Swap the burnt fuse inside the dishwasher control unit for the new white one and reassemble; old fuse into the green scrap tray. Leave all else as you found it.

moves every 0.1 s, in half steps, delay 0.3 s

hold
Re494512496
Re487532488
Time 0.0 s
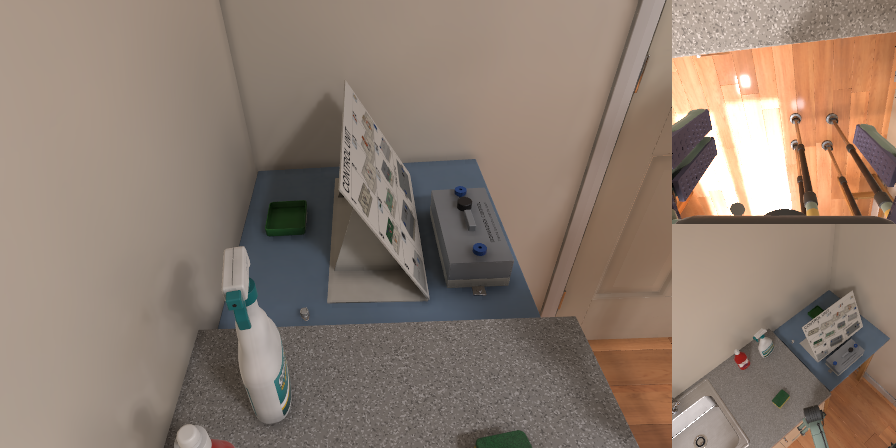C539 R602624318500600500512500599120e684585286

Re482544485
Re483536489
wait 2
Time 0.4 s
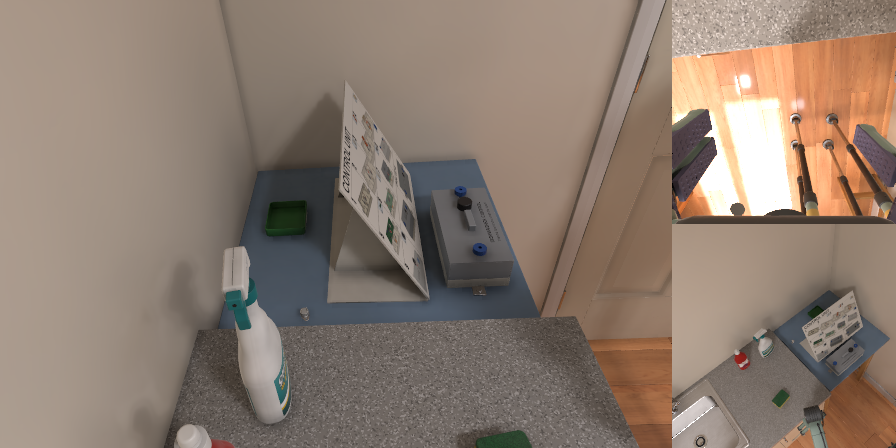C539 R602624318500600500512500599120e682590284

hold
B503498501
B511493503
B521485506
B532478508
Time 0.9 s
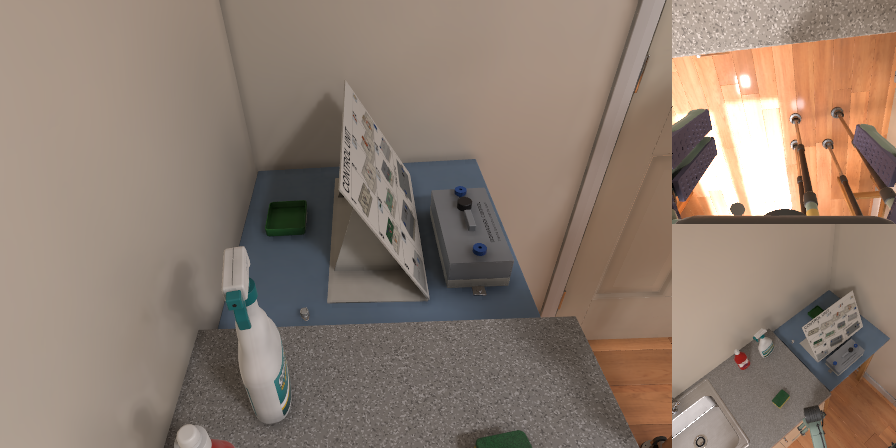C539 R602624318500600500512500599120e680592284

B540473510
B547469512
B550466514
B552464514
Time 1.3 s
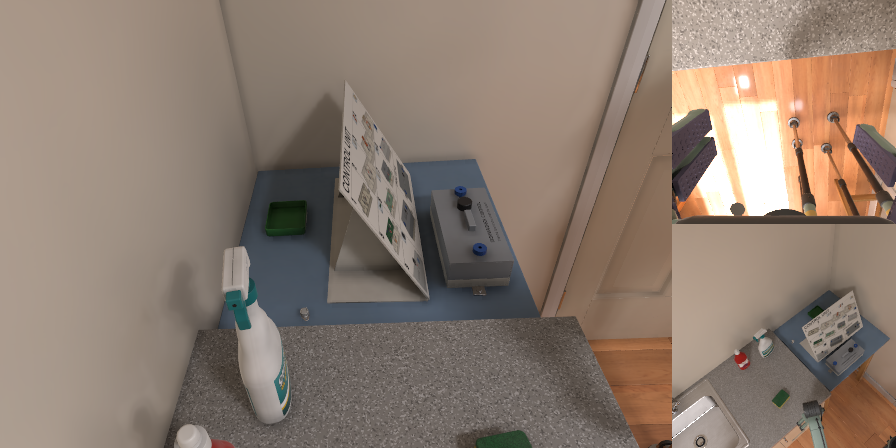C539 R593624323500600500510500599120e671592292

B552465514
B551466514
B546469512
B537474510
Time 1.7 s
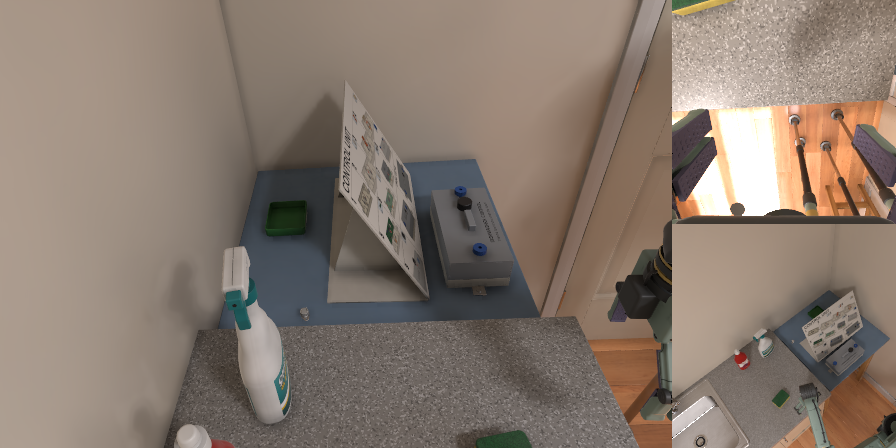C539 R575624334500600500506500600120e653592307

B529480508
B519487506
B509494502
hold
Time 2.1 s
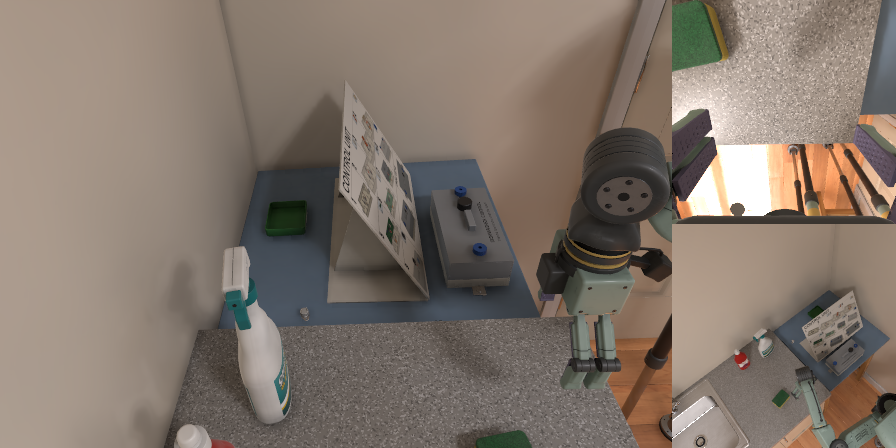C539 R559624342500600500502500600120e639592317

hold
hold
hold
hold
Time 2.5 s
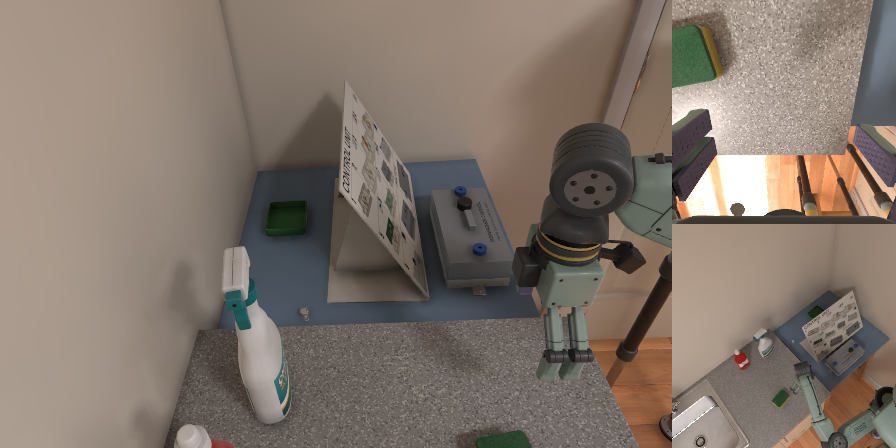C539 R556624344500600500502500600120e637592318

hold
R500500516500508500460e502484506
R500500537500516500460e501472510
R499502560500526500460e490478509
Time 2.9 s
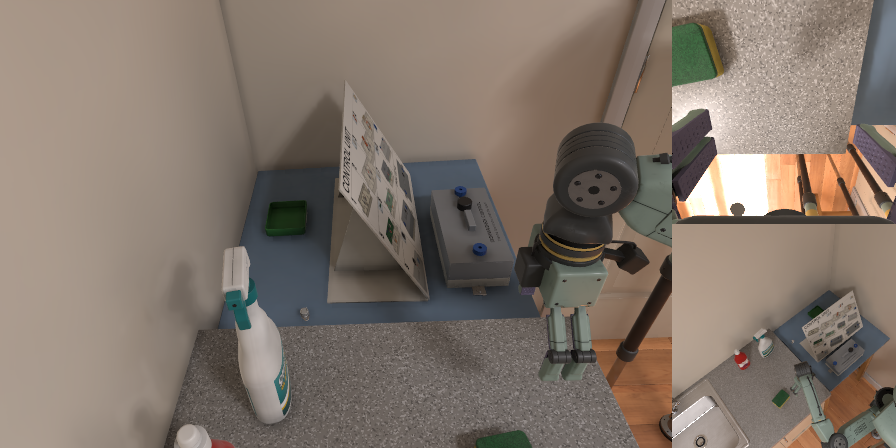C539 R556624344500600500502500600120e637592318

R497504575500534500460e475490507
R497504582500536500460e466498505
R498504585500538500460e460500506
R498504585502538499460e455500508
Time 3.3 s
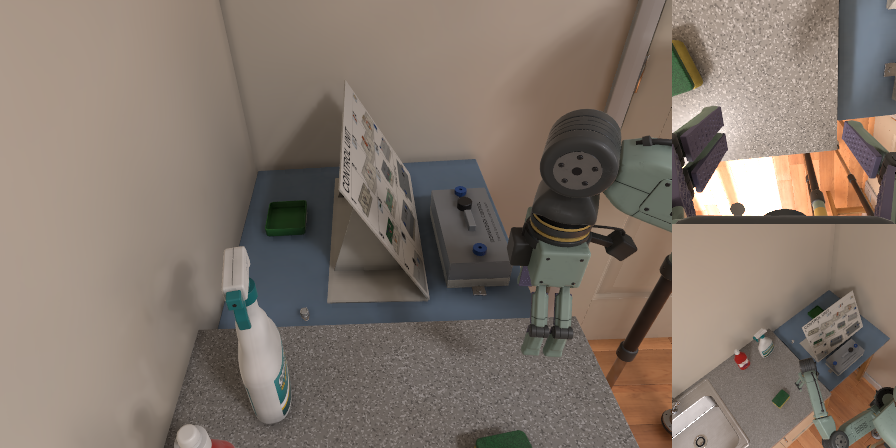C539 R555624356500600500520500598096e635588320

R498504587502538499465e451500511
R498506585502538499500e448500514
R498506585500538500500e444498517
R497504583500538500500e443498519
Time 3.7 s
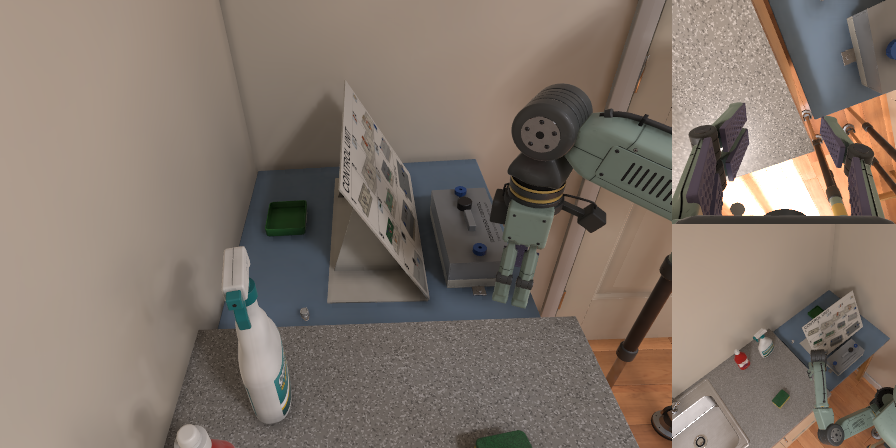C539 R555625372500600500544500590064e628587321

R498506585502538499500e440498524
R497506583502536499500e439498527
R498506585501538502500e433504530
R498508587501538502500e425514536
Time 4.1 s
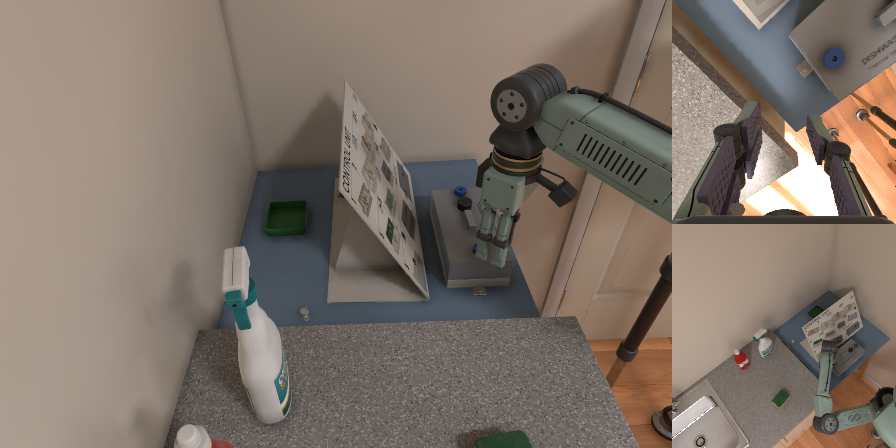C539 R555627393500600500570500571043e612587327

R498510587502538499500e426514540
R496508586502538499500e431506545
R497510583500538500500e437502550
R499512583500538500500e440502553
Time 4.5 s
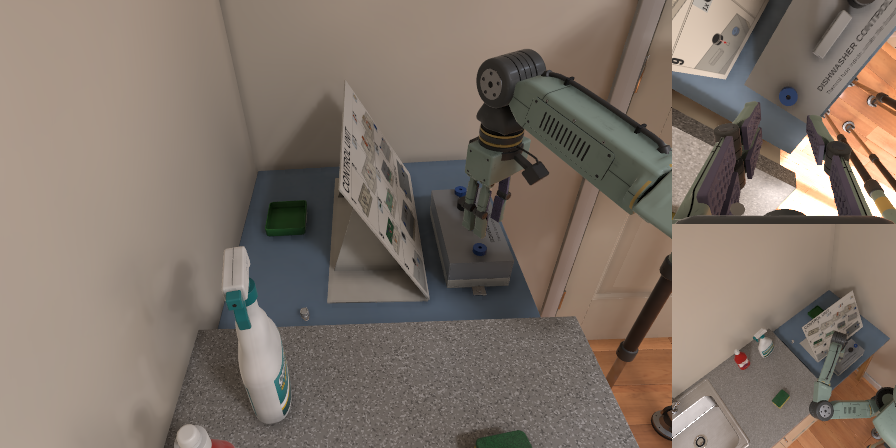C539 R554628412500600500587500548043e597588335

R497512583502538499500e441504557
R497516582502536499500e445506558
R498520579501536502500e449508557
R499522560501528502500e462510543
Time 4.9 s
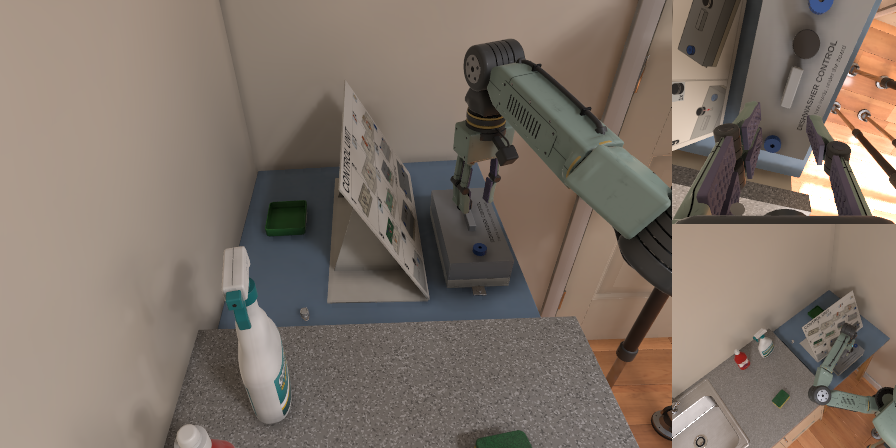C539 R554631430500600500598500522043e583588347

R499520535502518499500
R500514515502510499500
hold
R500500500
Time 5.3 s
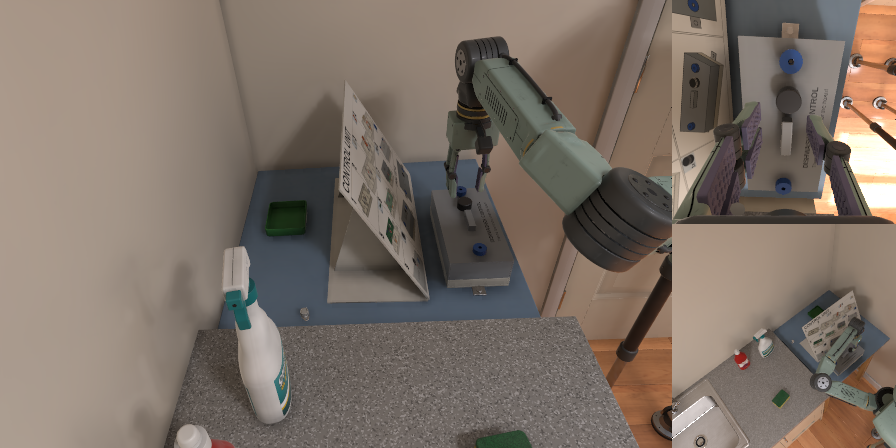C539 R553635443500600500600500501043e574590357

hold
hold
hold
hold
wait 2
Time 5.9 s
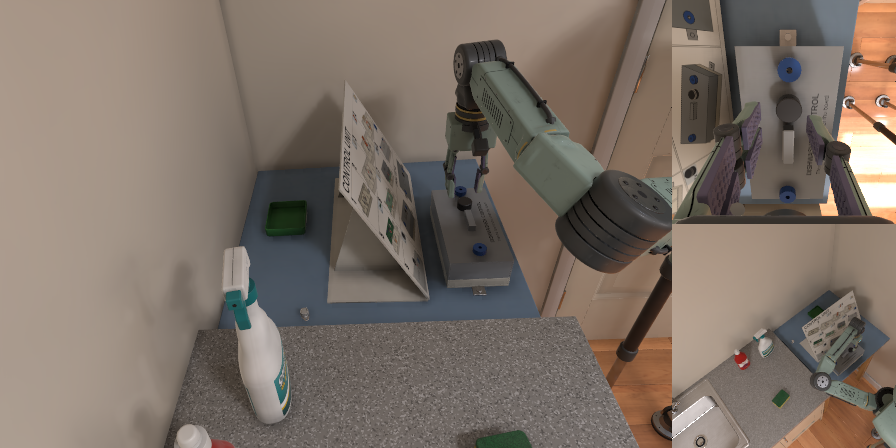C539 R553636443500600500600500499043e574591357

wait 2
R506512500
R511524503
R507528504
R502528501
R500528500
R500526500e499506498
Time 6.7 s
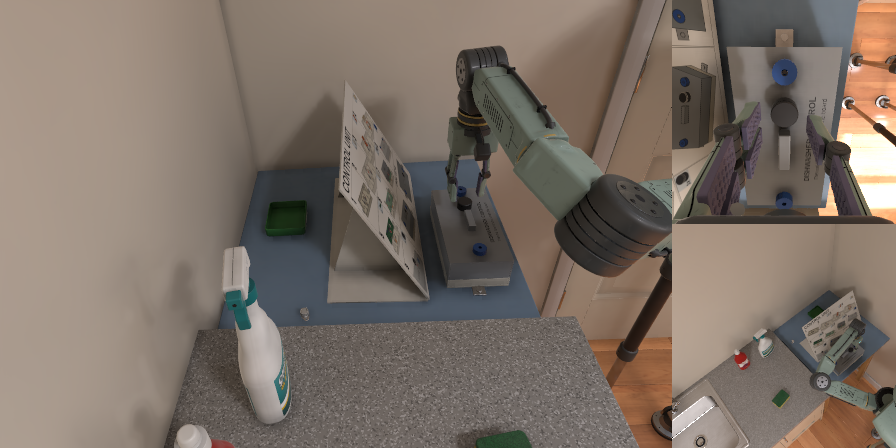C539 R555639444500600500600500499043e574592356

R500518500
R500512500
R500506500
hold
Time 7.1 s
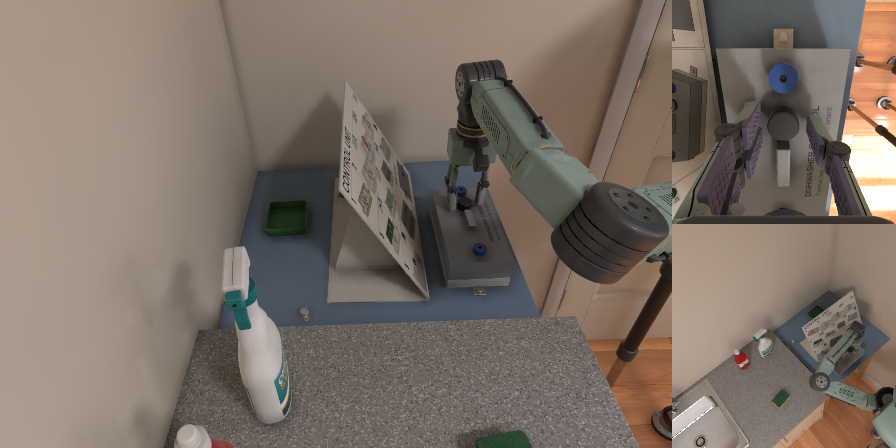C539 R555645444500600500600500499043e573594356

hold
R500500500501500502476
hold
hold
hold
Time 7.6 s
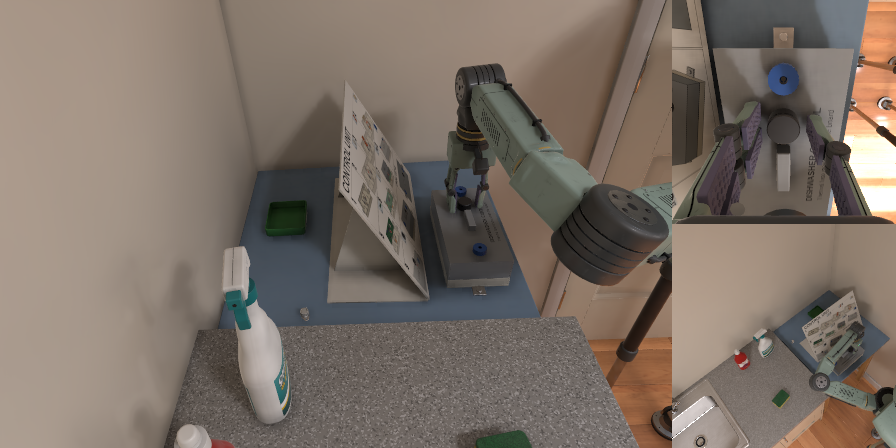C539 R555646444500600500600500499043e573595356

hold
hold
hold
hold
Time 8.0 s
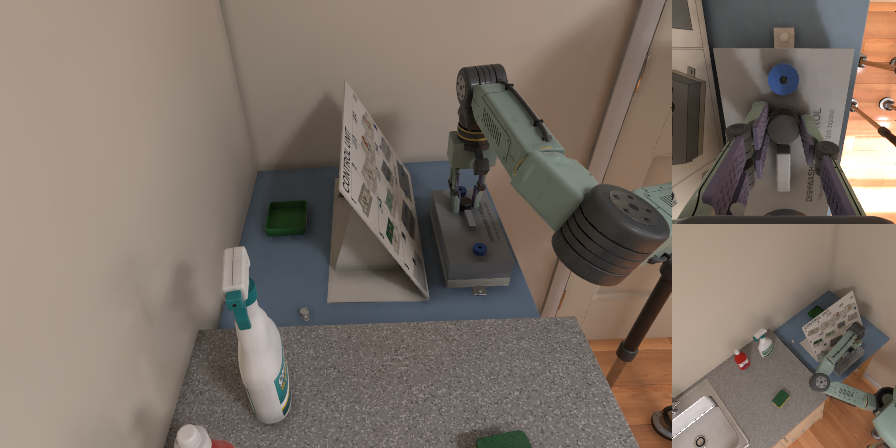C539 R555646444499600500600501499029e573595356

R500496500
R500480500
R501460502
R500452516498500501500
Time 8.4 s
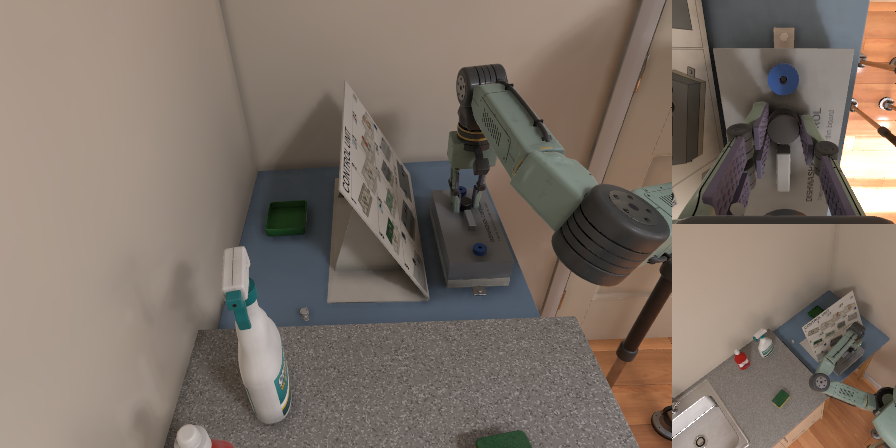C539 R555646444499600500600501499028e573595356

R501458535
R499476552e482474550
R500494564e477482556
R499502568e475490560
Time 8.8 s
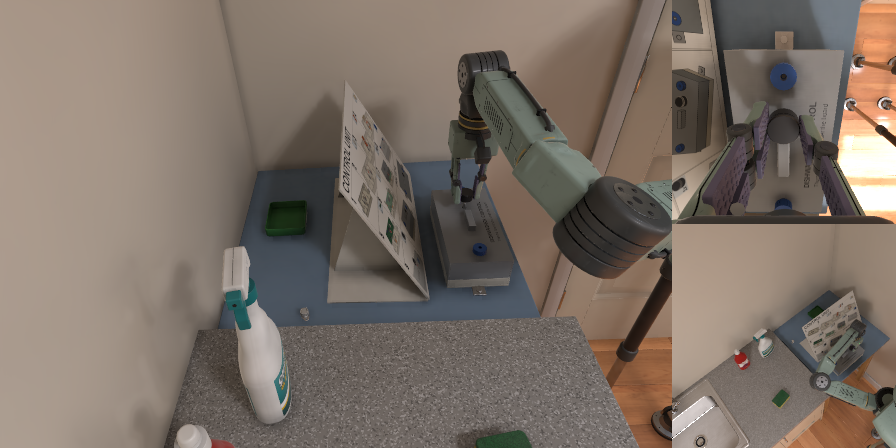C539 R555638446499600500600501499028e572591360

R499508568e477494560
R501528558
R500548548
R499572544
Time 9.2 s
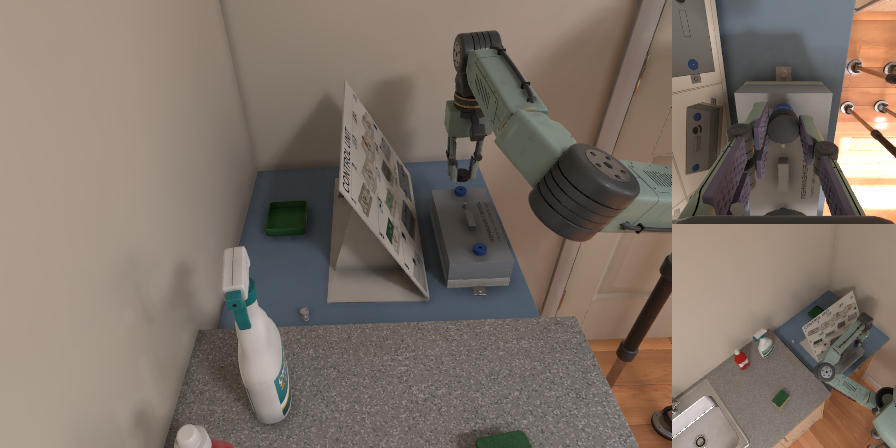C539 R555636460500600499600500499028e567588374

R500584539e479534530
R500584533e482532525
R500568523e486528518
R501546512
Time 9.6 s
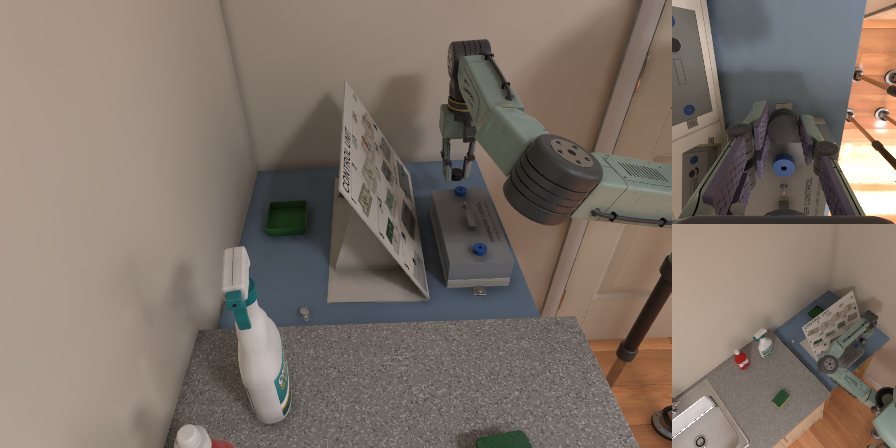C539 R555649471500600499600500499028e562594382

R501526504
R500514500
R499506498500498500500
hold
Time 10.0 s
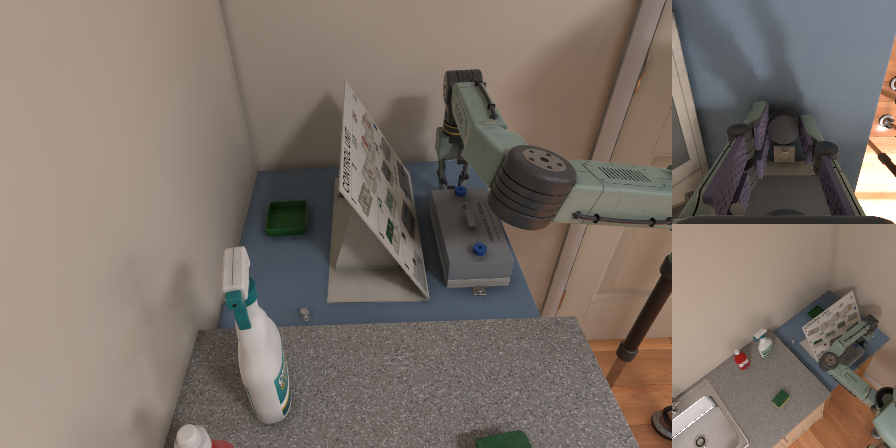C539 R555662475499600499600501499028e560598385

R500502500
hold
hold
R500502500500500500515
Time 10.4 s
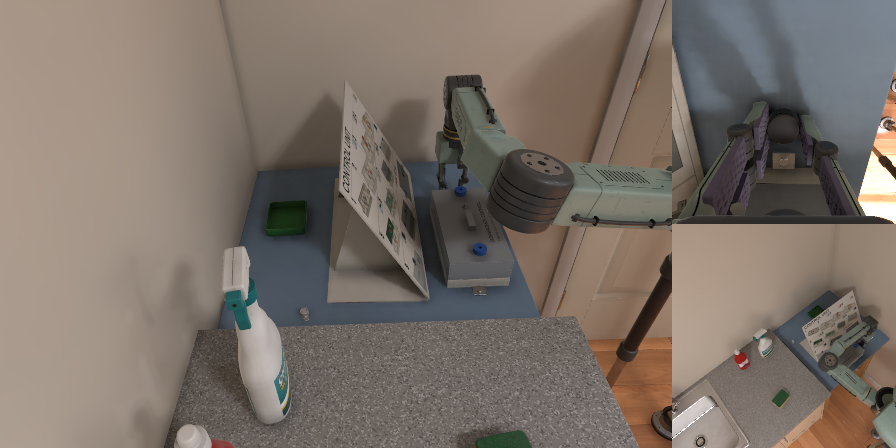C539 R555663475499600499600501500028e560599385

hold
hold
hold
hold
hold
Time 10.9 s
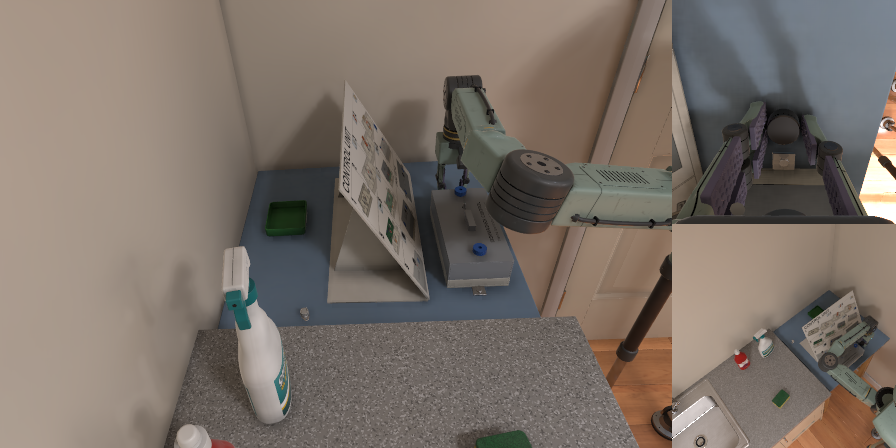C539 R555663475499600500600501500041e560599385

R500488500
R500468500
R500448494500506500500
R499434482500518500500e514470482
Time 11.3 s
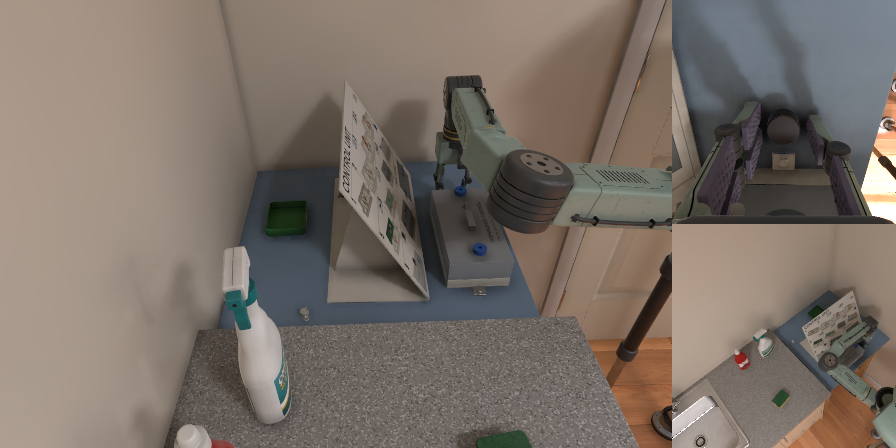C539 R555663475499600499600501500043e560599385

R500424467500526500500e518468473
R501416458500530500500e519472464
R500424452500528500500e520478459
R499450449499524498500e518490458
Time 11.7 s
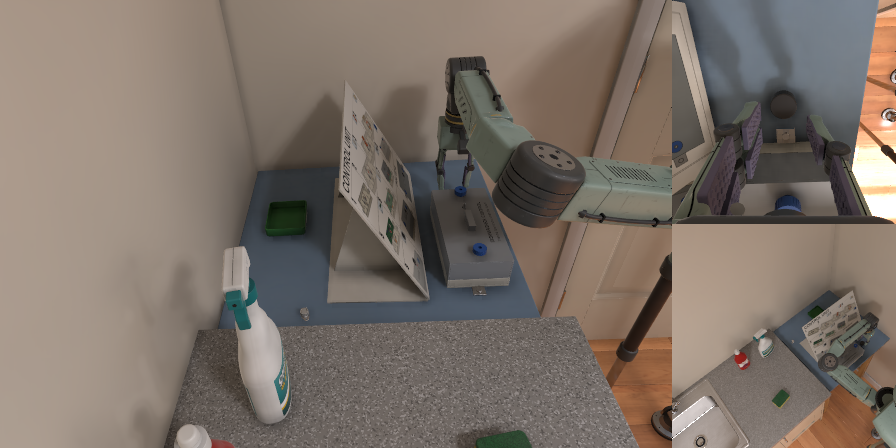C539 R555651472499600500600501491043e561595383

R499470434498526499500e520504443
R500484413498530501500e526516427
R500490397500532500500e535526412
R501494392499532498500e543526410
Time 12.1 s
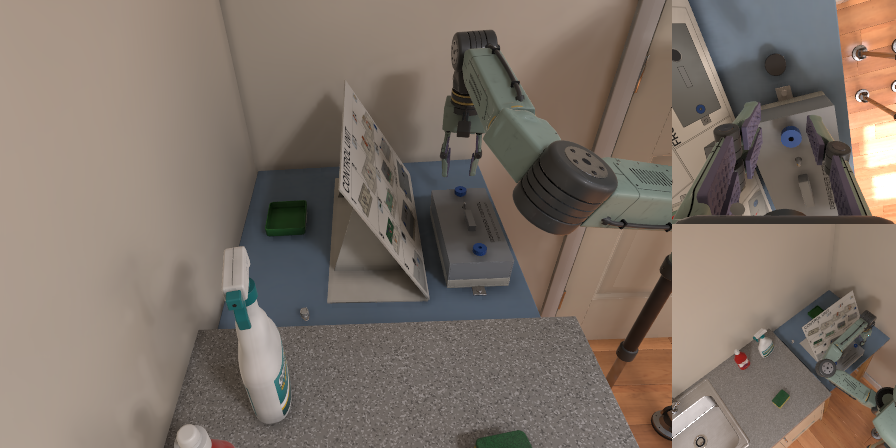C539 R555637461499600500596501471043e566590374

R500494397498534499500e558500414
R500492399498534499500e562498422
R499492395498532501500e570498421
R499500393500532500500e578498426
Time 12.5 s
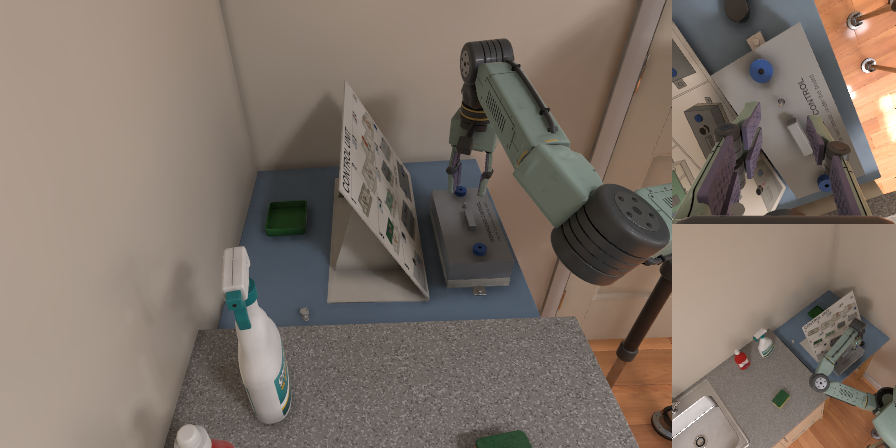C539 R555635439499600501586501449043e573595356

R500514407498532499500e575492439
R500534430498528499500e558504454
R499542457498520501500
R499542482
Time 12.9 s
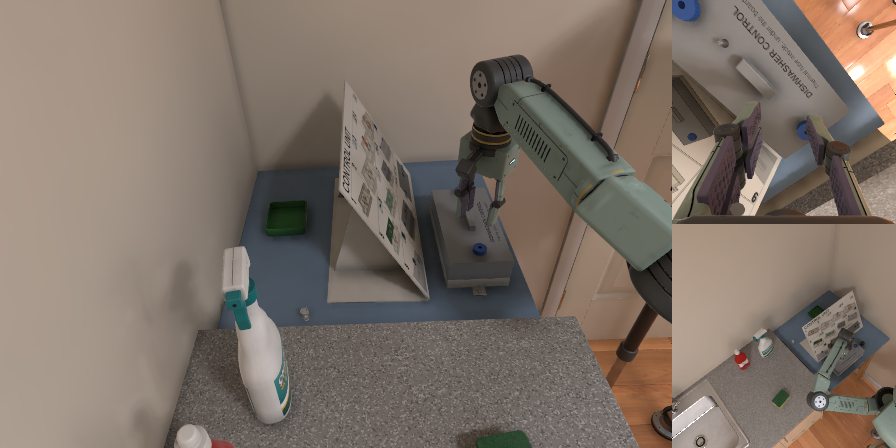C539 R555634417499600501571501429043e589595338

R499536496
R500528500
R500516500500500500500
hold
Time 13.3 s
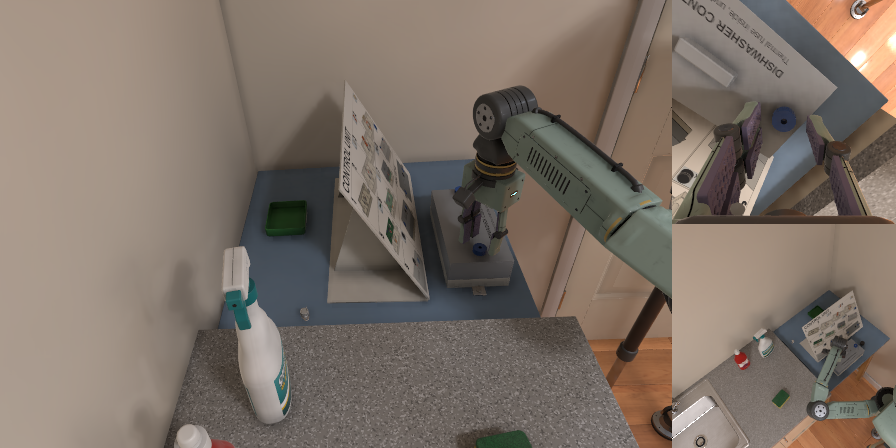C539 R555644409499600500562500421043e597599330

R500502500
hold
hold
R500500500500500500471
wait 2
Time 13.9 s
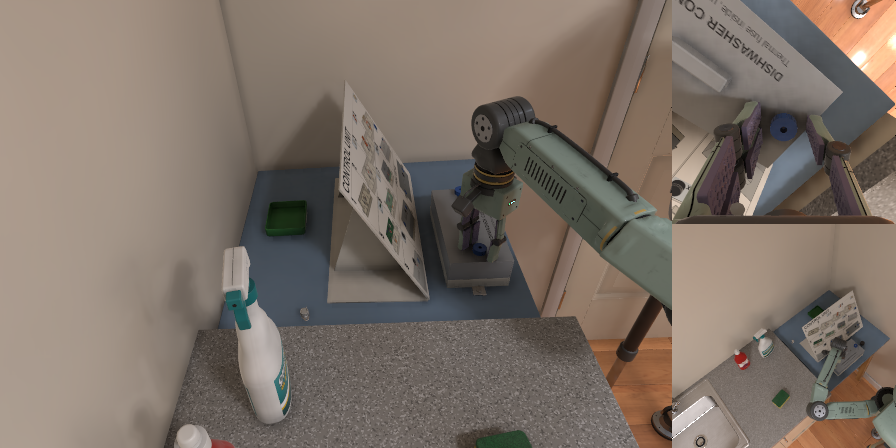C539 R555646409499600500562500421043e597600330

hold
hold
hold
hold
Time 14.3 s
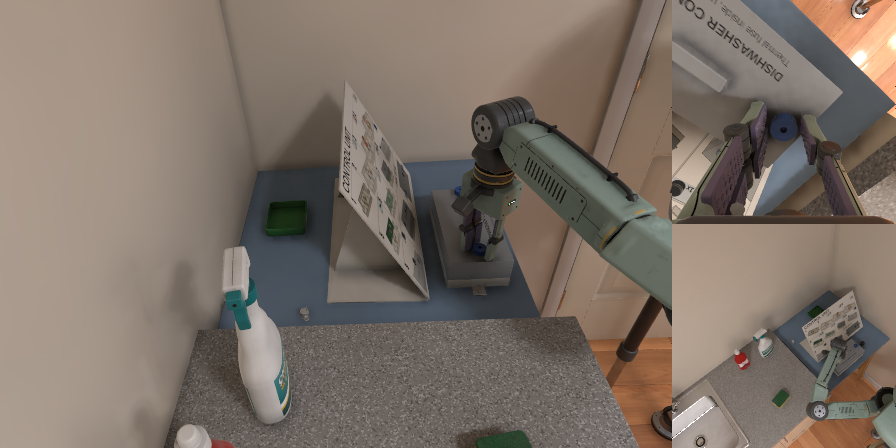C539 R555646409499600500562500421024e597600330

hold
hold
hold
R500500500500476500500e504486501
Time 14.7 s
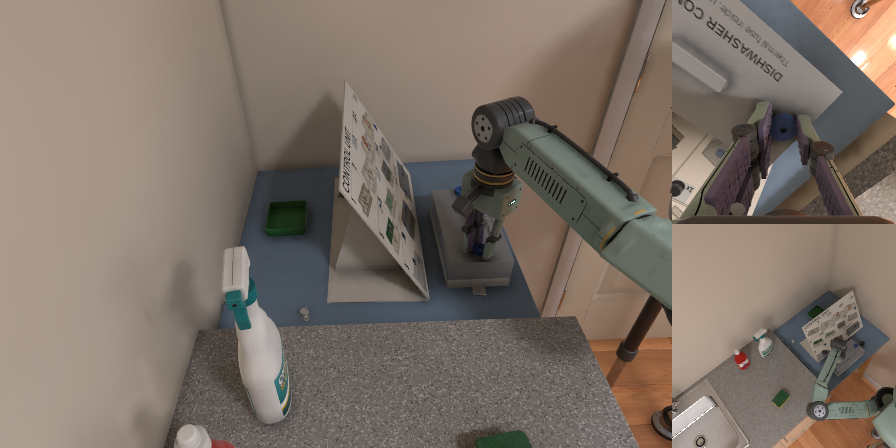C539 R555646409499600500562500421022e597600330

R500498500500436500500
R500498500500406500500e518456504
R500498500500400500500
R500498500500396500500
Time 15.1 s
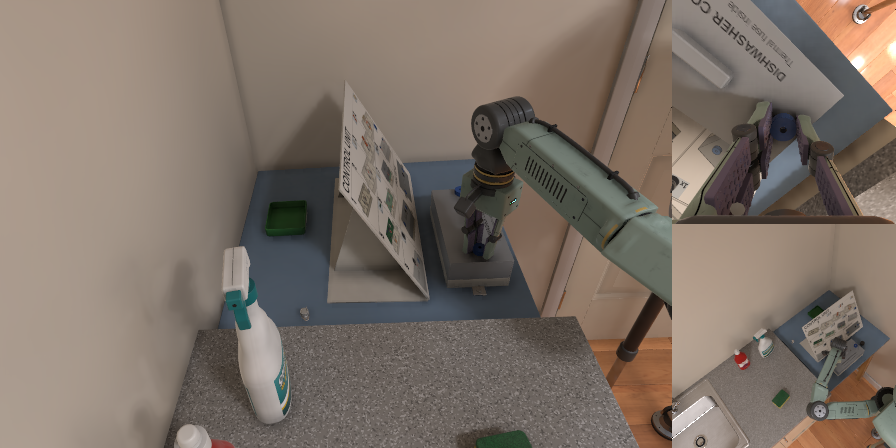C539 R555646409499600500578500437022e598598330

R500498500500398500500e507482502
R500498500500398500500
R500498500501396502500e499504498
R499498498501398502500
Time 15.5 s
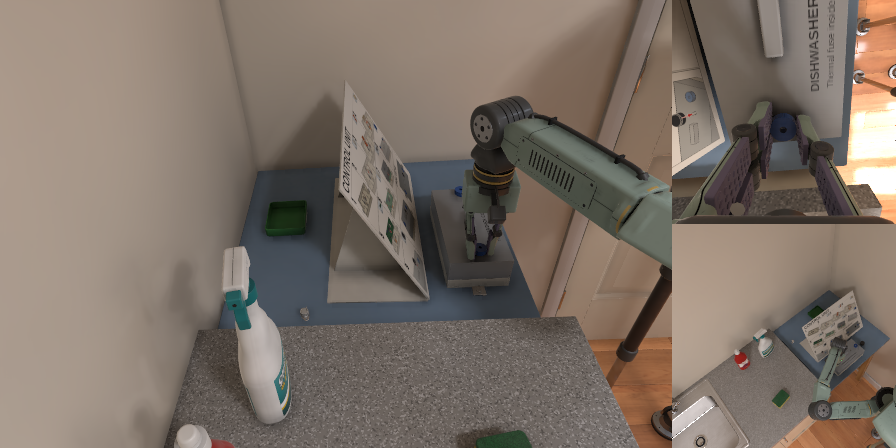C539 R555646409500600499600500507022e600590331

R499498498500398500500e498506499
R499498498500396500500
R500498500500396500500e499506496
R500498500502396499500
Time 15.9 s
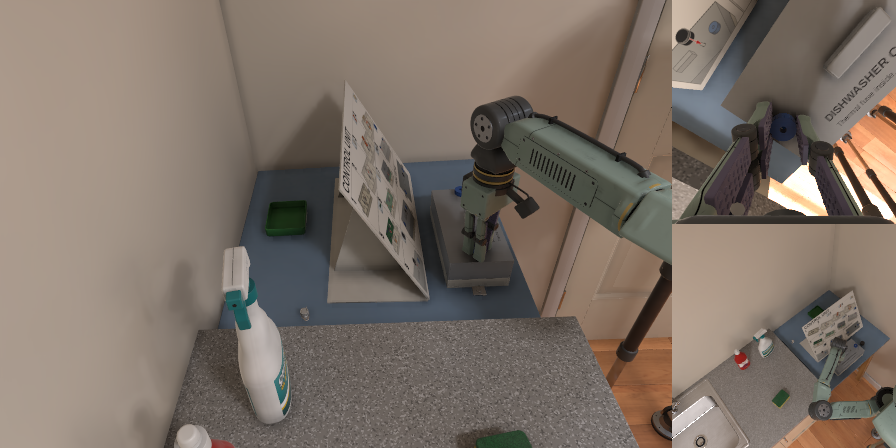C539 R554646409499600500573501568022e601590331

R502498499502400499500e502500499
R502498499500398500500e504496499
R502498499500396500500e499504498
R502498499502396499500
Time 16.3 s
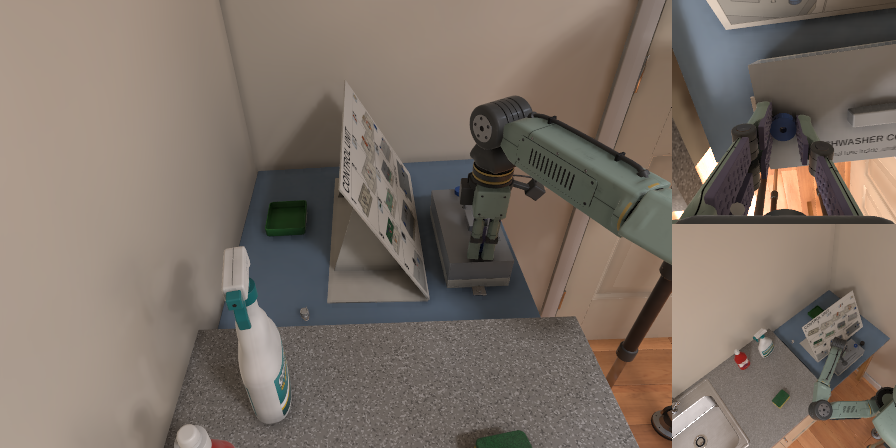C539 R554646409499600500496500600022e601590331

R502498499502398499490e501504498
R502498499501398502500e501502498
R502498499501398502500e499508496
R502498499502398501500
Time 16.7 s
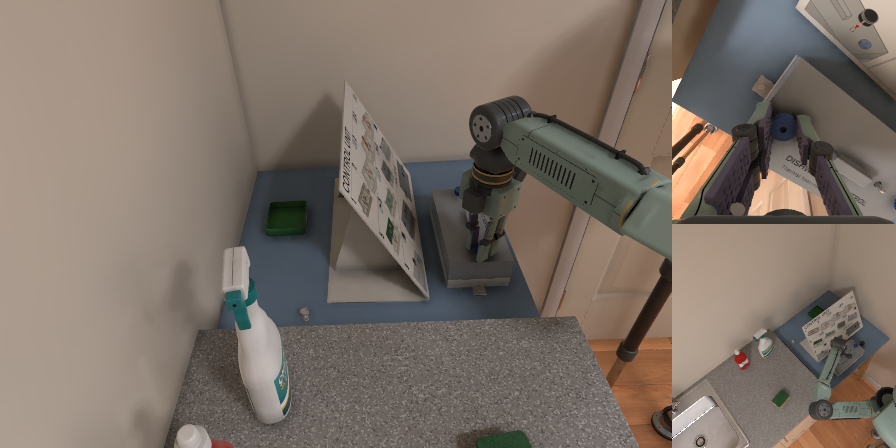C539 R554646409500600499427500569022e601589332

R502498501502398501500
R502498501500420500500
R501498502500460500500
hold
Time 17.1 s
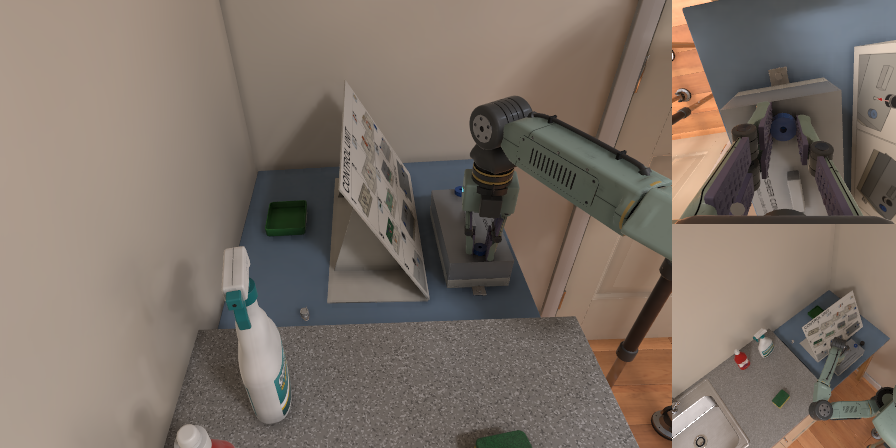C539 R554646409499600500400499509022e601589332

hold
R501498502500500500510
R501498502500500500508
hold
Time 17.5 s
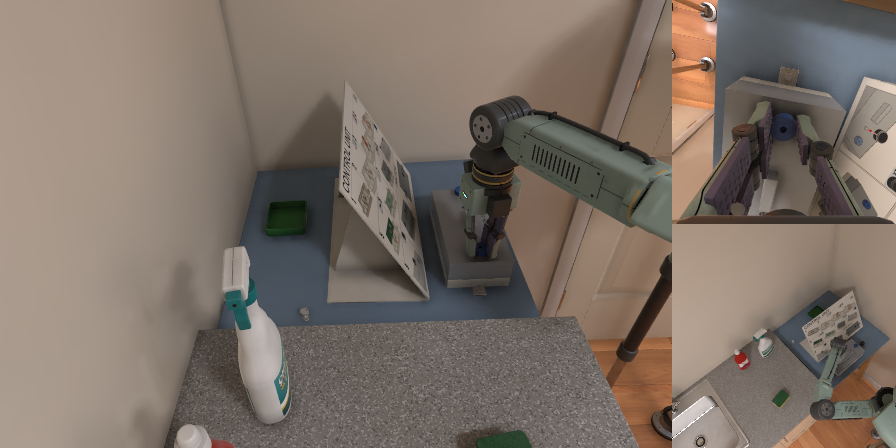C539 R554646409500600499402499481022e603585333

hold
R500502500500508500500
R500502500500546500500
R500500500500588500500
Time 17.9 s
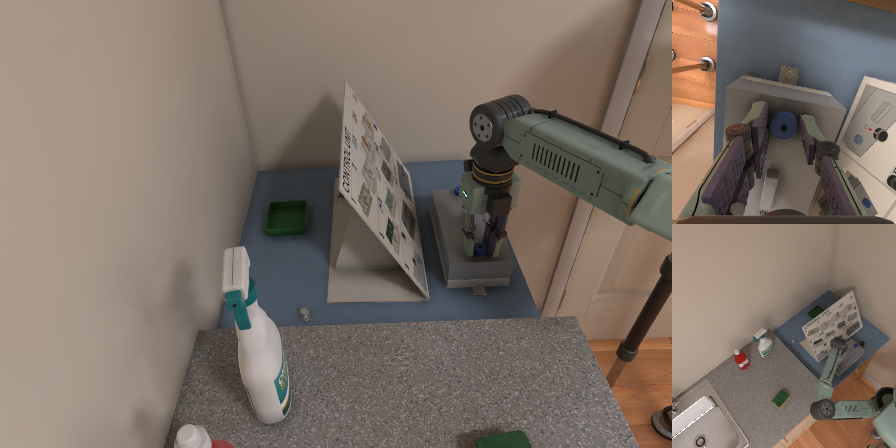C539 R554645409500600499402499481030e603584333

R500500500500606500500
R500500500500610500500e481548492
R500500500500610500500
R500500500498610501500
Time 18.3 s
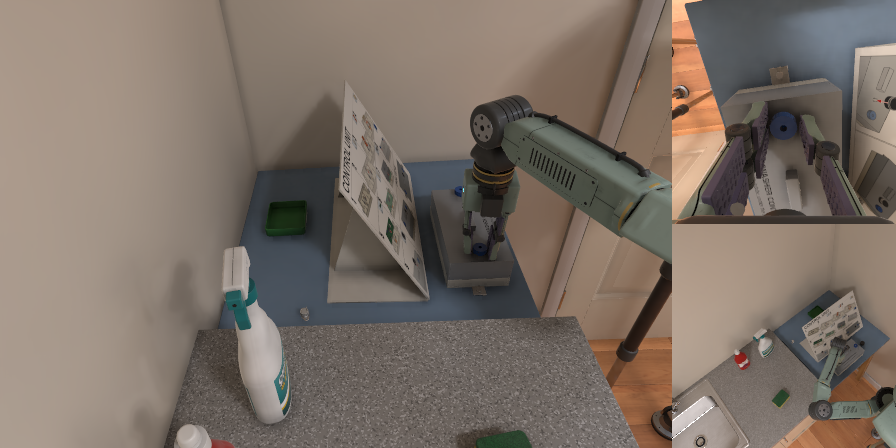C539 R554645409499600500403499525030e601590331

R500502500498610501500e492512502
R500502500498612499500e498500501
R502500499498612499500e504490499
R500500500500612500500e500502500
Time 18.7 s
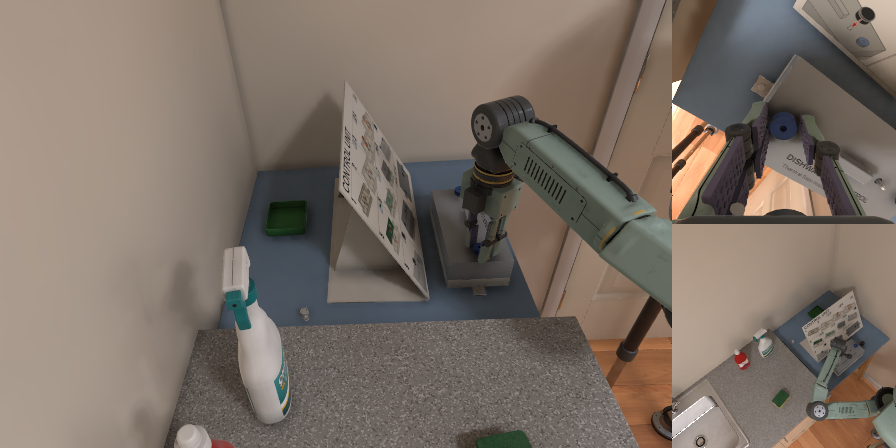C539 R554646409499600500461500592030e596601330

R500500500500610500500e500500500
R500500500500608500500e500502500
R500500500498610501500e502496499
R500500500500610500500e500502500
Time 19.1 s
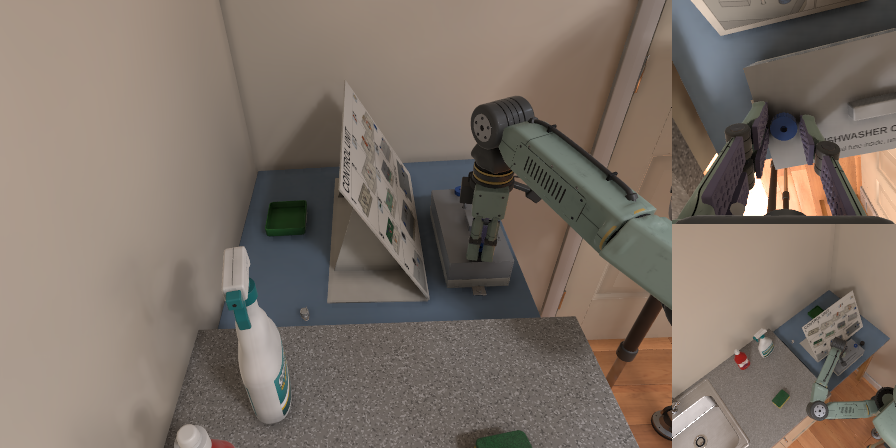C539 R554646409499600500533500594030e596600330

R500500500499610498500e496510499
R500500500500612500500e499500502
R500500500498612501500e500498500
R500500500498610501500e502494499
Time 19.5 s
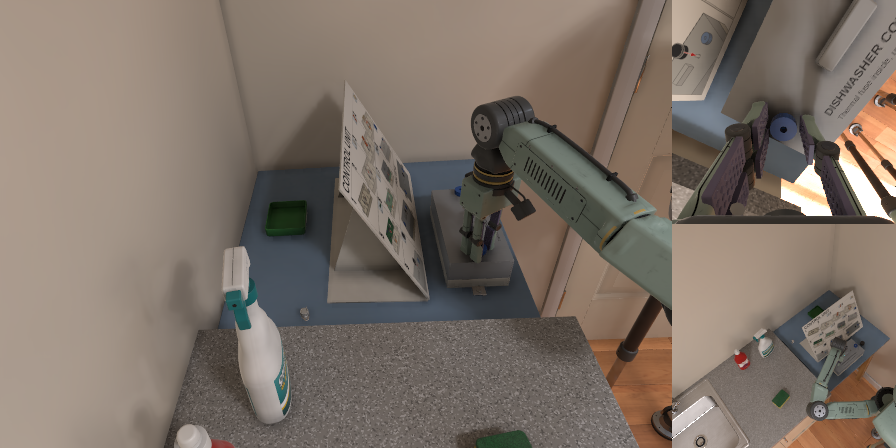C539 R554646409500600500595500531030e596601330

R500500500500610500500e502498499
R499500498500610500500e504494499
R500498500500610500500e496508501
R500500500498610501500e500500500
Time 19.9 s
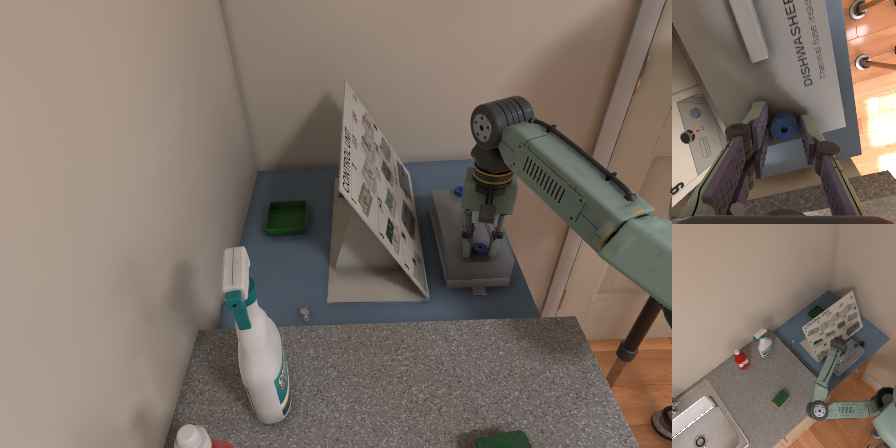C539 R554646409499600500587500450030e596600330

R500500500498612501500e498504501
R500500500500610500500e502492501
R500500500500608500500e500502500
R500500500500610500500e490524501
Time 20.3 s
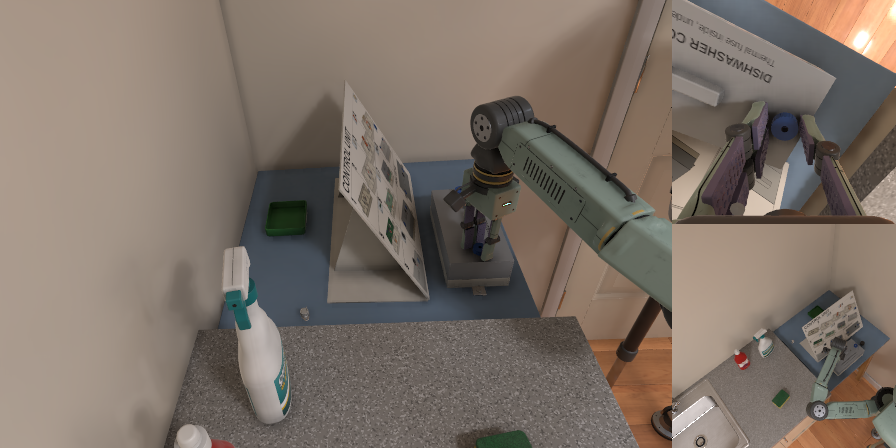C539 R554645409499600499522500402030e596601330

R500500500500610500500
R500500500500604500500e486536502
R500500500498562501500
R500500500498524501500
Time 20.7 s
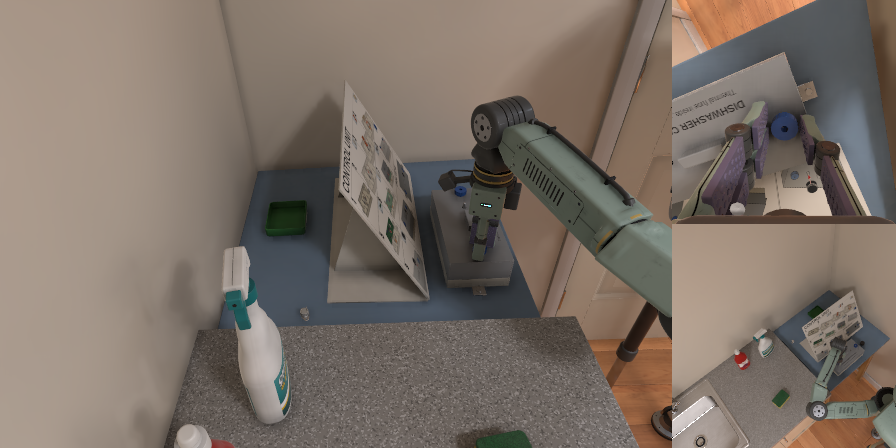C539 R554645409499600500452500412030e596603330

hold
hold
R500500500500500500484
hold
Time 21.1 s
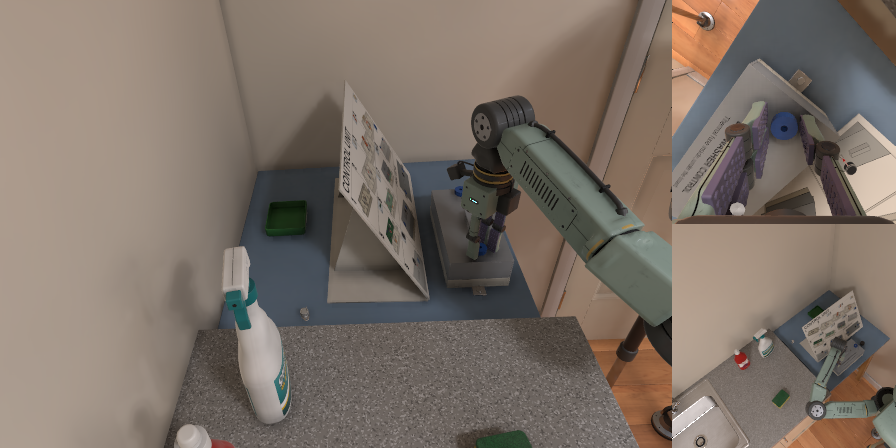C539 R554645409499600500422499437030e593608331

hold
hold
hold
hold
hold
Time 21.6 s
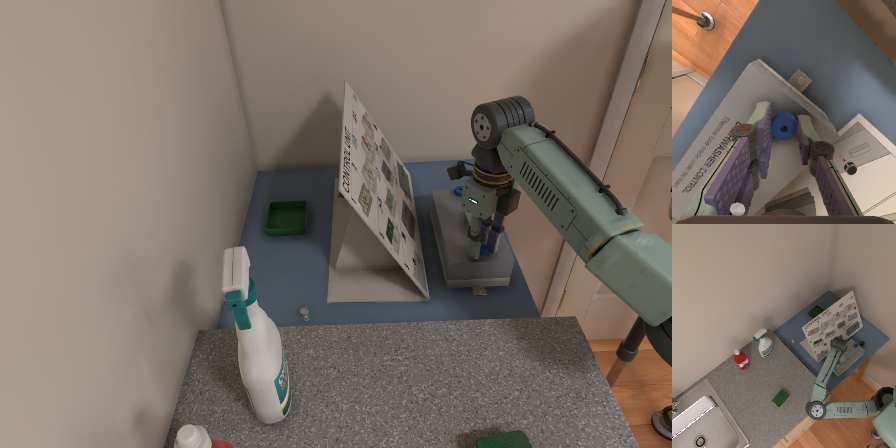C539 R554645409499600500422499437022e593608331

hold
R500500500500492500500
R500500500500454500500
R500500500500412500500e512472497
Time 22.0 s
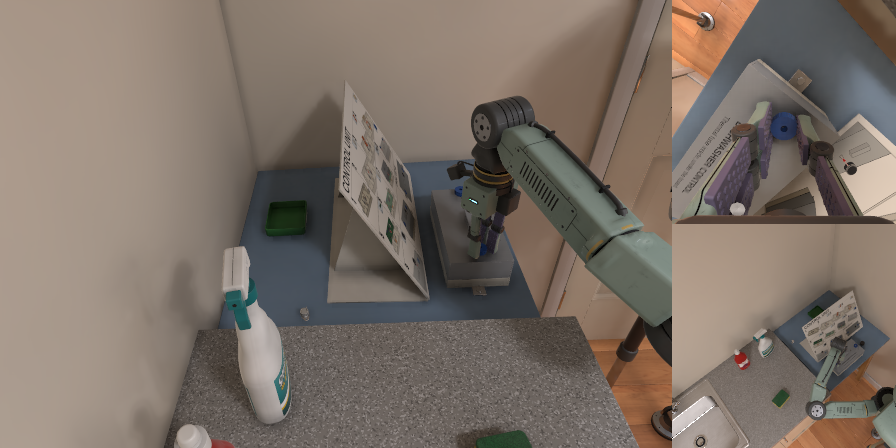C539 R554645409499600500422499437022e593608331

R500500500502392499500e518460497
R500500500502390499500e520454499
R500500500500392500500
R500500500500390500500e519454503
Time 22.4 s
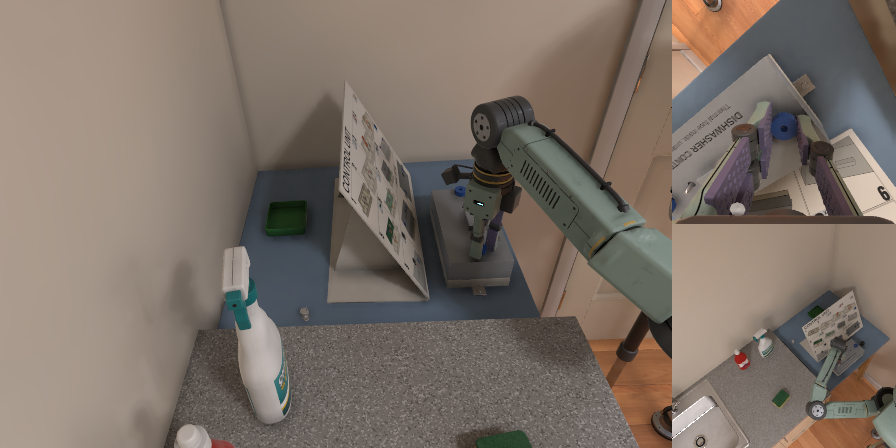C539 R554645409499600499447499415022e594605331

R500500500500390500500
R500500500501388502500
R500500500501390502500e509482502
R500500500500392500500e504490501
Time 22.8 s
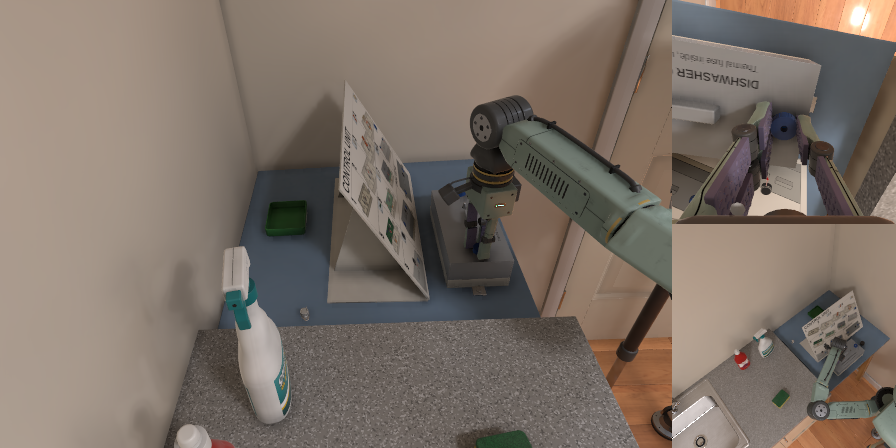C539 R554645409500600499536500407022e599593331

R500500500502390499500e502498499
R500500500501390502500e497510497
R500500500501390502500e499506498
R500500500501390502500e501502498
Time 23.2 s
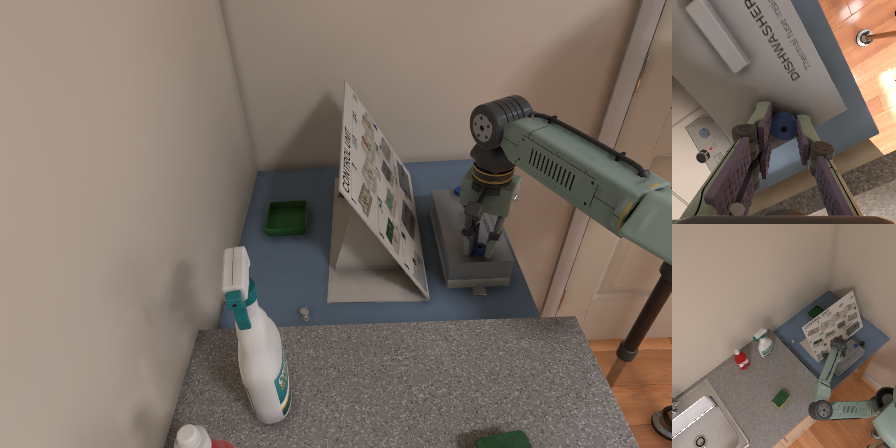C539 R554645409500600499593500463022e601589332

R500500500501392502500e504496499
R500500500501390502500e502498499
R500500500501390502500e504496499
R500500500501390502500e498508499
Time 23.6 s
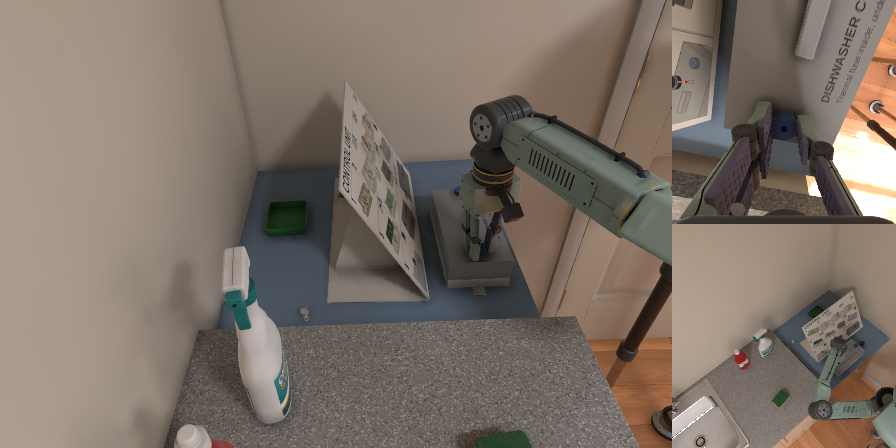C539 R554645409500600499594500533022e600590331

R500500500501388502500
R500500500501392502500e500500500
R500500500501392502500
R500500500500392500500e498502501
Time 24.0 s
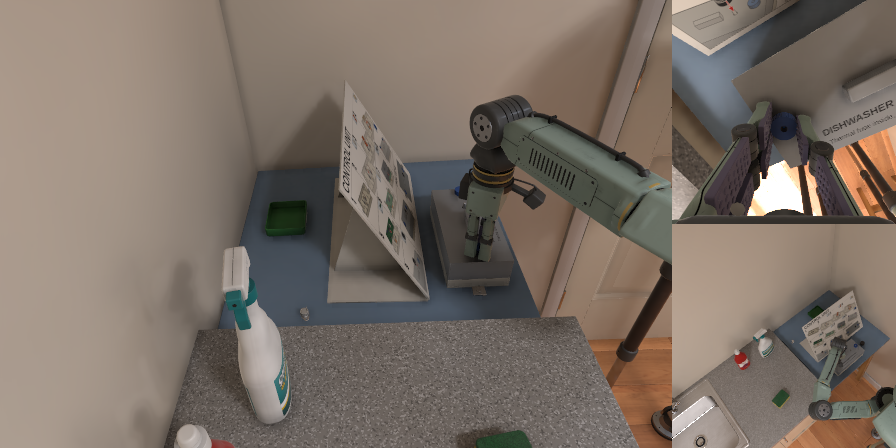C539 R554645409500600500540501592022e600591331

R500500500502390499500e499506498
R500500500502390501500e498508501
R500500500501388502500e502498499
R500500500501388502500e500502500
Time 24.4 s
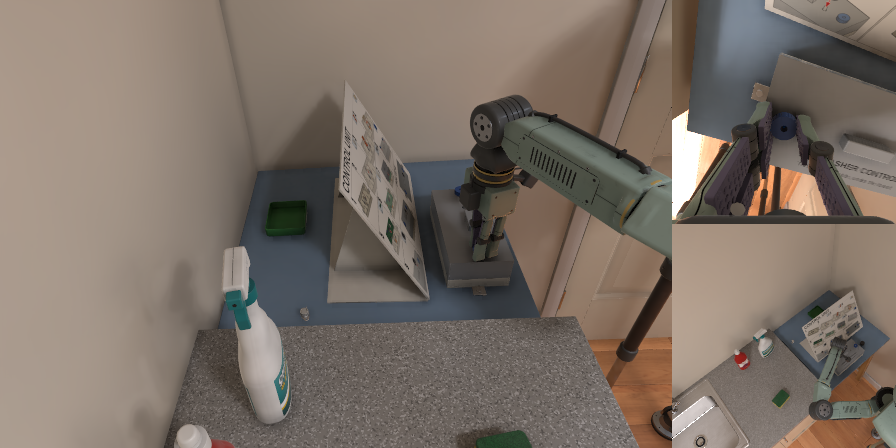C539 R554645409500600499451500587022e600590331

R500500500501392502500
R500500500501398502500
R500500500501436502500
R500500500501474502500
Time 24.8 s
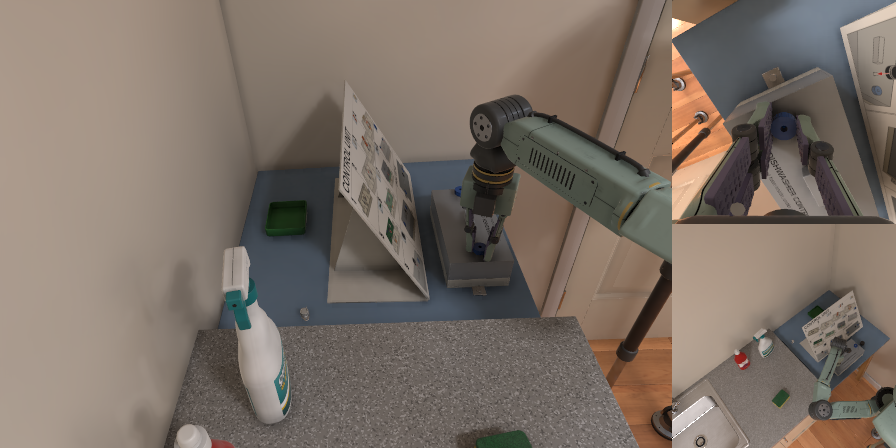C539 R554645409500600499403500523022e601589332

hold
hold
R500500500500502500510
R500500500500502500508
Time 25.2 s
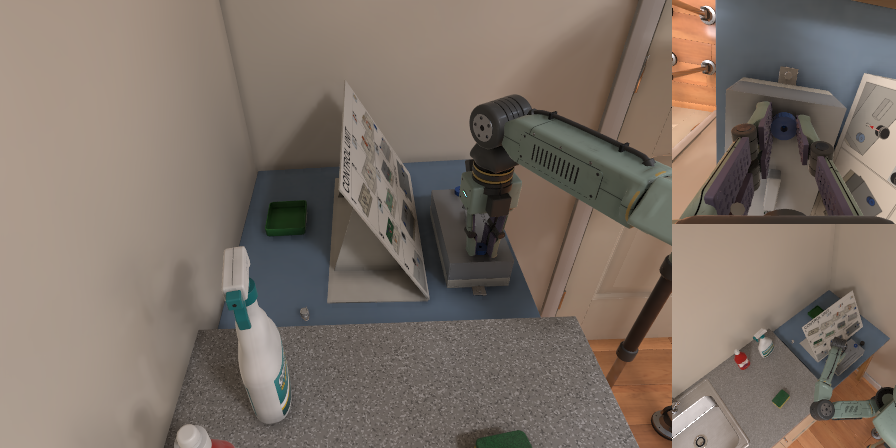C539 R554645409500600499401500484022e602585332

hold
hold
R500500500501508502500
R500500500500546500500
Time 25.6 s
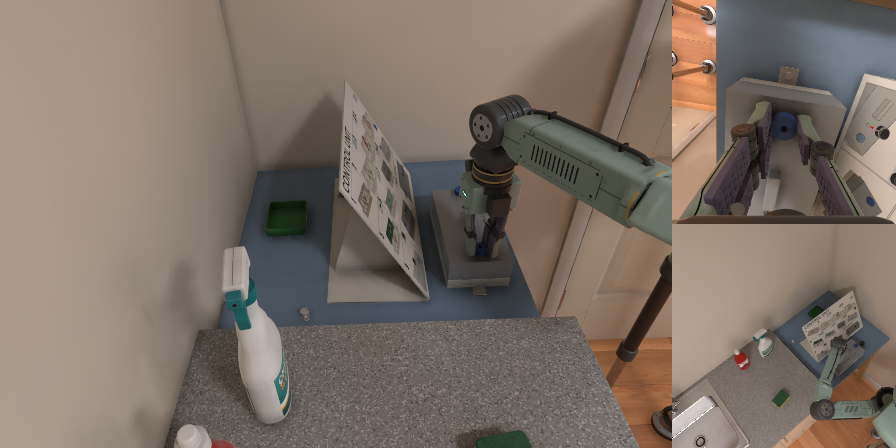C539 R554645409500600499401500485025e602585332

R500500500500586500500e483540492
R498500501500604500500
R500500500500610500500e480546495
R500500500498608501500
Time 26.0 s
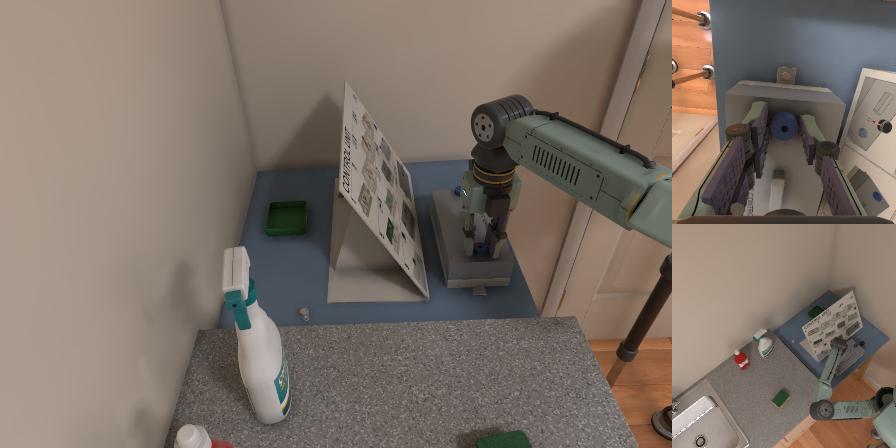C539 R554645409499600500400499507030e601590331

R500502500498610501500e481542499
R500502500498612499500e494512500
R500500500498612499500e496504501
R500498500500610500500e502492501
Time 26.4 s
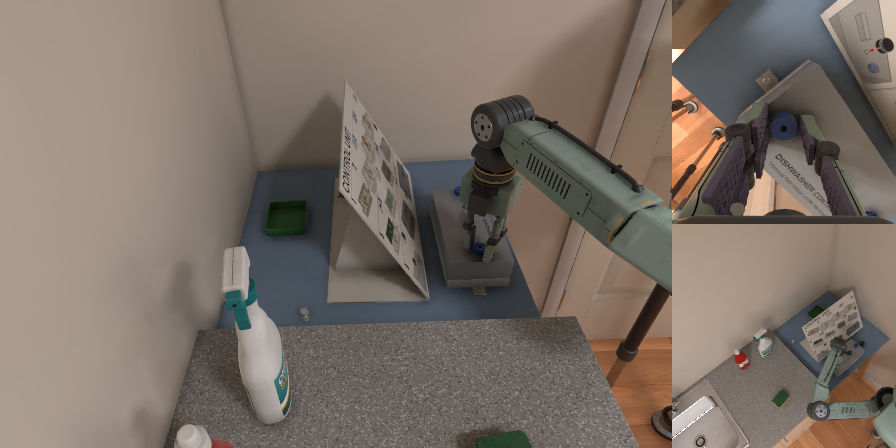C539 R554645409499600500437499578030e597600330

R500500500500610500500e500502500
R502500499500610500500e501498502
R500500500500612500500e498506501
R499500498498610501500e502496499
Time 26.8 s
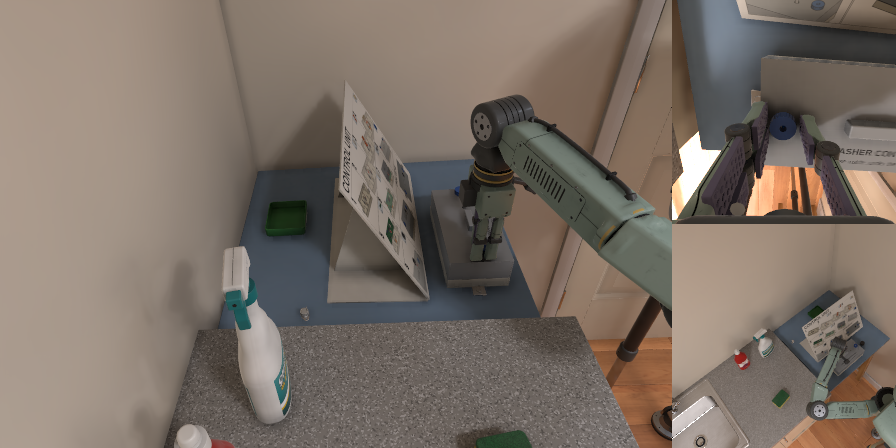C539 R554645409499600500504500600030e596600330

R500502500498610501500e499498502
R500500500500610500500e501492504
R500500500499610498500e500498500
R500500500500608500500e496508501
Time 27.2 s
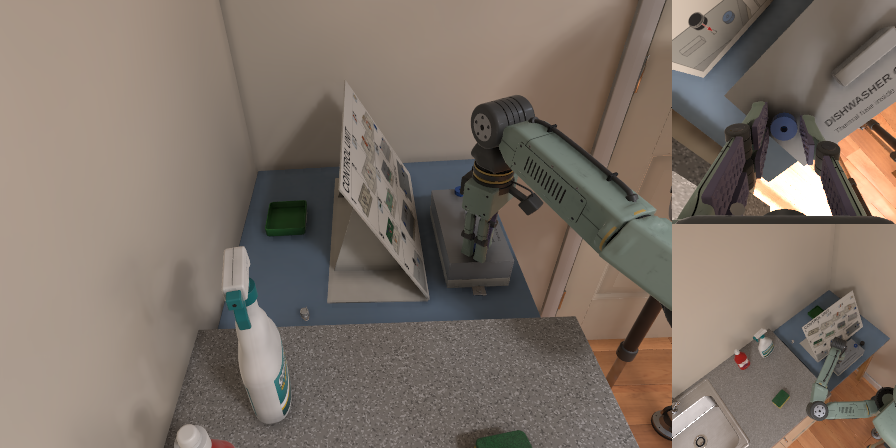C539 R554645409499600500583501556030e596600330

R500500500500608500500e498504501
R500500500498608501500e498502501
R500500500498610501500e502494499
R500500500500610500500e498506501
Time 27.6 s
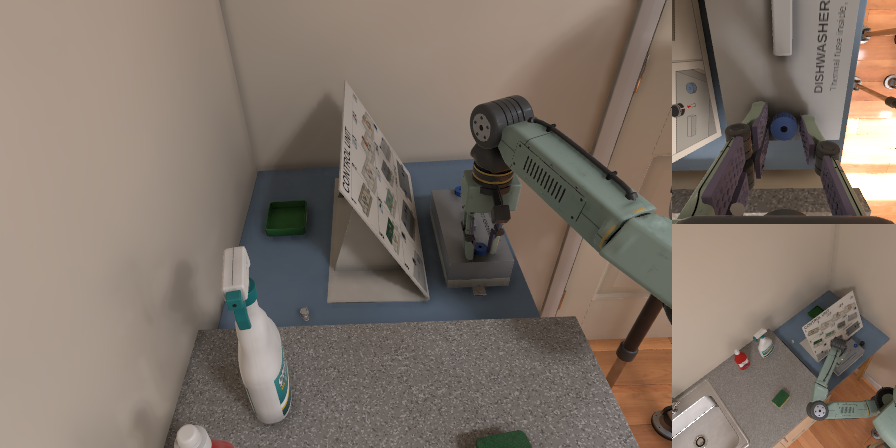C539 R554645409500600500598501478030e596600330

R500500500500610500500e502498499
R500500500500610500500e498504501
R500500500500610500500e502496499
R500500500500608500500e500502500
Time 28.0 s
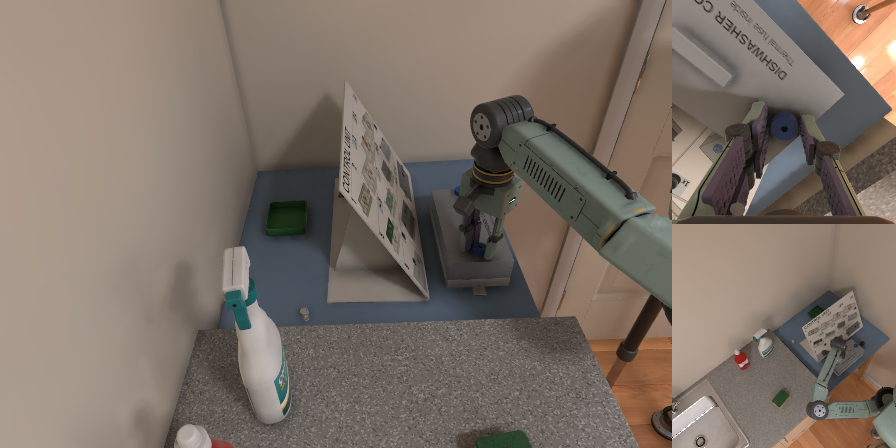C539 R554645409499600500558500419030e596601330

R500500500498610501500
R500500500498612501500e484540500
R500500500500602500500
R500500500500562500500e492520502
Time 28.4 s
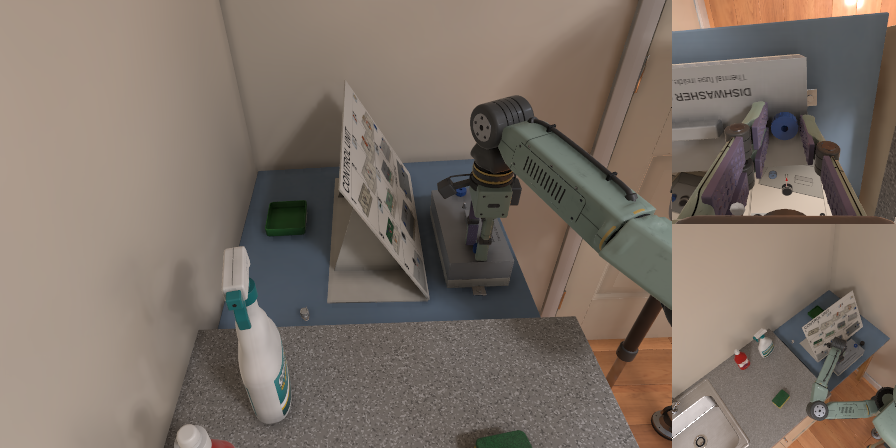C539 R554645409499600500470500405030e595603330

R500502500500522500500
R500500500
hold
R500500500500498500484
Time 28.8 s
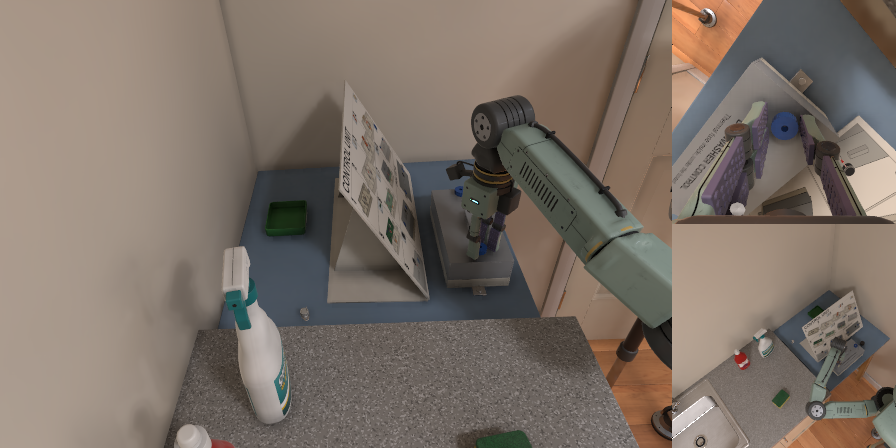C539 R554645409499600500422499437030e593608331

hold
hold
hold
hold
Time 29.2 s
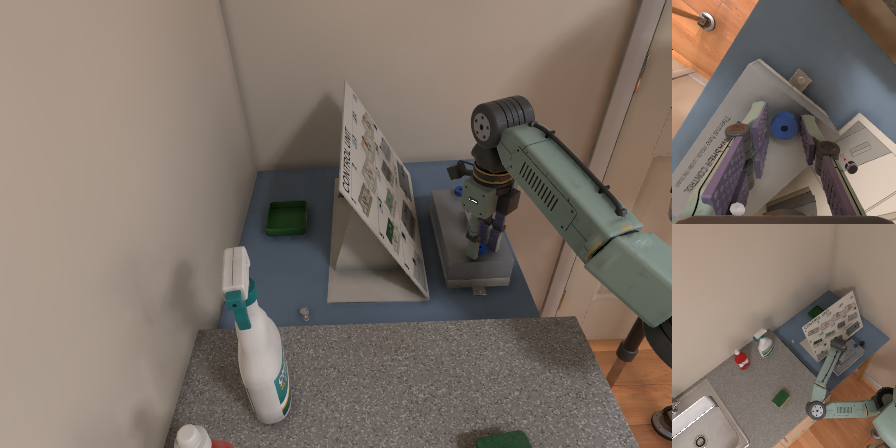C539 R554645409499600500422499438026e593608331

hold
hold
hold
R501500502500494500490
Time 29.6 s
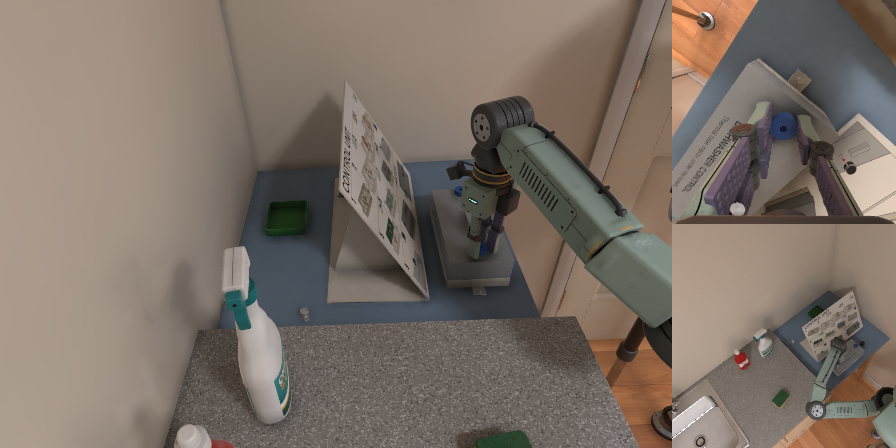C539 R554645409499600500422499437022e593608331

R501500502500456500500
R502498501500414500500e512466499
R502500501500392500500e518454497
R501500502502388499500e519450501
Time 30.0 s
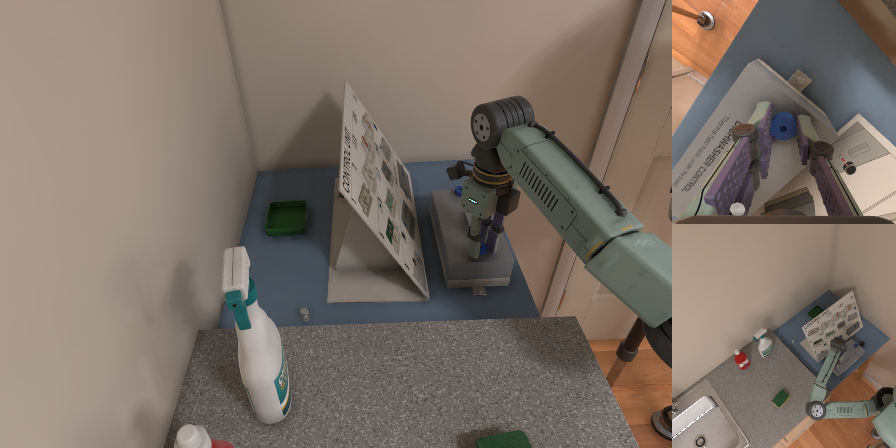C539 R554645409499600500426499433022e594607331

R501500502502388499500
R501498502502390499500e519456503
R501498502502390499500
R501498502502392499500
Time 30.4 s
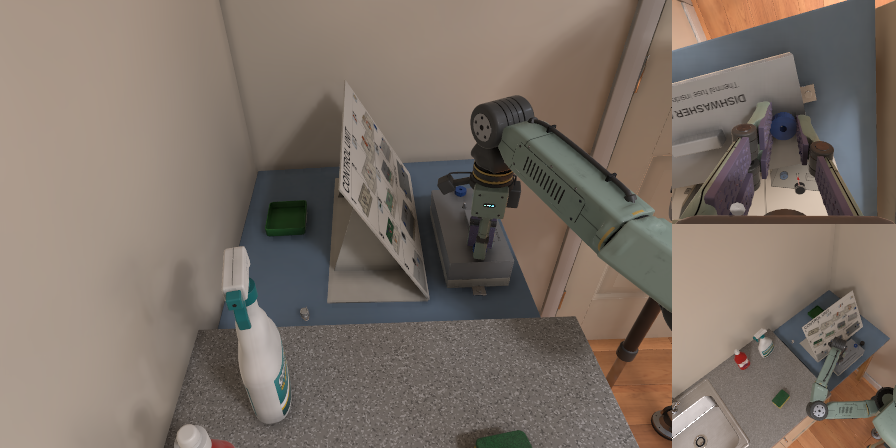C539 R554645409499600499494499400022e597597331

R501498502501390502500e509480502
R501500502501392502500
R499498502502388501500e502498499
R499498502502388501500e495514497
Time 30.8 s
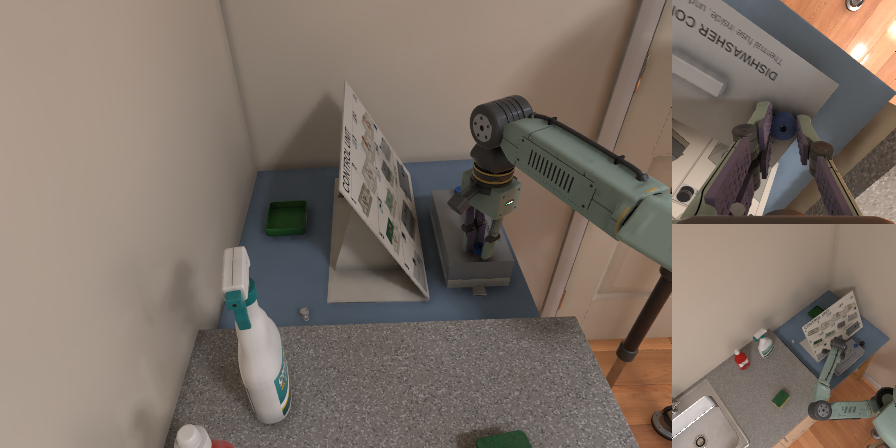C539 R554645409500600499563500422022e600591331

R499498502502392501500e499506498
R499498502502390501500e501502498
R498498501501390502500e502498499
R498498501501392502500e502500499
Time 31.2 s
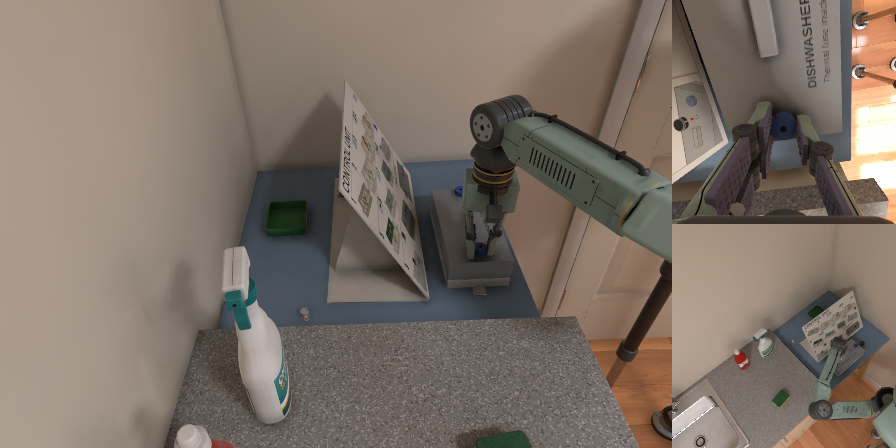C539 R555645409500600499600500502022e600590332

R498498501501390502500e504496499
R498498501501388502500e498506499
R498498501501392502500
R498498501501392502500e502500499
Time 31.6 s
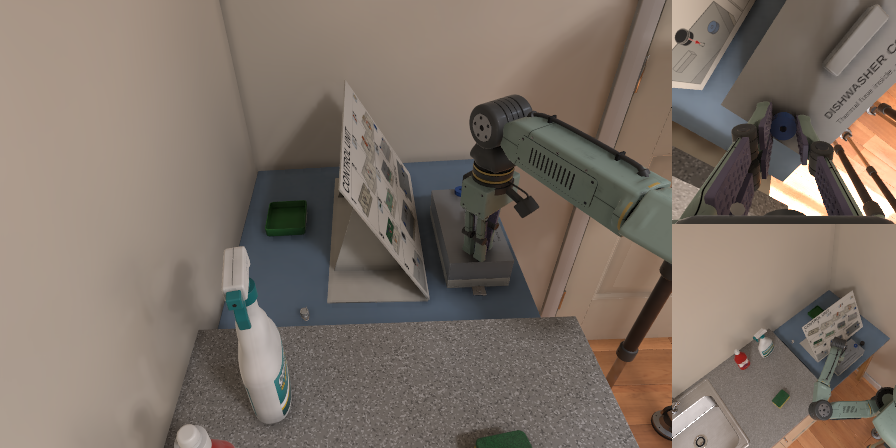C539 R555645409500600499574500567022e600590332

R500498500501388502500e501502498
R500498500501392502500e499506498
R500498500501390502500e504496499
R500498500500390500500e500500500
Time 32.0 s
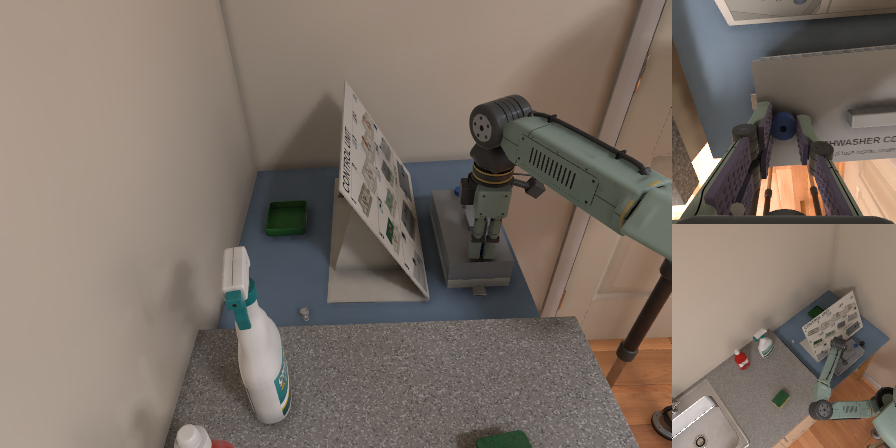C539 R554645409500600500490500600022e600590331

R500498500500390500500e502494501
R500498500500388500500e502498499
R500498500500388500500
R502498499501396502500
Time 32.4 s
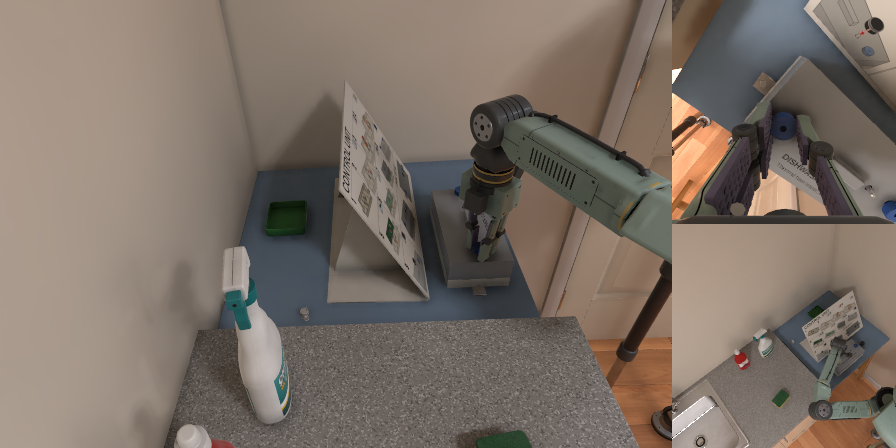C539 R554645409499600500428500569022e600590331

R502500499501436502500
R502500499500476500500
hold
hold
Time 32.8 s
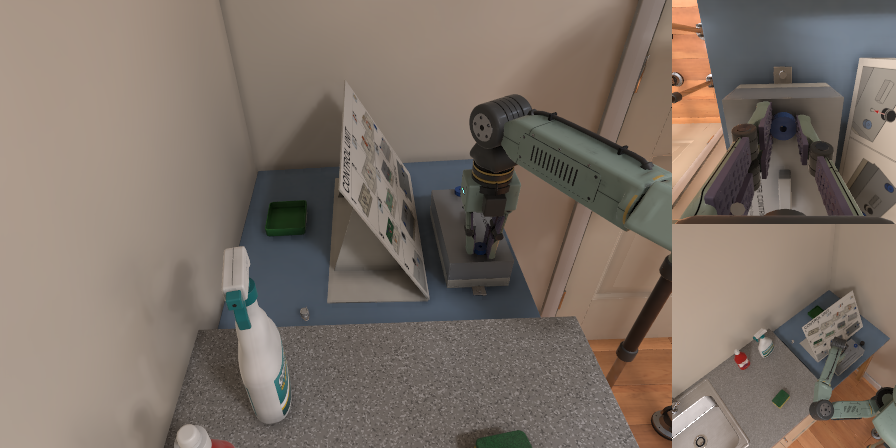C539 R554645409499600500401499489022e603585332

R502500499500502500510
R502500499500502500508
hold
hold
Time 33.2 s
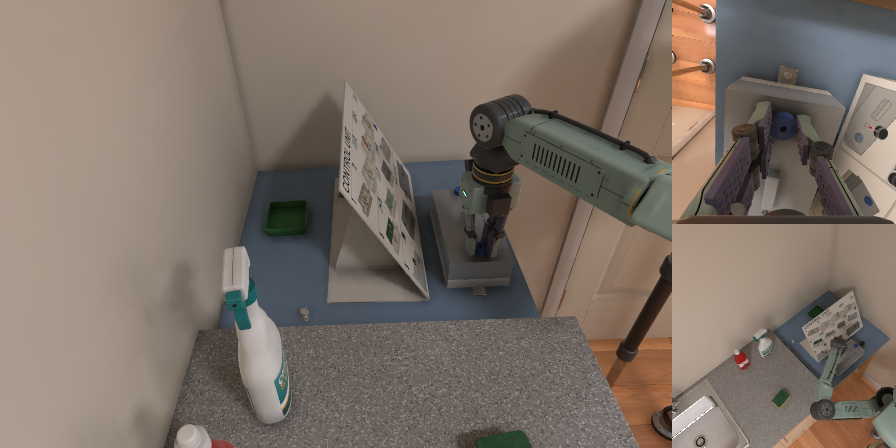C539 R554645409500600500401499484022e603585333

R498500501500524500500
R498500501500568500500
R500500500500600500500e481544491
R500500500500608500500
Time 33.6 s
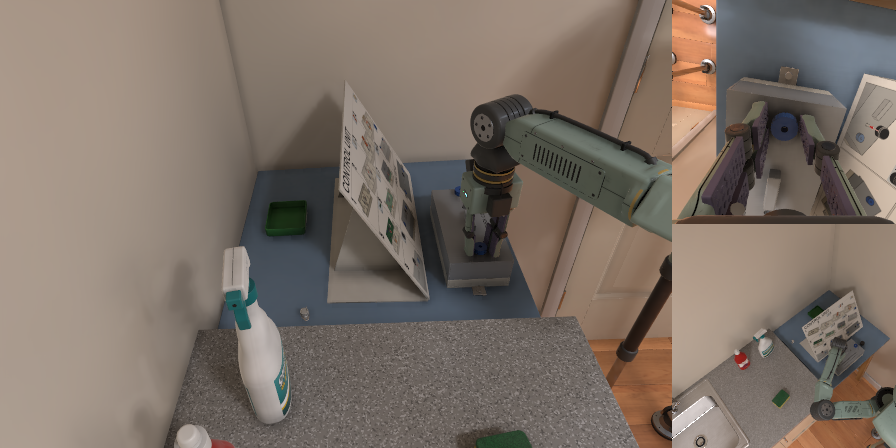C539 R554645409499600500401499486030e603585332

R501500502500612500500
R500500500498610501500e481546497
R500500500498610501500e488524501
R500500500498608501500e496506501
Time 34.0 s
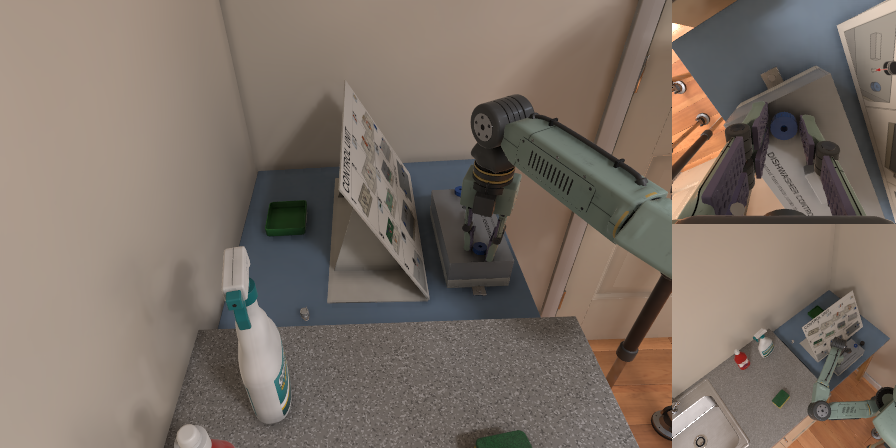C539 R554645409499600500416499555030e599593331

R500500500499608498500e494508502
R500500500499610498500e500498500
R500500500500610500500e500500500
R502500499498608501500e502494499
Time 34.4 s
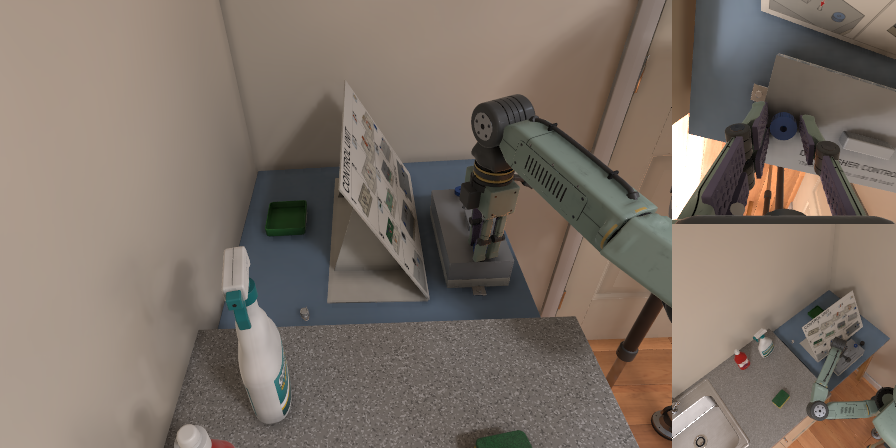C539 R554645409499600500494500600030e596600330

R500500500498608501500e500500500
R500500500500610500500e502494501
R500500500500610500500e498506501
R500500500500610500500e500500500
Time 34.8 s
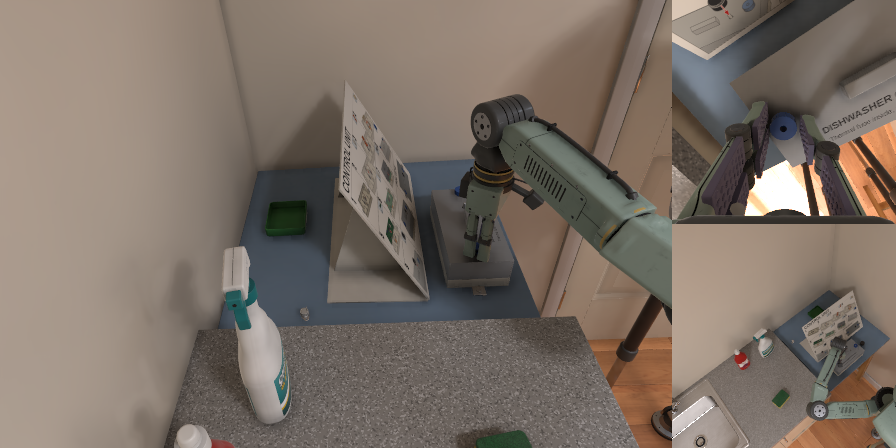C539 R554645409499600499561501579030e596600330

R500502500500608500500e498504501
R499500498498610501500e502496499
R500500500498610501500e498502501
R500500500500610500500e502494501
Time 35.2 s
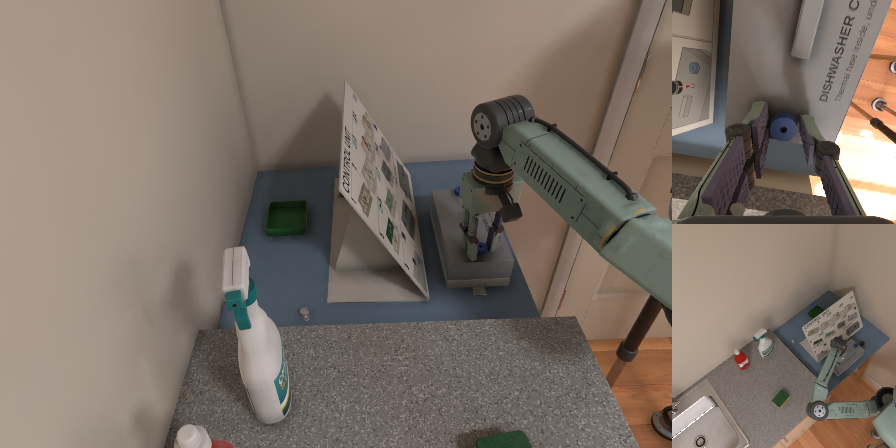C539 R554645409499600500600501499030e596600330

R500500500500610500500e502498499
R500500500500610500500e498504501
R500500500500610500500e499500502
R500500500498610501500e500498500
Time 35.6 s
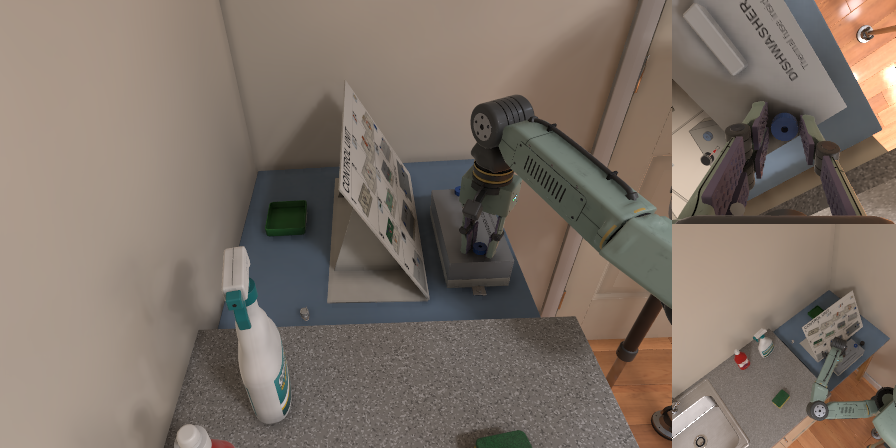C539 R554645409499600500574500433030e596600330

R500500500498608501500e500498500
R500500500500610500500e496514499
R500500500500608500500
R500500500500612500500e482544503
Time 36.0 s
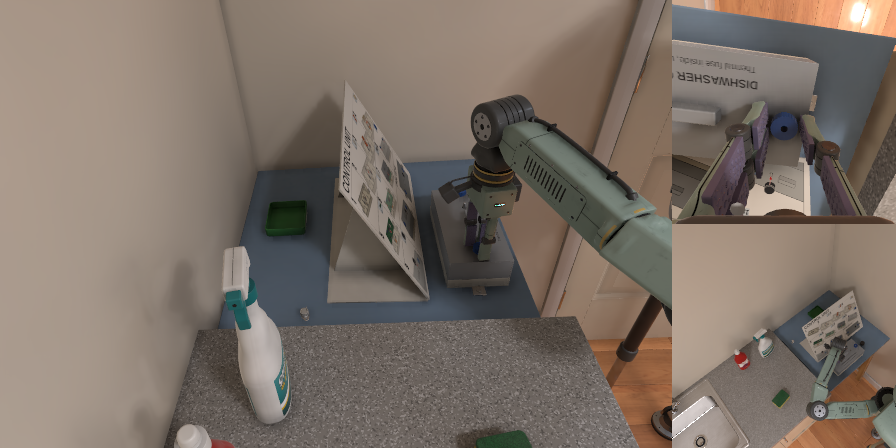C539 R554645409499600500491500400030e596600330

R500500500498586501500
R500500500498540501500
R500500500500510500500
hold
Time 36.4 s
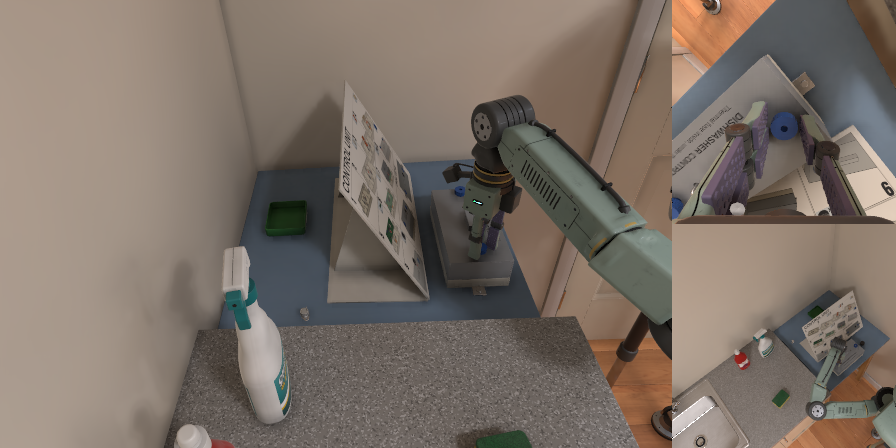C539 R554645409499600500425499433030e594608331

hold
R500500500500500500484
hold
hold
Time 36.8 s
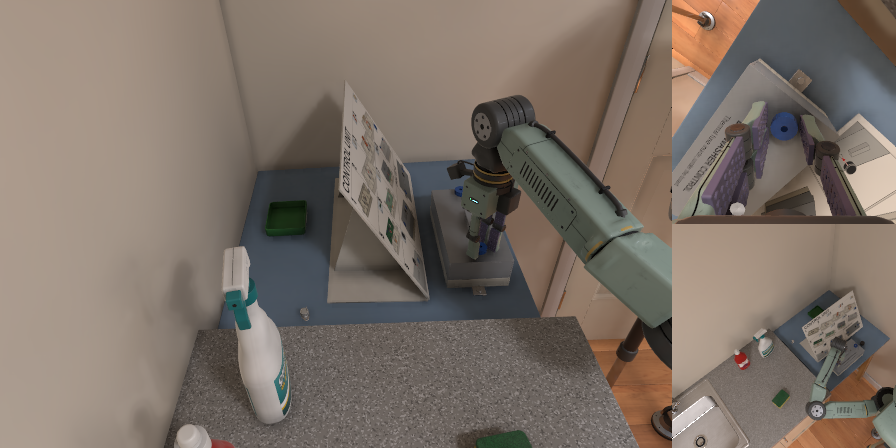C539 R554645409499600500422499437030e593608331

hold
hold
hold
hold
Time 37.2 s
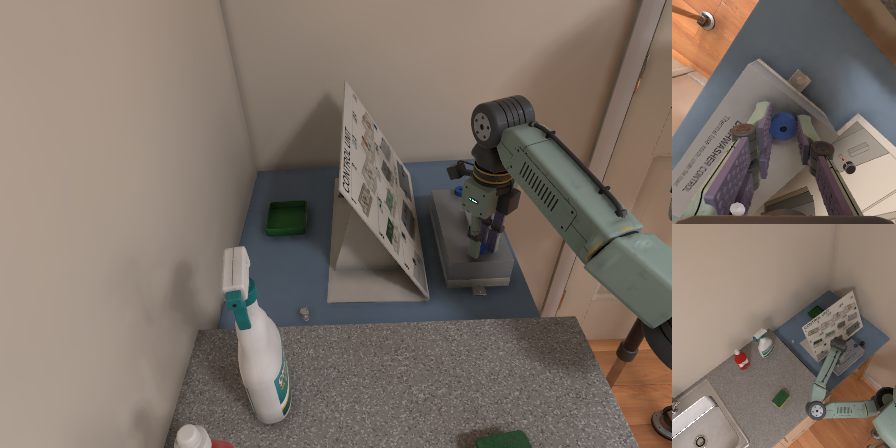C539 R554645409499600500422499437022e593608331

hold
R501500502500476500500e504488499
R501500502500432500500e512464499
R501500502502402499500e529426501
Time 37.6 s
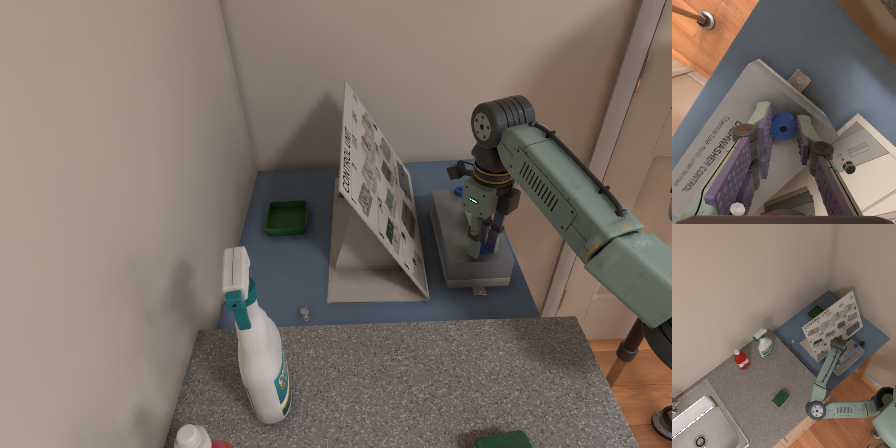C539 R554645409499600500422499437022e593608331

R501500502502392499500e533420502
R501500502500390500500e519452503
R501500502502390499500
R501500502502390499500
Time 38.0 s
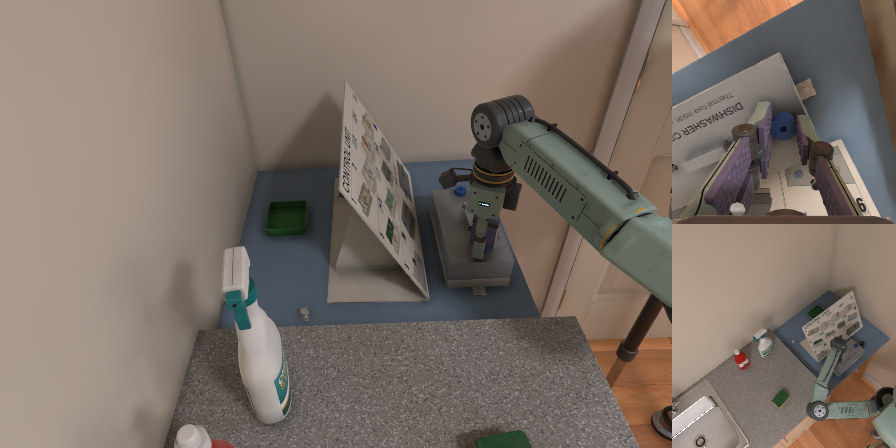C539 R554645409499600499475499403022e598596331

R501500502500390500500
R499500502501388502500e502496499
R499500502502390501500
R499500502502392501500e499506498
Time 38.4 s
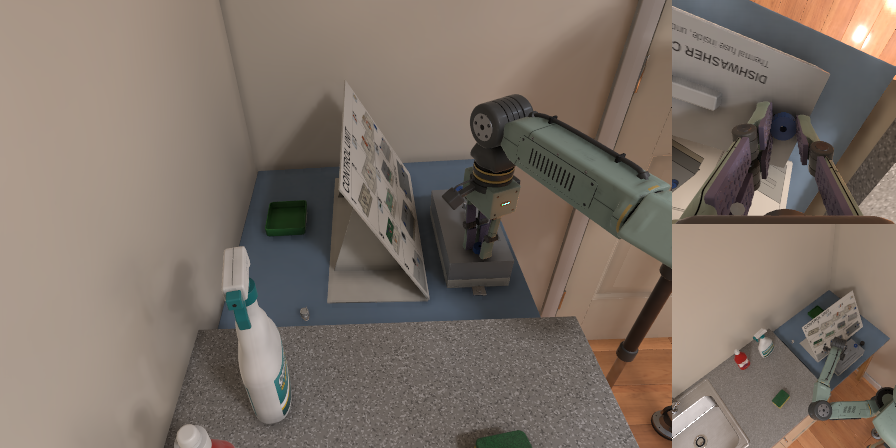C539 R554645409500600499545500411022e600591331

R499500502501392502500e497510497
R498500501501390502500e498506499
R498500501501390502500e501500498
R498500501501388502500e500500500
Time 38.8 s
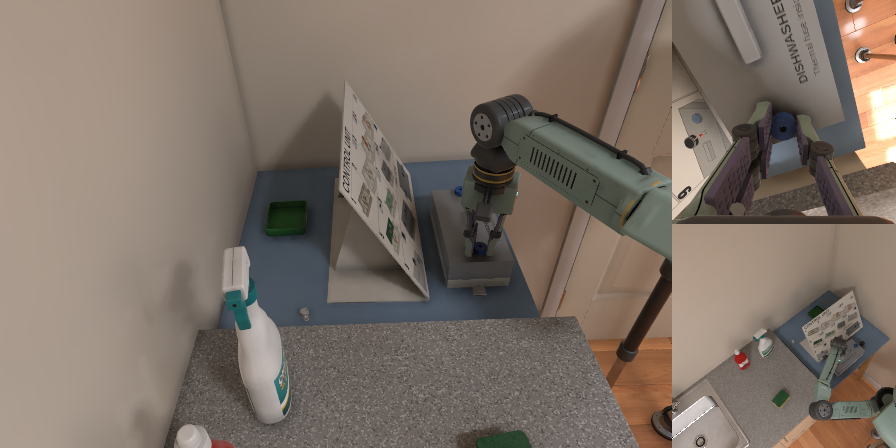C539 R555645409500600499598500482022e600590332

R498500501501392502500e502498499
R498500501501392502500e504496499
R498500501501390502500e499506498
R500500500501388502500e502500499
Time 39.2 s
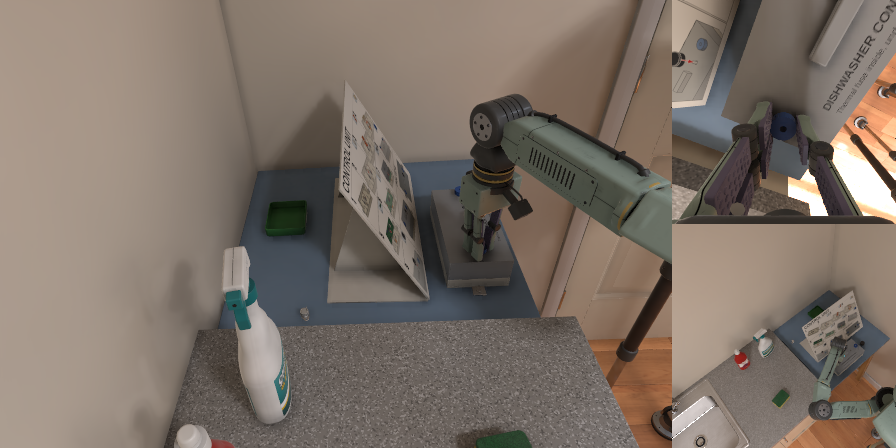C539 R555645409500600500580500560022e600590332

R500500500501388502500e501502498
R500500500500390500500e502498499
R500500500500390500500e498506499
R500500500500392500500e502498499
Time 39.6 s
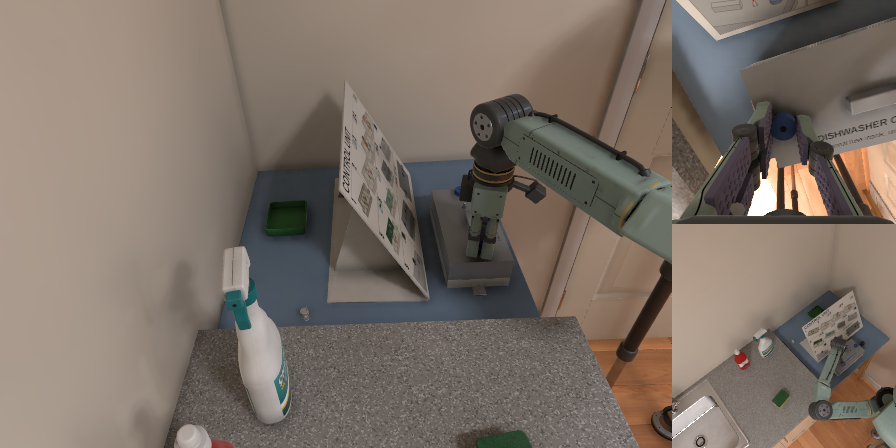C539 R554645409500600500521500598022e601590331

R500500500500390500500e499502498
R500500500500392500500
R500500500500390500500e501502496
R502500499501390502500
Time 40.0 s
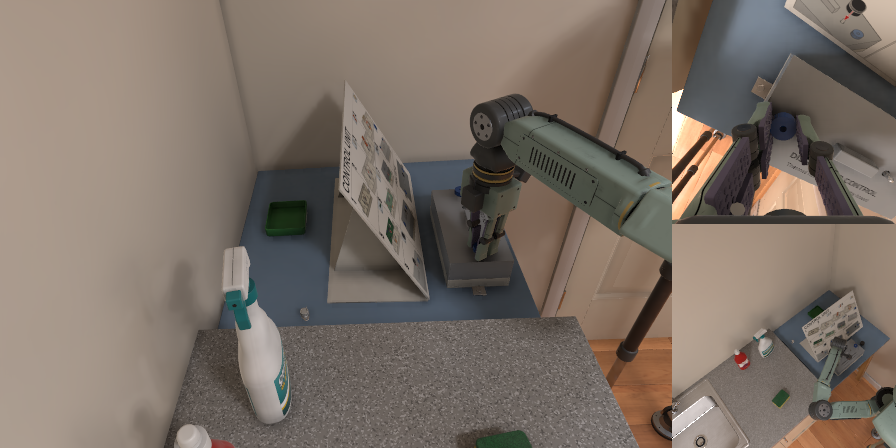C539 R554645409499600499435500576022e600590332

R502500499502392501500
R502500499501416502500
R502500499500458500500
R502500499500488500500
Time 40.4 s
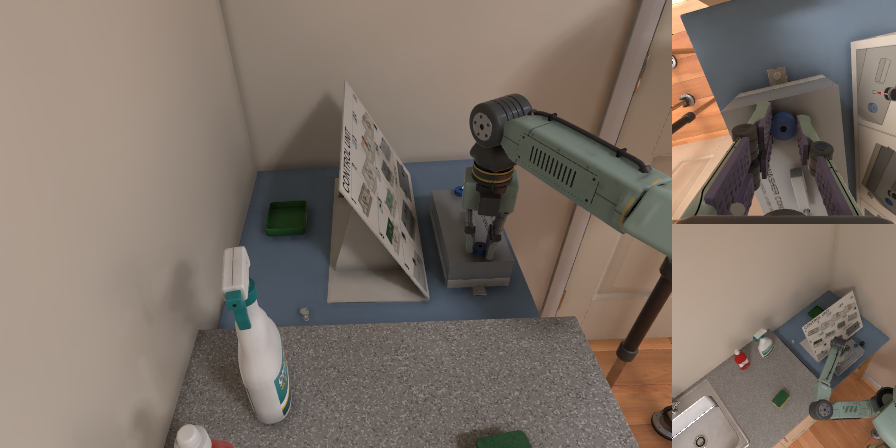C539 R554645409500600499401500514022e601588332

hold
hold
R502500499500502500510
R502500499500502500508
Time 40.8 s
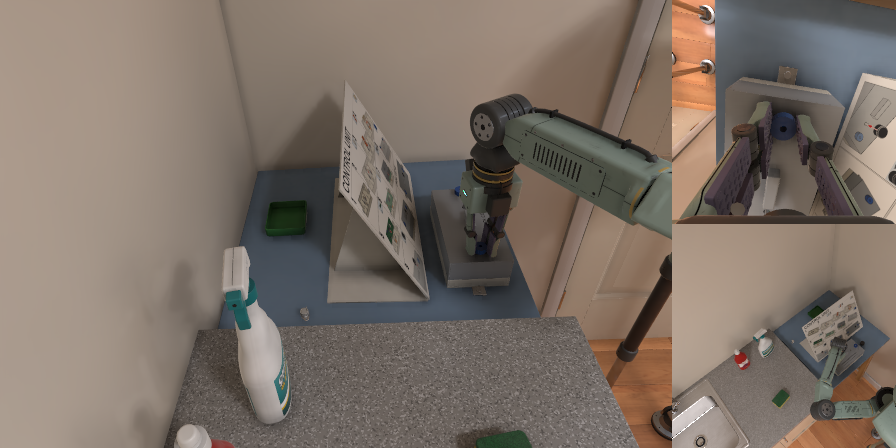C539 R554645409499600500401499485022e603584333

hold
hold
R498500501500524500500
R498500501500568500500
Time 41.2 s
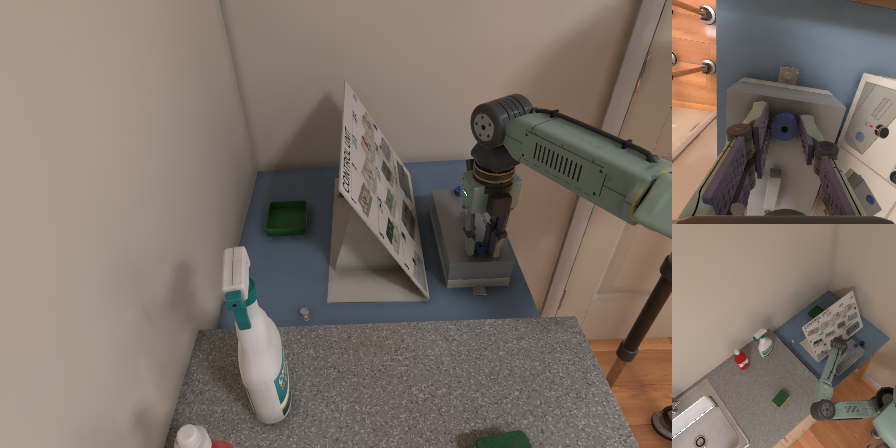C539 R555645409499600500401499485030e603584333

R501500502500598500500e481542492
R500500500500610500500
R500500500498610501500
R500500500498610501500e479546497
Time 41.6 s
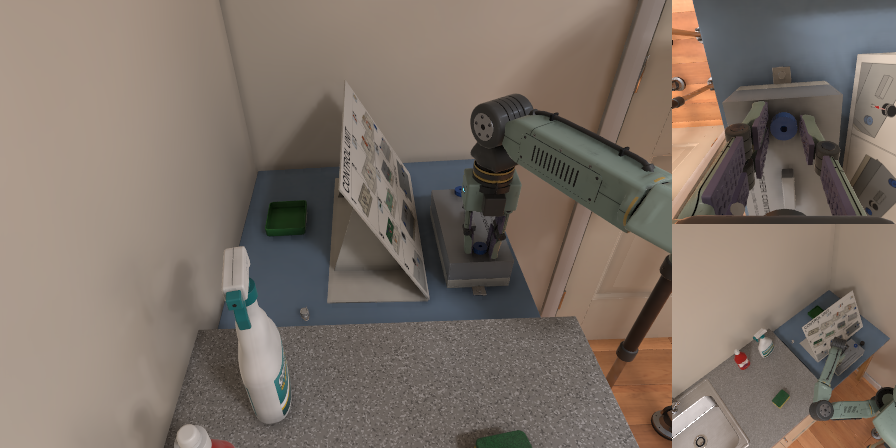C539 R554645409499600500404499527030e601590331

R501500502498610499500e483534498
R500500500499610498500e494508502
R500502500500610500500e498504501
R500500500500610500500e504494499
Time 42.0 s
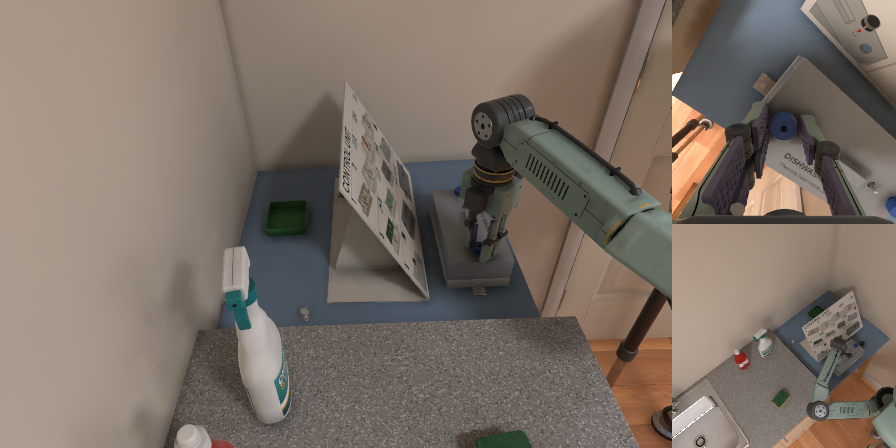C539 R554645409499600500446500584030e597598330

R500500500498608501500e496506501
R499500498498610501500e500500500
R500500500500612500500e498504501
R500500500500612500500e504494499
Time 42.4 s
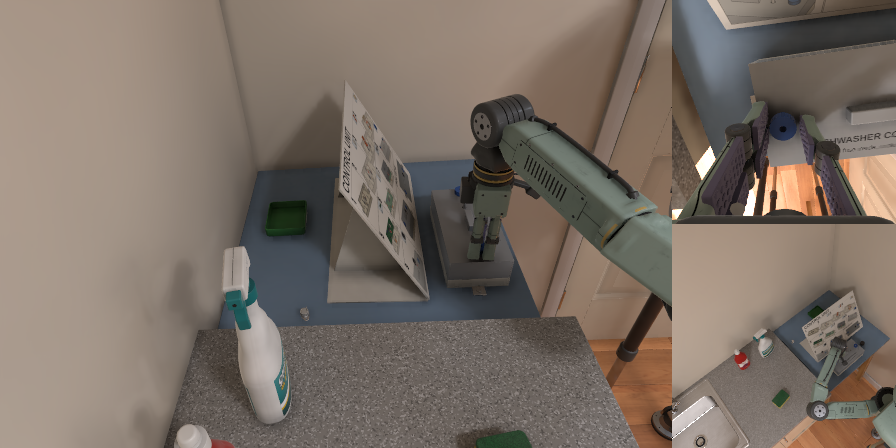C539 R554645409500600500524500597030e597599330

R500500500500612500500e500500500
R500500500498610501500e502492501
R500500500498608501500e499498502
R502500499498610501500e498504501
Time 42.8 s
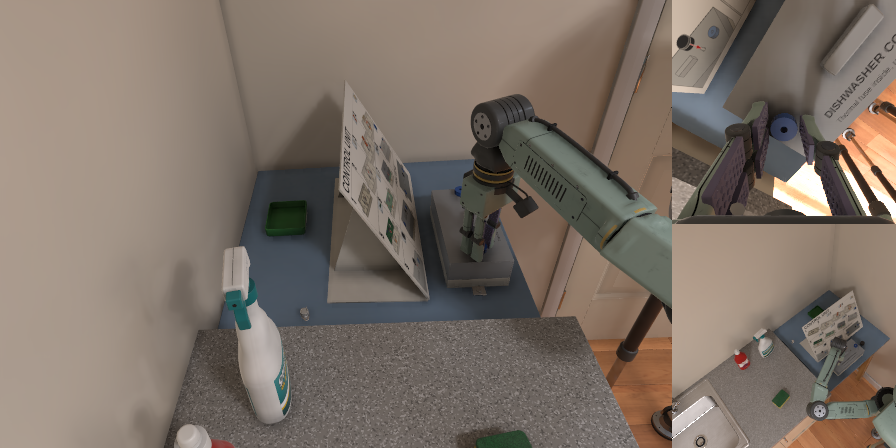C539 R554645409499600500593501538030e597600330

R500500500500608500500e498504501
R500500500499610498500e500498500
R500500500499610498500e500498500
R500500500500608500500e502498499
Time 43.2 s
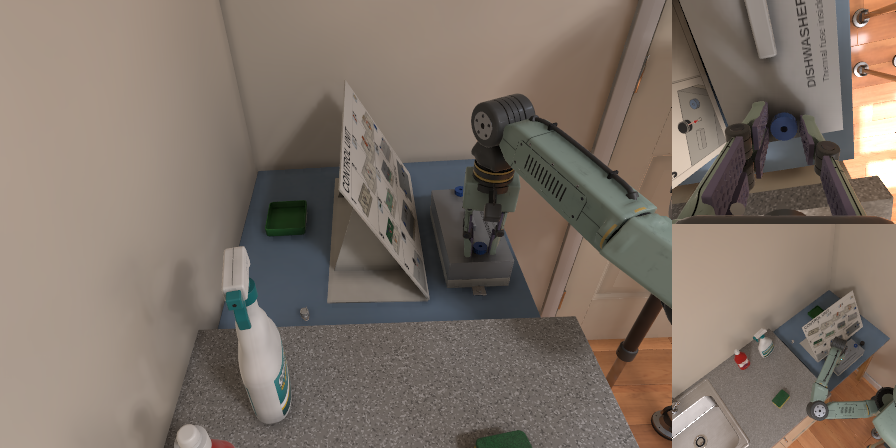C539 R554645409499600500595501469030e596600330

R500500500500610500500e502498499
R500500500500608500500e496512499
R500500500500612500500e500500500
R500500500500610500500e498504501
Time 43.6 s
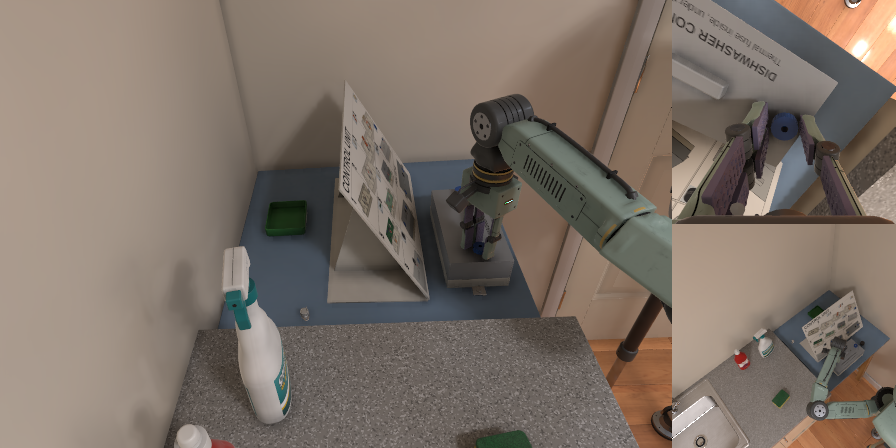C539 R554645409500600500533500406030e597600330

R500500500498608501500
R500500500500608500500e482542503
R500502500500584500500
R500500500500540500500
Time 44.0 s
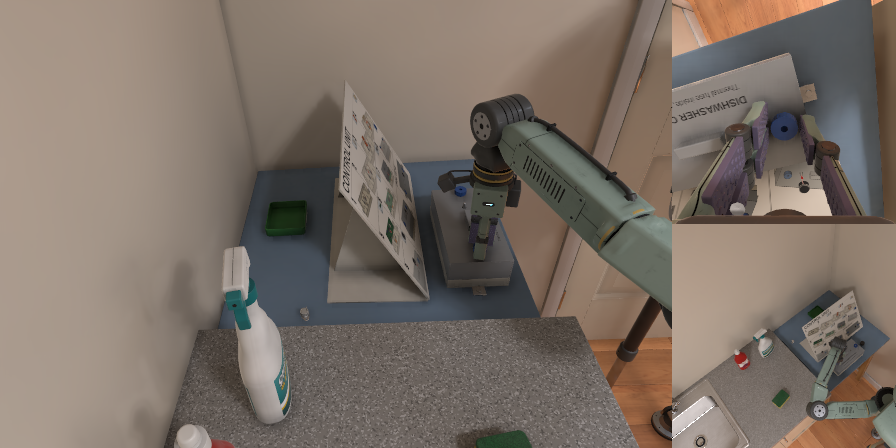C539 R554645409500600500452499412030e595603331

hold
hold
R500500500500500500500
hold
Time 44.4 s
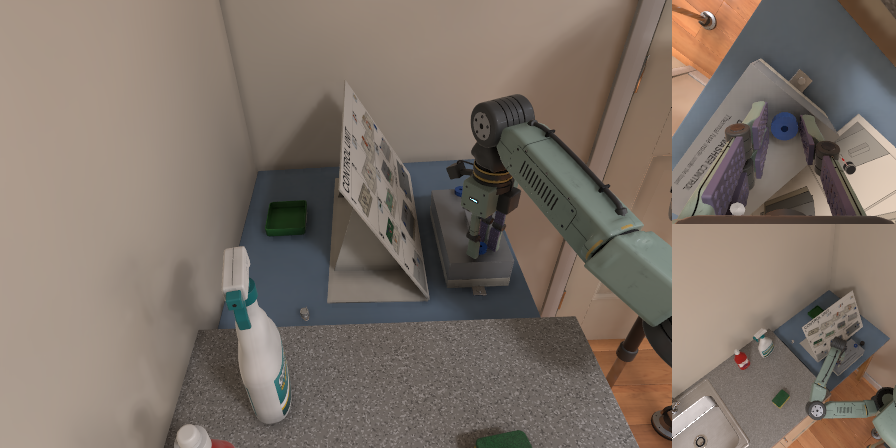C539 R554645409500600500423500437030e593608331

hold
R500500500500500500484
hold
hold
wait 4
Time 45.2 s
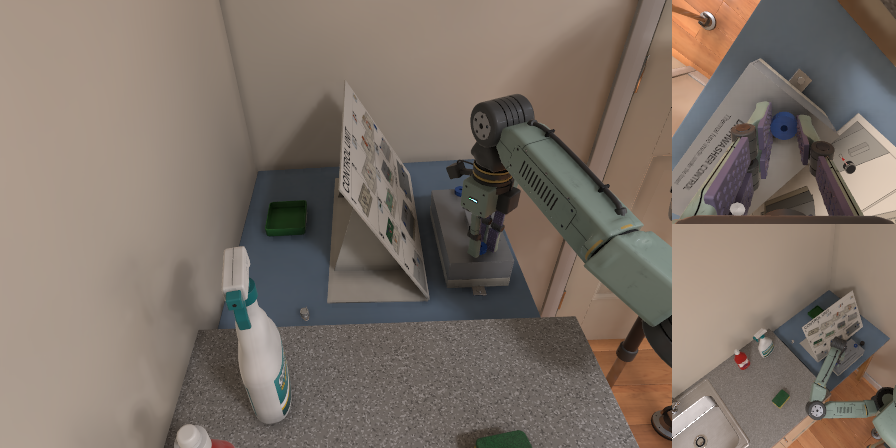C539 R554645409500600500423500437022e593608331

hold
R500500500500476500500e506486498
R500500500500436500500
R500500500500406500500e516462498
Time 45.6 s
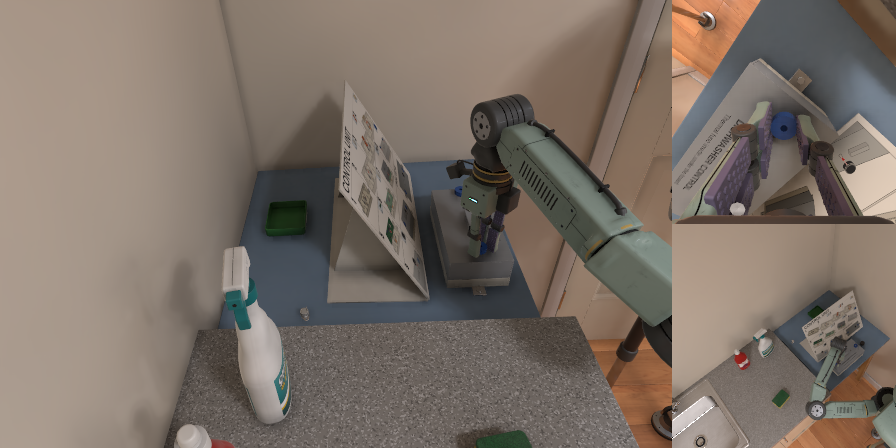C539 R554645409500600500423500437022e593608331

R500500500500398500500
R500500500500396500500e518456499
R500500500500394500500
R500500500501396502500e521454503
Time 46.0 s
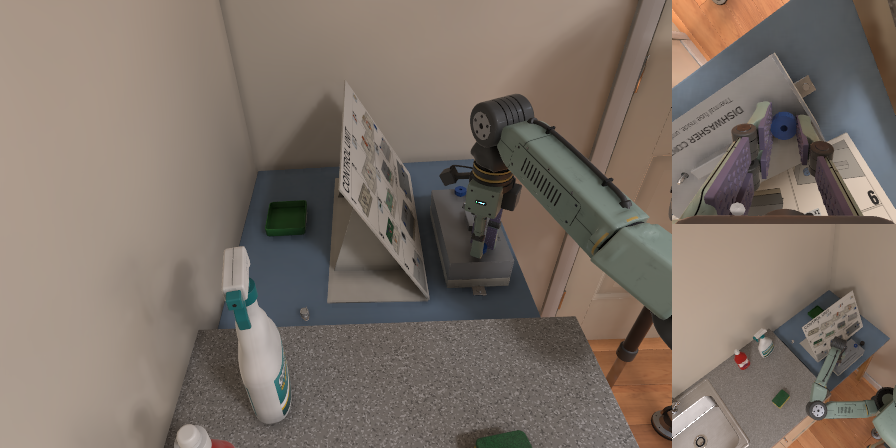C539 R554645409500600500463500407022e596601331

R500500500501396502500
R501500502500396500500e509478504
R501500502500394500500
R501500502501394502500e500500500
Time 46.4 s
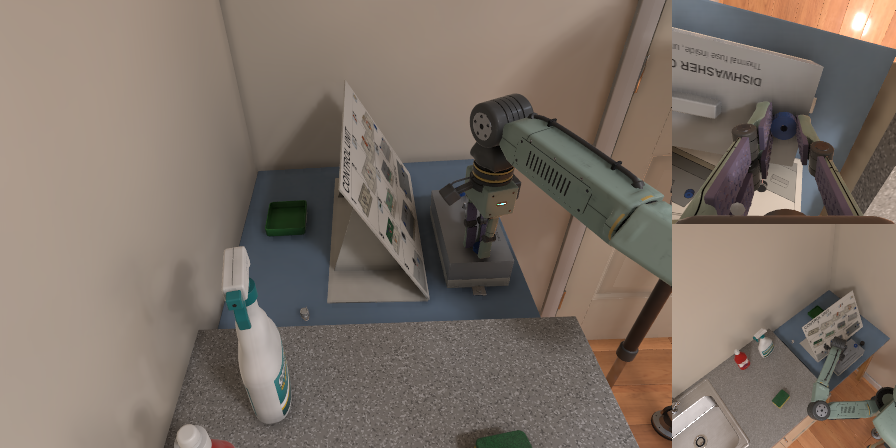C539 R554645409499600500539500408022e600591331

R501500502501398502500
R501500502502398499500e498506499
R501500502502396501500
R501500502501396502500e499504498
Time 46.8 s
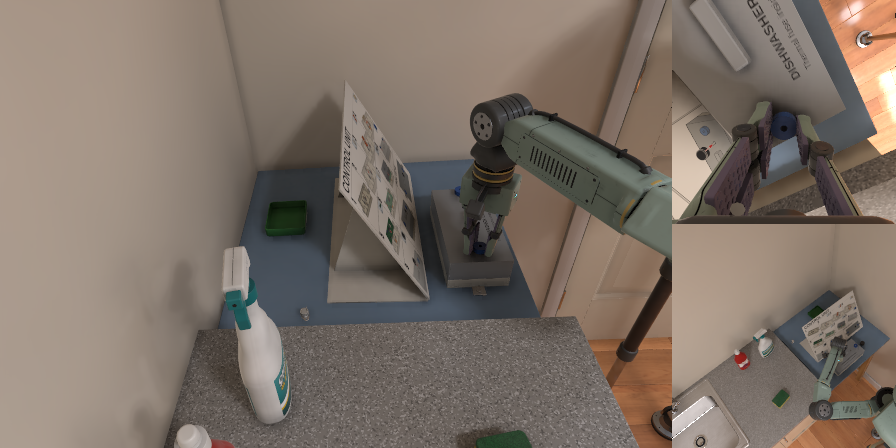C539 R554645409499600499593500463022e601589332

R501500502501396502500
R501500502501396502500e498508499
R501500502501396502500
R498498501502394501500e499506498
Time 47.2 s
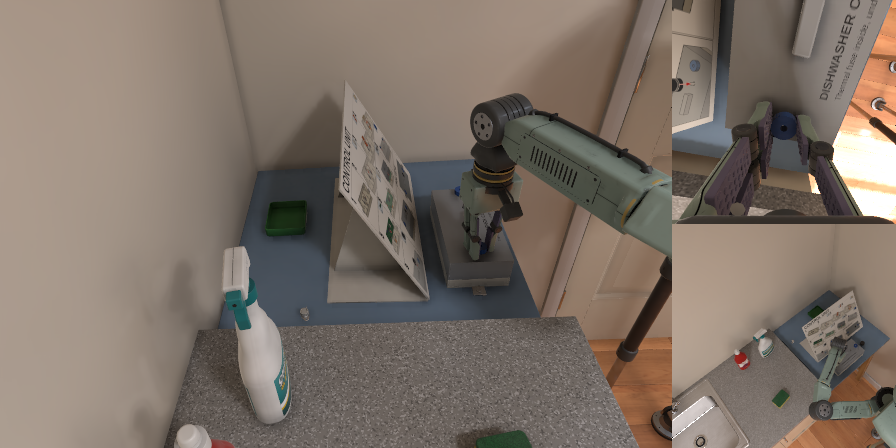C539 R554645409500600499592501539022e601589332

R498498501502394501500e500502500
R498498501501396502500e496510499
R498496501501398502500
R500498500500420500500e500498500
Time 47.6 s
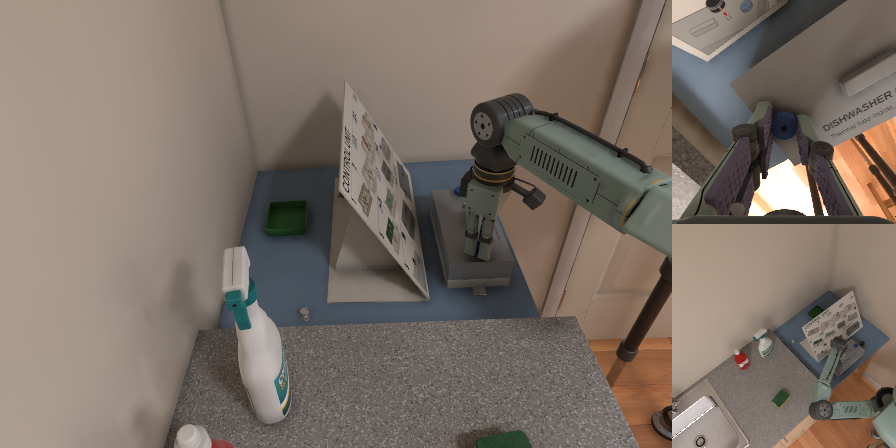C539 R554645409500600500547501588022e601589331

R500498500500460500500
hold
hold
R500490500500500500500
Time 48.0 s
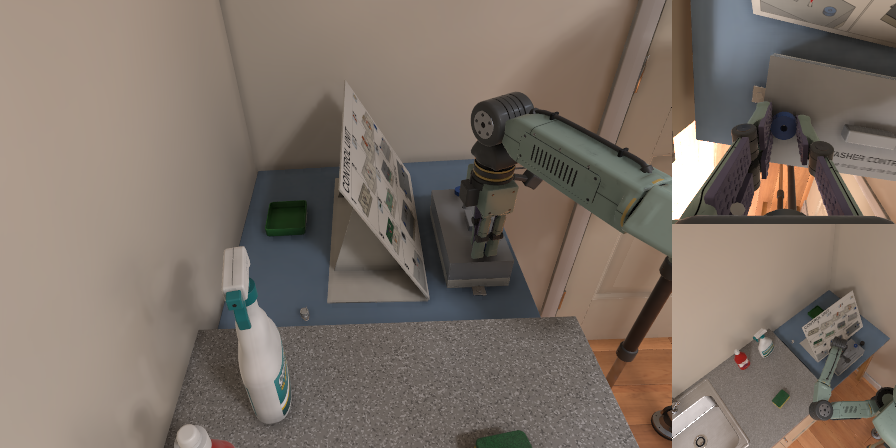C539 R554644409499600499475500597022e601590331

R500480500502502499500
R499476498500516500500
R500476494500530500500
R501482487500536500500
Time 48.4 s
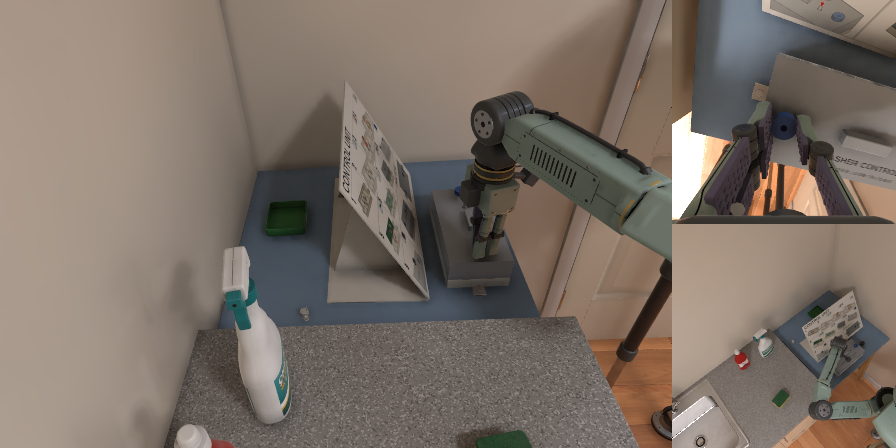C539 R554643409499600499473500596022e601589332

R501488479499538498500
R500496477499538498500
R498504476500538500500e509520487
R500506475498538501500
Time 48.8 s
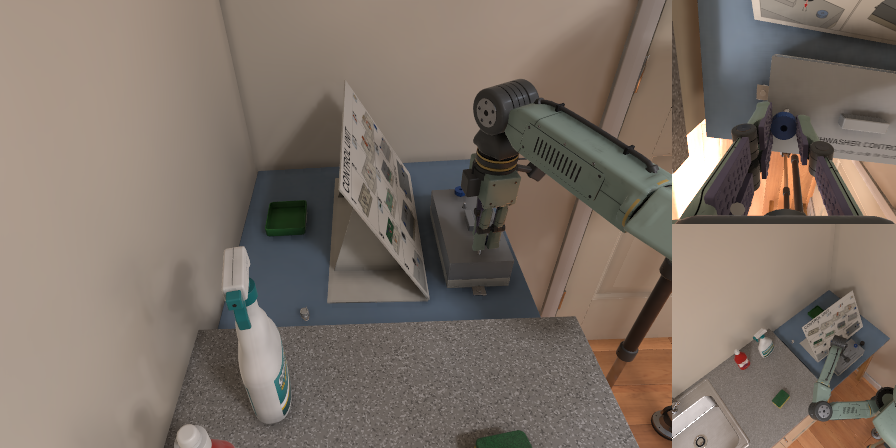C539 R555638407499600500495500600022e601592330

R502504475498536501500
R500506475500538500500e522500488
R499508473500538500500e528490488
R500510475500538500500e520506489
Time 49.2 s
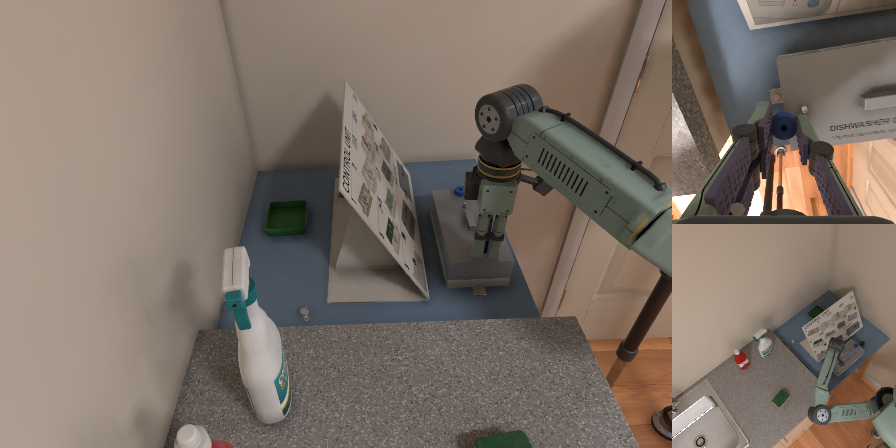C539 R554639402500600500523500597022e603597327

R501514479500538500500e511520489
R499518482498536501500e516500492
R500520485498536501500e517494493
R499522490500538500500e509510494
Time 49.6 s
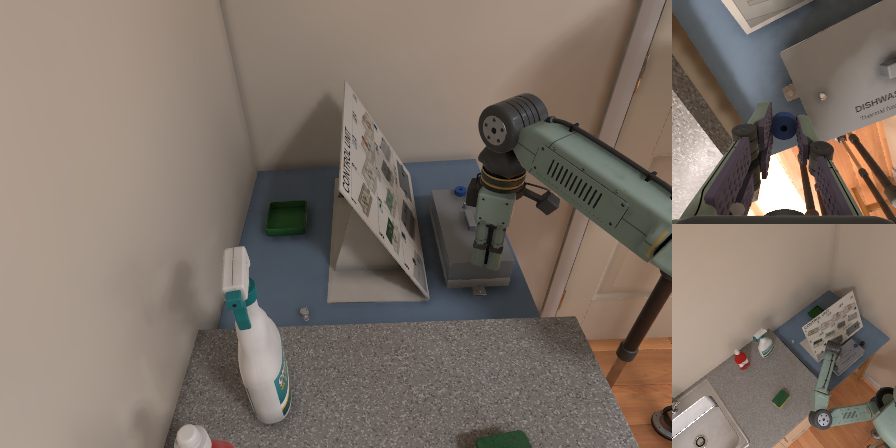C539 R554640397500600500547500588022e607597325

R500524492500538500500e502526491
R500524492500538500500e500530492
R500524494500536500500e500526494
R500524494500536500500e500528494
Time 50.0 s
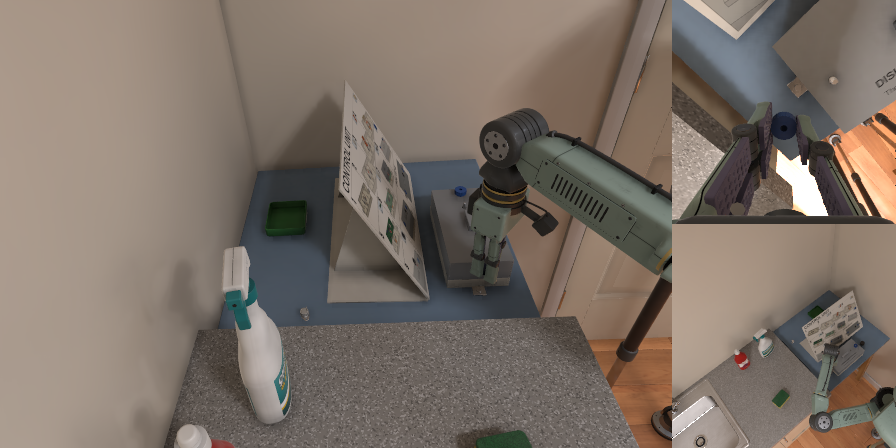C539 R554644394500600500569501572022e610598324

R500524492500538500500e501524496
R500526492500538500500
R500526492500538500500
R500524492500536500500
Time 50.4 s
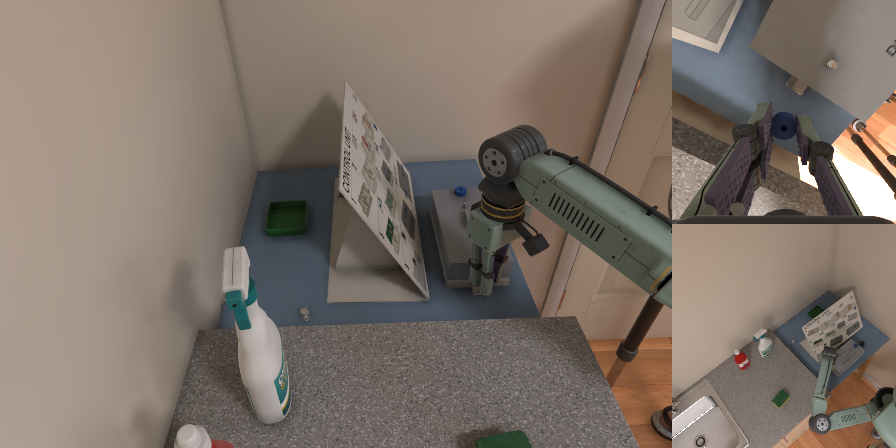C539 R554650392500600500588500547022e610606322

R500524494500538500500
R499526496498538501500
R499526496498534501500
R499522498500520500500
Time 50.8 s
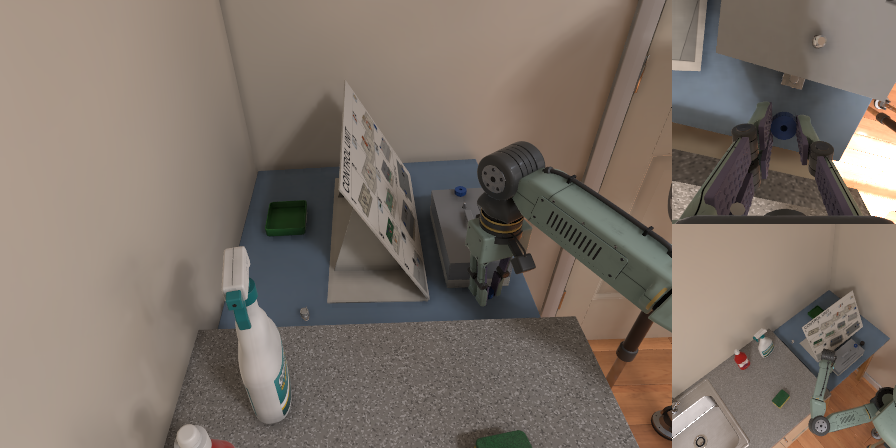C539 R554656390500600500598500520022e610612321

R501518498e507504496
R502512499500502500500e505502497
R500508500e500504500
Re500500500
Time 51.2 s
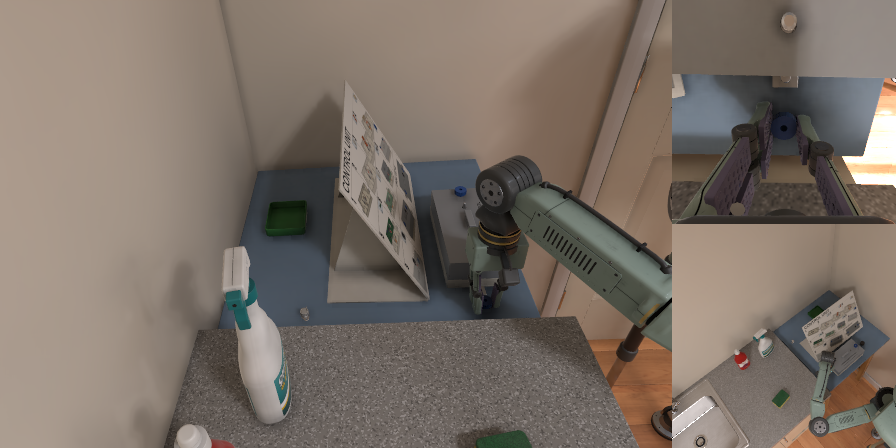C539 R554661389500600500600500500022e610616320

hold
hold
hold
R500502500500500500513
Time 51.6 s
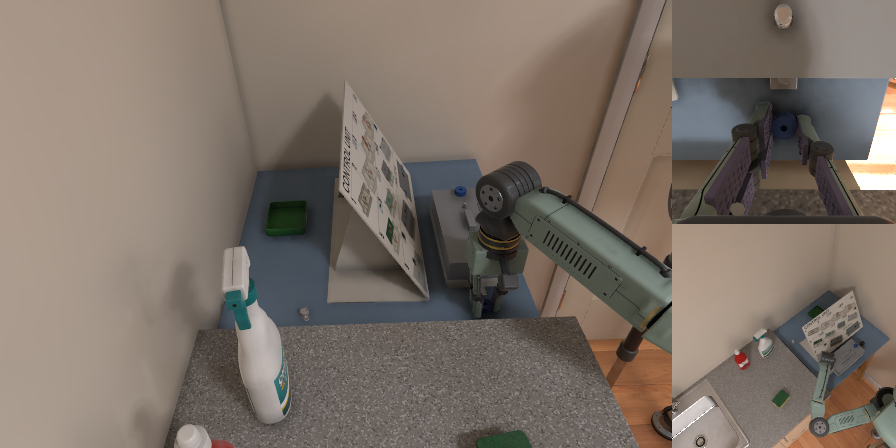C539 R554662389500600500600500499022e610616320

hold
hold
hold
hold
hold
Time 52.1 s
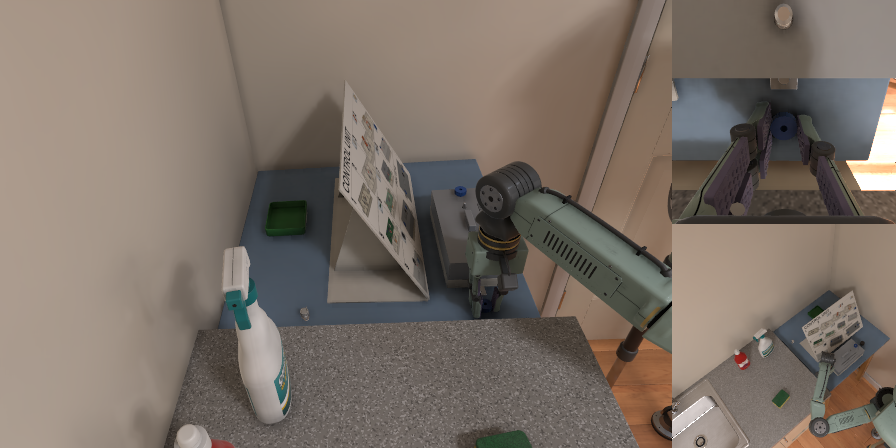C539 R554663389500600500600500499030e611616320

R500490500
R500472500e501476502
R500452506500506500500e502442506
R501434518500516500500e493434512
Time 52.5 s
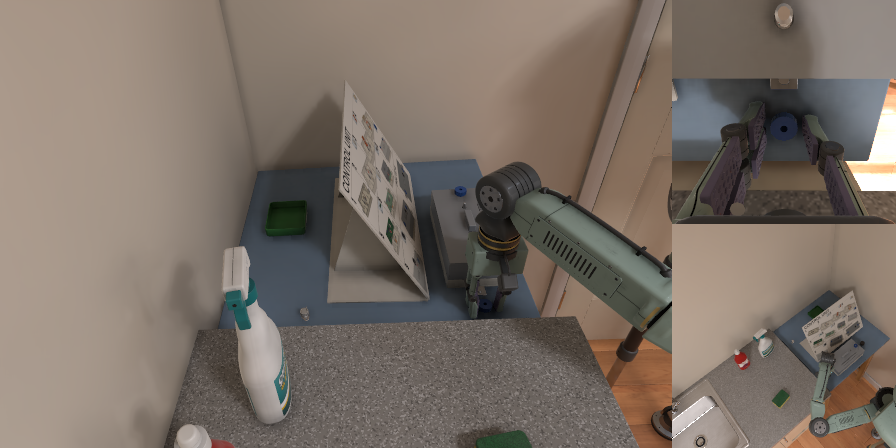C539 R554662389500600500600500499035e611616320

R500426531500524500500e480448518
R499426535500526500500e483440521
R501434541500526500500e480432528
R501452551500524500500e470454529
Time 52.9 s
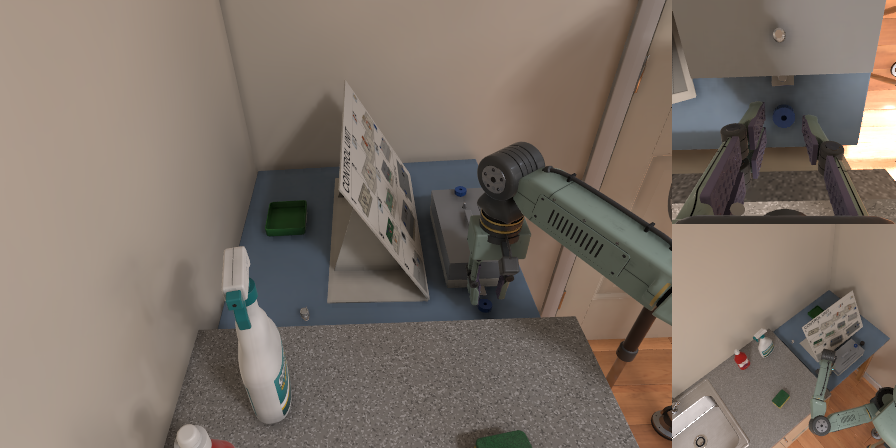C539 R554651392500600500600500491035e609604323

R499468568502526499500e451474536
R500480585501530498500e438480545
R501486597500532500500e428482556
R501490607500534500500e422484566
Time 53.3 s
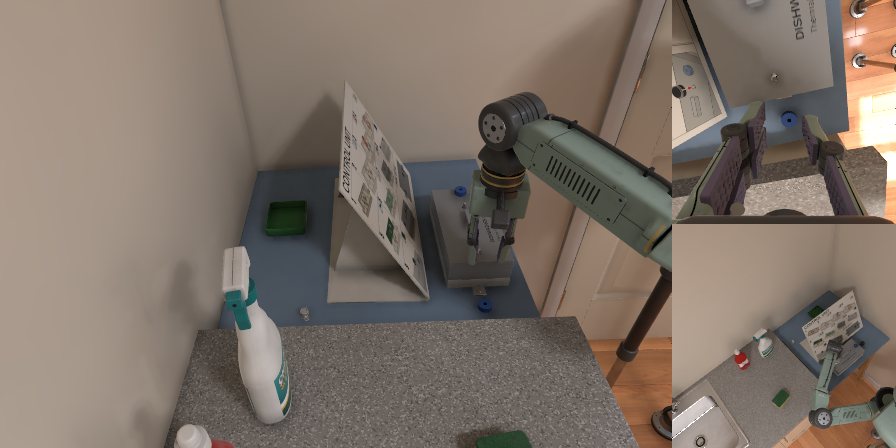C539 R554638402499600500596501472035e602593329

R499494608500534500500e422492572
R501494605500534500500e423504576
R500496603502534499500e430504580
R501500607502534499500
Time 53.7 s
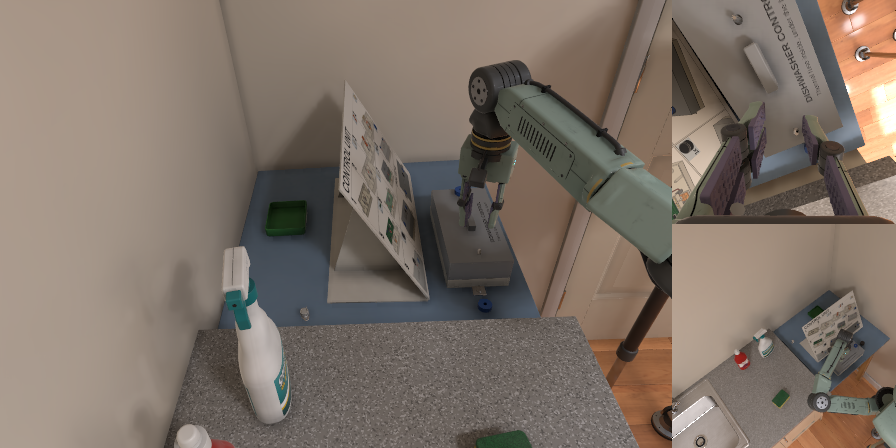C539 R555635424500600499586500449035e585590344

R500512595501532502500
R500528572501528502500
R499538544502518501500e477518531
R498542517502508499500e490516509
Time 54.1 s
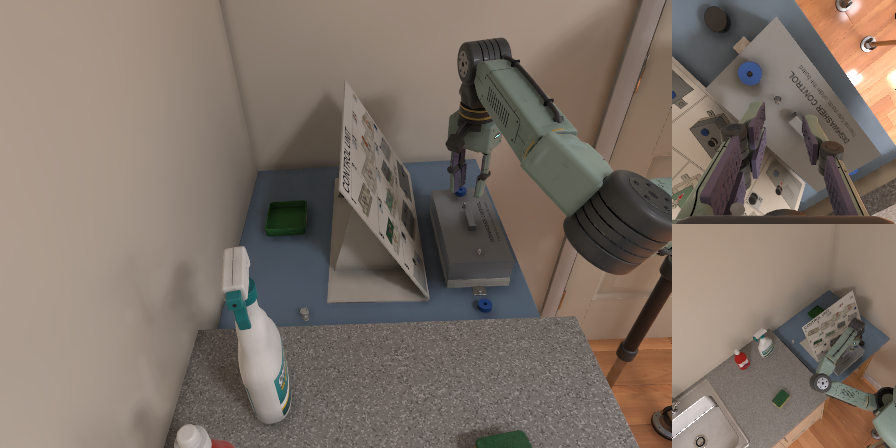C539 R555635447500600499570499429035e571590362

R499536502
R499528498
R500516500
R500506500
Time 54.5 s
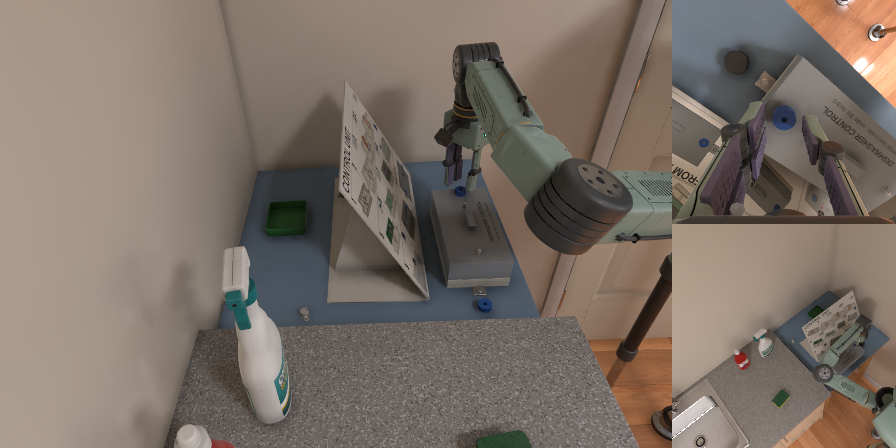C539 R555643455500600499562499421035e567594367

hold
hold
R500500500501500502479
hold
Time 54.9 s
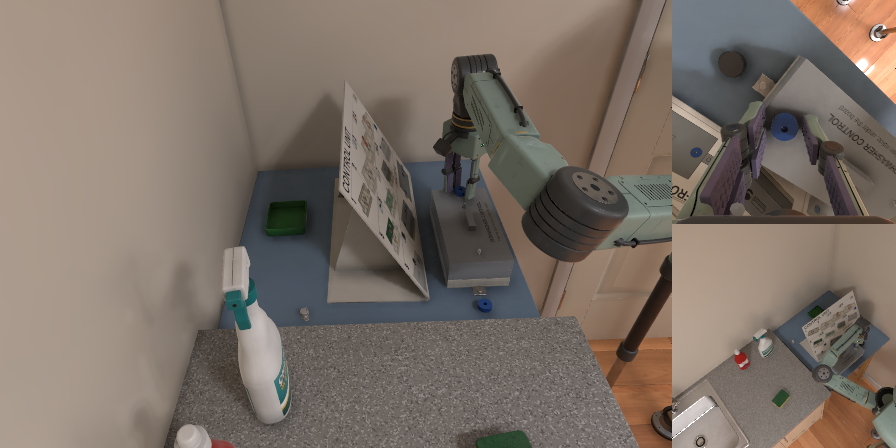C539 R555646455500600500562500421035e567595366

hold
hold
R498500501
hold
hold
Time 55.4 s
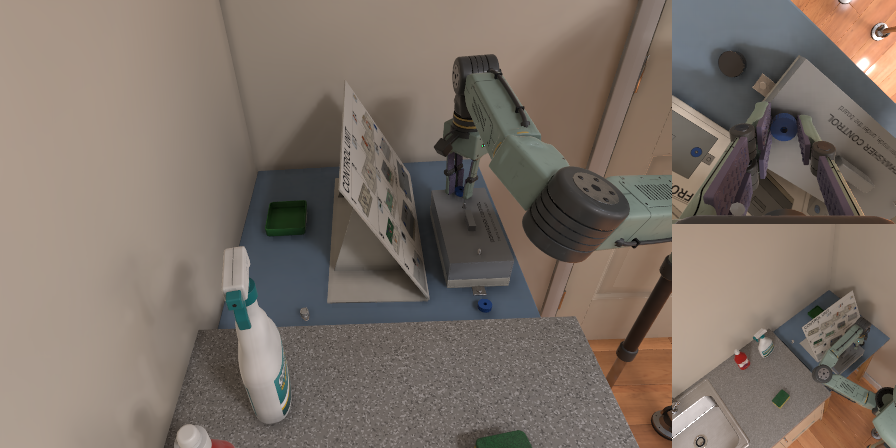C539 R555646455499600500562500421023e567595366

hold
R498500501500476500500
R498500501500436500500e510476497
R498500501500406500500
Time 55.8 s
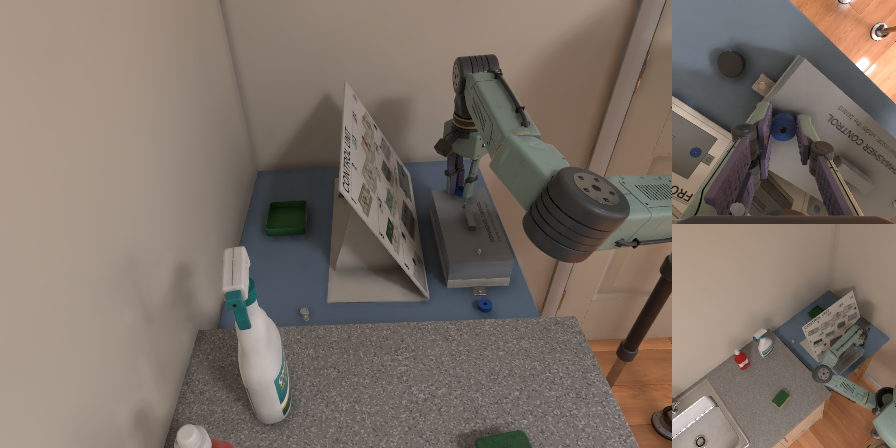C539 R555646455499600500562500421022e567595366

R498500501500396500500e506484498
R498500501500396500500
R500500500500394500500e502496499
R500500500500396500500e498506499
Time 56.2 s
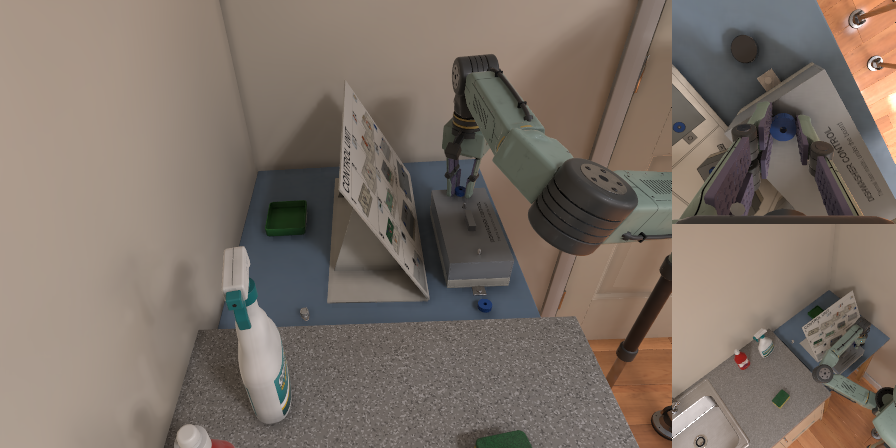C539 R555646455500600500592500460022e569591366

R499500498500394500500
R499500498500398500500e499504498
R499500498500398500500
R499500498500398500500e500502500
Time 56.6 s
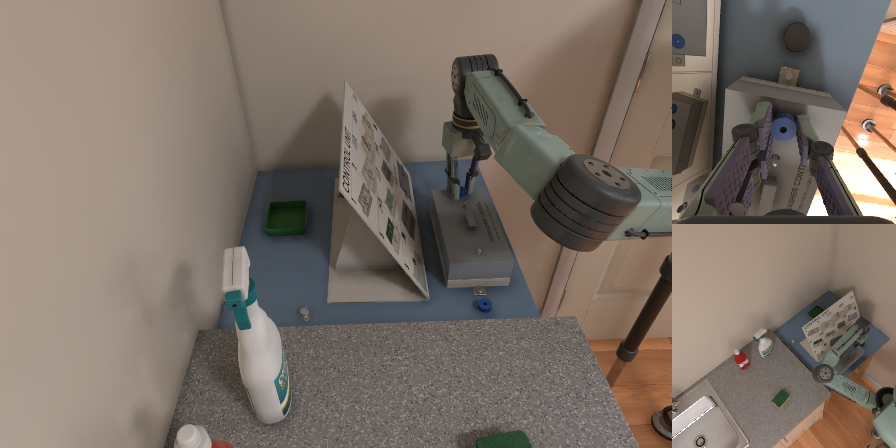C539 R555646455500600500593500537022e569590366

R499500498500396500500e500500500
R501500498500398500500e501498502
R501500498500394500500e500502500
R502500499500398500500
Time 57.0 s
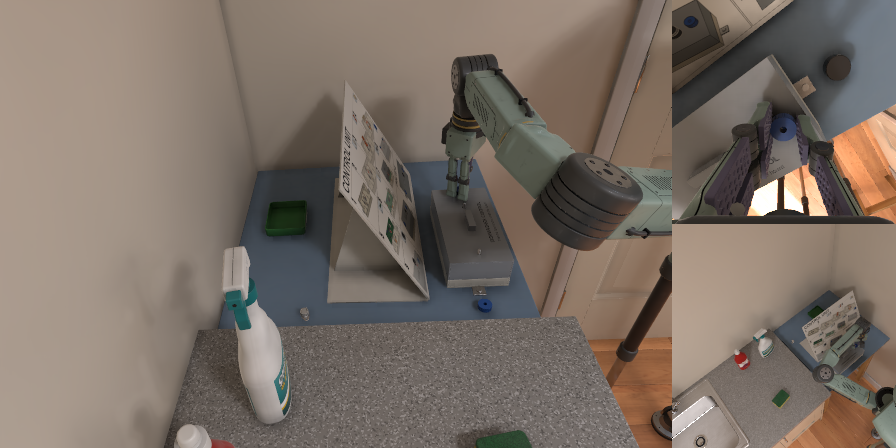C539 R555646455500600500541500591022e569590366

R502500499500398500500e498502501
R502500499500396500500
R502500499500398500500e499504498
R502500499500396500500e499504498
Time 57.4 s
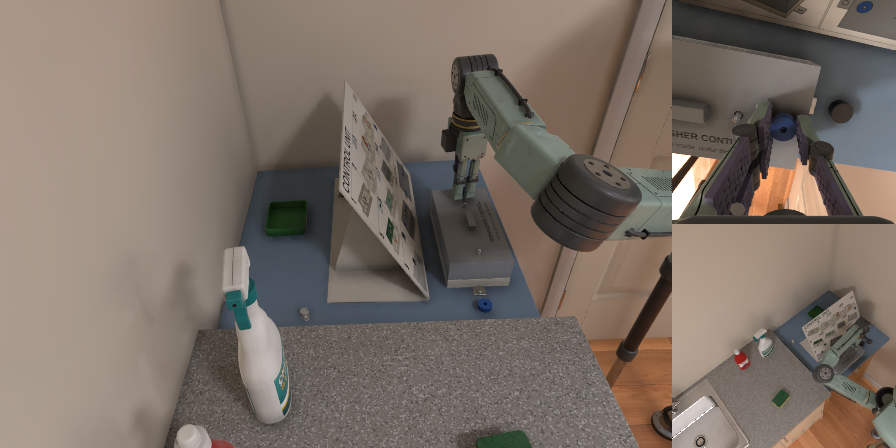C539 R555646455499600500465500594022e569590366

R502500499500396500500
R502500499500420500500
R502500499500462500500
hold
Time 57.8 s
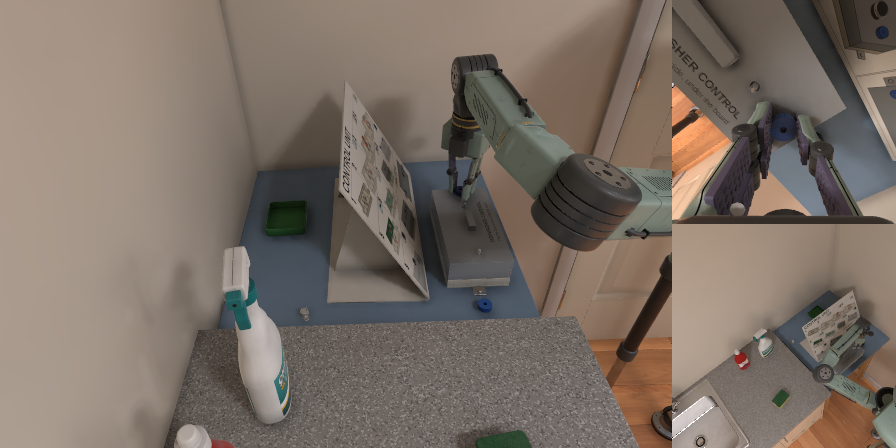C539 R554646455500600500409500542022e570589366

hold
R502500499500500500510
R502500499500500500508
hold
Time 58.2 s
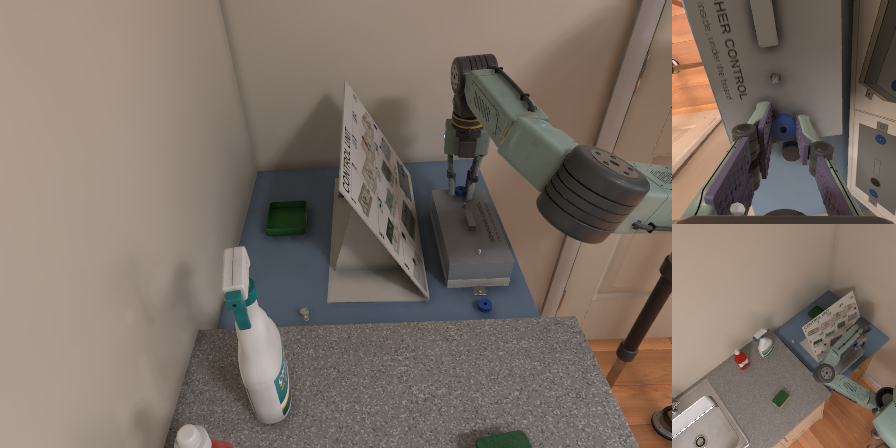C539 R555646455500600500401500516022e570587366

hold
R500500500500510500500
R500500500500548500500e494516500
R501500502500588500500
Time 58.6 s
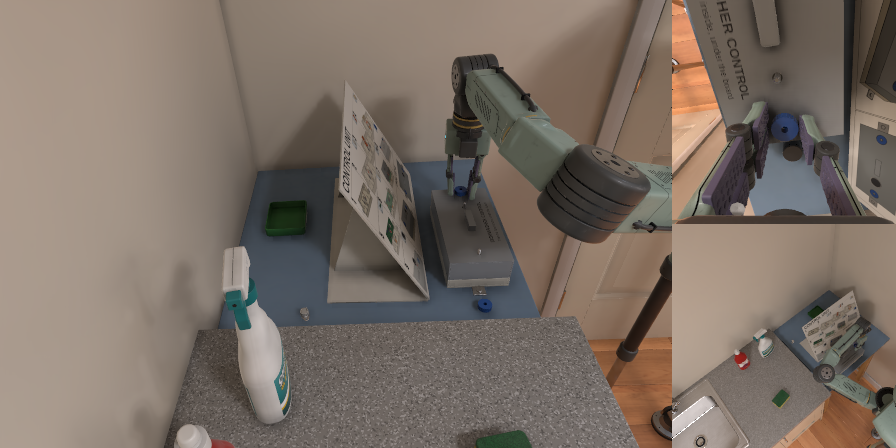C539 R555646455500600500401500516030e570587366

R501500502500608500500e484540500
R500500500500610500500
R500500500500610500500e486536504
R500502500500610500500
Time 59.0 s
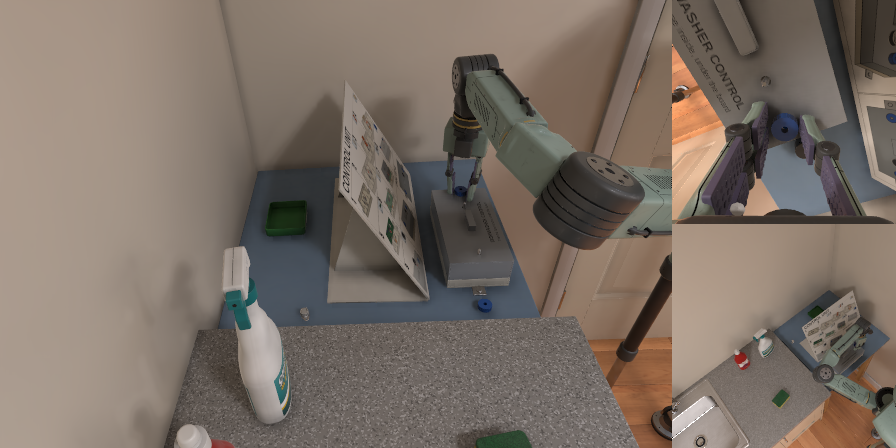C539 R555646455500600500418500557030e568593366

R500500500500610500500e489534505
R500500500498610501500e499502502
R500500500498610501500e501494502
R500500500500612500500e498506501
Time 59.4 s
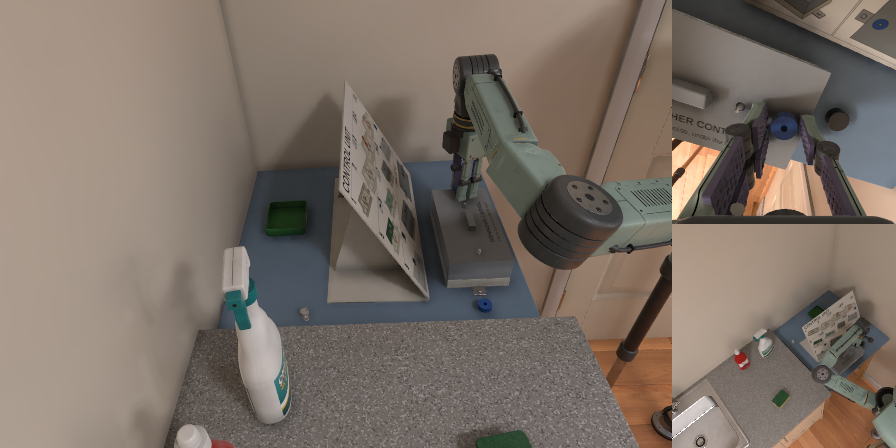C539 R555646455499600500487500599030e565601366

R500500500499610498500e500498500
R500500500500610500500e499500504
R500500500500612500500e504488499
R500502500500610500500e501498498
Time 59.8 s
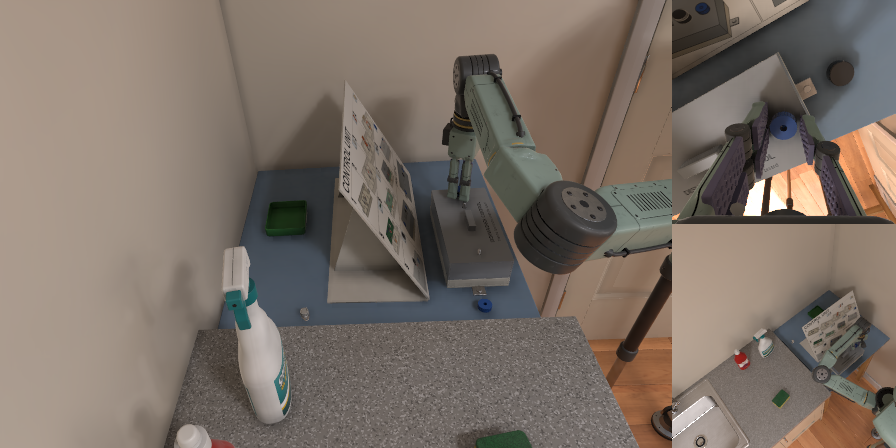C539 R555646455499600500557500582030e565601366

R500500500498612501500e497508503
R500500500500614500500e500500500
R500500500500610500500e500500500
R500498500500610500500e500500500
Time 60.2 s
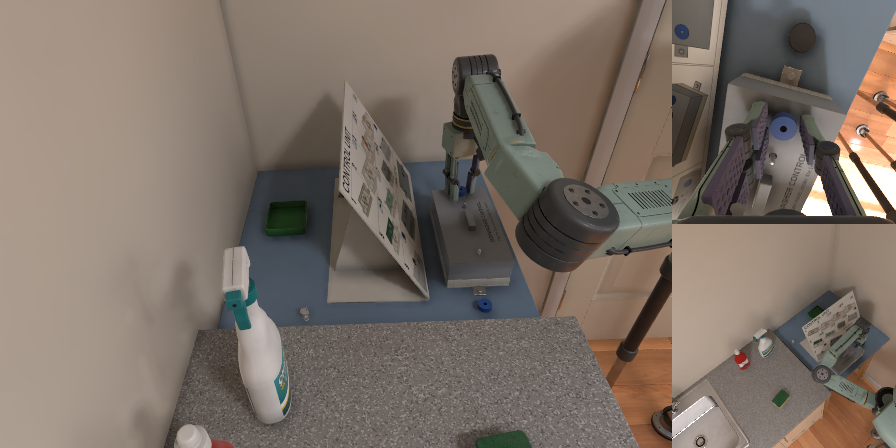C539 R555646455500600500600500504030e565601367

R500500500500610500500e500500500
R500500500500610500500e500500500
R500500500500610500500e502492499
R500500500500612500500e500500500
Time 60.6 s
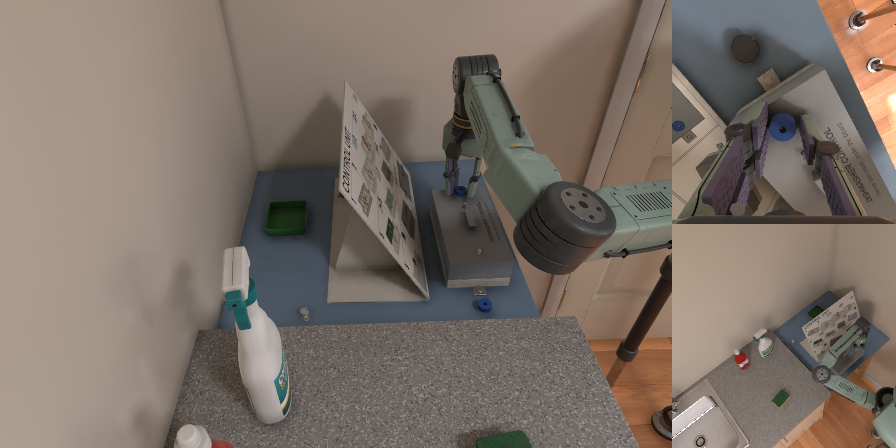C539 R555646455500600500570500429030e565601367

R500500500500610500500e500500500
R500502500500610500500e500500500
R500500500500610500500e496512501
R500500500500612500500e501498498
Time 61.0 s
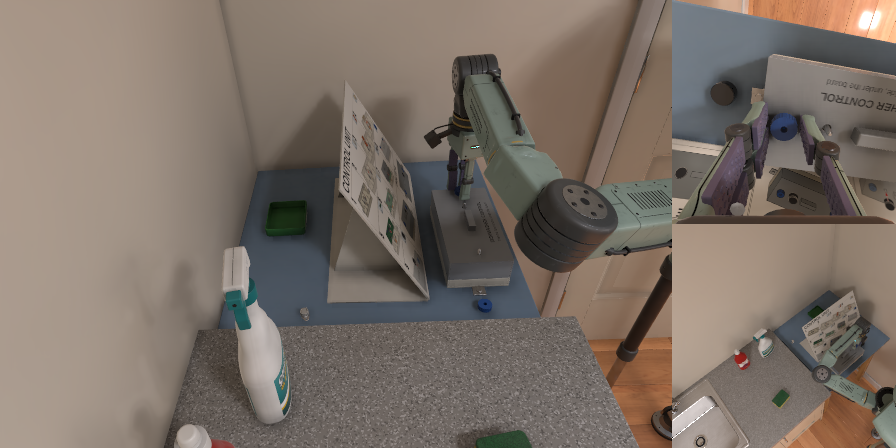C539 R555646455500600500494500400030e565600367

R500500500500612500500e501498498
R500498500500606500500
R500500500500564500500e495516503
R498502501500522500500
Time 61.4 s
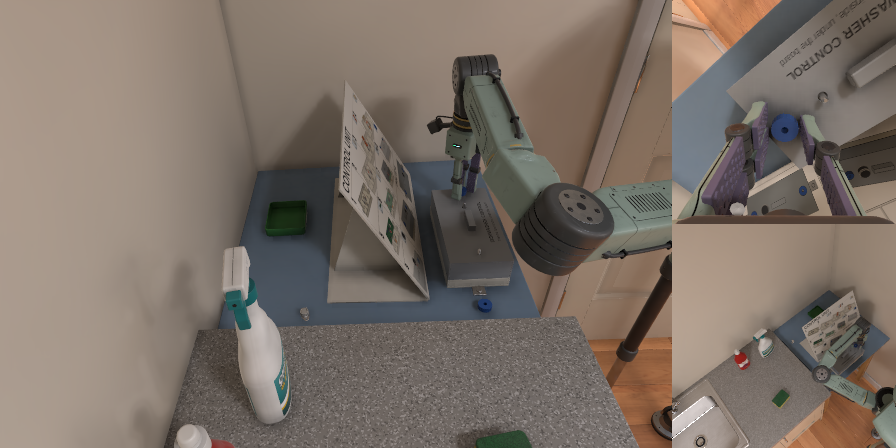C539 R555646455500600500430500428030e565601367

hold
hold
R500500500500500500484
hold
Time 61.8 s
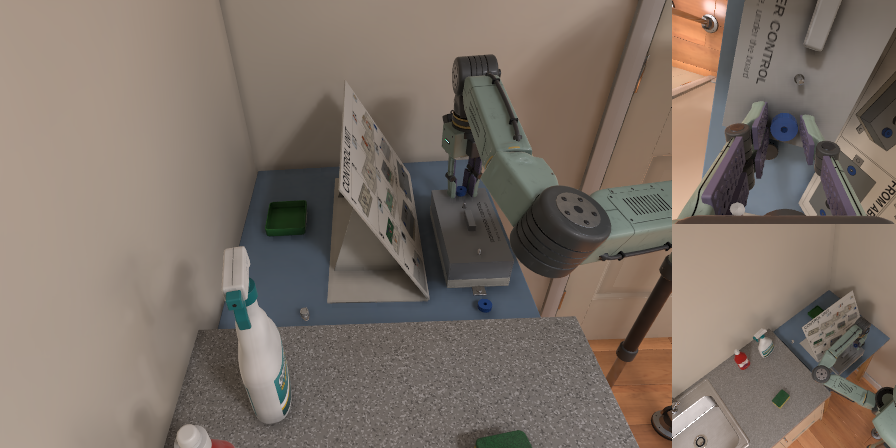C539 R555646455500600500404500471030e565603367

hold
hold
hold
hold
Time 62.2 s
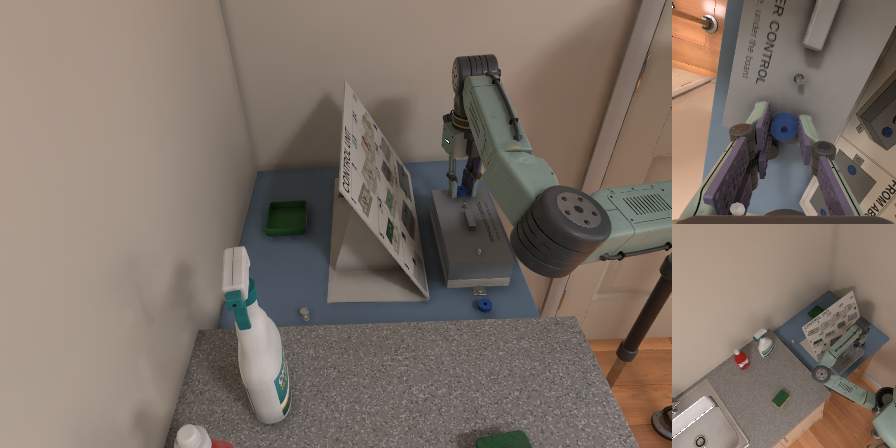C539 R555646455500600500404500471023e565603367

hold
hold
R500500500500492500500
R502500499500454500500
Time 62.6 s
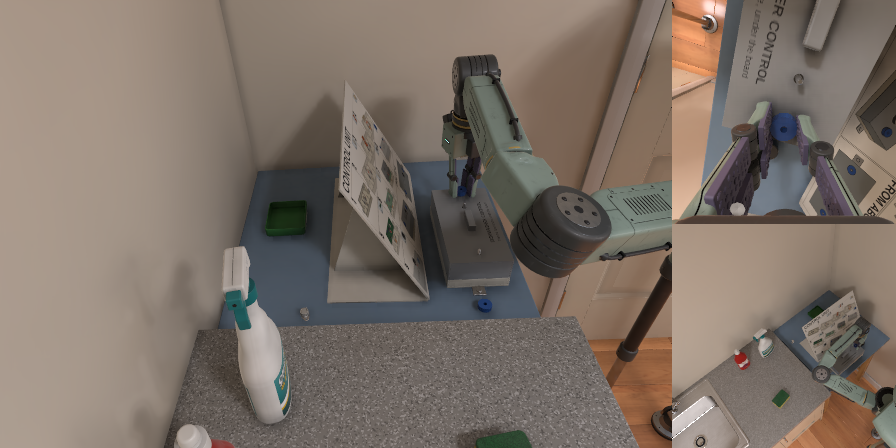C539 R555646455500600500404500471022e565603367

R502500499500412500490e509472496
R500500500500394500500
R500500500500388500500e514460496
R500500500500388500500
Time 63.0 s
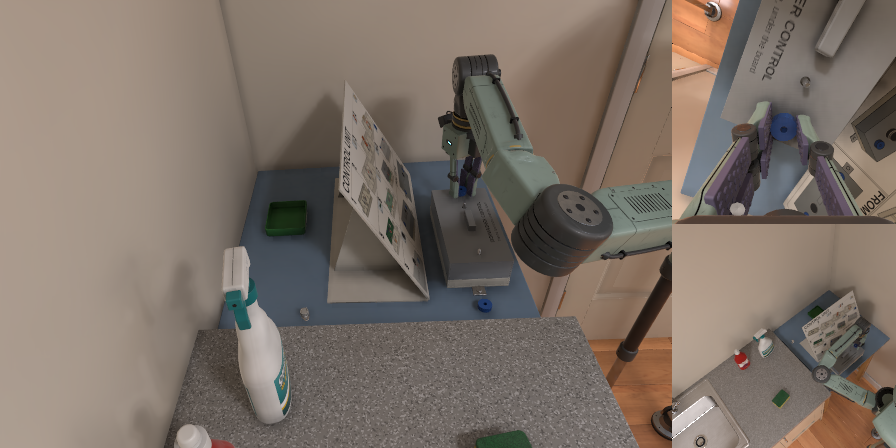C539 R555646455500600500419500442022e565600366

R500500500500392500500e516458498
R500500500500390500500
R500500500500388500500e504490499
R500500500500390500500
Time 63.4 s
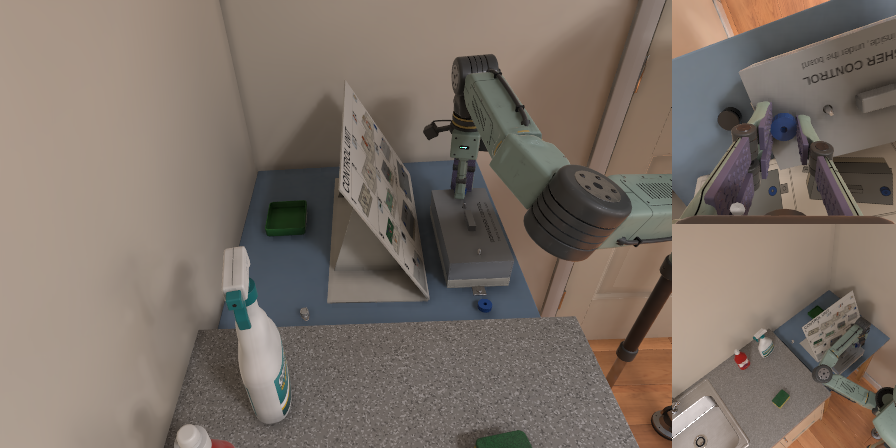C539 R555646455500600500488500401022e568592366

R500500500500390500500e498508499
R500500500501390502500
R500500500500390500500e500502500
R500500500500390500500
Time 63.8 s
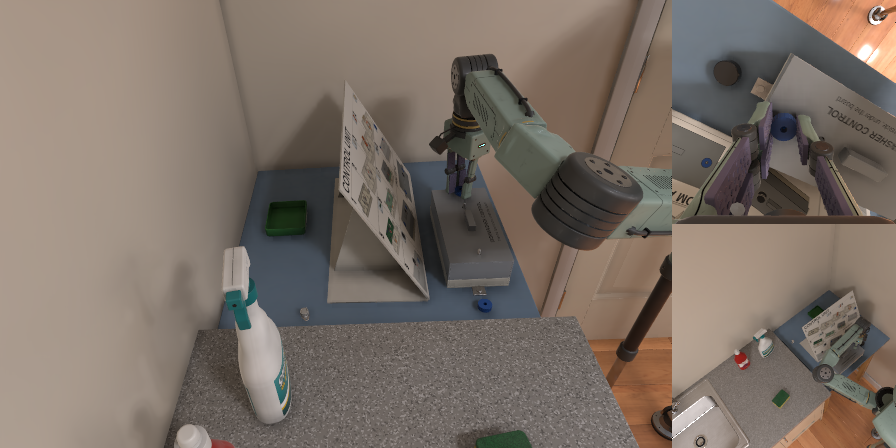C539 R555646455500600500566500425022e569590366

R500500500500390500500e498506499
R500500500500388500500
R500500500500390500500e496508501
R500500500500388500500
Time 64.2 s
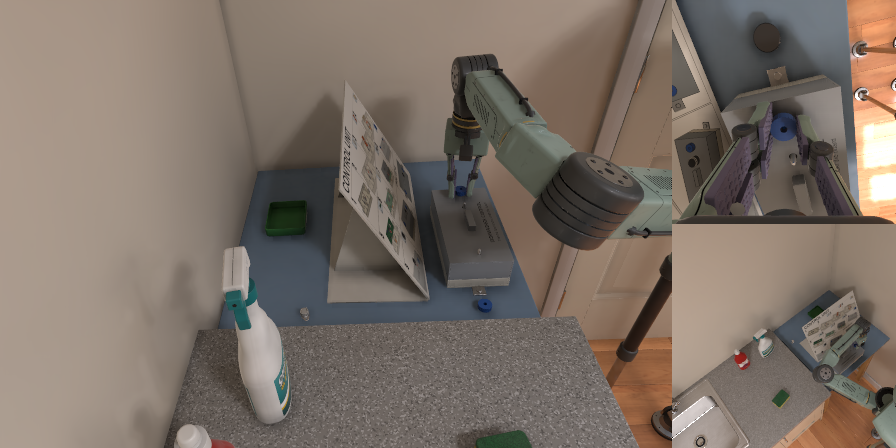C539 R555646455500600500600500498022e569590366

R500500500500390500500e500502500
R502500499500390500500e500500500
R502500499500390500500e498506501
R502500499500388500500e500500500
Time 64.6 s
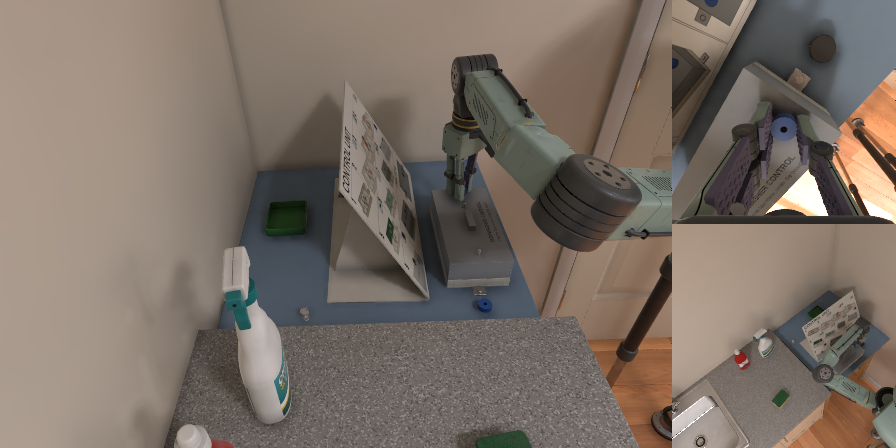C539 R555646455500600500570500571022e569590366

R502500499500388500500e502492501
R502500499500390500500e500500500
R502500499500390500500e501500502
R502500499500388500500e499504502
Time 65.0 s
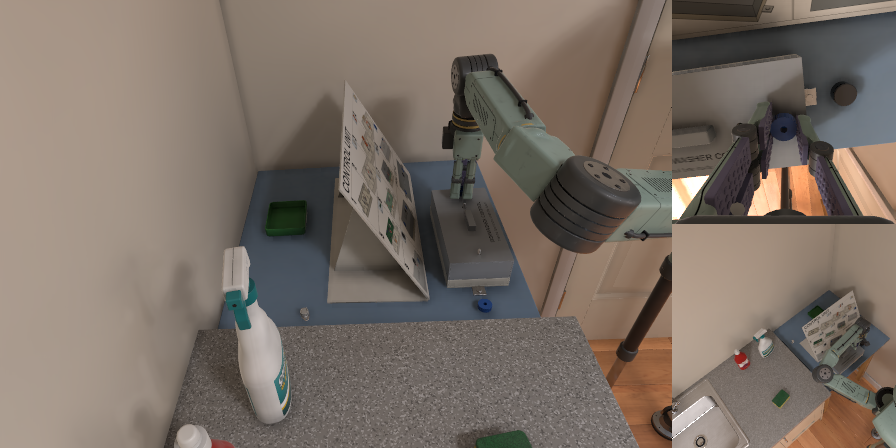C539 R555646455500600500505500600022e569591366

R502500499500390500500
R502500499500390500500
R502500499500398500500
R502500499500436500500
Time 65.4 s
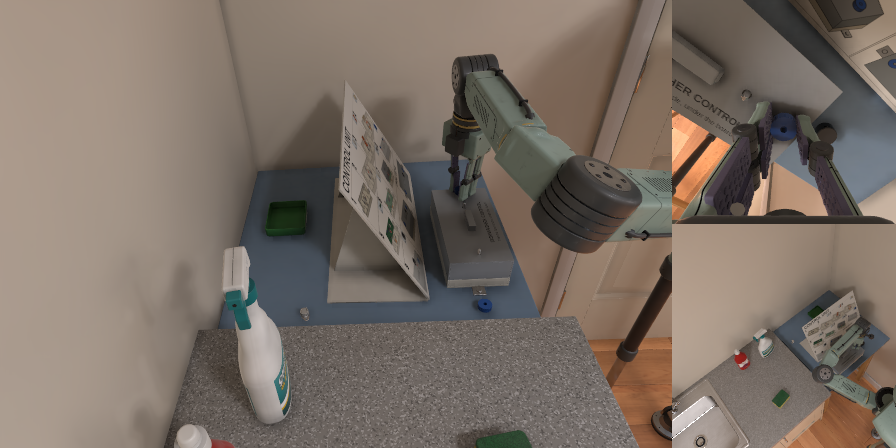C539 R555646455500600500429499571022e569591366

R502500499500476500500
hold
hold
R502500499500502500510
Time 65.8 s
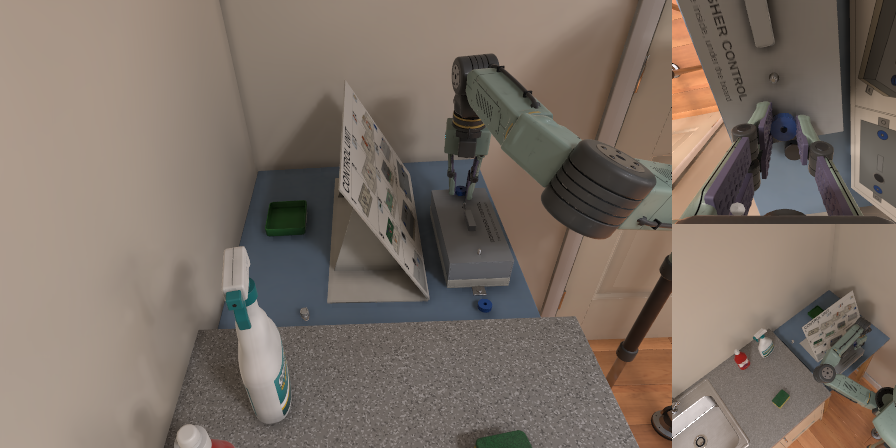C539 R555645455499600500402499519022e571585366

R502500499500502500508
hold
hold
R498500501500508500500
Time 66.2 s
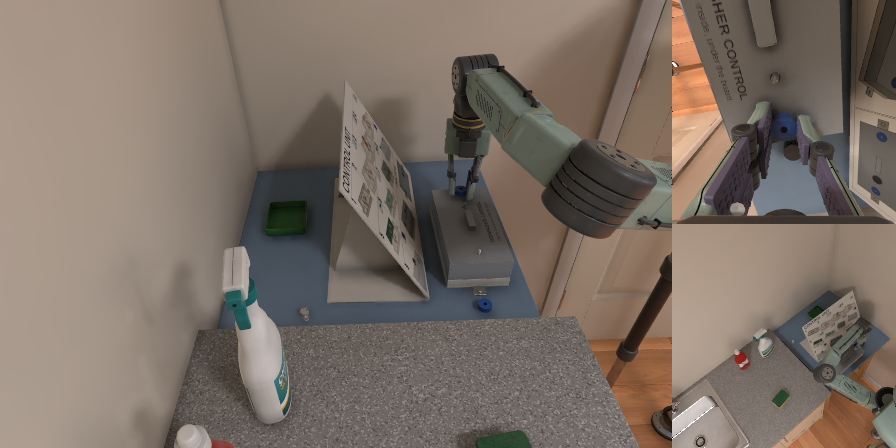C539 R555646455499600500402499519028e571585366

R498500501500546500500e492514502
R500500500500588500500
R500500500500606500500
R500500500500608500500e484540502
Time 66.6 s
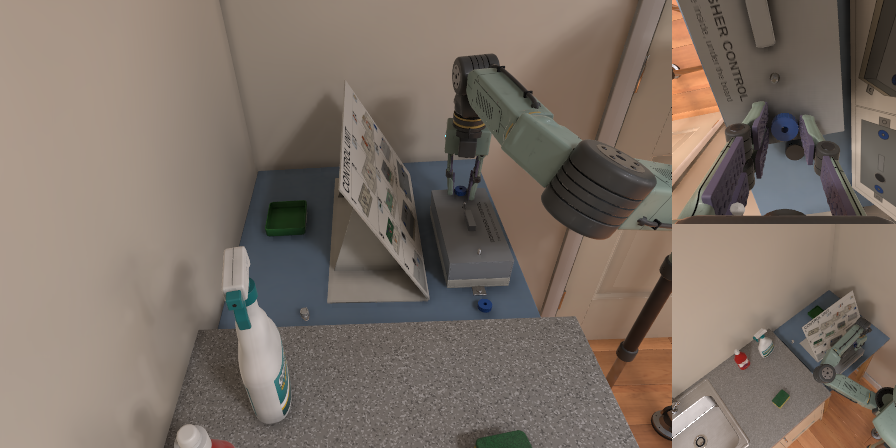C539 R555645455499600500406499533030e571586366

R500500500498610501500
R500500500498610501500e487532506
R500502500498612501500
R500500500500610500500
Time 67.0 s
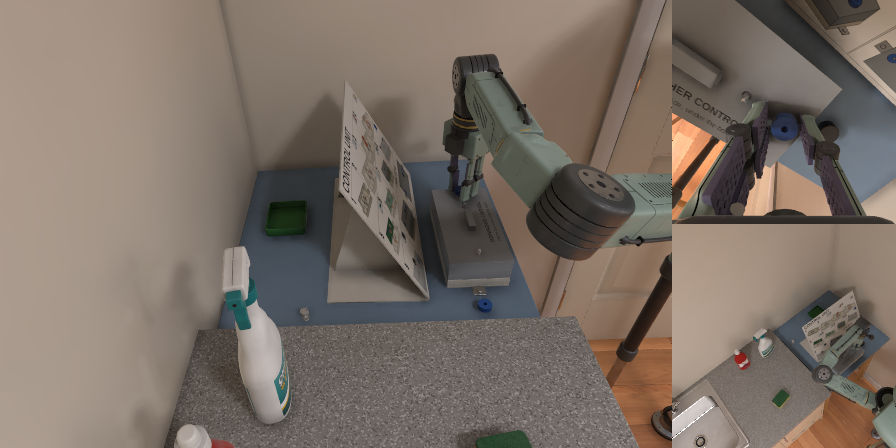C539 R555645455499600500458500591030e567595366

R501500502500610500500e498506501
R501500502500612500500e501496502
R500500500498612501500e502488501
R500500500498610501500e502492499
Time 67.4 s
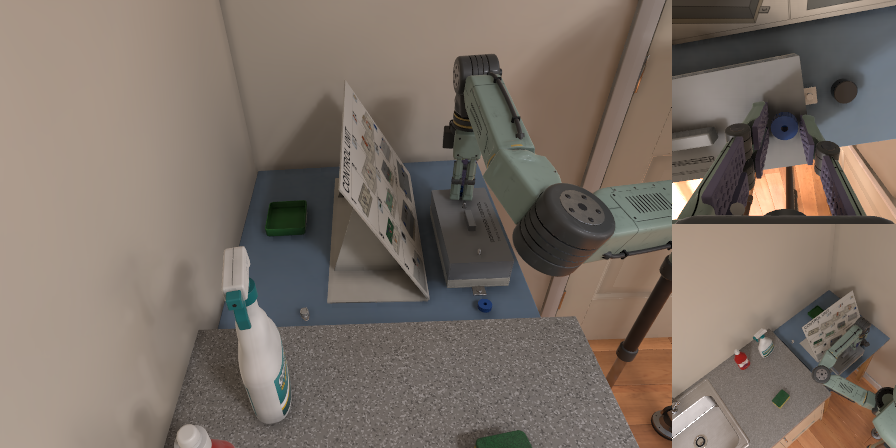C539 R555645455499600500529500596030e565602366

R499500498500610500500e498508501
R500500500499608498500e500500500
R500500500500610500500e501498502
R500500500500612500500e498506501
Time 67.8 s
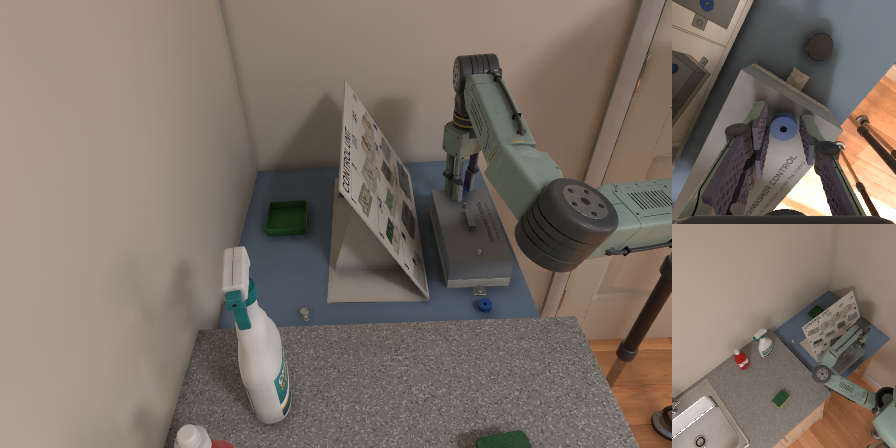C539 R555645455499600500591501543030e566600366

R500500500500608500500e500498500
R500500500500610500500e499502502
R500500500500612500500e504488499
R500500500500612500500e502496499
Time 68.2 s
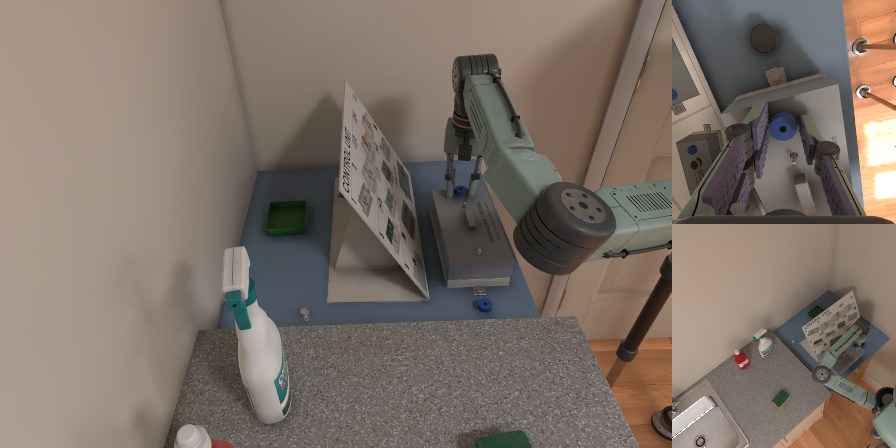C539 R555645455500600500589500454030e565601366

R500500500501608502500e498508501
R500502500500612500500e500500500
R500500500498610501500e497502505
R500498500500612500500e500500500
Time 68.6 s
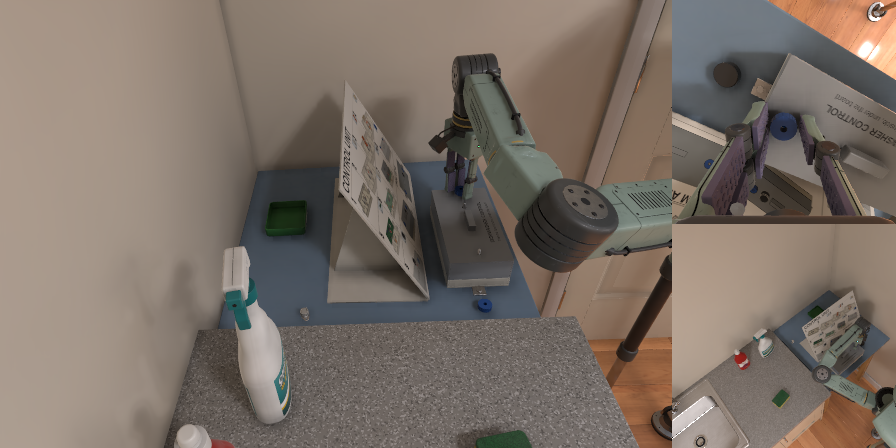C539 R555645455500600500525500403030e565601366

R500500500500612500500e501498498
R499500498500610500500e498508501
R500500500500610500500
R501500502500604500500e489532507
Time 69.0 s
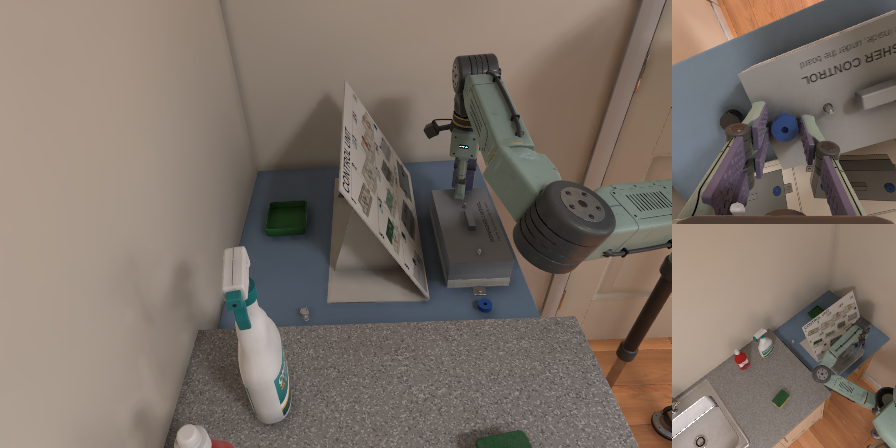C539 R555645455500600500446500416030e565600367

R500500500500564500500
R500500500500524500500
hold
hold
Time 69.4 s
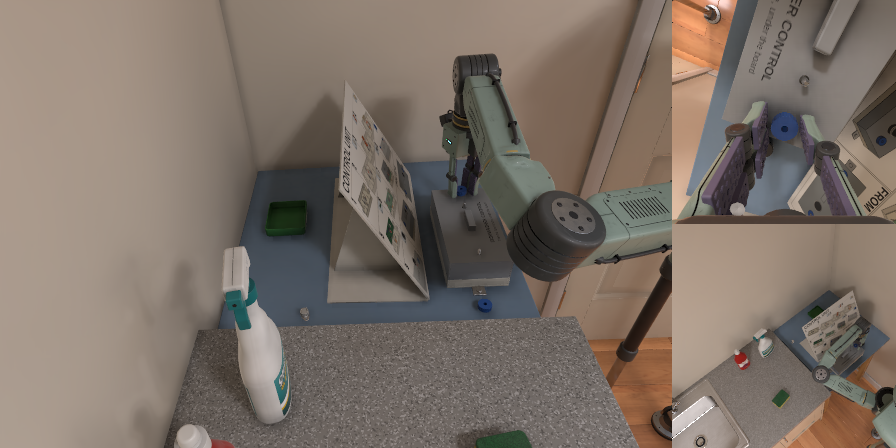C539 R555645455500600500405500469030e564606367

R500500500500498500484
hold
hold
hold
hold
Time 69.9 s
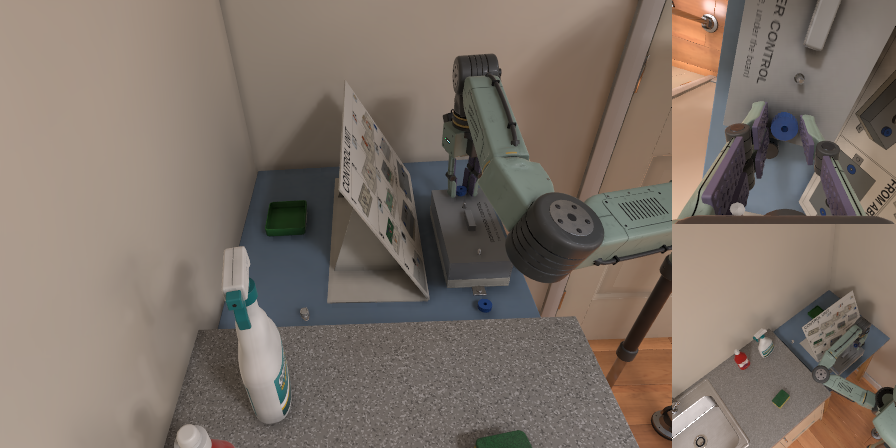C539 R555645455500600500404500470027e564606368

hold
hold
hold
R502500499500494500500
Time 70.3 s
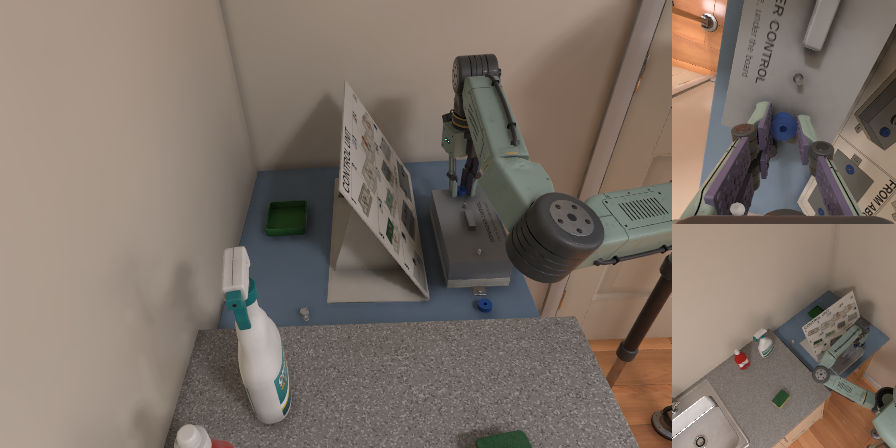C539 R554645455499600500405499470022e564606368

R502500499500456500500e505484497
R502500499500412500500
R502500499500392500500e510466497
R502500499500390500500
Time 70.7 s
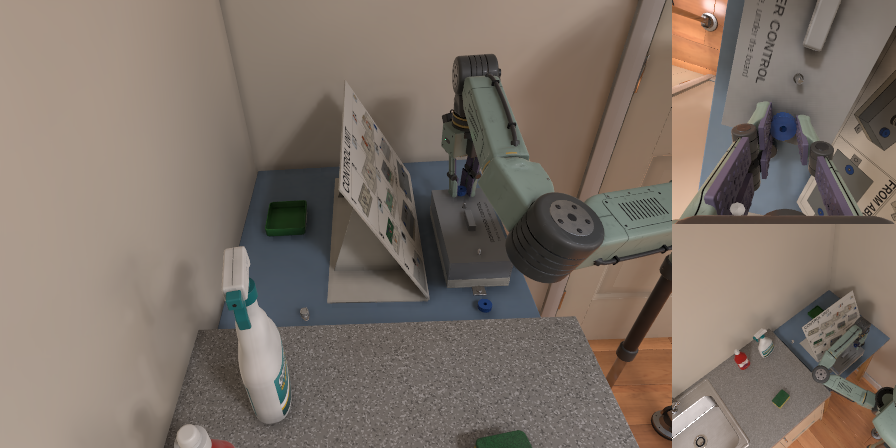C539 R554645455499600500405499469022e564606367

R502500501500390500500e513462494
R502500501500390500500
R502500501500390500500e515458496
R502500501502390499500
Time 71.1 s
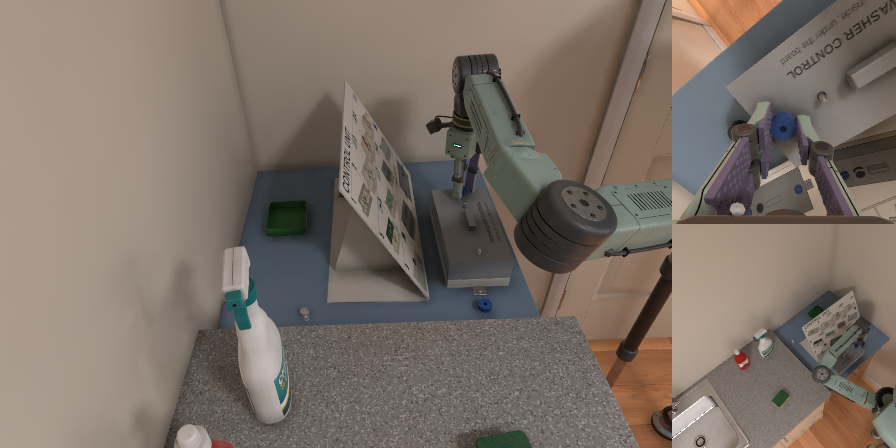C539 R555645455499600500459499409022e566597366

R501500502502392499500e508480498
R501500502500390500500e504490499
R501500502500388500500e500500500
R501500502500390500500e499504498
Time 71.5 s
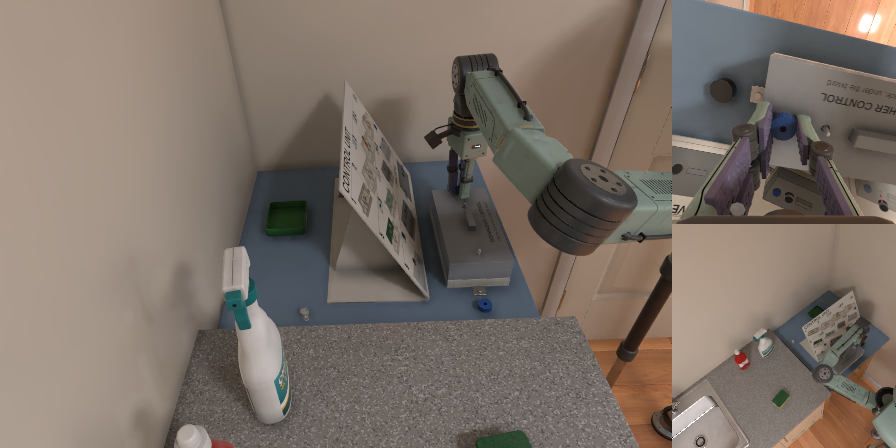C539 R555645455500600500529500404022e569591366

R501500502501392502500e498506499
R500500500501390502500e498504501
R500500500500390500500
R500500500501388502500e502498499
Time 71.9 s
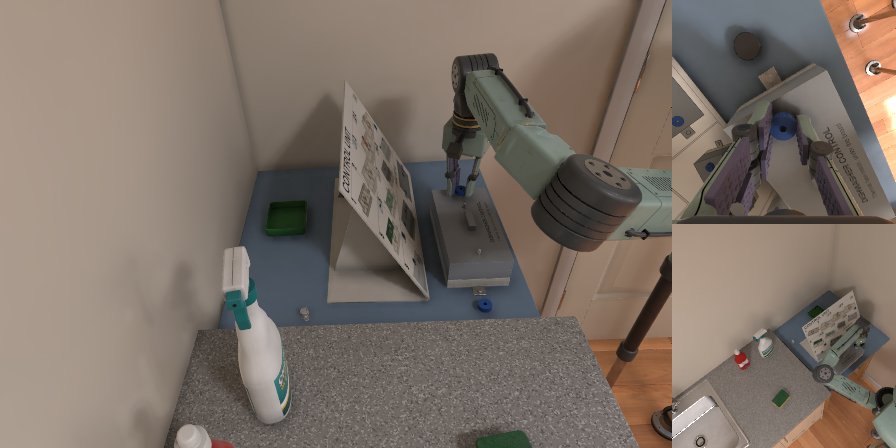C539 R555645455500600500594500467022e569591366

R500500500501390502500e499502498
R500500500500390500500e498506499
R500500500500390500500
R500500500500388500500e499502498
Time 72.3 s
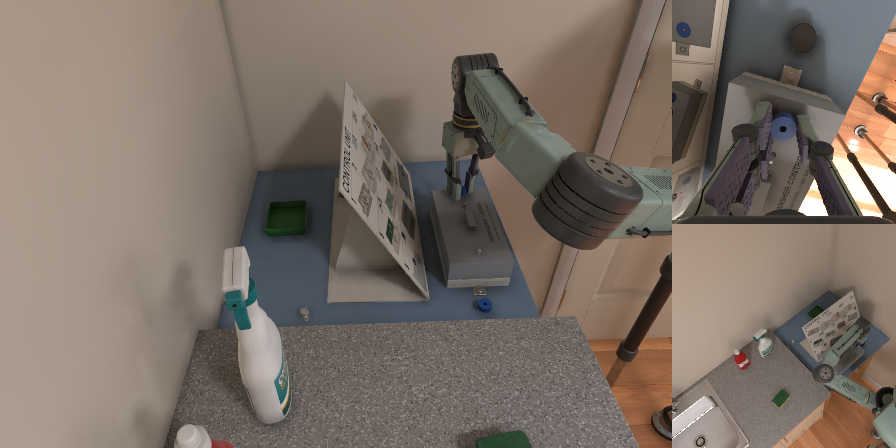C539 R555645455500600500588500547022e569590366

R499500498500388500500
R499500498500388500500e498508499
R499500498500388500500
R499500498500390500500e500502500
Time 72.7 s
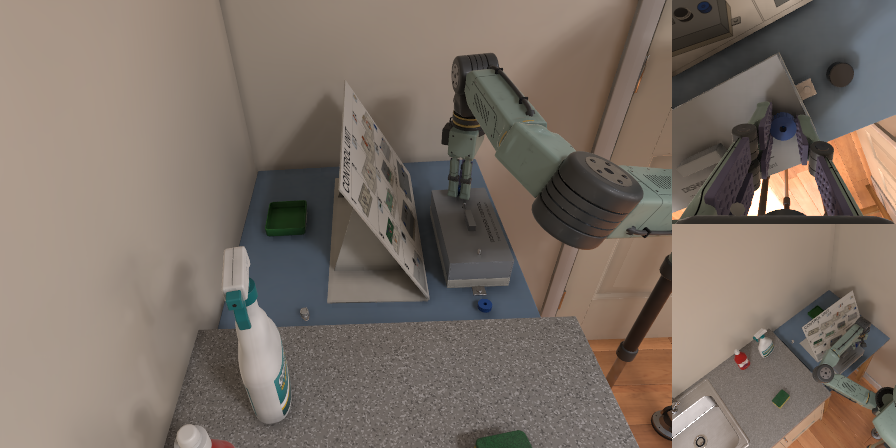C539 R555645455500600500536500593022e569590366

R501500498500388500500e501500498
R501500498500390500500
R501500498500388500500e506486500
R501500498500396500500e502496499
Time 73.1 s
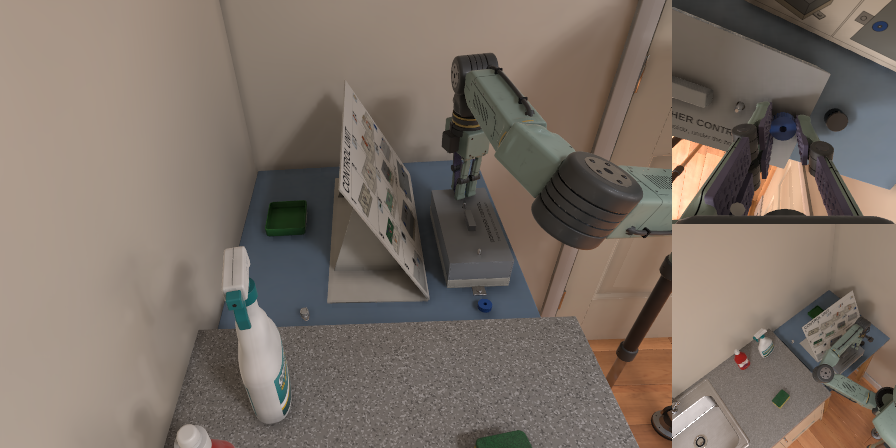C539 R555645455500600500447500585022e569590366

R502500499500436500500
hold
hold
R502500499500500500500
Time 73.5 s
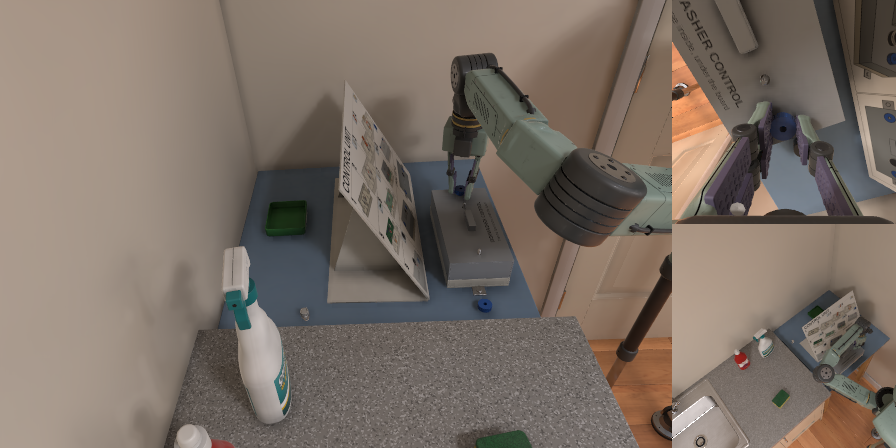C539 R555645455500600500403500524022e570588366

hold
R502500499500500500510
R502500499500502500508
hold
hold
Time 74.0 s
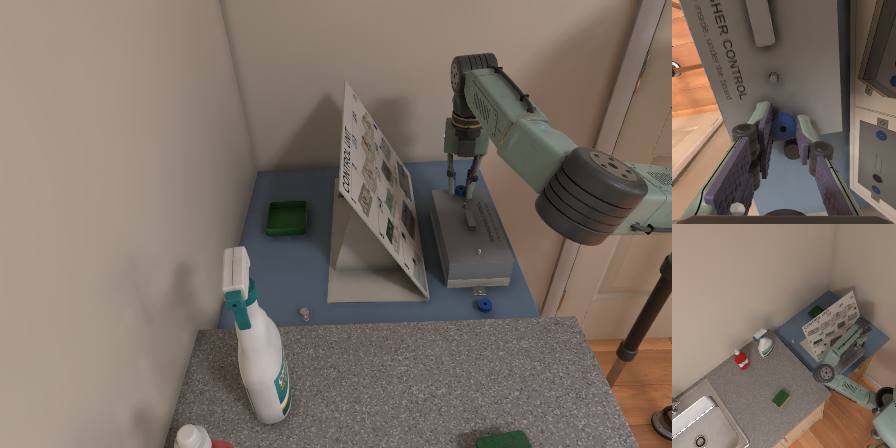C539 R555645455500600500402500519022e570588366

R500500500500508500500
R500500500500546500500
R500500500500588500500
R500500500500606500500
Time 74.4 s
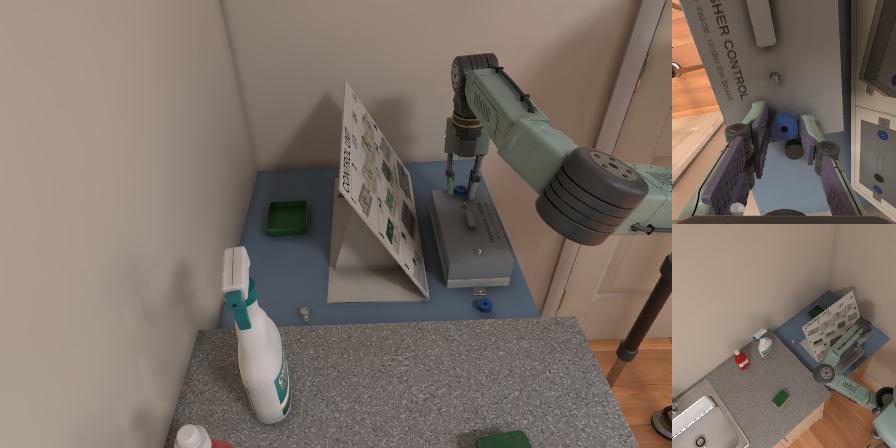C539 R555645455500600500402500520030e570588366

R500500500500608500500e486536504
R500500500500610500500
R500500500500610500500
R500502500498610501500e496510501
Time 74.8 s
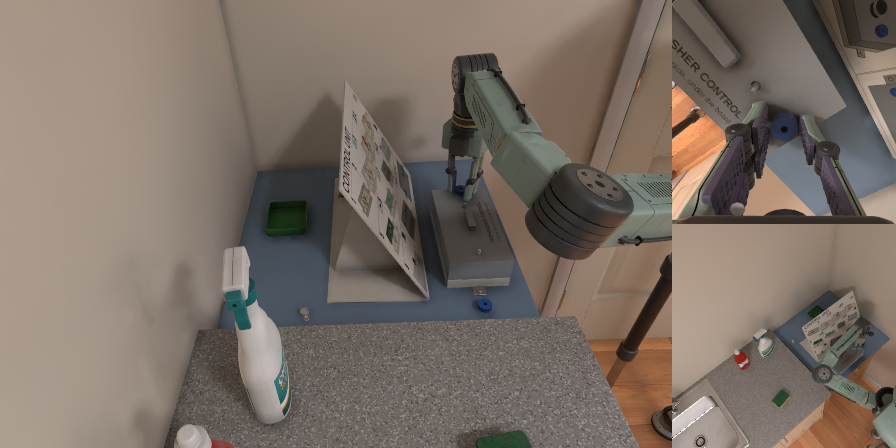C539 R555645455500600500434500575030e567597366

R500502500498610501500e501494502
R500500500500612500500e500500500
R500500500500610500500e503492497
R500500500500610500500e500500500
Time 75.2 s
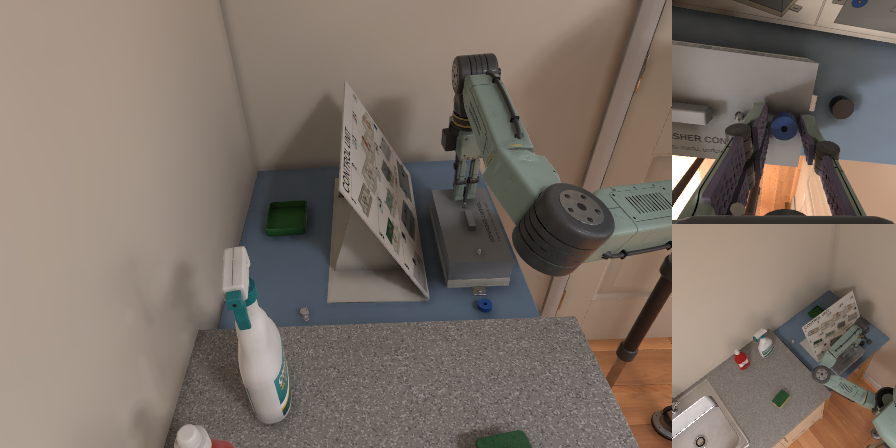C539 R555645455500600500499500600030e565601367

R502498499500610500500e500500500
R500500500500610500500e500500500
R500500500500610500500e500500500
R500500500500610500500e502494499
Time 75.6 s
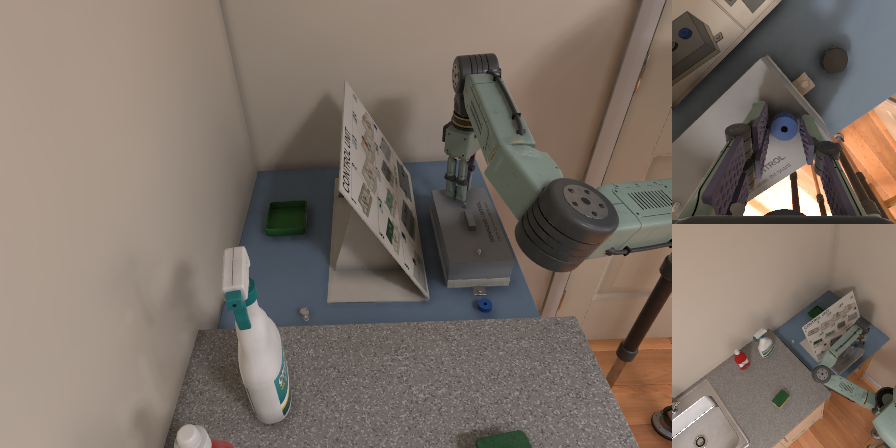C539 R555645455500600500580500560030e565600366

R500500500500610500500e499502502
R500500500500610500500e500500500
R500502500500612500500e501498502
R500500500500612500500e497508503
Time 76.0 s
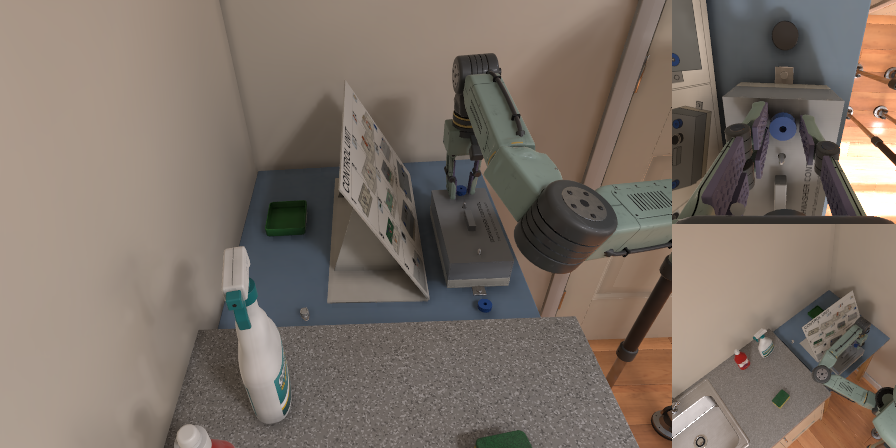C539 R555645455500600500598500482030e565600366

R500500500500612500500e500498500
R498500501500610500500e500498500
R500500500501612502500e503494497
R500500500500610500500e502496499
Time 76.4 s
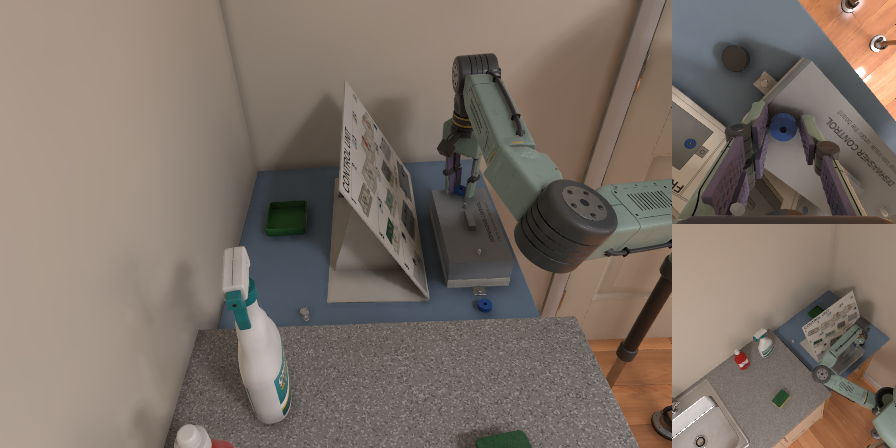C539 R555645455500600500553500415030e565600367

R500500500500610500500e497510503
R500500500500608500500e500500500
R500500500500610500500e500498500
R500498500500610500500e495514503
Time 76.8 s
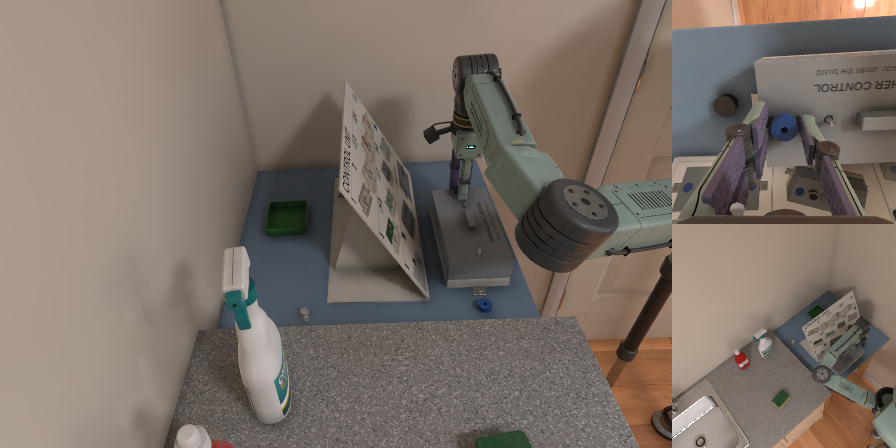C539 R555645455500600500483500401030e566600366

R500500500500604500500
R500502500500562500500
R500500500500522500500
hold
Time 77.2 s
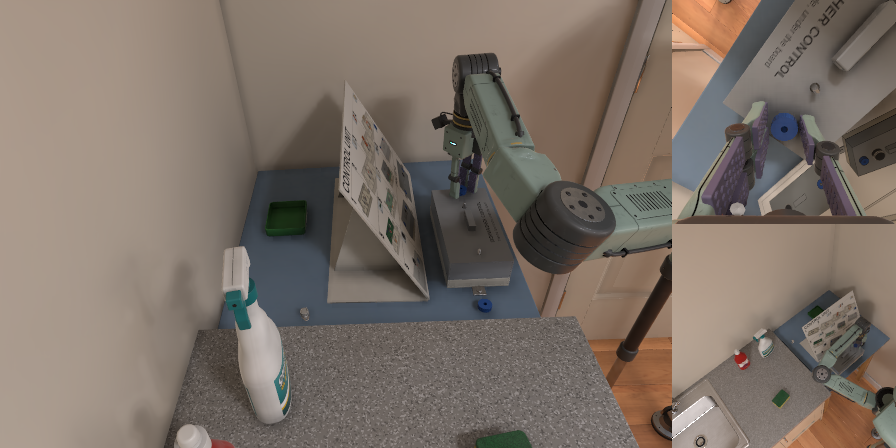C539 R555645455500600500411500454030e564604367

R500500500
R500502500500498500484
hold
hold
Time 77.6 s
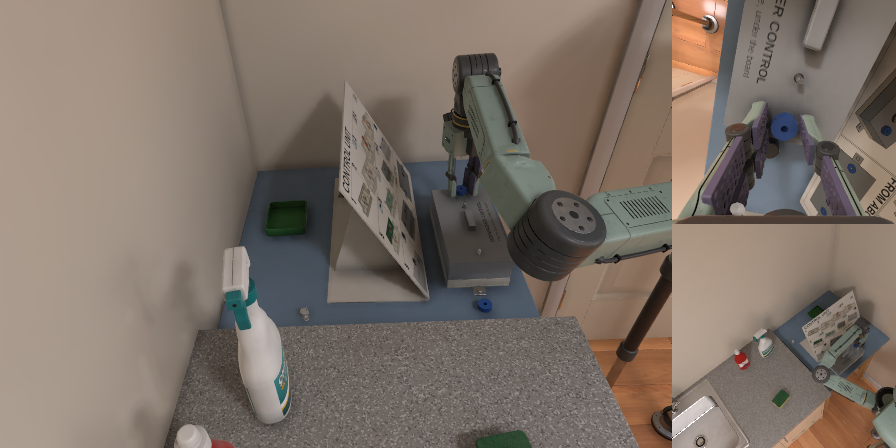C539 R555645455500600500404500472030e564605367

hold
hold
hold
hold
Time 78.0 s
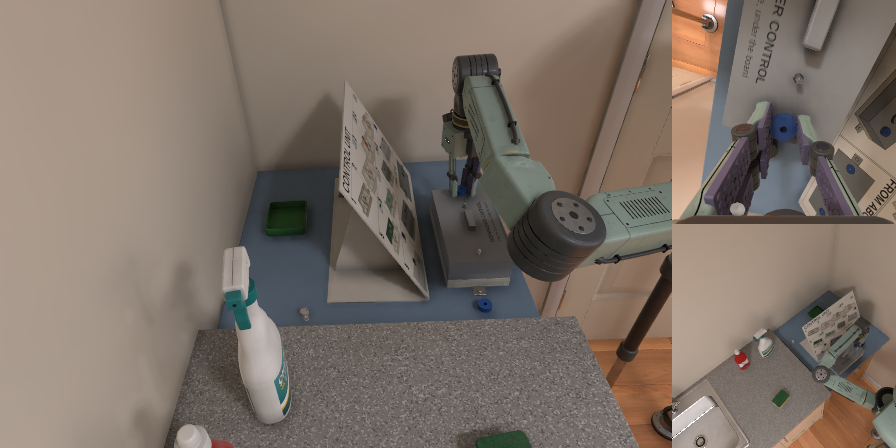C539 R555645455500600500404500471022e564605367

R502498499500500500490
R502498499500494500500
R502498499500456500500e506480498
R502498499500412500500
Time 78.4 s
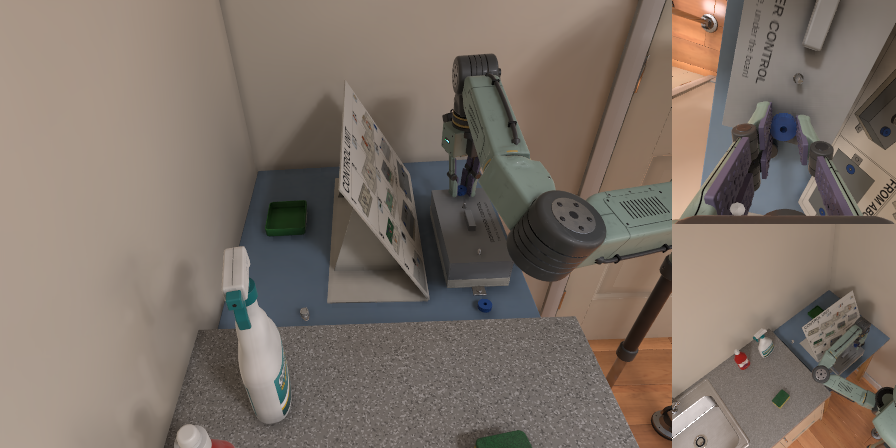C539 R555645455499600500404499471021e564605367

R502498499500392500500e513462493
R502498499500390500500
R502498499500386500500e515456496
R502498499500388500500
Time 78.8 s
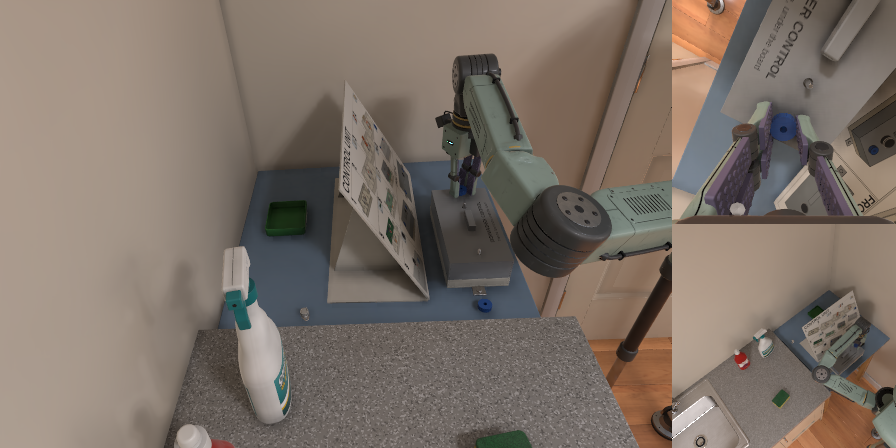C539 R555645455499600500425500434021e566600366

R502498499500388500500e516458498
R502498499500388500500e510476497
R501498502500388500500e504490499
R501498502500388500500e499502498
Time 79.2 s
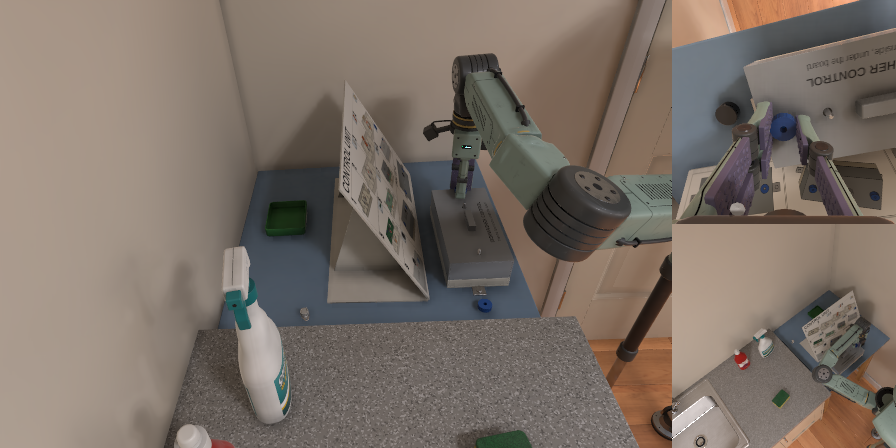C539 R555645455499600500487500401021e568594366

R500498500500390500500e499502498
R500498500500390500500
R500498500501388502500e500500500
R500498500501390502500
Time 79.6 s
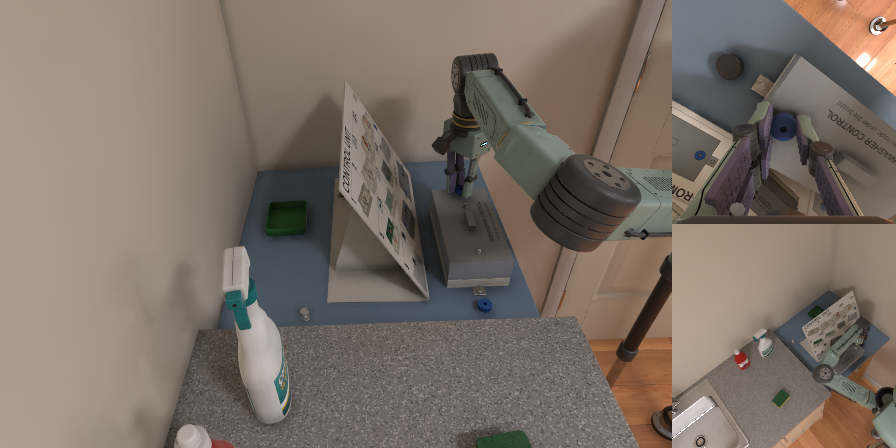C539 R555645455500600500565500424021e569591366

R500498500501388502500e498506501
R500498500501392502500
R500498500501390502500e500500500
R500498500500388500500
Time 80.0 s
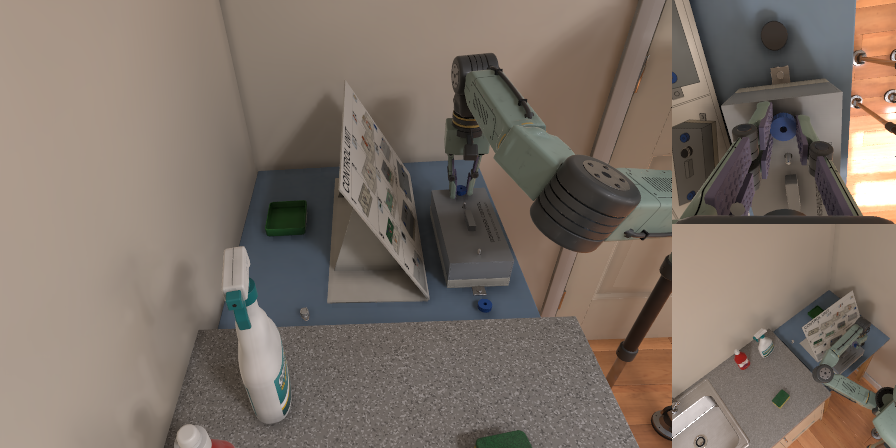C539 R555645455500600500600500507021e569591366

R500498500500390500500e498504501
R500498500501390502500
R500498500500390500500e500498500
R500498500500388500500e500498500
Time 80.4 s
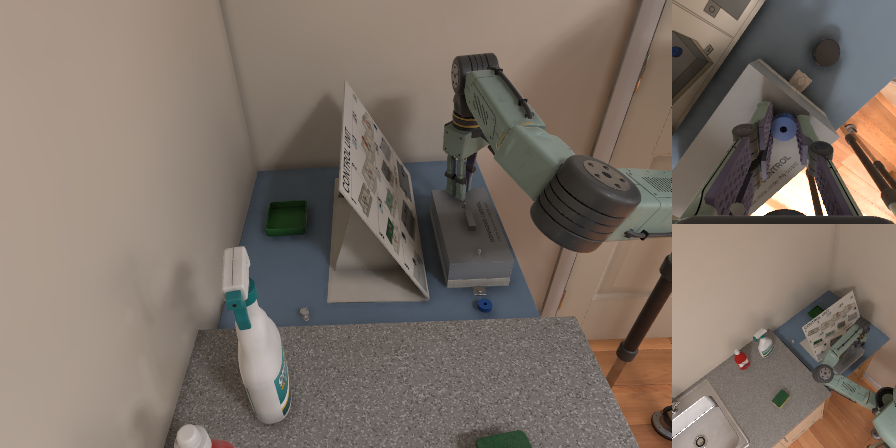C539 R555645455500600500562500578021e569590366

R499498498500388500500e498506501
R499498498500390500500e500502500
R502498499500388500500e498504501
R502498499500388500500e500500500
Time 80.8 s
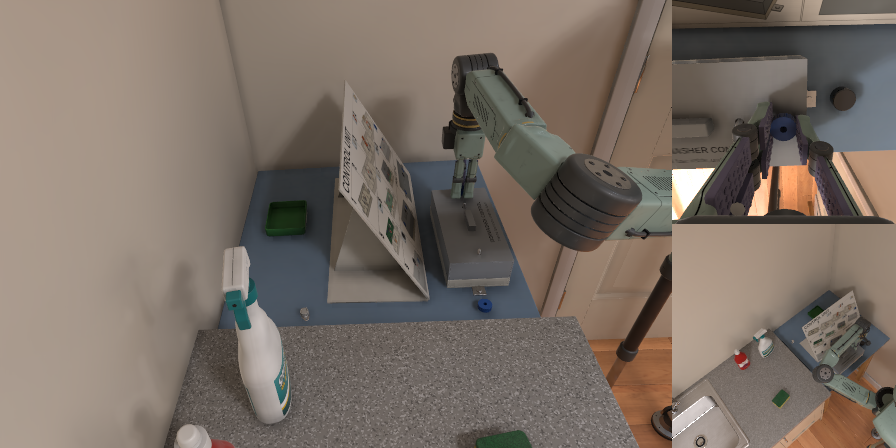C539 R555645455500600500485500599021e569590366

R502498499500390500500
R502498499500398500500
R502498499500434500500
hold
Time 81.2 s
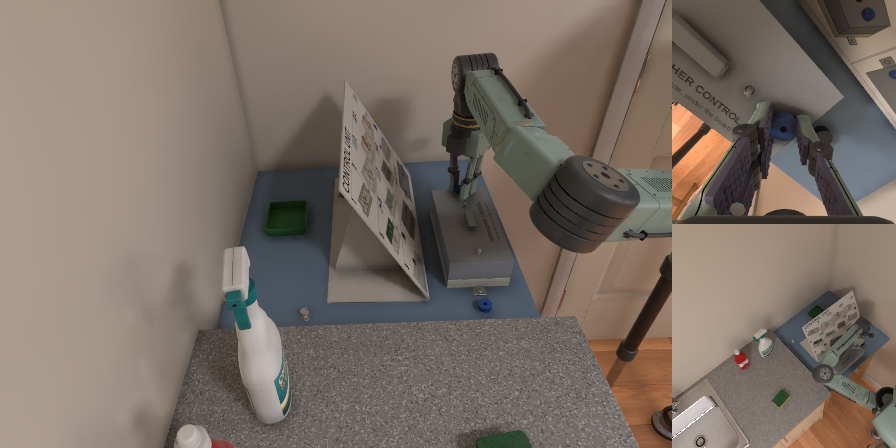C539 R555645455500600500417500556021e569589366

hold
hold
R502498499500500500510
R502498499500500500509
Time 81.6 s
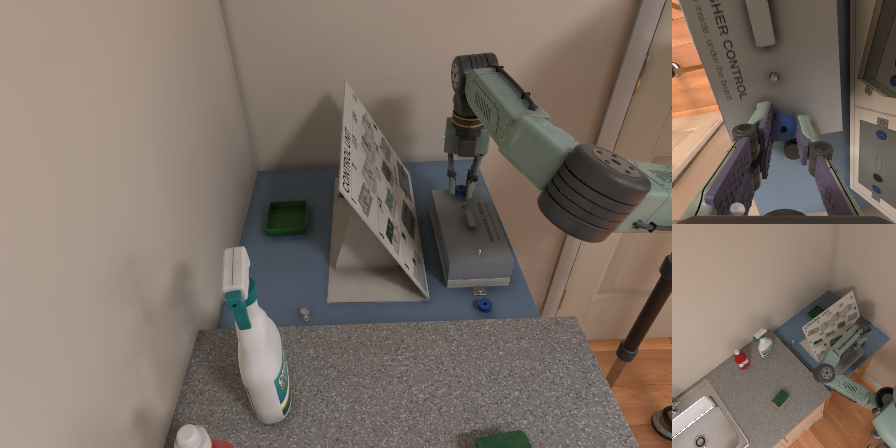C539 R555645455500600500402500520021e571587366

hold
hold
hold
hold
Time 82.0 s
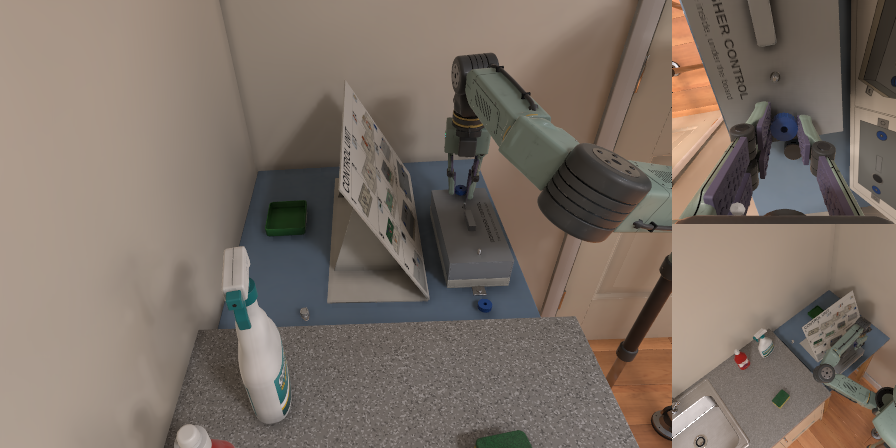C539 R555645455499600500402500519031e571587366

R500502500500526500500
R500500500500570500500e489524499
R500500500500600500500
R500500500500610500500
R500502500500608500500e486536504
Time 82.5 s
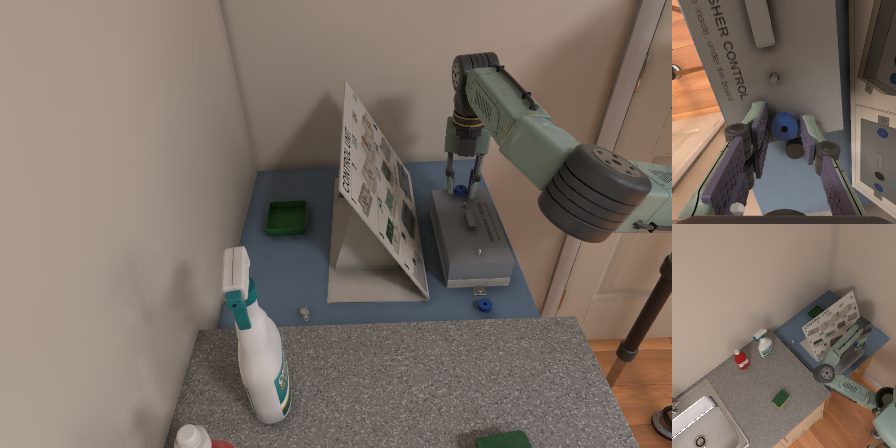C539 R555645455500600500406500533030e570589366

R500500500498610501500
R500500500498610501500
R500500500500610500500e493520504
R500500500500610500500e501498502
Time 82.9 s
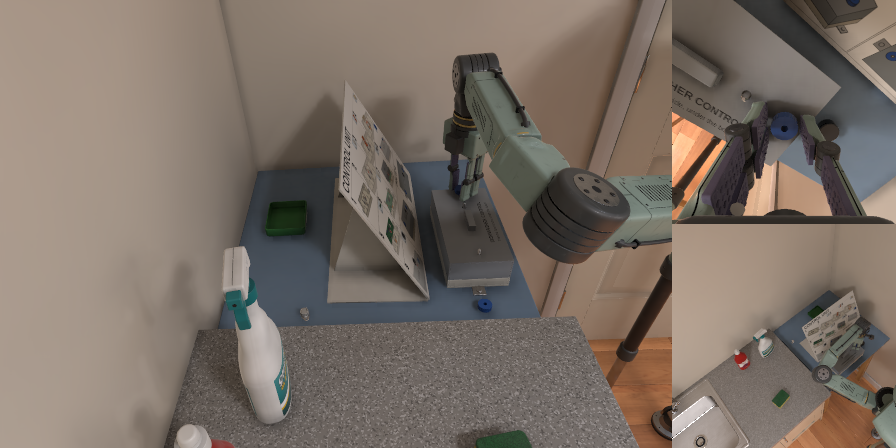C539 R555645455500600500460500591030e566598366

R500500500500610500500e499504502
R500500500500610500500e501498502
R500500500500610500500e501496502
R500500500498608501500e501494502
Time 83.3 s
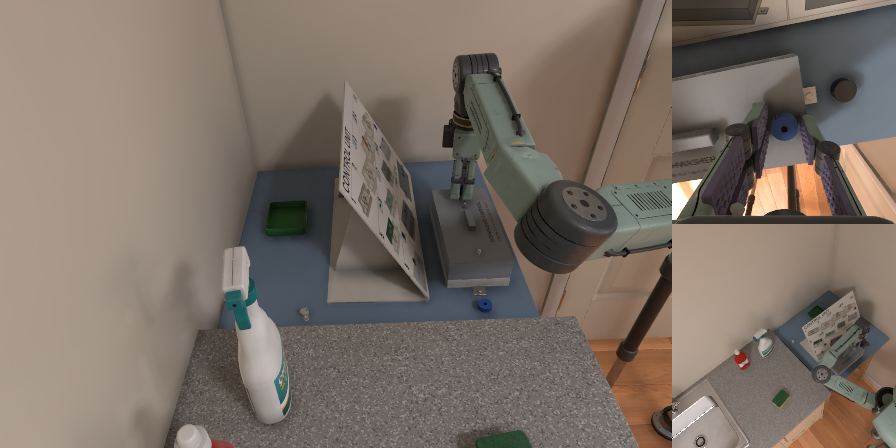C539 R555645455499600500540500592030e565601366

R500500500500610500500e501494504
R500500500500612500500
R500500500500612500500e500500500
R500502500500612500500e502494499
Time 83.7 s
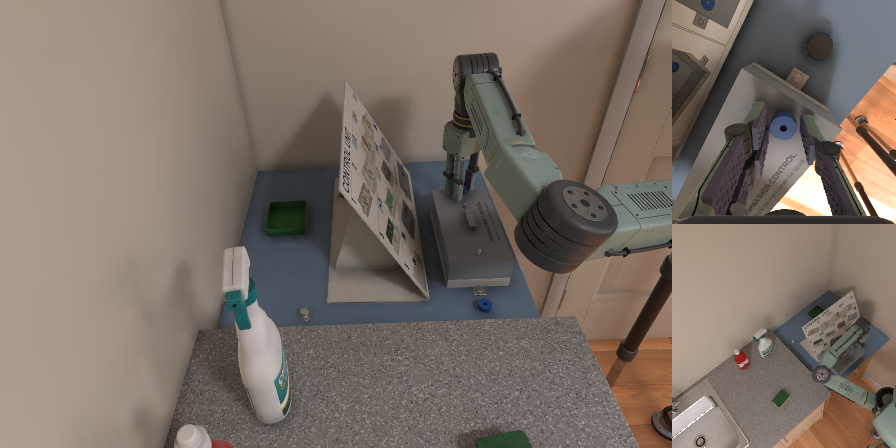C539 R555645455499600500594501534030e566600367

R500498500500610500500e502494499
R500500500500610500500e502496499
R500500500500610500500e498506501
R500500500500610500500e500500500
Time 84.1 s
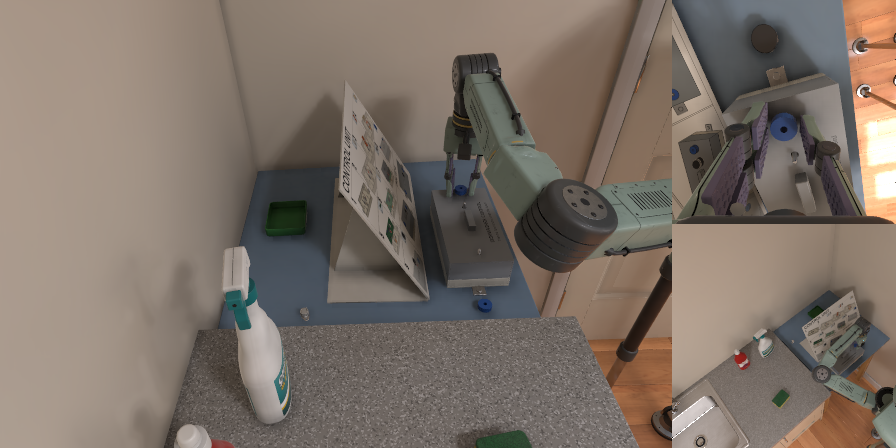C539 R555645455500600500588500453030e566600366

R500500500500610500500e500498500
R500500500500608500500e500498500
R500500500500610500500e502494499
R500500500500612500500e498506501
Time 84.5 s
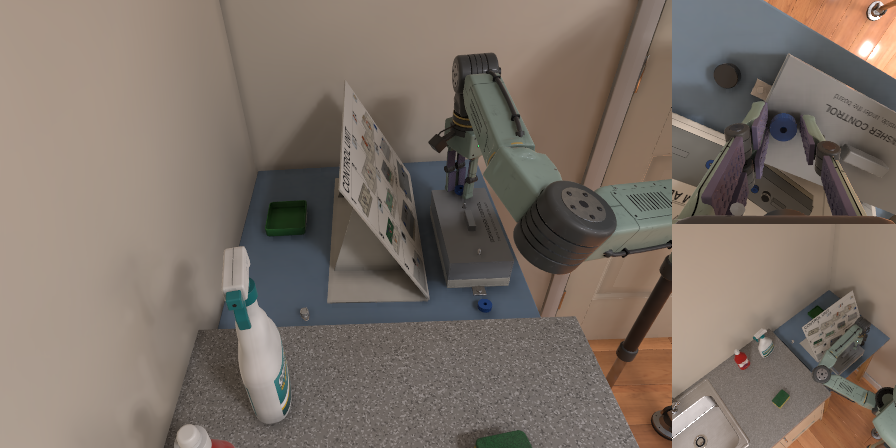C539 R555645455500600500534500406030e566600367

R500500500500612500500e500500500
R500500500500612500500e500500500
R500500500501608502500e496514501
R500500500500586500500
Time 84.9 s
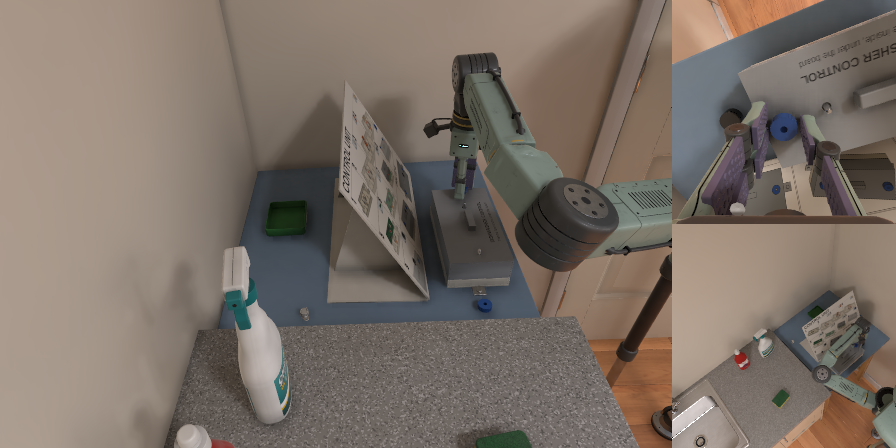C539 R555645455500600500445500416030e565600367

R500500500500542500500
R500500500500510500500
hold
hold
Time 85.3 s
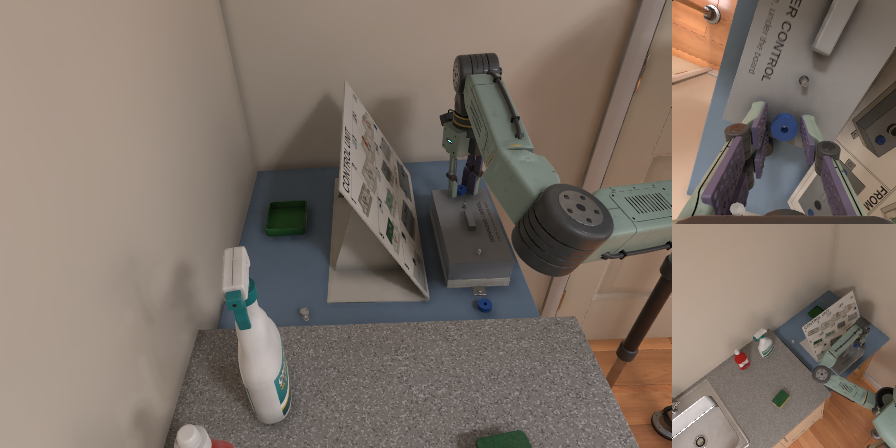C539 R555645455500600500405500470030e564603367

R500500500500500500483
R500500500
hold
hold
hold
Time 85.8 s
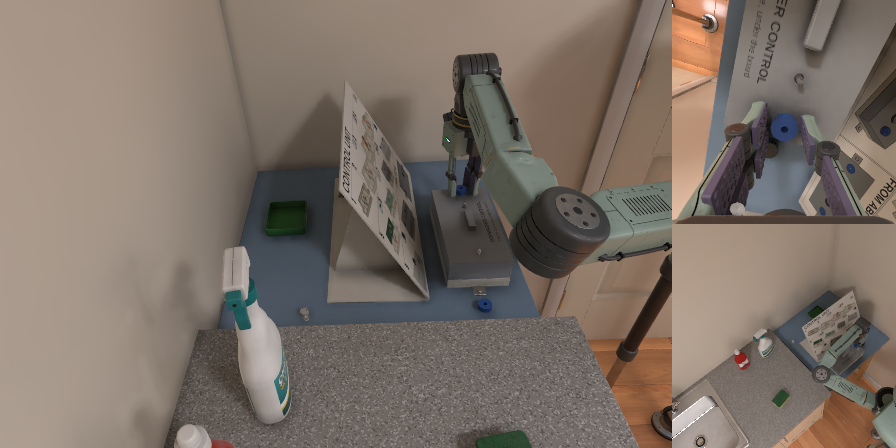C539 R555645455500600500404500471030e564603367

hold
hold
hold
R502500499500476500500
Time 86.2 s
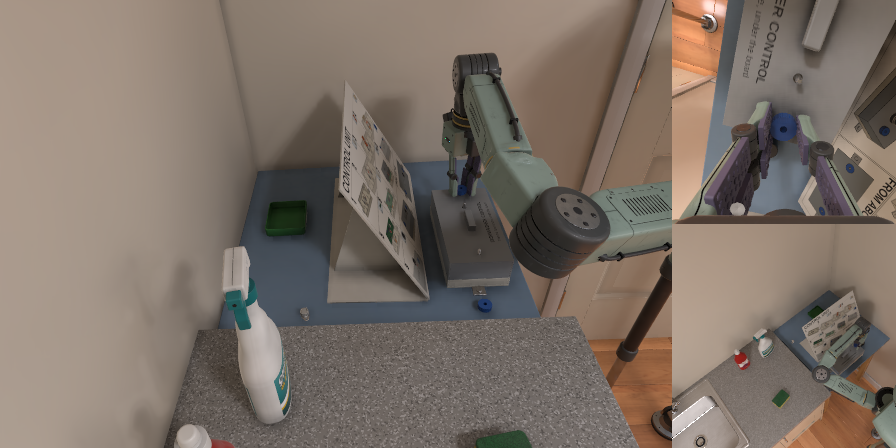C539 R555645455499600500404499471022e564603367

R502500499500432500500e507478496
R502500499500398500500e513460494
R502500501500388500500
R501500502500390500500e514462496
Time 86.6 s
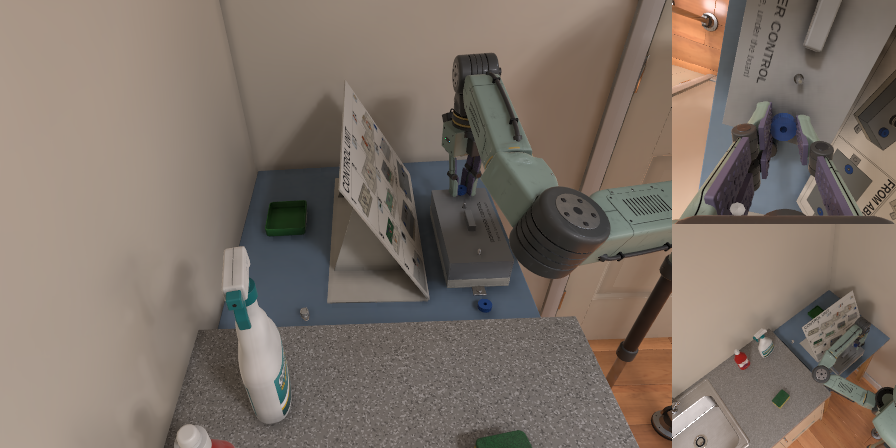C539 R555645455499600500409500459022e565601367

R500500500500390500500
R500500500500388500500e516458498
R500500500500390500500e508480498
R500500500500390500500
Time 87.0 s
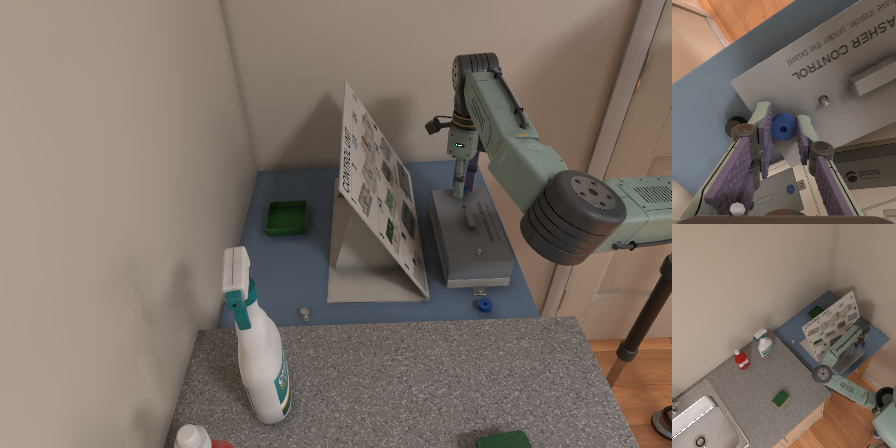C539 R555645455500600500458500409022e567595366

R500500500500390500500e498506501
R500500500500390500500
R500500500500390500500e500500500
R500500500501388502500e500500500
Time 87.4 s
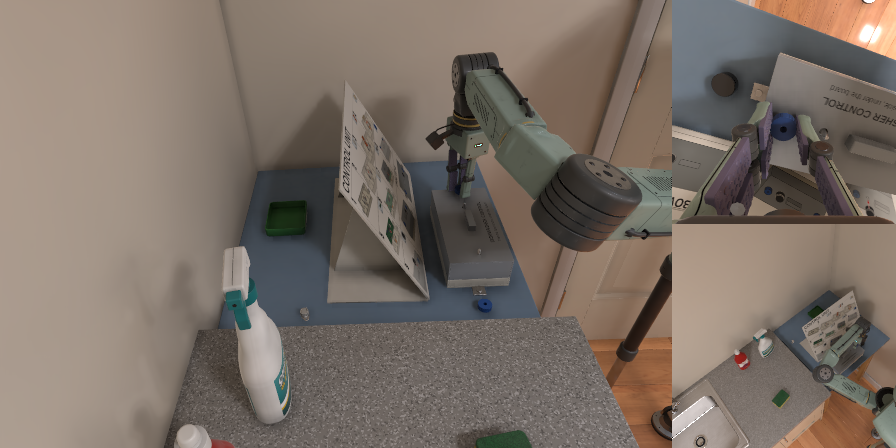C539 R555645455500600500539500408022e569590366

R500500500500390500500e500500500
R500500500500390500500e500500500
R500500500501388502500e498504501
R500500500500390500500e498506499
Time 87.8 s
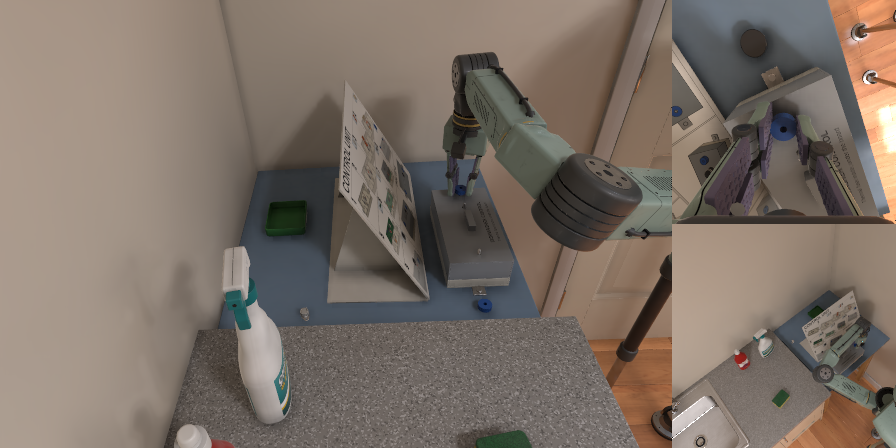C539 R555645455500600500594500466022e569590366

R500500500500388500500
R499498498500390500500e502498499
R499498498500388500500e502498499
R501498498500388500500e498506501
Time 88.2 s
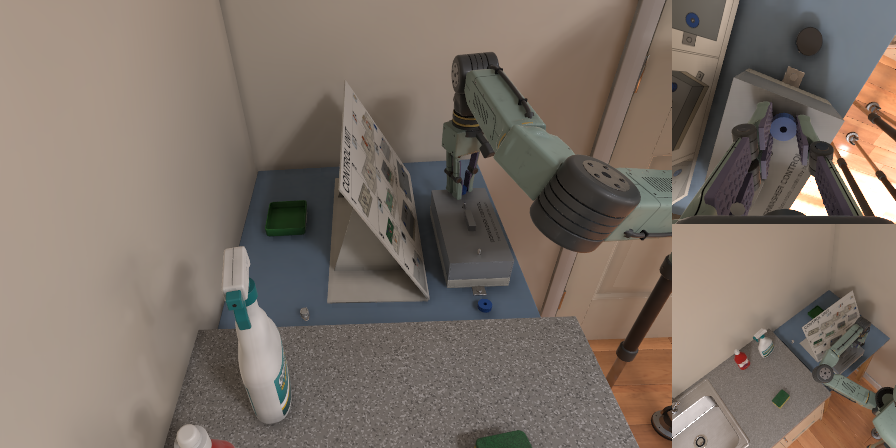C539 R555645455500600500583500555022e569590366

R502496499500388500500
R500498500500416500500
R500498500500458500500
hold
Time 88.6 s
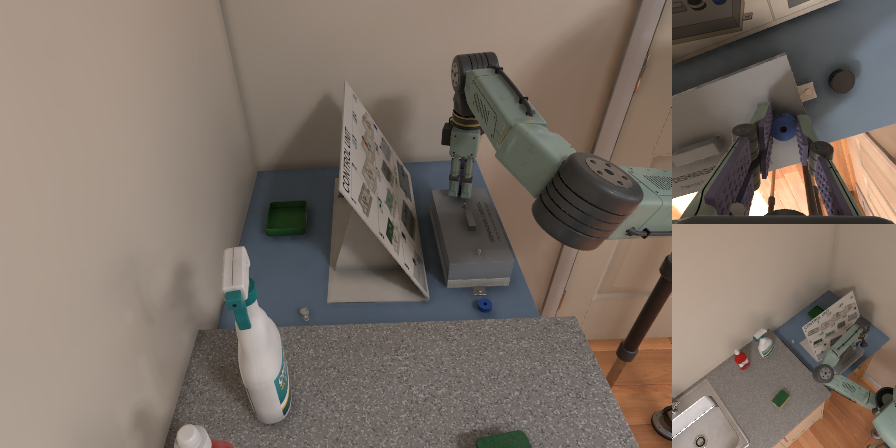C539 R555645455500600500516500599022e569590366

hold
R500490500e496506501
R500480500500502500500e495510503
R502476506500516500500e492508510
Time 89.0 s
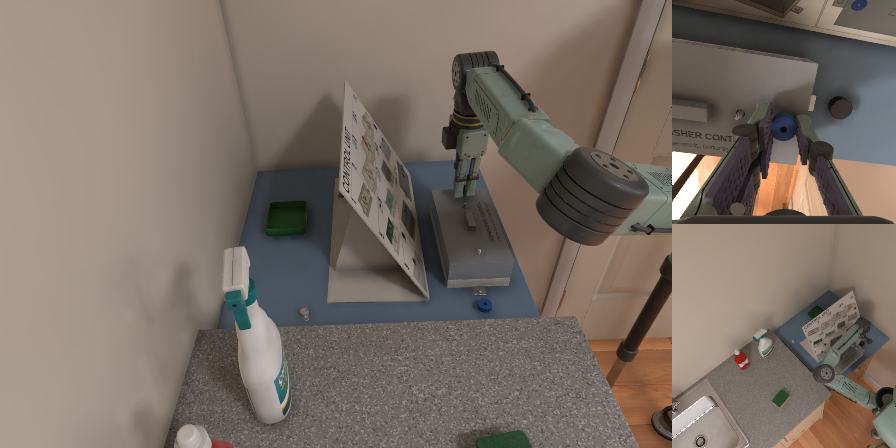C539 R555644455500600500487500599022e570588366

R502476514500530500500
R500482523498536501500
R499490529498538501500
R500498533500538500500
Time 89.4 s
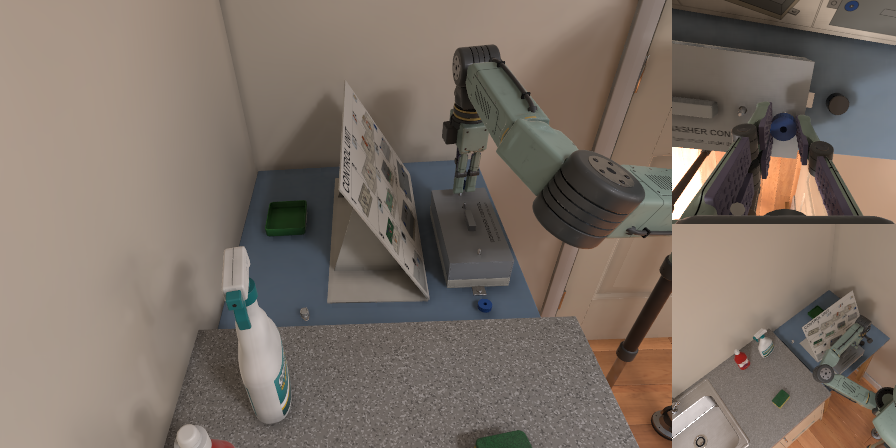C539 R555640456500600500495500600021e569590367

R500502533500538500500
R500506533500538500500
R500510533500536500500e487510528
R500514531501536502500e489510528
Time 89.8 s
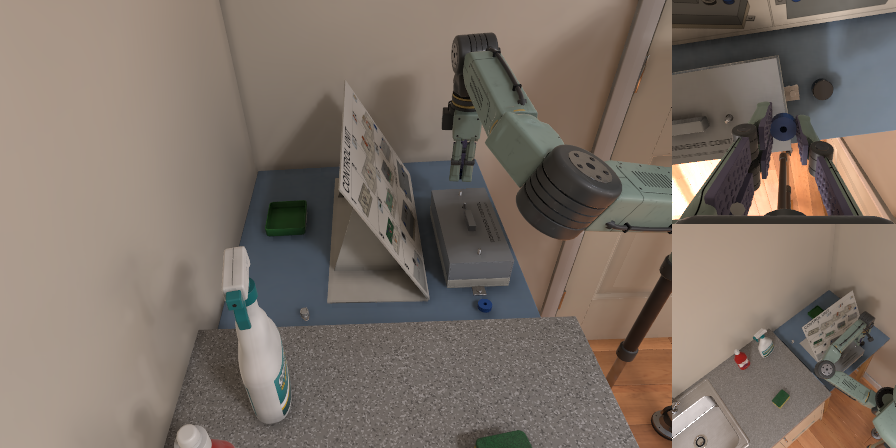C539 R555638462500600500523500597022e565592375

R500514531501538502500e488512526
R499516529500538500500
R501520527500538500500
R501522527500538500500
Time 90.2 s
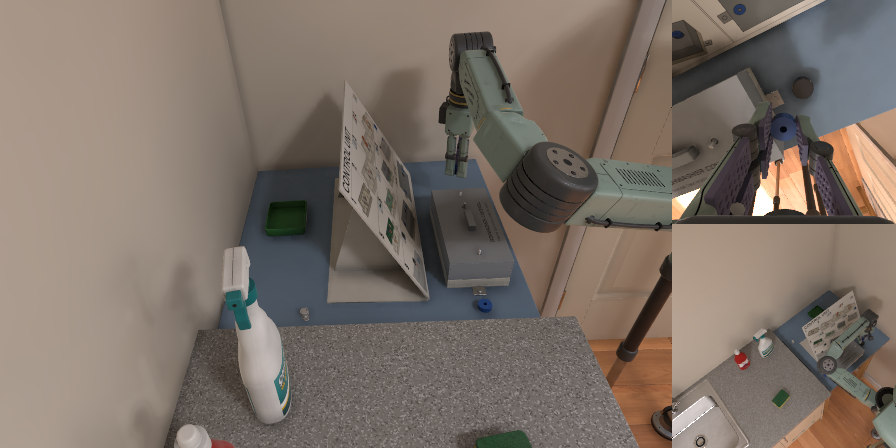C539 R555640468499600500546501589022e563594380

R501520527502538499500
R501520527502538499500
R498520525500536500500e493512527
R500522525500536500500e494510524
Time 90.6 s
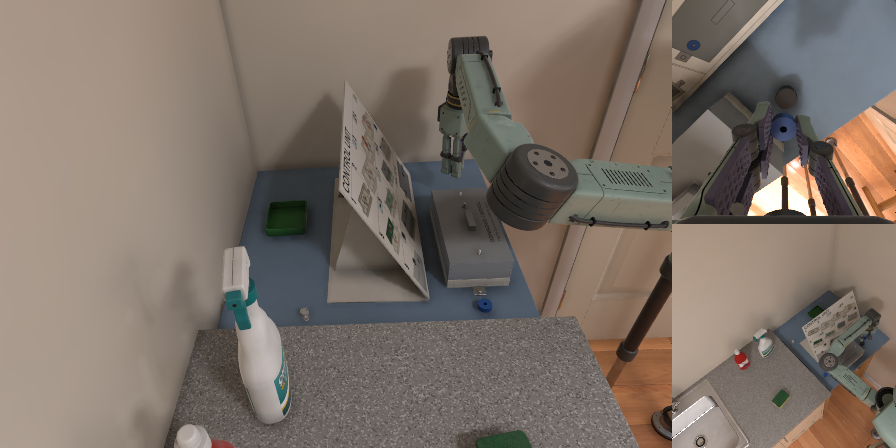C539 R555645475499600500572501569022e559599387

R500524525501538502500
R500524523501536502500
R501526520500536500500
R501528520500538500500
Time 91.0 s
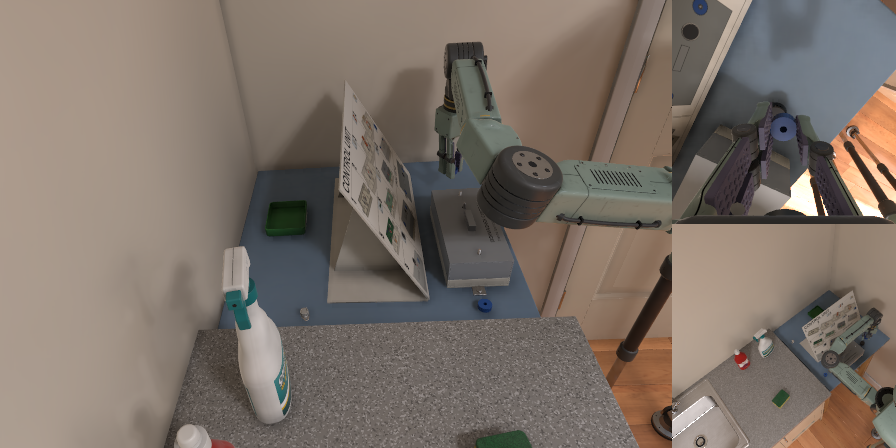C539 R555650481500600500589500546022e558603392

R500528516500538500500
R499530513500538500500e497514511
R501532510500536500500
R500526506500522500500
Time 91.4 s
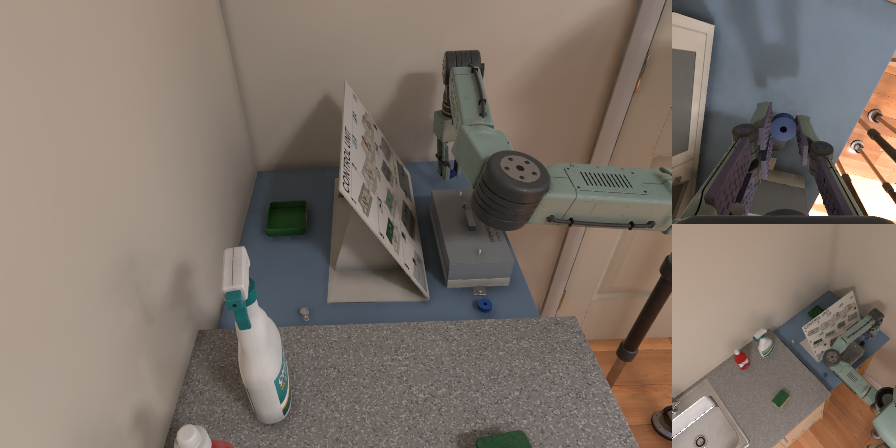C539 R555655485499600500598501520022e556607396

R501520502
R500512500
R499508498
hold
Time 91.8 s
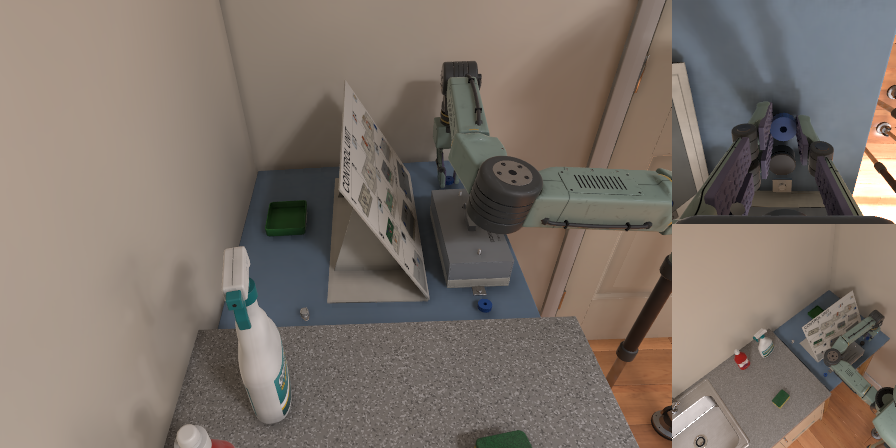C539 R555661487500600500600500499022e556610397

hold
R500502500500500500513
hold
hold
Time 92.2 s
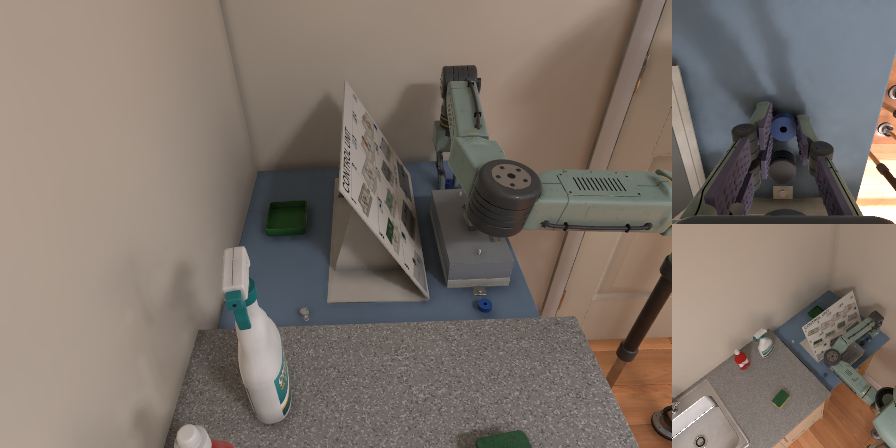C539 R555662487499600500600501499022e556611397

hold
hold
hold
R500490500
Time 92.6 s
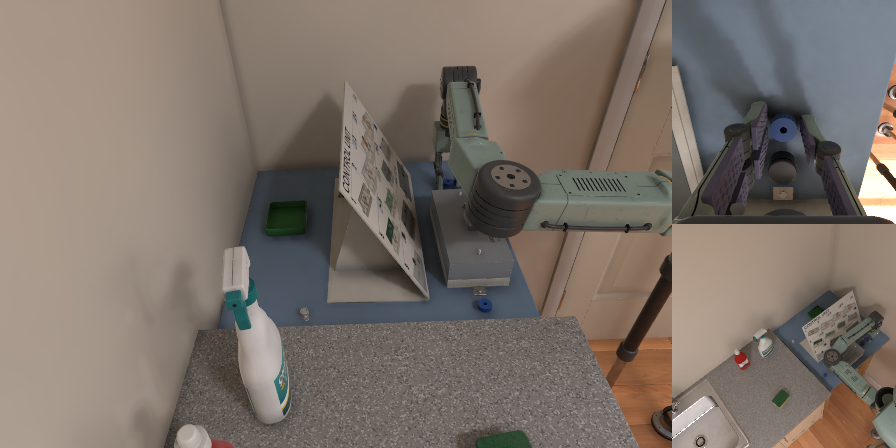C539 R555663487500600500600500499035e556611397

R500472500
R500454492
R500442475
R498438455e510466460
R499438434e519448437
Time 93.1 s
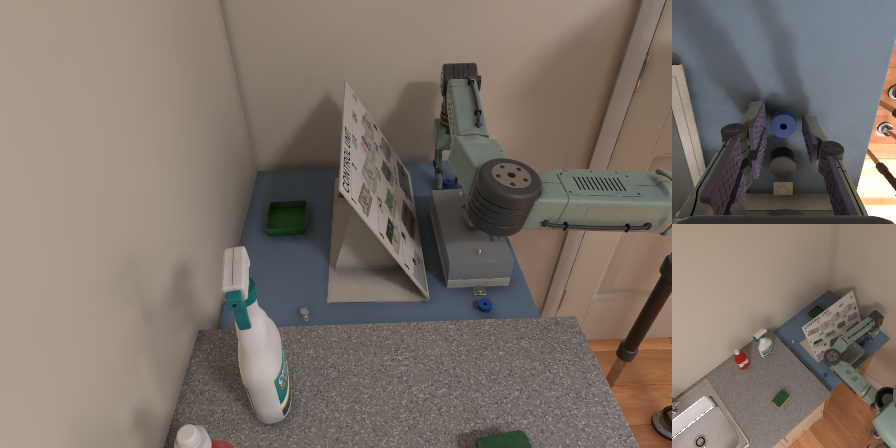C539 R555659487499600500600501499035e556609397

R500440421e528440424
R501446417e530456424
R500458421
R500470428
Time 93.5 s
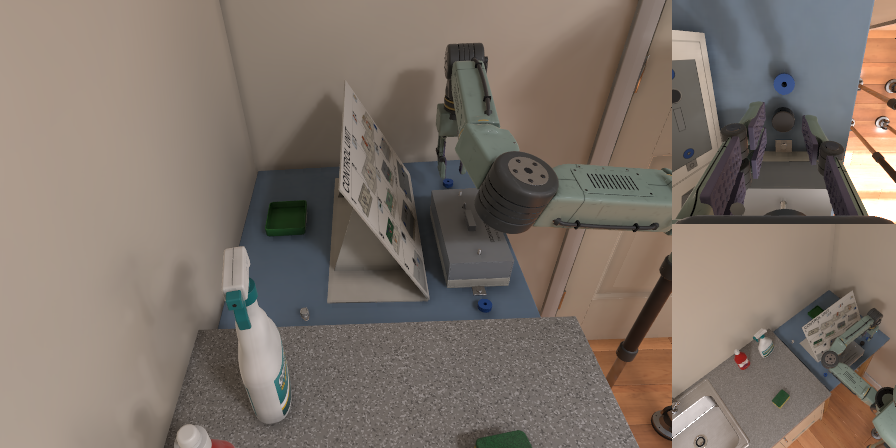C539 R555645475499600500600501499035e560598384

R499480426
R498482414e540484423
R499486401e557470410
R500494399e558488412
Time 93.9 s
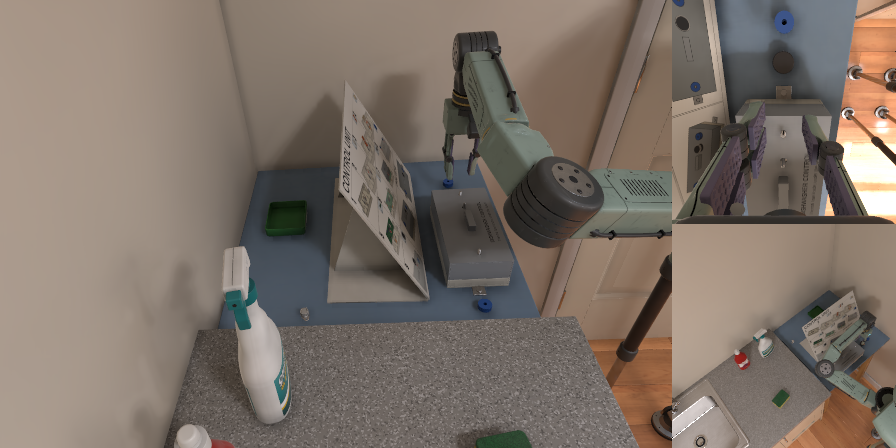C539 R555637459499600501600501499035e565597369

R499510411e547516426
R498528436e531528446
R498540461e518528466
R500542484
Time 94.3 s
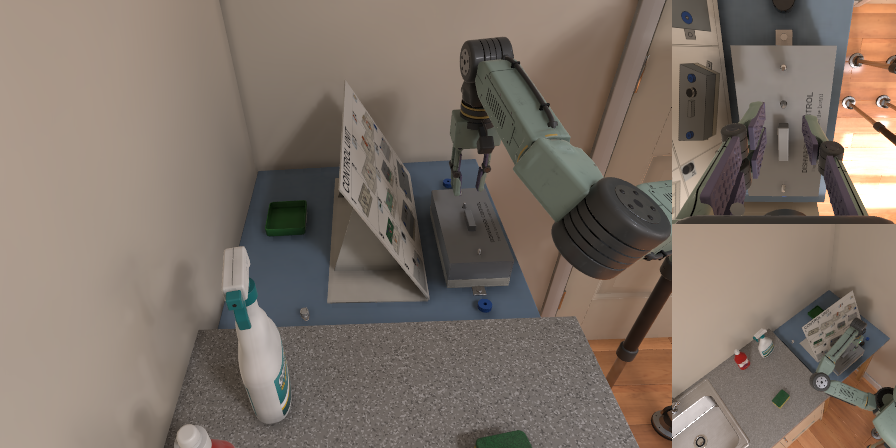C539 R555635438499600500600501499035e577595350

R501534496
R500524500
R501516502
R501508502
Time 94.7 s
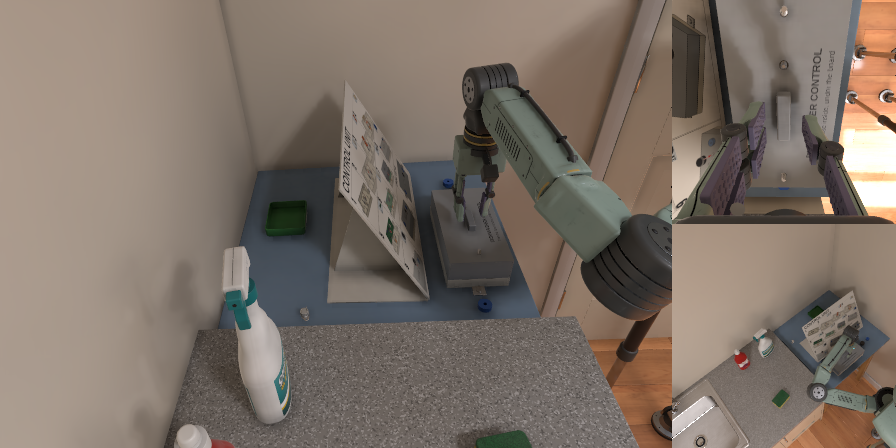C539 R555643431500600500600501499035e579600345

hold
hold
R500500500500500500472
hold
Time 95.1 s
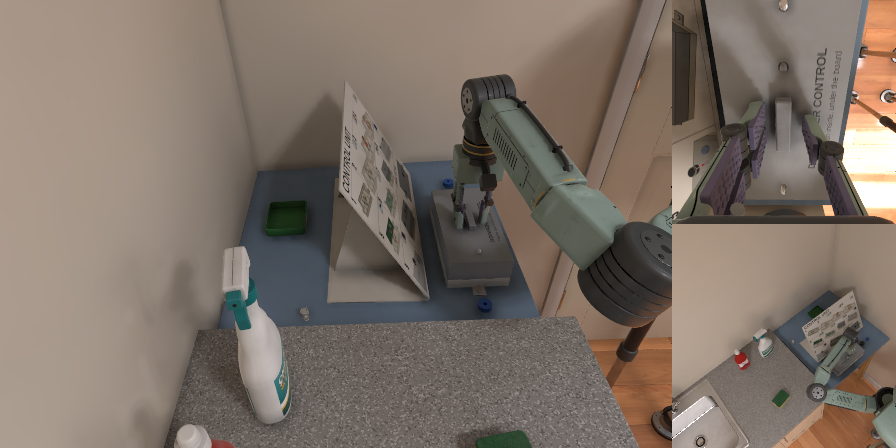C539 R555646431500600500600500499035e579602345

hold
hold
hold
hold
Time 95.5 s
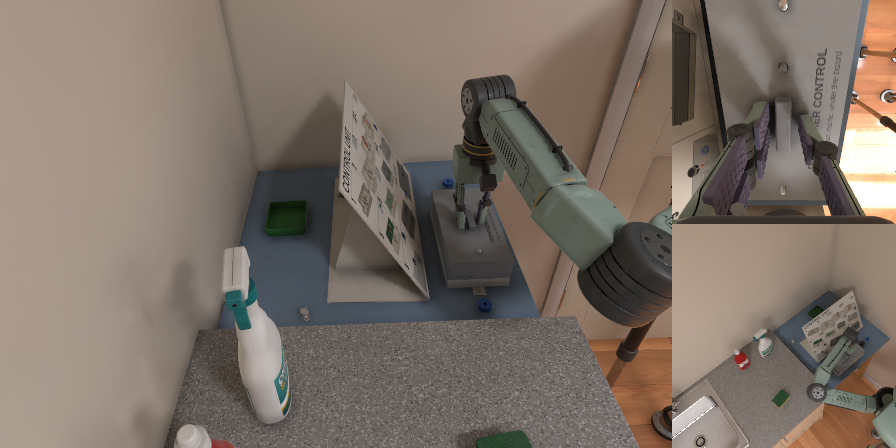C539 R555646431500600500600500499020e579602345

hold
hold
R500496500
R500484500
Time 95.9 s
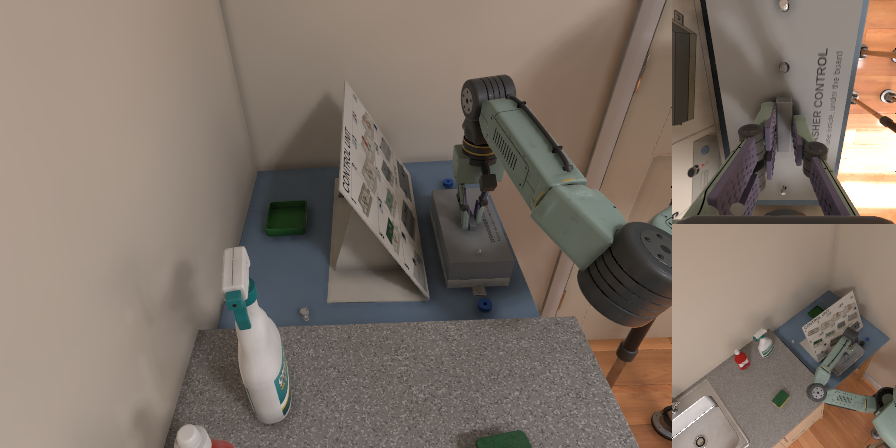C539 R555646431500600500600500499014e579602345

R500468500
R500454500
R500446500e504468507
R500446500e506466507
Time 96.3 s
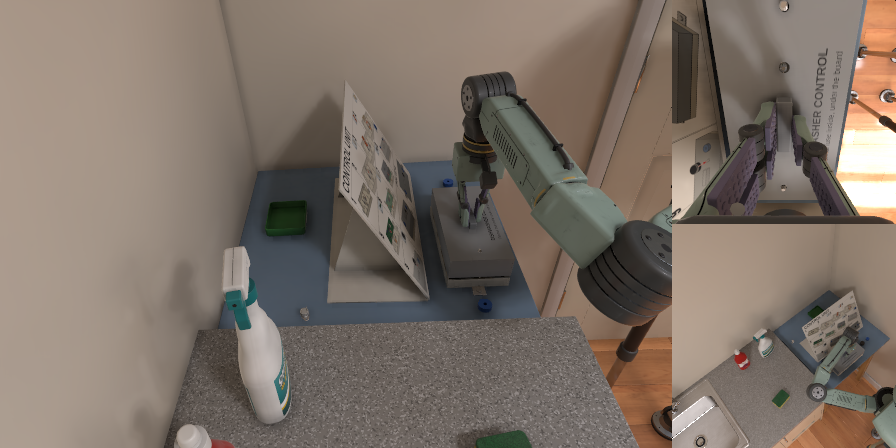C539 R555643431499600500600501499013e579600346

R501448496
R501454473e523476486
R502460446e552466461
R503468417e566480445
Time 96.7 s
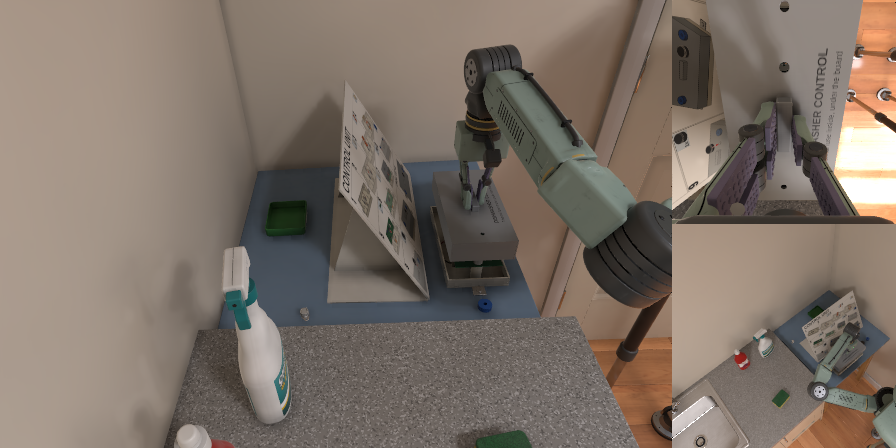C539 R555632431499600500600501499013e580595347

R500474397e571500438
R494482392e582494441
R490486391e580494450
R484488391e576494457
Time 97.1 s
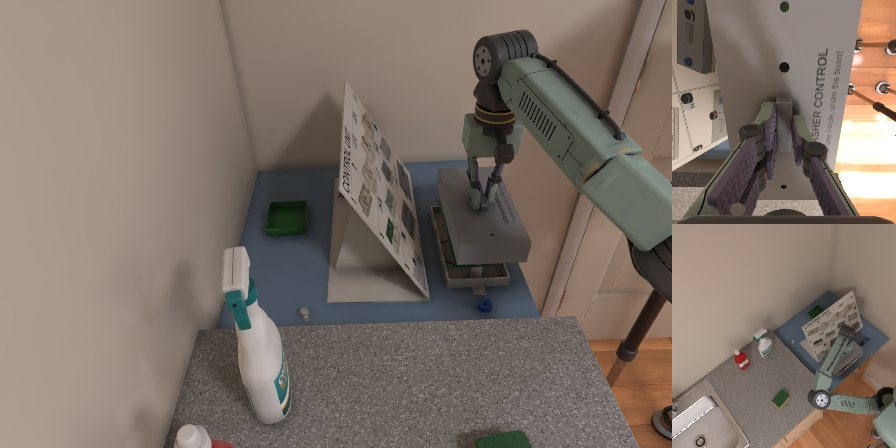C539 R555624417499600500600501499013e589590340

R475490389e571492465
R468492393e550500477
R462494396e542494485
R456498402e533488491
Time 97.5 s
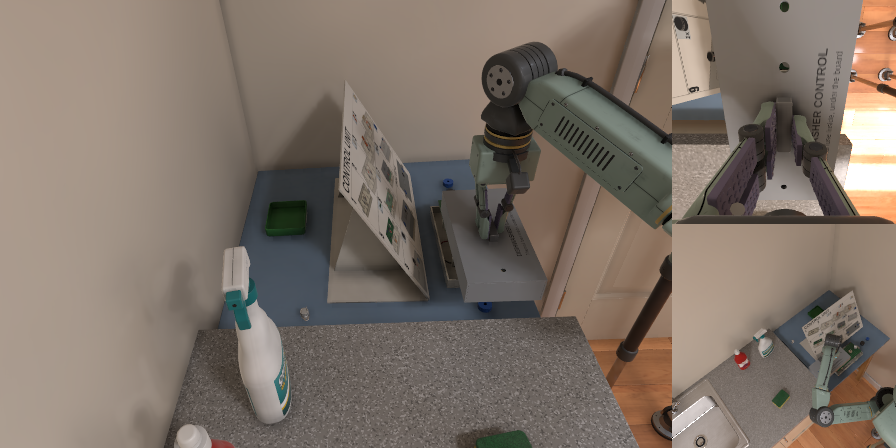C539 R551621390500600501600500499013e609589327

R449498402e515494496
R442500406e494506500
R435504410e480510503
R428506416e468508511
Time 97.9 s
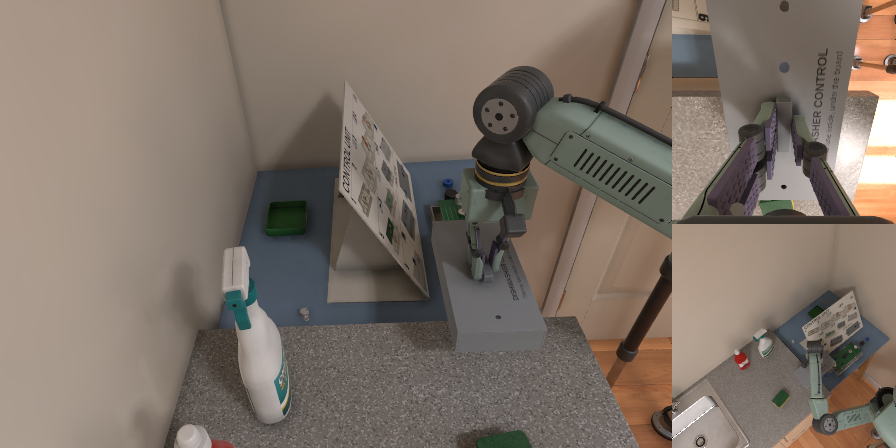C539 R542620368500600501600500499013e616589324

R425508420e458510515
R420514424e449512520
R420518430e446510524
R432524446
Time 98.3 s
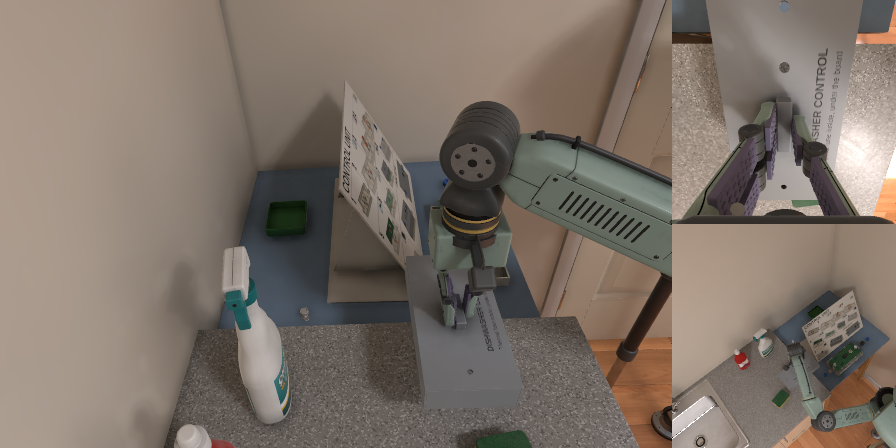C539 R527621349500600501600500499013e609591326

R450530466
R471540483
R486546495
R497542503
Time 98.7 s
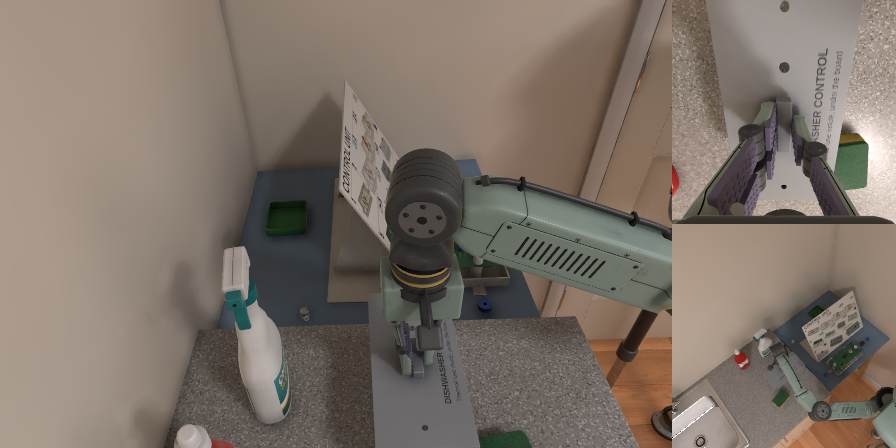C539 R513627337500600500600500499013e599594331

R499532504
R501520502e503506495
R500508500e504496499
R500502500
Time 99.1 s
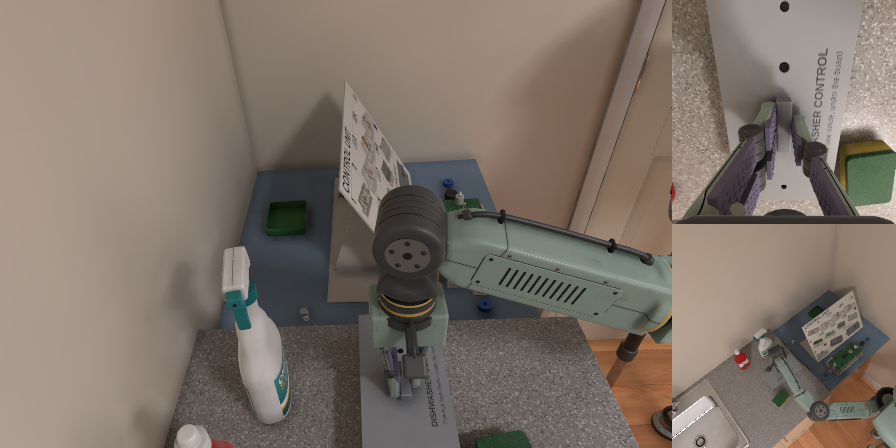C539 R512635336500600500600500499013e598598330

hold
hold
R500504500500500500515
hold
hold
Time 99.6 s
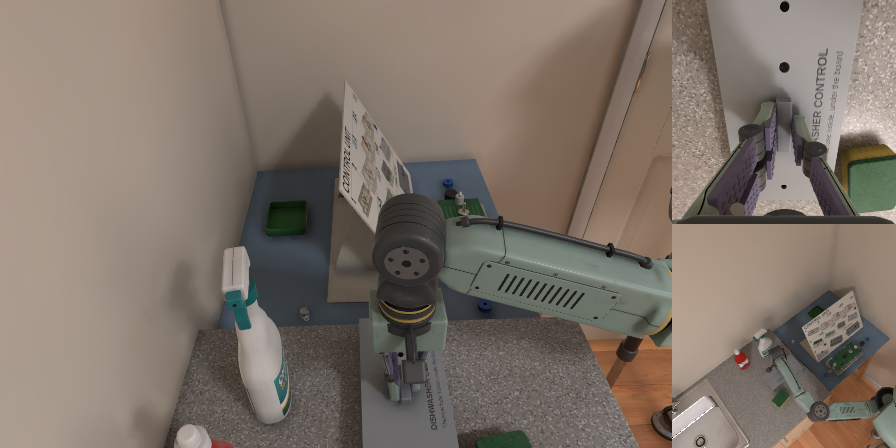C539 R512636336500600500600500499013e599598329

hold
R500498500
hold
R500488500
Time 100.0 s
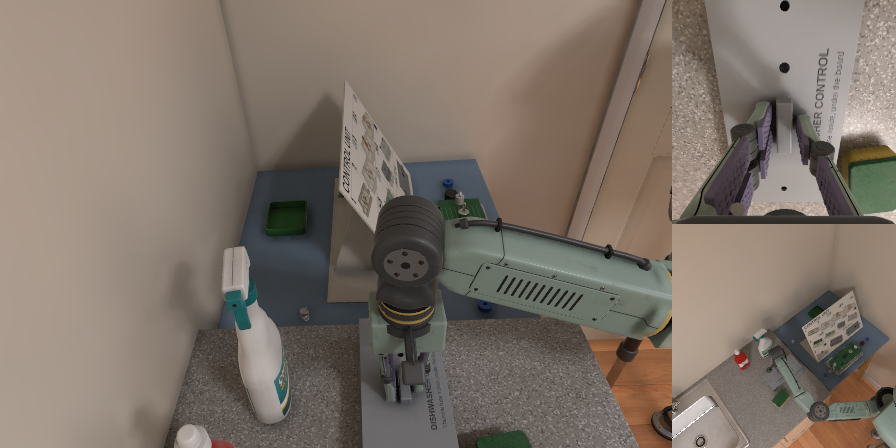C539 R512637336500600500600500499027e599599329

R500470500
R505458511
R516458529
R530466552
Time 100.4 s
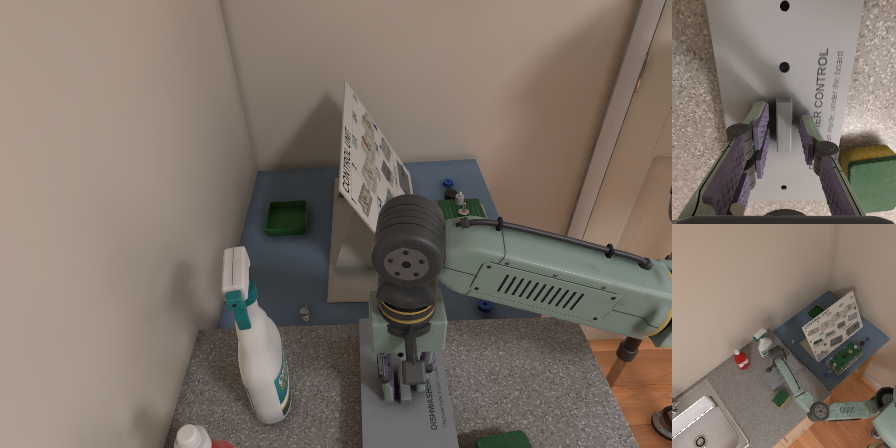C539 R512636336500600500600500499029e599598329

R542478572e528482490
R549488584e530486488
R553494590e524492490
R553498591502500499500e519494493
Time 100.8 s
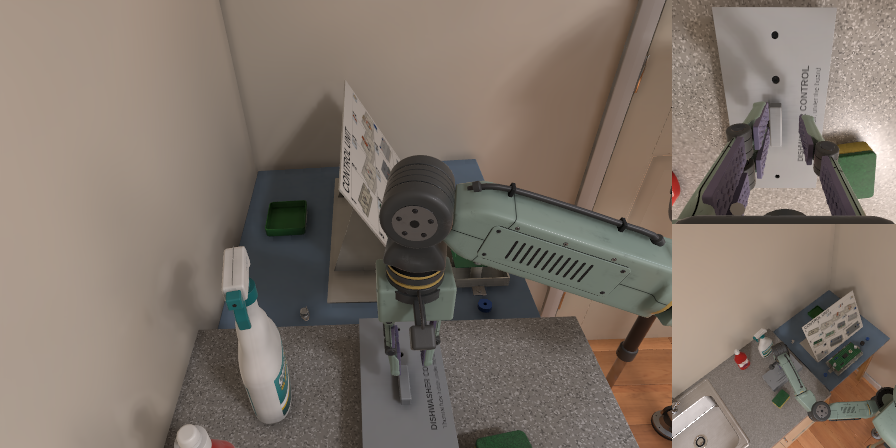C539 R515627342500600500600500499029e600595330

R553504591e517496493
R553508590e508496498
R552512588e502496499
R551514590e499494502
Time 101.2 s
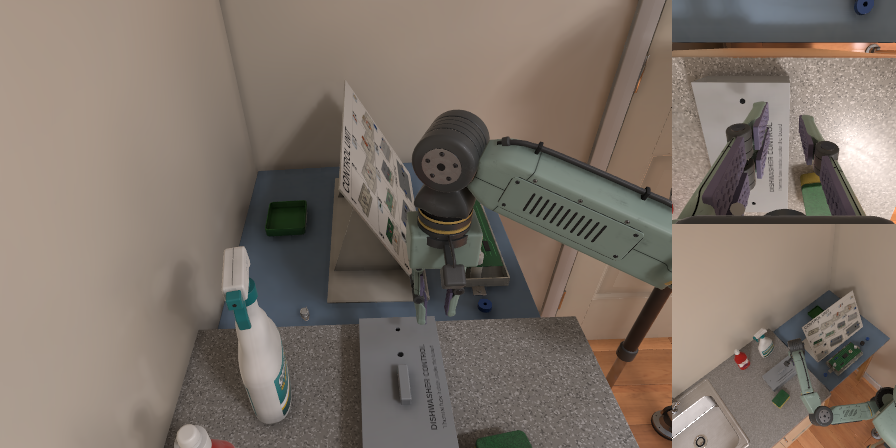C539 R528626364499600499600501499029e607592327

R550516588e493494506
R551520590e488494509
R550524588e484494510
R550530586e479496514
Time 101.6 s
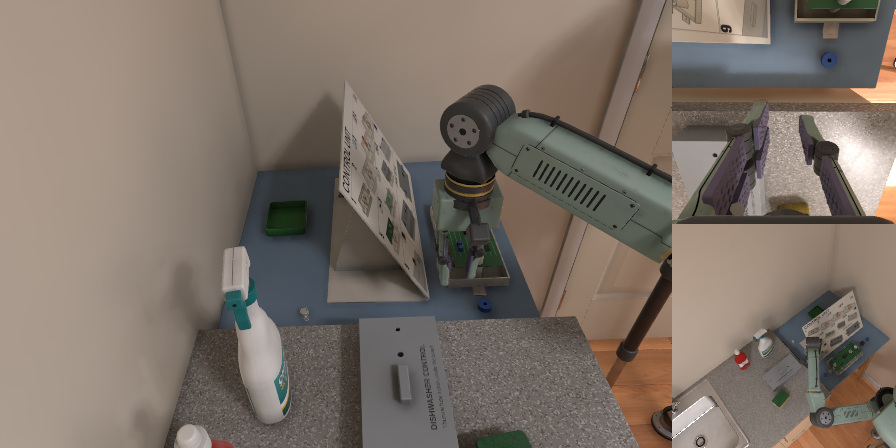C539 R539628383499600499600501499029e607590328

R546536581e477498514
R537538563e478502512
R523534539e483506507
R512526522e490508503
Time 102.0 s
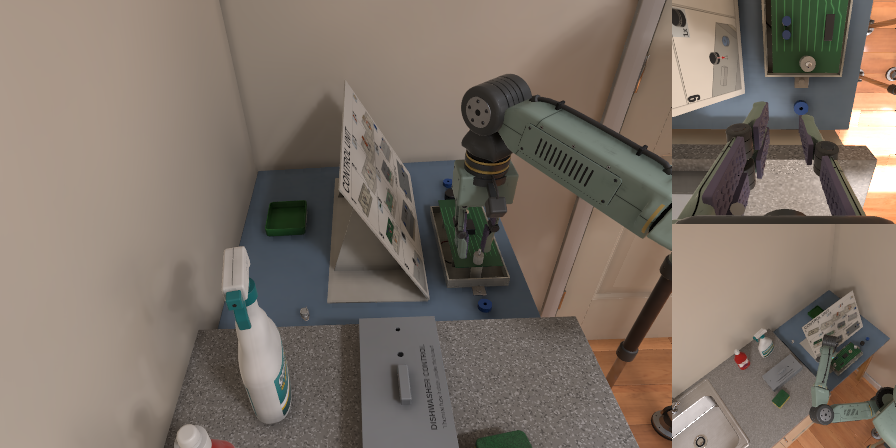C539 R549633399499600499600501499029e604589330

R504512509
hold
hold
hold
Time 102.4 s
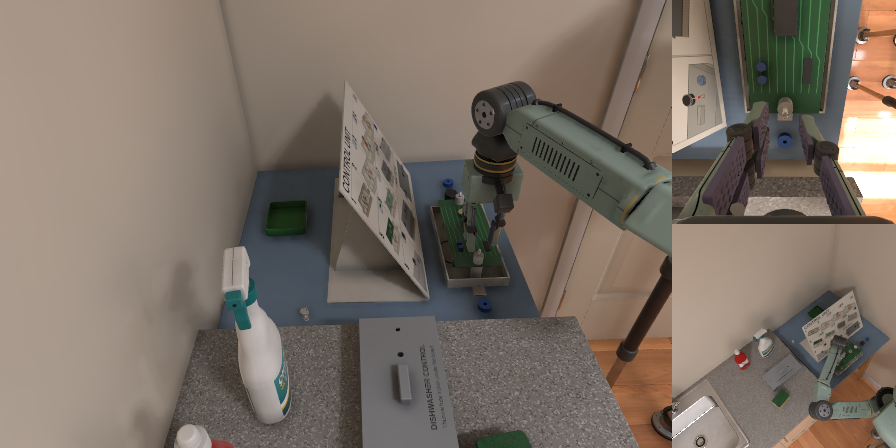C539 R554640409499600499600501499029e601589332

hold
R500524500
R500546500
R500546500
R500532500
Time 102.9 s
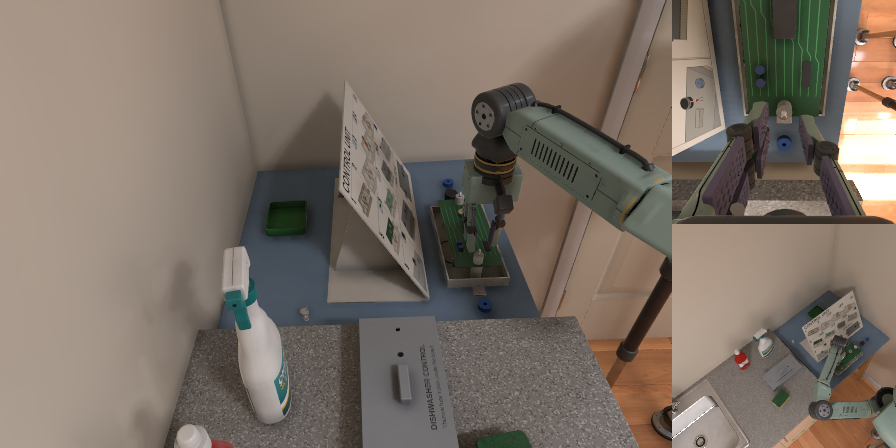C539 R554641409499600500600501499029e600590331

R500520500e499504498
R500514500e502498499
hold
hold
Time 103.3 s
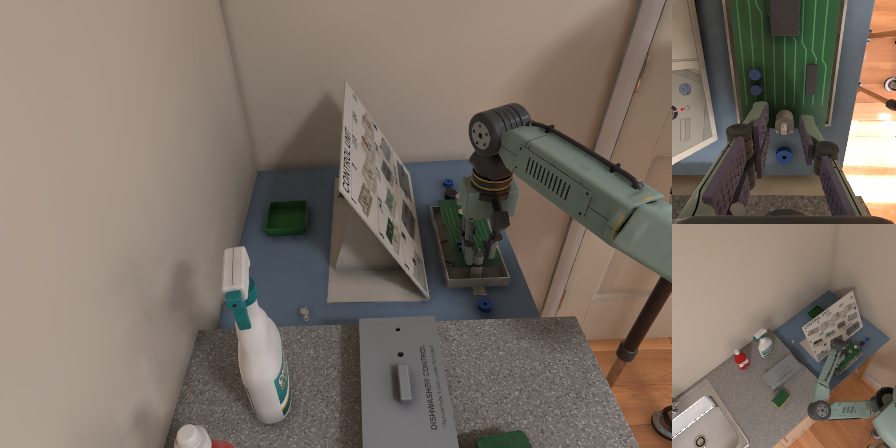C539 R554650409500600500600500499029e599594331

hold
R500500500500500500480
hold
hold
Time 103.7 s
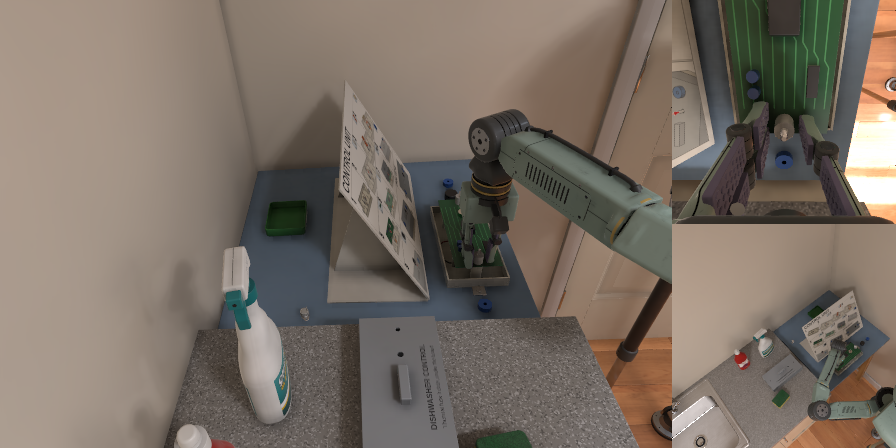C539 R554651409500600500600500499029e600594331

hold
hold
hold
hold
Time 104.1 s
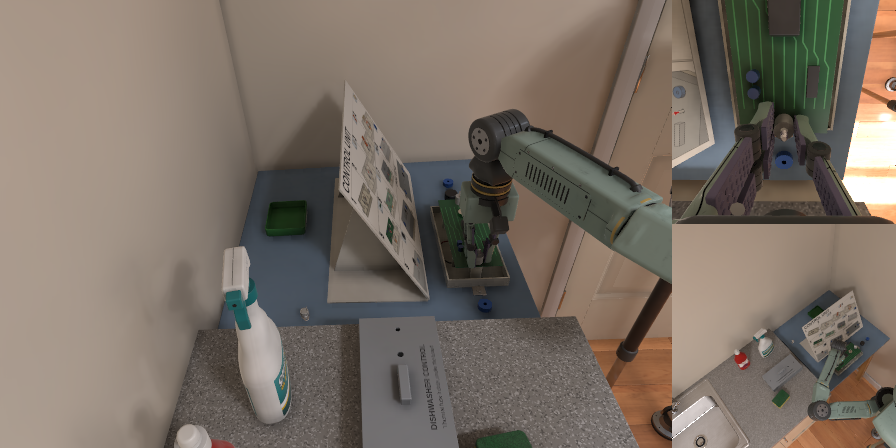C539 R554651409500600500600500499016e599594331

hold
R500492500
R500476500
R500462500
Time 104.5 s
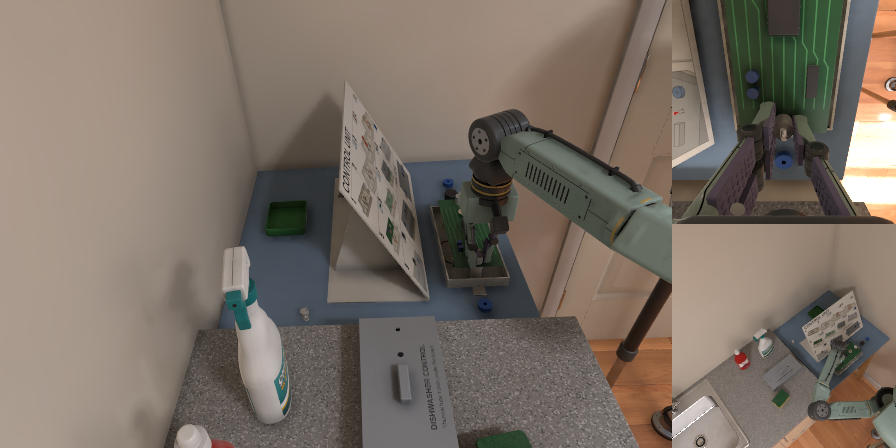C539 R554651409500600500600500499015e599594331

R500452500
R505454495
R514464484e523484492
R526480472
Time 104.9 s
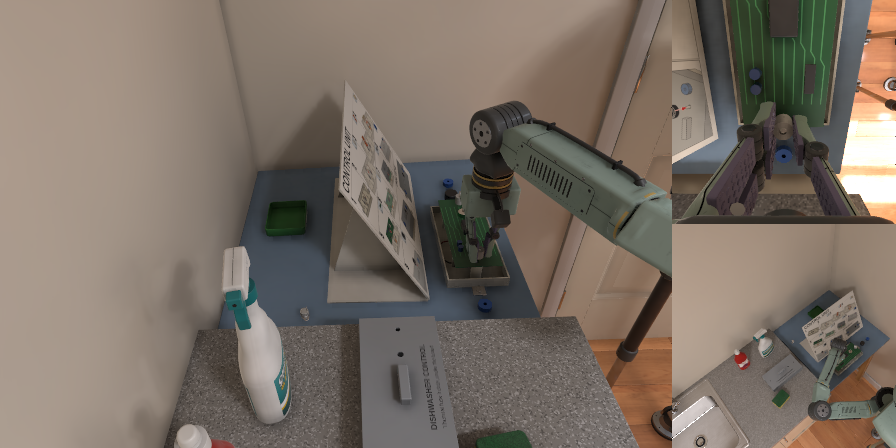C539 R554646409500600500600500499015e600592331

R538492463
R538512463
R535536468
R533558469e542530472
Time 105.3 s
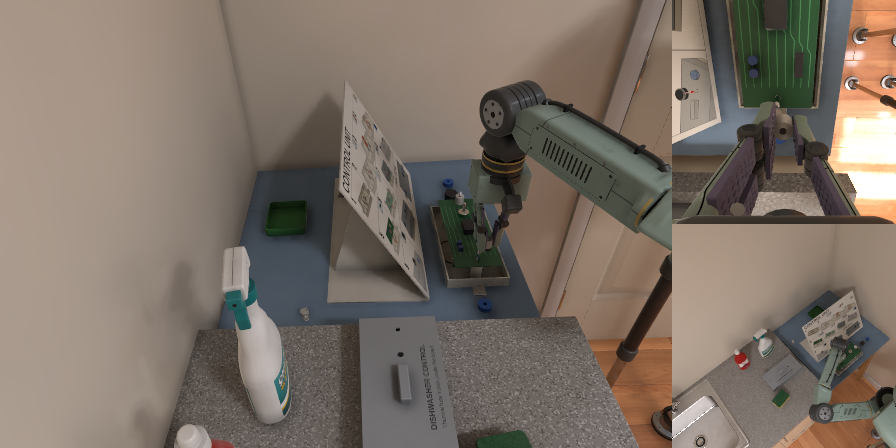C539 R559638405499600500600501499015e607590327

R534572464e548538471
R533574467e545542474
R525568477e534540479
R515552486e520526489
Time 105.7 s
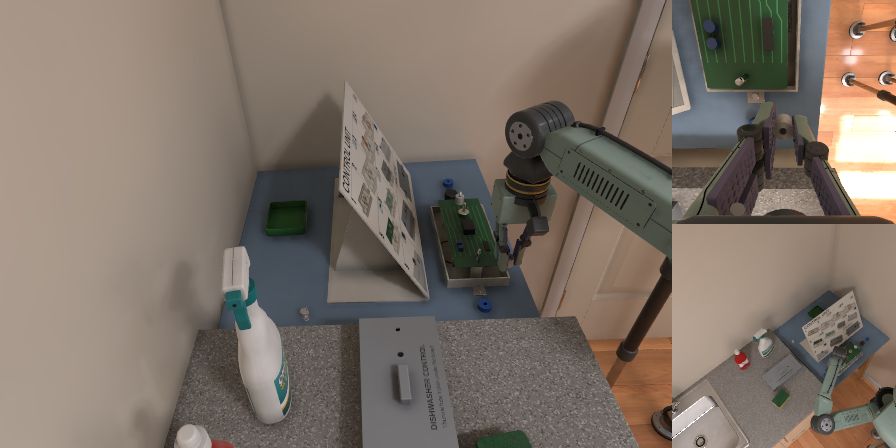C539 R565646398500600500600500499015e614595323

R505532495
R502518499
R500510500
hold
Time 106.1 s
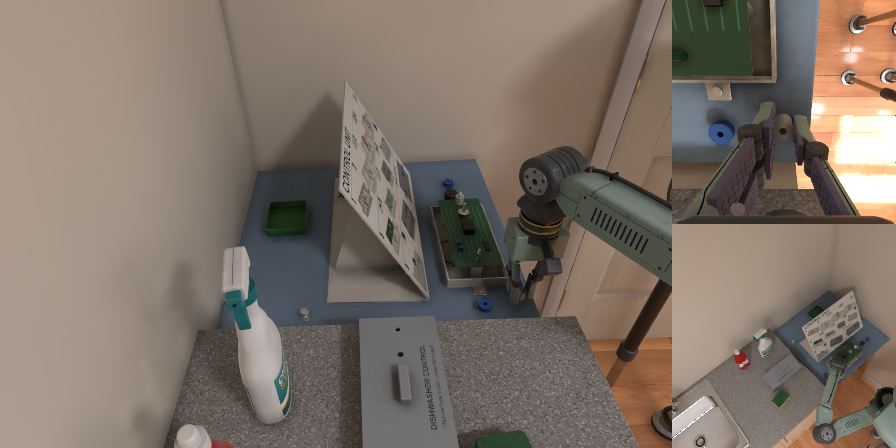C539 R571661392500600500600500499015e622604318

hold
R500502500500500500514
hold
hold
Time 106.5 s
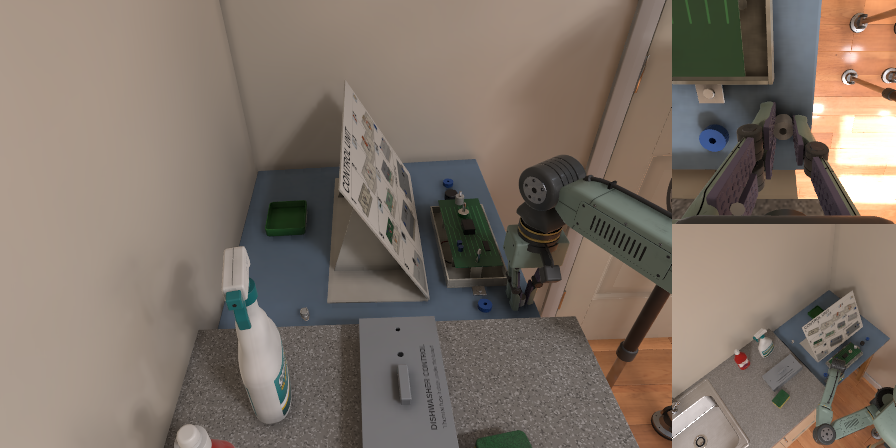C539 R571663392500600500600500499015e622604318

hold
hold
hold
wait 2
R500498500
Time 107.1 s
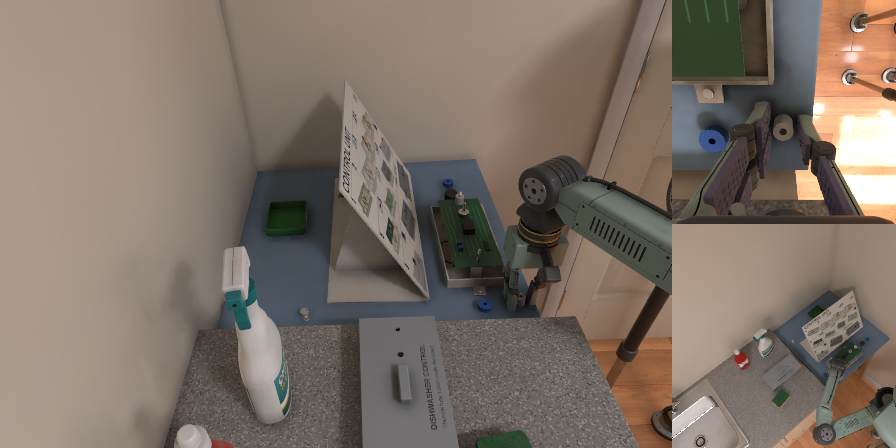C539 R571663392500600500600500499029e622604318

R500492500
R500484500
R500476500
R499468502
R495456514
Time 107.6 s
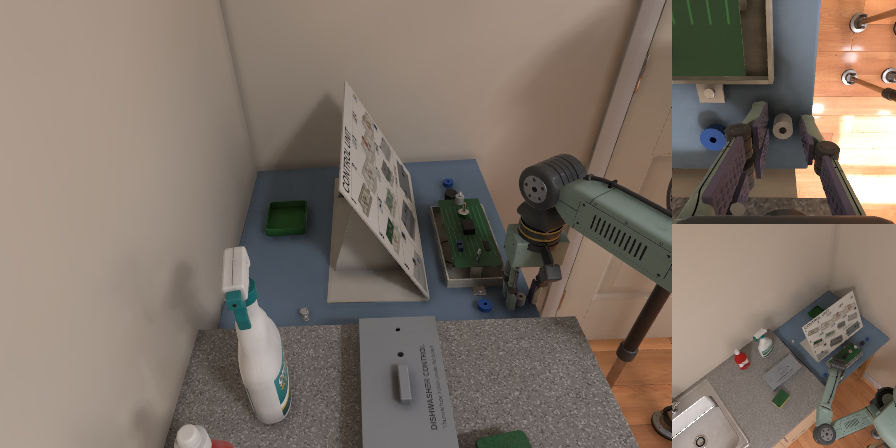C539 R571662392500600500600500499029e622604318

R493448529e474462517
R490448540
R488450547
R486458555
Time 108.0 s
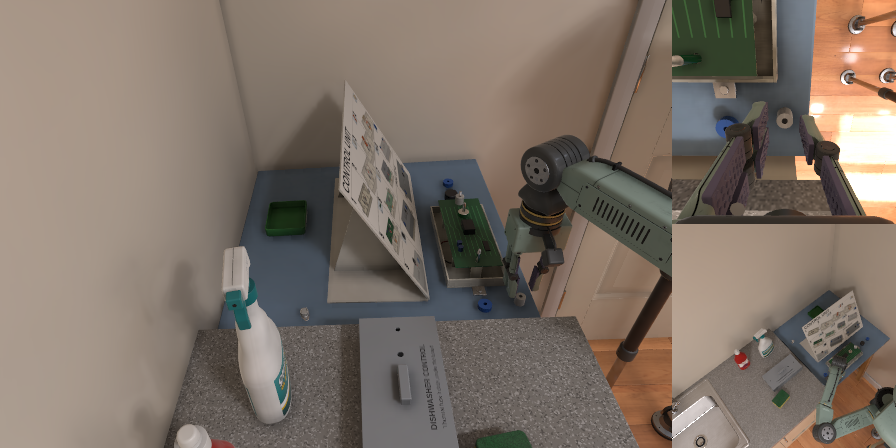C539 R570652395500600500600500499029e619599320

R480464567
R478472580e429458554
R477478587e418476559
R478480589e411498563
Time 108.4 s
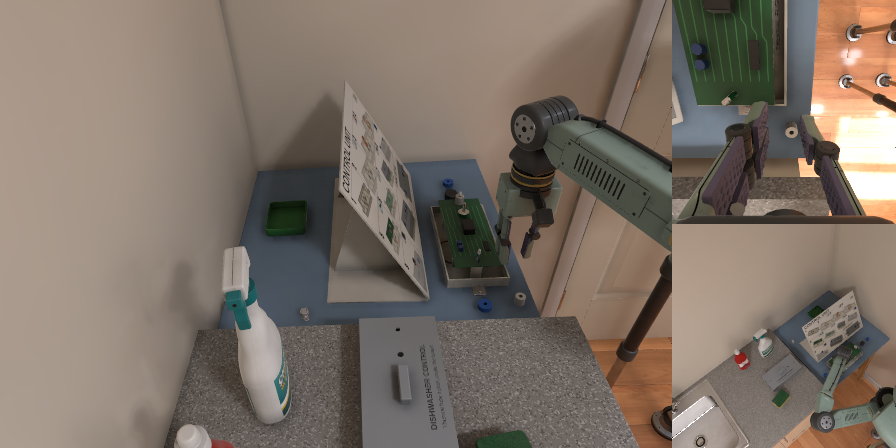C539 R568643406500600500600500499029e611593325

R476480595
R474482596e417498578
R476486595e420508581
R475496593
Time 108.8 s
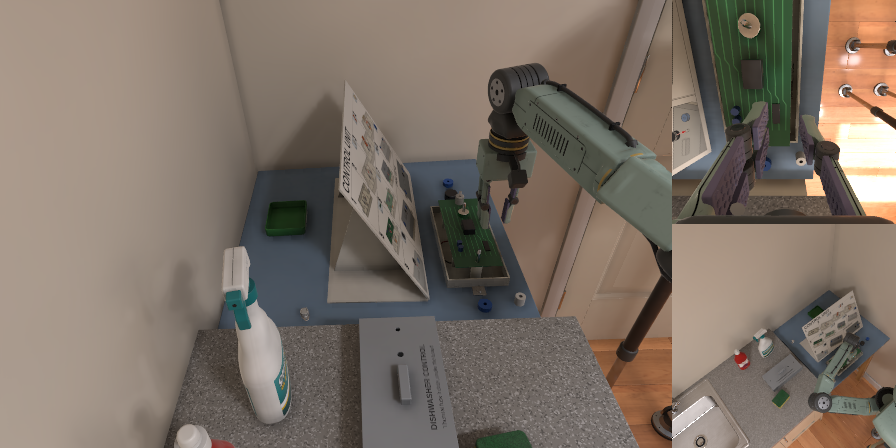C539 R562637427500600500600500499029e589587342

R475506593
R481522575
R487536553
R492550525e486512518
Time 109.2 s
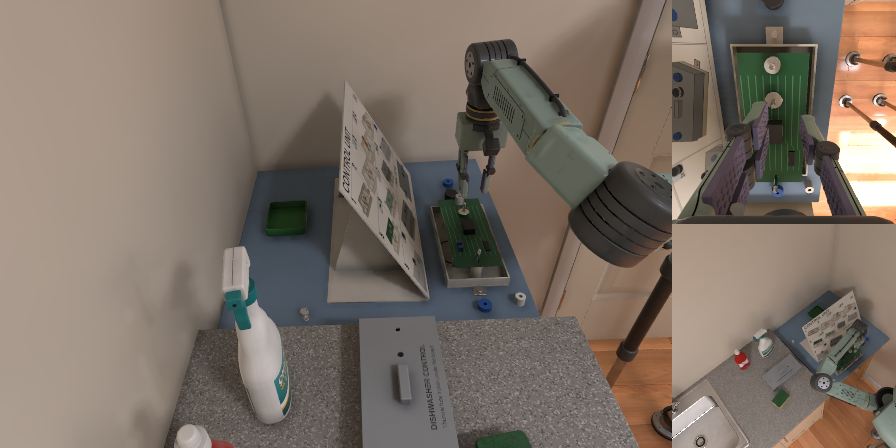C539 R557636445500600499600500499029e577587355

R497554505
R499548498
R500536500
R500520500
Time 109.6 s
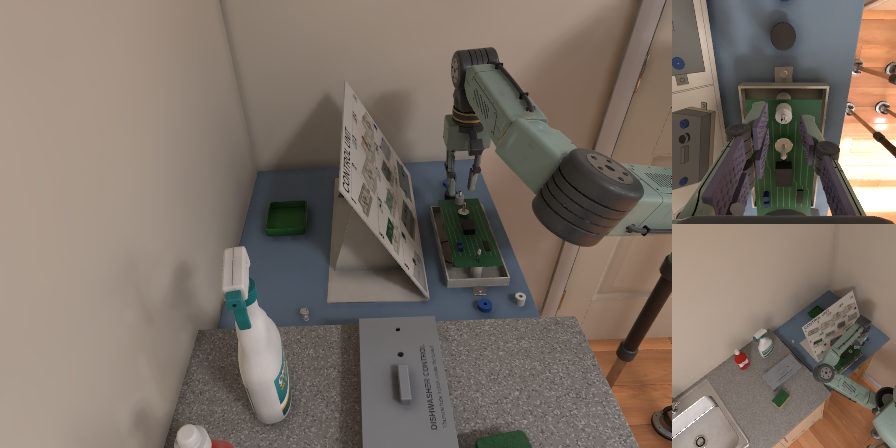C539 R555646455500600499600500499029e569590366

hold
hold
hold
R500500500500500500479
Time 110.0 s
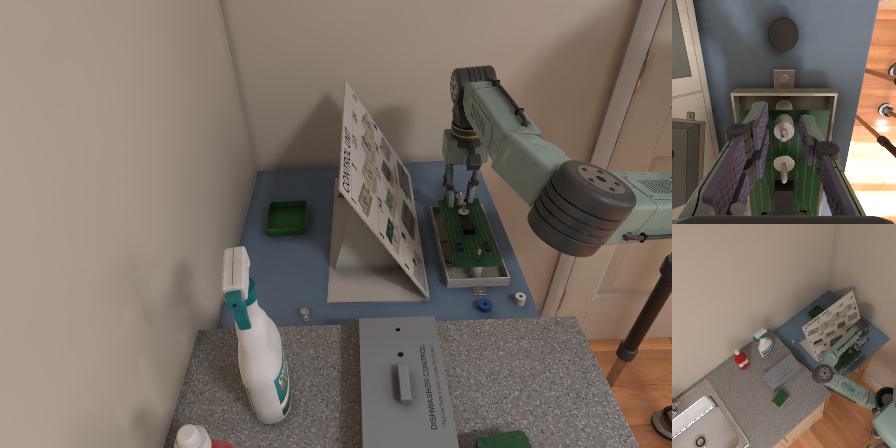C539 R555651455500600500600500499029e568592366

hold
hold
hold
hold
hold
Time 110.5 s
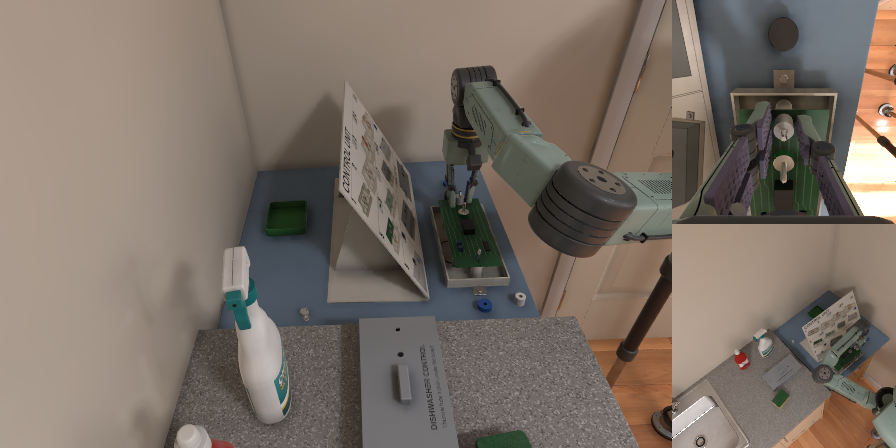C539 R555651455500600500600500499020e568592366

hold
hold
R500498500
R500484500
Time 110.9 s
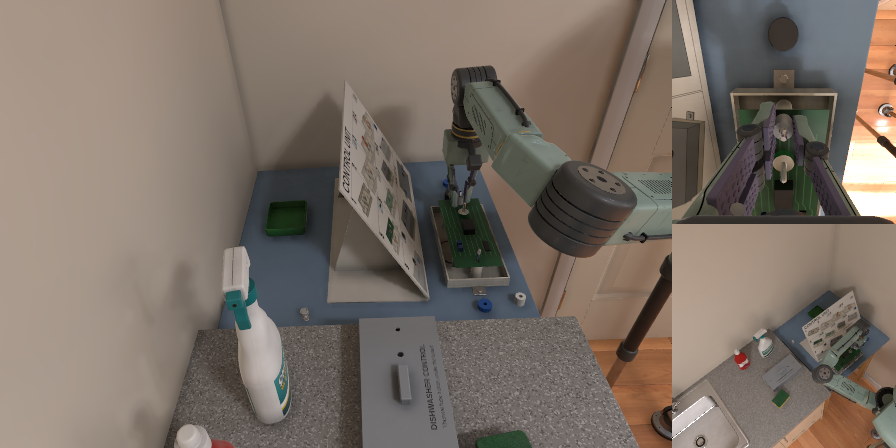C539 R555651455500600500600500499015e568592366

R500468500
R500456500e509476502
R501452502
R509458510
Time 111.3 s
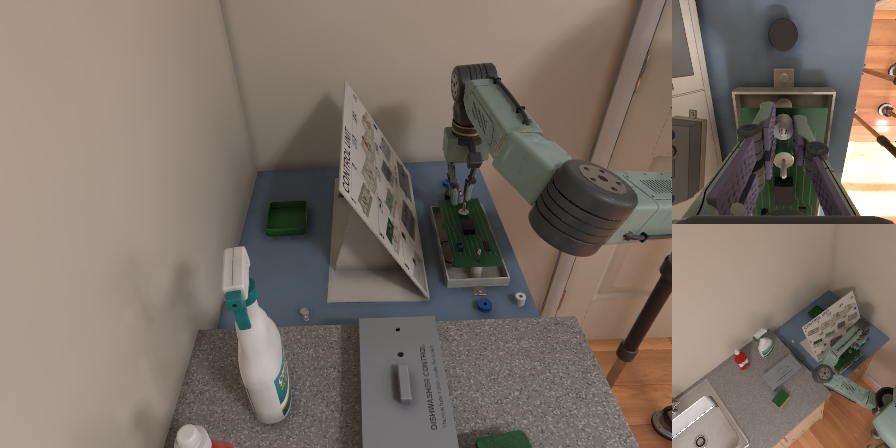C539 R555647455500600500600500499015e569591366

R520472522
R531488531e487502528
R536504536e476522533
R537528538e476526533
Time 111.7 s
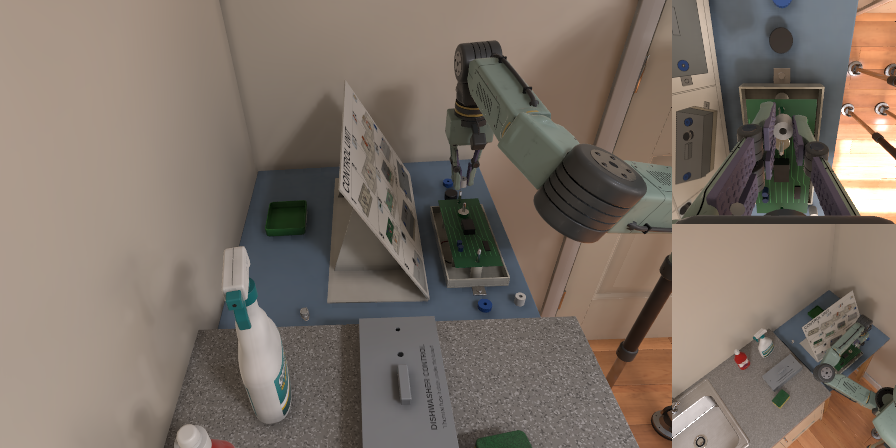C539 R556639457500600500600500499015e570588367

R534550534
R537564538
R537568538
R529568530e485520529
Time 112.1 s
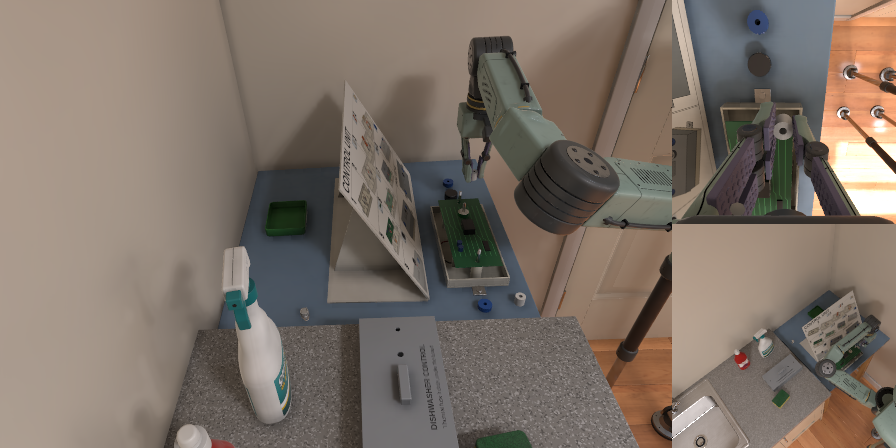C539 R565644465499600500600501499015e565591375

R520560520
R511542510
R504526501
R500514500
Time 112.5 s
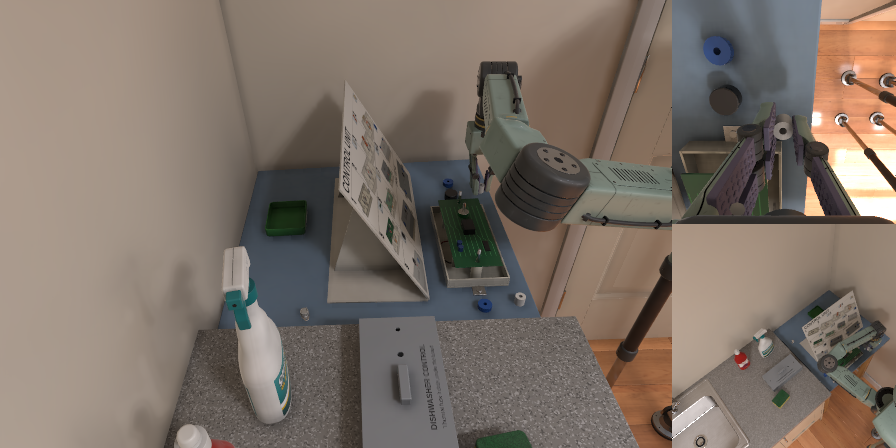C539 R571659472500600500600500499015e561596382

R500506500
R500502500
hold
hold
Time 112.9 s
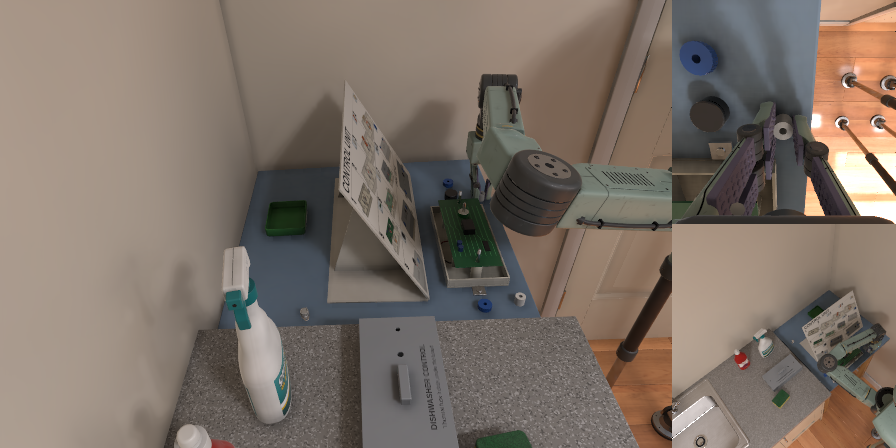C539 R572662472500600500600500499015e561598382

R500502500500500500519
hold
hold
hold
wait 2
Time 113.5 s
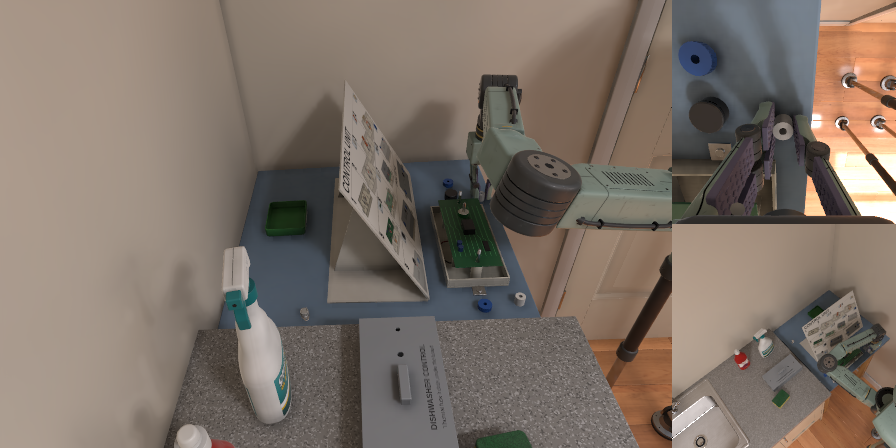C539 R572663472500600500600500499020e561598382

R500488500
R500468500
R496450493e510474491
R491442480e515472477
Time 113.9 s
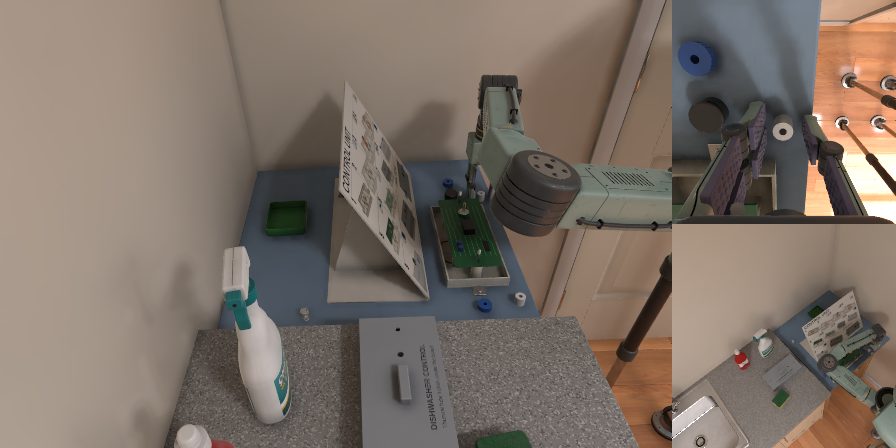C539 R572663472500600500600500499034e561598382

R484438463e519476462
R478440448e524482448
R474442441e527484445
R476446442
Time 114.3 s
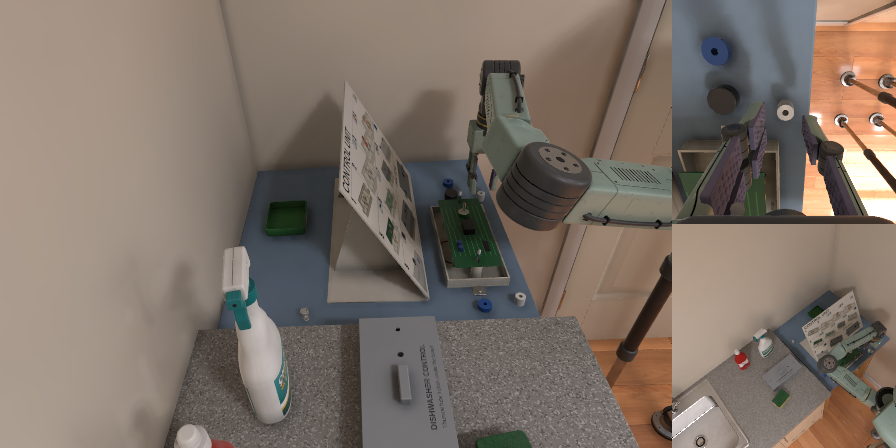C539 R571653470499600500600501499034e563594380

R477458446
R475474445
R473492437
R468504426e530518440
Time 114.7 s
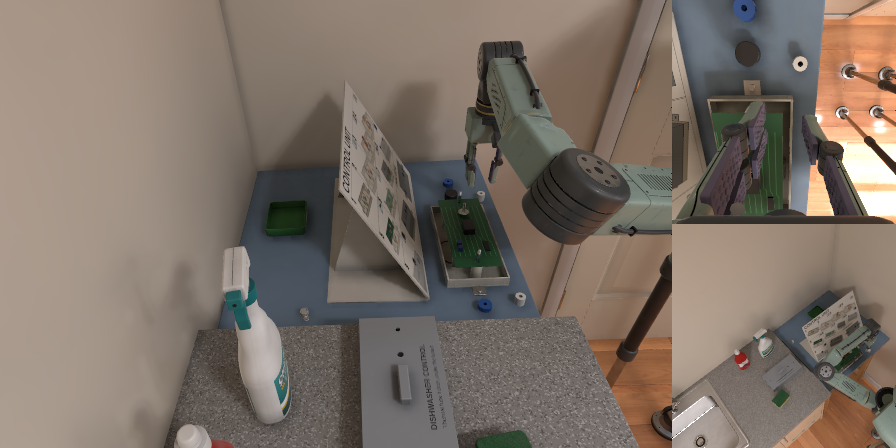C539 R566641458499600501600501499034e568590368

R468510428e532518442
R475516438e527520452
R481524453e519522464
R484534463e515522471
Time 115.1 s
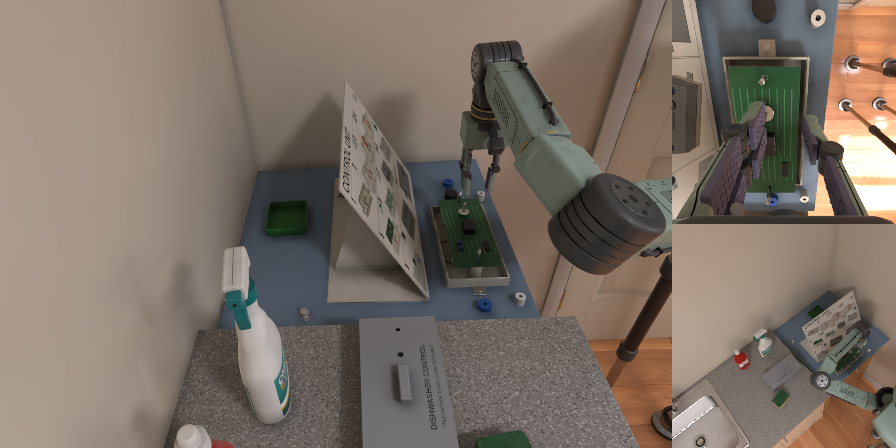C539 R559638442500600500600500499034e575594353

R489540476
R496540491
R500534500
R501526502
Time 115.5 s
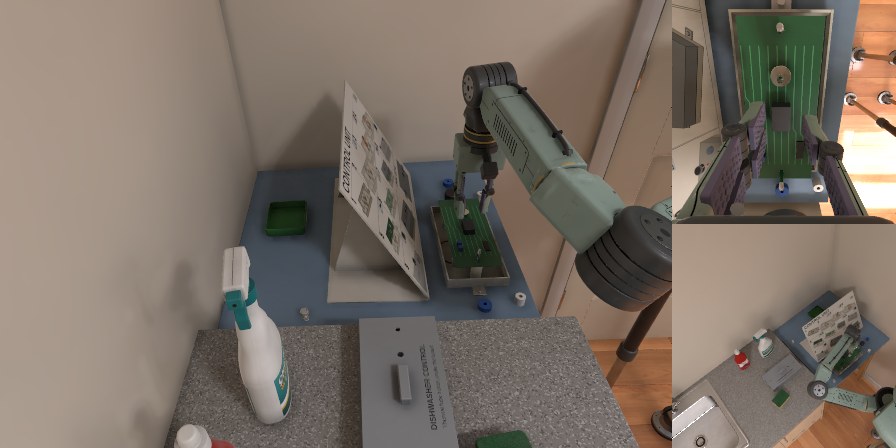C539 R555644432500600500600500499034e579599346

R500516500
hold
hold
R500500500
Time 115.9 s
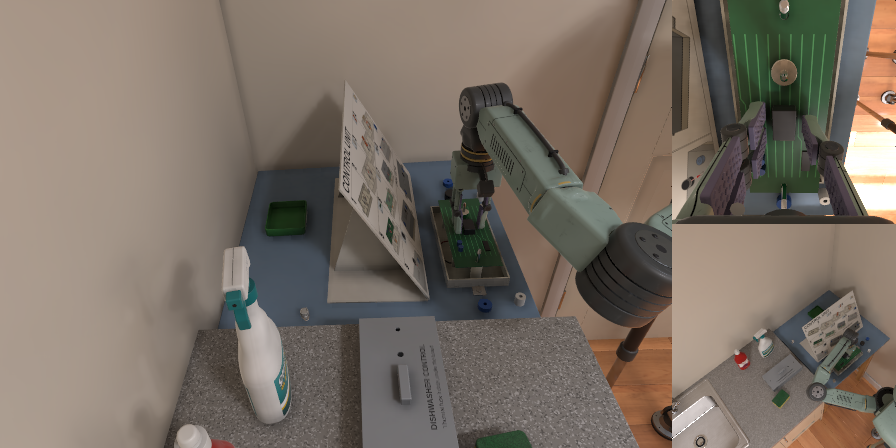C539 R554651432500600500600500499034e578603346

hold
R500500500500500500478
hold
hold
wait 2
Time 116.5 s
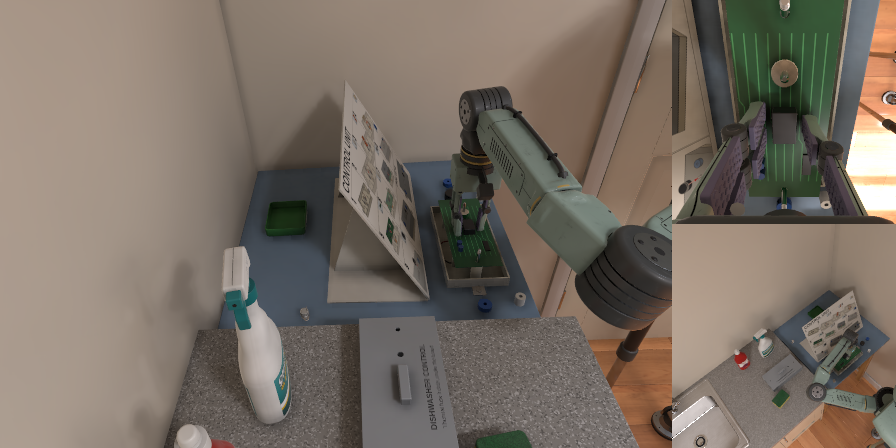C539 R554651432500600500600500499029e578603345

hold
hold
hold
R500492500
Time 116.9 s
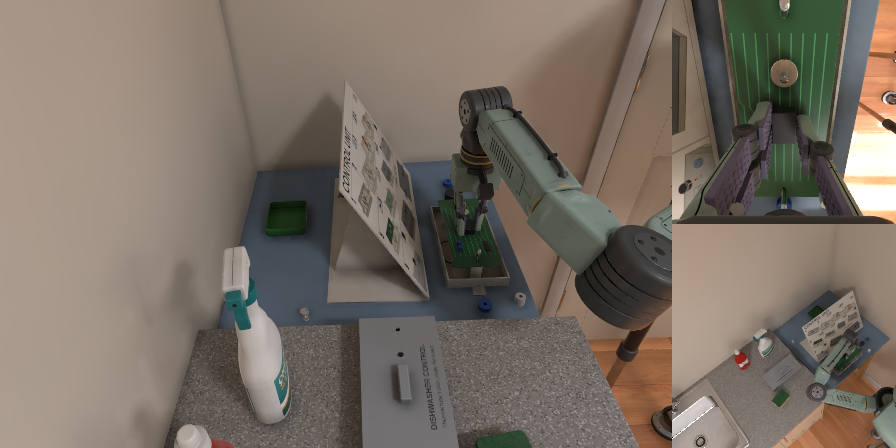C539 R554651432500600500600500499022e578603345

R500476500
R500458500
R500448500e504470507
R503450487e514472496
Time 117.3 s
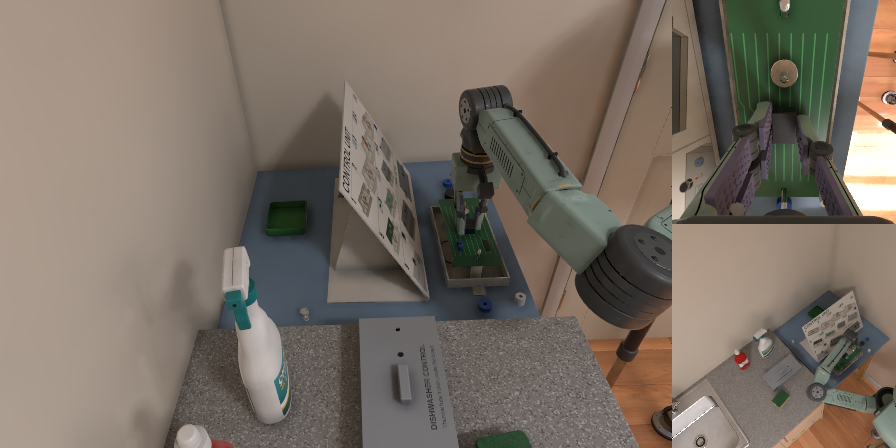C539 R554649432500600500600500499021e578602346

R505456464e527482478
R508466436e554478455
R511476410e579476438
R514484397e585496432
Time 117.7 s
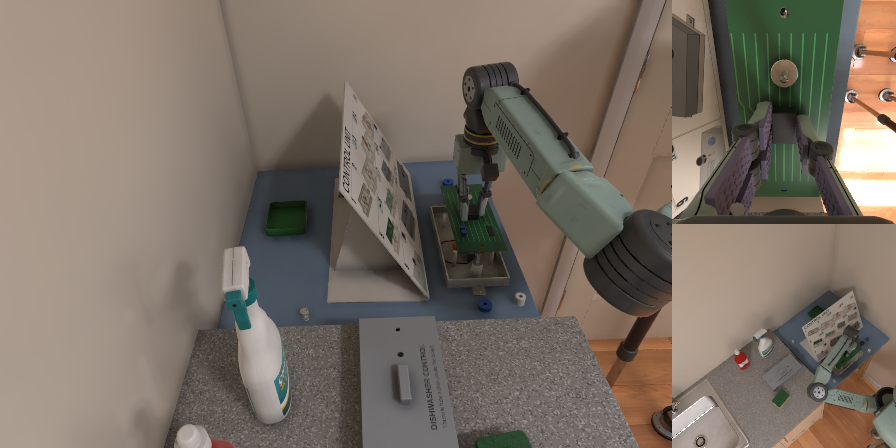C539 R555639430499600500600501499021e580597346

R515490393e593498436
R515494393e599494443
R515496393e596502450
R516500395e601496459
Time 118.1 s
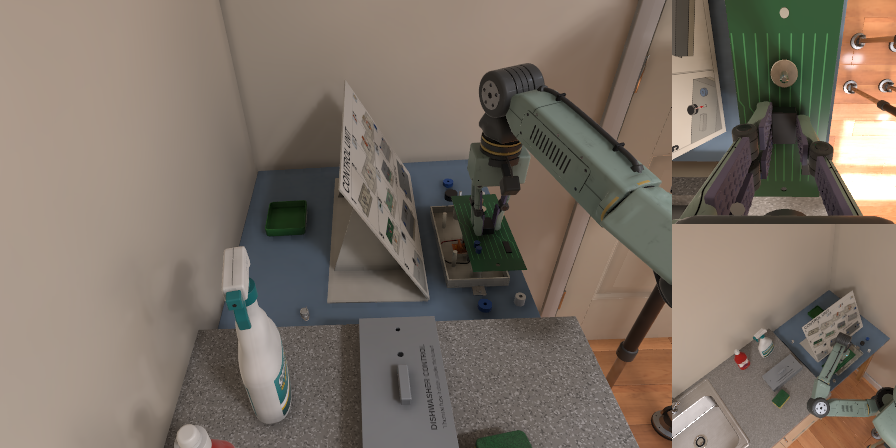C539 R558635407499600501600501499021e600595330

R515502391e600500465
R515504391e599498474
R515506393e592498482
R515510393e583504486
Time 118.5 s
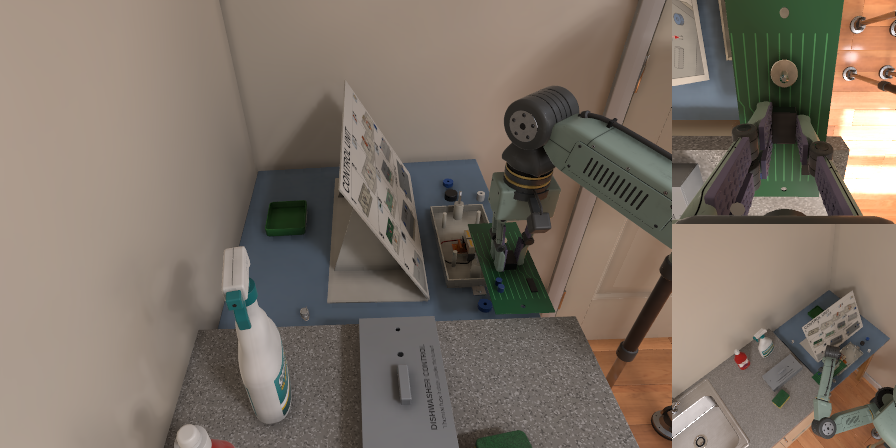C539 R561634384500600500600500499021e622595320

R516514395e581494495
R515518393e574500497
R516520395e559520495
R512526406e546530494
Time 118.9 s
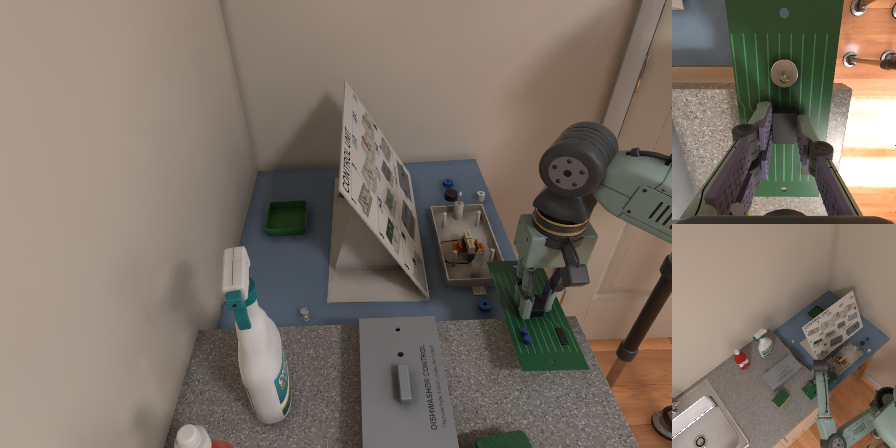C539 R564637361500600501600500499021e641595317

R510534427e532528496
R507534455e520520497
R503526479e510514497
R499516498
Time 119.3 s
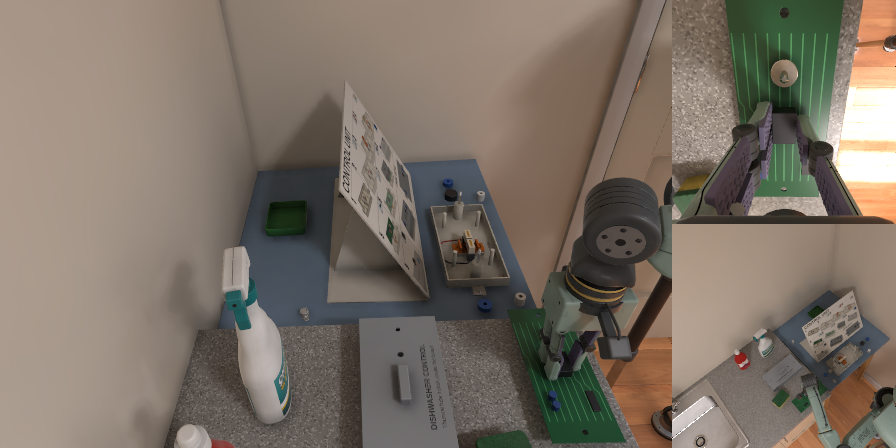C539 R567642341500600501600500499021e652600316

R499510502
hold
hold
hold
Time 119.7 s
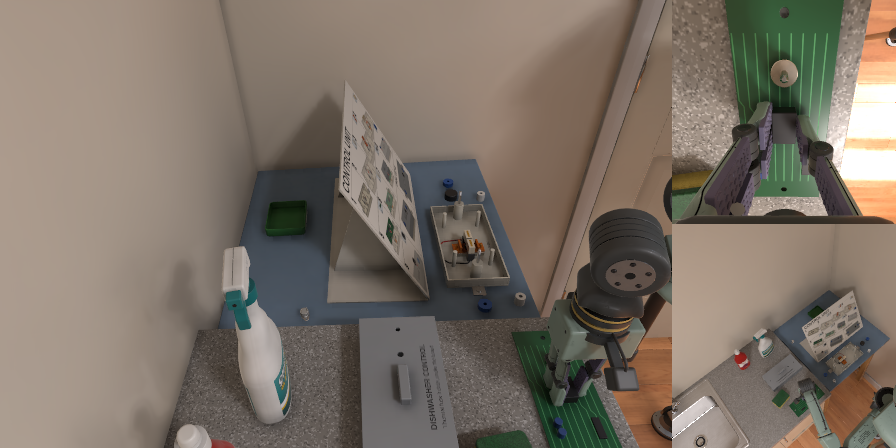C539 R568647338500600500600500499021e654602315

R500500500500500500513
hold
hold
hold
hold
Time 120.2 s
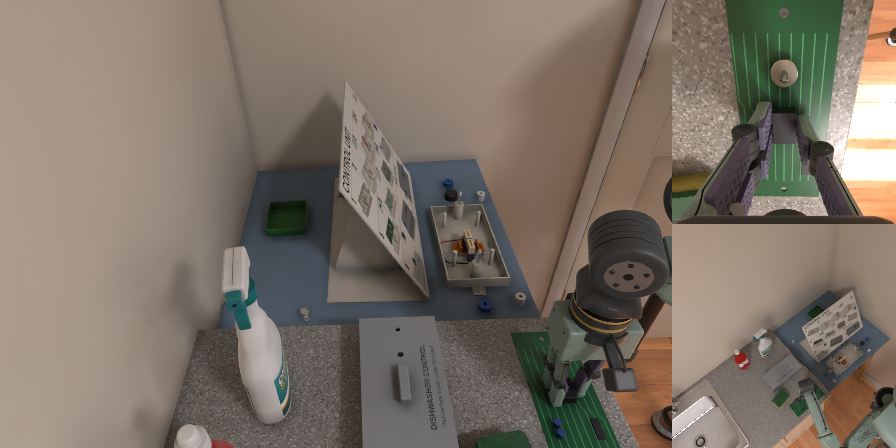C539 R567647338500600500600500499024e653603315

hold
R500490500
R500474500
R499458504e498462509
R497450513e500438516
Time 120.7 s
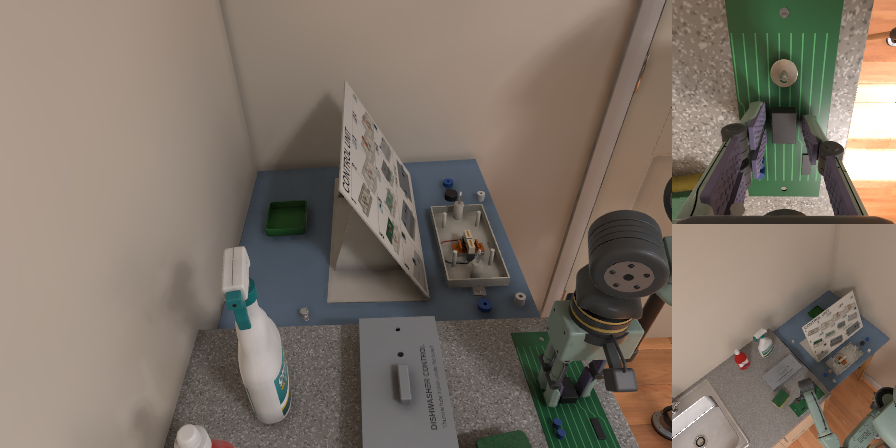C539 R567647338500600500600500499034e653603315

R496456532e492444517
R491470560e476464511
R487484582
R484490595
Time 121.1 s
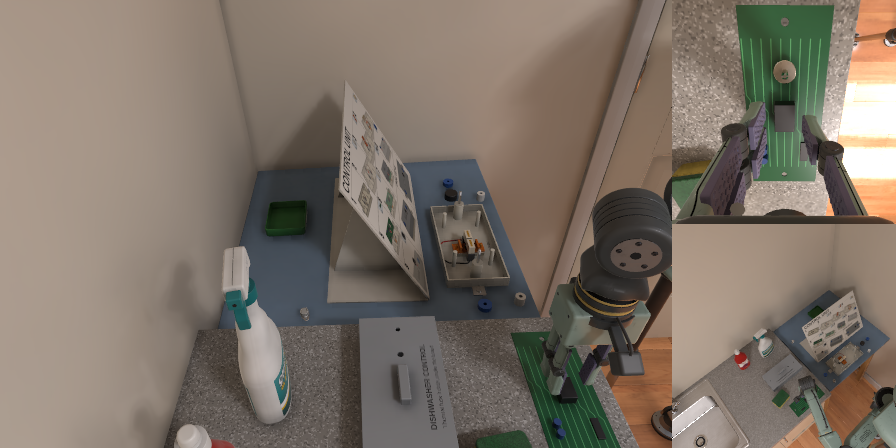C539 R567639339500600500600500499034e653595317

R484494604
R484500605
R482506606
R484508604
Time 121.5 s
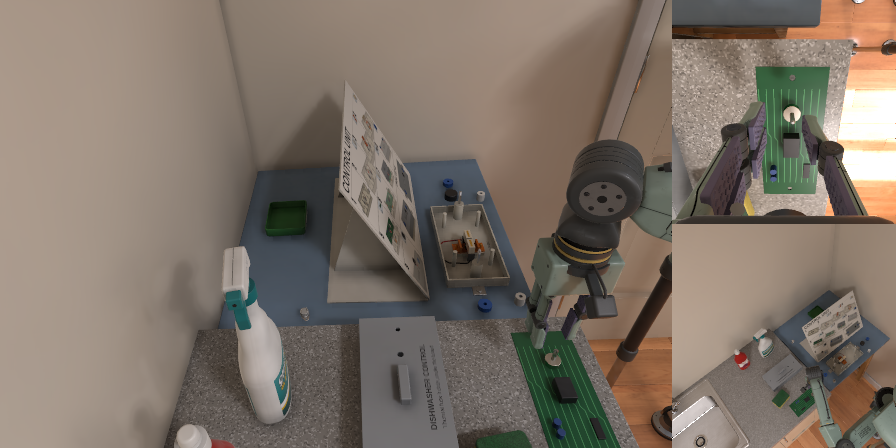C539 R565634356500600499600500499034e646589319

R484508605e411504515
R484510604e403518517
R482512604e406504529
R483514602e406504537
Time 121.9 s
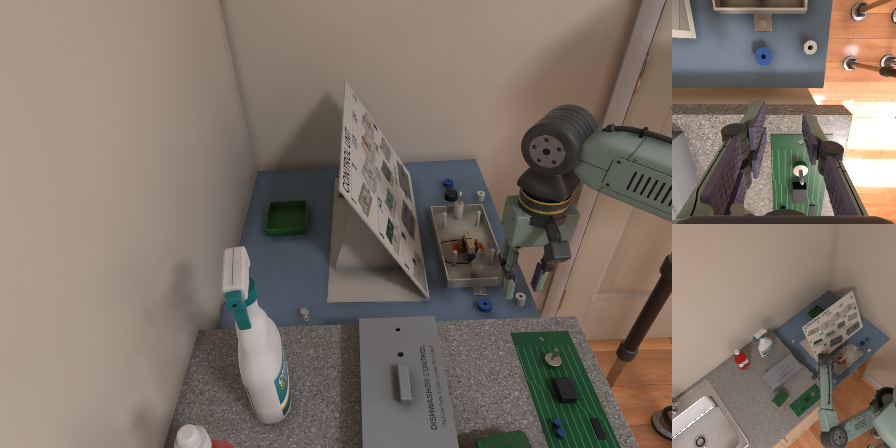C539 R561635379500600499600500499034e630585322

R485514599e403514540
R484518595e413508546
R487526576
R491540558e441528528
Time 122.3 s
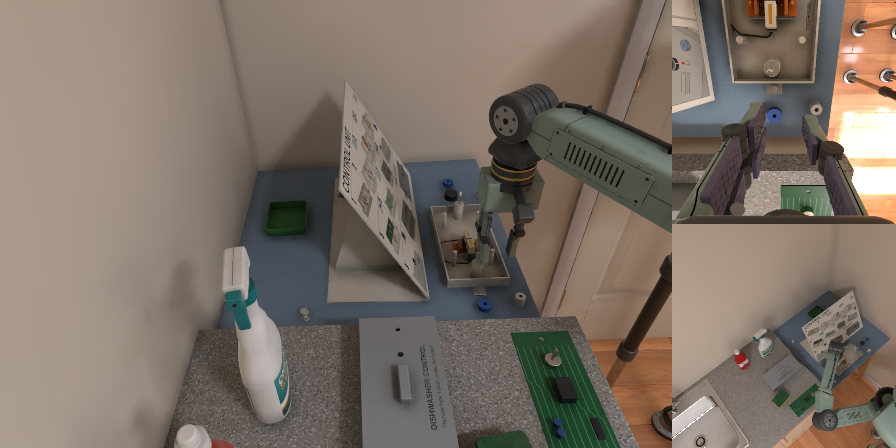C539 R558637401500600499600500499034e610586328

R493544537e452546515
R496542524
R498530515
R500514506
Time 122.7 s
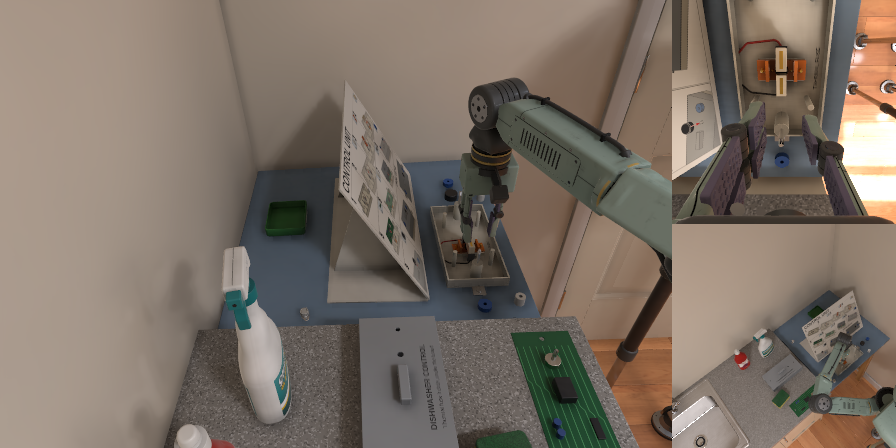C539 R555645419500600499600500499034e591592337

hold
hold
R500498500
hold
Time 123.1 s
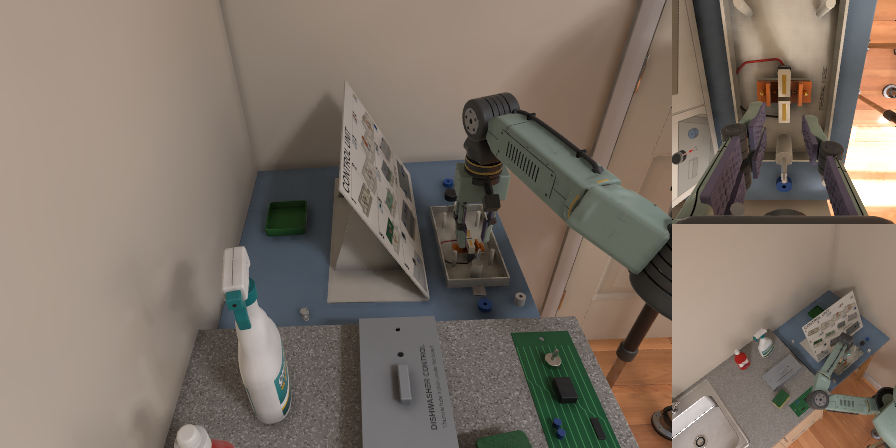C539 R554650422500600500600500499034e589594338

hold
hold
R500510500500498500488
R500522500
R500526500
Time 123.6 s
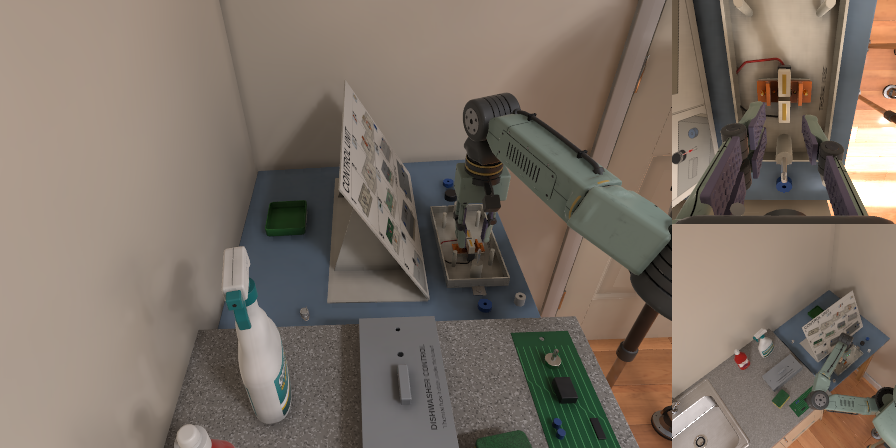C539 R554650422500600500600500499034e589594338

R500522500
R502518499
R500512500
hold
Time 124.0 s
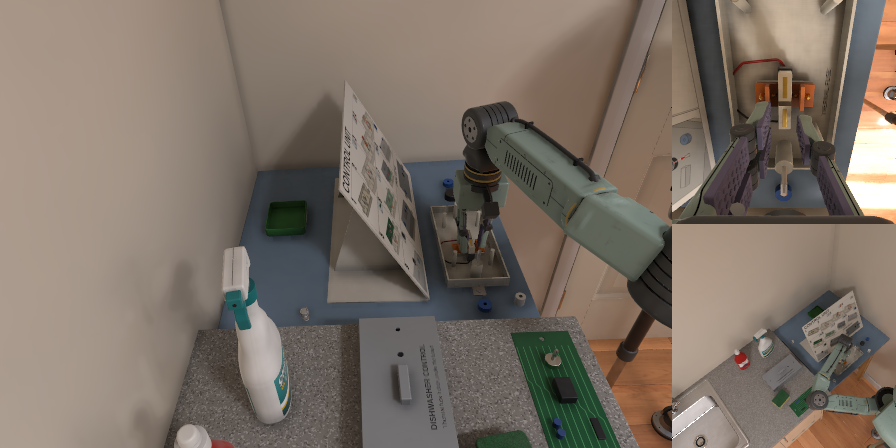C539 R554655422500600500600500500023e588597338

hold
hold
R500500500500500500478
hold
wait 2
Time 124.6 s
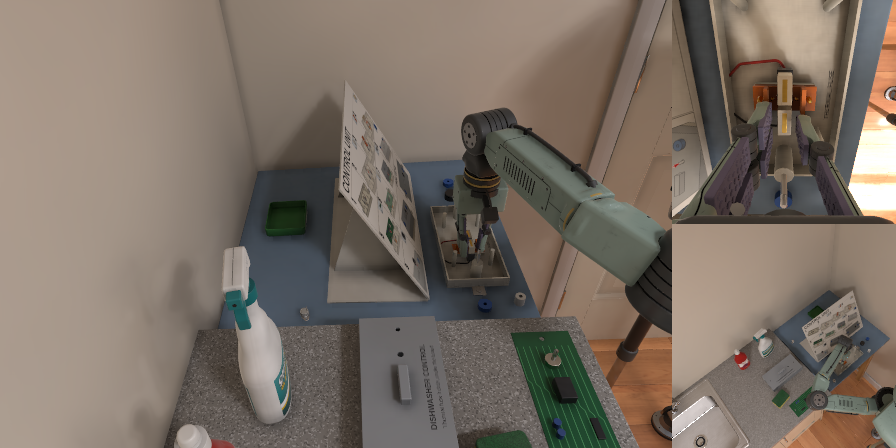C539 R554656422500600500600500500022e588597338

hold
hold
hold
hold
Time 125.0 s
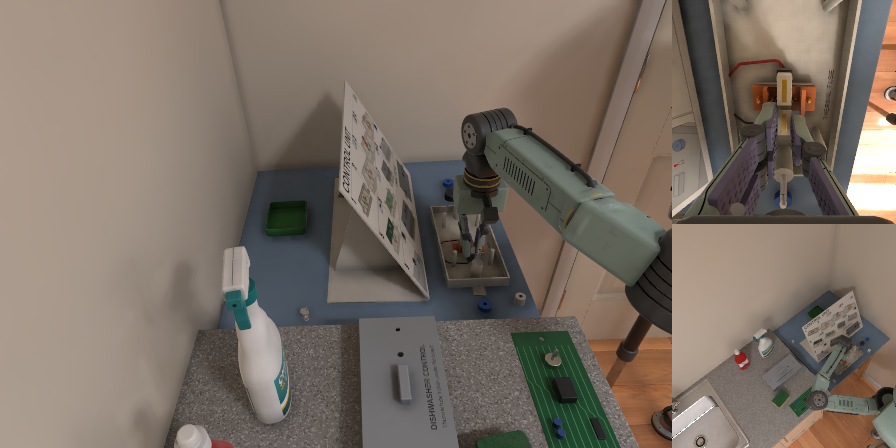C539 R554656422500600500600500500012e588598338

R500494500
R500486500
R500474500
R500470500
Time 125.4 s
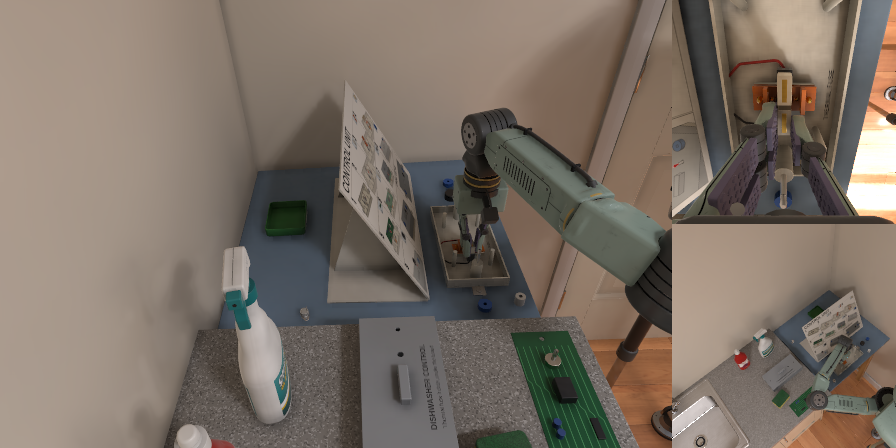C539 R554656422500600500600500500011e588598338

R498462494e510478499
R493450483e517476495
R488446472e520482491
R487452466e520488489
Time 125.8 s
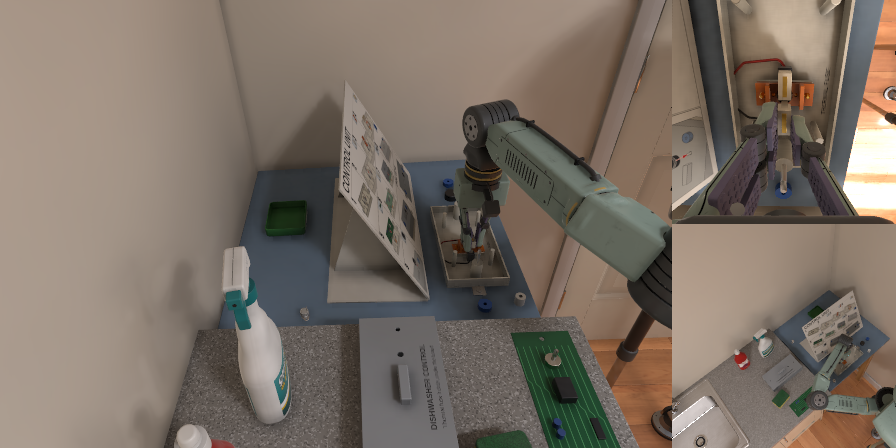C539 R554651422500600500600500500011e589594338

R479464452e526494483
R474482434e531508475
R471496429e532516471
R475508438e525516477
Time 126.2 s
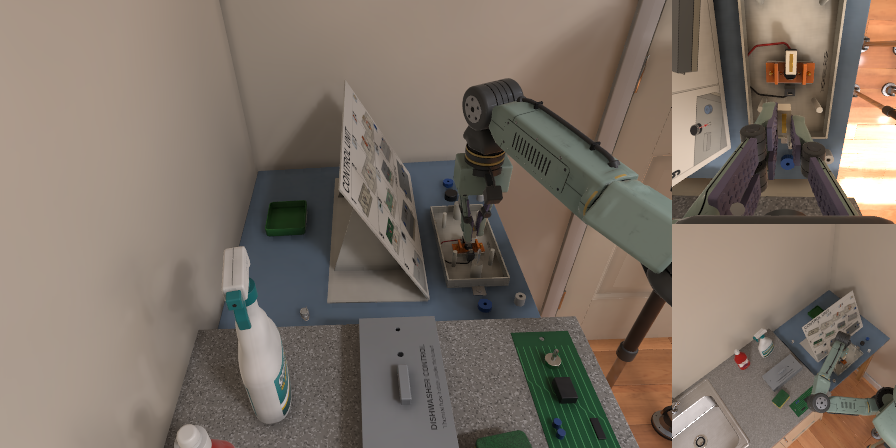C539 R552641416499600500600501500011e593592336

R477526446e521524478
R477546446e519532478
R476558440e522538475
R476558440e523536477
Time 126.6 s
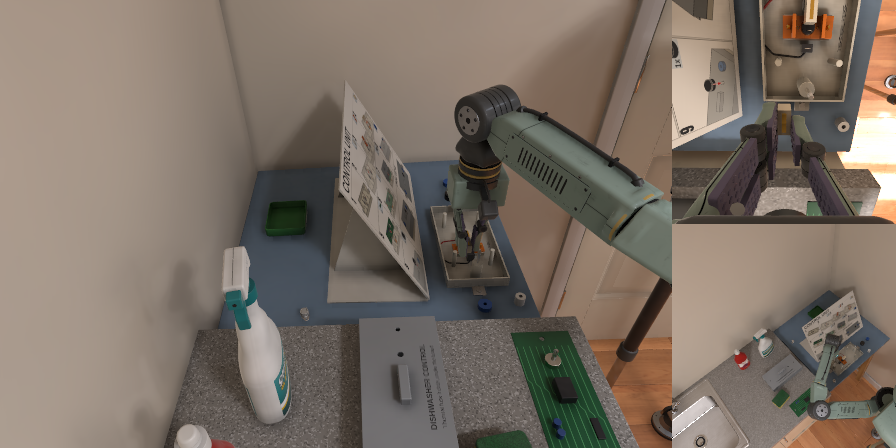C539 R546640401500600500600500500011e600596329

R479558452e516534483
R485560465e511536487
R491548480e506526492
R496532493e505514495
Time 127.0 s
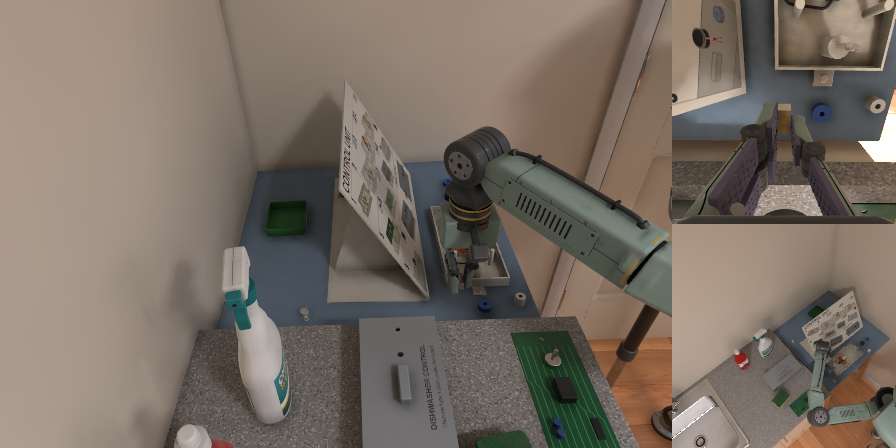C539 R541652389500600500600500500011e604604325

R501518498
R502510499
hold
hold
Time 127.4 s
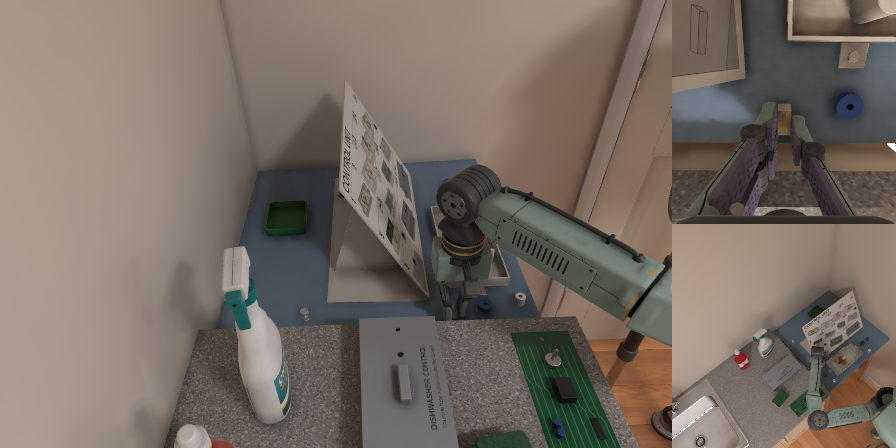C539 R539661385500600500600500500011e605608323

hold
R500500500500500500511
hold
hold
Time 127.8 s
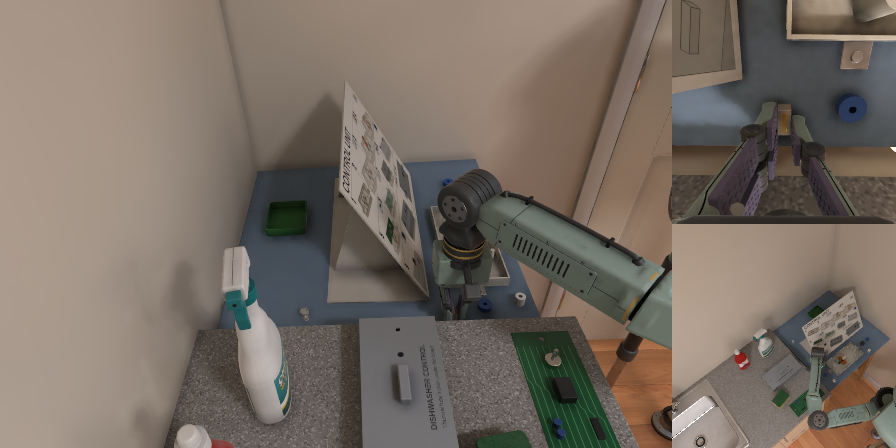C539 R539662385500600500600500500011e605609323

hold
R500490500
R500472500
R503456512
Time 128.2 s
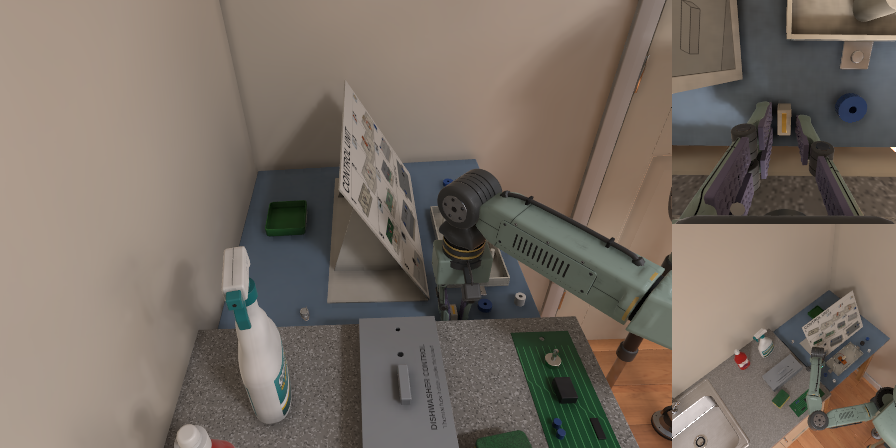C539 R539662385500600500600500500022e605609323

R508444529
R514440546e480460520
R520444561e474458526
R523448571e470460529
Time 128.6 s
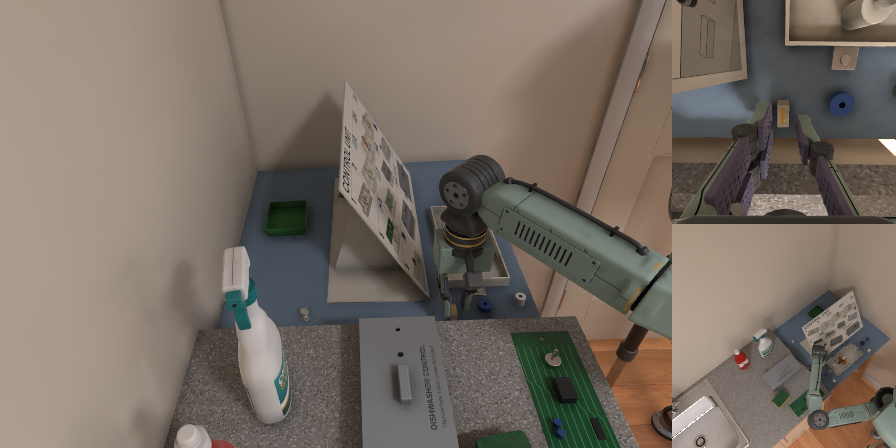C539 R540653388499600500600501500022e604605325

R523448572e469462531
R523456571e467466533
R522476567e469476531
R521494565e468486529
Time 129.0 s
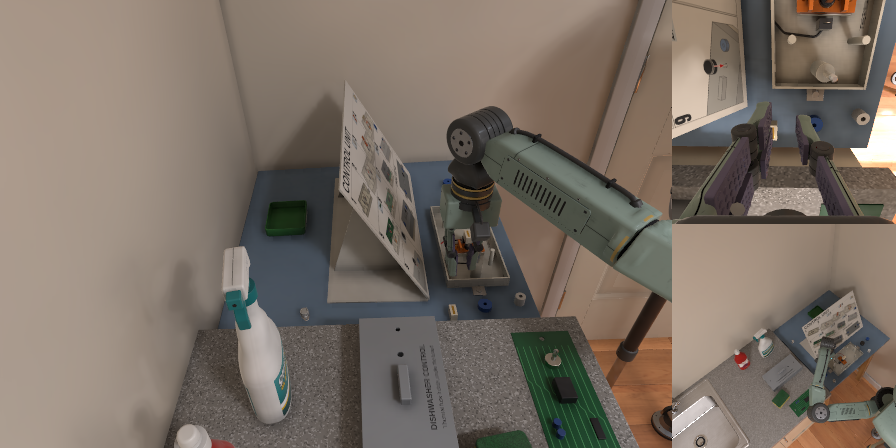C539 R544643400499600500600501500022e600598329

R519508563e468490529
R519520565e467492531
R522532569e462498535
R522542567e461504533
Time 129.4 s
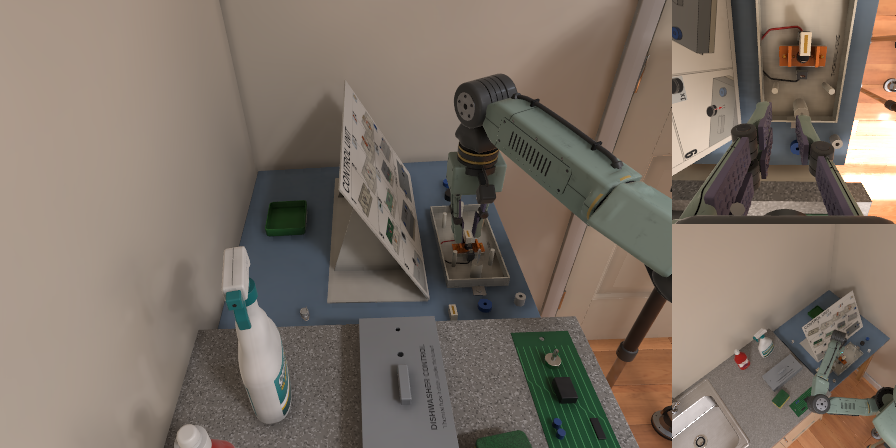C539 R549638415499600500600501500022e593592336

R519548555e466508530
R512548538e475512521
R507542517
R501534504
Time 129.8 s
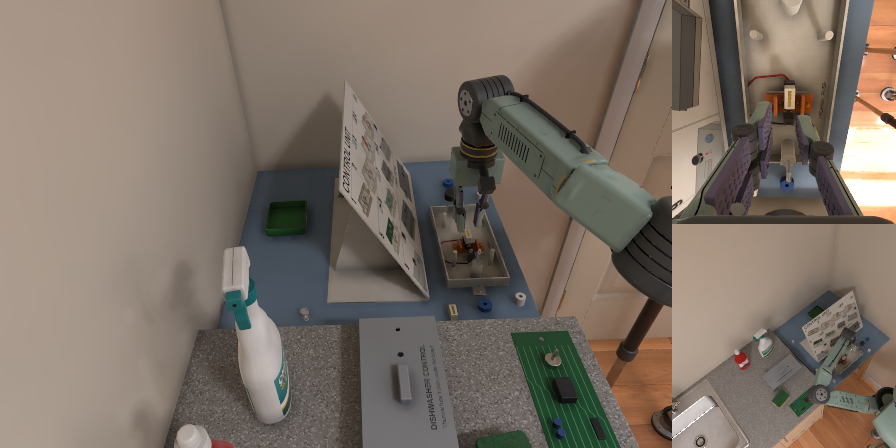C539 R554648430500600499600500500022e583591345

R499526498
R499516498
hold
hold
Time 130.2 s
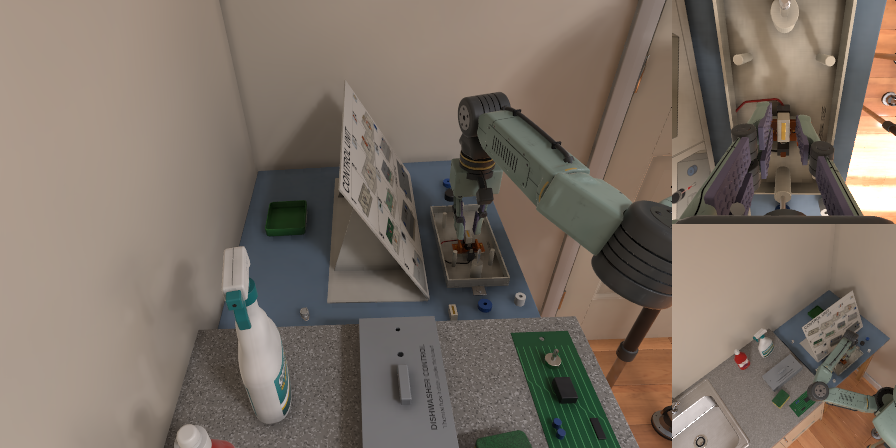C539 R555655432500600500600500500022e581594346

hold
R500500500500500500478
hold
hold
hold
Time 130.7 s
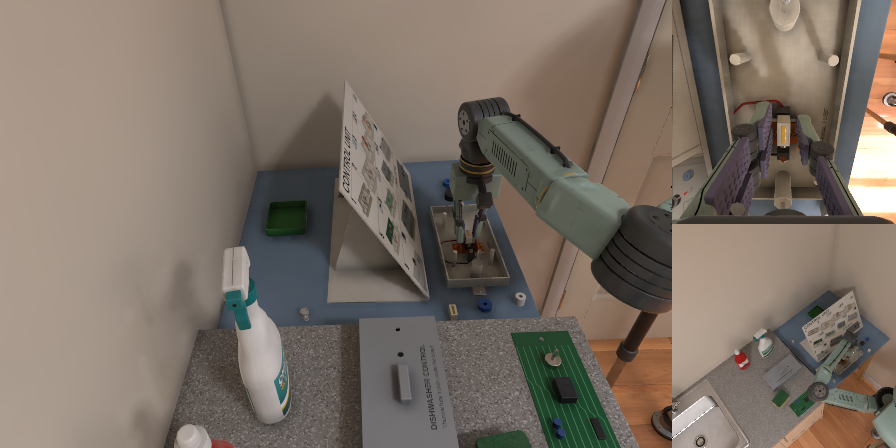C539 R555656432500600500600500500022e581595346

hold
hold
hold
hold
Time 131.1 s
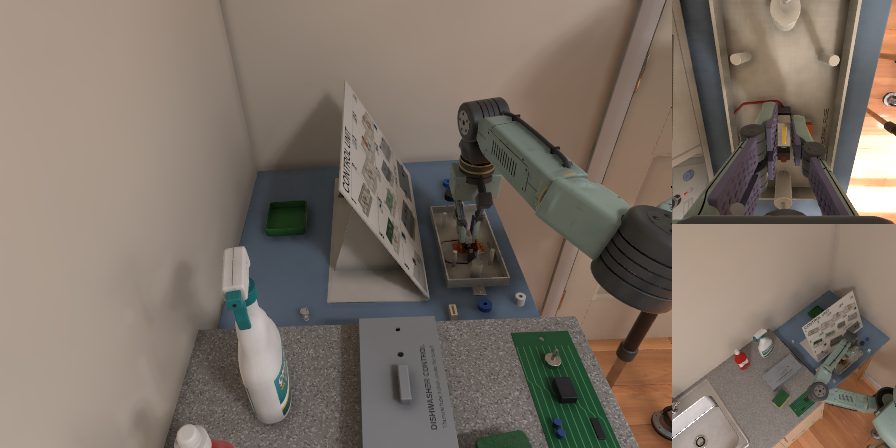C539 R554656432500600500600500500012e581595346

R500490500
R500474500
R503454510
R509450527e494466524
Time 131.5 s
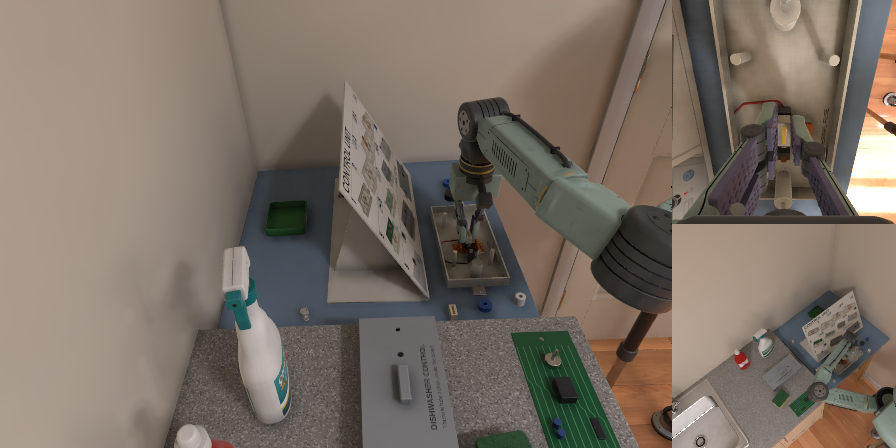C539 R554656432500600500600500500011e581595345

R514452544
R516456554
R517460558e463502549
R518466559e461508549
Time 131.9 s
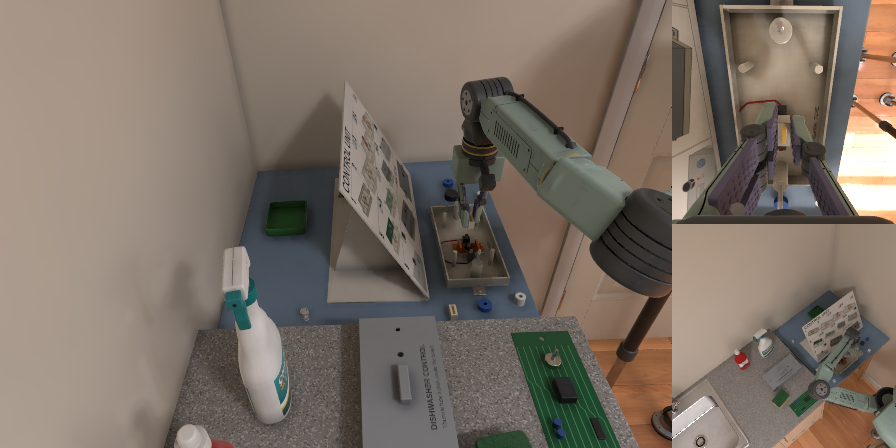C539 R556646437500600500600500500011e580589350

R518478561
R520488569
R523504571
R521518565
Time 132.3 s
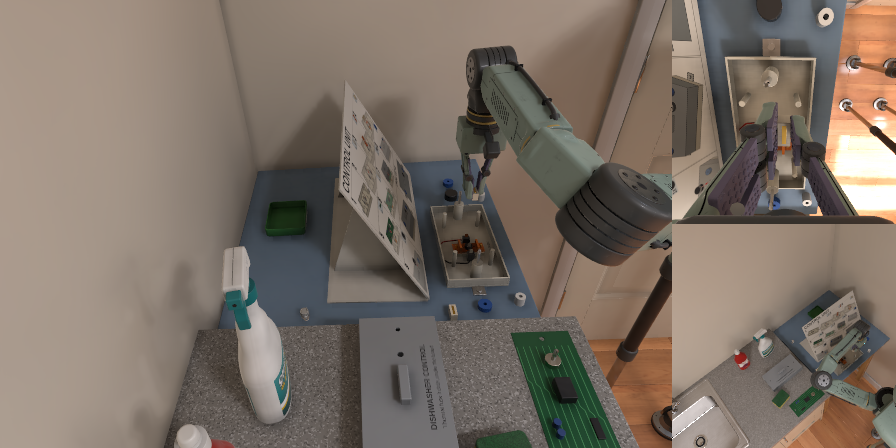C539 R560638450500600500600500500011e572588361

R519534565e464530559
R522548575e459542571
R526556582e465532580
R526554584e475518585
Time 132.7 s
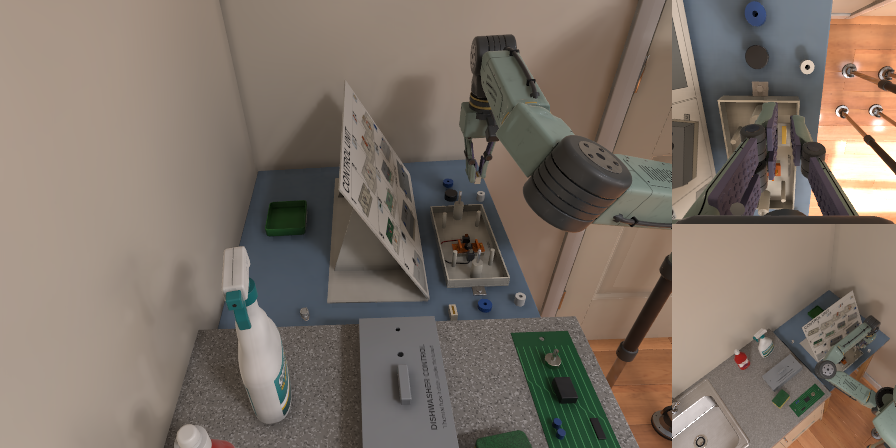C539 R565642465500600499600500500011e566589375

R523552572e482516571
R516556552e486522549
R510550528e492518525
R504532509e496514507
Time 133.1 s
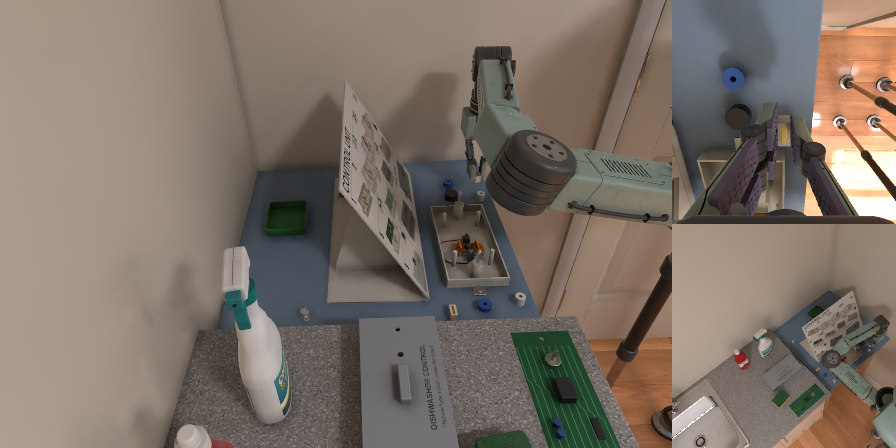C539 R570654482500600499600500500011e560595393

R500516500
R499508498
R500506500
hold
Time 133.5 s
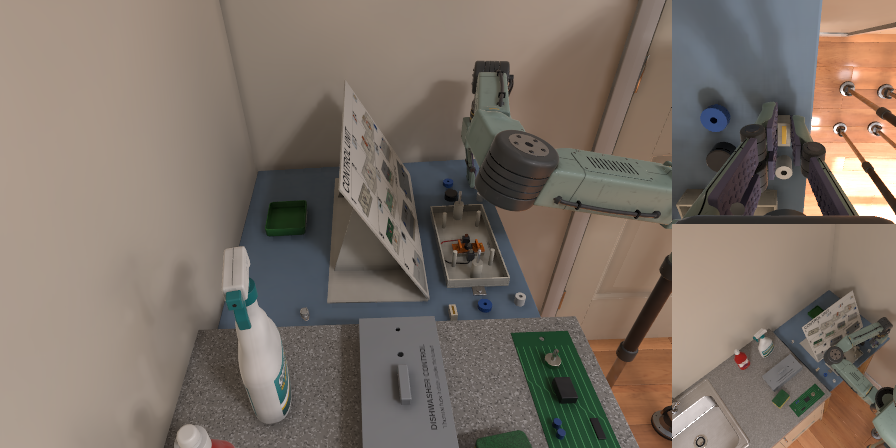C539 R571661486500600500600500500011e558598396

hold
R500502500500500500536
hold
hold
hold
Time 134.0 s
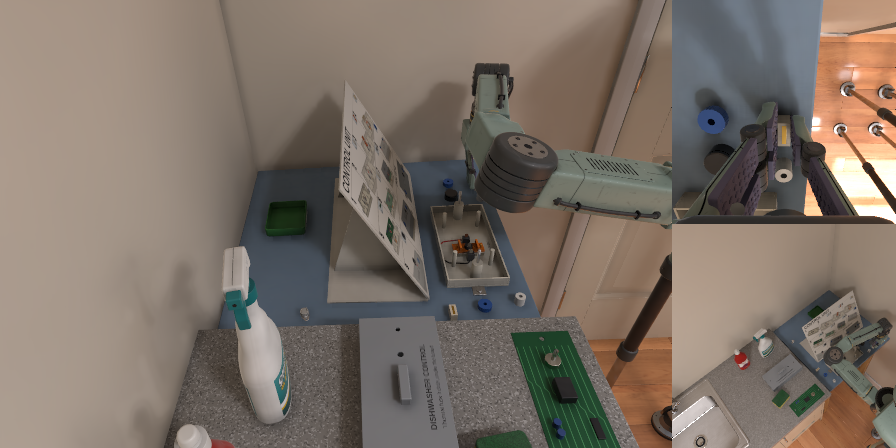C539 R571662485500600500600500500011e558598396

hold
hold
hold
hold
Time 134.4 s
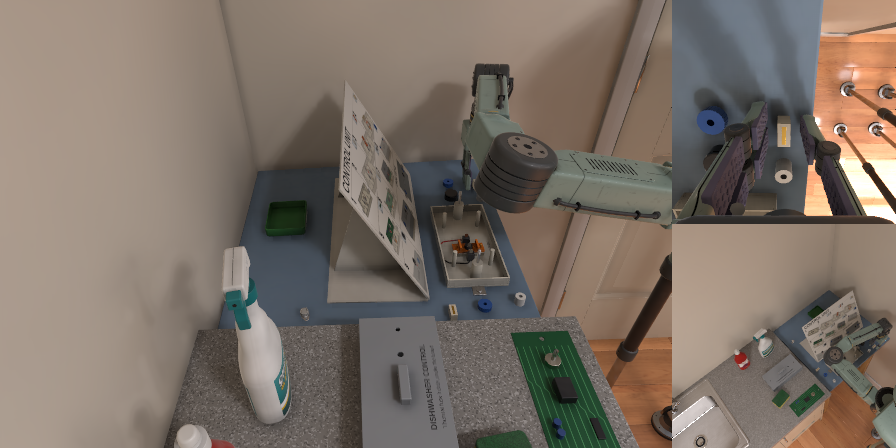C539 R571662485500600500600500500040e558598396

R500490500
R500472500
R496456491
R491446473e511474470
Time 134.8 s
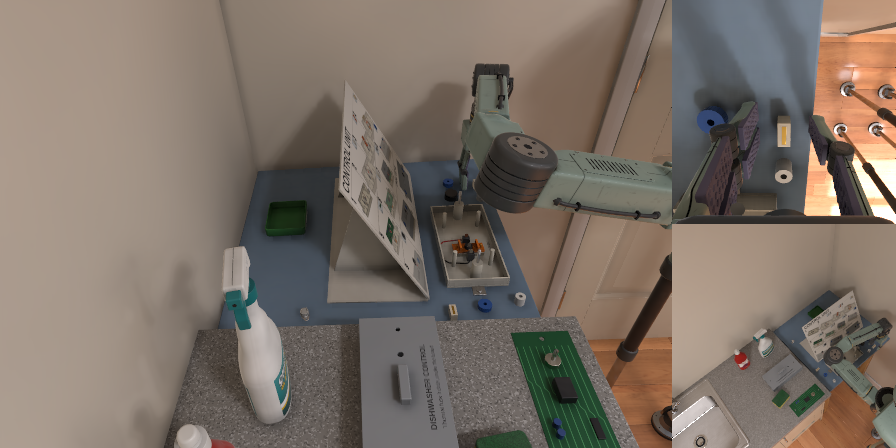C539 R571662485500600500600500500047e558598396

R485442450e515472448
R481444428e520478428
R479448421e523486422
R477448421e526488425
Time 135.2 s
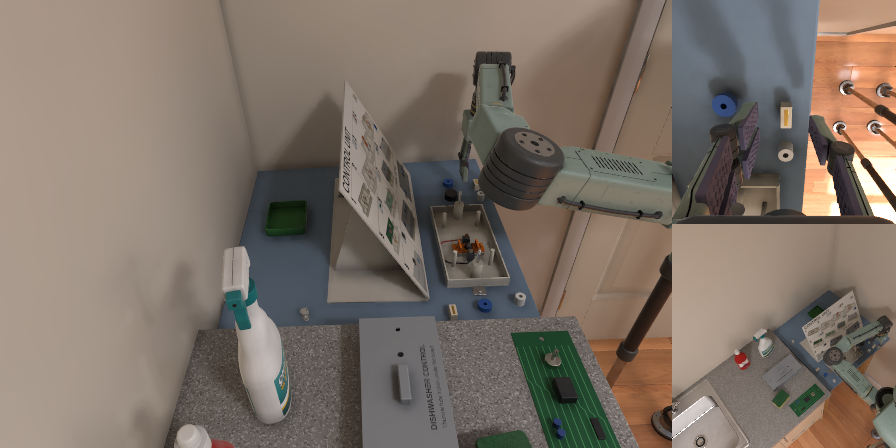C539 R570652482499600500600501500047e560593390

R479458429e524492434
R481474435e522500441
R481490435e522508442
R479498427e526514435
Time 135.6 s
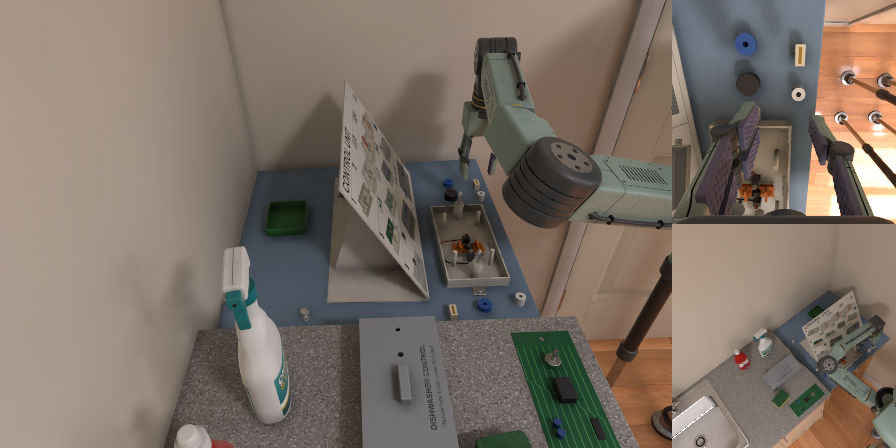C539 R566642467499600500600501500047e564591377

R480508425e528520435
R480524425e530528434
R479534427e531534436
R478536423e535534437
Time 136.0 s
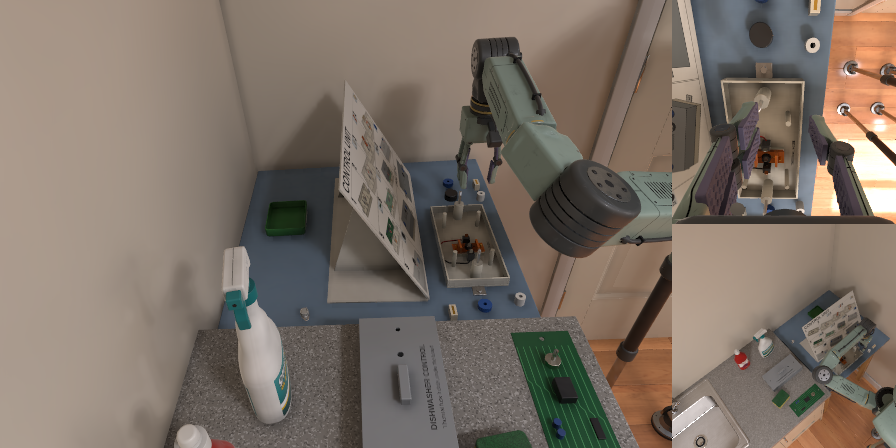C539 R561638450499600500600501500047e571594359

R480538431e535532443
R483546442e529534455
R488546464e519528470
R496540485
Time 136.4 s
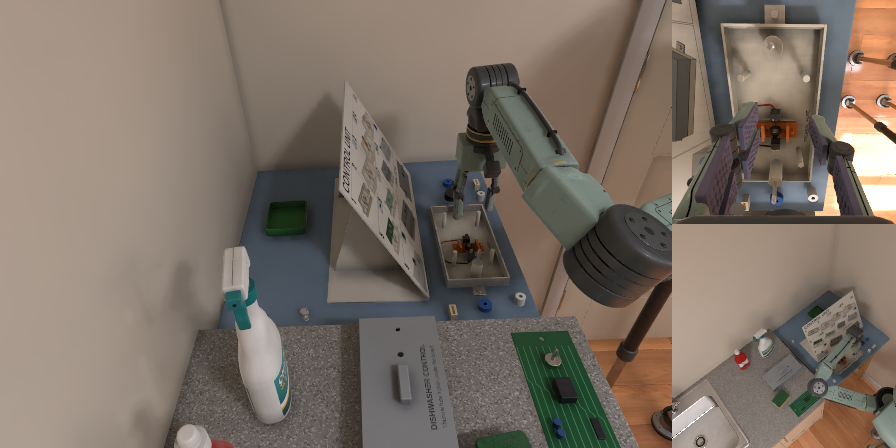C539 R557644436500600500600500500047e577600349

R499530498
R500522500
R500514500
hold
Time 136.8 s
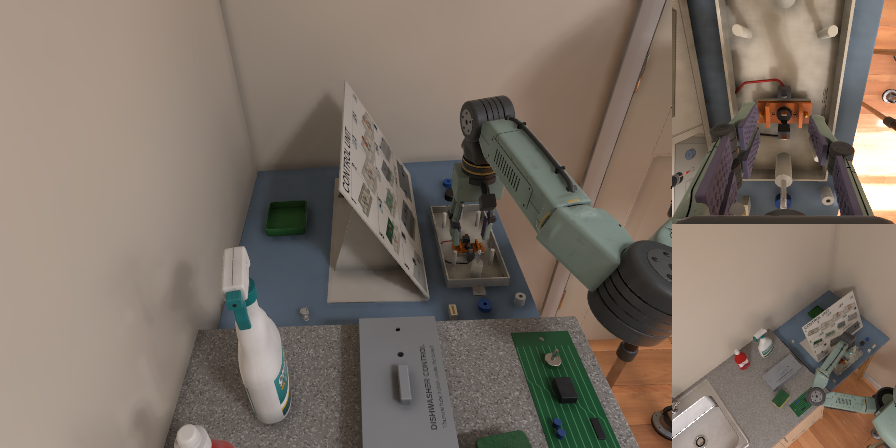C539 R554655427500600500600500500047e581607341

hold
hold
R500500500500500500482
hold
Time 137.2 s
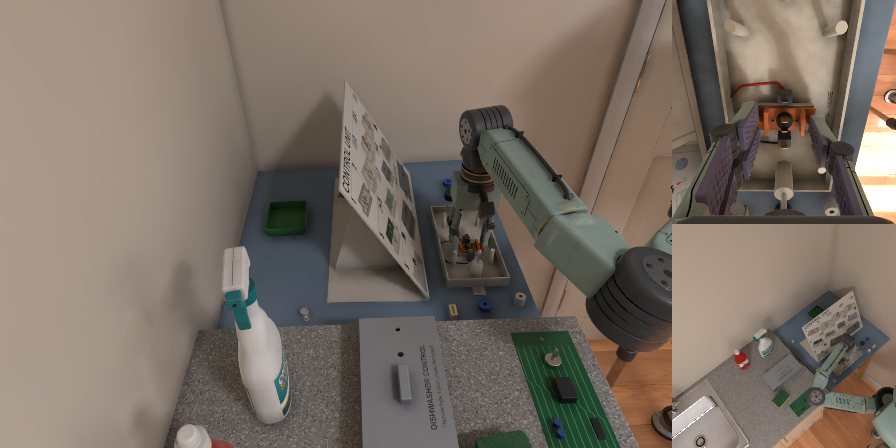C539 R554657427500600500600500500047e581608341

hold
hold
hold
hold
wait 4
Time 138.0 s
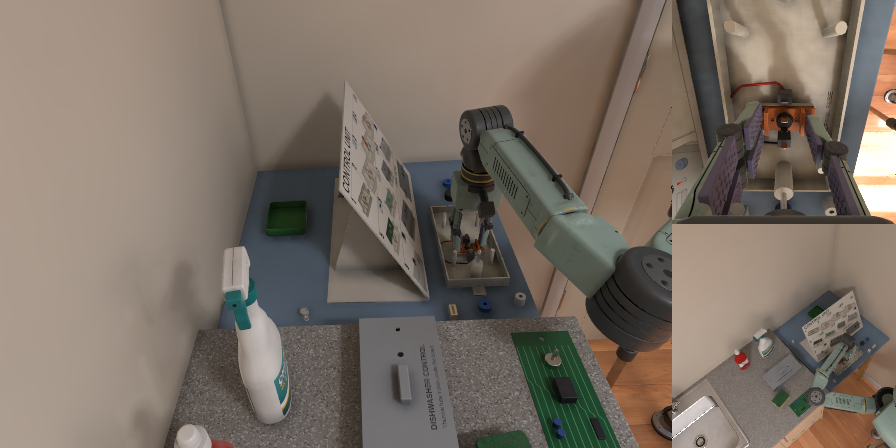C539 R554657427500600500600500500039e581608341

hold
hold
R500494500
R500484500
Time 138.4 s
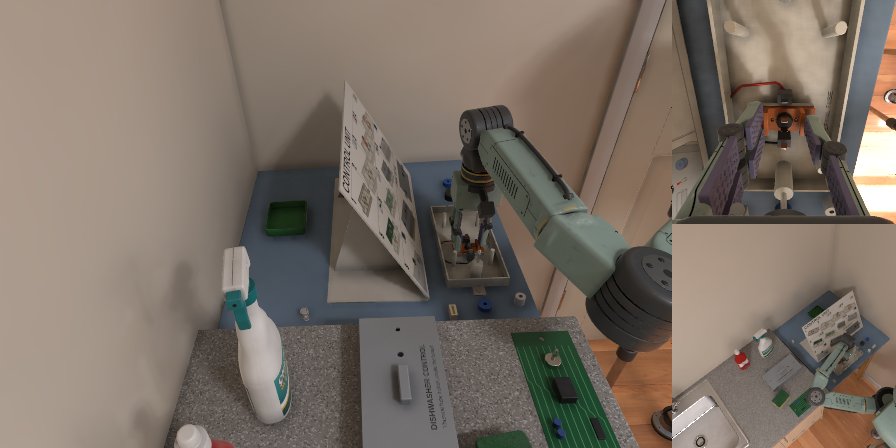C539 R554657427500600500600500500038e581608341

R500474500
R500466500
R501458510
R499452529e484466527
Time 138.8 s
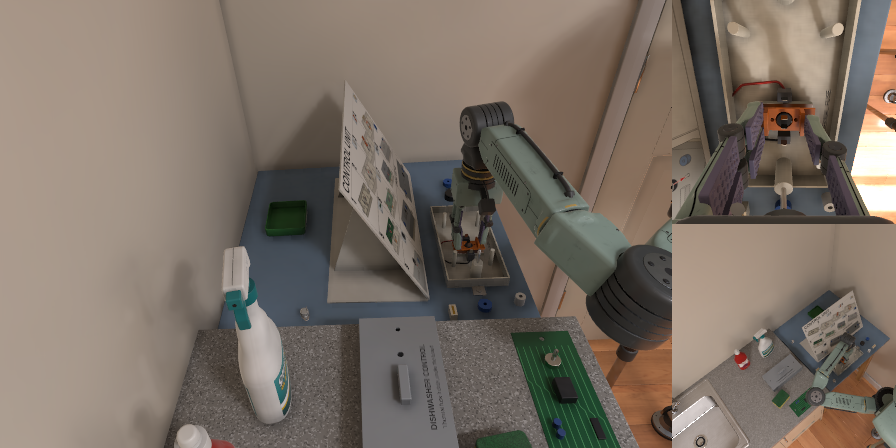C539 R554655427500600500600500500038e581607341

R500450554e471458547
R501456574e461462562
R501460582e459466571
R501460582e464466574
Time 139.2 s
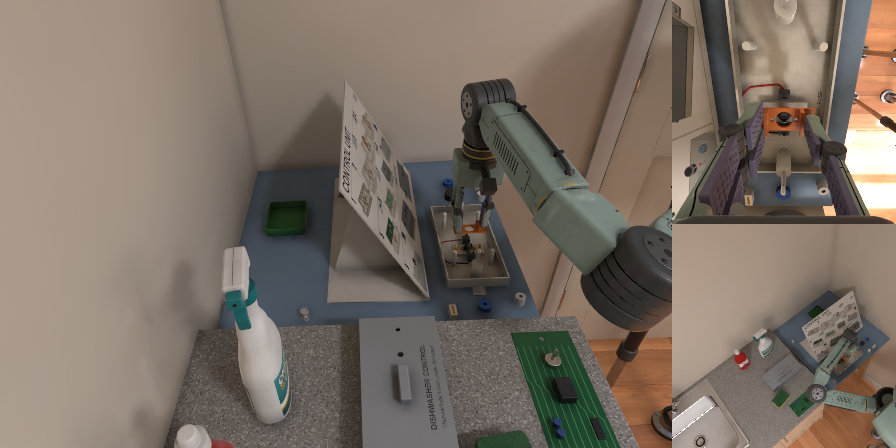C539 R554645431500600500600500500038e580602344

R500468577e470472568
R500484572e474480565
R499502573e473492563
R499516573e473500563
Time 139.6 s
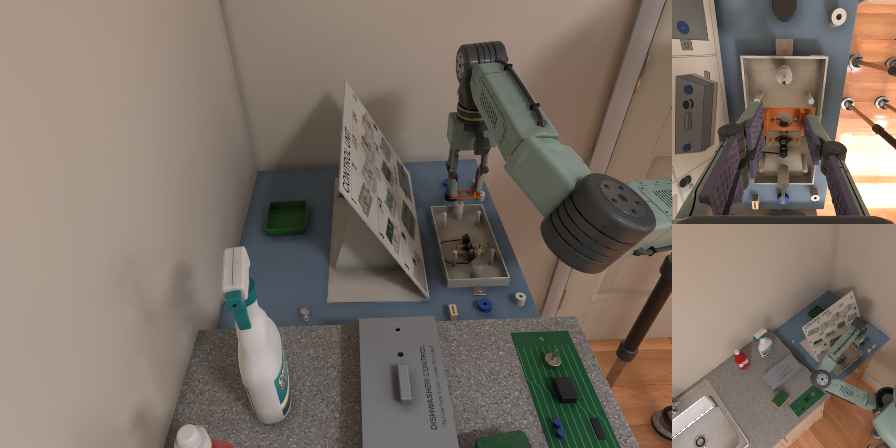C539 R555636451500600499600500500038e570592364

R500530577e474506567
R501538582e475510571
R501540591e476512581
R502540593e479514584
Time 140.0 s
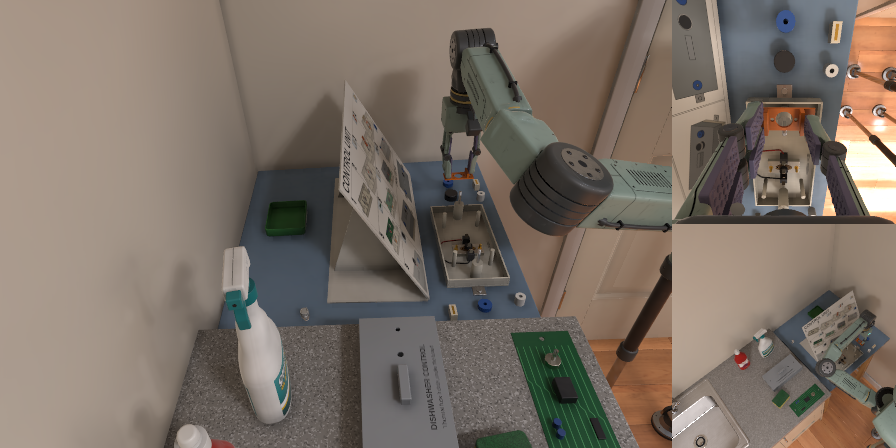C539 R555639467500600499600500500038e564591378

R500542593e483518585
R499544589e488522582
R499548575e492524570
R501552551e494526547
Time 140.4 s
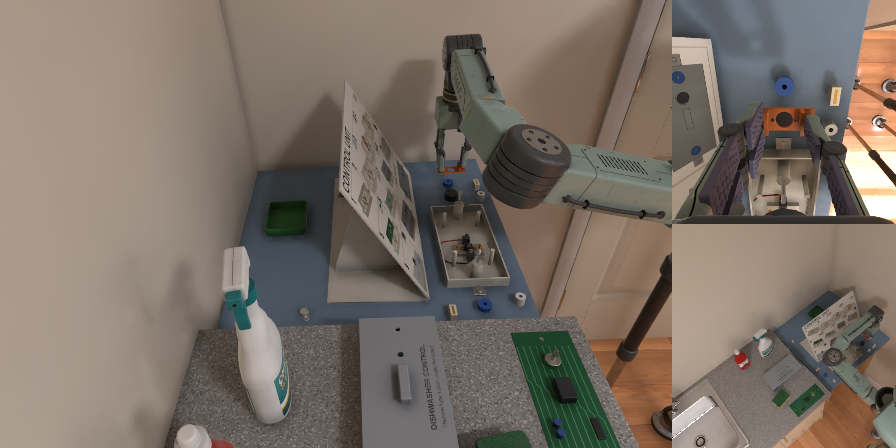C539 R555646484500600499600500500038e560594392

R499544529e495522522
R501532510
R500518500
R499510498
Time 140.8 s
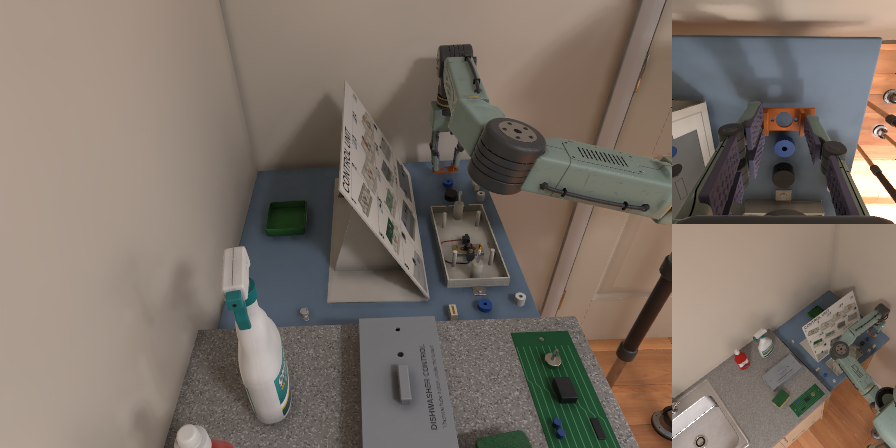C539 R555658499500600499600500500038e558600409

R498506501
hold
R500502500
hold
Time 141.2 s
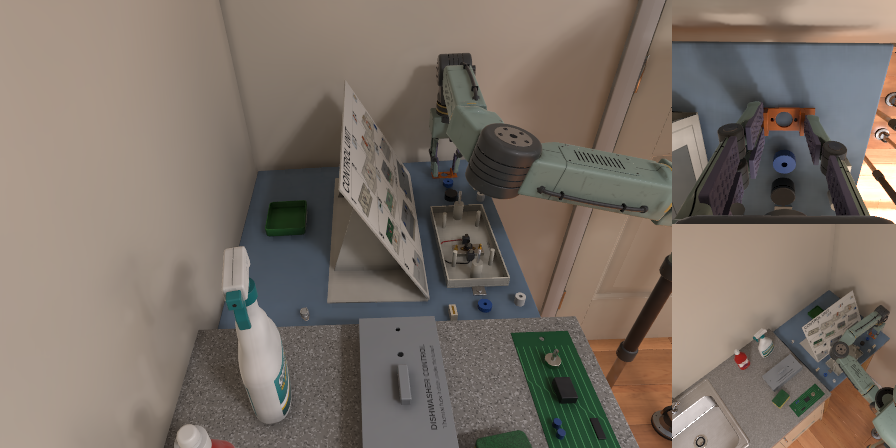C539 R555660499500600500600500500038e557601409

hold
R500502500500500500510
R500502500500500500509
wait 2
R500494500
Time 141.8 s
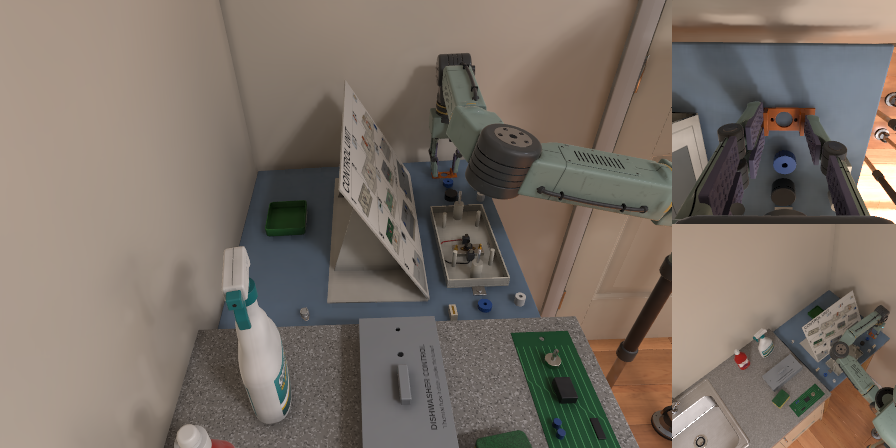C539 R555661499500600500600500500040e557601409

R500486500
R500472492500494500500
R501460479500480500500
R499456463500470500500e507468465
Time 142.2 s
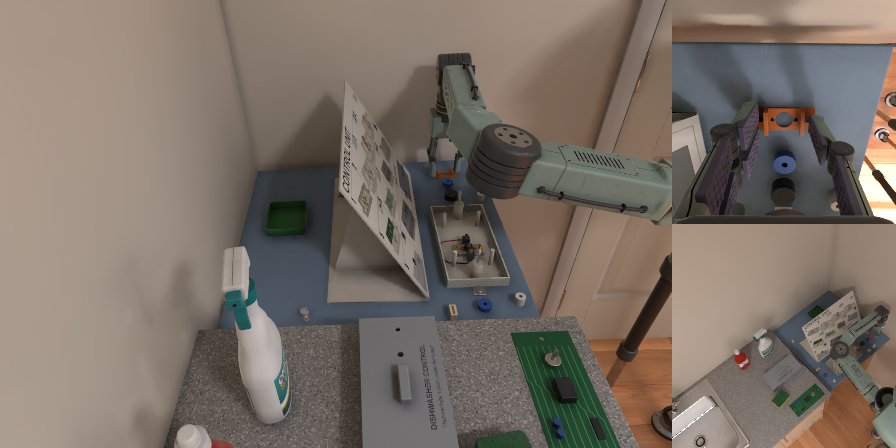C539 R555660499500600500600500500047e557601409

R497464451500466500500e508468452
R499468442500464500500e510472444
R499474440499464498500e512478443
R499474440499464498500
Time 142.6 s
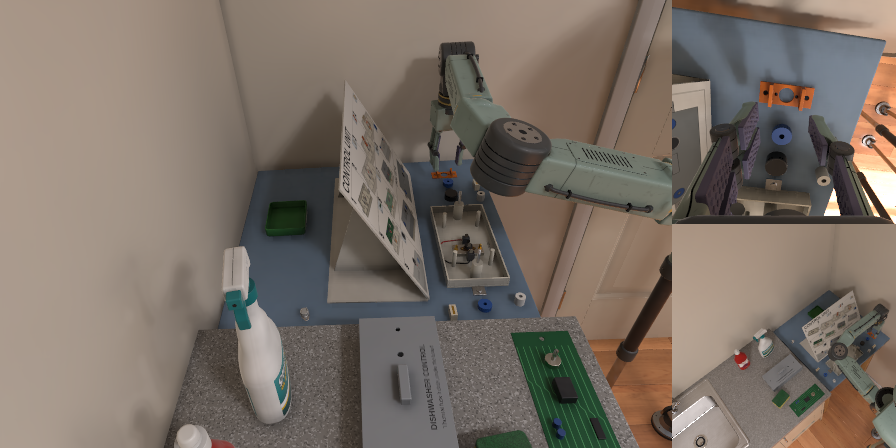C539 R555652493499600500599501516047e558597404

R499472440500464500500
R498470438498464501500
R499470440498464499500
R497474443499464498500e511504449
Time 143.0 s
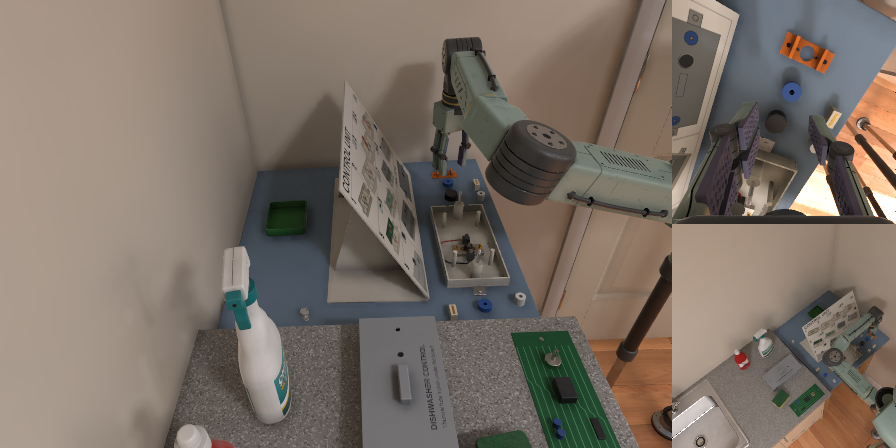C539 R554646480500600501591500542047e561592392

R497476443499466498500e511510447
R498484438500466500500
R500494436498464501500
R499500434498464499500
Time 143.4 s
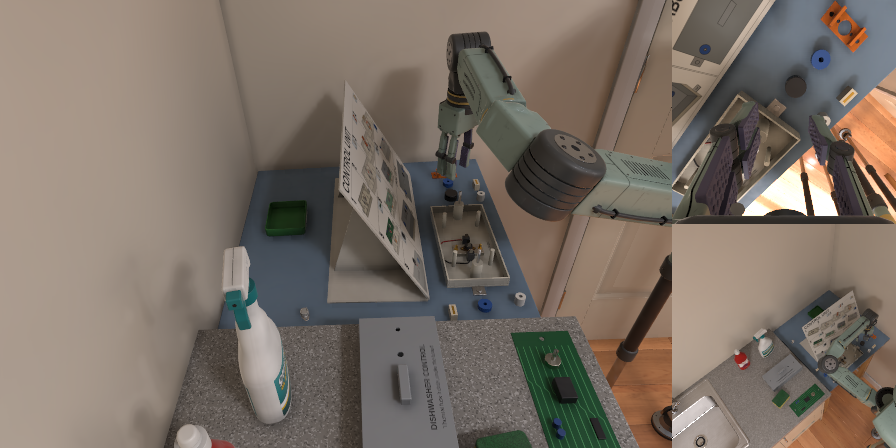C539 R554640467500600501576500565047e564589379

R497502435499464498500
R498506436500464500500e534496441
R498510438500466500500e535494445
R499516440499466498500e534498450
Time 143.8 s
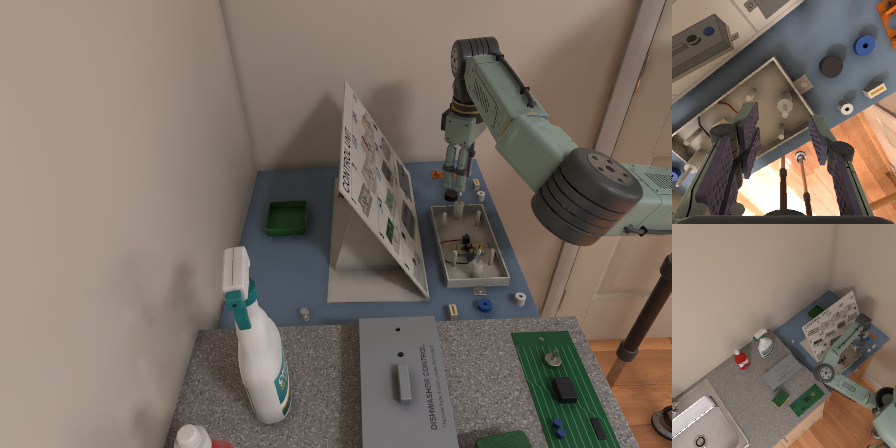C539 R554638453500600500556500583047e569589367

R497526441499464498500
R497532443498466501500
R500534444500466500500
R500534452500468500500
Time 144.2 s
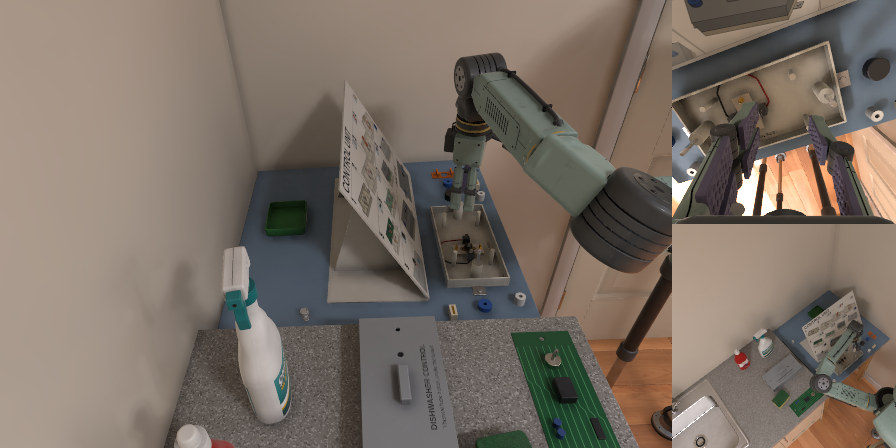C539 R553642438500600500528500596047e579589352

R499536465500472500500
R499530480500480500500
R500516492
R499504498
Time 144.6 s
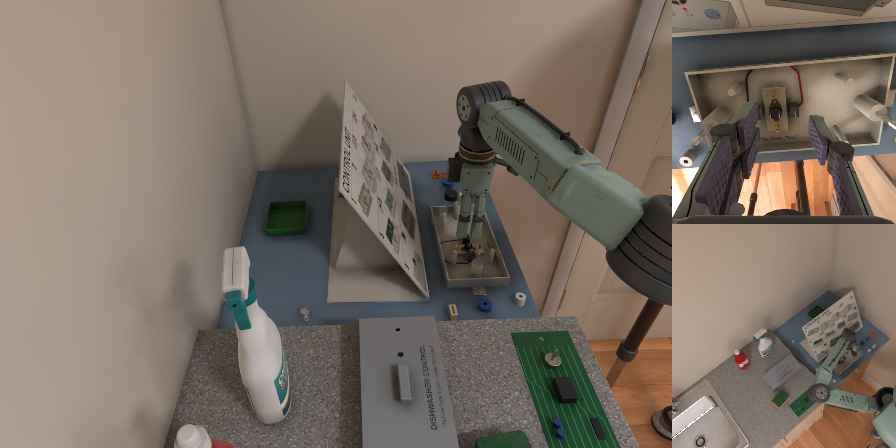C539 R553650428500600500505500600047e585592343

hold
hold
R500500500
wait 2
R500504500500498500469
R500506500
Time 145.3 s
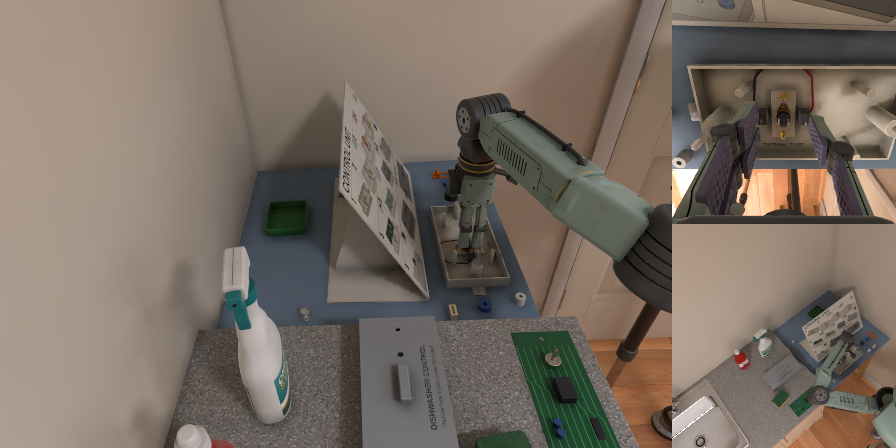C539 R553652427500600500501500600047e585593342

R500506500e501496502
R500506500
R500506500
R500506500
R500506500
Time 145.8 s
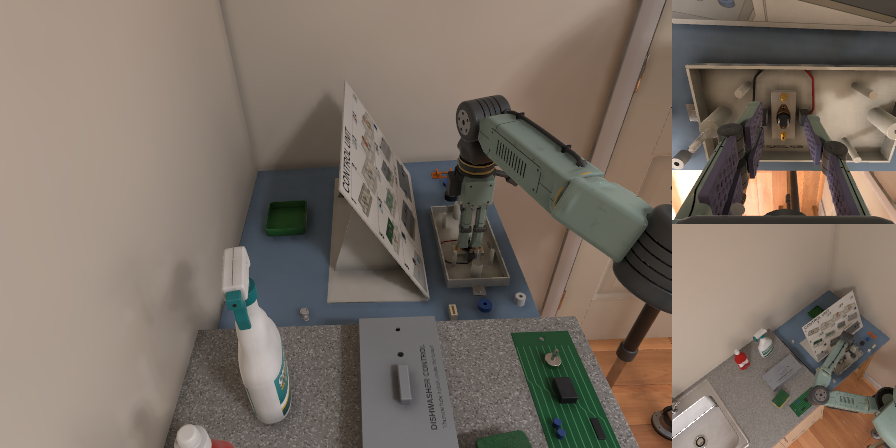C539 R553653427500600500500500600031e585592342

R502508499
R500512500
R500514500
R500512500
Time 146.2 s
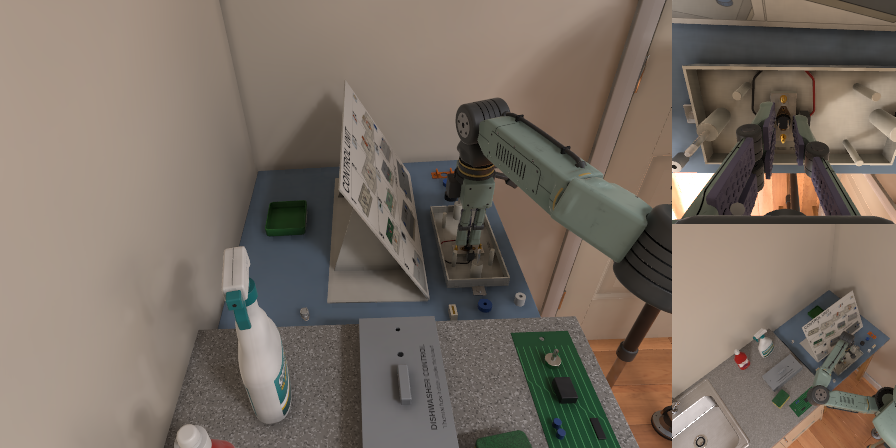C539 R553654427500600500500500600016e585593342

R500508500
R500504500
R500502500
hold
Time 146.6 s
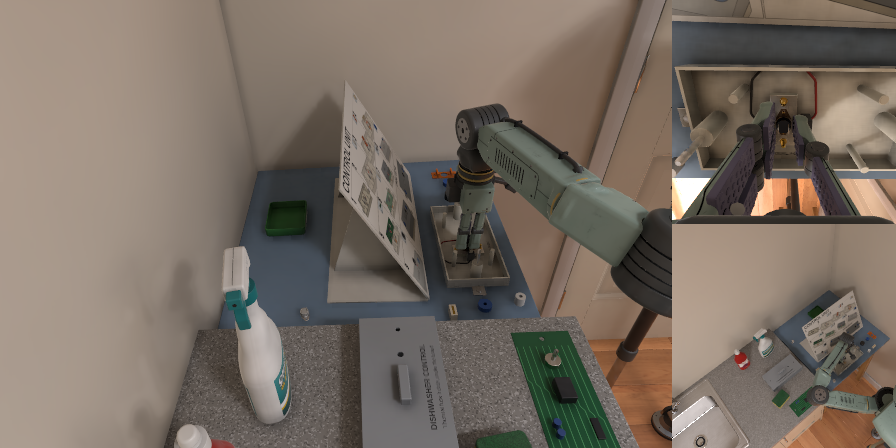C539 R553657427500600500500500600016e585594342

hold
R500500500500500500484
hold
hold
hold
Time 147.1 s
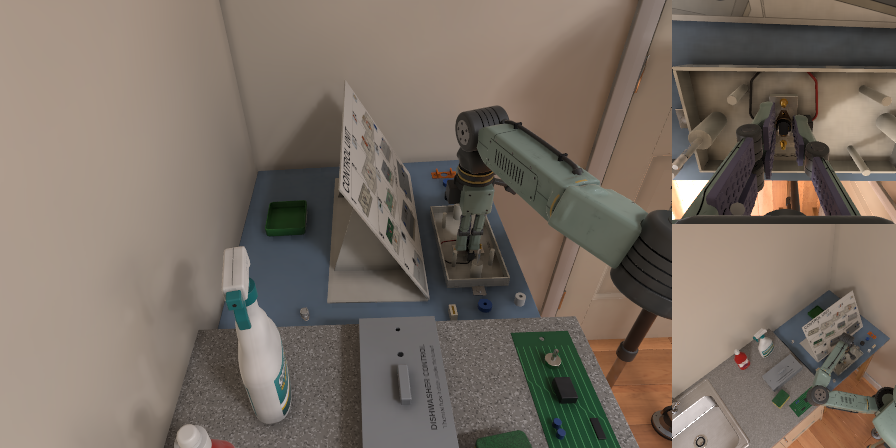C539 R553657427500600500500500600016e585594342

hold
hold
hold
hold
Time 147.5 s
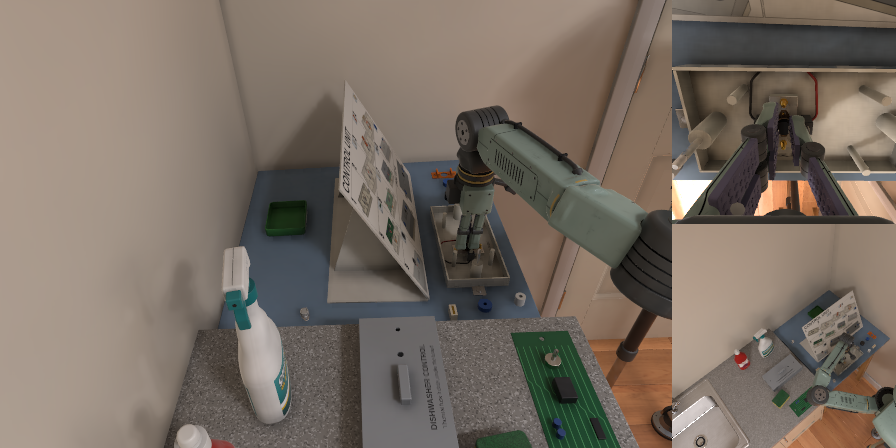C539 R553657427500600500500500600010e585594342

R500498500
R500484500
R500466500
R500442500e508470508
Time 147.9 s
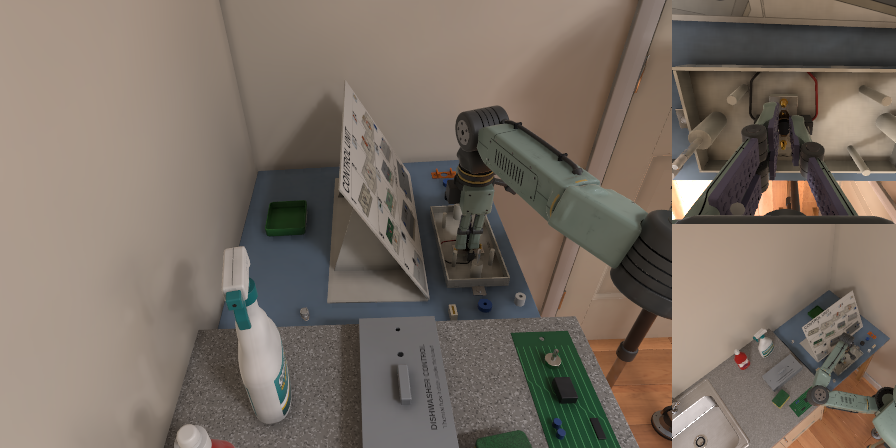C539 R553657427500600500500500600010e585594342

R498422501e511462510
R495410503e507462513
R489402507502500501500e507462517
R483400513e503462520
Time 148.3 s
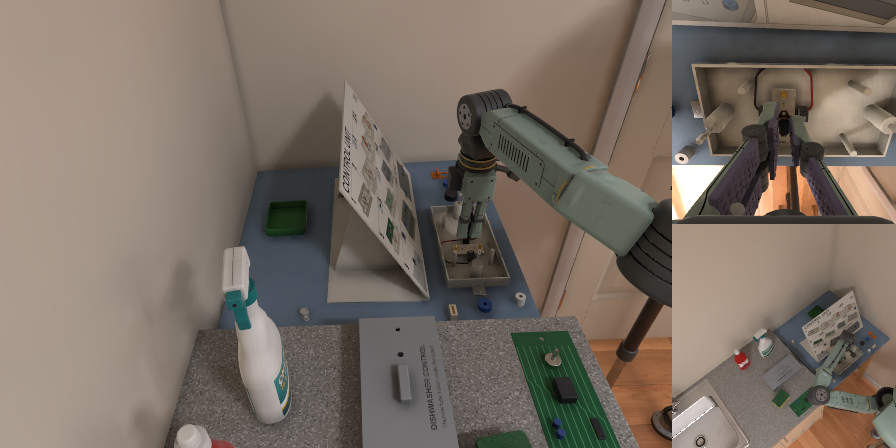C539 R553648427499600500500500600010e586591342

R477398516503500503500e488480526
R470402520505500505500e473494532
R463406526505500505500
R454412531505500505500
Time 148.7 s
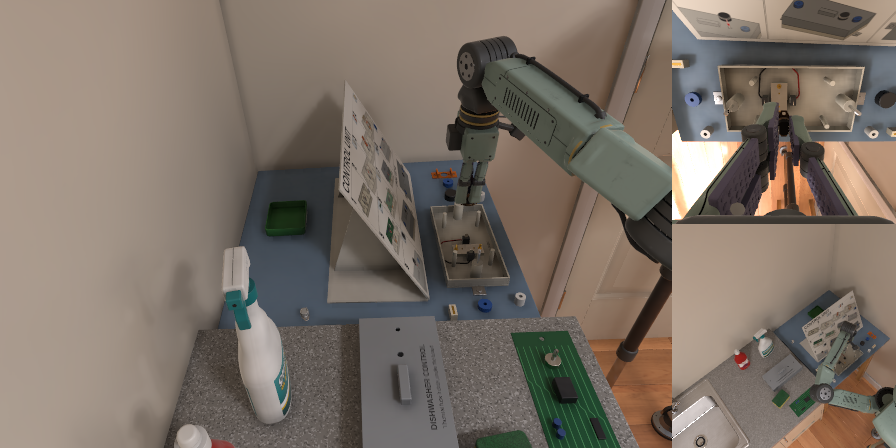C539 R549624429498600502500498600010e587582347

R448416537505500505500
R438424541505500505500
R433432545503500505500e478468572
R435446544503500505500e480472572
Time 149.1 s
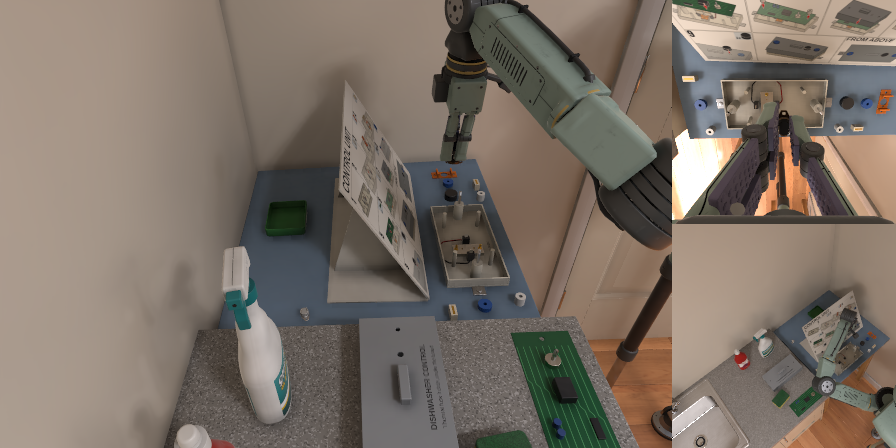C539 R542607435495600506500494600010e583579354

R439454543e479478570
R453468533
R466484521
R480492511
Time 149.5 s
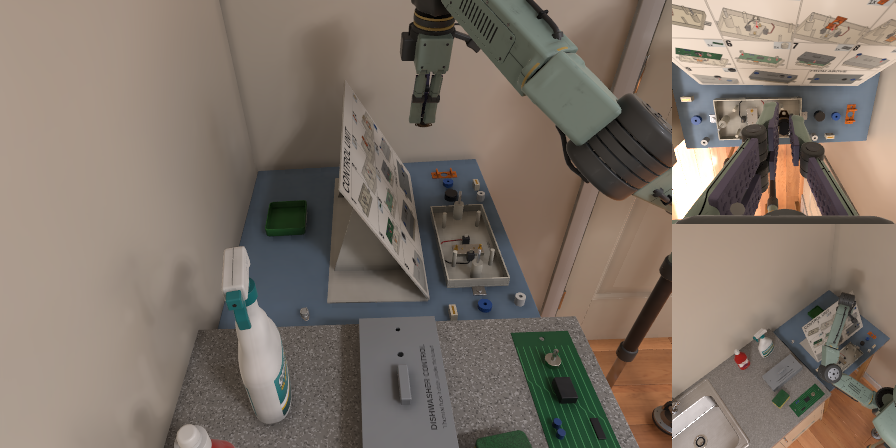C539 R529592444494599509501491600010e577573368

hold
hold
hold
B503500500
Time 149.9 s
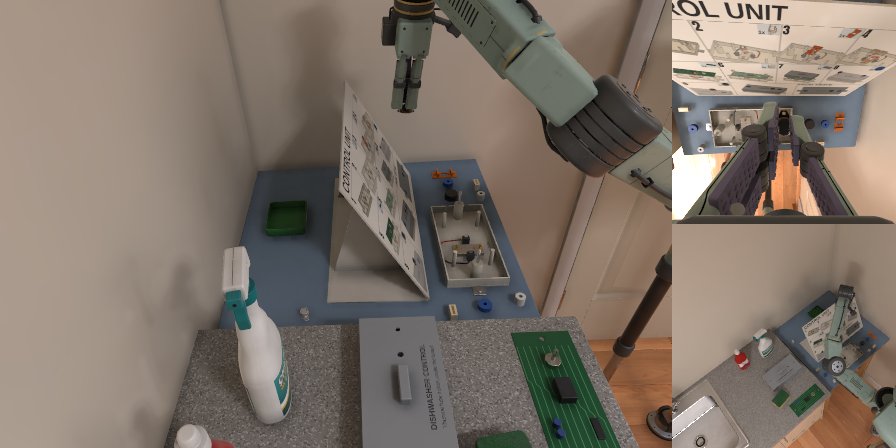C539 R523589448493599510501491600010e574571378

B515499501
B530498501
B545496502
R494506502 B553496502
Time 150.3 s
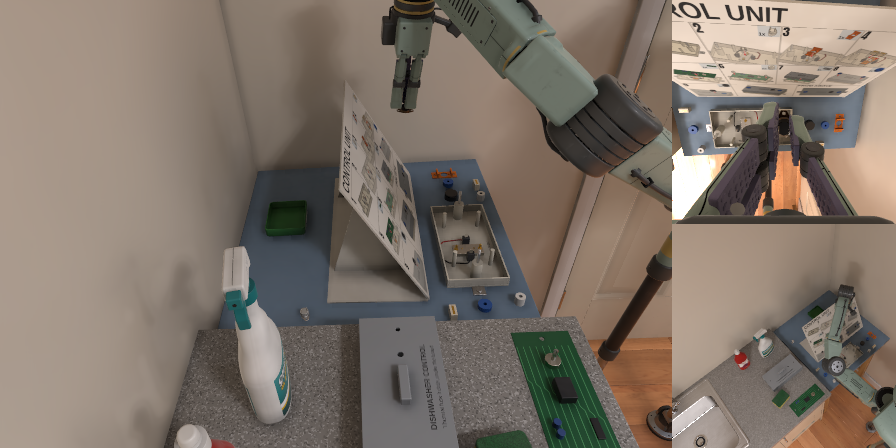C539 R522589448492599510501491600010e574571378

B555496503
B552496502
B545496502
B532497501
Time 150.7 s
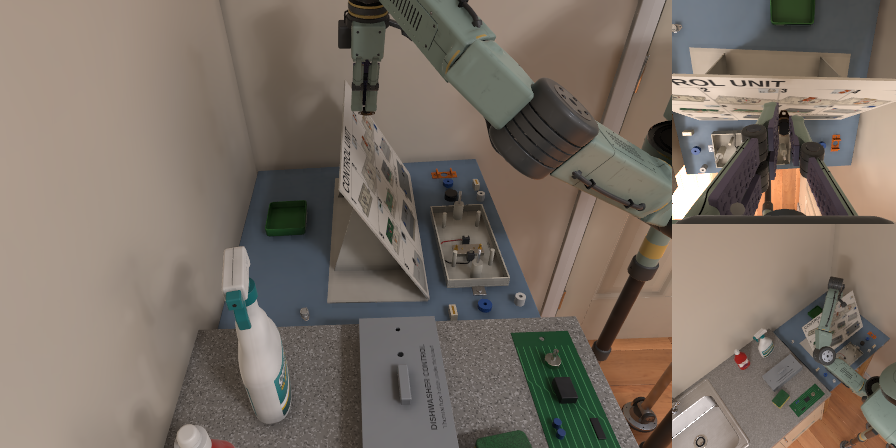C539 R502589449493599509500491600010e557571379

B516498501
R506496499500500502500
hold
hold
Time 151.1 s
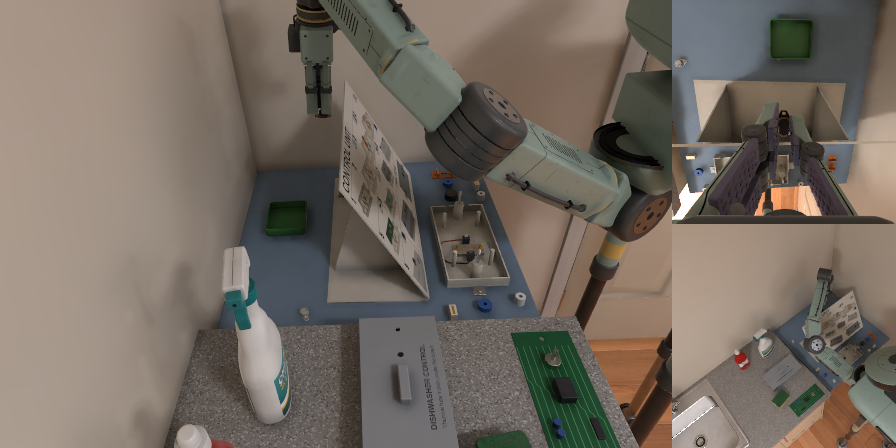C539 R483590449493599509500491600010e536571380

hold
hold
hold
hold
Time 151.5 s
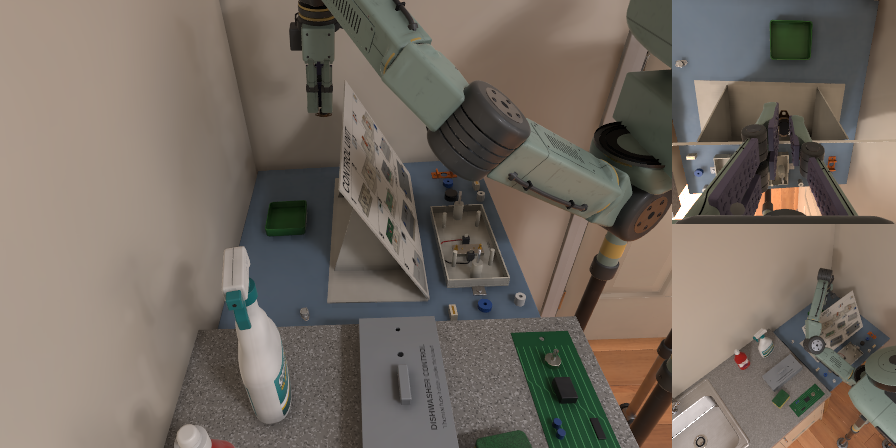C539 R485589449492599510500490600010e537571380

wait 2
R497506503
R488522511e496502507
R477544522498502499500e494502516
R468564529497502497500e489504521
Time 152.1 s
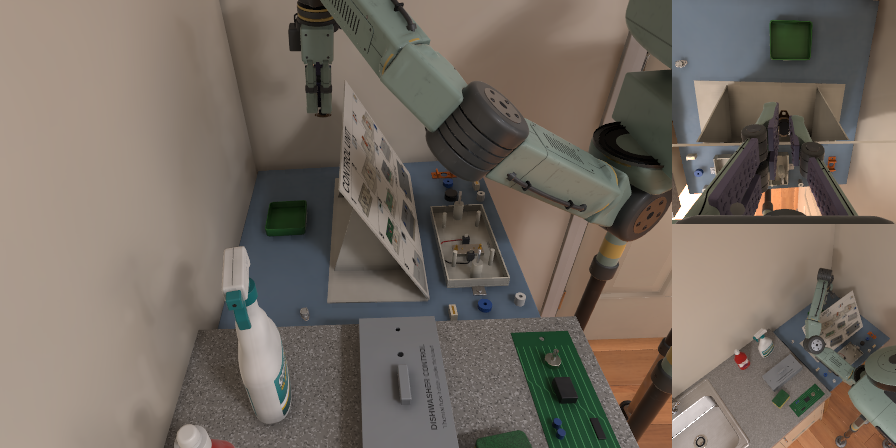C539 R485589449492599510500490600010e537571380

R463584534497502497500e485508524
R457600535497502497500e485510529
R456606532496502499500e485510533
R453612528496500499500e485512537
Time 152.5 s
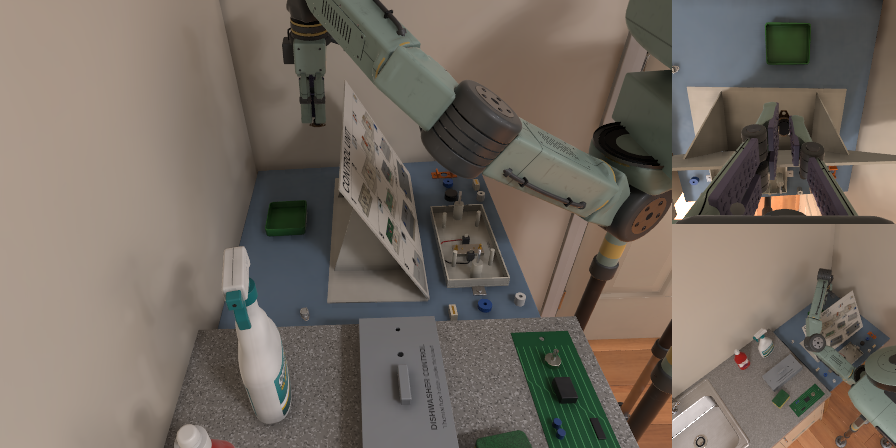C539 R479600454494600508500492600010e535572385

R454612522497500497500e483514539
R456610513497500497500e483516539
R458604506496500499500e485518537
R463590499496500499500e486518534
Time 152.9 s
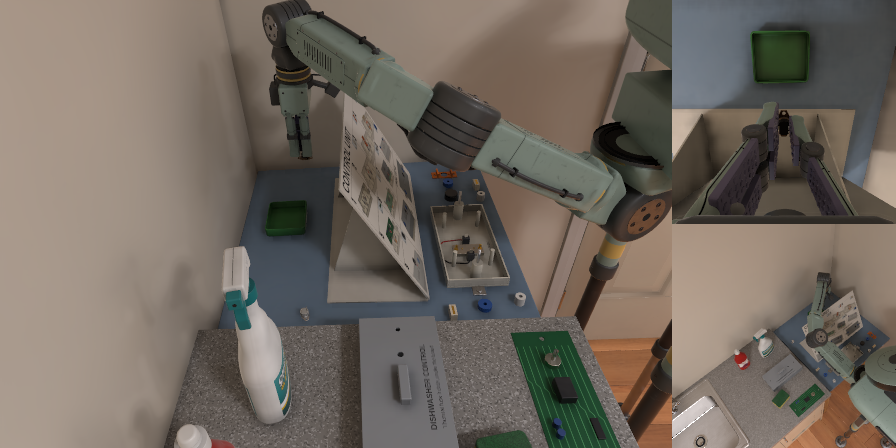C539 R471621460496600504501496600010e532575391

R468574496e486518528
R472560495498500499500e492516527
R480544495e493512520
R489524497e496506509
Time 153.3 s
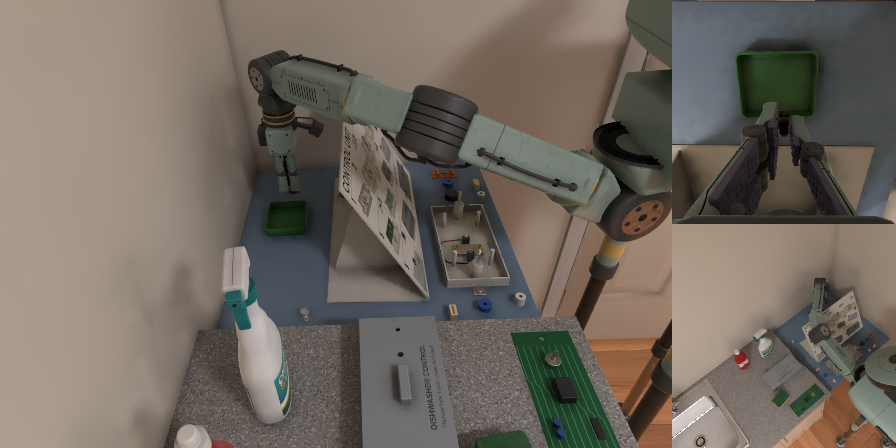C539 R461645462500600501501499600010e527580401

hold
hold
hold
hold
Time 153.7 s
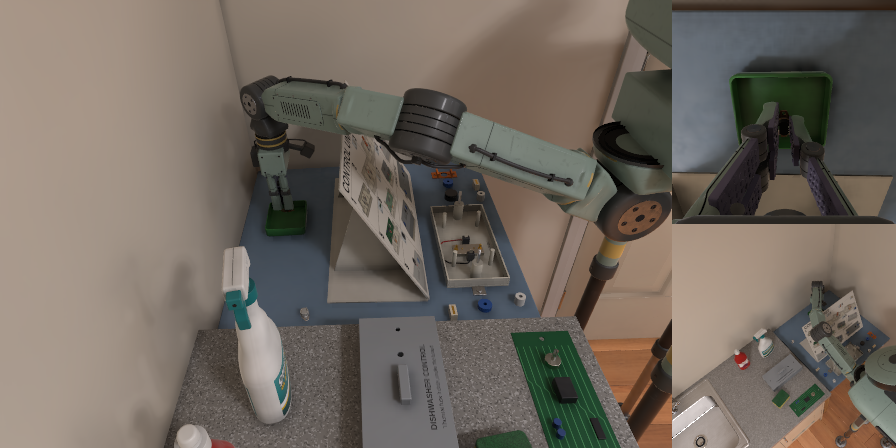C539 R457653461500600500501500600010e526582404

hold
R500496500
hold
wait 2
R500522500e492516494
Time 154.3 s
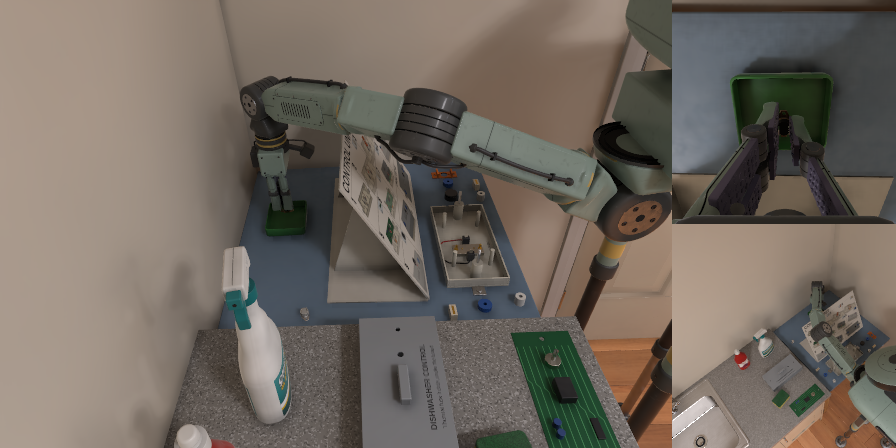C539 R457652461500600500501500600010e526582404

R500540500e486530487
R500538500e488528486
R500522500e494518491
Re497508495
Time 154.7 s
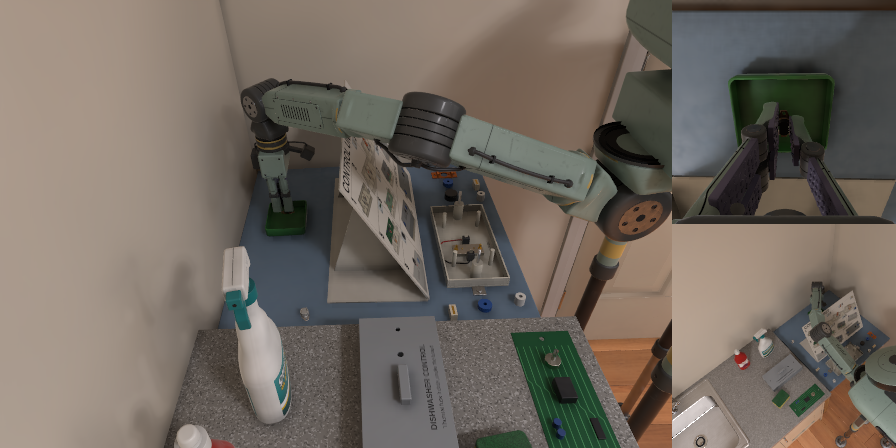C539 R457656461500600500501500600010e525585403

R500502500
hold
hold
hold
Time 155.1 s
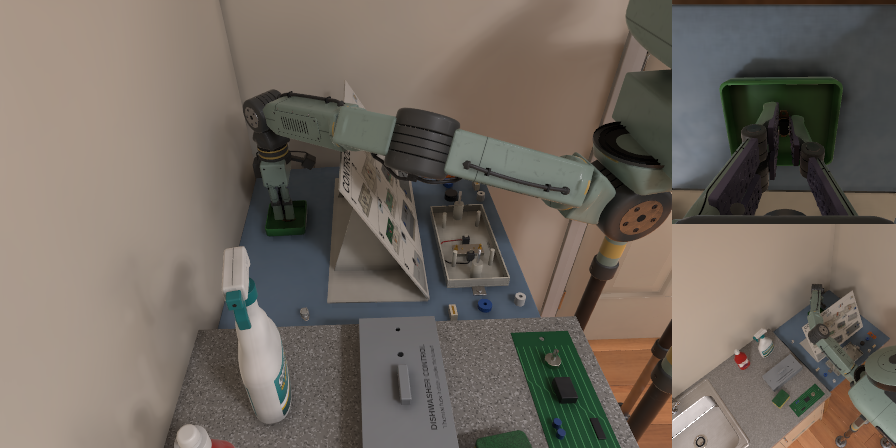C539 R457659461500600500501500600010e524587401

hold
R500502500
hold
R500504500
hold
hold
R500504500500500500512
hold
R500502500
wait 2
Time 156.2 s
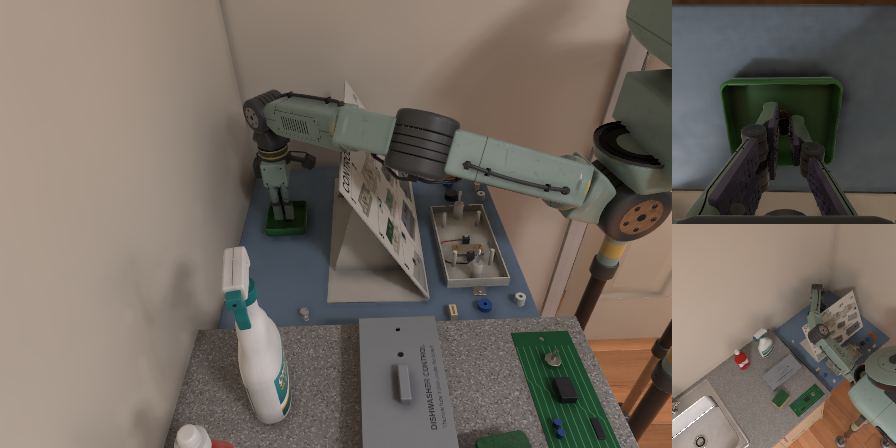C539 R457660461500600500501500600013e524587401

hold
R500492500
R500476500e499506494
R502464491e498506484
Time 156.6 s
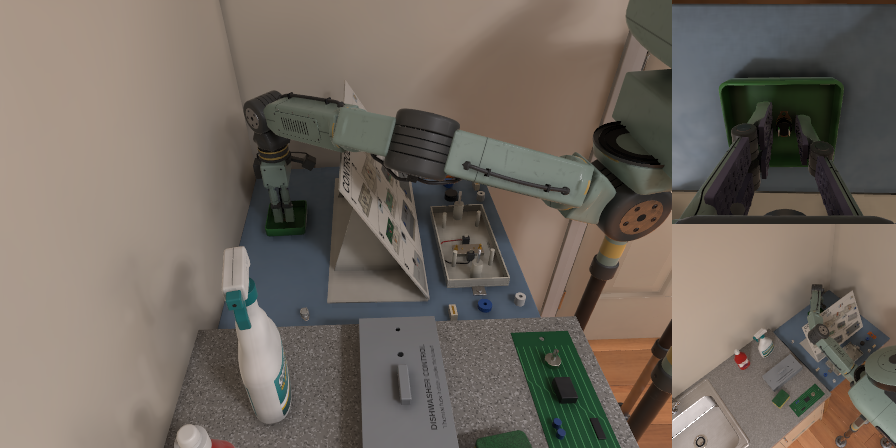C539 R457660461500600500501500600022e524587401

R506464474e502502468
R510468456500508500500e504502451
R514478447500522498500e504514441
R514486441500534498500e504524433
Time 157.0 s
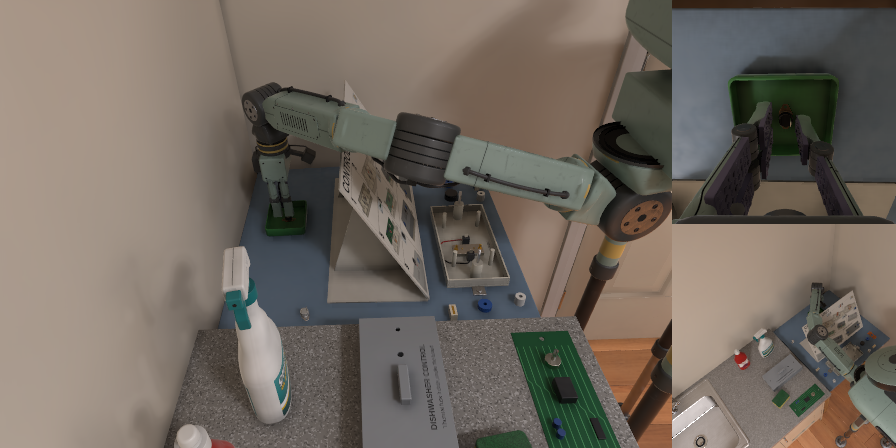C539 R457654460500600500501500600022e524588399

R514490439500536500500e509518436
R513492437500536500500e516504440
R513494437500536500500
R513494437500536498500
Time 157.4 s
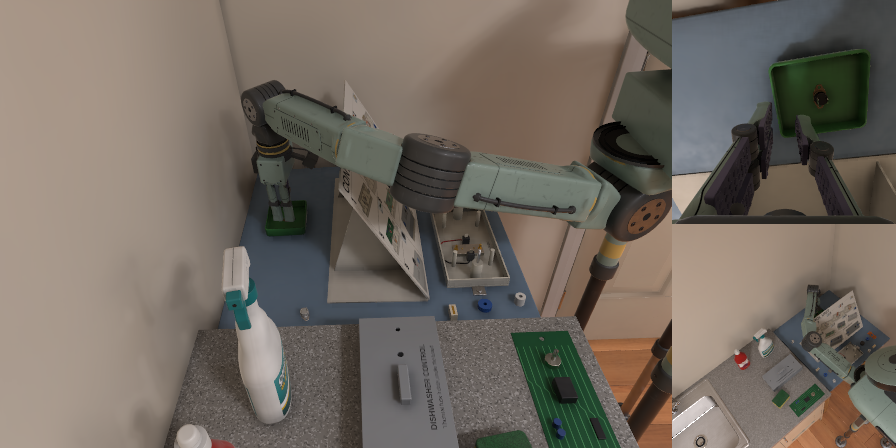C539 R460649446500600500522500597022e526591383

R515498436500536498500
R514498439500536500500e523498451
R514500439500536500500e525498452
R515500438500536498500e524502455
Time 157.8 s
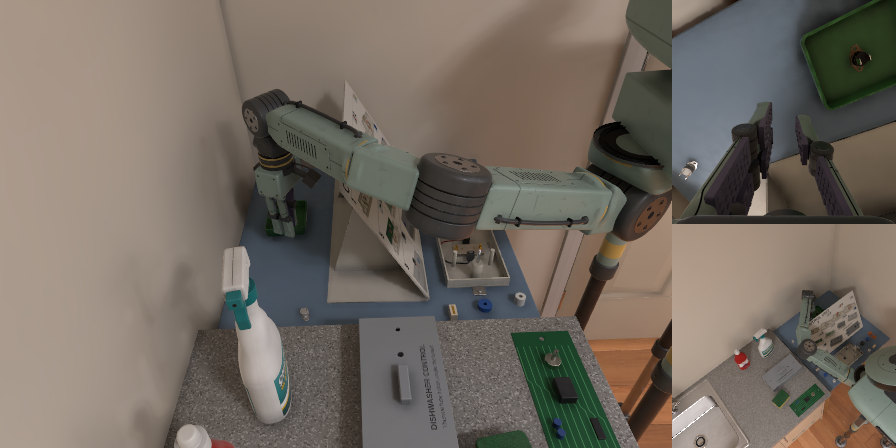C539 R463648433500600500548500588022e530591371

R515502436500536498500e524506455
R514504439500536500500e524506457
R513504437500536500500e528508456
R514506439500536500500e527510458
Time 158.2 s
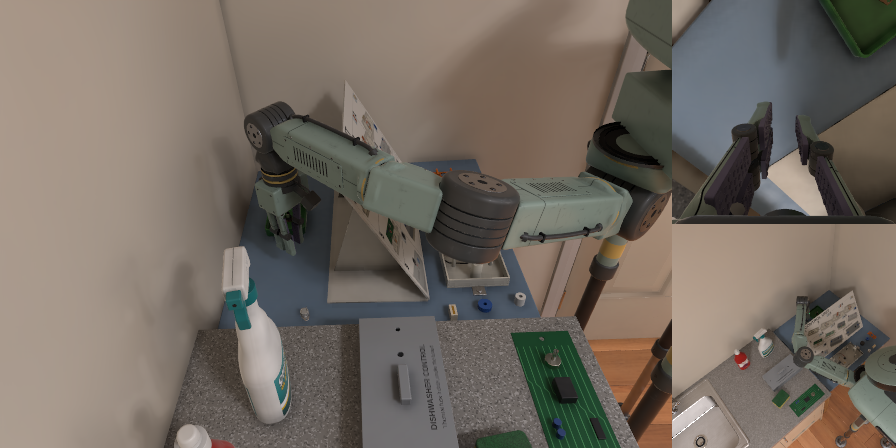C539 R466648421500600500567500574022e534591363

R514508439498536500500e527510460
R515510438498534499500e528510462
R515514438500532498500e526512465
R513518445500524500500
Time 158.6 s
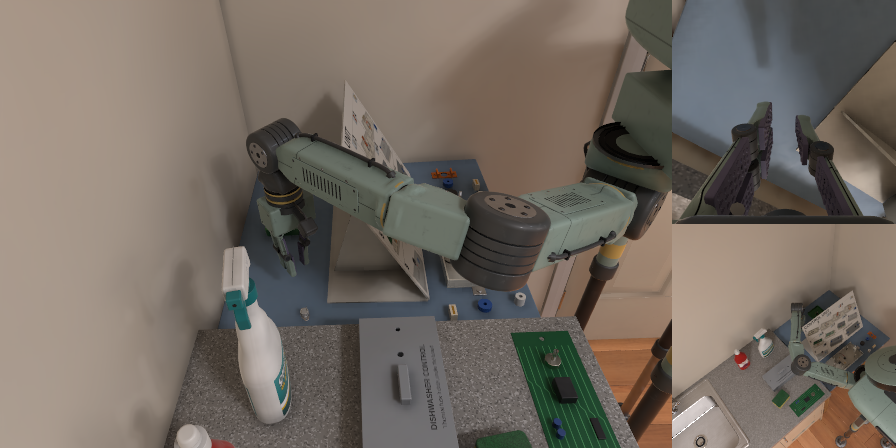C539 R469649407499600500585500553022e540593353

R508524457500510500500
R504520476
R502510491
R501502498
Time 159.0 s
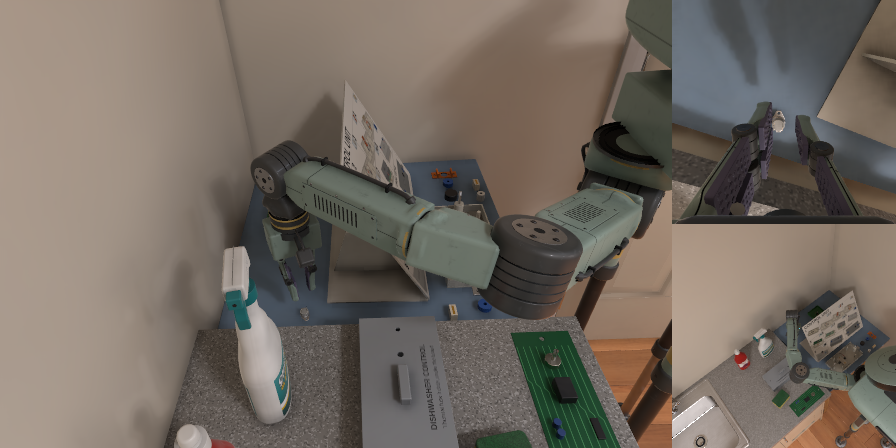C539 R472653394500600500594500535022e547596344

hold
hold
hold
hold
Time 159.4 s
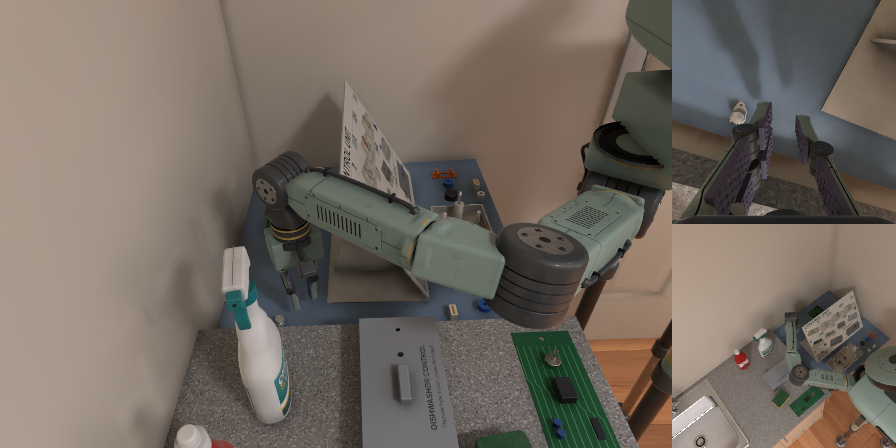C539 R472655393500600500594500535022e548597343

R487492497500506500500
R471486491500512500500
R453490485500522500500
R441498480500530500500e467508531
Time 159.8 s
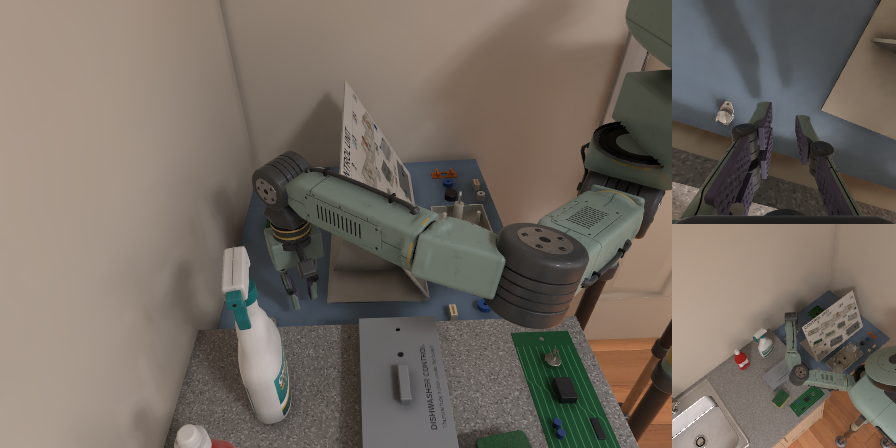C539 R472655393500600500594500535022e548597343

R444508481500526500500
R459514485498518500500
R480512493499510502500
hold
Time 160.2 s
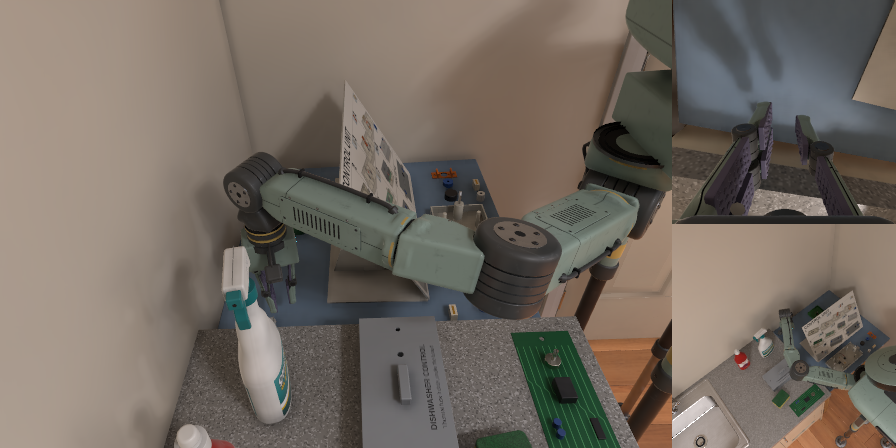C539 R460653389501600500599499516022e541599349

hold
hold
hold
R496506499
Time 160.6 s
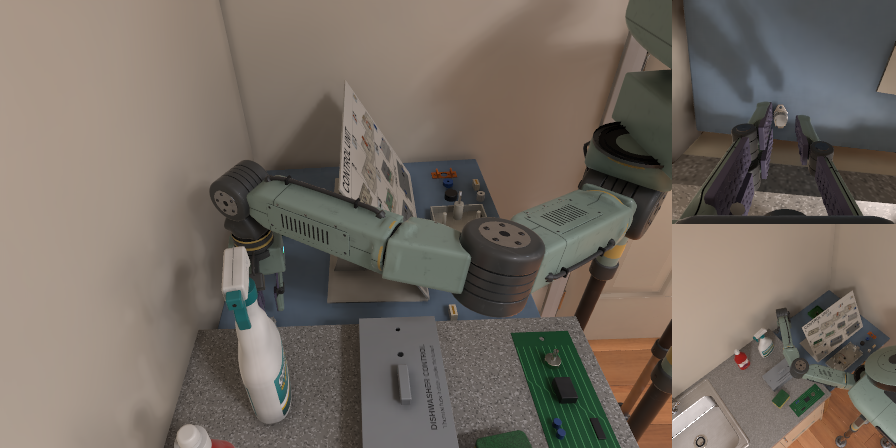C539 R458655388500600500599500512022e540600350

R493510498
R495514497
R498514499
R500516500
R500516502
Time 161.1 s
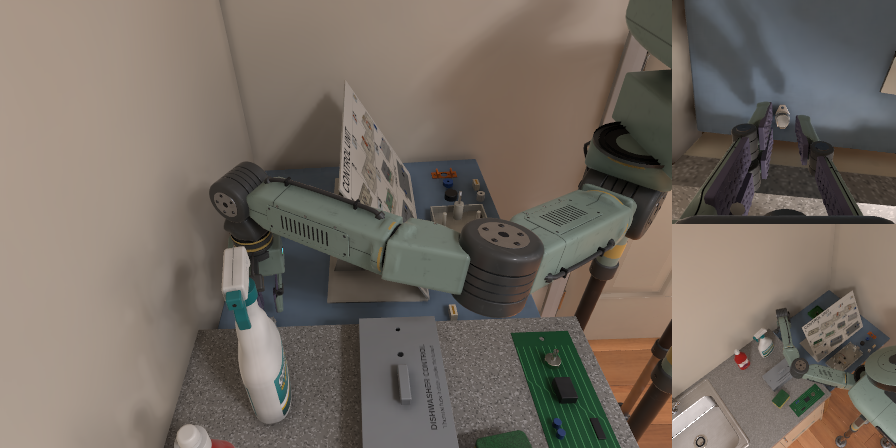C539 R457656388500600500599500512022e539601351

R500514500
R500510500
hold
hold
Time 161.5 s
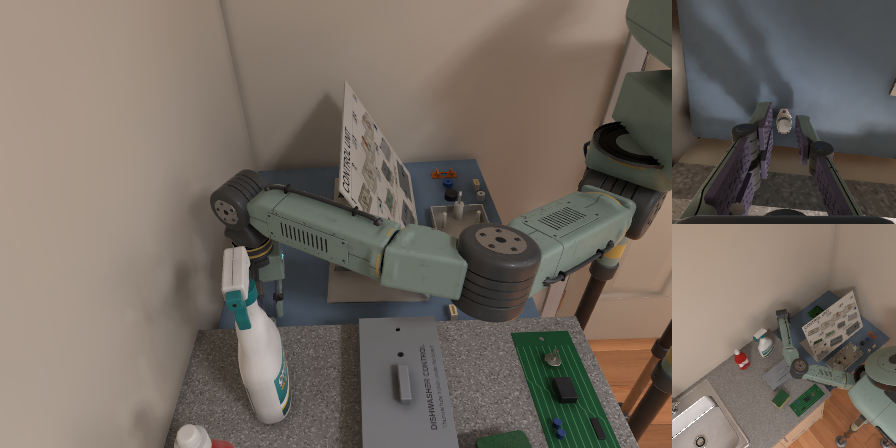C539 R457659388500600500599500512022e539603350

hold
R500500500500500500478
hold
hold
hold
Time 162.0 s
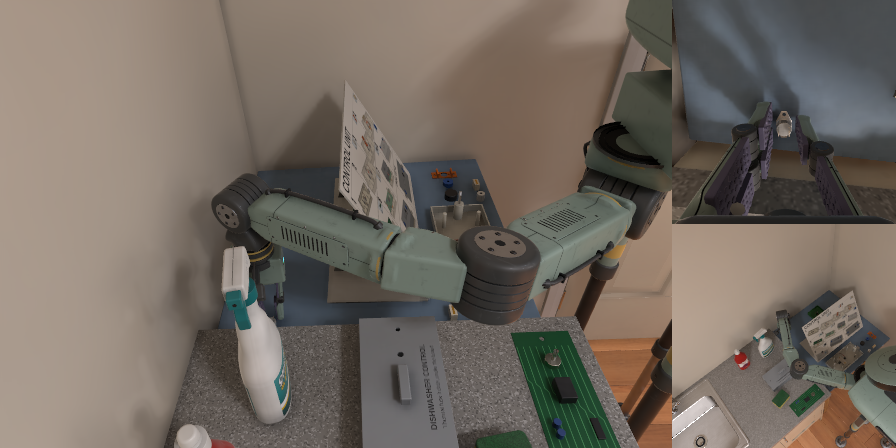C539 R457660388500600500599500512022e539604350

hold
hold
hold
hold
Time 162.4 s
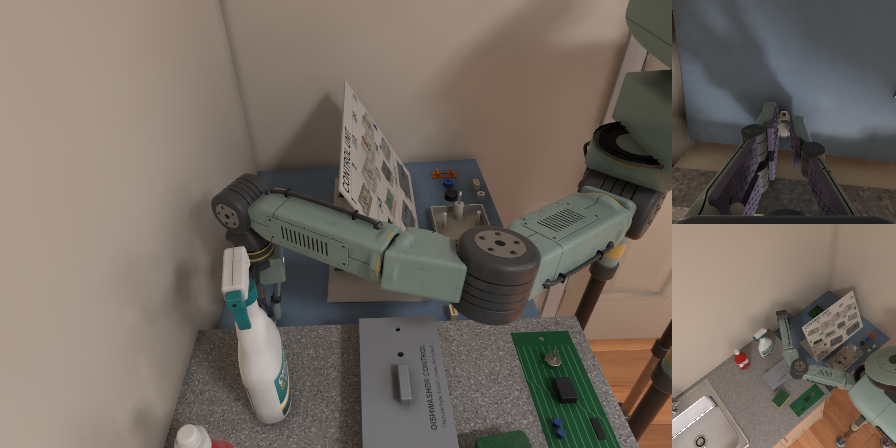C539 R457660388500600500599500512010e539604350

R500490500
R500474500500498500500e498482507
R500452500500494500500e502470508
R500428500502488500500e501462512
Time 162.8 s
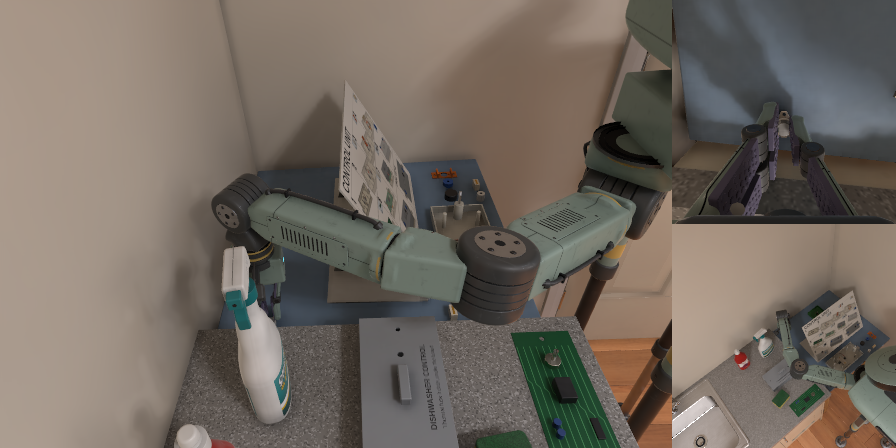C539 R457660388500600500599500512010e539603350

R500410500502482501500e503456514
R502400501502480501500e509458512
R506390500505480503500e511452512
R510390500505480503500e514450513
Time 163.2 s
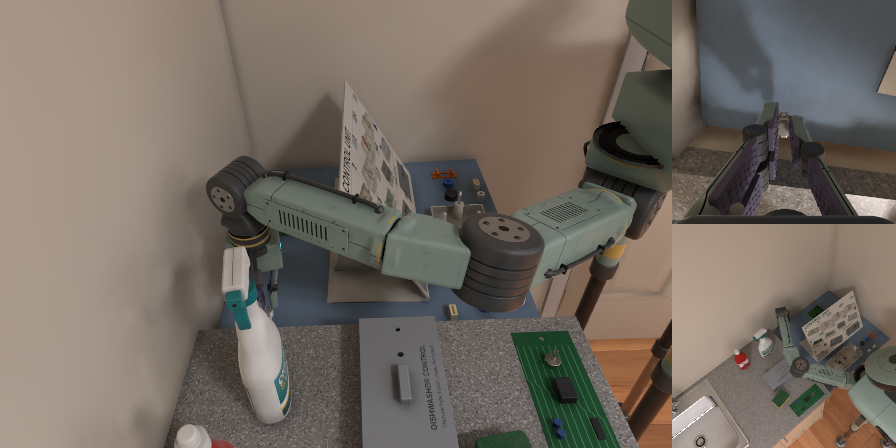C539 R457648388500600501598500518010e540596352

R515394502503478503500e517450512
R522394505503478503500e519450512
R532398504505480505500e528450503
R542402504505480505500e536452497
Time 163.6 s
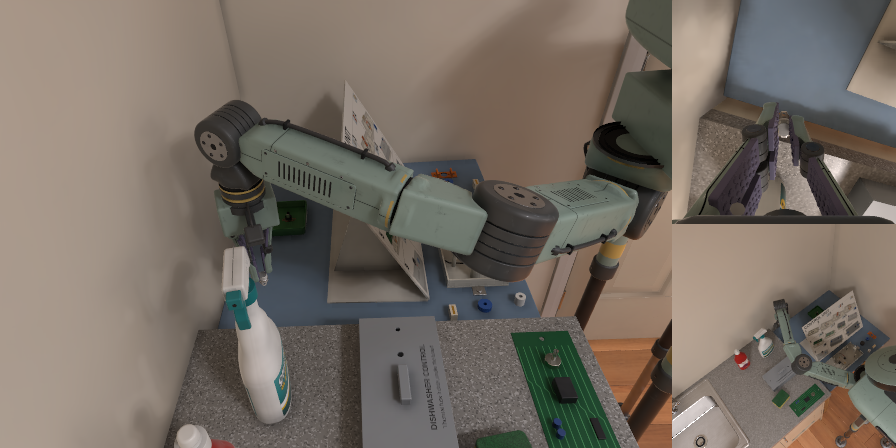C539 R458625388497600503594502533010e543585355

R555412507503480503500e536466487
R568422510503478503500e541476475
R581436511503478503500
R587454511502482501500
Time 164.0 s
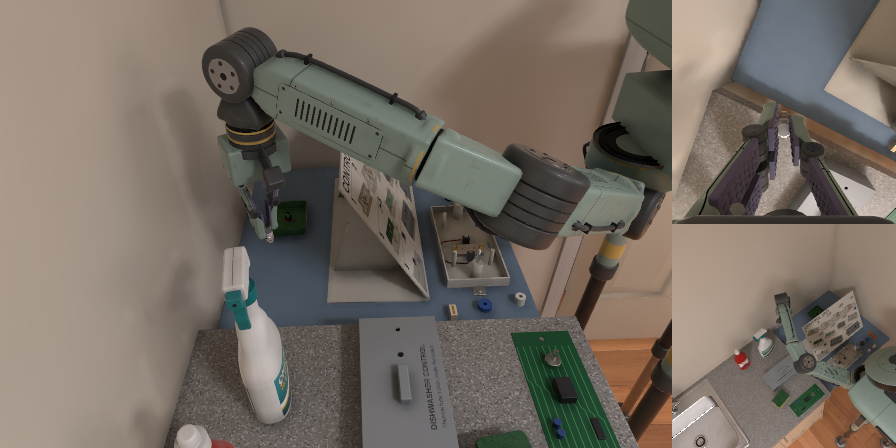C539 R466603389492600505588505548010e550575354

R581470511502484500500e542496469
R564484507501486498500e525508475
R540494504
hold
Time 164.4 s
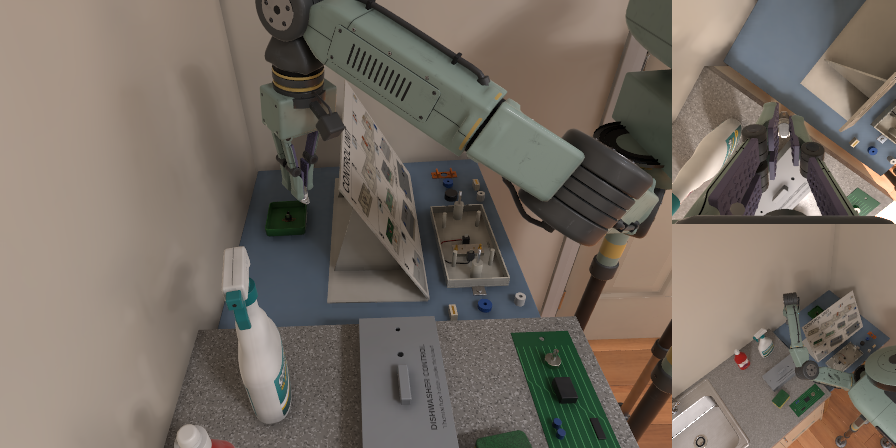C539 R484591391488599505579507560010e561572347

R502500501500500498500
hold
R500502500
B496500500
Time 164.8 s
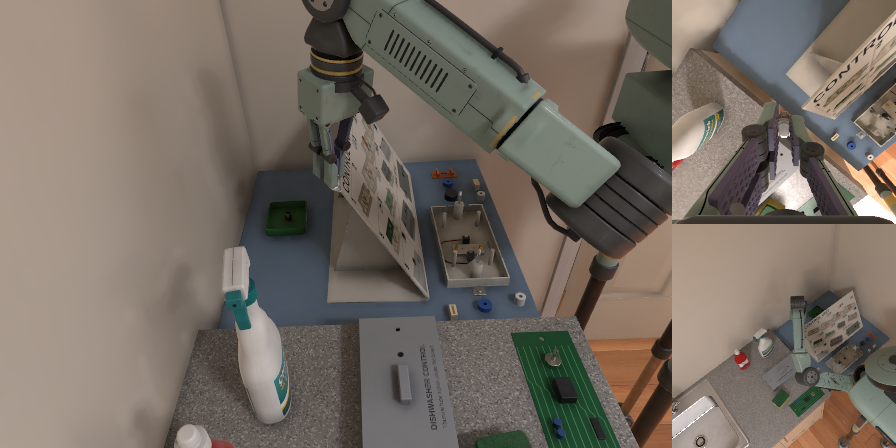C539 R491589392488599505576506564010e563572345

B485501500
R502498500 B471502499
B457502499
B447503498
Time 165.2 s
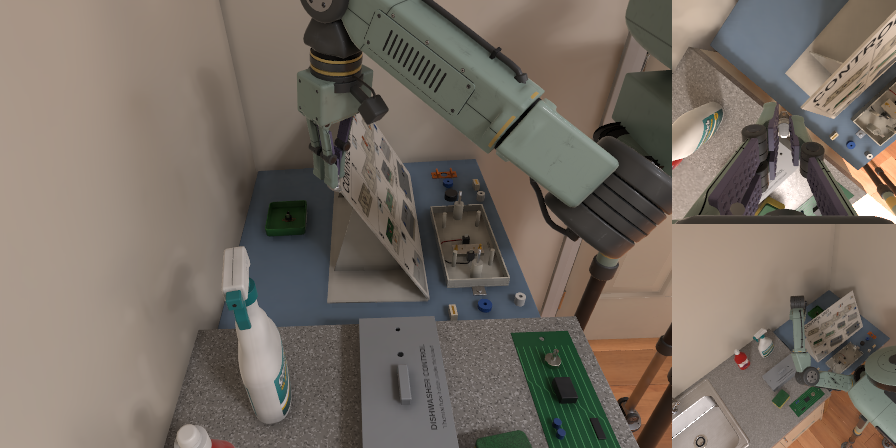C539 R492590392489599505576505564010e565572345

B442503498
B442503498
B448503499
B458503499
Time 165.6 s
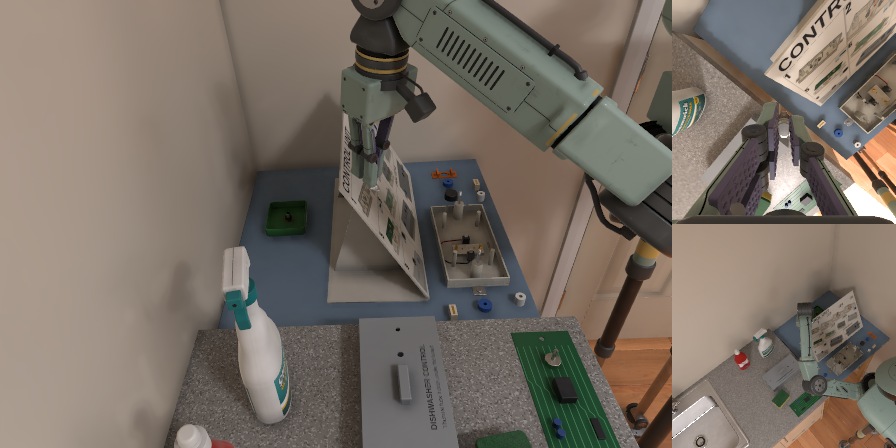C539 R511589392489599505577505564010e586572344

B470502499
B486501500
hold
hold
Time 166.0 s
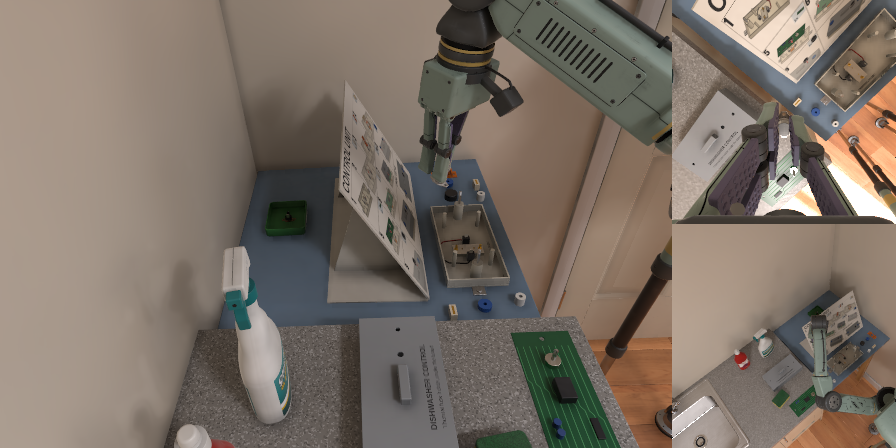C539 R532589391488599505577506564010e605572343

hold
hold
hold
hold
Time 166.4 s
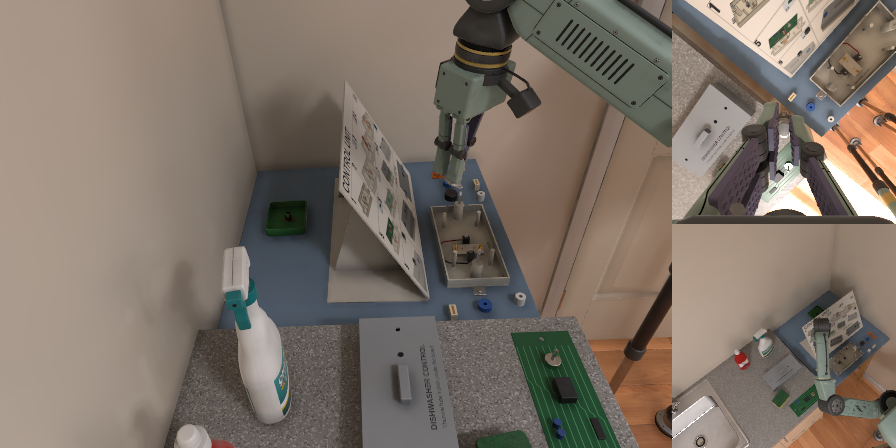C539 R533589391489599505577505564010e606572343

hold
hold
R507510513500494500500
R513524526499486498500
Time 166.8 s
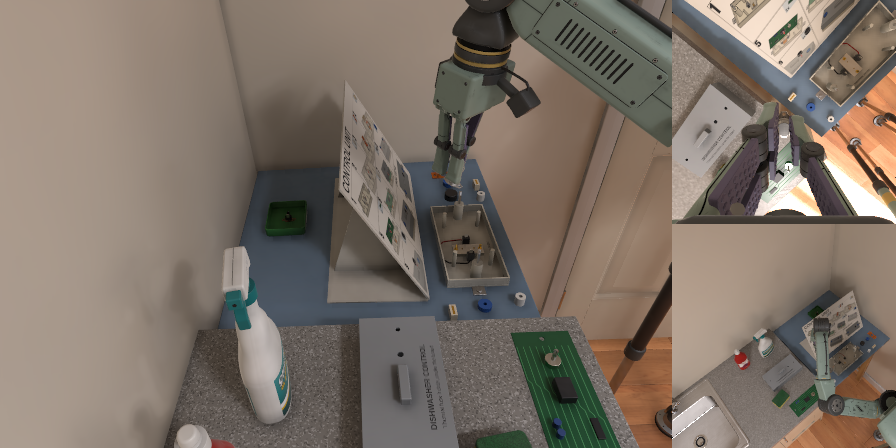C539 R534589391489599505577506564010e606572343

R522540544499478496500
R529554556499472496500e486518495
R533566564499468496500e483522496
R535574570500464494500e482514503
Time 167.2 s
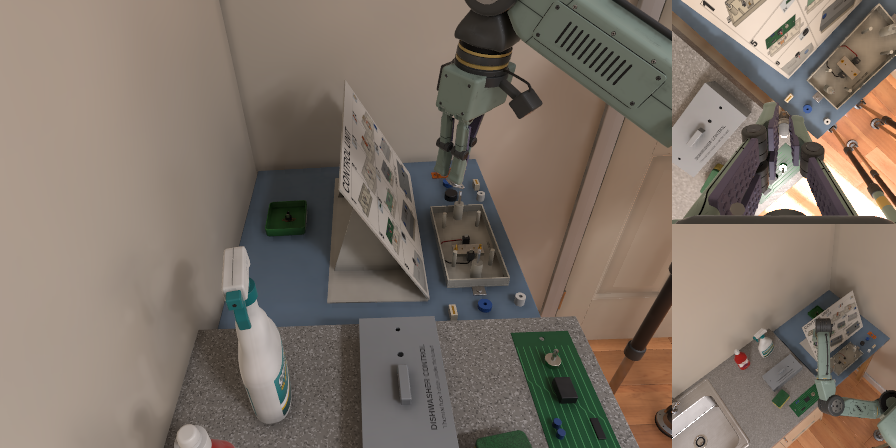C539 R536593394489599504572505569010e606573342

R536576567500462494500e472524505
R536578565500462494500e470526506
R533584562502462493500e465534507
R529586556502462493500e461540508
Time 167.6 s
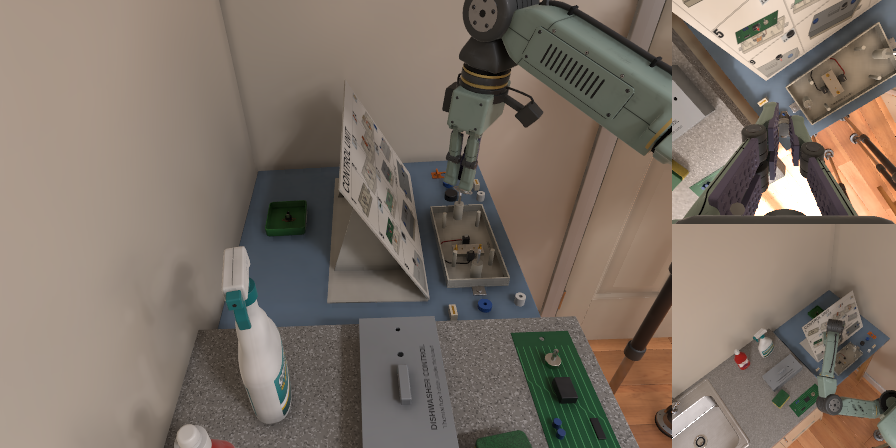C539 R542605407491600501556504583010e603575342

R526592551503462495500
R521592542503464495500
R516592529503466495500e474538503
R509586518501470498500e472554497
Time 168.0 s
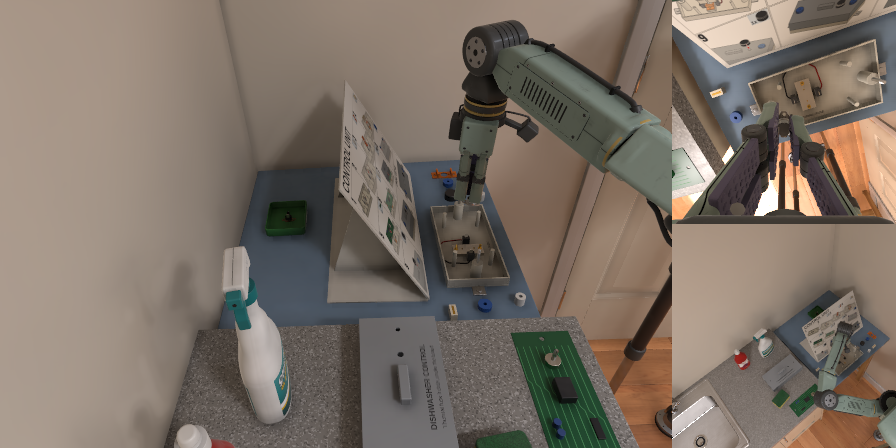C539 R549624420496600499530502595010e595583344

R504568509501480498500
R503544503
R500522500
hold
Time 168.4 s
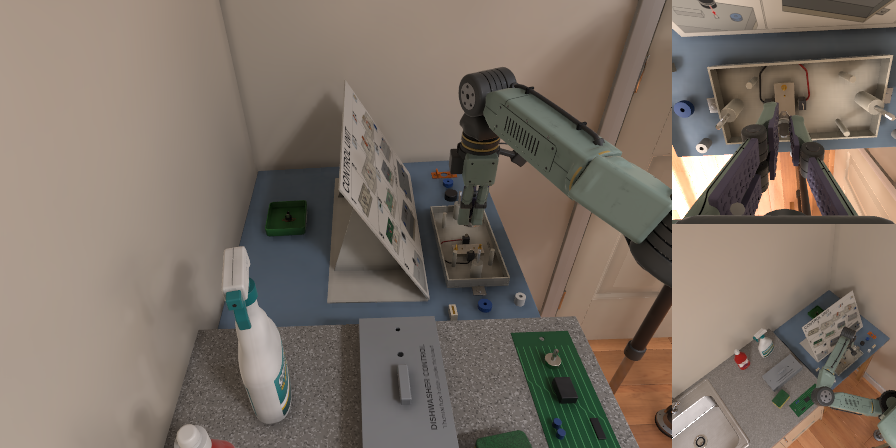C539 R553646427500600500503500600010e589593345

hold
hold
hold
hold
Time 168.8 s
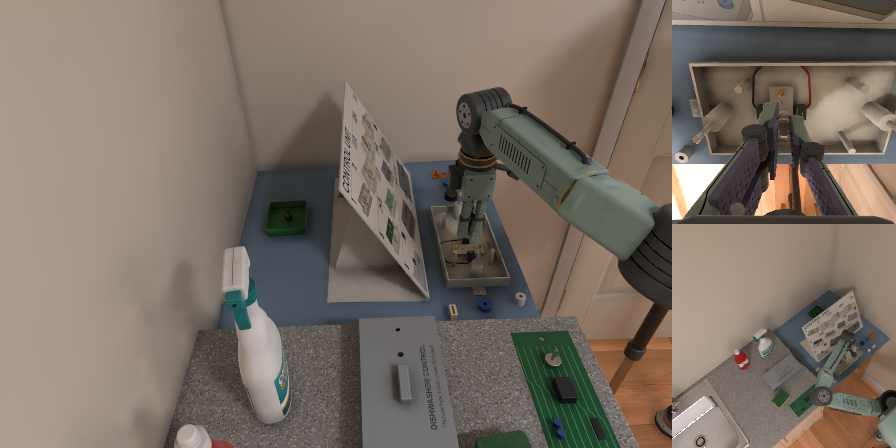C539 R553650428500600500502500600010e588595345

hold
hold
hold
R500498500
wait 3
R497504497500498500500
R497510495
R499518496
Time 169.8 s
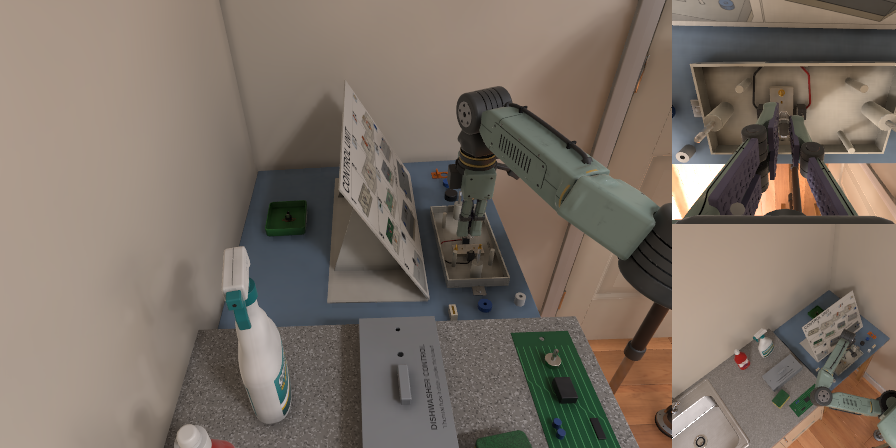C539 R553649428500600500502500600010e588594345

R499524498
R500522500
R500518500
R500514500
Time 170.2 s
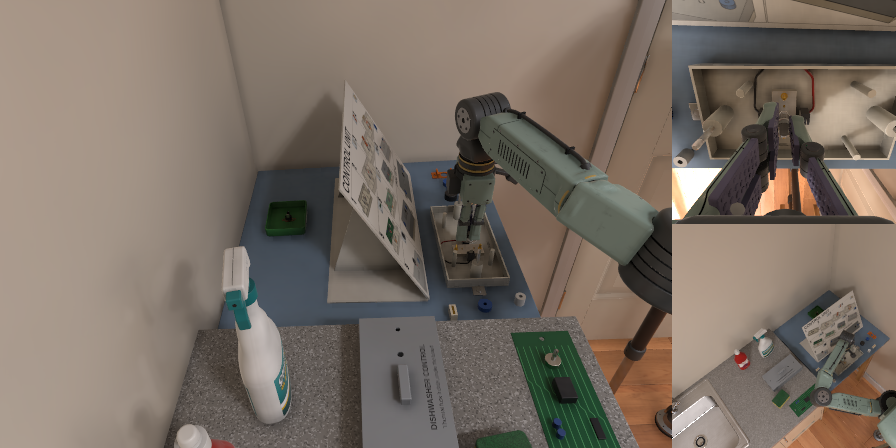C539 R553653427500600500501500600010e588596344

R500510500
R500508500
R500508500
hold
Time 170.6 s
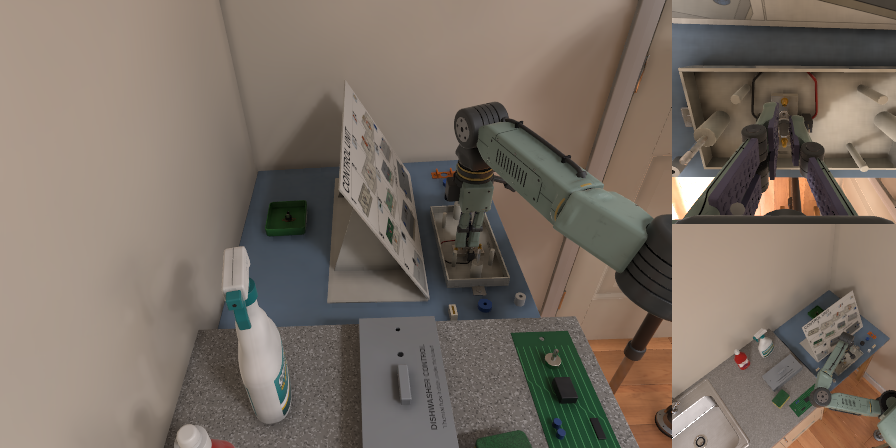C539 R553656427500600500501500600010e588598344

R500502500
hold
hold
R500500500500500500510
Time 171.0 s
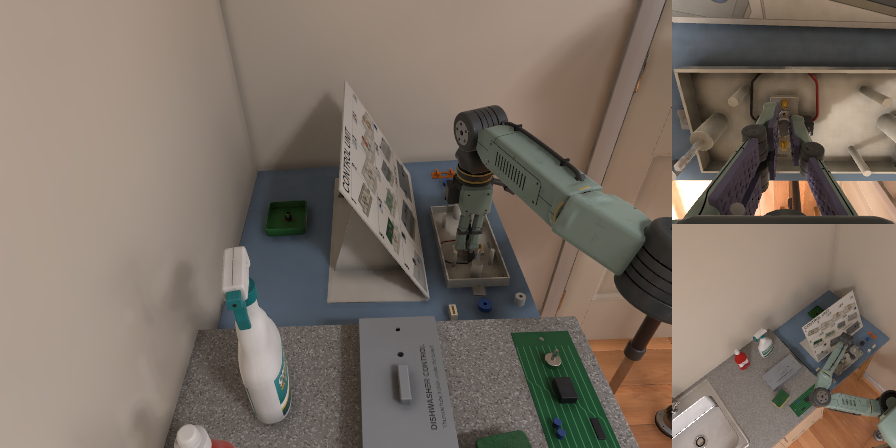C539 R553657427500600500501500600010e588599343

R500500500500500500506
hold
hold
R500492500
R500478500
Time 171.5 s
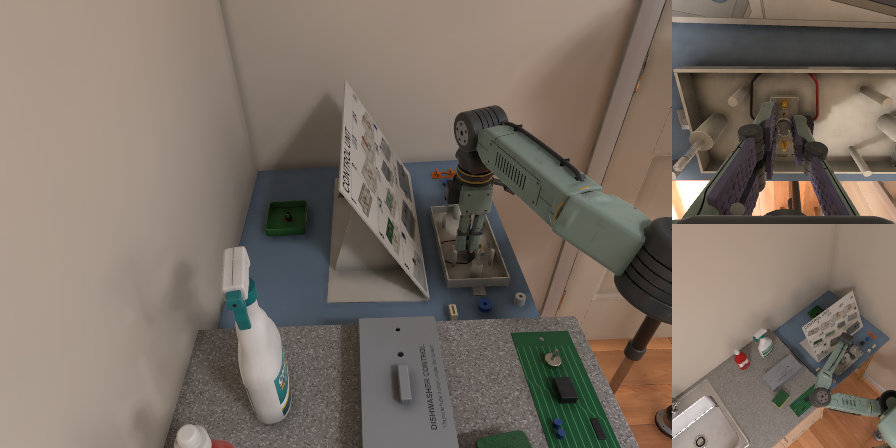C539 R553657427500600500501500600016e588599343

R500464508500508500500e500480508
R502456524500522500500e489478521
R502456539500532500500e477482533
R501462551500534500500
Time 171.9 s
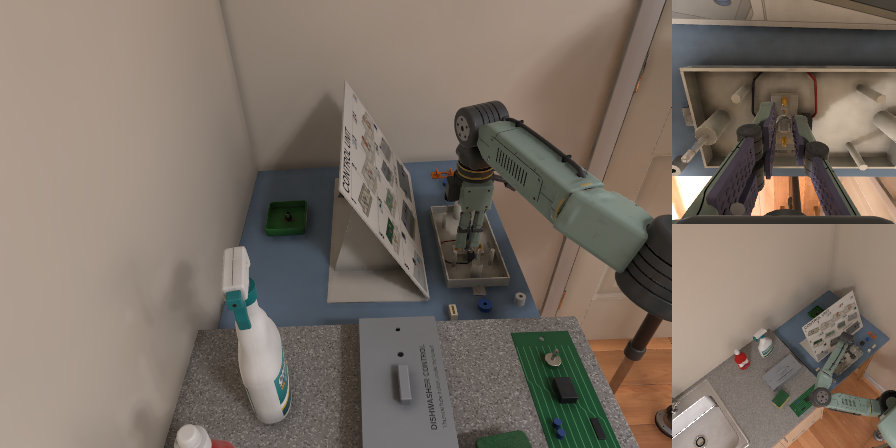C539 R553653427500600500503500600016e588596344

R500466556500536500500
R500466556500536500500
R502468555500536500500
R502474557500536500500
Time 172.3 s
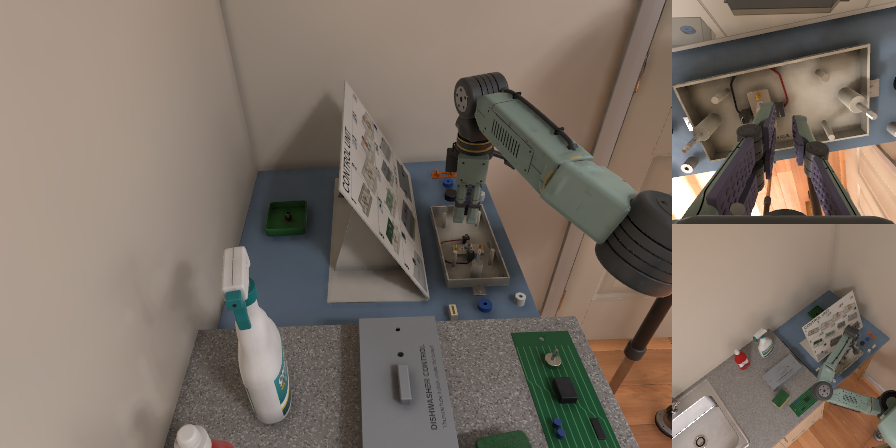C539 R553644438500600500528500596016e582593352

R501484560500534500500e473492555
R500492564500534500500e473494557
R501498566500536500500e472502559
R501500568501536502500e472506559
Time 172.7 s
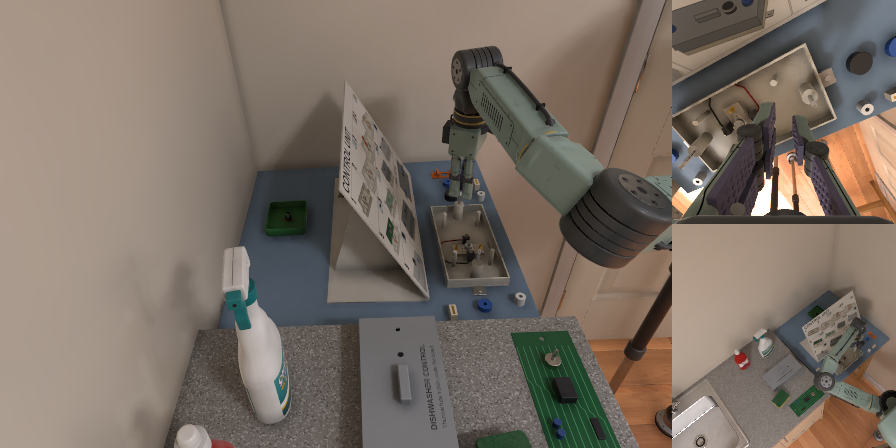C539 R553639448500600500550500587016e577593361

R503506565501536502500e474508558
R502516562500534500500e477512556
R502524562502536499500e479518555
R502526562502536499500e481520554
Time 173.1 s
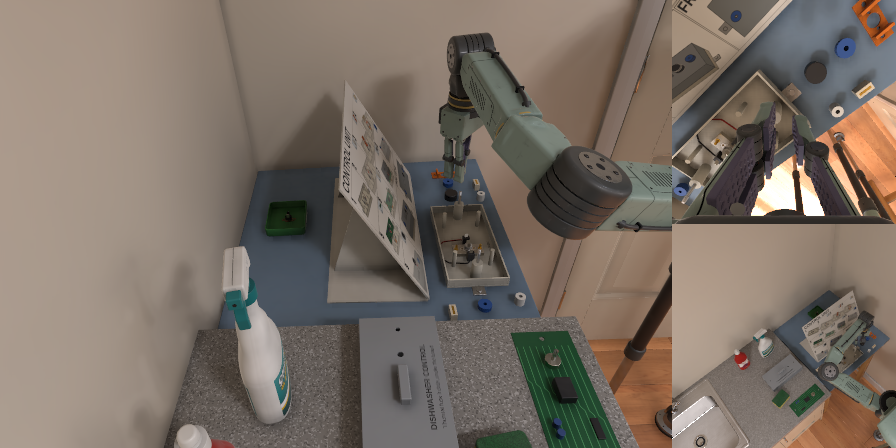C539 R554639464500600499573501568016e569593377

R501526560500536500500e483518554
R501524560501536502500e485518555
R502524562502536501500e487518555
R502524564502536499500e490518556
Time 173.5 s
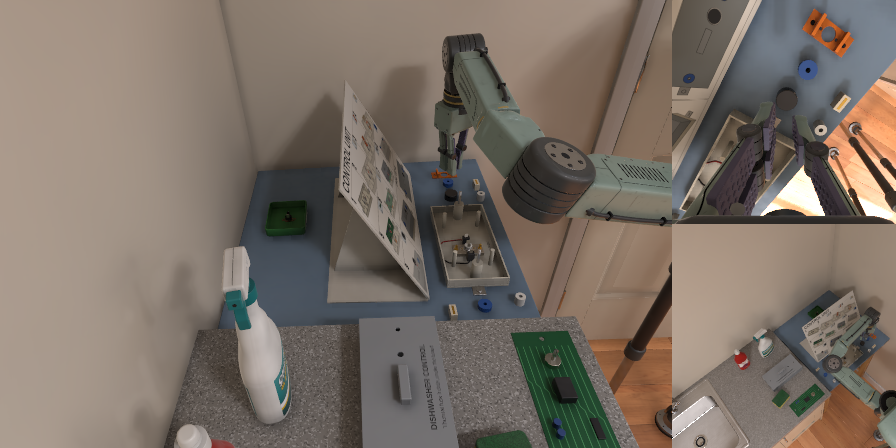C539 R554644477500600499589500546016e565597389

R502524562500534500500
R501528558501534502500
R502532547502532501500
R502534532502526499500
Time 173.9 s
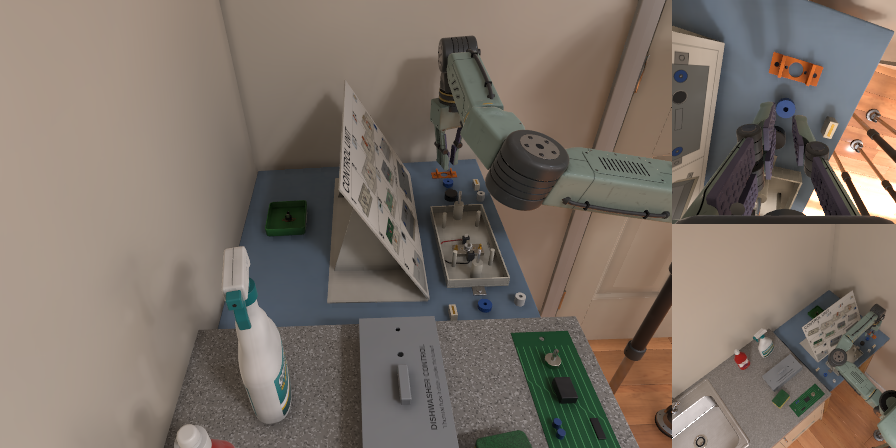C539 R554649491500600499598500521016e563601402

R500526516500518500500
R500514506
hold
hold
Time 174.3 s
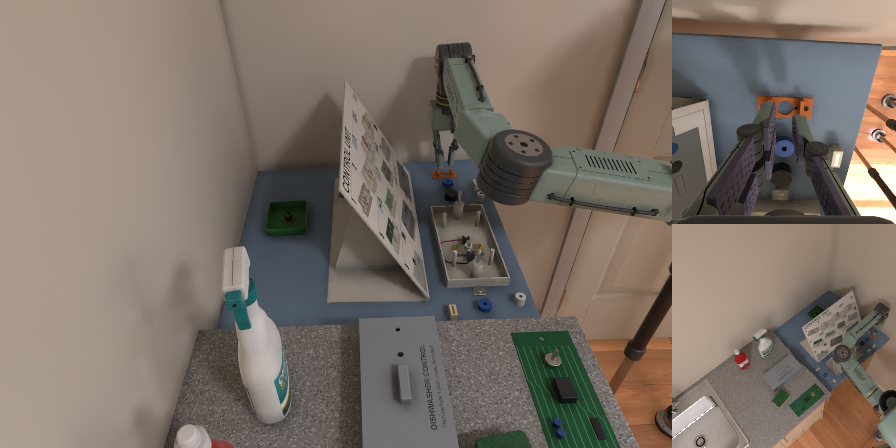C539 R554656499500600499600500501016e562605410

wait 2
R500502500500500500531
R502504499
R502506499
R500506500
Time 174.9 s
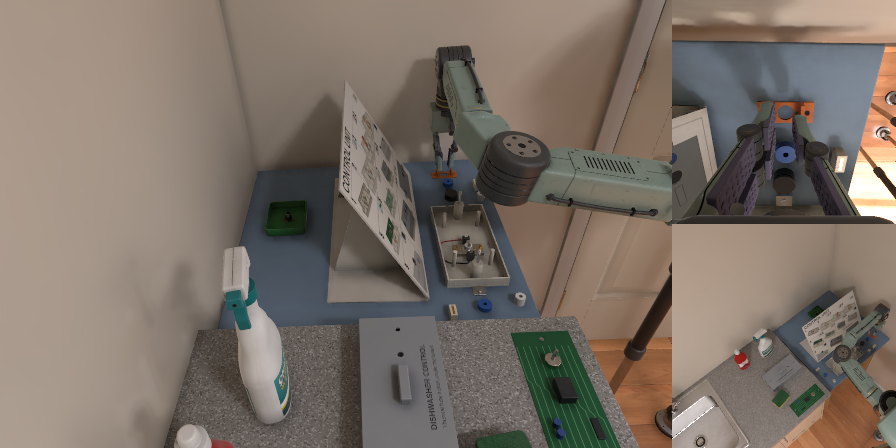C539 R554656499500600500600500500016e562606410

R501506502
R502506501
R502506499
R500506500e501496496
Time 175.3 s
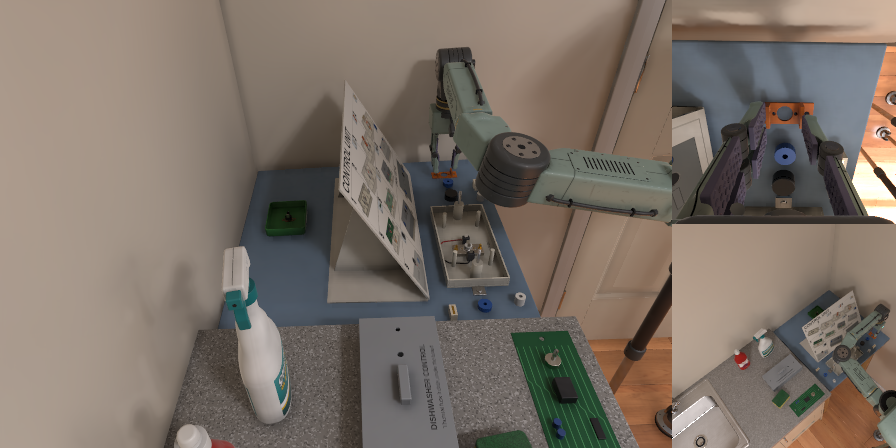C539 R555658499500600500600500500043e562606410

R500510500
R500510500500502500500
hold
hold
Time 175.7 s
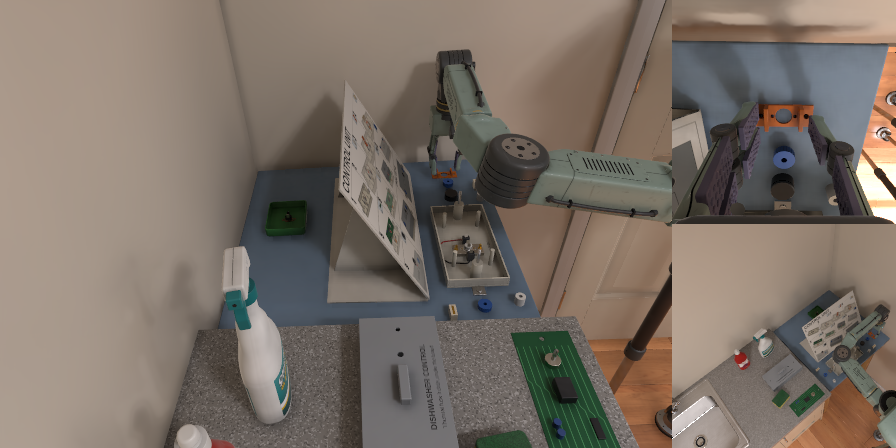C539 R555659499500600500600500500047e562606409

hold
R500502500500500500482
hold
hold
hold
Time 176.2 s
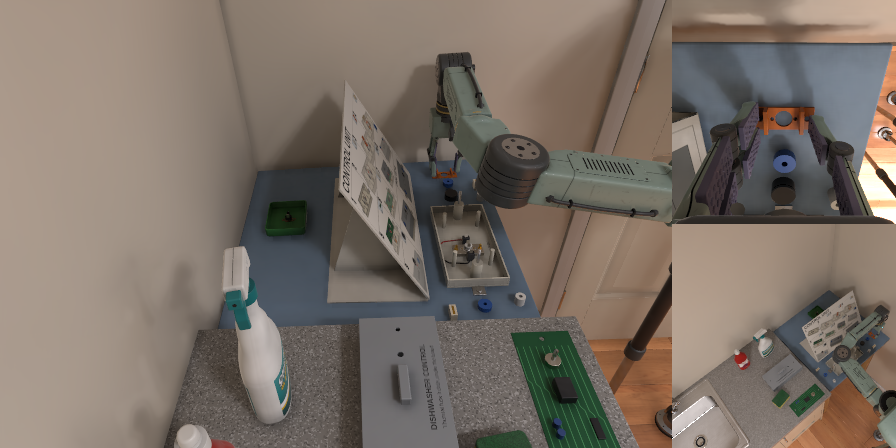C539 R555660499500600500600500499047e562607409

hold
hold
hold
hold
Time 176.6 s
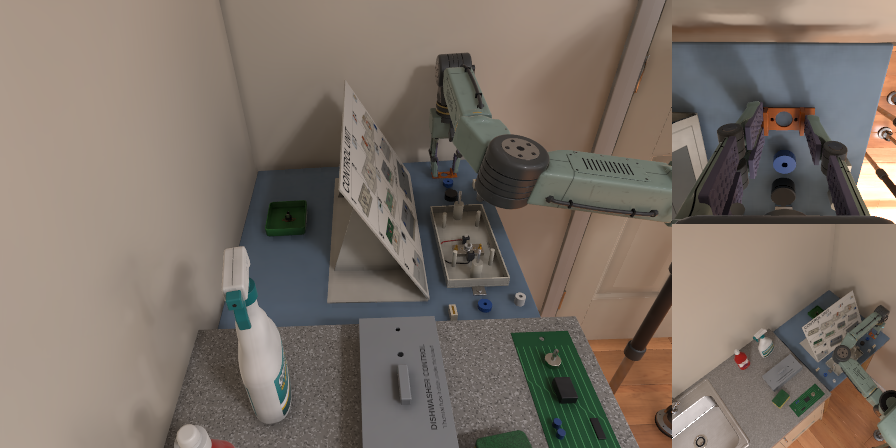C539 R555660499500600500600500499039e562607409

R500494500
R500488500
R500474492
R499458480
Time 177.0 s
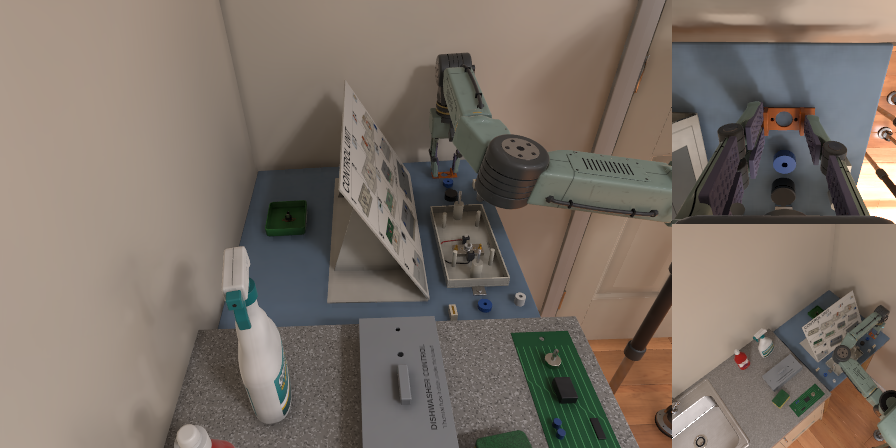C539 R555660499500600500600500499038e562607409

R499446455
R500444428e507470432
R500450411e511472415
R500454403e514478412
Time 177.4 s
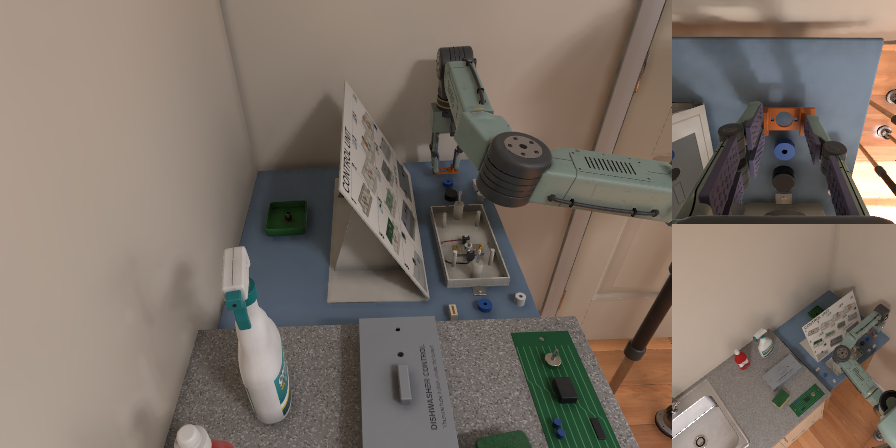C539 R555653496500600500600500499038e562603405

R501456401e518484411
R501456401e523486413
R500460405e526488419
R499470416e534474423
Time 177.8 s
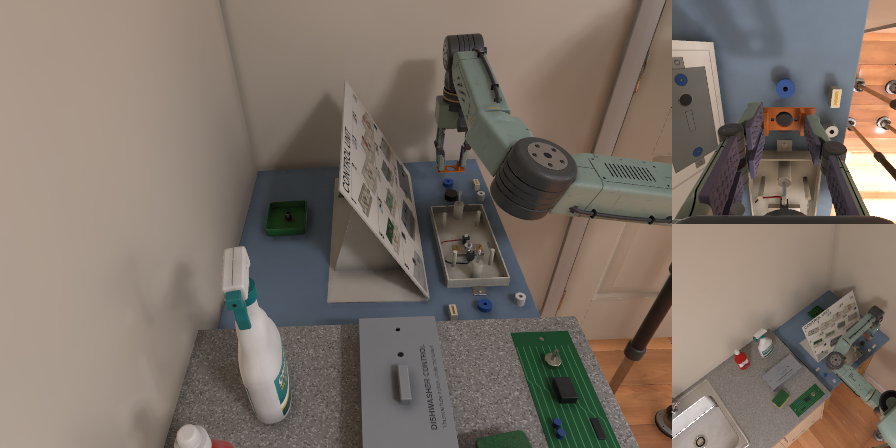C539 R555644479499600500600501499038e564599391

R499486426e538470430
R500502428e534488433
R499520424e531514430
R499538416e534530423
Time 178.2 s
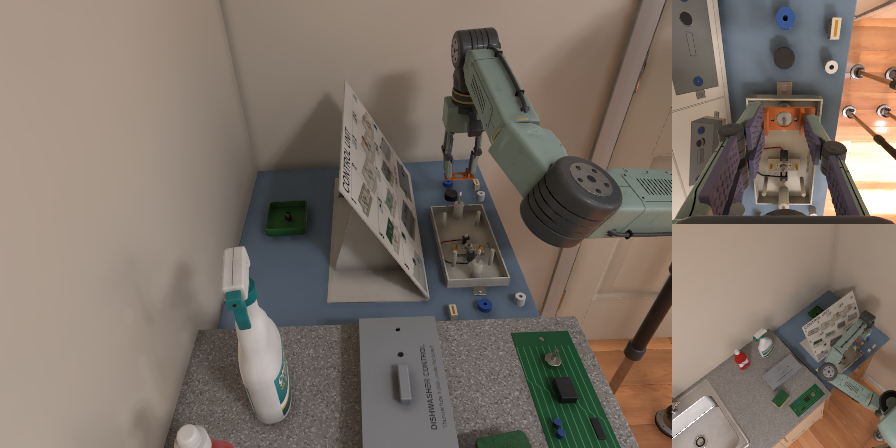C539 R555635457499600500600501499038e572594369

R500546411500500500500e540536422
R500546411
R500542430
R499540457
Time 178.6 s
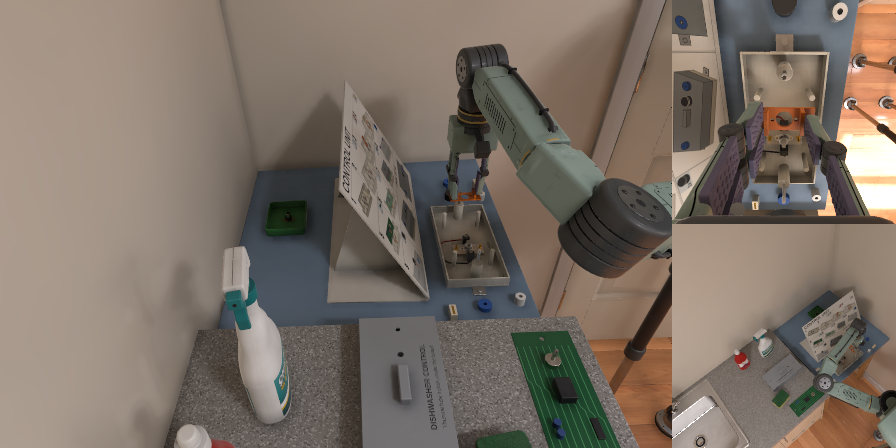C539 R555641440500600500600500499038e580599352

R499530482
hold
hold
R500500500
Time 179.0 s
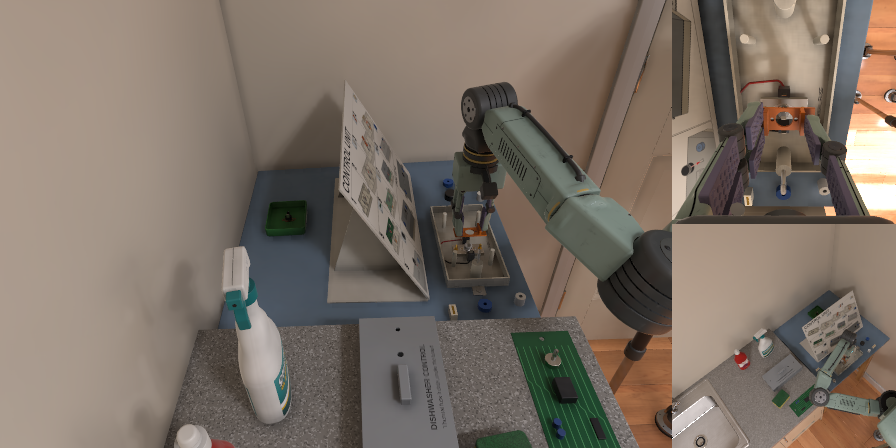C539 R554650427500600500600500499038e586606343

hold
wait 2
R500504500
R502510499
R501514498
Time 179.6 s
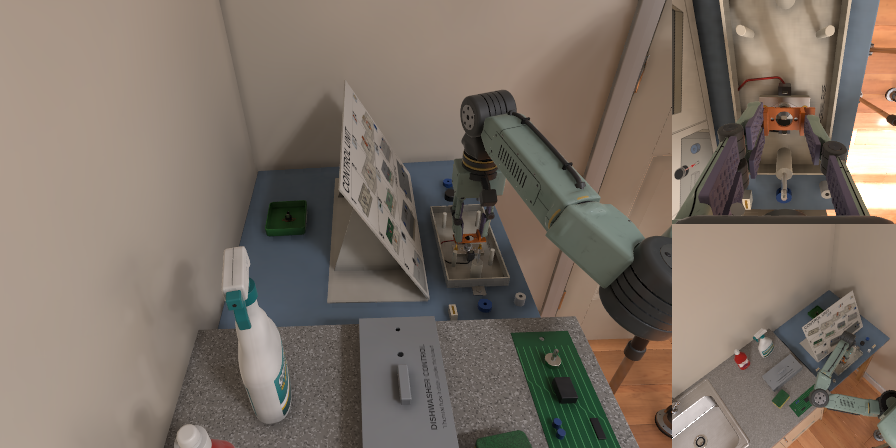C539 R554651427500600500600500499038e586606343

R499514498
R498512501
R500510500
R500508500
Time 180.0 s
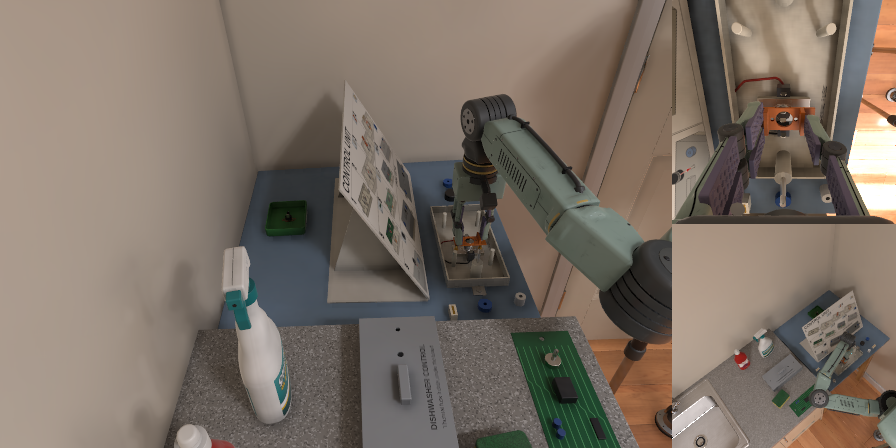C539 R555653426500600500600500499038e586607343

R500508500
R500508500e502496499
R500510500
R500508500
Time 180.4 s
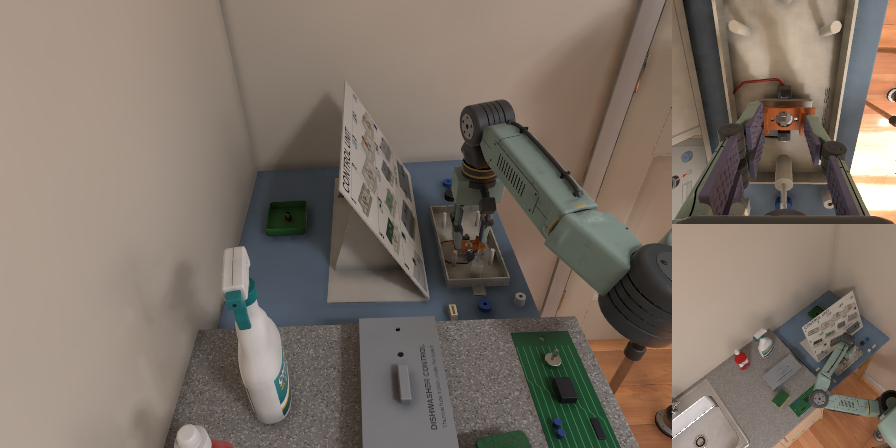C539 R554655427500600500600500499038e586608343

R500506500
R500504500
hold
hold
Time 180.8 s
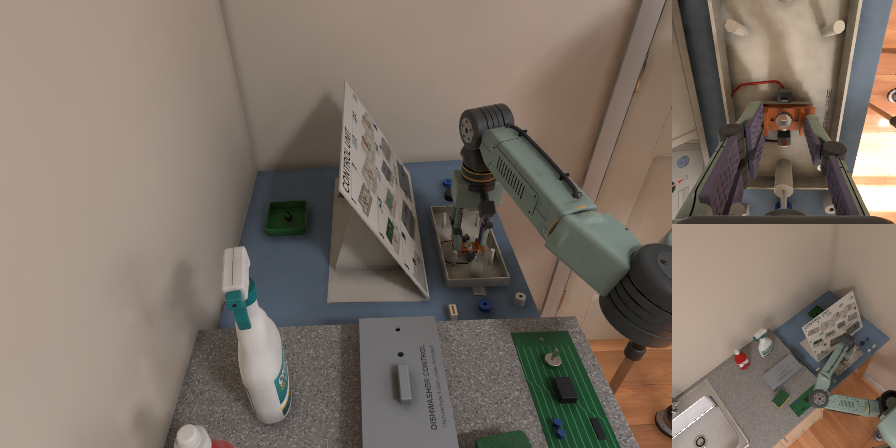C539 R554657427500600500600500499038e586608343

hold
R500500500500500500510
R500500500500500500509
hold
hold
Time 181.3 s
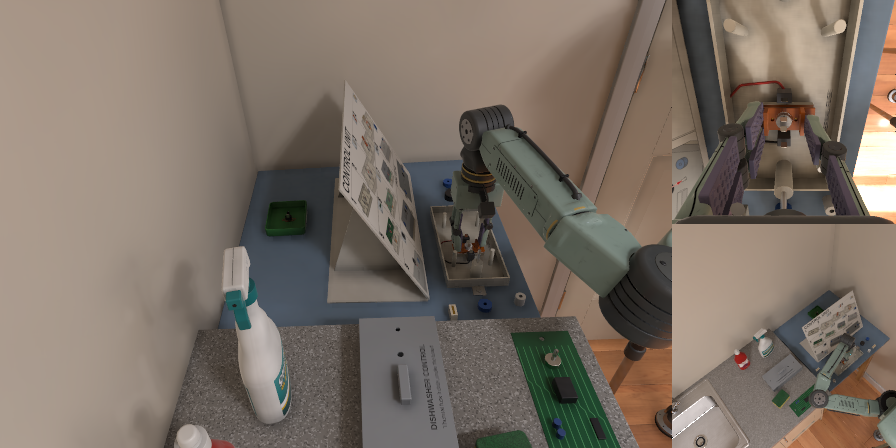C539 R554657427500600500600500499039e586608343

R500492500
R500480500
R503466510
R507454527
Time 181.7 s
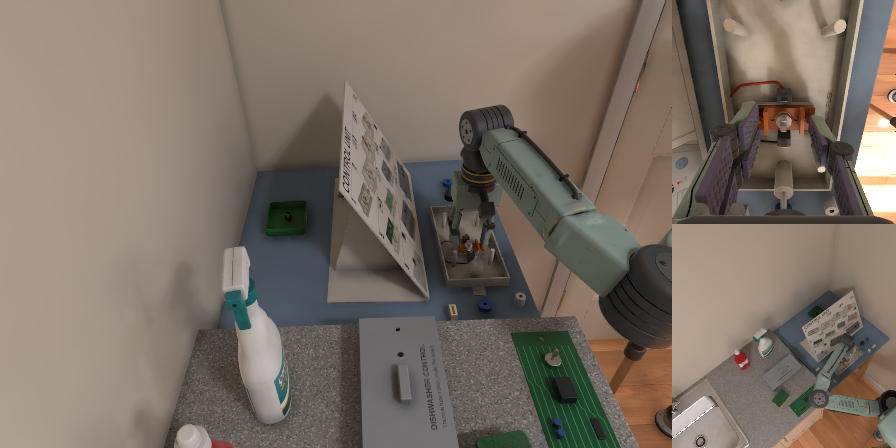C539 R554657427500600500600500499047e586608343

R512452546
R517462558e472466544
R520464567e470460553
R520462569
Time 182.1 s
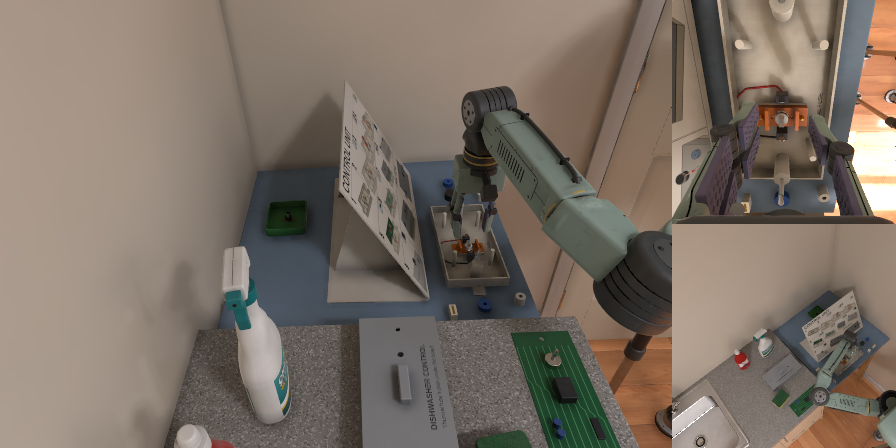C539 R556648432500600500600500499047e583604347

R520466569
R519480563
R519490565
R519498572e477482562
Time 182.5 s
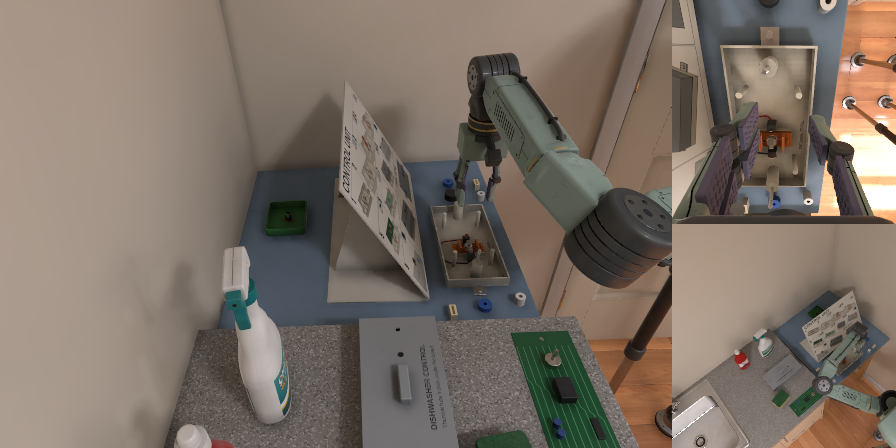C539 R560640447500600500600500499047e576596360

R519508572e479486561
R519522565e478498557
R519534565e478506557
R520542569e479508563
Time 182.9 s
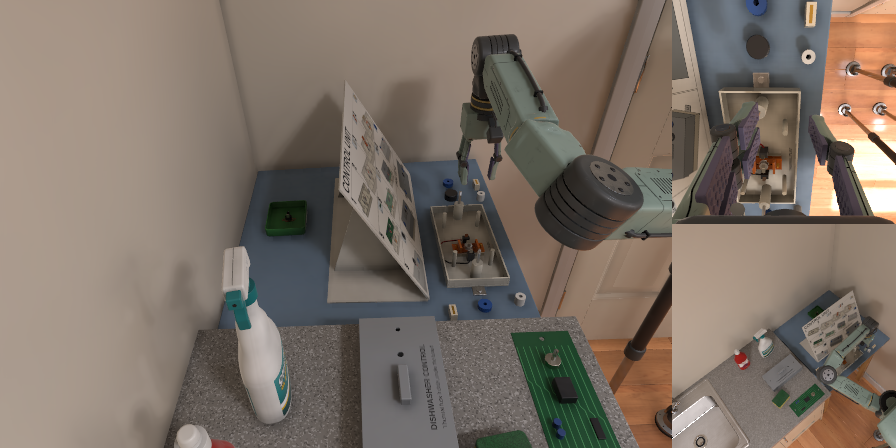C539 R564639460500600500600500499047e572593369

R521544573
R520542569
R517542558
R510538537
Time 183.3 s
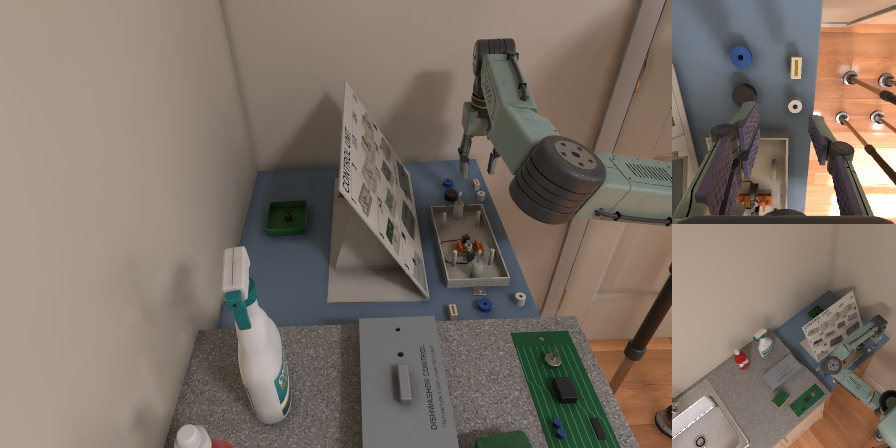C539 R569648477500600499600500499047e566594387

R504526515
hold
hold
hold
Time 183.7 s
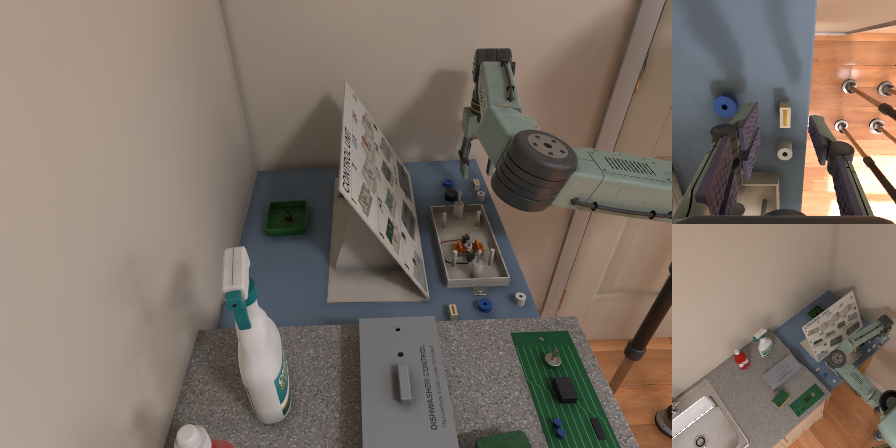C539 R571655485500600500600500499047e564598396

hold
hold
R500512500500498500475e500498500
R501522502
R501526502500500500500
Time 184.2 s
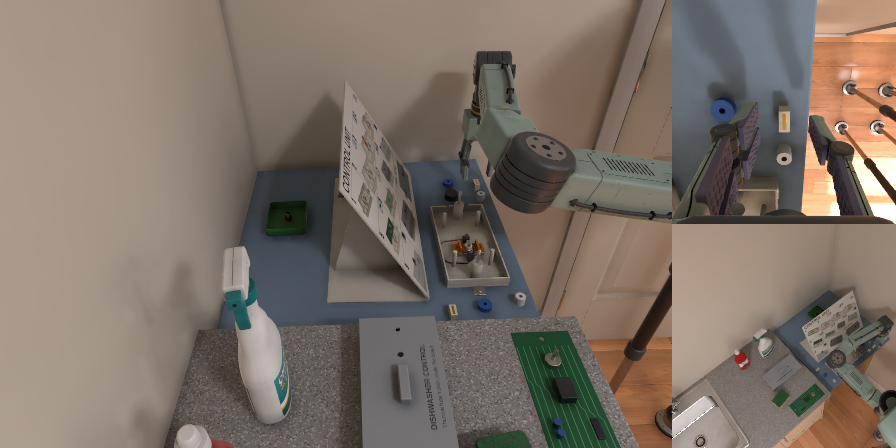C539 R571656485500600500600500499047e564598395

R500522500
R500516500
R500510500
R500506500
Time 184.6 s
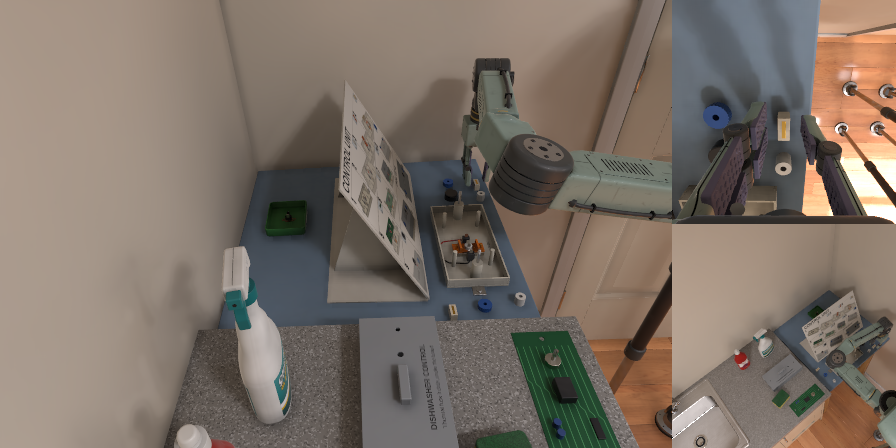C539 R571660486500600500600500500028e564599396

hold
hold
hold
R500500500500500500478
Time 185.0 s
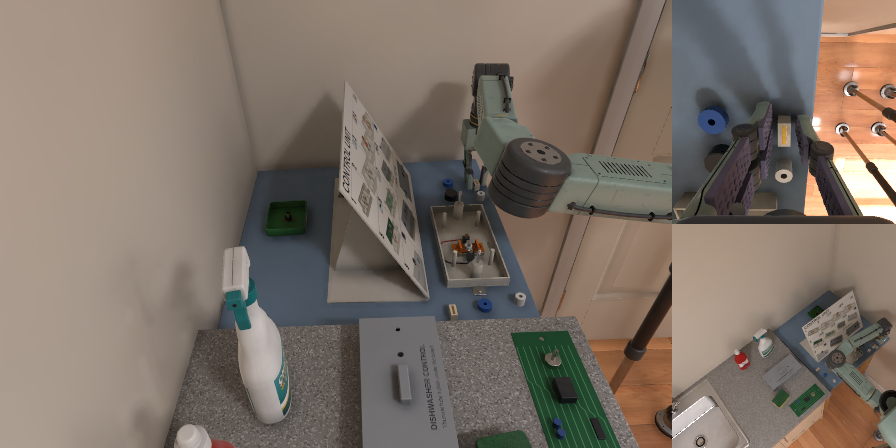C539 R571662485500600500600500500022e563601396

hold
hold
hold
hold
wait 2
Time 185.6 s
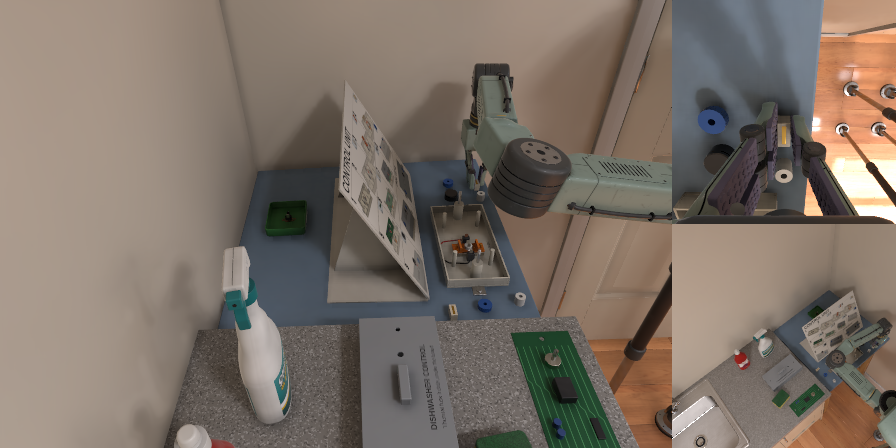C539 R571662485500600500600500500012e563601395

hold
R500496500
R500488500
R498474492
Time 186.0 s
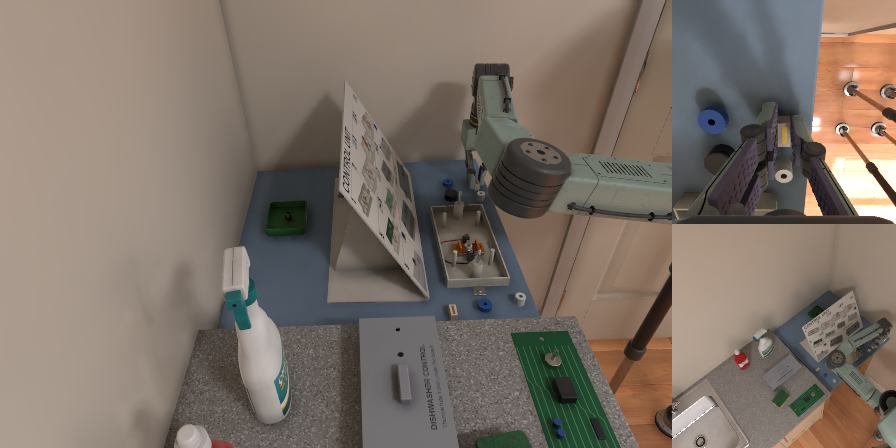C539 R571662485500600500600500500011e563601395

R493456481e510474481
R487446458
R481444435
R475446418
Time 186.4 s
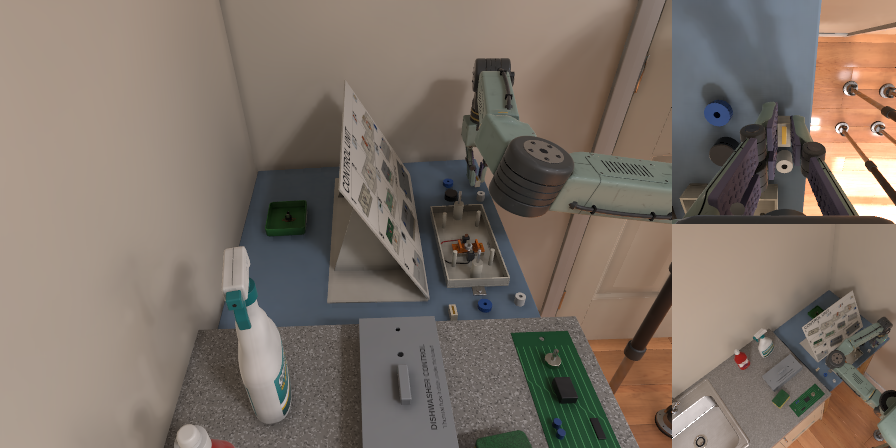C539 R571656484499600500600501500011e564598393

R472446416e526484423
R475450420e529482428
R477458427
R479474433
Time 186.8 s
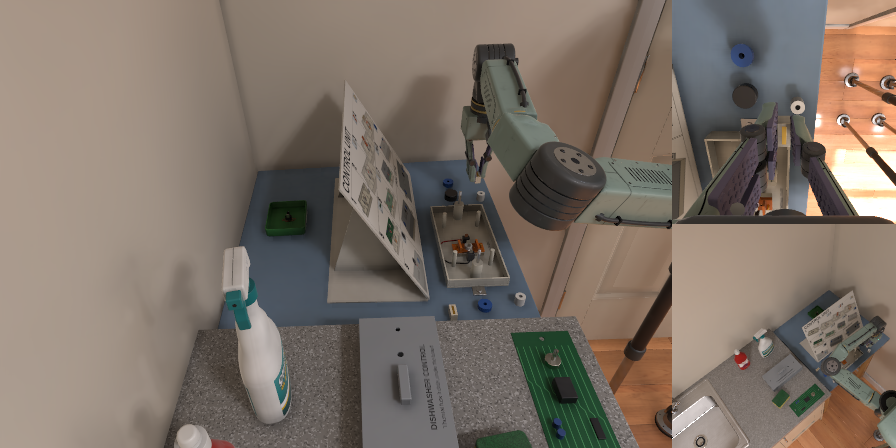C539 R566646470499600501600501500011e567595382

R478490431
R478510429e526516442
R479526435e525522444
R479540435e525528446
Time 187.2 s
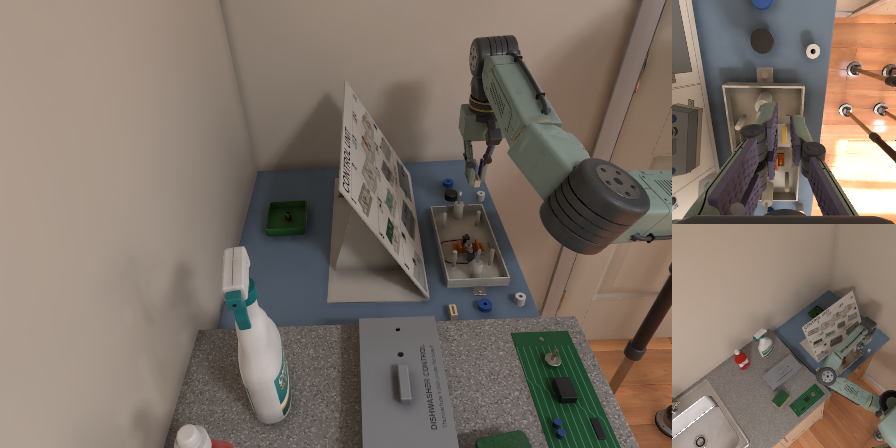C539 R561638452500600500600500500011e574594364

R478548431e529534443
R482548440e525536452
R490542463e517528469
R495532483e508518483
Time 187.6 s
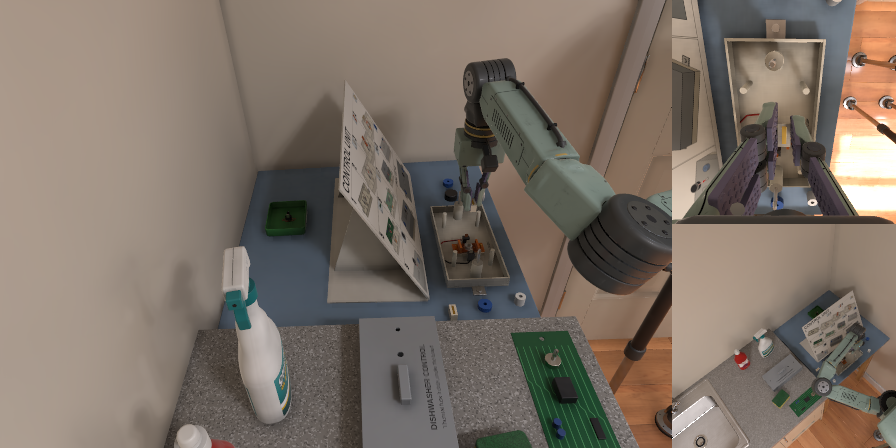C539 R556646437500600500600500500011e580600351

R497514495e503504495
hold
hold
hold
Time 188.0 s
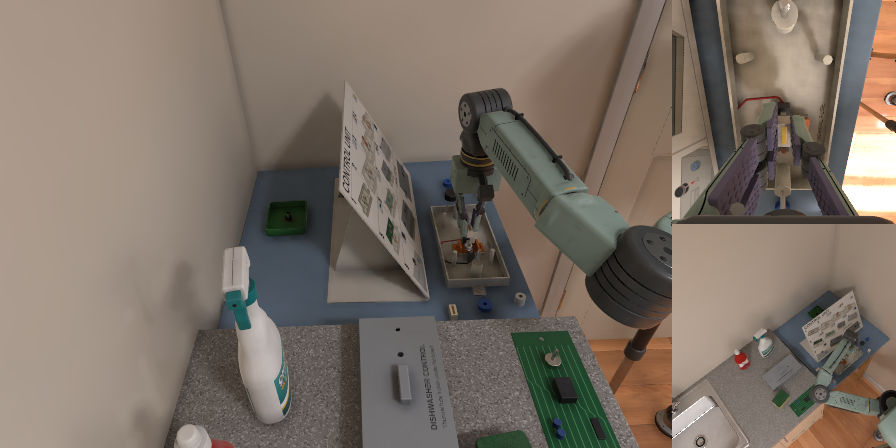C539 R554653432500600500600500500011e583605347

hold
R500504500500502500500
R500508500
R500508500
R500508500
R500508500
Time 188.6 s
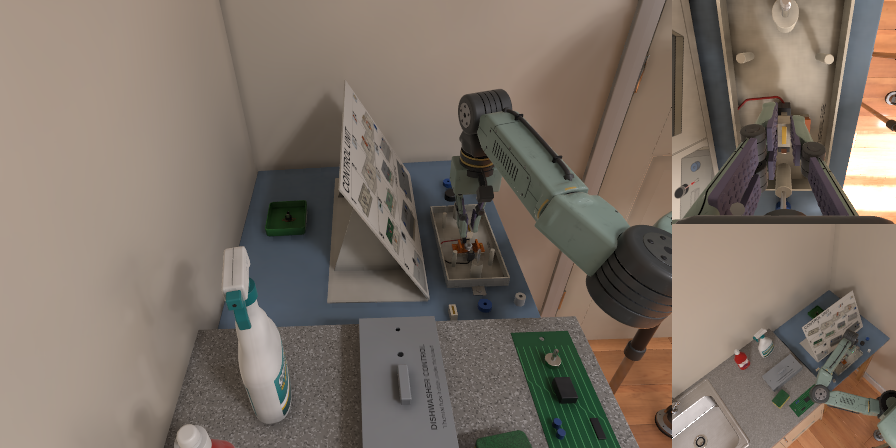C539 R554653432500600500600500499011e583605347

R500508500
R500508500
R500508500
hold
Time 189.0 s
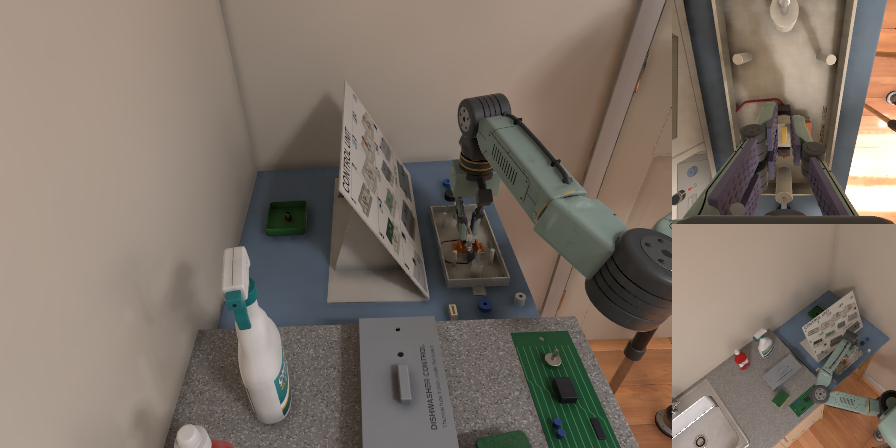C539 R554655432500600500600500499011e582606347

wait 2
R500506500
R500512500
R500516500
R500518500
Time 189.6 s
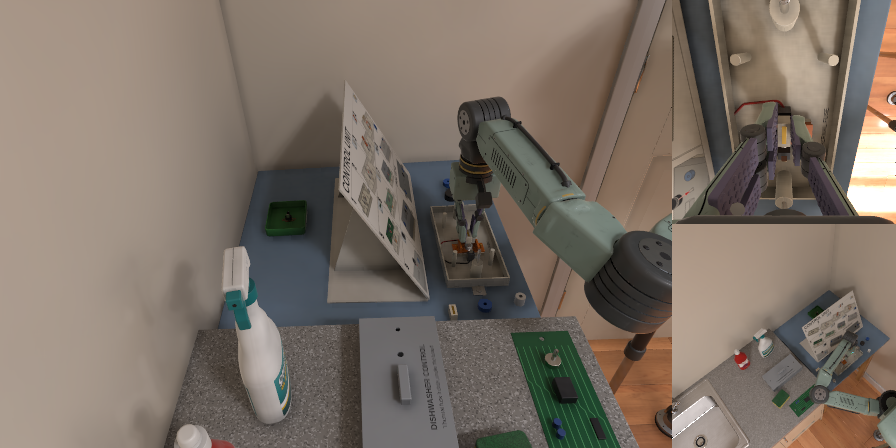C539 R554656432499600500600501499011e582606347

R500520500
R500518500
R500512500
R500506500
R500500500
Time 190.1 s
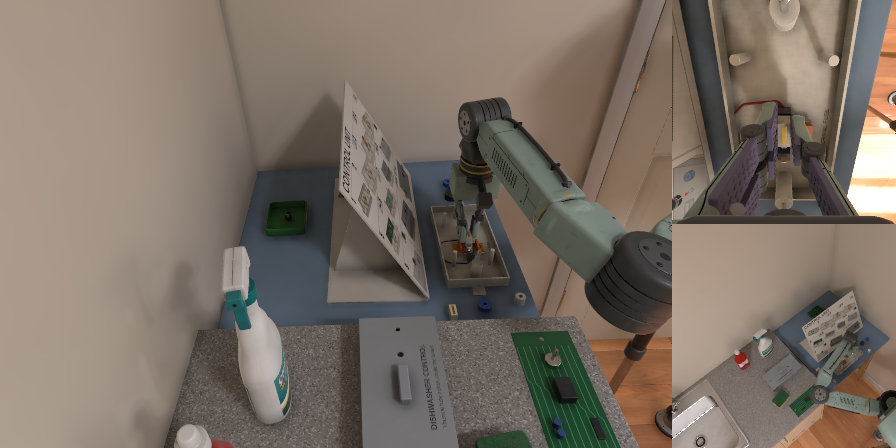C539 R555656432499600500600501499011e582607347

R500496500
R500494500
hold
hold
R500494500500502500511
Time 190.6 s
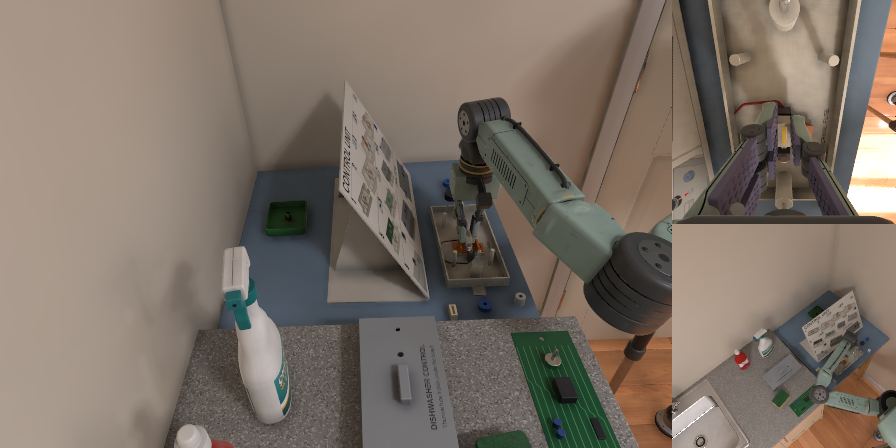C539 R554656432500600500600500499011e582607347

hold
hold
hold
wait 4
R500494500
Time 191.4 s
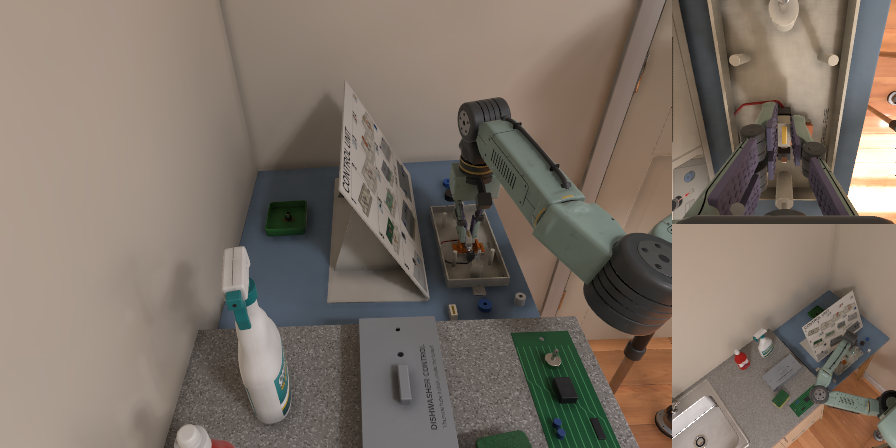C539 R554655432499600500600501498016e582607347

R500478500
R497462490
R493454473e517476487
R487454456e531462477
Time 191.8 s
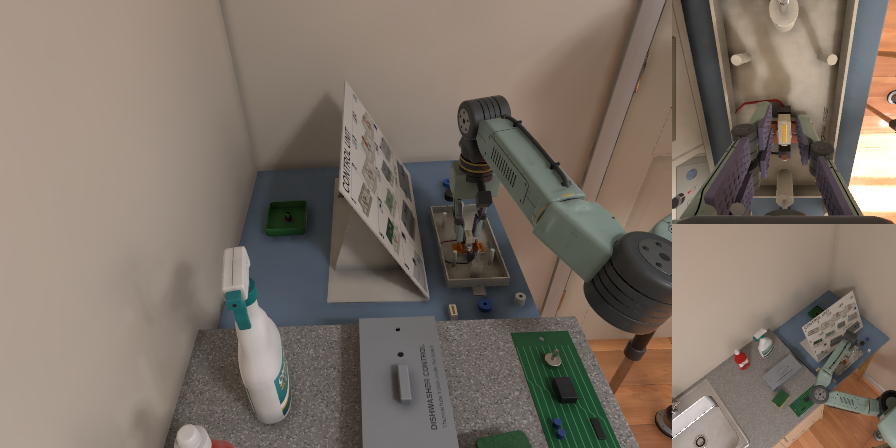C539 R554654432500600500600500498022e582606347

R482458447e542452472
R481464443500498500500e541464473
R483468442e534486473
R482476439e530500474
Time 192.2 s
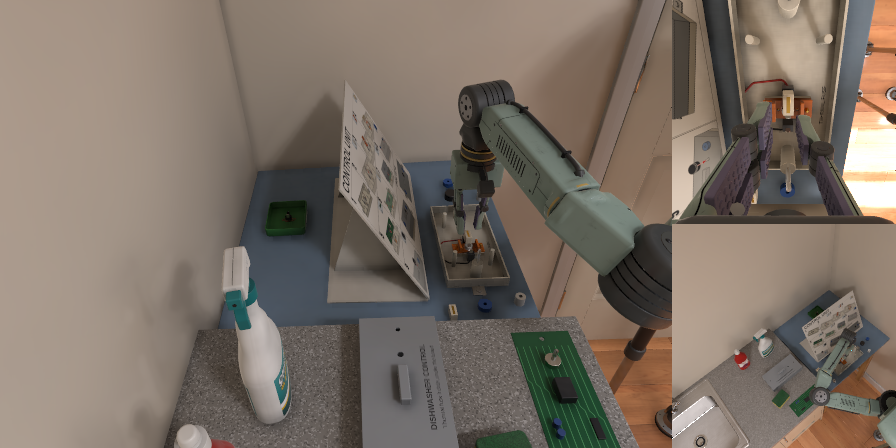C539 R552644425499600500600501498022e589598343

R479488435e528508474
R479504435e530512472
R481520441e535496474
R480532439e537492476
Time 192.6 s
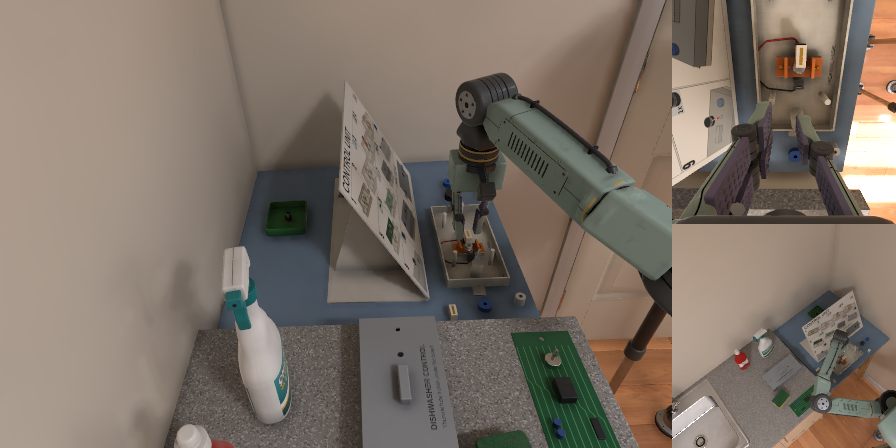C539 R548638412499600500600501499022e596597336

R479540433e535506474
R478546431e528524474
R478548431e526532475
R484542446e518528483
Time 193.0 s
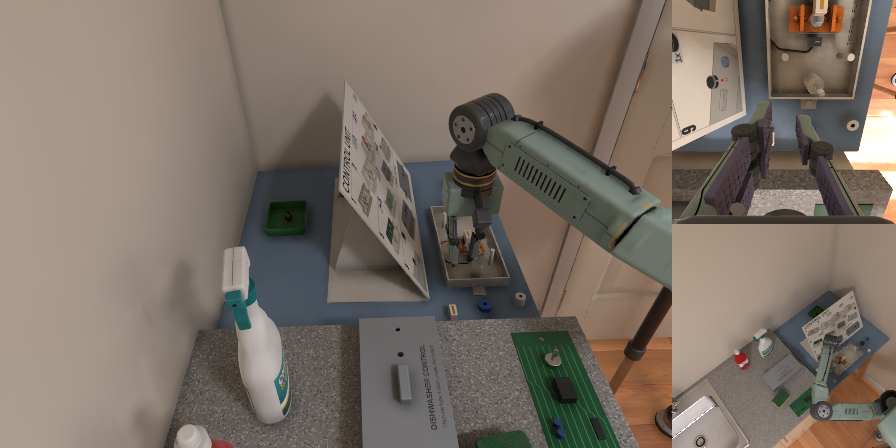C539 R544643399500600500600500499022e603598331

R490538468e512522489
R494528485
R498512494
hold
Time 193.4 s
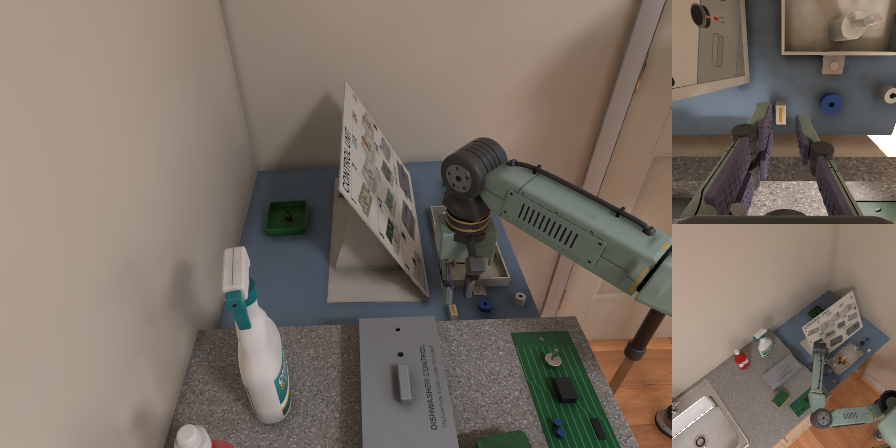C539 R540652387500600500600500499022e607603327

hold
hold
hold
R501512502
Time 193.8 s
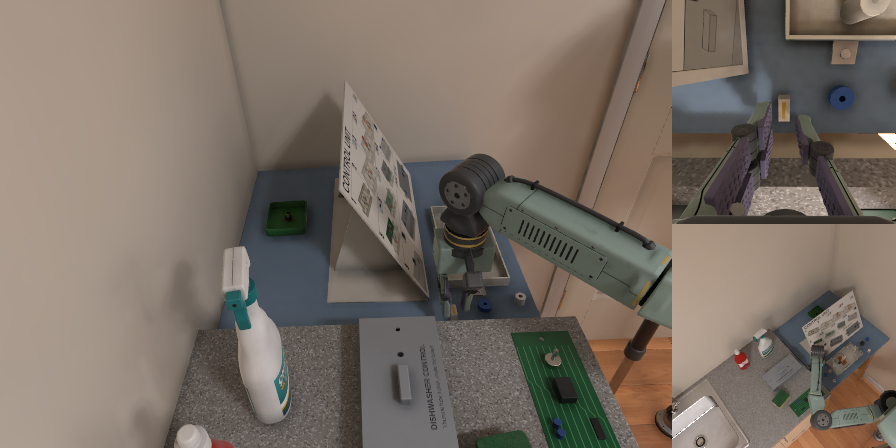C539 R539655385500600500600500499022e608605326

R501522502
R501524502
R501522502
R500518500500498500500
R500512500
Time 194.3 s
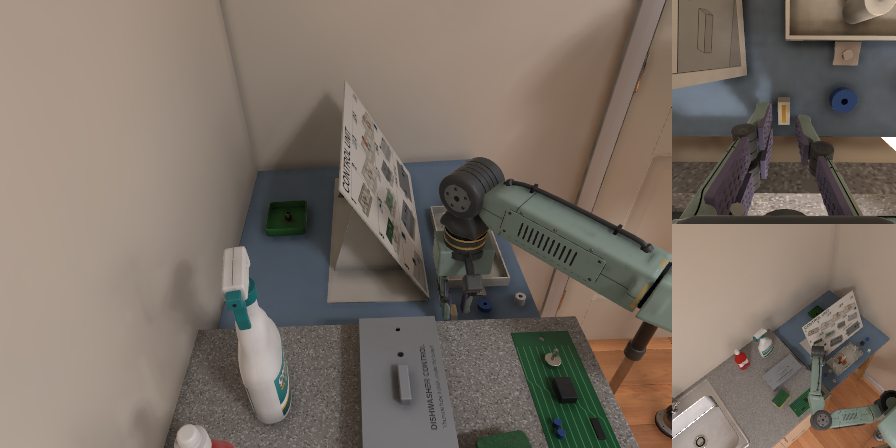C539 R539658385499600500600501499022e608607326

R500506500
hold
hold
R500500500500500500478
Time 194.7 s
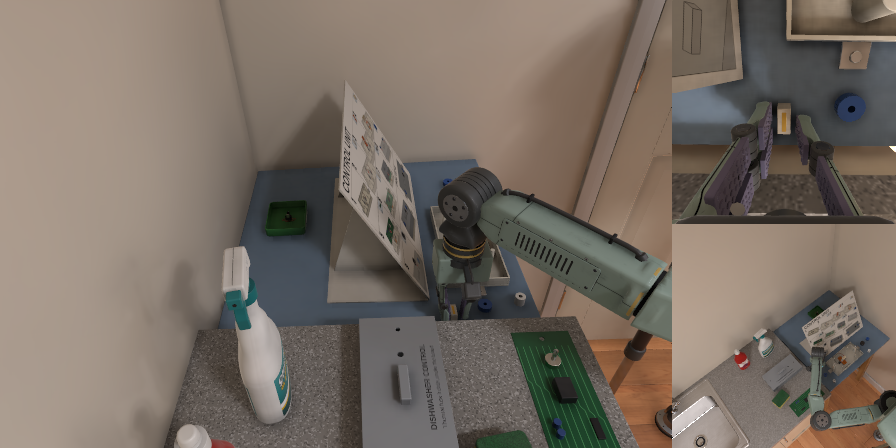C539 R539662385500600500600500500022e607609326

hold
hold
hold
hold
hold
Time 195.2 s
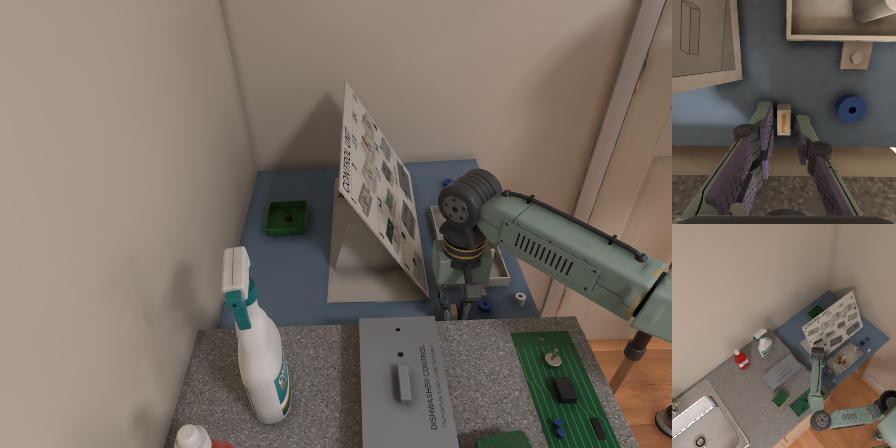C539 R539662385500600500600500500014e607609326

hold
hold
R500498500
R500492500
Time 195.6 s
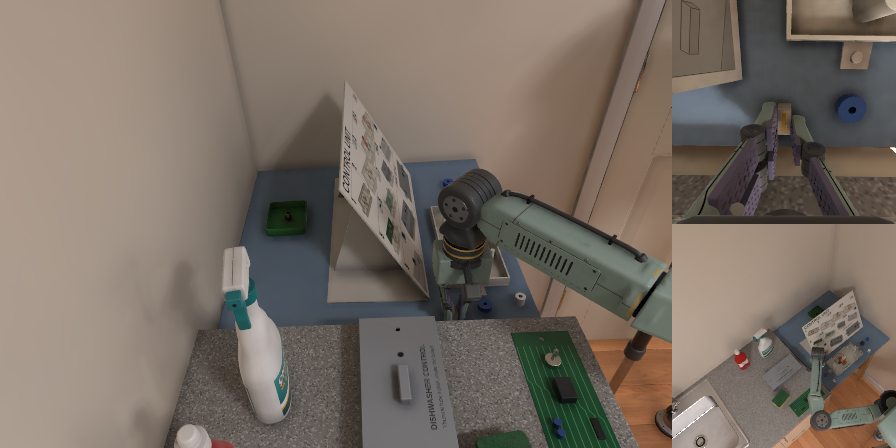C539 R539662385500600500600500500012e607609326

R501482502
R503464510e496474507
R507448521
R516440537
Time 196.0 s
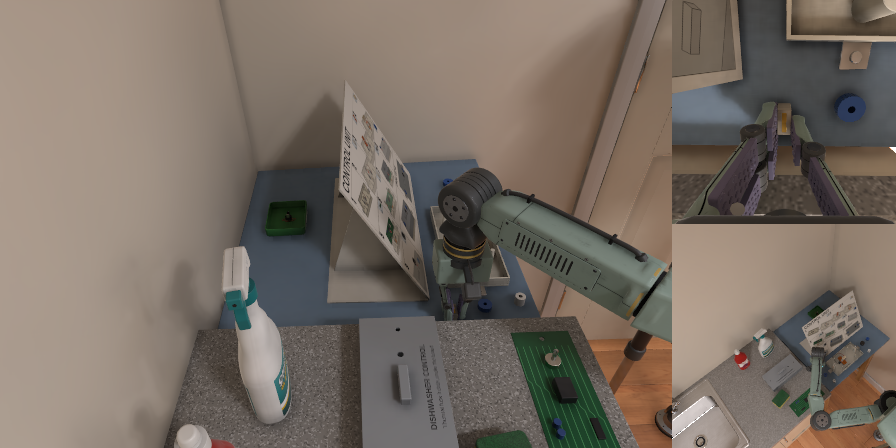C539 R539661385499600500600501500011e607608326

R522442552
R523440558e481460523
R524438560e480458526
R523456556e479468524
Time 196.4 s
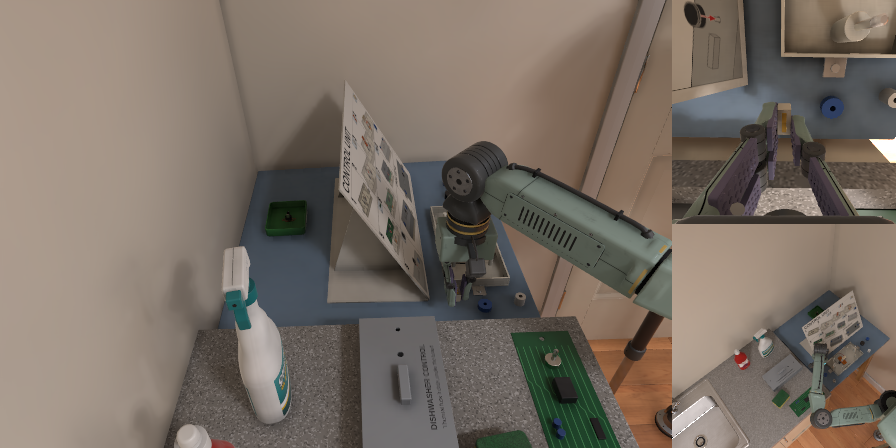C539 R542650391499600500600501500011e605601329

R523478558e479478522
R528496567e474484525
R529508571e470490528
R524528562e471500524
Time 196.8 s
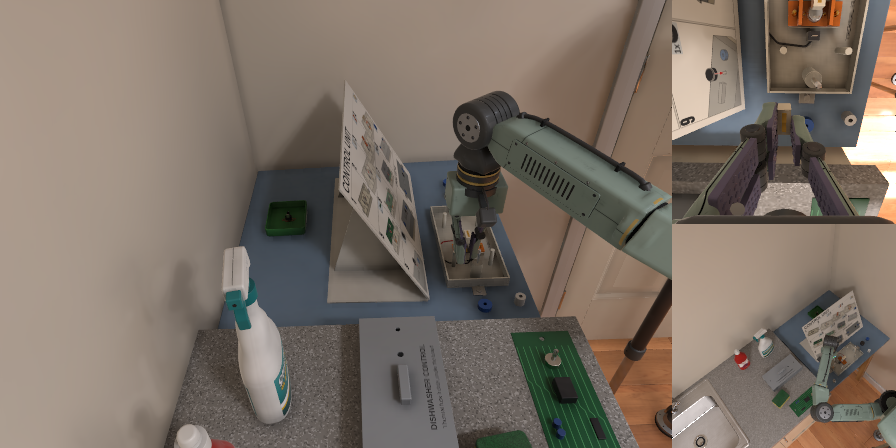C539 R547639404499600500600501500011e601593334

R518546547e473512517
R515554533e480518509
R510550522e485518506
R505536513502502499500e490516503
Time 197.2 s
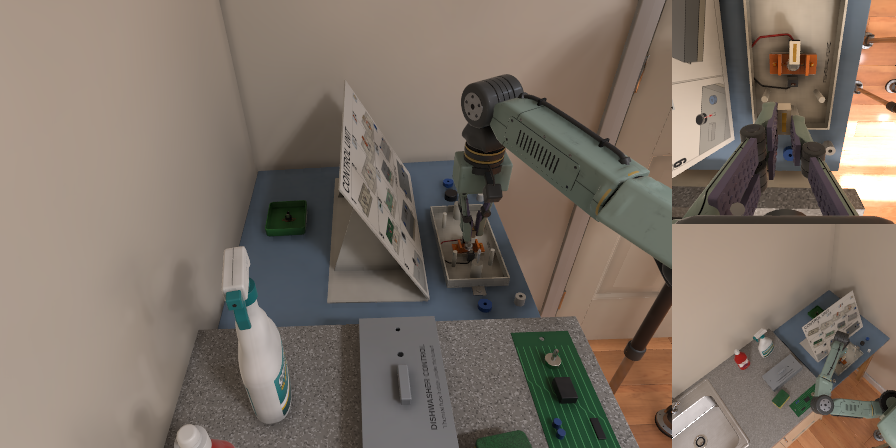C539 R552641416499600499600501500011e596592338

R502520506
R500508500500500500500
hold
hold
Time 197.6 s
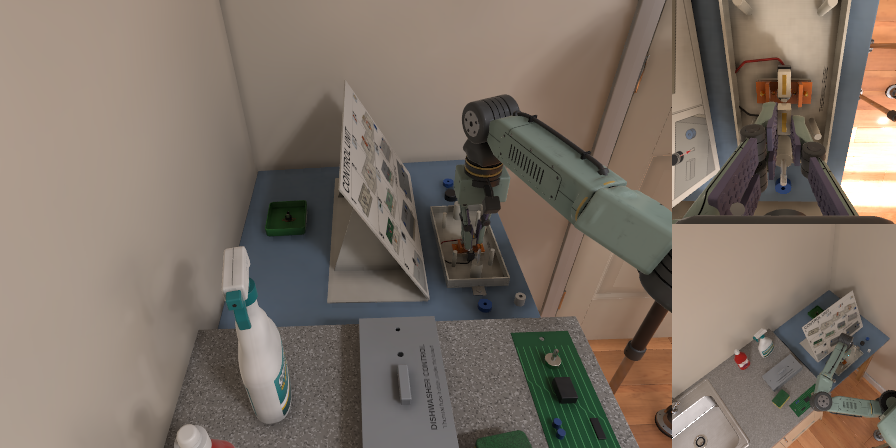C539 R554652422500600500600500499011e592596340

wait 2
R499504498500498500500
R499508498
R499510498500498500500
R500508500
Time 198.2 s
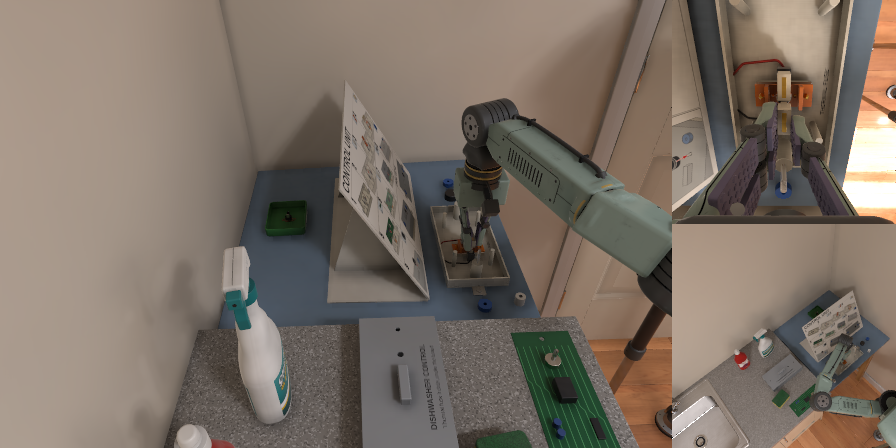C539 R554652422500600500600500499011e592596340

R500508500
R500508500
R500508500
R500508500
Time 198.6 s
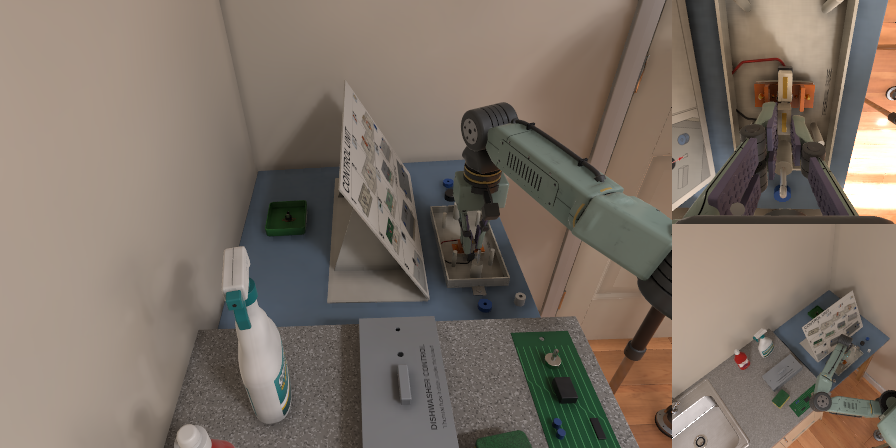C539 R554654422500600500600500501011e592597340

hold
hold
R500508500
R500512500
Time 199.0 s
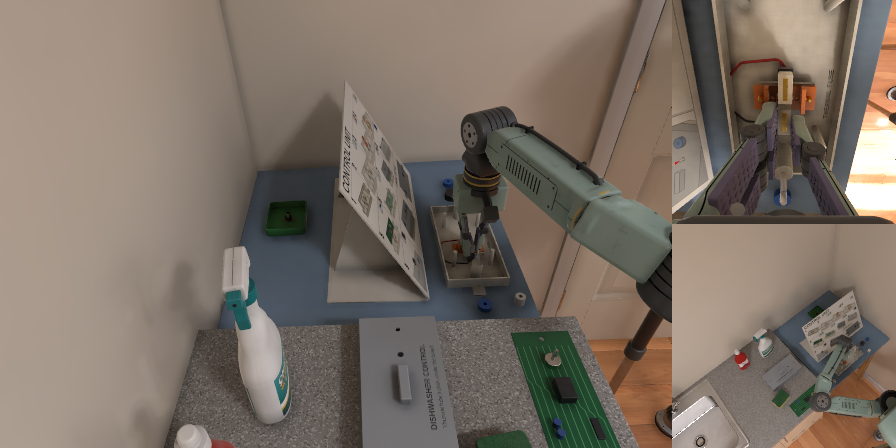C539 R554656422500600500600500501011e592598339

R500516500
R500520500
hold
hold
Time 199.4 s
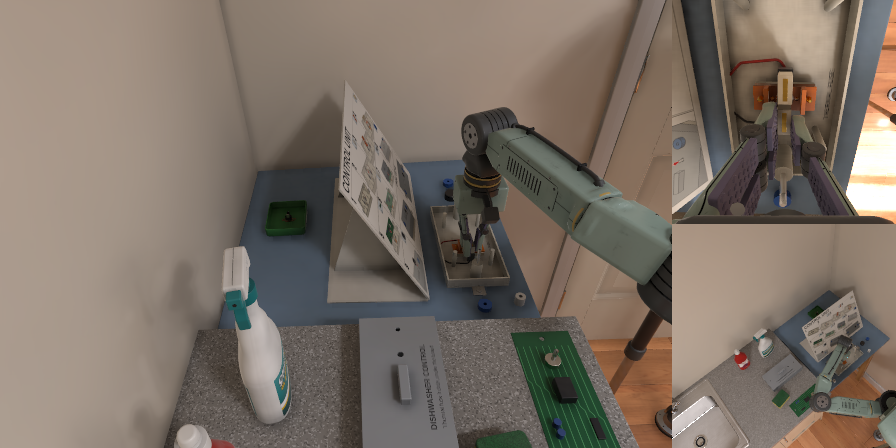C539 R554656422499600500600501501011e592598339

R500512500
R500506500
R500500500
R500496500
R500494500
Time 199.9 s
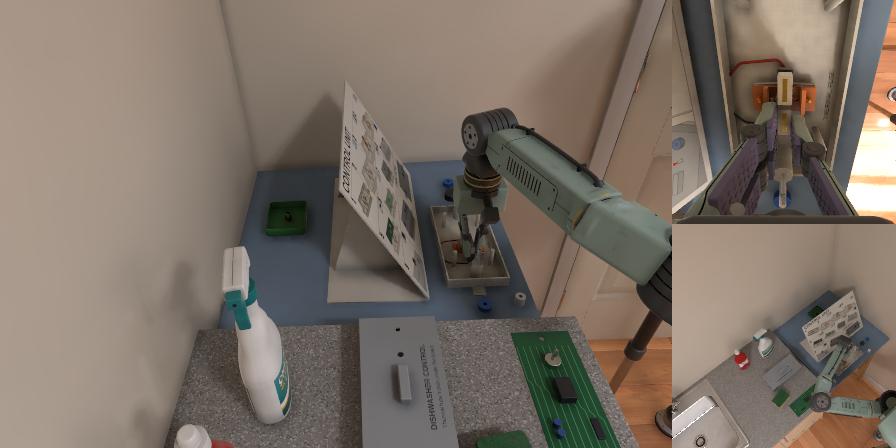C539 R554656422500600500600500501011e592598339

hold
hold
R500494500500500500517
hold
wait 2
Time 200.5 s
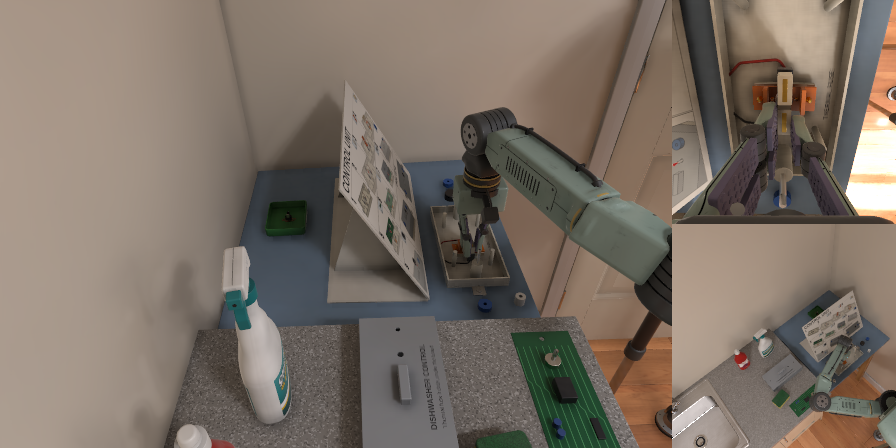C539 R554656422500600500600500501011e592598339

hold
hold
R500490500e504492499
R500472500e506482500
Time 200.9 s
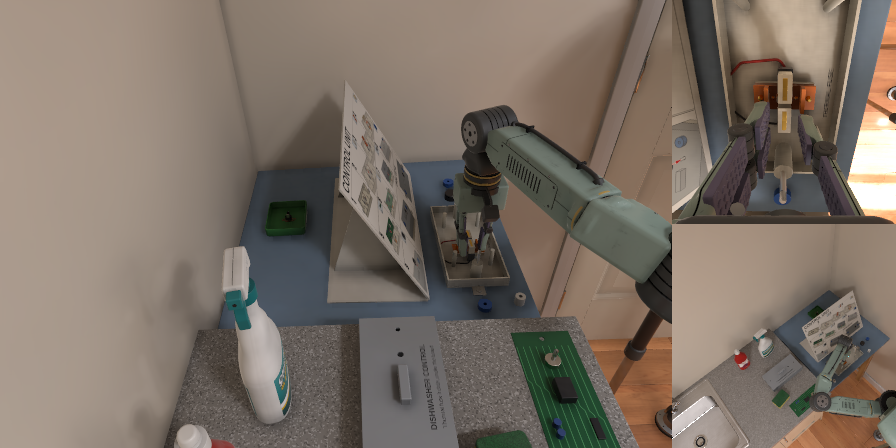C539 R554655422500600500600500501029e592598340

R502454493e510478499
R503444481e520478491
R505444470e529478484
R507452463
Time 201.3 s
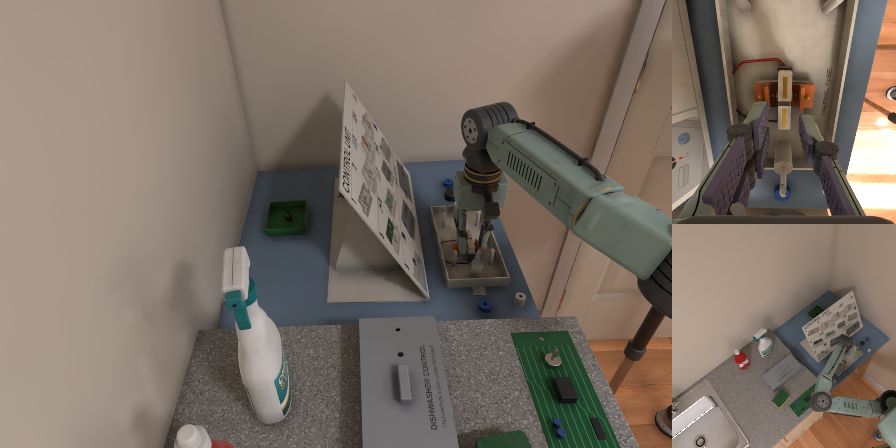C539 R554651421500600500600500501028e593595340

R508464450
R510476427
R514482410e566514452
R515486407e572514452
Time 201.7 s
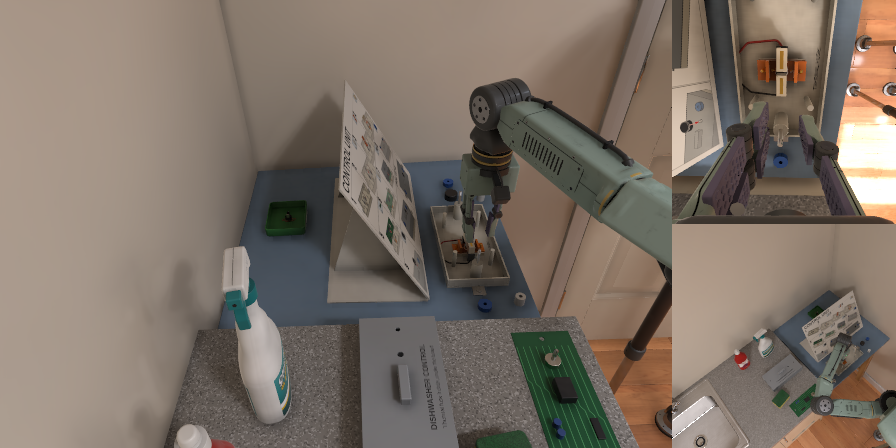C539 R556641416500600500600500501028e598592337

R516488403e578510457
R514488403500502500500e587488467
R516488403e588490471
R516488401e576502476
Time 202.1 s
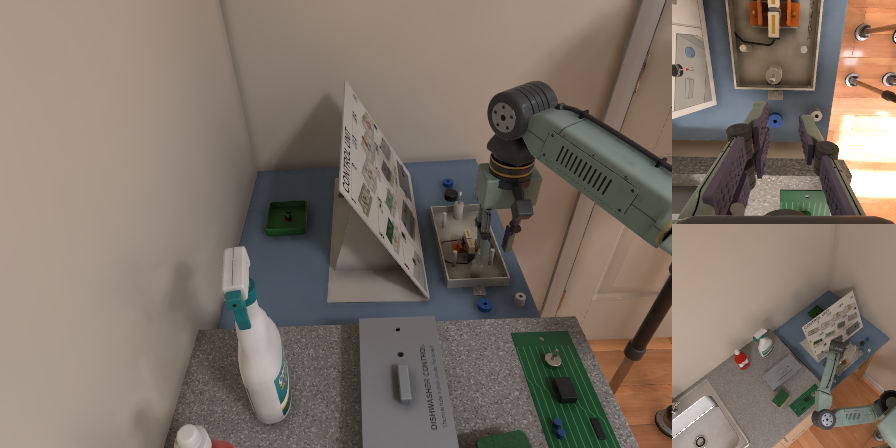C539 R559636395499600500600501501028e616595325

R516490403e572498483
R514492401e574486491
R516494401e566498491
R516500401e558508491
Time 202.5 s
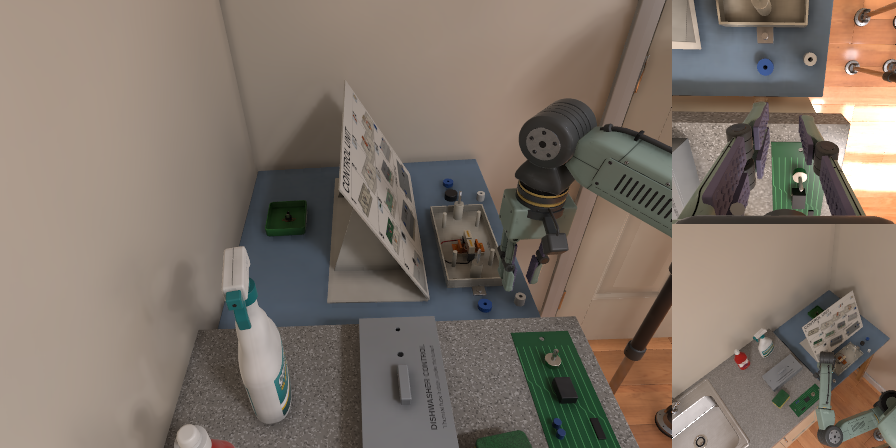C539 R562634377499600501600501500028e630595320

R516508403e560492499
R515514407e554492500
R512518427e537504499
R506526453
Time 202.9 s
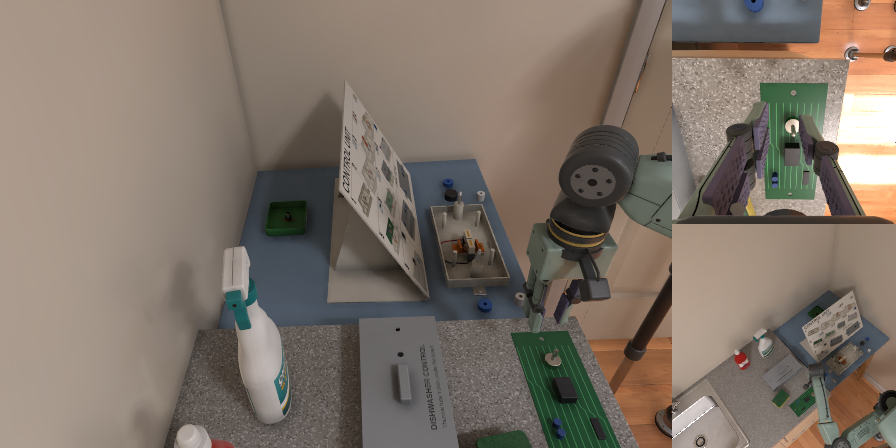C539 R565633352500600501600500500028e648594318

R504522476
R500510492
R500502500
hold
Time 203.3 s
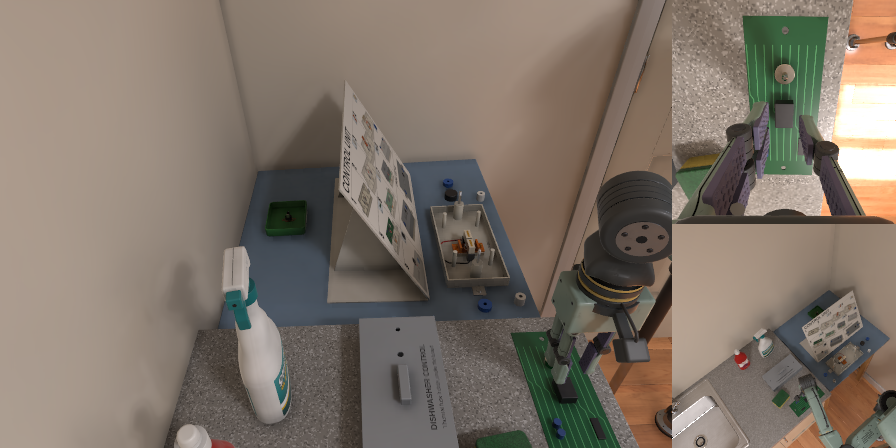C539 R568637339500600501600500500028e653595317

hold
hold
R498510501500502500506
R498520501
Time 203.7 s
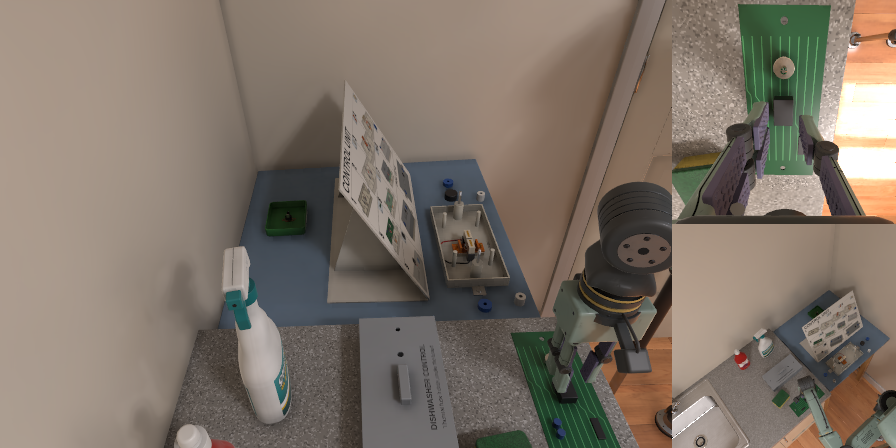C539 R568638338500600500600500500028e654596317

R498526501
R500526500
R501524502
R500524500
R500518500
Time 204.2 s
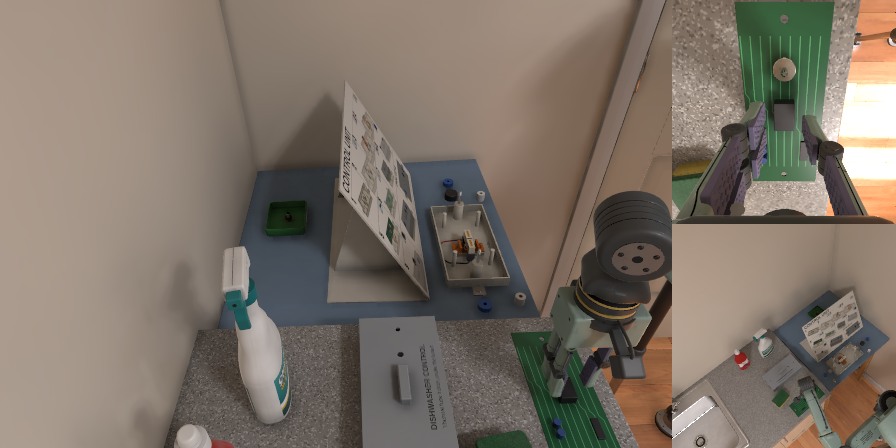C539 R567642338500600500600500499034e654599316

R500512500
Re501494502
hold
hold
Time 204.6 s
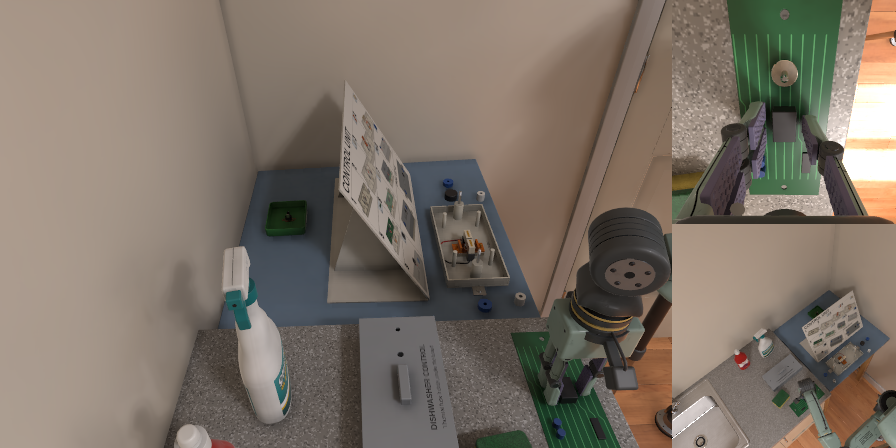C539 R567646338500600500600500499034e654601316

hold
R500500500500500500478
hold
hold
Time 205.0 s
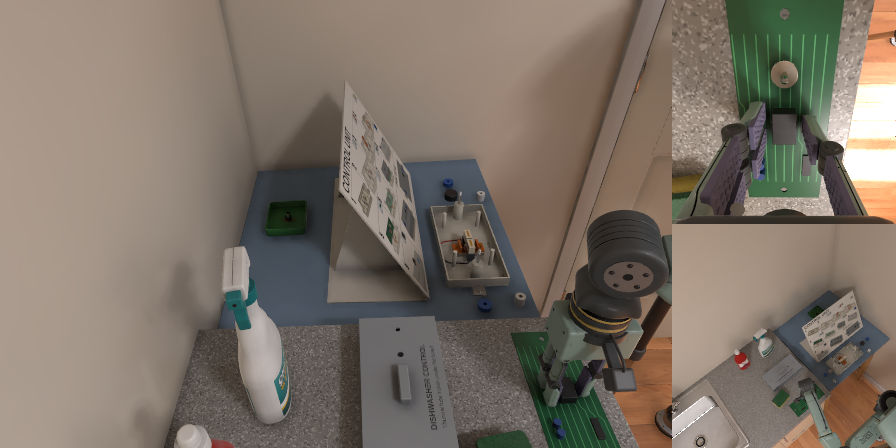C539 R567647338500600500600500499034e654600316

hold
hold
hold
hold
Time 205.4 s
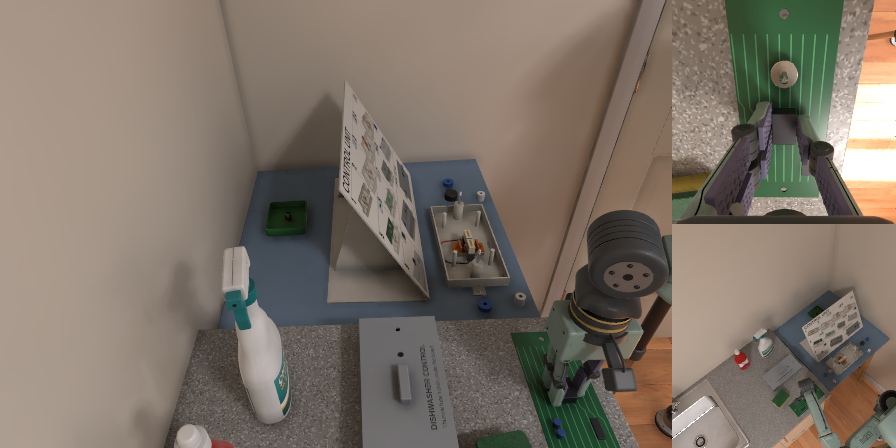C539 R567647338500600500600500499022e654600316

hold
R500496500
R500488500
R499478511
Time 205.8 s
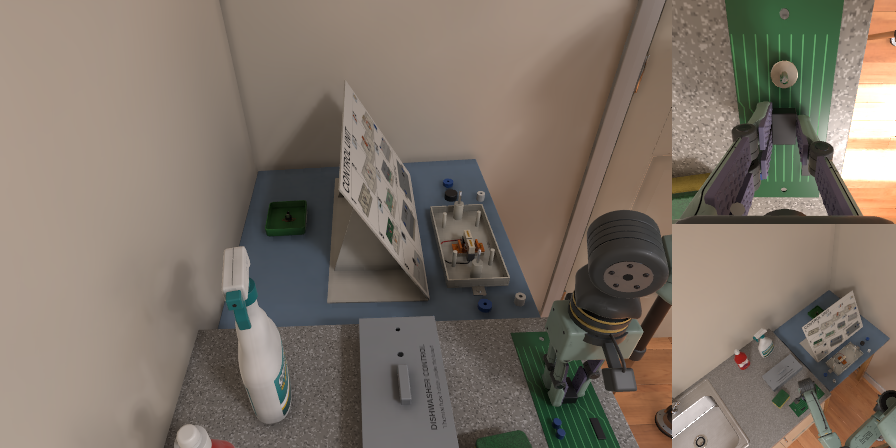C539 R567647338500600500600500499021e654600316

R495470530
R493466553
R490468579e463468510
R487476592e455466512
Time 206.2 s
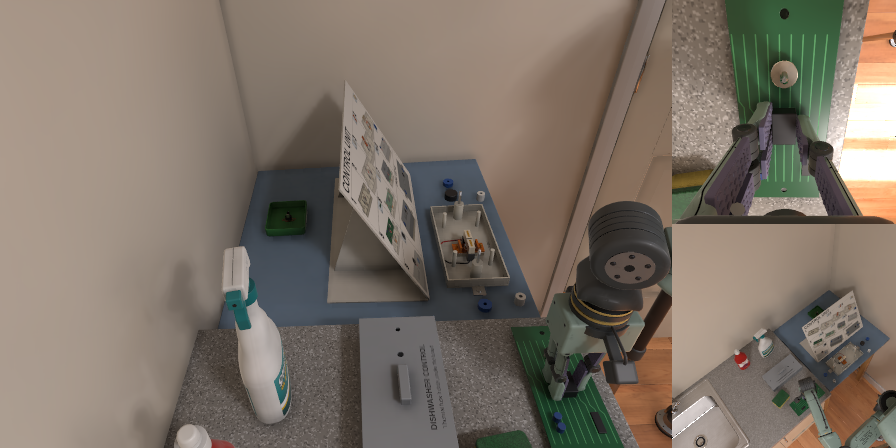C539 R567643341500600500600500499021e653598316

R486482597e450468513
R487484601e444470517
R487488601e441470519
R487490601e438472522
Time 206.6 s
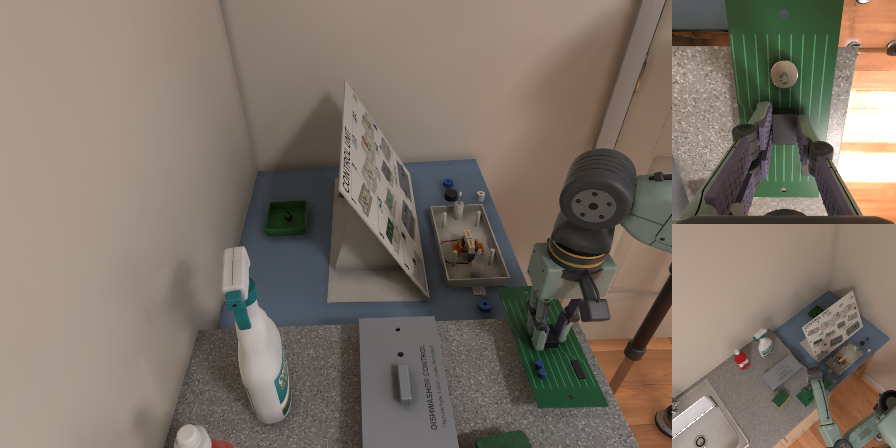C539 R564637360500600499600500499021e643592319

R485492601
R486496599e419502523
R486498599e416506526
R485500601e416496536
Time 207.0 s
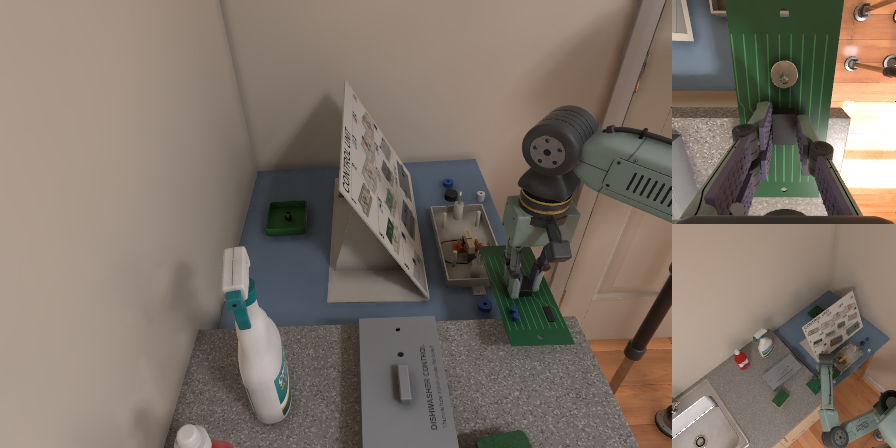C539 R561635382500600499600500499021e629585324

R485500601e409508540
R487504601e411510546
R484508599e417502553
R486512597e416516557
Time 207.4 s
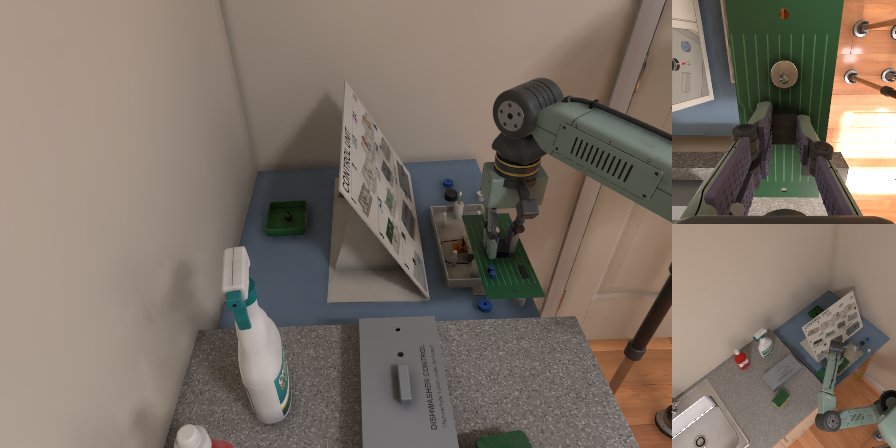C539 R559635401500600499600500499021e616585329

R487516594e420520558
R490522575e443510550
R494524549e465504534
R496518526
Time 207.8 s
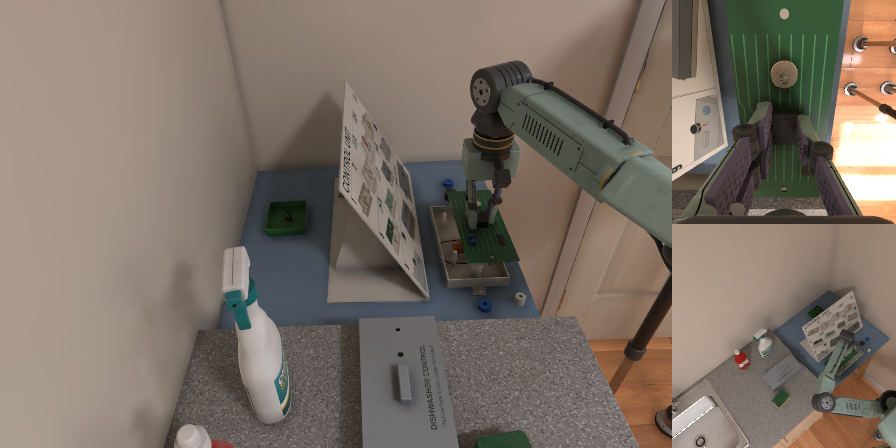C539 R555638425500600499600500499021e592588343

R498508509
hold
hold
hold
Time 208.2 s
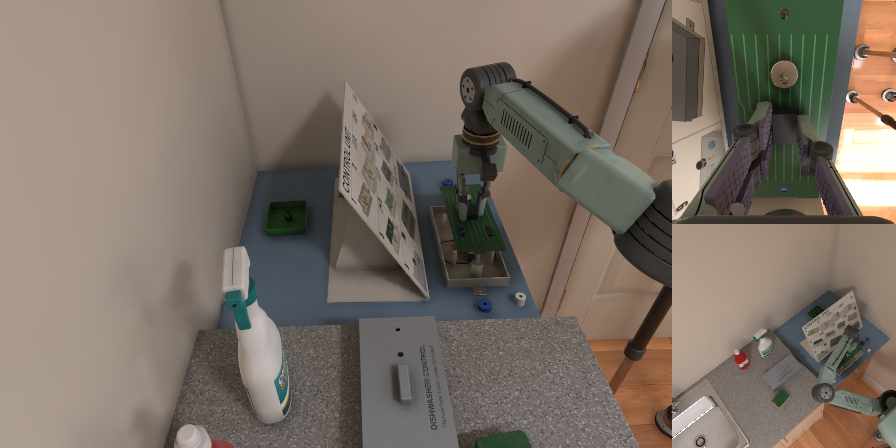C539 R554641432500600500600500499021e587589348

R500504500
R500508500
R500508500
R500508500
R500508500
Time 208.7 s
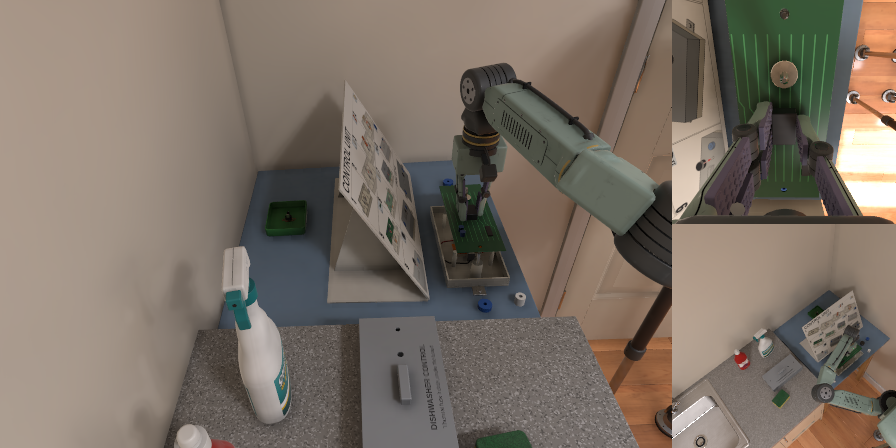C539 R555642432500600500600500499021e587590348

R500510500
R500510500
R500508500
R500508500
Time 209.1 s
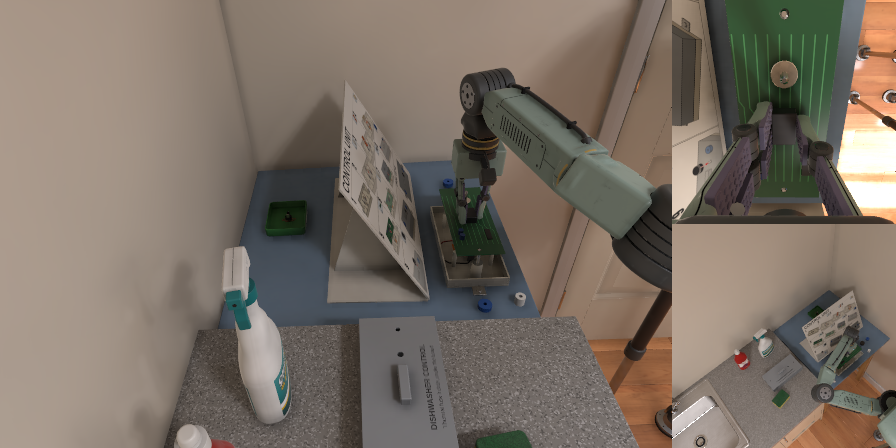C539 R554644432500600500600500499021e587591348

R500508500
hold
hold
hold
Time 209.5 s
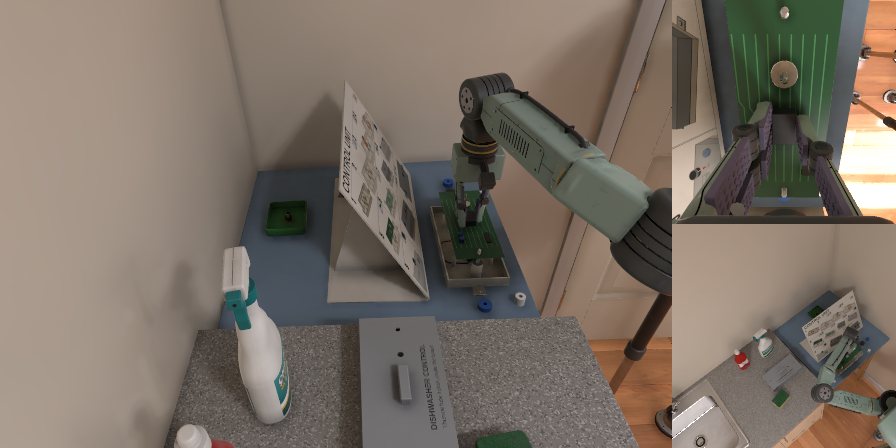C539 R554646432500600500600500499021e587592348

R500508500
R500516500
R500518500
R500516500e500500500
R500512500
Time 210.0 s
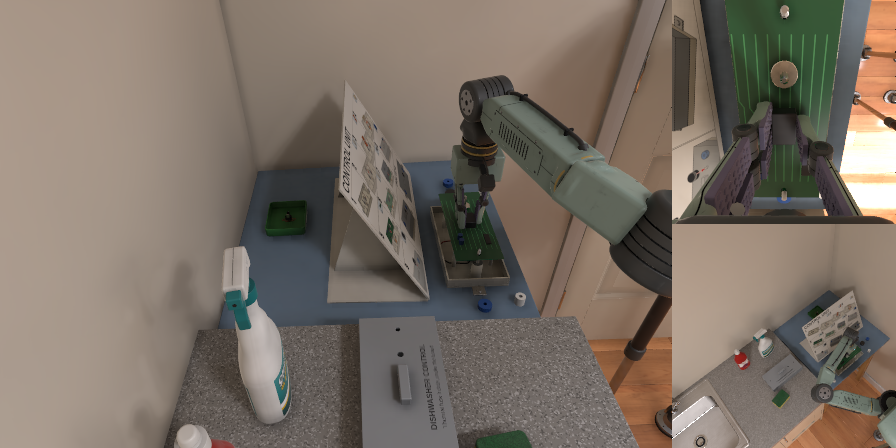C539 R554648432500600500600500499021e586593347

R500508500
hold
hold
R500502500500500500513
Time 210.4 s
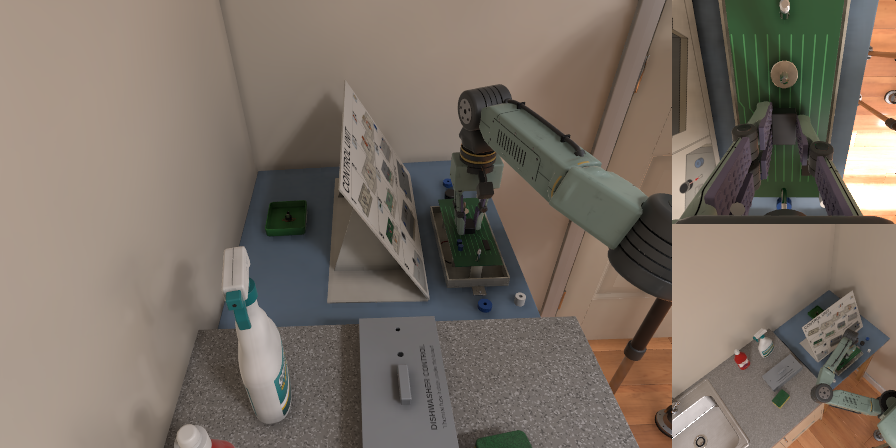C539 R554651432500600500600500499021e586593347

hold
hold
hold
hold
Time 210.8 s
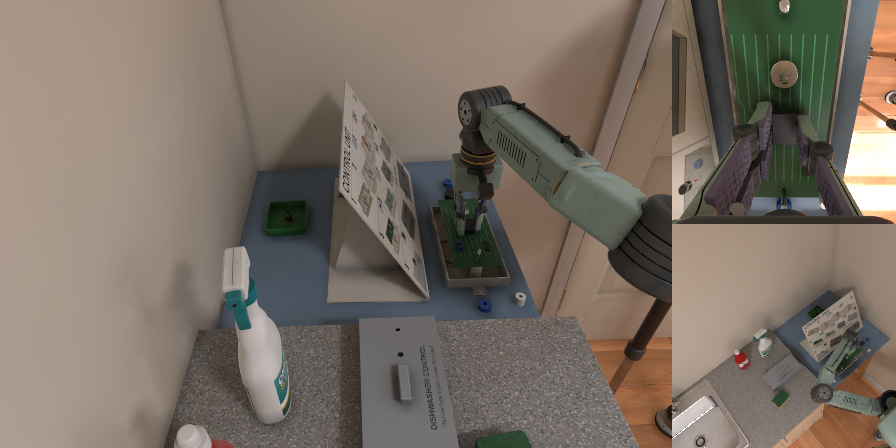C539 R554651432500600500600500499025e586593347

hold
R500498500
R500480500
R501462496
R508454481
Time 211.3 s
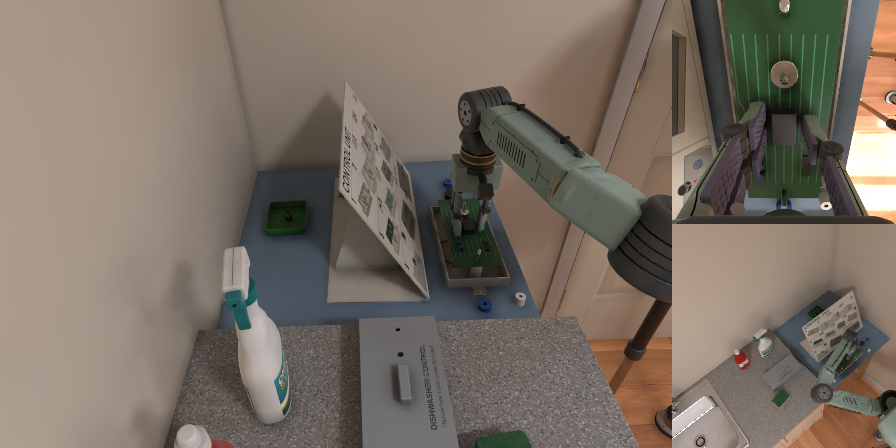C539 R555651432500600500600500499034e586593347

R515458463
R522466449e544490462
R524476440e551496456
R527482435e554504453
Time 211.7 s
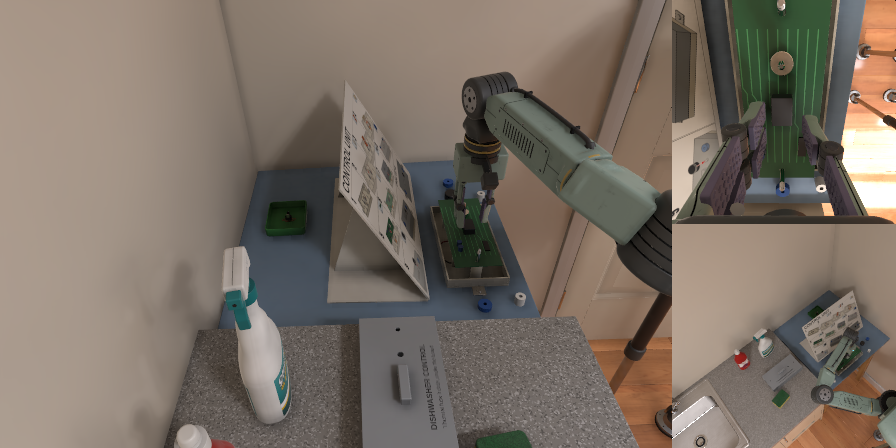C539 R556642428499600500600501499034e590591344

R527488435e554508455
R525498438e553512457
R524512442e550520460
R524532442e552530460
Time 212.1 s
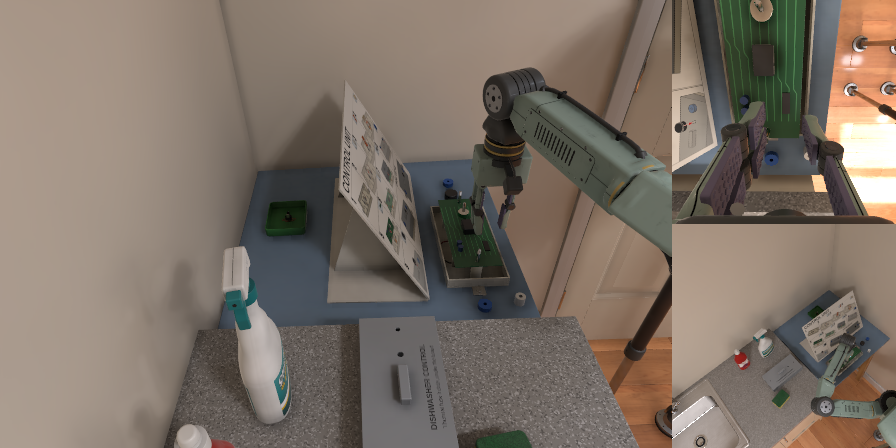C539 R562638415499600500600501499034e602591334

R526548440e555540459
R525556436e560544460
R524556440
R518548458
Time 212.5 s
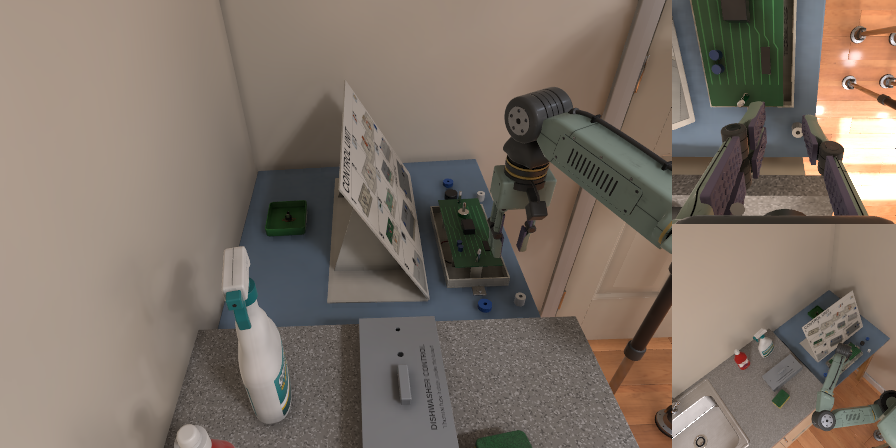C539 R566643404499600500600501499034e610595328

R509536479
R504518493
R501506498
R500500500
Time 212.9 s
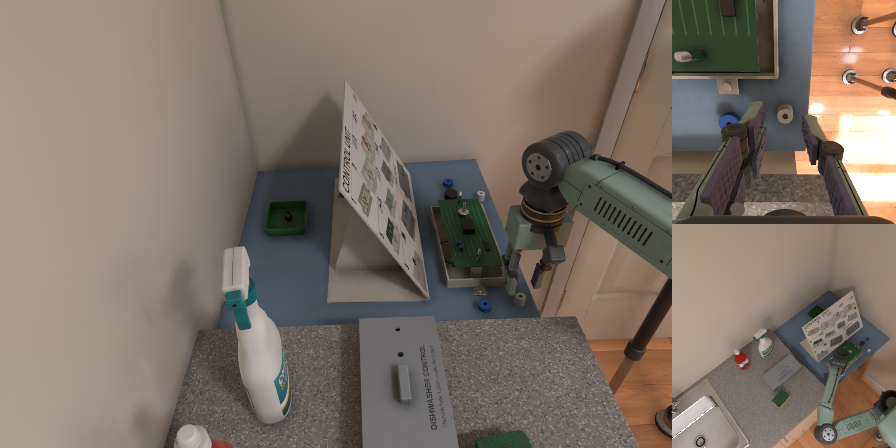C539 R571655392500600500600500499034e623606319

hold
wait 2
R498510501500498500495
R498522501
R501528502
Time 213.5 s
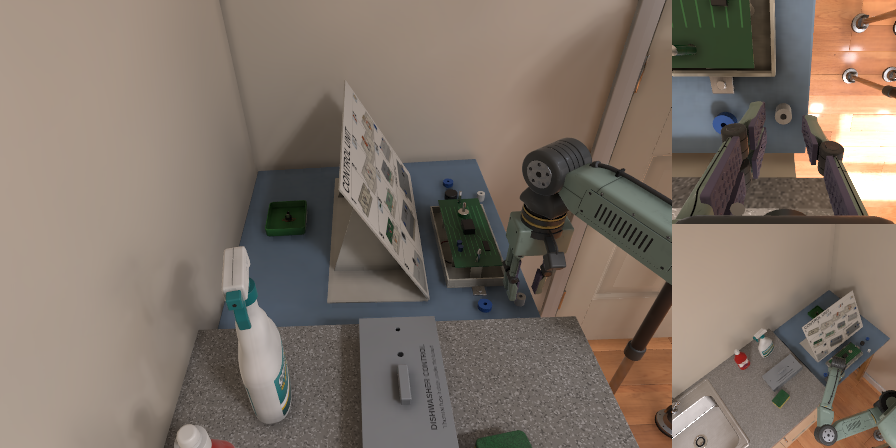C539 R571655392500600500600500499034e623606319

R501528502e501508498
R500520500
R499512498
hold
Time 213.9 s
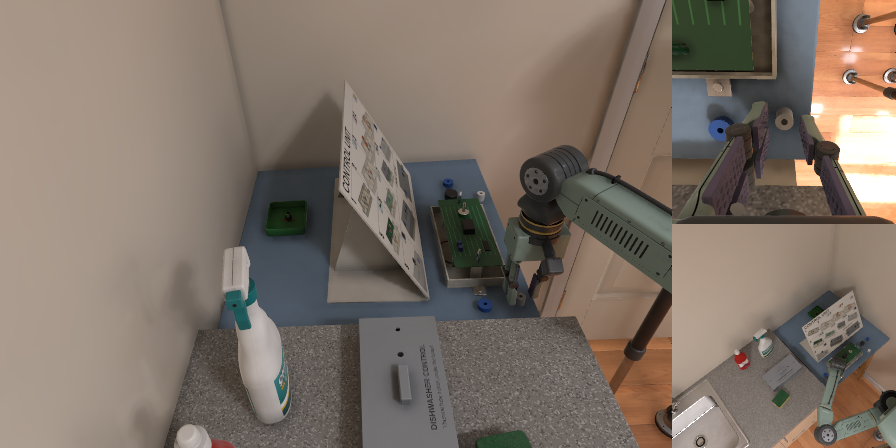C539 R571660392500600500600500500029e623609319

hold
hold
R500500500500500500479
hold
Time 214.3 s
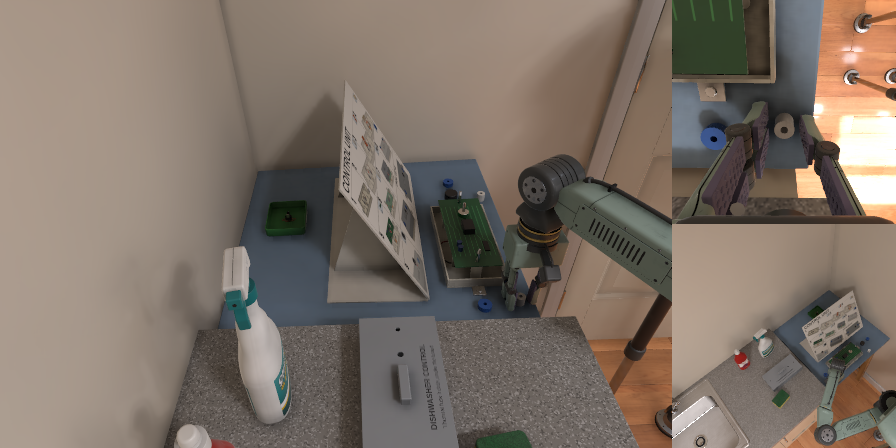C539 R571662392500600500600500500029e623609319

hold
hold
hold
hold
hold
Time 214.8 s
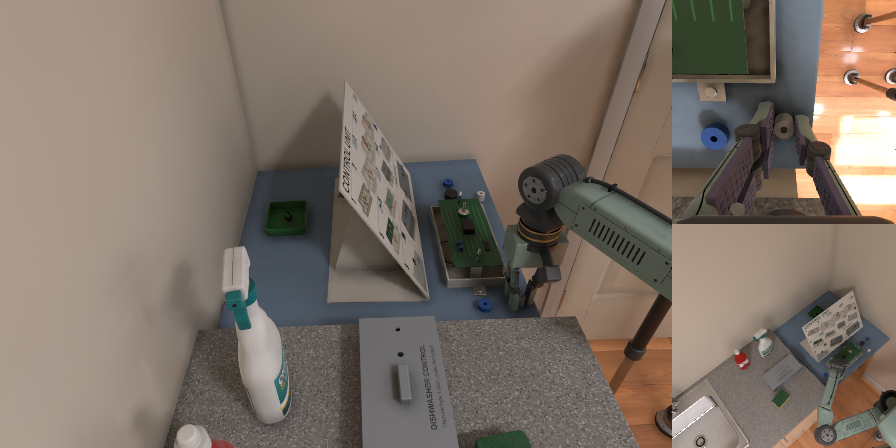C539 R571662392500600500600500500016e623609319

hold
R500496500
R500488500
R497472505
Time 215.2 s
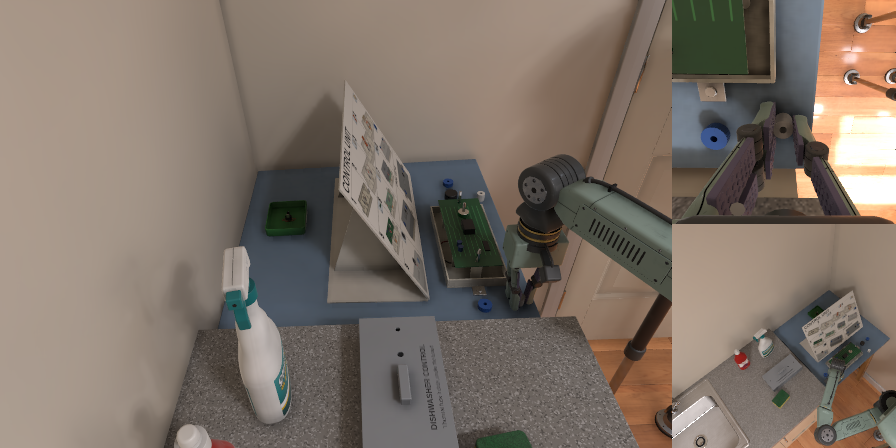C539 R571662392500600500600500500015e623609319

R490454511
R479436522
R467422533e452448531
R461422539e447444536
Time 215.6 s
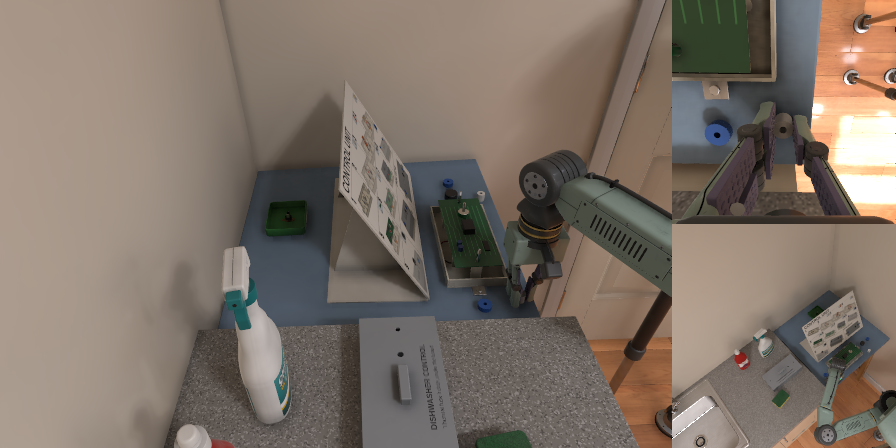C539 R570658393500600500600500500015e621606320

R463436539e451456535
R464462536e457472532
R463486539
R468506535
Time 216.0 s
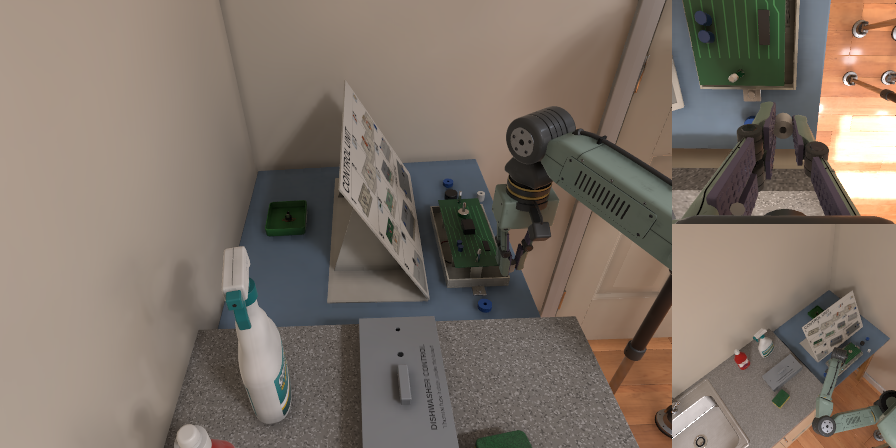C539 R564644399500600500600500500015e613598325

R475518525
R485518514
R493510506
hold
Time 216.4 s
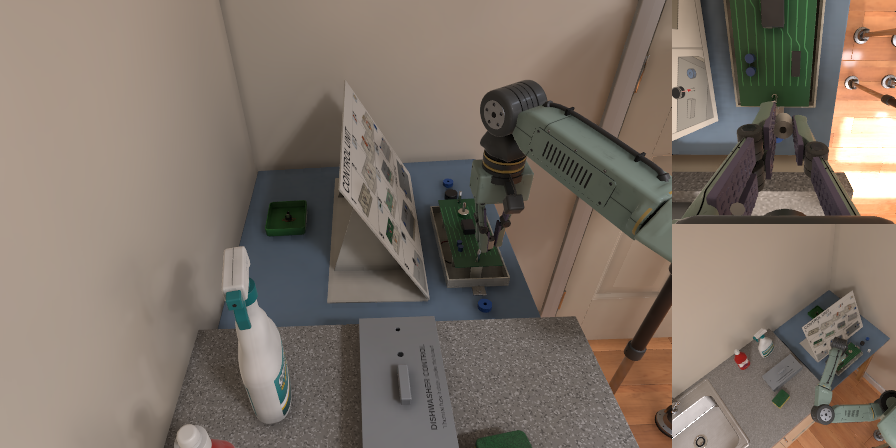C539 R556639407500600500600500500015e604594332

hold
hold
hold
R500504500
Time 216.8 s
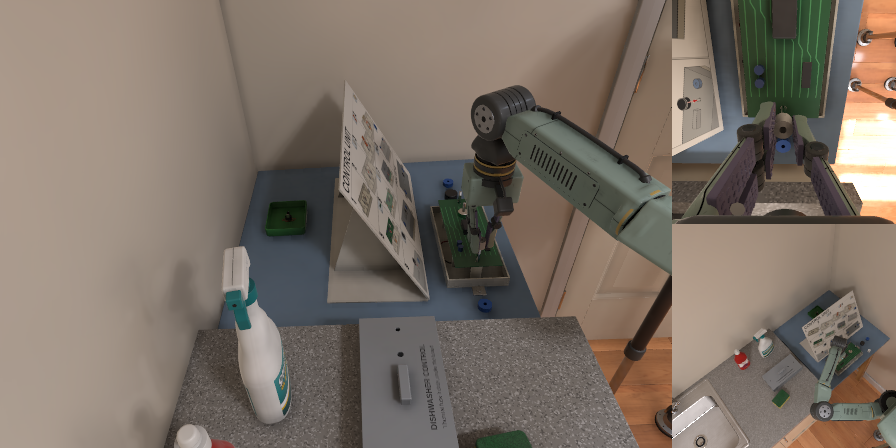C539 R555642409500600500600500500015e601595333

R500508500
R500510500
R502510499
R502510499
R499510498
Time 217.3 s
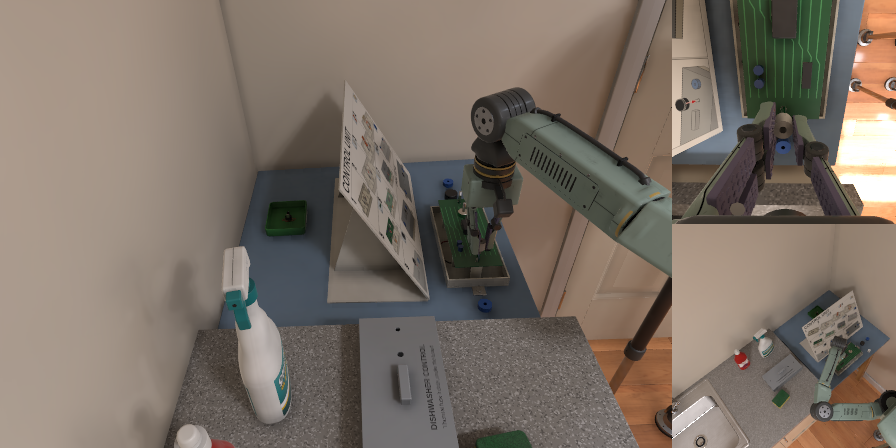C539 R554643409500600500600500500015e601596333

R500510500
R500510500
R500508500
R500508500
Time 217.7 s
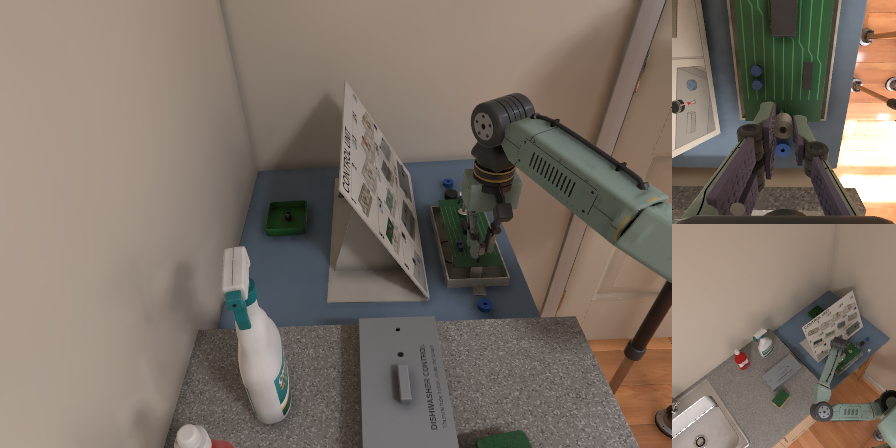C539 R555645409500600500600500500015e601597332

hold
hold
hold
R500514500e500502500
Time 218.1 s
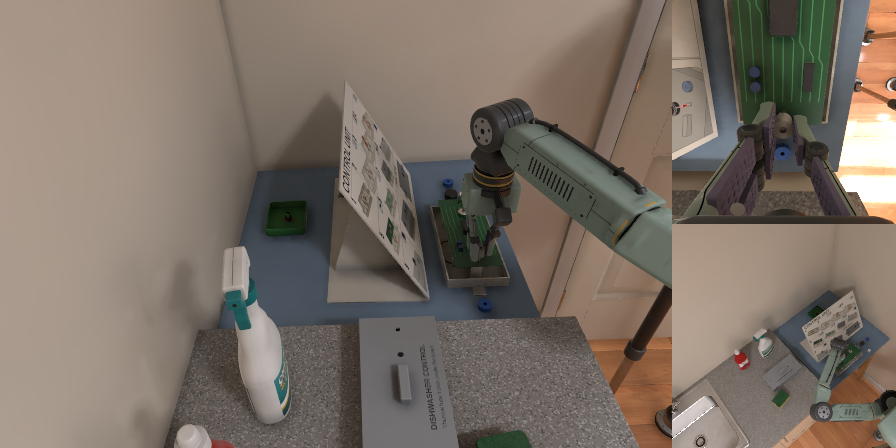C539 R555647409500600500600500500015e601598332

R500524500e501504498
R500522500
R500512500
hold
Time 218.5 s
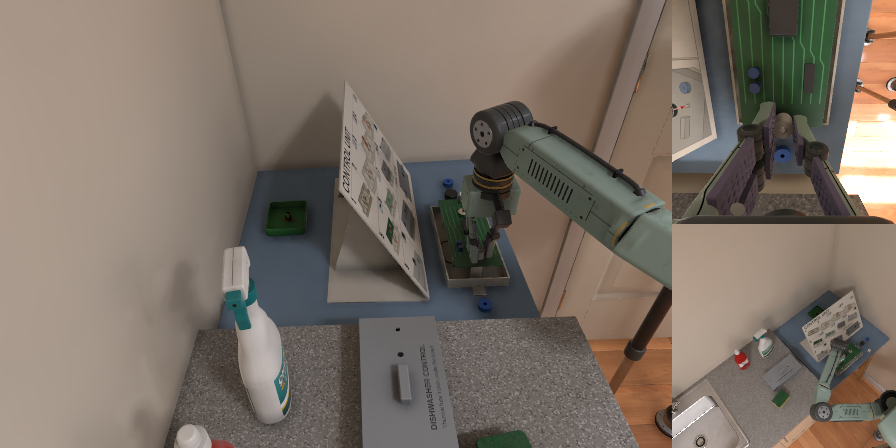C539 R555649409500600500600500500015e601598332

hold
R500502500500500500514
hold
hold
hold
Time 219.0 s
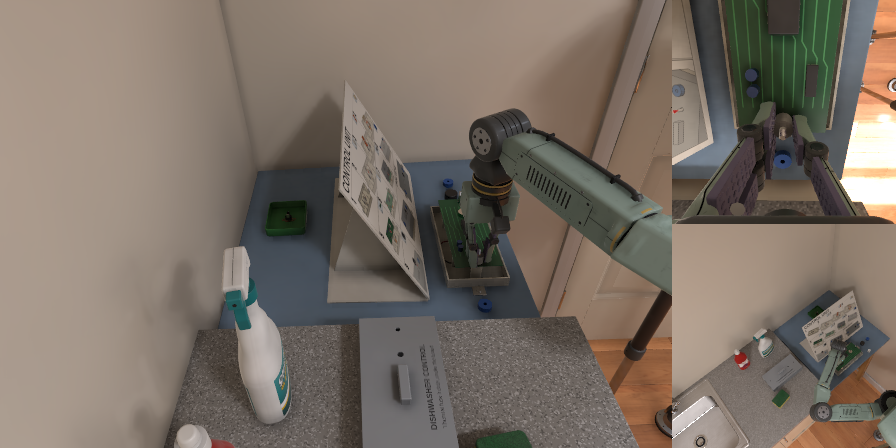C539 R555651409500600500600500500015e601599332

hold
hold
R500498500
R500486500
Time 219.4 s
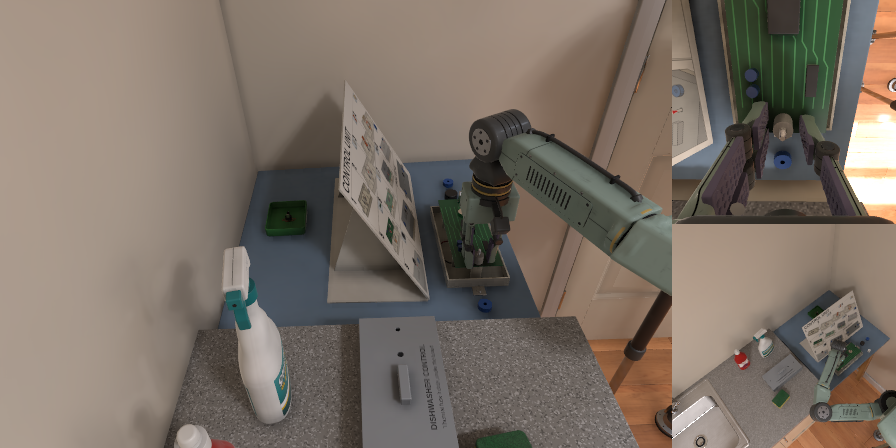C539 R555651409500600500600500500029e601599332

R500472500
R500462500
R501456504
R506456521e492472517
R511460543e480466528
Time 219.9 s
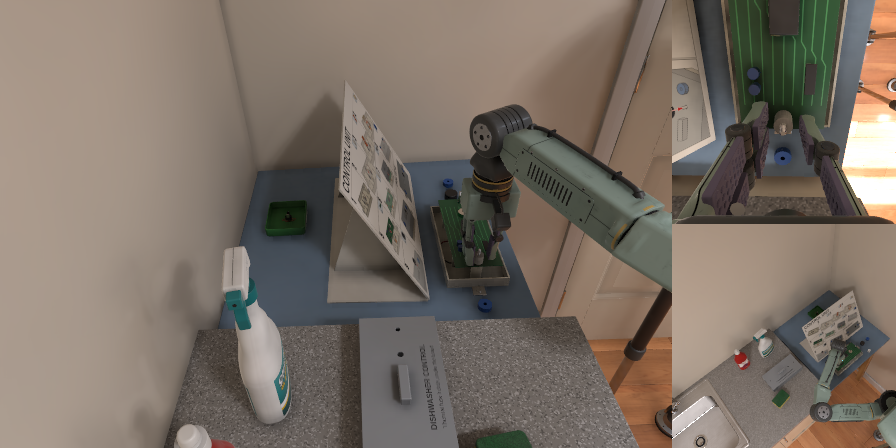C539 R555647409500600500600500500029e601597332

R518472570e465466542
R523486589e452472554
R525496597e448474561
R526500599
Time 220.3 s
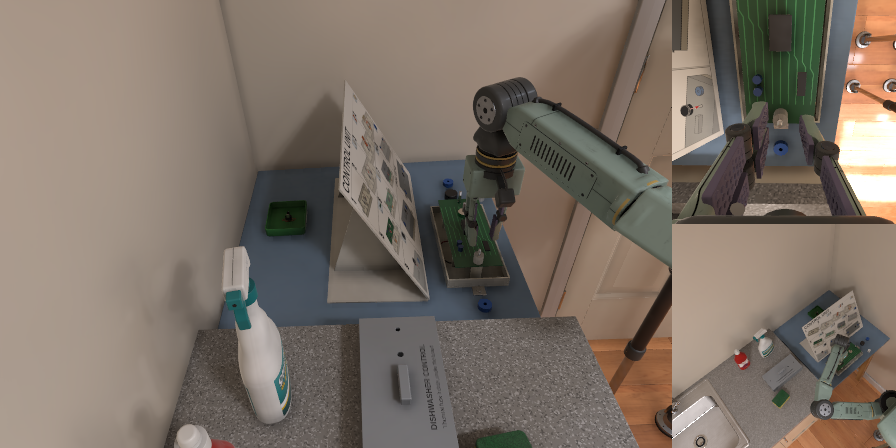C539 R556638415500600500600500500029e597590338

R524502591e440506565
R521506581e444516562
R522518583e451508564
R522528585e458500569
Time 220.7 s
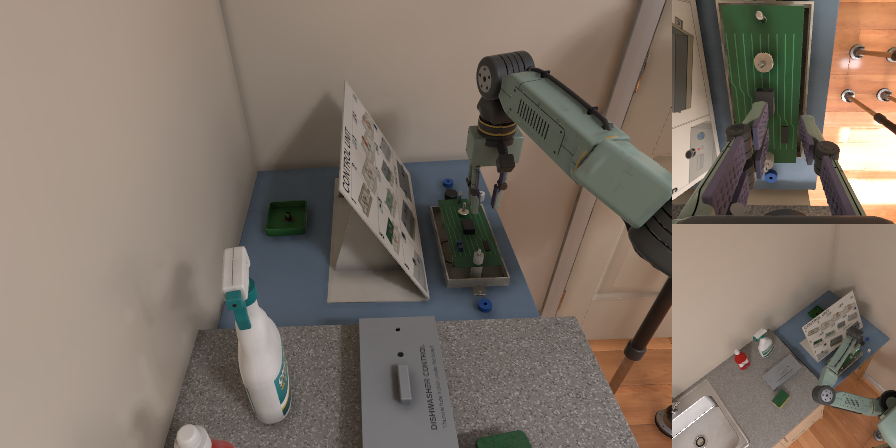C539 R561637434500600499600500500029e588586349

R522538585e461500572
R522544585e456522576
R520548575e454544570
R517550564502502499500
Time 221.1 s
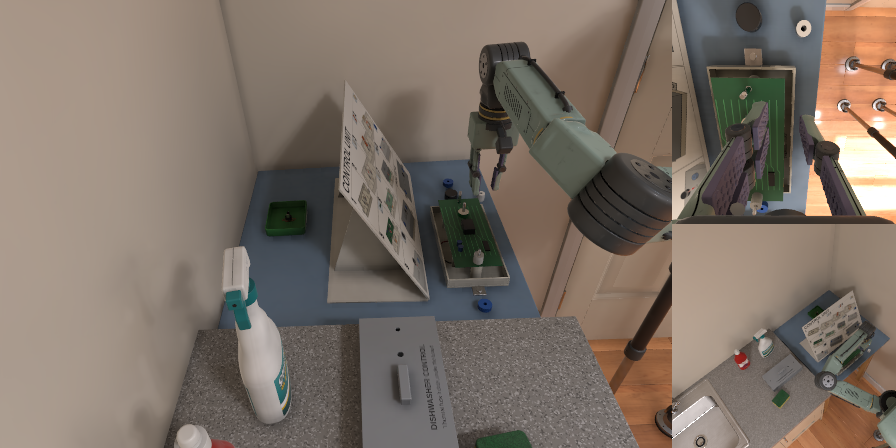C539 R567641455500600500600500500029e575588367

R511542543
R508534523
R503520510
hold
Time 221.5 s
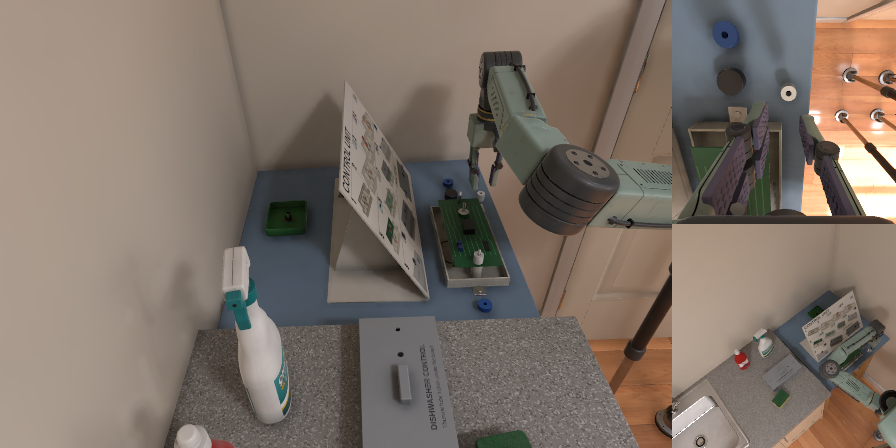C539 R570651469500600499600500499029e568594379

hold
hold
hold
R502510499
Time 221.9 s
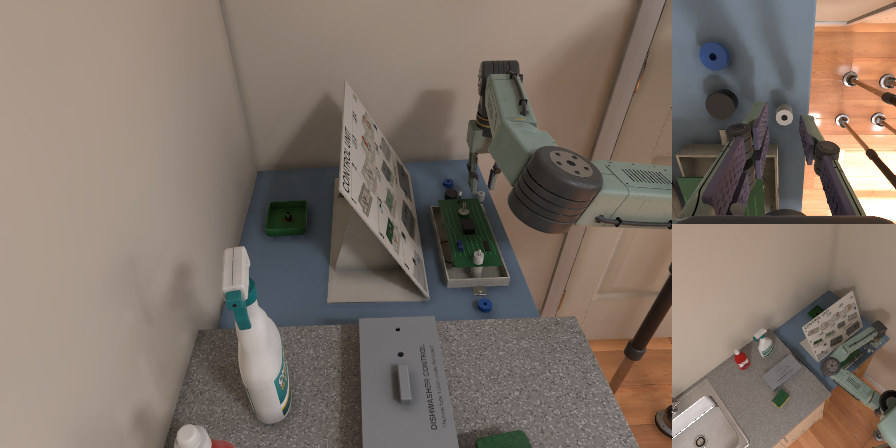C539 R571655472500600500600500499029e567596382

R502522499
R500528500
R500528500
R500522500
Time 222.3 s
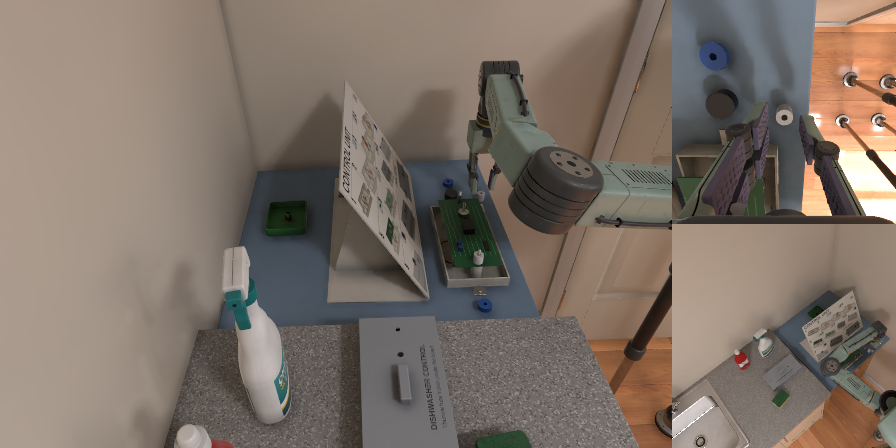C539 R571657472500600500600500499029e567598381

R500512500
hold
hold
R500500500
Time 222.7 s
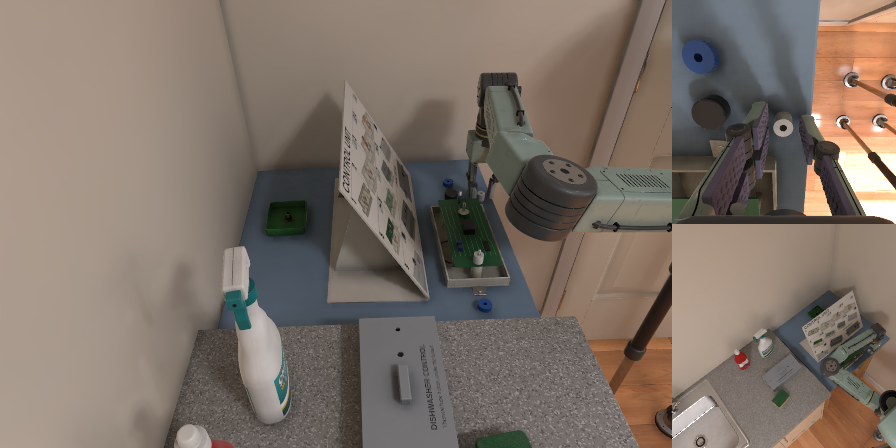C539 R571662472500600500600500499029e566600381

hold
R500500500500500500479
hold
hold
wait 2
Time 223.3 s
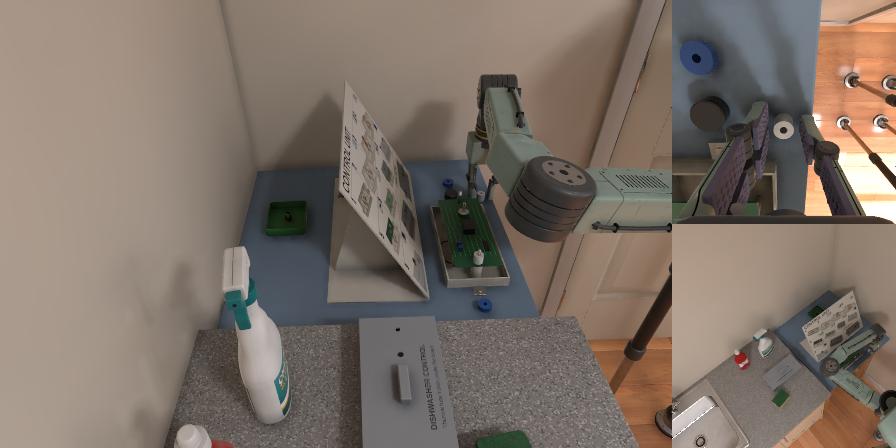C539 R571662472500600500600500499025e566600381

hold
hold
hold
hold
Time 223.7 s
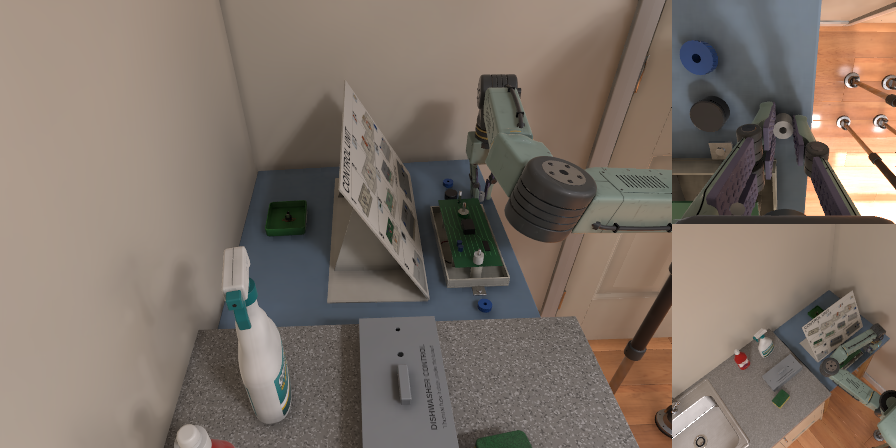C539 R571662472500600500600500499016e566600381

R500492500
R500482500e504484501
R492462494
R483444484
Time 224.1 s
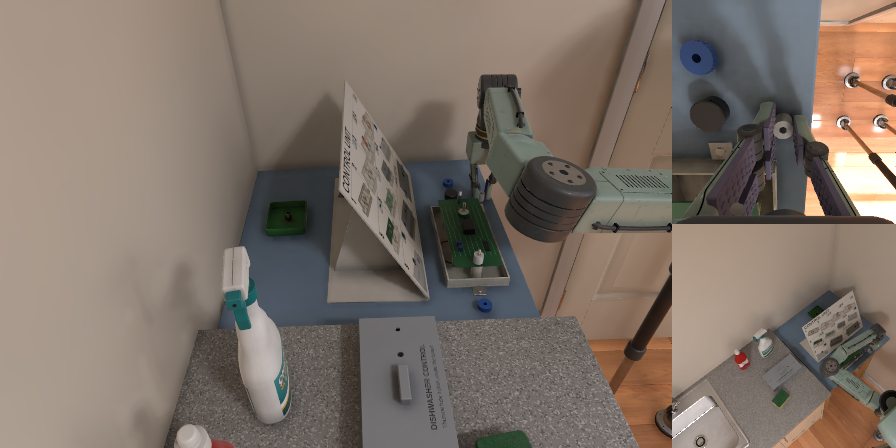C539 R571662472500600500600500499015e566600381

R472428470
R463422460e521470468
R461430461e521470470
R463444462
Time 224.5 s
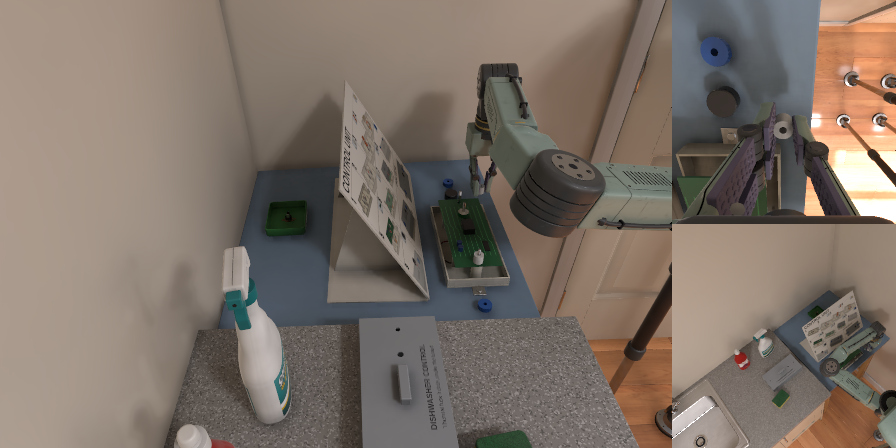C539 R569653469500600500600500499015e568595378

R461470463
R461496463
R469514467
R480522478
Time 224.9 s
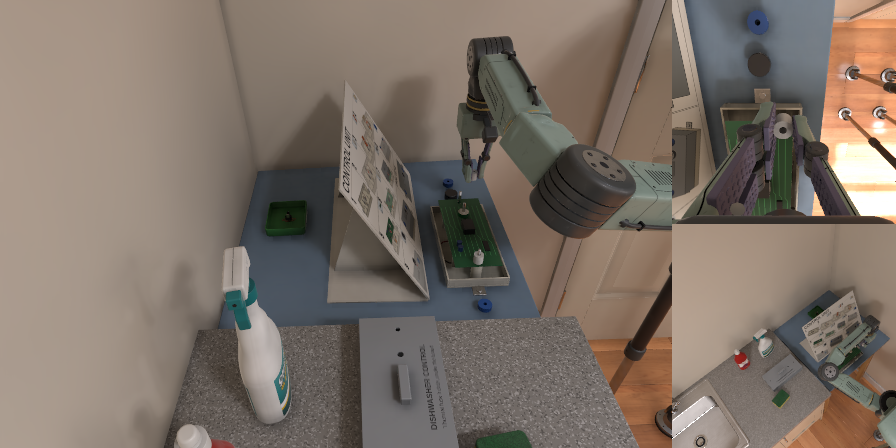C539 R562640462500600501600500499015e572591373

R491516490
hold
hold
hold
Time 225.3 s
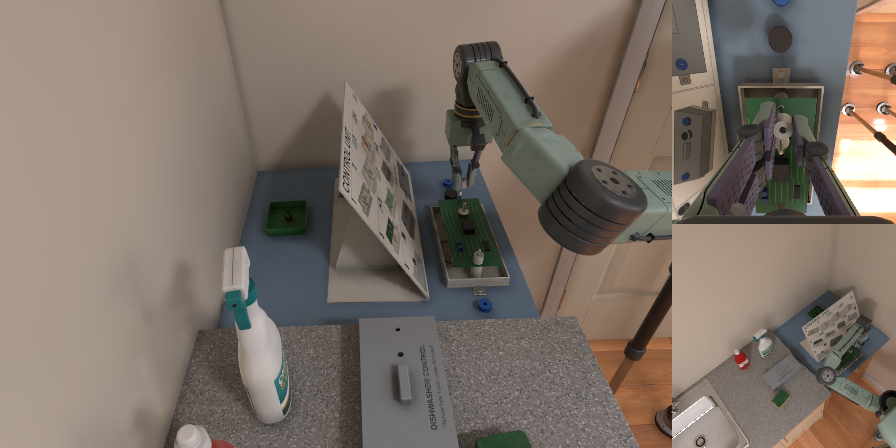C539 R555641455500600500600500499015e573594367

hold
R500504500
R500506500
R500508500
R500510500
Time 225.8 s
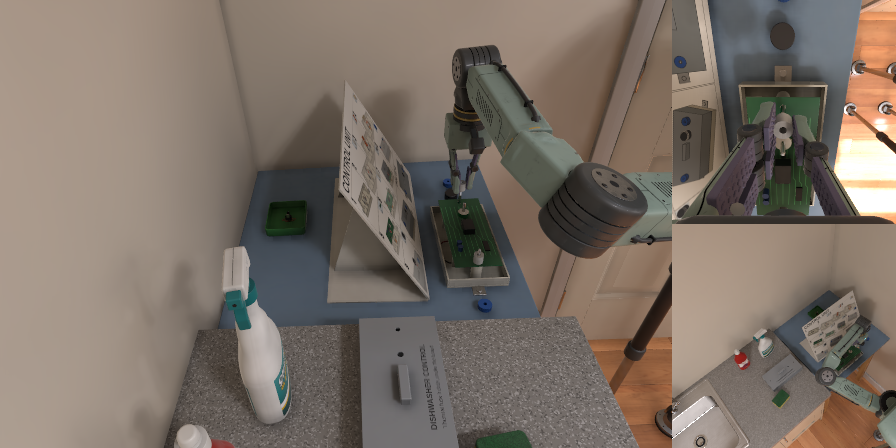C539 R555642455500600500600500499015e573595367

R500510500
R500510500
R500510500
R500510500
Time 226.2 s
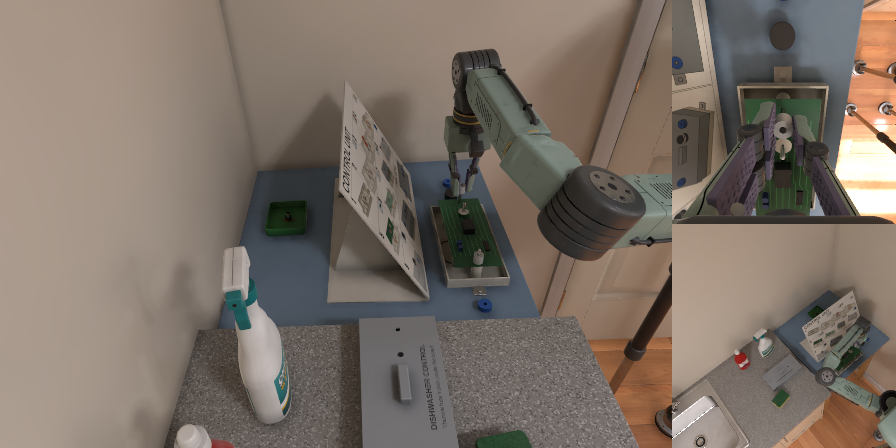C539 R555644455500600500600500499015e573596367

R500508500
R500508500e502496499
hold
hold
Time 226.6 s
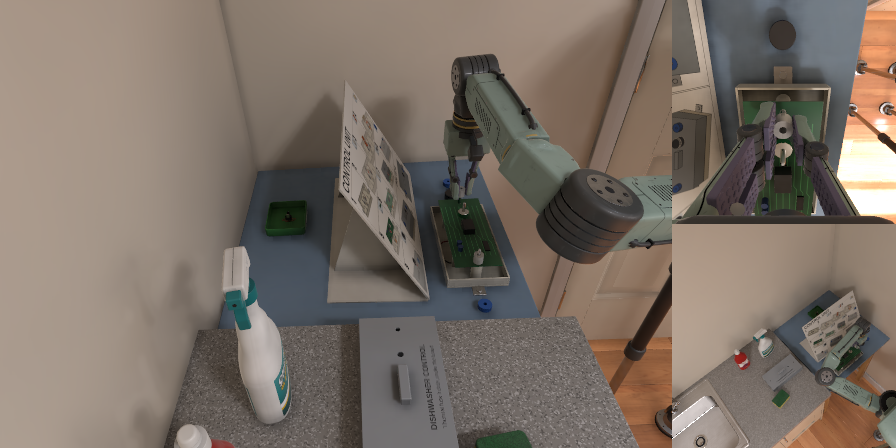C539 R555646455500600500600500499015e572597367

R500500500
hold
R500502500
R500512500
R500522500
R500522500
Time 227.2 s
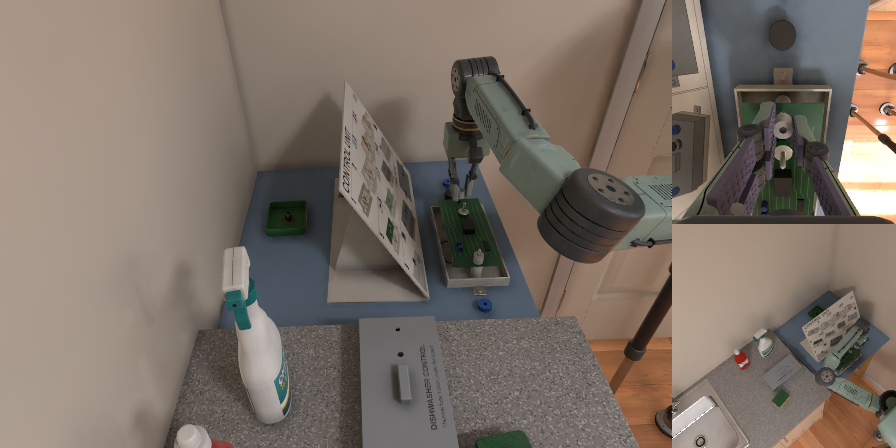C539 R555647455500600500600500499015e572596367

R500514500
hold
hold
R500500500500500500514
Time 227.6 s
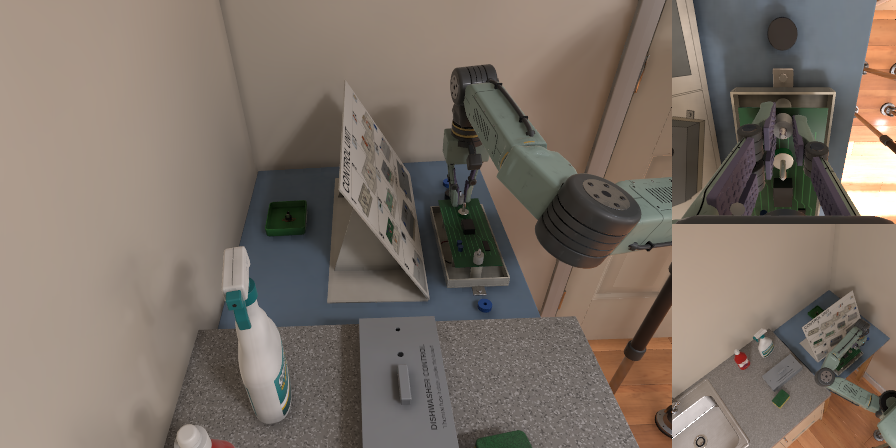C539 R555651455500600500600500499015e572598366

hold
hold
hold
hold
hold
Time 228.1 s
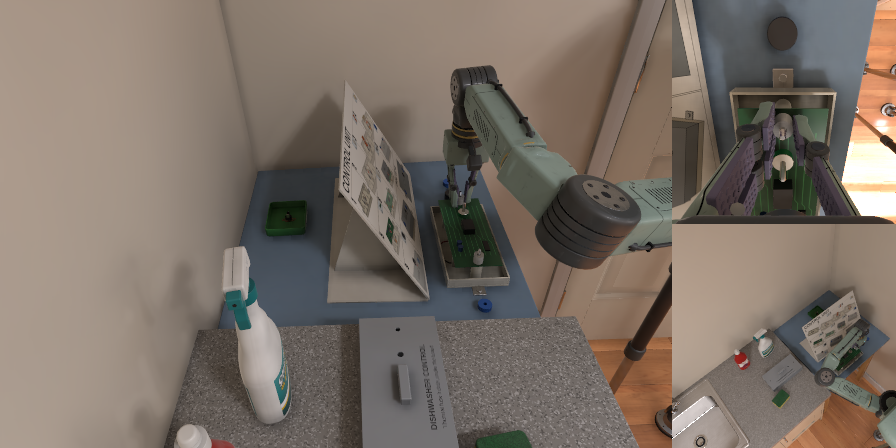C539 R555651455500600500600500499023e572599366

R500498500
R500488500
R500474500
R500462500
R499456496
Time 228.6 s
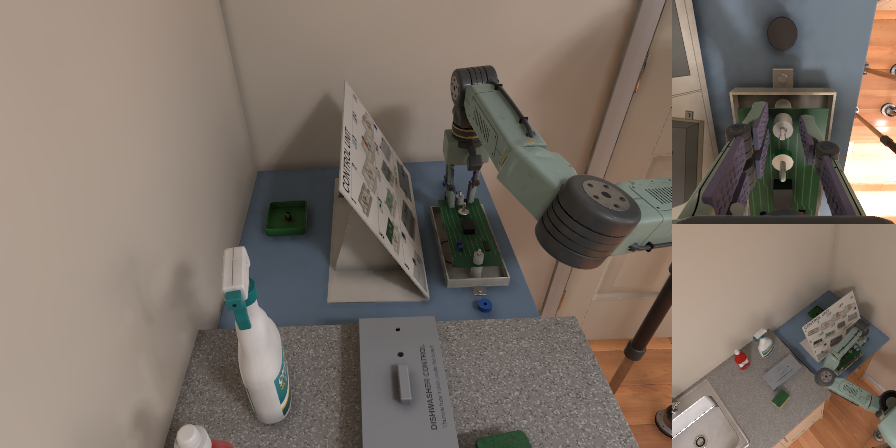C539 R555650455500600500600500499029e572598366

R490454478e513476488
R482456453
R476460430
R469466411e536498441
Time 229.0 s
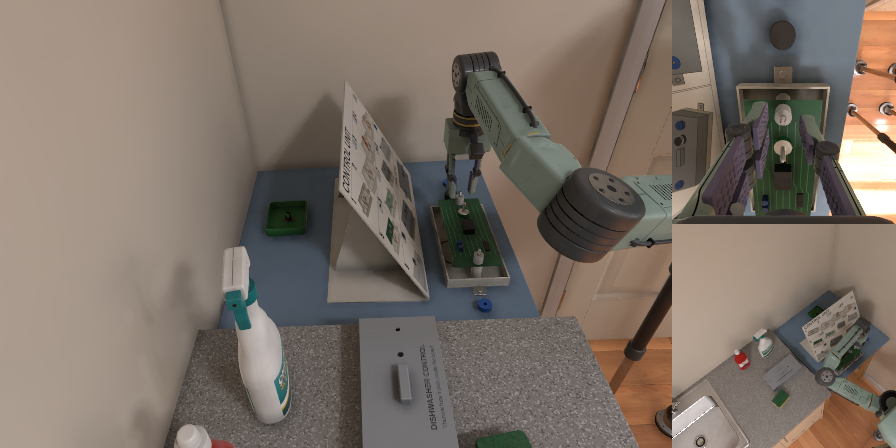C539 R555643455500600500600500499029e573596367

R464470402e540500440
R464474400e541502444
R464478400e542502448
R464480400e550482452
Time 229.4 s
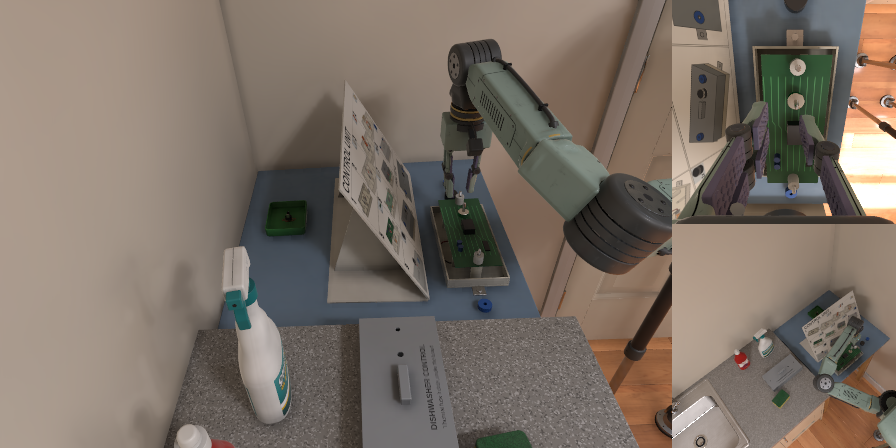C539 R549634438500600500600500499029e581593353

R466482399e549480458
R465484397e542494462
R463488398e531506469
R464488400e530506472
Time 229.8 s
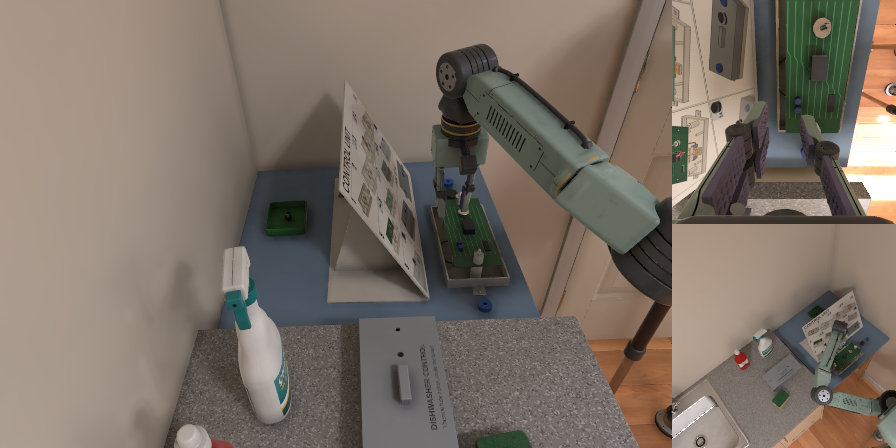C539 R542629419500600501600500499029e589593345

R463490398e533490477
R463492398e535478483
R463492398e526486487
R464494400e514500490
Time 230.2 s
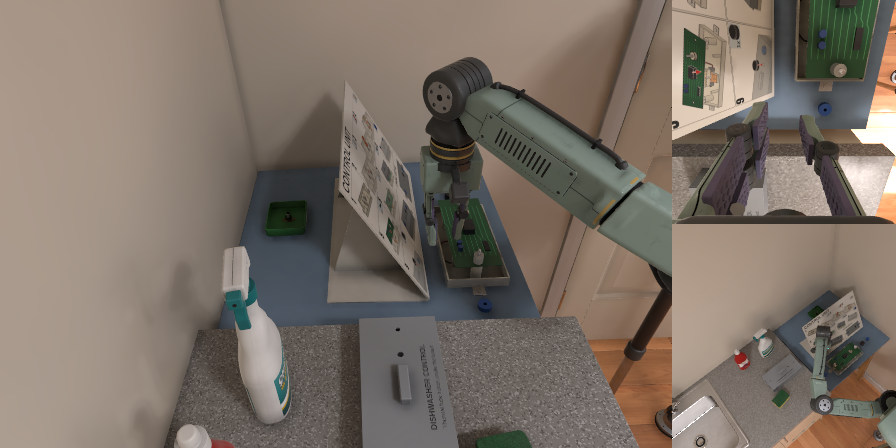C539 R533626394500600501600500499029e599592336

R463498398e508506492
R464500400e503508495
R463502398e498508499
R463506398e490508503
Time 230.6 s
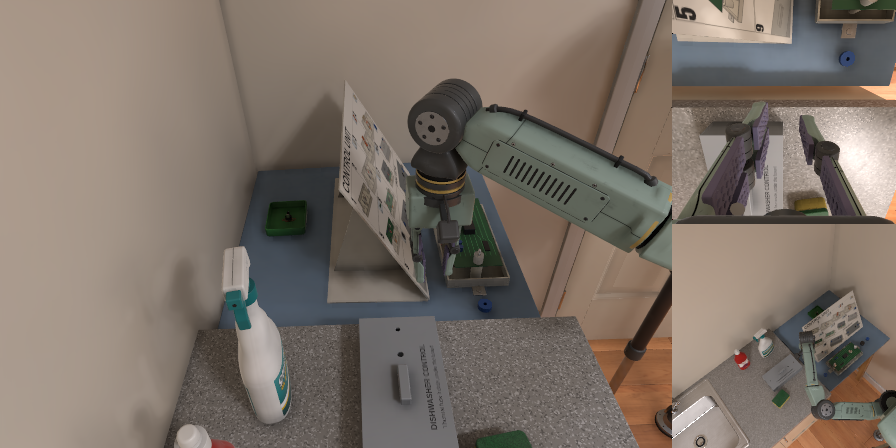C539 R525624371500600501600500499029e603591334

R462512402e487506507
R466518408
R475522434
R484524461
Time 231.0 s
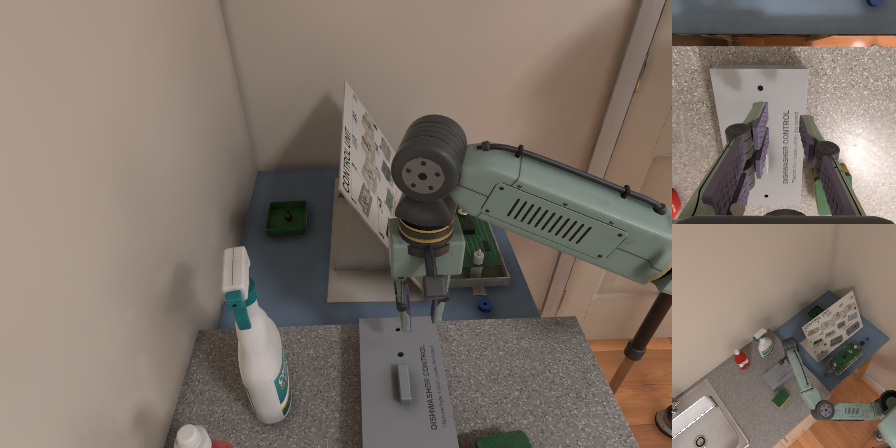C539 R517625349501600501600499499029e601593334

R492516484
hold
hold
hold
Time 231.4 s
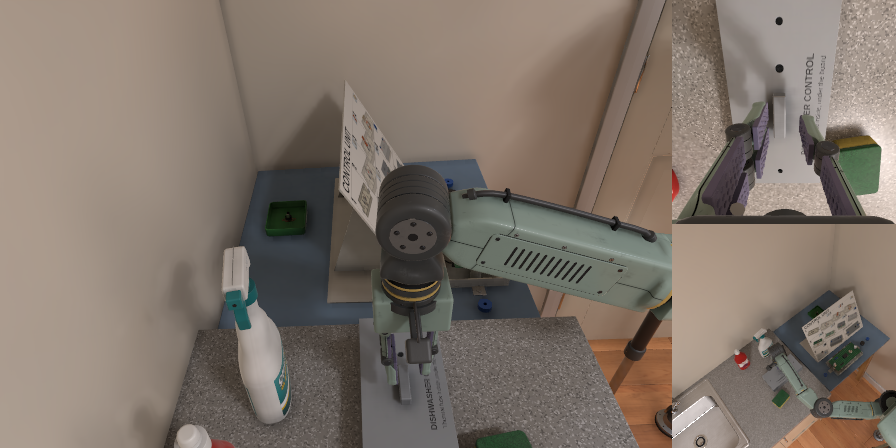C539 R512629336500600501600500499029e598595335

hold
R497510503
R497522503
R496526501
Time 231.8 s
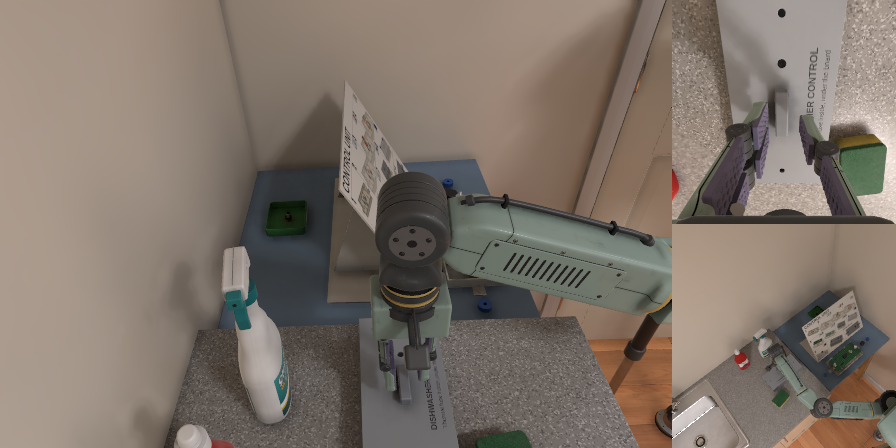C539 R512630336500600500600500499029e599595335

R500524500
R500518500
R500512500
hold
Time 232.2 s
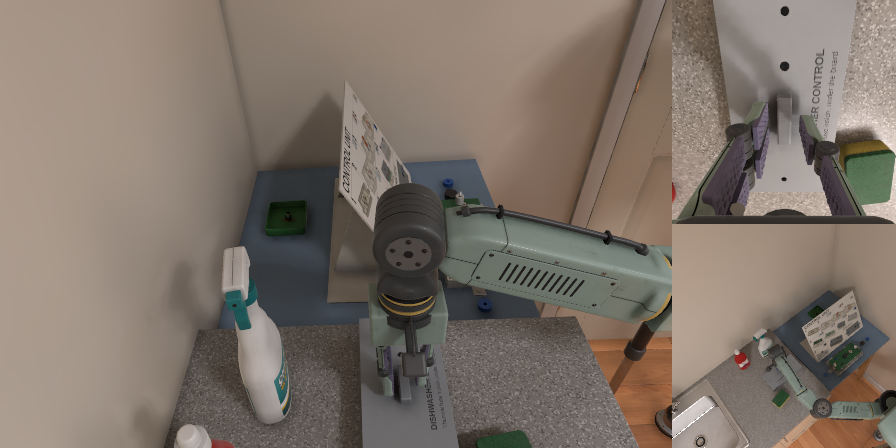C539 R512634336500600500600500499029e599598334

hold
hold
R500500500500500500478
hold
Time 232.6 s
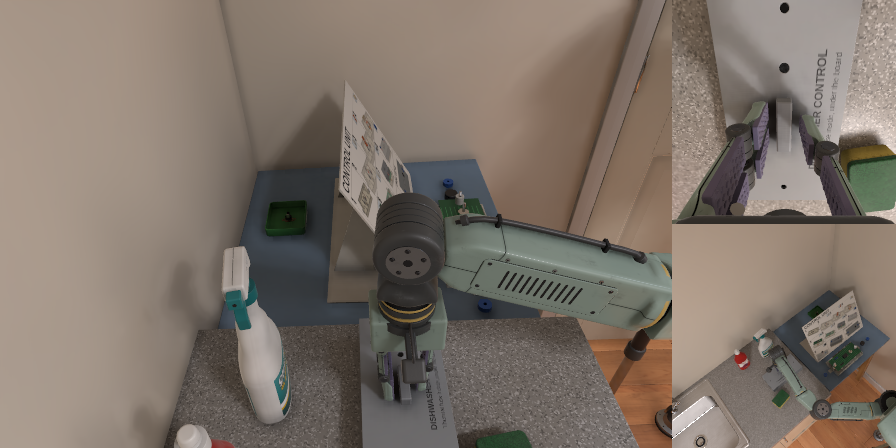C539 R512636336500600500600500499029e599599333

hold
hold
hold
hold
hold
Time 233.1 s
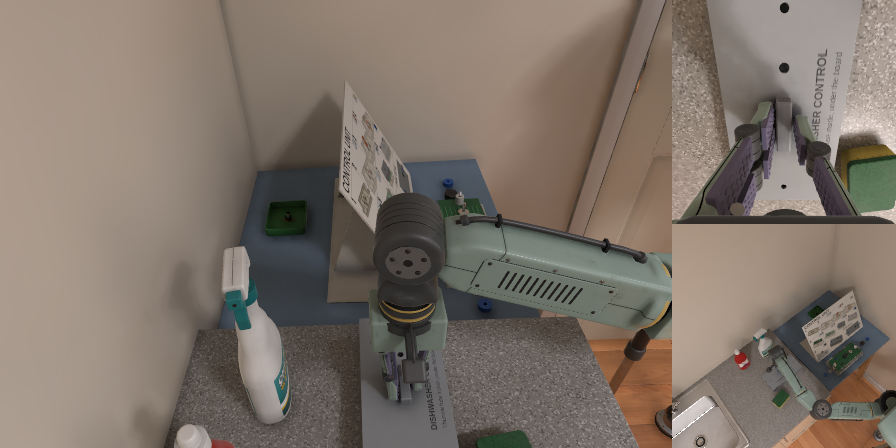C539 R512636336500600500600500499014e599599333

hold
R500492500
R500476500
R500460500e497474511
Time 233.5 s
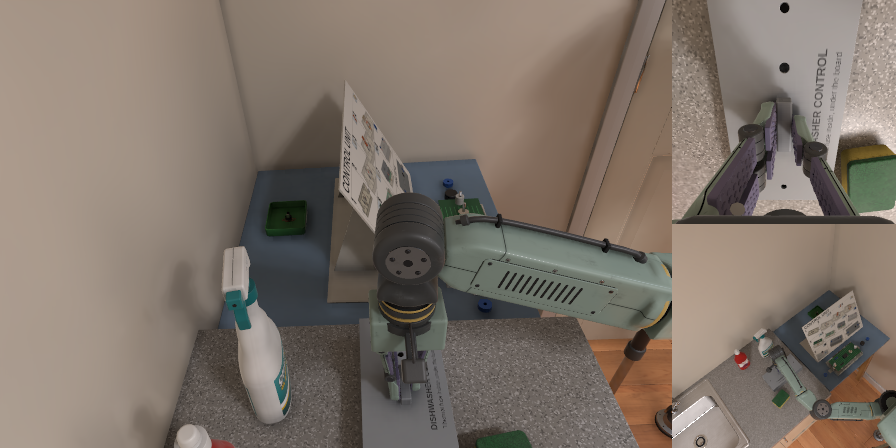C539 R512636336500600500600500499014e599599333

R500448500
R509444510
R522442527
R537444548
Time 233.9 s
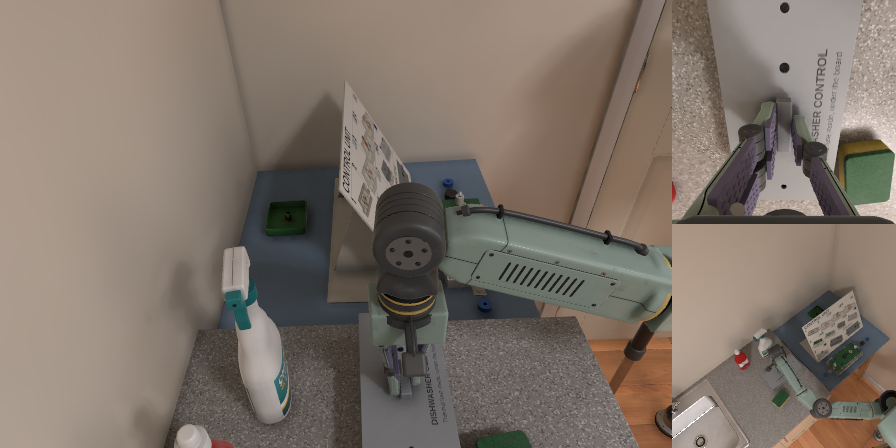C539 R512632336500600500600500499013e598596335

R552450565e536468489
R557456578
R558452580
R551456576
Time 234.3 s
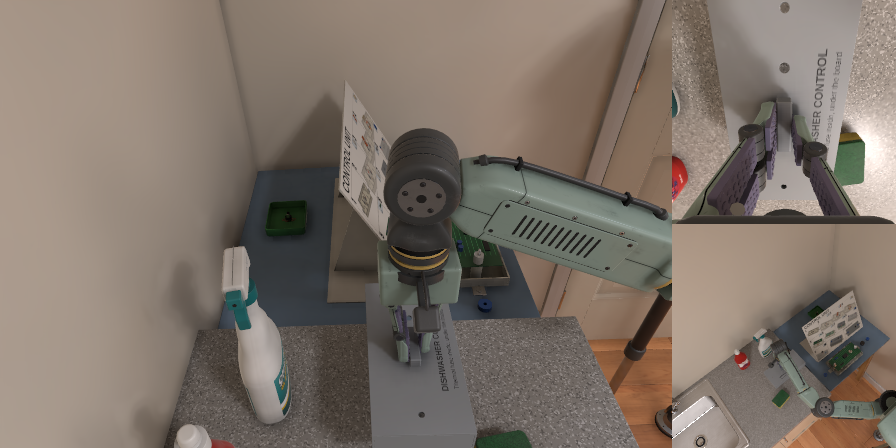C539 R516619342500600500600500499013e601591335

R545468569e515478502
R540488568e515484500
R543508580e512494497
R546522591e505500497
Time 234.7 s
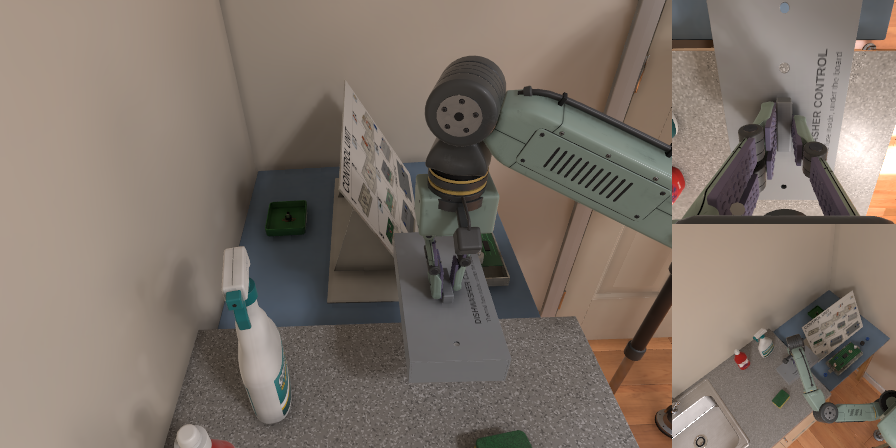C539 R528610359499600499600501499013e607585334

R546526598
R543524601e491496506
R541520603e485490514
R537516604e479486522
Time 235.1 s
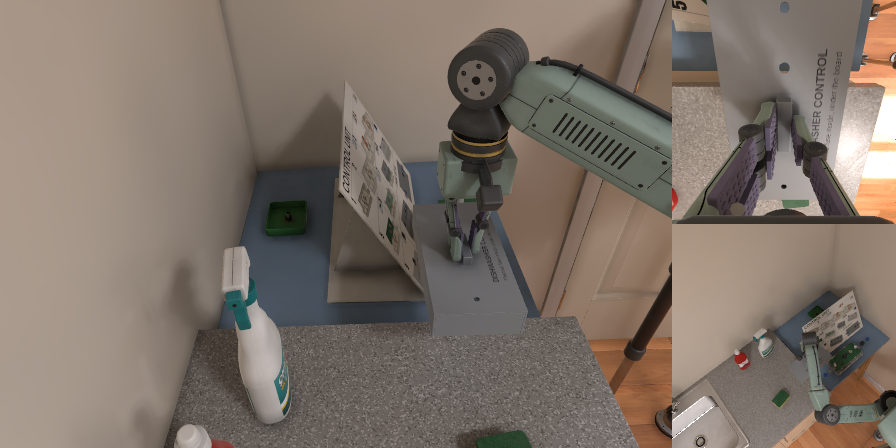C539 R538610375500600499600500499013e610583333

R533516605e470484528
R530520606e465484534
R527526605e449504536
R523536604e437522537
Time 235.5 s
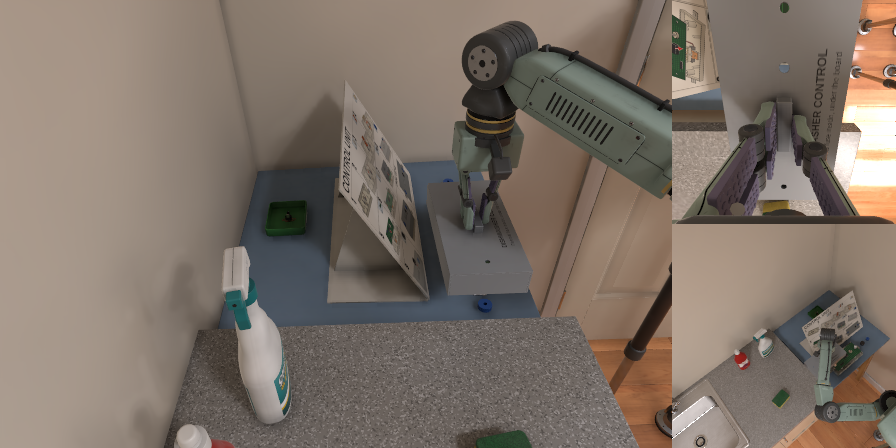C539 R547615400500600499600500499013e606580338

R518542594
R514546577
R509544549
R504532522
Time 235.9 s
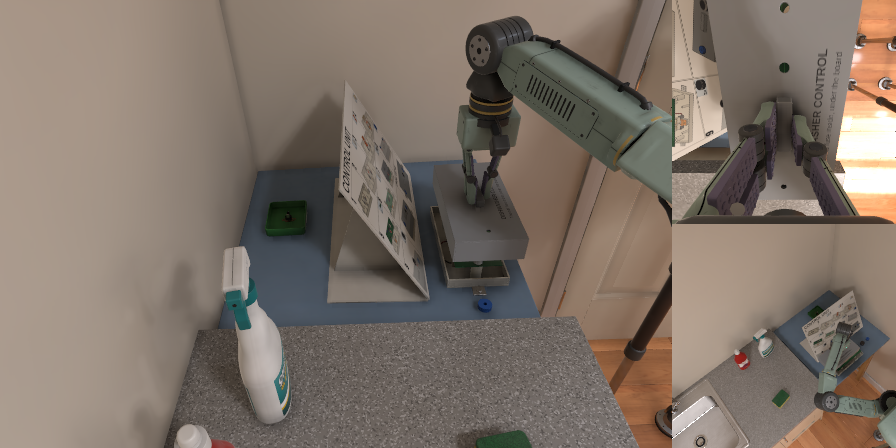C539 R553622422500600500600500499013e594581346

R502514508
R500502500
hold
hold
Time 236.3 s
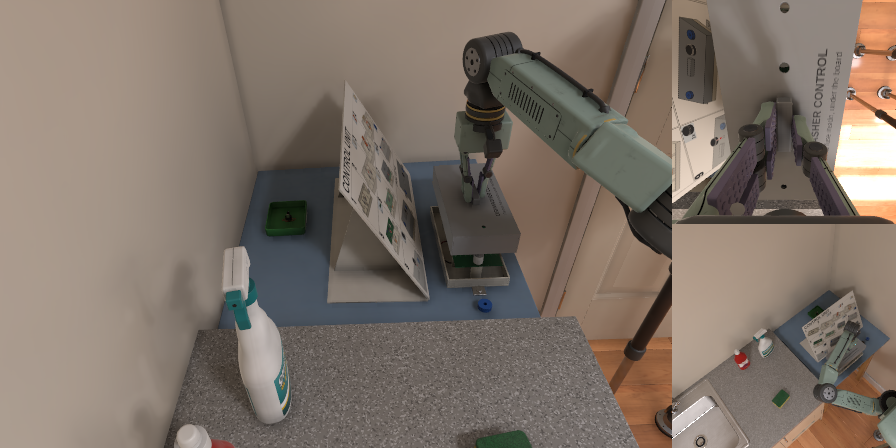C539 R555630431500600500600500499013e590583349

R500504500
R500512500
R500526500
R500538500e499510496
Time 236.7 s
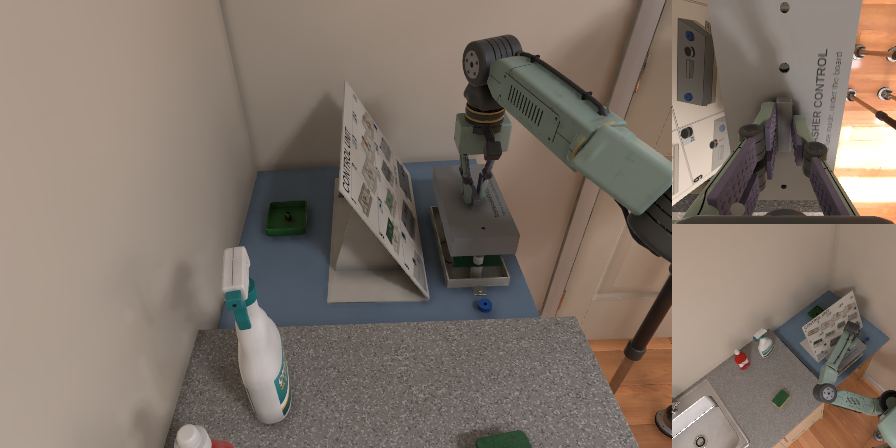C539 R555631431500600500600500499013e590584349

R500542500
R499538498
R500526500
R500514500
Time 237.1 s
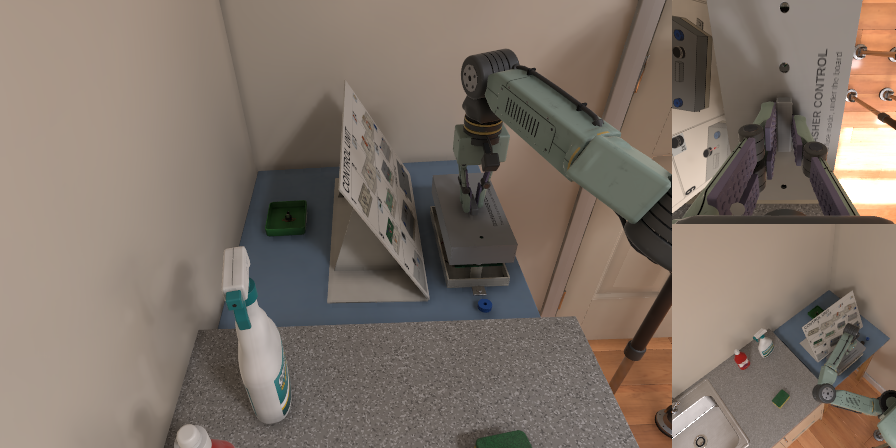C539 R555638431500600500600500499013e589586348

R500508500
R500506500
R500508500
R500508500
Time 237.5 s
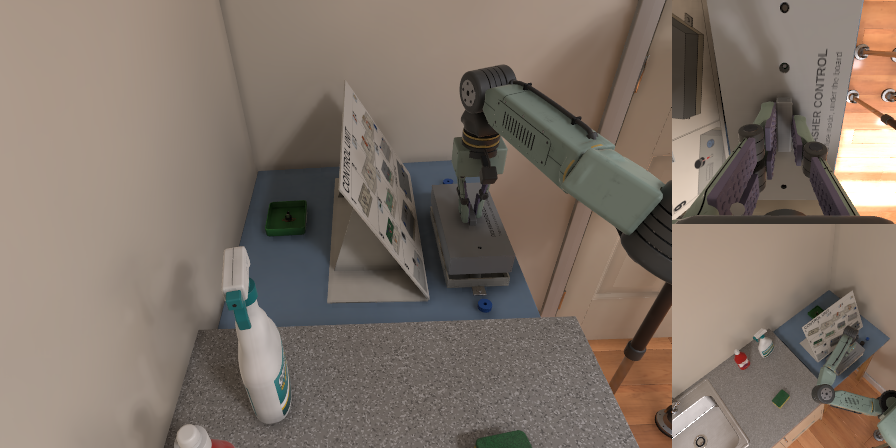C539 R554642431500600500600500499013e589589347

R500508500
R500508500
R500508500
R500506500
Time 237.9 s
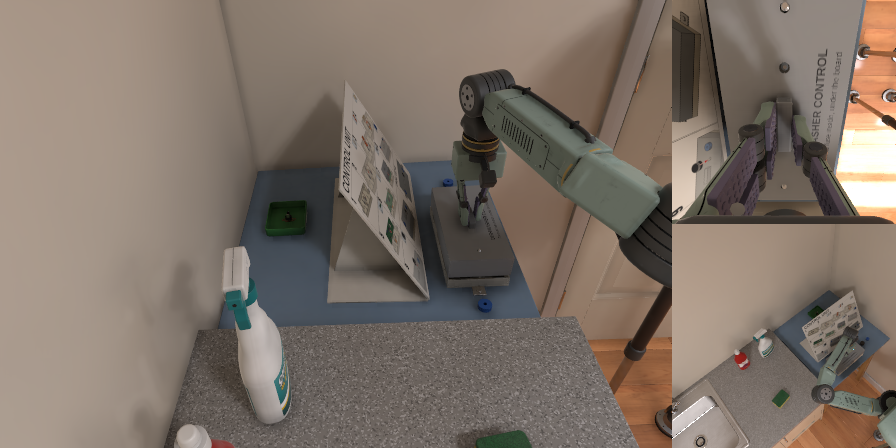C539 R554644431500600500600500499013e588590347

R500506500
hold
hold
R500504500
R500502500
hold
hold
R501500502
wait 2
R498500499
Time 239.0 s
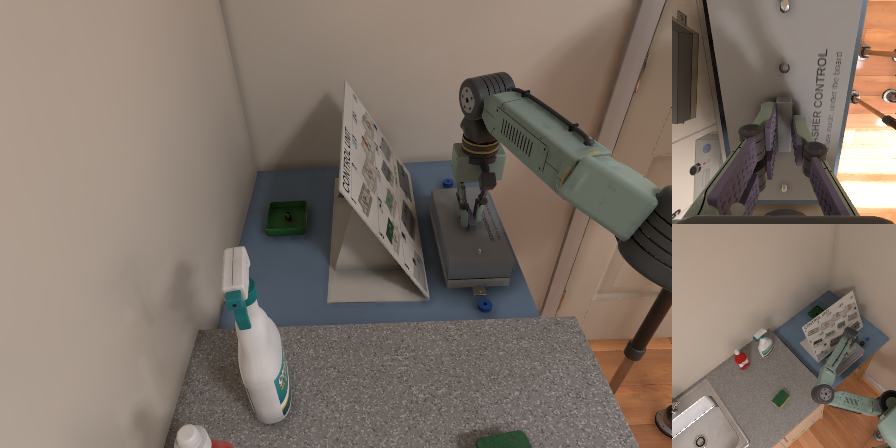C539 R554645431500600500600500499013e588590347

R498500499500498500500
Re504492499
R499498498
hold
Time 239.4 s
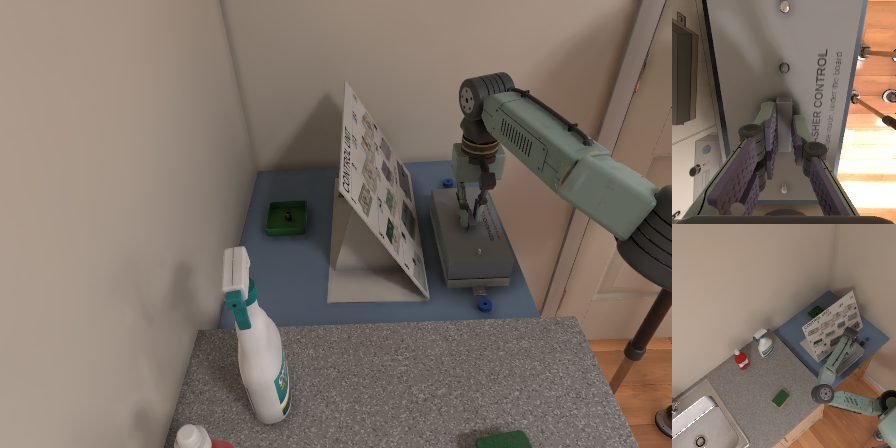C539 R554645431500600500600500499013e588590347

hold
R502500499
hold
hold
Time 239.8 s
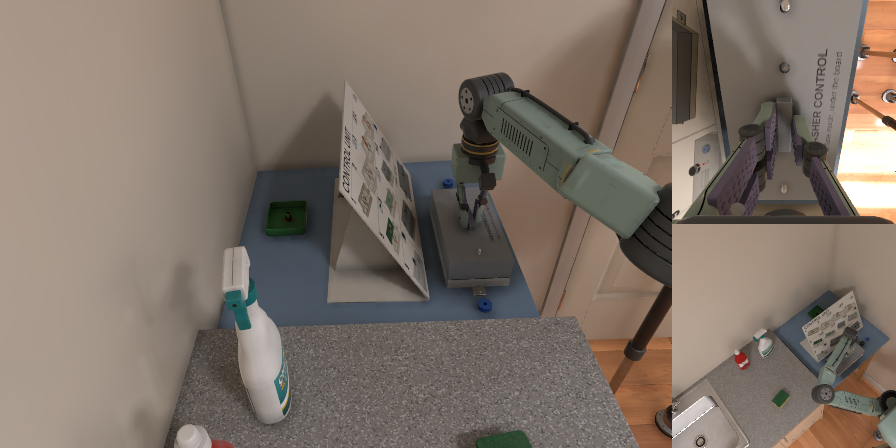C539 R554645431500600500600500499013e588589347

R500500500
hold
R498502501
hold
R500502500
hold
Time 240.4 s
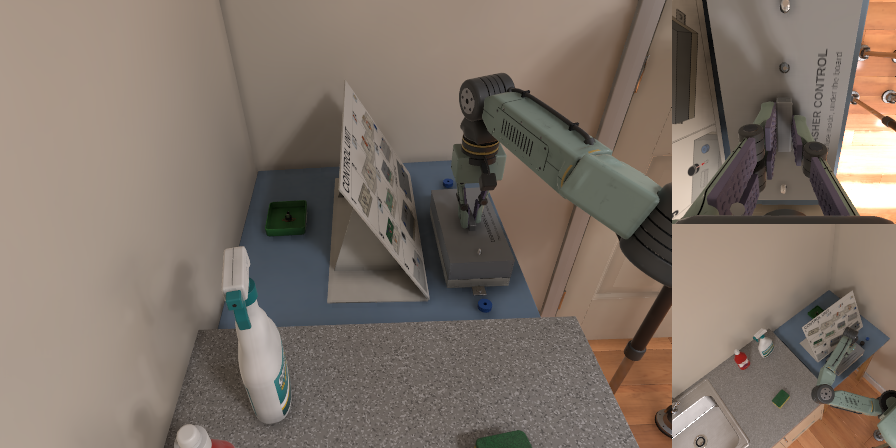C539 R554645431500600500600500500013e588589347

hold
R500502500500500500521
hold
hold
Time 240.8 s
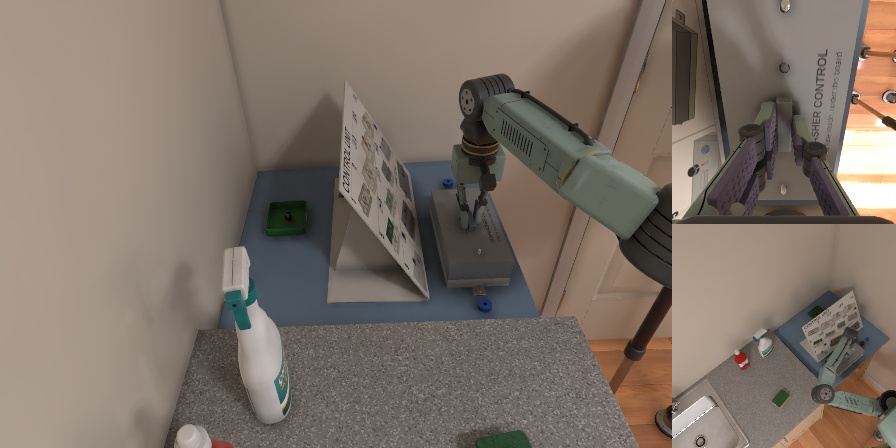C539 R554646431500600500600500500013e588589347

hold
hold
hold
R500490500
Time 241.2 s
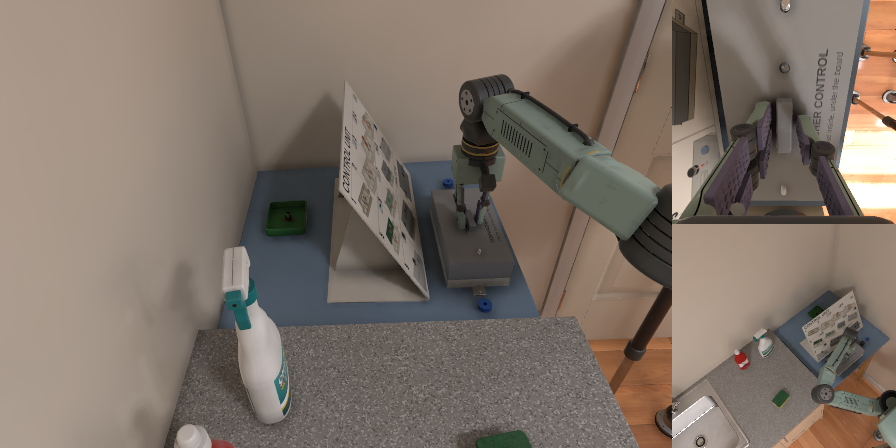C539 R554646431500600500600500500032e588590347

R500472500
R499460490
R499456471
R499466449e534492471
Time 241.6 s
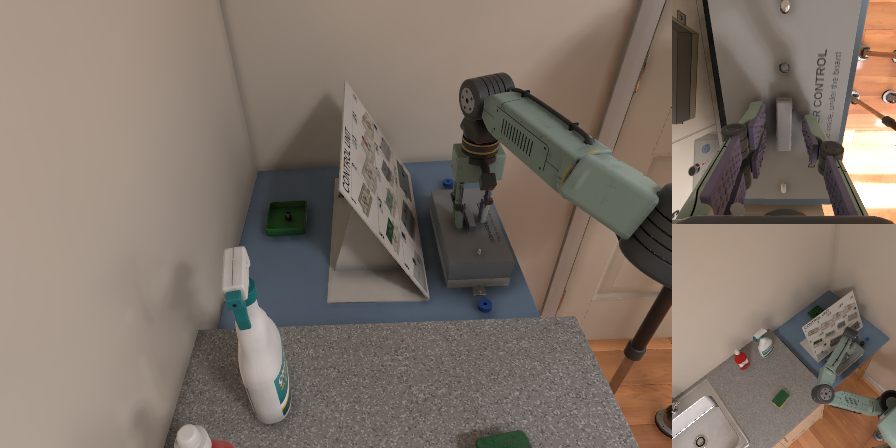C539 R554643431500600500600500500035e588589347

R500484428e546502455
R500498413e554514447
R501506409e556522446
R500510413e553524451
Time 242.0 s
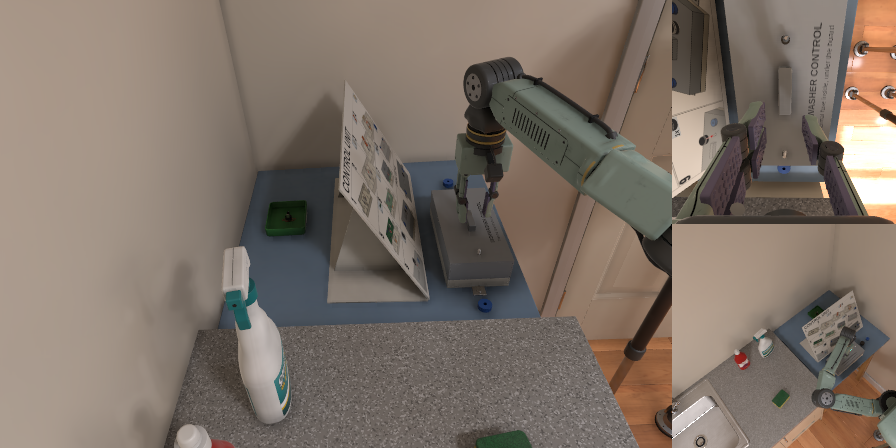C539 R554636420500600500600500500035e596588341

R499514426e544524462
R499524442e534524471
R501534454e529524476
R501548456e527530476
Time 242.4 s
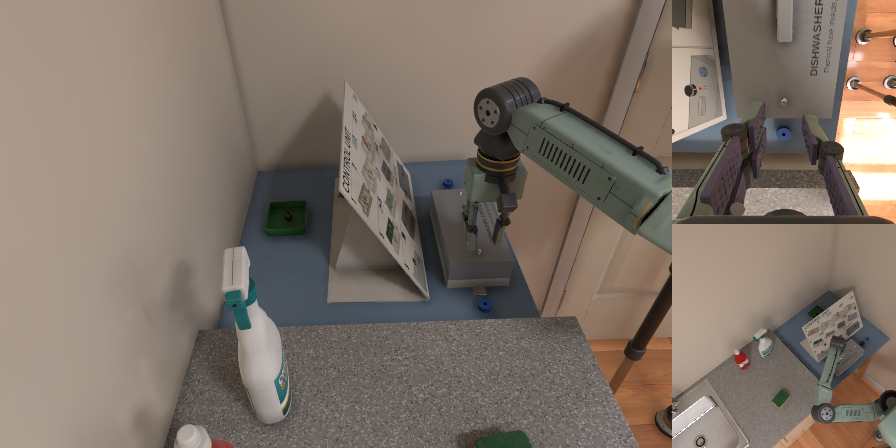C539 R554638402500600501600500500035e607593330

R500564459e525536477
R500564467
R501550479
R501530489
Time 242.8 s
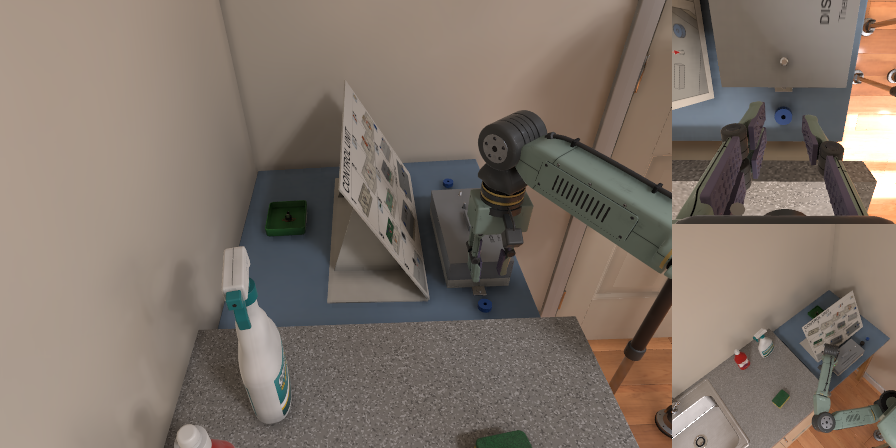C539 R554646393500600500600500500035e612598326

R501512496
hold
hold
hold
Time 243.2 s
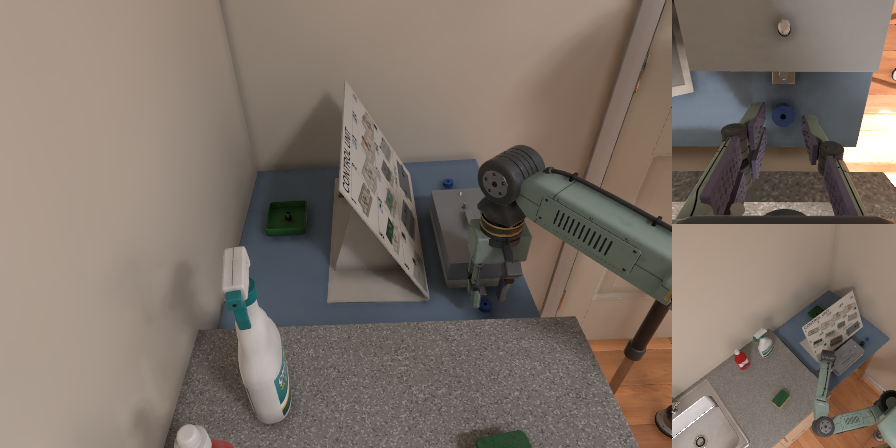C539 R554656389500600500600500500035e615604323

hold
R498512501
R498522501
R499526502
R501524502
R500518500
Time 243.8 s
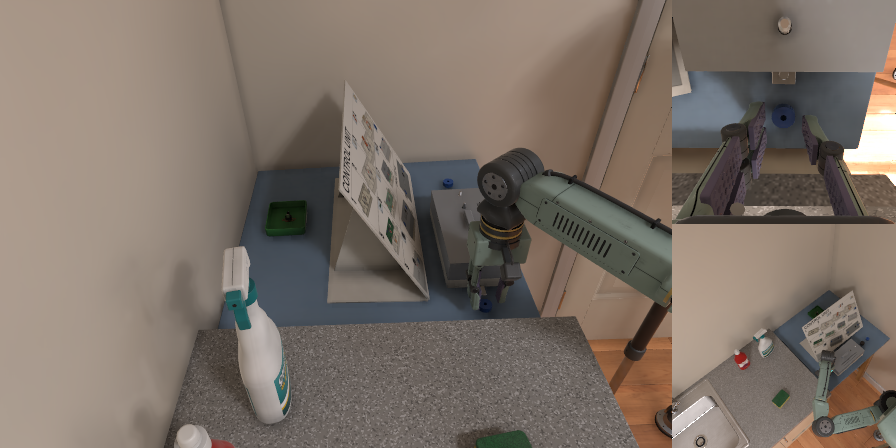C539 R554658389500600500600500500035e615605323

R499510498
R500504500
hold
R500500500
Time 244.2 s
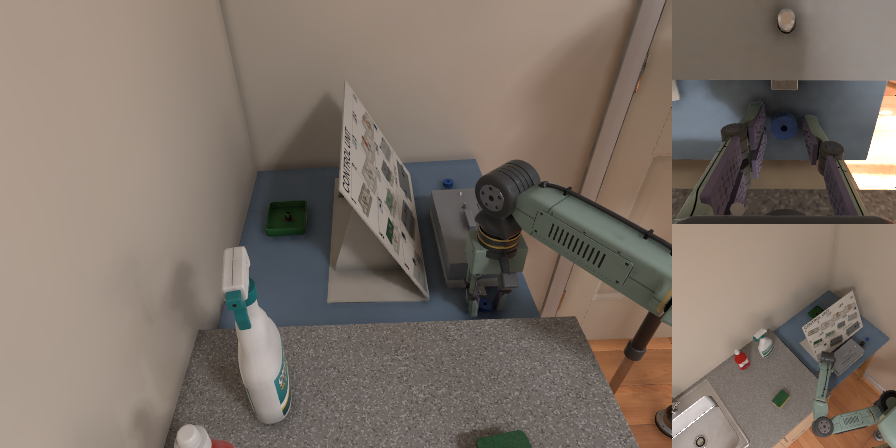C539 R554662389500600500600500500035e614608322

hold
R500500500500500500479
hold
hold
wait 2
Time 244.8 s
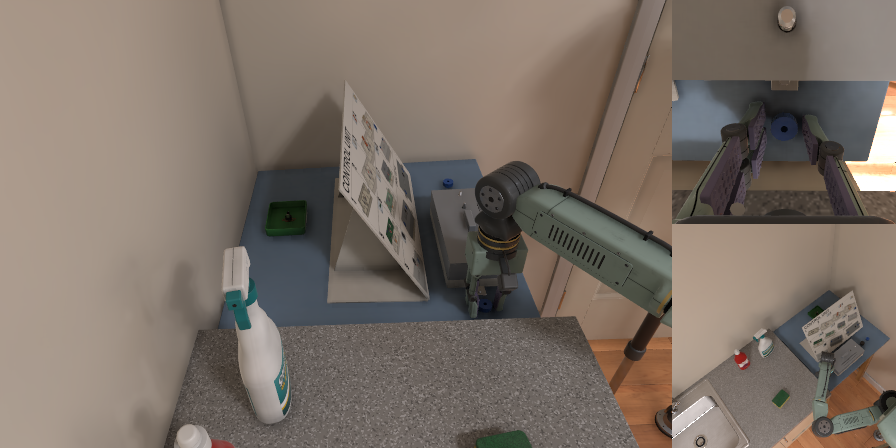C539 R554662389500600500600500500032e614608322

hold
hold
hold
R500498500
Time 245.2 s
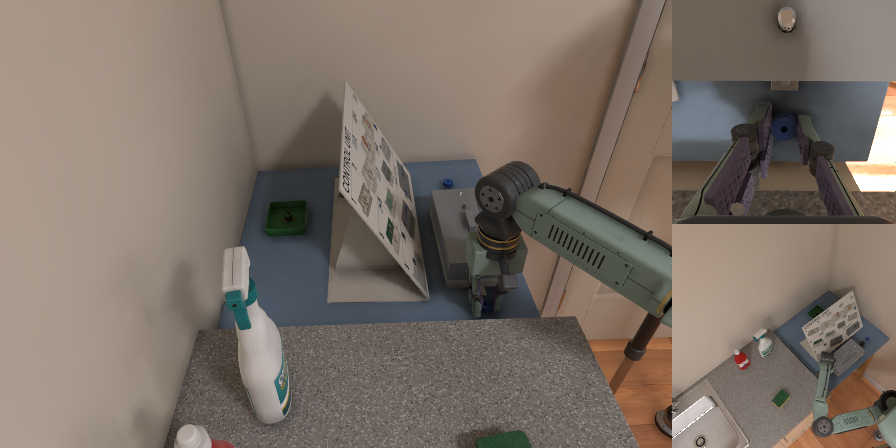C539 R554662390500600500600500500022e614608322

R500492500
R500484500500498500500e502484501
R501472502500486500500
R500462506500470500500
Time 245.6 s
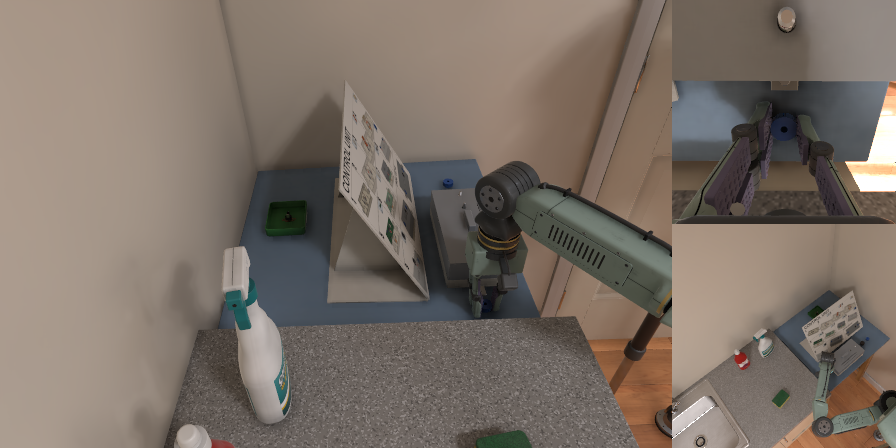C539 R554662390500600500600500500022e614608322

R499458511500464500500
R499458513500464500500
R502458514500462500500e499462511
R502458514500462500500e499458513
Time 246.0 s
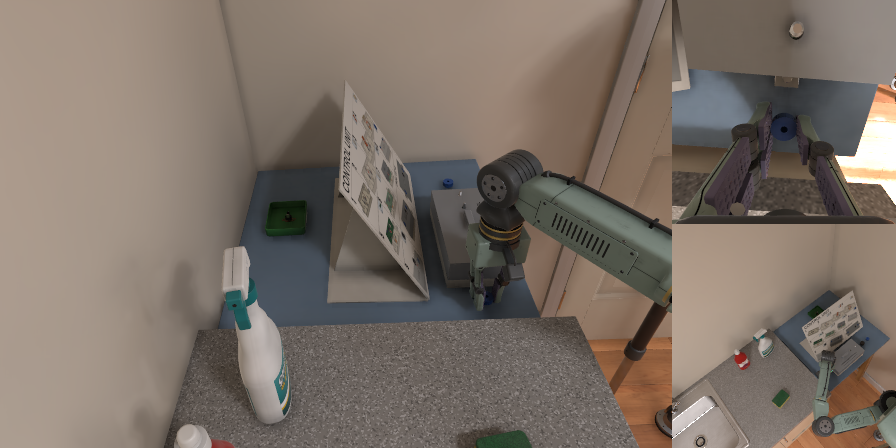C539 R554657390500600500599500511022e614603323

R499458513500462500500e498460515
R498458515500462500500
R500466523500462500500
R500474533500464500500
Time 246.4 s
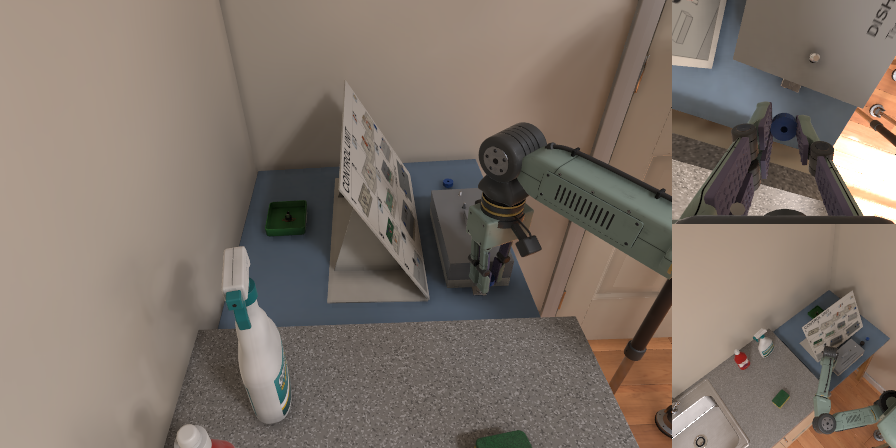C539 R554648393500600500593501538022e614596325

R500482539502464499500
R500488541502462499500e470498518
R500494541500462500500e468502519
R500500541500464500500e474492519
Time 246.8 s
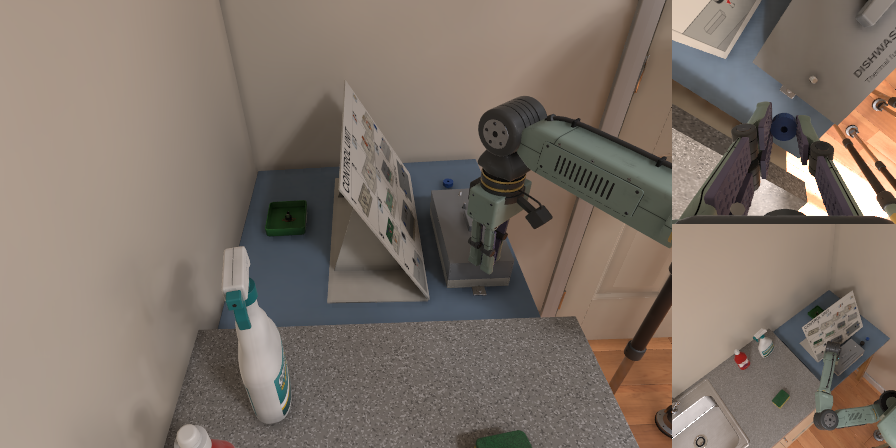C539 R554639399500600499576501565022e611587330

R501514529500466500500e478504512
R500524516502470499500e478528502
R500520508502482499500e485526498
hold
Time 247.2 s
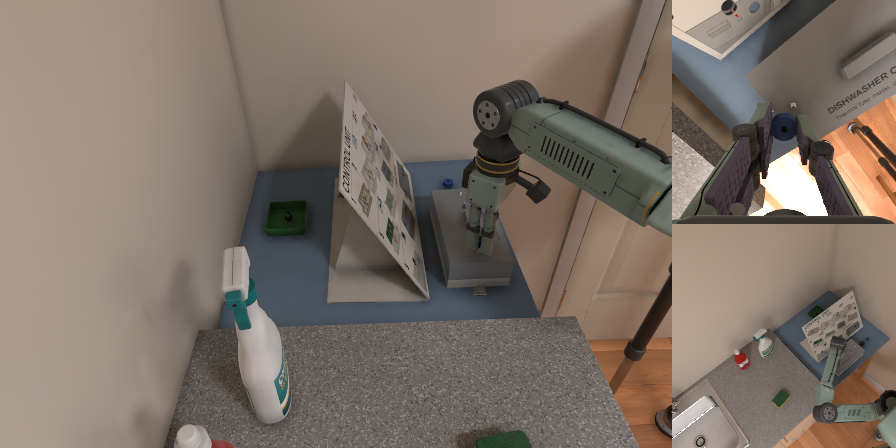C539 R554638407500600500558500581022e606587333

hold
hold
R499504498
R499508498
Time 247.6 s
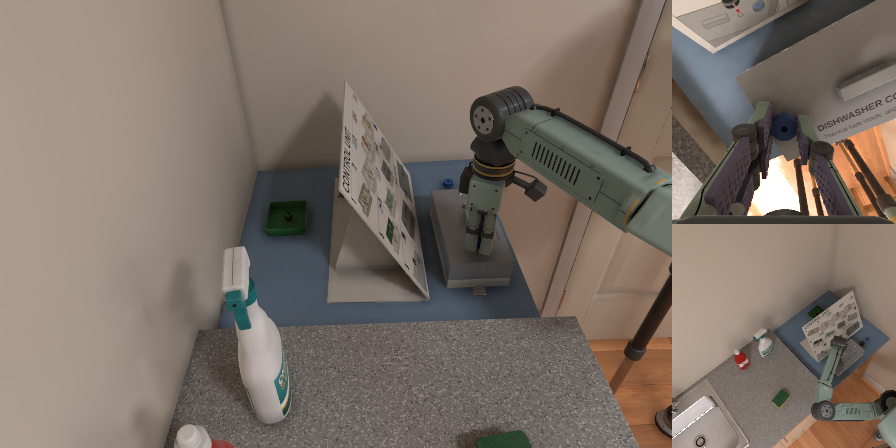C539 R554642409500600500546500589022e603590334

R499508498
R500508500
R500508500
R500508500
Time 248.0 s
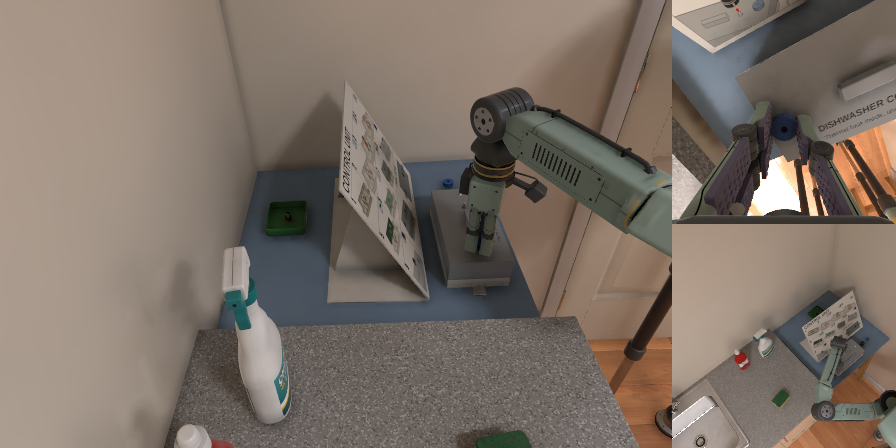C539 R554643409500600500546500589022e603591333

R500506500
R500506500
hold
hold
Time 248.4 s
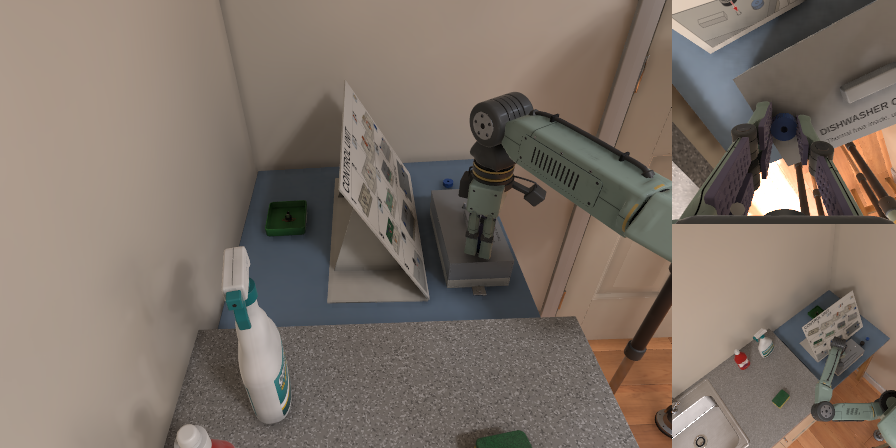C539 R554644409500600500546500589022e603592333

R500504500500544500500
R500504500500588500500e487534497
R500504500500604500500
R500504500500608500500e485540498
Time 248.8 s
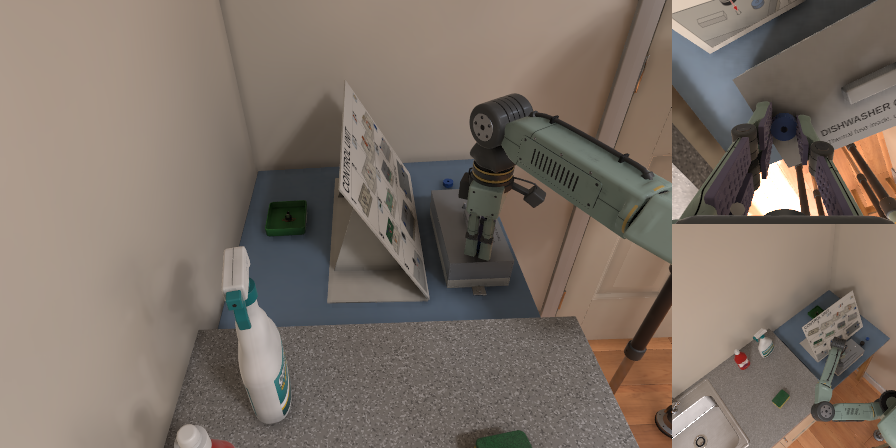C539 R554645409500600500557500582022e602594333

R500504500500608500500e492518500
R500504500500606500500e498504501
R500504500500608500500e498506501
R500504500500608500500e502498499
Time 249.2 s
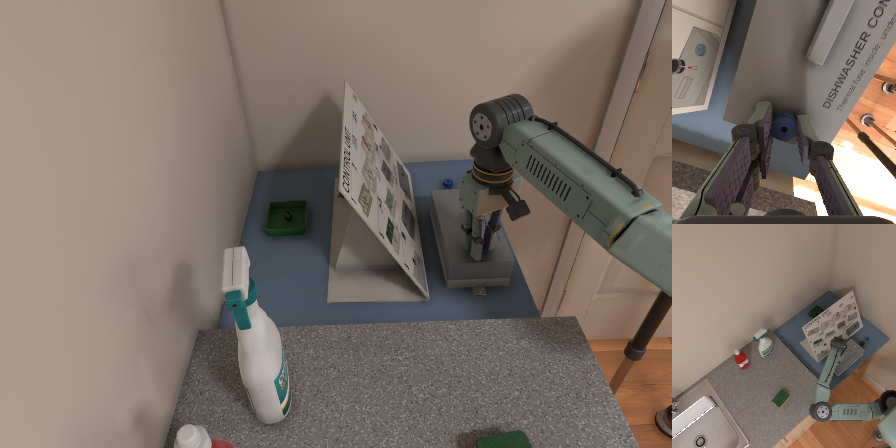C539 R554645409500600500598500520022e600600332

R500504500500606500500e498504501
R500504500500604500500e502496499
R500504500500604500500e500500500
R500504500500606500500e500500500
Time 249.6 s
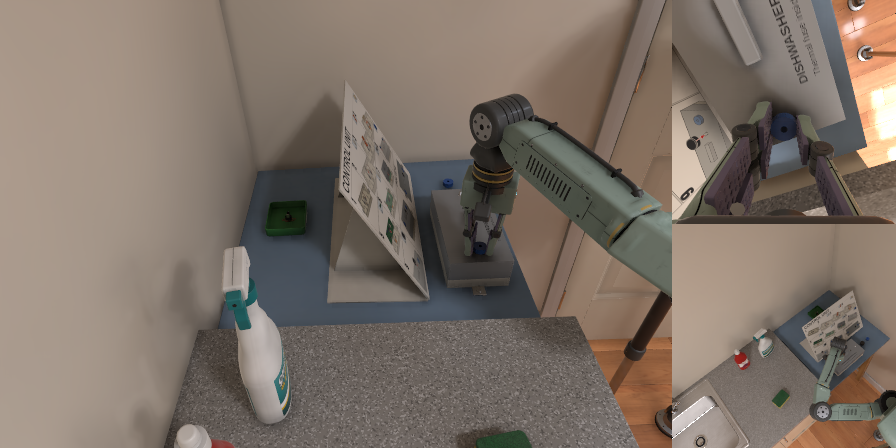C539 R554645409500600500582500443022e600600332

R500504500500608500500e500502500
R500502500500608500500e498506501
R500502500500606500500e502498499
R500502500500604500500e498508499
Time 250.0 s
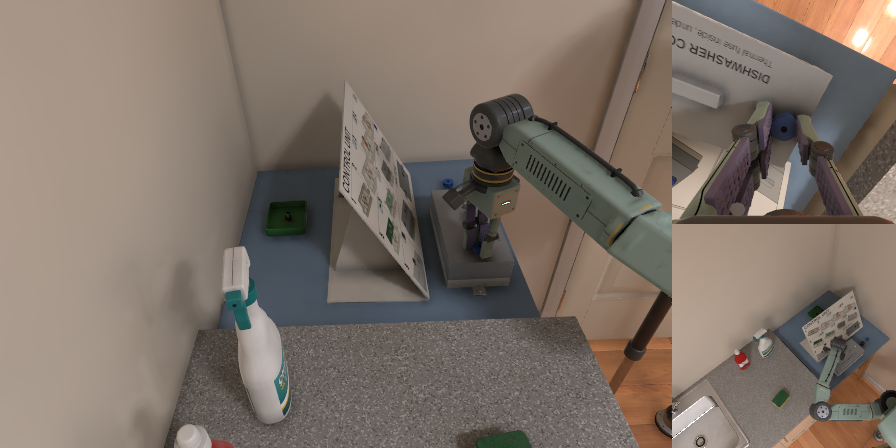C539 R554645409500600500519500402022e600600332

R500502500500606500500e490524501
R500500500500598500500
R501500502500564500500
hold
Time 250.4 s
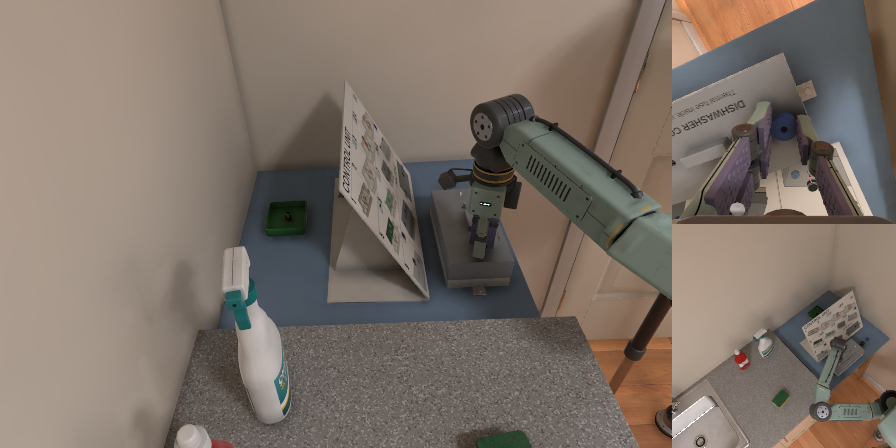C539 R554645409500600500452500412022e600601332

hold
hold
R500500500500500500510
R500500500500500500508
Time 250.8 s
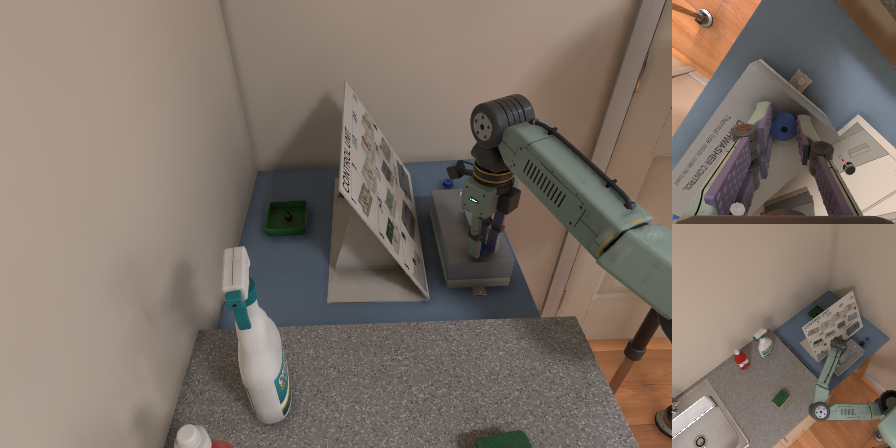C539 R554645409500600500423500436022e598606332

hold
hold
R500500500500474500500e504486501
R500500500500430500500e510472499
R500500500500402500500e515460500
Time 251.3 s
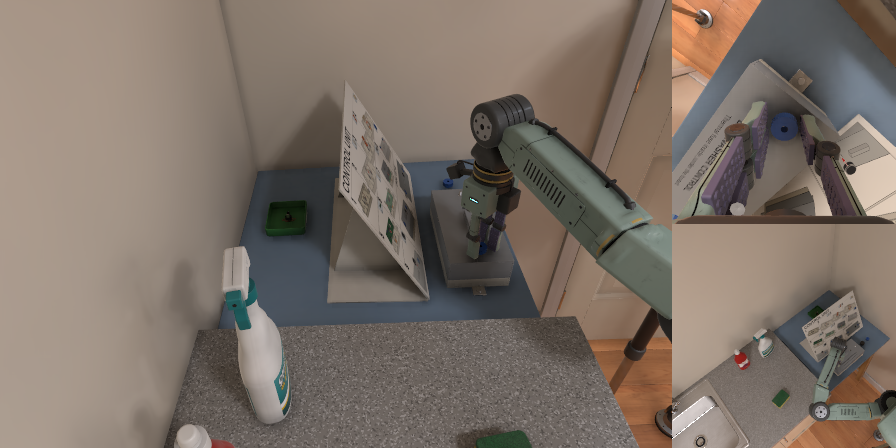C539 R554645409500600500423500437030e598606333

R500500500500390500500
R500500500500388500500e517458502
R500500500500390500500e517456504
R500500500500390500500e518454506
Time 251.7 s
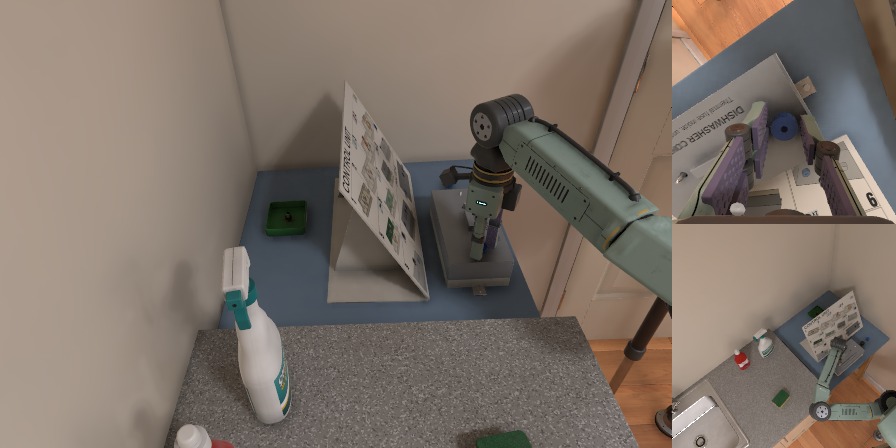C539 R554645409500600500467500406030e600598333

R500500500500390500500e513470503
R500498500501390502500e506490500
R500500500501388502500e499510496
R500500500502390499500
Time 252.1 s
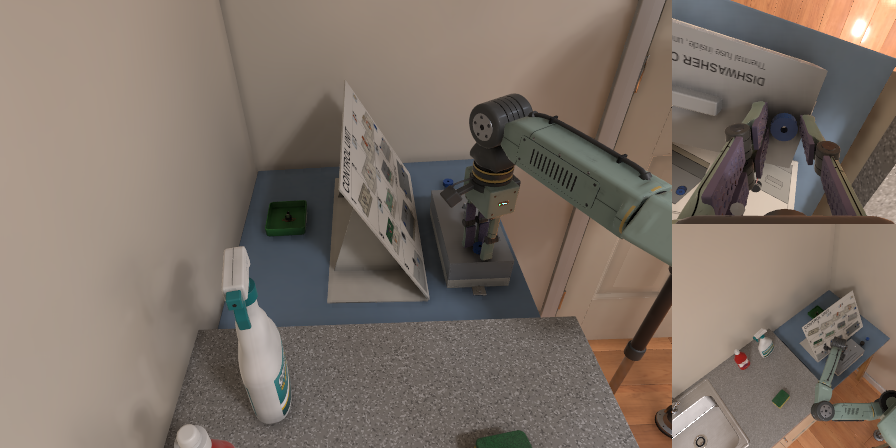C539 R554645409500600499538499407030e603591333

R500500500502390499500e498504501
R500500500500390500500
R500500500500390500500e496506501
R500500500500390500500
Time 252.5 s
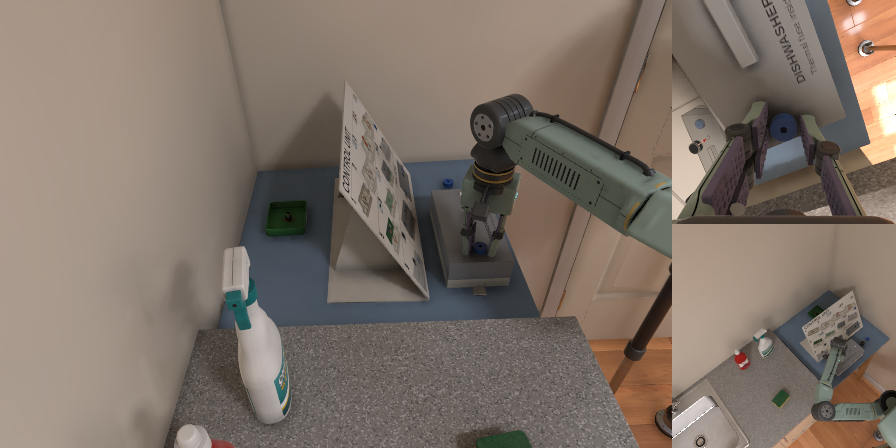C539 R554645409500600500594500465030e604590333

R500500500500388500500e498504501
R500500500500390500500
R500500500500390500500e498502501
R500500500500388500500e500498500
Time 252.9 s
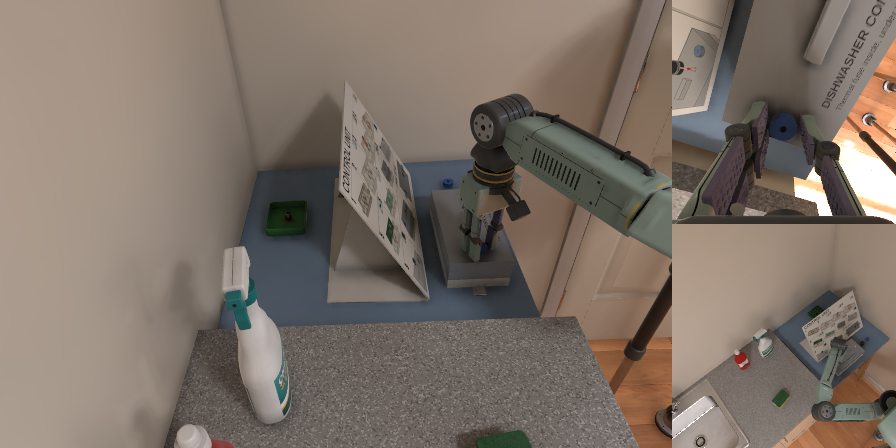C539 R554645409500600500584500555030e604590333

R500500500500388500500e496506499
R499500498500392500500
R500500500500392500500e500502500
R500500500500390500500
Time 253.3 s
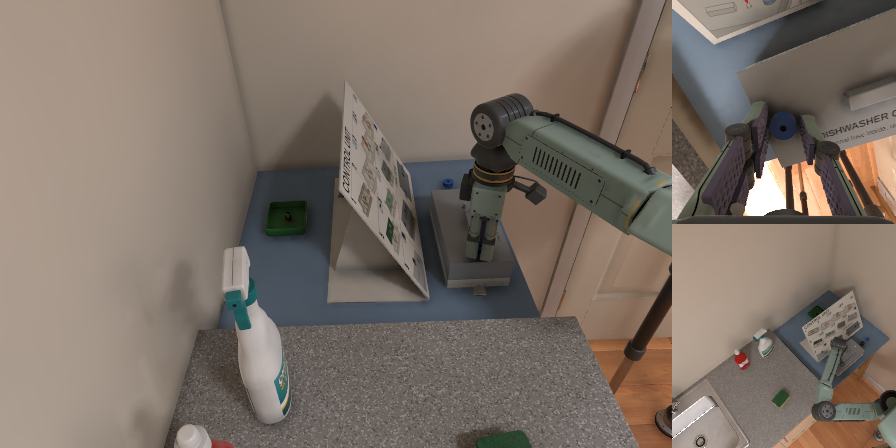C539 R554645409500600500516500599030e604590333

R498500501502390499500e498508499
R500500500500390500500e498506499
R500502500500390500500e497510497
R500500500500388500500
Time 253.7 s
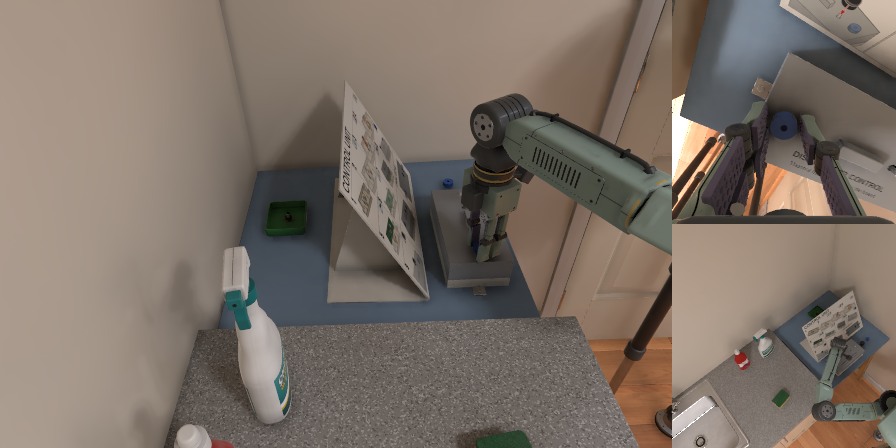C539 R554645409500600500447500585030e604589334

R500500500500390500500
R500500500500414500500
R500500500500458500500
hold
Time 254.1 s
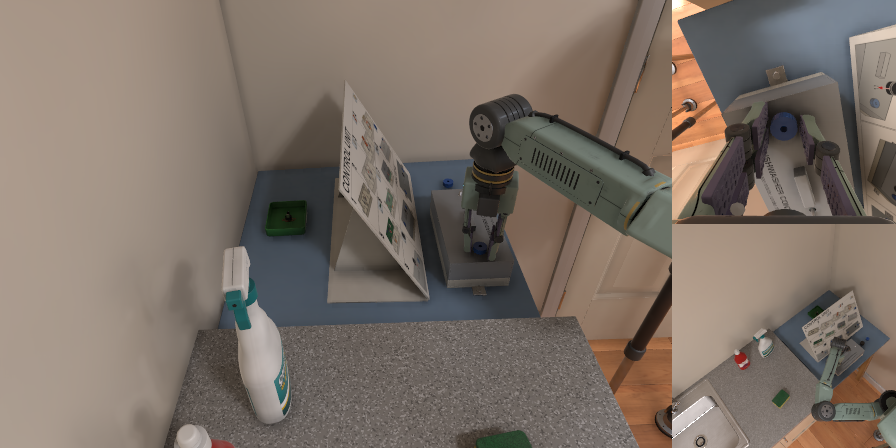C539 R554645409500600500400500508030e605587334

hold
hold
R501500502500500500484
hold
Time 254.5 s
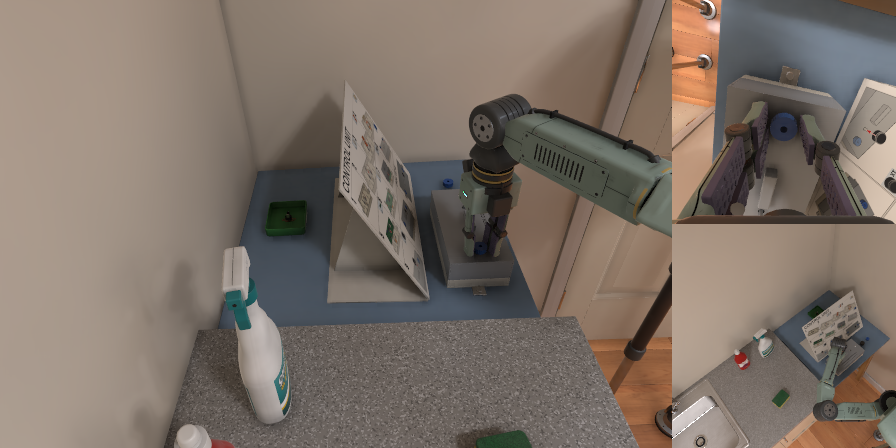C539 R554645409500600500402500479030e606585335

R500500500
hold
hold
hold
hold
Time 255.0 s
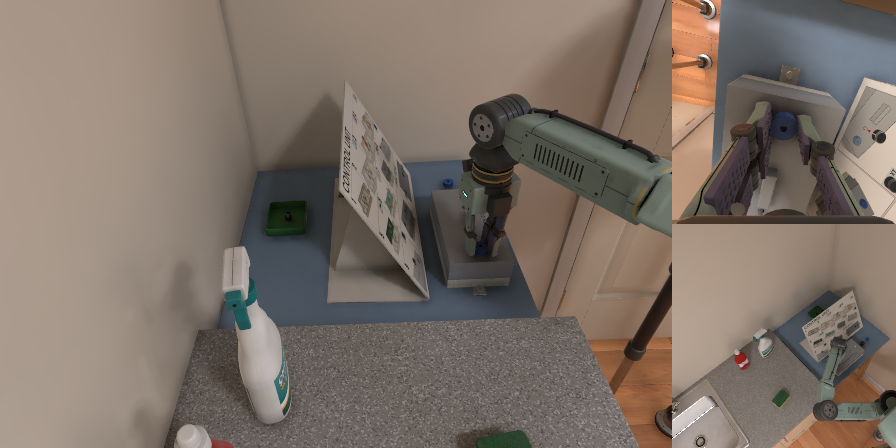C539 R554645409500600500402500479022e605585335

R502498499500502500490
R502498499500526500500
R502498499500568500500
R502498499500598500500e483542492
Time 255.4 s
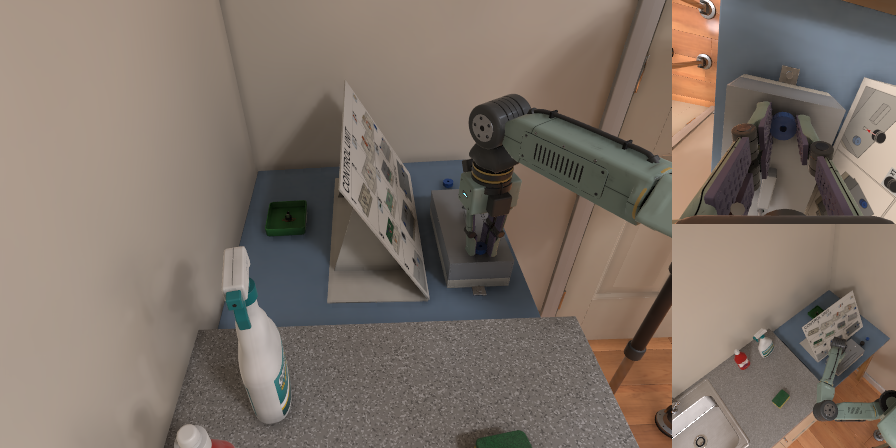C539 R554645409500600500402500479022e605585335

R502498499500610500500
R502498499500610500500e484542494
R501498498500610500500
R499500498500610500500e487536497
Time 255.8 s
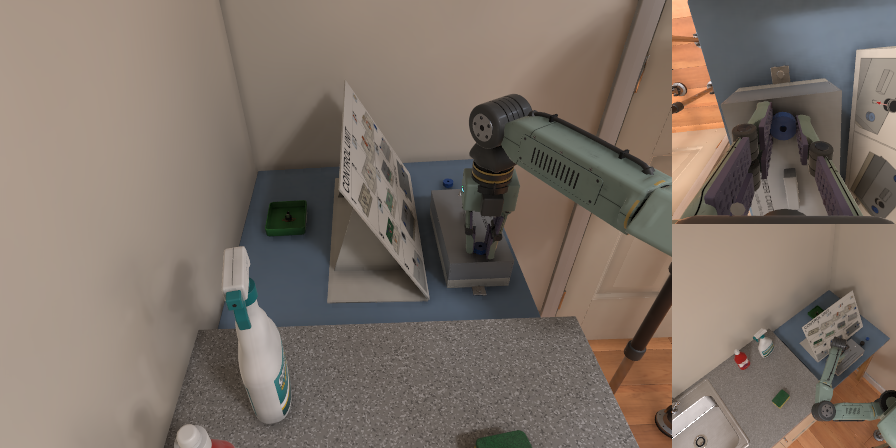C539 R554645409500600500405500533021e602594333

R499500498500608500500e498506501
R499500498500608500500e498506501
R499498498500612500500e502498499
R499498498500610500500e500500500
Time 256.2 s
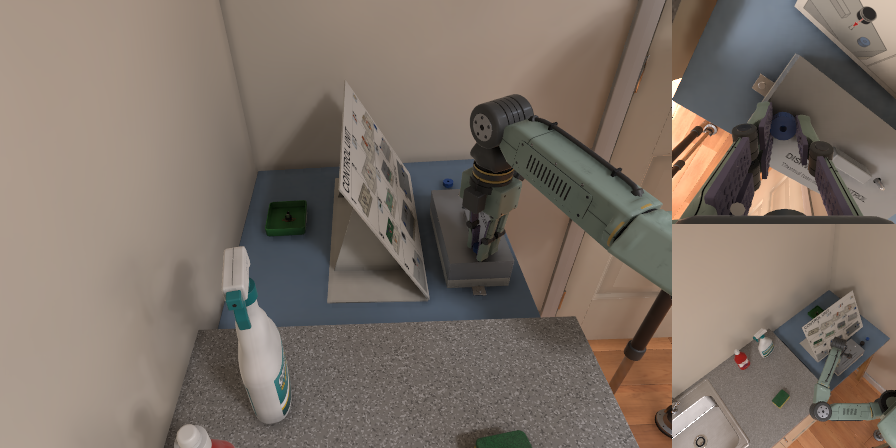C539 R554645409500600500451500587021e600600332

R498500501500608500500e498502501
R498500501500608500500e500498500
R498500501500608500500e498504501
R498500501500610500500e502496499
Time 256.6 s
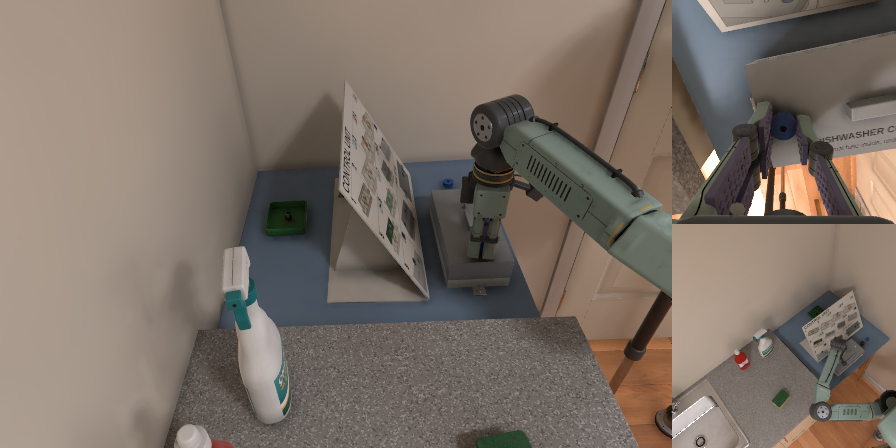C539 R555645409500600500540500592021e600600332

R498498501500612500500e500500500
R498498501500608500500e502490501
R499500502500612500500e498502501
R499500502500610500500e500496500
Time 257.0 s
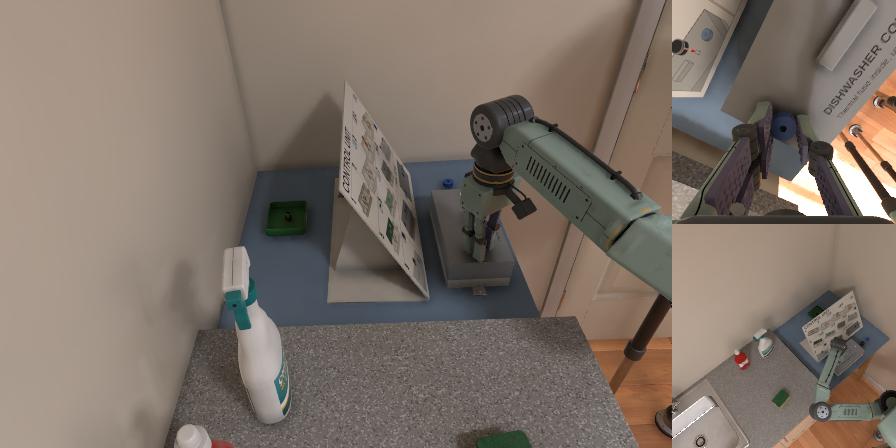C539 R555645409500600500594500534021e600600332

R499500502500612500500e498500501
R499500502500610500500e498502501
R501500502500610500500e500500500
R501498502500612500500e496506501
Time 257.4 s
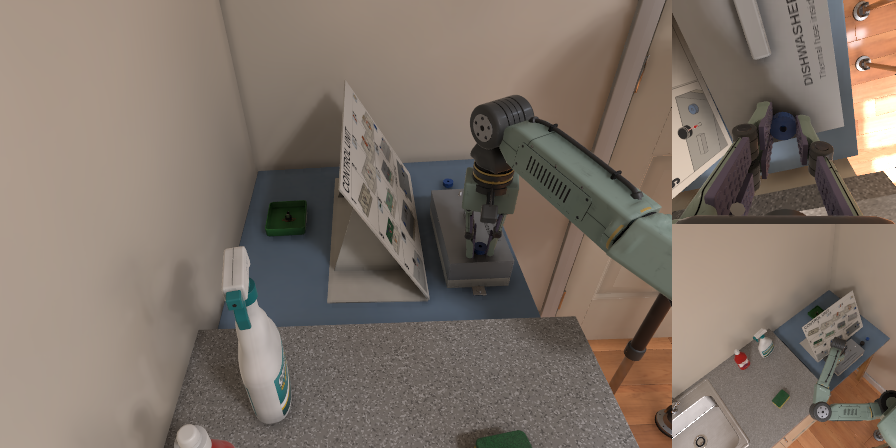C539 R554645409500600500589500454021e600600332

R501500502500612500500e501494502
R501500502500612500500e501496502
R501500502499610498500e502490501
R502500501499608498500e498502501
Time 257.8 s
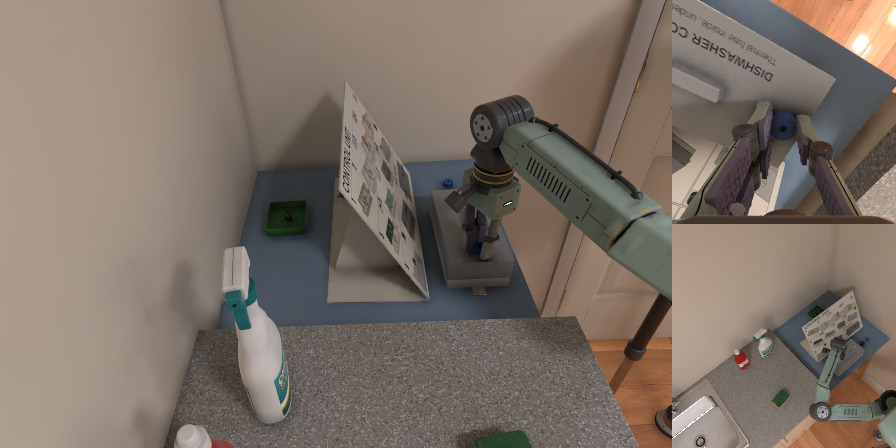C539 R554645409500600500526500404021e600601332

R502500501500610500500e490524501
R502498501500588500500
R502498501500540500500
R502498501500510500500
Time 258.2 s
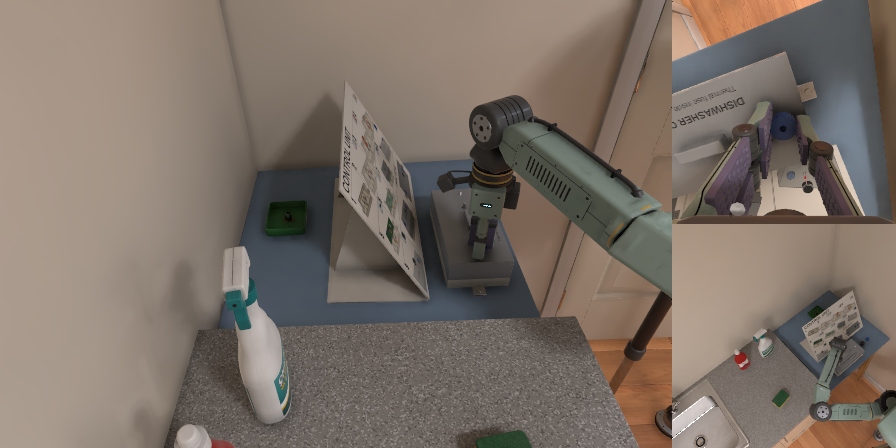C539 R554645409500600500447500415021e599602332

hold
hold
R502498501500500500510
R502498501500500500509
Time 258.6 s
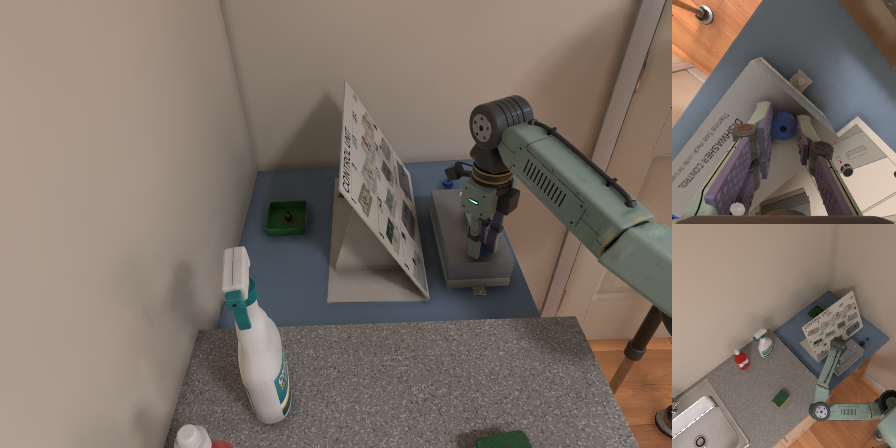C539 R554645409500600500425500434021e598605332

hold
hold
R499500498500474500500e506484500
R499502498500430500500
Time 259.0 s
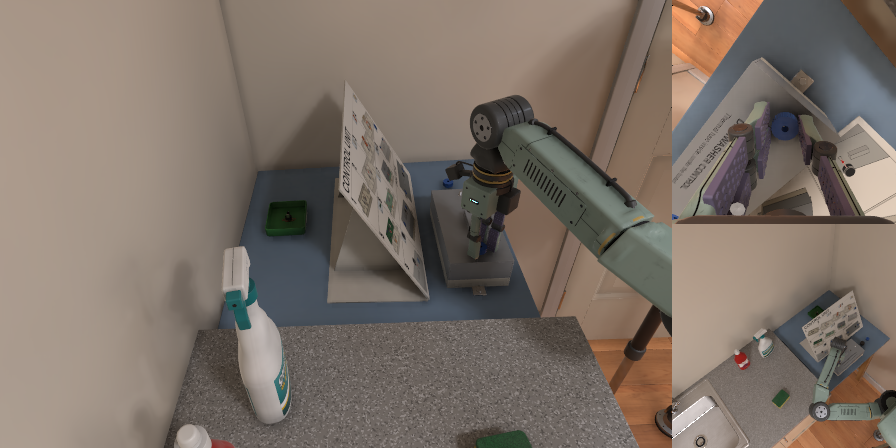C539 R554645409500600500425500434030e598605332

R500500500500400500500e515462500
R501500502500390500500
R500500500500390500500e516456504
R499500498500388500500e519454503
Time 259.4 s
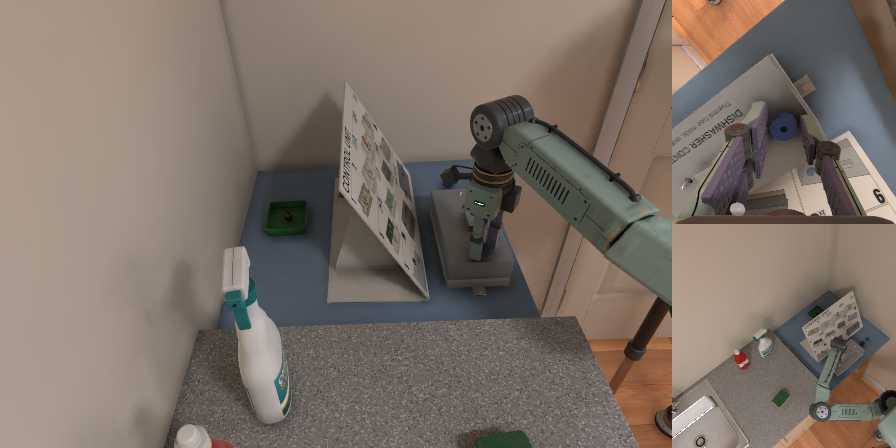C539 R554645409500600500460500408031e600600332

R500498500500390500500
R500500500502390499500e507486502
R500500500502390499500
R500500500500388500500e499504498
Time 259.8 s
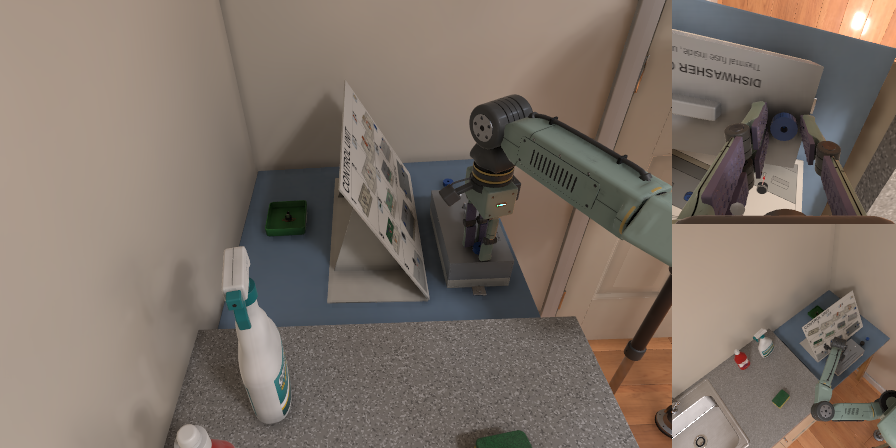C539 R554645409500600499540499408031e603591333

R500498500498390501500
R500500500500390500500e499504498
R500500500500390500500
R500502500500390500500e498506499
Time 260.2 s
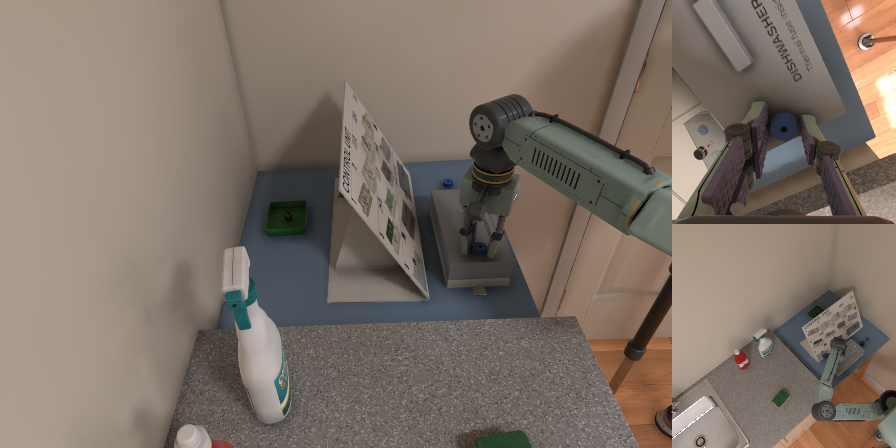C539 R554645409500600500595500467031e604590334

R500500500500388500500
R500500500500390500500e499506498
R499500498500390500500
R500500500500388500500e498506499
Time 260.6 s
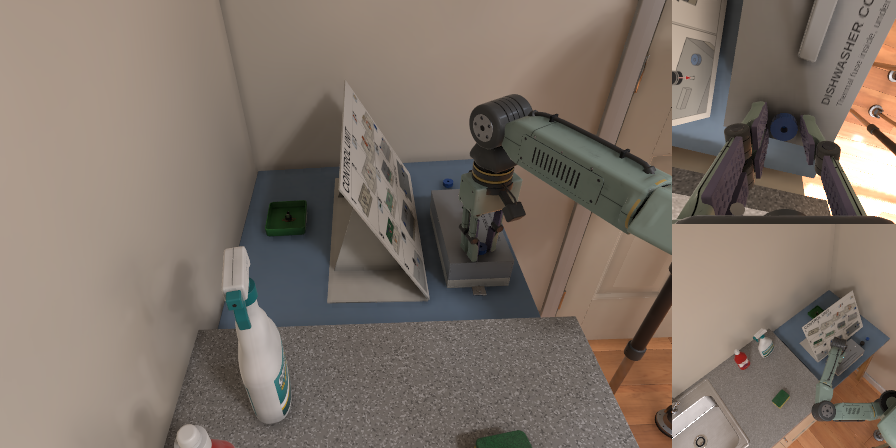C539 R554645409500600500588500547031e604589334

R500498500500388500500e495510497
R501500502500390500500e496508499
R500500500500388500500e500500500
R500500500500392500500e500500500
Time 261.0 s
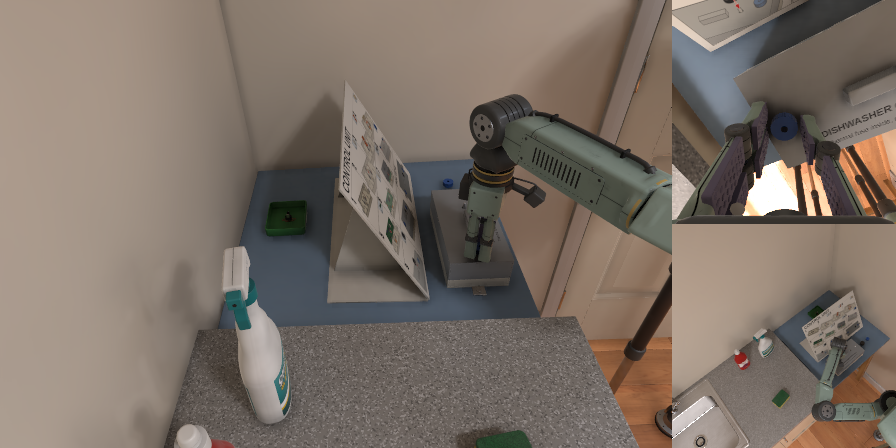C539 R554645409500600500526500597031e604590333

R500500500500390500500e500500500
R500500500500392500500e500502500
R500500500500388500500e500500500
R500500500500390500500e501500498
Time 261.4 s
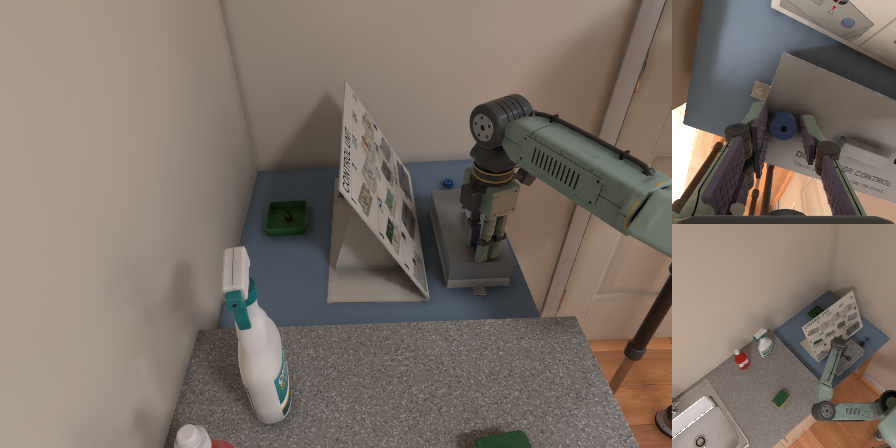C539 R554645409500600500455500589030e604590333

R500500500500390500500
R500500500500390500500
R500500500500412500500
R500500500500460500500
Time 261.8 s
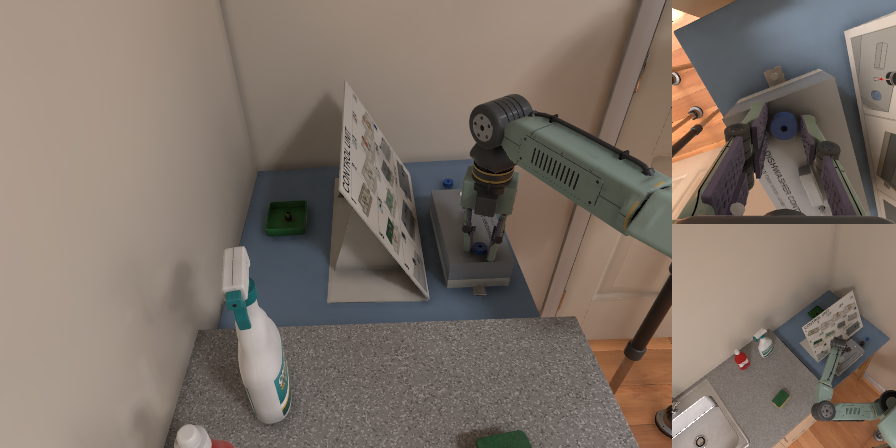C539 R554645409500600500402500518031e604589334

hold
hold
R500500500500500500483
hold
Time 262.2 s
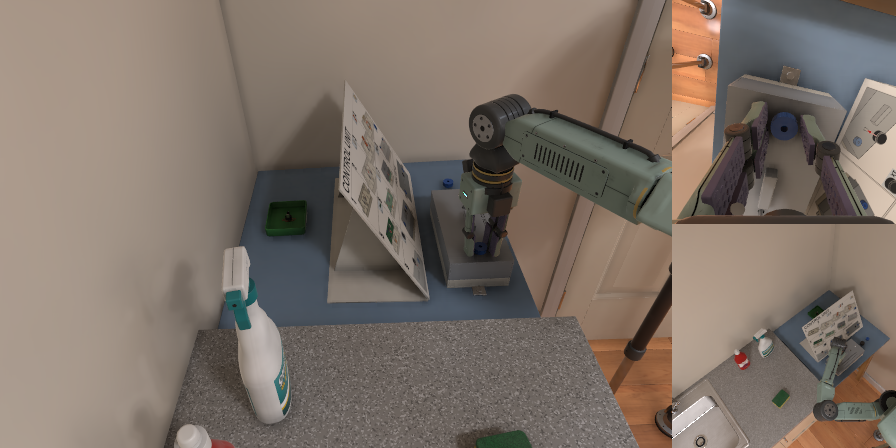C539 R554645409500600500402500478031e606585335

hold
hold
hold
hold
hold
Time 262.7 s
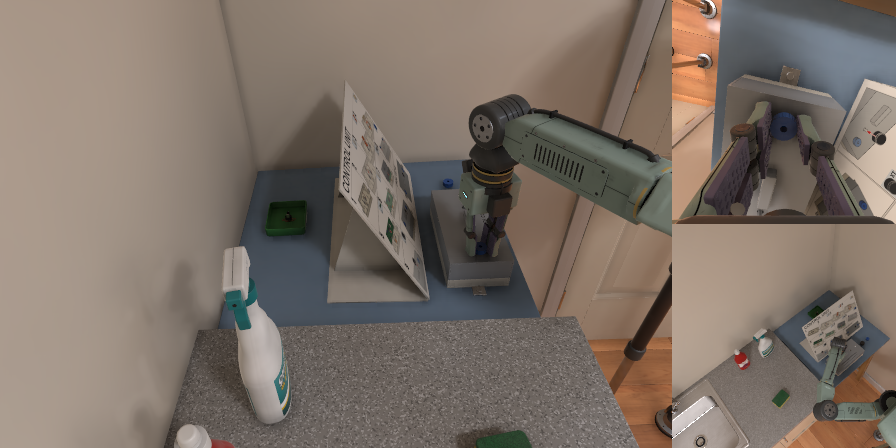C539 R554645409500600500402500478023e606585335

hold
R502500499500508500500
R502500499500546500500e495516495
R502500499500588500500
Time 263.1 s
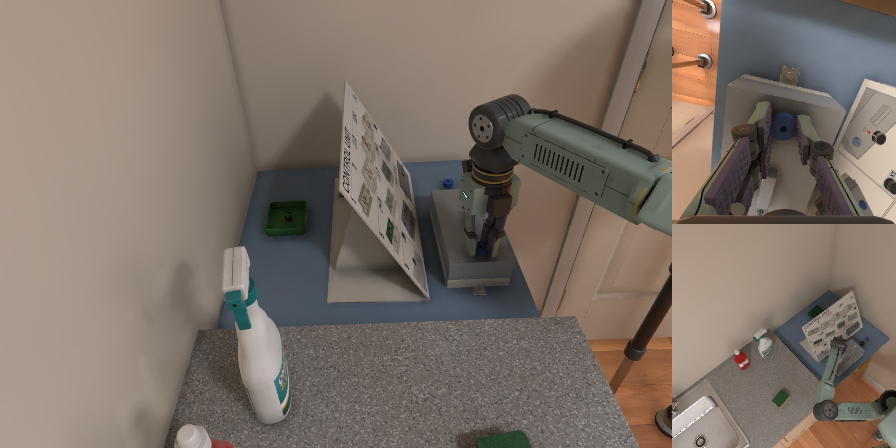C539 R554645409500600500402500478022e606585335

R502500499500610500500e483546490
R500500500500612500500
R500500500500610500500e484544494
R500500500502608499500
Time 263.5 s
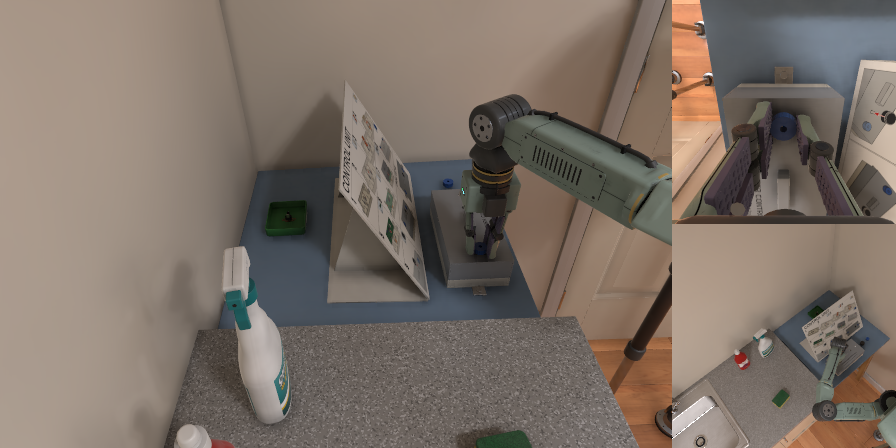C539 R554645409500600500402500522022e603591333

R500500500502612499500e486544495
R500500500500610500500e498508499
R500500500500608500500e500500500
R500500500500610500500e506490498
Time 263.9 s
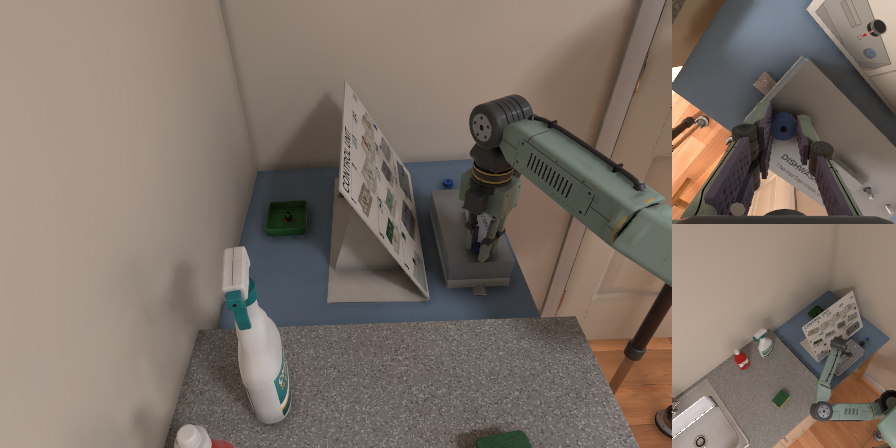C539 R554645409500600500441500581022e600599333

R500500500500610500500e501502498
R500500500500612500500e500500500
R500500500500612500500e500500500
R500500500500612500500e498504501
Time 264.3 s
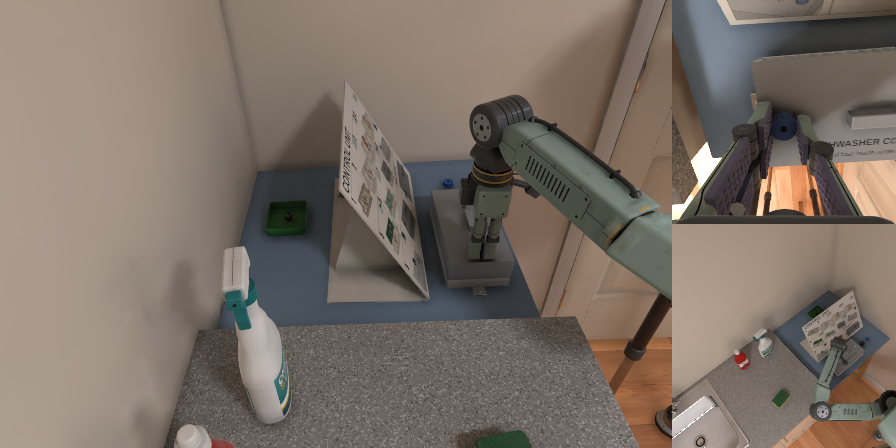C539 R554645409500600500529500596022e600600332

R500500500500612500500e502498499
R500500500500610500500e498506501
R500500500500608500500e501496502
R500500500500610500500e498504501
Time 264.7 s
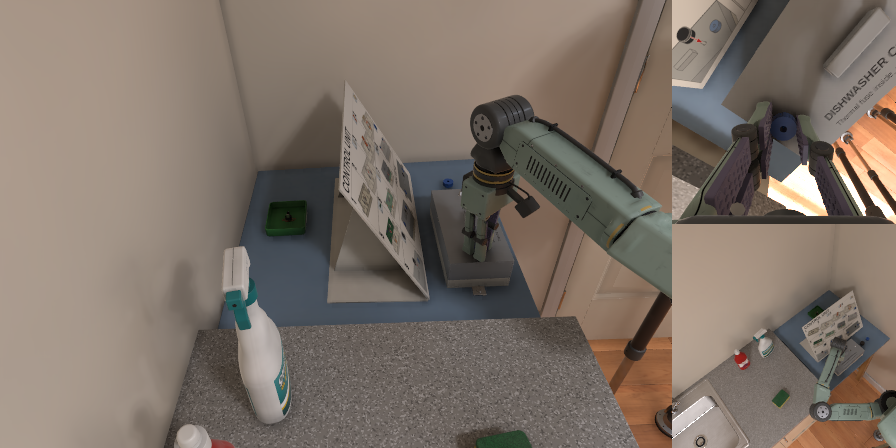C539 R554645409500600500590500543022e600600332

R500500500500610500500e500500500
R501500502500610500500e499498502
R501500502500610500500e501494502
R501500502499612498500e500496500
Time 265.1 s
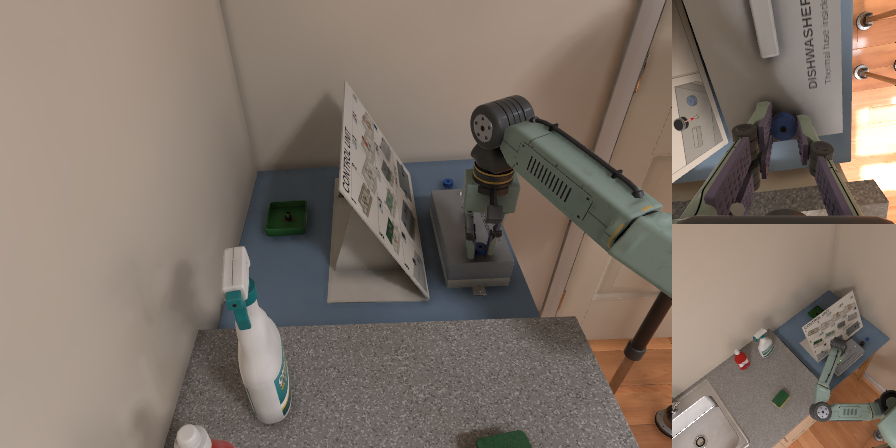C539 R554645409500600500596500473022e600601332

R501500502499610498500e496504501
R501500502500610500500e499498502
R501500502500612500500e496506501
R501500502500610500500e497502503
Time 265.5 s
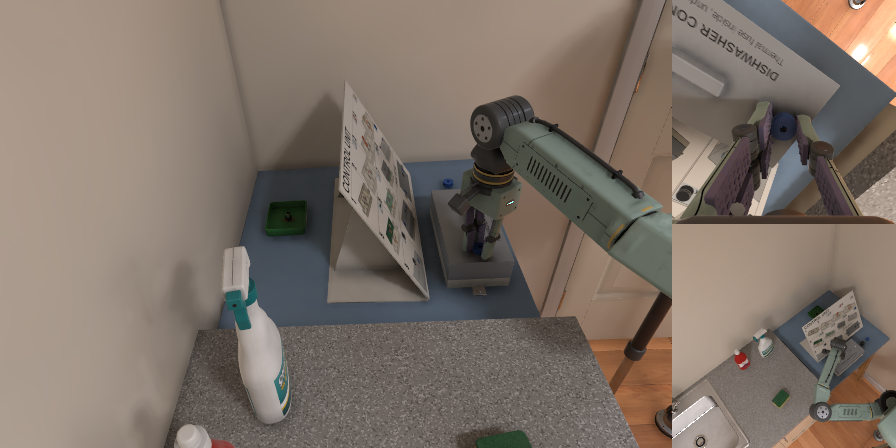C539 R554645409500600500537500407022e600601332

R501500502500610500500e498504501
R501500502500604500500e494512502
R501500502500564500500
R501500502500522500500
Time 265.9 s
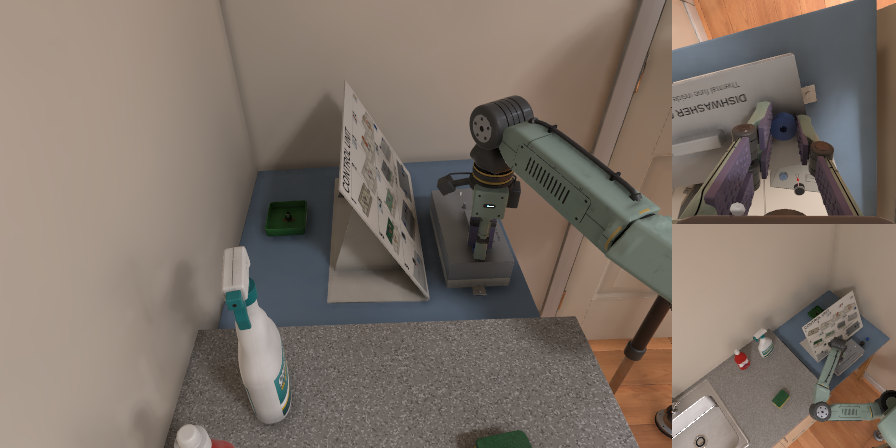C539 R554645409500600500456500410022e600601332

hold
hold
R501500502500500500510
R501500502500500500508
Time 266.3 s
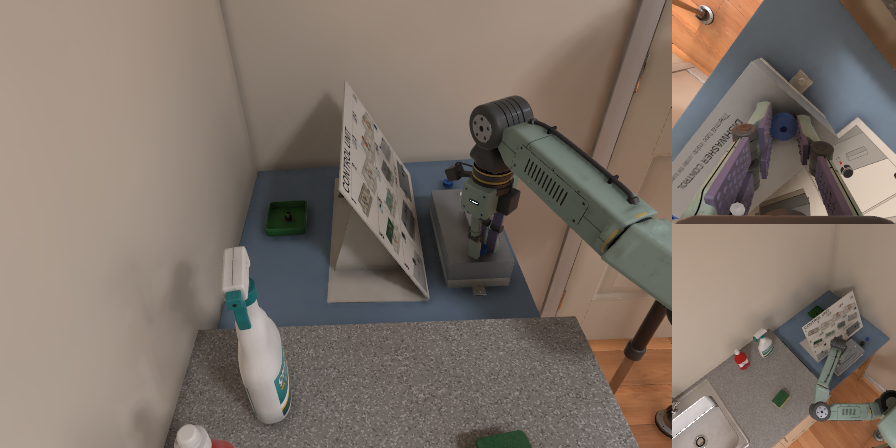C539 R554645409500600500425500434022e599603332

hold
hold
R501500498500474500500
R499500498500432500500e510474499
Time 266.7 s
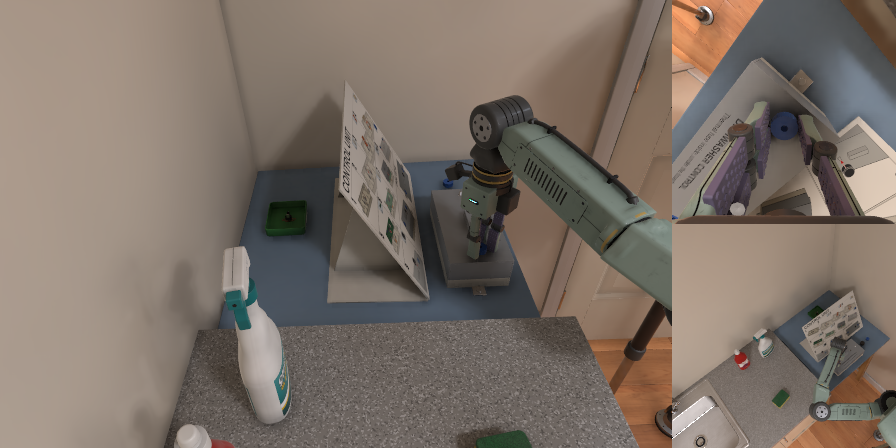C539 R554645409500600500425500434030e599603333

R500500500500400500500
R500498500500390500500e517456502
R500500500500390500500
R500500500500388500500e520454505
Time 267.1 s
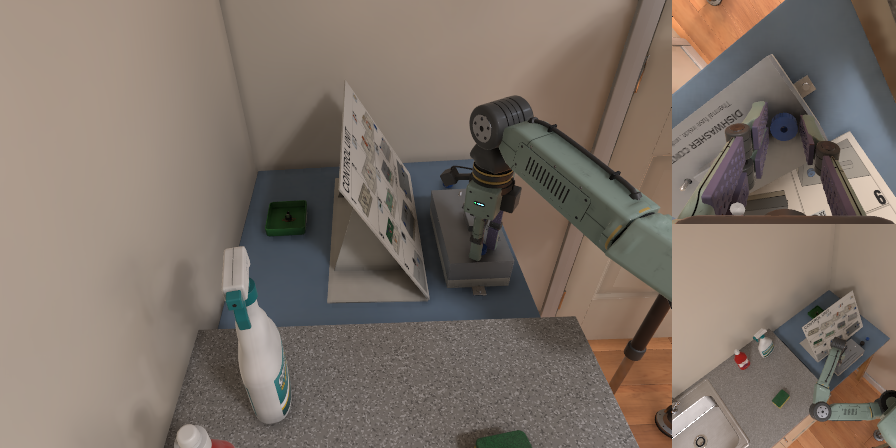C539 R554645409500600500451500413030e600601332

R500500500500390500500e515468502
R500498500500388500500e506486500
R500500500500388500500e497508497
R500500500500388500500
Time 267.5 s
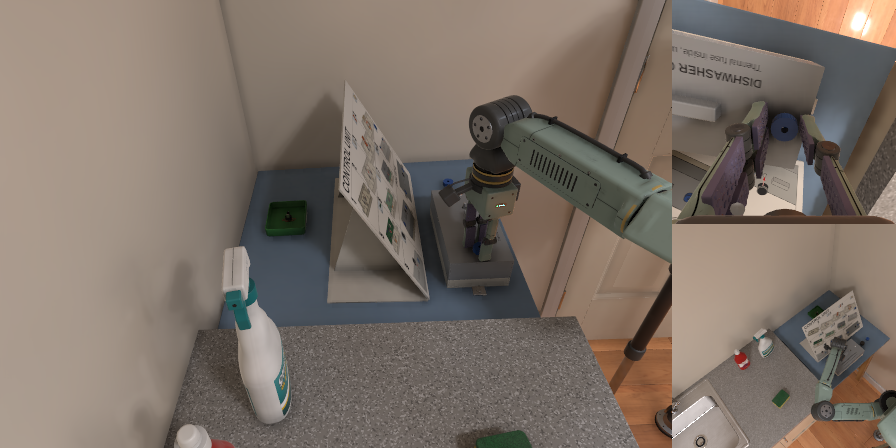C539 R554645409500600499540500408030e604590334

R500500500500390500500e499506498
R500500500500388500500
R500500500500388500500e499506498
R500500500500390500500
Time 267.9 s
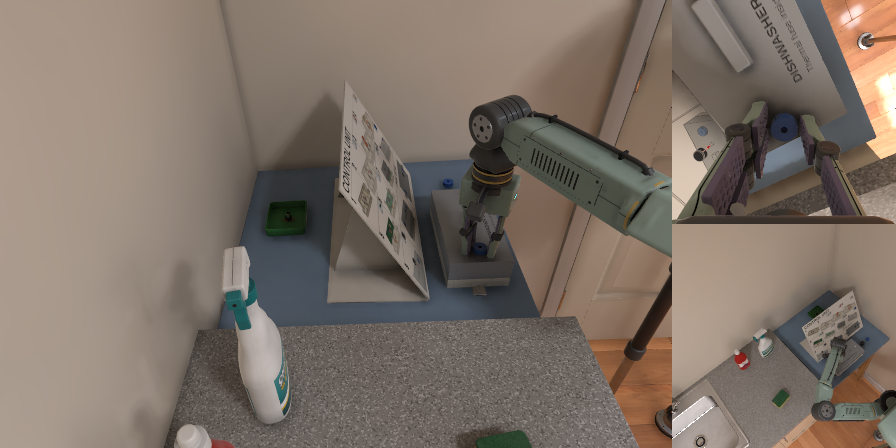C539 R554645409500600500594500467030e603590333

R500500500500392500500e498506499
R499500498500390500500
R500500500500390500500e498506499
R500500500500390500500
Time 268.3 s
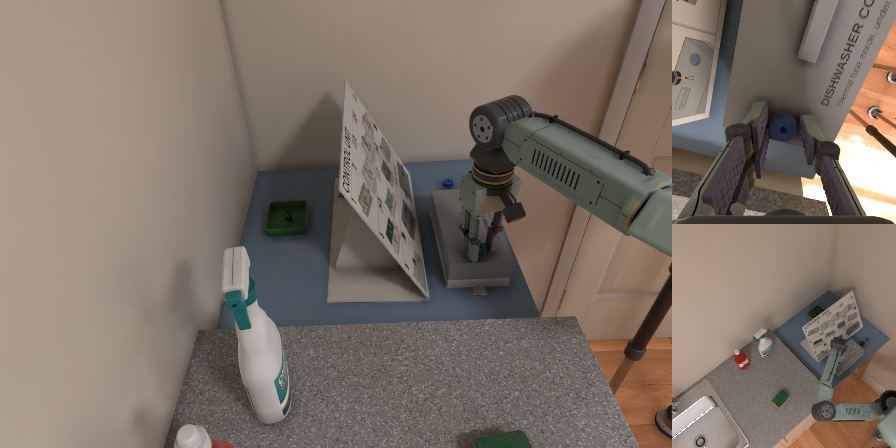C539 R554645409500600500588500547030e604590333

R500500500500388500500e498504501
R500500500500388500500e500500500
R500500500500392500500e496506501
R500500500500392500500
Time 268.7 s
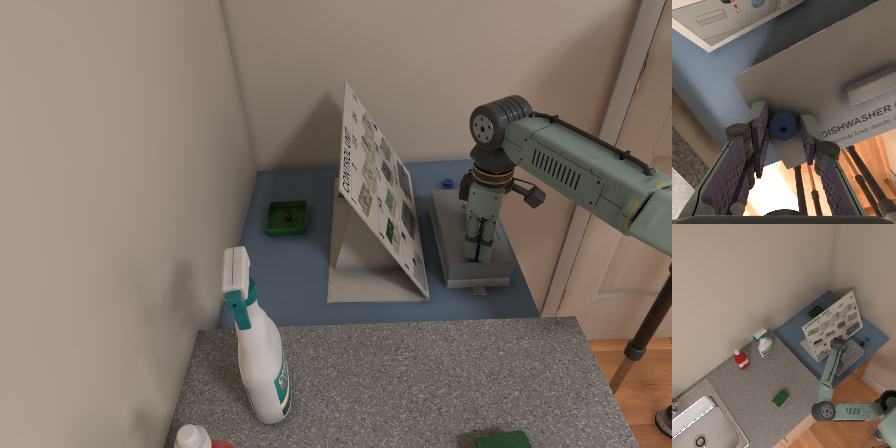C539 R554645409500600500524500597030e604590333

R500500500500390500500e498502501
R500500500500390500500
R500500500500390500500e498506499
R500500500500392500500e500502500
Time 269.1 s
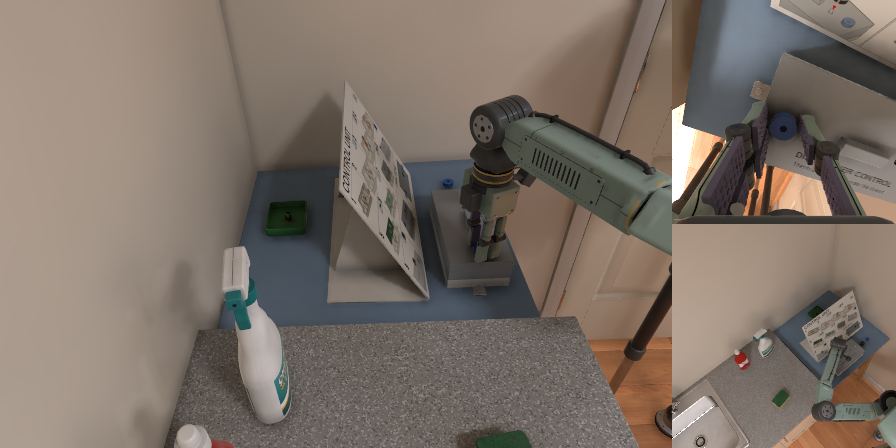C539 R554645409500600500446500584030e604590333

R500500500500390500500
R499500498500390500500e507484502
R500500500500414500500e501500498
R500500500500460500500
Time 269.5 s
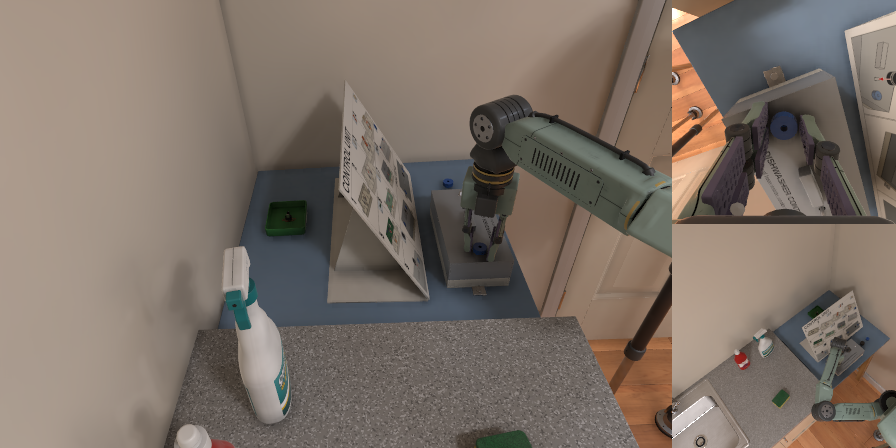C539 R554645409500600500404500527030e604590333

hold
hold
hold
R500500500500500500484
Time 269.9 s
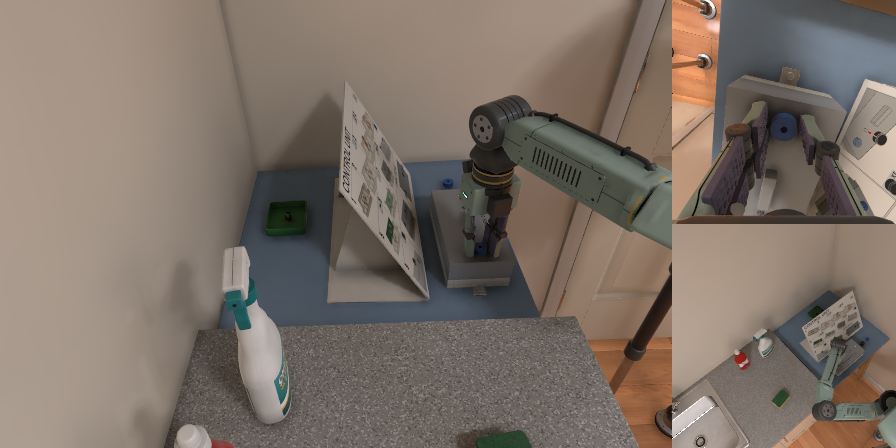C539 R554645409500600500402500478030e604588334

hold
hold
hold
hold
hold
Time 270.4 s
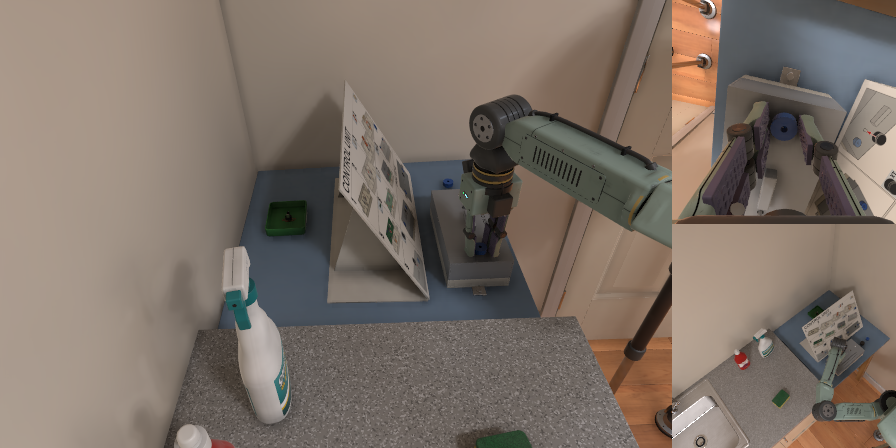C539 R554645409500600500402500478025e605588334

hold
hold
R501500502500524500500
R501500502502568499500
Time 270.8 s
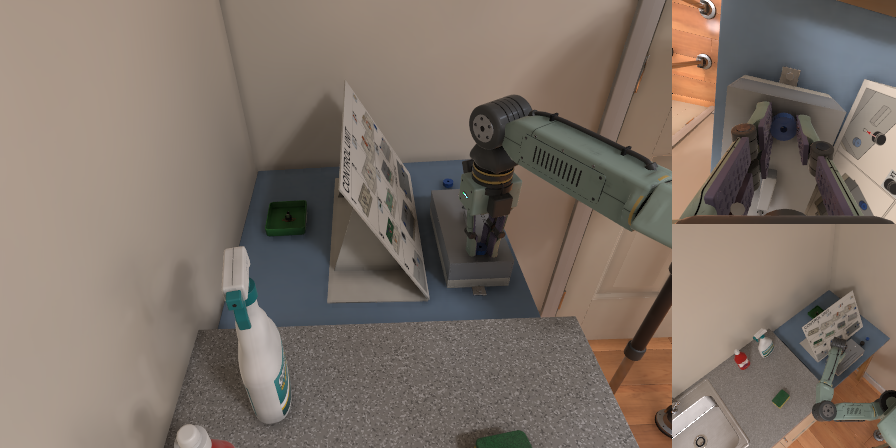C539 R554645409500600500402500478022e605588334

R501500502502600499500
R501500502500610500500e482546494
R501500502500612500500
R501500502500612500500e487536497
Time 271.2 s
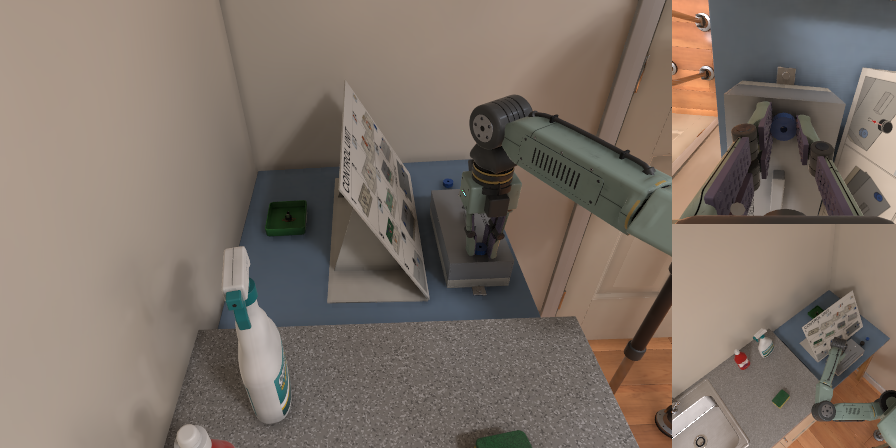C539 R554645409500600500400500502022e603591333

R501500502500610500500e498504501
R500500500499610498500e498502501
R500500500499610498500e500498500
R500500500499610498500e499502498
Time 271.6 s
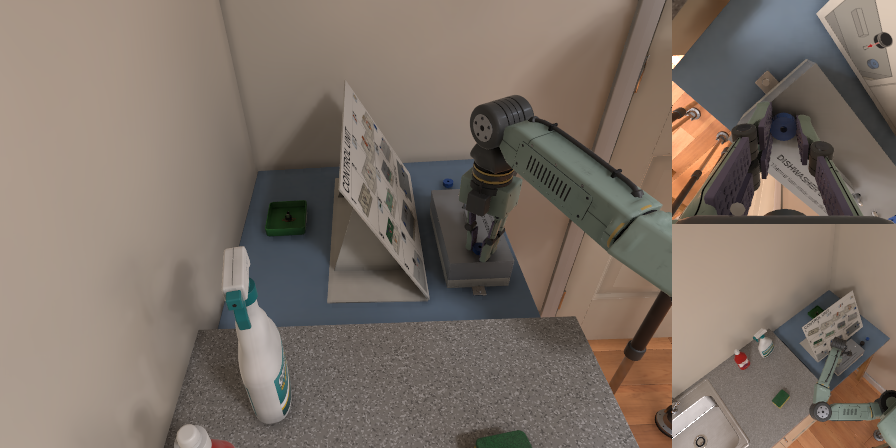C539 R554645409499600500441500581022e600600332

R500500500500610500500e498504501
R500500500500610500500e500500500
R500500500500610500500e498504501
R500500500500608500500e502496499
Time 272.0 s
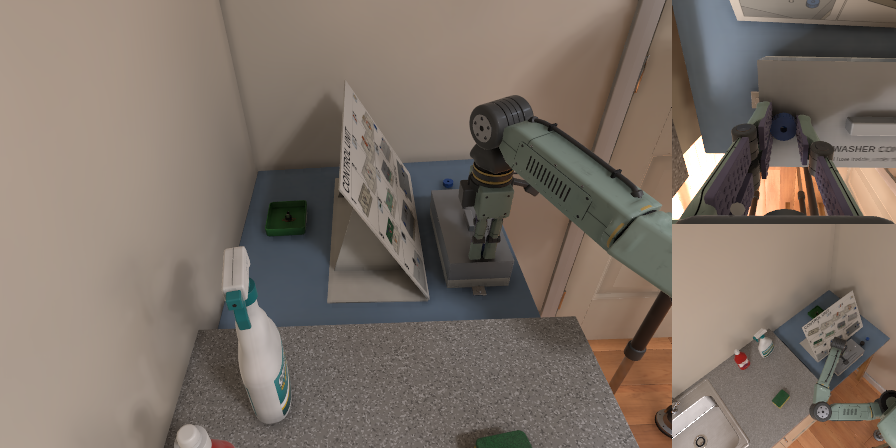C539 R554645409500600500510500600022e600600332

R500500500500608500500e500500500
R500500500500610500500e504492499
R500500500500612500500e498504501
R500500500500612500500e500500500
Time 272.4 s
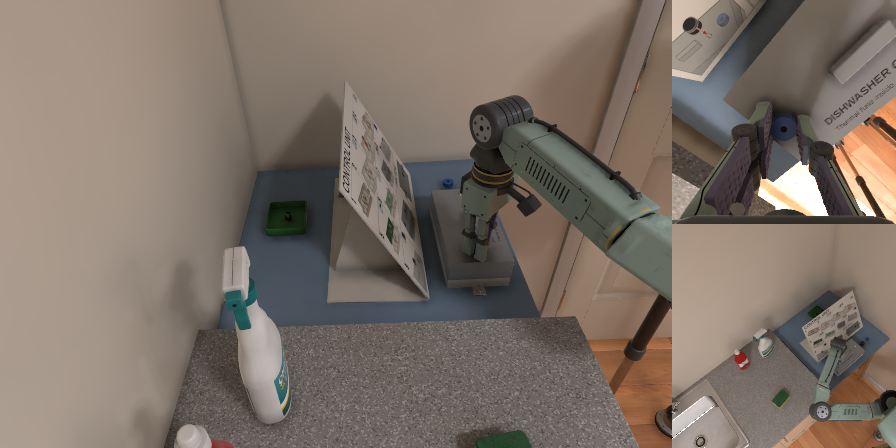C539 R554645409500600500585500552022e600600332

R500500500500608500500e500500500
R500500500500610500500e500500500
R500500500500612500500e500500500
R500500500500610500500e496508501
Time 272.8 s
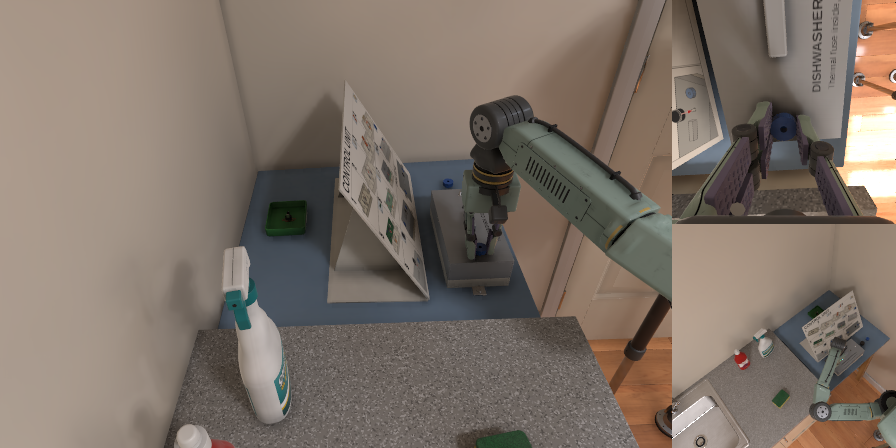C539 R554645409500600500596500473022e600600332

R500500500500612500500e500500500
R500500500500610500500e498504501
R500500500500612500500e502496499
R500500500500612500500e501496502
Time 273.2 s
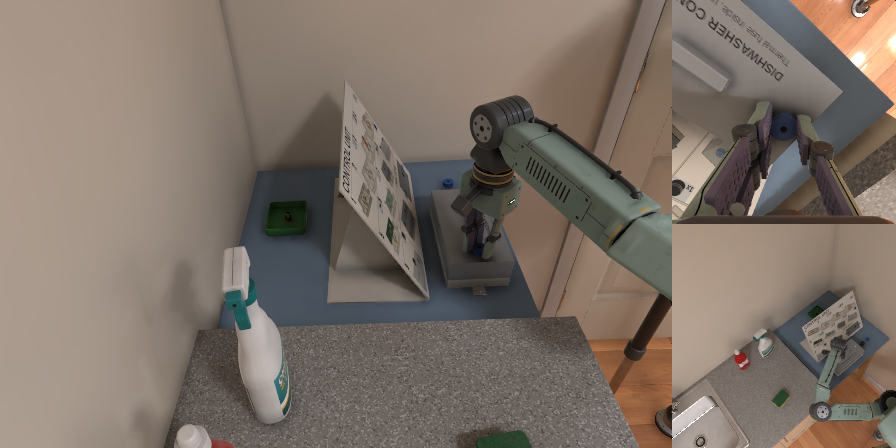C539 R554645409500600500545500411022e600601332

R501500502500612500500
R501500502500612500500e486534502
R501500502500586500500
R501500502500540500500
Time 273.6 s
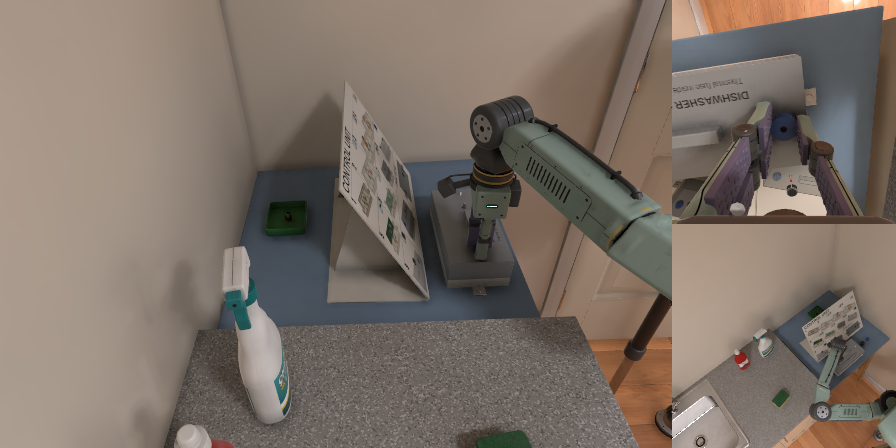C539 R554645409500600500464500407022e599603332

hold
hold
R501500502500500500510
R501500502500500500508
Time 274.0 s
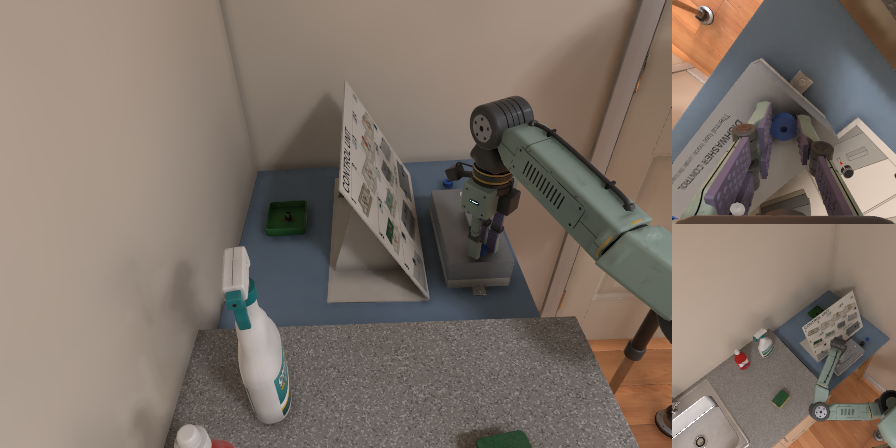C539 R554646409500600500424500434022e598606332

hold
hold
R499500498500492500500
R500500500500454500500e508482498
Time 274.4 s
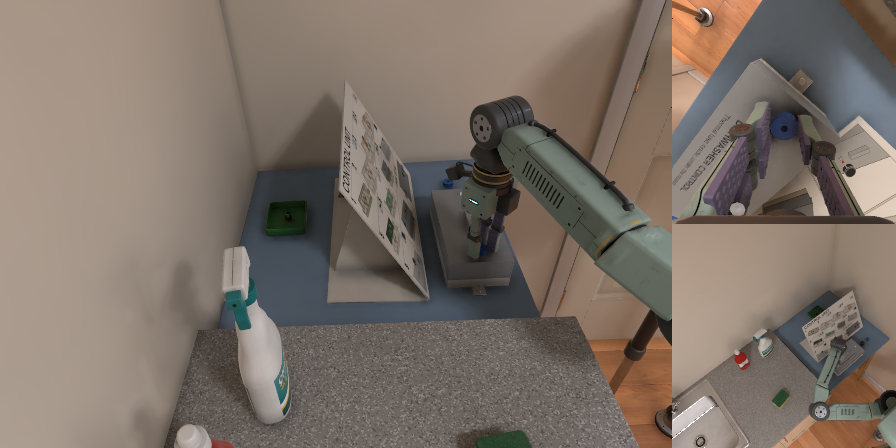C539 R554646409500600500424500435028e597606333

R500500500500412500500
R500500500500394500500e515460500
R500500500500392500500
R500500500500390500500e517456502
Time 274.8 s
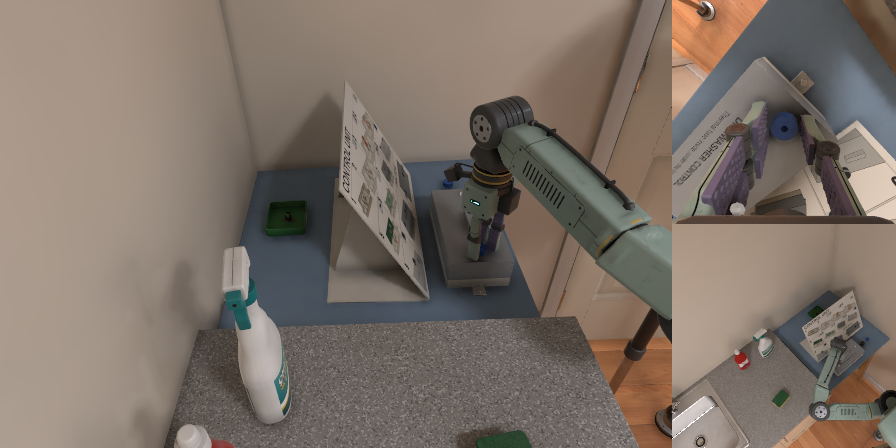C539 R554646409500600500441500419030e599603332

R500500500500388500500
R500498500500390500500e519456503
R500500500500388500500e513474501
R500500500500390500500e504490501
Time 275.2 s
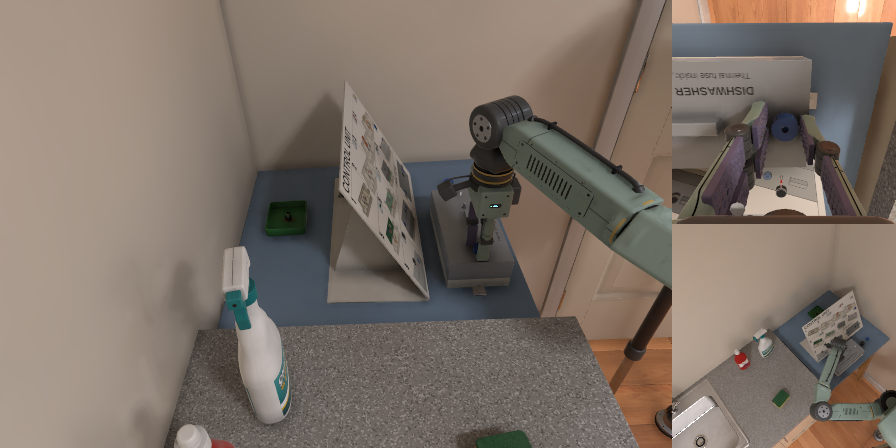C539 R554646409500600499509500400030e601596333

R500500500500390500500e501502498
R499500498500390500500e504498499
R500500500500388500500e501502498
R500500500500390500500e500498500
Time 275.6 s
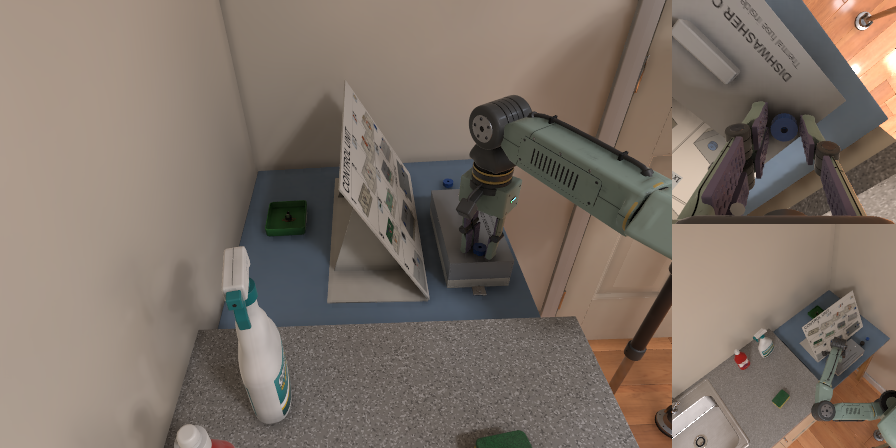C539 R554646409500600500579500439030e603590333

R500500500500392500500e499502498
R500500500500390500500e502498499
R500500500500388500500e500502500
R500500500500390500500e500500500
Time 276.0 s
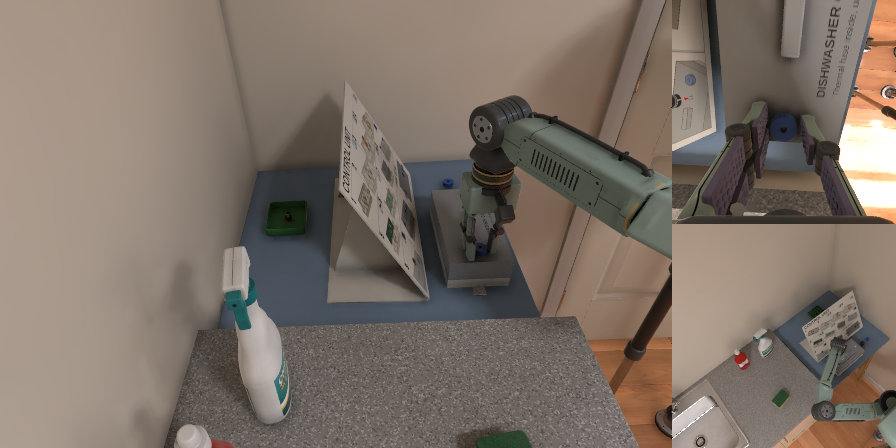C539 R554646409500600500597500526030e604590333

R500500500500388500500e498502501
R500500500500388500500e501498502
R500500500500390500500e498504501
R499500498500390500500e502498499
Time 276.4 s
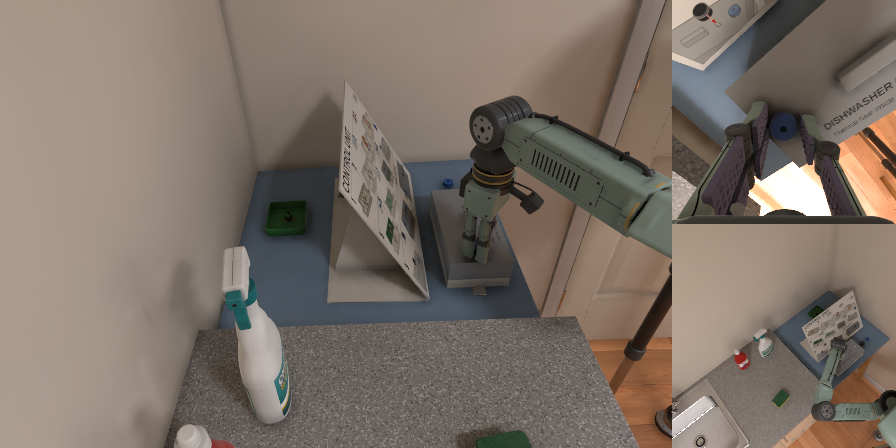C539 R554646409500600500546500589030e604590333

R500500500500388500500e500500500
R500500500500388500500e501498502
R500500500500388500500e498502501
R500500500500392500500e500498500
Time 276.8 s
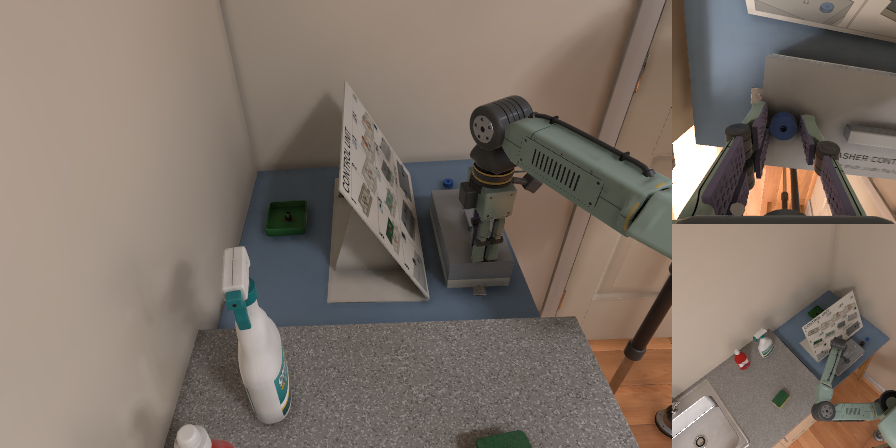C539 R554646409500600500476500597030e604590333

R500500500500392500500e505486503
R500500500500390500500e501496502
R500500500500396500500
R500500500500434500500
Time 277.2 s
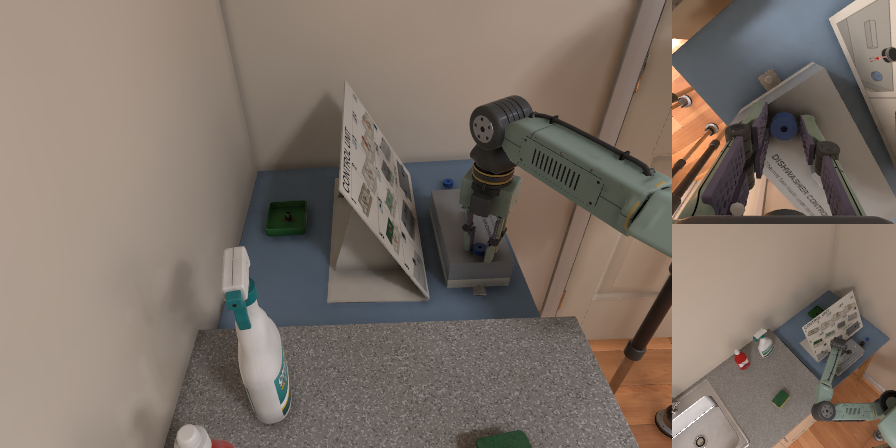C539 R554646409500600500408500539030e604589334

hold
hold
hold
R500500500500500500484
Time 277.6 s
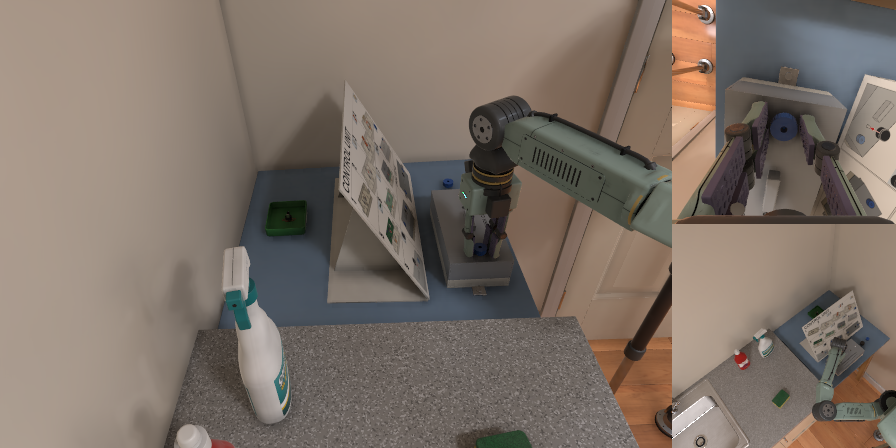C539 R554646409500600499402500480030e605587334

hold
hold
hold
hold
hold
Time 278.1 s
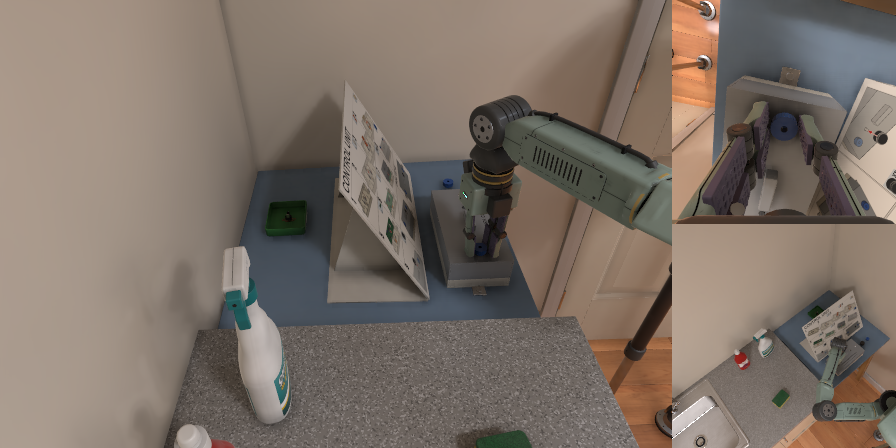C539 R554646409500600499402500480025e605587334

hold
hold
R502500501502524499490
R502500501502568499500
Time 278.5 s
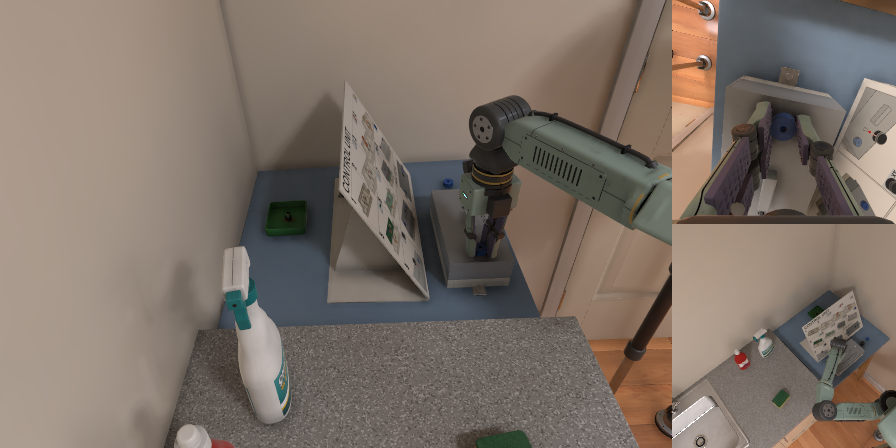C539 R554646409500600499402500480022e605587334

R502500501500598500500e484542494
R502500501500608500500
R502500501500610500500e483542496
R502500501500612500500
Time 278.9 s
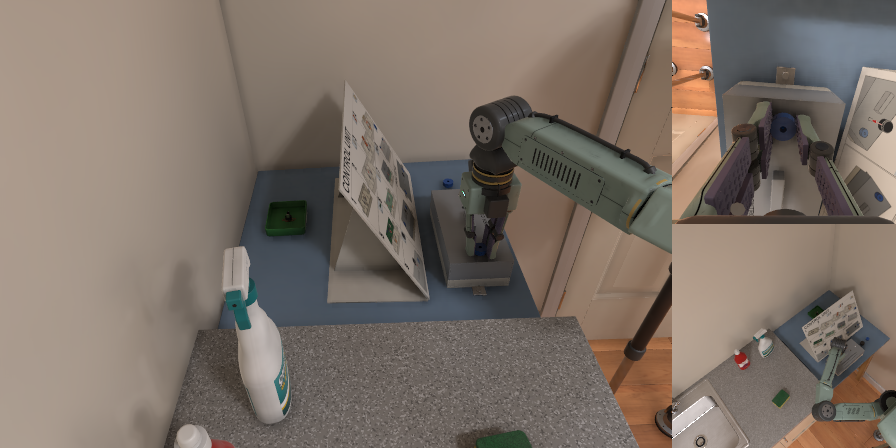C539 R554646409500600500401500512022e603593333

R502500499500608500500e491526498
R502500499499610498500e498504501
R502500499499610498500e498504501
R502500499500610500500e502498499
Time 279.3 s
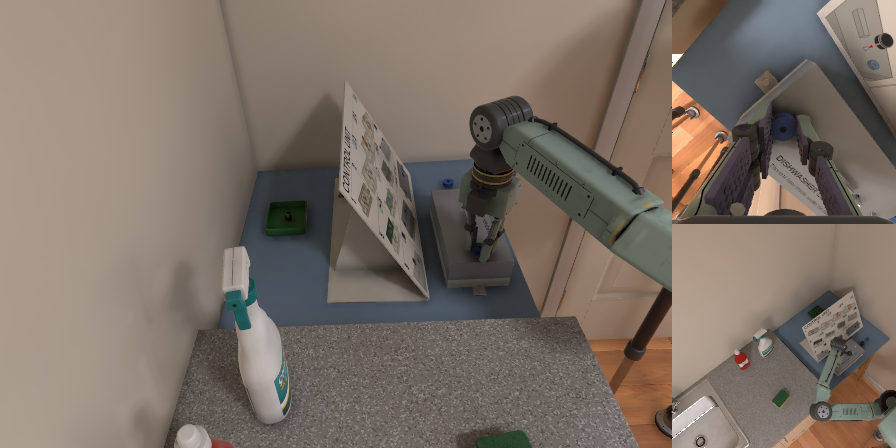C539 R554646409499600500440500580022e600601332

R502500499500610500500e498504501
R500500500500610500500e502496499
R500500500500608500500e500500500
R500500500500608500500e500500500
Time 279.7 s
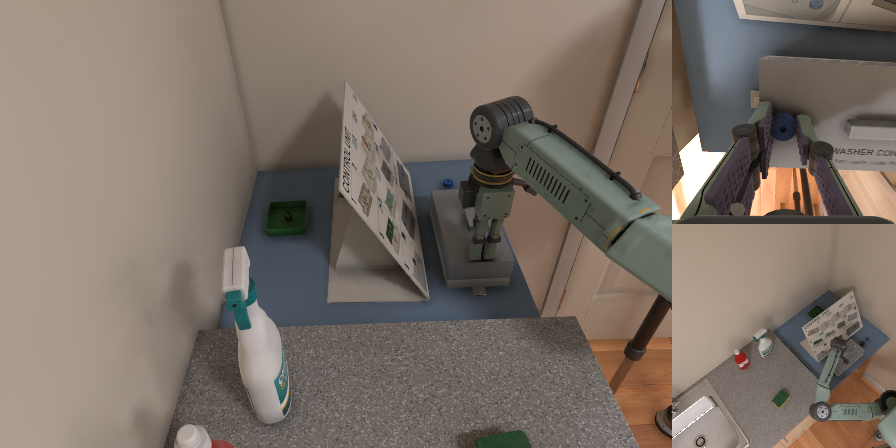C539 R554646409500600500517500599022e600601332

R500500500500608500500e502496499
R500500500500610500500e496508501
R500500500500610500500e500500500
R500500500500608500500e498504501
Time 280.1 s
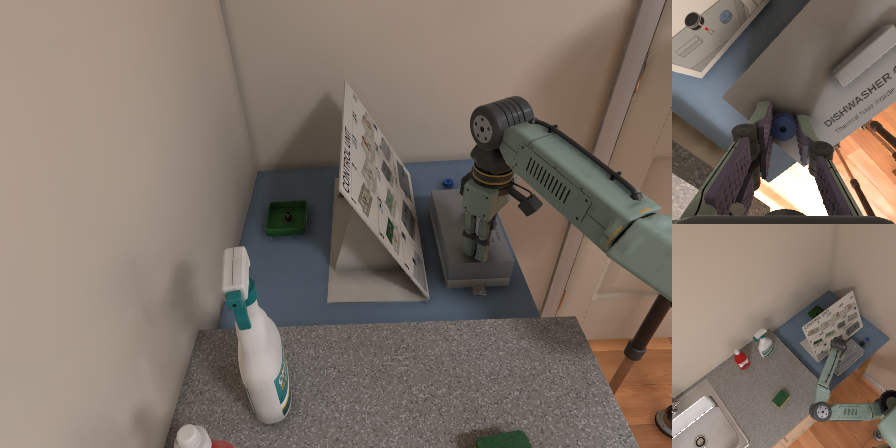C539 R554646409500600500583500556022e600600332

R498500501500608500500e501494502
R498500501500606500500e501494502
R498500501500610500500e500498500
R498500501500610500500e500498500
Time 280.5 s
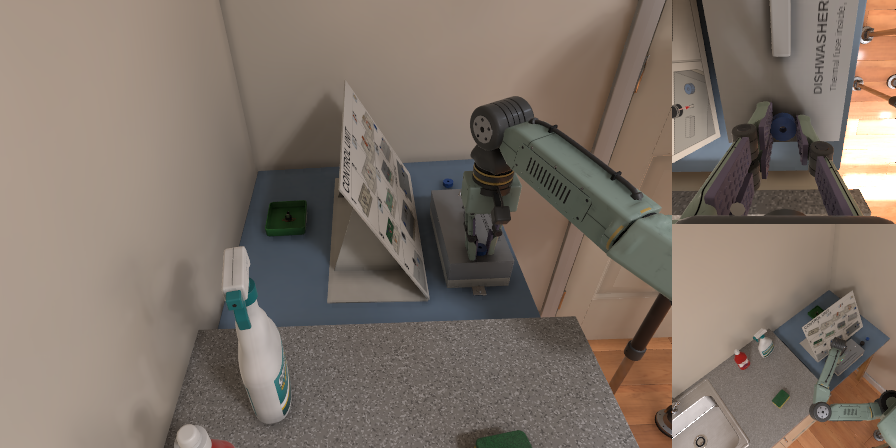C539 R555646409500600500598500478022e600601332

R498500501500610500500e496506501
R499500502500608500500e500498500
R499500502500608500500e498502501
R501500502500608500500e500498500
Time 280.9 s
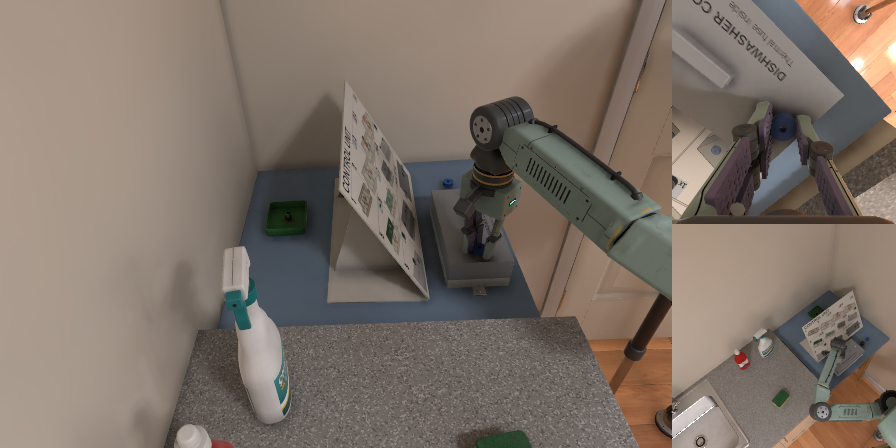C539 R555646409500600500559500419022e600600332

R501500502500584500500e502490501
R501500502500544500500
hold
hold
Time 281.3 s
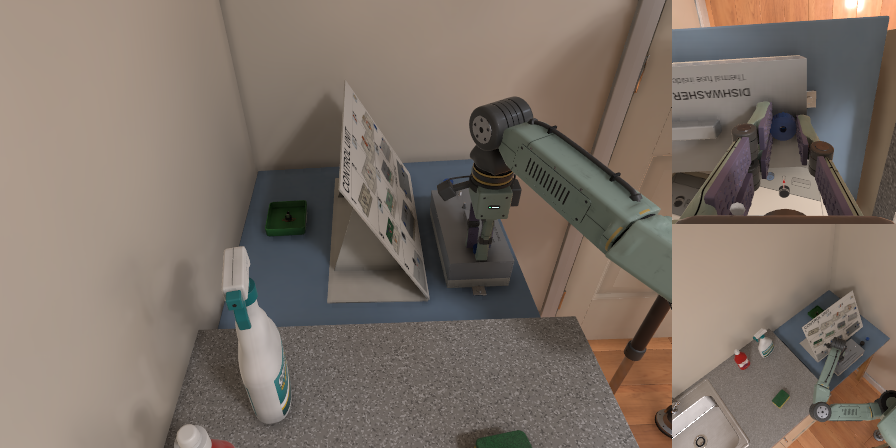C539 R554646409500600500476500403022e600600332

R501500502500500500513
hold
hold
hold
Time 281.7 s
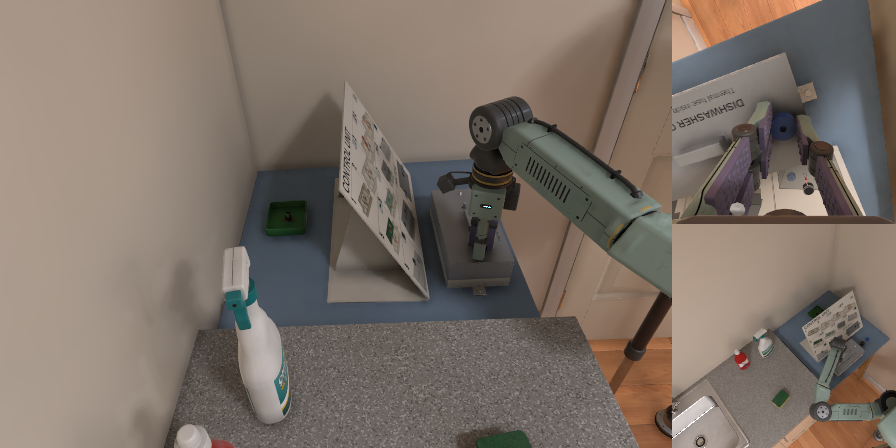C539 R554646409500600500465500406021e600600332

hold
R500488500
R500470500
R501460510500490500500e498474509
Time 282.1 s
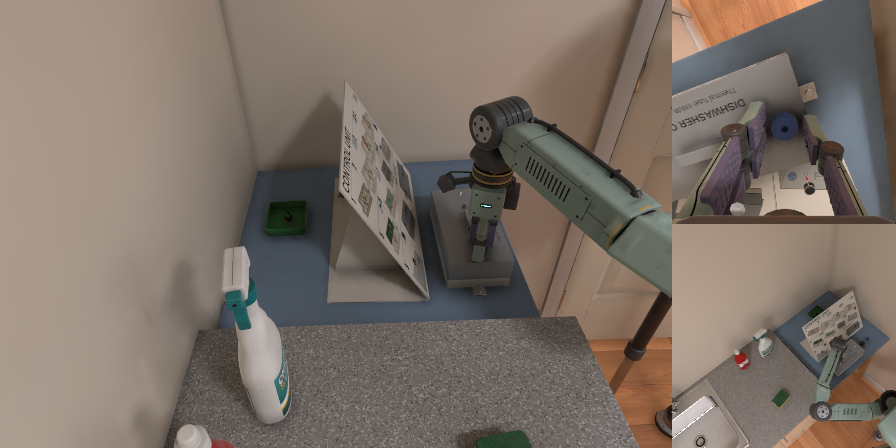C539 R554646409500600500465500406035e600600332

R501462527500476500500e491460521
R501470543500466500500e483458529
R501482551500464500500e476464535
R500490556500464500500e473468538
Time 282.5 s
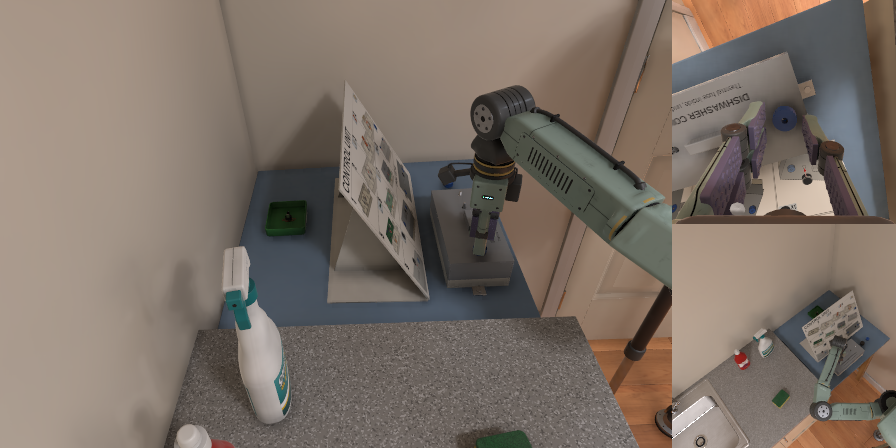C539 R554641410500600500468500405035e600597333

R499496558500462500500e473468540
R501498558500462500500
R501500558502464499500e464498538
R501502558502464499500e459510540
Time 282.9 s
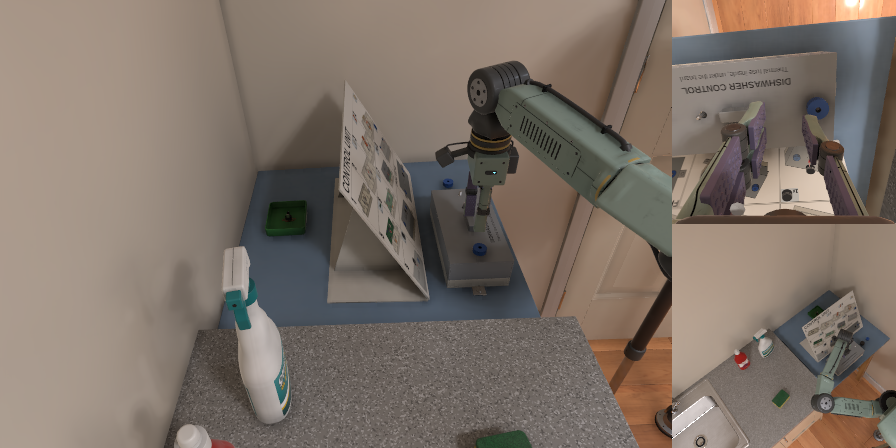C539 R555636420500600500494500400035e595589341

R499502558500464500500e463504541
R501500560501462502500e460510545
R501500560501462502500e464506544
R501500558500464500500
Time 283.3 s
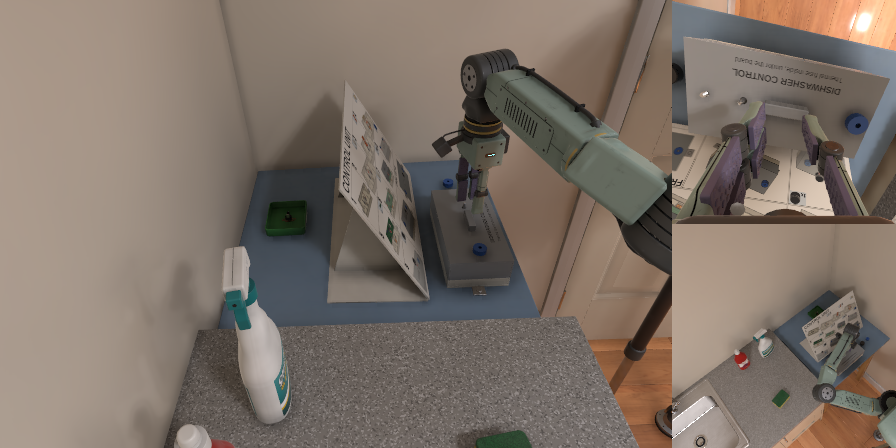C539 R555636434501600500525500403035e586586352

R501500558500464500500e469502547
R501504558500464500500e467512548
R499508560502462501500
R501508558501462502500
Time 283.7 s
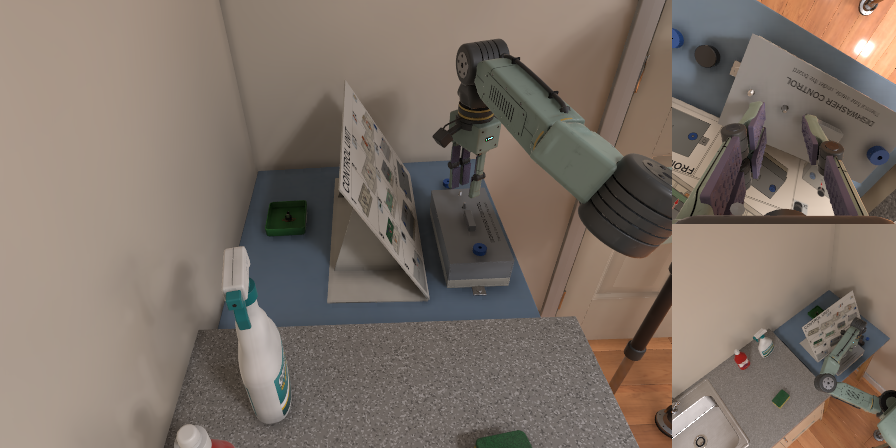C539 R555636447500600499551499414035e578587363

R502508557500462500500e476508550
R500512556502464499500e473522548
R500520554502464499500
R501526551501464502500
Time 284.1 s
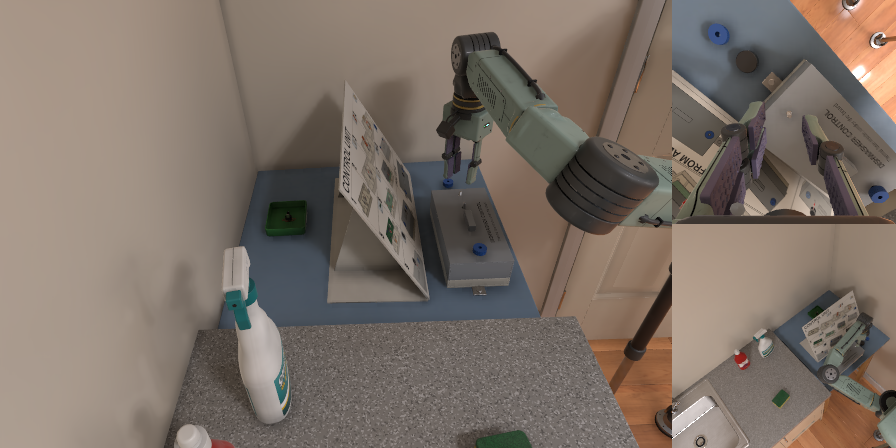C539 R555637459500600499571500429035e574586371

R500532549501462502500
R500536548500462500500
R499536546500464500500e490502542
R499536546501464502500e486516541
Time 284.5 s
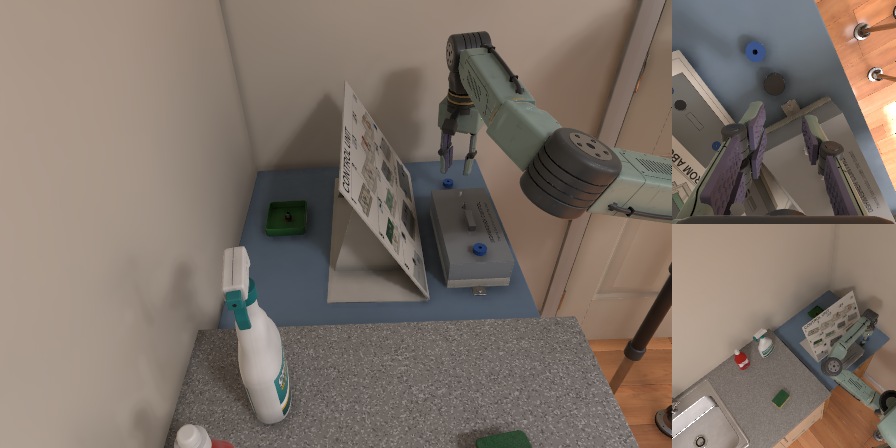C539 R555642472500600500589500454035e569589384

R501534545501464502500e481534540
R500536539502466499500
R499536529502470499500
R500526515501480502500
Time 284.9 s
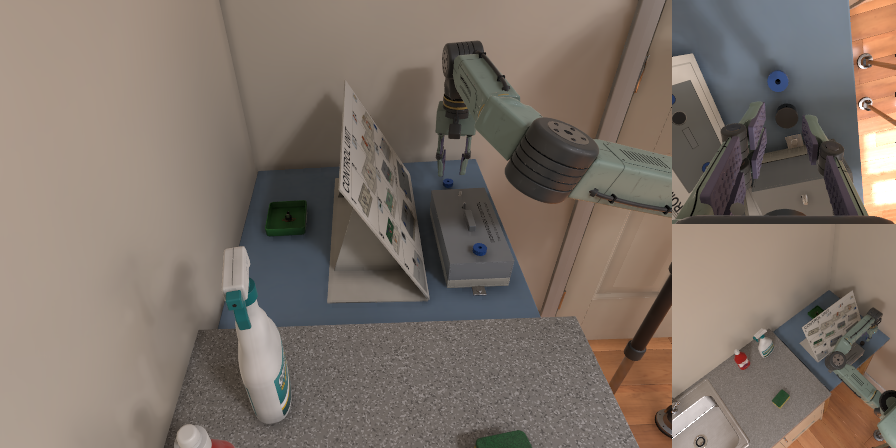C539 R555649480500600499597500477035e567591391

R502512506
R501500502500498500500
R500498500
hold
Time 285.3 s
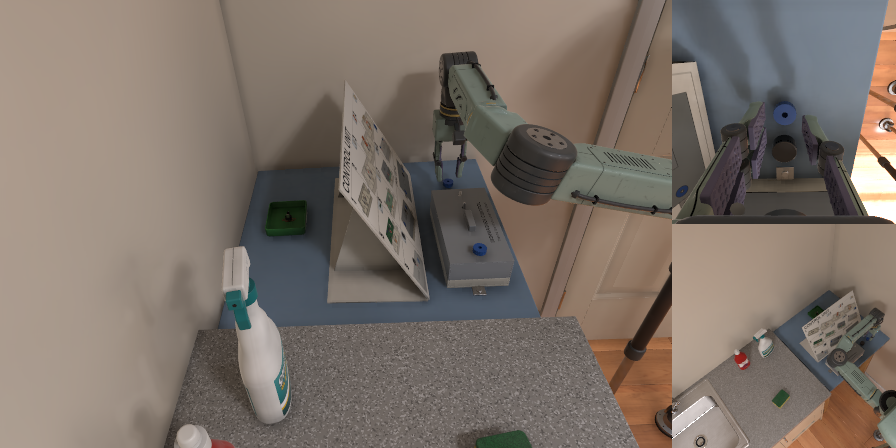C539 R555656487500600499600500499035e564596397

hold
R500510500
R502522499
R502526499
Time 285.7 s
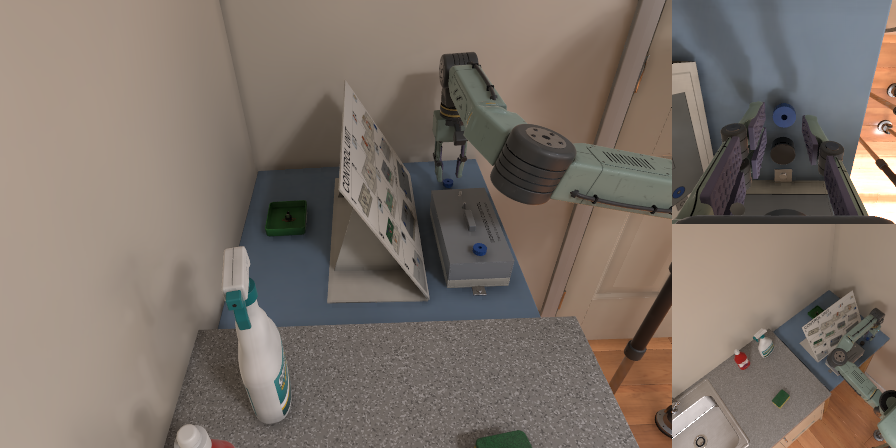C539 R555656487500600499600500500035e564596397

R500524500
R500518500
R500510500
R500504500
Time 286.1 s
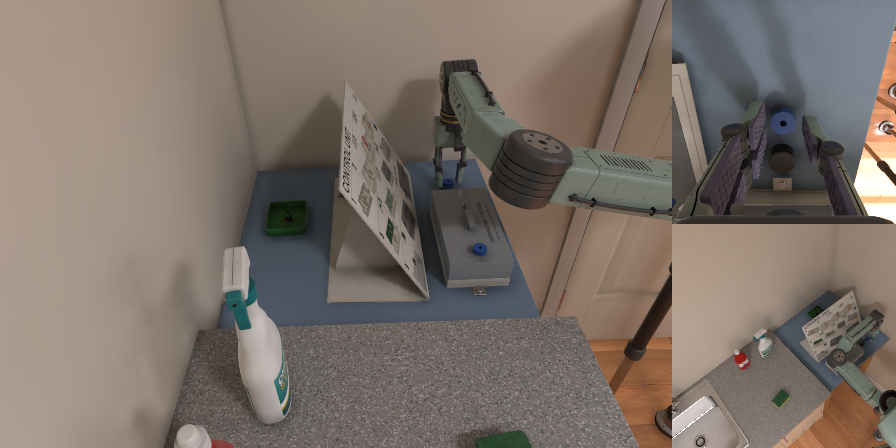C539 R555661487500600499600500500035e564599397

R500502500
hold
hold
R500500500502500499479
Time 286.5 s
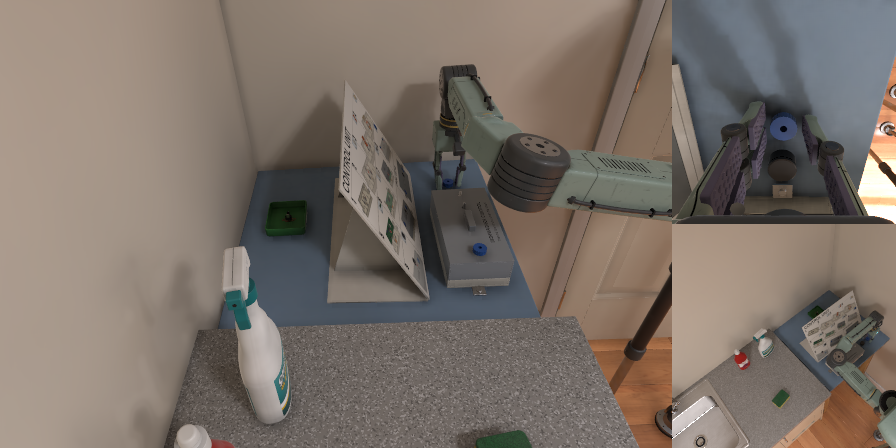C539 R555663487500600499600500500035e563600397

hold
hold
hold
hold
hold
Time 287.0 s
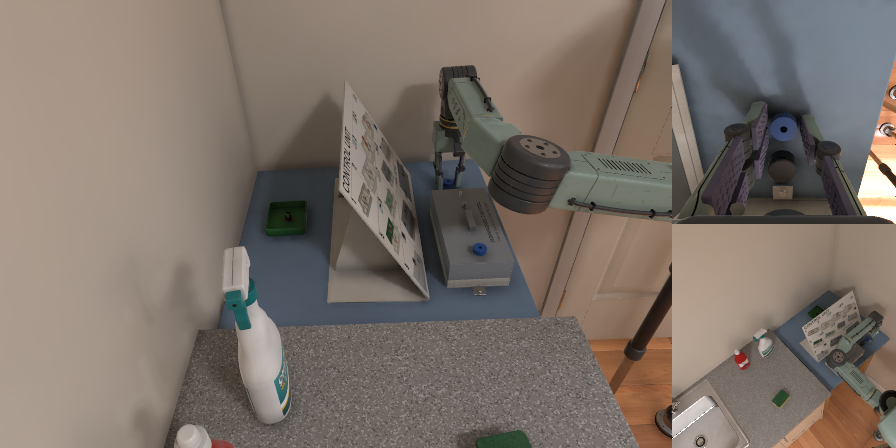C539 R555663487500600500600500500024e563600397

hold
hold
hold
R500494500
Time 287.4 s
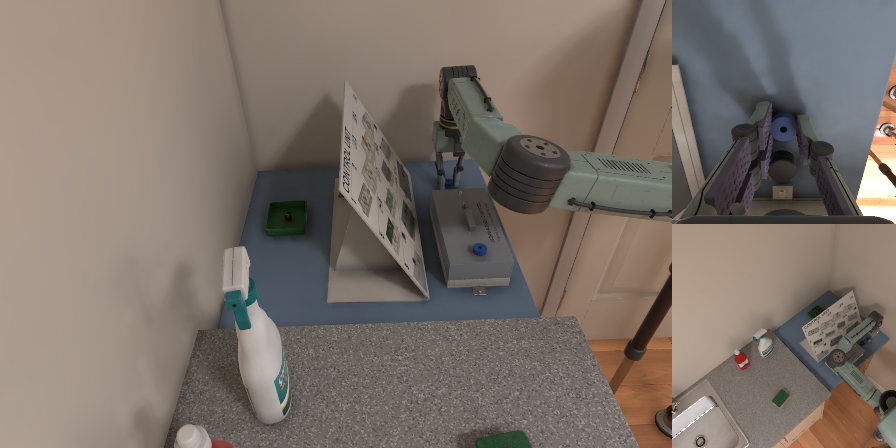C539 R555663487500600500600500500022e563600397

R500486500e504486501
R501474496500492500490
R499462488500476500500
R499456480500466500500
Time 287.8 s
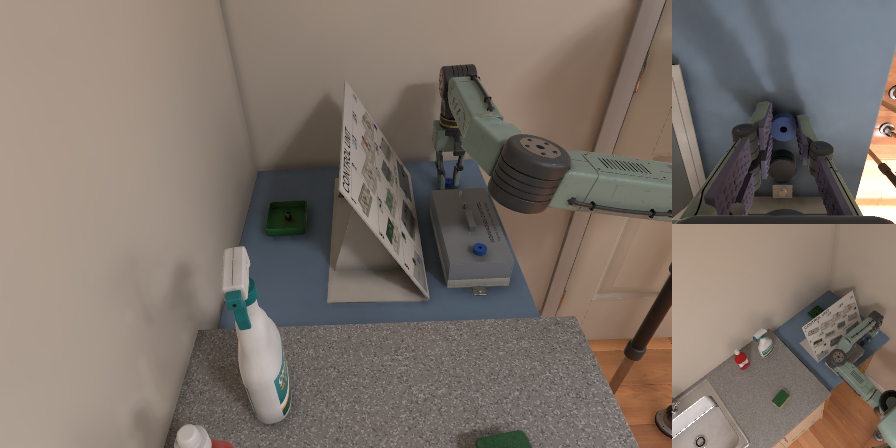C539 R555661487500600500600500500021e564599397

R499458473498464501500
R500458467498462501500
R501462463500462500500e508490467
R500462461499462498500e505502464
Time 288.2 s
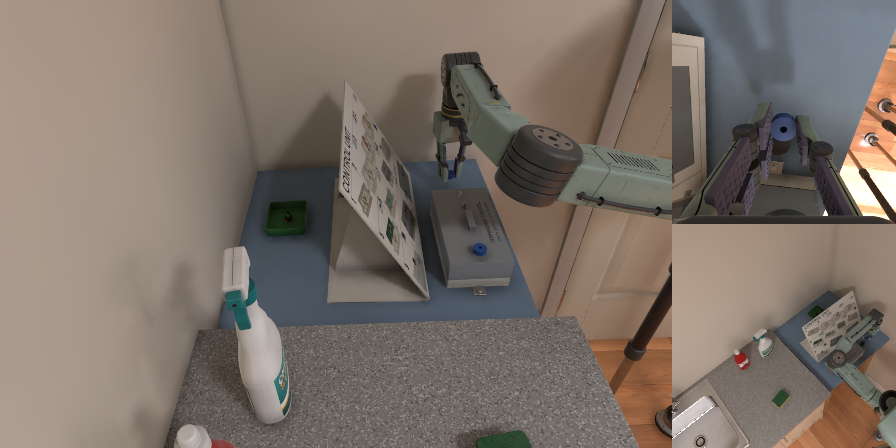C539 R555654484500600500598500518021e565595394

R498464461499462498500e510490466
R498468461500462500500
R500468459500462500500
R501474454499462498500
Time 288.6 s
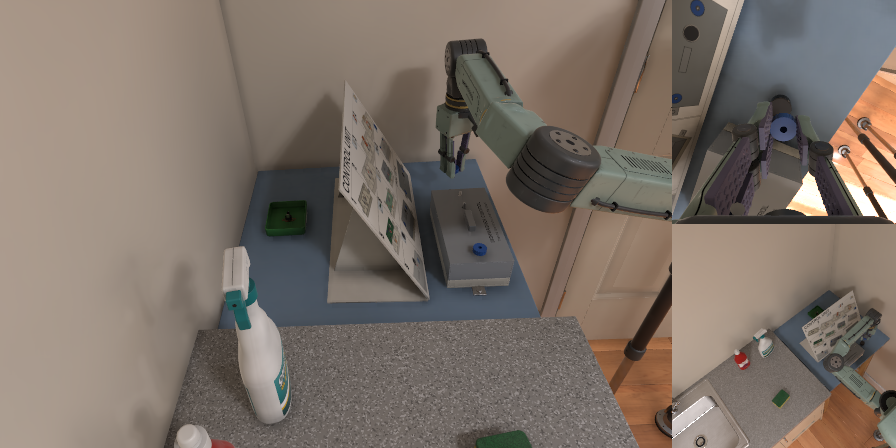C539 R555644475500600500588500548021e568591385

R500482452499464498500e512504460
R499492449498462501500e509516456
R499500449498462501500
R499510455500464500500
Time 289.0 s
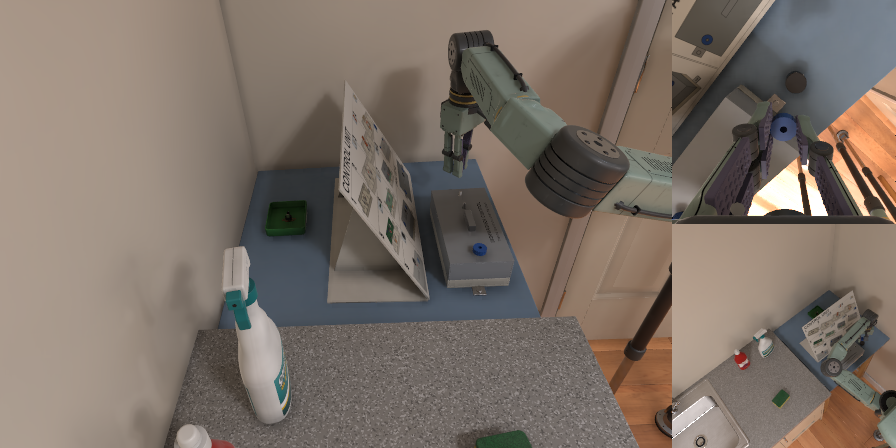C539 R555639466500600500573500569021e571588379

R500522469499470498500
R500522484499480498500
hold
hold
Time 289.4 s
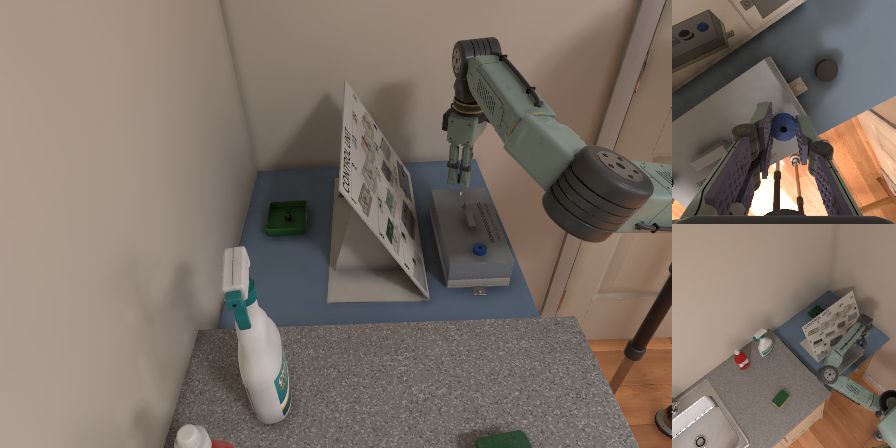C539 R555641456500600500550500587021e574590368

hold
R500504500
R500508500
R500508500
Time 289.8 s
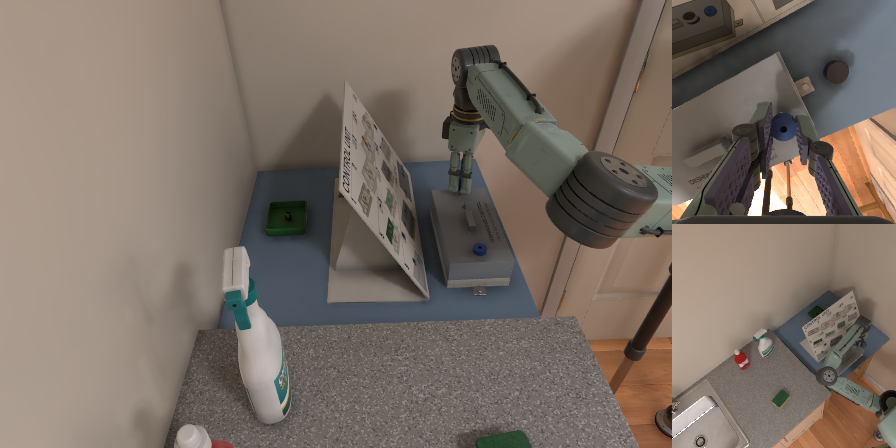C539 R555642455500600500546500589021e574590367

R500508500
R500508500
R500508500
R500508500
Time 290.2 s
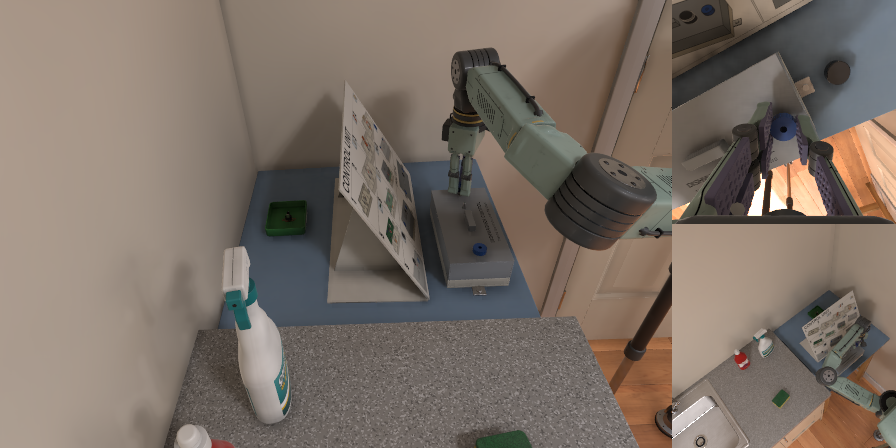C539 R555643455500600500546500589021e574591367

R500506500
hold
R500502500
hold
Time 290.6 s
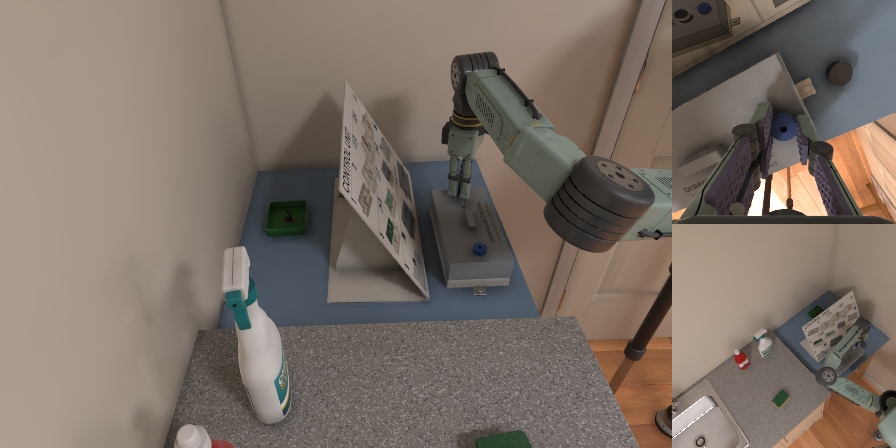C539 R555645455500600500546500589021e574592367

hold
R500502500500542500500e496508501
R500502500500586500500
R500502500501602502500e488532503
R500502500501604502500
R500502500500604500500e490530503
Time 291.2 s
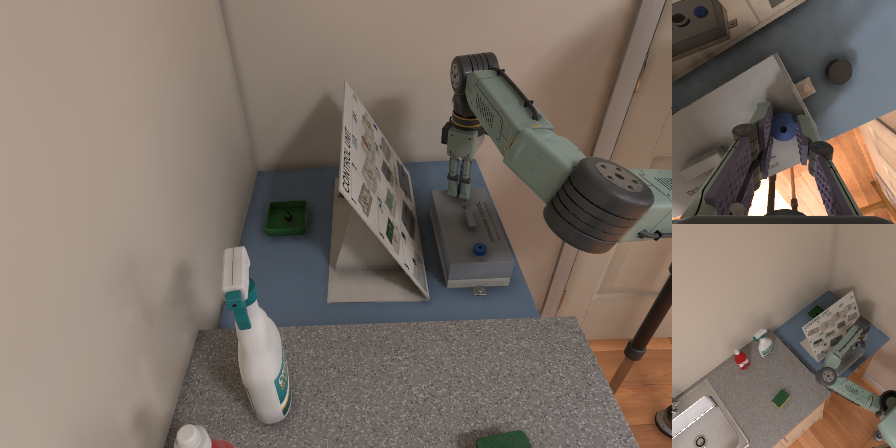C539 R555645455500600500564500577021e573595367

R500502500500604500500
R500502500501606502500e500502500
R500502500500606500500e502494499
R500502500500604500500e499502502
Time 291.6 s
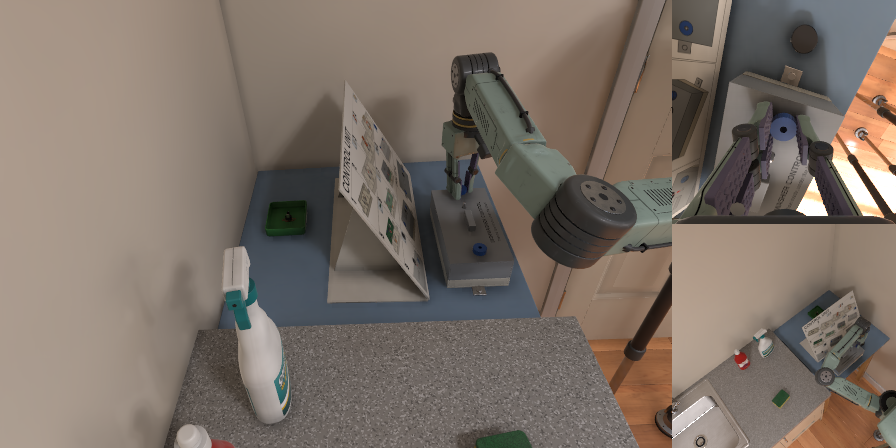C539 R555645455500600500599500511021e571601368

R500502500500606500500e501496498
R500502500500604500500e500500500
R500502500500604500500e498508501
R500502500500604500500e502496499
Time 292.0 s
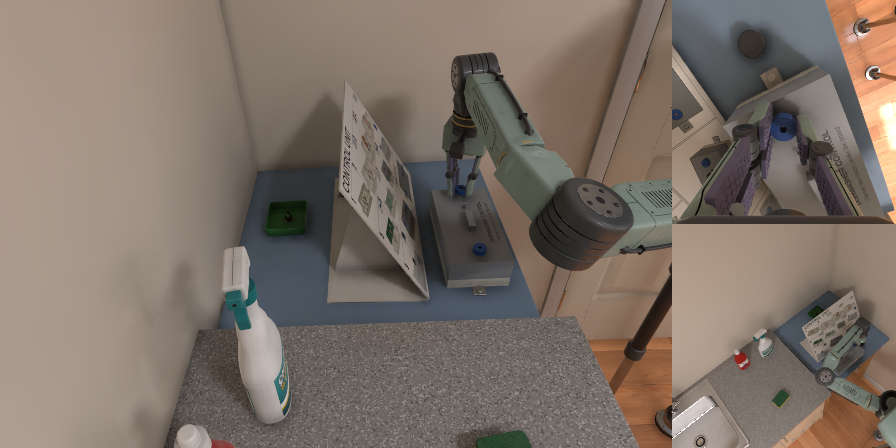C539 R555645455500600500578500437021e571600368

R501502502500606500500e500500500
R501502502500604500500e498508499
R500500500500602500500e501496498
R500500500500604500500e500500500
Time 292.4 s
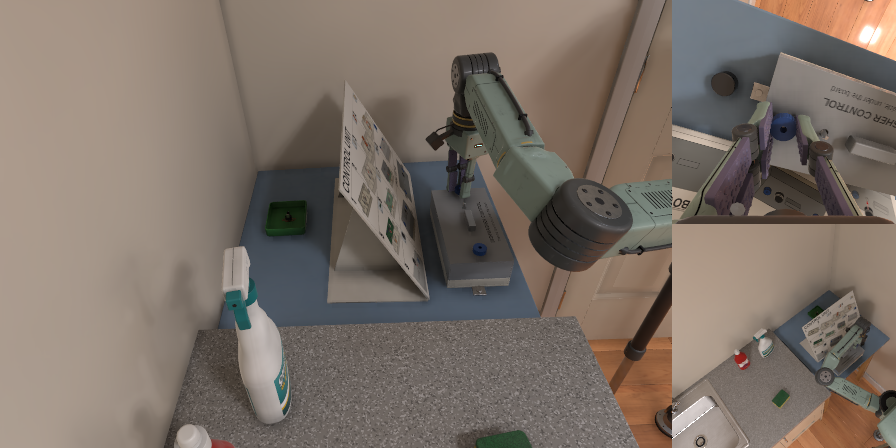C539 R555645455500600500521500402021e571600367

R500500500500606500500
R501500502500604500500e491530504
R501500502500596500500
R500498500500562500500e497512503
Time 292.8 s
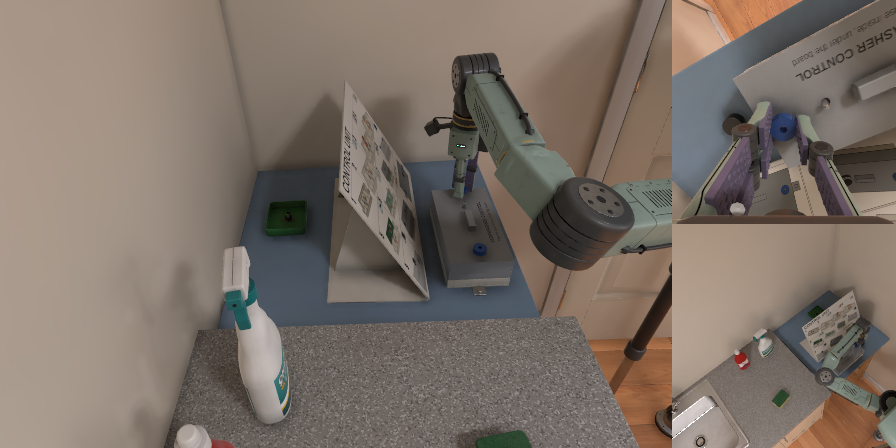C539 R555645455499600500438500421021e570603368

R500498500500524500500
hold
hold
R500498500500500500510
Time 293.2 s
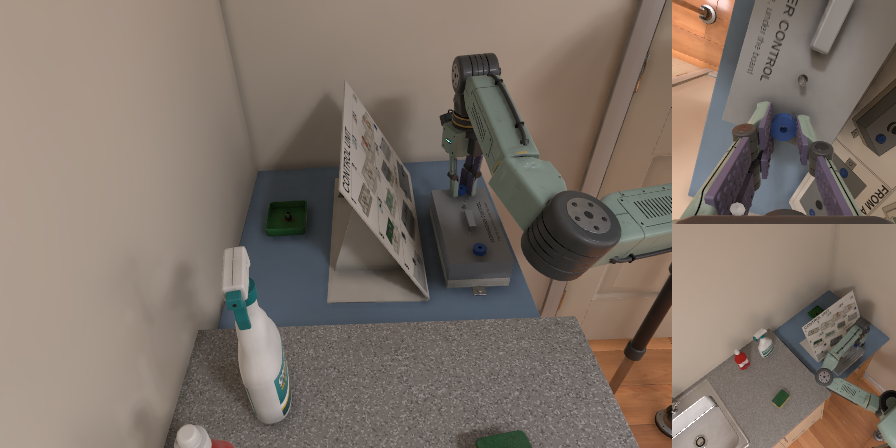C539 R555645455499600500406500466021e569606368

R500498500500500500509
hold
R500500500
R500502500499494498500
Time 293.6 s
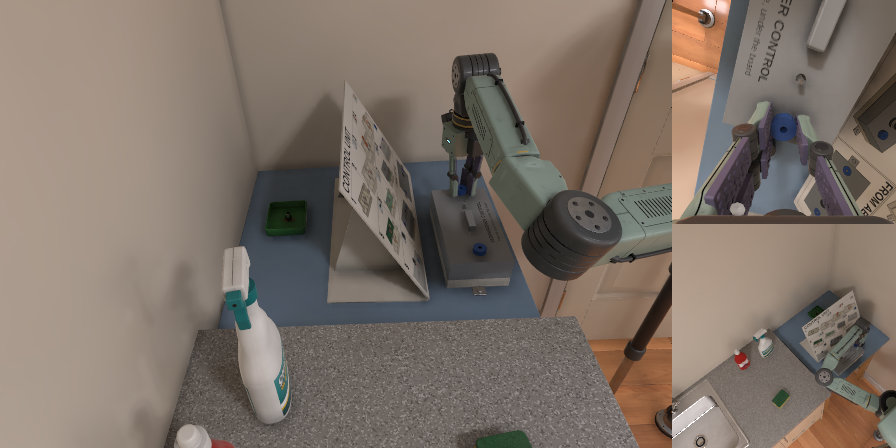C539 R555645455499600500406500467025e569606368

R500502500499458498500
R500500500500416500500e507474496
R500500500500394500500
R502498499500388500500e511466495
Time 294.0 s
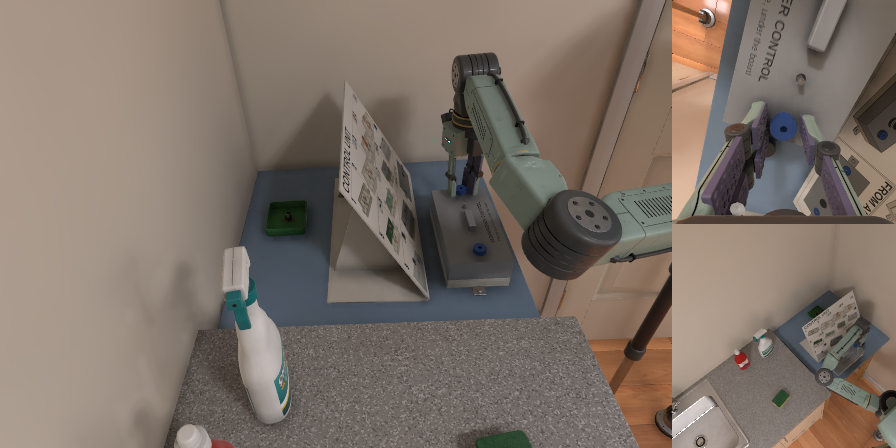C539 R555645455500600500408500462030e569605368

R500500500500390500500
R500500500500388500500e512464497
R500500500500390500500
R502500499500390500500e514462498
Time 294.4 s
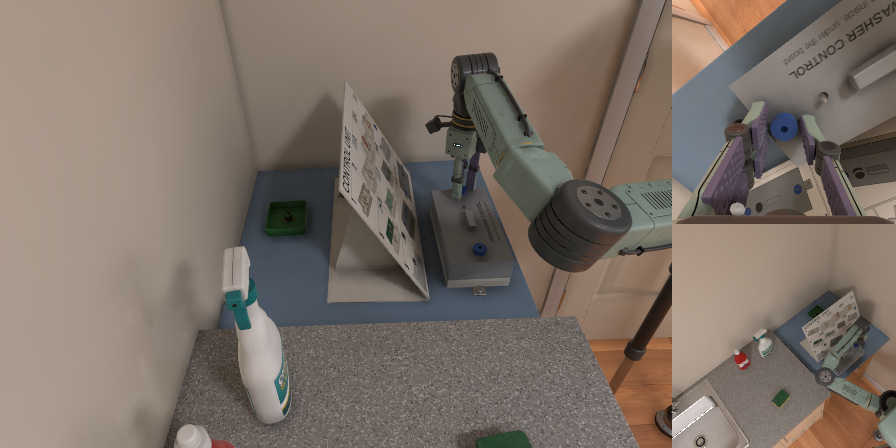C539 R555645455500600500461500408030e571599367

R500500500500388500500
R500498500500390500500e504492499
R500498500500392500500
R500500500500390500500e500500500
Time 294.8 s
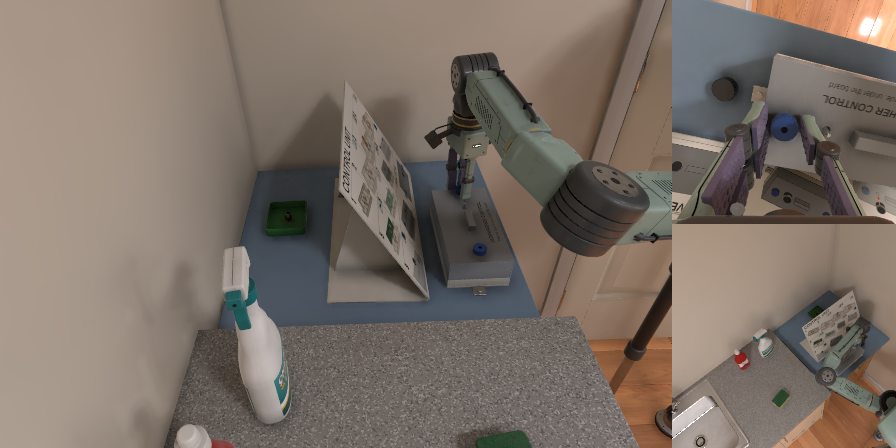C539 R555645455500600500542500409030e574591367

R500500500500390500500
R500502500500390500500e500500500
R500500500500390500500e498504501
R500500500500388500500
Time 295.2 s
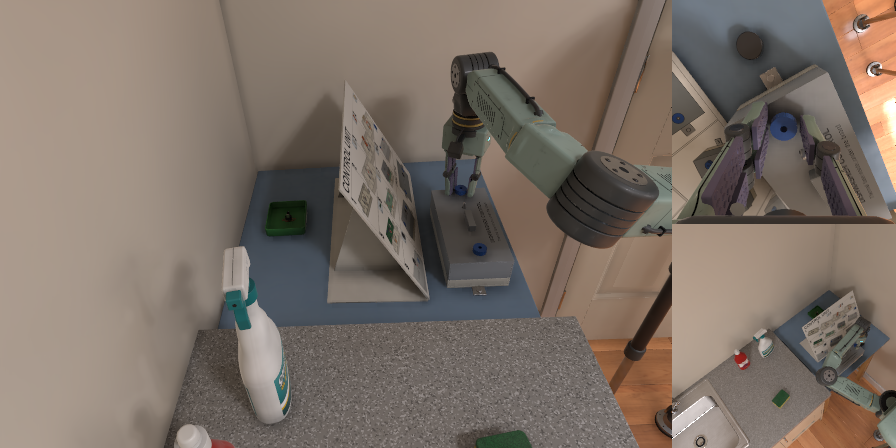C539 R555645455500600500591500460030e574590367

R500500500500388500500e500502500
R500500500500392500500
R498500501500388500500e496510499
R500498500500388500500
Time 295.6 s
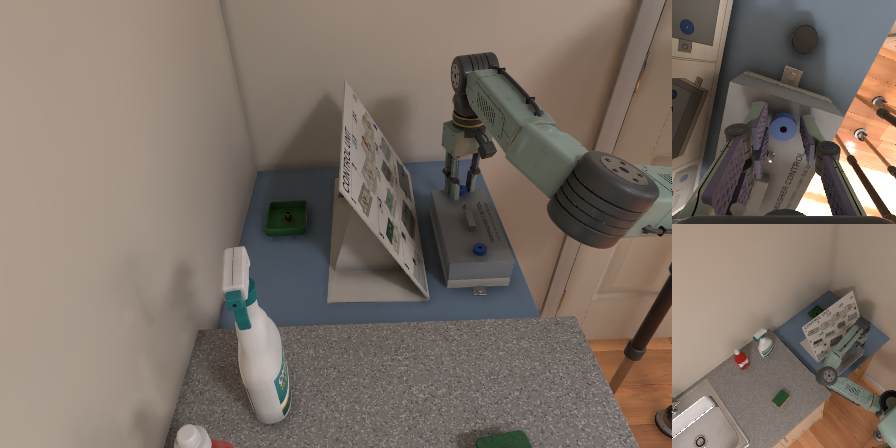C539 R555645455500600500591500541030e575589367

R500500500500390500500e498506499
R500500500500388500500
R500502500500388500500e500500500
R500500500500388500500e500502500
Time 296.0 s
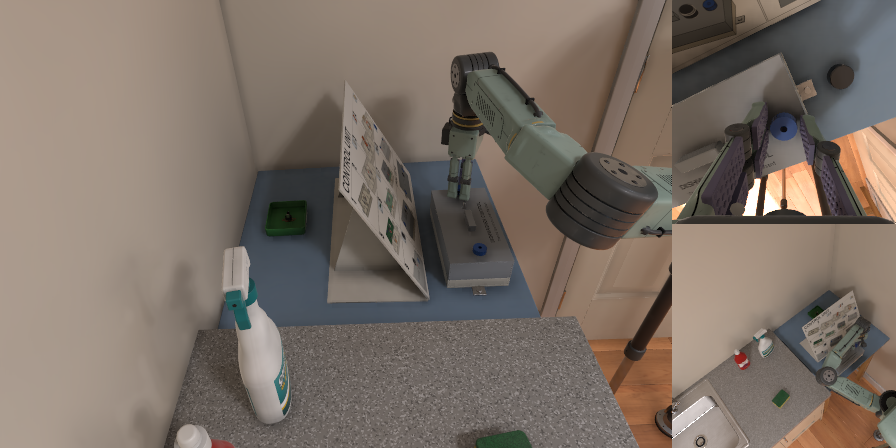C539 R555645455500600500533500594030e574590367

R500500500500390500500e498506501
R500500500500388500500e498504501
R500500500500390500500
R500500500500394500500
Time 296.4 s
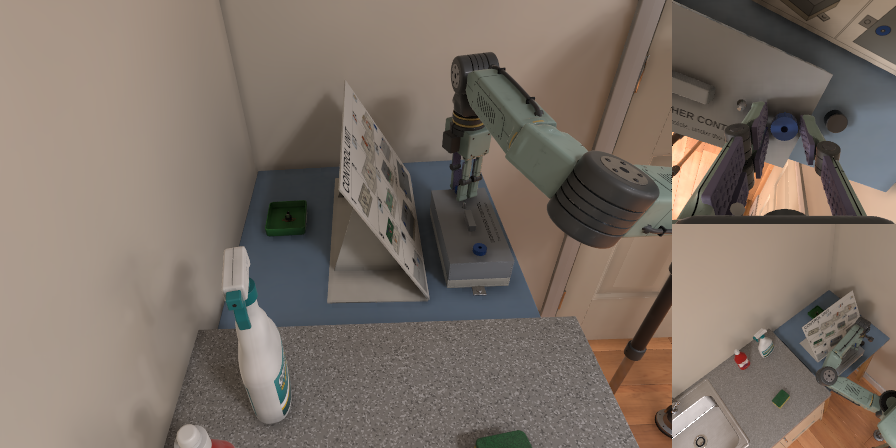C539 R555645455500600500443500582030e574591367

R500500500500432500500
R500500500500476500500
hold
hold
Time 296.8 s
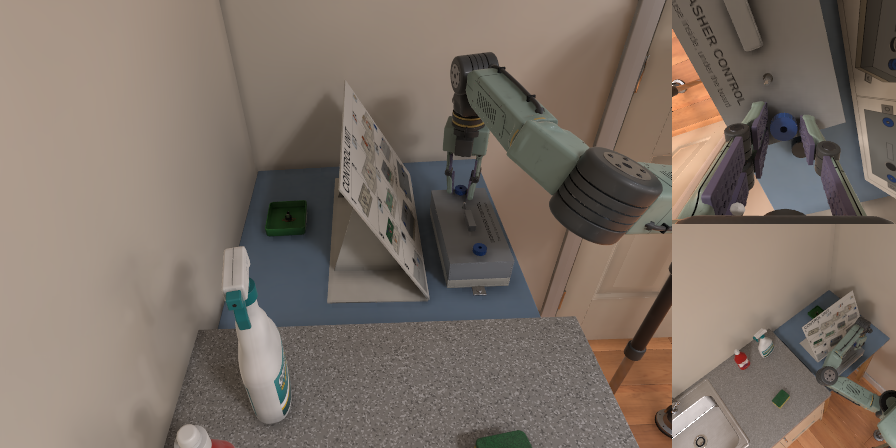C539 R555645455500600500402500519030e576587367

R500500500500500500483
hold
hold
hold
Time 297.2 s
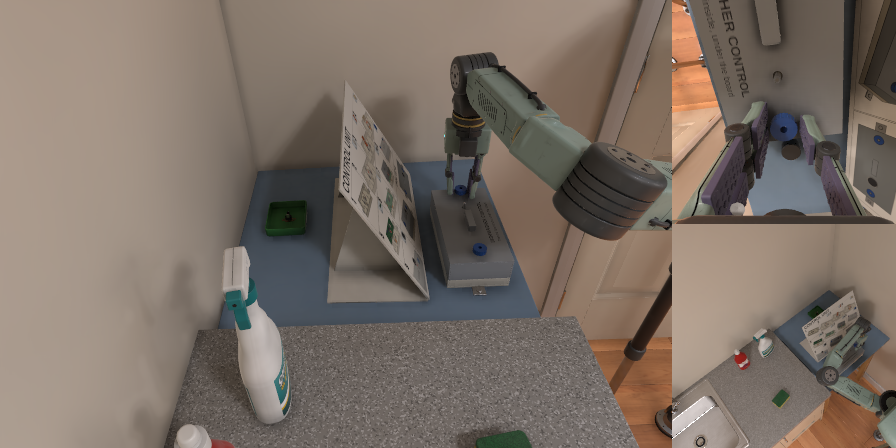C539 R555645455500600500401500514030e576587367

hold
hold
hold
hold
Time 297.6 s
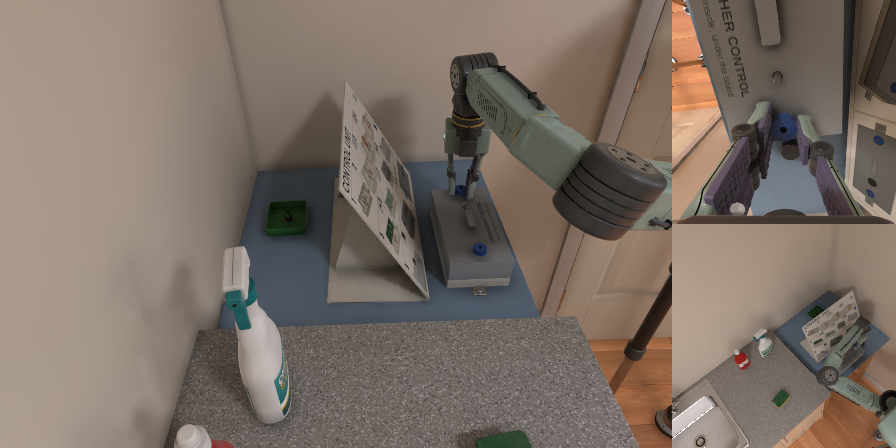C539 R555645455500600500401500514022e576587367

R500500500500506500500
R500500500500542500500e496512499
R500500500500584500500
R500500500500606500500e485536500
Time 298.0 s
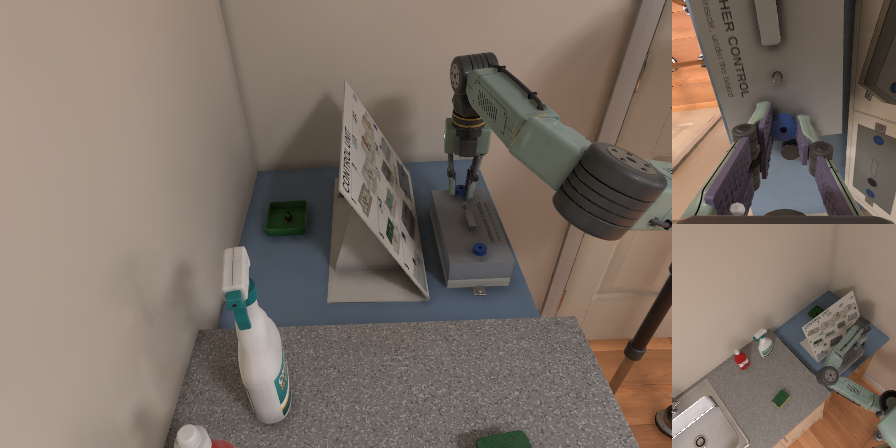C539 R555645455500600500401500516021e576587367

R500500500500610500500
R502500499500610500500e487536499
R500500500500608500500
R500500500500610500500e489532505
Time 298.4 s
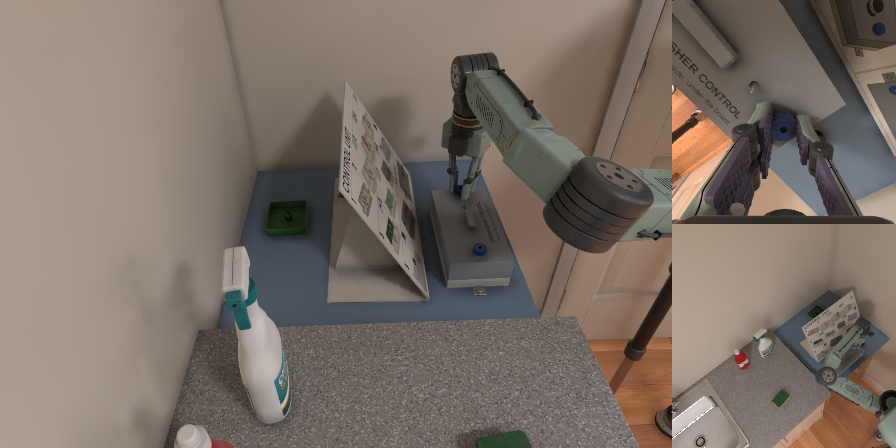C539 R555645455500600500428500569021e574592367

R500500500500612500500e492524502
R500500500500612500500e500500500
R500500500500612500500e500500500
R500500500500612500500e501498502
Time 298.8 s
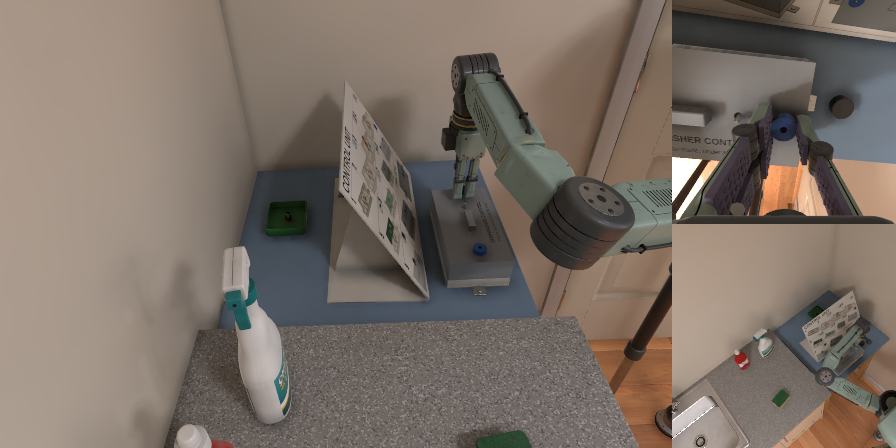C539 R555645455500600500511500599021e571601367

R500500500500610500500e502494499
R500500500500610500500
R500500500500610500500e501496502
R500500500500610500500e502490501
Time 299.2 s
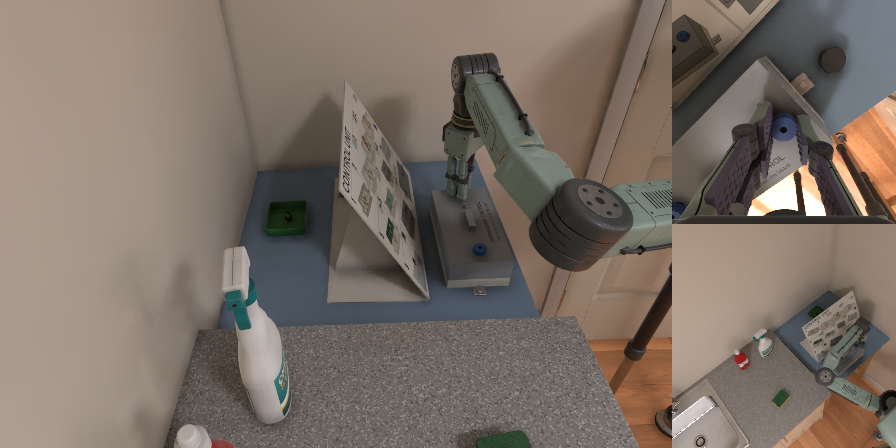C539 R555645455500600500575500566021e571601367

R500500500500610500500e500500500
R500500500500608500500e502494499
R500500500500610500500e500500500
R500500500500610500500e500500500
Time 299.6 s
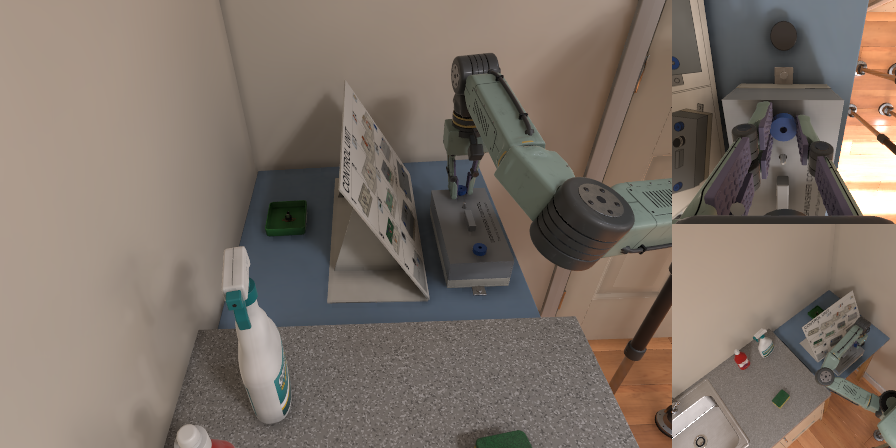C539 R555645455500600500598500480021e571601367

R498500501500610500500e501496498
R500500500500610500500e498506501
R500500500500608500500e500500500
R500500500500610500500e502494499
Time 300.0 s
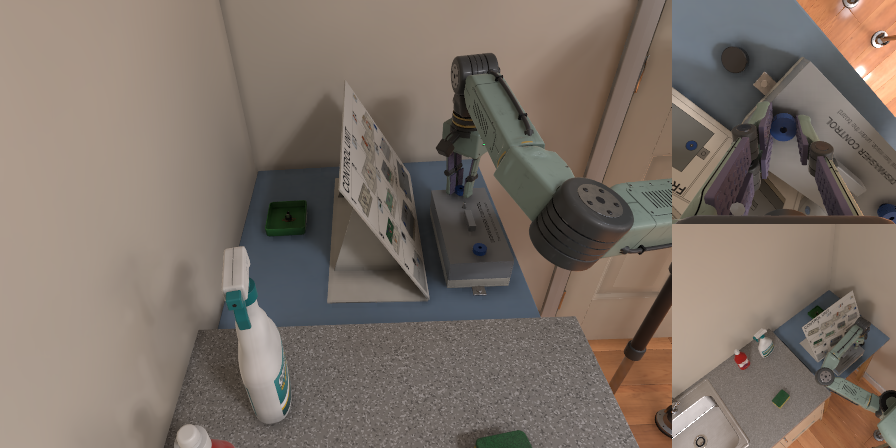C539 R555645455500600500551500414021e571600367

R500500500500610500500
R500500500500608500500e500500500
R501500502500612500500e502492499
R501500502500612500500e496512501
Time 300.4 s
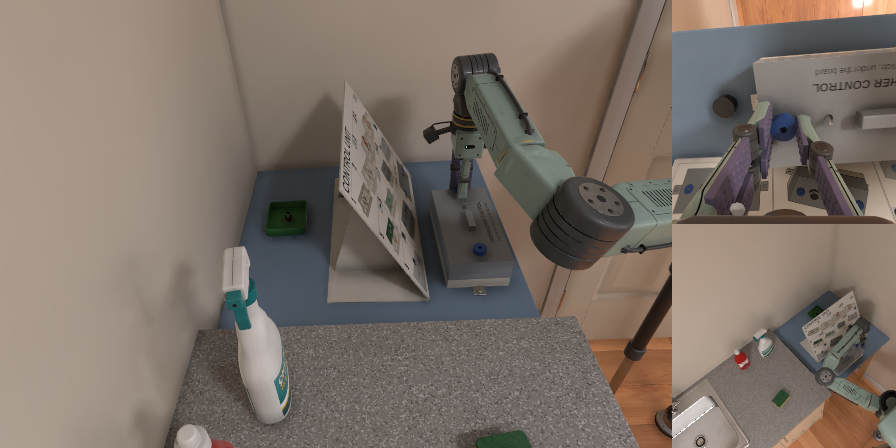C539 R555645455500600500472500404021e570602368

R501500502500606500500
R500500500500570500500e495518503
R500500500500524500500
hold
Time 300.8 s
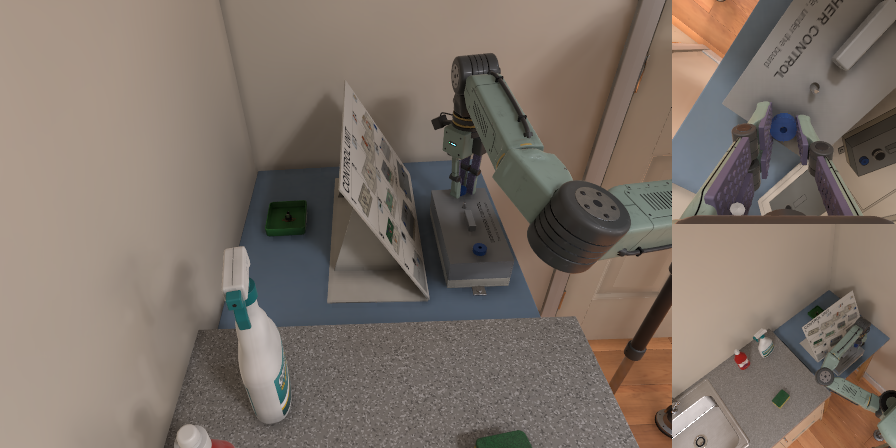C539 R555645455500600500415499447021e570602368

hold
R501500502500500500510
R501500502500500500508
hold
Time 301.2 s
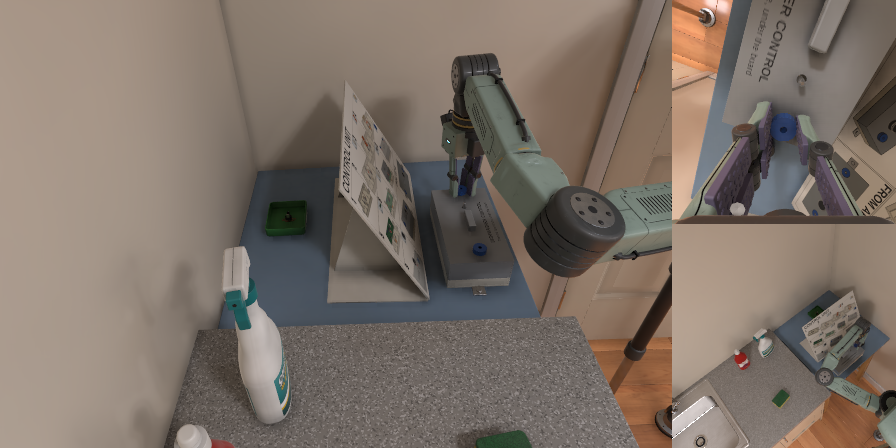C539 R555645455500600500406500465021e570604368

R500498500
R499498498500496500500
R500500500500462500500
R500500500500420500500e507476496
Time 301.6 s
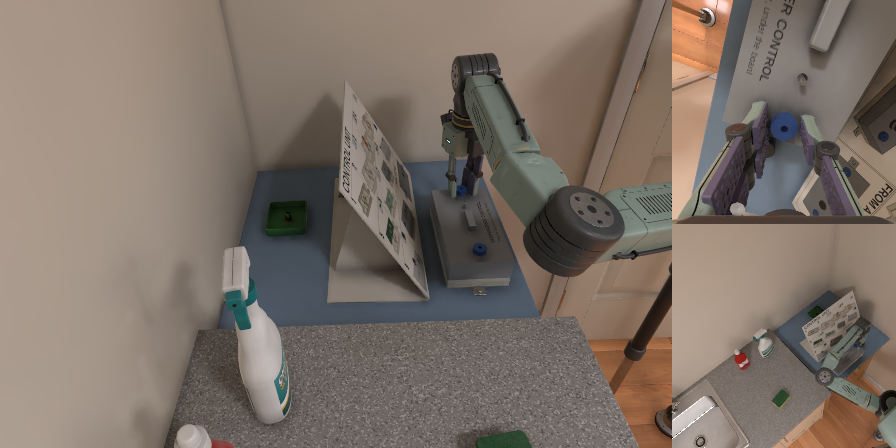C539 R555645455500600500406500465030e570604368

R500500500500396500500
R499500498500390500500e511470493
R500500500502390499500e513464495
R500500500500390500500
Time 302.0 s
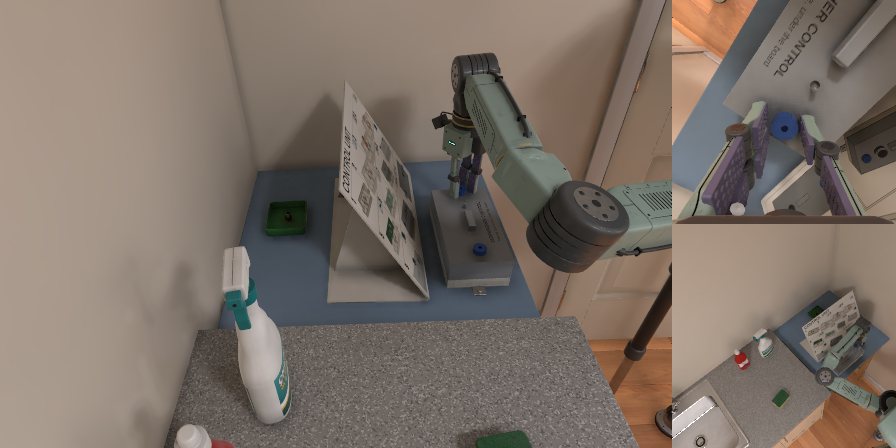C539 R555645455500600499435499424030e571600368

R500500500500392500500e514464498
R500500500500388500500
R500500500500388500500e506484498
R500498500500390500500
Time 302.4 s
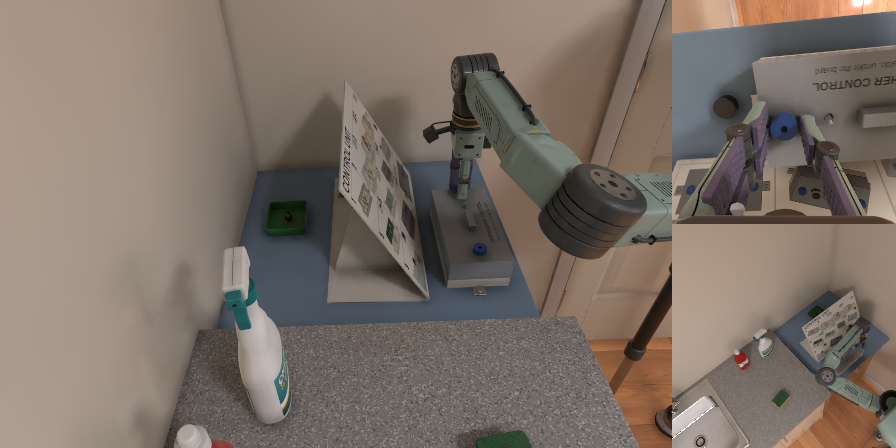C539 R555645455500600500500500400030e573595367

R500500500500390500500e498506499
R500500500500390500500
R500502500500392500500e501500498
R500500500500390500500e499504498
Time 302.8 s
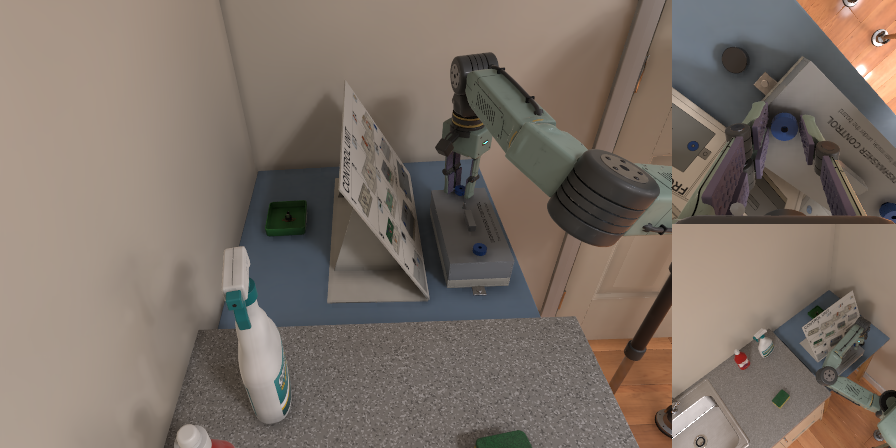C539 R555645455500600500574500433030e575590367

R500500500500390500500
R500500500500388500500e499502502
R500500500500388500500
R500500500500388500500e498504501
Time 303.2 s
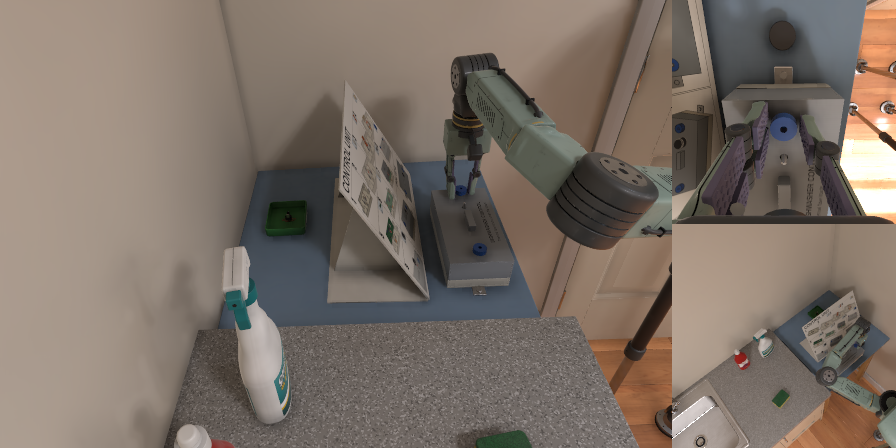C539 R555645455500600500598500519030e575590367

R500498500500392500500
R500500500500390500500e498508499
R500500500500388500500
R500502500500390500500e500500500
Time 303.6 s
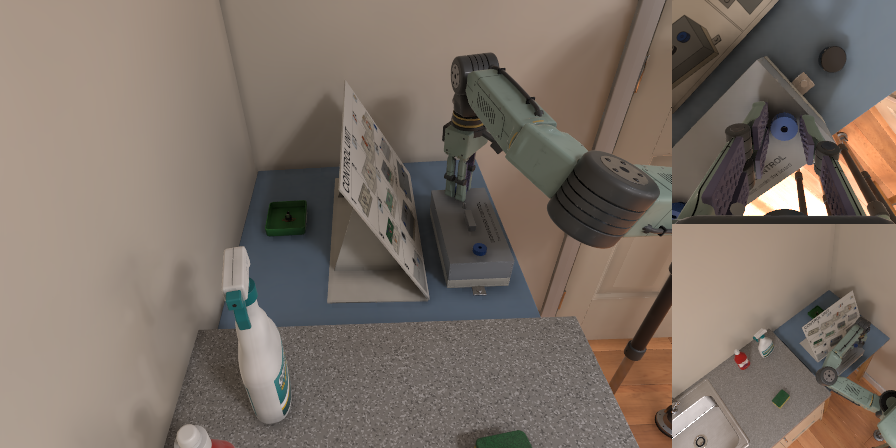C539 R555645455500600500553500585030e575590367

R500500500500390500500e498504501
R500500500500390500500
R500500500500390500500e500502500
R500500500500388500500
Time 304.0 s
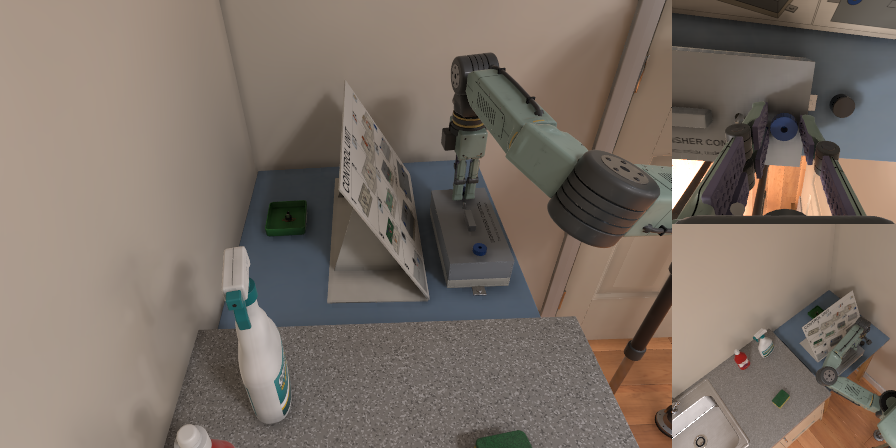C539 R555645455500600500473500596030e574590367

R500500500500390500500
R500498500500392500500
R500498500500426500500
R500500500500470500500
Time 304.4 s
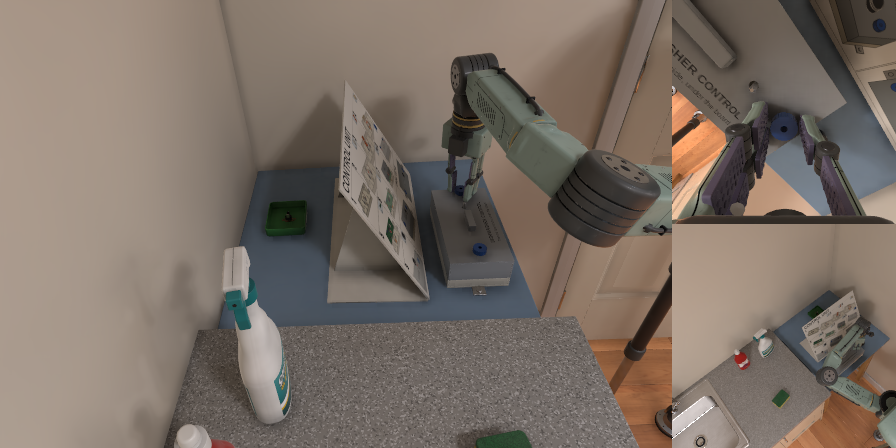C539 R555645455500600500416500554030e575590367

hold
R500500500
R500500500500500500484
hold
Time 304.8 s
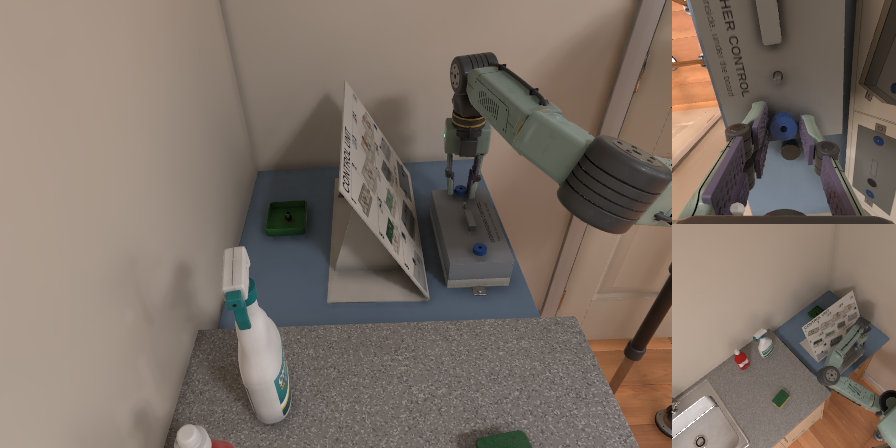C539 R555645455500600500401500513030e577585367

hold
hold
hold
hold
hold
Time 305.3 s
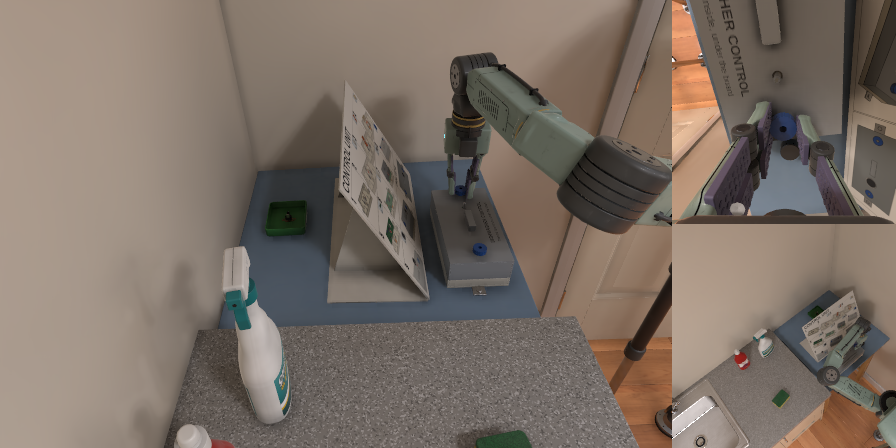C539 R555645455500600500401500513022e577585367

hold
R502500499500504500500
R502500499500538500500
R502500499500582500500e488528495
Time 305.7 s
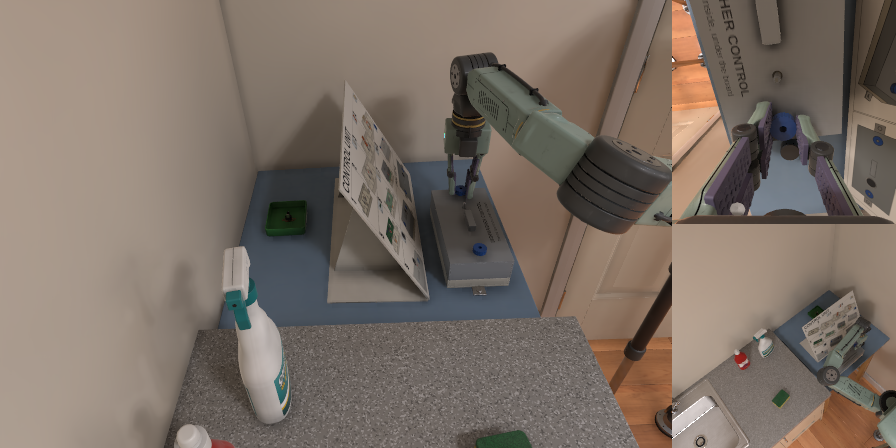C539 R555645455500600500401500513022e577585367

R502500499500604500500
R502500499500612500500e485538498
R502500499500612500500
R502500499500610500500e487536499
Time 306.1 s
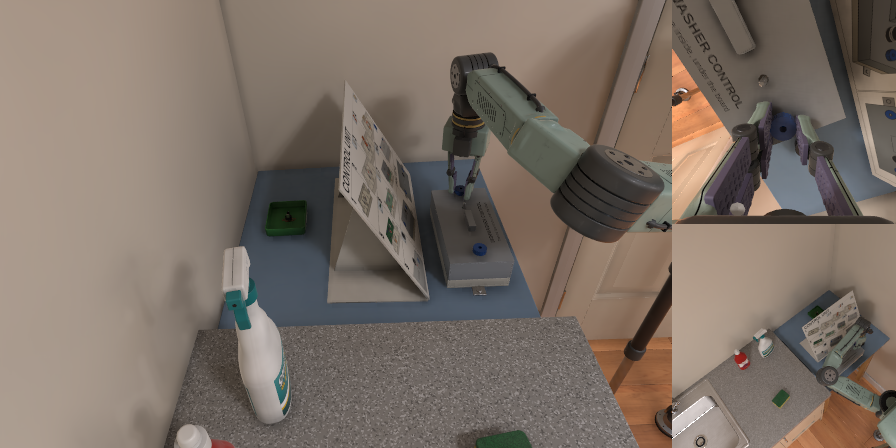C539 R555645455500600500419500559022e574590367

R499500498500612500500
R499500498500612500500e489534505
R499500498500612500500e495518503
R499500498500608500500e501498502
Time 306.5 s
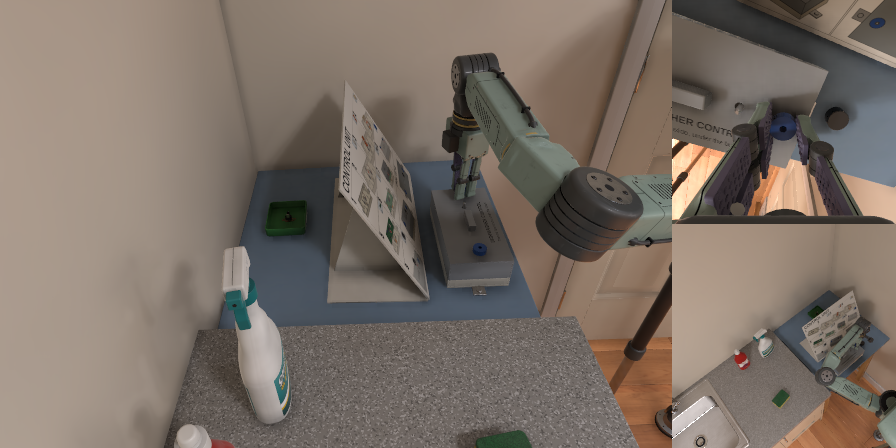C539 R555645455500600500488500599022e572598367

R499500498500610500500e499504498
R499500498500610500500e498506501
R500500500500612500500e501496502
R498500501500610500500e499504502
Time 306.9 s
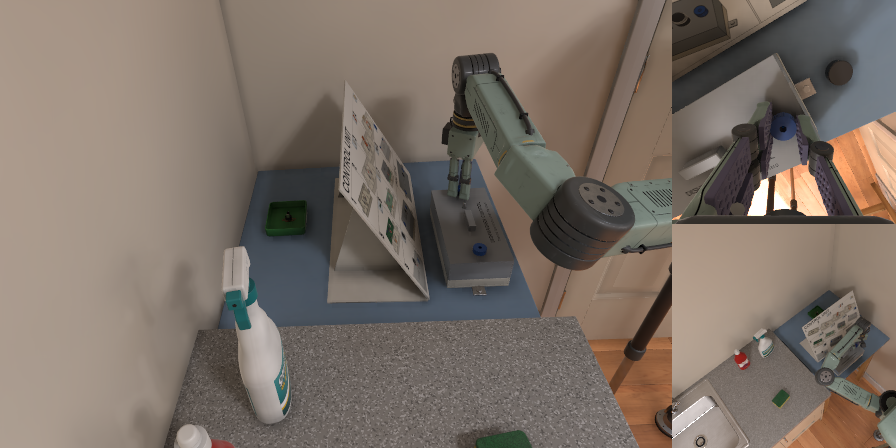C539 R555645455500600500557500582022e571600367

R498500501500610500500e500500500
R498500501500610500500e502492499
R498500501500610500500
R498500501500610500500e501496502
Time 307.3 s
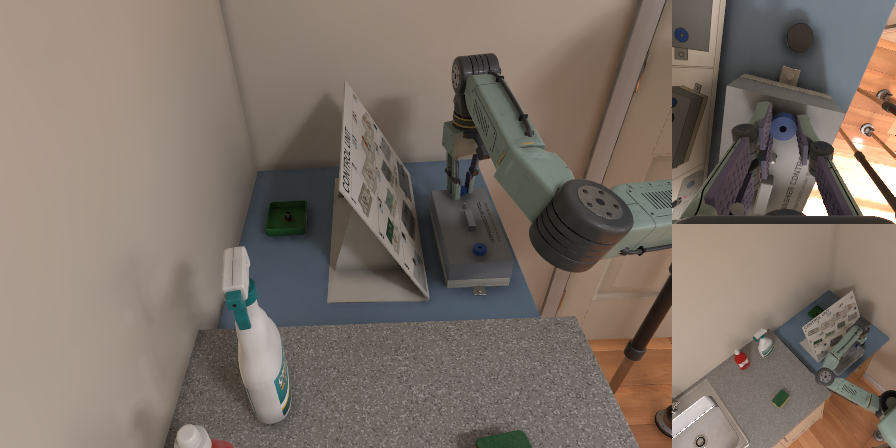C539 R555645455500600500600500503022e571601367

R498500501500612500500e502494499
R498500501500612500500e500500500
R499500502500610500500e501494502
R501500502500612500500e499502502
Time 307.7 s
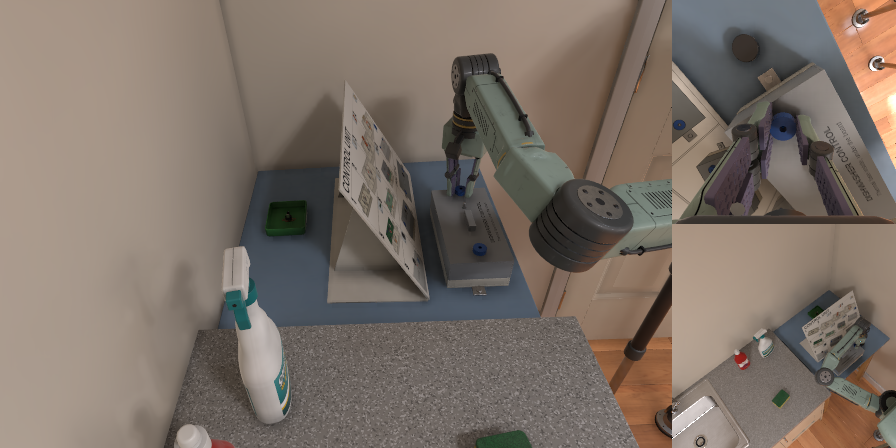C539 R555645455500600500570500429022e571601367

R501500502500610500500e498506501
R501500502500610500500e501496502
R501500502500612500500e498504501
R501500502500610500500
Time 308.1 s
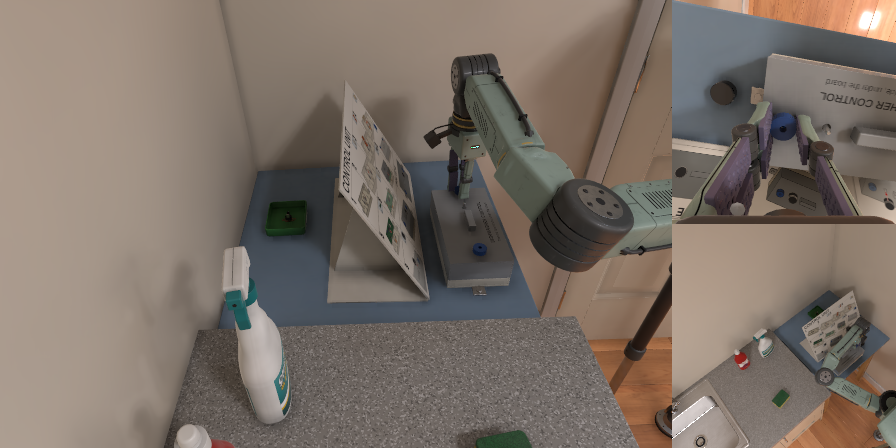C539 R555645455500600500506500400022e571601367

R501500502500610500500e491530504
R501500502500608500500
R502500501500572500500e496516501
R502500501500532500500
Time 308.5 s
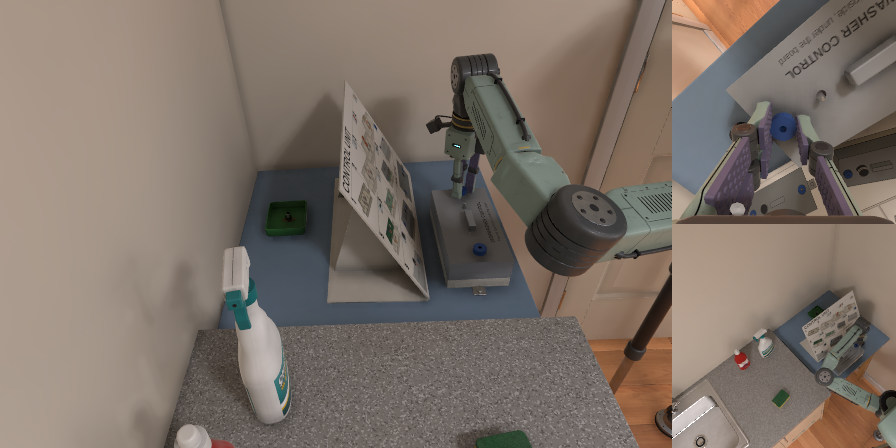C539 R555645455500600500423500437022e569605368

hold
hold
R502500499500498500510
R502500499500498500508
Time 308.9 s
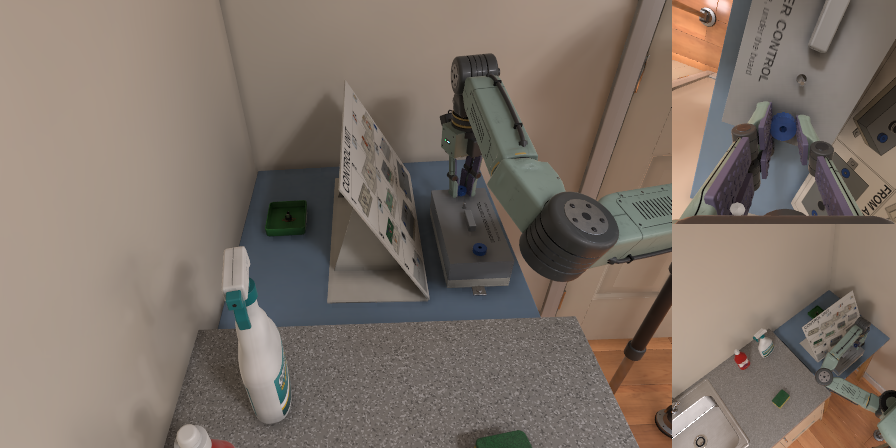C539 R554645455500600500406500465022e569607369

hold
hold
R500500500500496500500
R500500500500464500500e503488497
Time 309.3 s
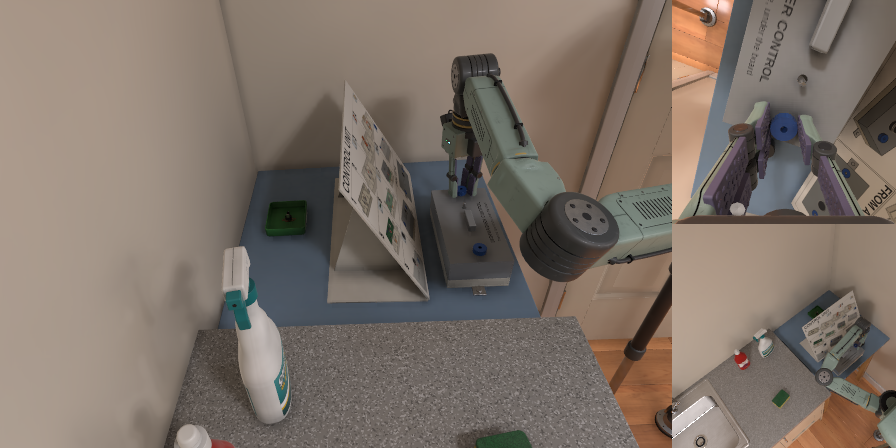C539 R555645455500600500407500464030e569607368

R500500500500420500500e516444492
R500500500500396500500e520434491
R500498500500390500500
R498500501500388500500
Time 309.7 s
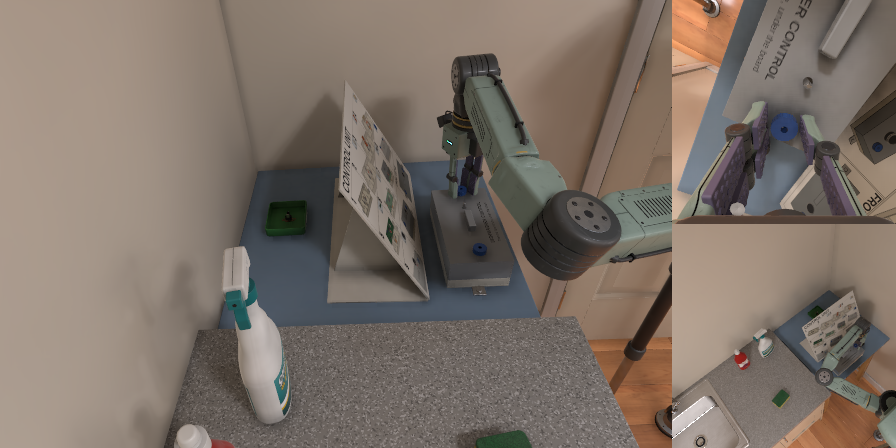C539 R555646455500600500415500447030e569606368

R498500501500390500500
R500500500500390500500e512472497
R502500499500388500500
R500500500501390502500
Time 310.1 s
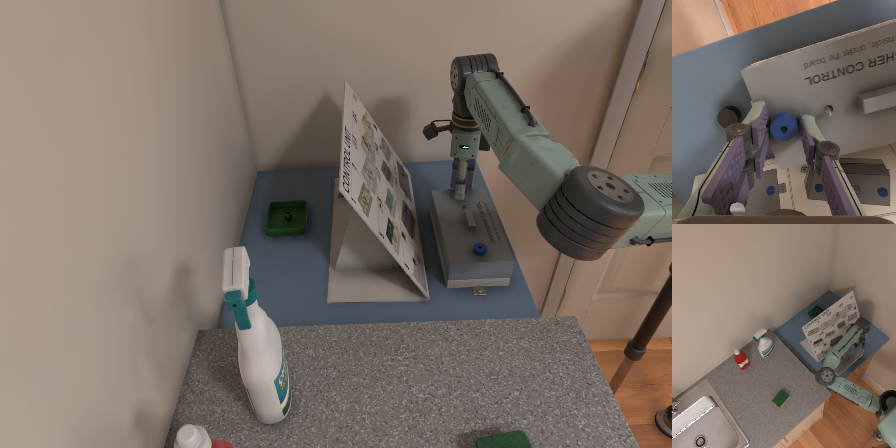C539 R555646455500600500480500402030e572596367

R500500500500390500500e501500496
R500500500500390500500
R500500500500390500500e500500500
R500498500500388500500e499506496
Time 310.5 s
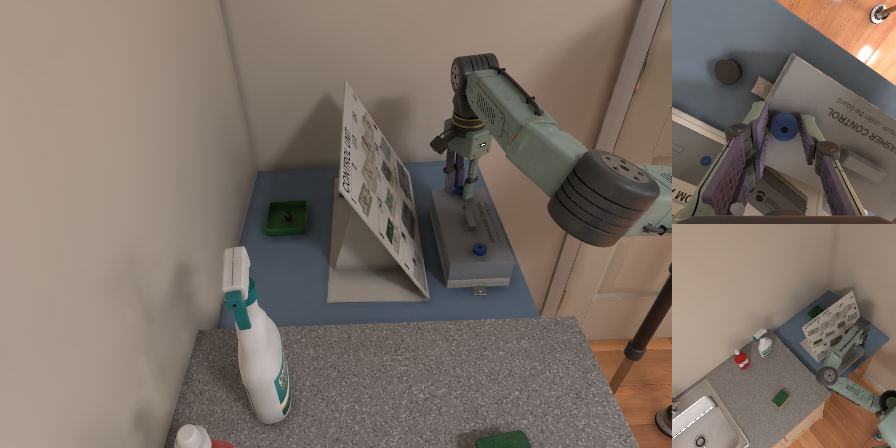C539 R555645455499600500559500419030e575590367

R500500500500388500500
R498500501500390500500e499502498
R500500500500388500500
R500500500500390500500e496510499
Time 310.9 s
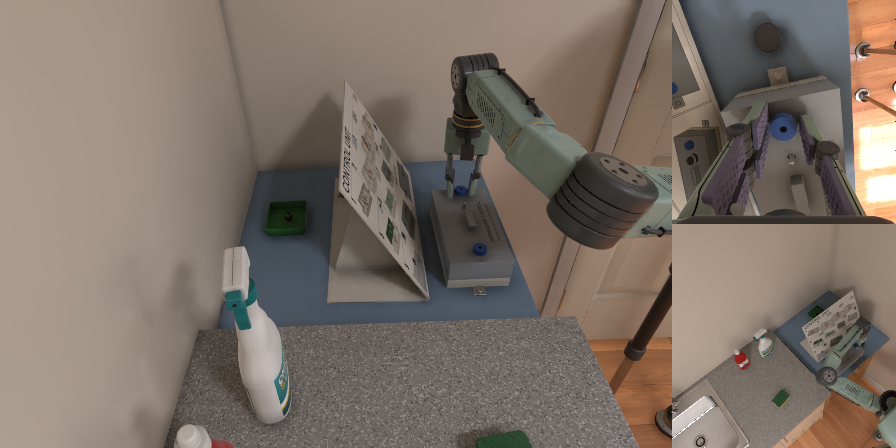C539 R555645455500600500599500488030e574591367

R500500500500390500500
R500502500500392500500e499504498
R500500500500390500500
R500500500500392500500e502498499
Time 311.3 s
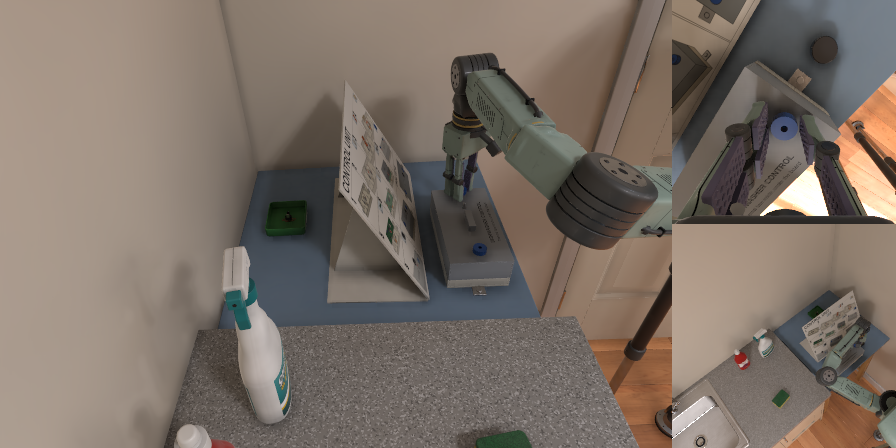C539 R555645455500600500576500566030e574591367

R500500500500392500500e498504501
R500500500500388500500
R500500500500390500500e498502501
R500500500500388500500
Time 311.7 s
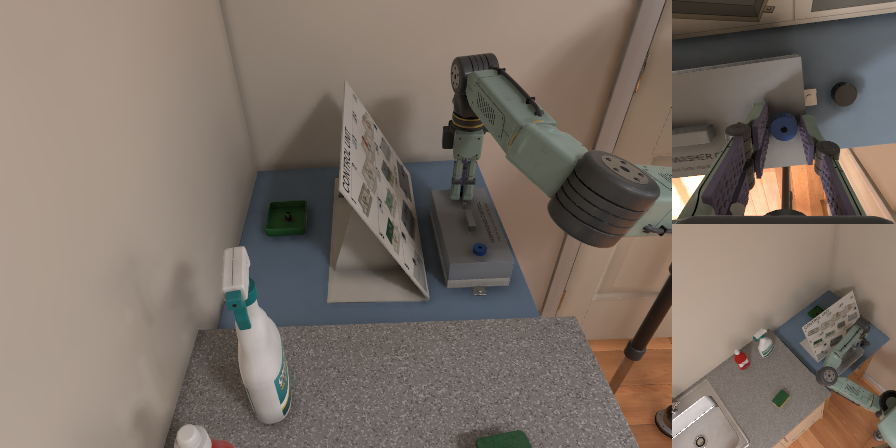C539 R555645455500600500493500600030e574591367

R500500500500390500500e499504498
R500498500500390500500e501500498
R500500500500396500500
R500500500500428500500
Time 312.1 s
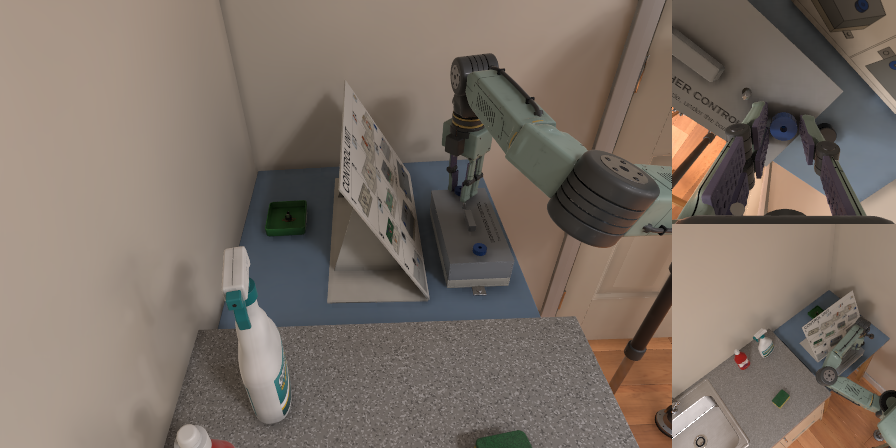C539 R555645455500600500421500562030e575590367

R500500500500470500500
R500500500
hold
R500500500500502500484
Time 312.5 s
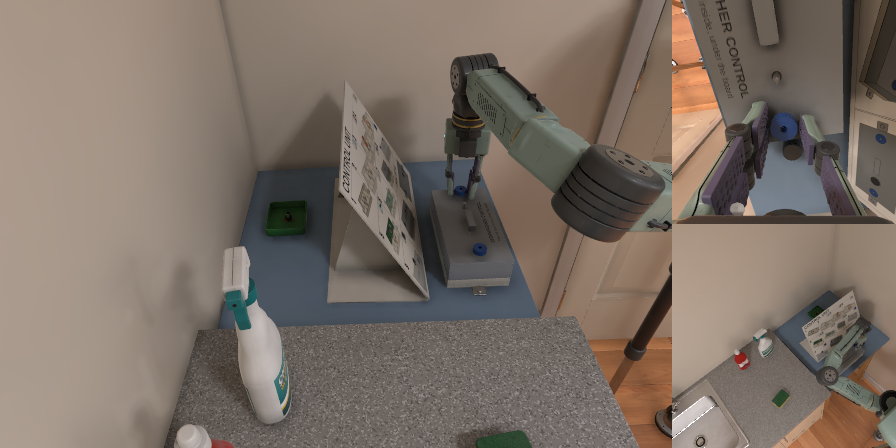C539 R555645455500600500401500514030e575588367

hold
hold
hold
hold
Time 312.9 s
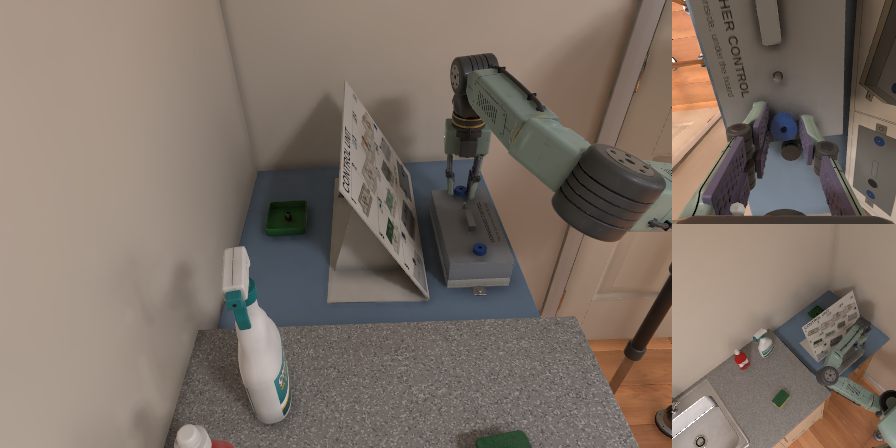C539 R555645455500600500401500514023e575588367

hold
R500500500500502500500
R500500500500538500500
R500500500500582500500e489528499
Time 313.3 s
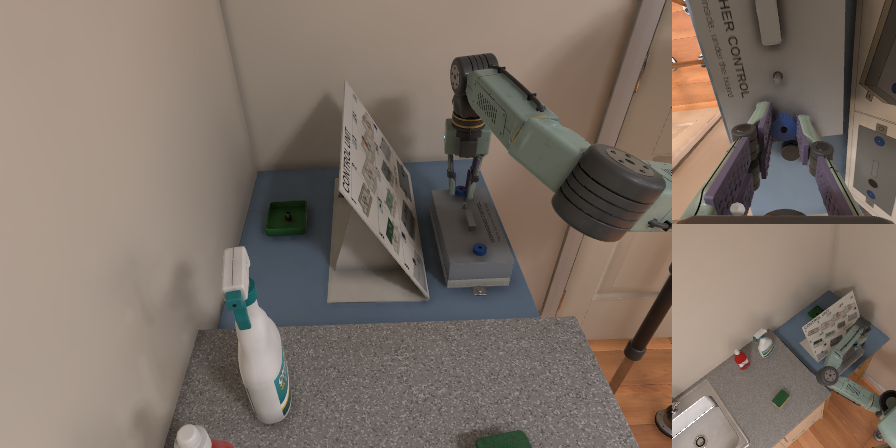C539 R555645455500600500401500514022e575588367

R500500500500604500500
R500500500500608500500e487536499
R500500500500610500500
R500500500500610500500e488534501
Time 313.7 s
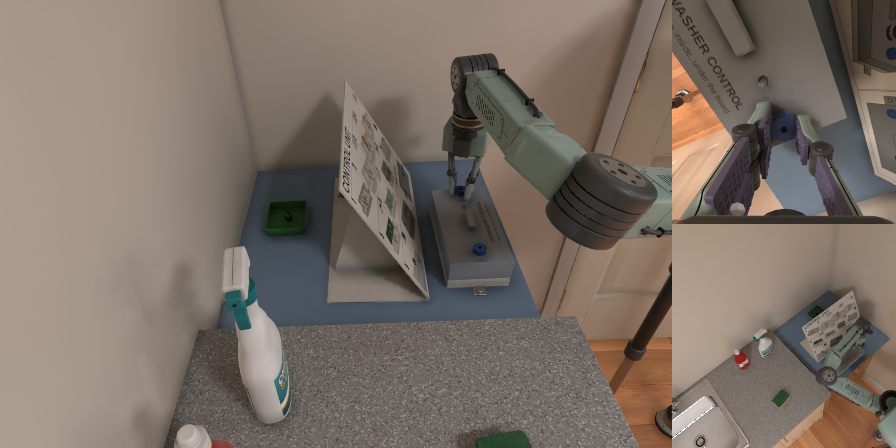C539 R555645455500600500420500559022e573593367

R500500500500612500500
R500500500500610500500e494518502
R500500500500610500500e502496499
R500500500500612500500e500502500
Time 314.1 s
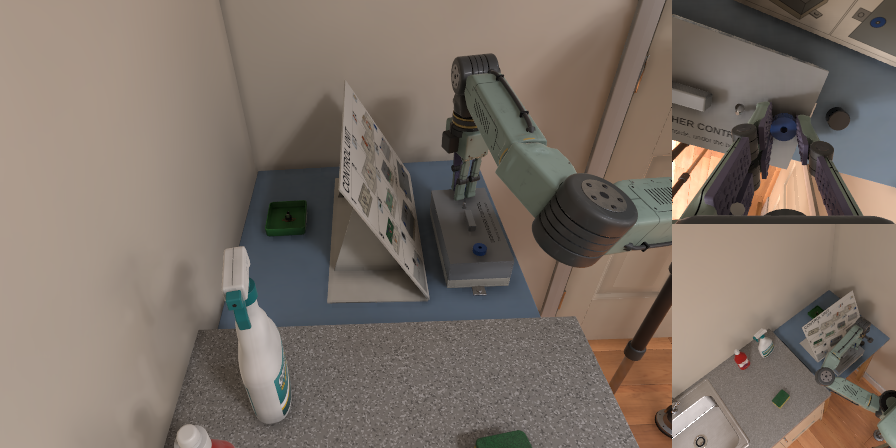C539 R555645455499600500479500598022e571599367

R500500500499610498500e501496502
R500500500499610498500e502492499
R500500500500610500500
R500500500500610500500e501498498
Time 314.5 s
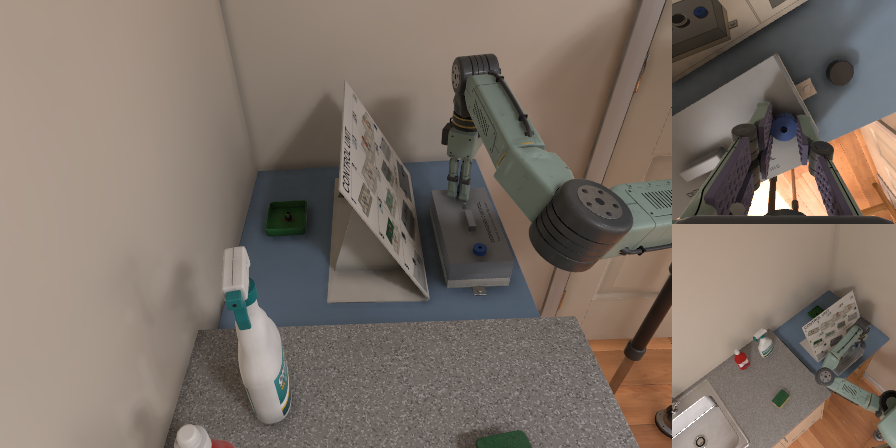C539 R555646455500600500566500575022e571601367

R500500500500610500500e502494499
R500500500500610500500e498510499
R500500500500612500500e500500500
R500500500500610500500e501496502
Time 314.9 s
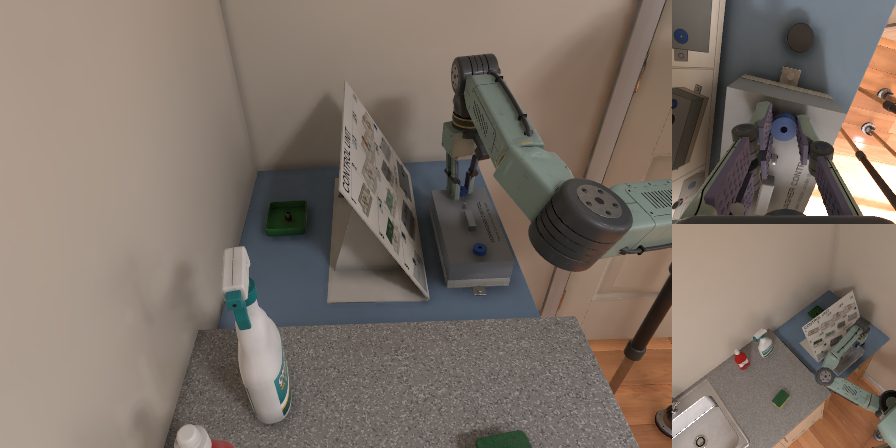C539 R555646455500600500600500502022e571600367

R500500500500612500500e500500500
R500500500500610500500e502494499
R500500500500610500500e499504498
R500500500500610500500e502494499
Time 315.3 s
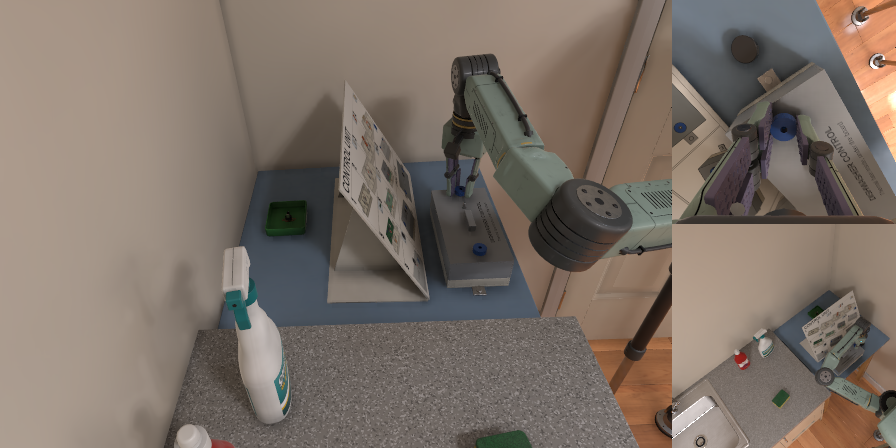C539 R555646455500600500569500428022e571601368

R500500500500612500500e502494499
R500500500500610500500e498510499
R500500500500608500500e500500500
R500500500500612500500e501496502
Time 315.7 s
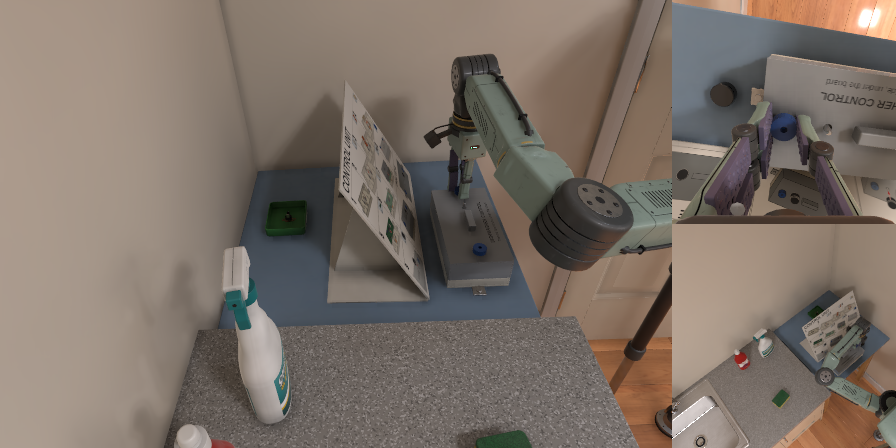C539 R555646455500600500493500400022e571600367

R500500500500610500500
R500500500500608500500e493524504
R500500500500572500500
R500500500500532500500
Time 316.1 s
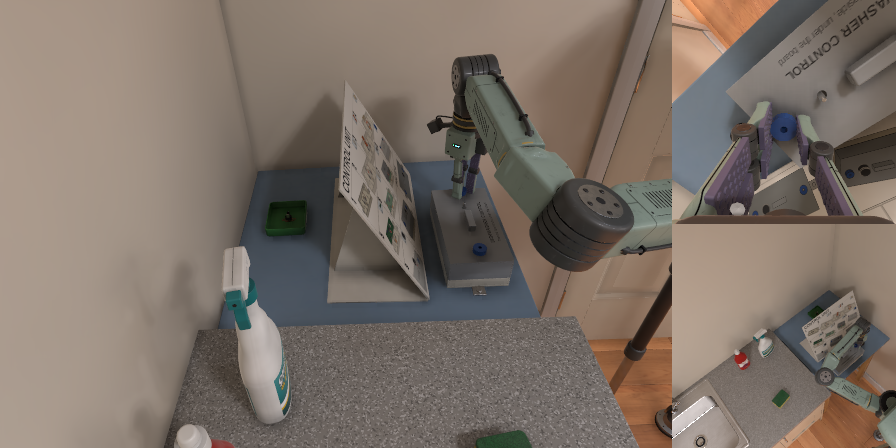C539 R555646455500600500422500438022e570603367

hold
hold
R500500500500498500510
R500500500500498500508
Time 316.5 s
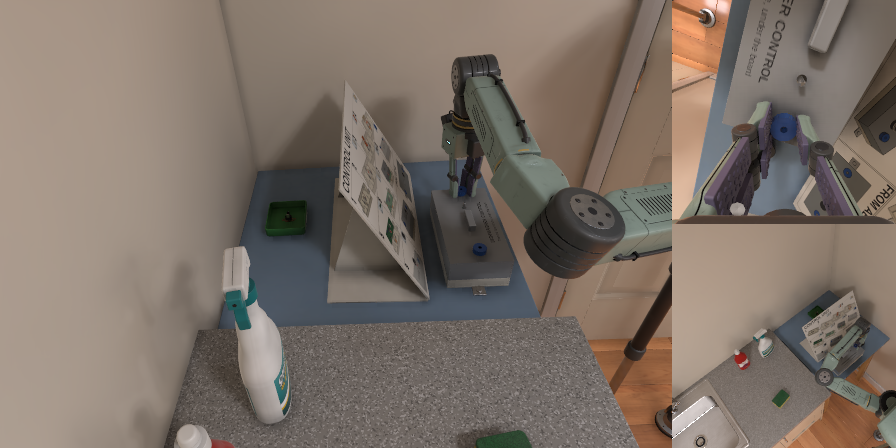C539 R555646455500600500406500466022e570605368

R500500500500500500500
hold
hold
hold
R500500500500496500500
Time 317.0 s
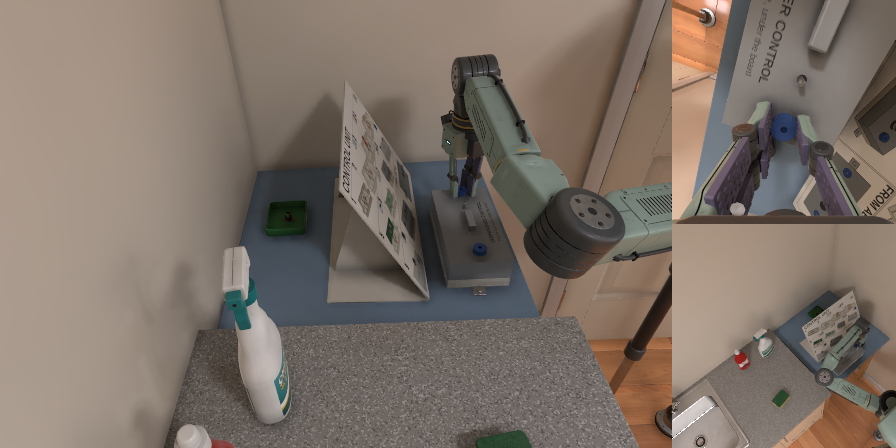C539 R555646455500600500406500466022e570605368

R500500500500462500500
R500500500500420500500e506478498
R500500500500396500500
R500500500500390500500e512464497
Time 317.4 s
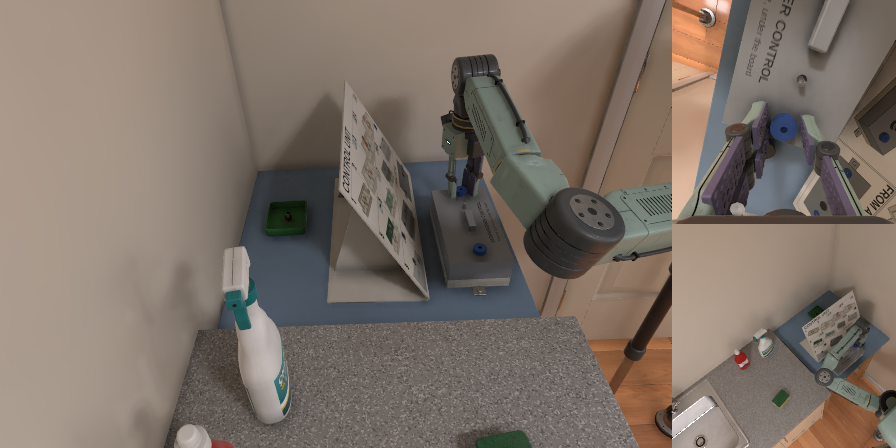C539 R555646455500600500406500465030e570605368

R500500500500390500500
R500498500500388500500e512462499
R500498500500390500500
R500500500500392500500e514462498
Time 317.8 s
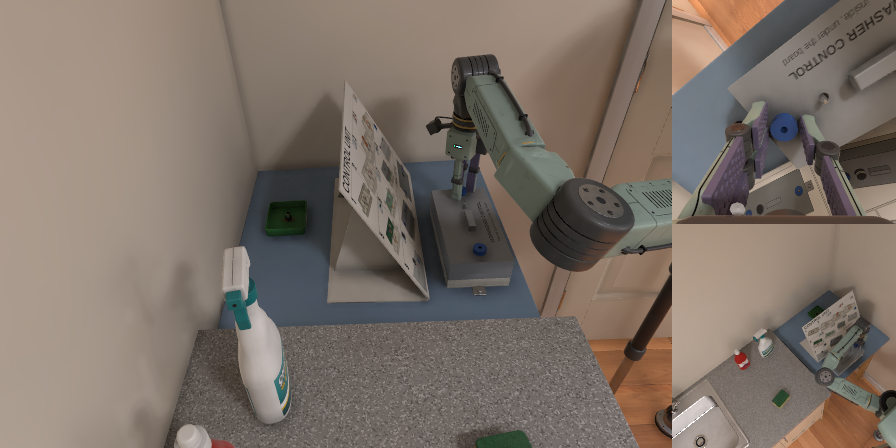C539 R555646455500600500460500408030e572597367

R500502500500388500500e508482498
R500500500500390500500
R500500500502392499500e502498499
R500498500500390500500e499506496
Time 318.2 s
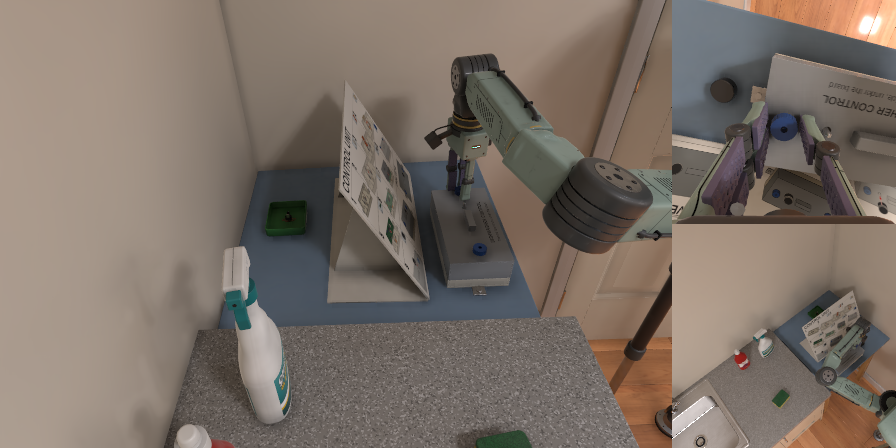C539 R555646455500600500541500409030e574591367

R500500500500390500500
R500500500500390500500e498504501
R500500500500388500500
R500500500500392500500e498504501
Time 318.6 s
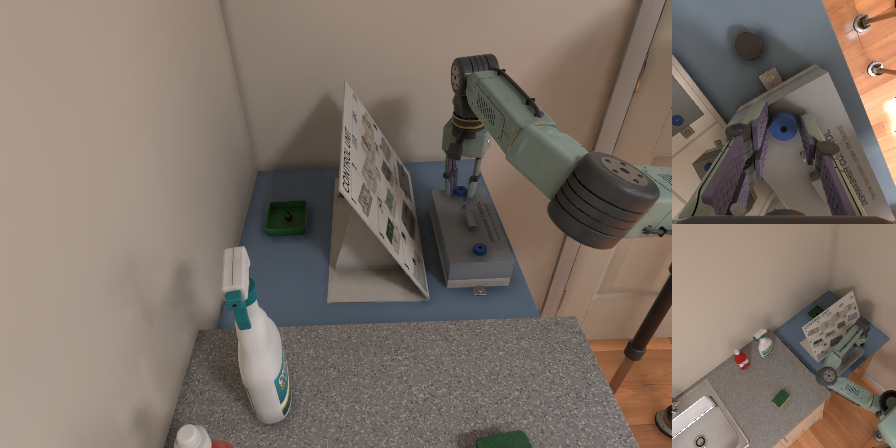C539 R555646455500600500595500467030e575590367

R500500500500390500500
R500500500500390500500e498506501
R500500500500388500500
R500500500500390500500e500498500
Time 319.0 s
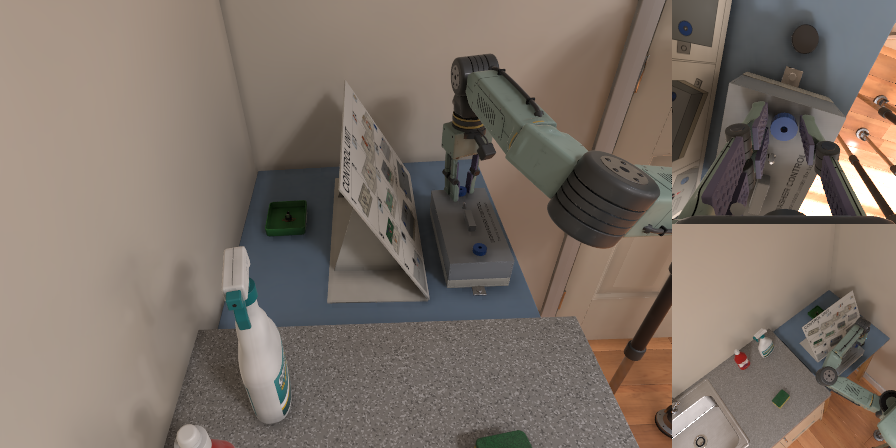C539 R555646455500600500588500547030e575590367

R500500500500388500500e498504501
R500500500500390500500
R500500500500388500500e500500500
R500500500500388500500
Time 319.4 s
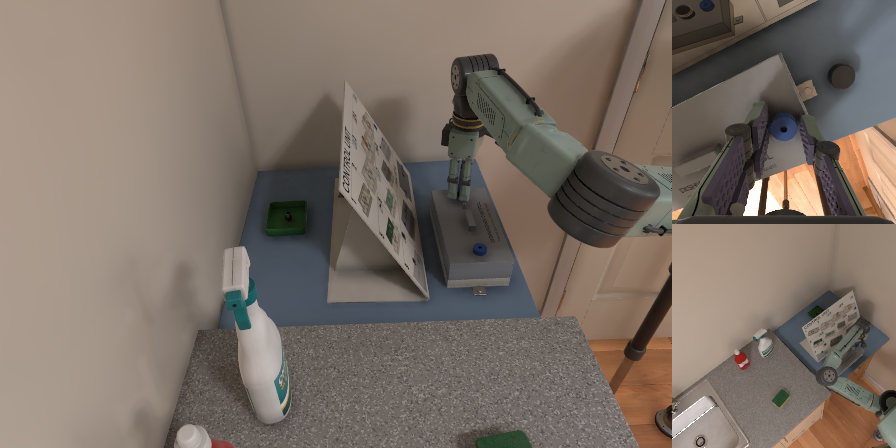C539 R555645455500600500524500597030e574591367

R500502500500390500500e498506499
R500500500500390500500
R500500500500388500500
R500498500500390500500
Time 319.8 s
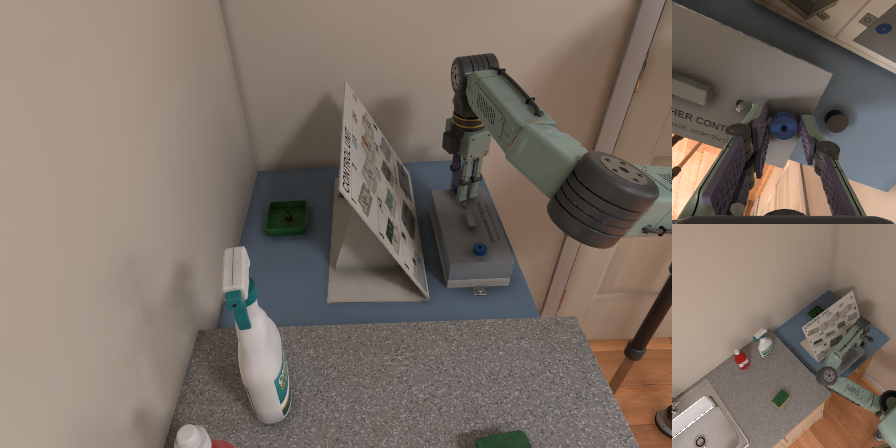C539 R555646455500600500445500583030e575590367

R500498500500426500500
R500500500500472500500
hold
R500500500
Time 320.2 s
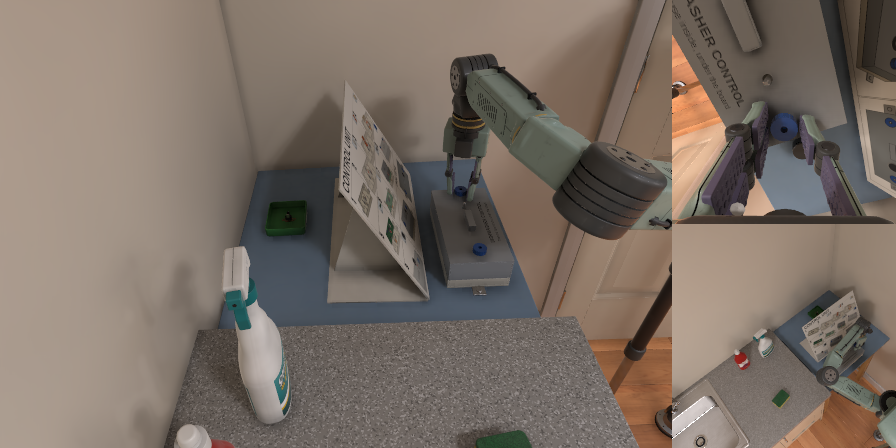C539 R555646455500600500403500525030e576586367

R500500500500500500484
hold
hold
hold
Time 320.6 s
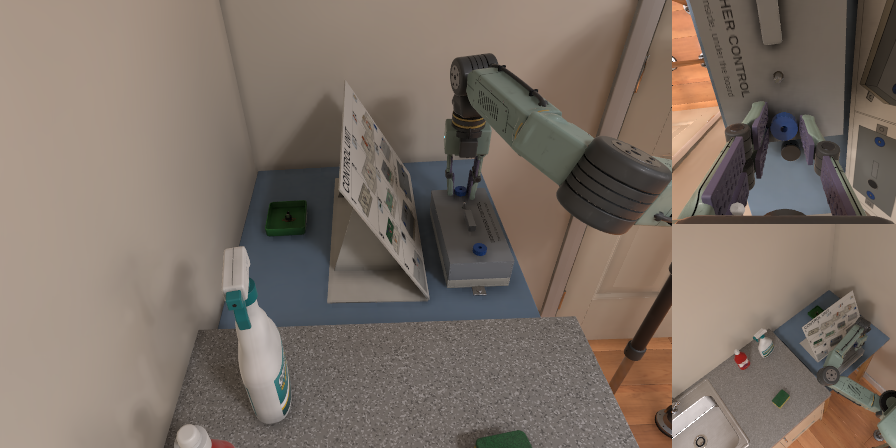C539 R555646455500600500401500513030e577585367

hold
hold
R502500499500504500500
R502500499500538500500
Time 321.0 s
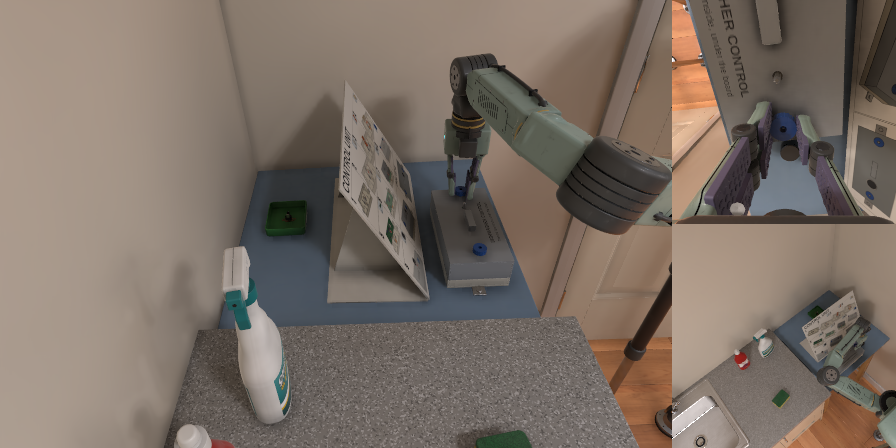C539 R555646455500600500401500513022e577585367

R502500499500580500500
R502500499500604500490e485538498
R502500499500608500500
R502500499500608500500e487536499
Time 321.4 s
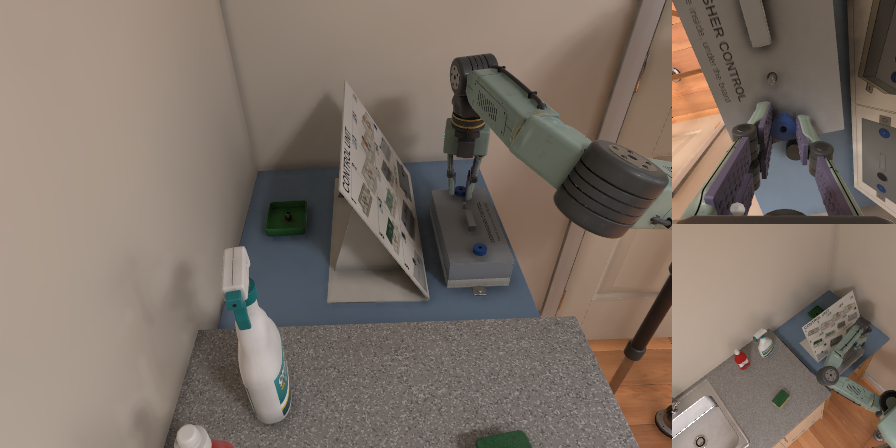C539 R555646455500600500409500541022e575589367

R502500499500610500500
R502500499500610500500e488534503
R500500500500610500500
R499500498500610500500e492526502
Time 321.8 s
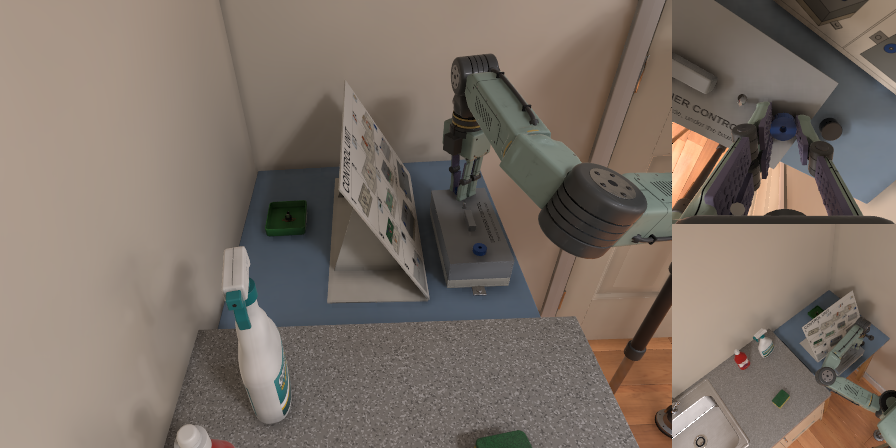C539 R555646455499600500467500594022e572597367

R499500498500608500500e501498498
R499500498500608500500e501498498
R500500500500610500500e500502500
R500500500500608500500e502494499
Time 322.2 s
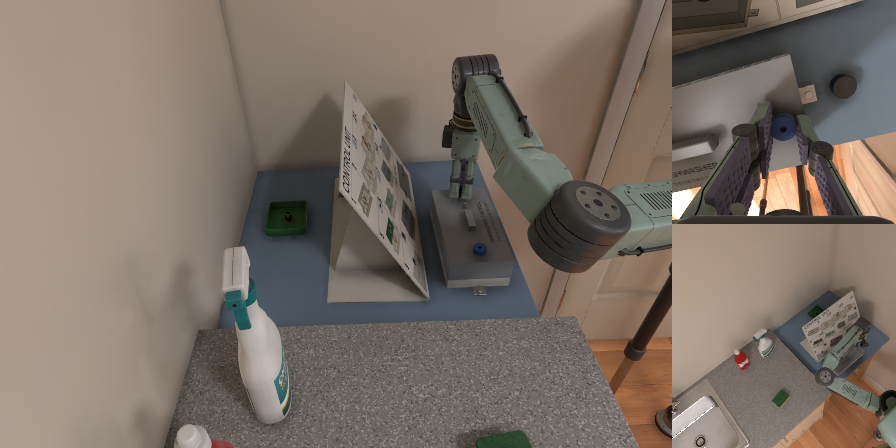C539 R555646455499600500537500593022e571602368

R500500500500610500500
R498500501500608500500e497508503
R498500501500610500500e502492499
R498500501500608500500e501496502
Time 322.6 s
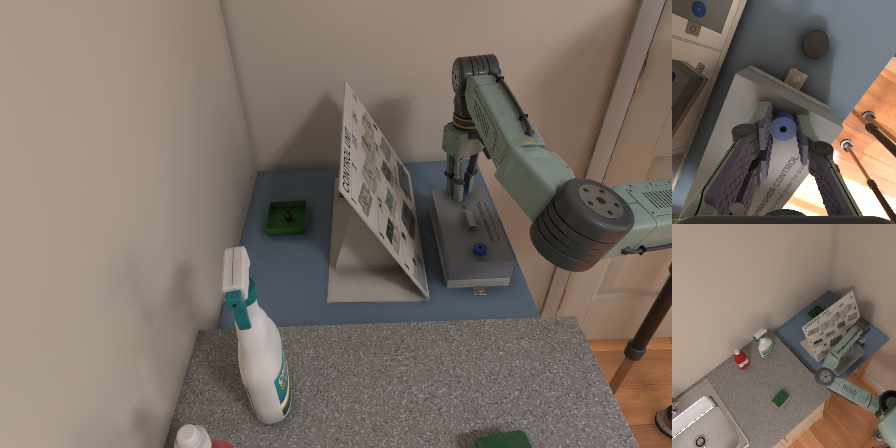C539 R555646455500600500593500537021e571600367

R498500501500608500500e502494499
R498500501500608500500e501496502
R498500501500608500500e498506501
R498500501500610500500e501496502
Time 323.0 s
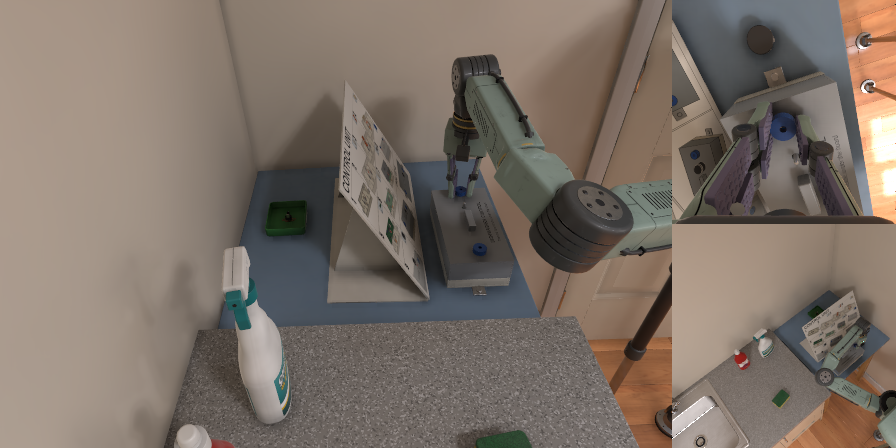C539 R555646455500600500586500449021e571601367

R499500502500608500500e501496502
R501500502500612500500e497508503
R501500502500608500500e500498500
R501500502500576500500e503488497
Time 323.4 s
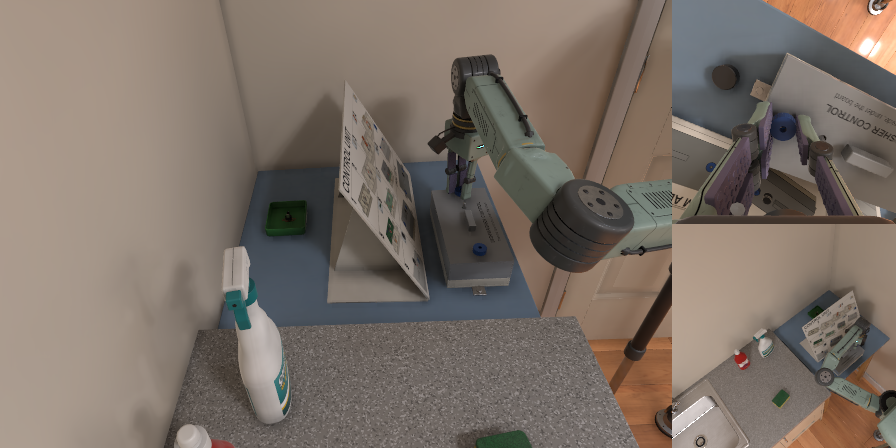C539 R555646455500600500522500403022e571601367

hold
R502500499500508500500
hold
R502500499500504500521
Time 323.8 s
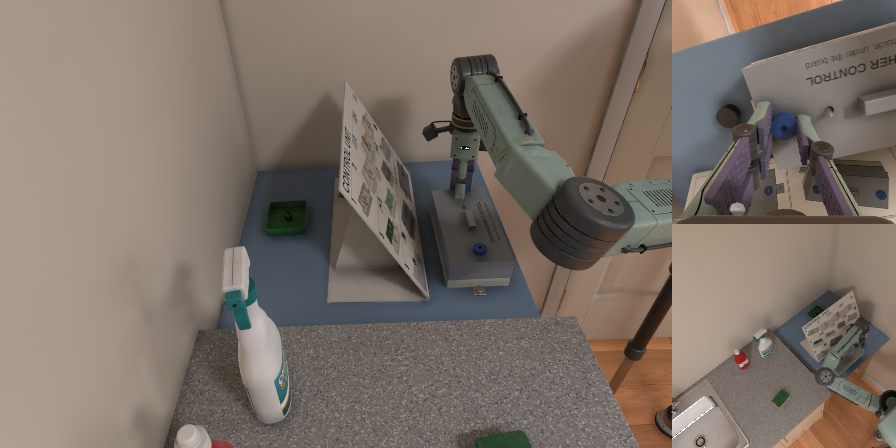C539 R554646455500600500471500404022e571600367

hold
hold
hold
hold
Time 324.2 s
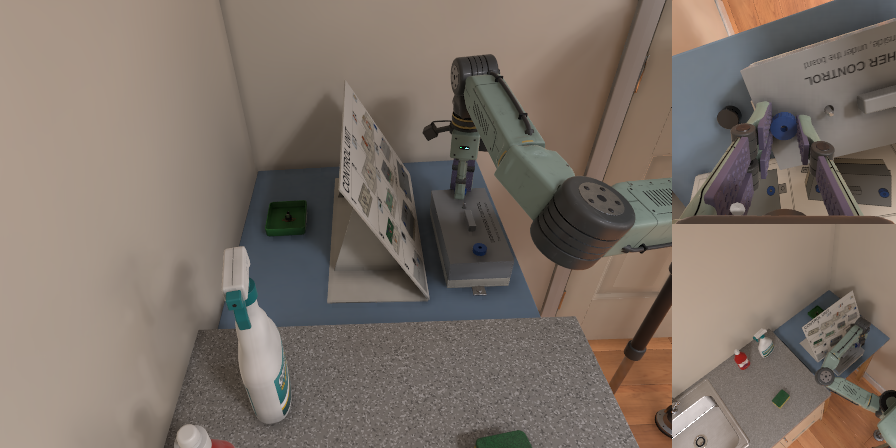C539 R555646455500600500470500405028e571600367

hold
hold
R500486500
R500468500
R501464502500488500500
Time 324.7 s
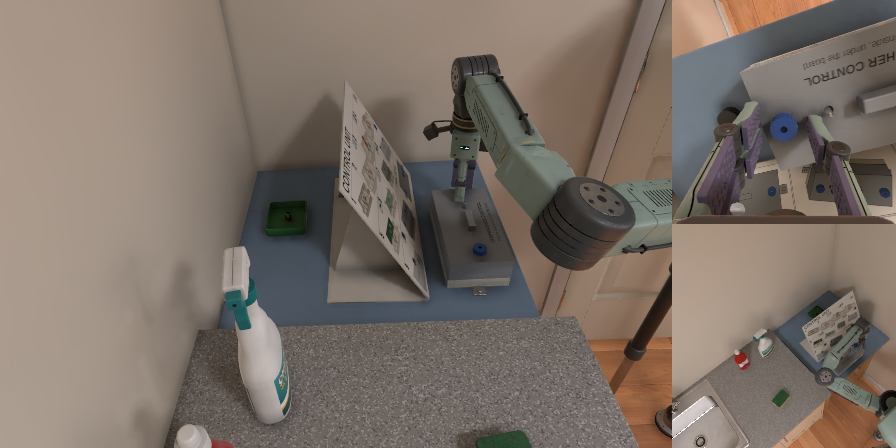C539 R555646455500600500469500405043e571600367

R499472504500474500500
R498478509500466500500e504474509
R500482515500464500500e504472514
R501490518500464500500e501476518
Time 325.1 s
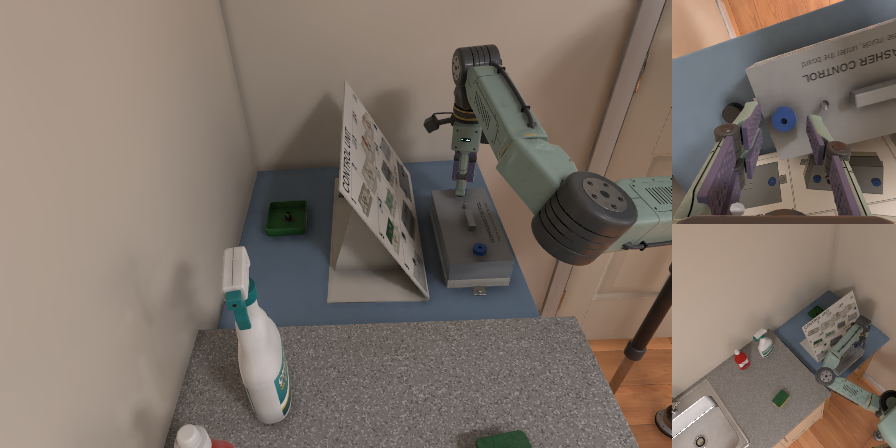C539 R555640455500600500475500403043e571597368

R500498523500464500500e499482519
R500504523500464500500e497488519
R500506523500464500500e497488519
R499504521500466500500e498488517
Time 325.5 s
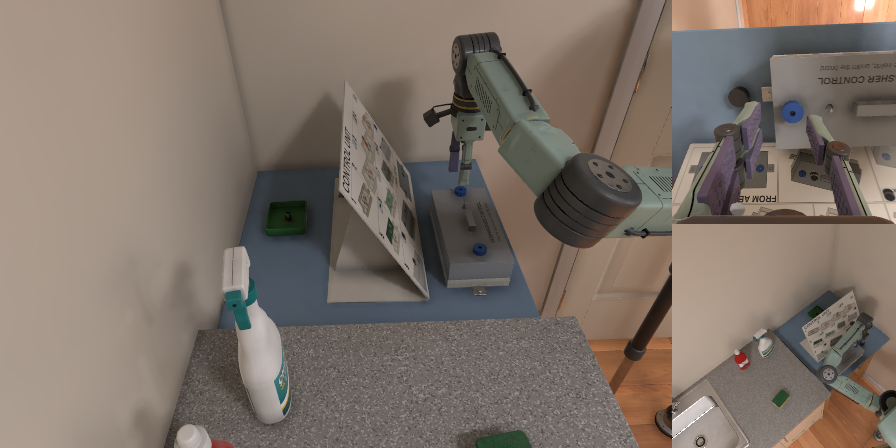C539 R555637458500600500502500400043e572591372

R499502521500466500500e499486519
R500500523500464500500
R500500525500464500500
R499506521501464502500
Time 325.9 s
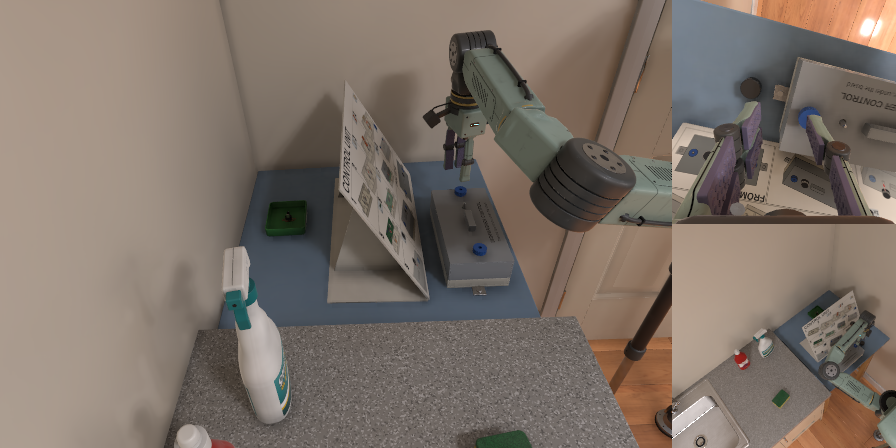C539 R555638463500600500528500404043e571589376

R500510516501464502500
R502516514500464500500e488520511
R501520512502464499500e487526507
R499522511502466499500
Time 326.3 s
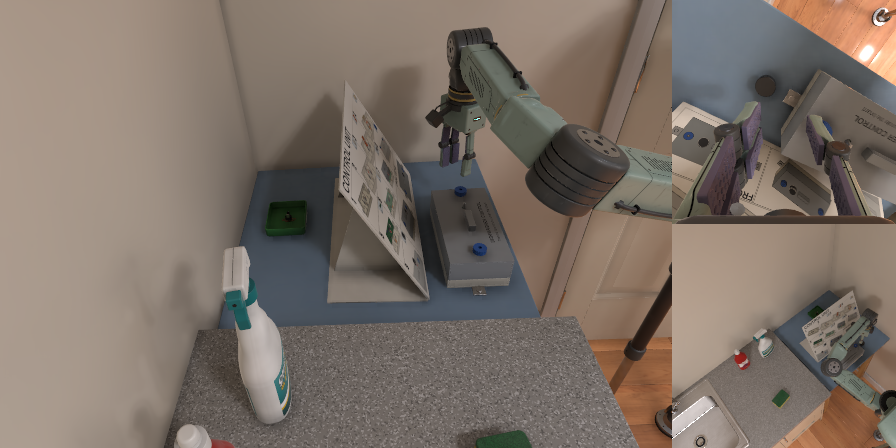C539 R554639468500600500553500415043e571587380

R500520508500466500500
R500520508500466500500
R500522508500464500500
R500522508500464500500e502492506
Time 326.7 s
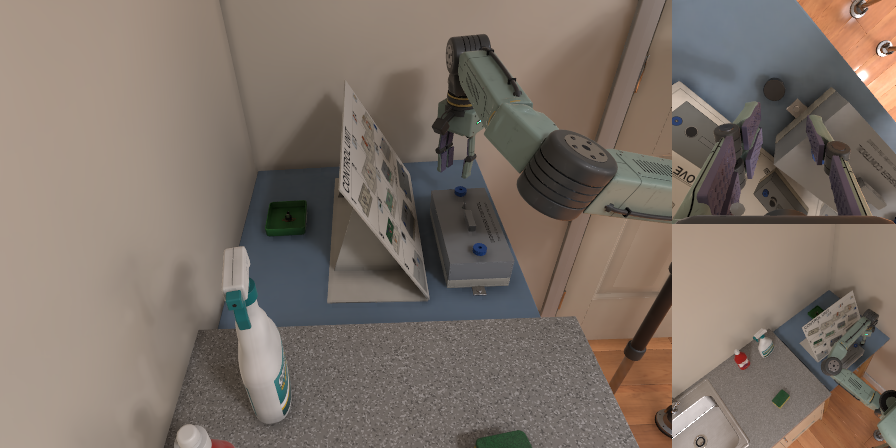C539 R555642470500600500572500430043e569590381

R500520508500466500500e497506505
R500520508500464500500e489528505
R500522508500464500500e489526507
R500522508500466500500
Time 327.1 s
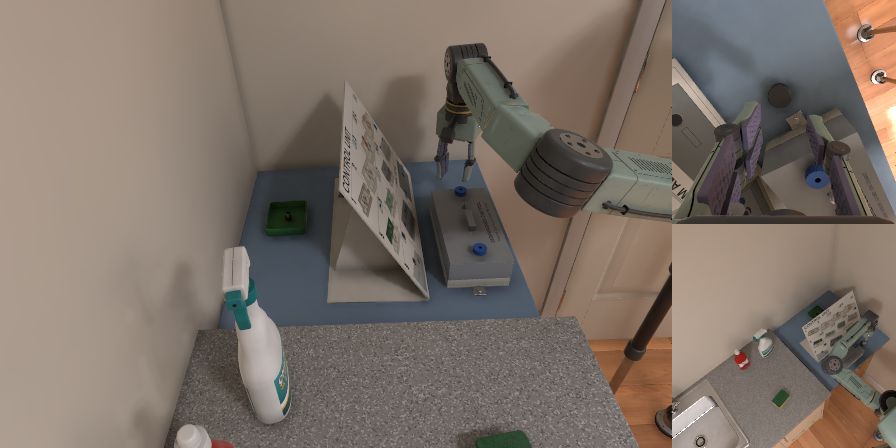C539 R555647472500600500589500455043e568591383

R500522508500466500500
R499520504500466500500
R499520502500466500500
R501514502500478500500
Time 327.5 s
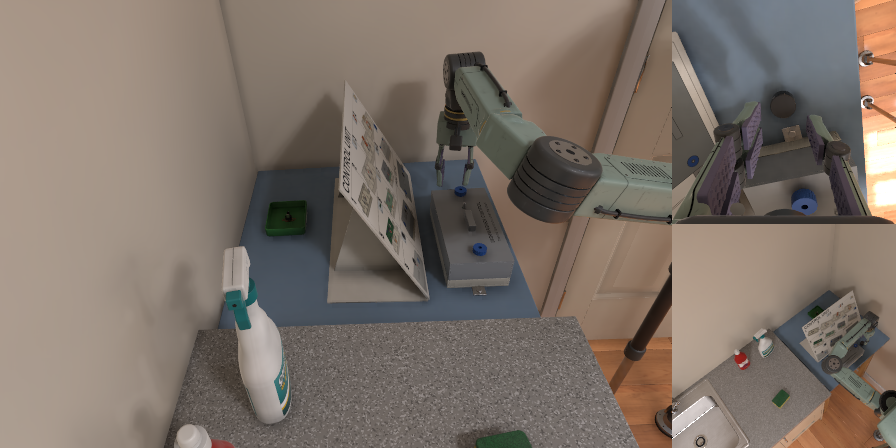C539 R555652474500600500598500480043e567594385

hold
hold
hold
hold
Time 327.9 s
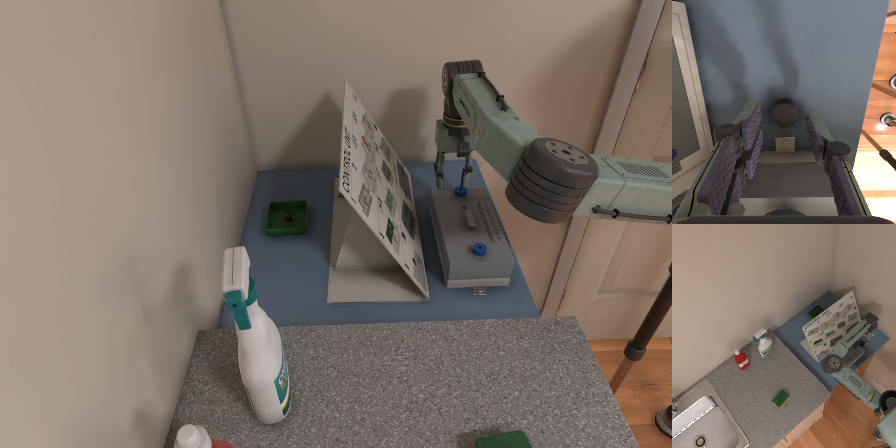C539 R555656475500600500600500499043e566595385

R500510500e500498500
R500522500e499502498
R500526500
R500526500
R500520500
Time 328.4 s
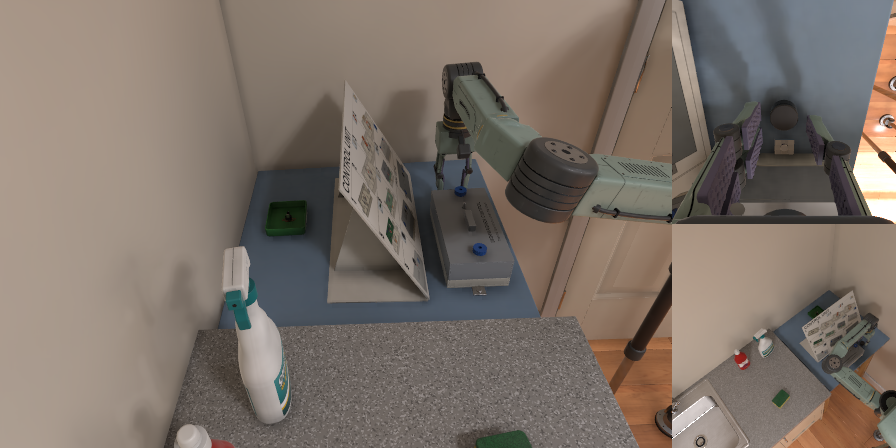C539 R555658475500600500600500499043e566595385

R500512500
hold
hold
R500500500
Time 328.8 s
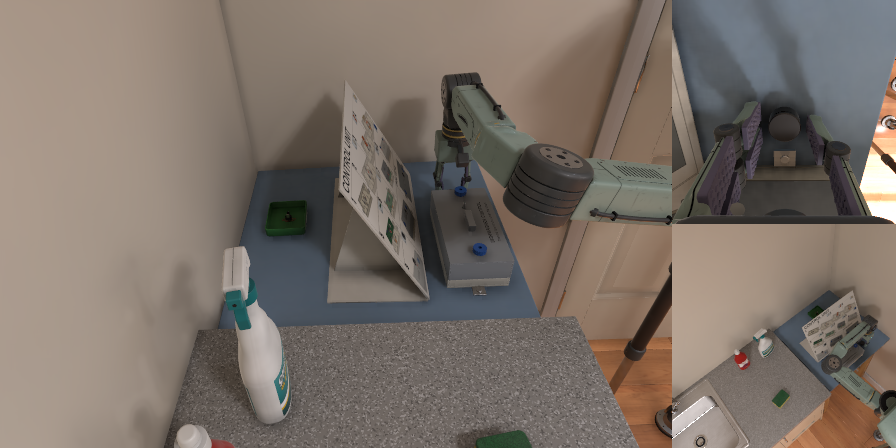C539 R554662475500600500600500499043e566597385

hold
R500500500501500502476
hold
R500500500500500500500
R500500500
hold
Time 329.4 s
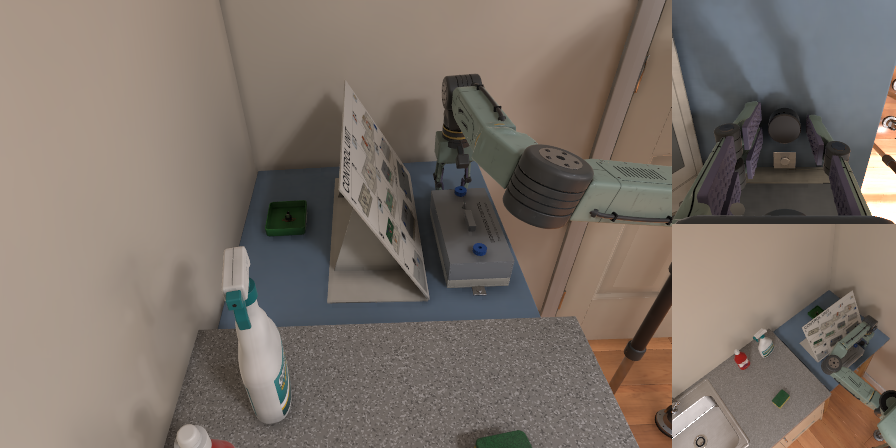C539 R555662475499600500600501499040e566597385

hold
hold
hold
R500498500
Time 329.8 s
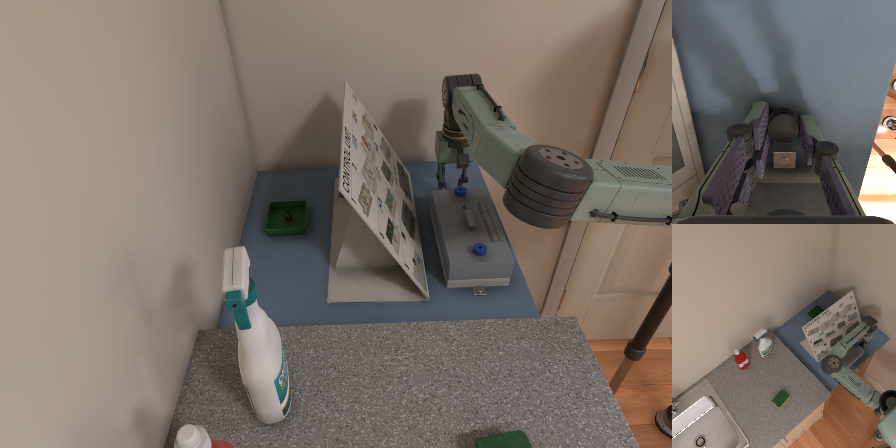C539 R555662475500600500600500499028e566597385

R500492500
R499482498
R500466494
R500448485e511472487
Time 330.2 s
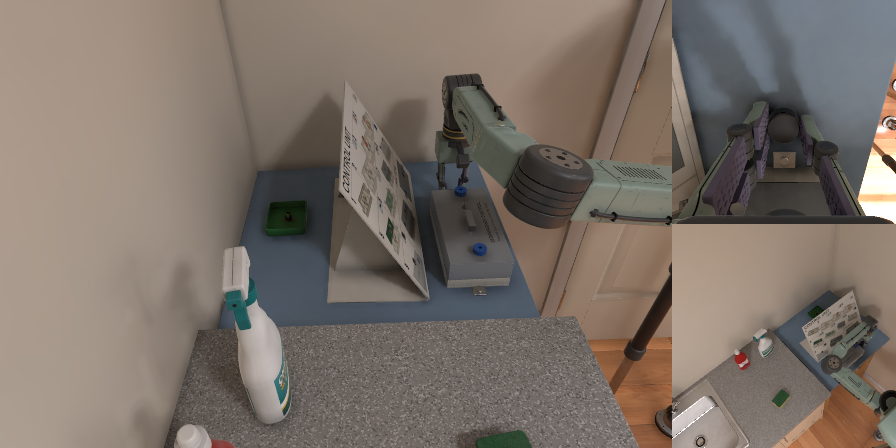C539 R555662475500600500600500499028e566597385

R500428475e517464477
R500418467e522462472
R501424463e521468470
R500436461e521474470
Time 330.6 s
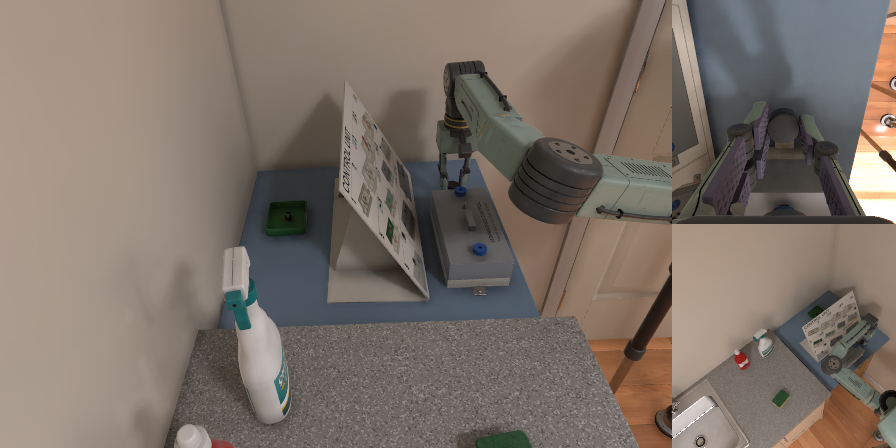C539 R555651472499600500600501499028e568592382

R500456459e520482466
R501476454
R500490444
R499502434
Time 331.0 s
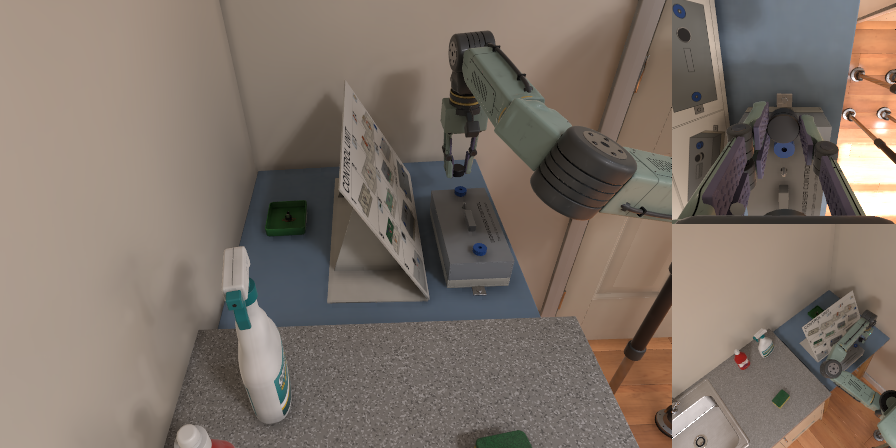C539 R555637463499600500600501499028e573586375

R501508432e526510440
R501512440e526508448
R500520459e517512462
R498528478e505514480
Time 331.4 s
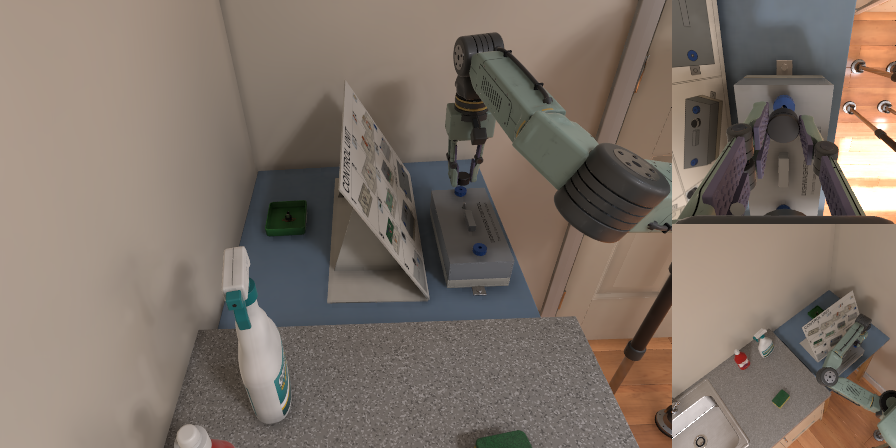C539 R555637450500600500600500499028e578588363

R500522492
hold
hold
hold
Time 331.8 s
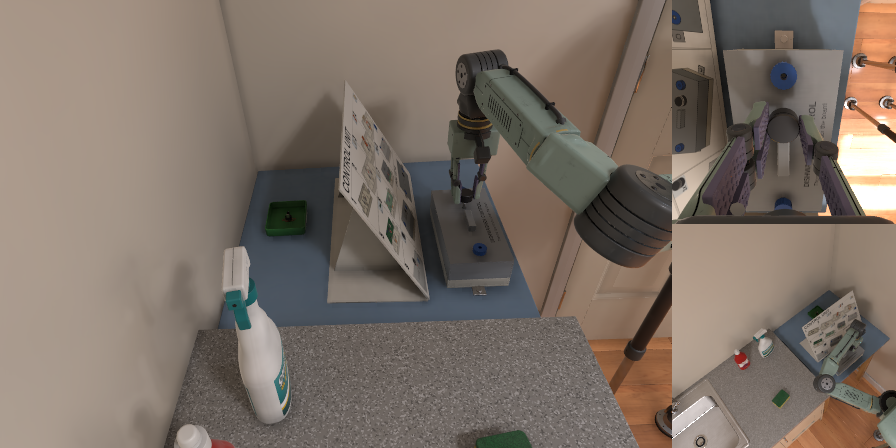C539 R555641444500600500600500499028e580590358

R500504500
R500508500
R500508500
R501508502
R501508502
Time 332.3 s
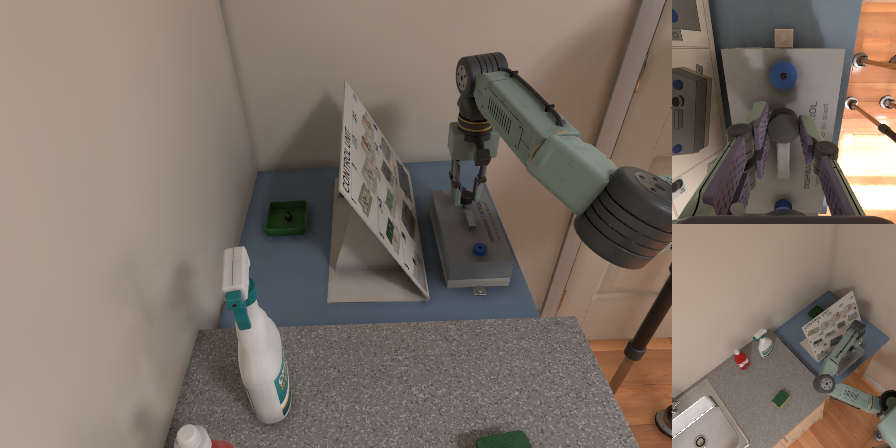C539 R555641444500600500600500499028e580590358

R500508500
R500508500
R500506500
R500506500
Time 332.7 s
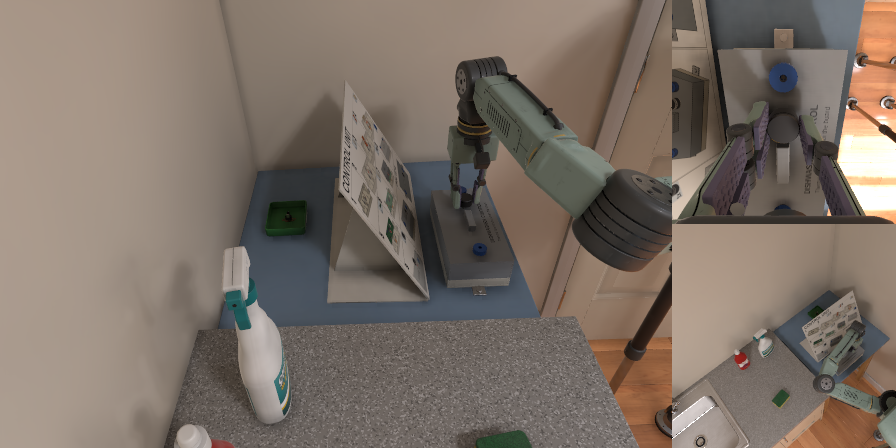C539 R555644444500600500600500499028e579591357

R500506500
R500504500
R500502500
hold
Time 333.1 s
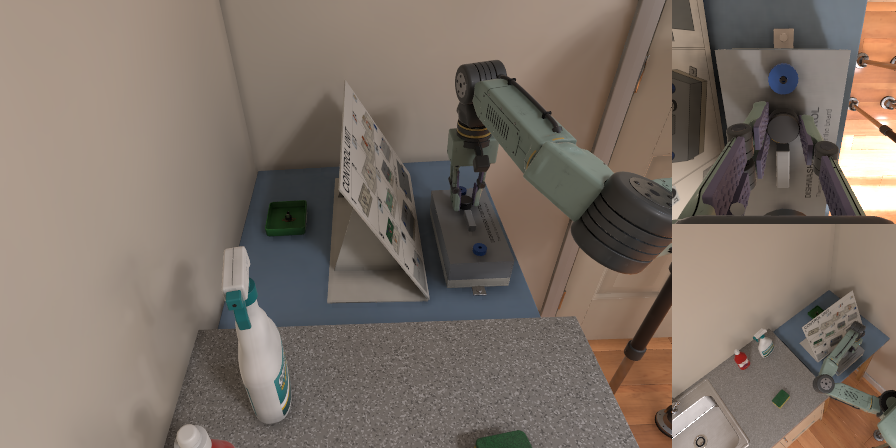C539 R555645444500600500600500499028e579592357

hold
R500508500
R500512500
R500516500
R500520500
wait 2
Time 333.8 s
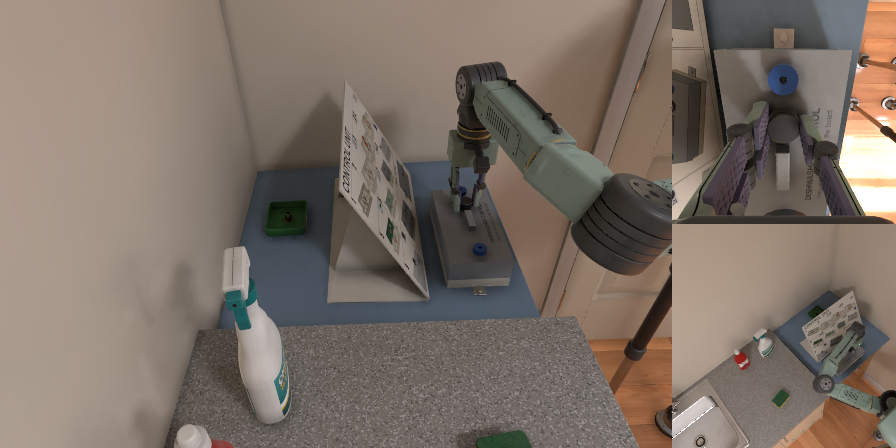C539 R555645444499600500600501499028e579593357

R500512500
R500506500
R500500500
R500496500e504492499
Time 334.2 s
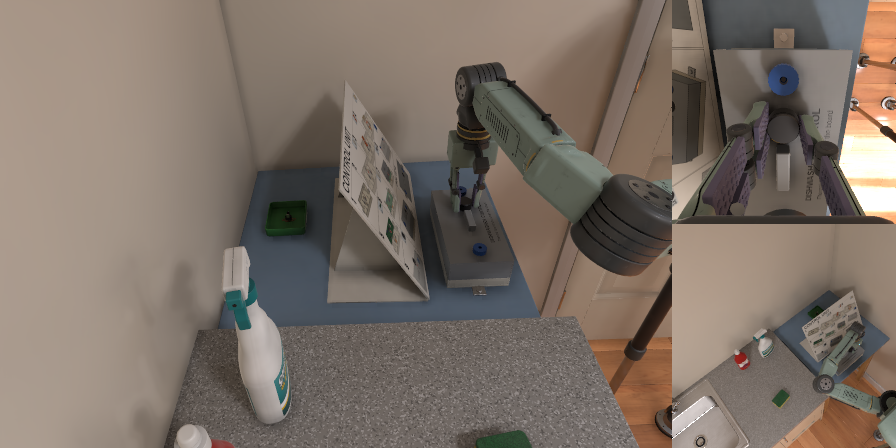C539 R555646444500600500600500499028e579593357

R500494500
hold
hold
R500494500500500500522
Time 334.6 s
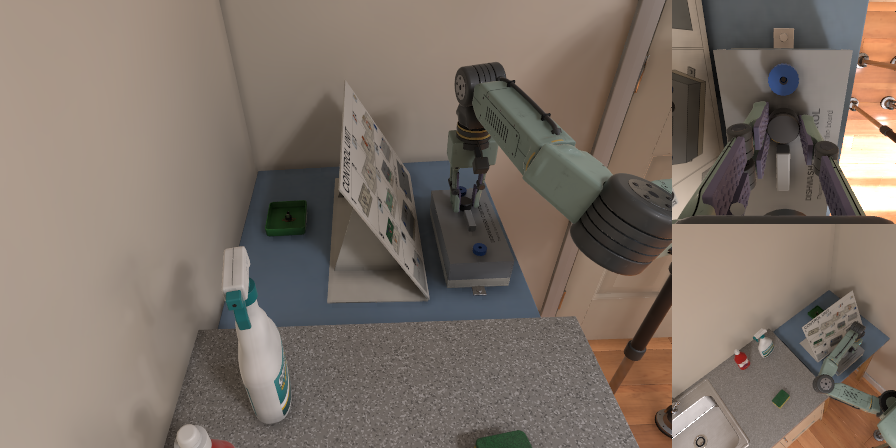C539 R555646444500600500600500499028e579592357

hold
hold
hold
hold
hold
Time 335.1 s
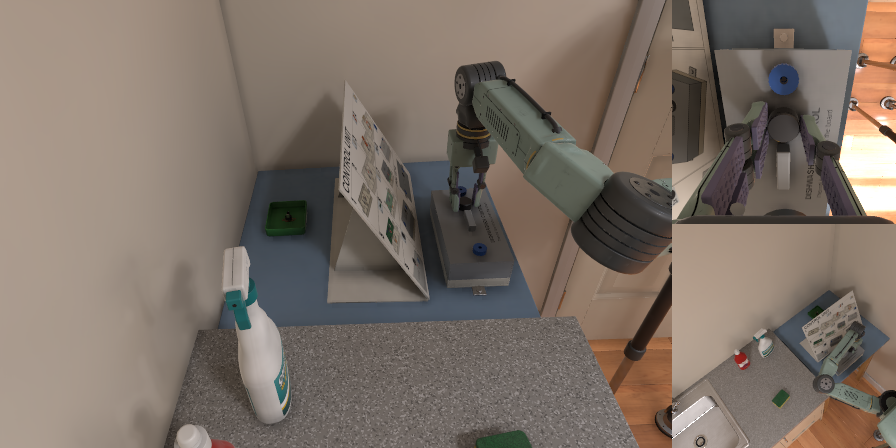C539 R555645444500600500600500499037e579592357

R500490500
R500472500
R504450499
R509430496e515466502
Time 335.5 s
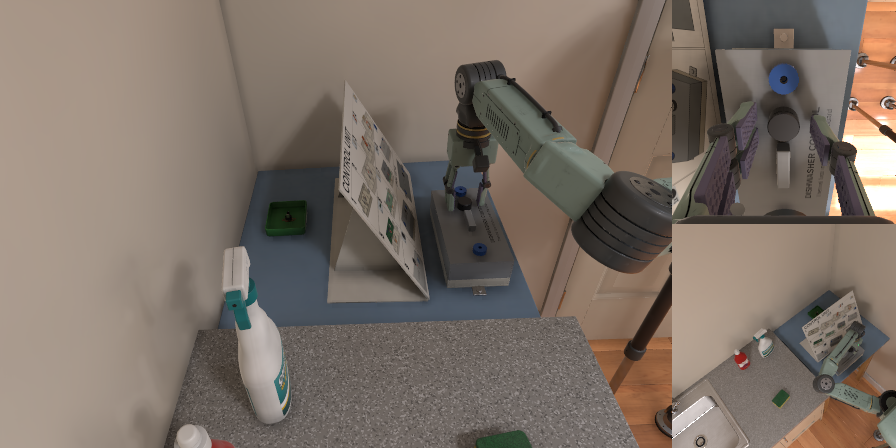C539 R555645444500600500600500499050e579592357

R518420491e520460499
R533418485e525462493
R545424482e529466486
R554436478e530472482
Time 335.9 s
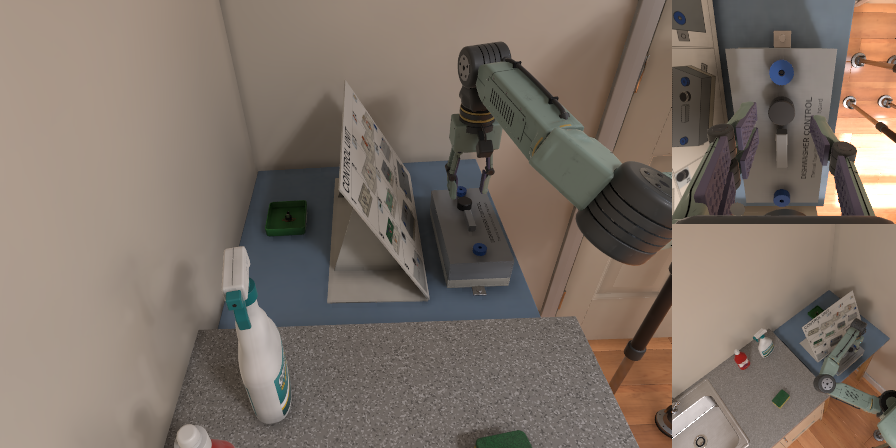C539 R556635444500600500600500499050e581588358

R552452478e526480481
R541468483e521486484
R526482489
R511494495
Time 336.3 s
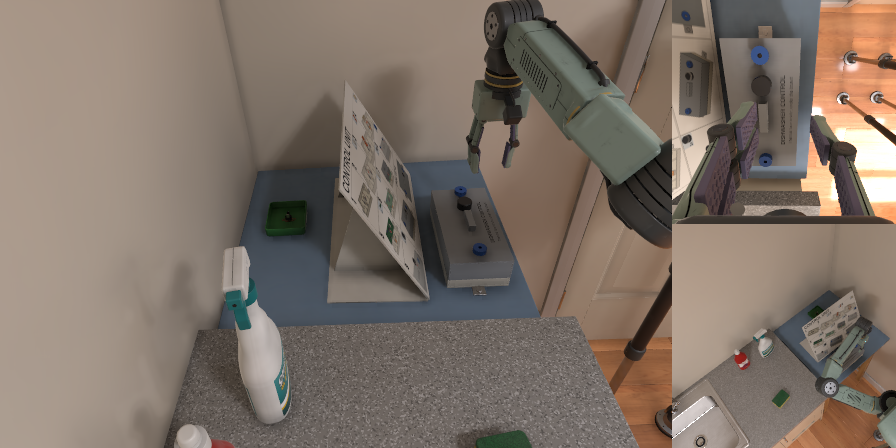C539 R566617439499600500600501499050e588579354

hold
hold
hold
hold
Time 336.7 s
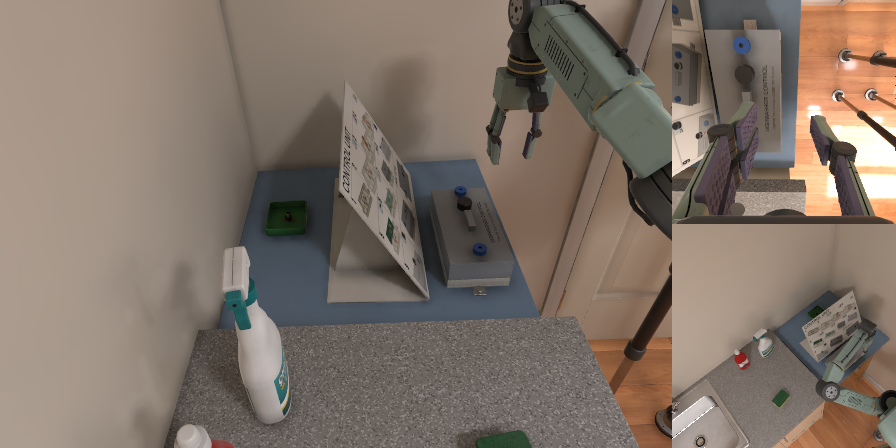C539 R571614437500600500600500499050e590578353

hold
hold
hold
hold
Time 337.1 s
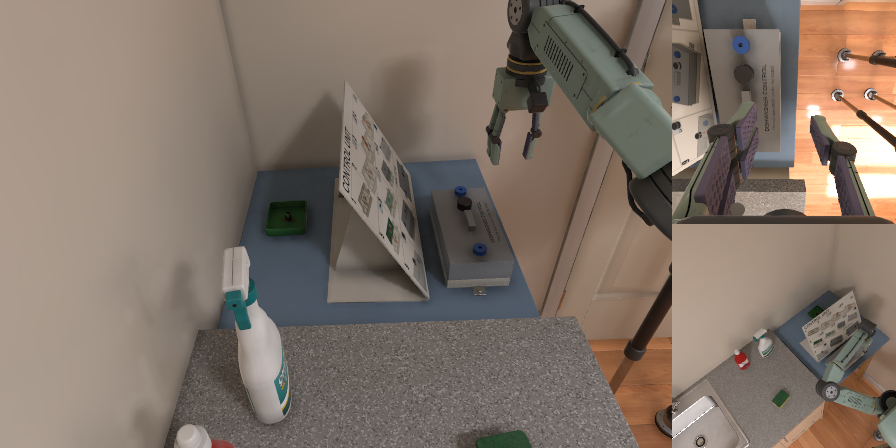C539 R571614437500600500600500499050e590578353

hold
hold
hold
hold
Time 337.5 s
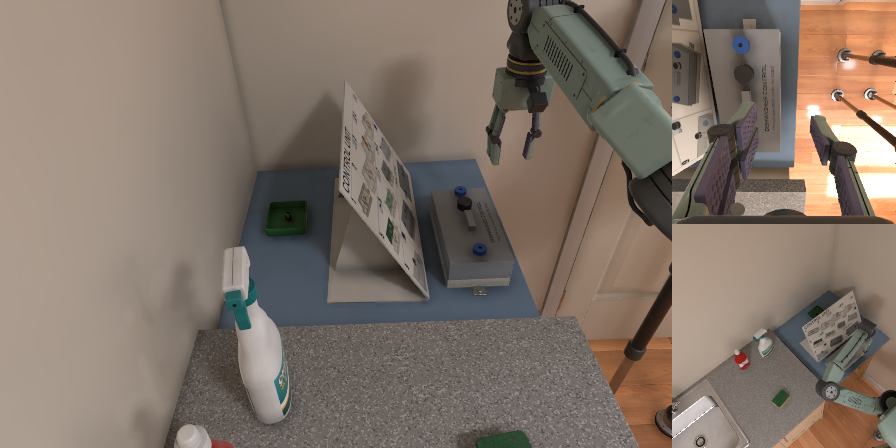C539 R571614437500600500600500499050e590578353

done
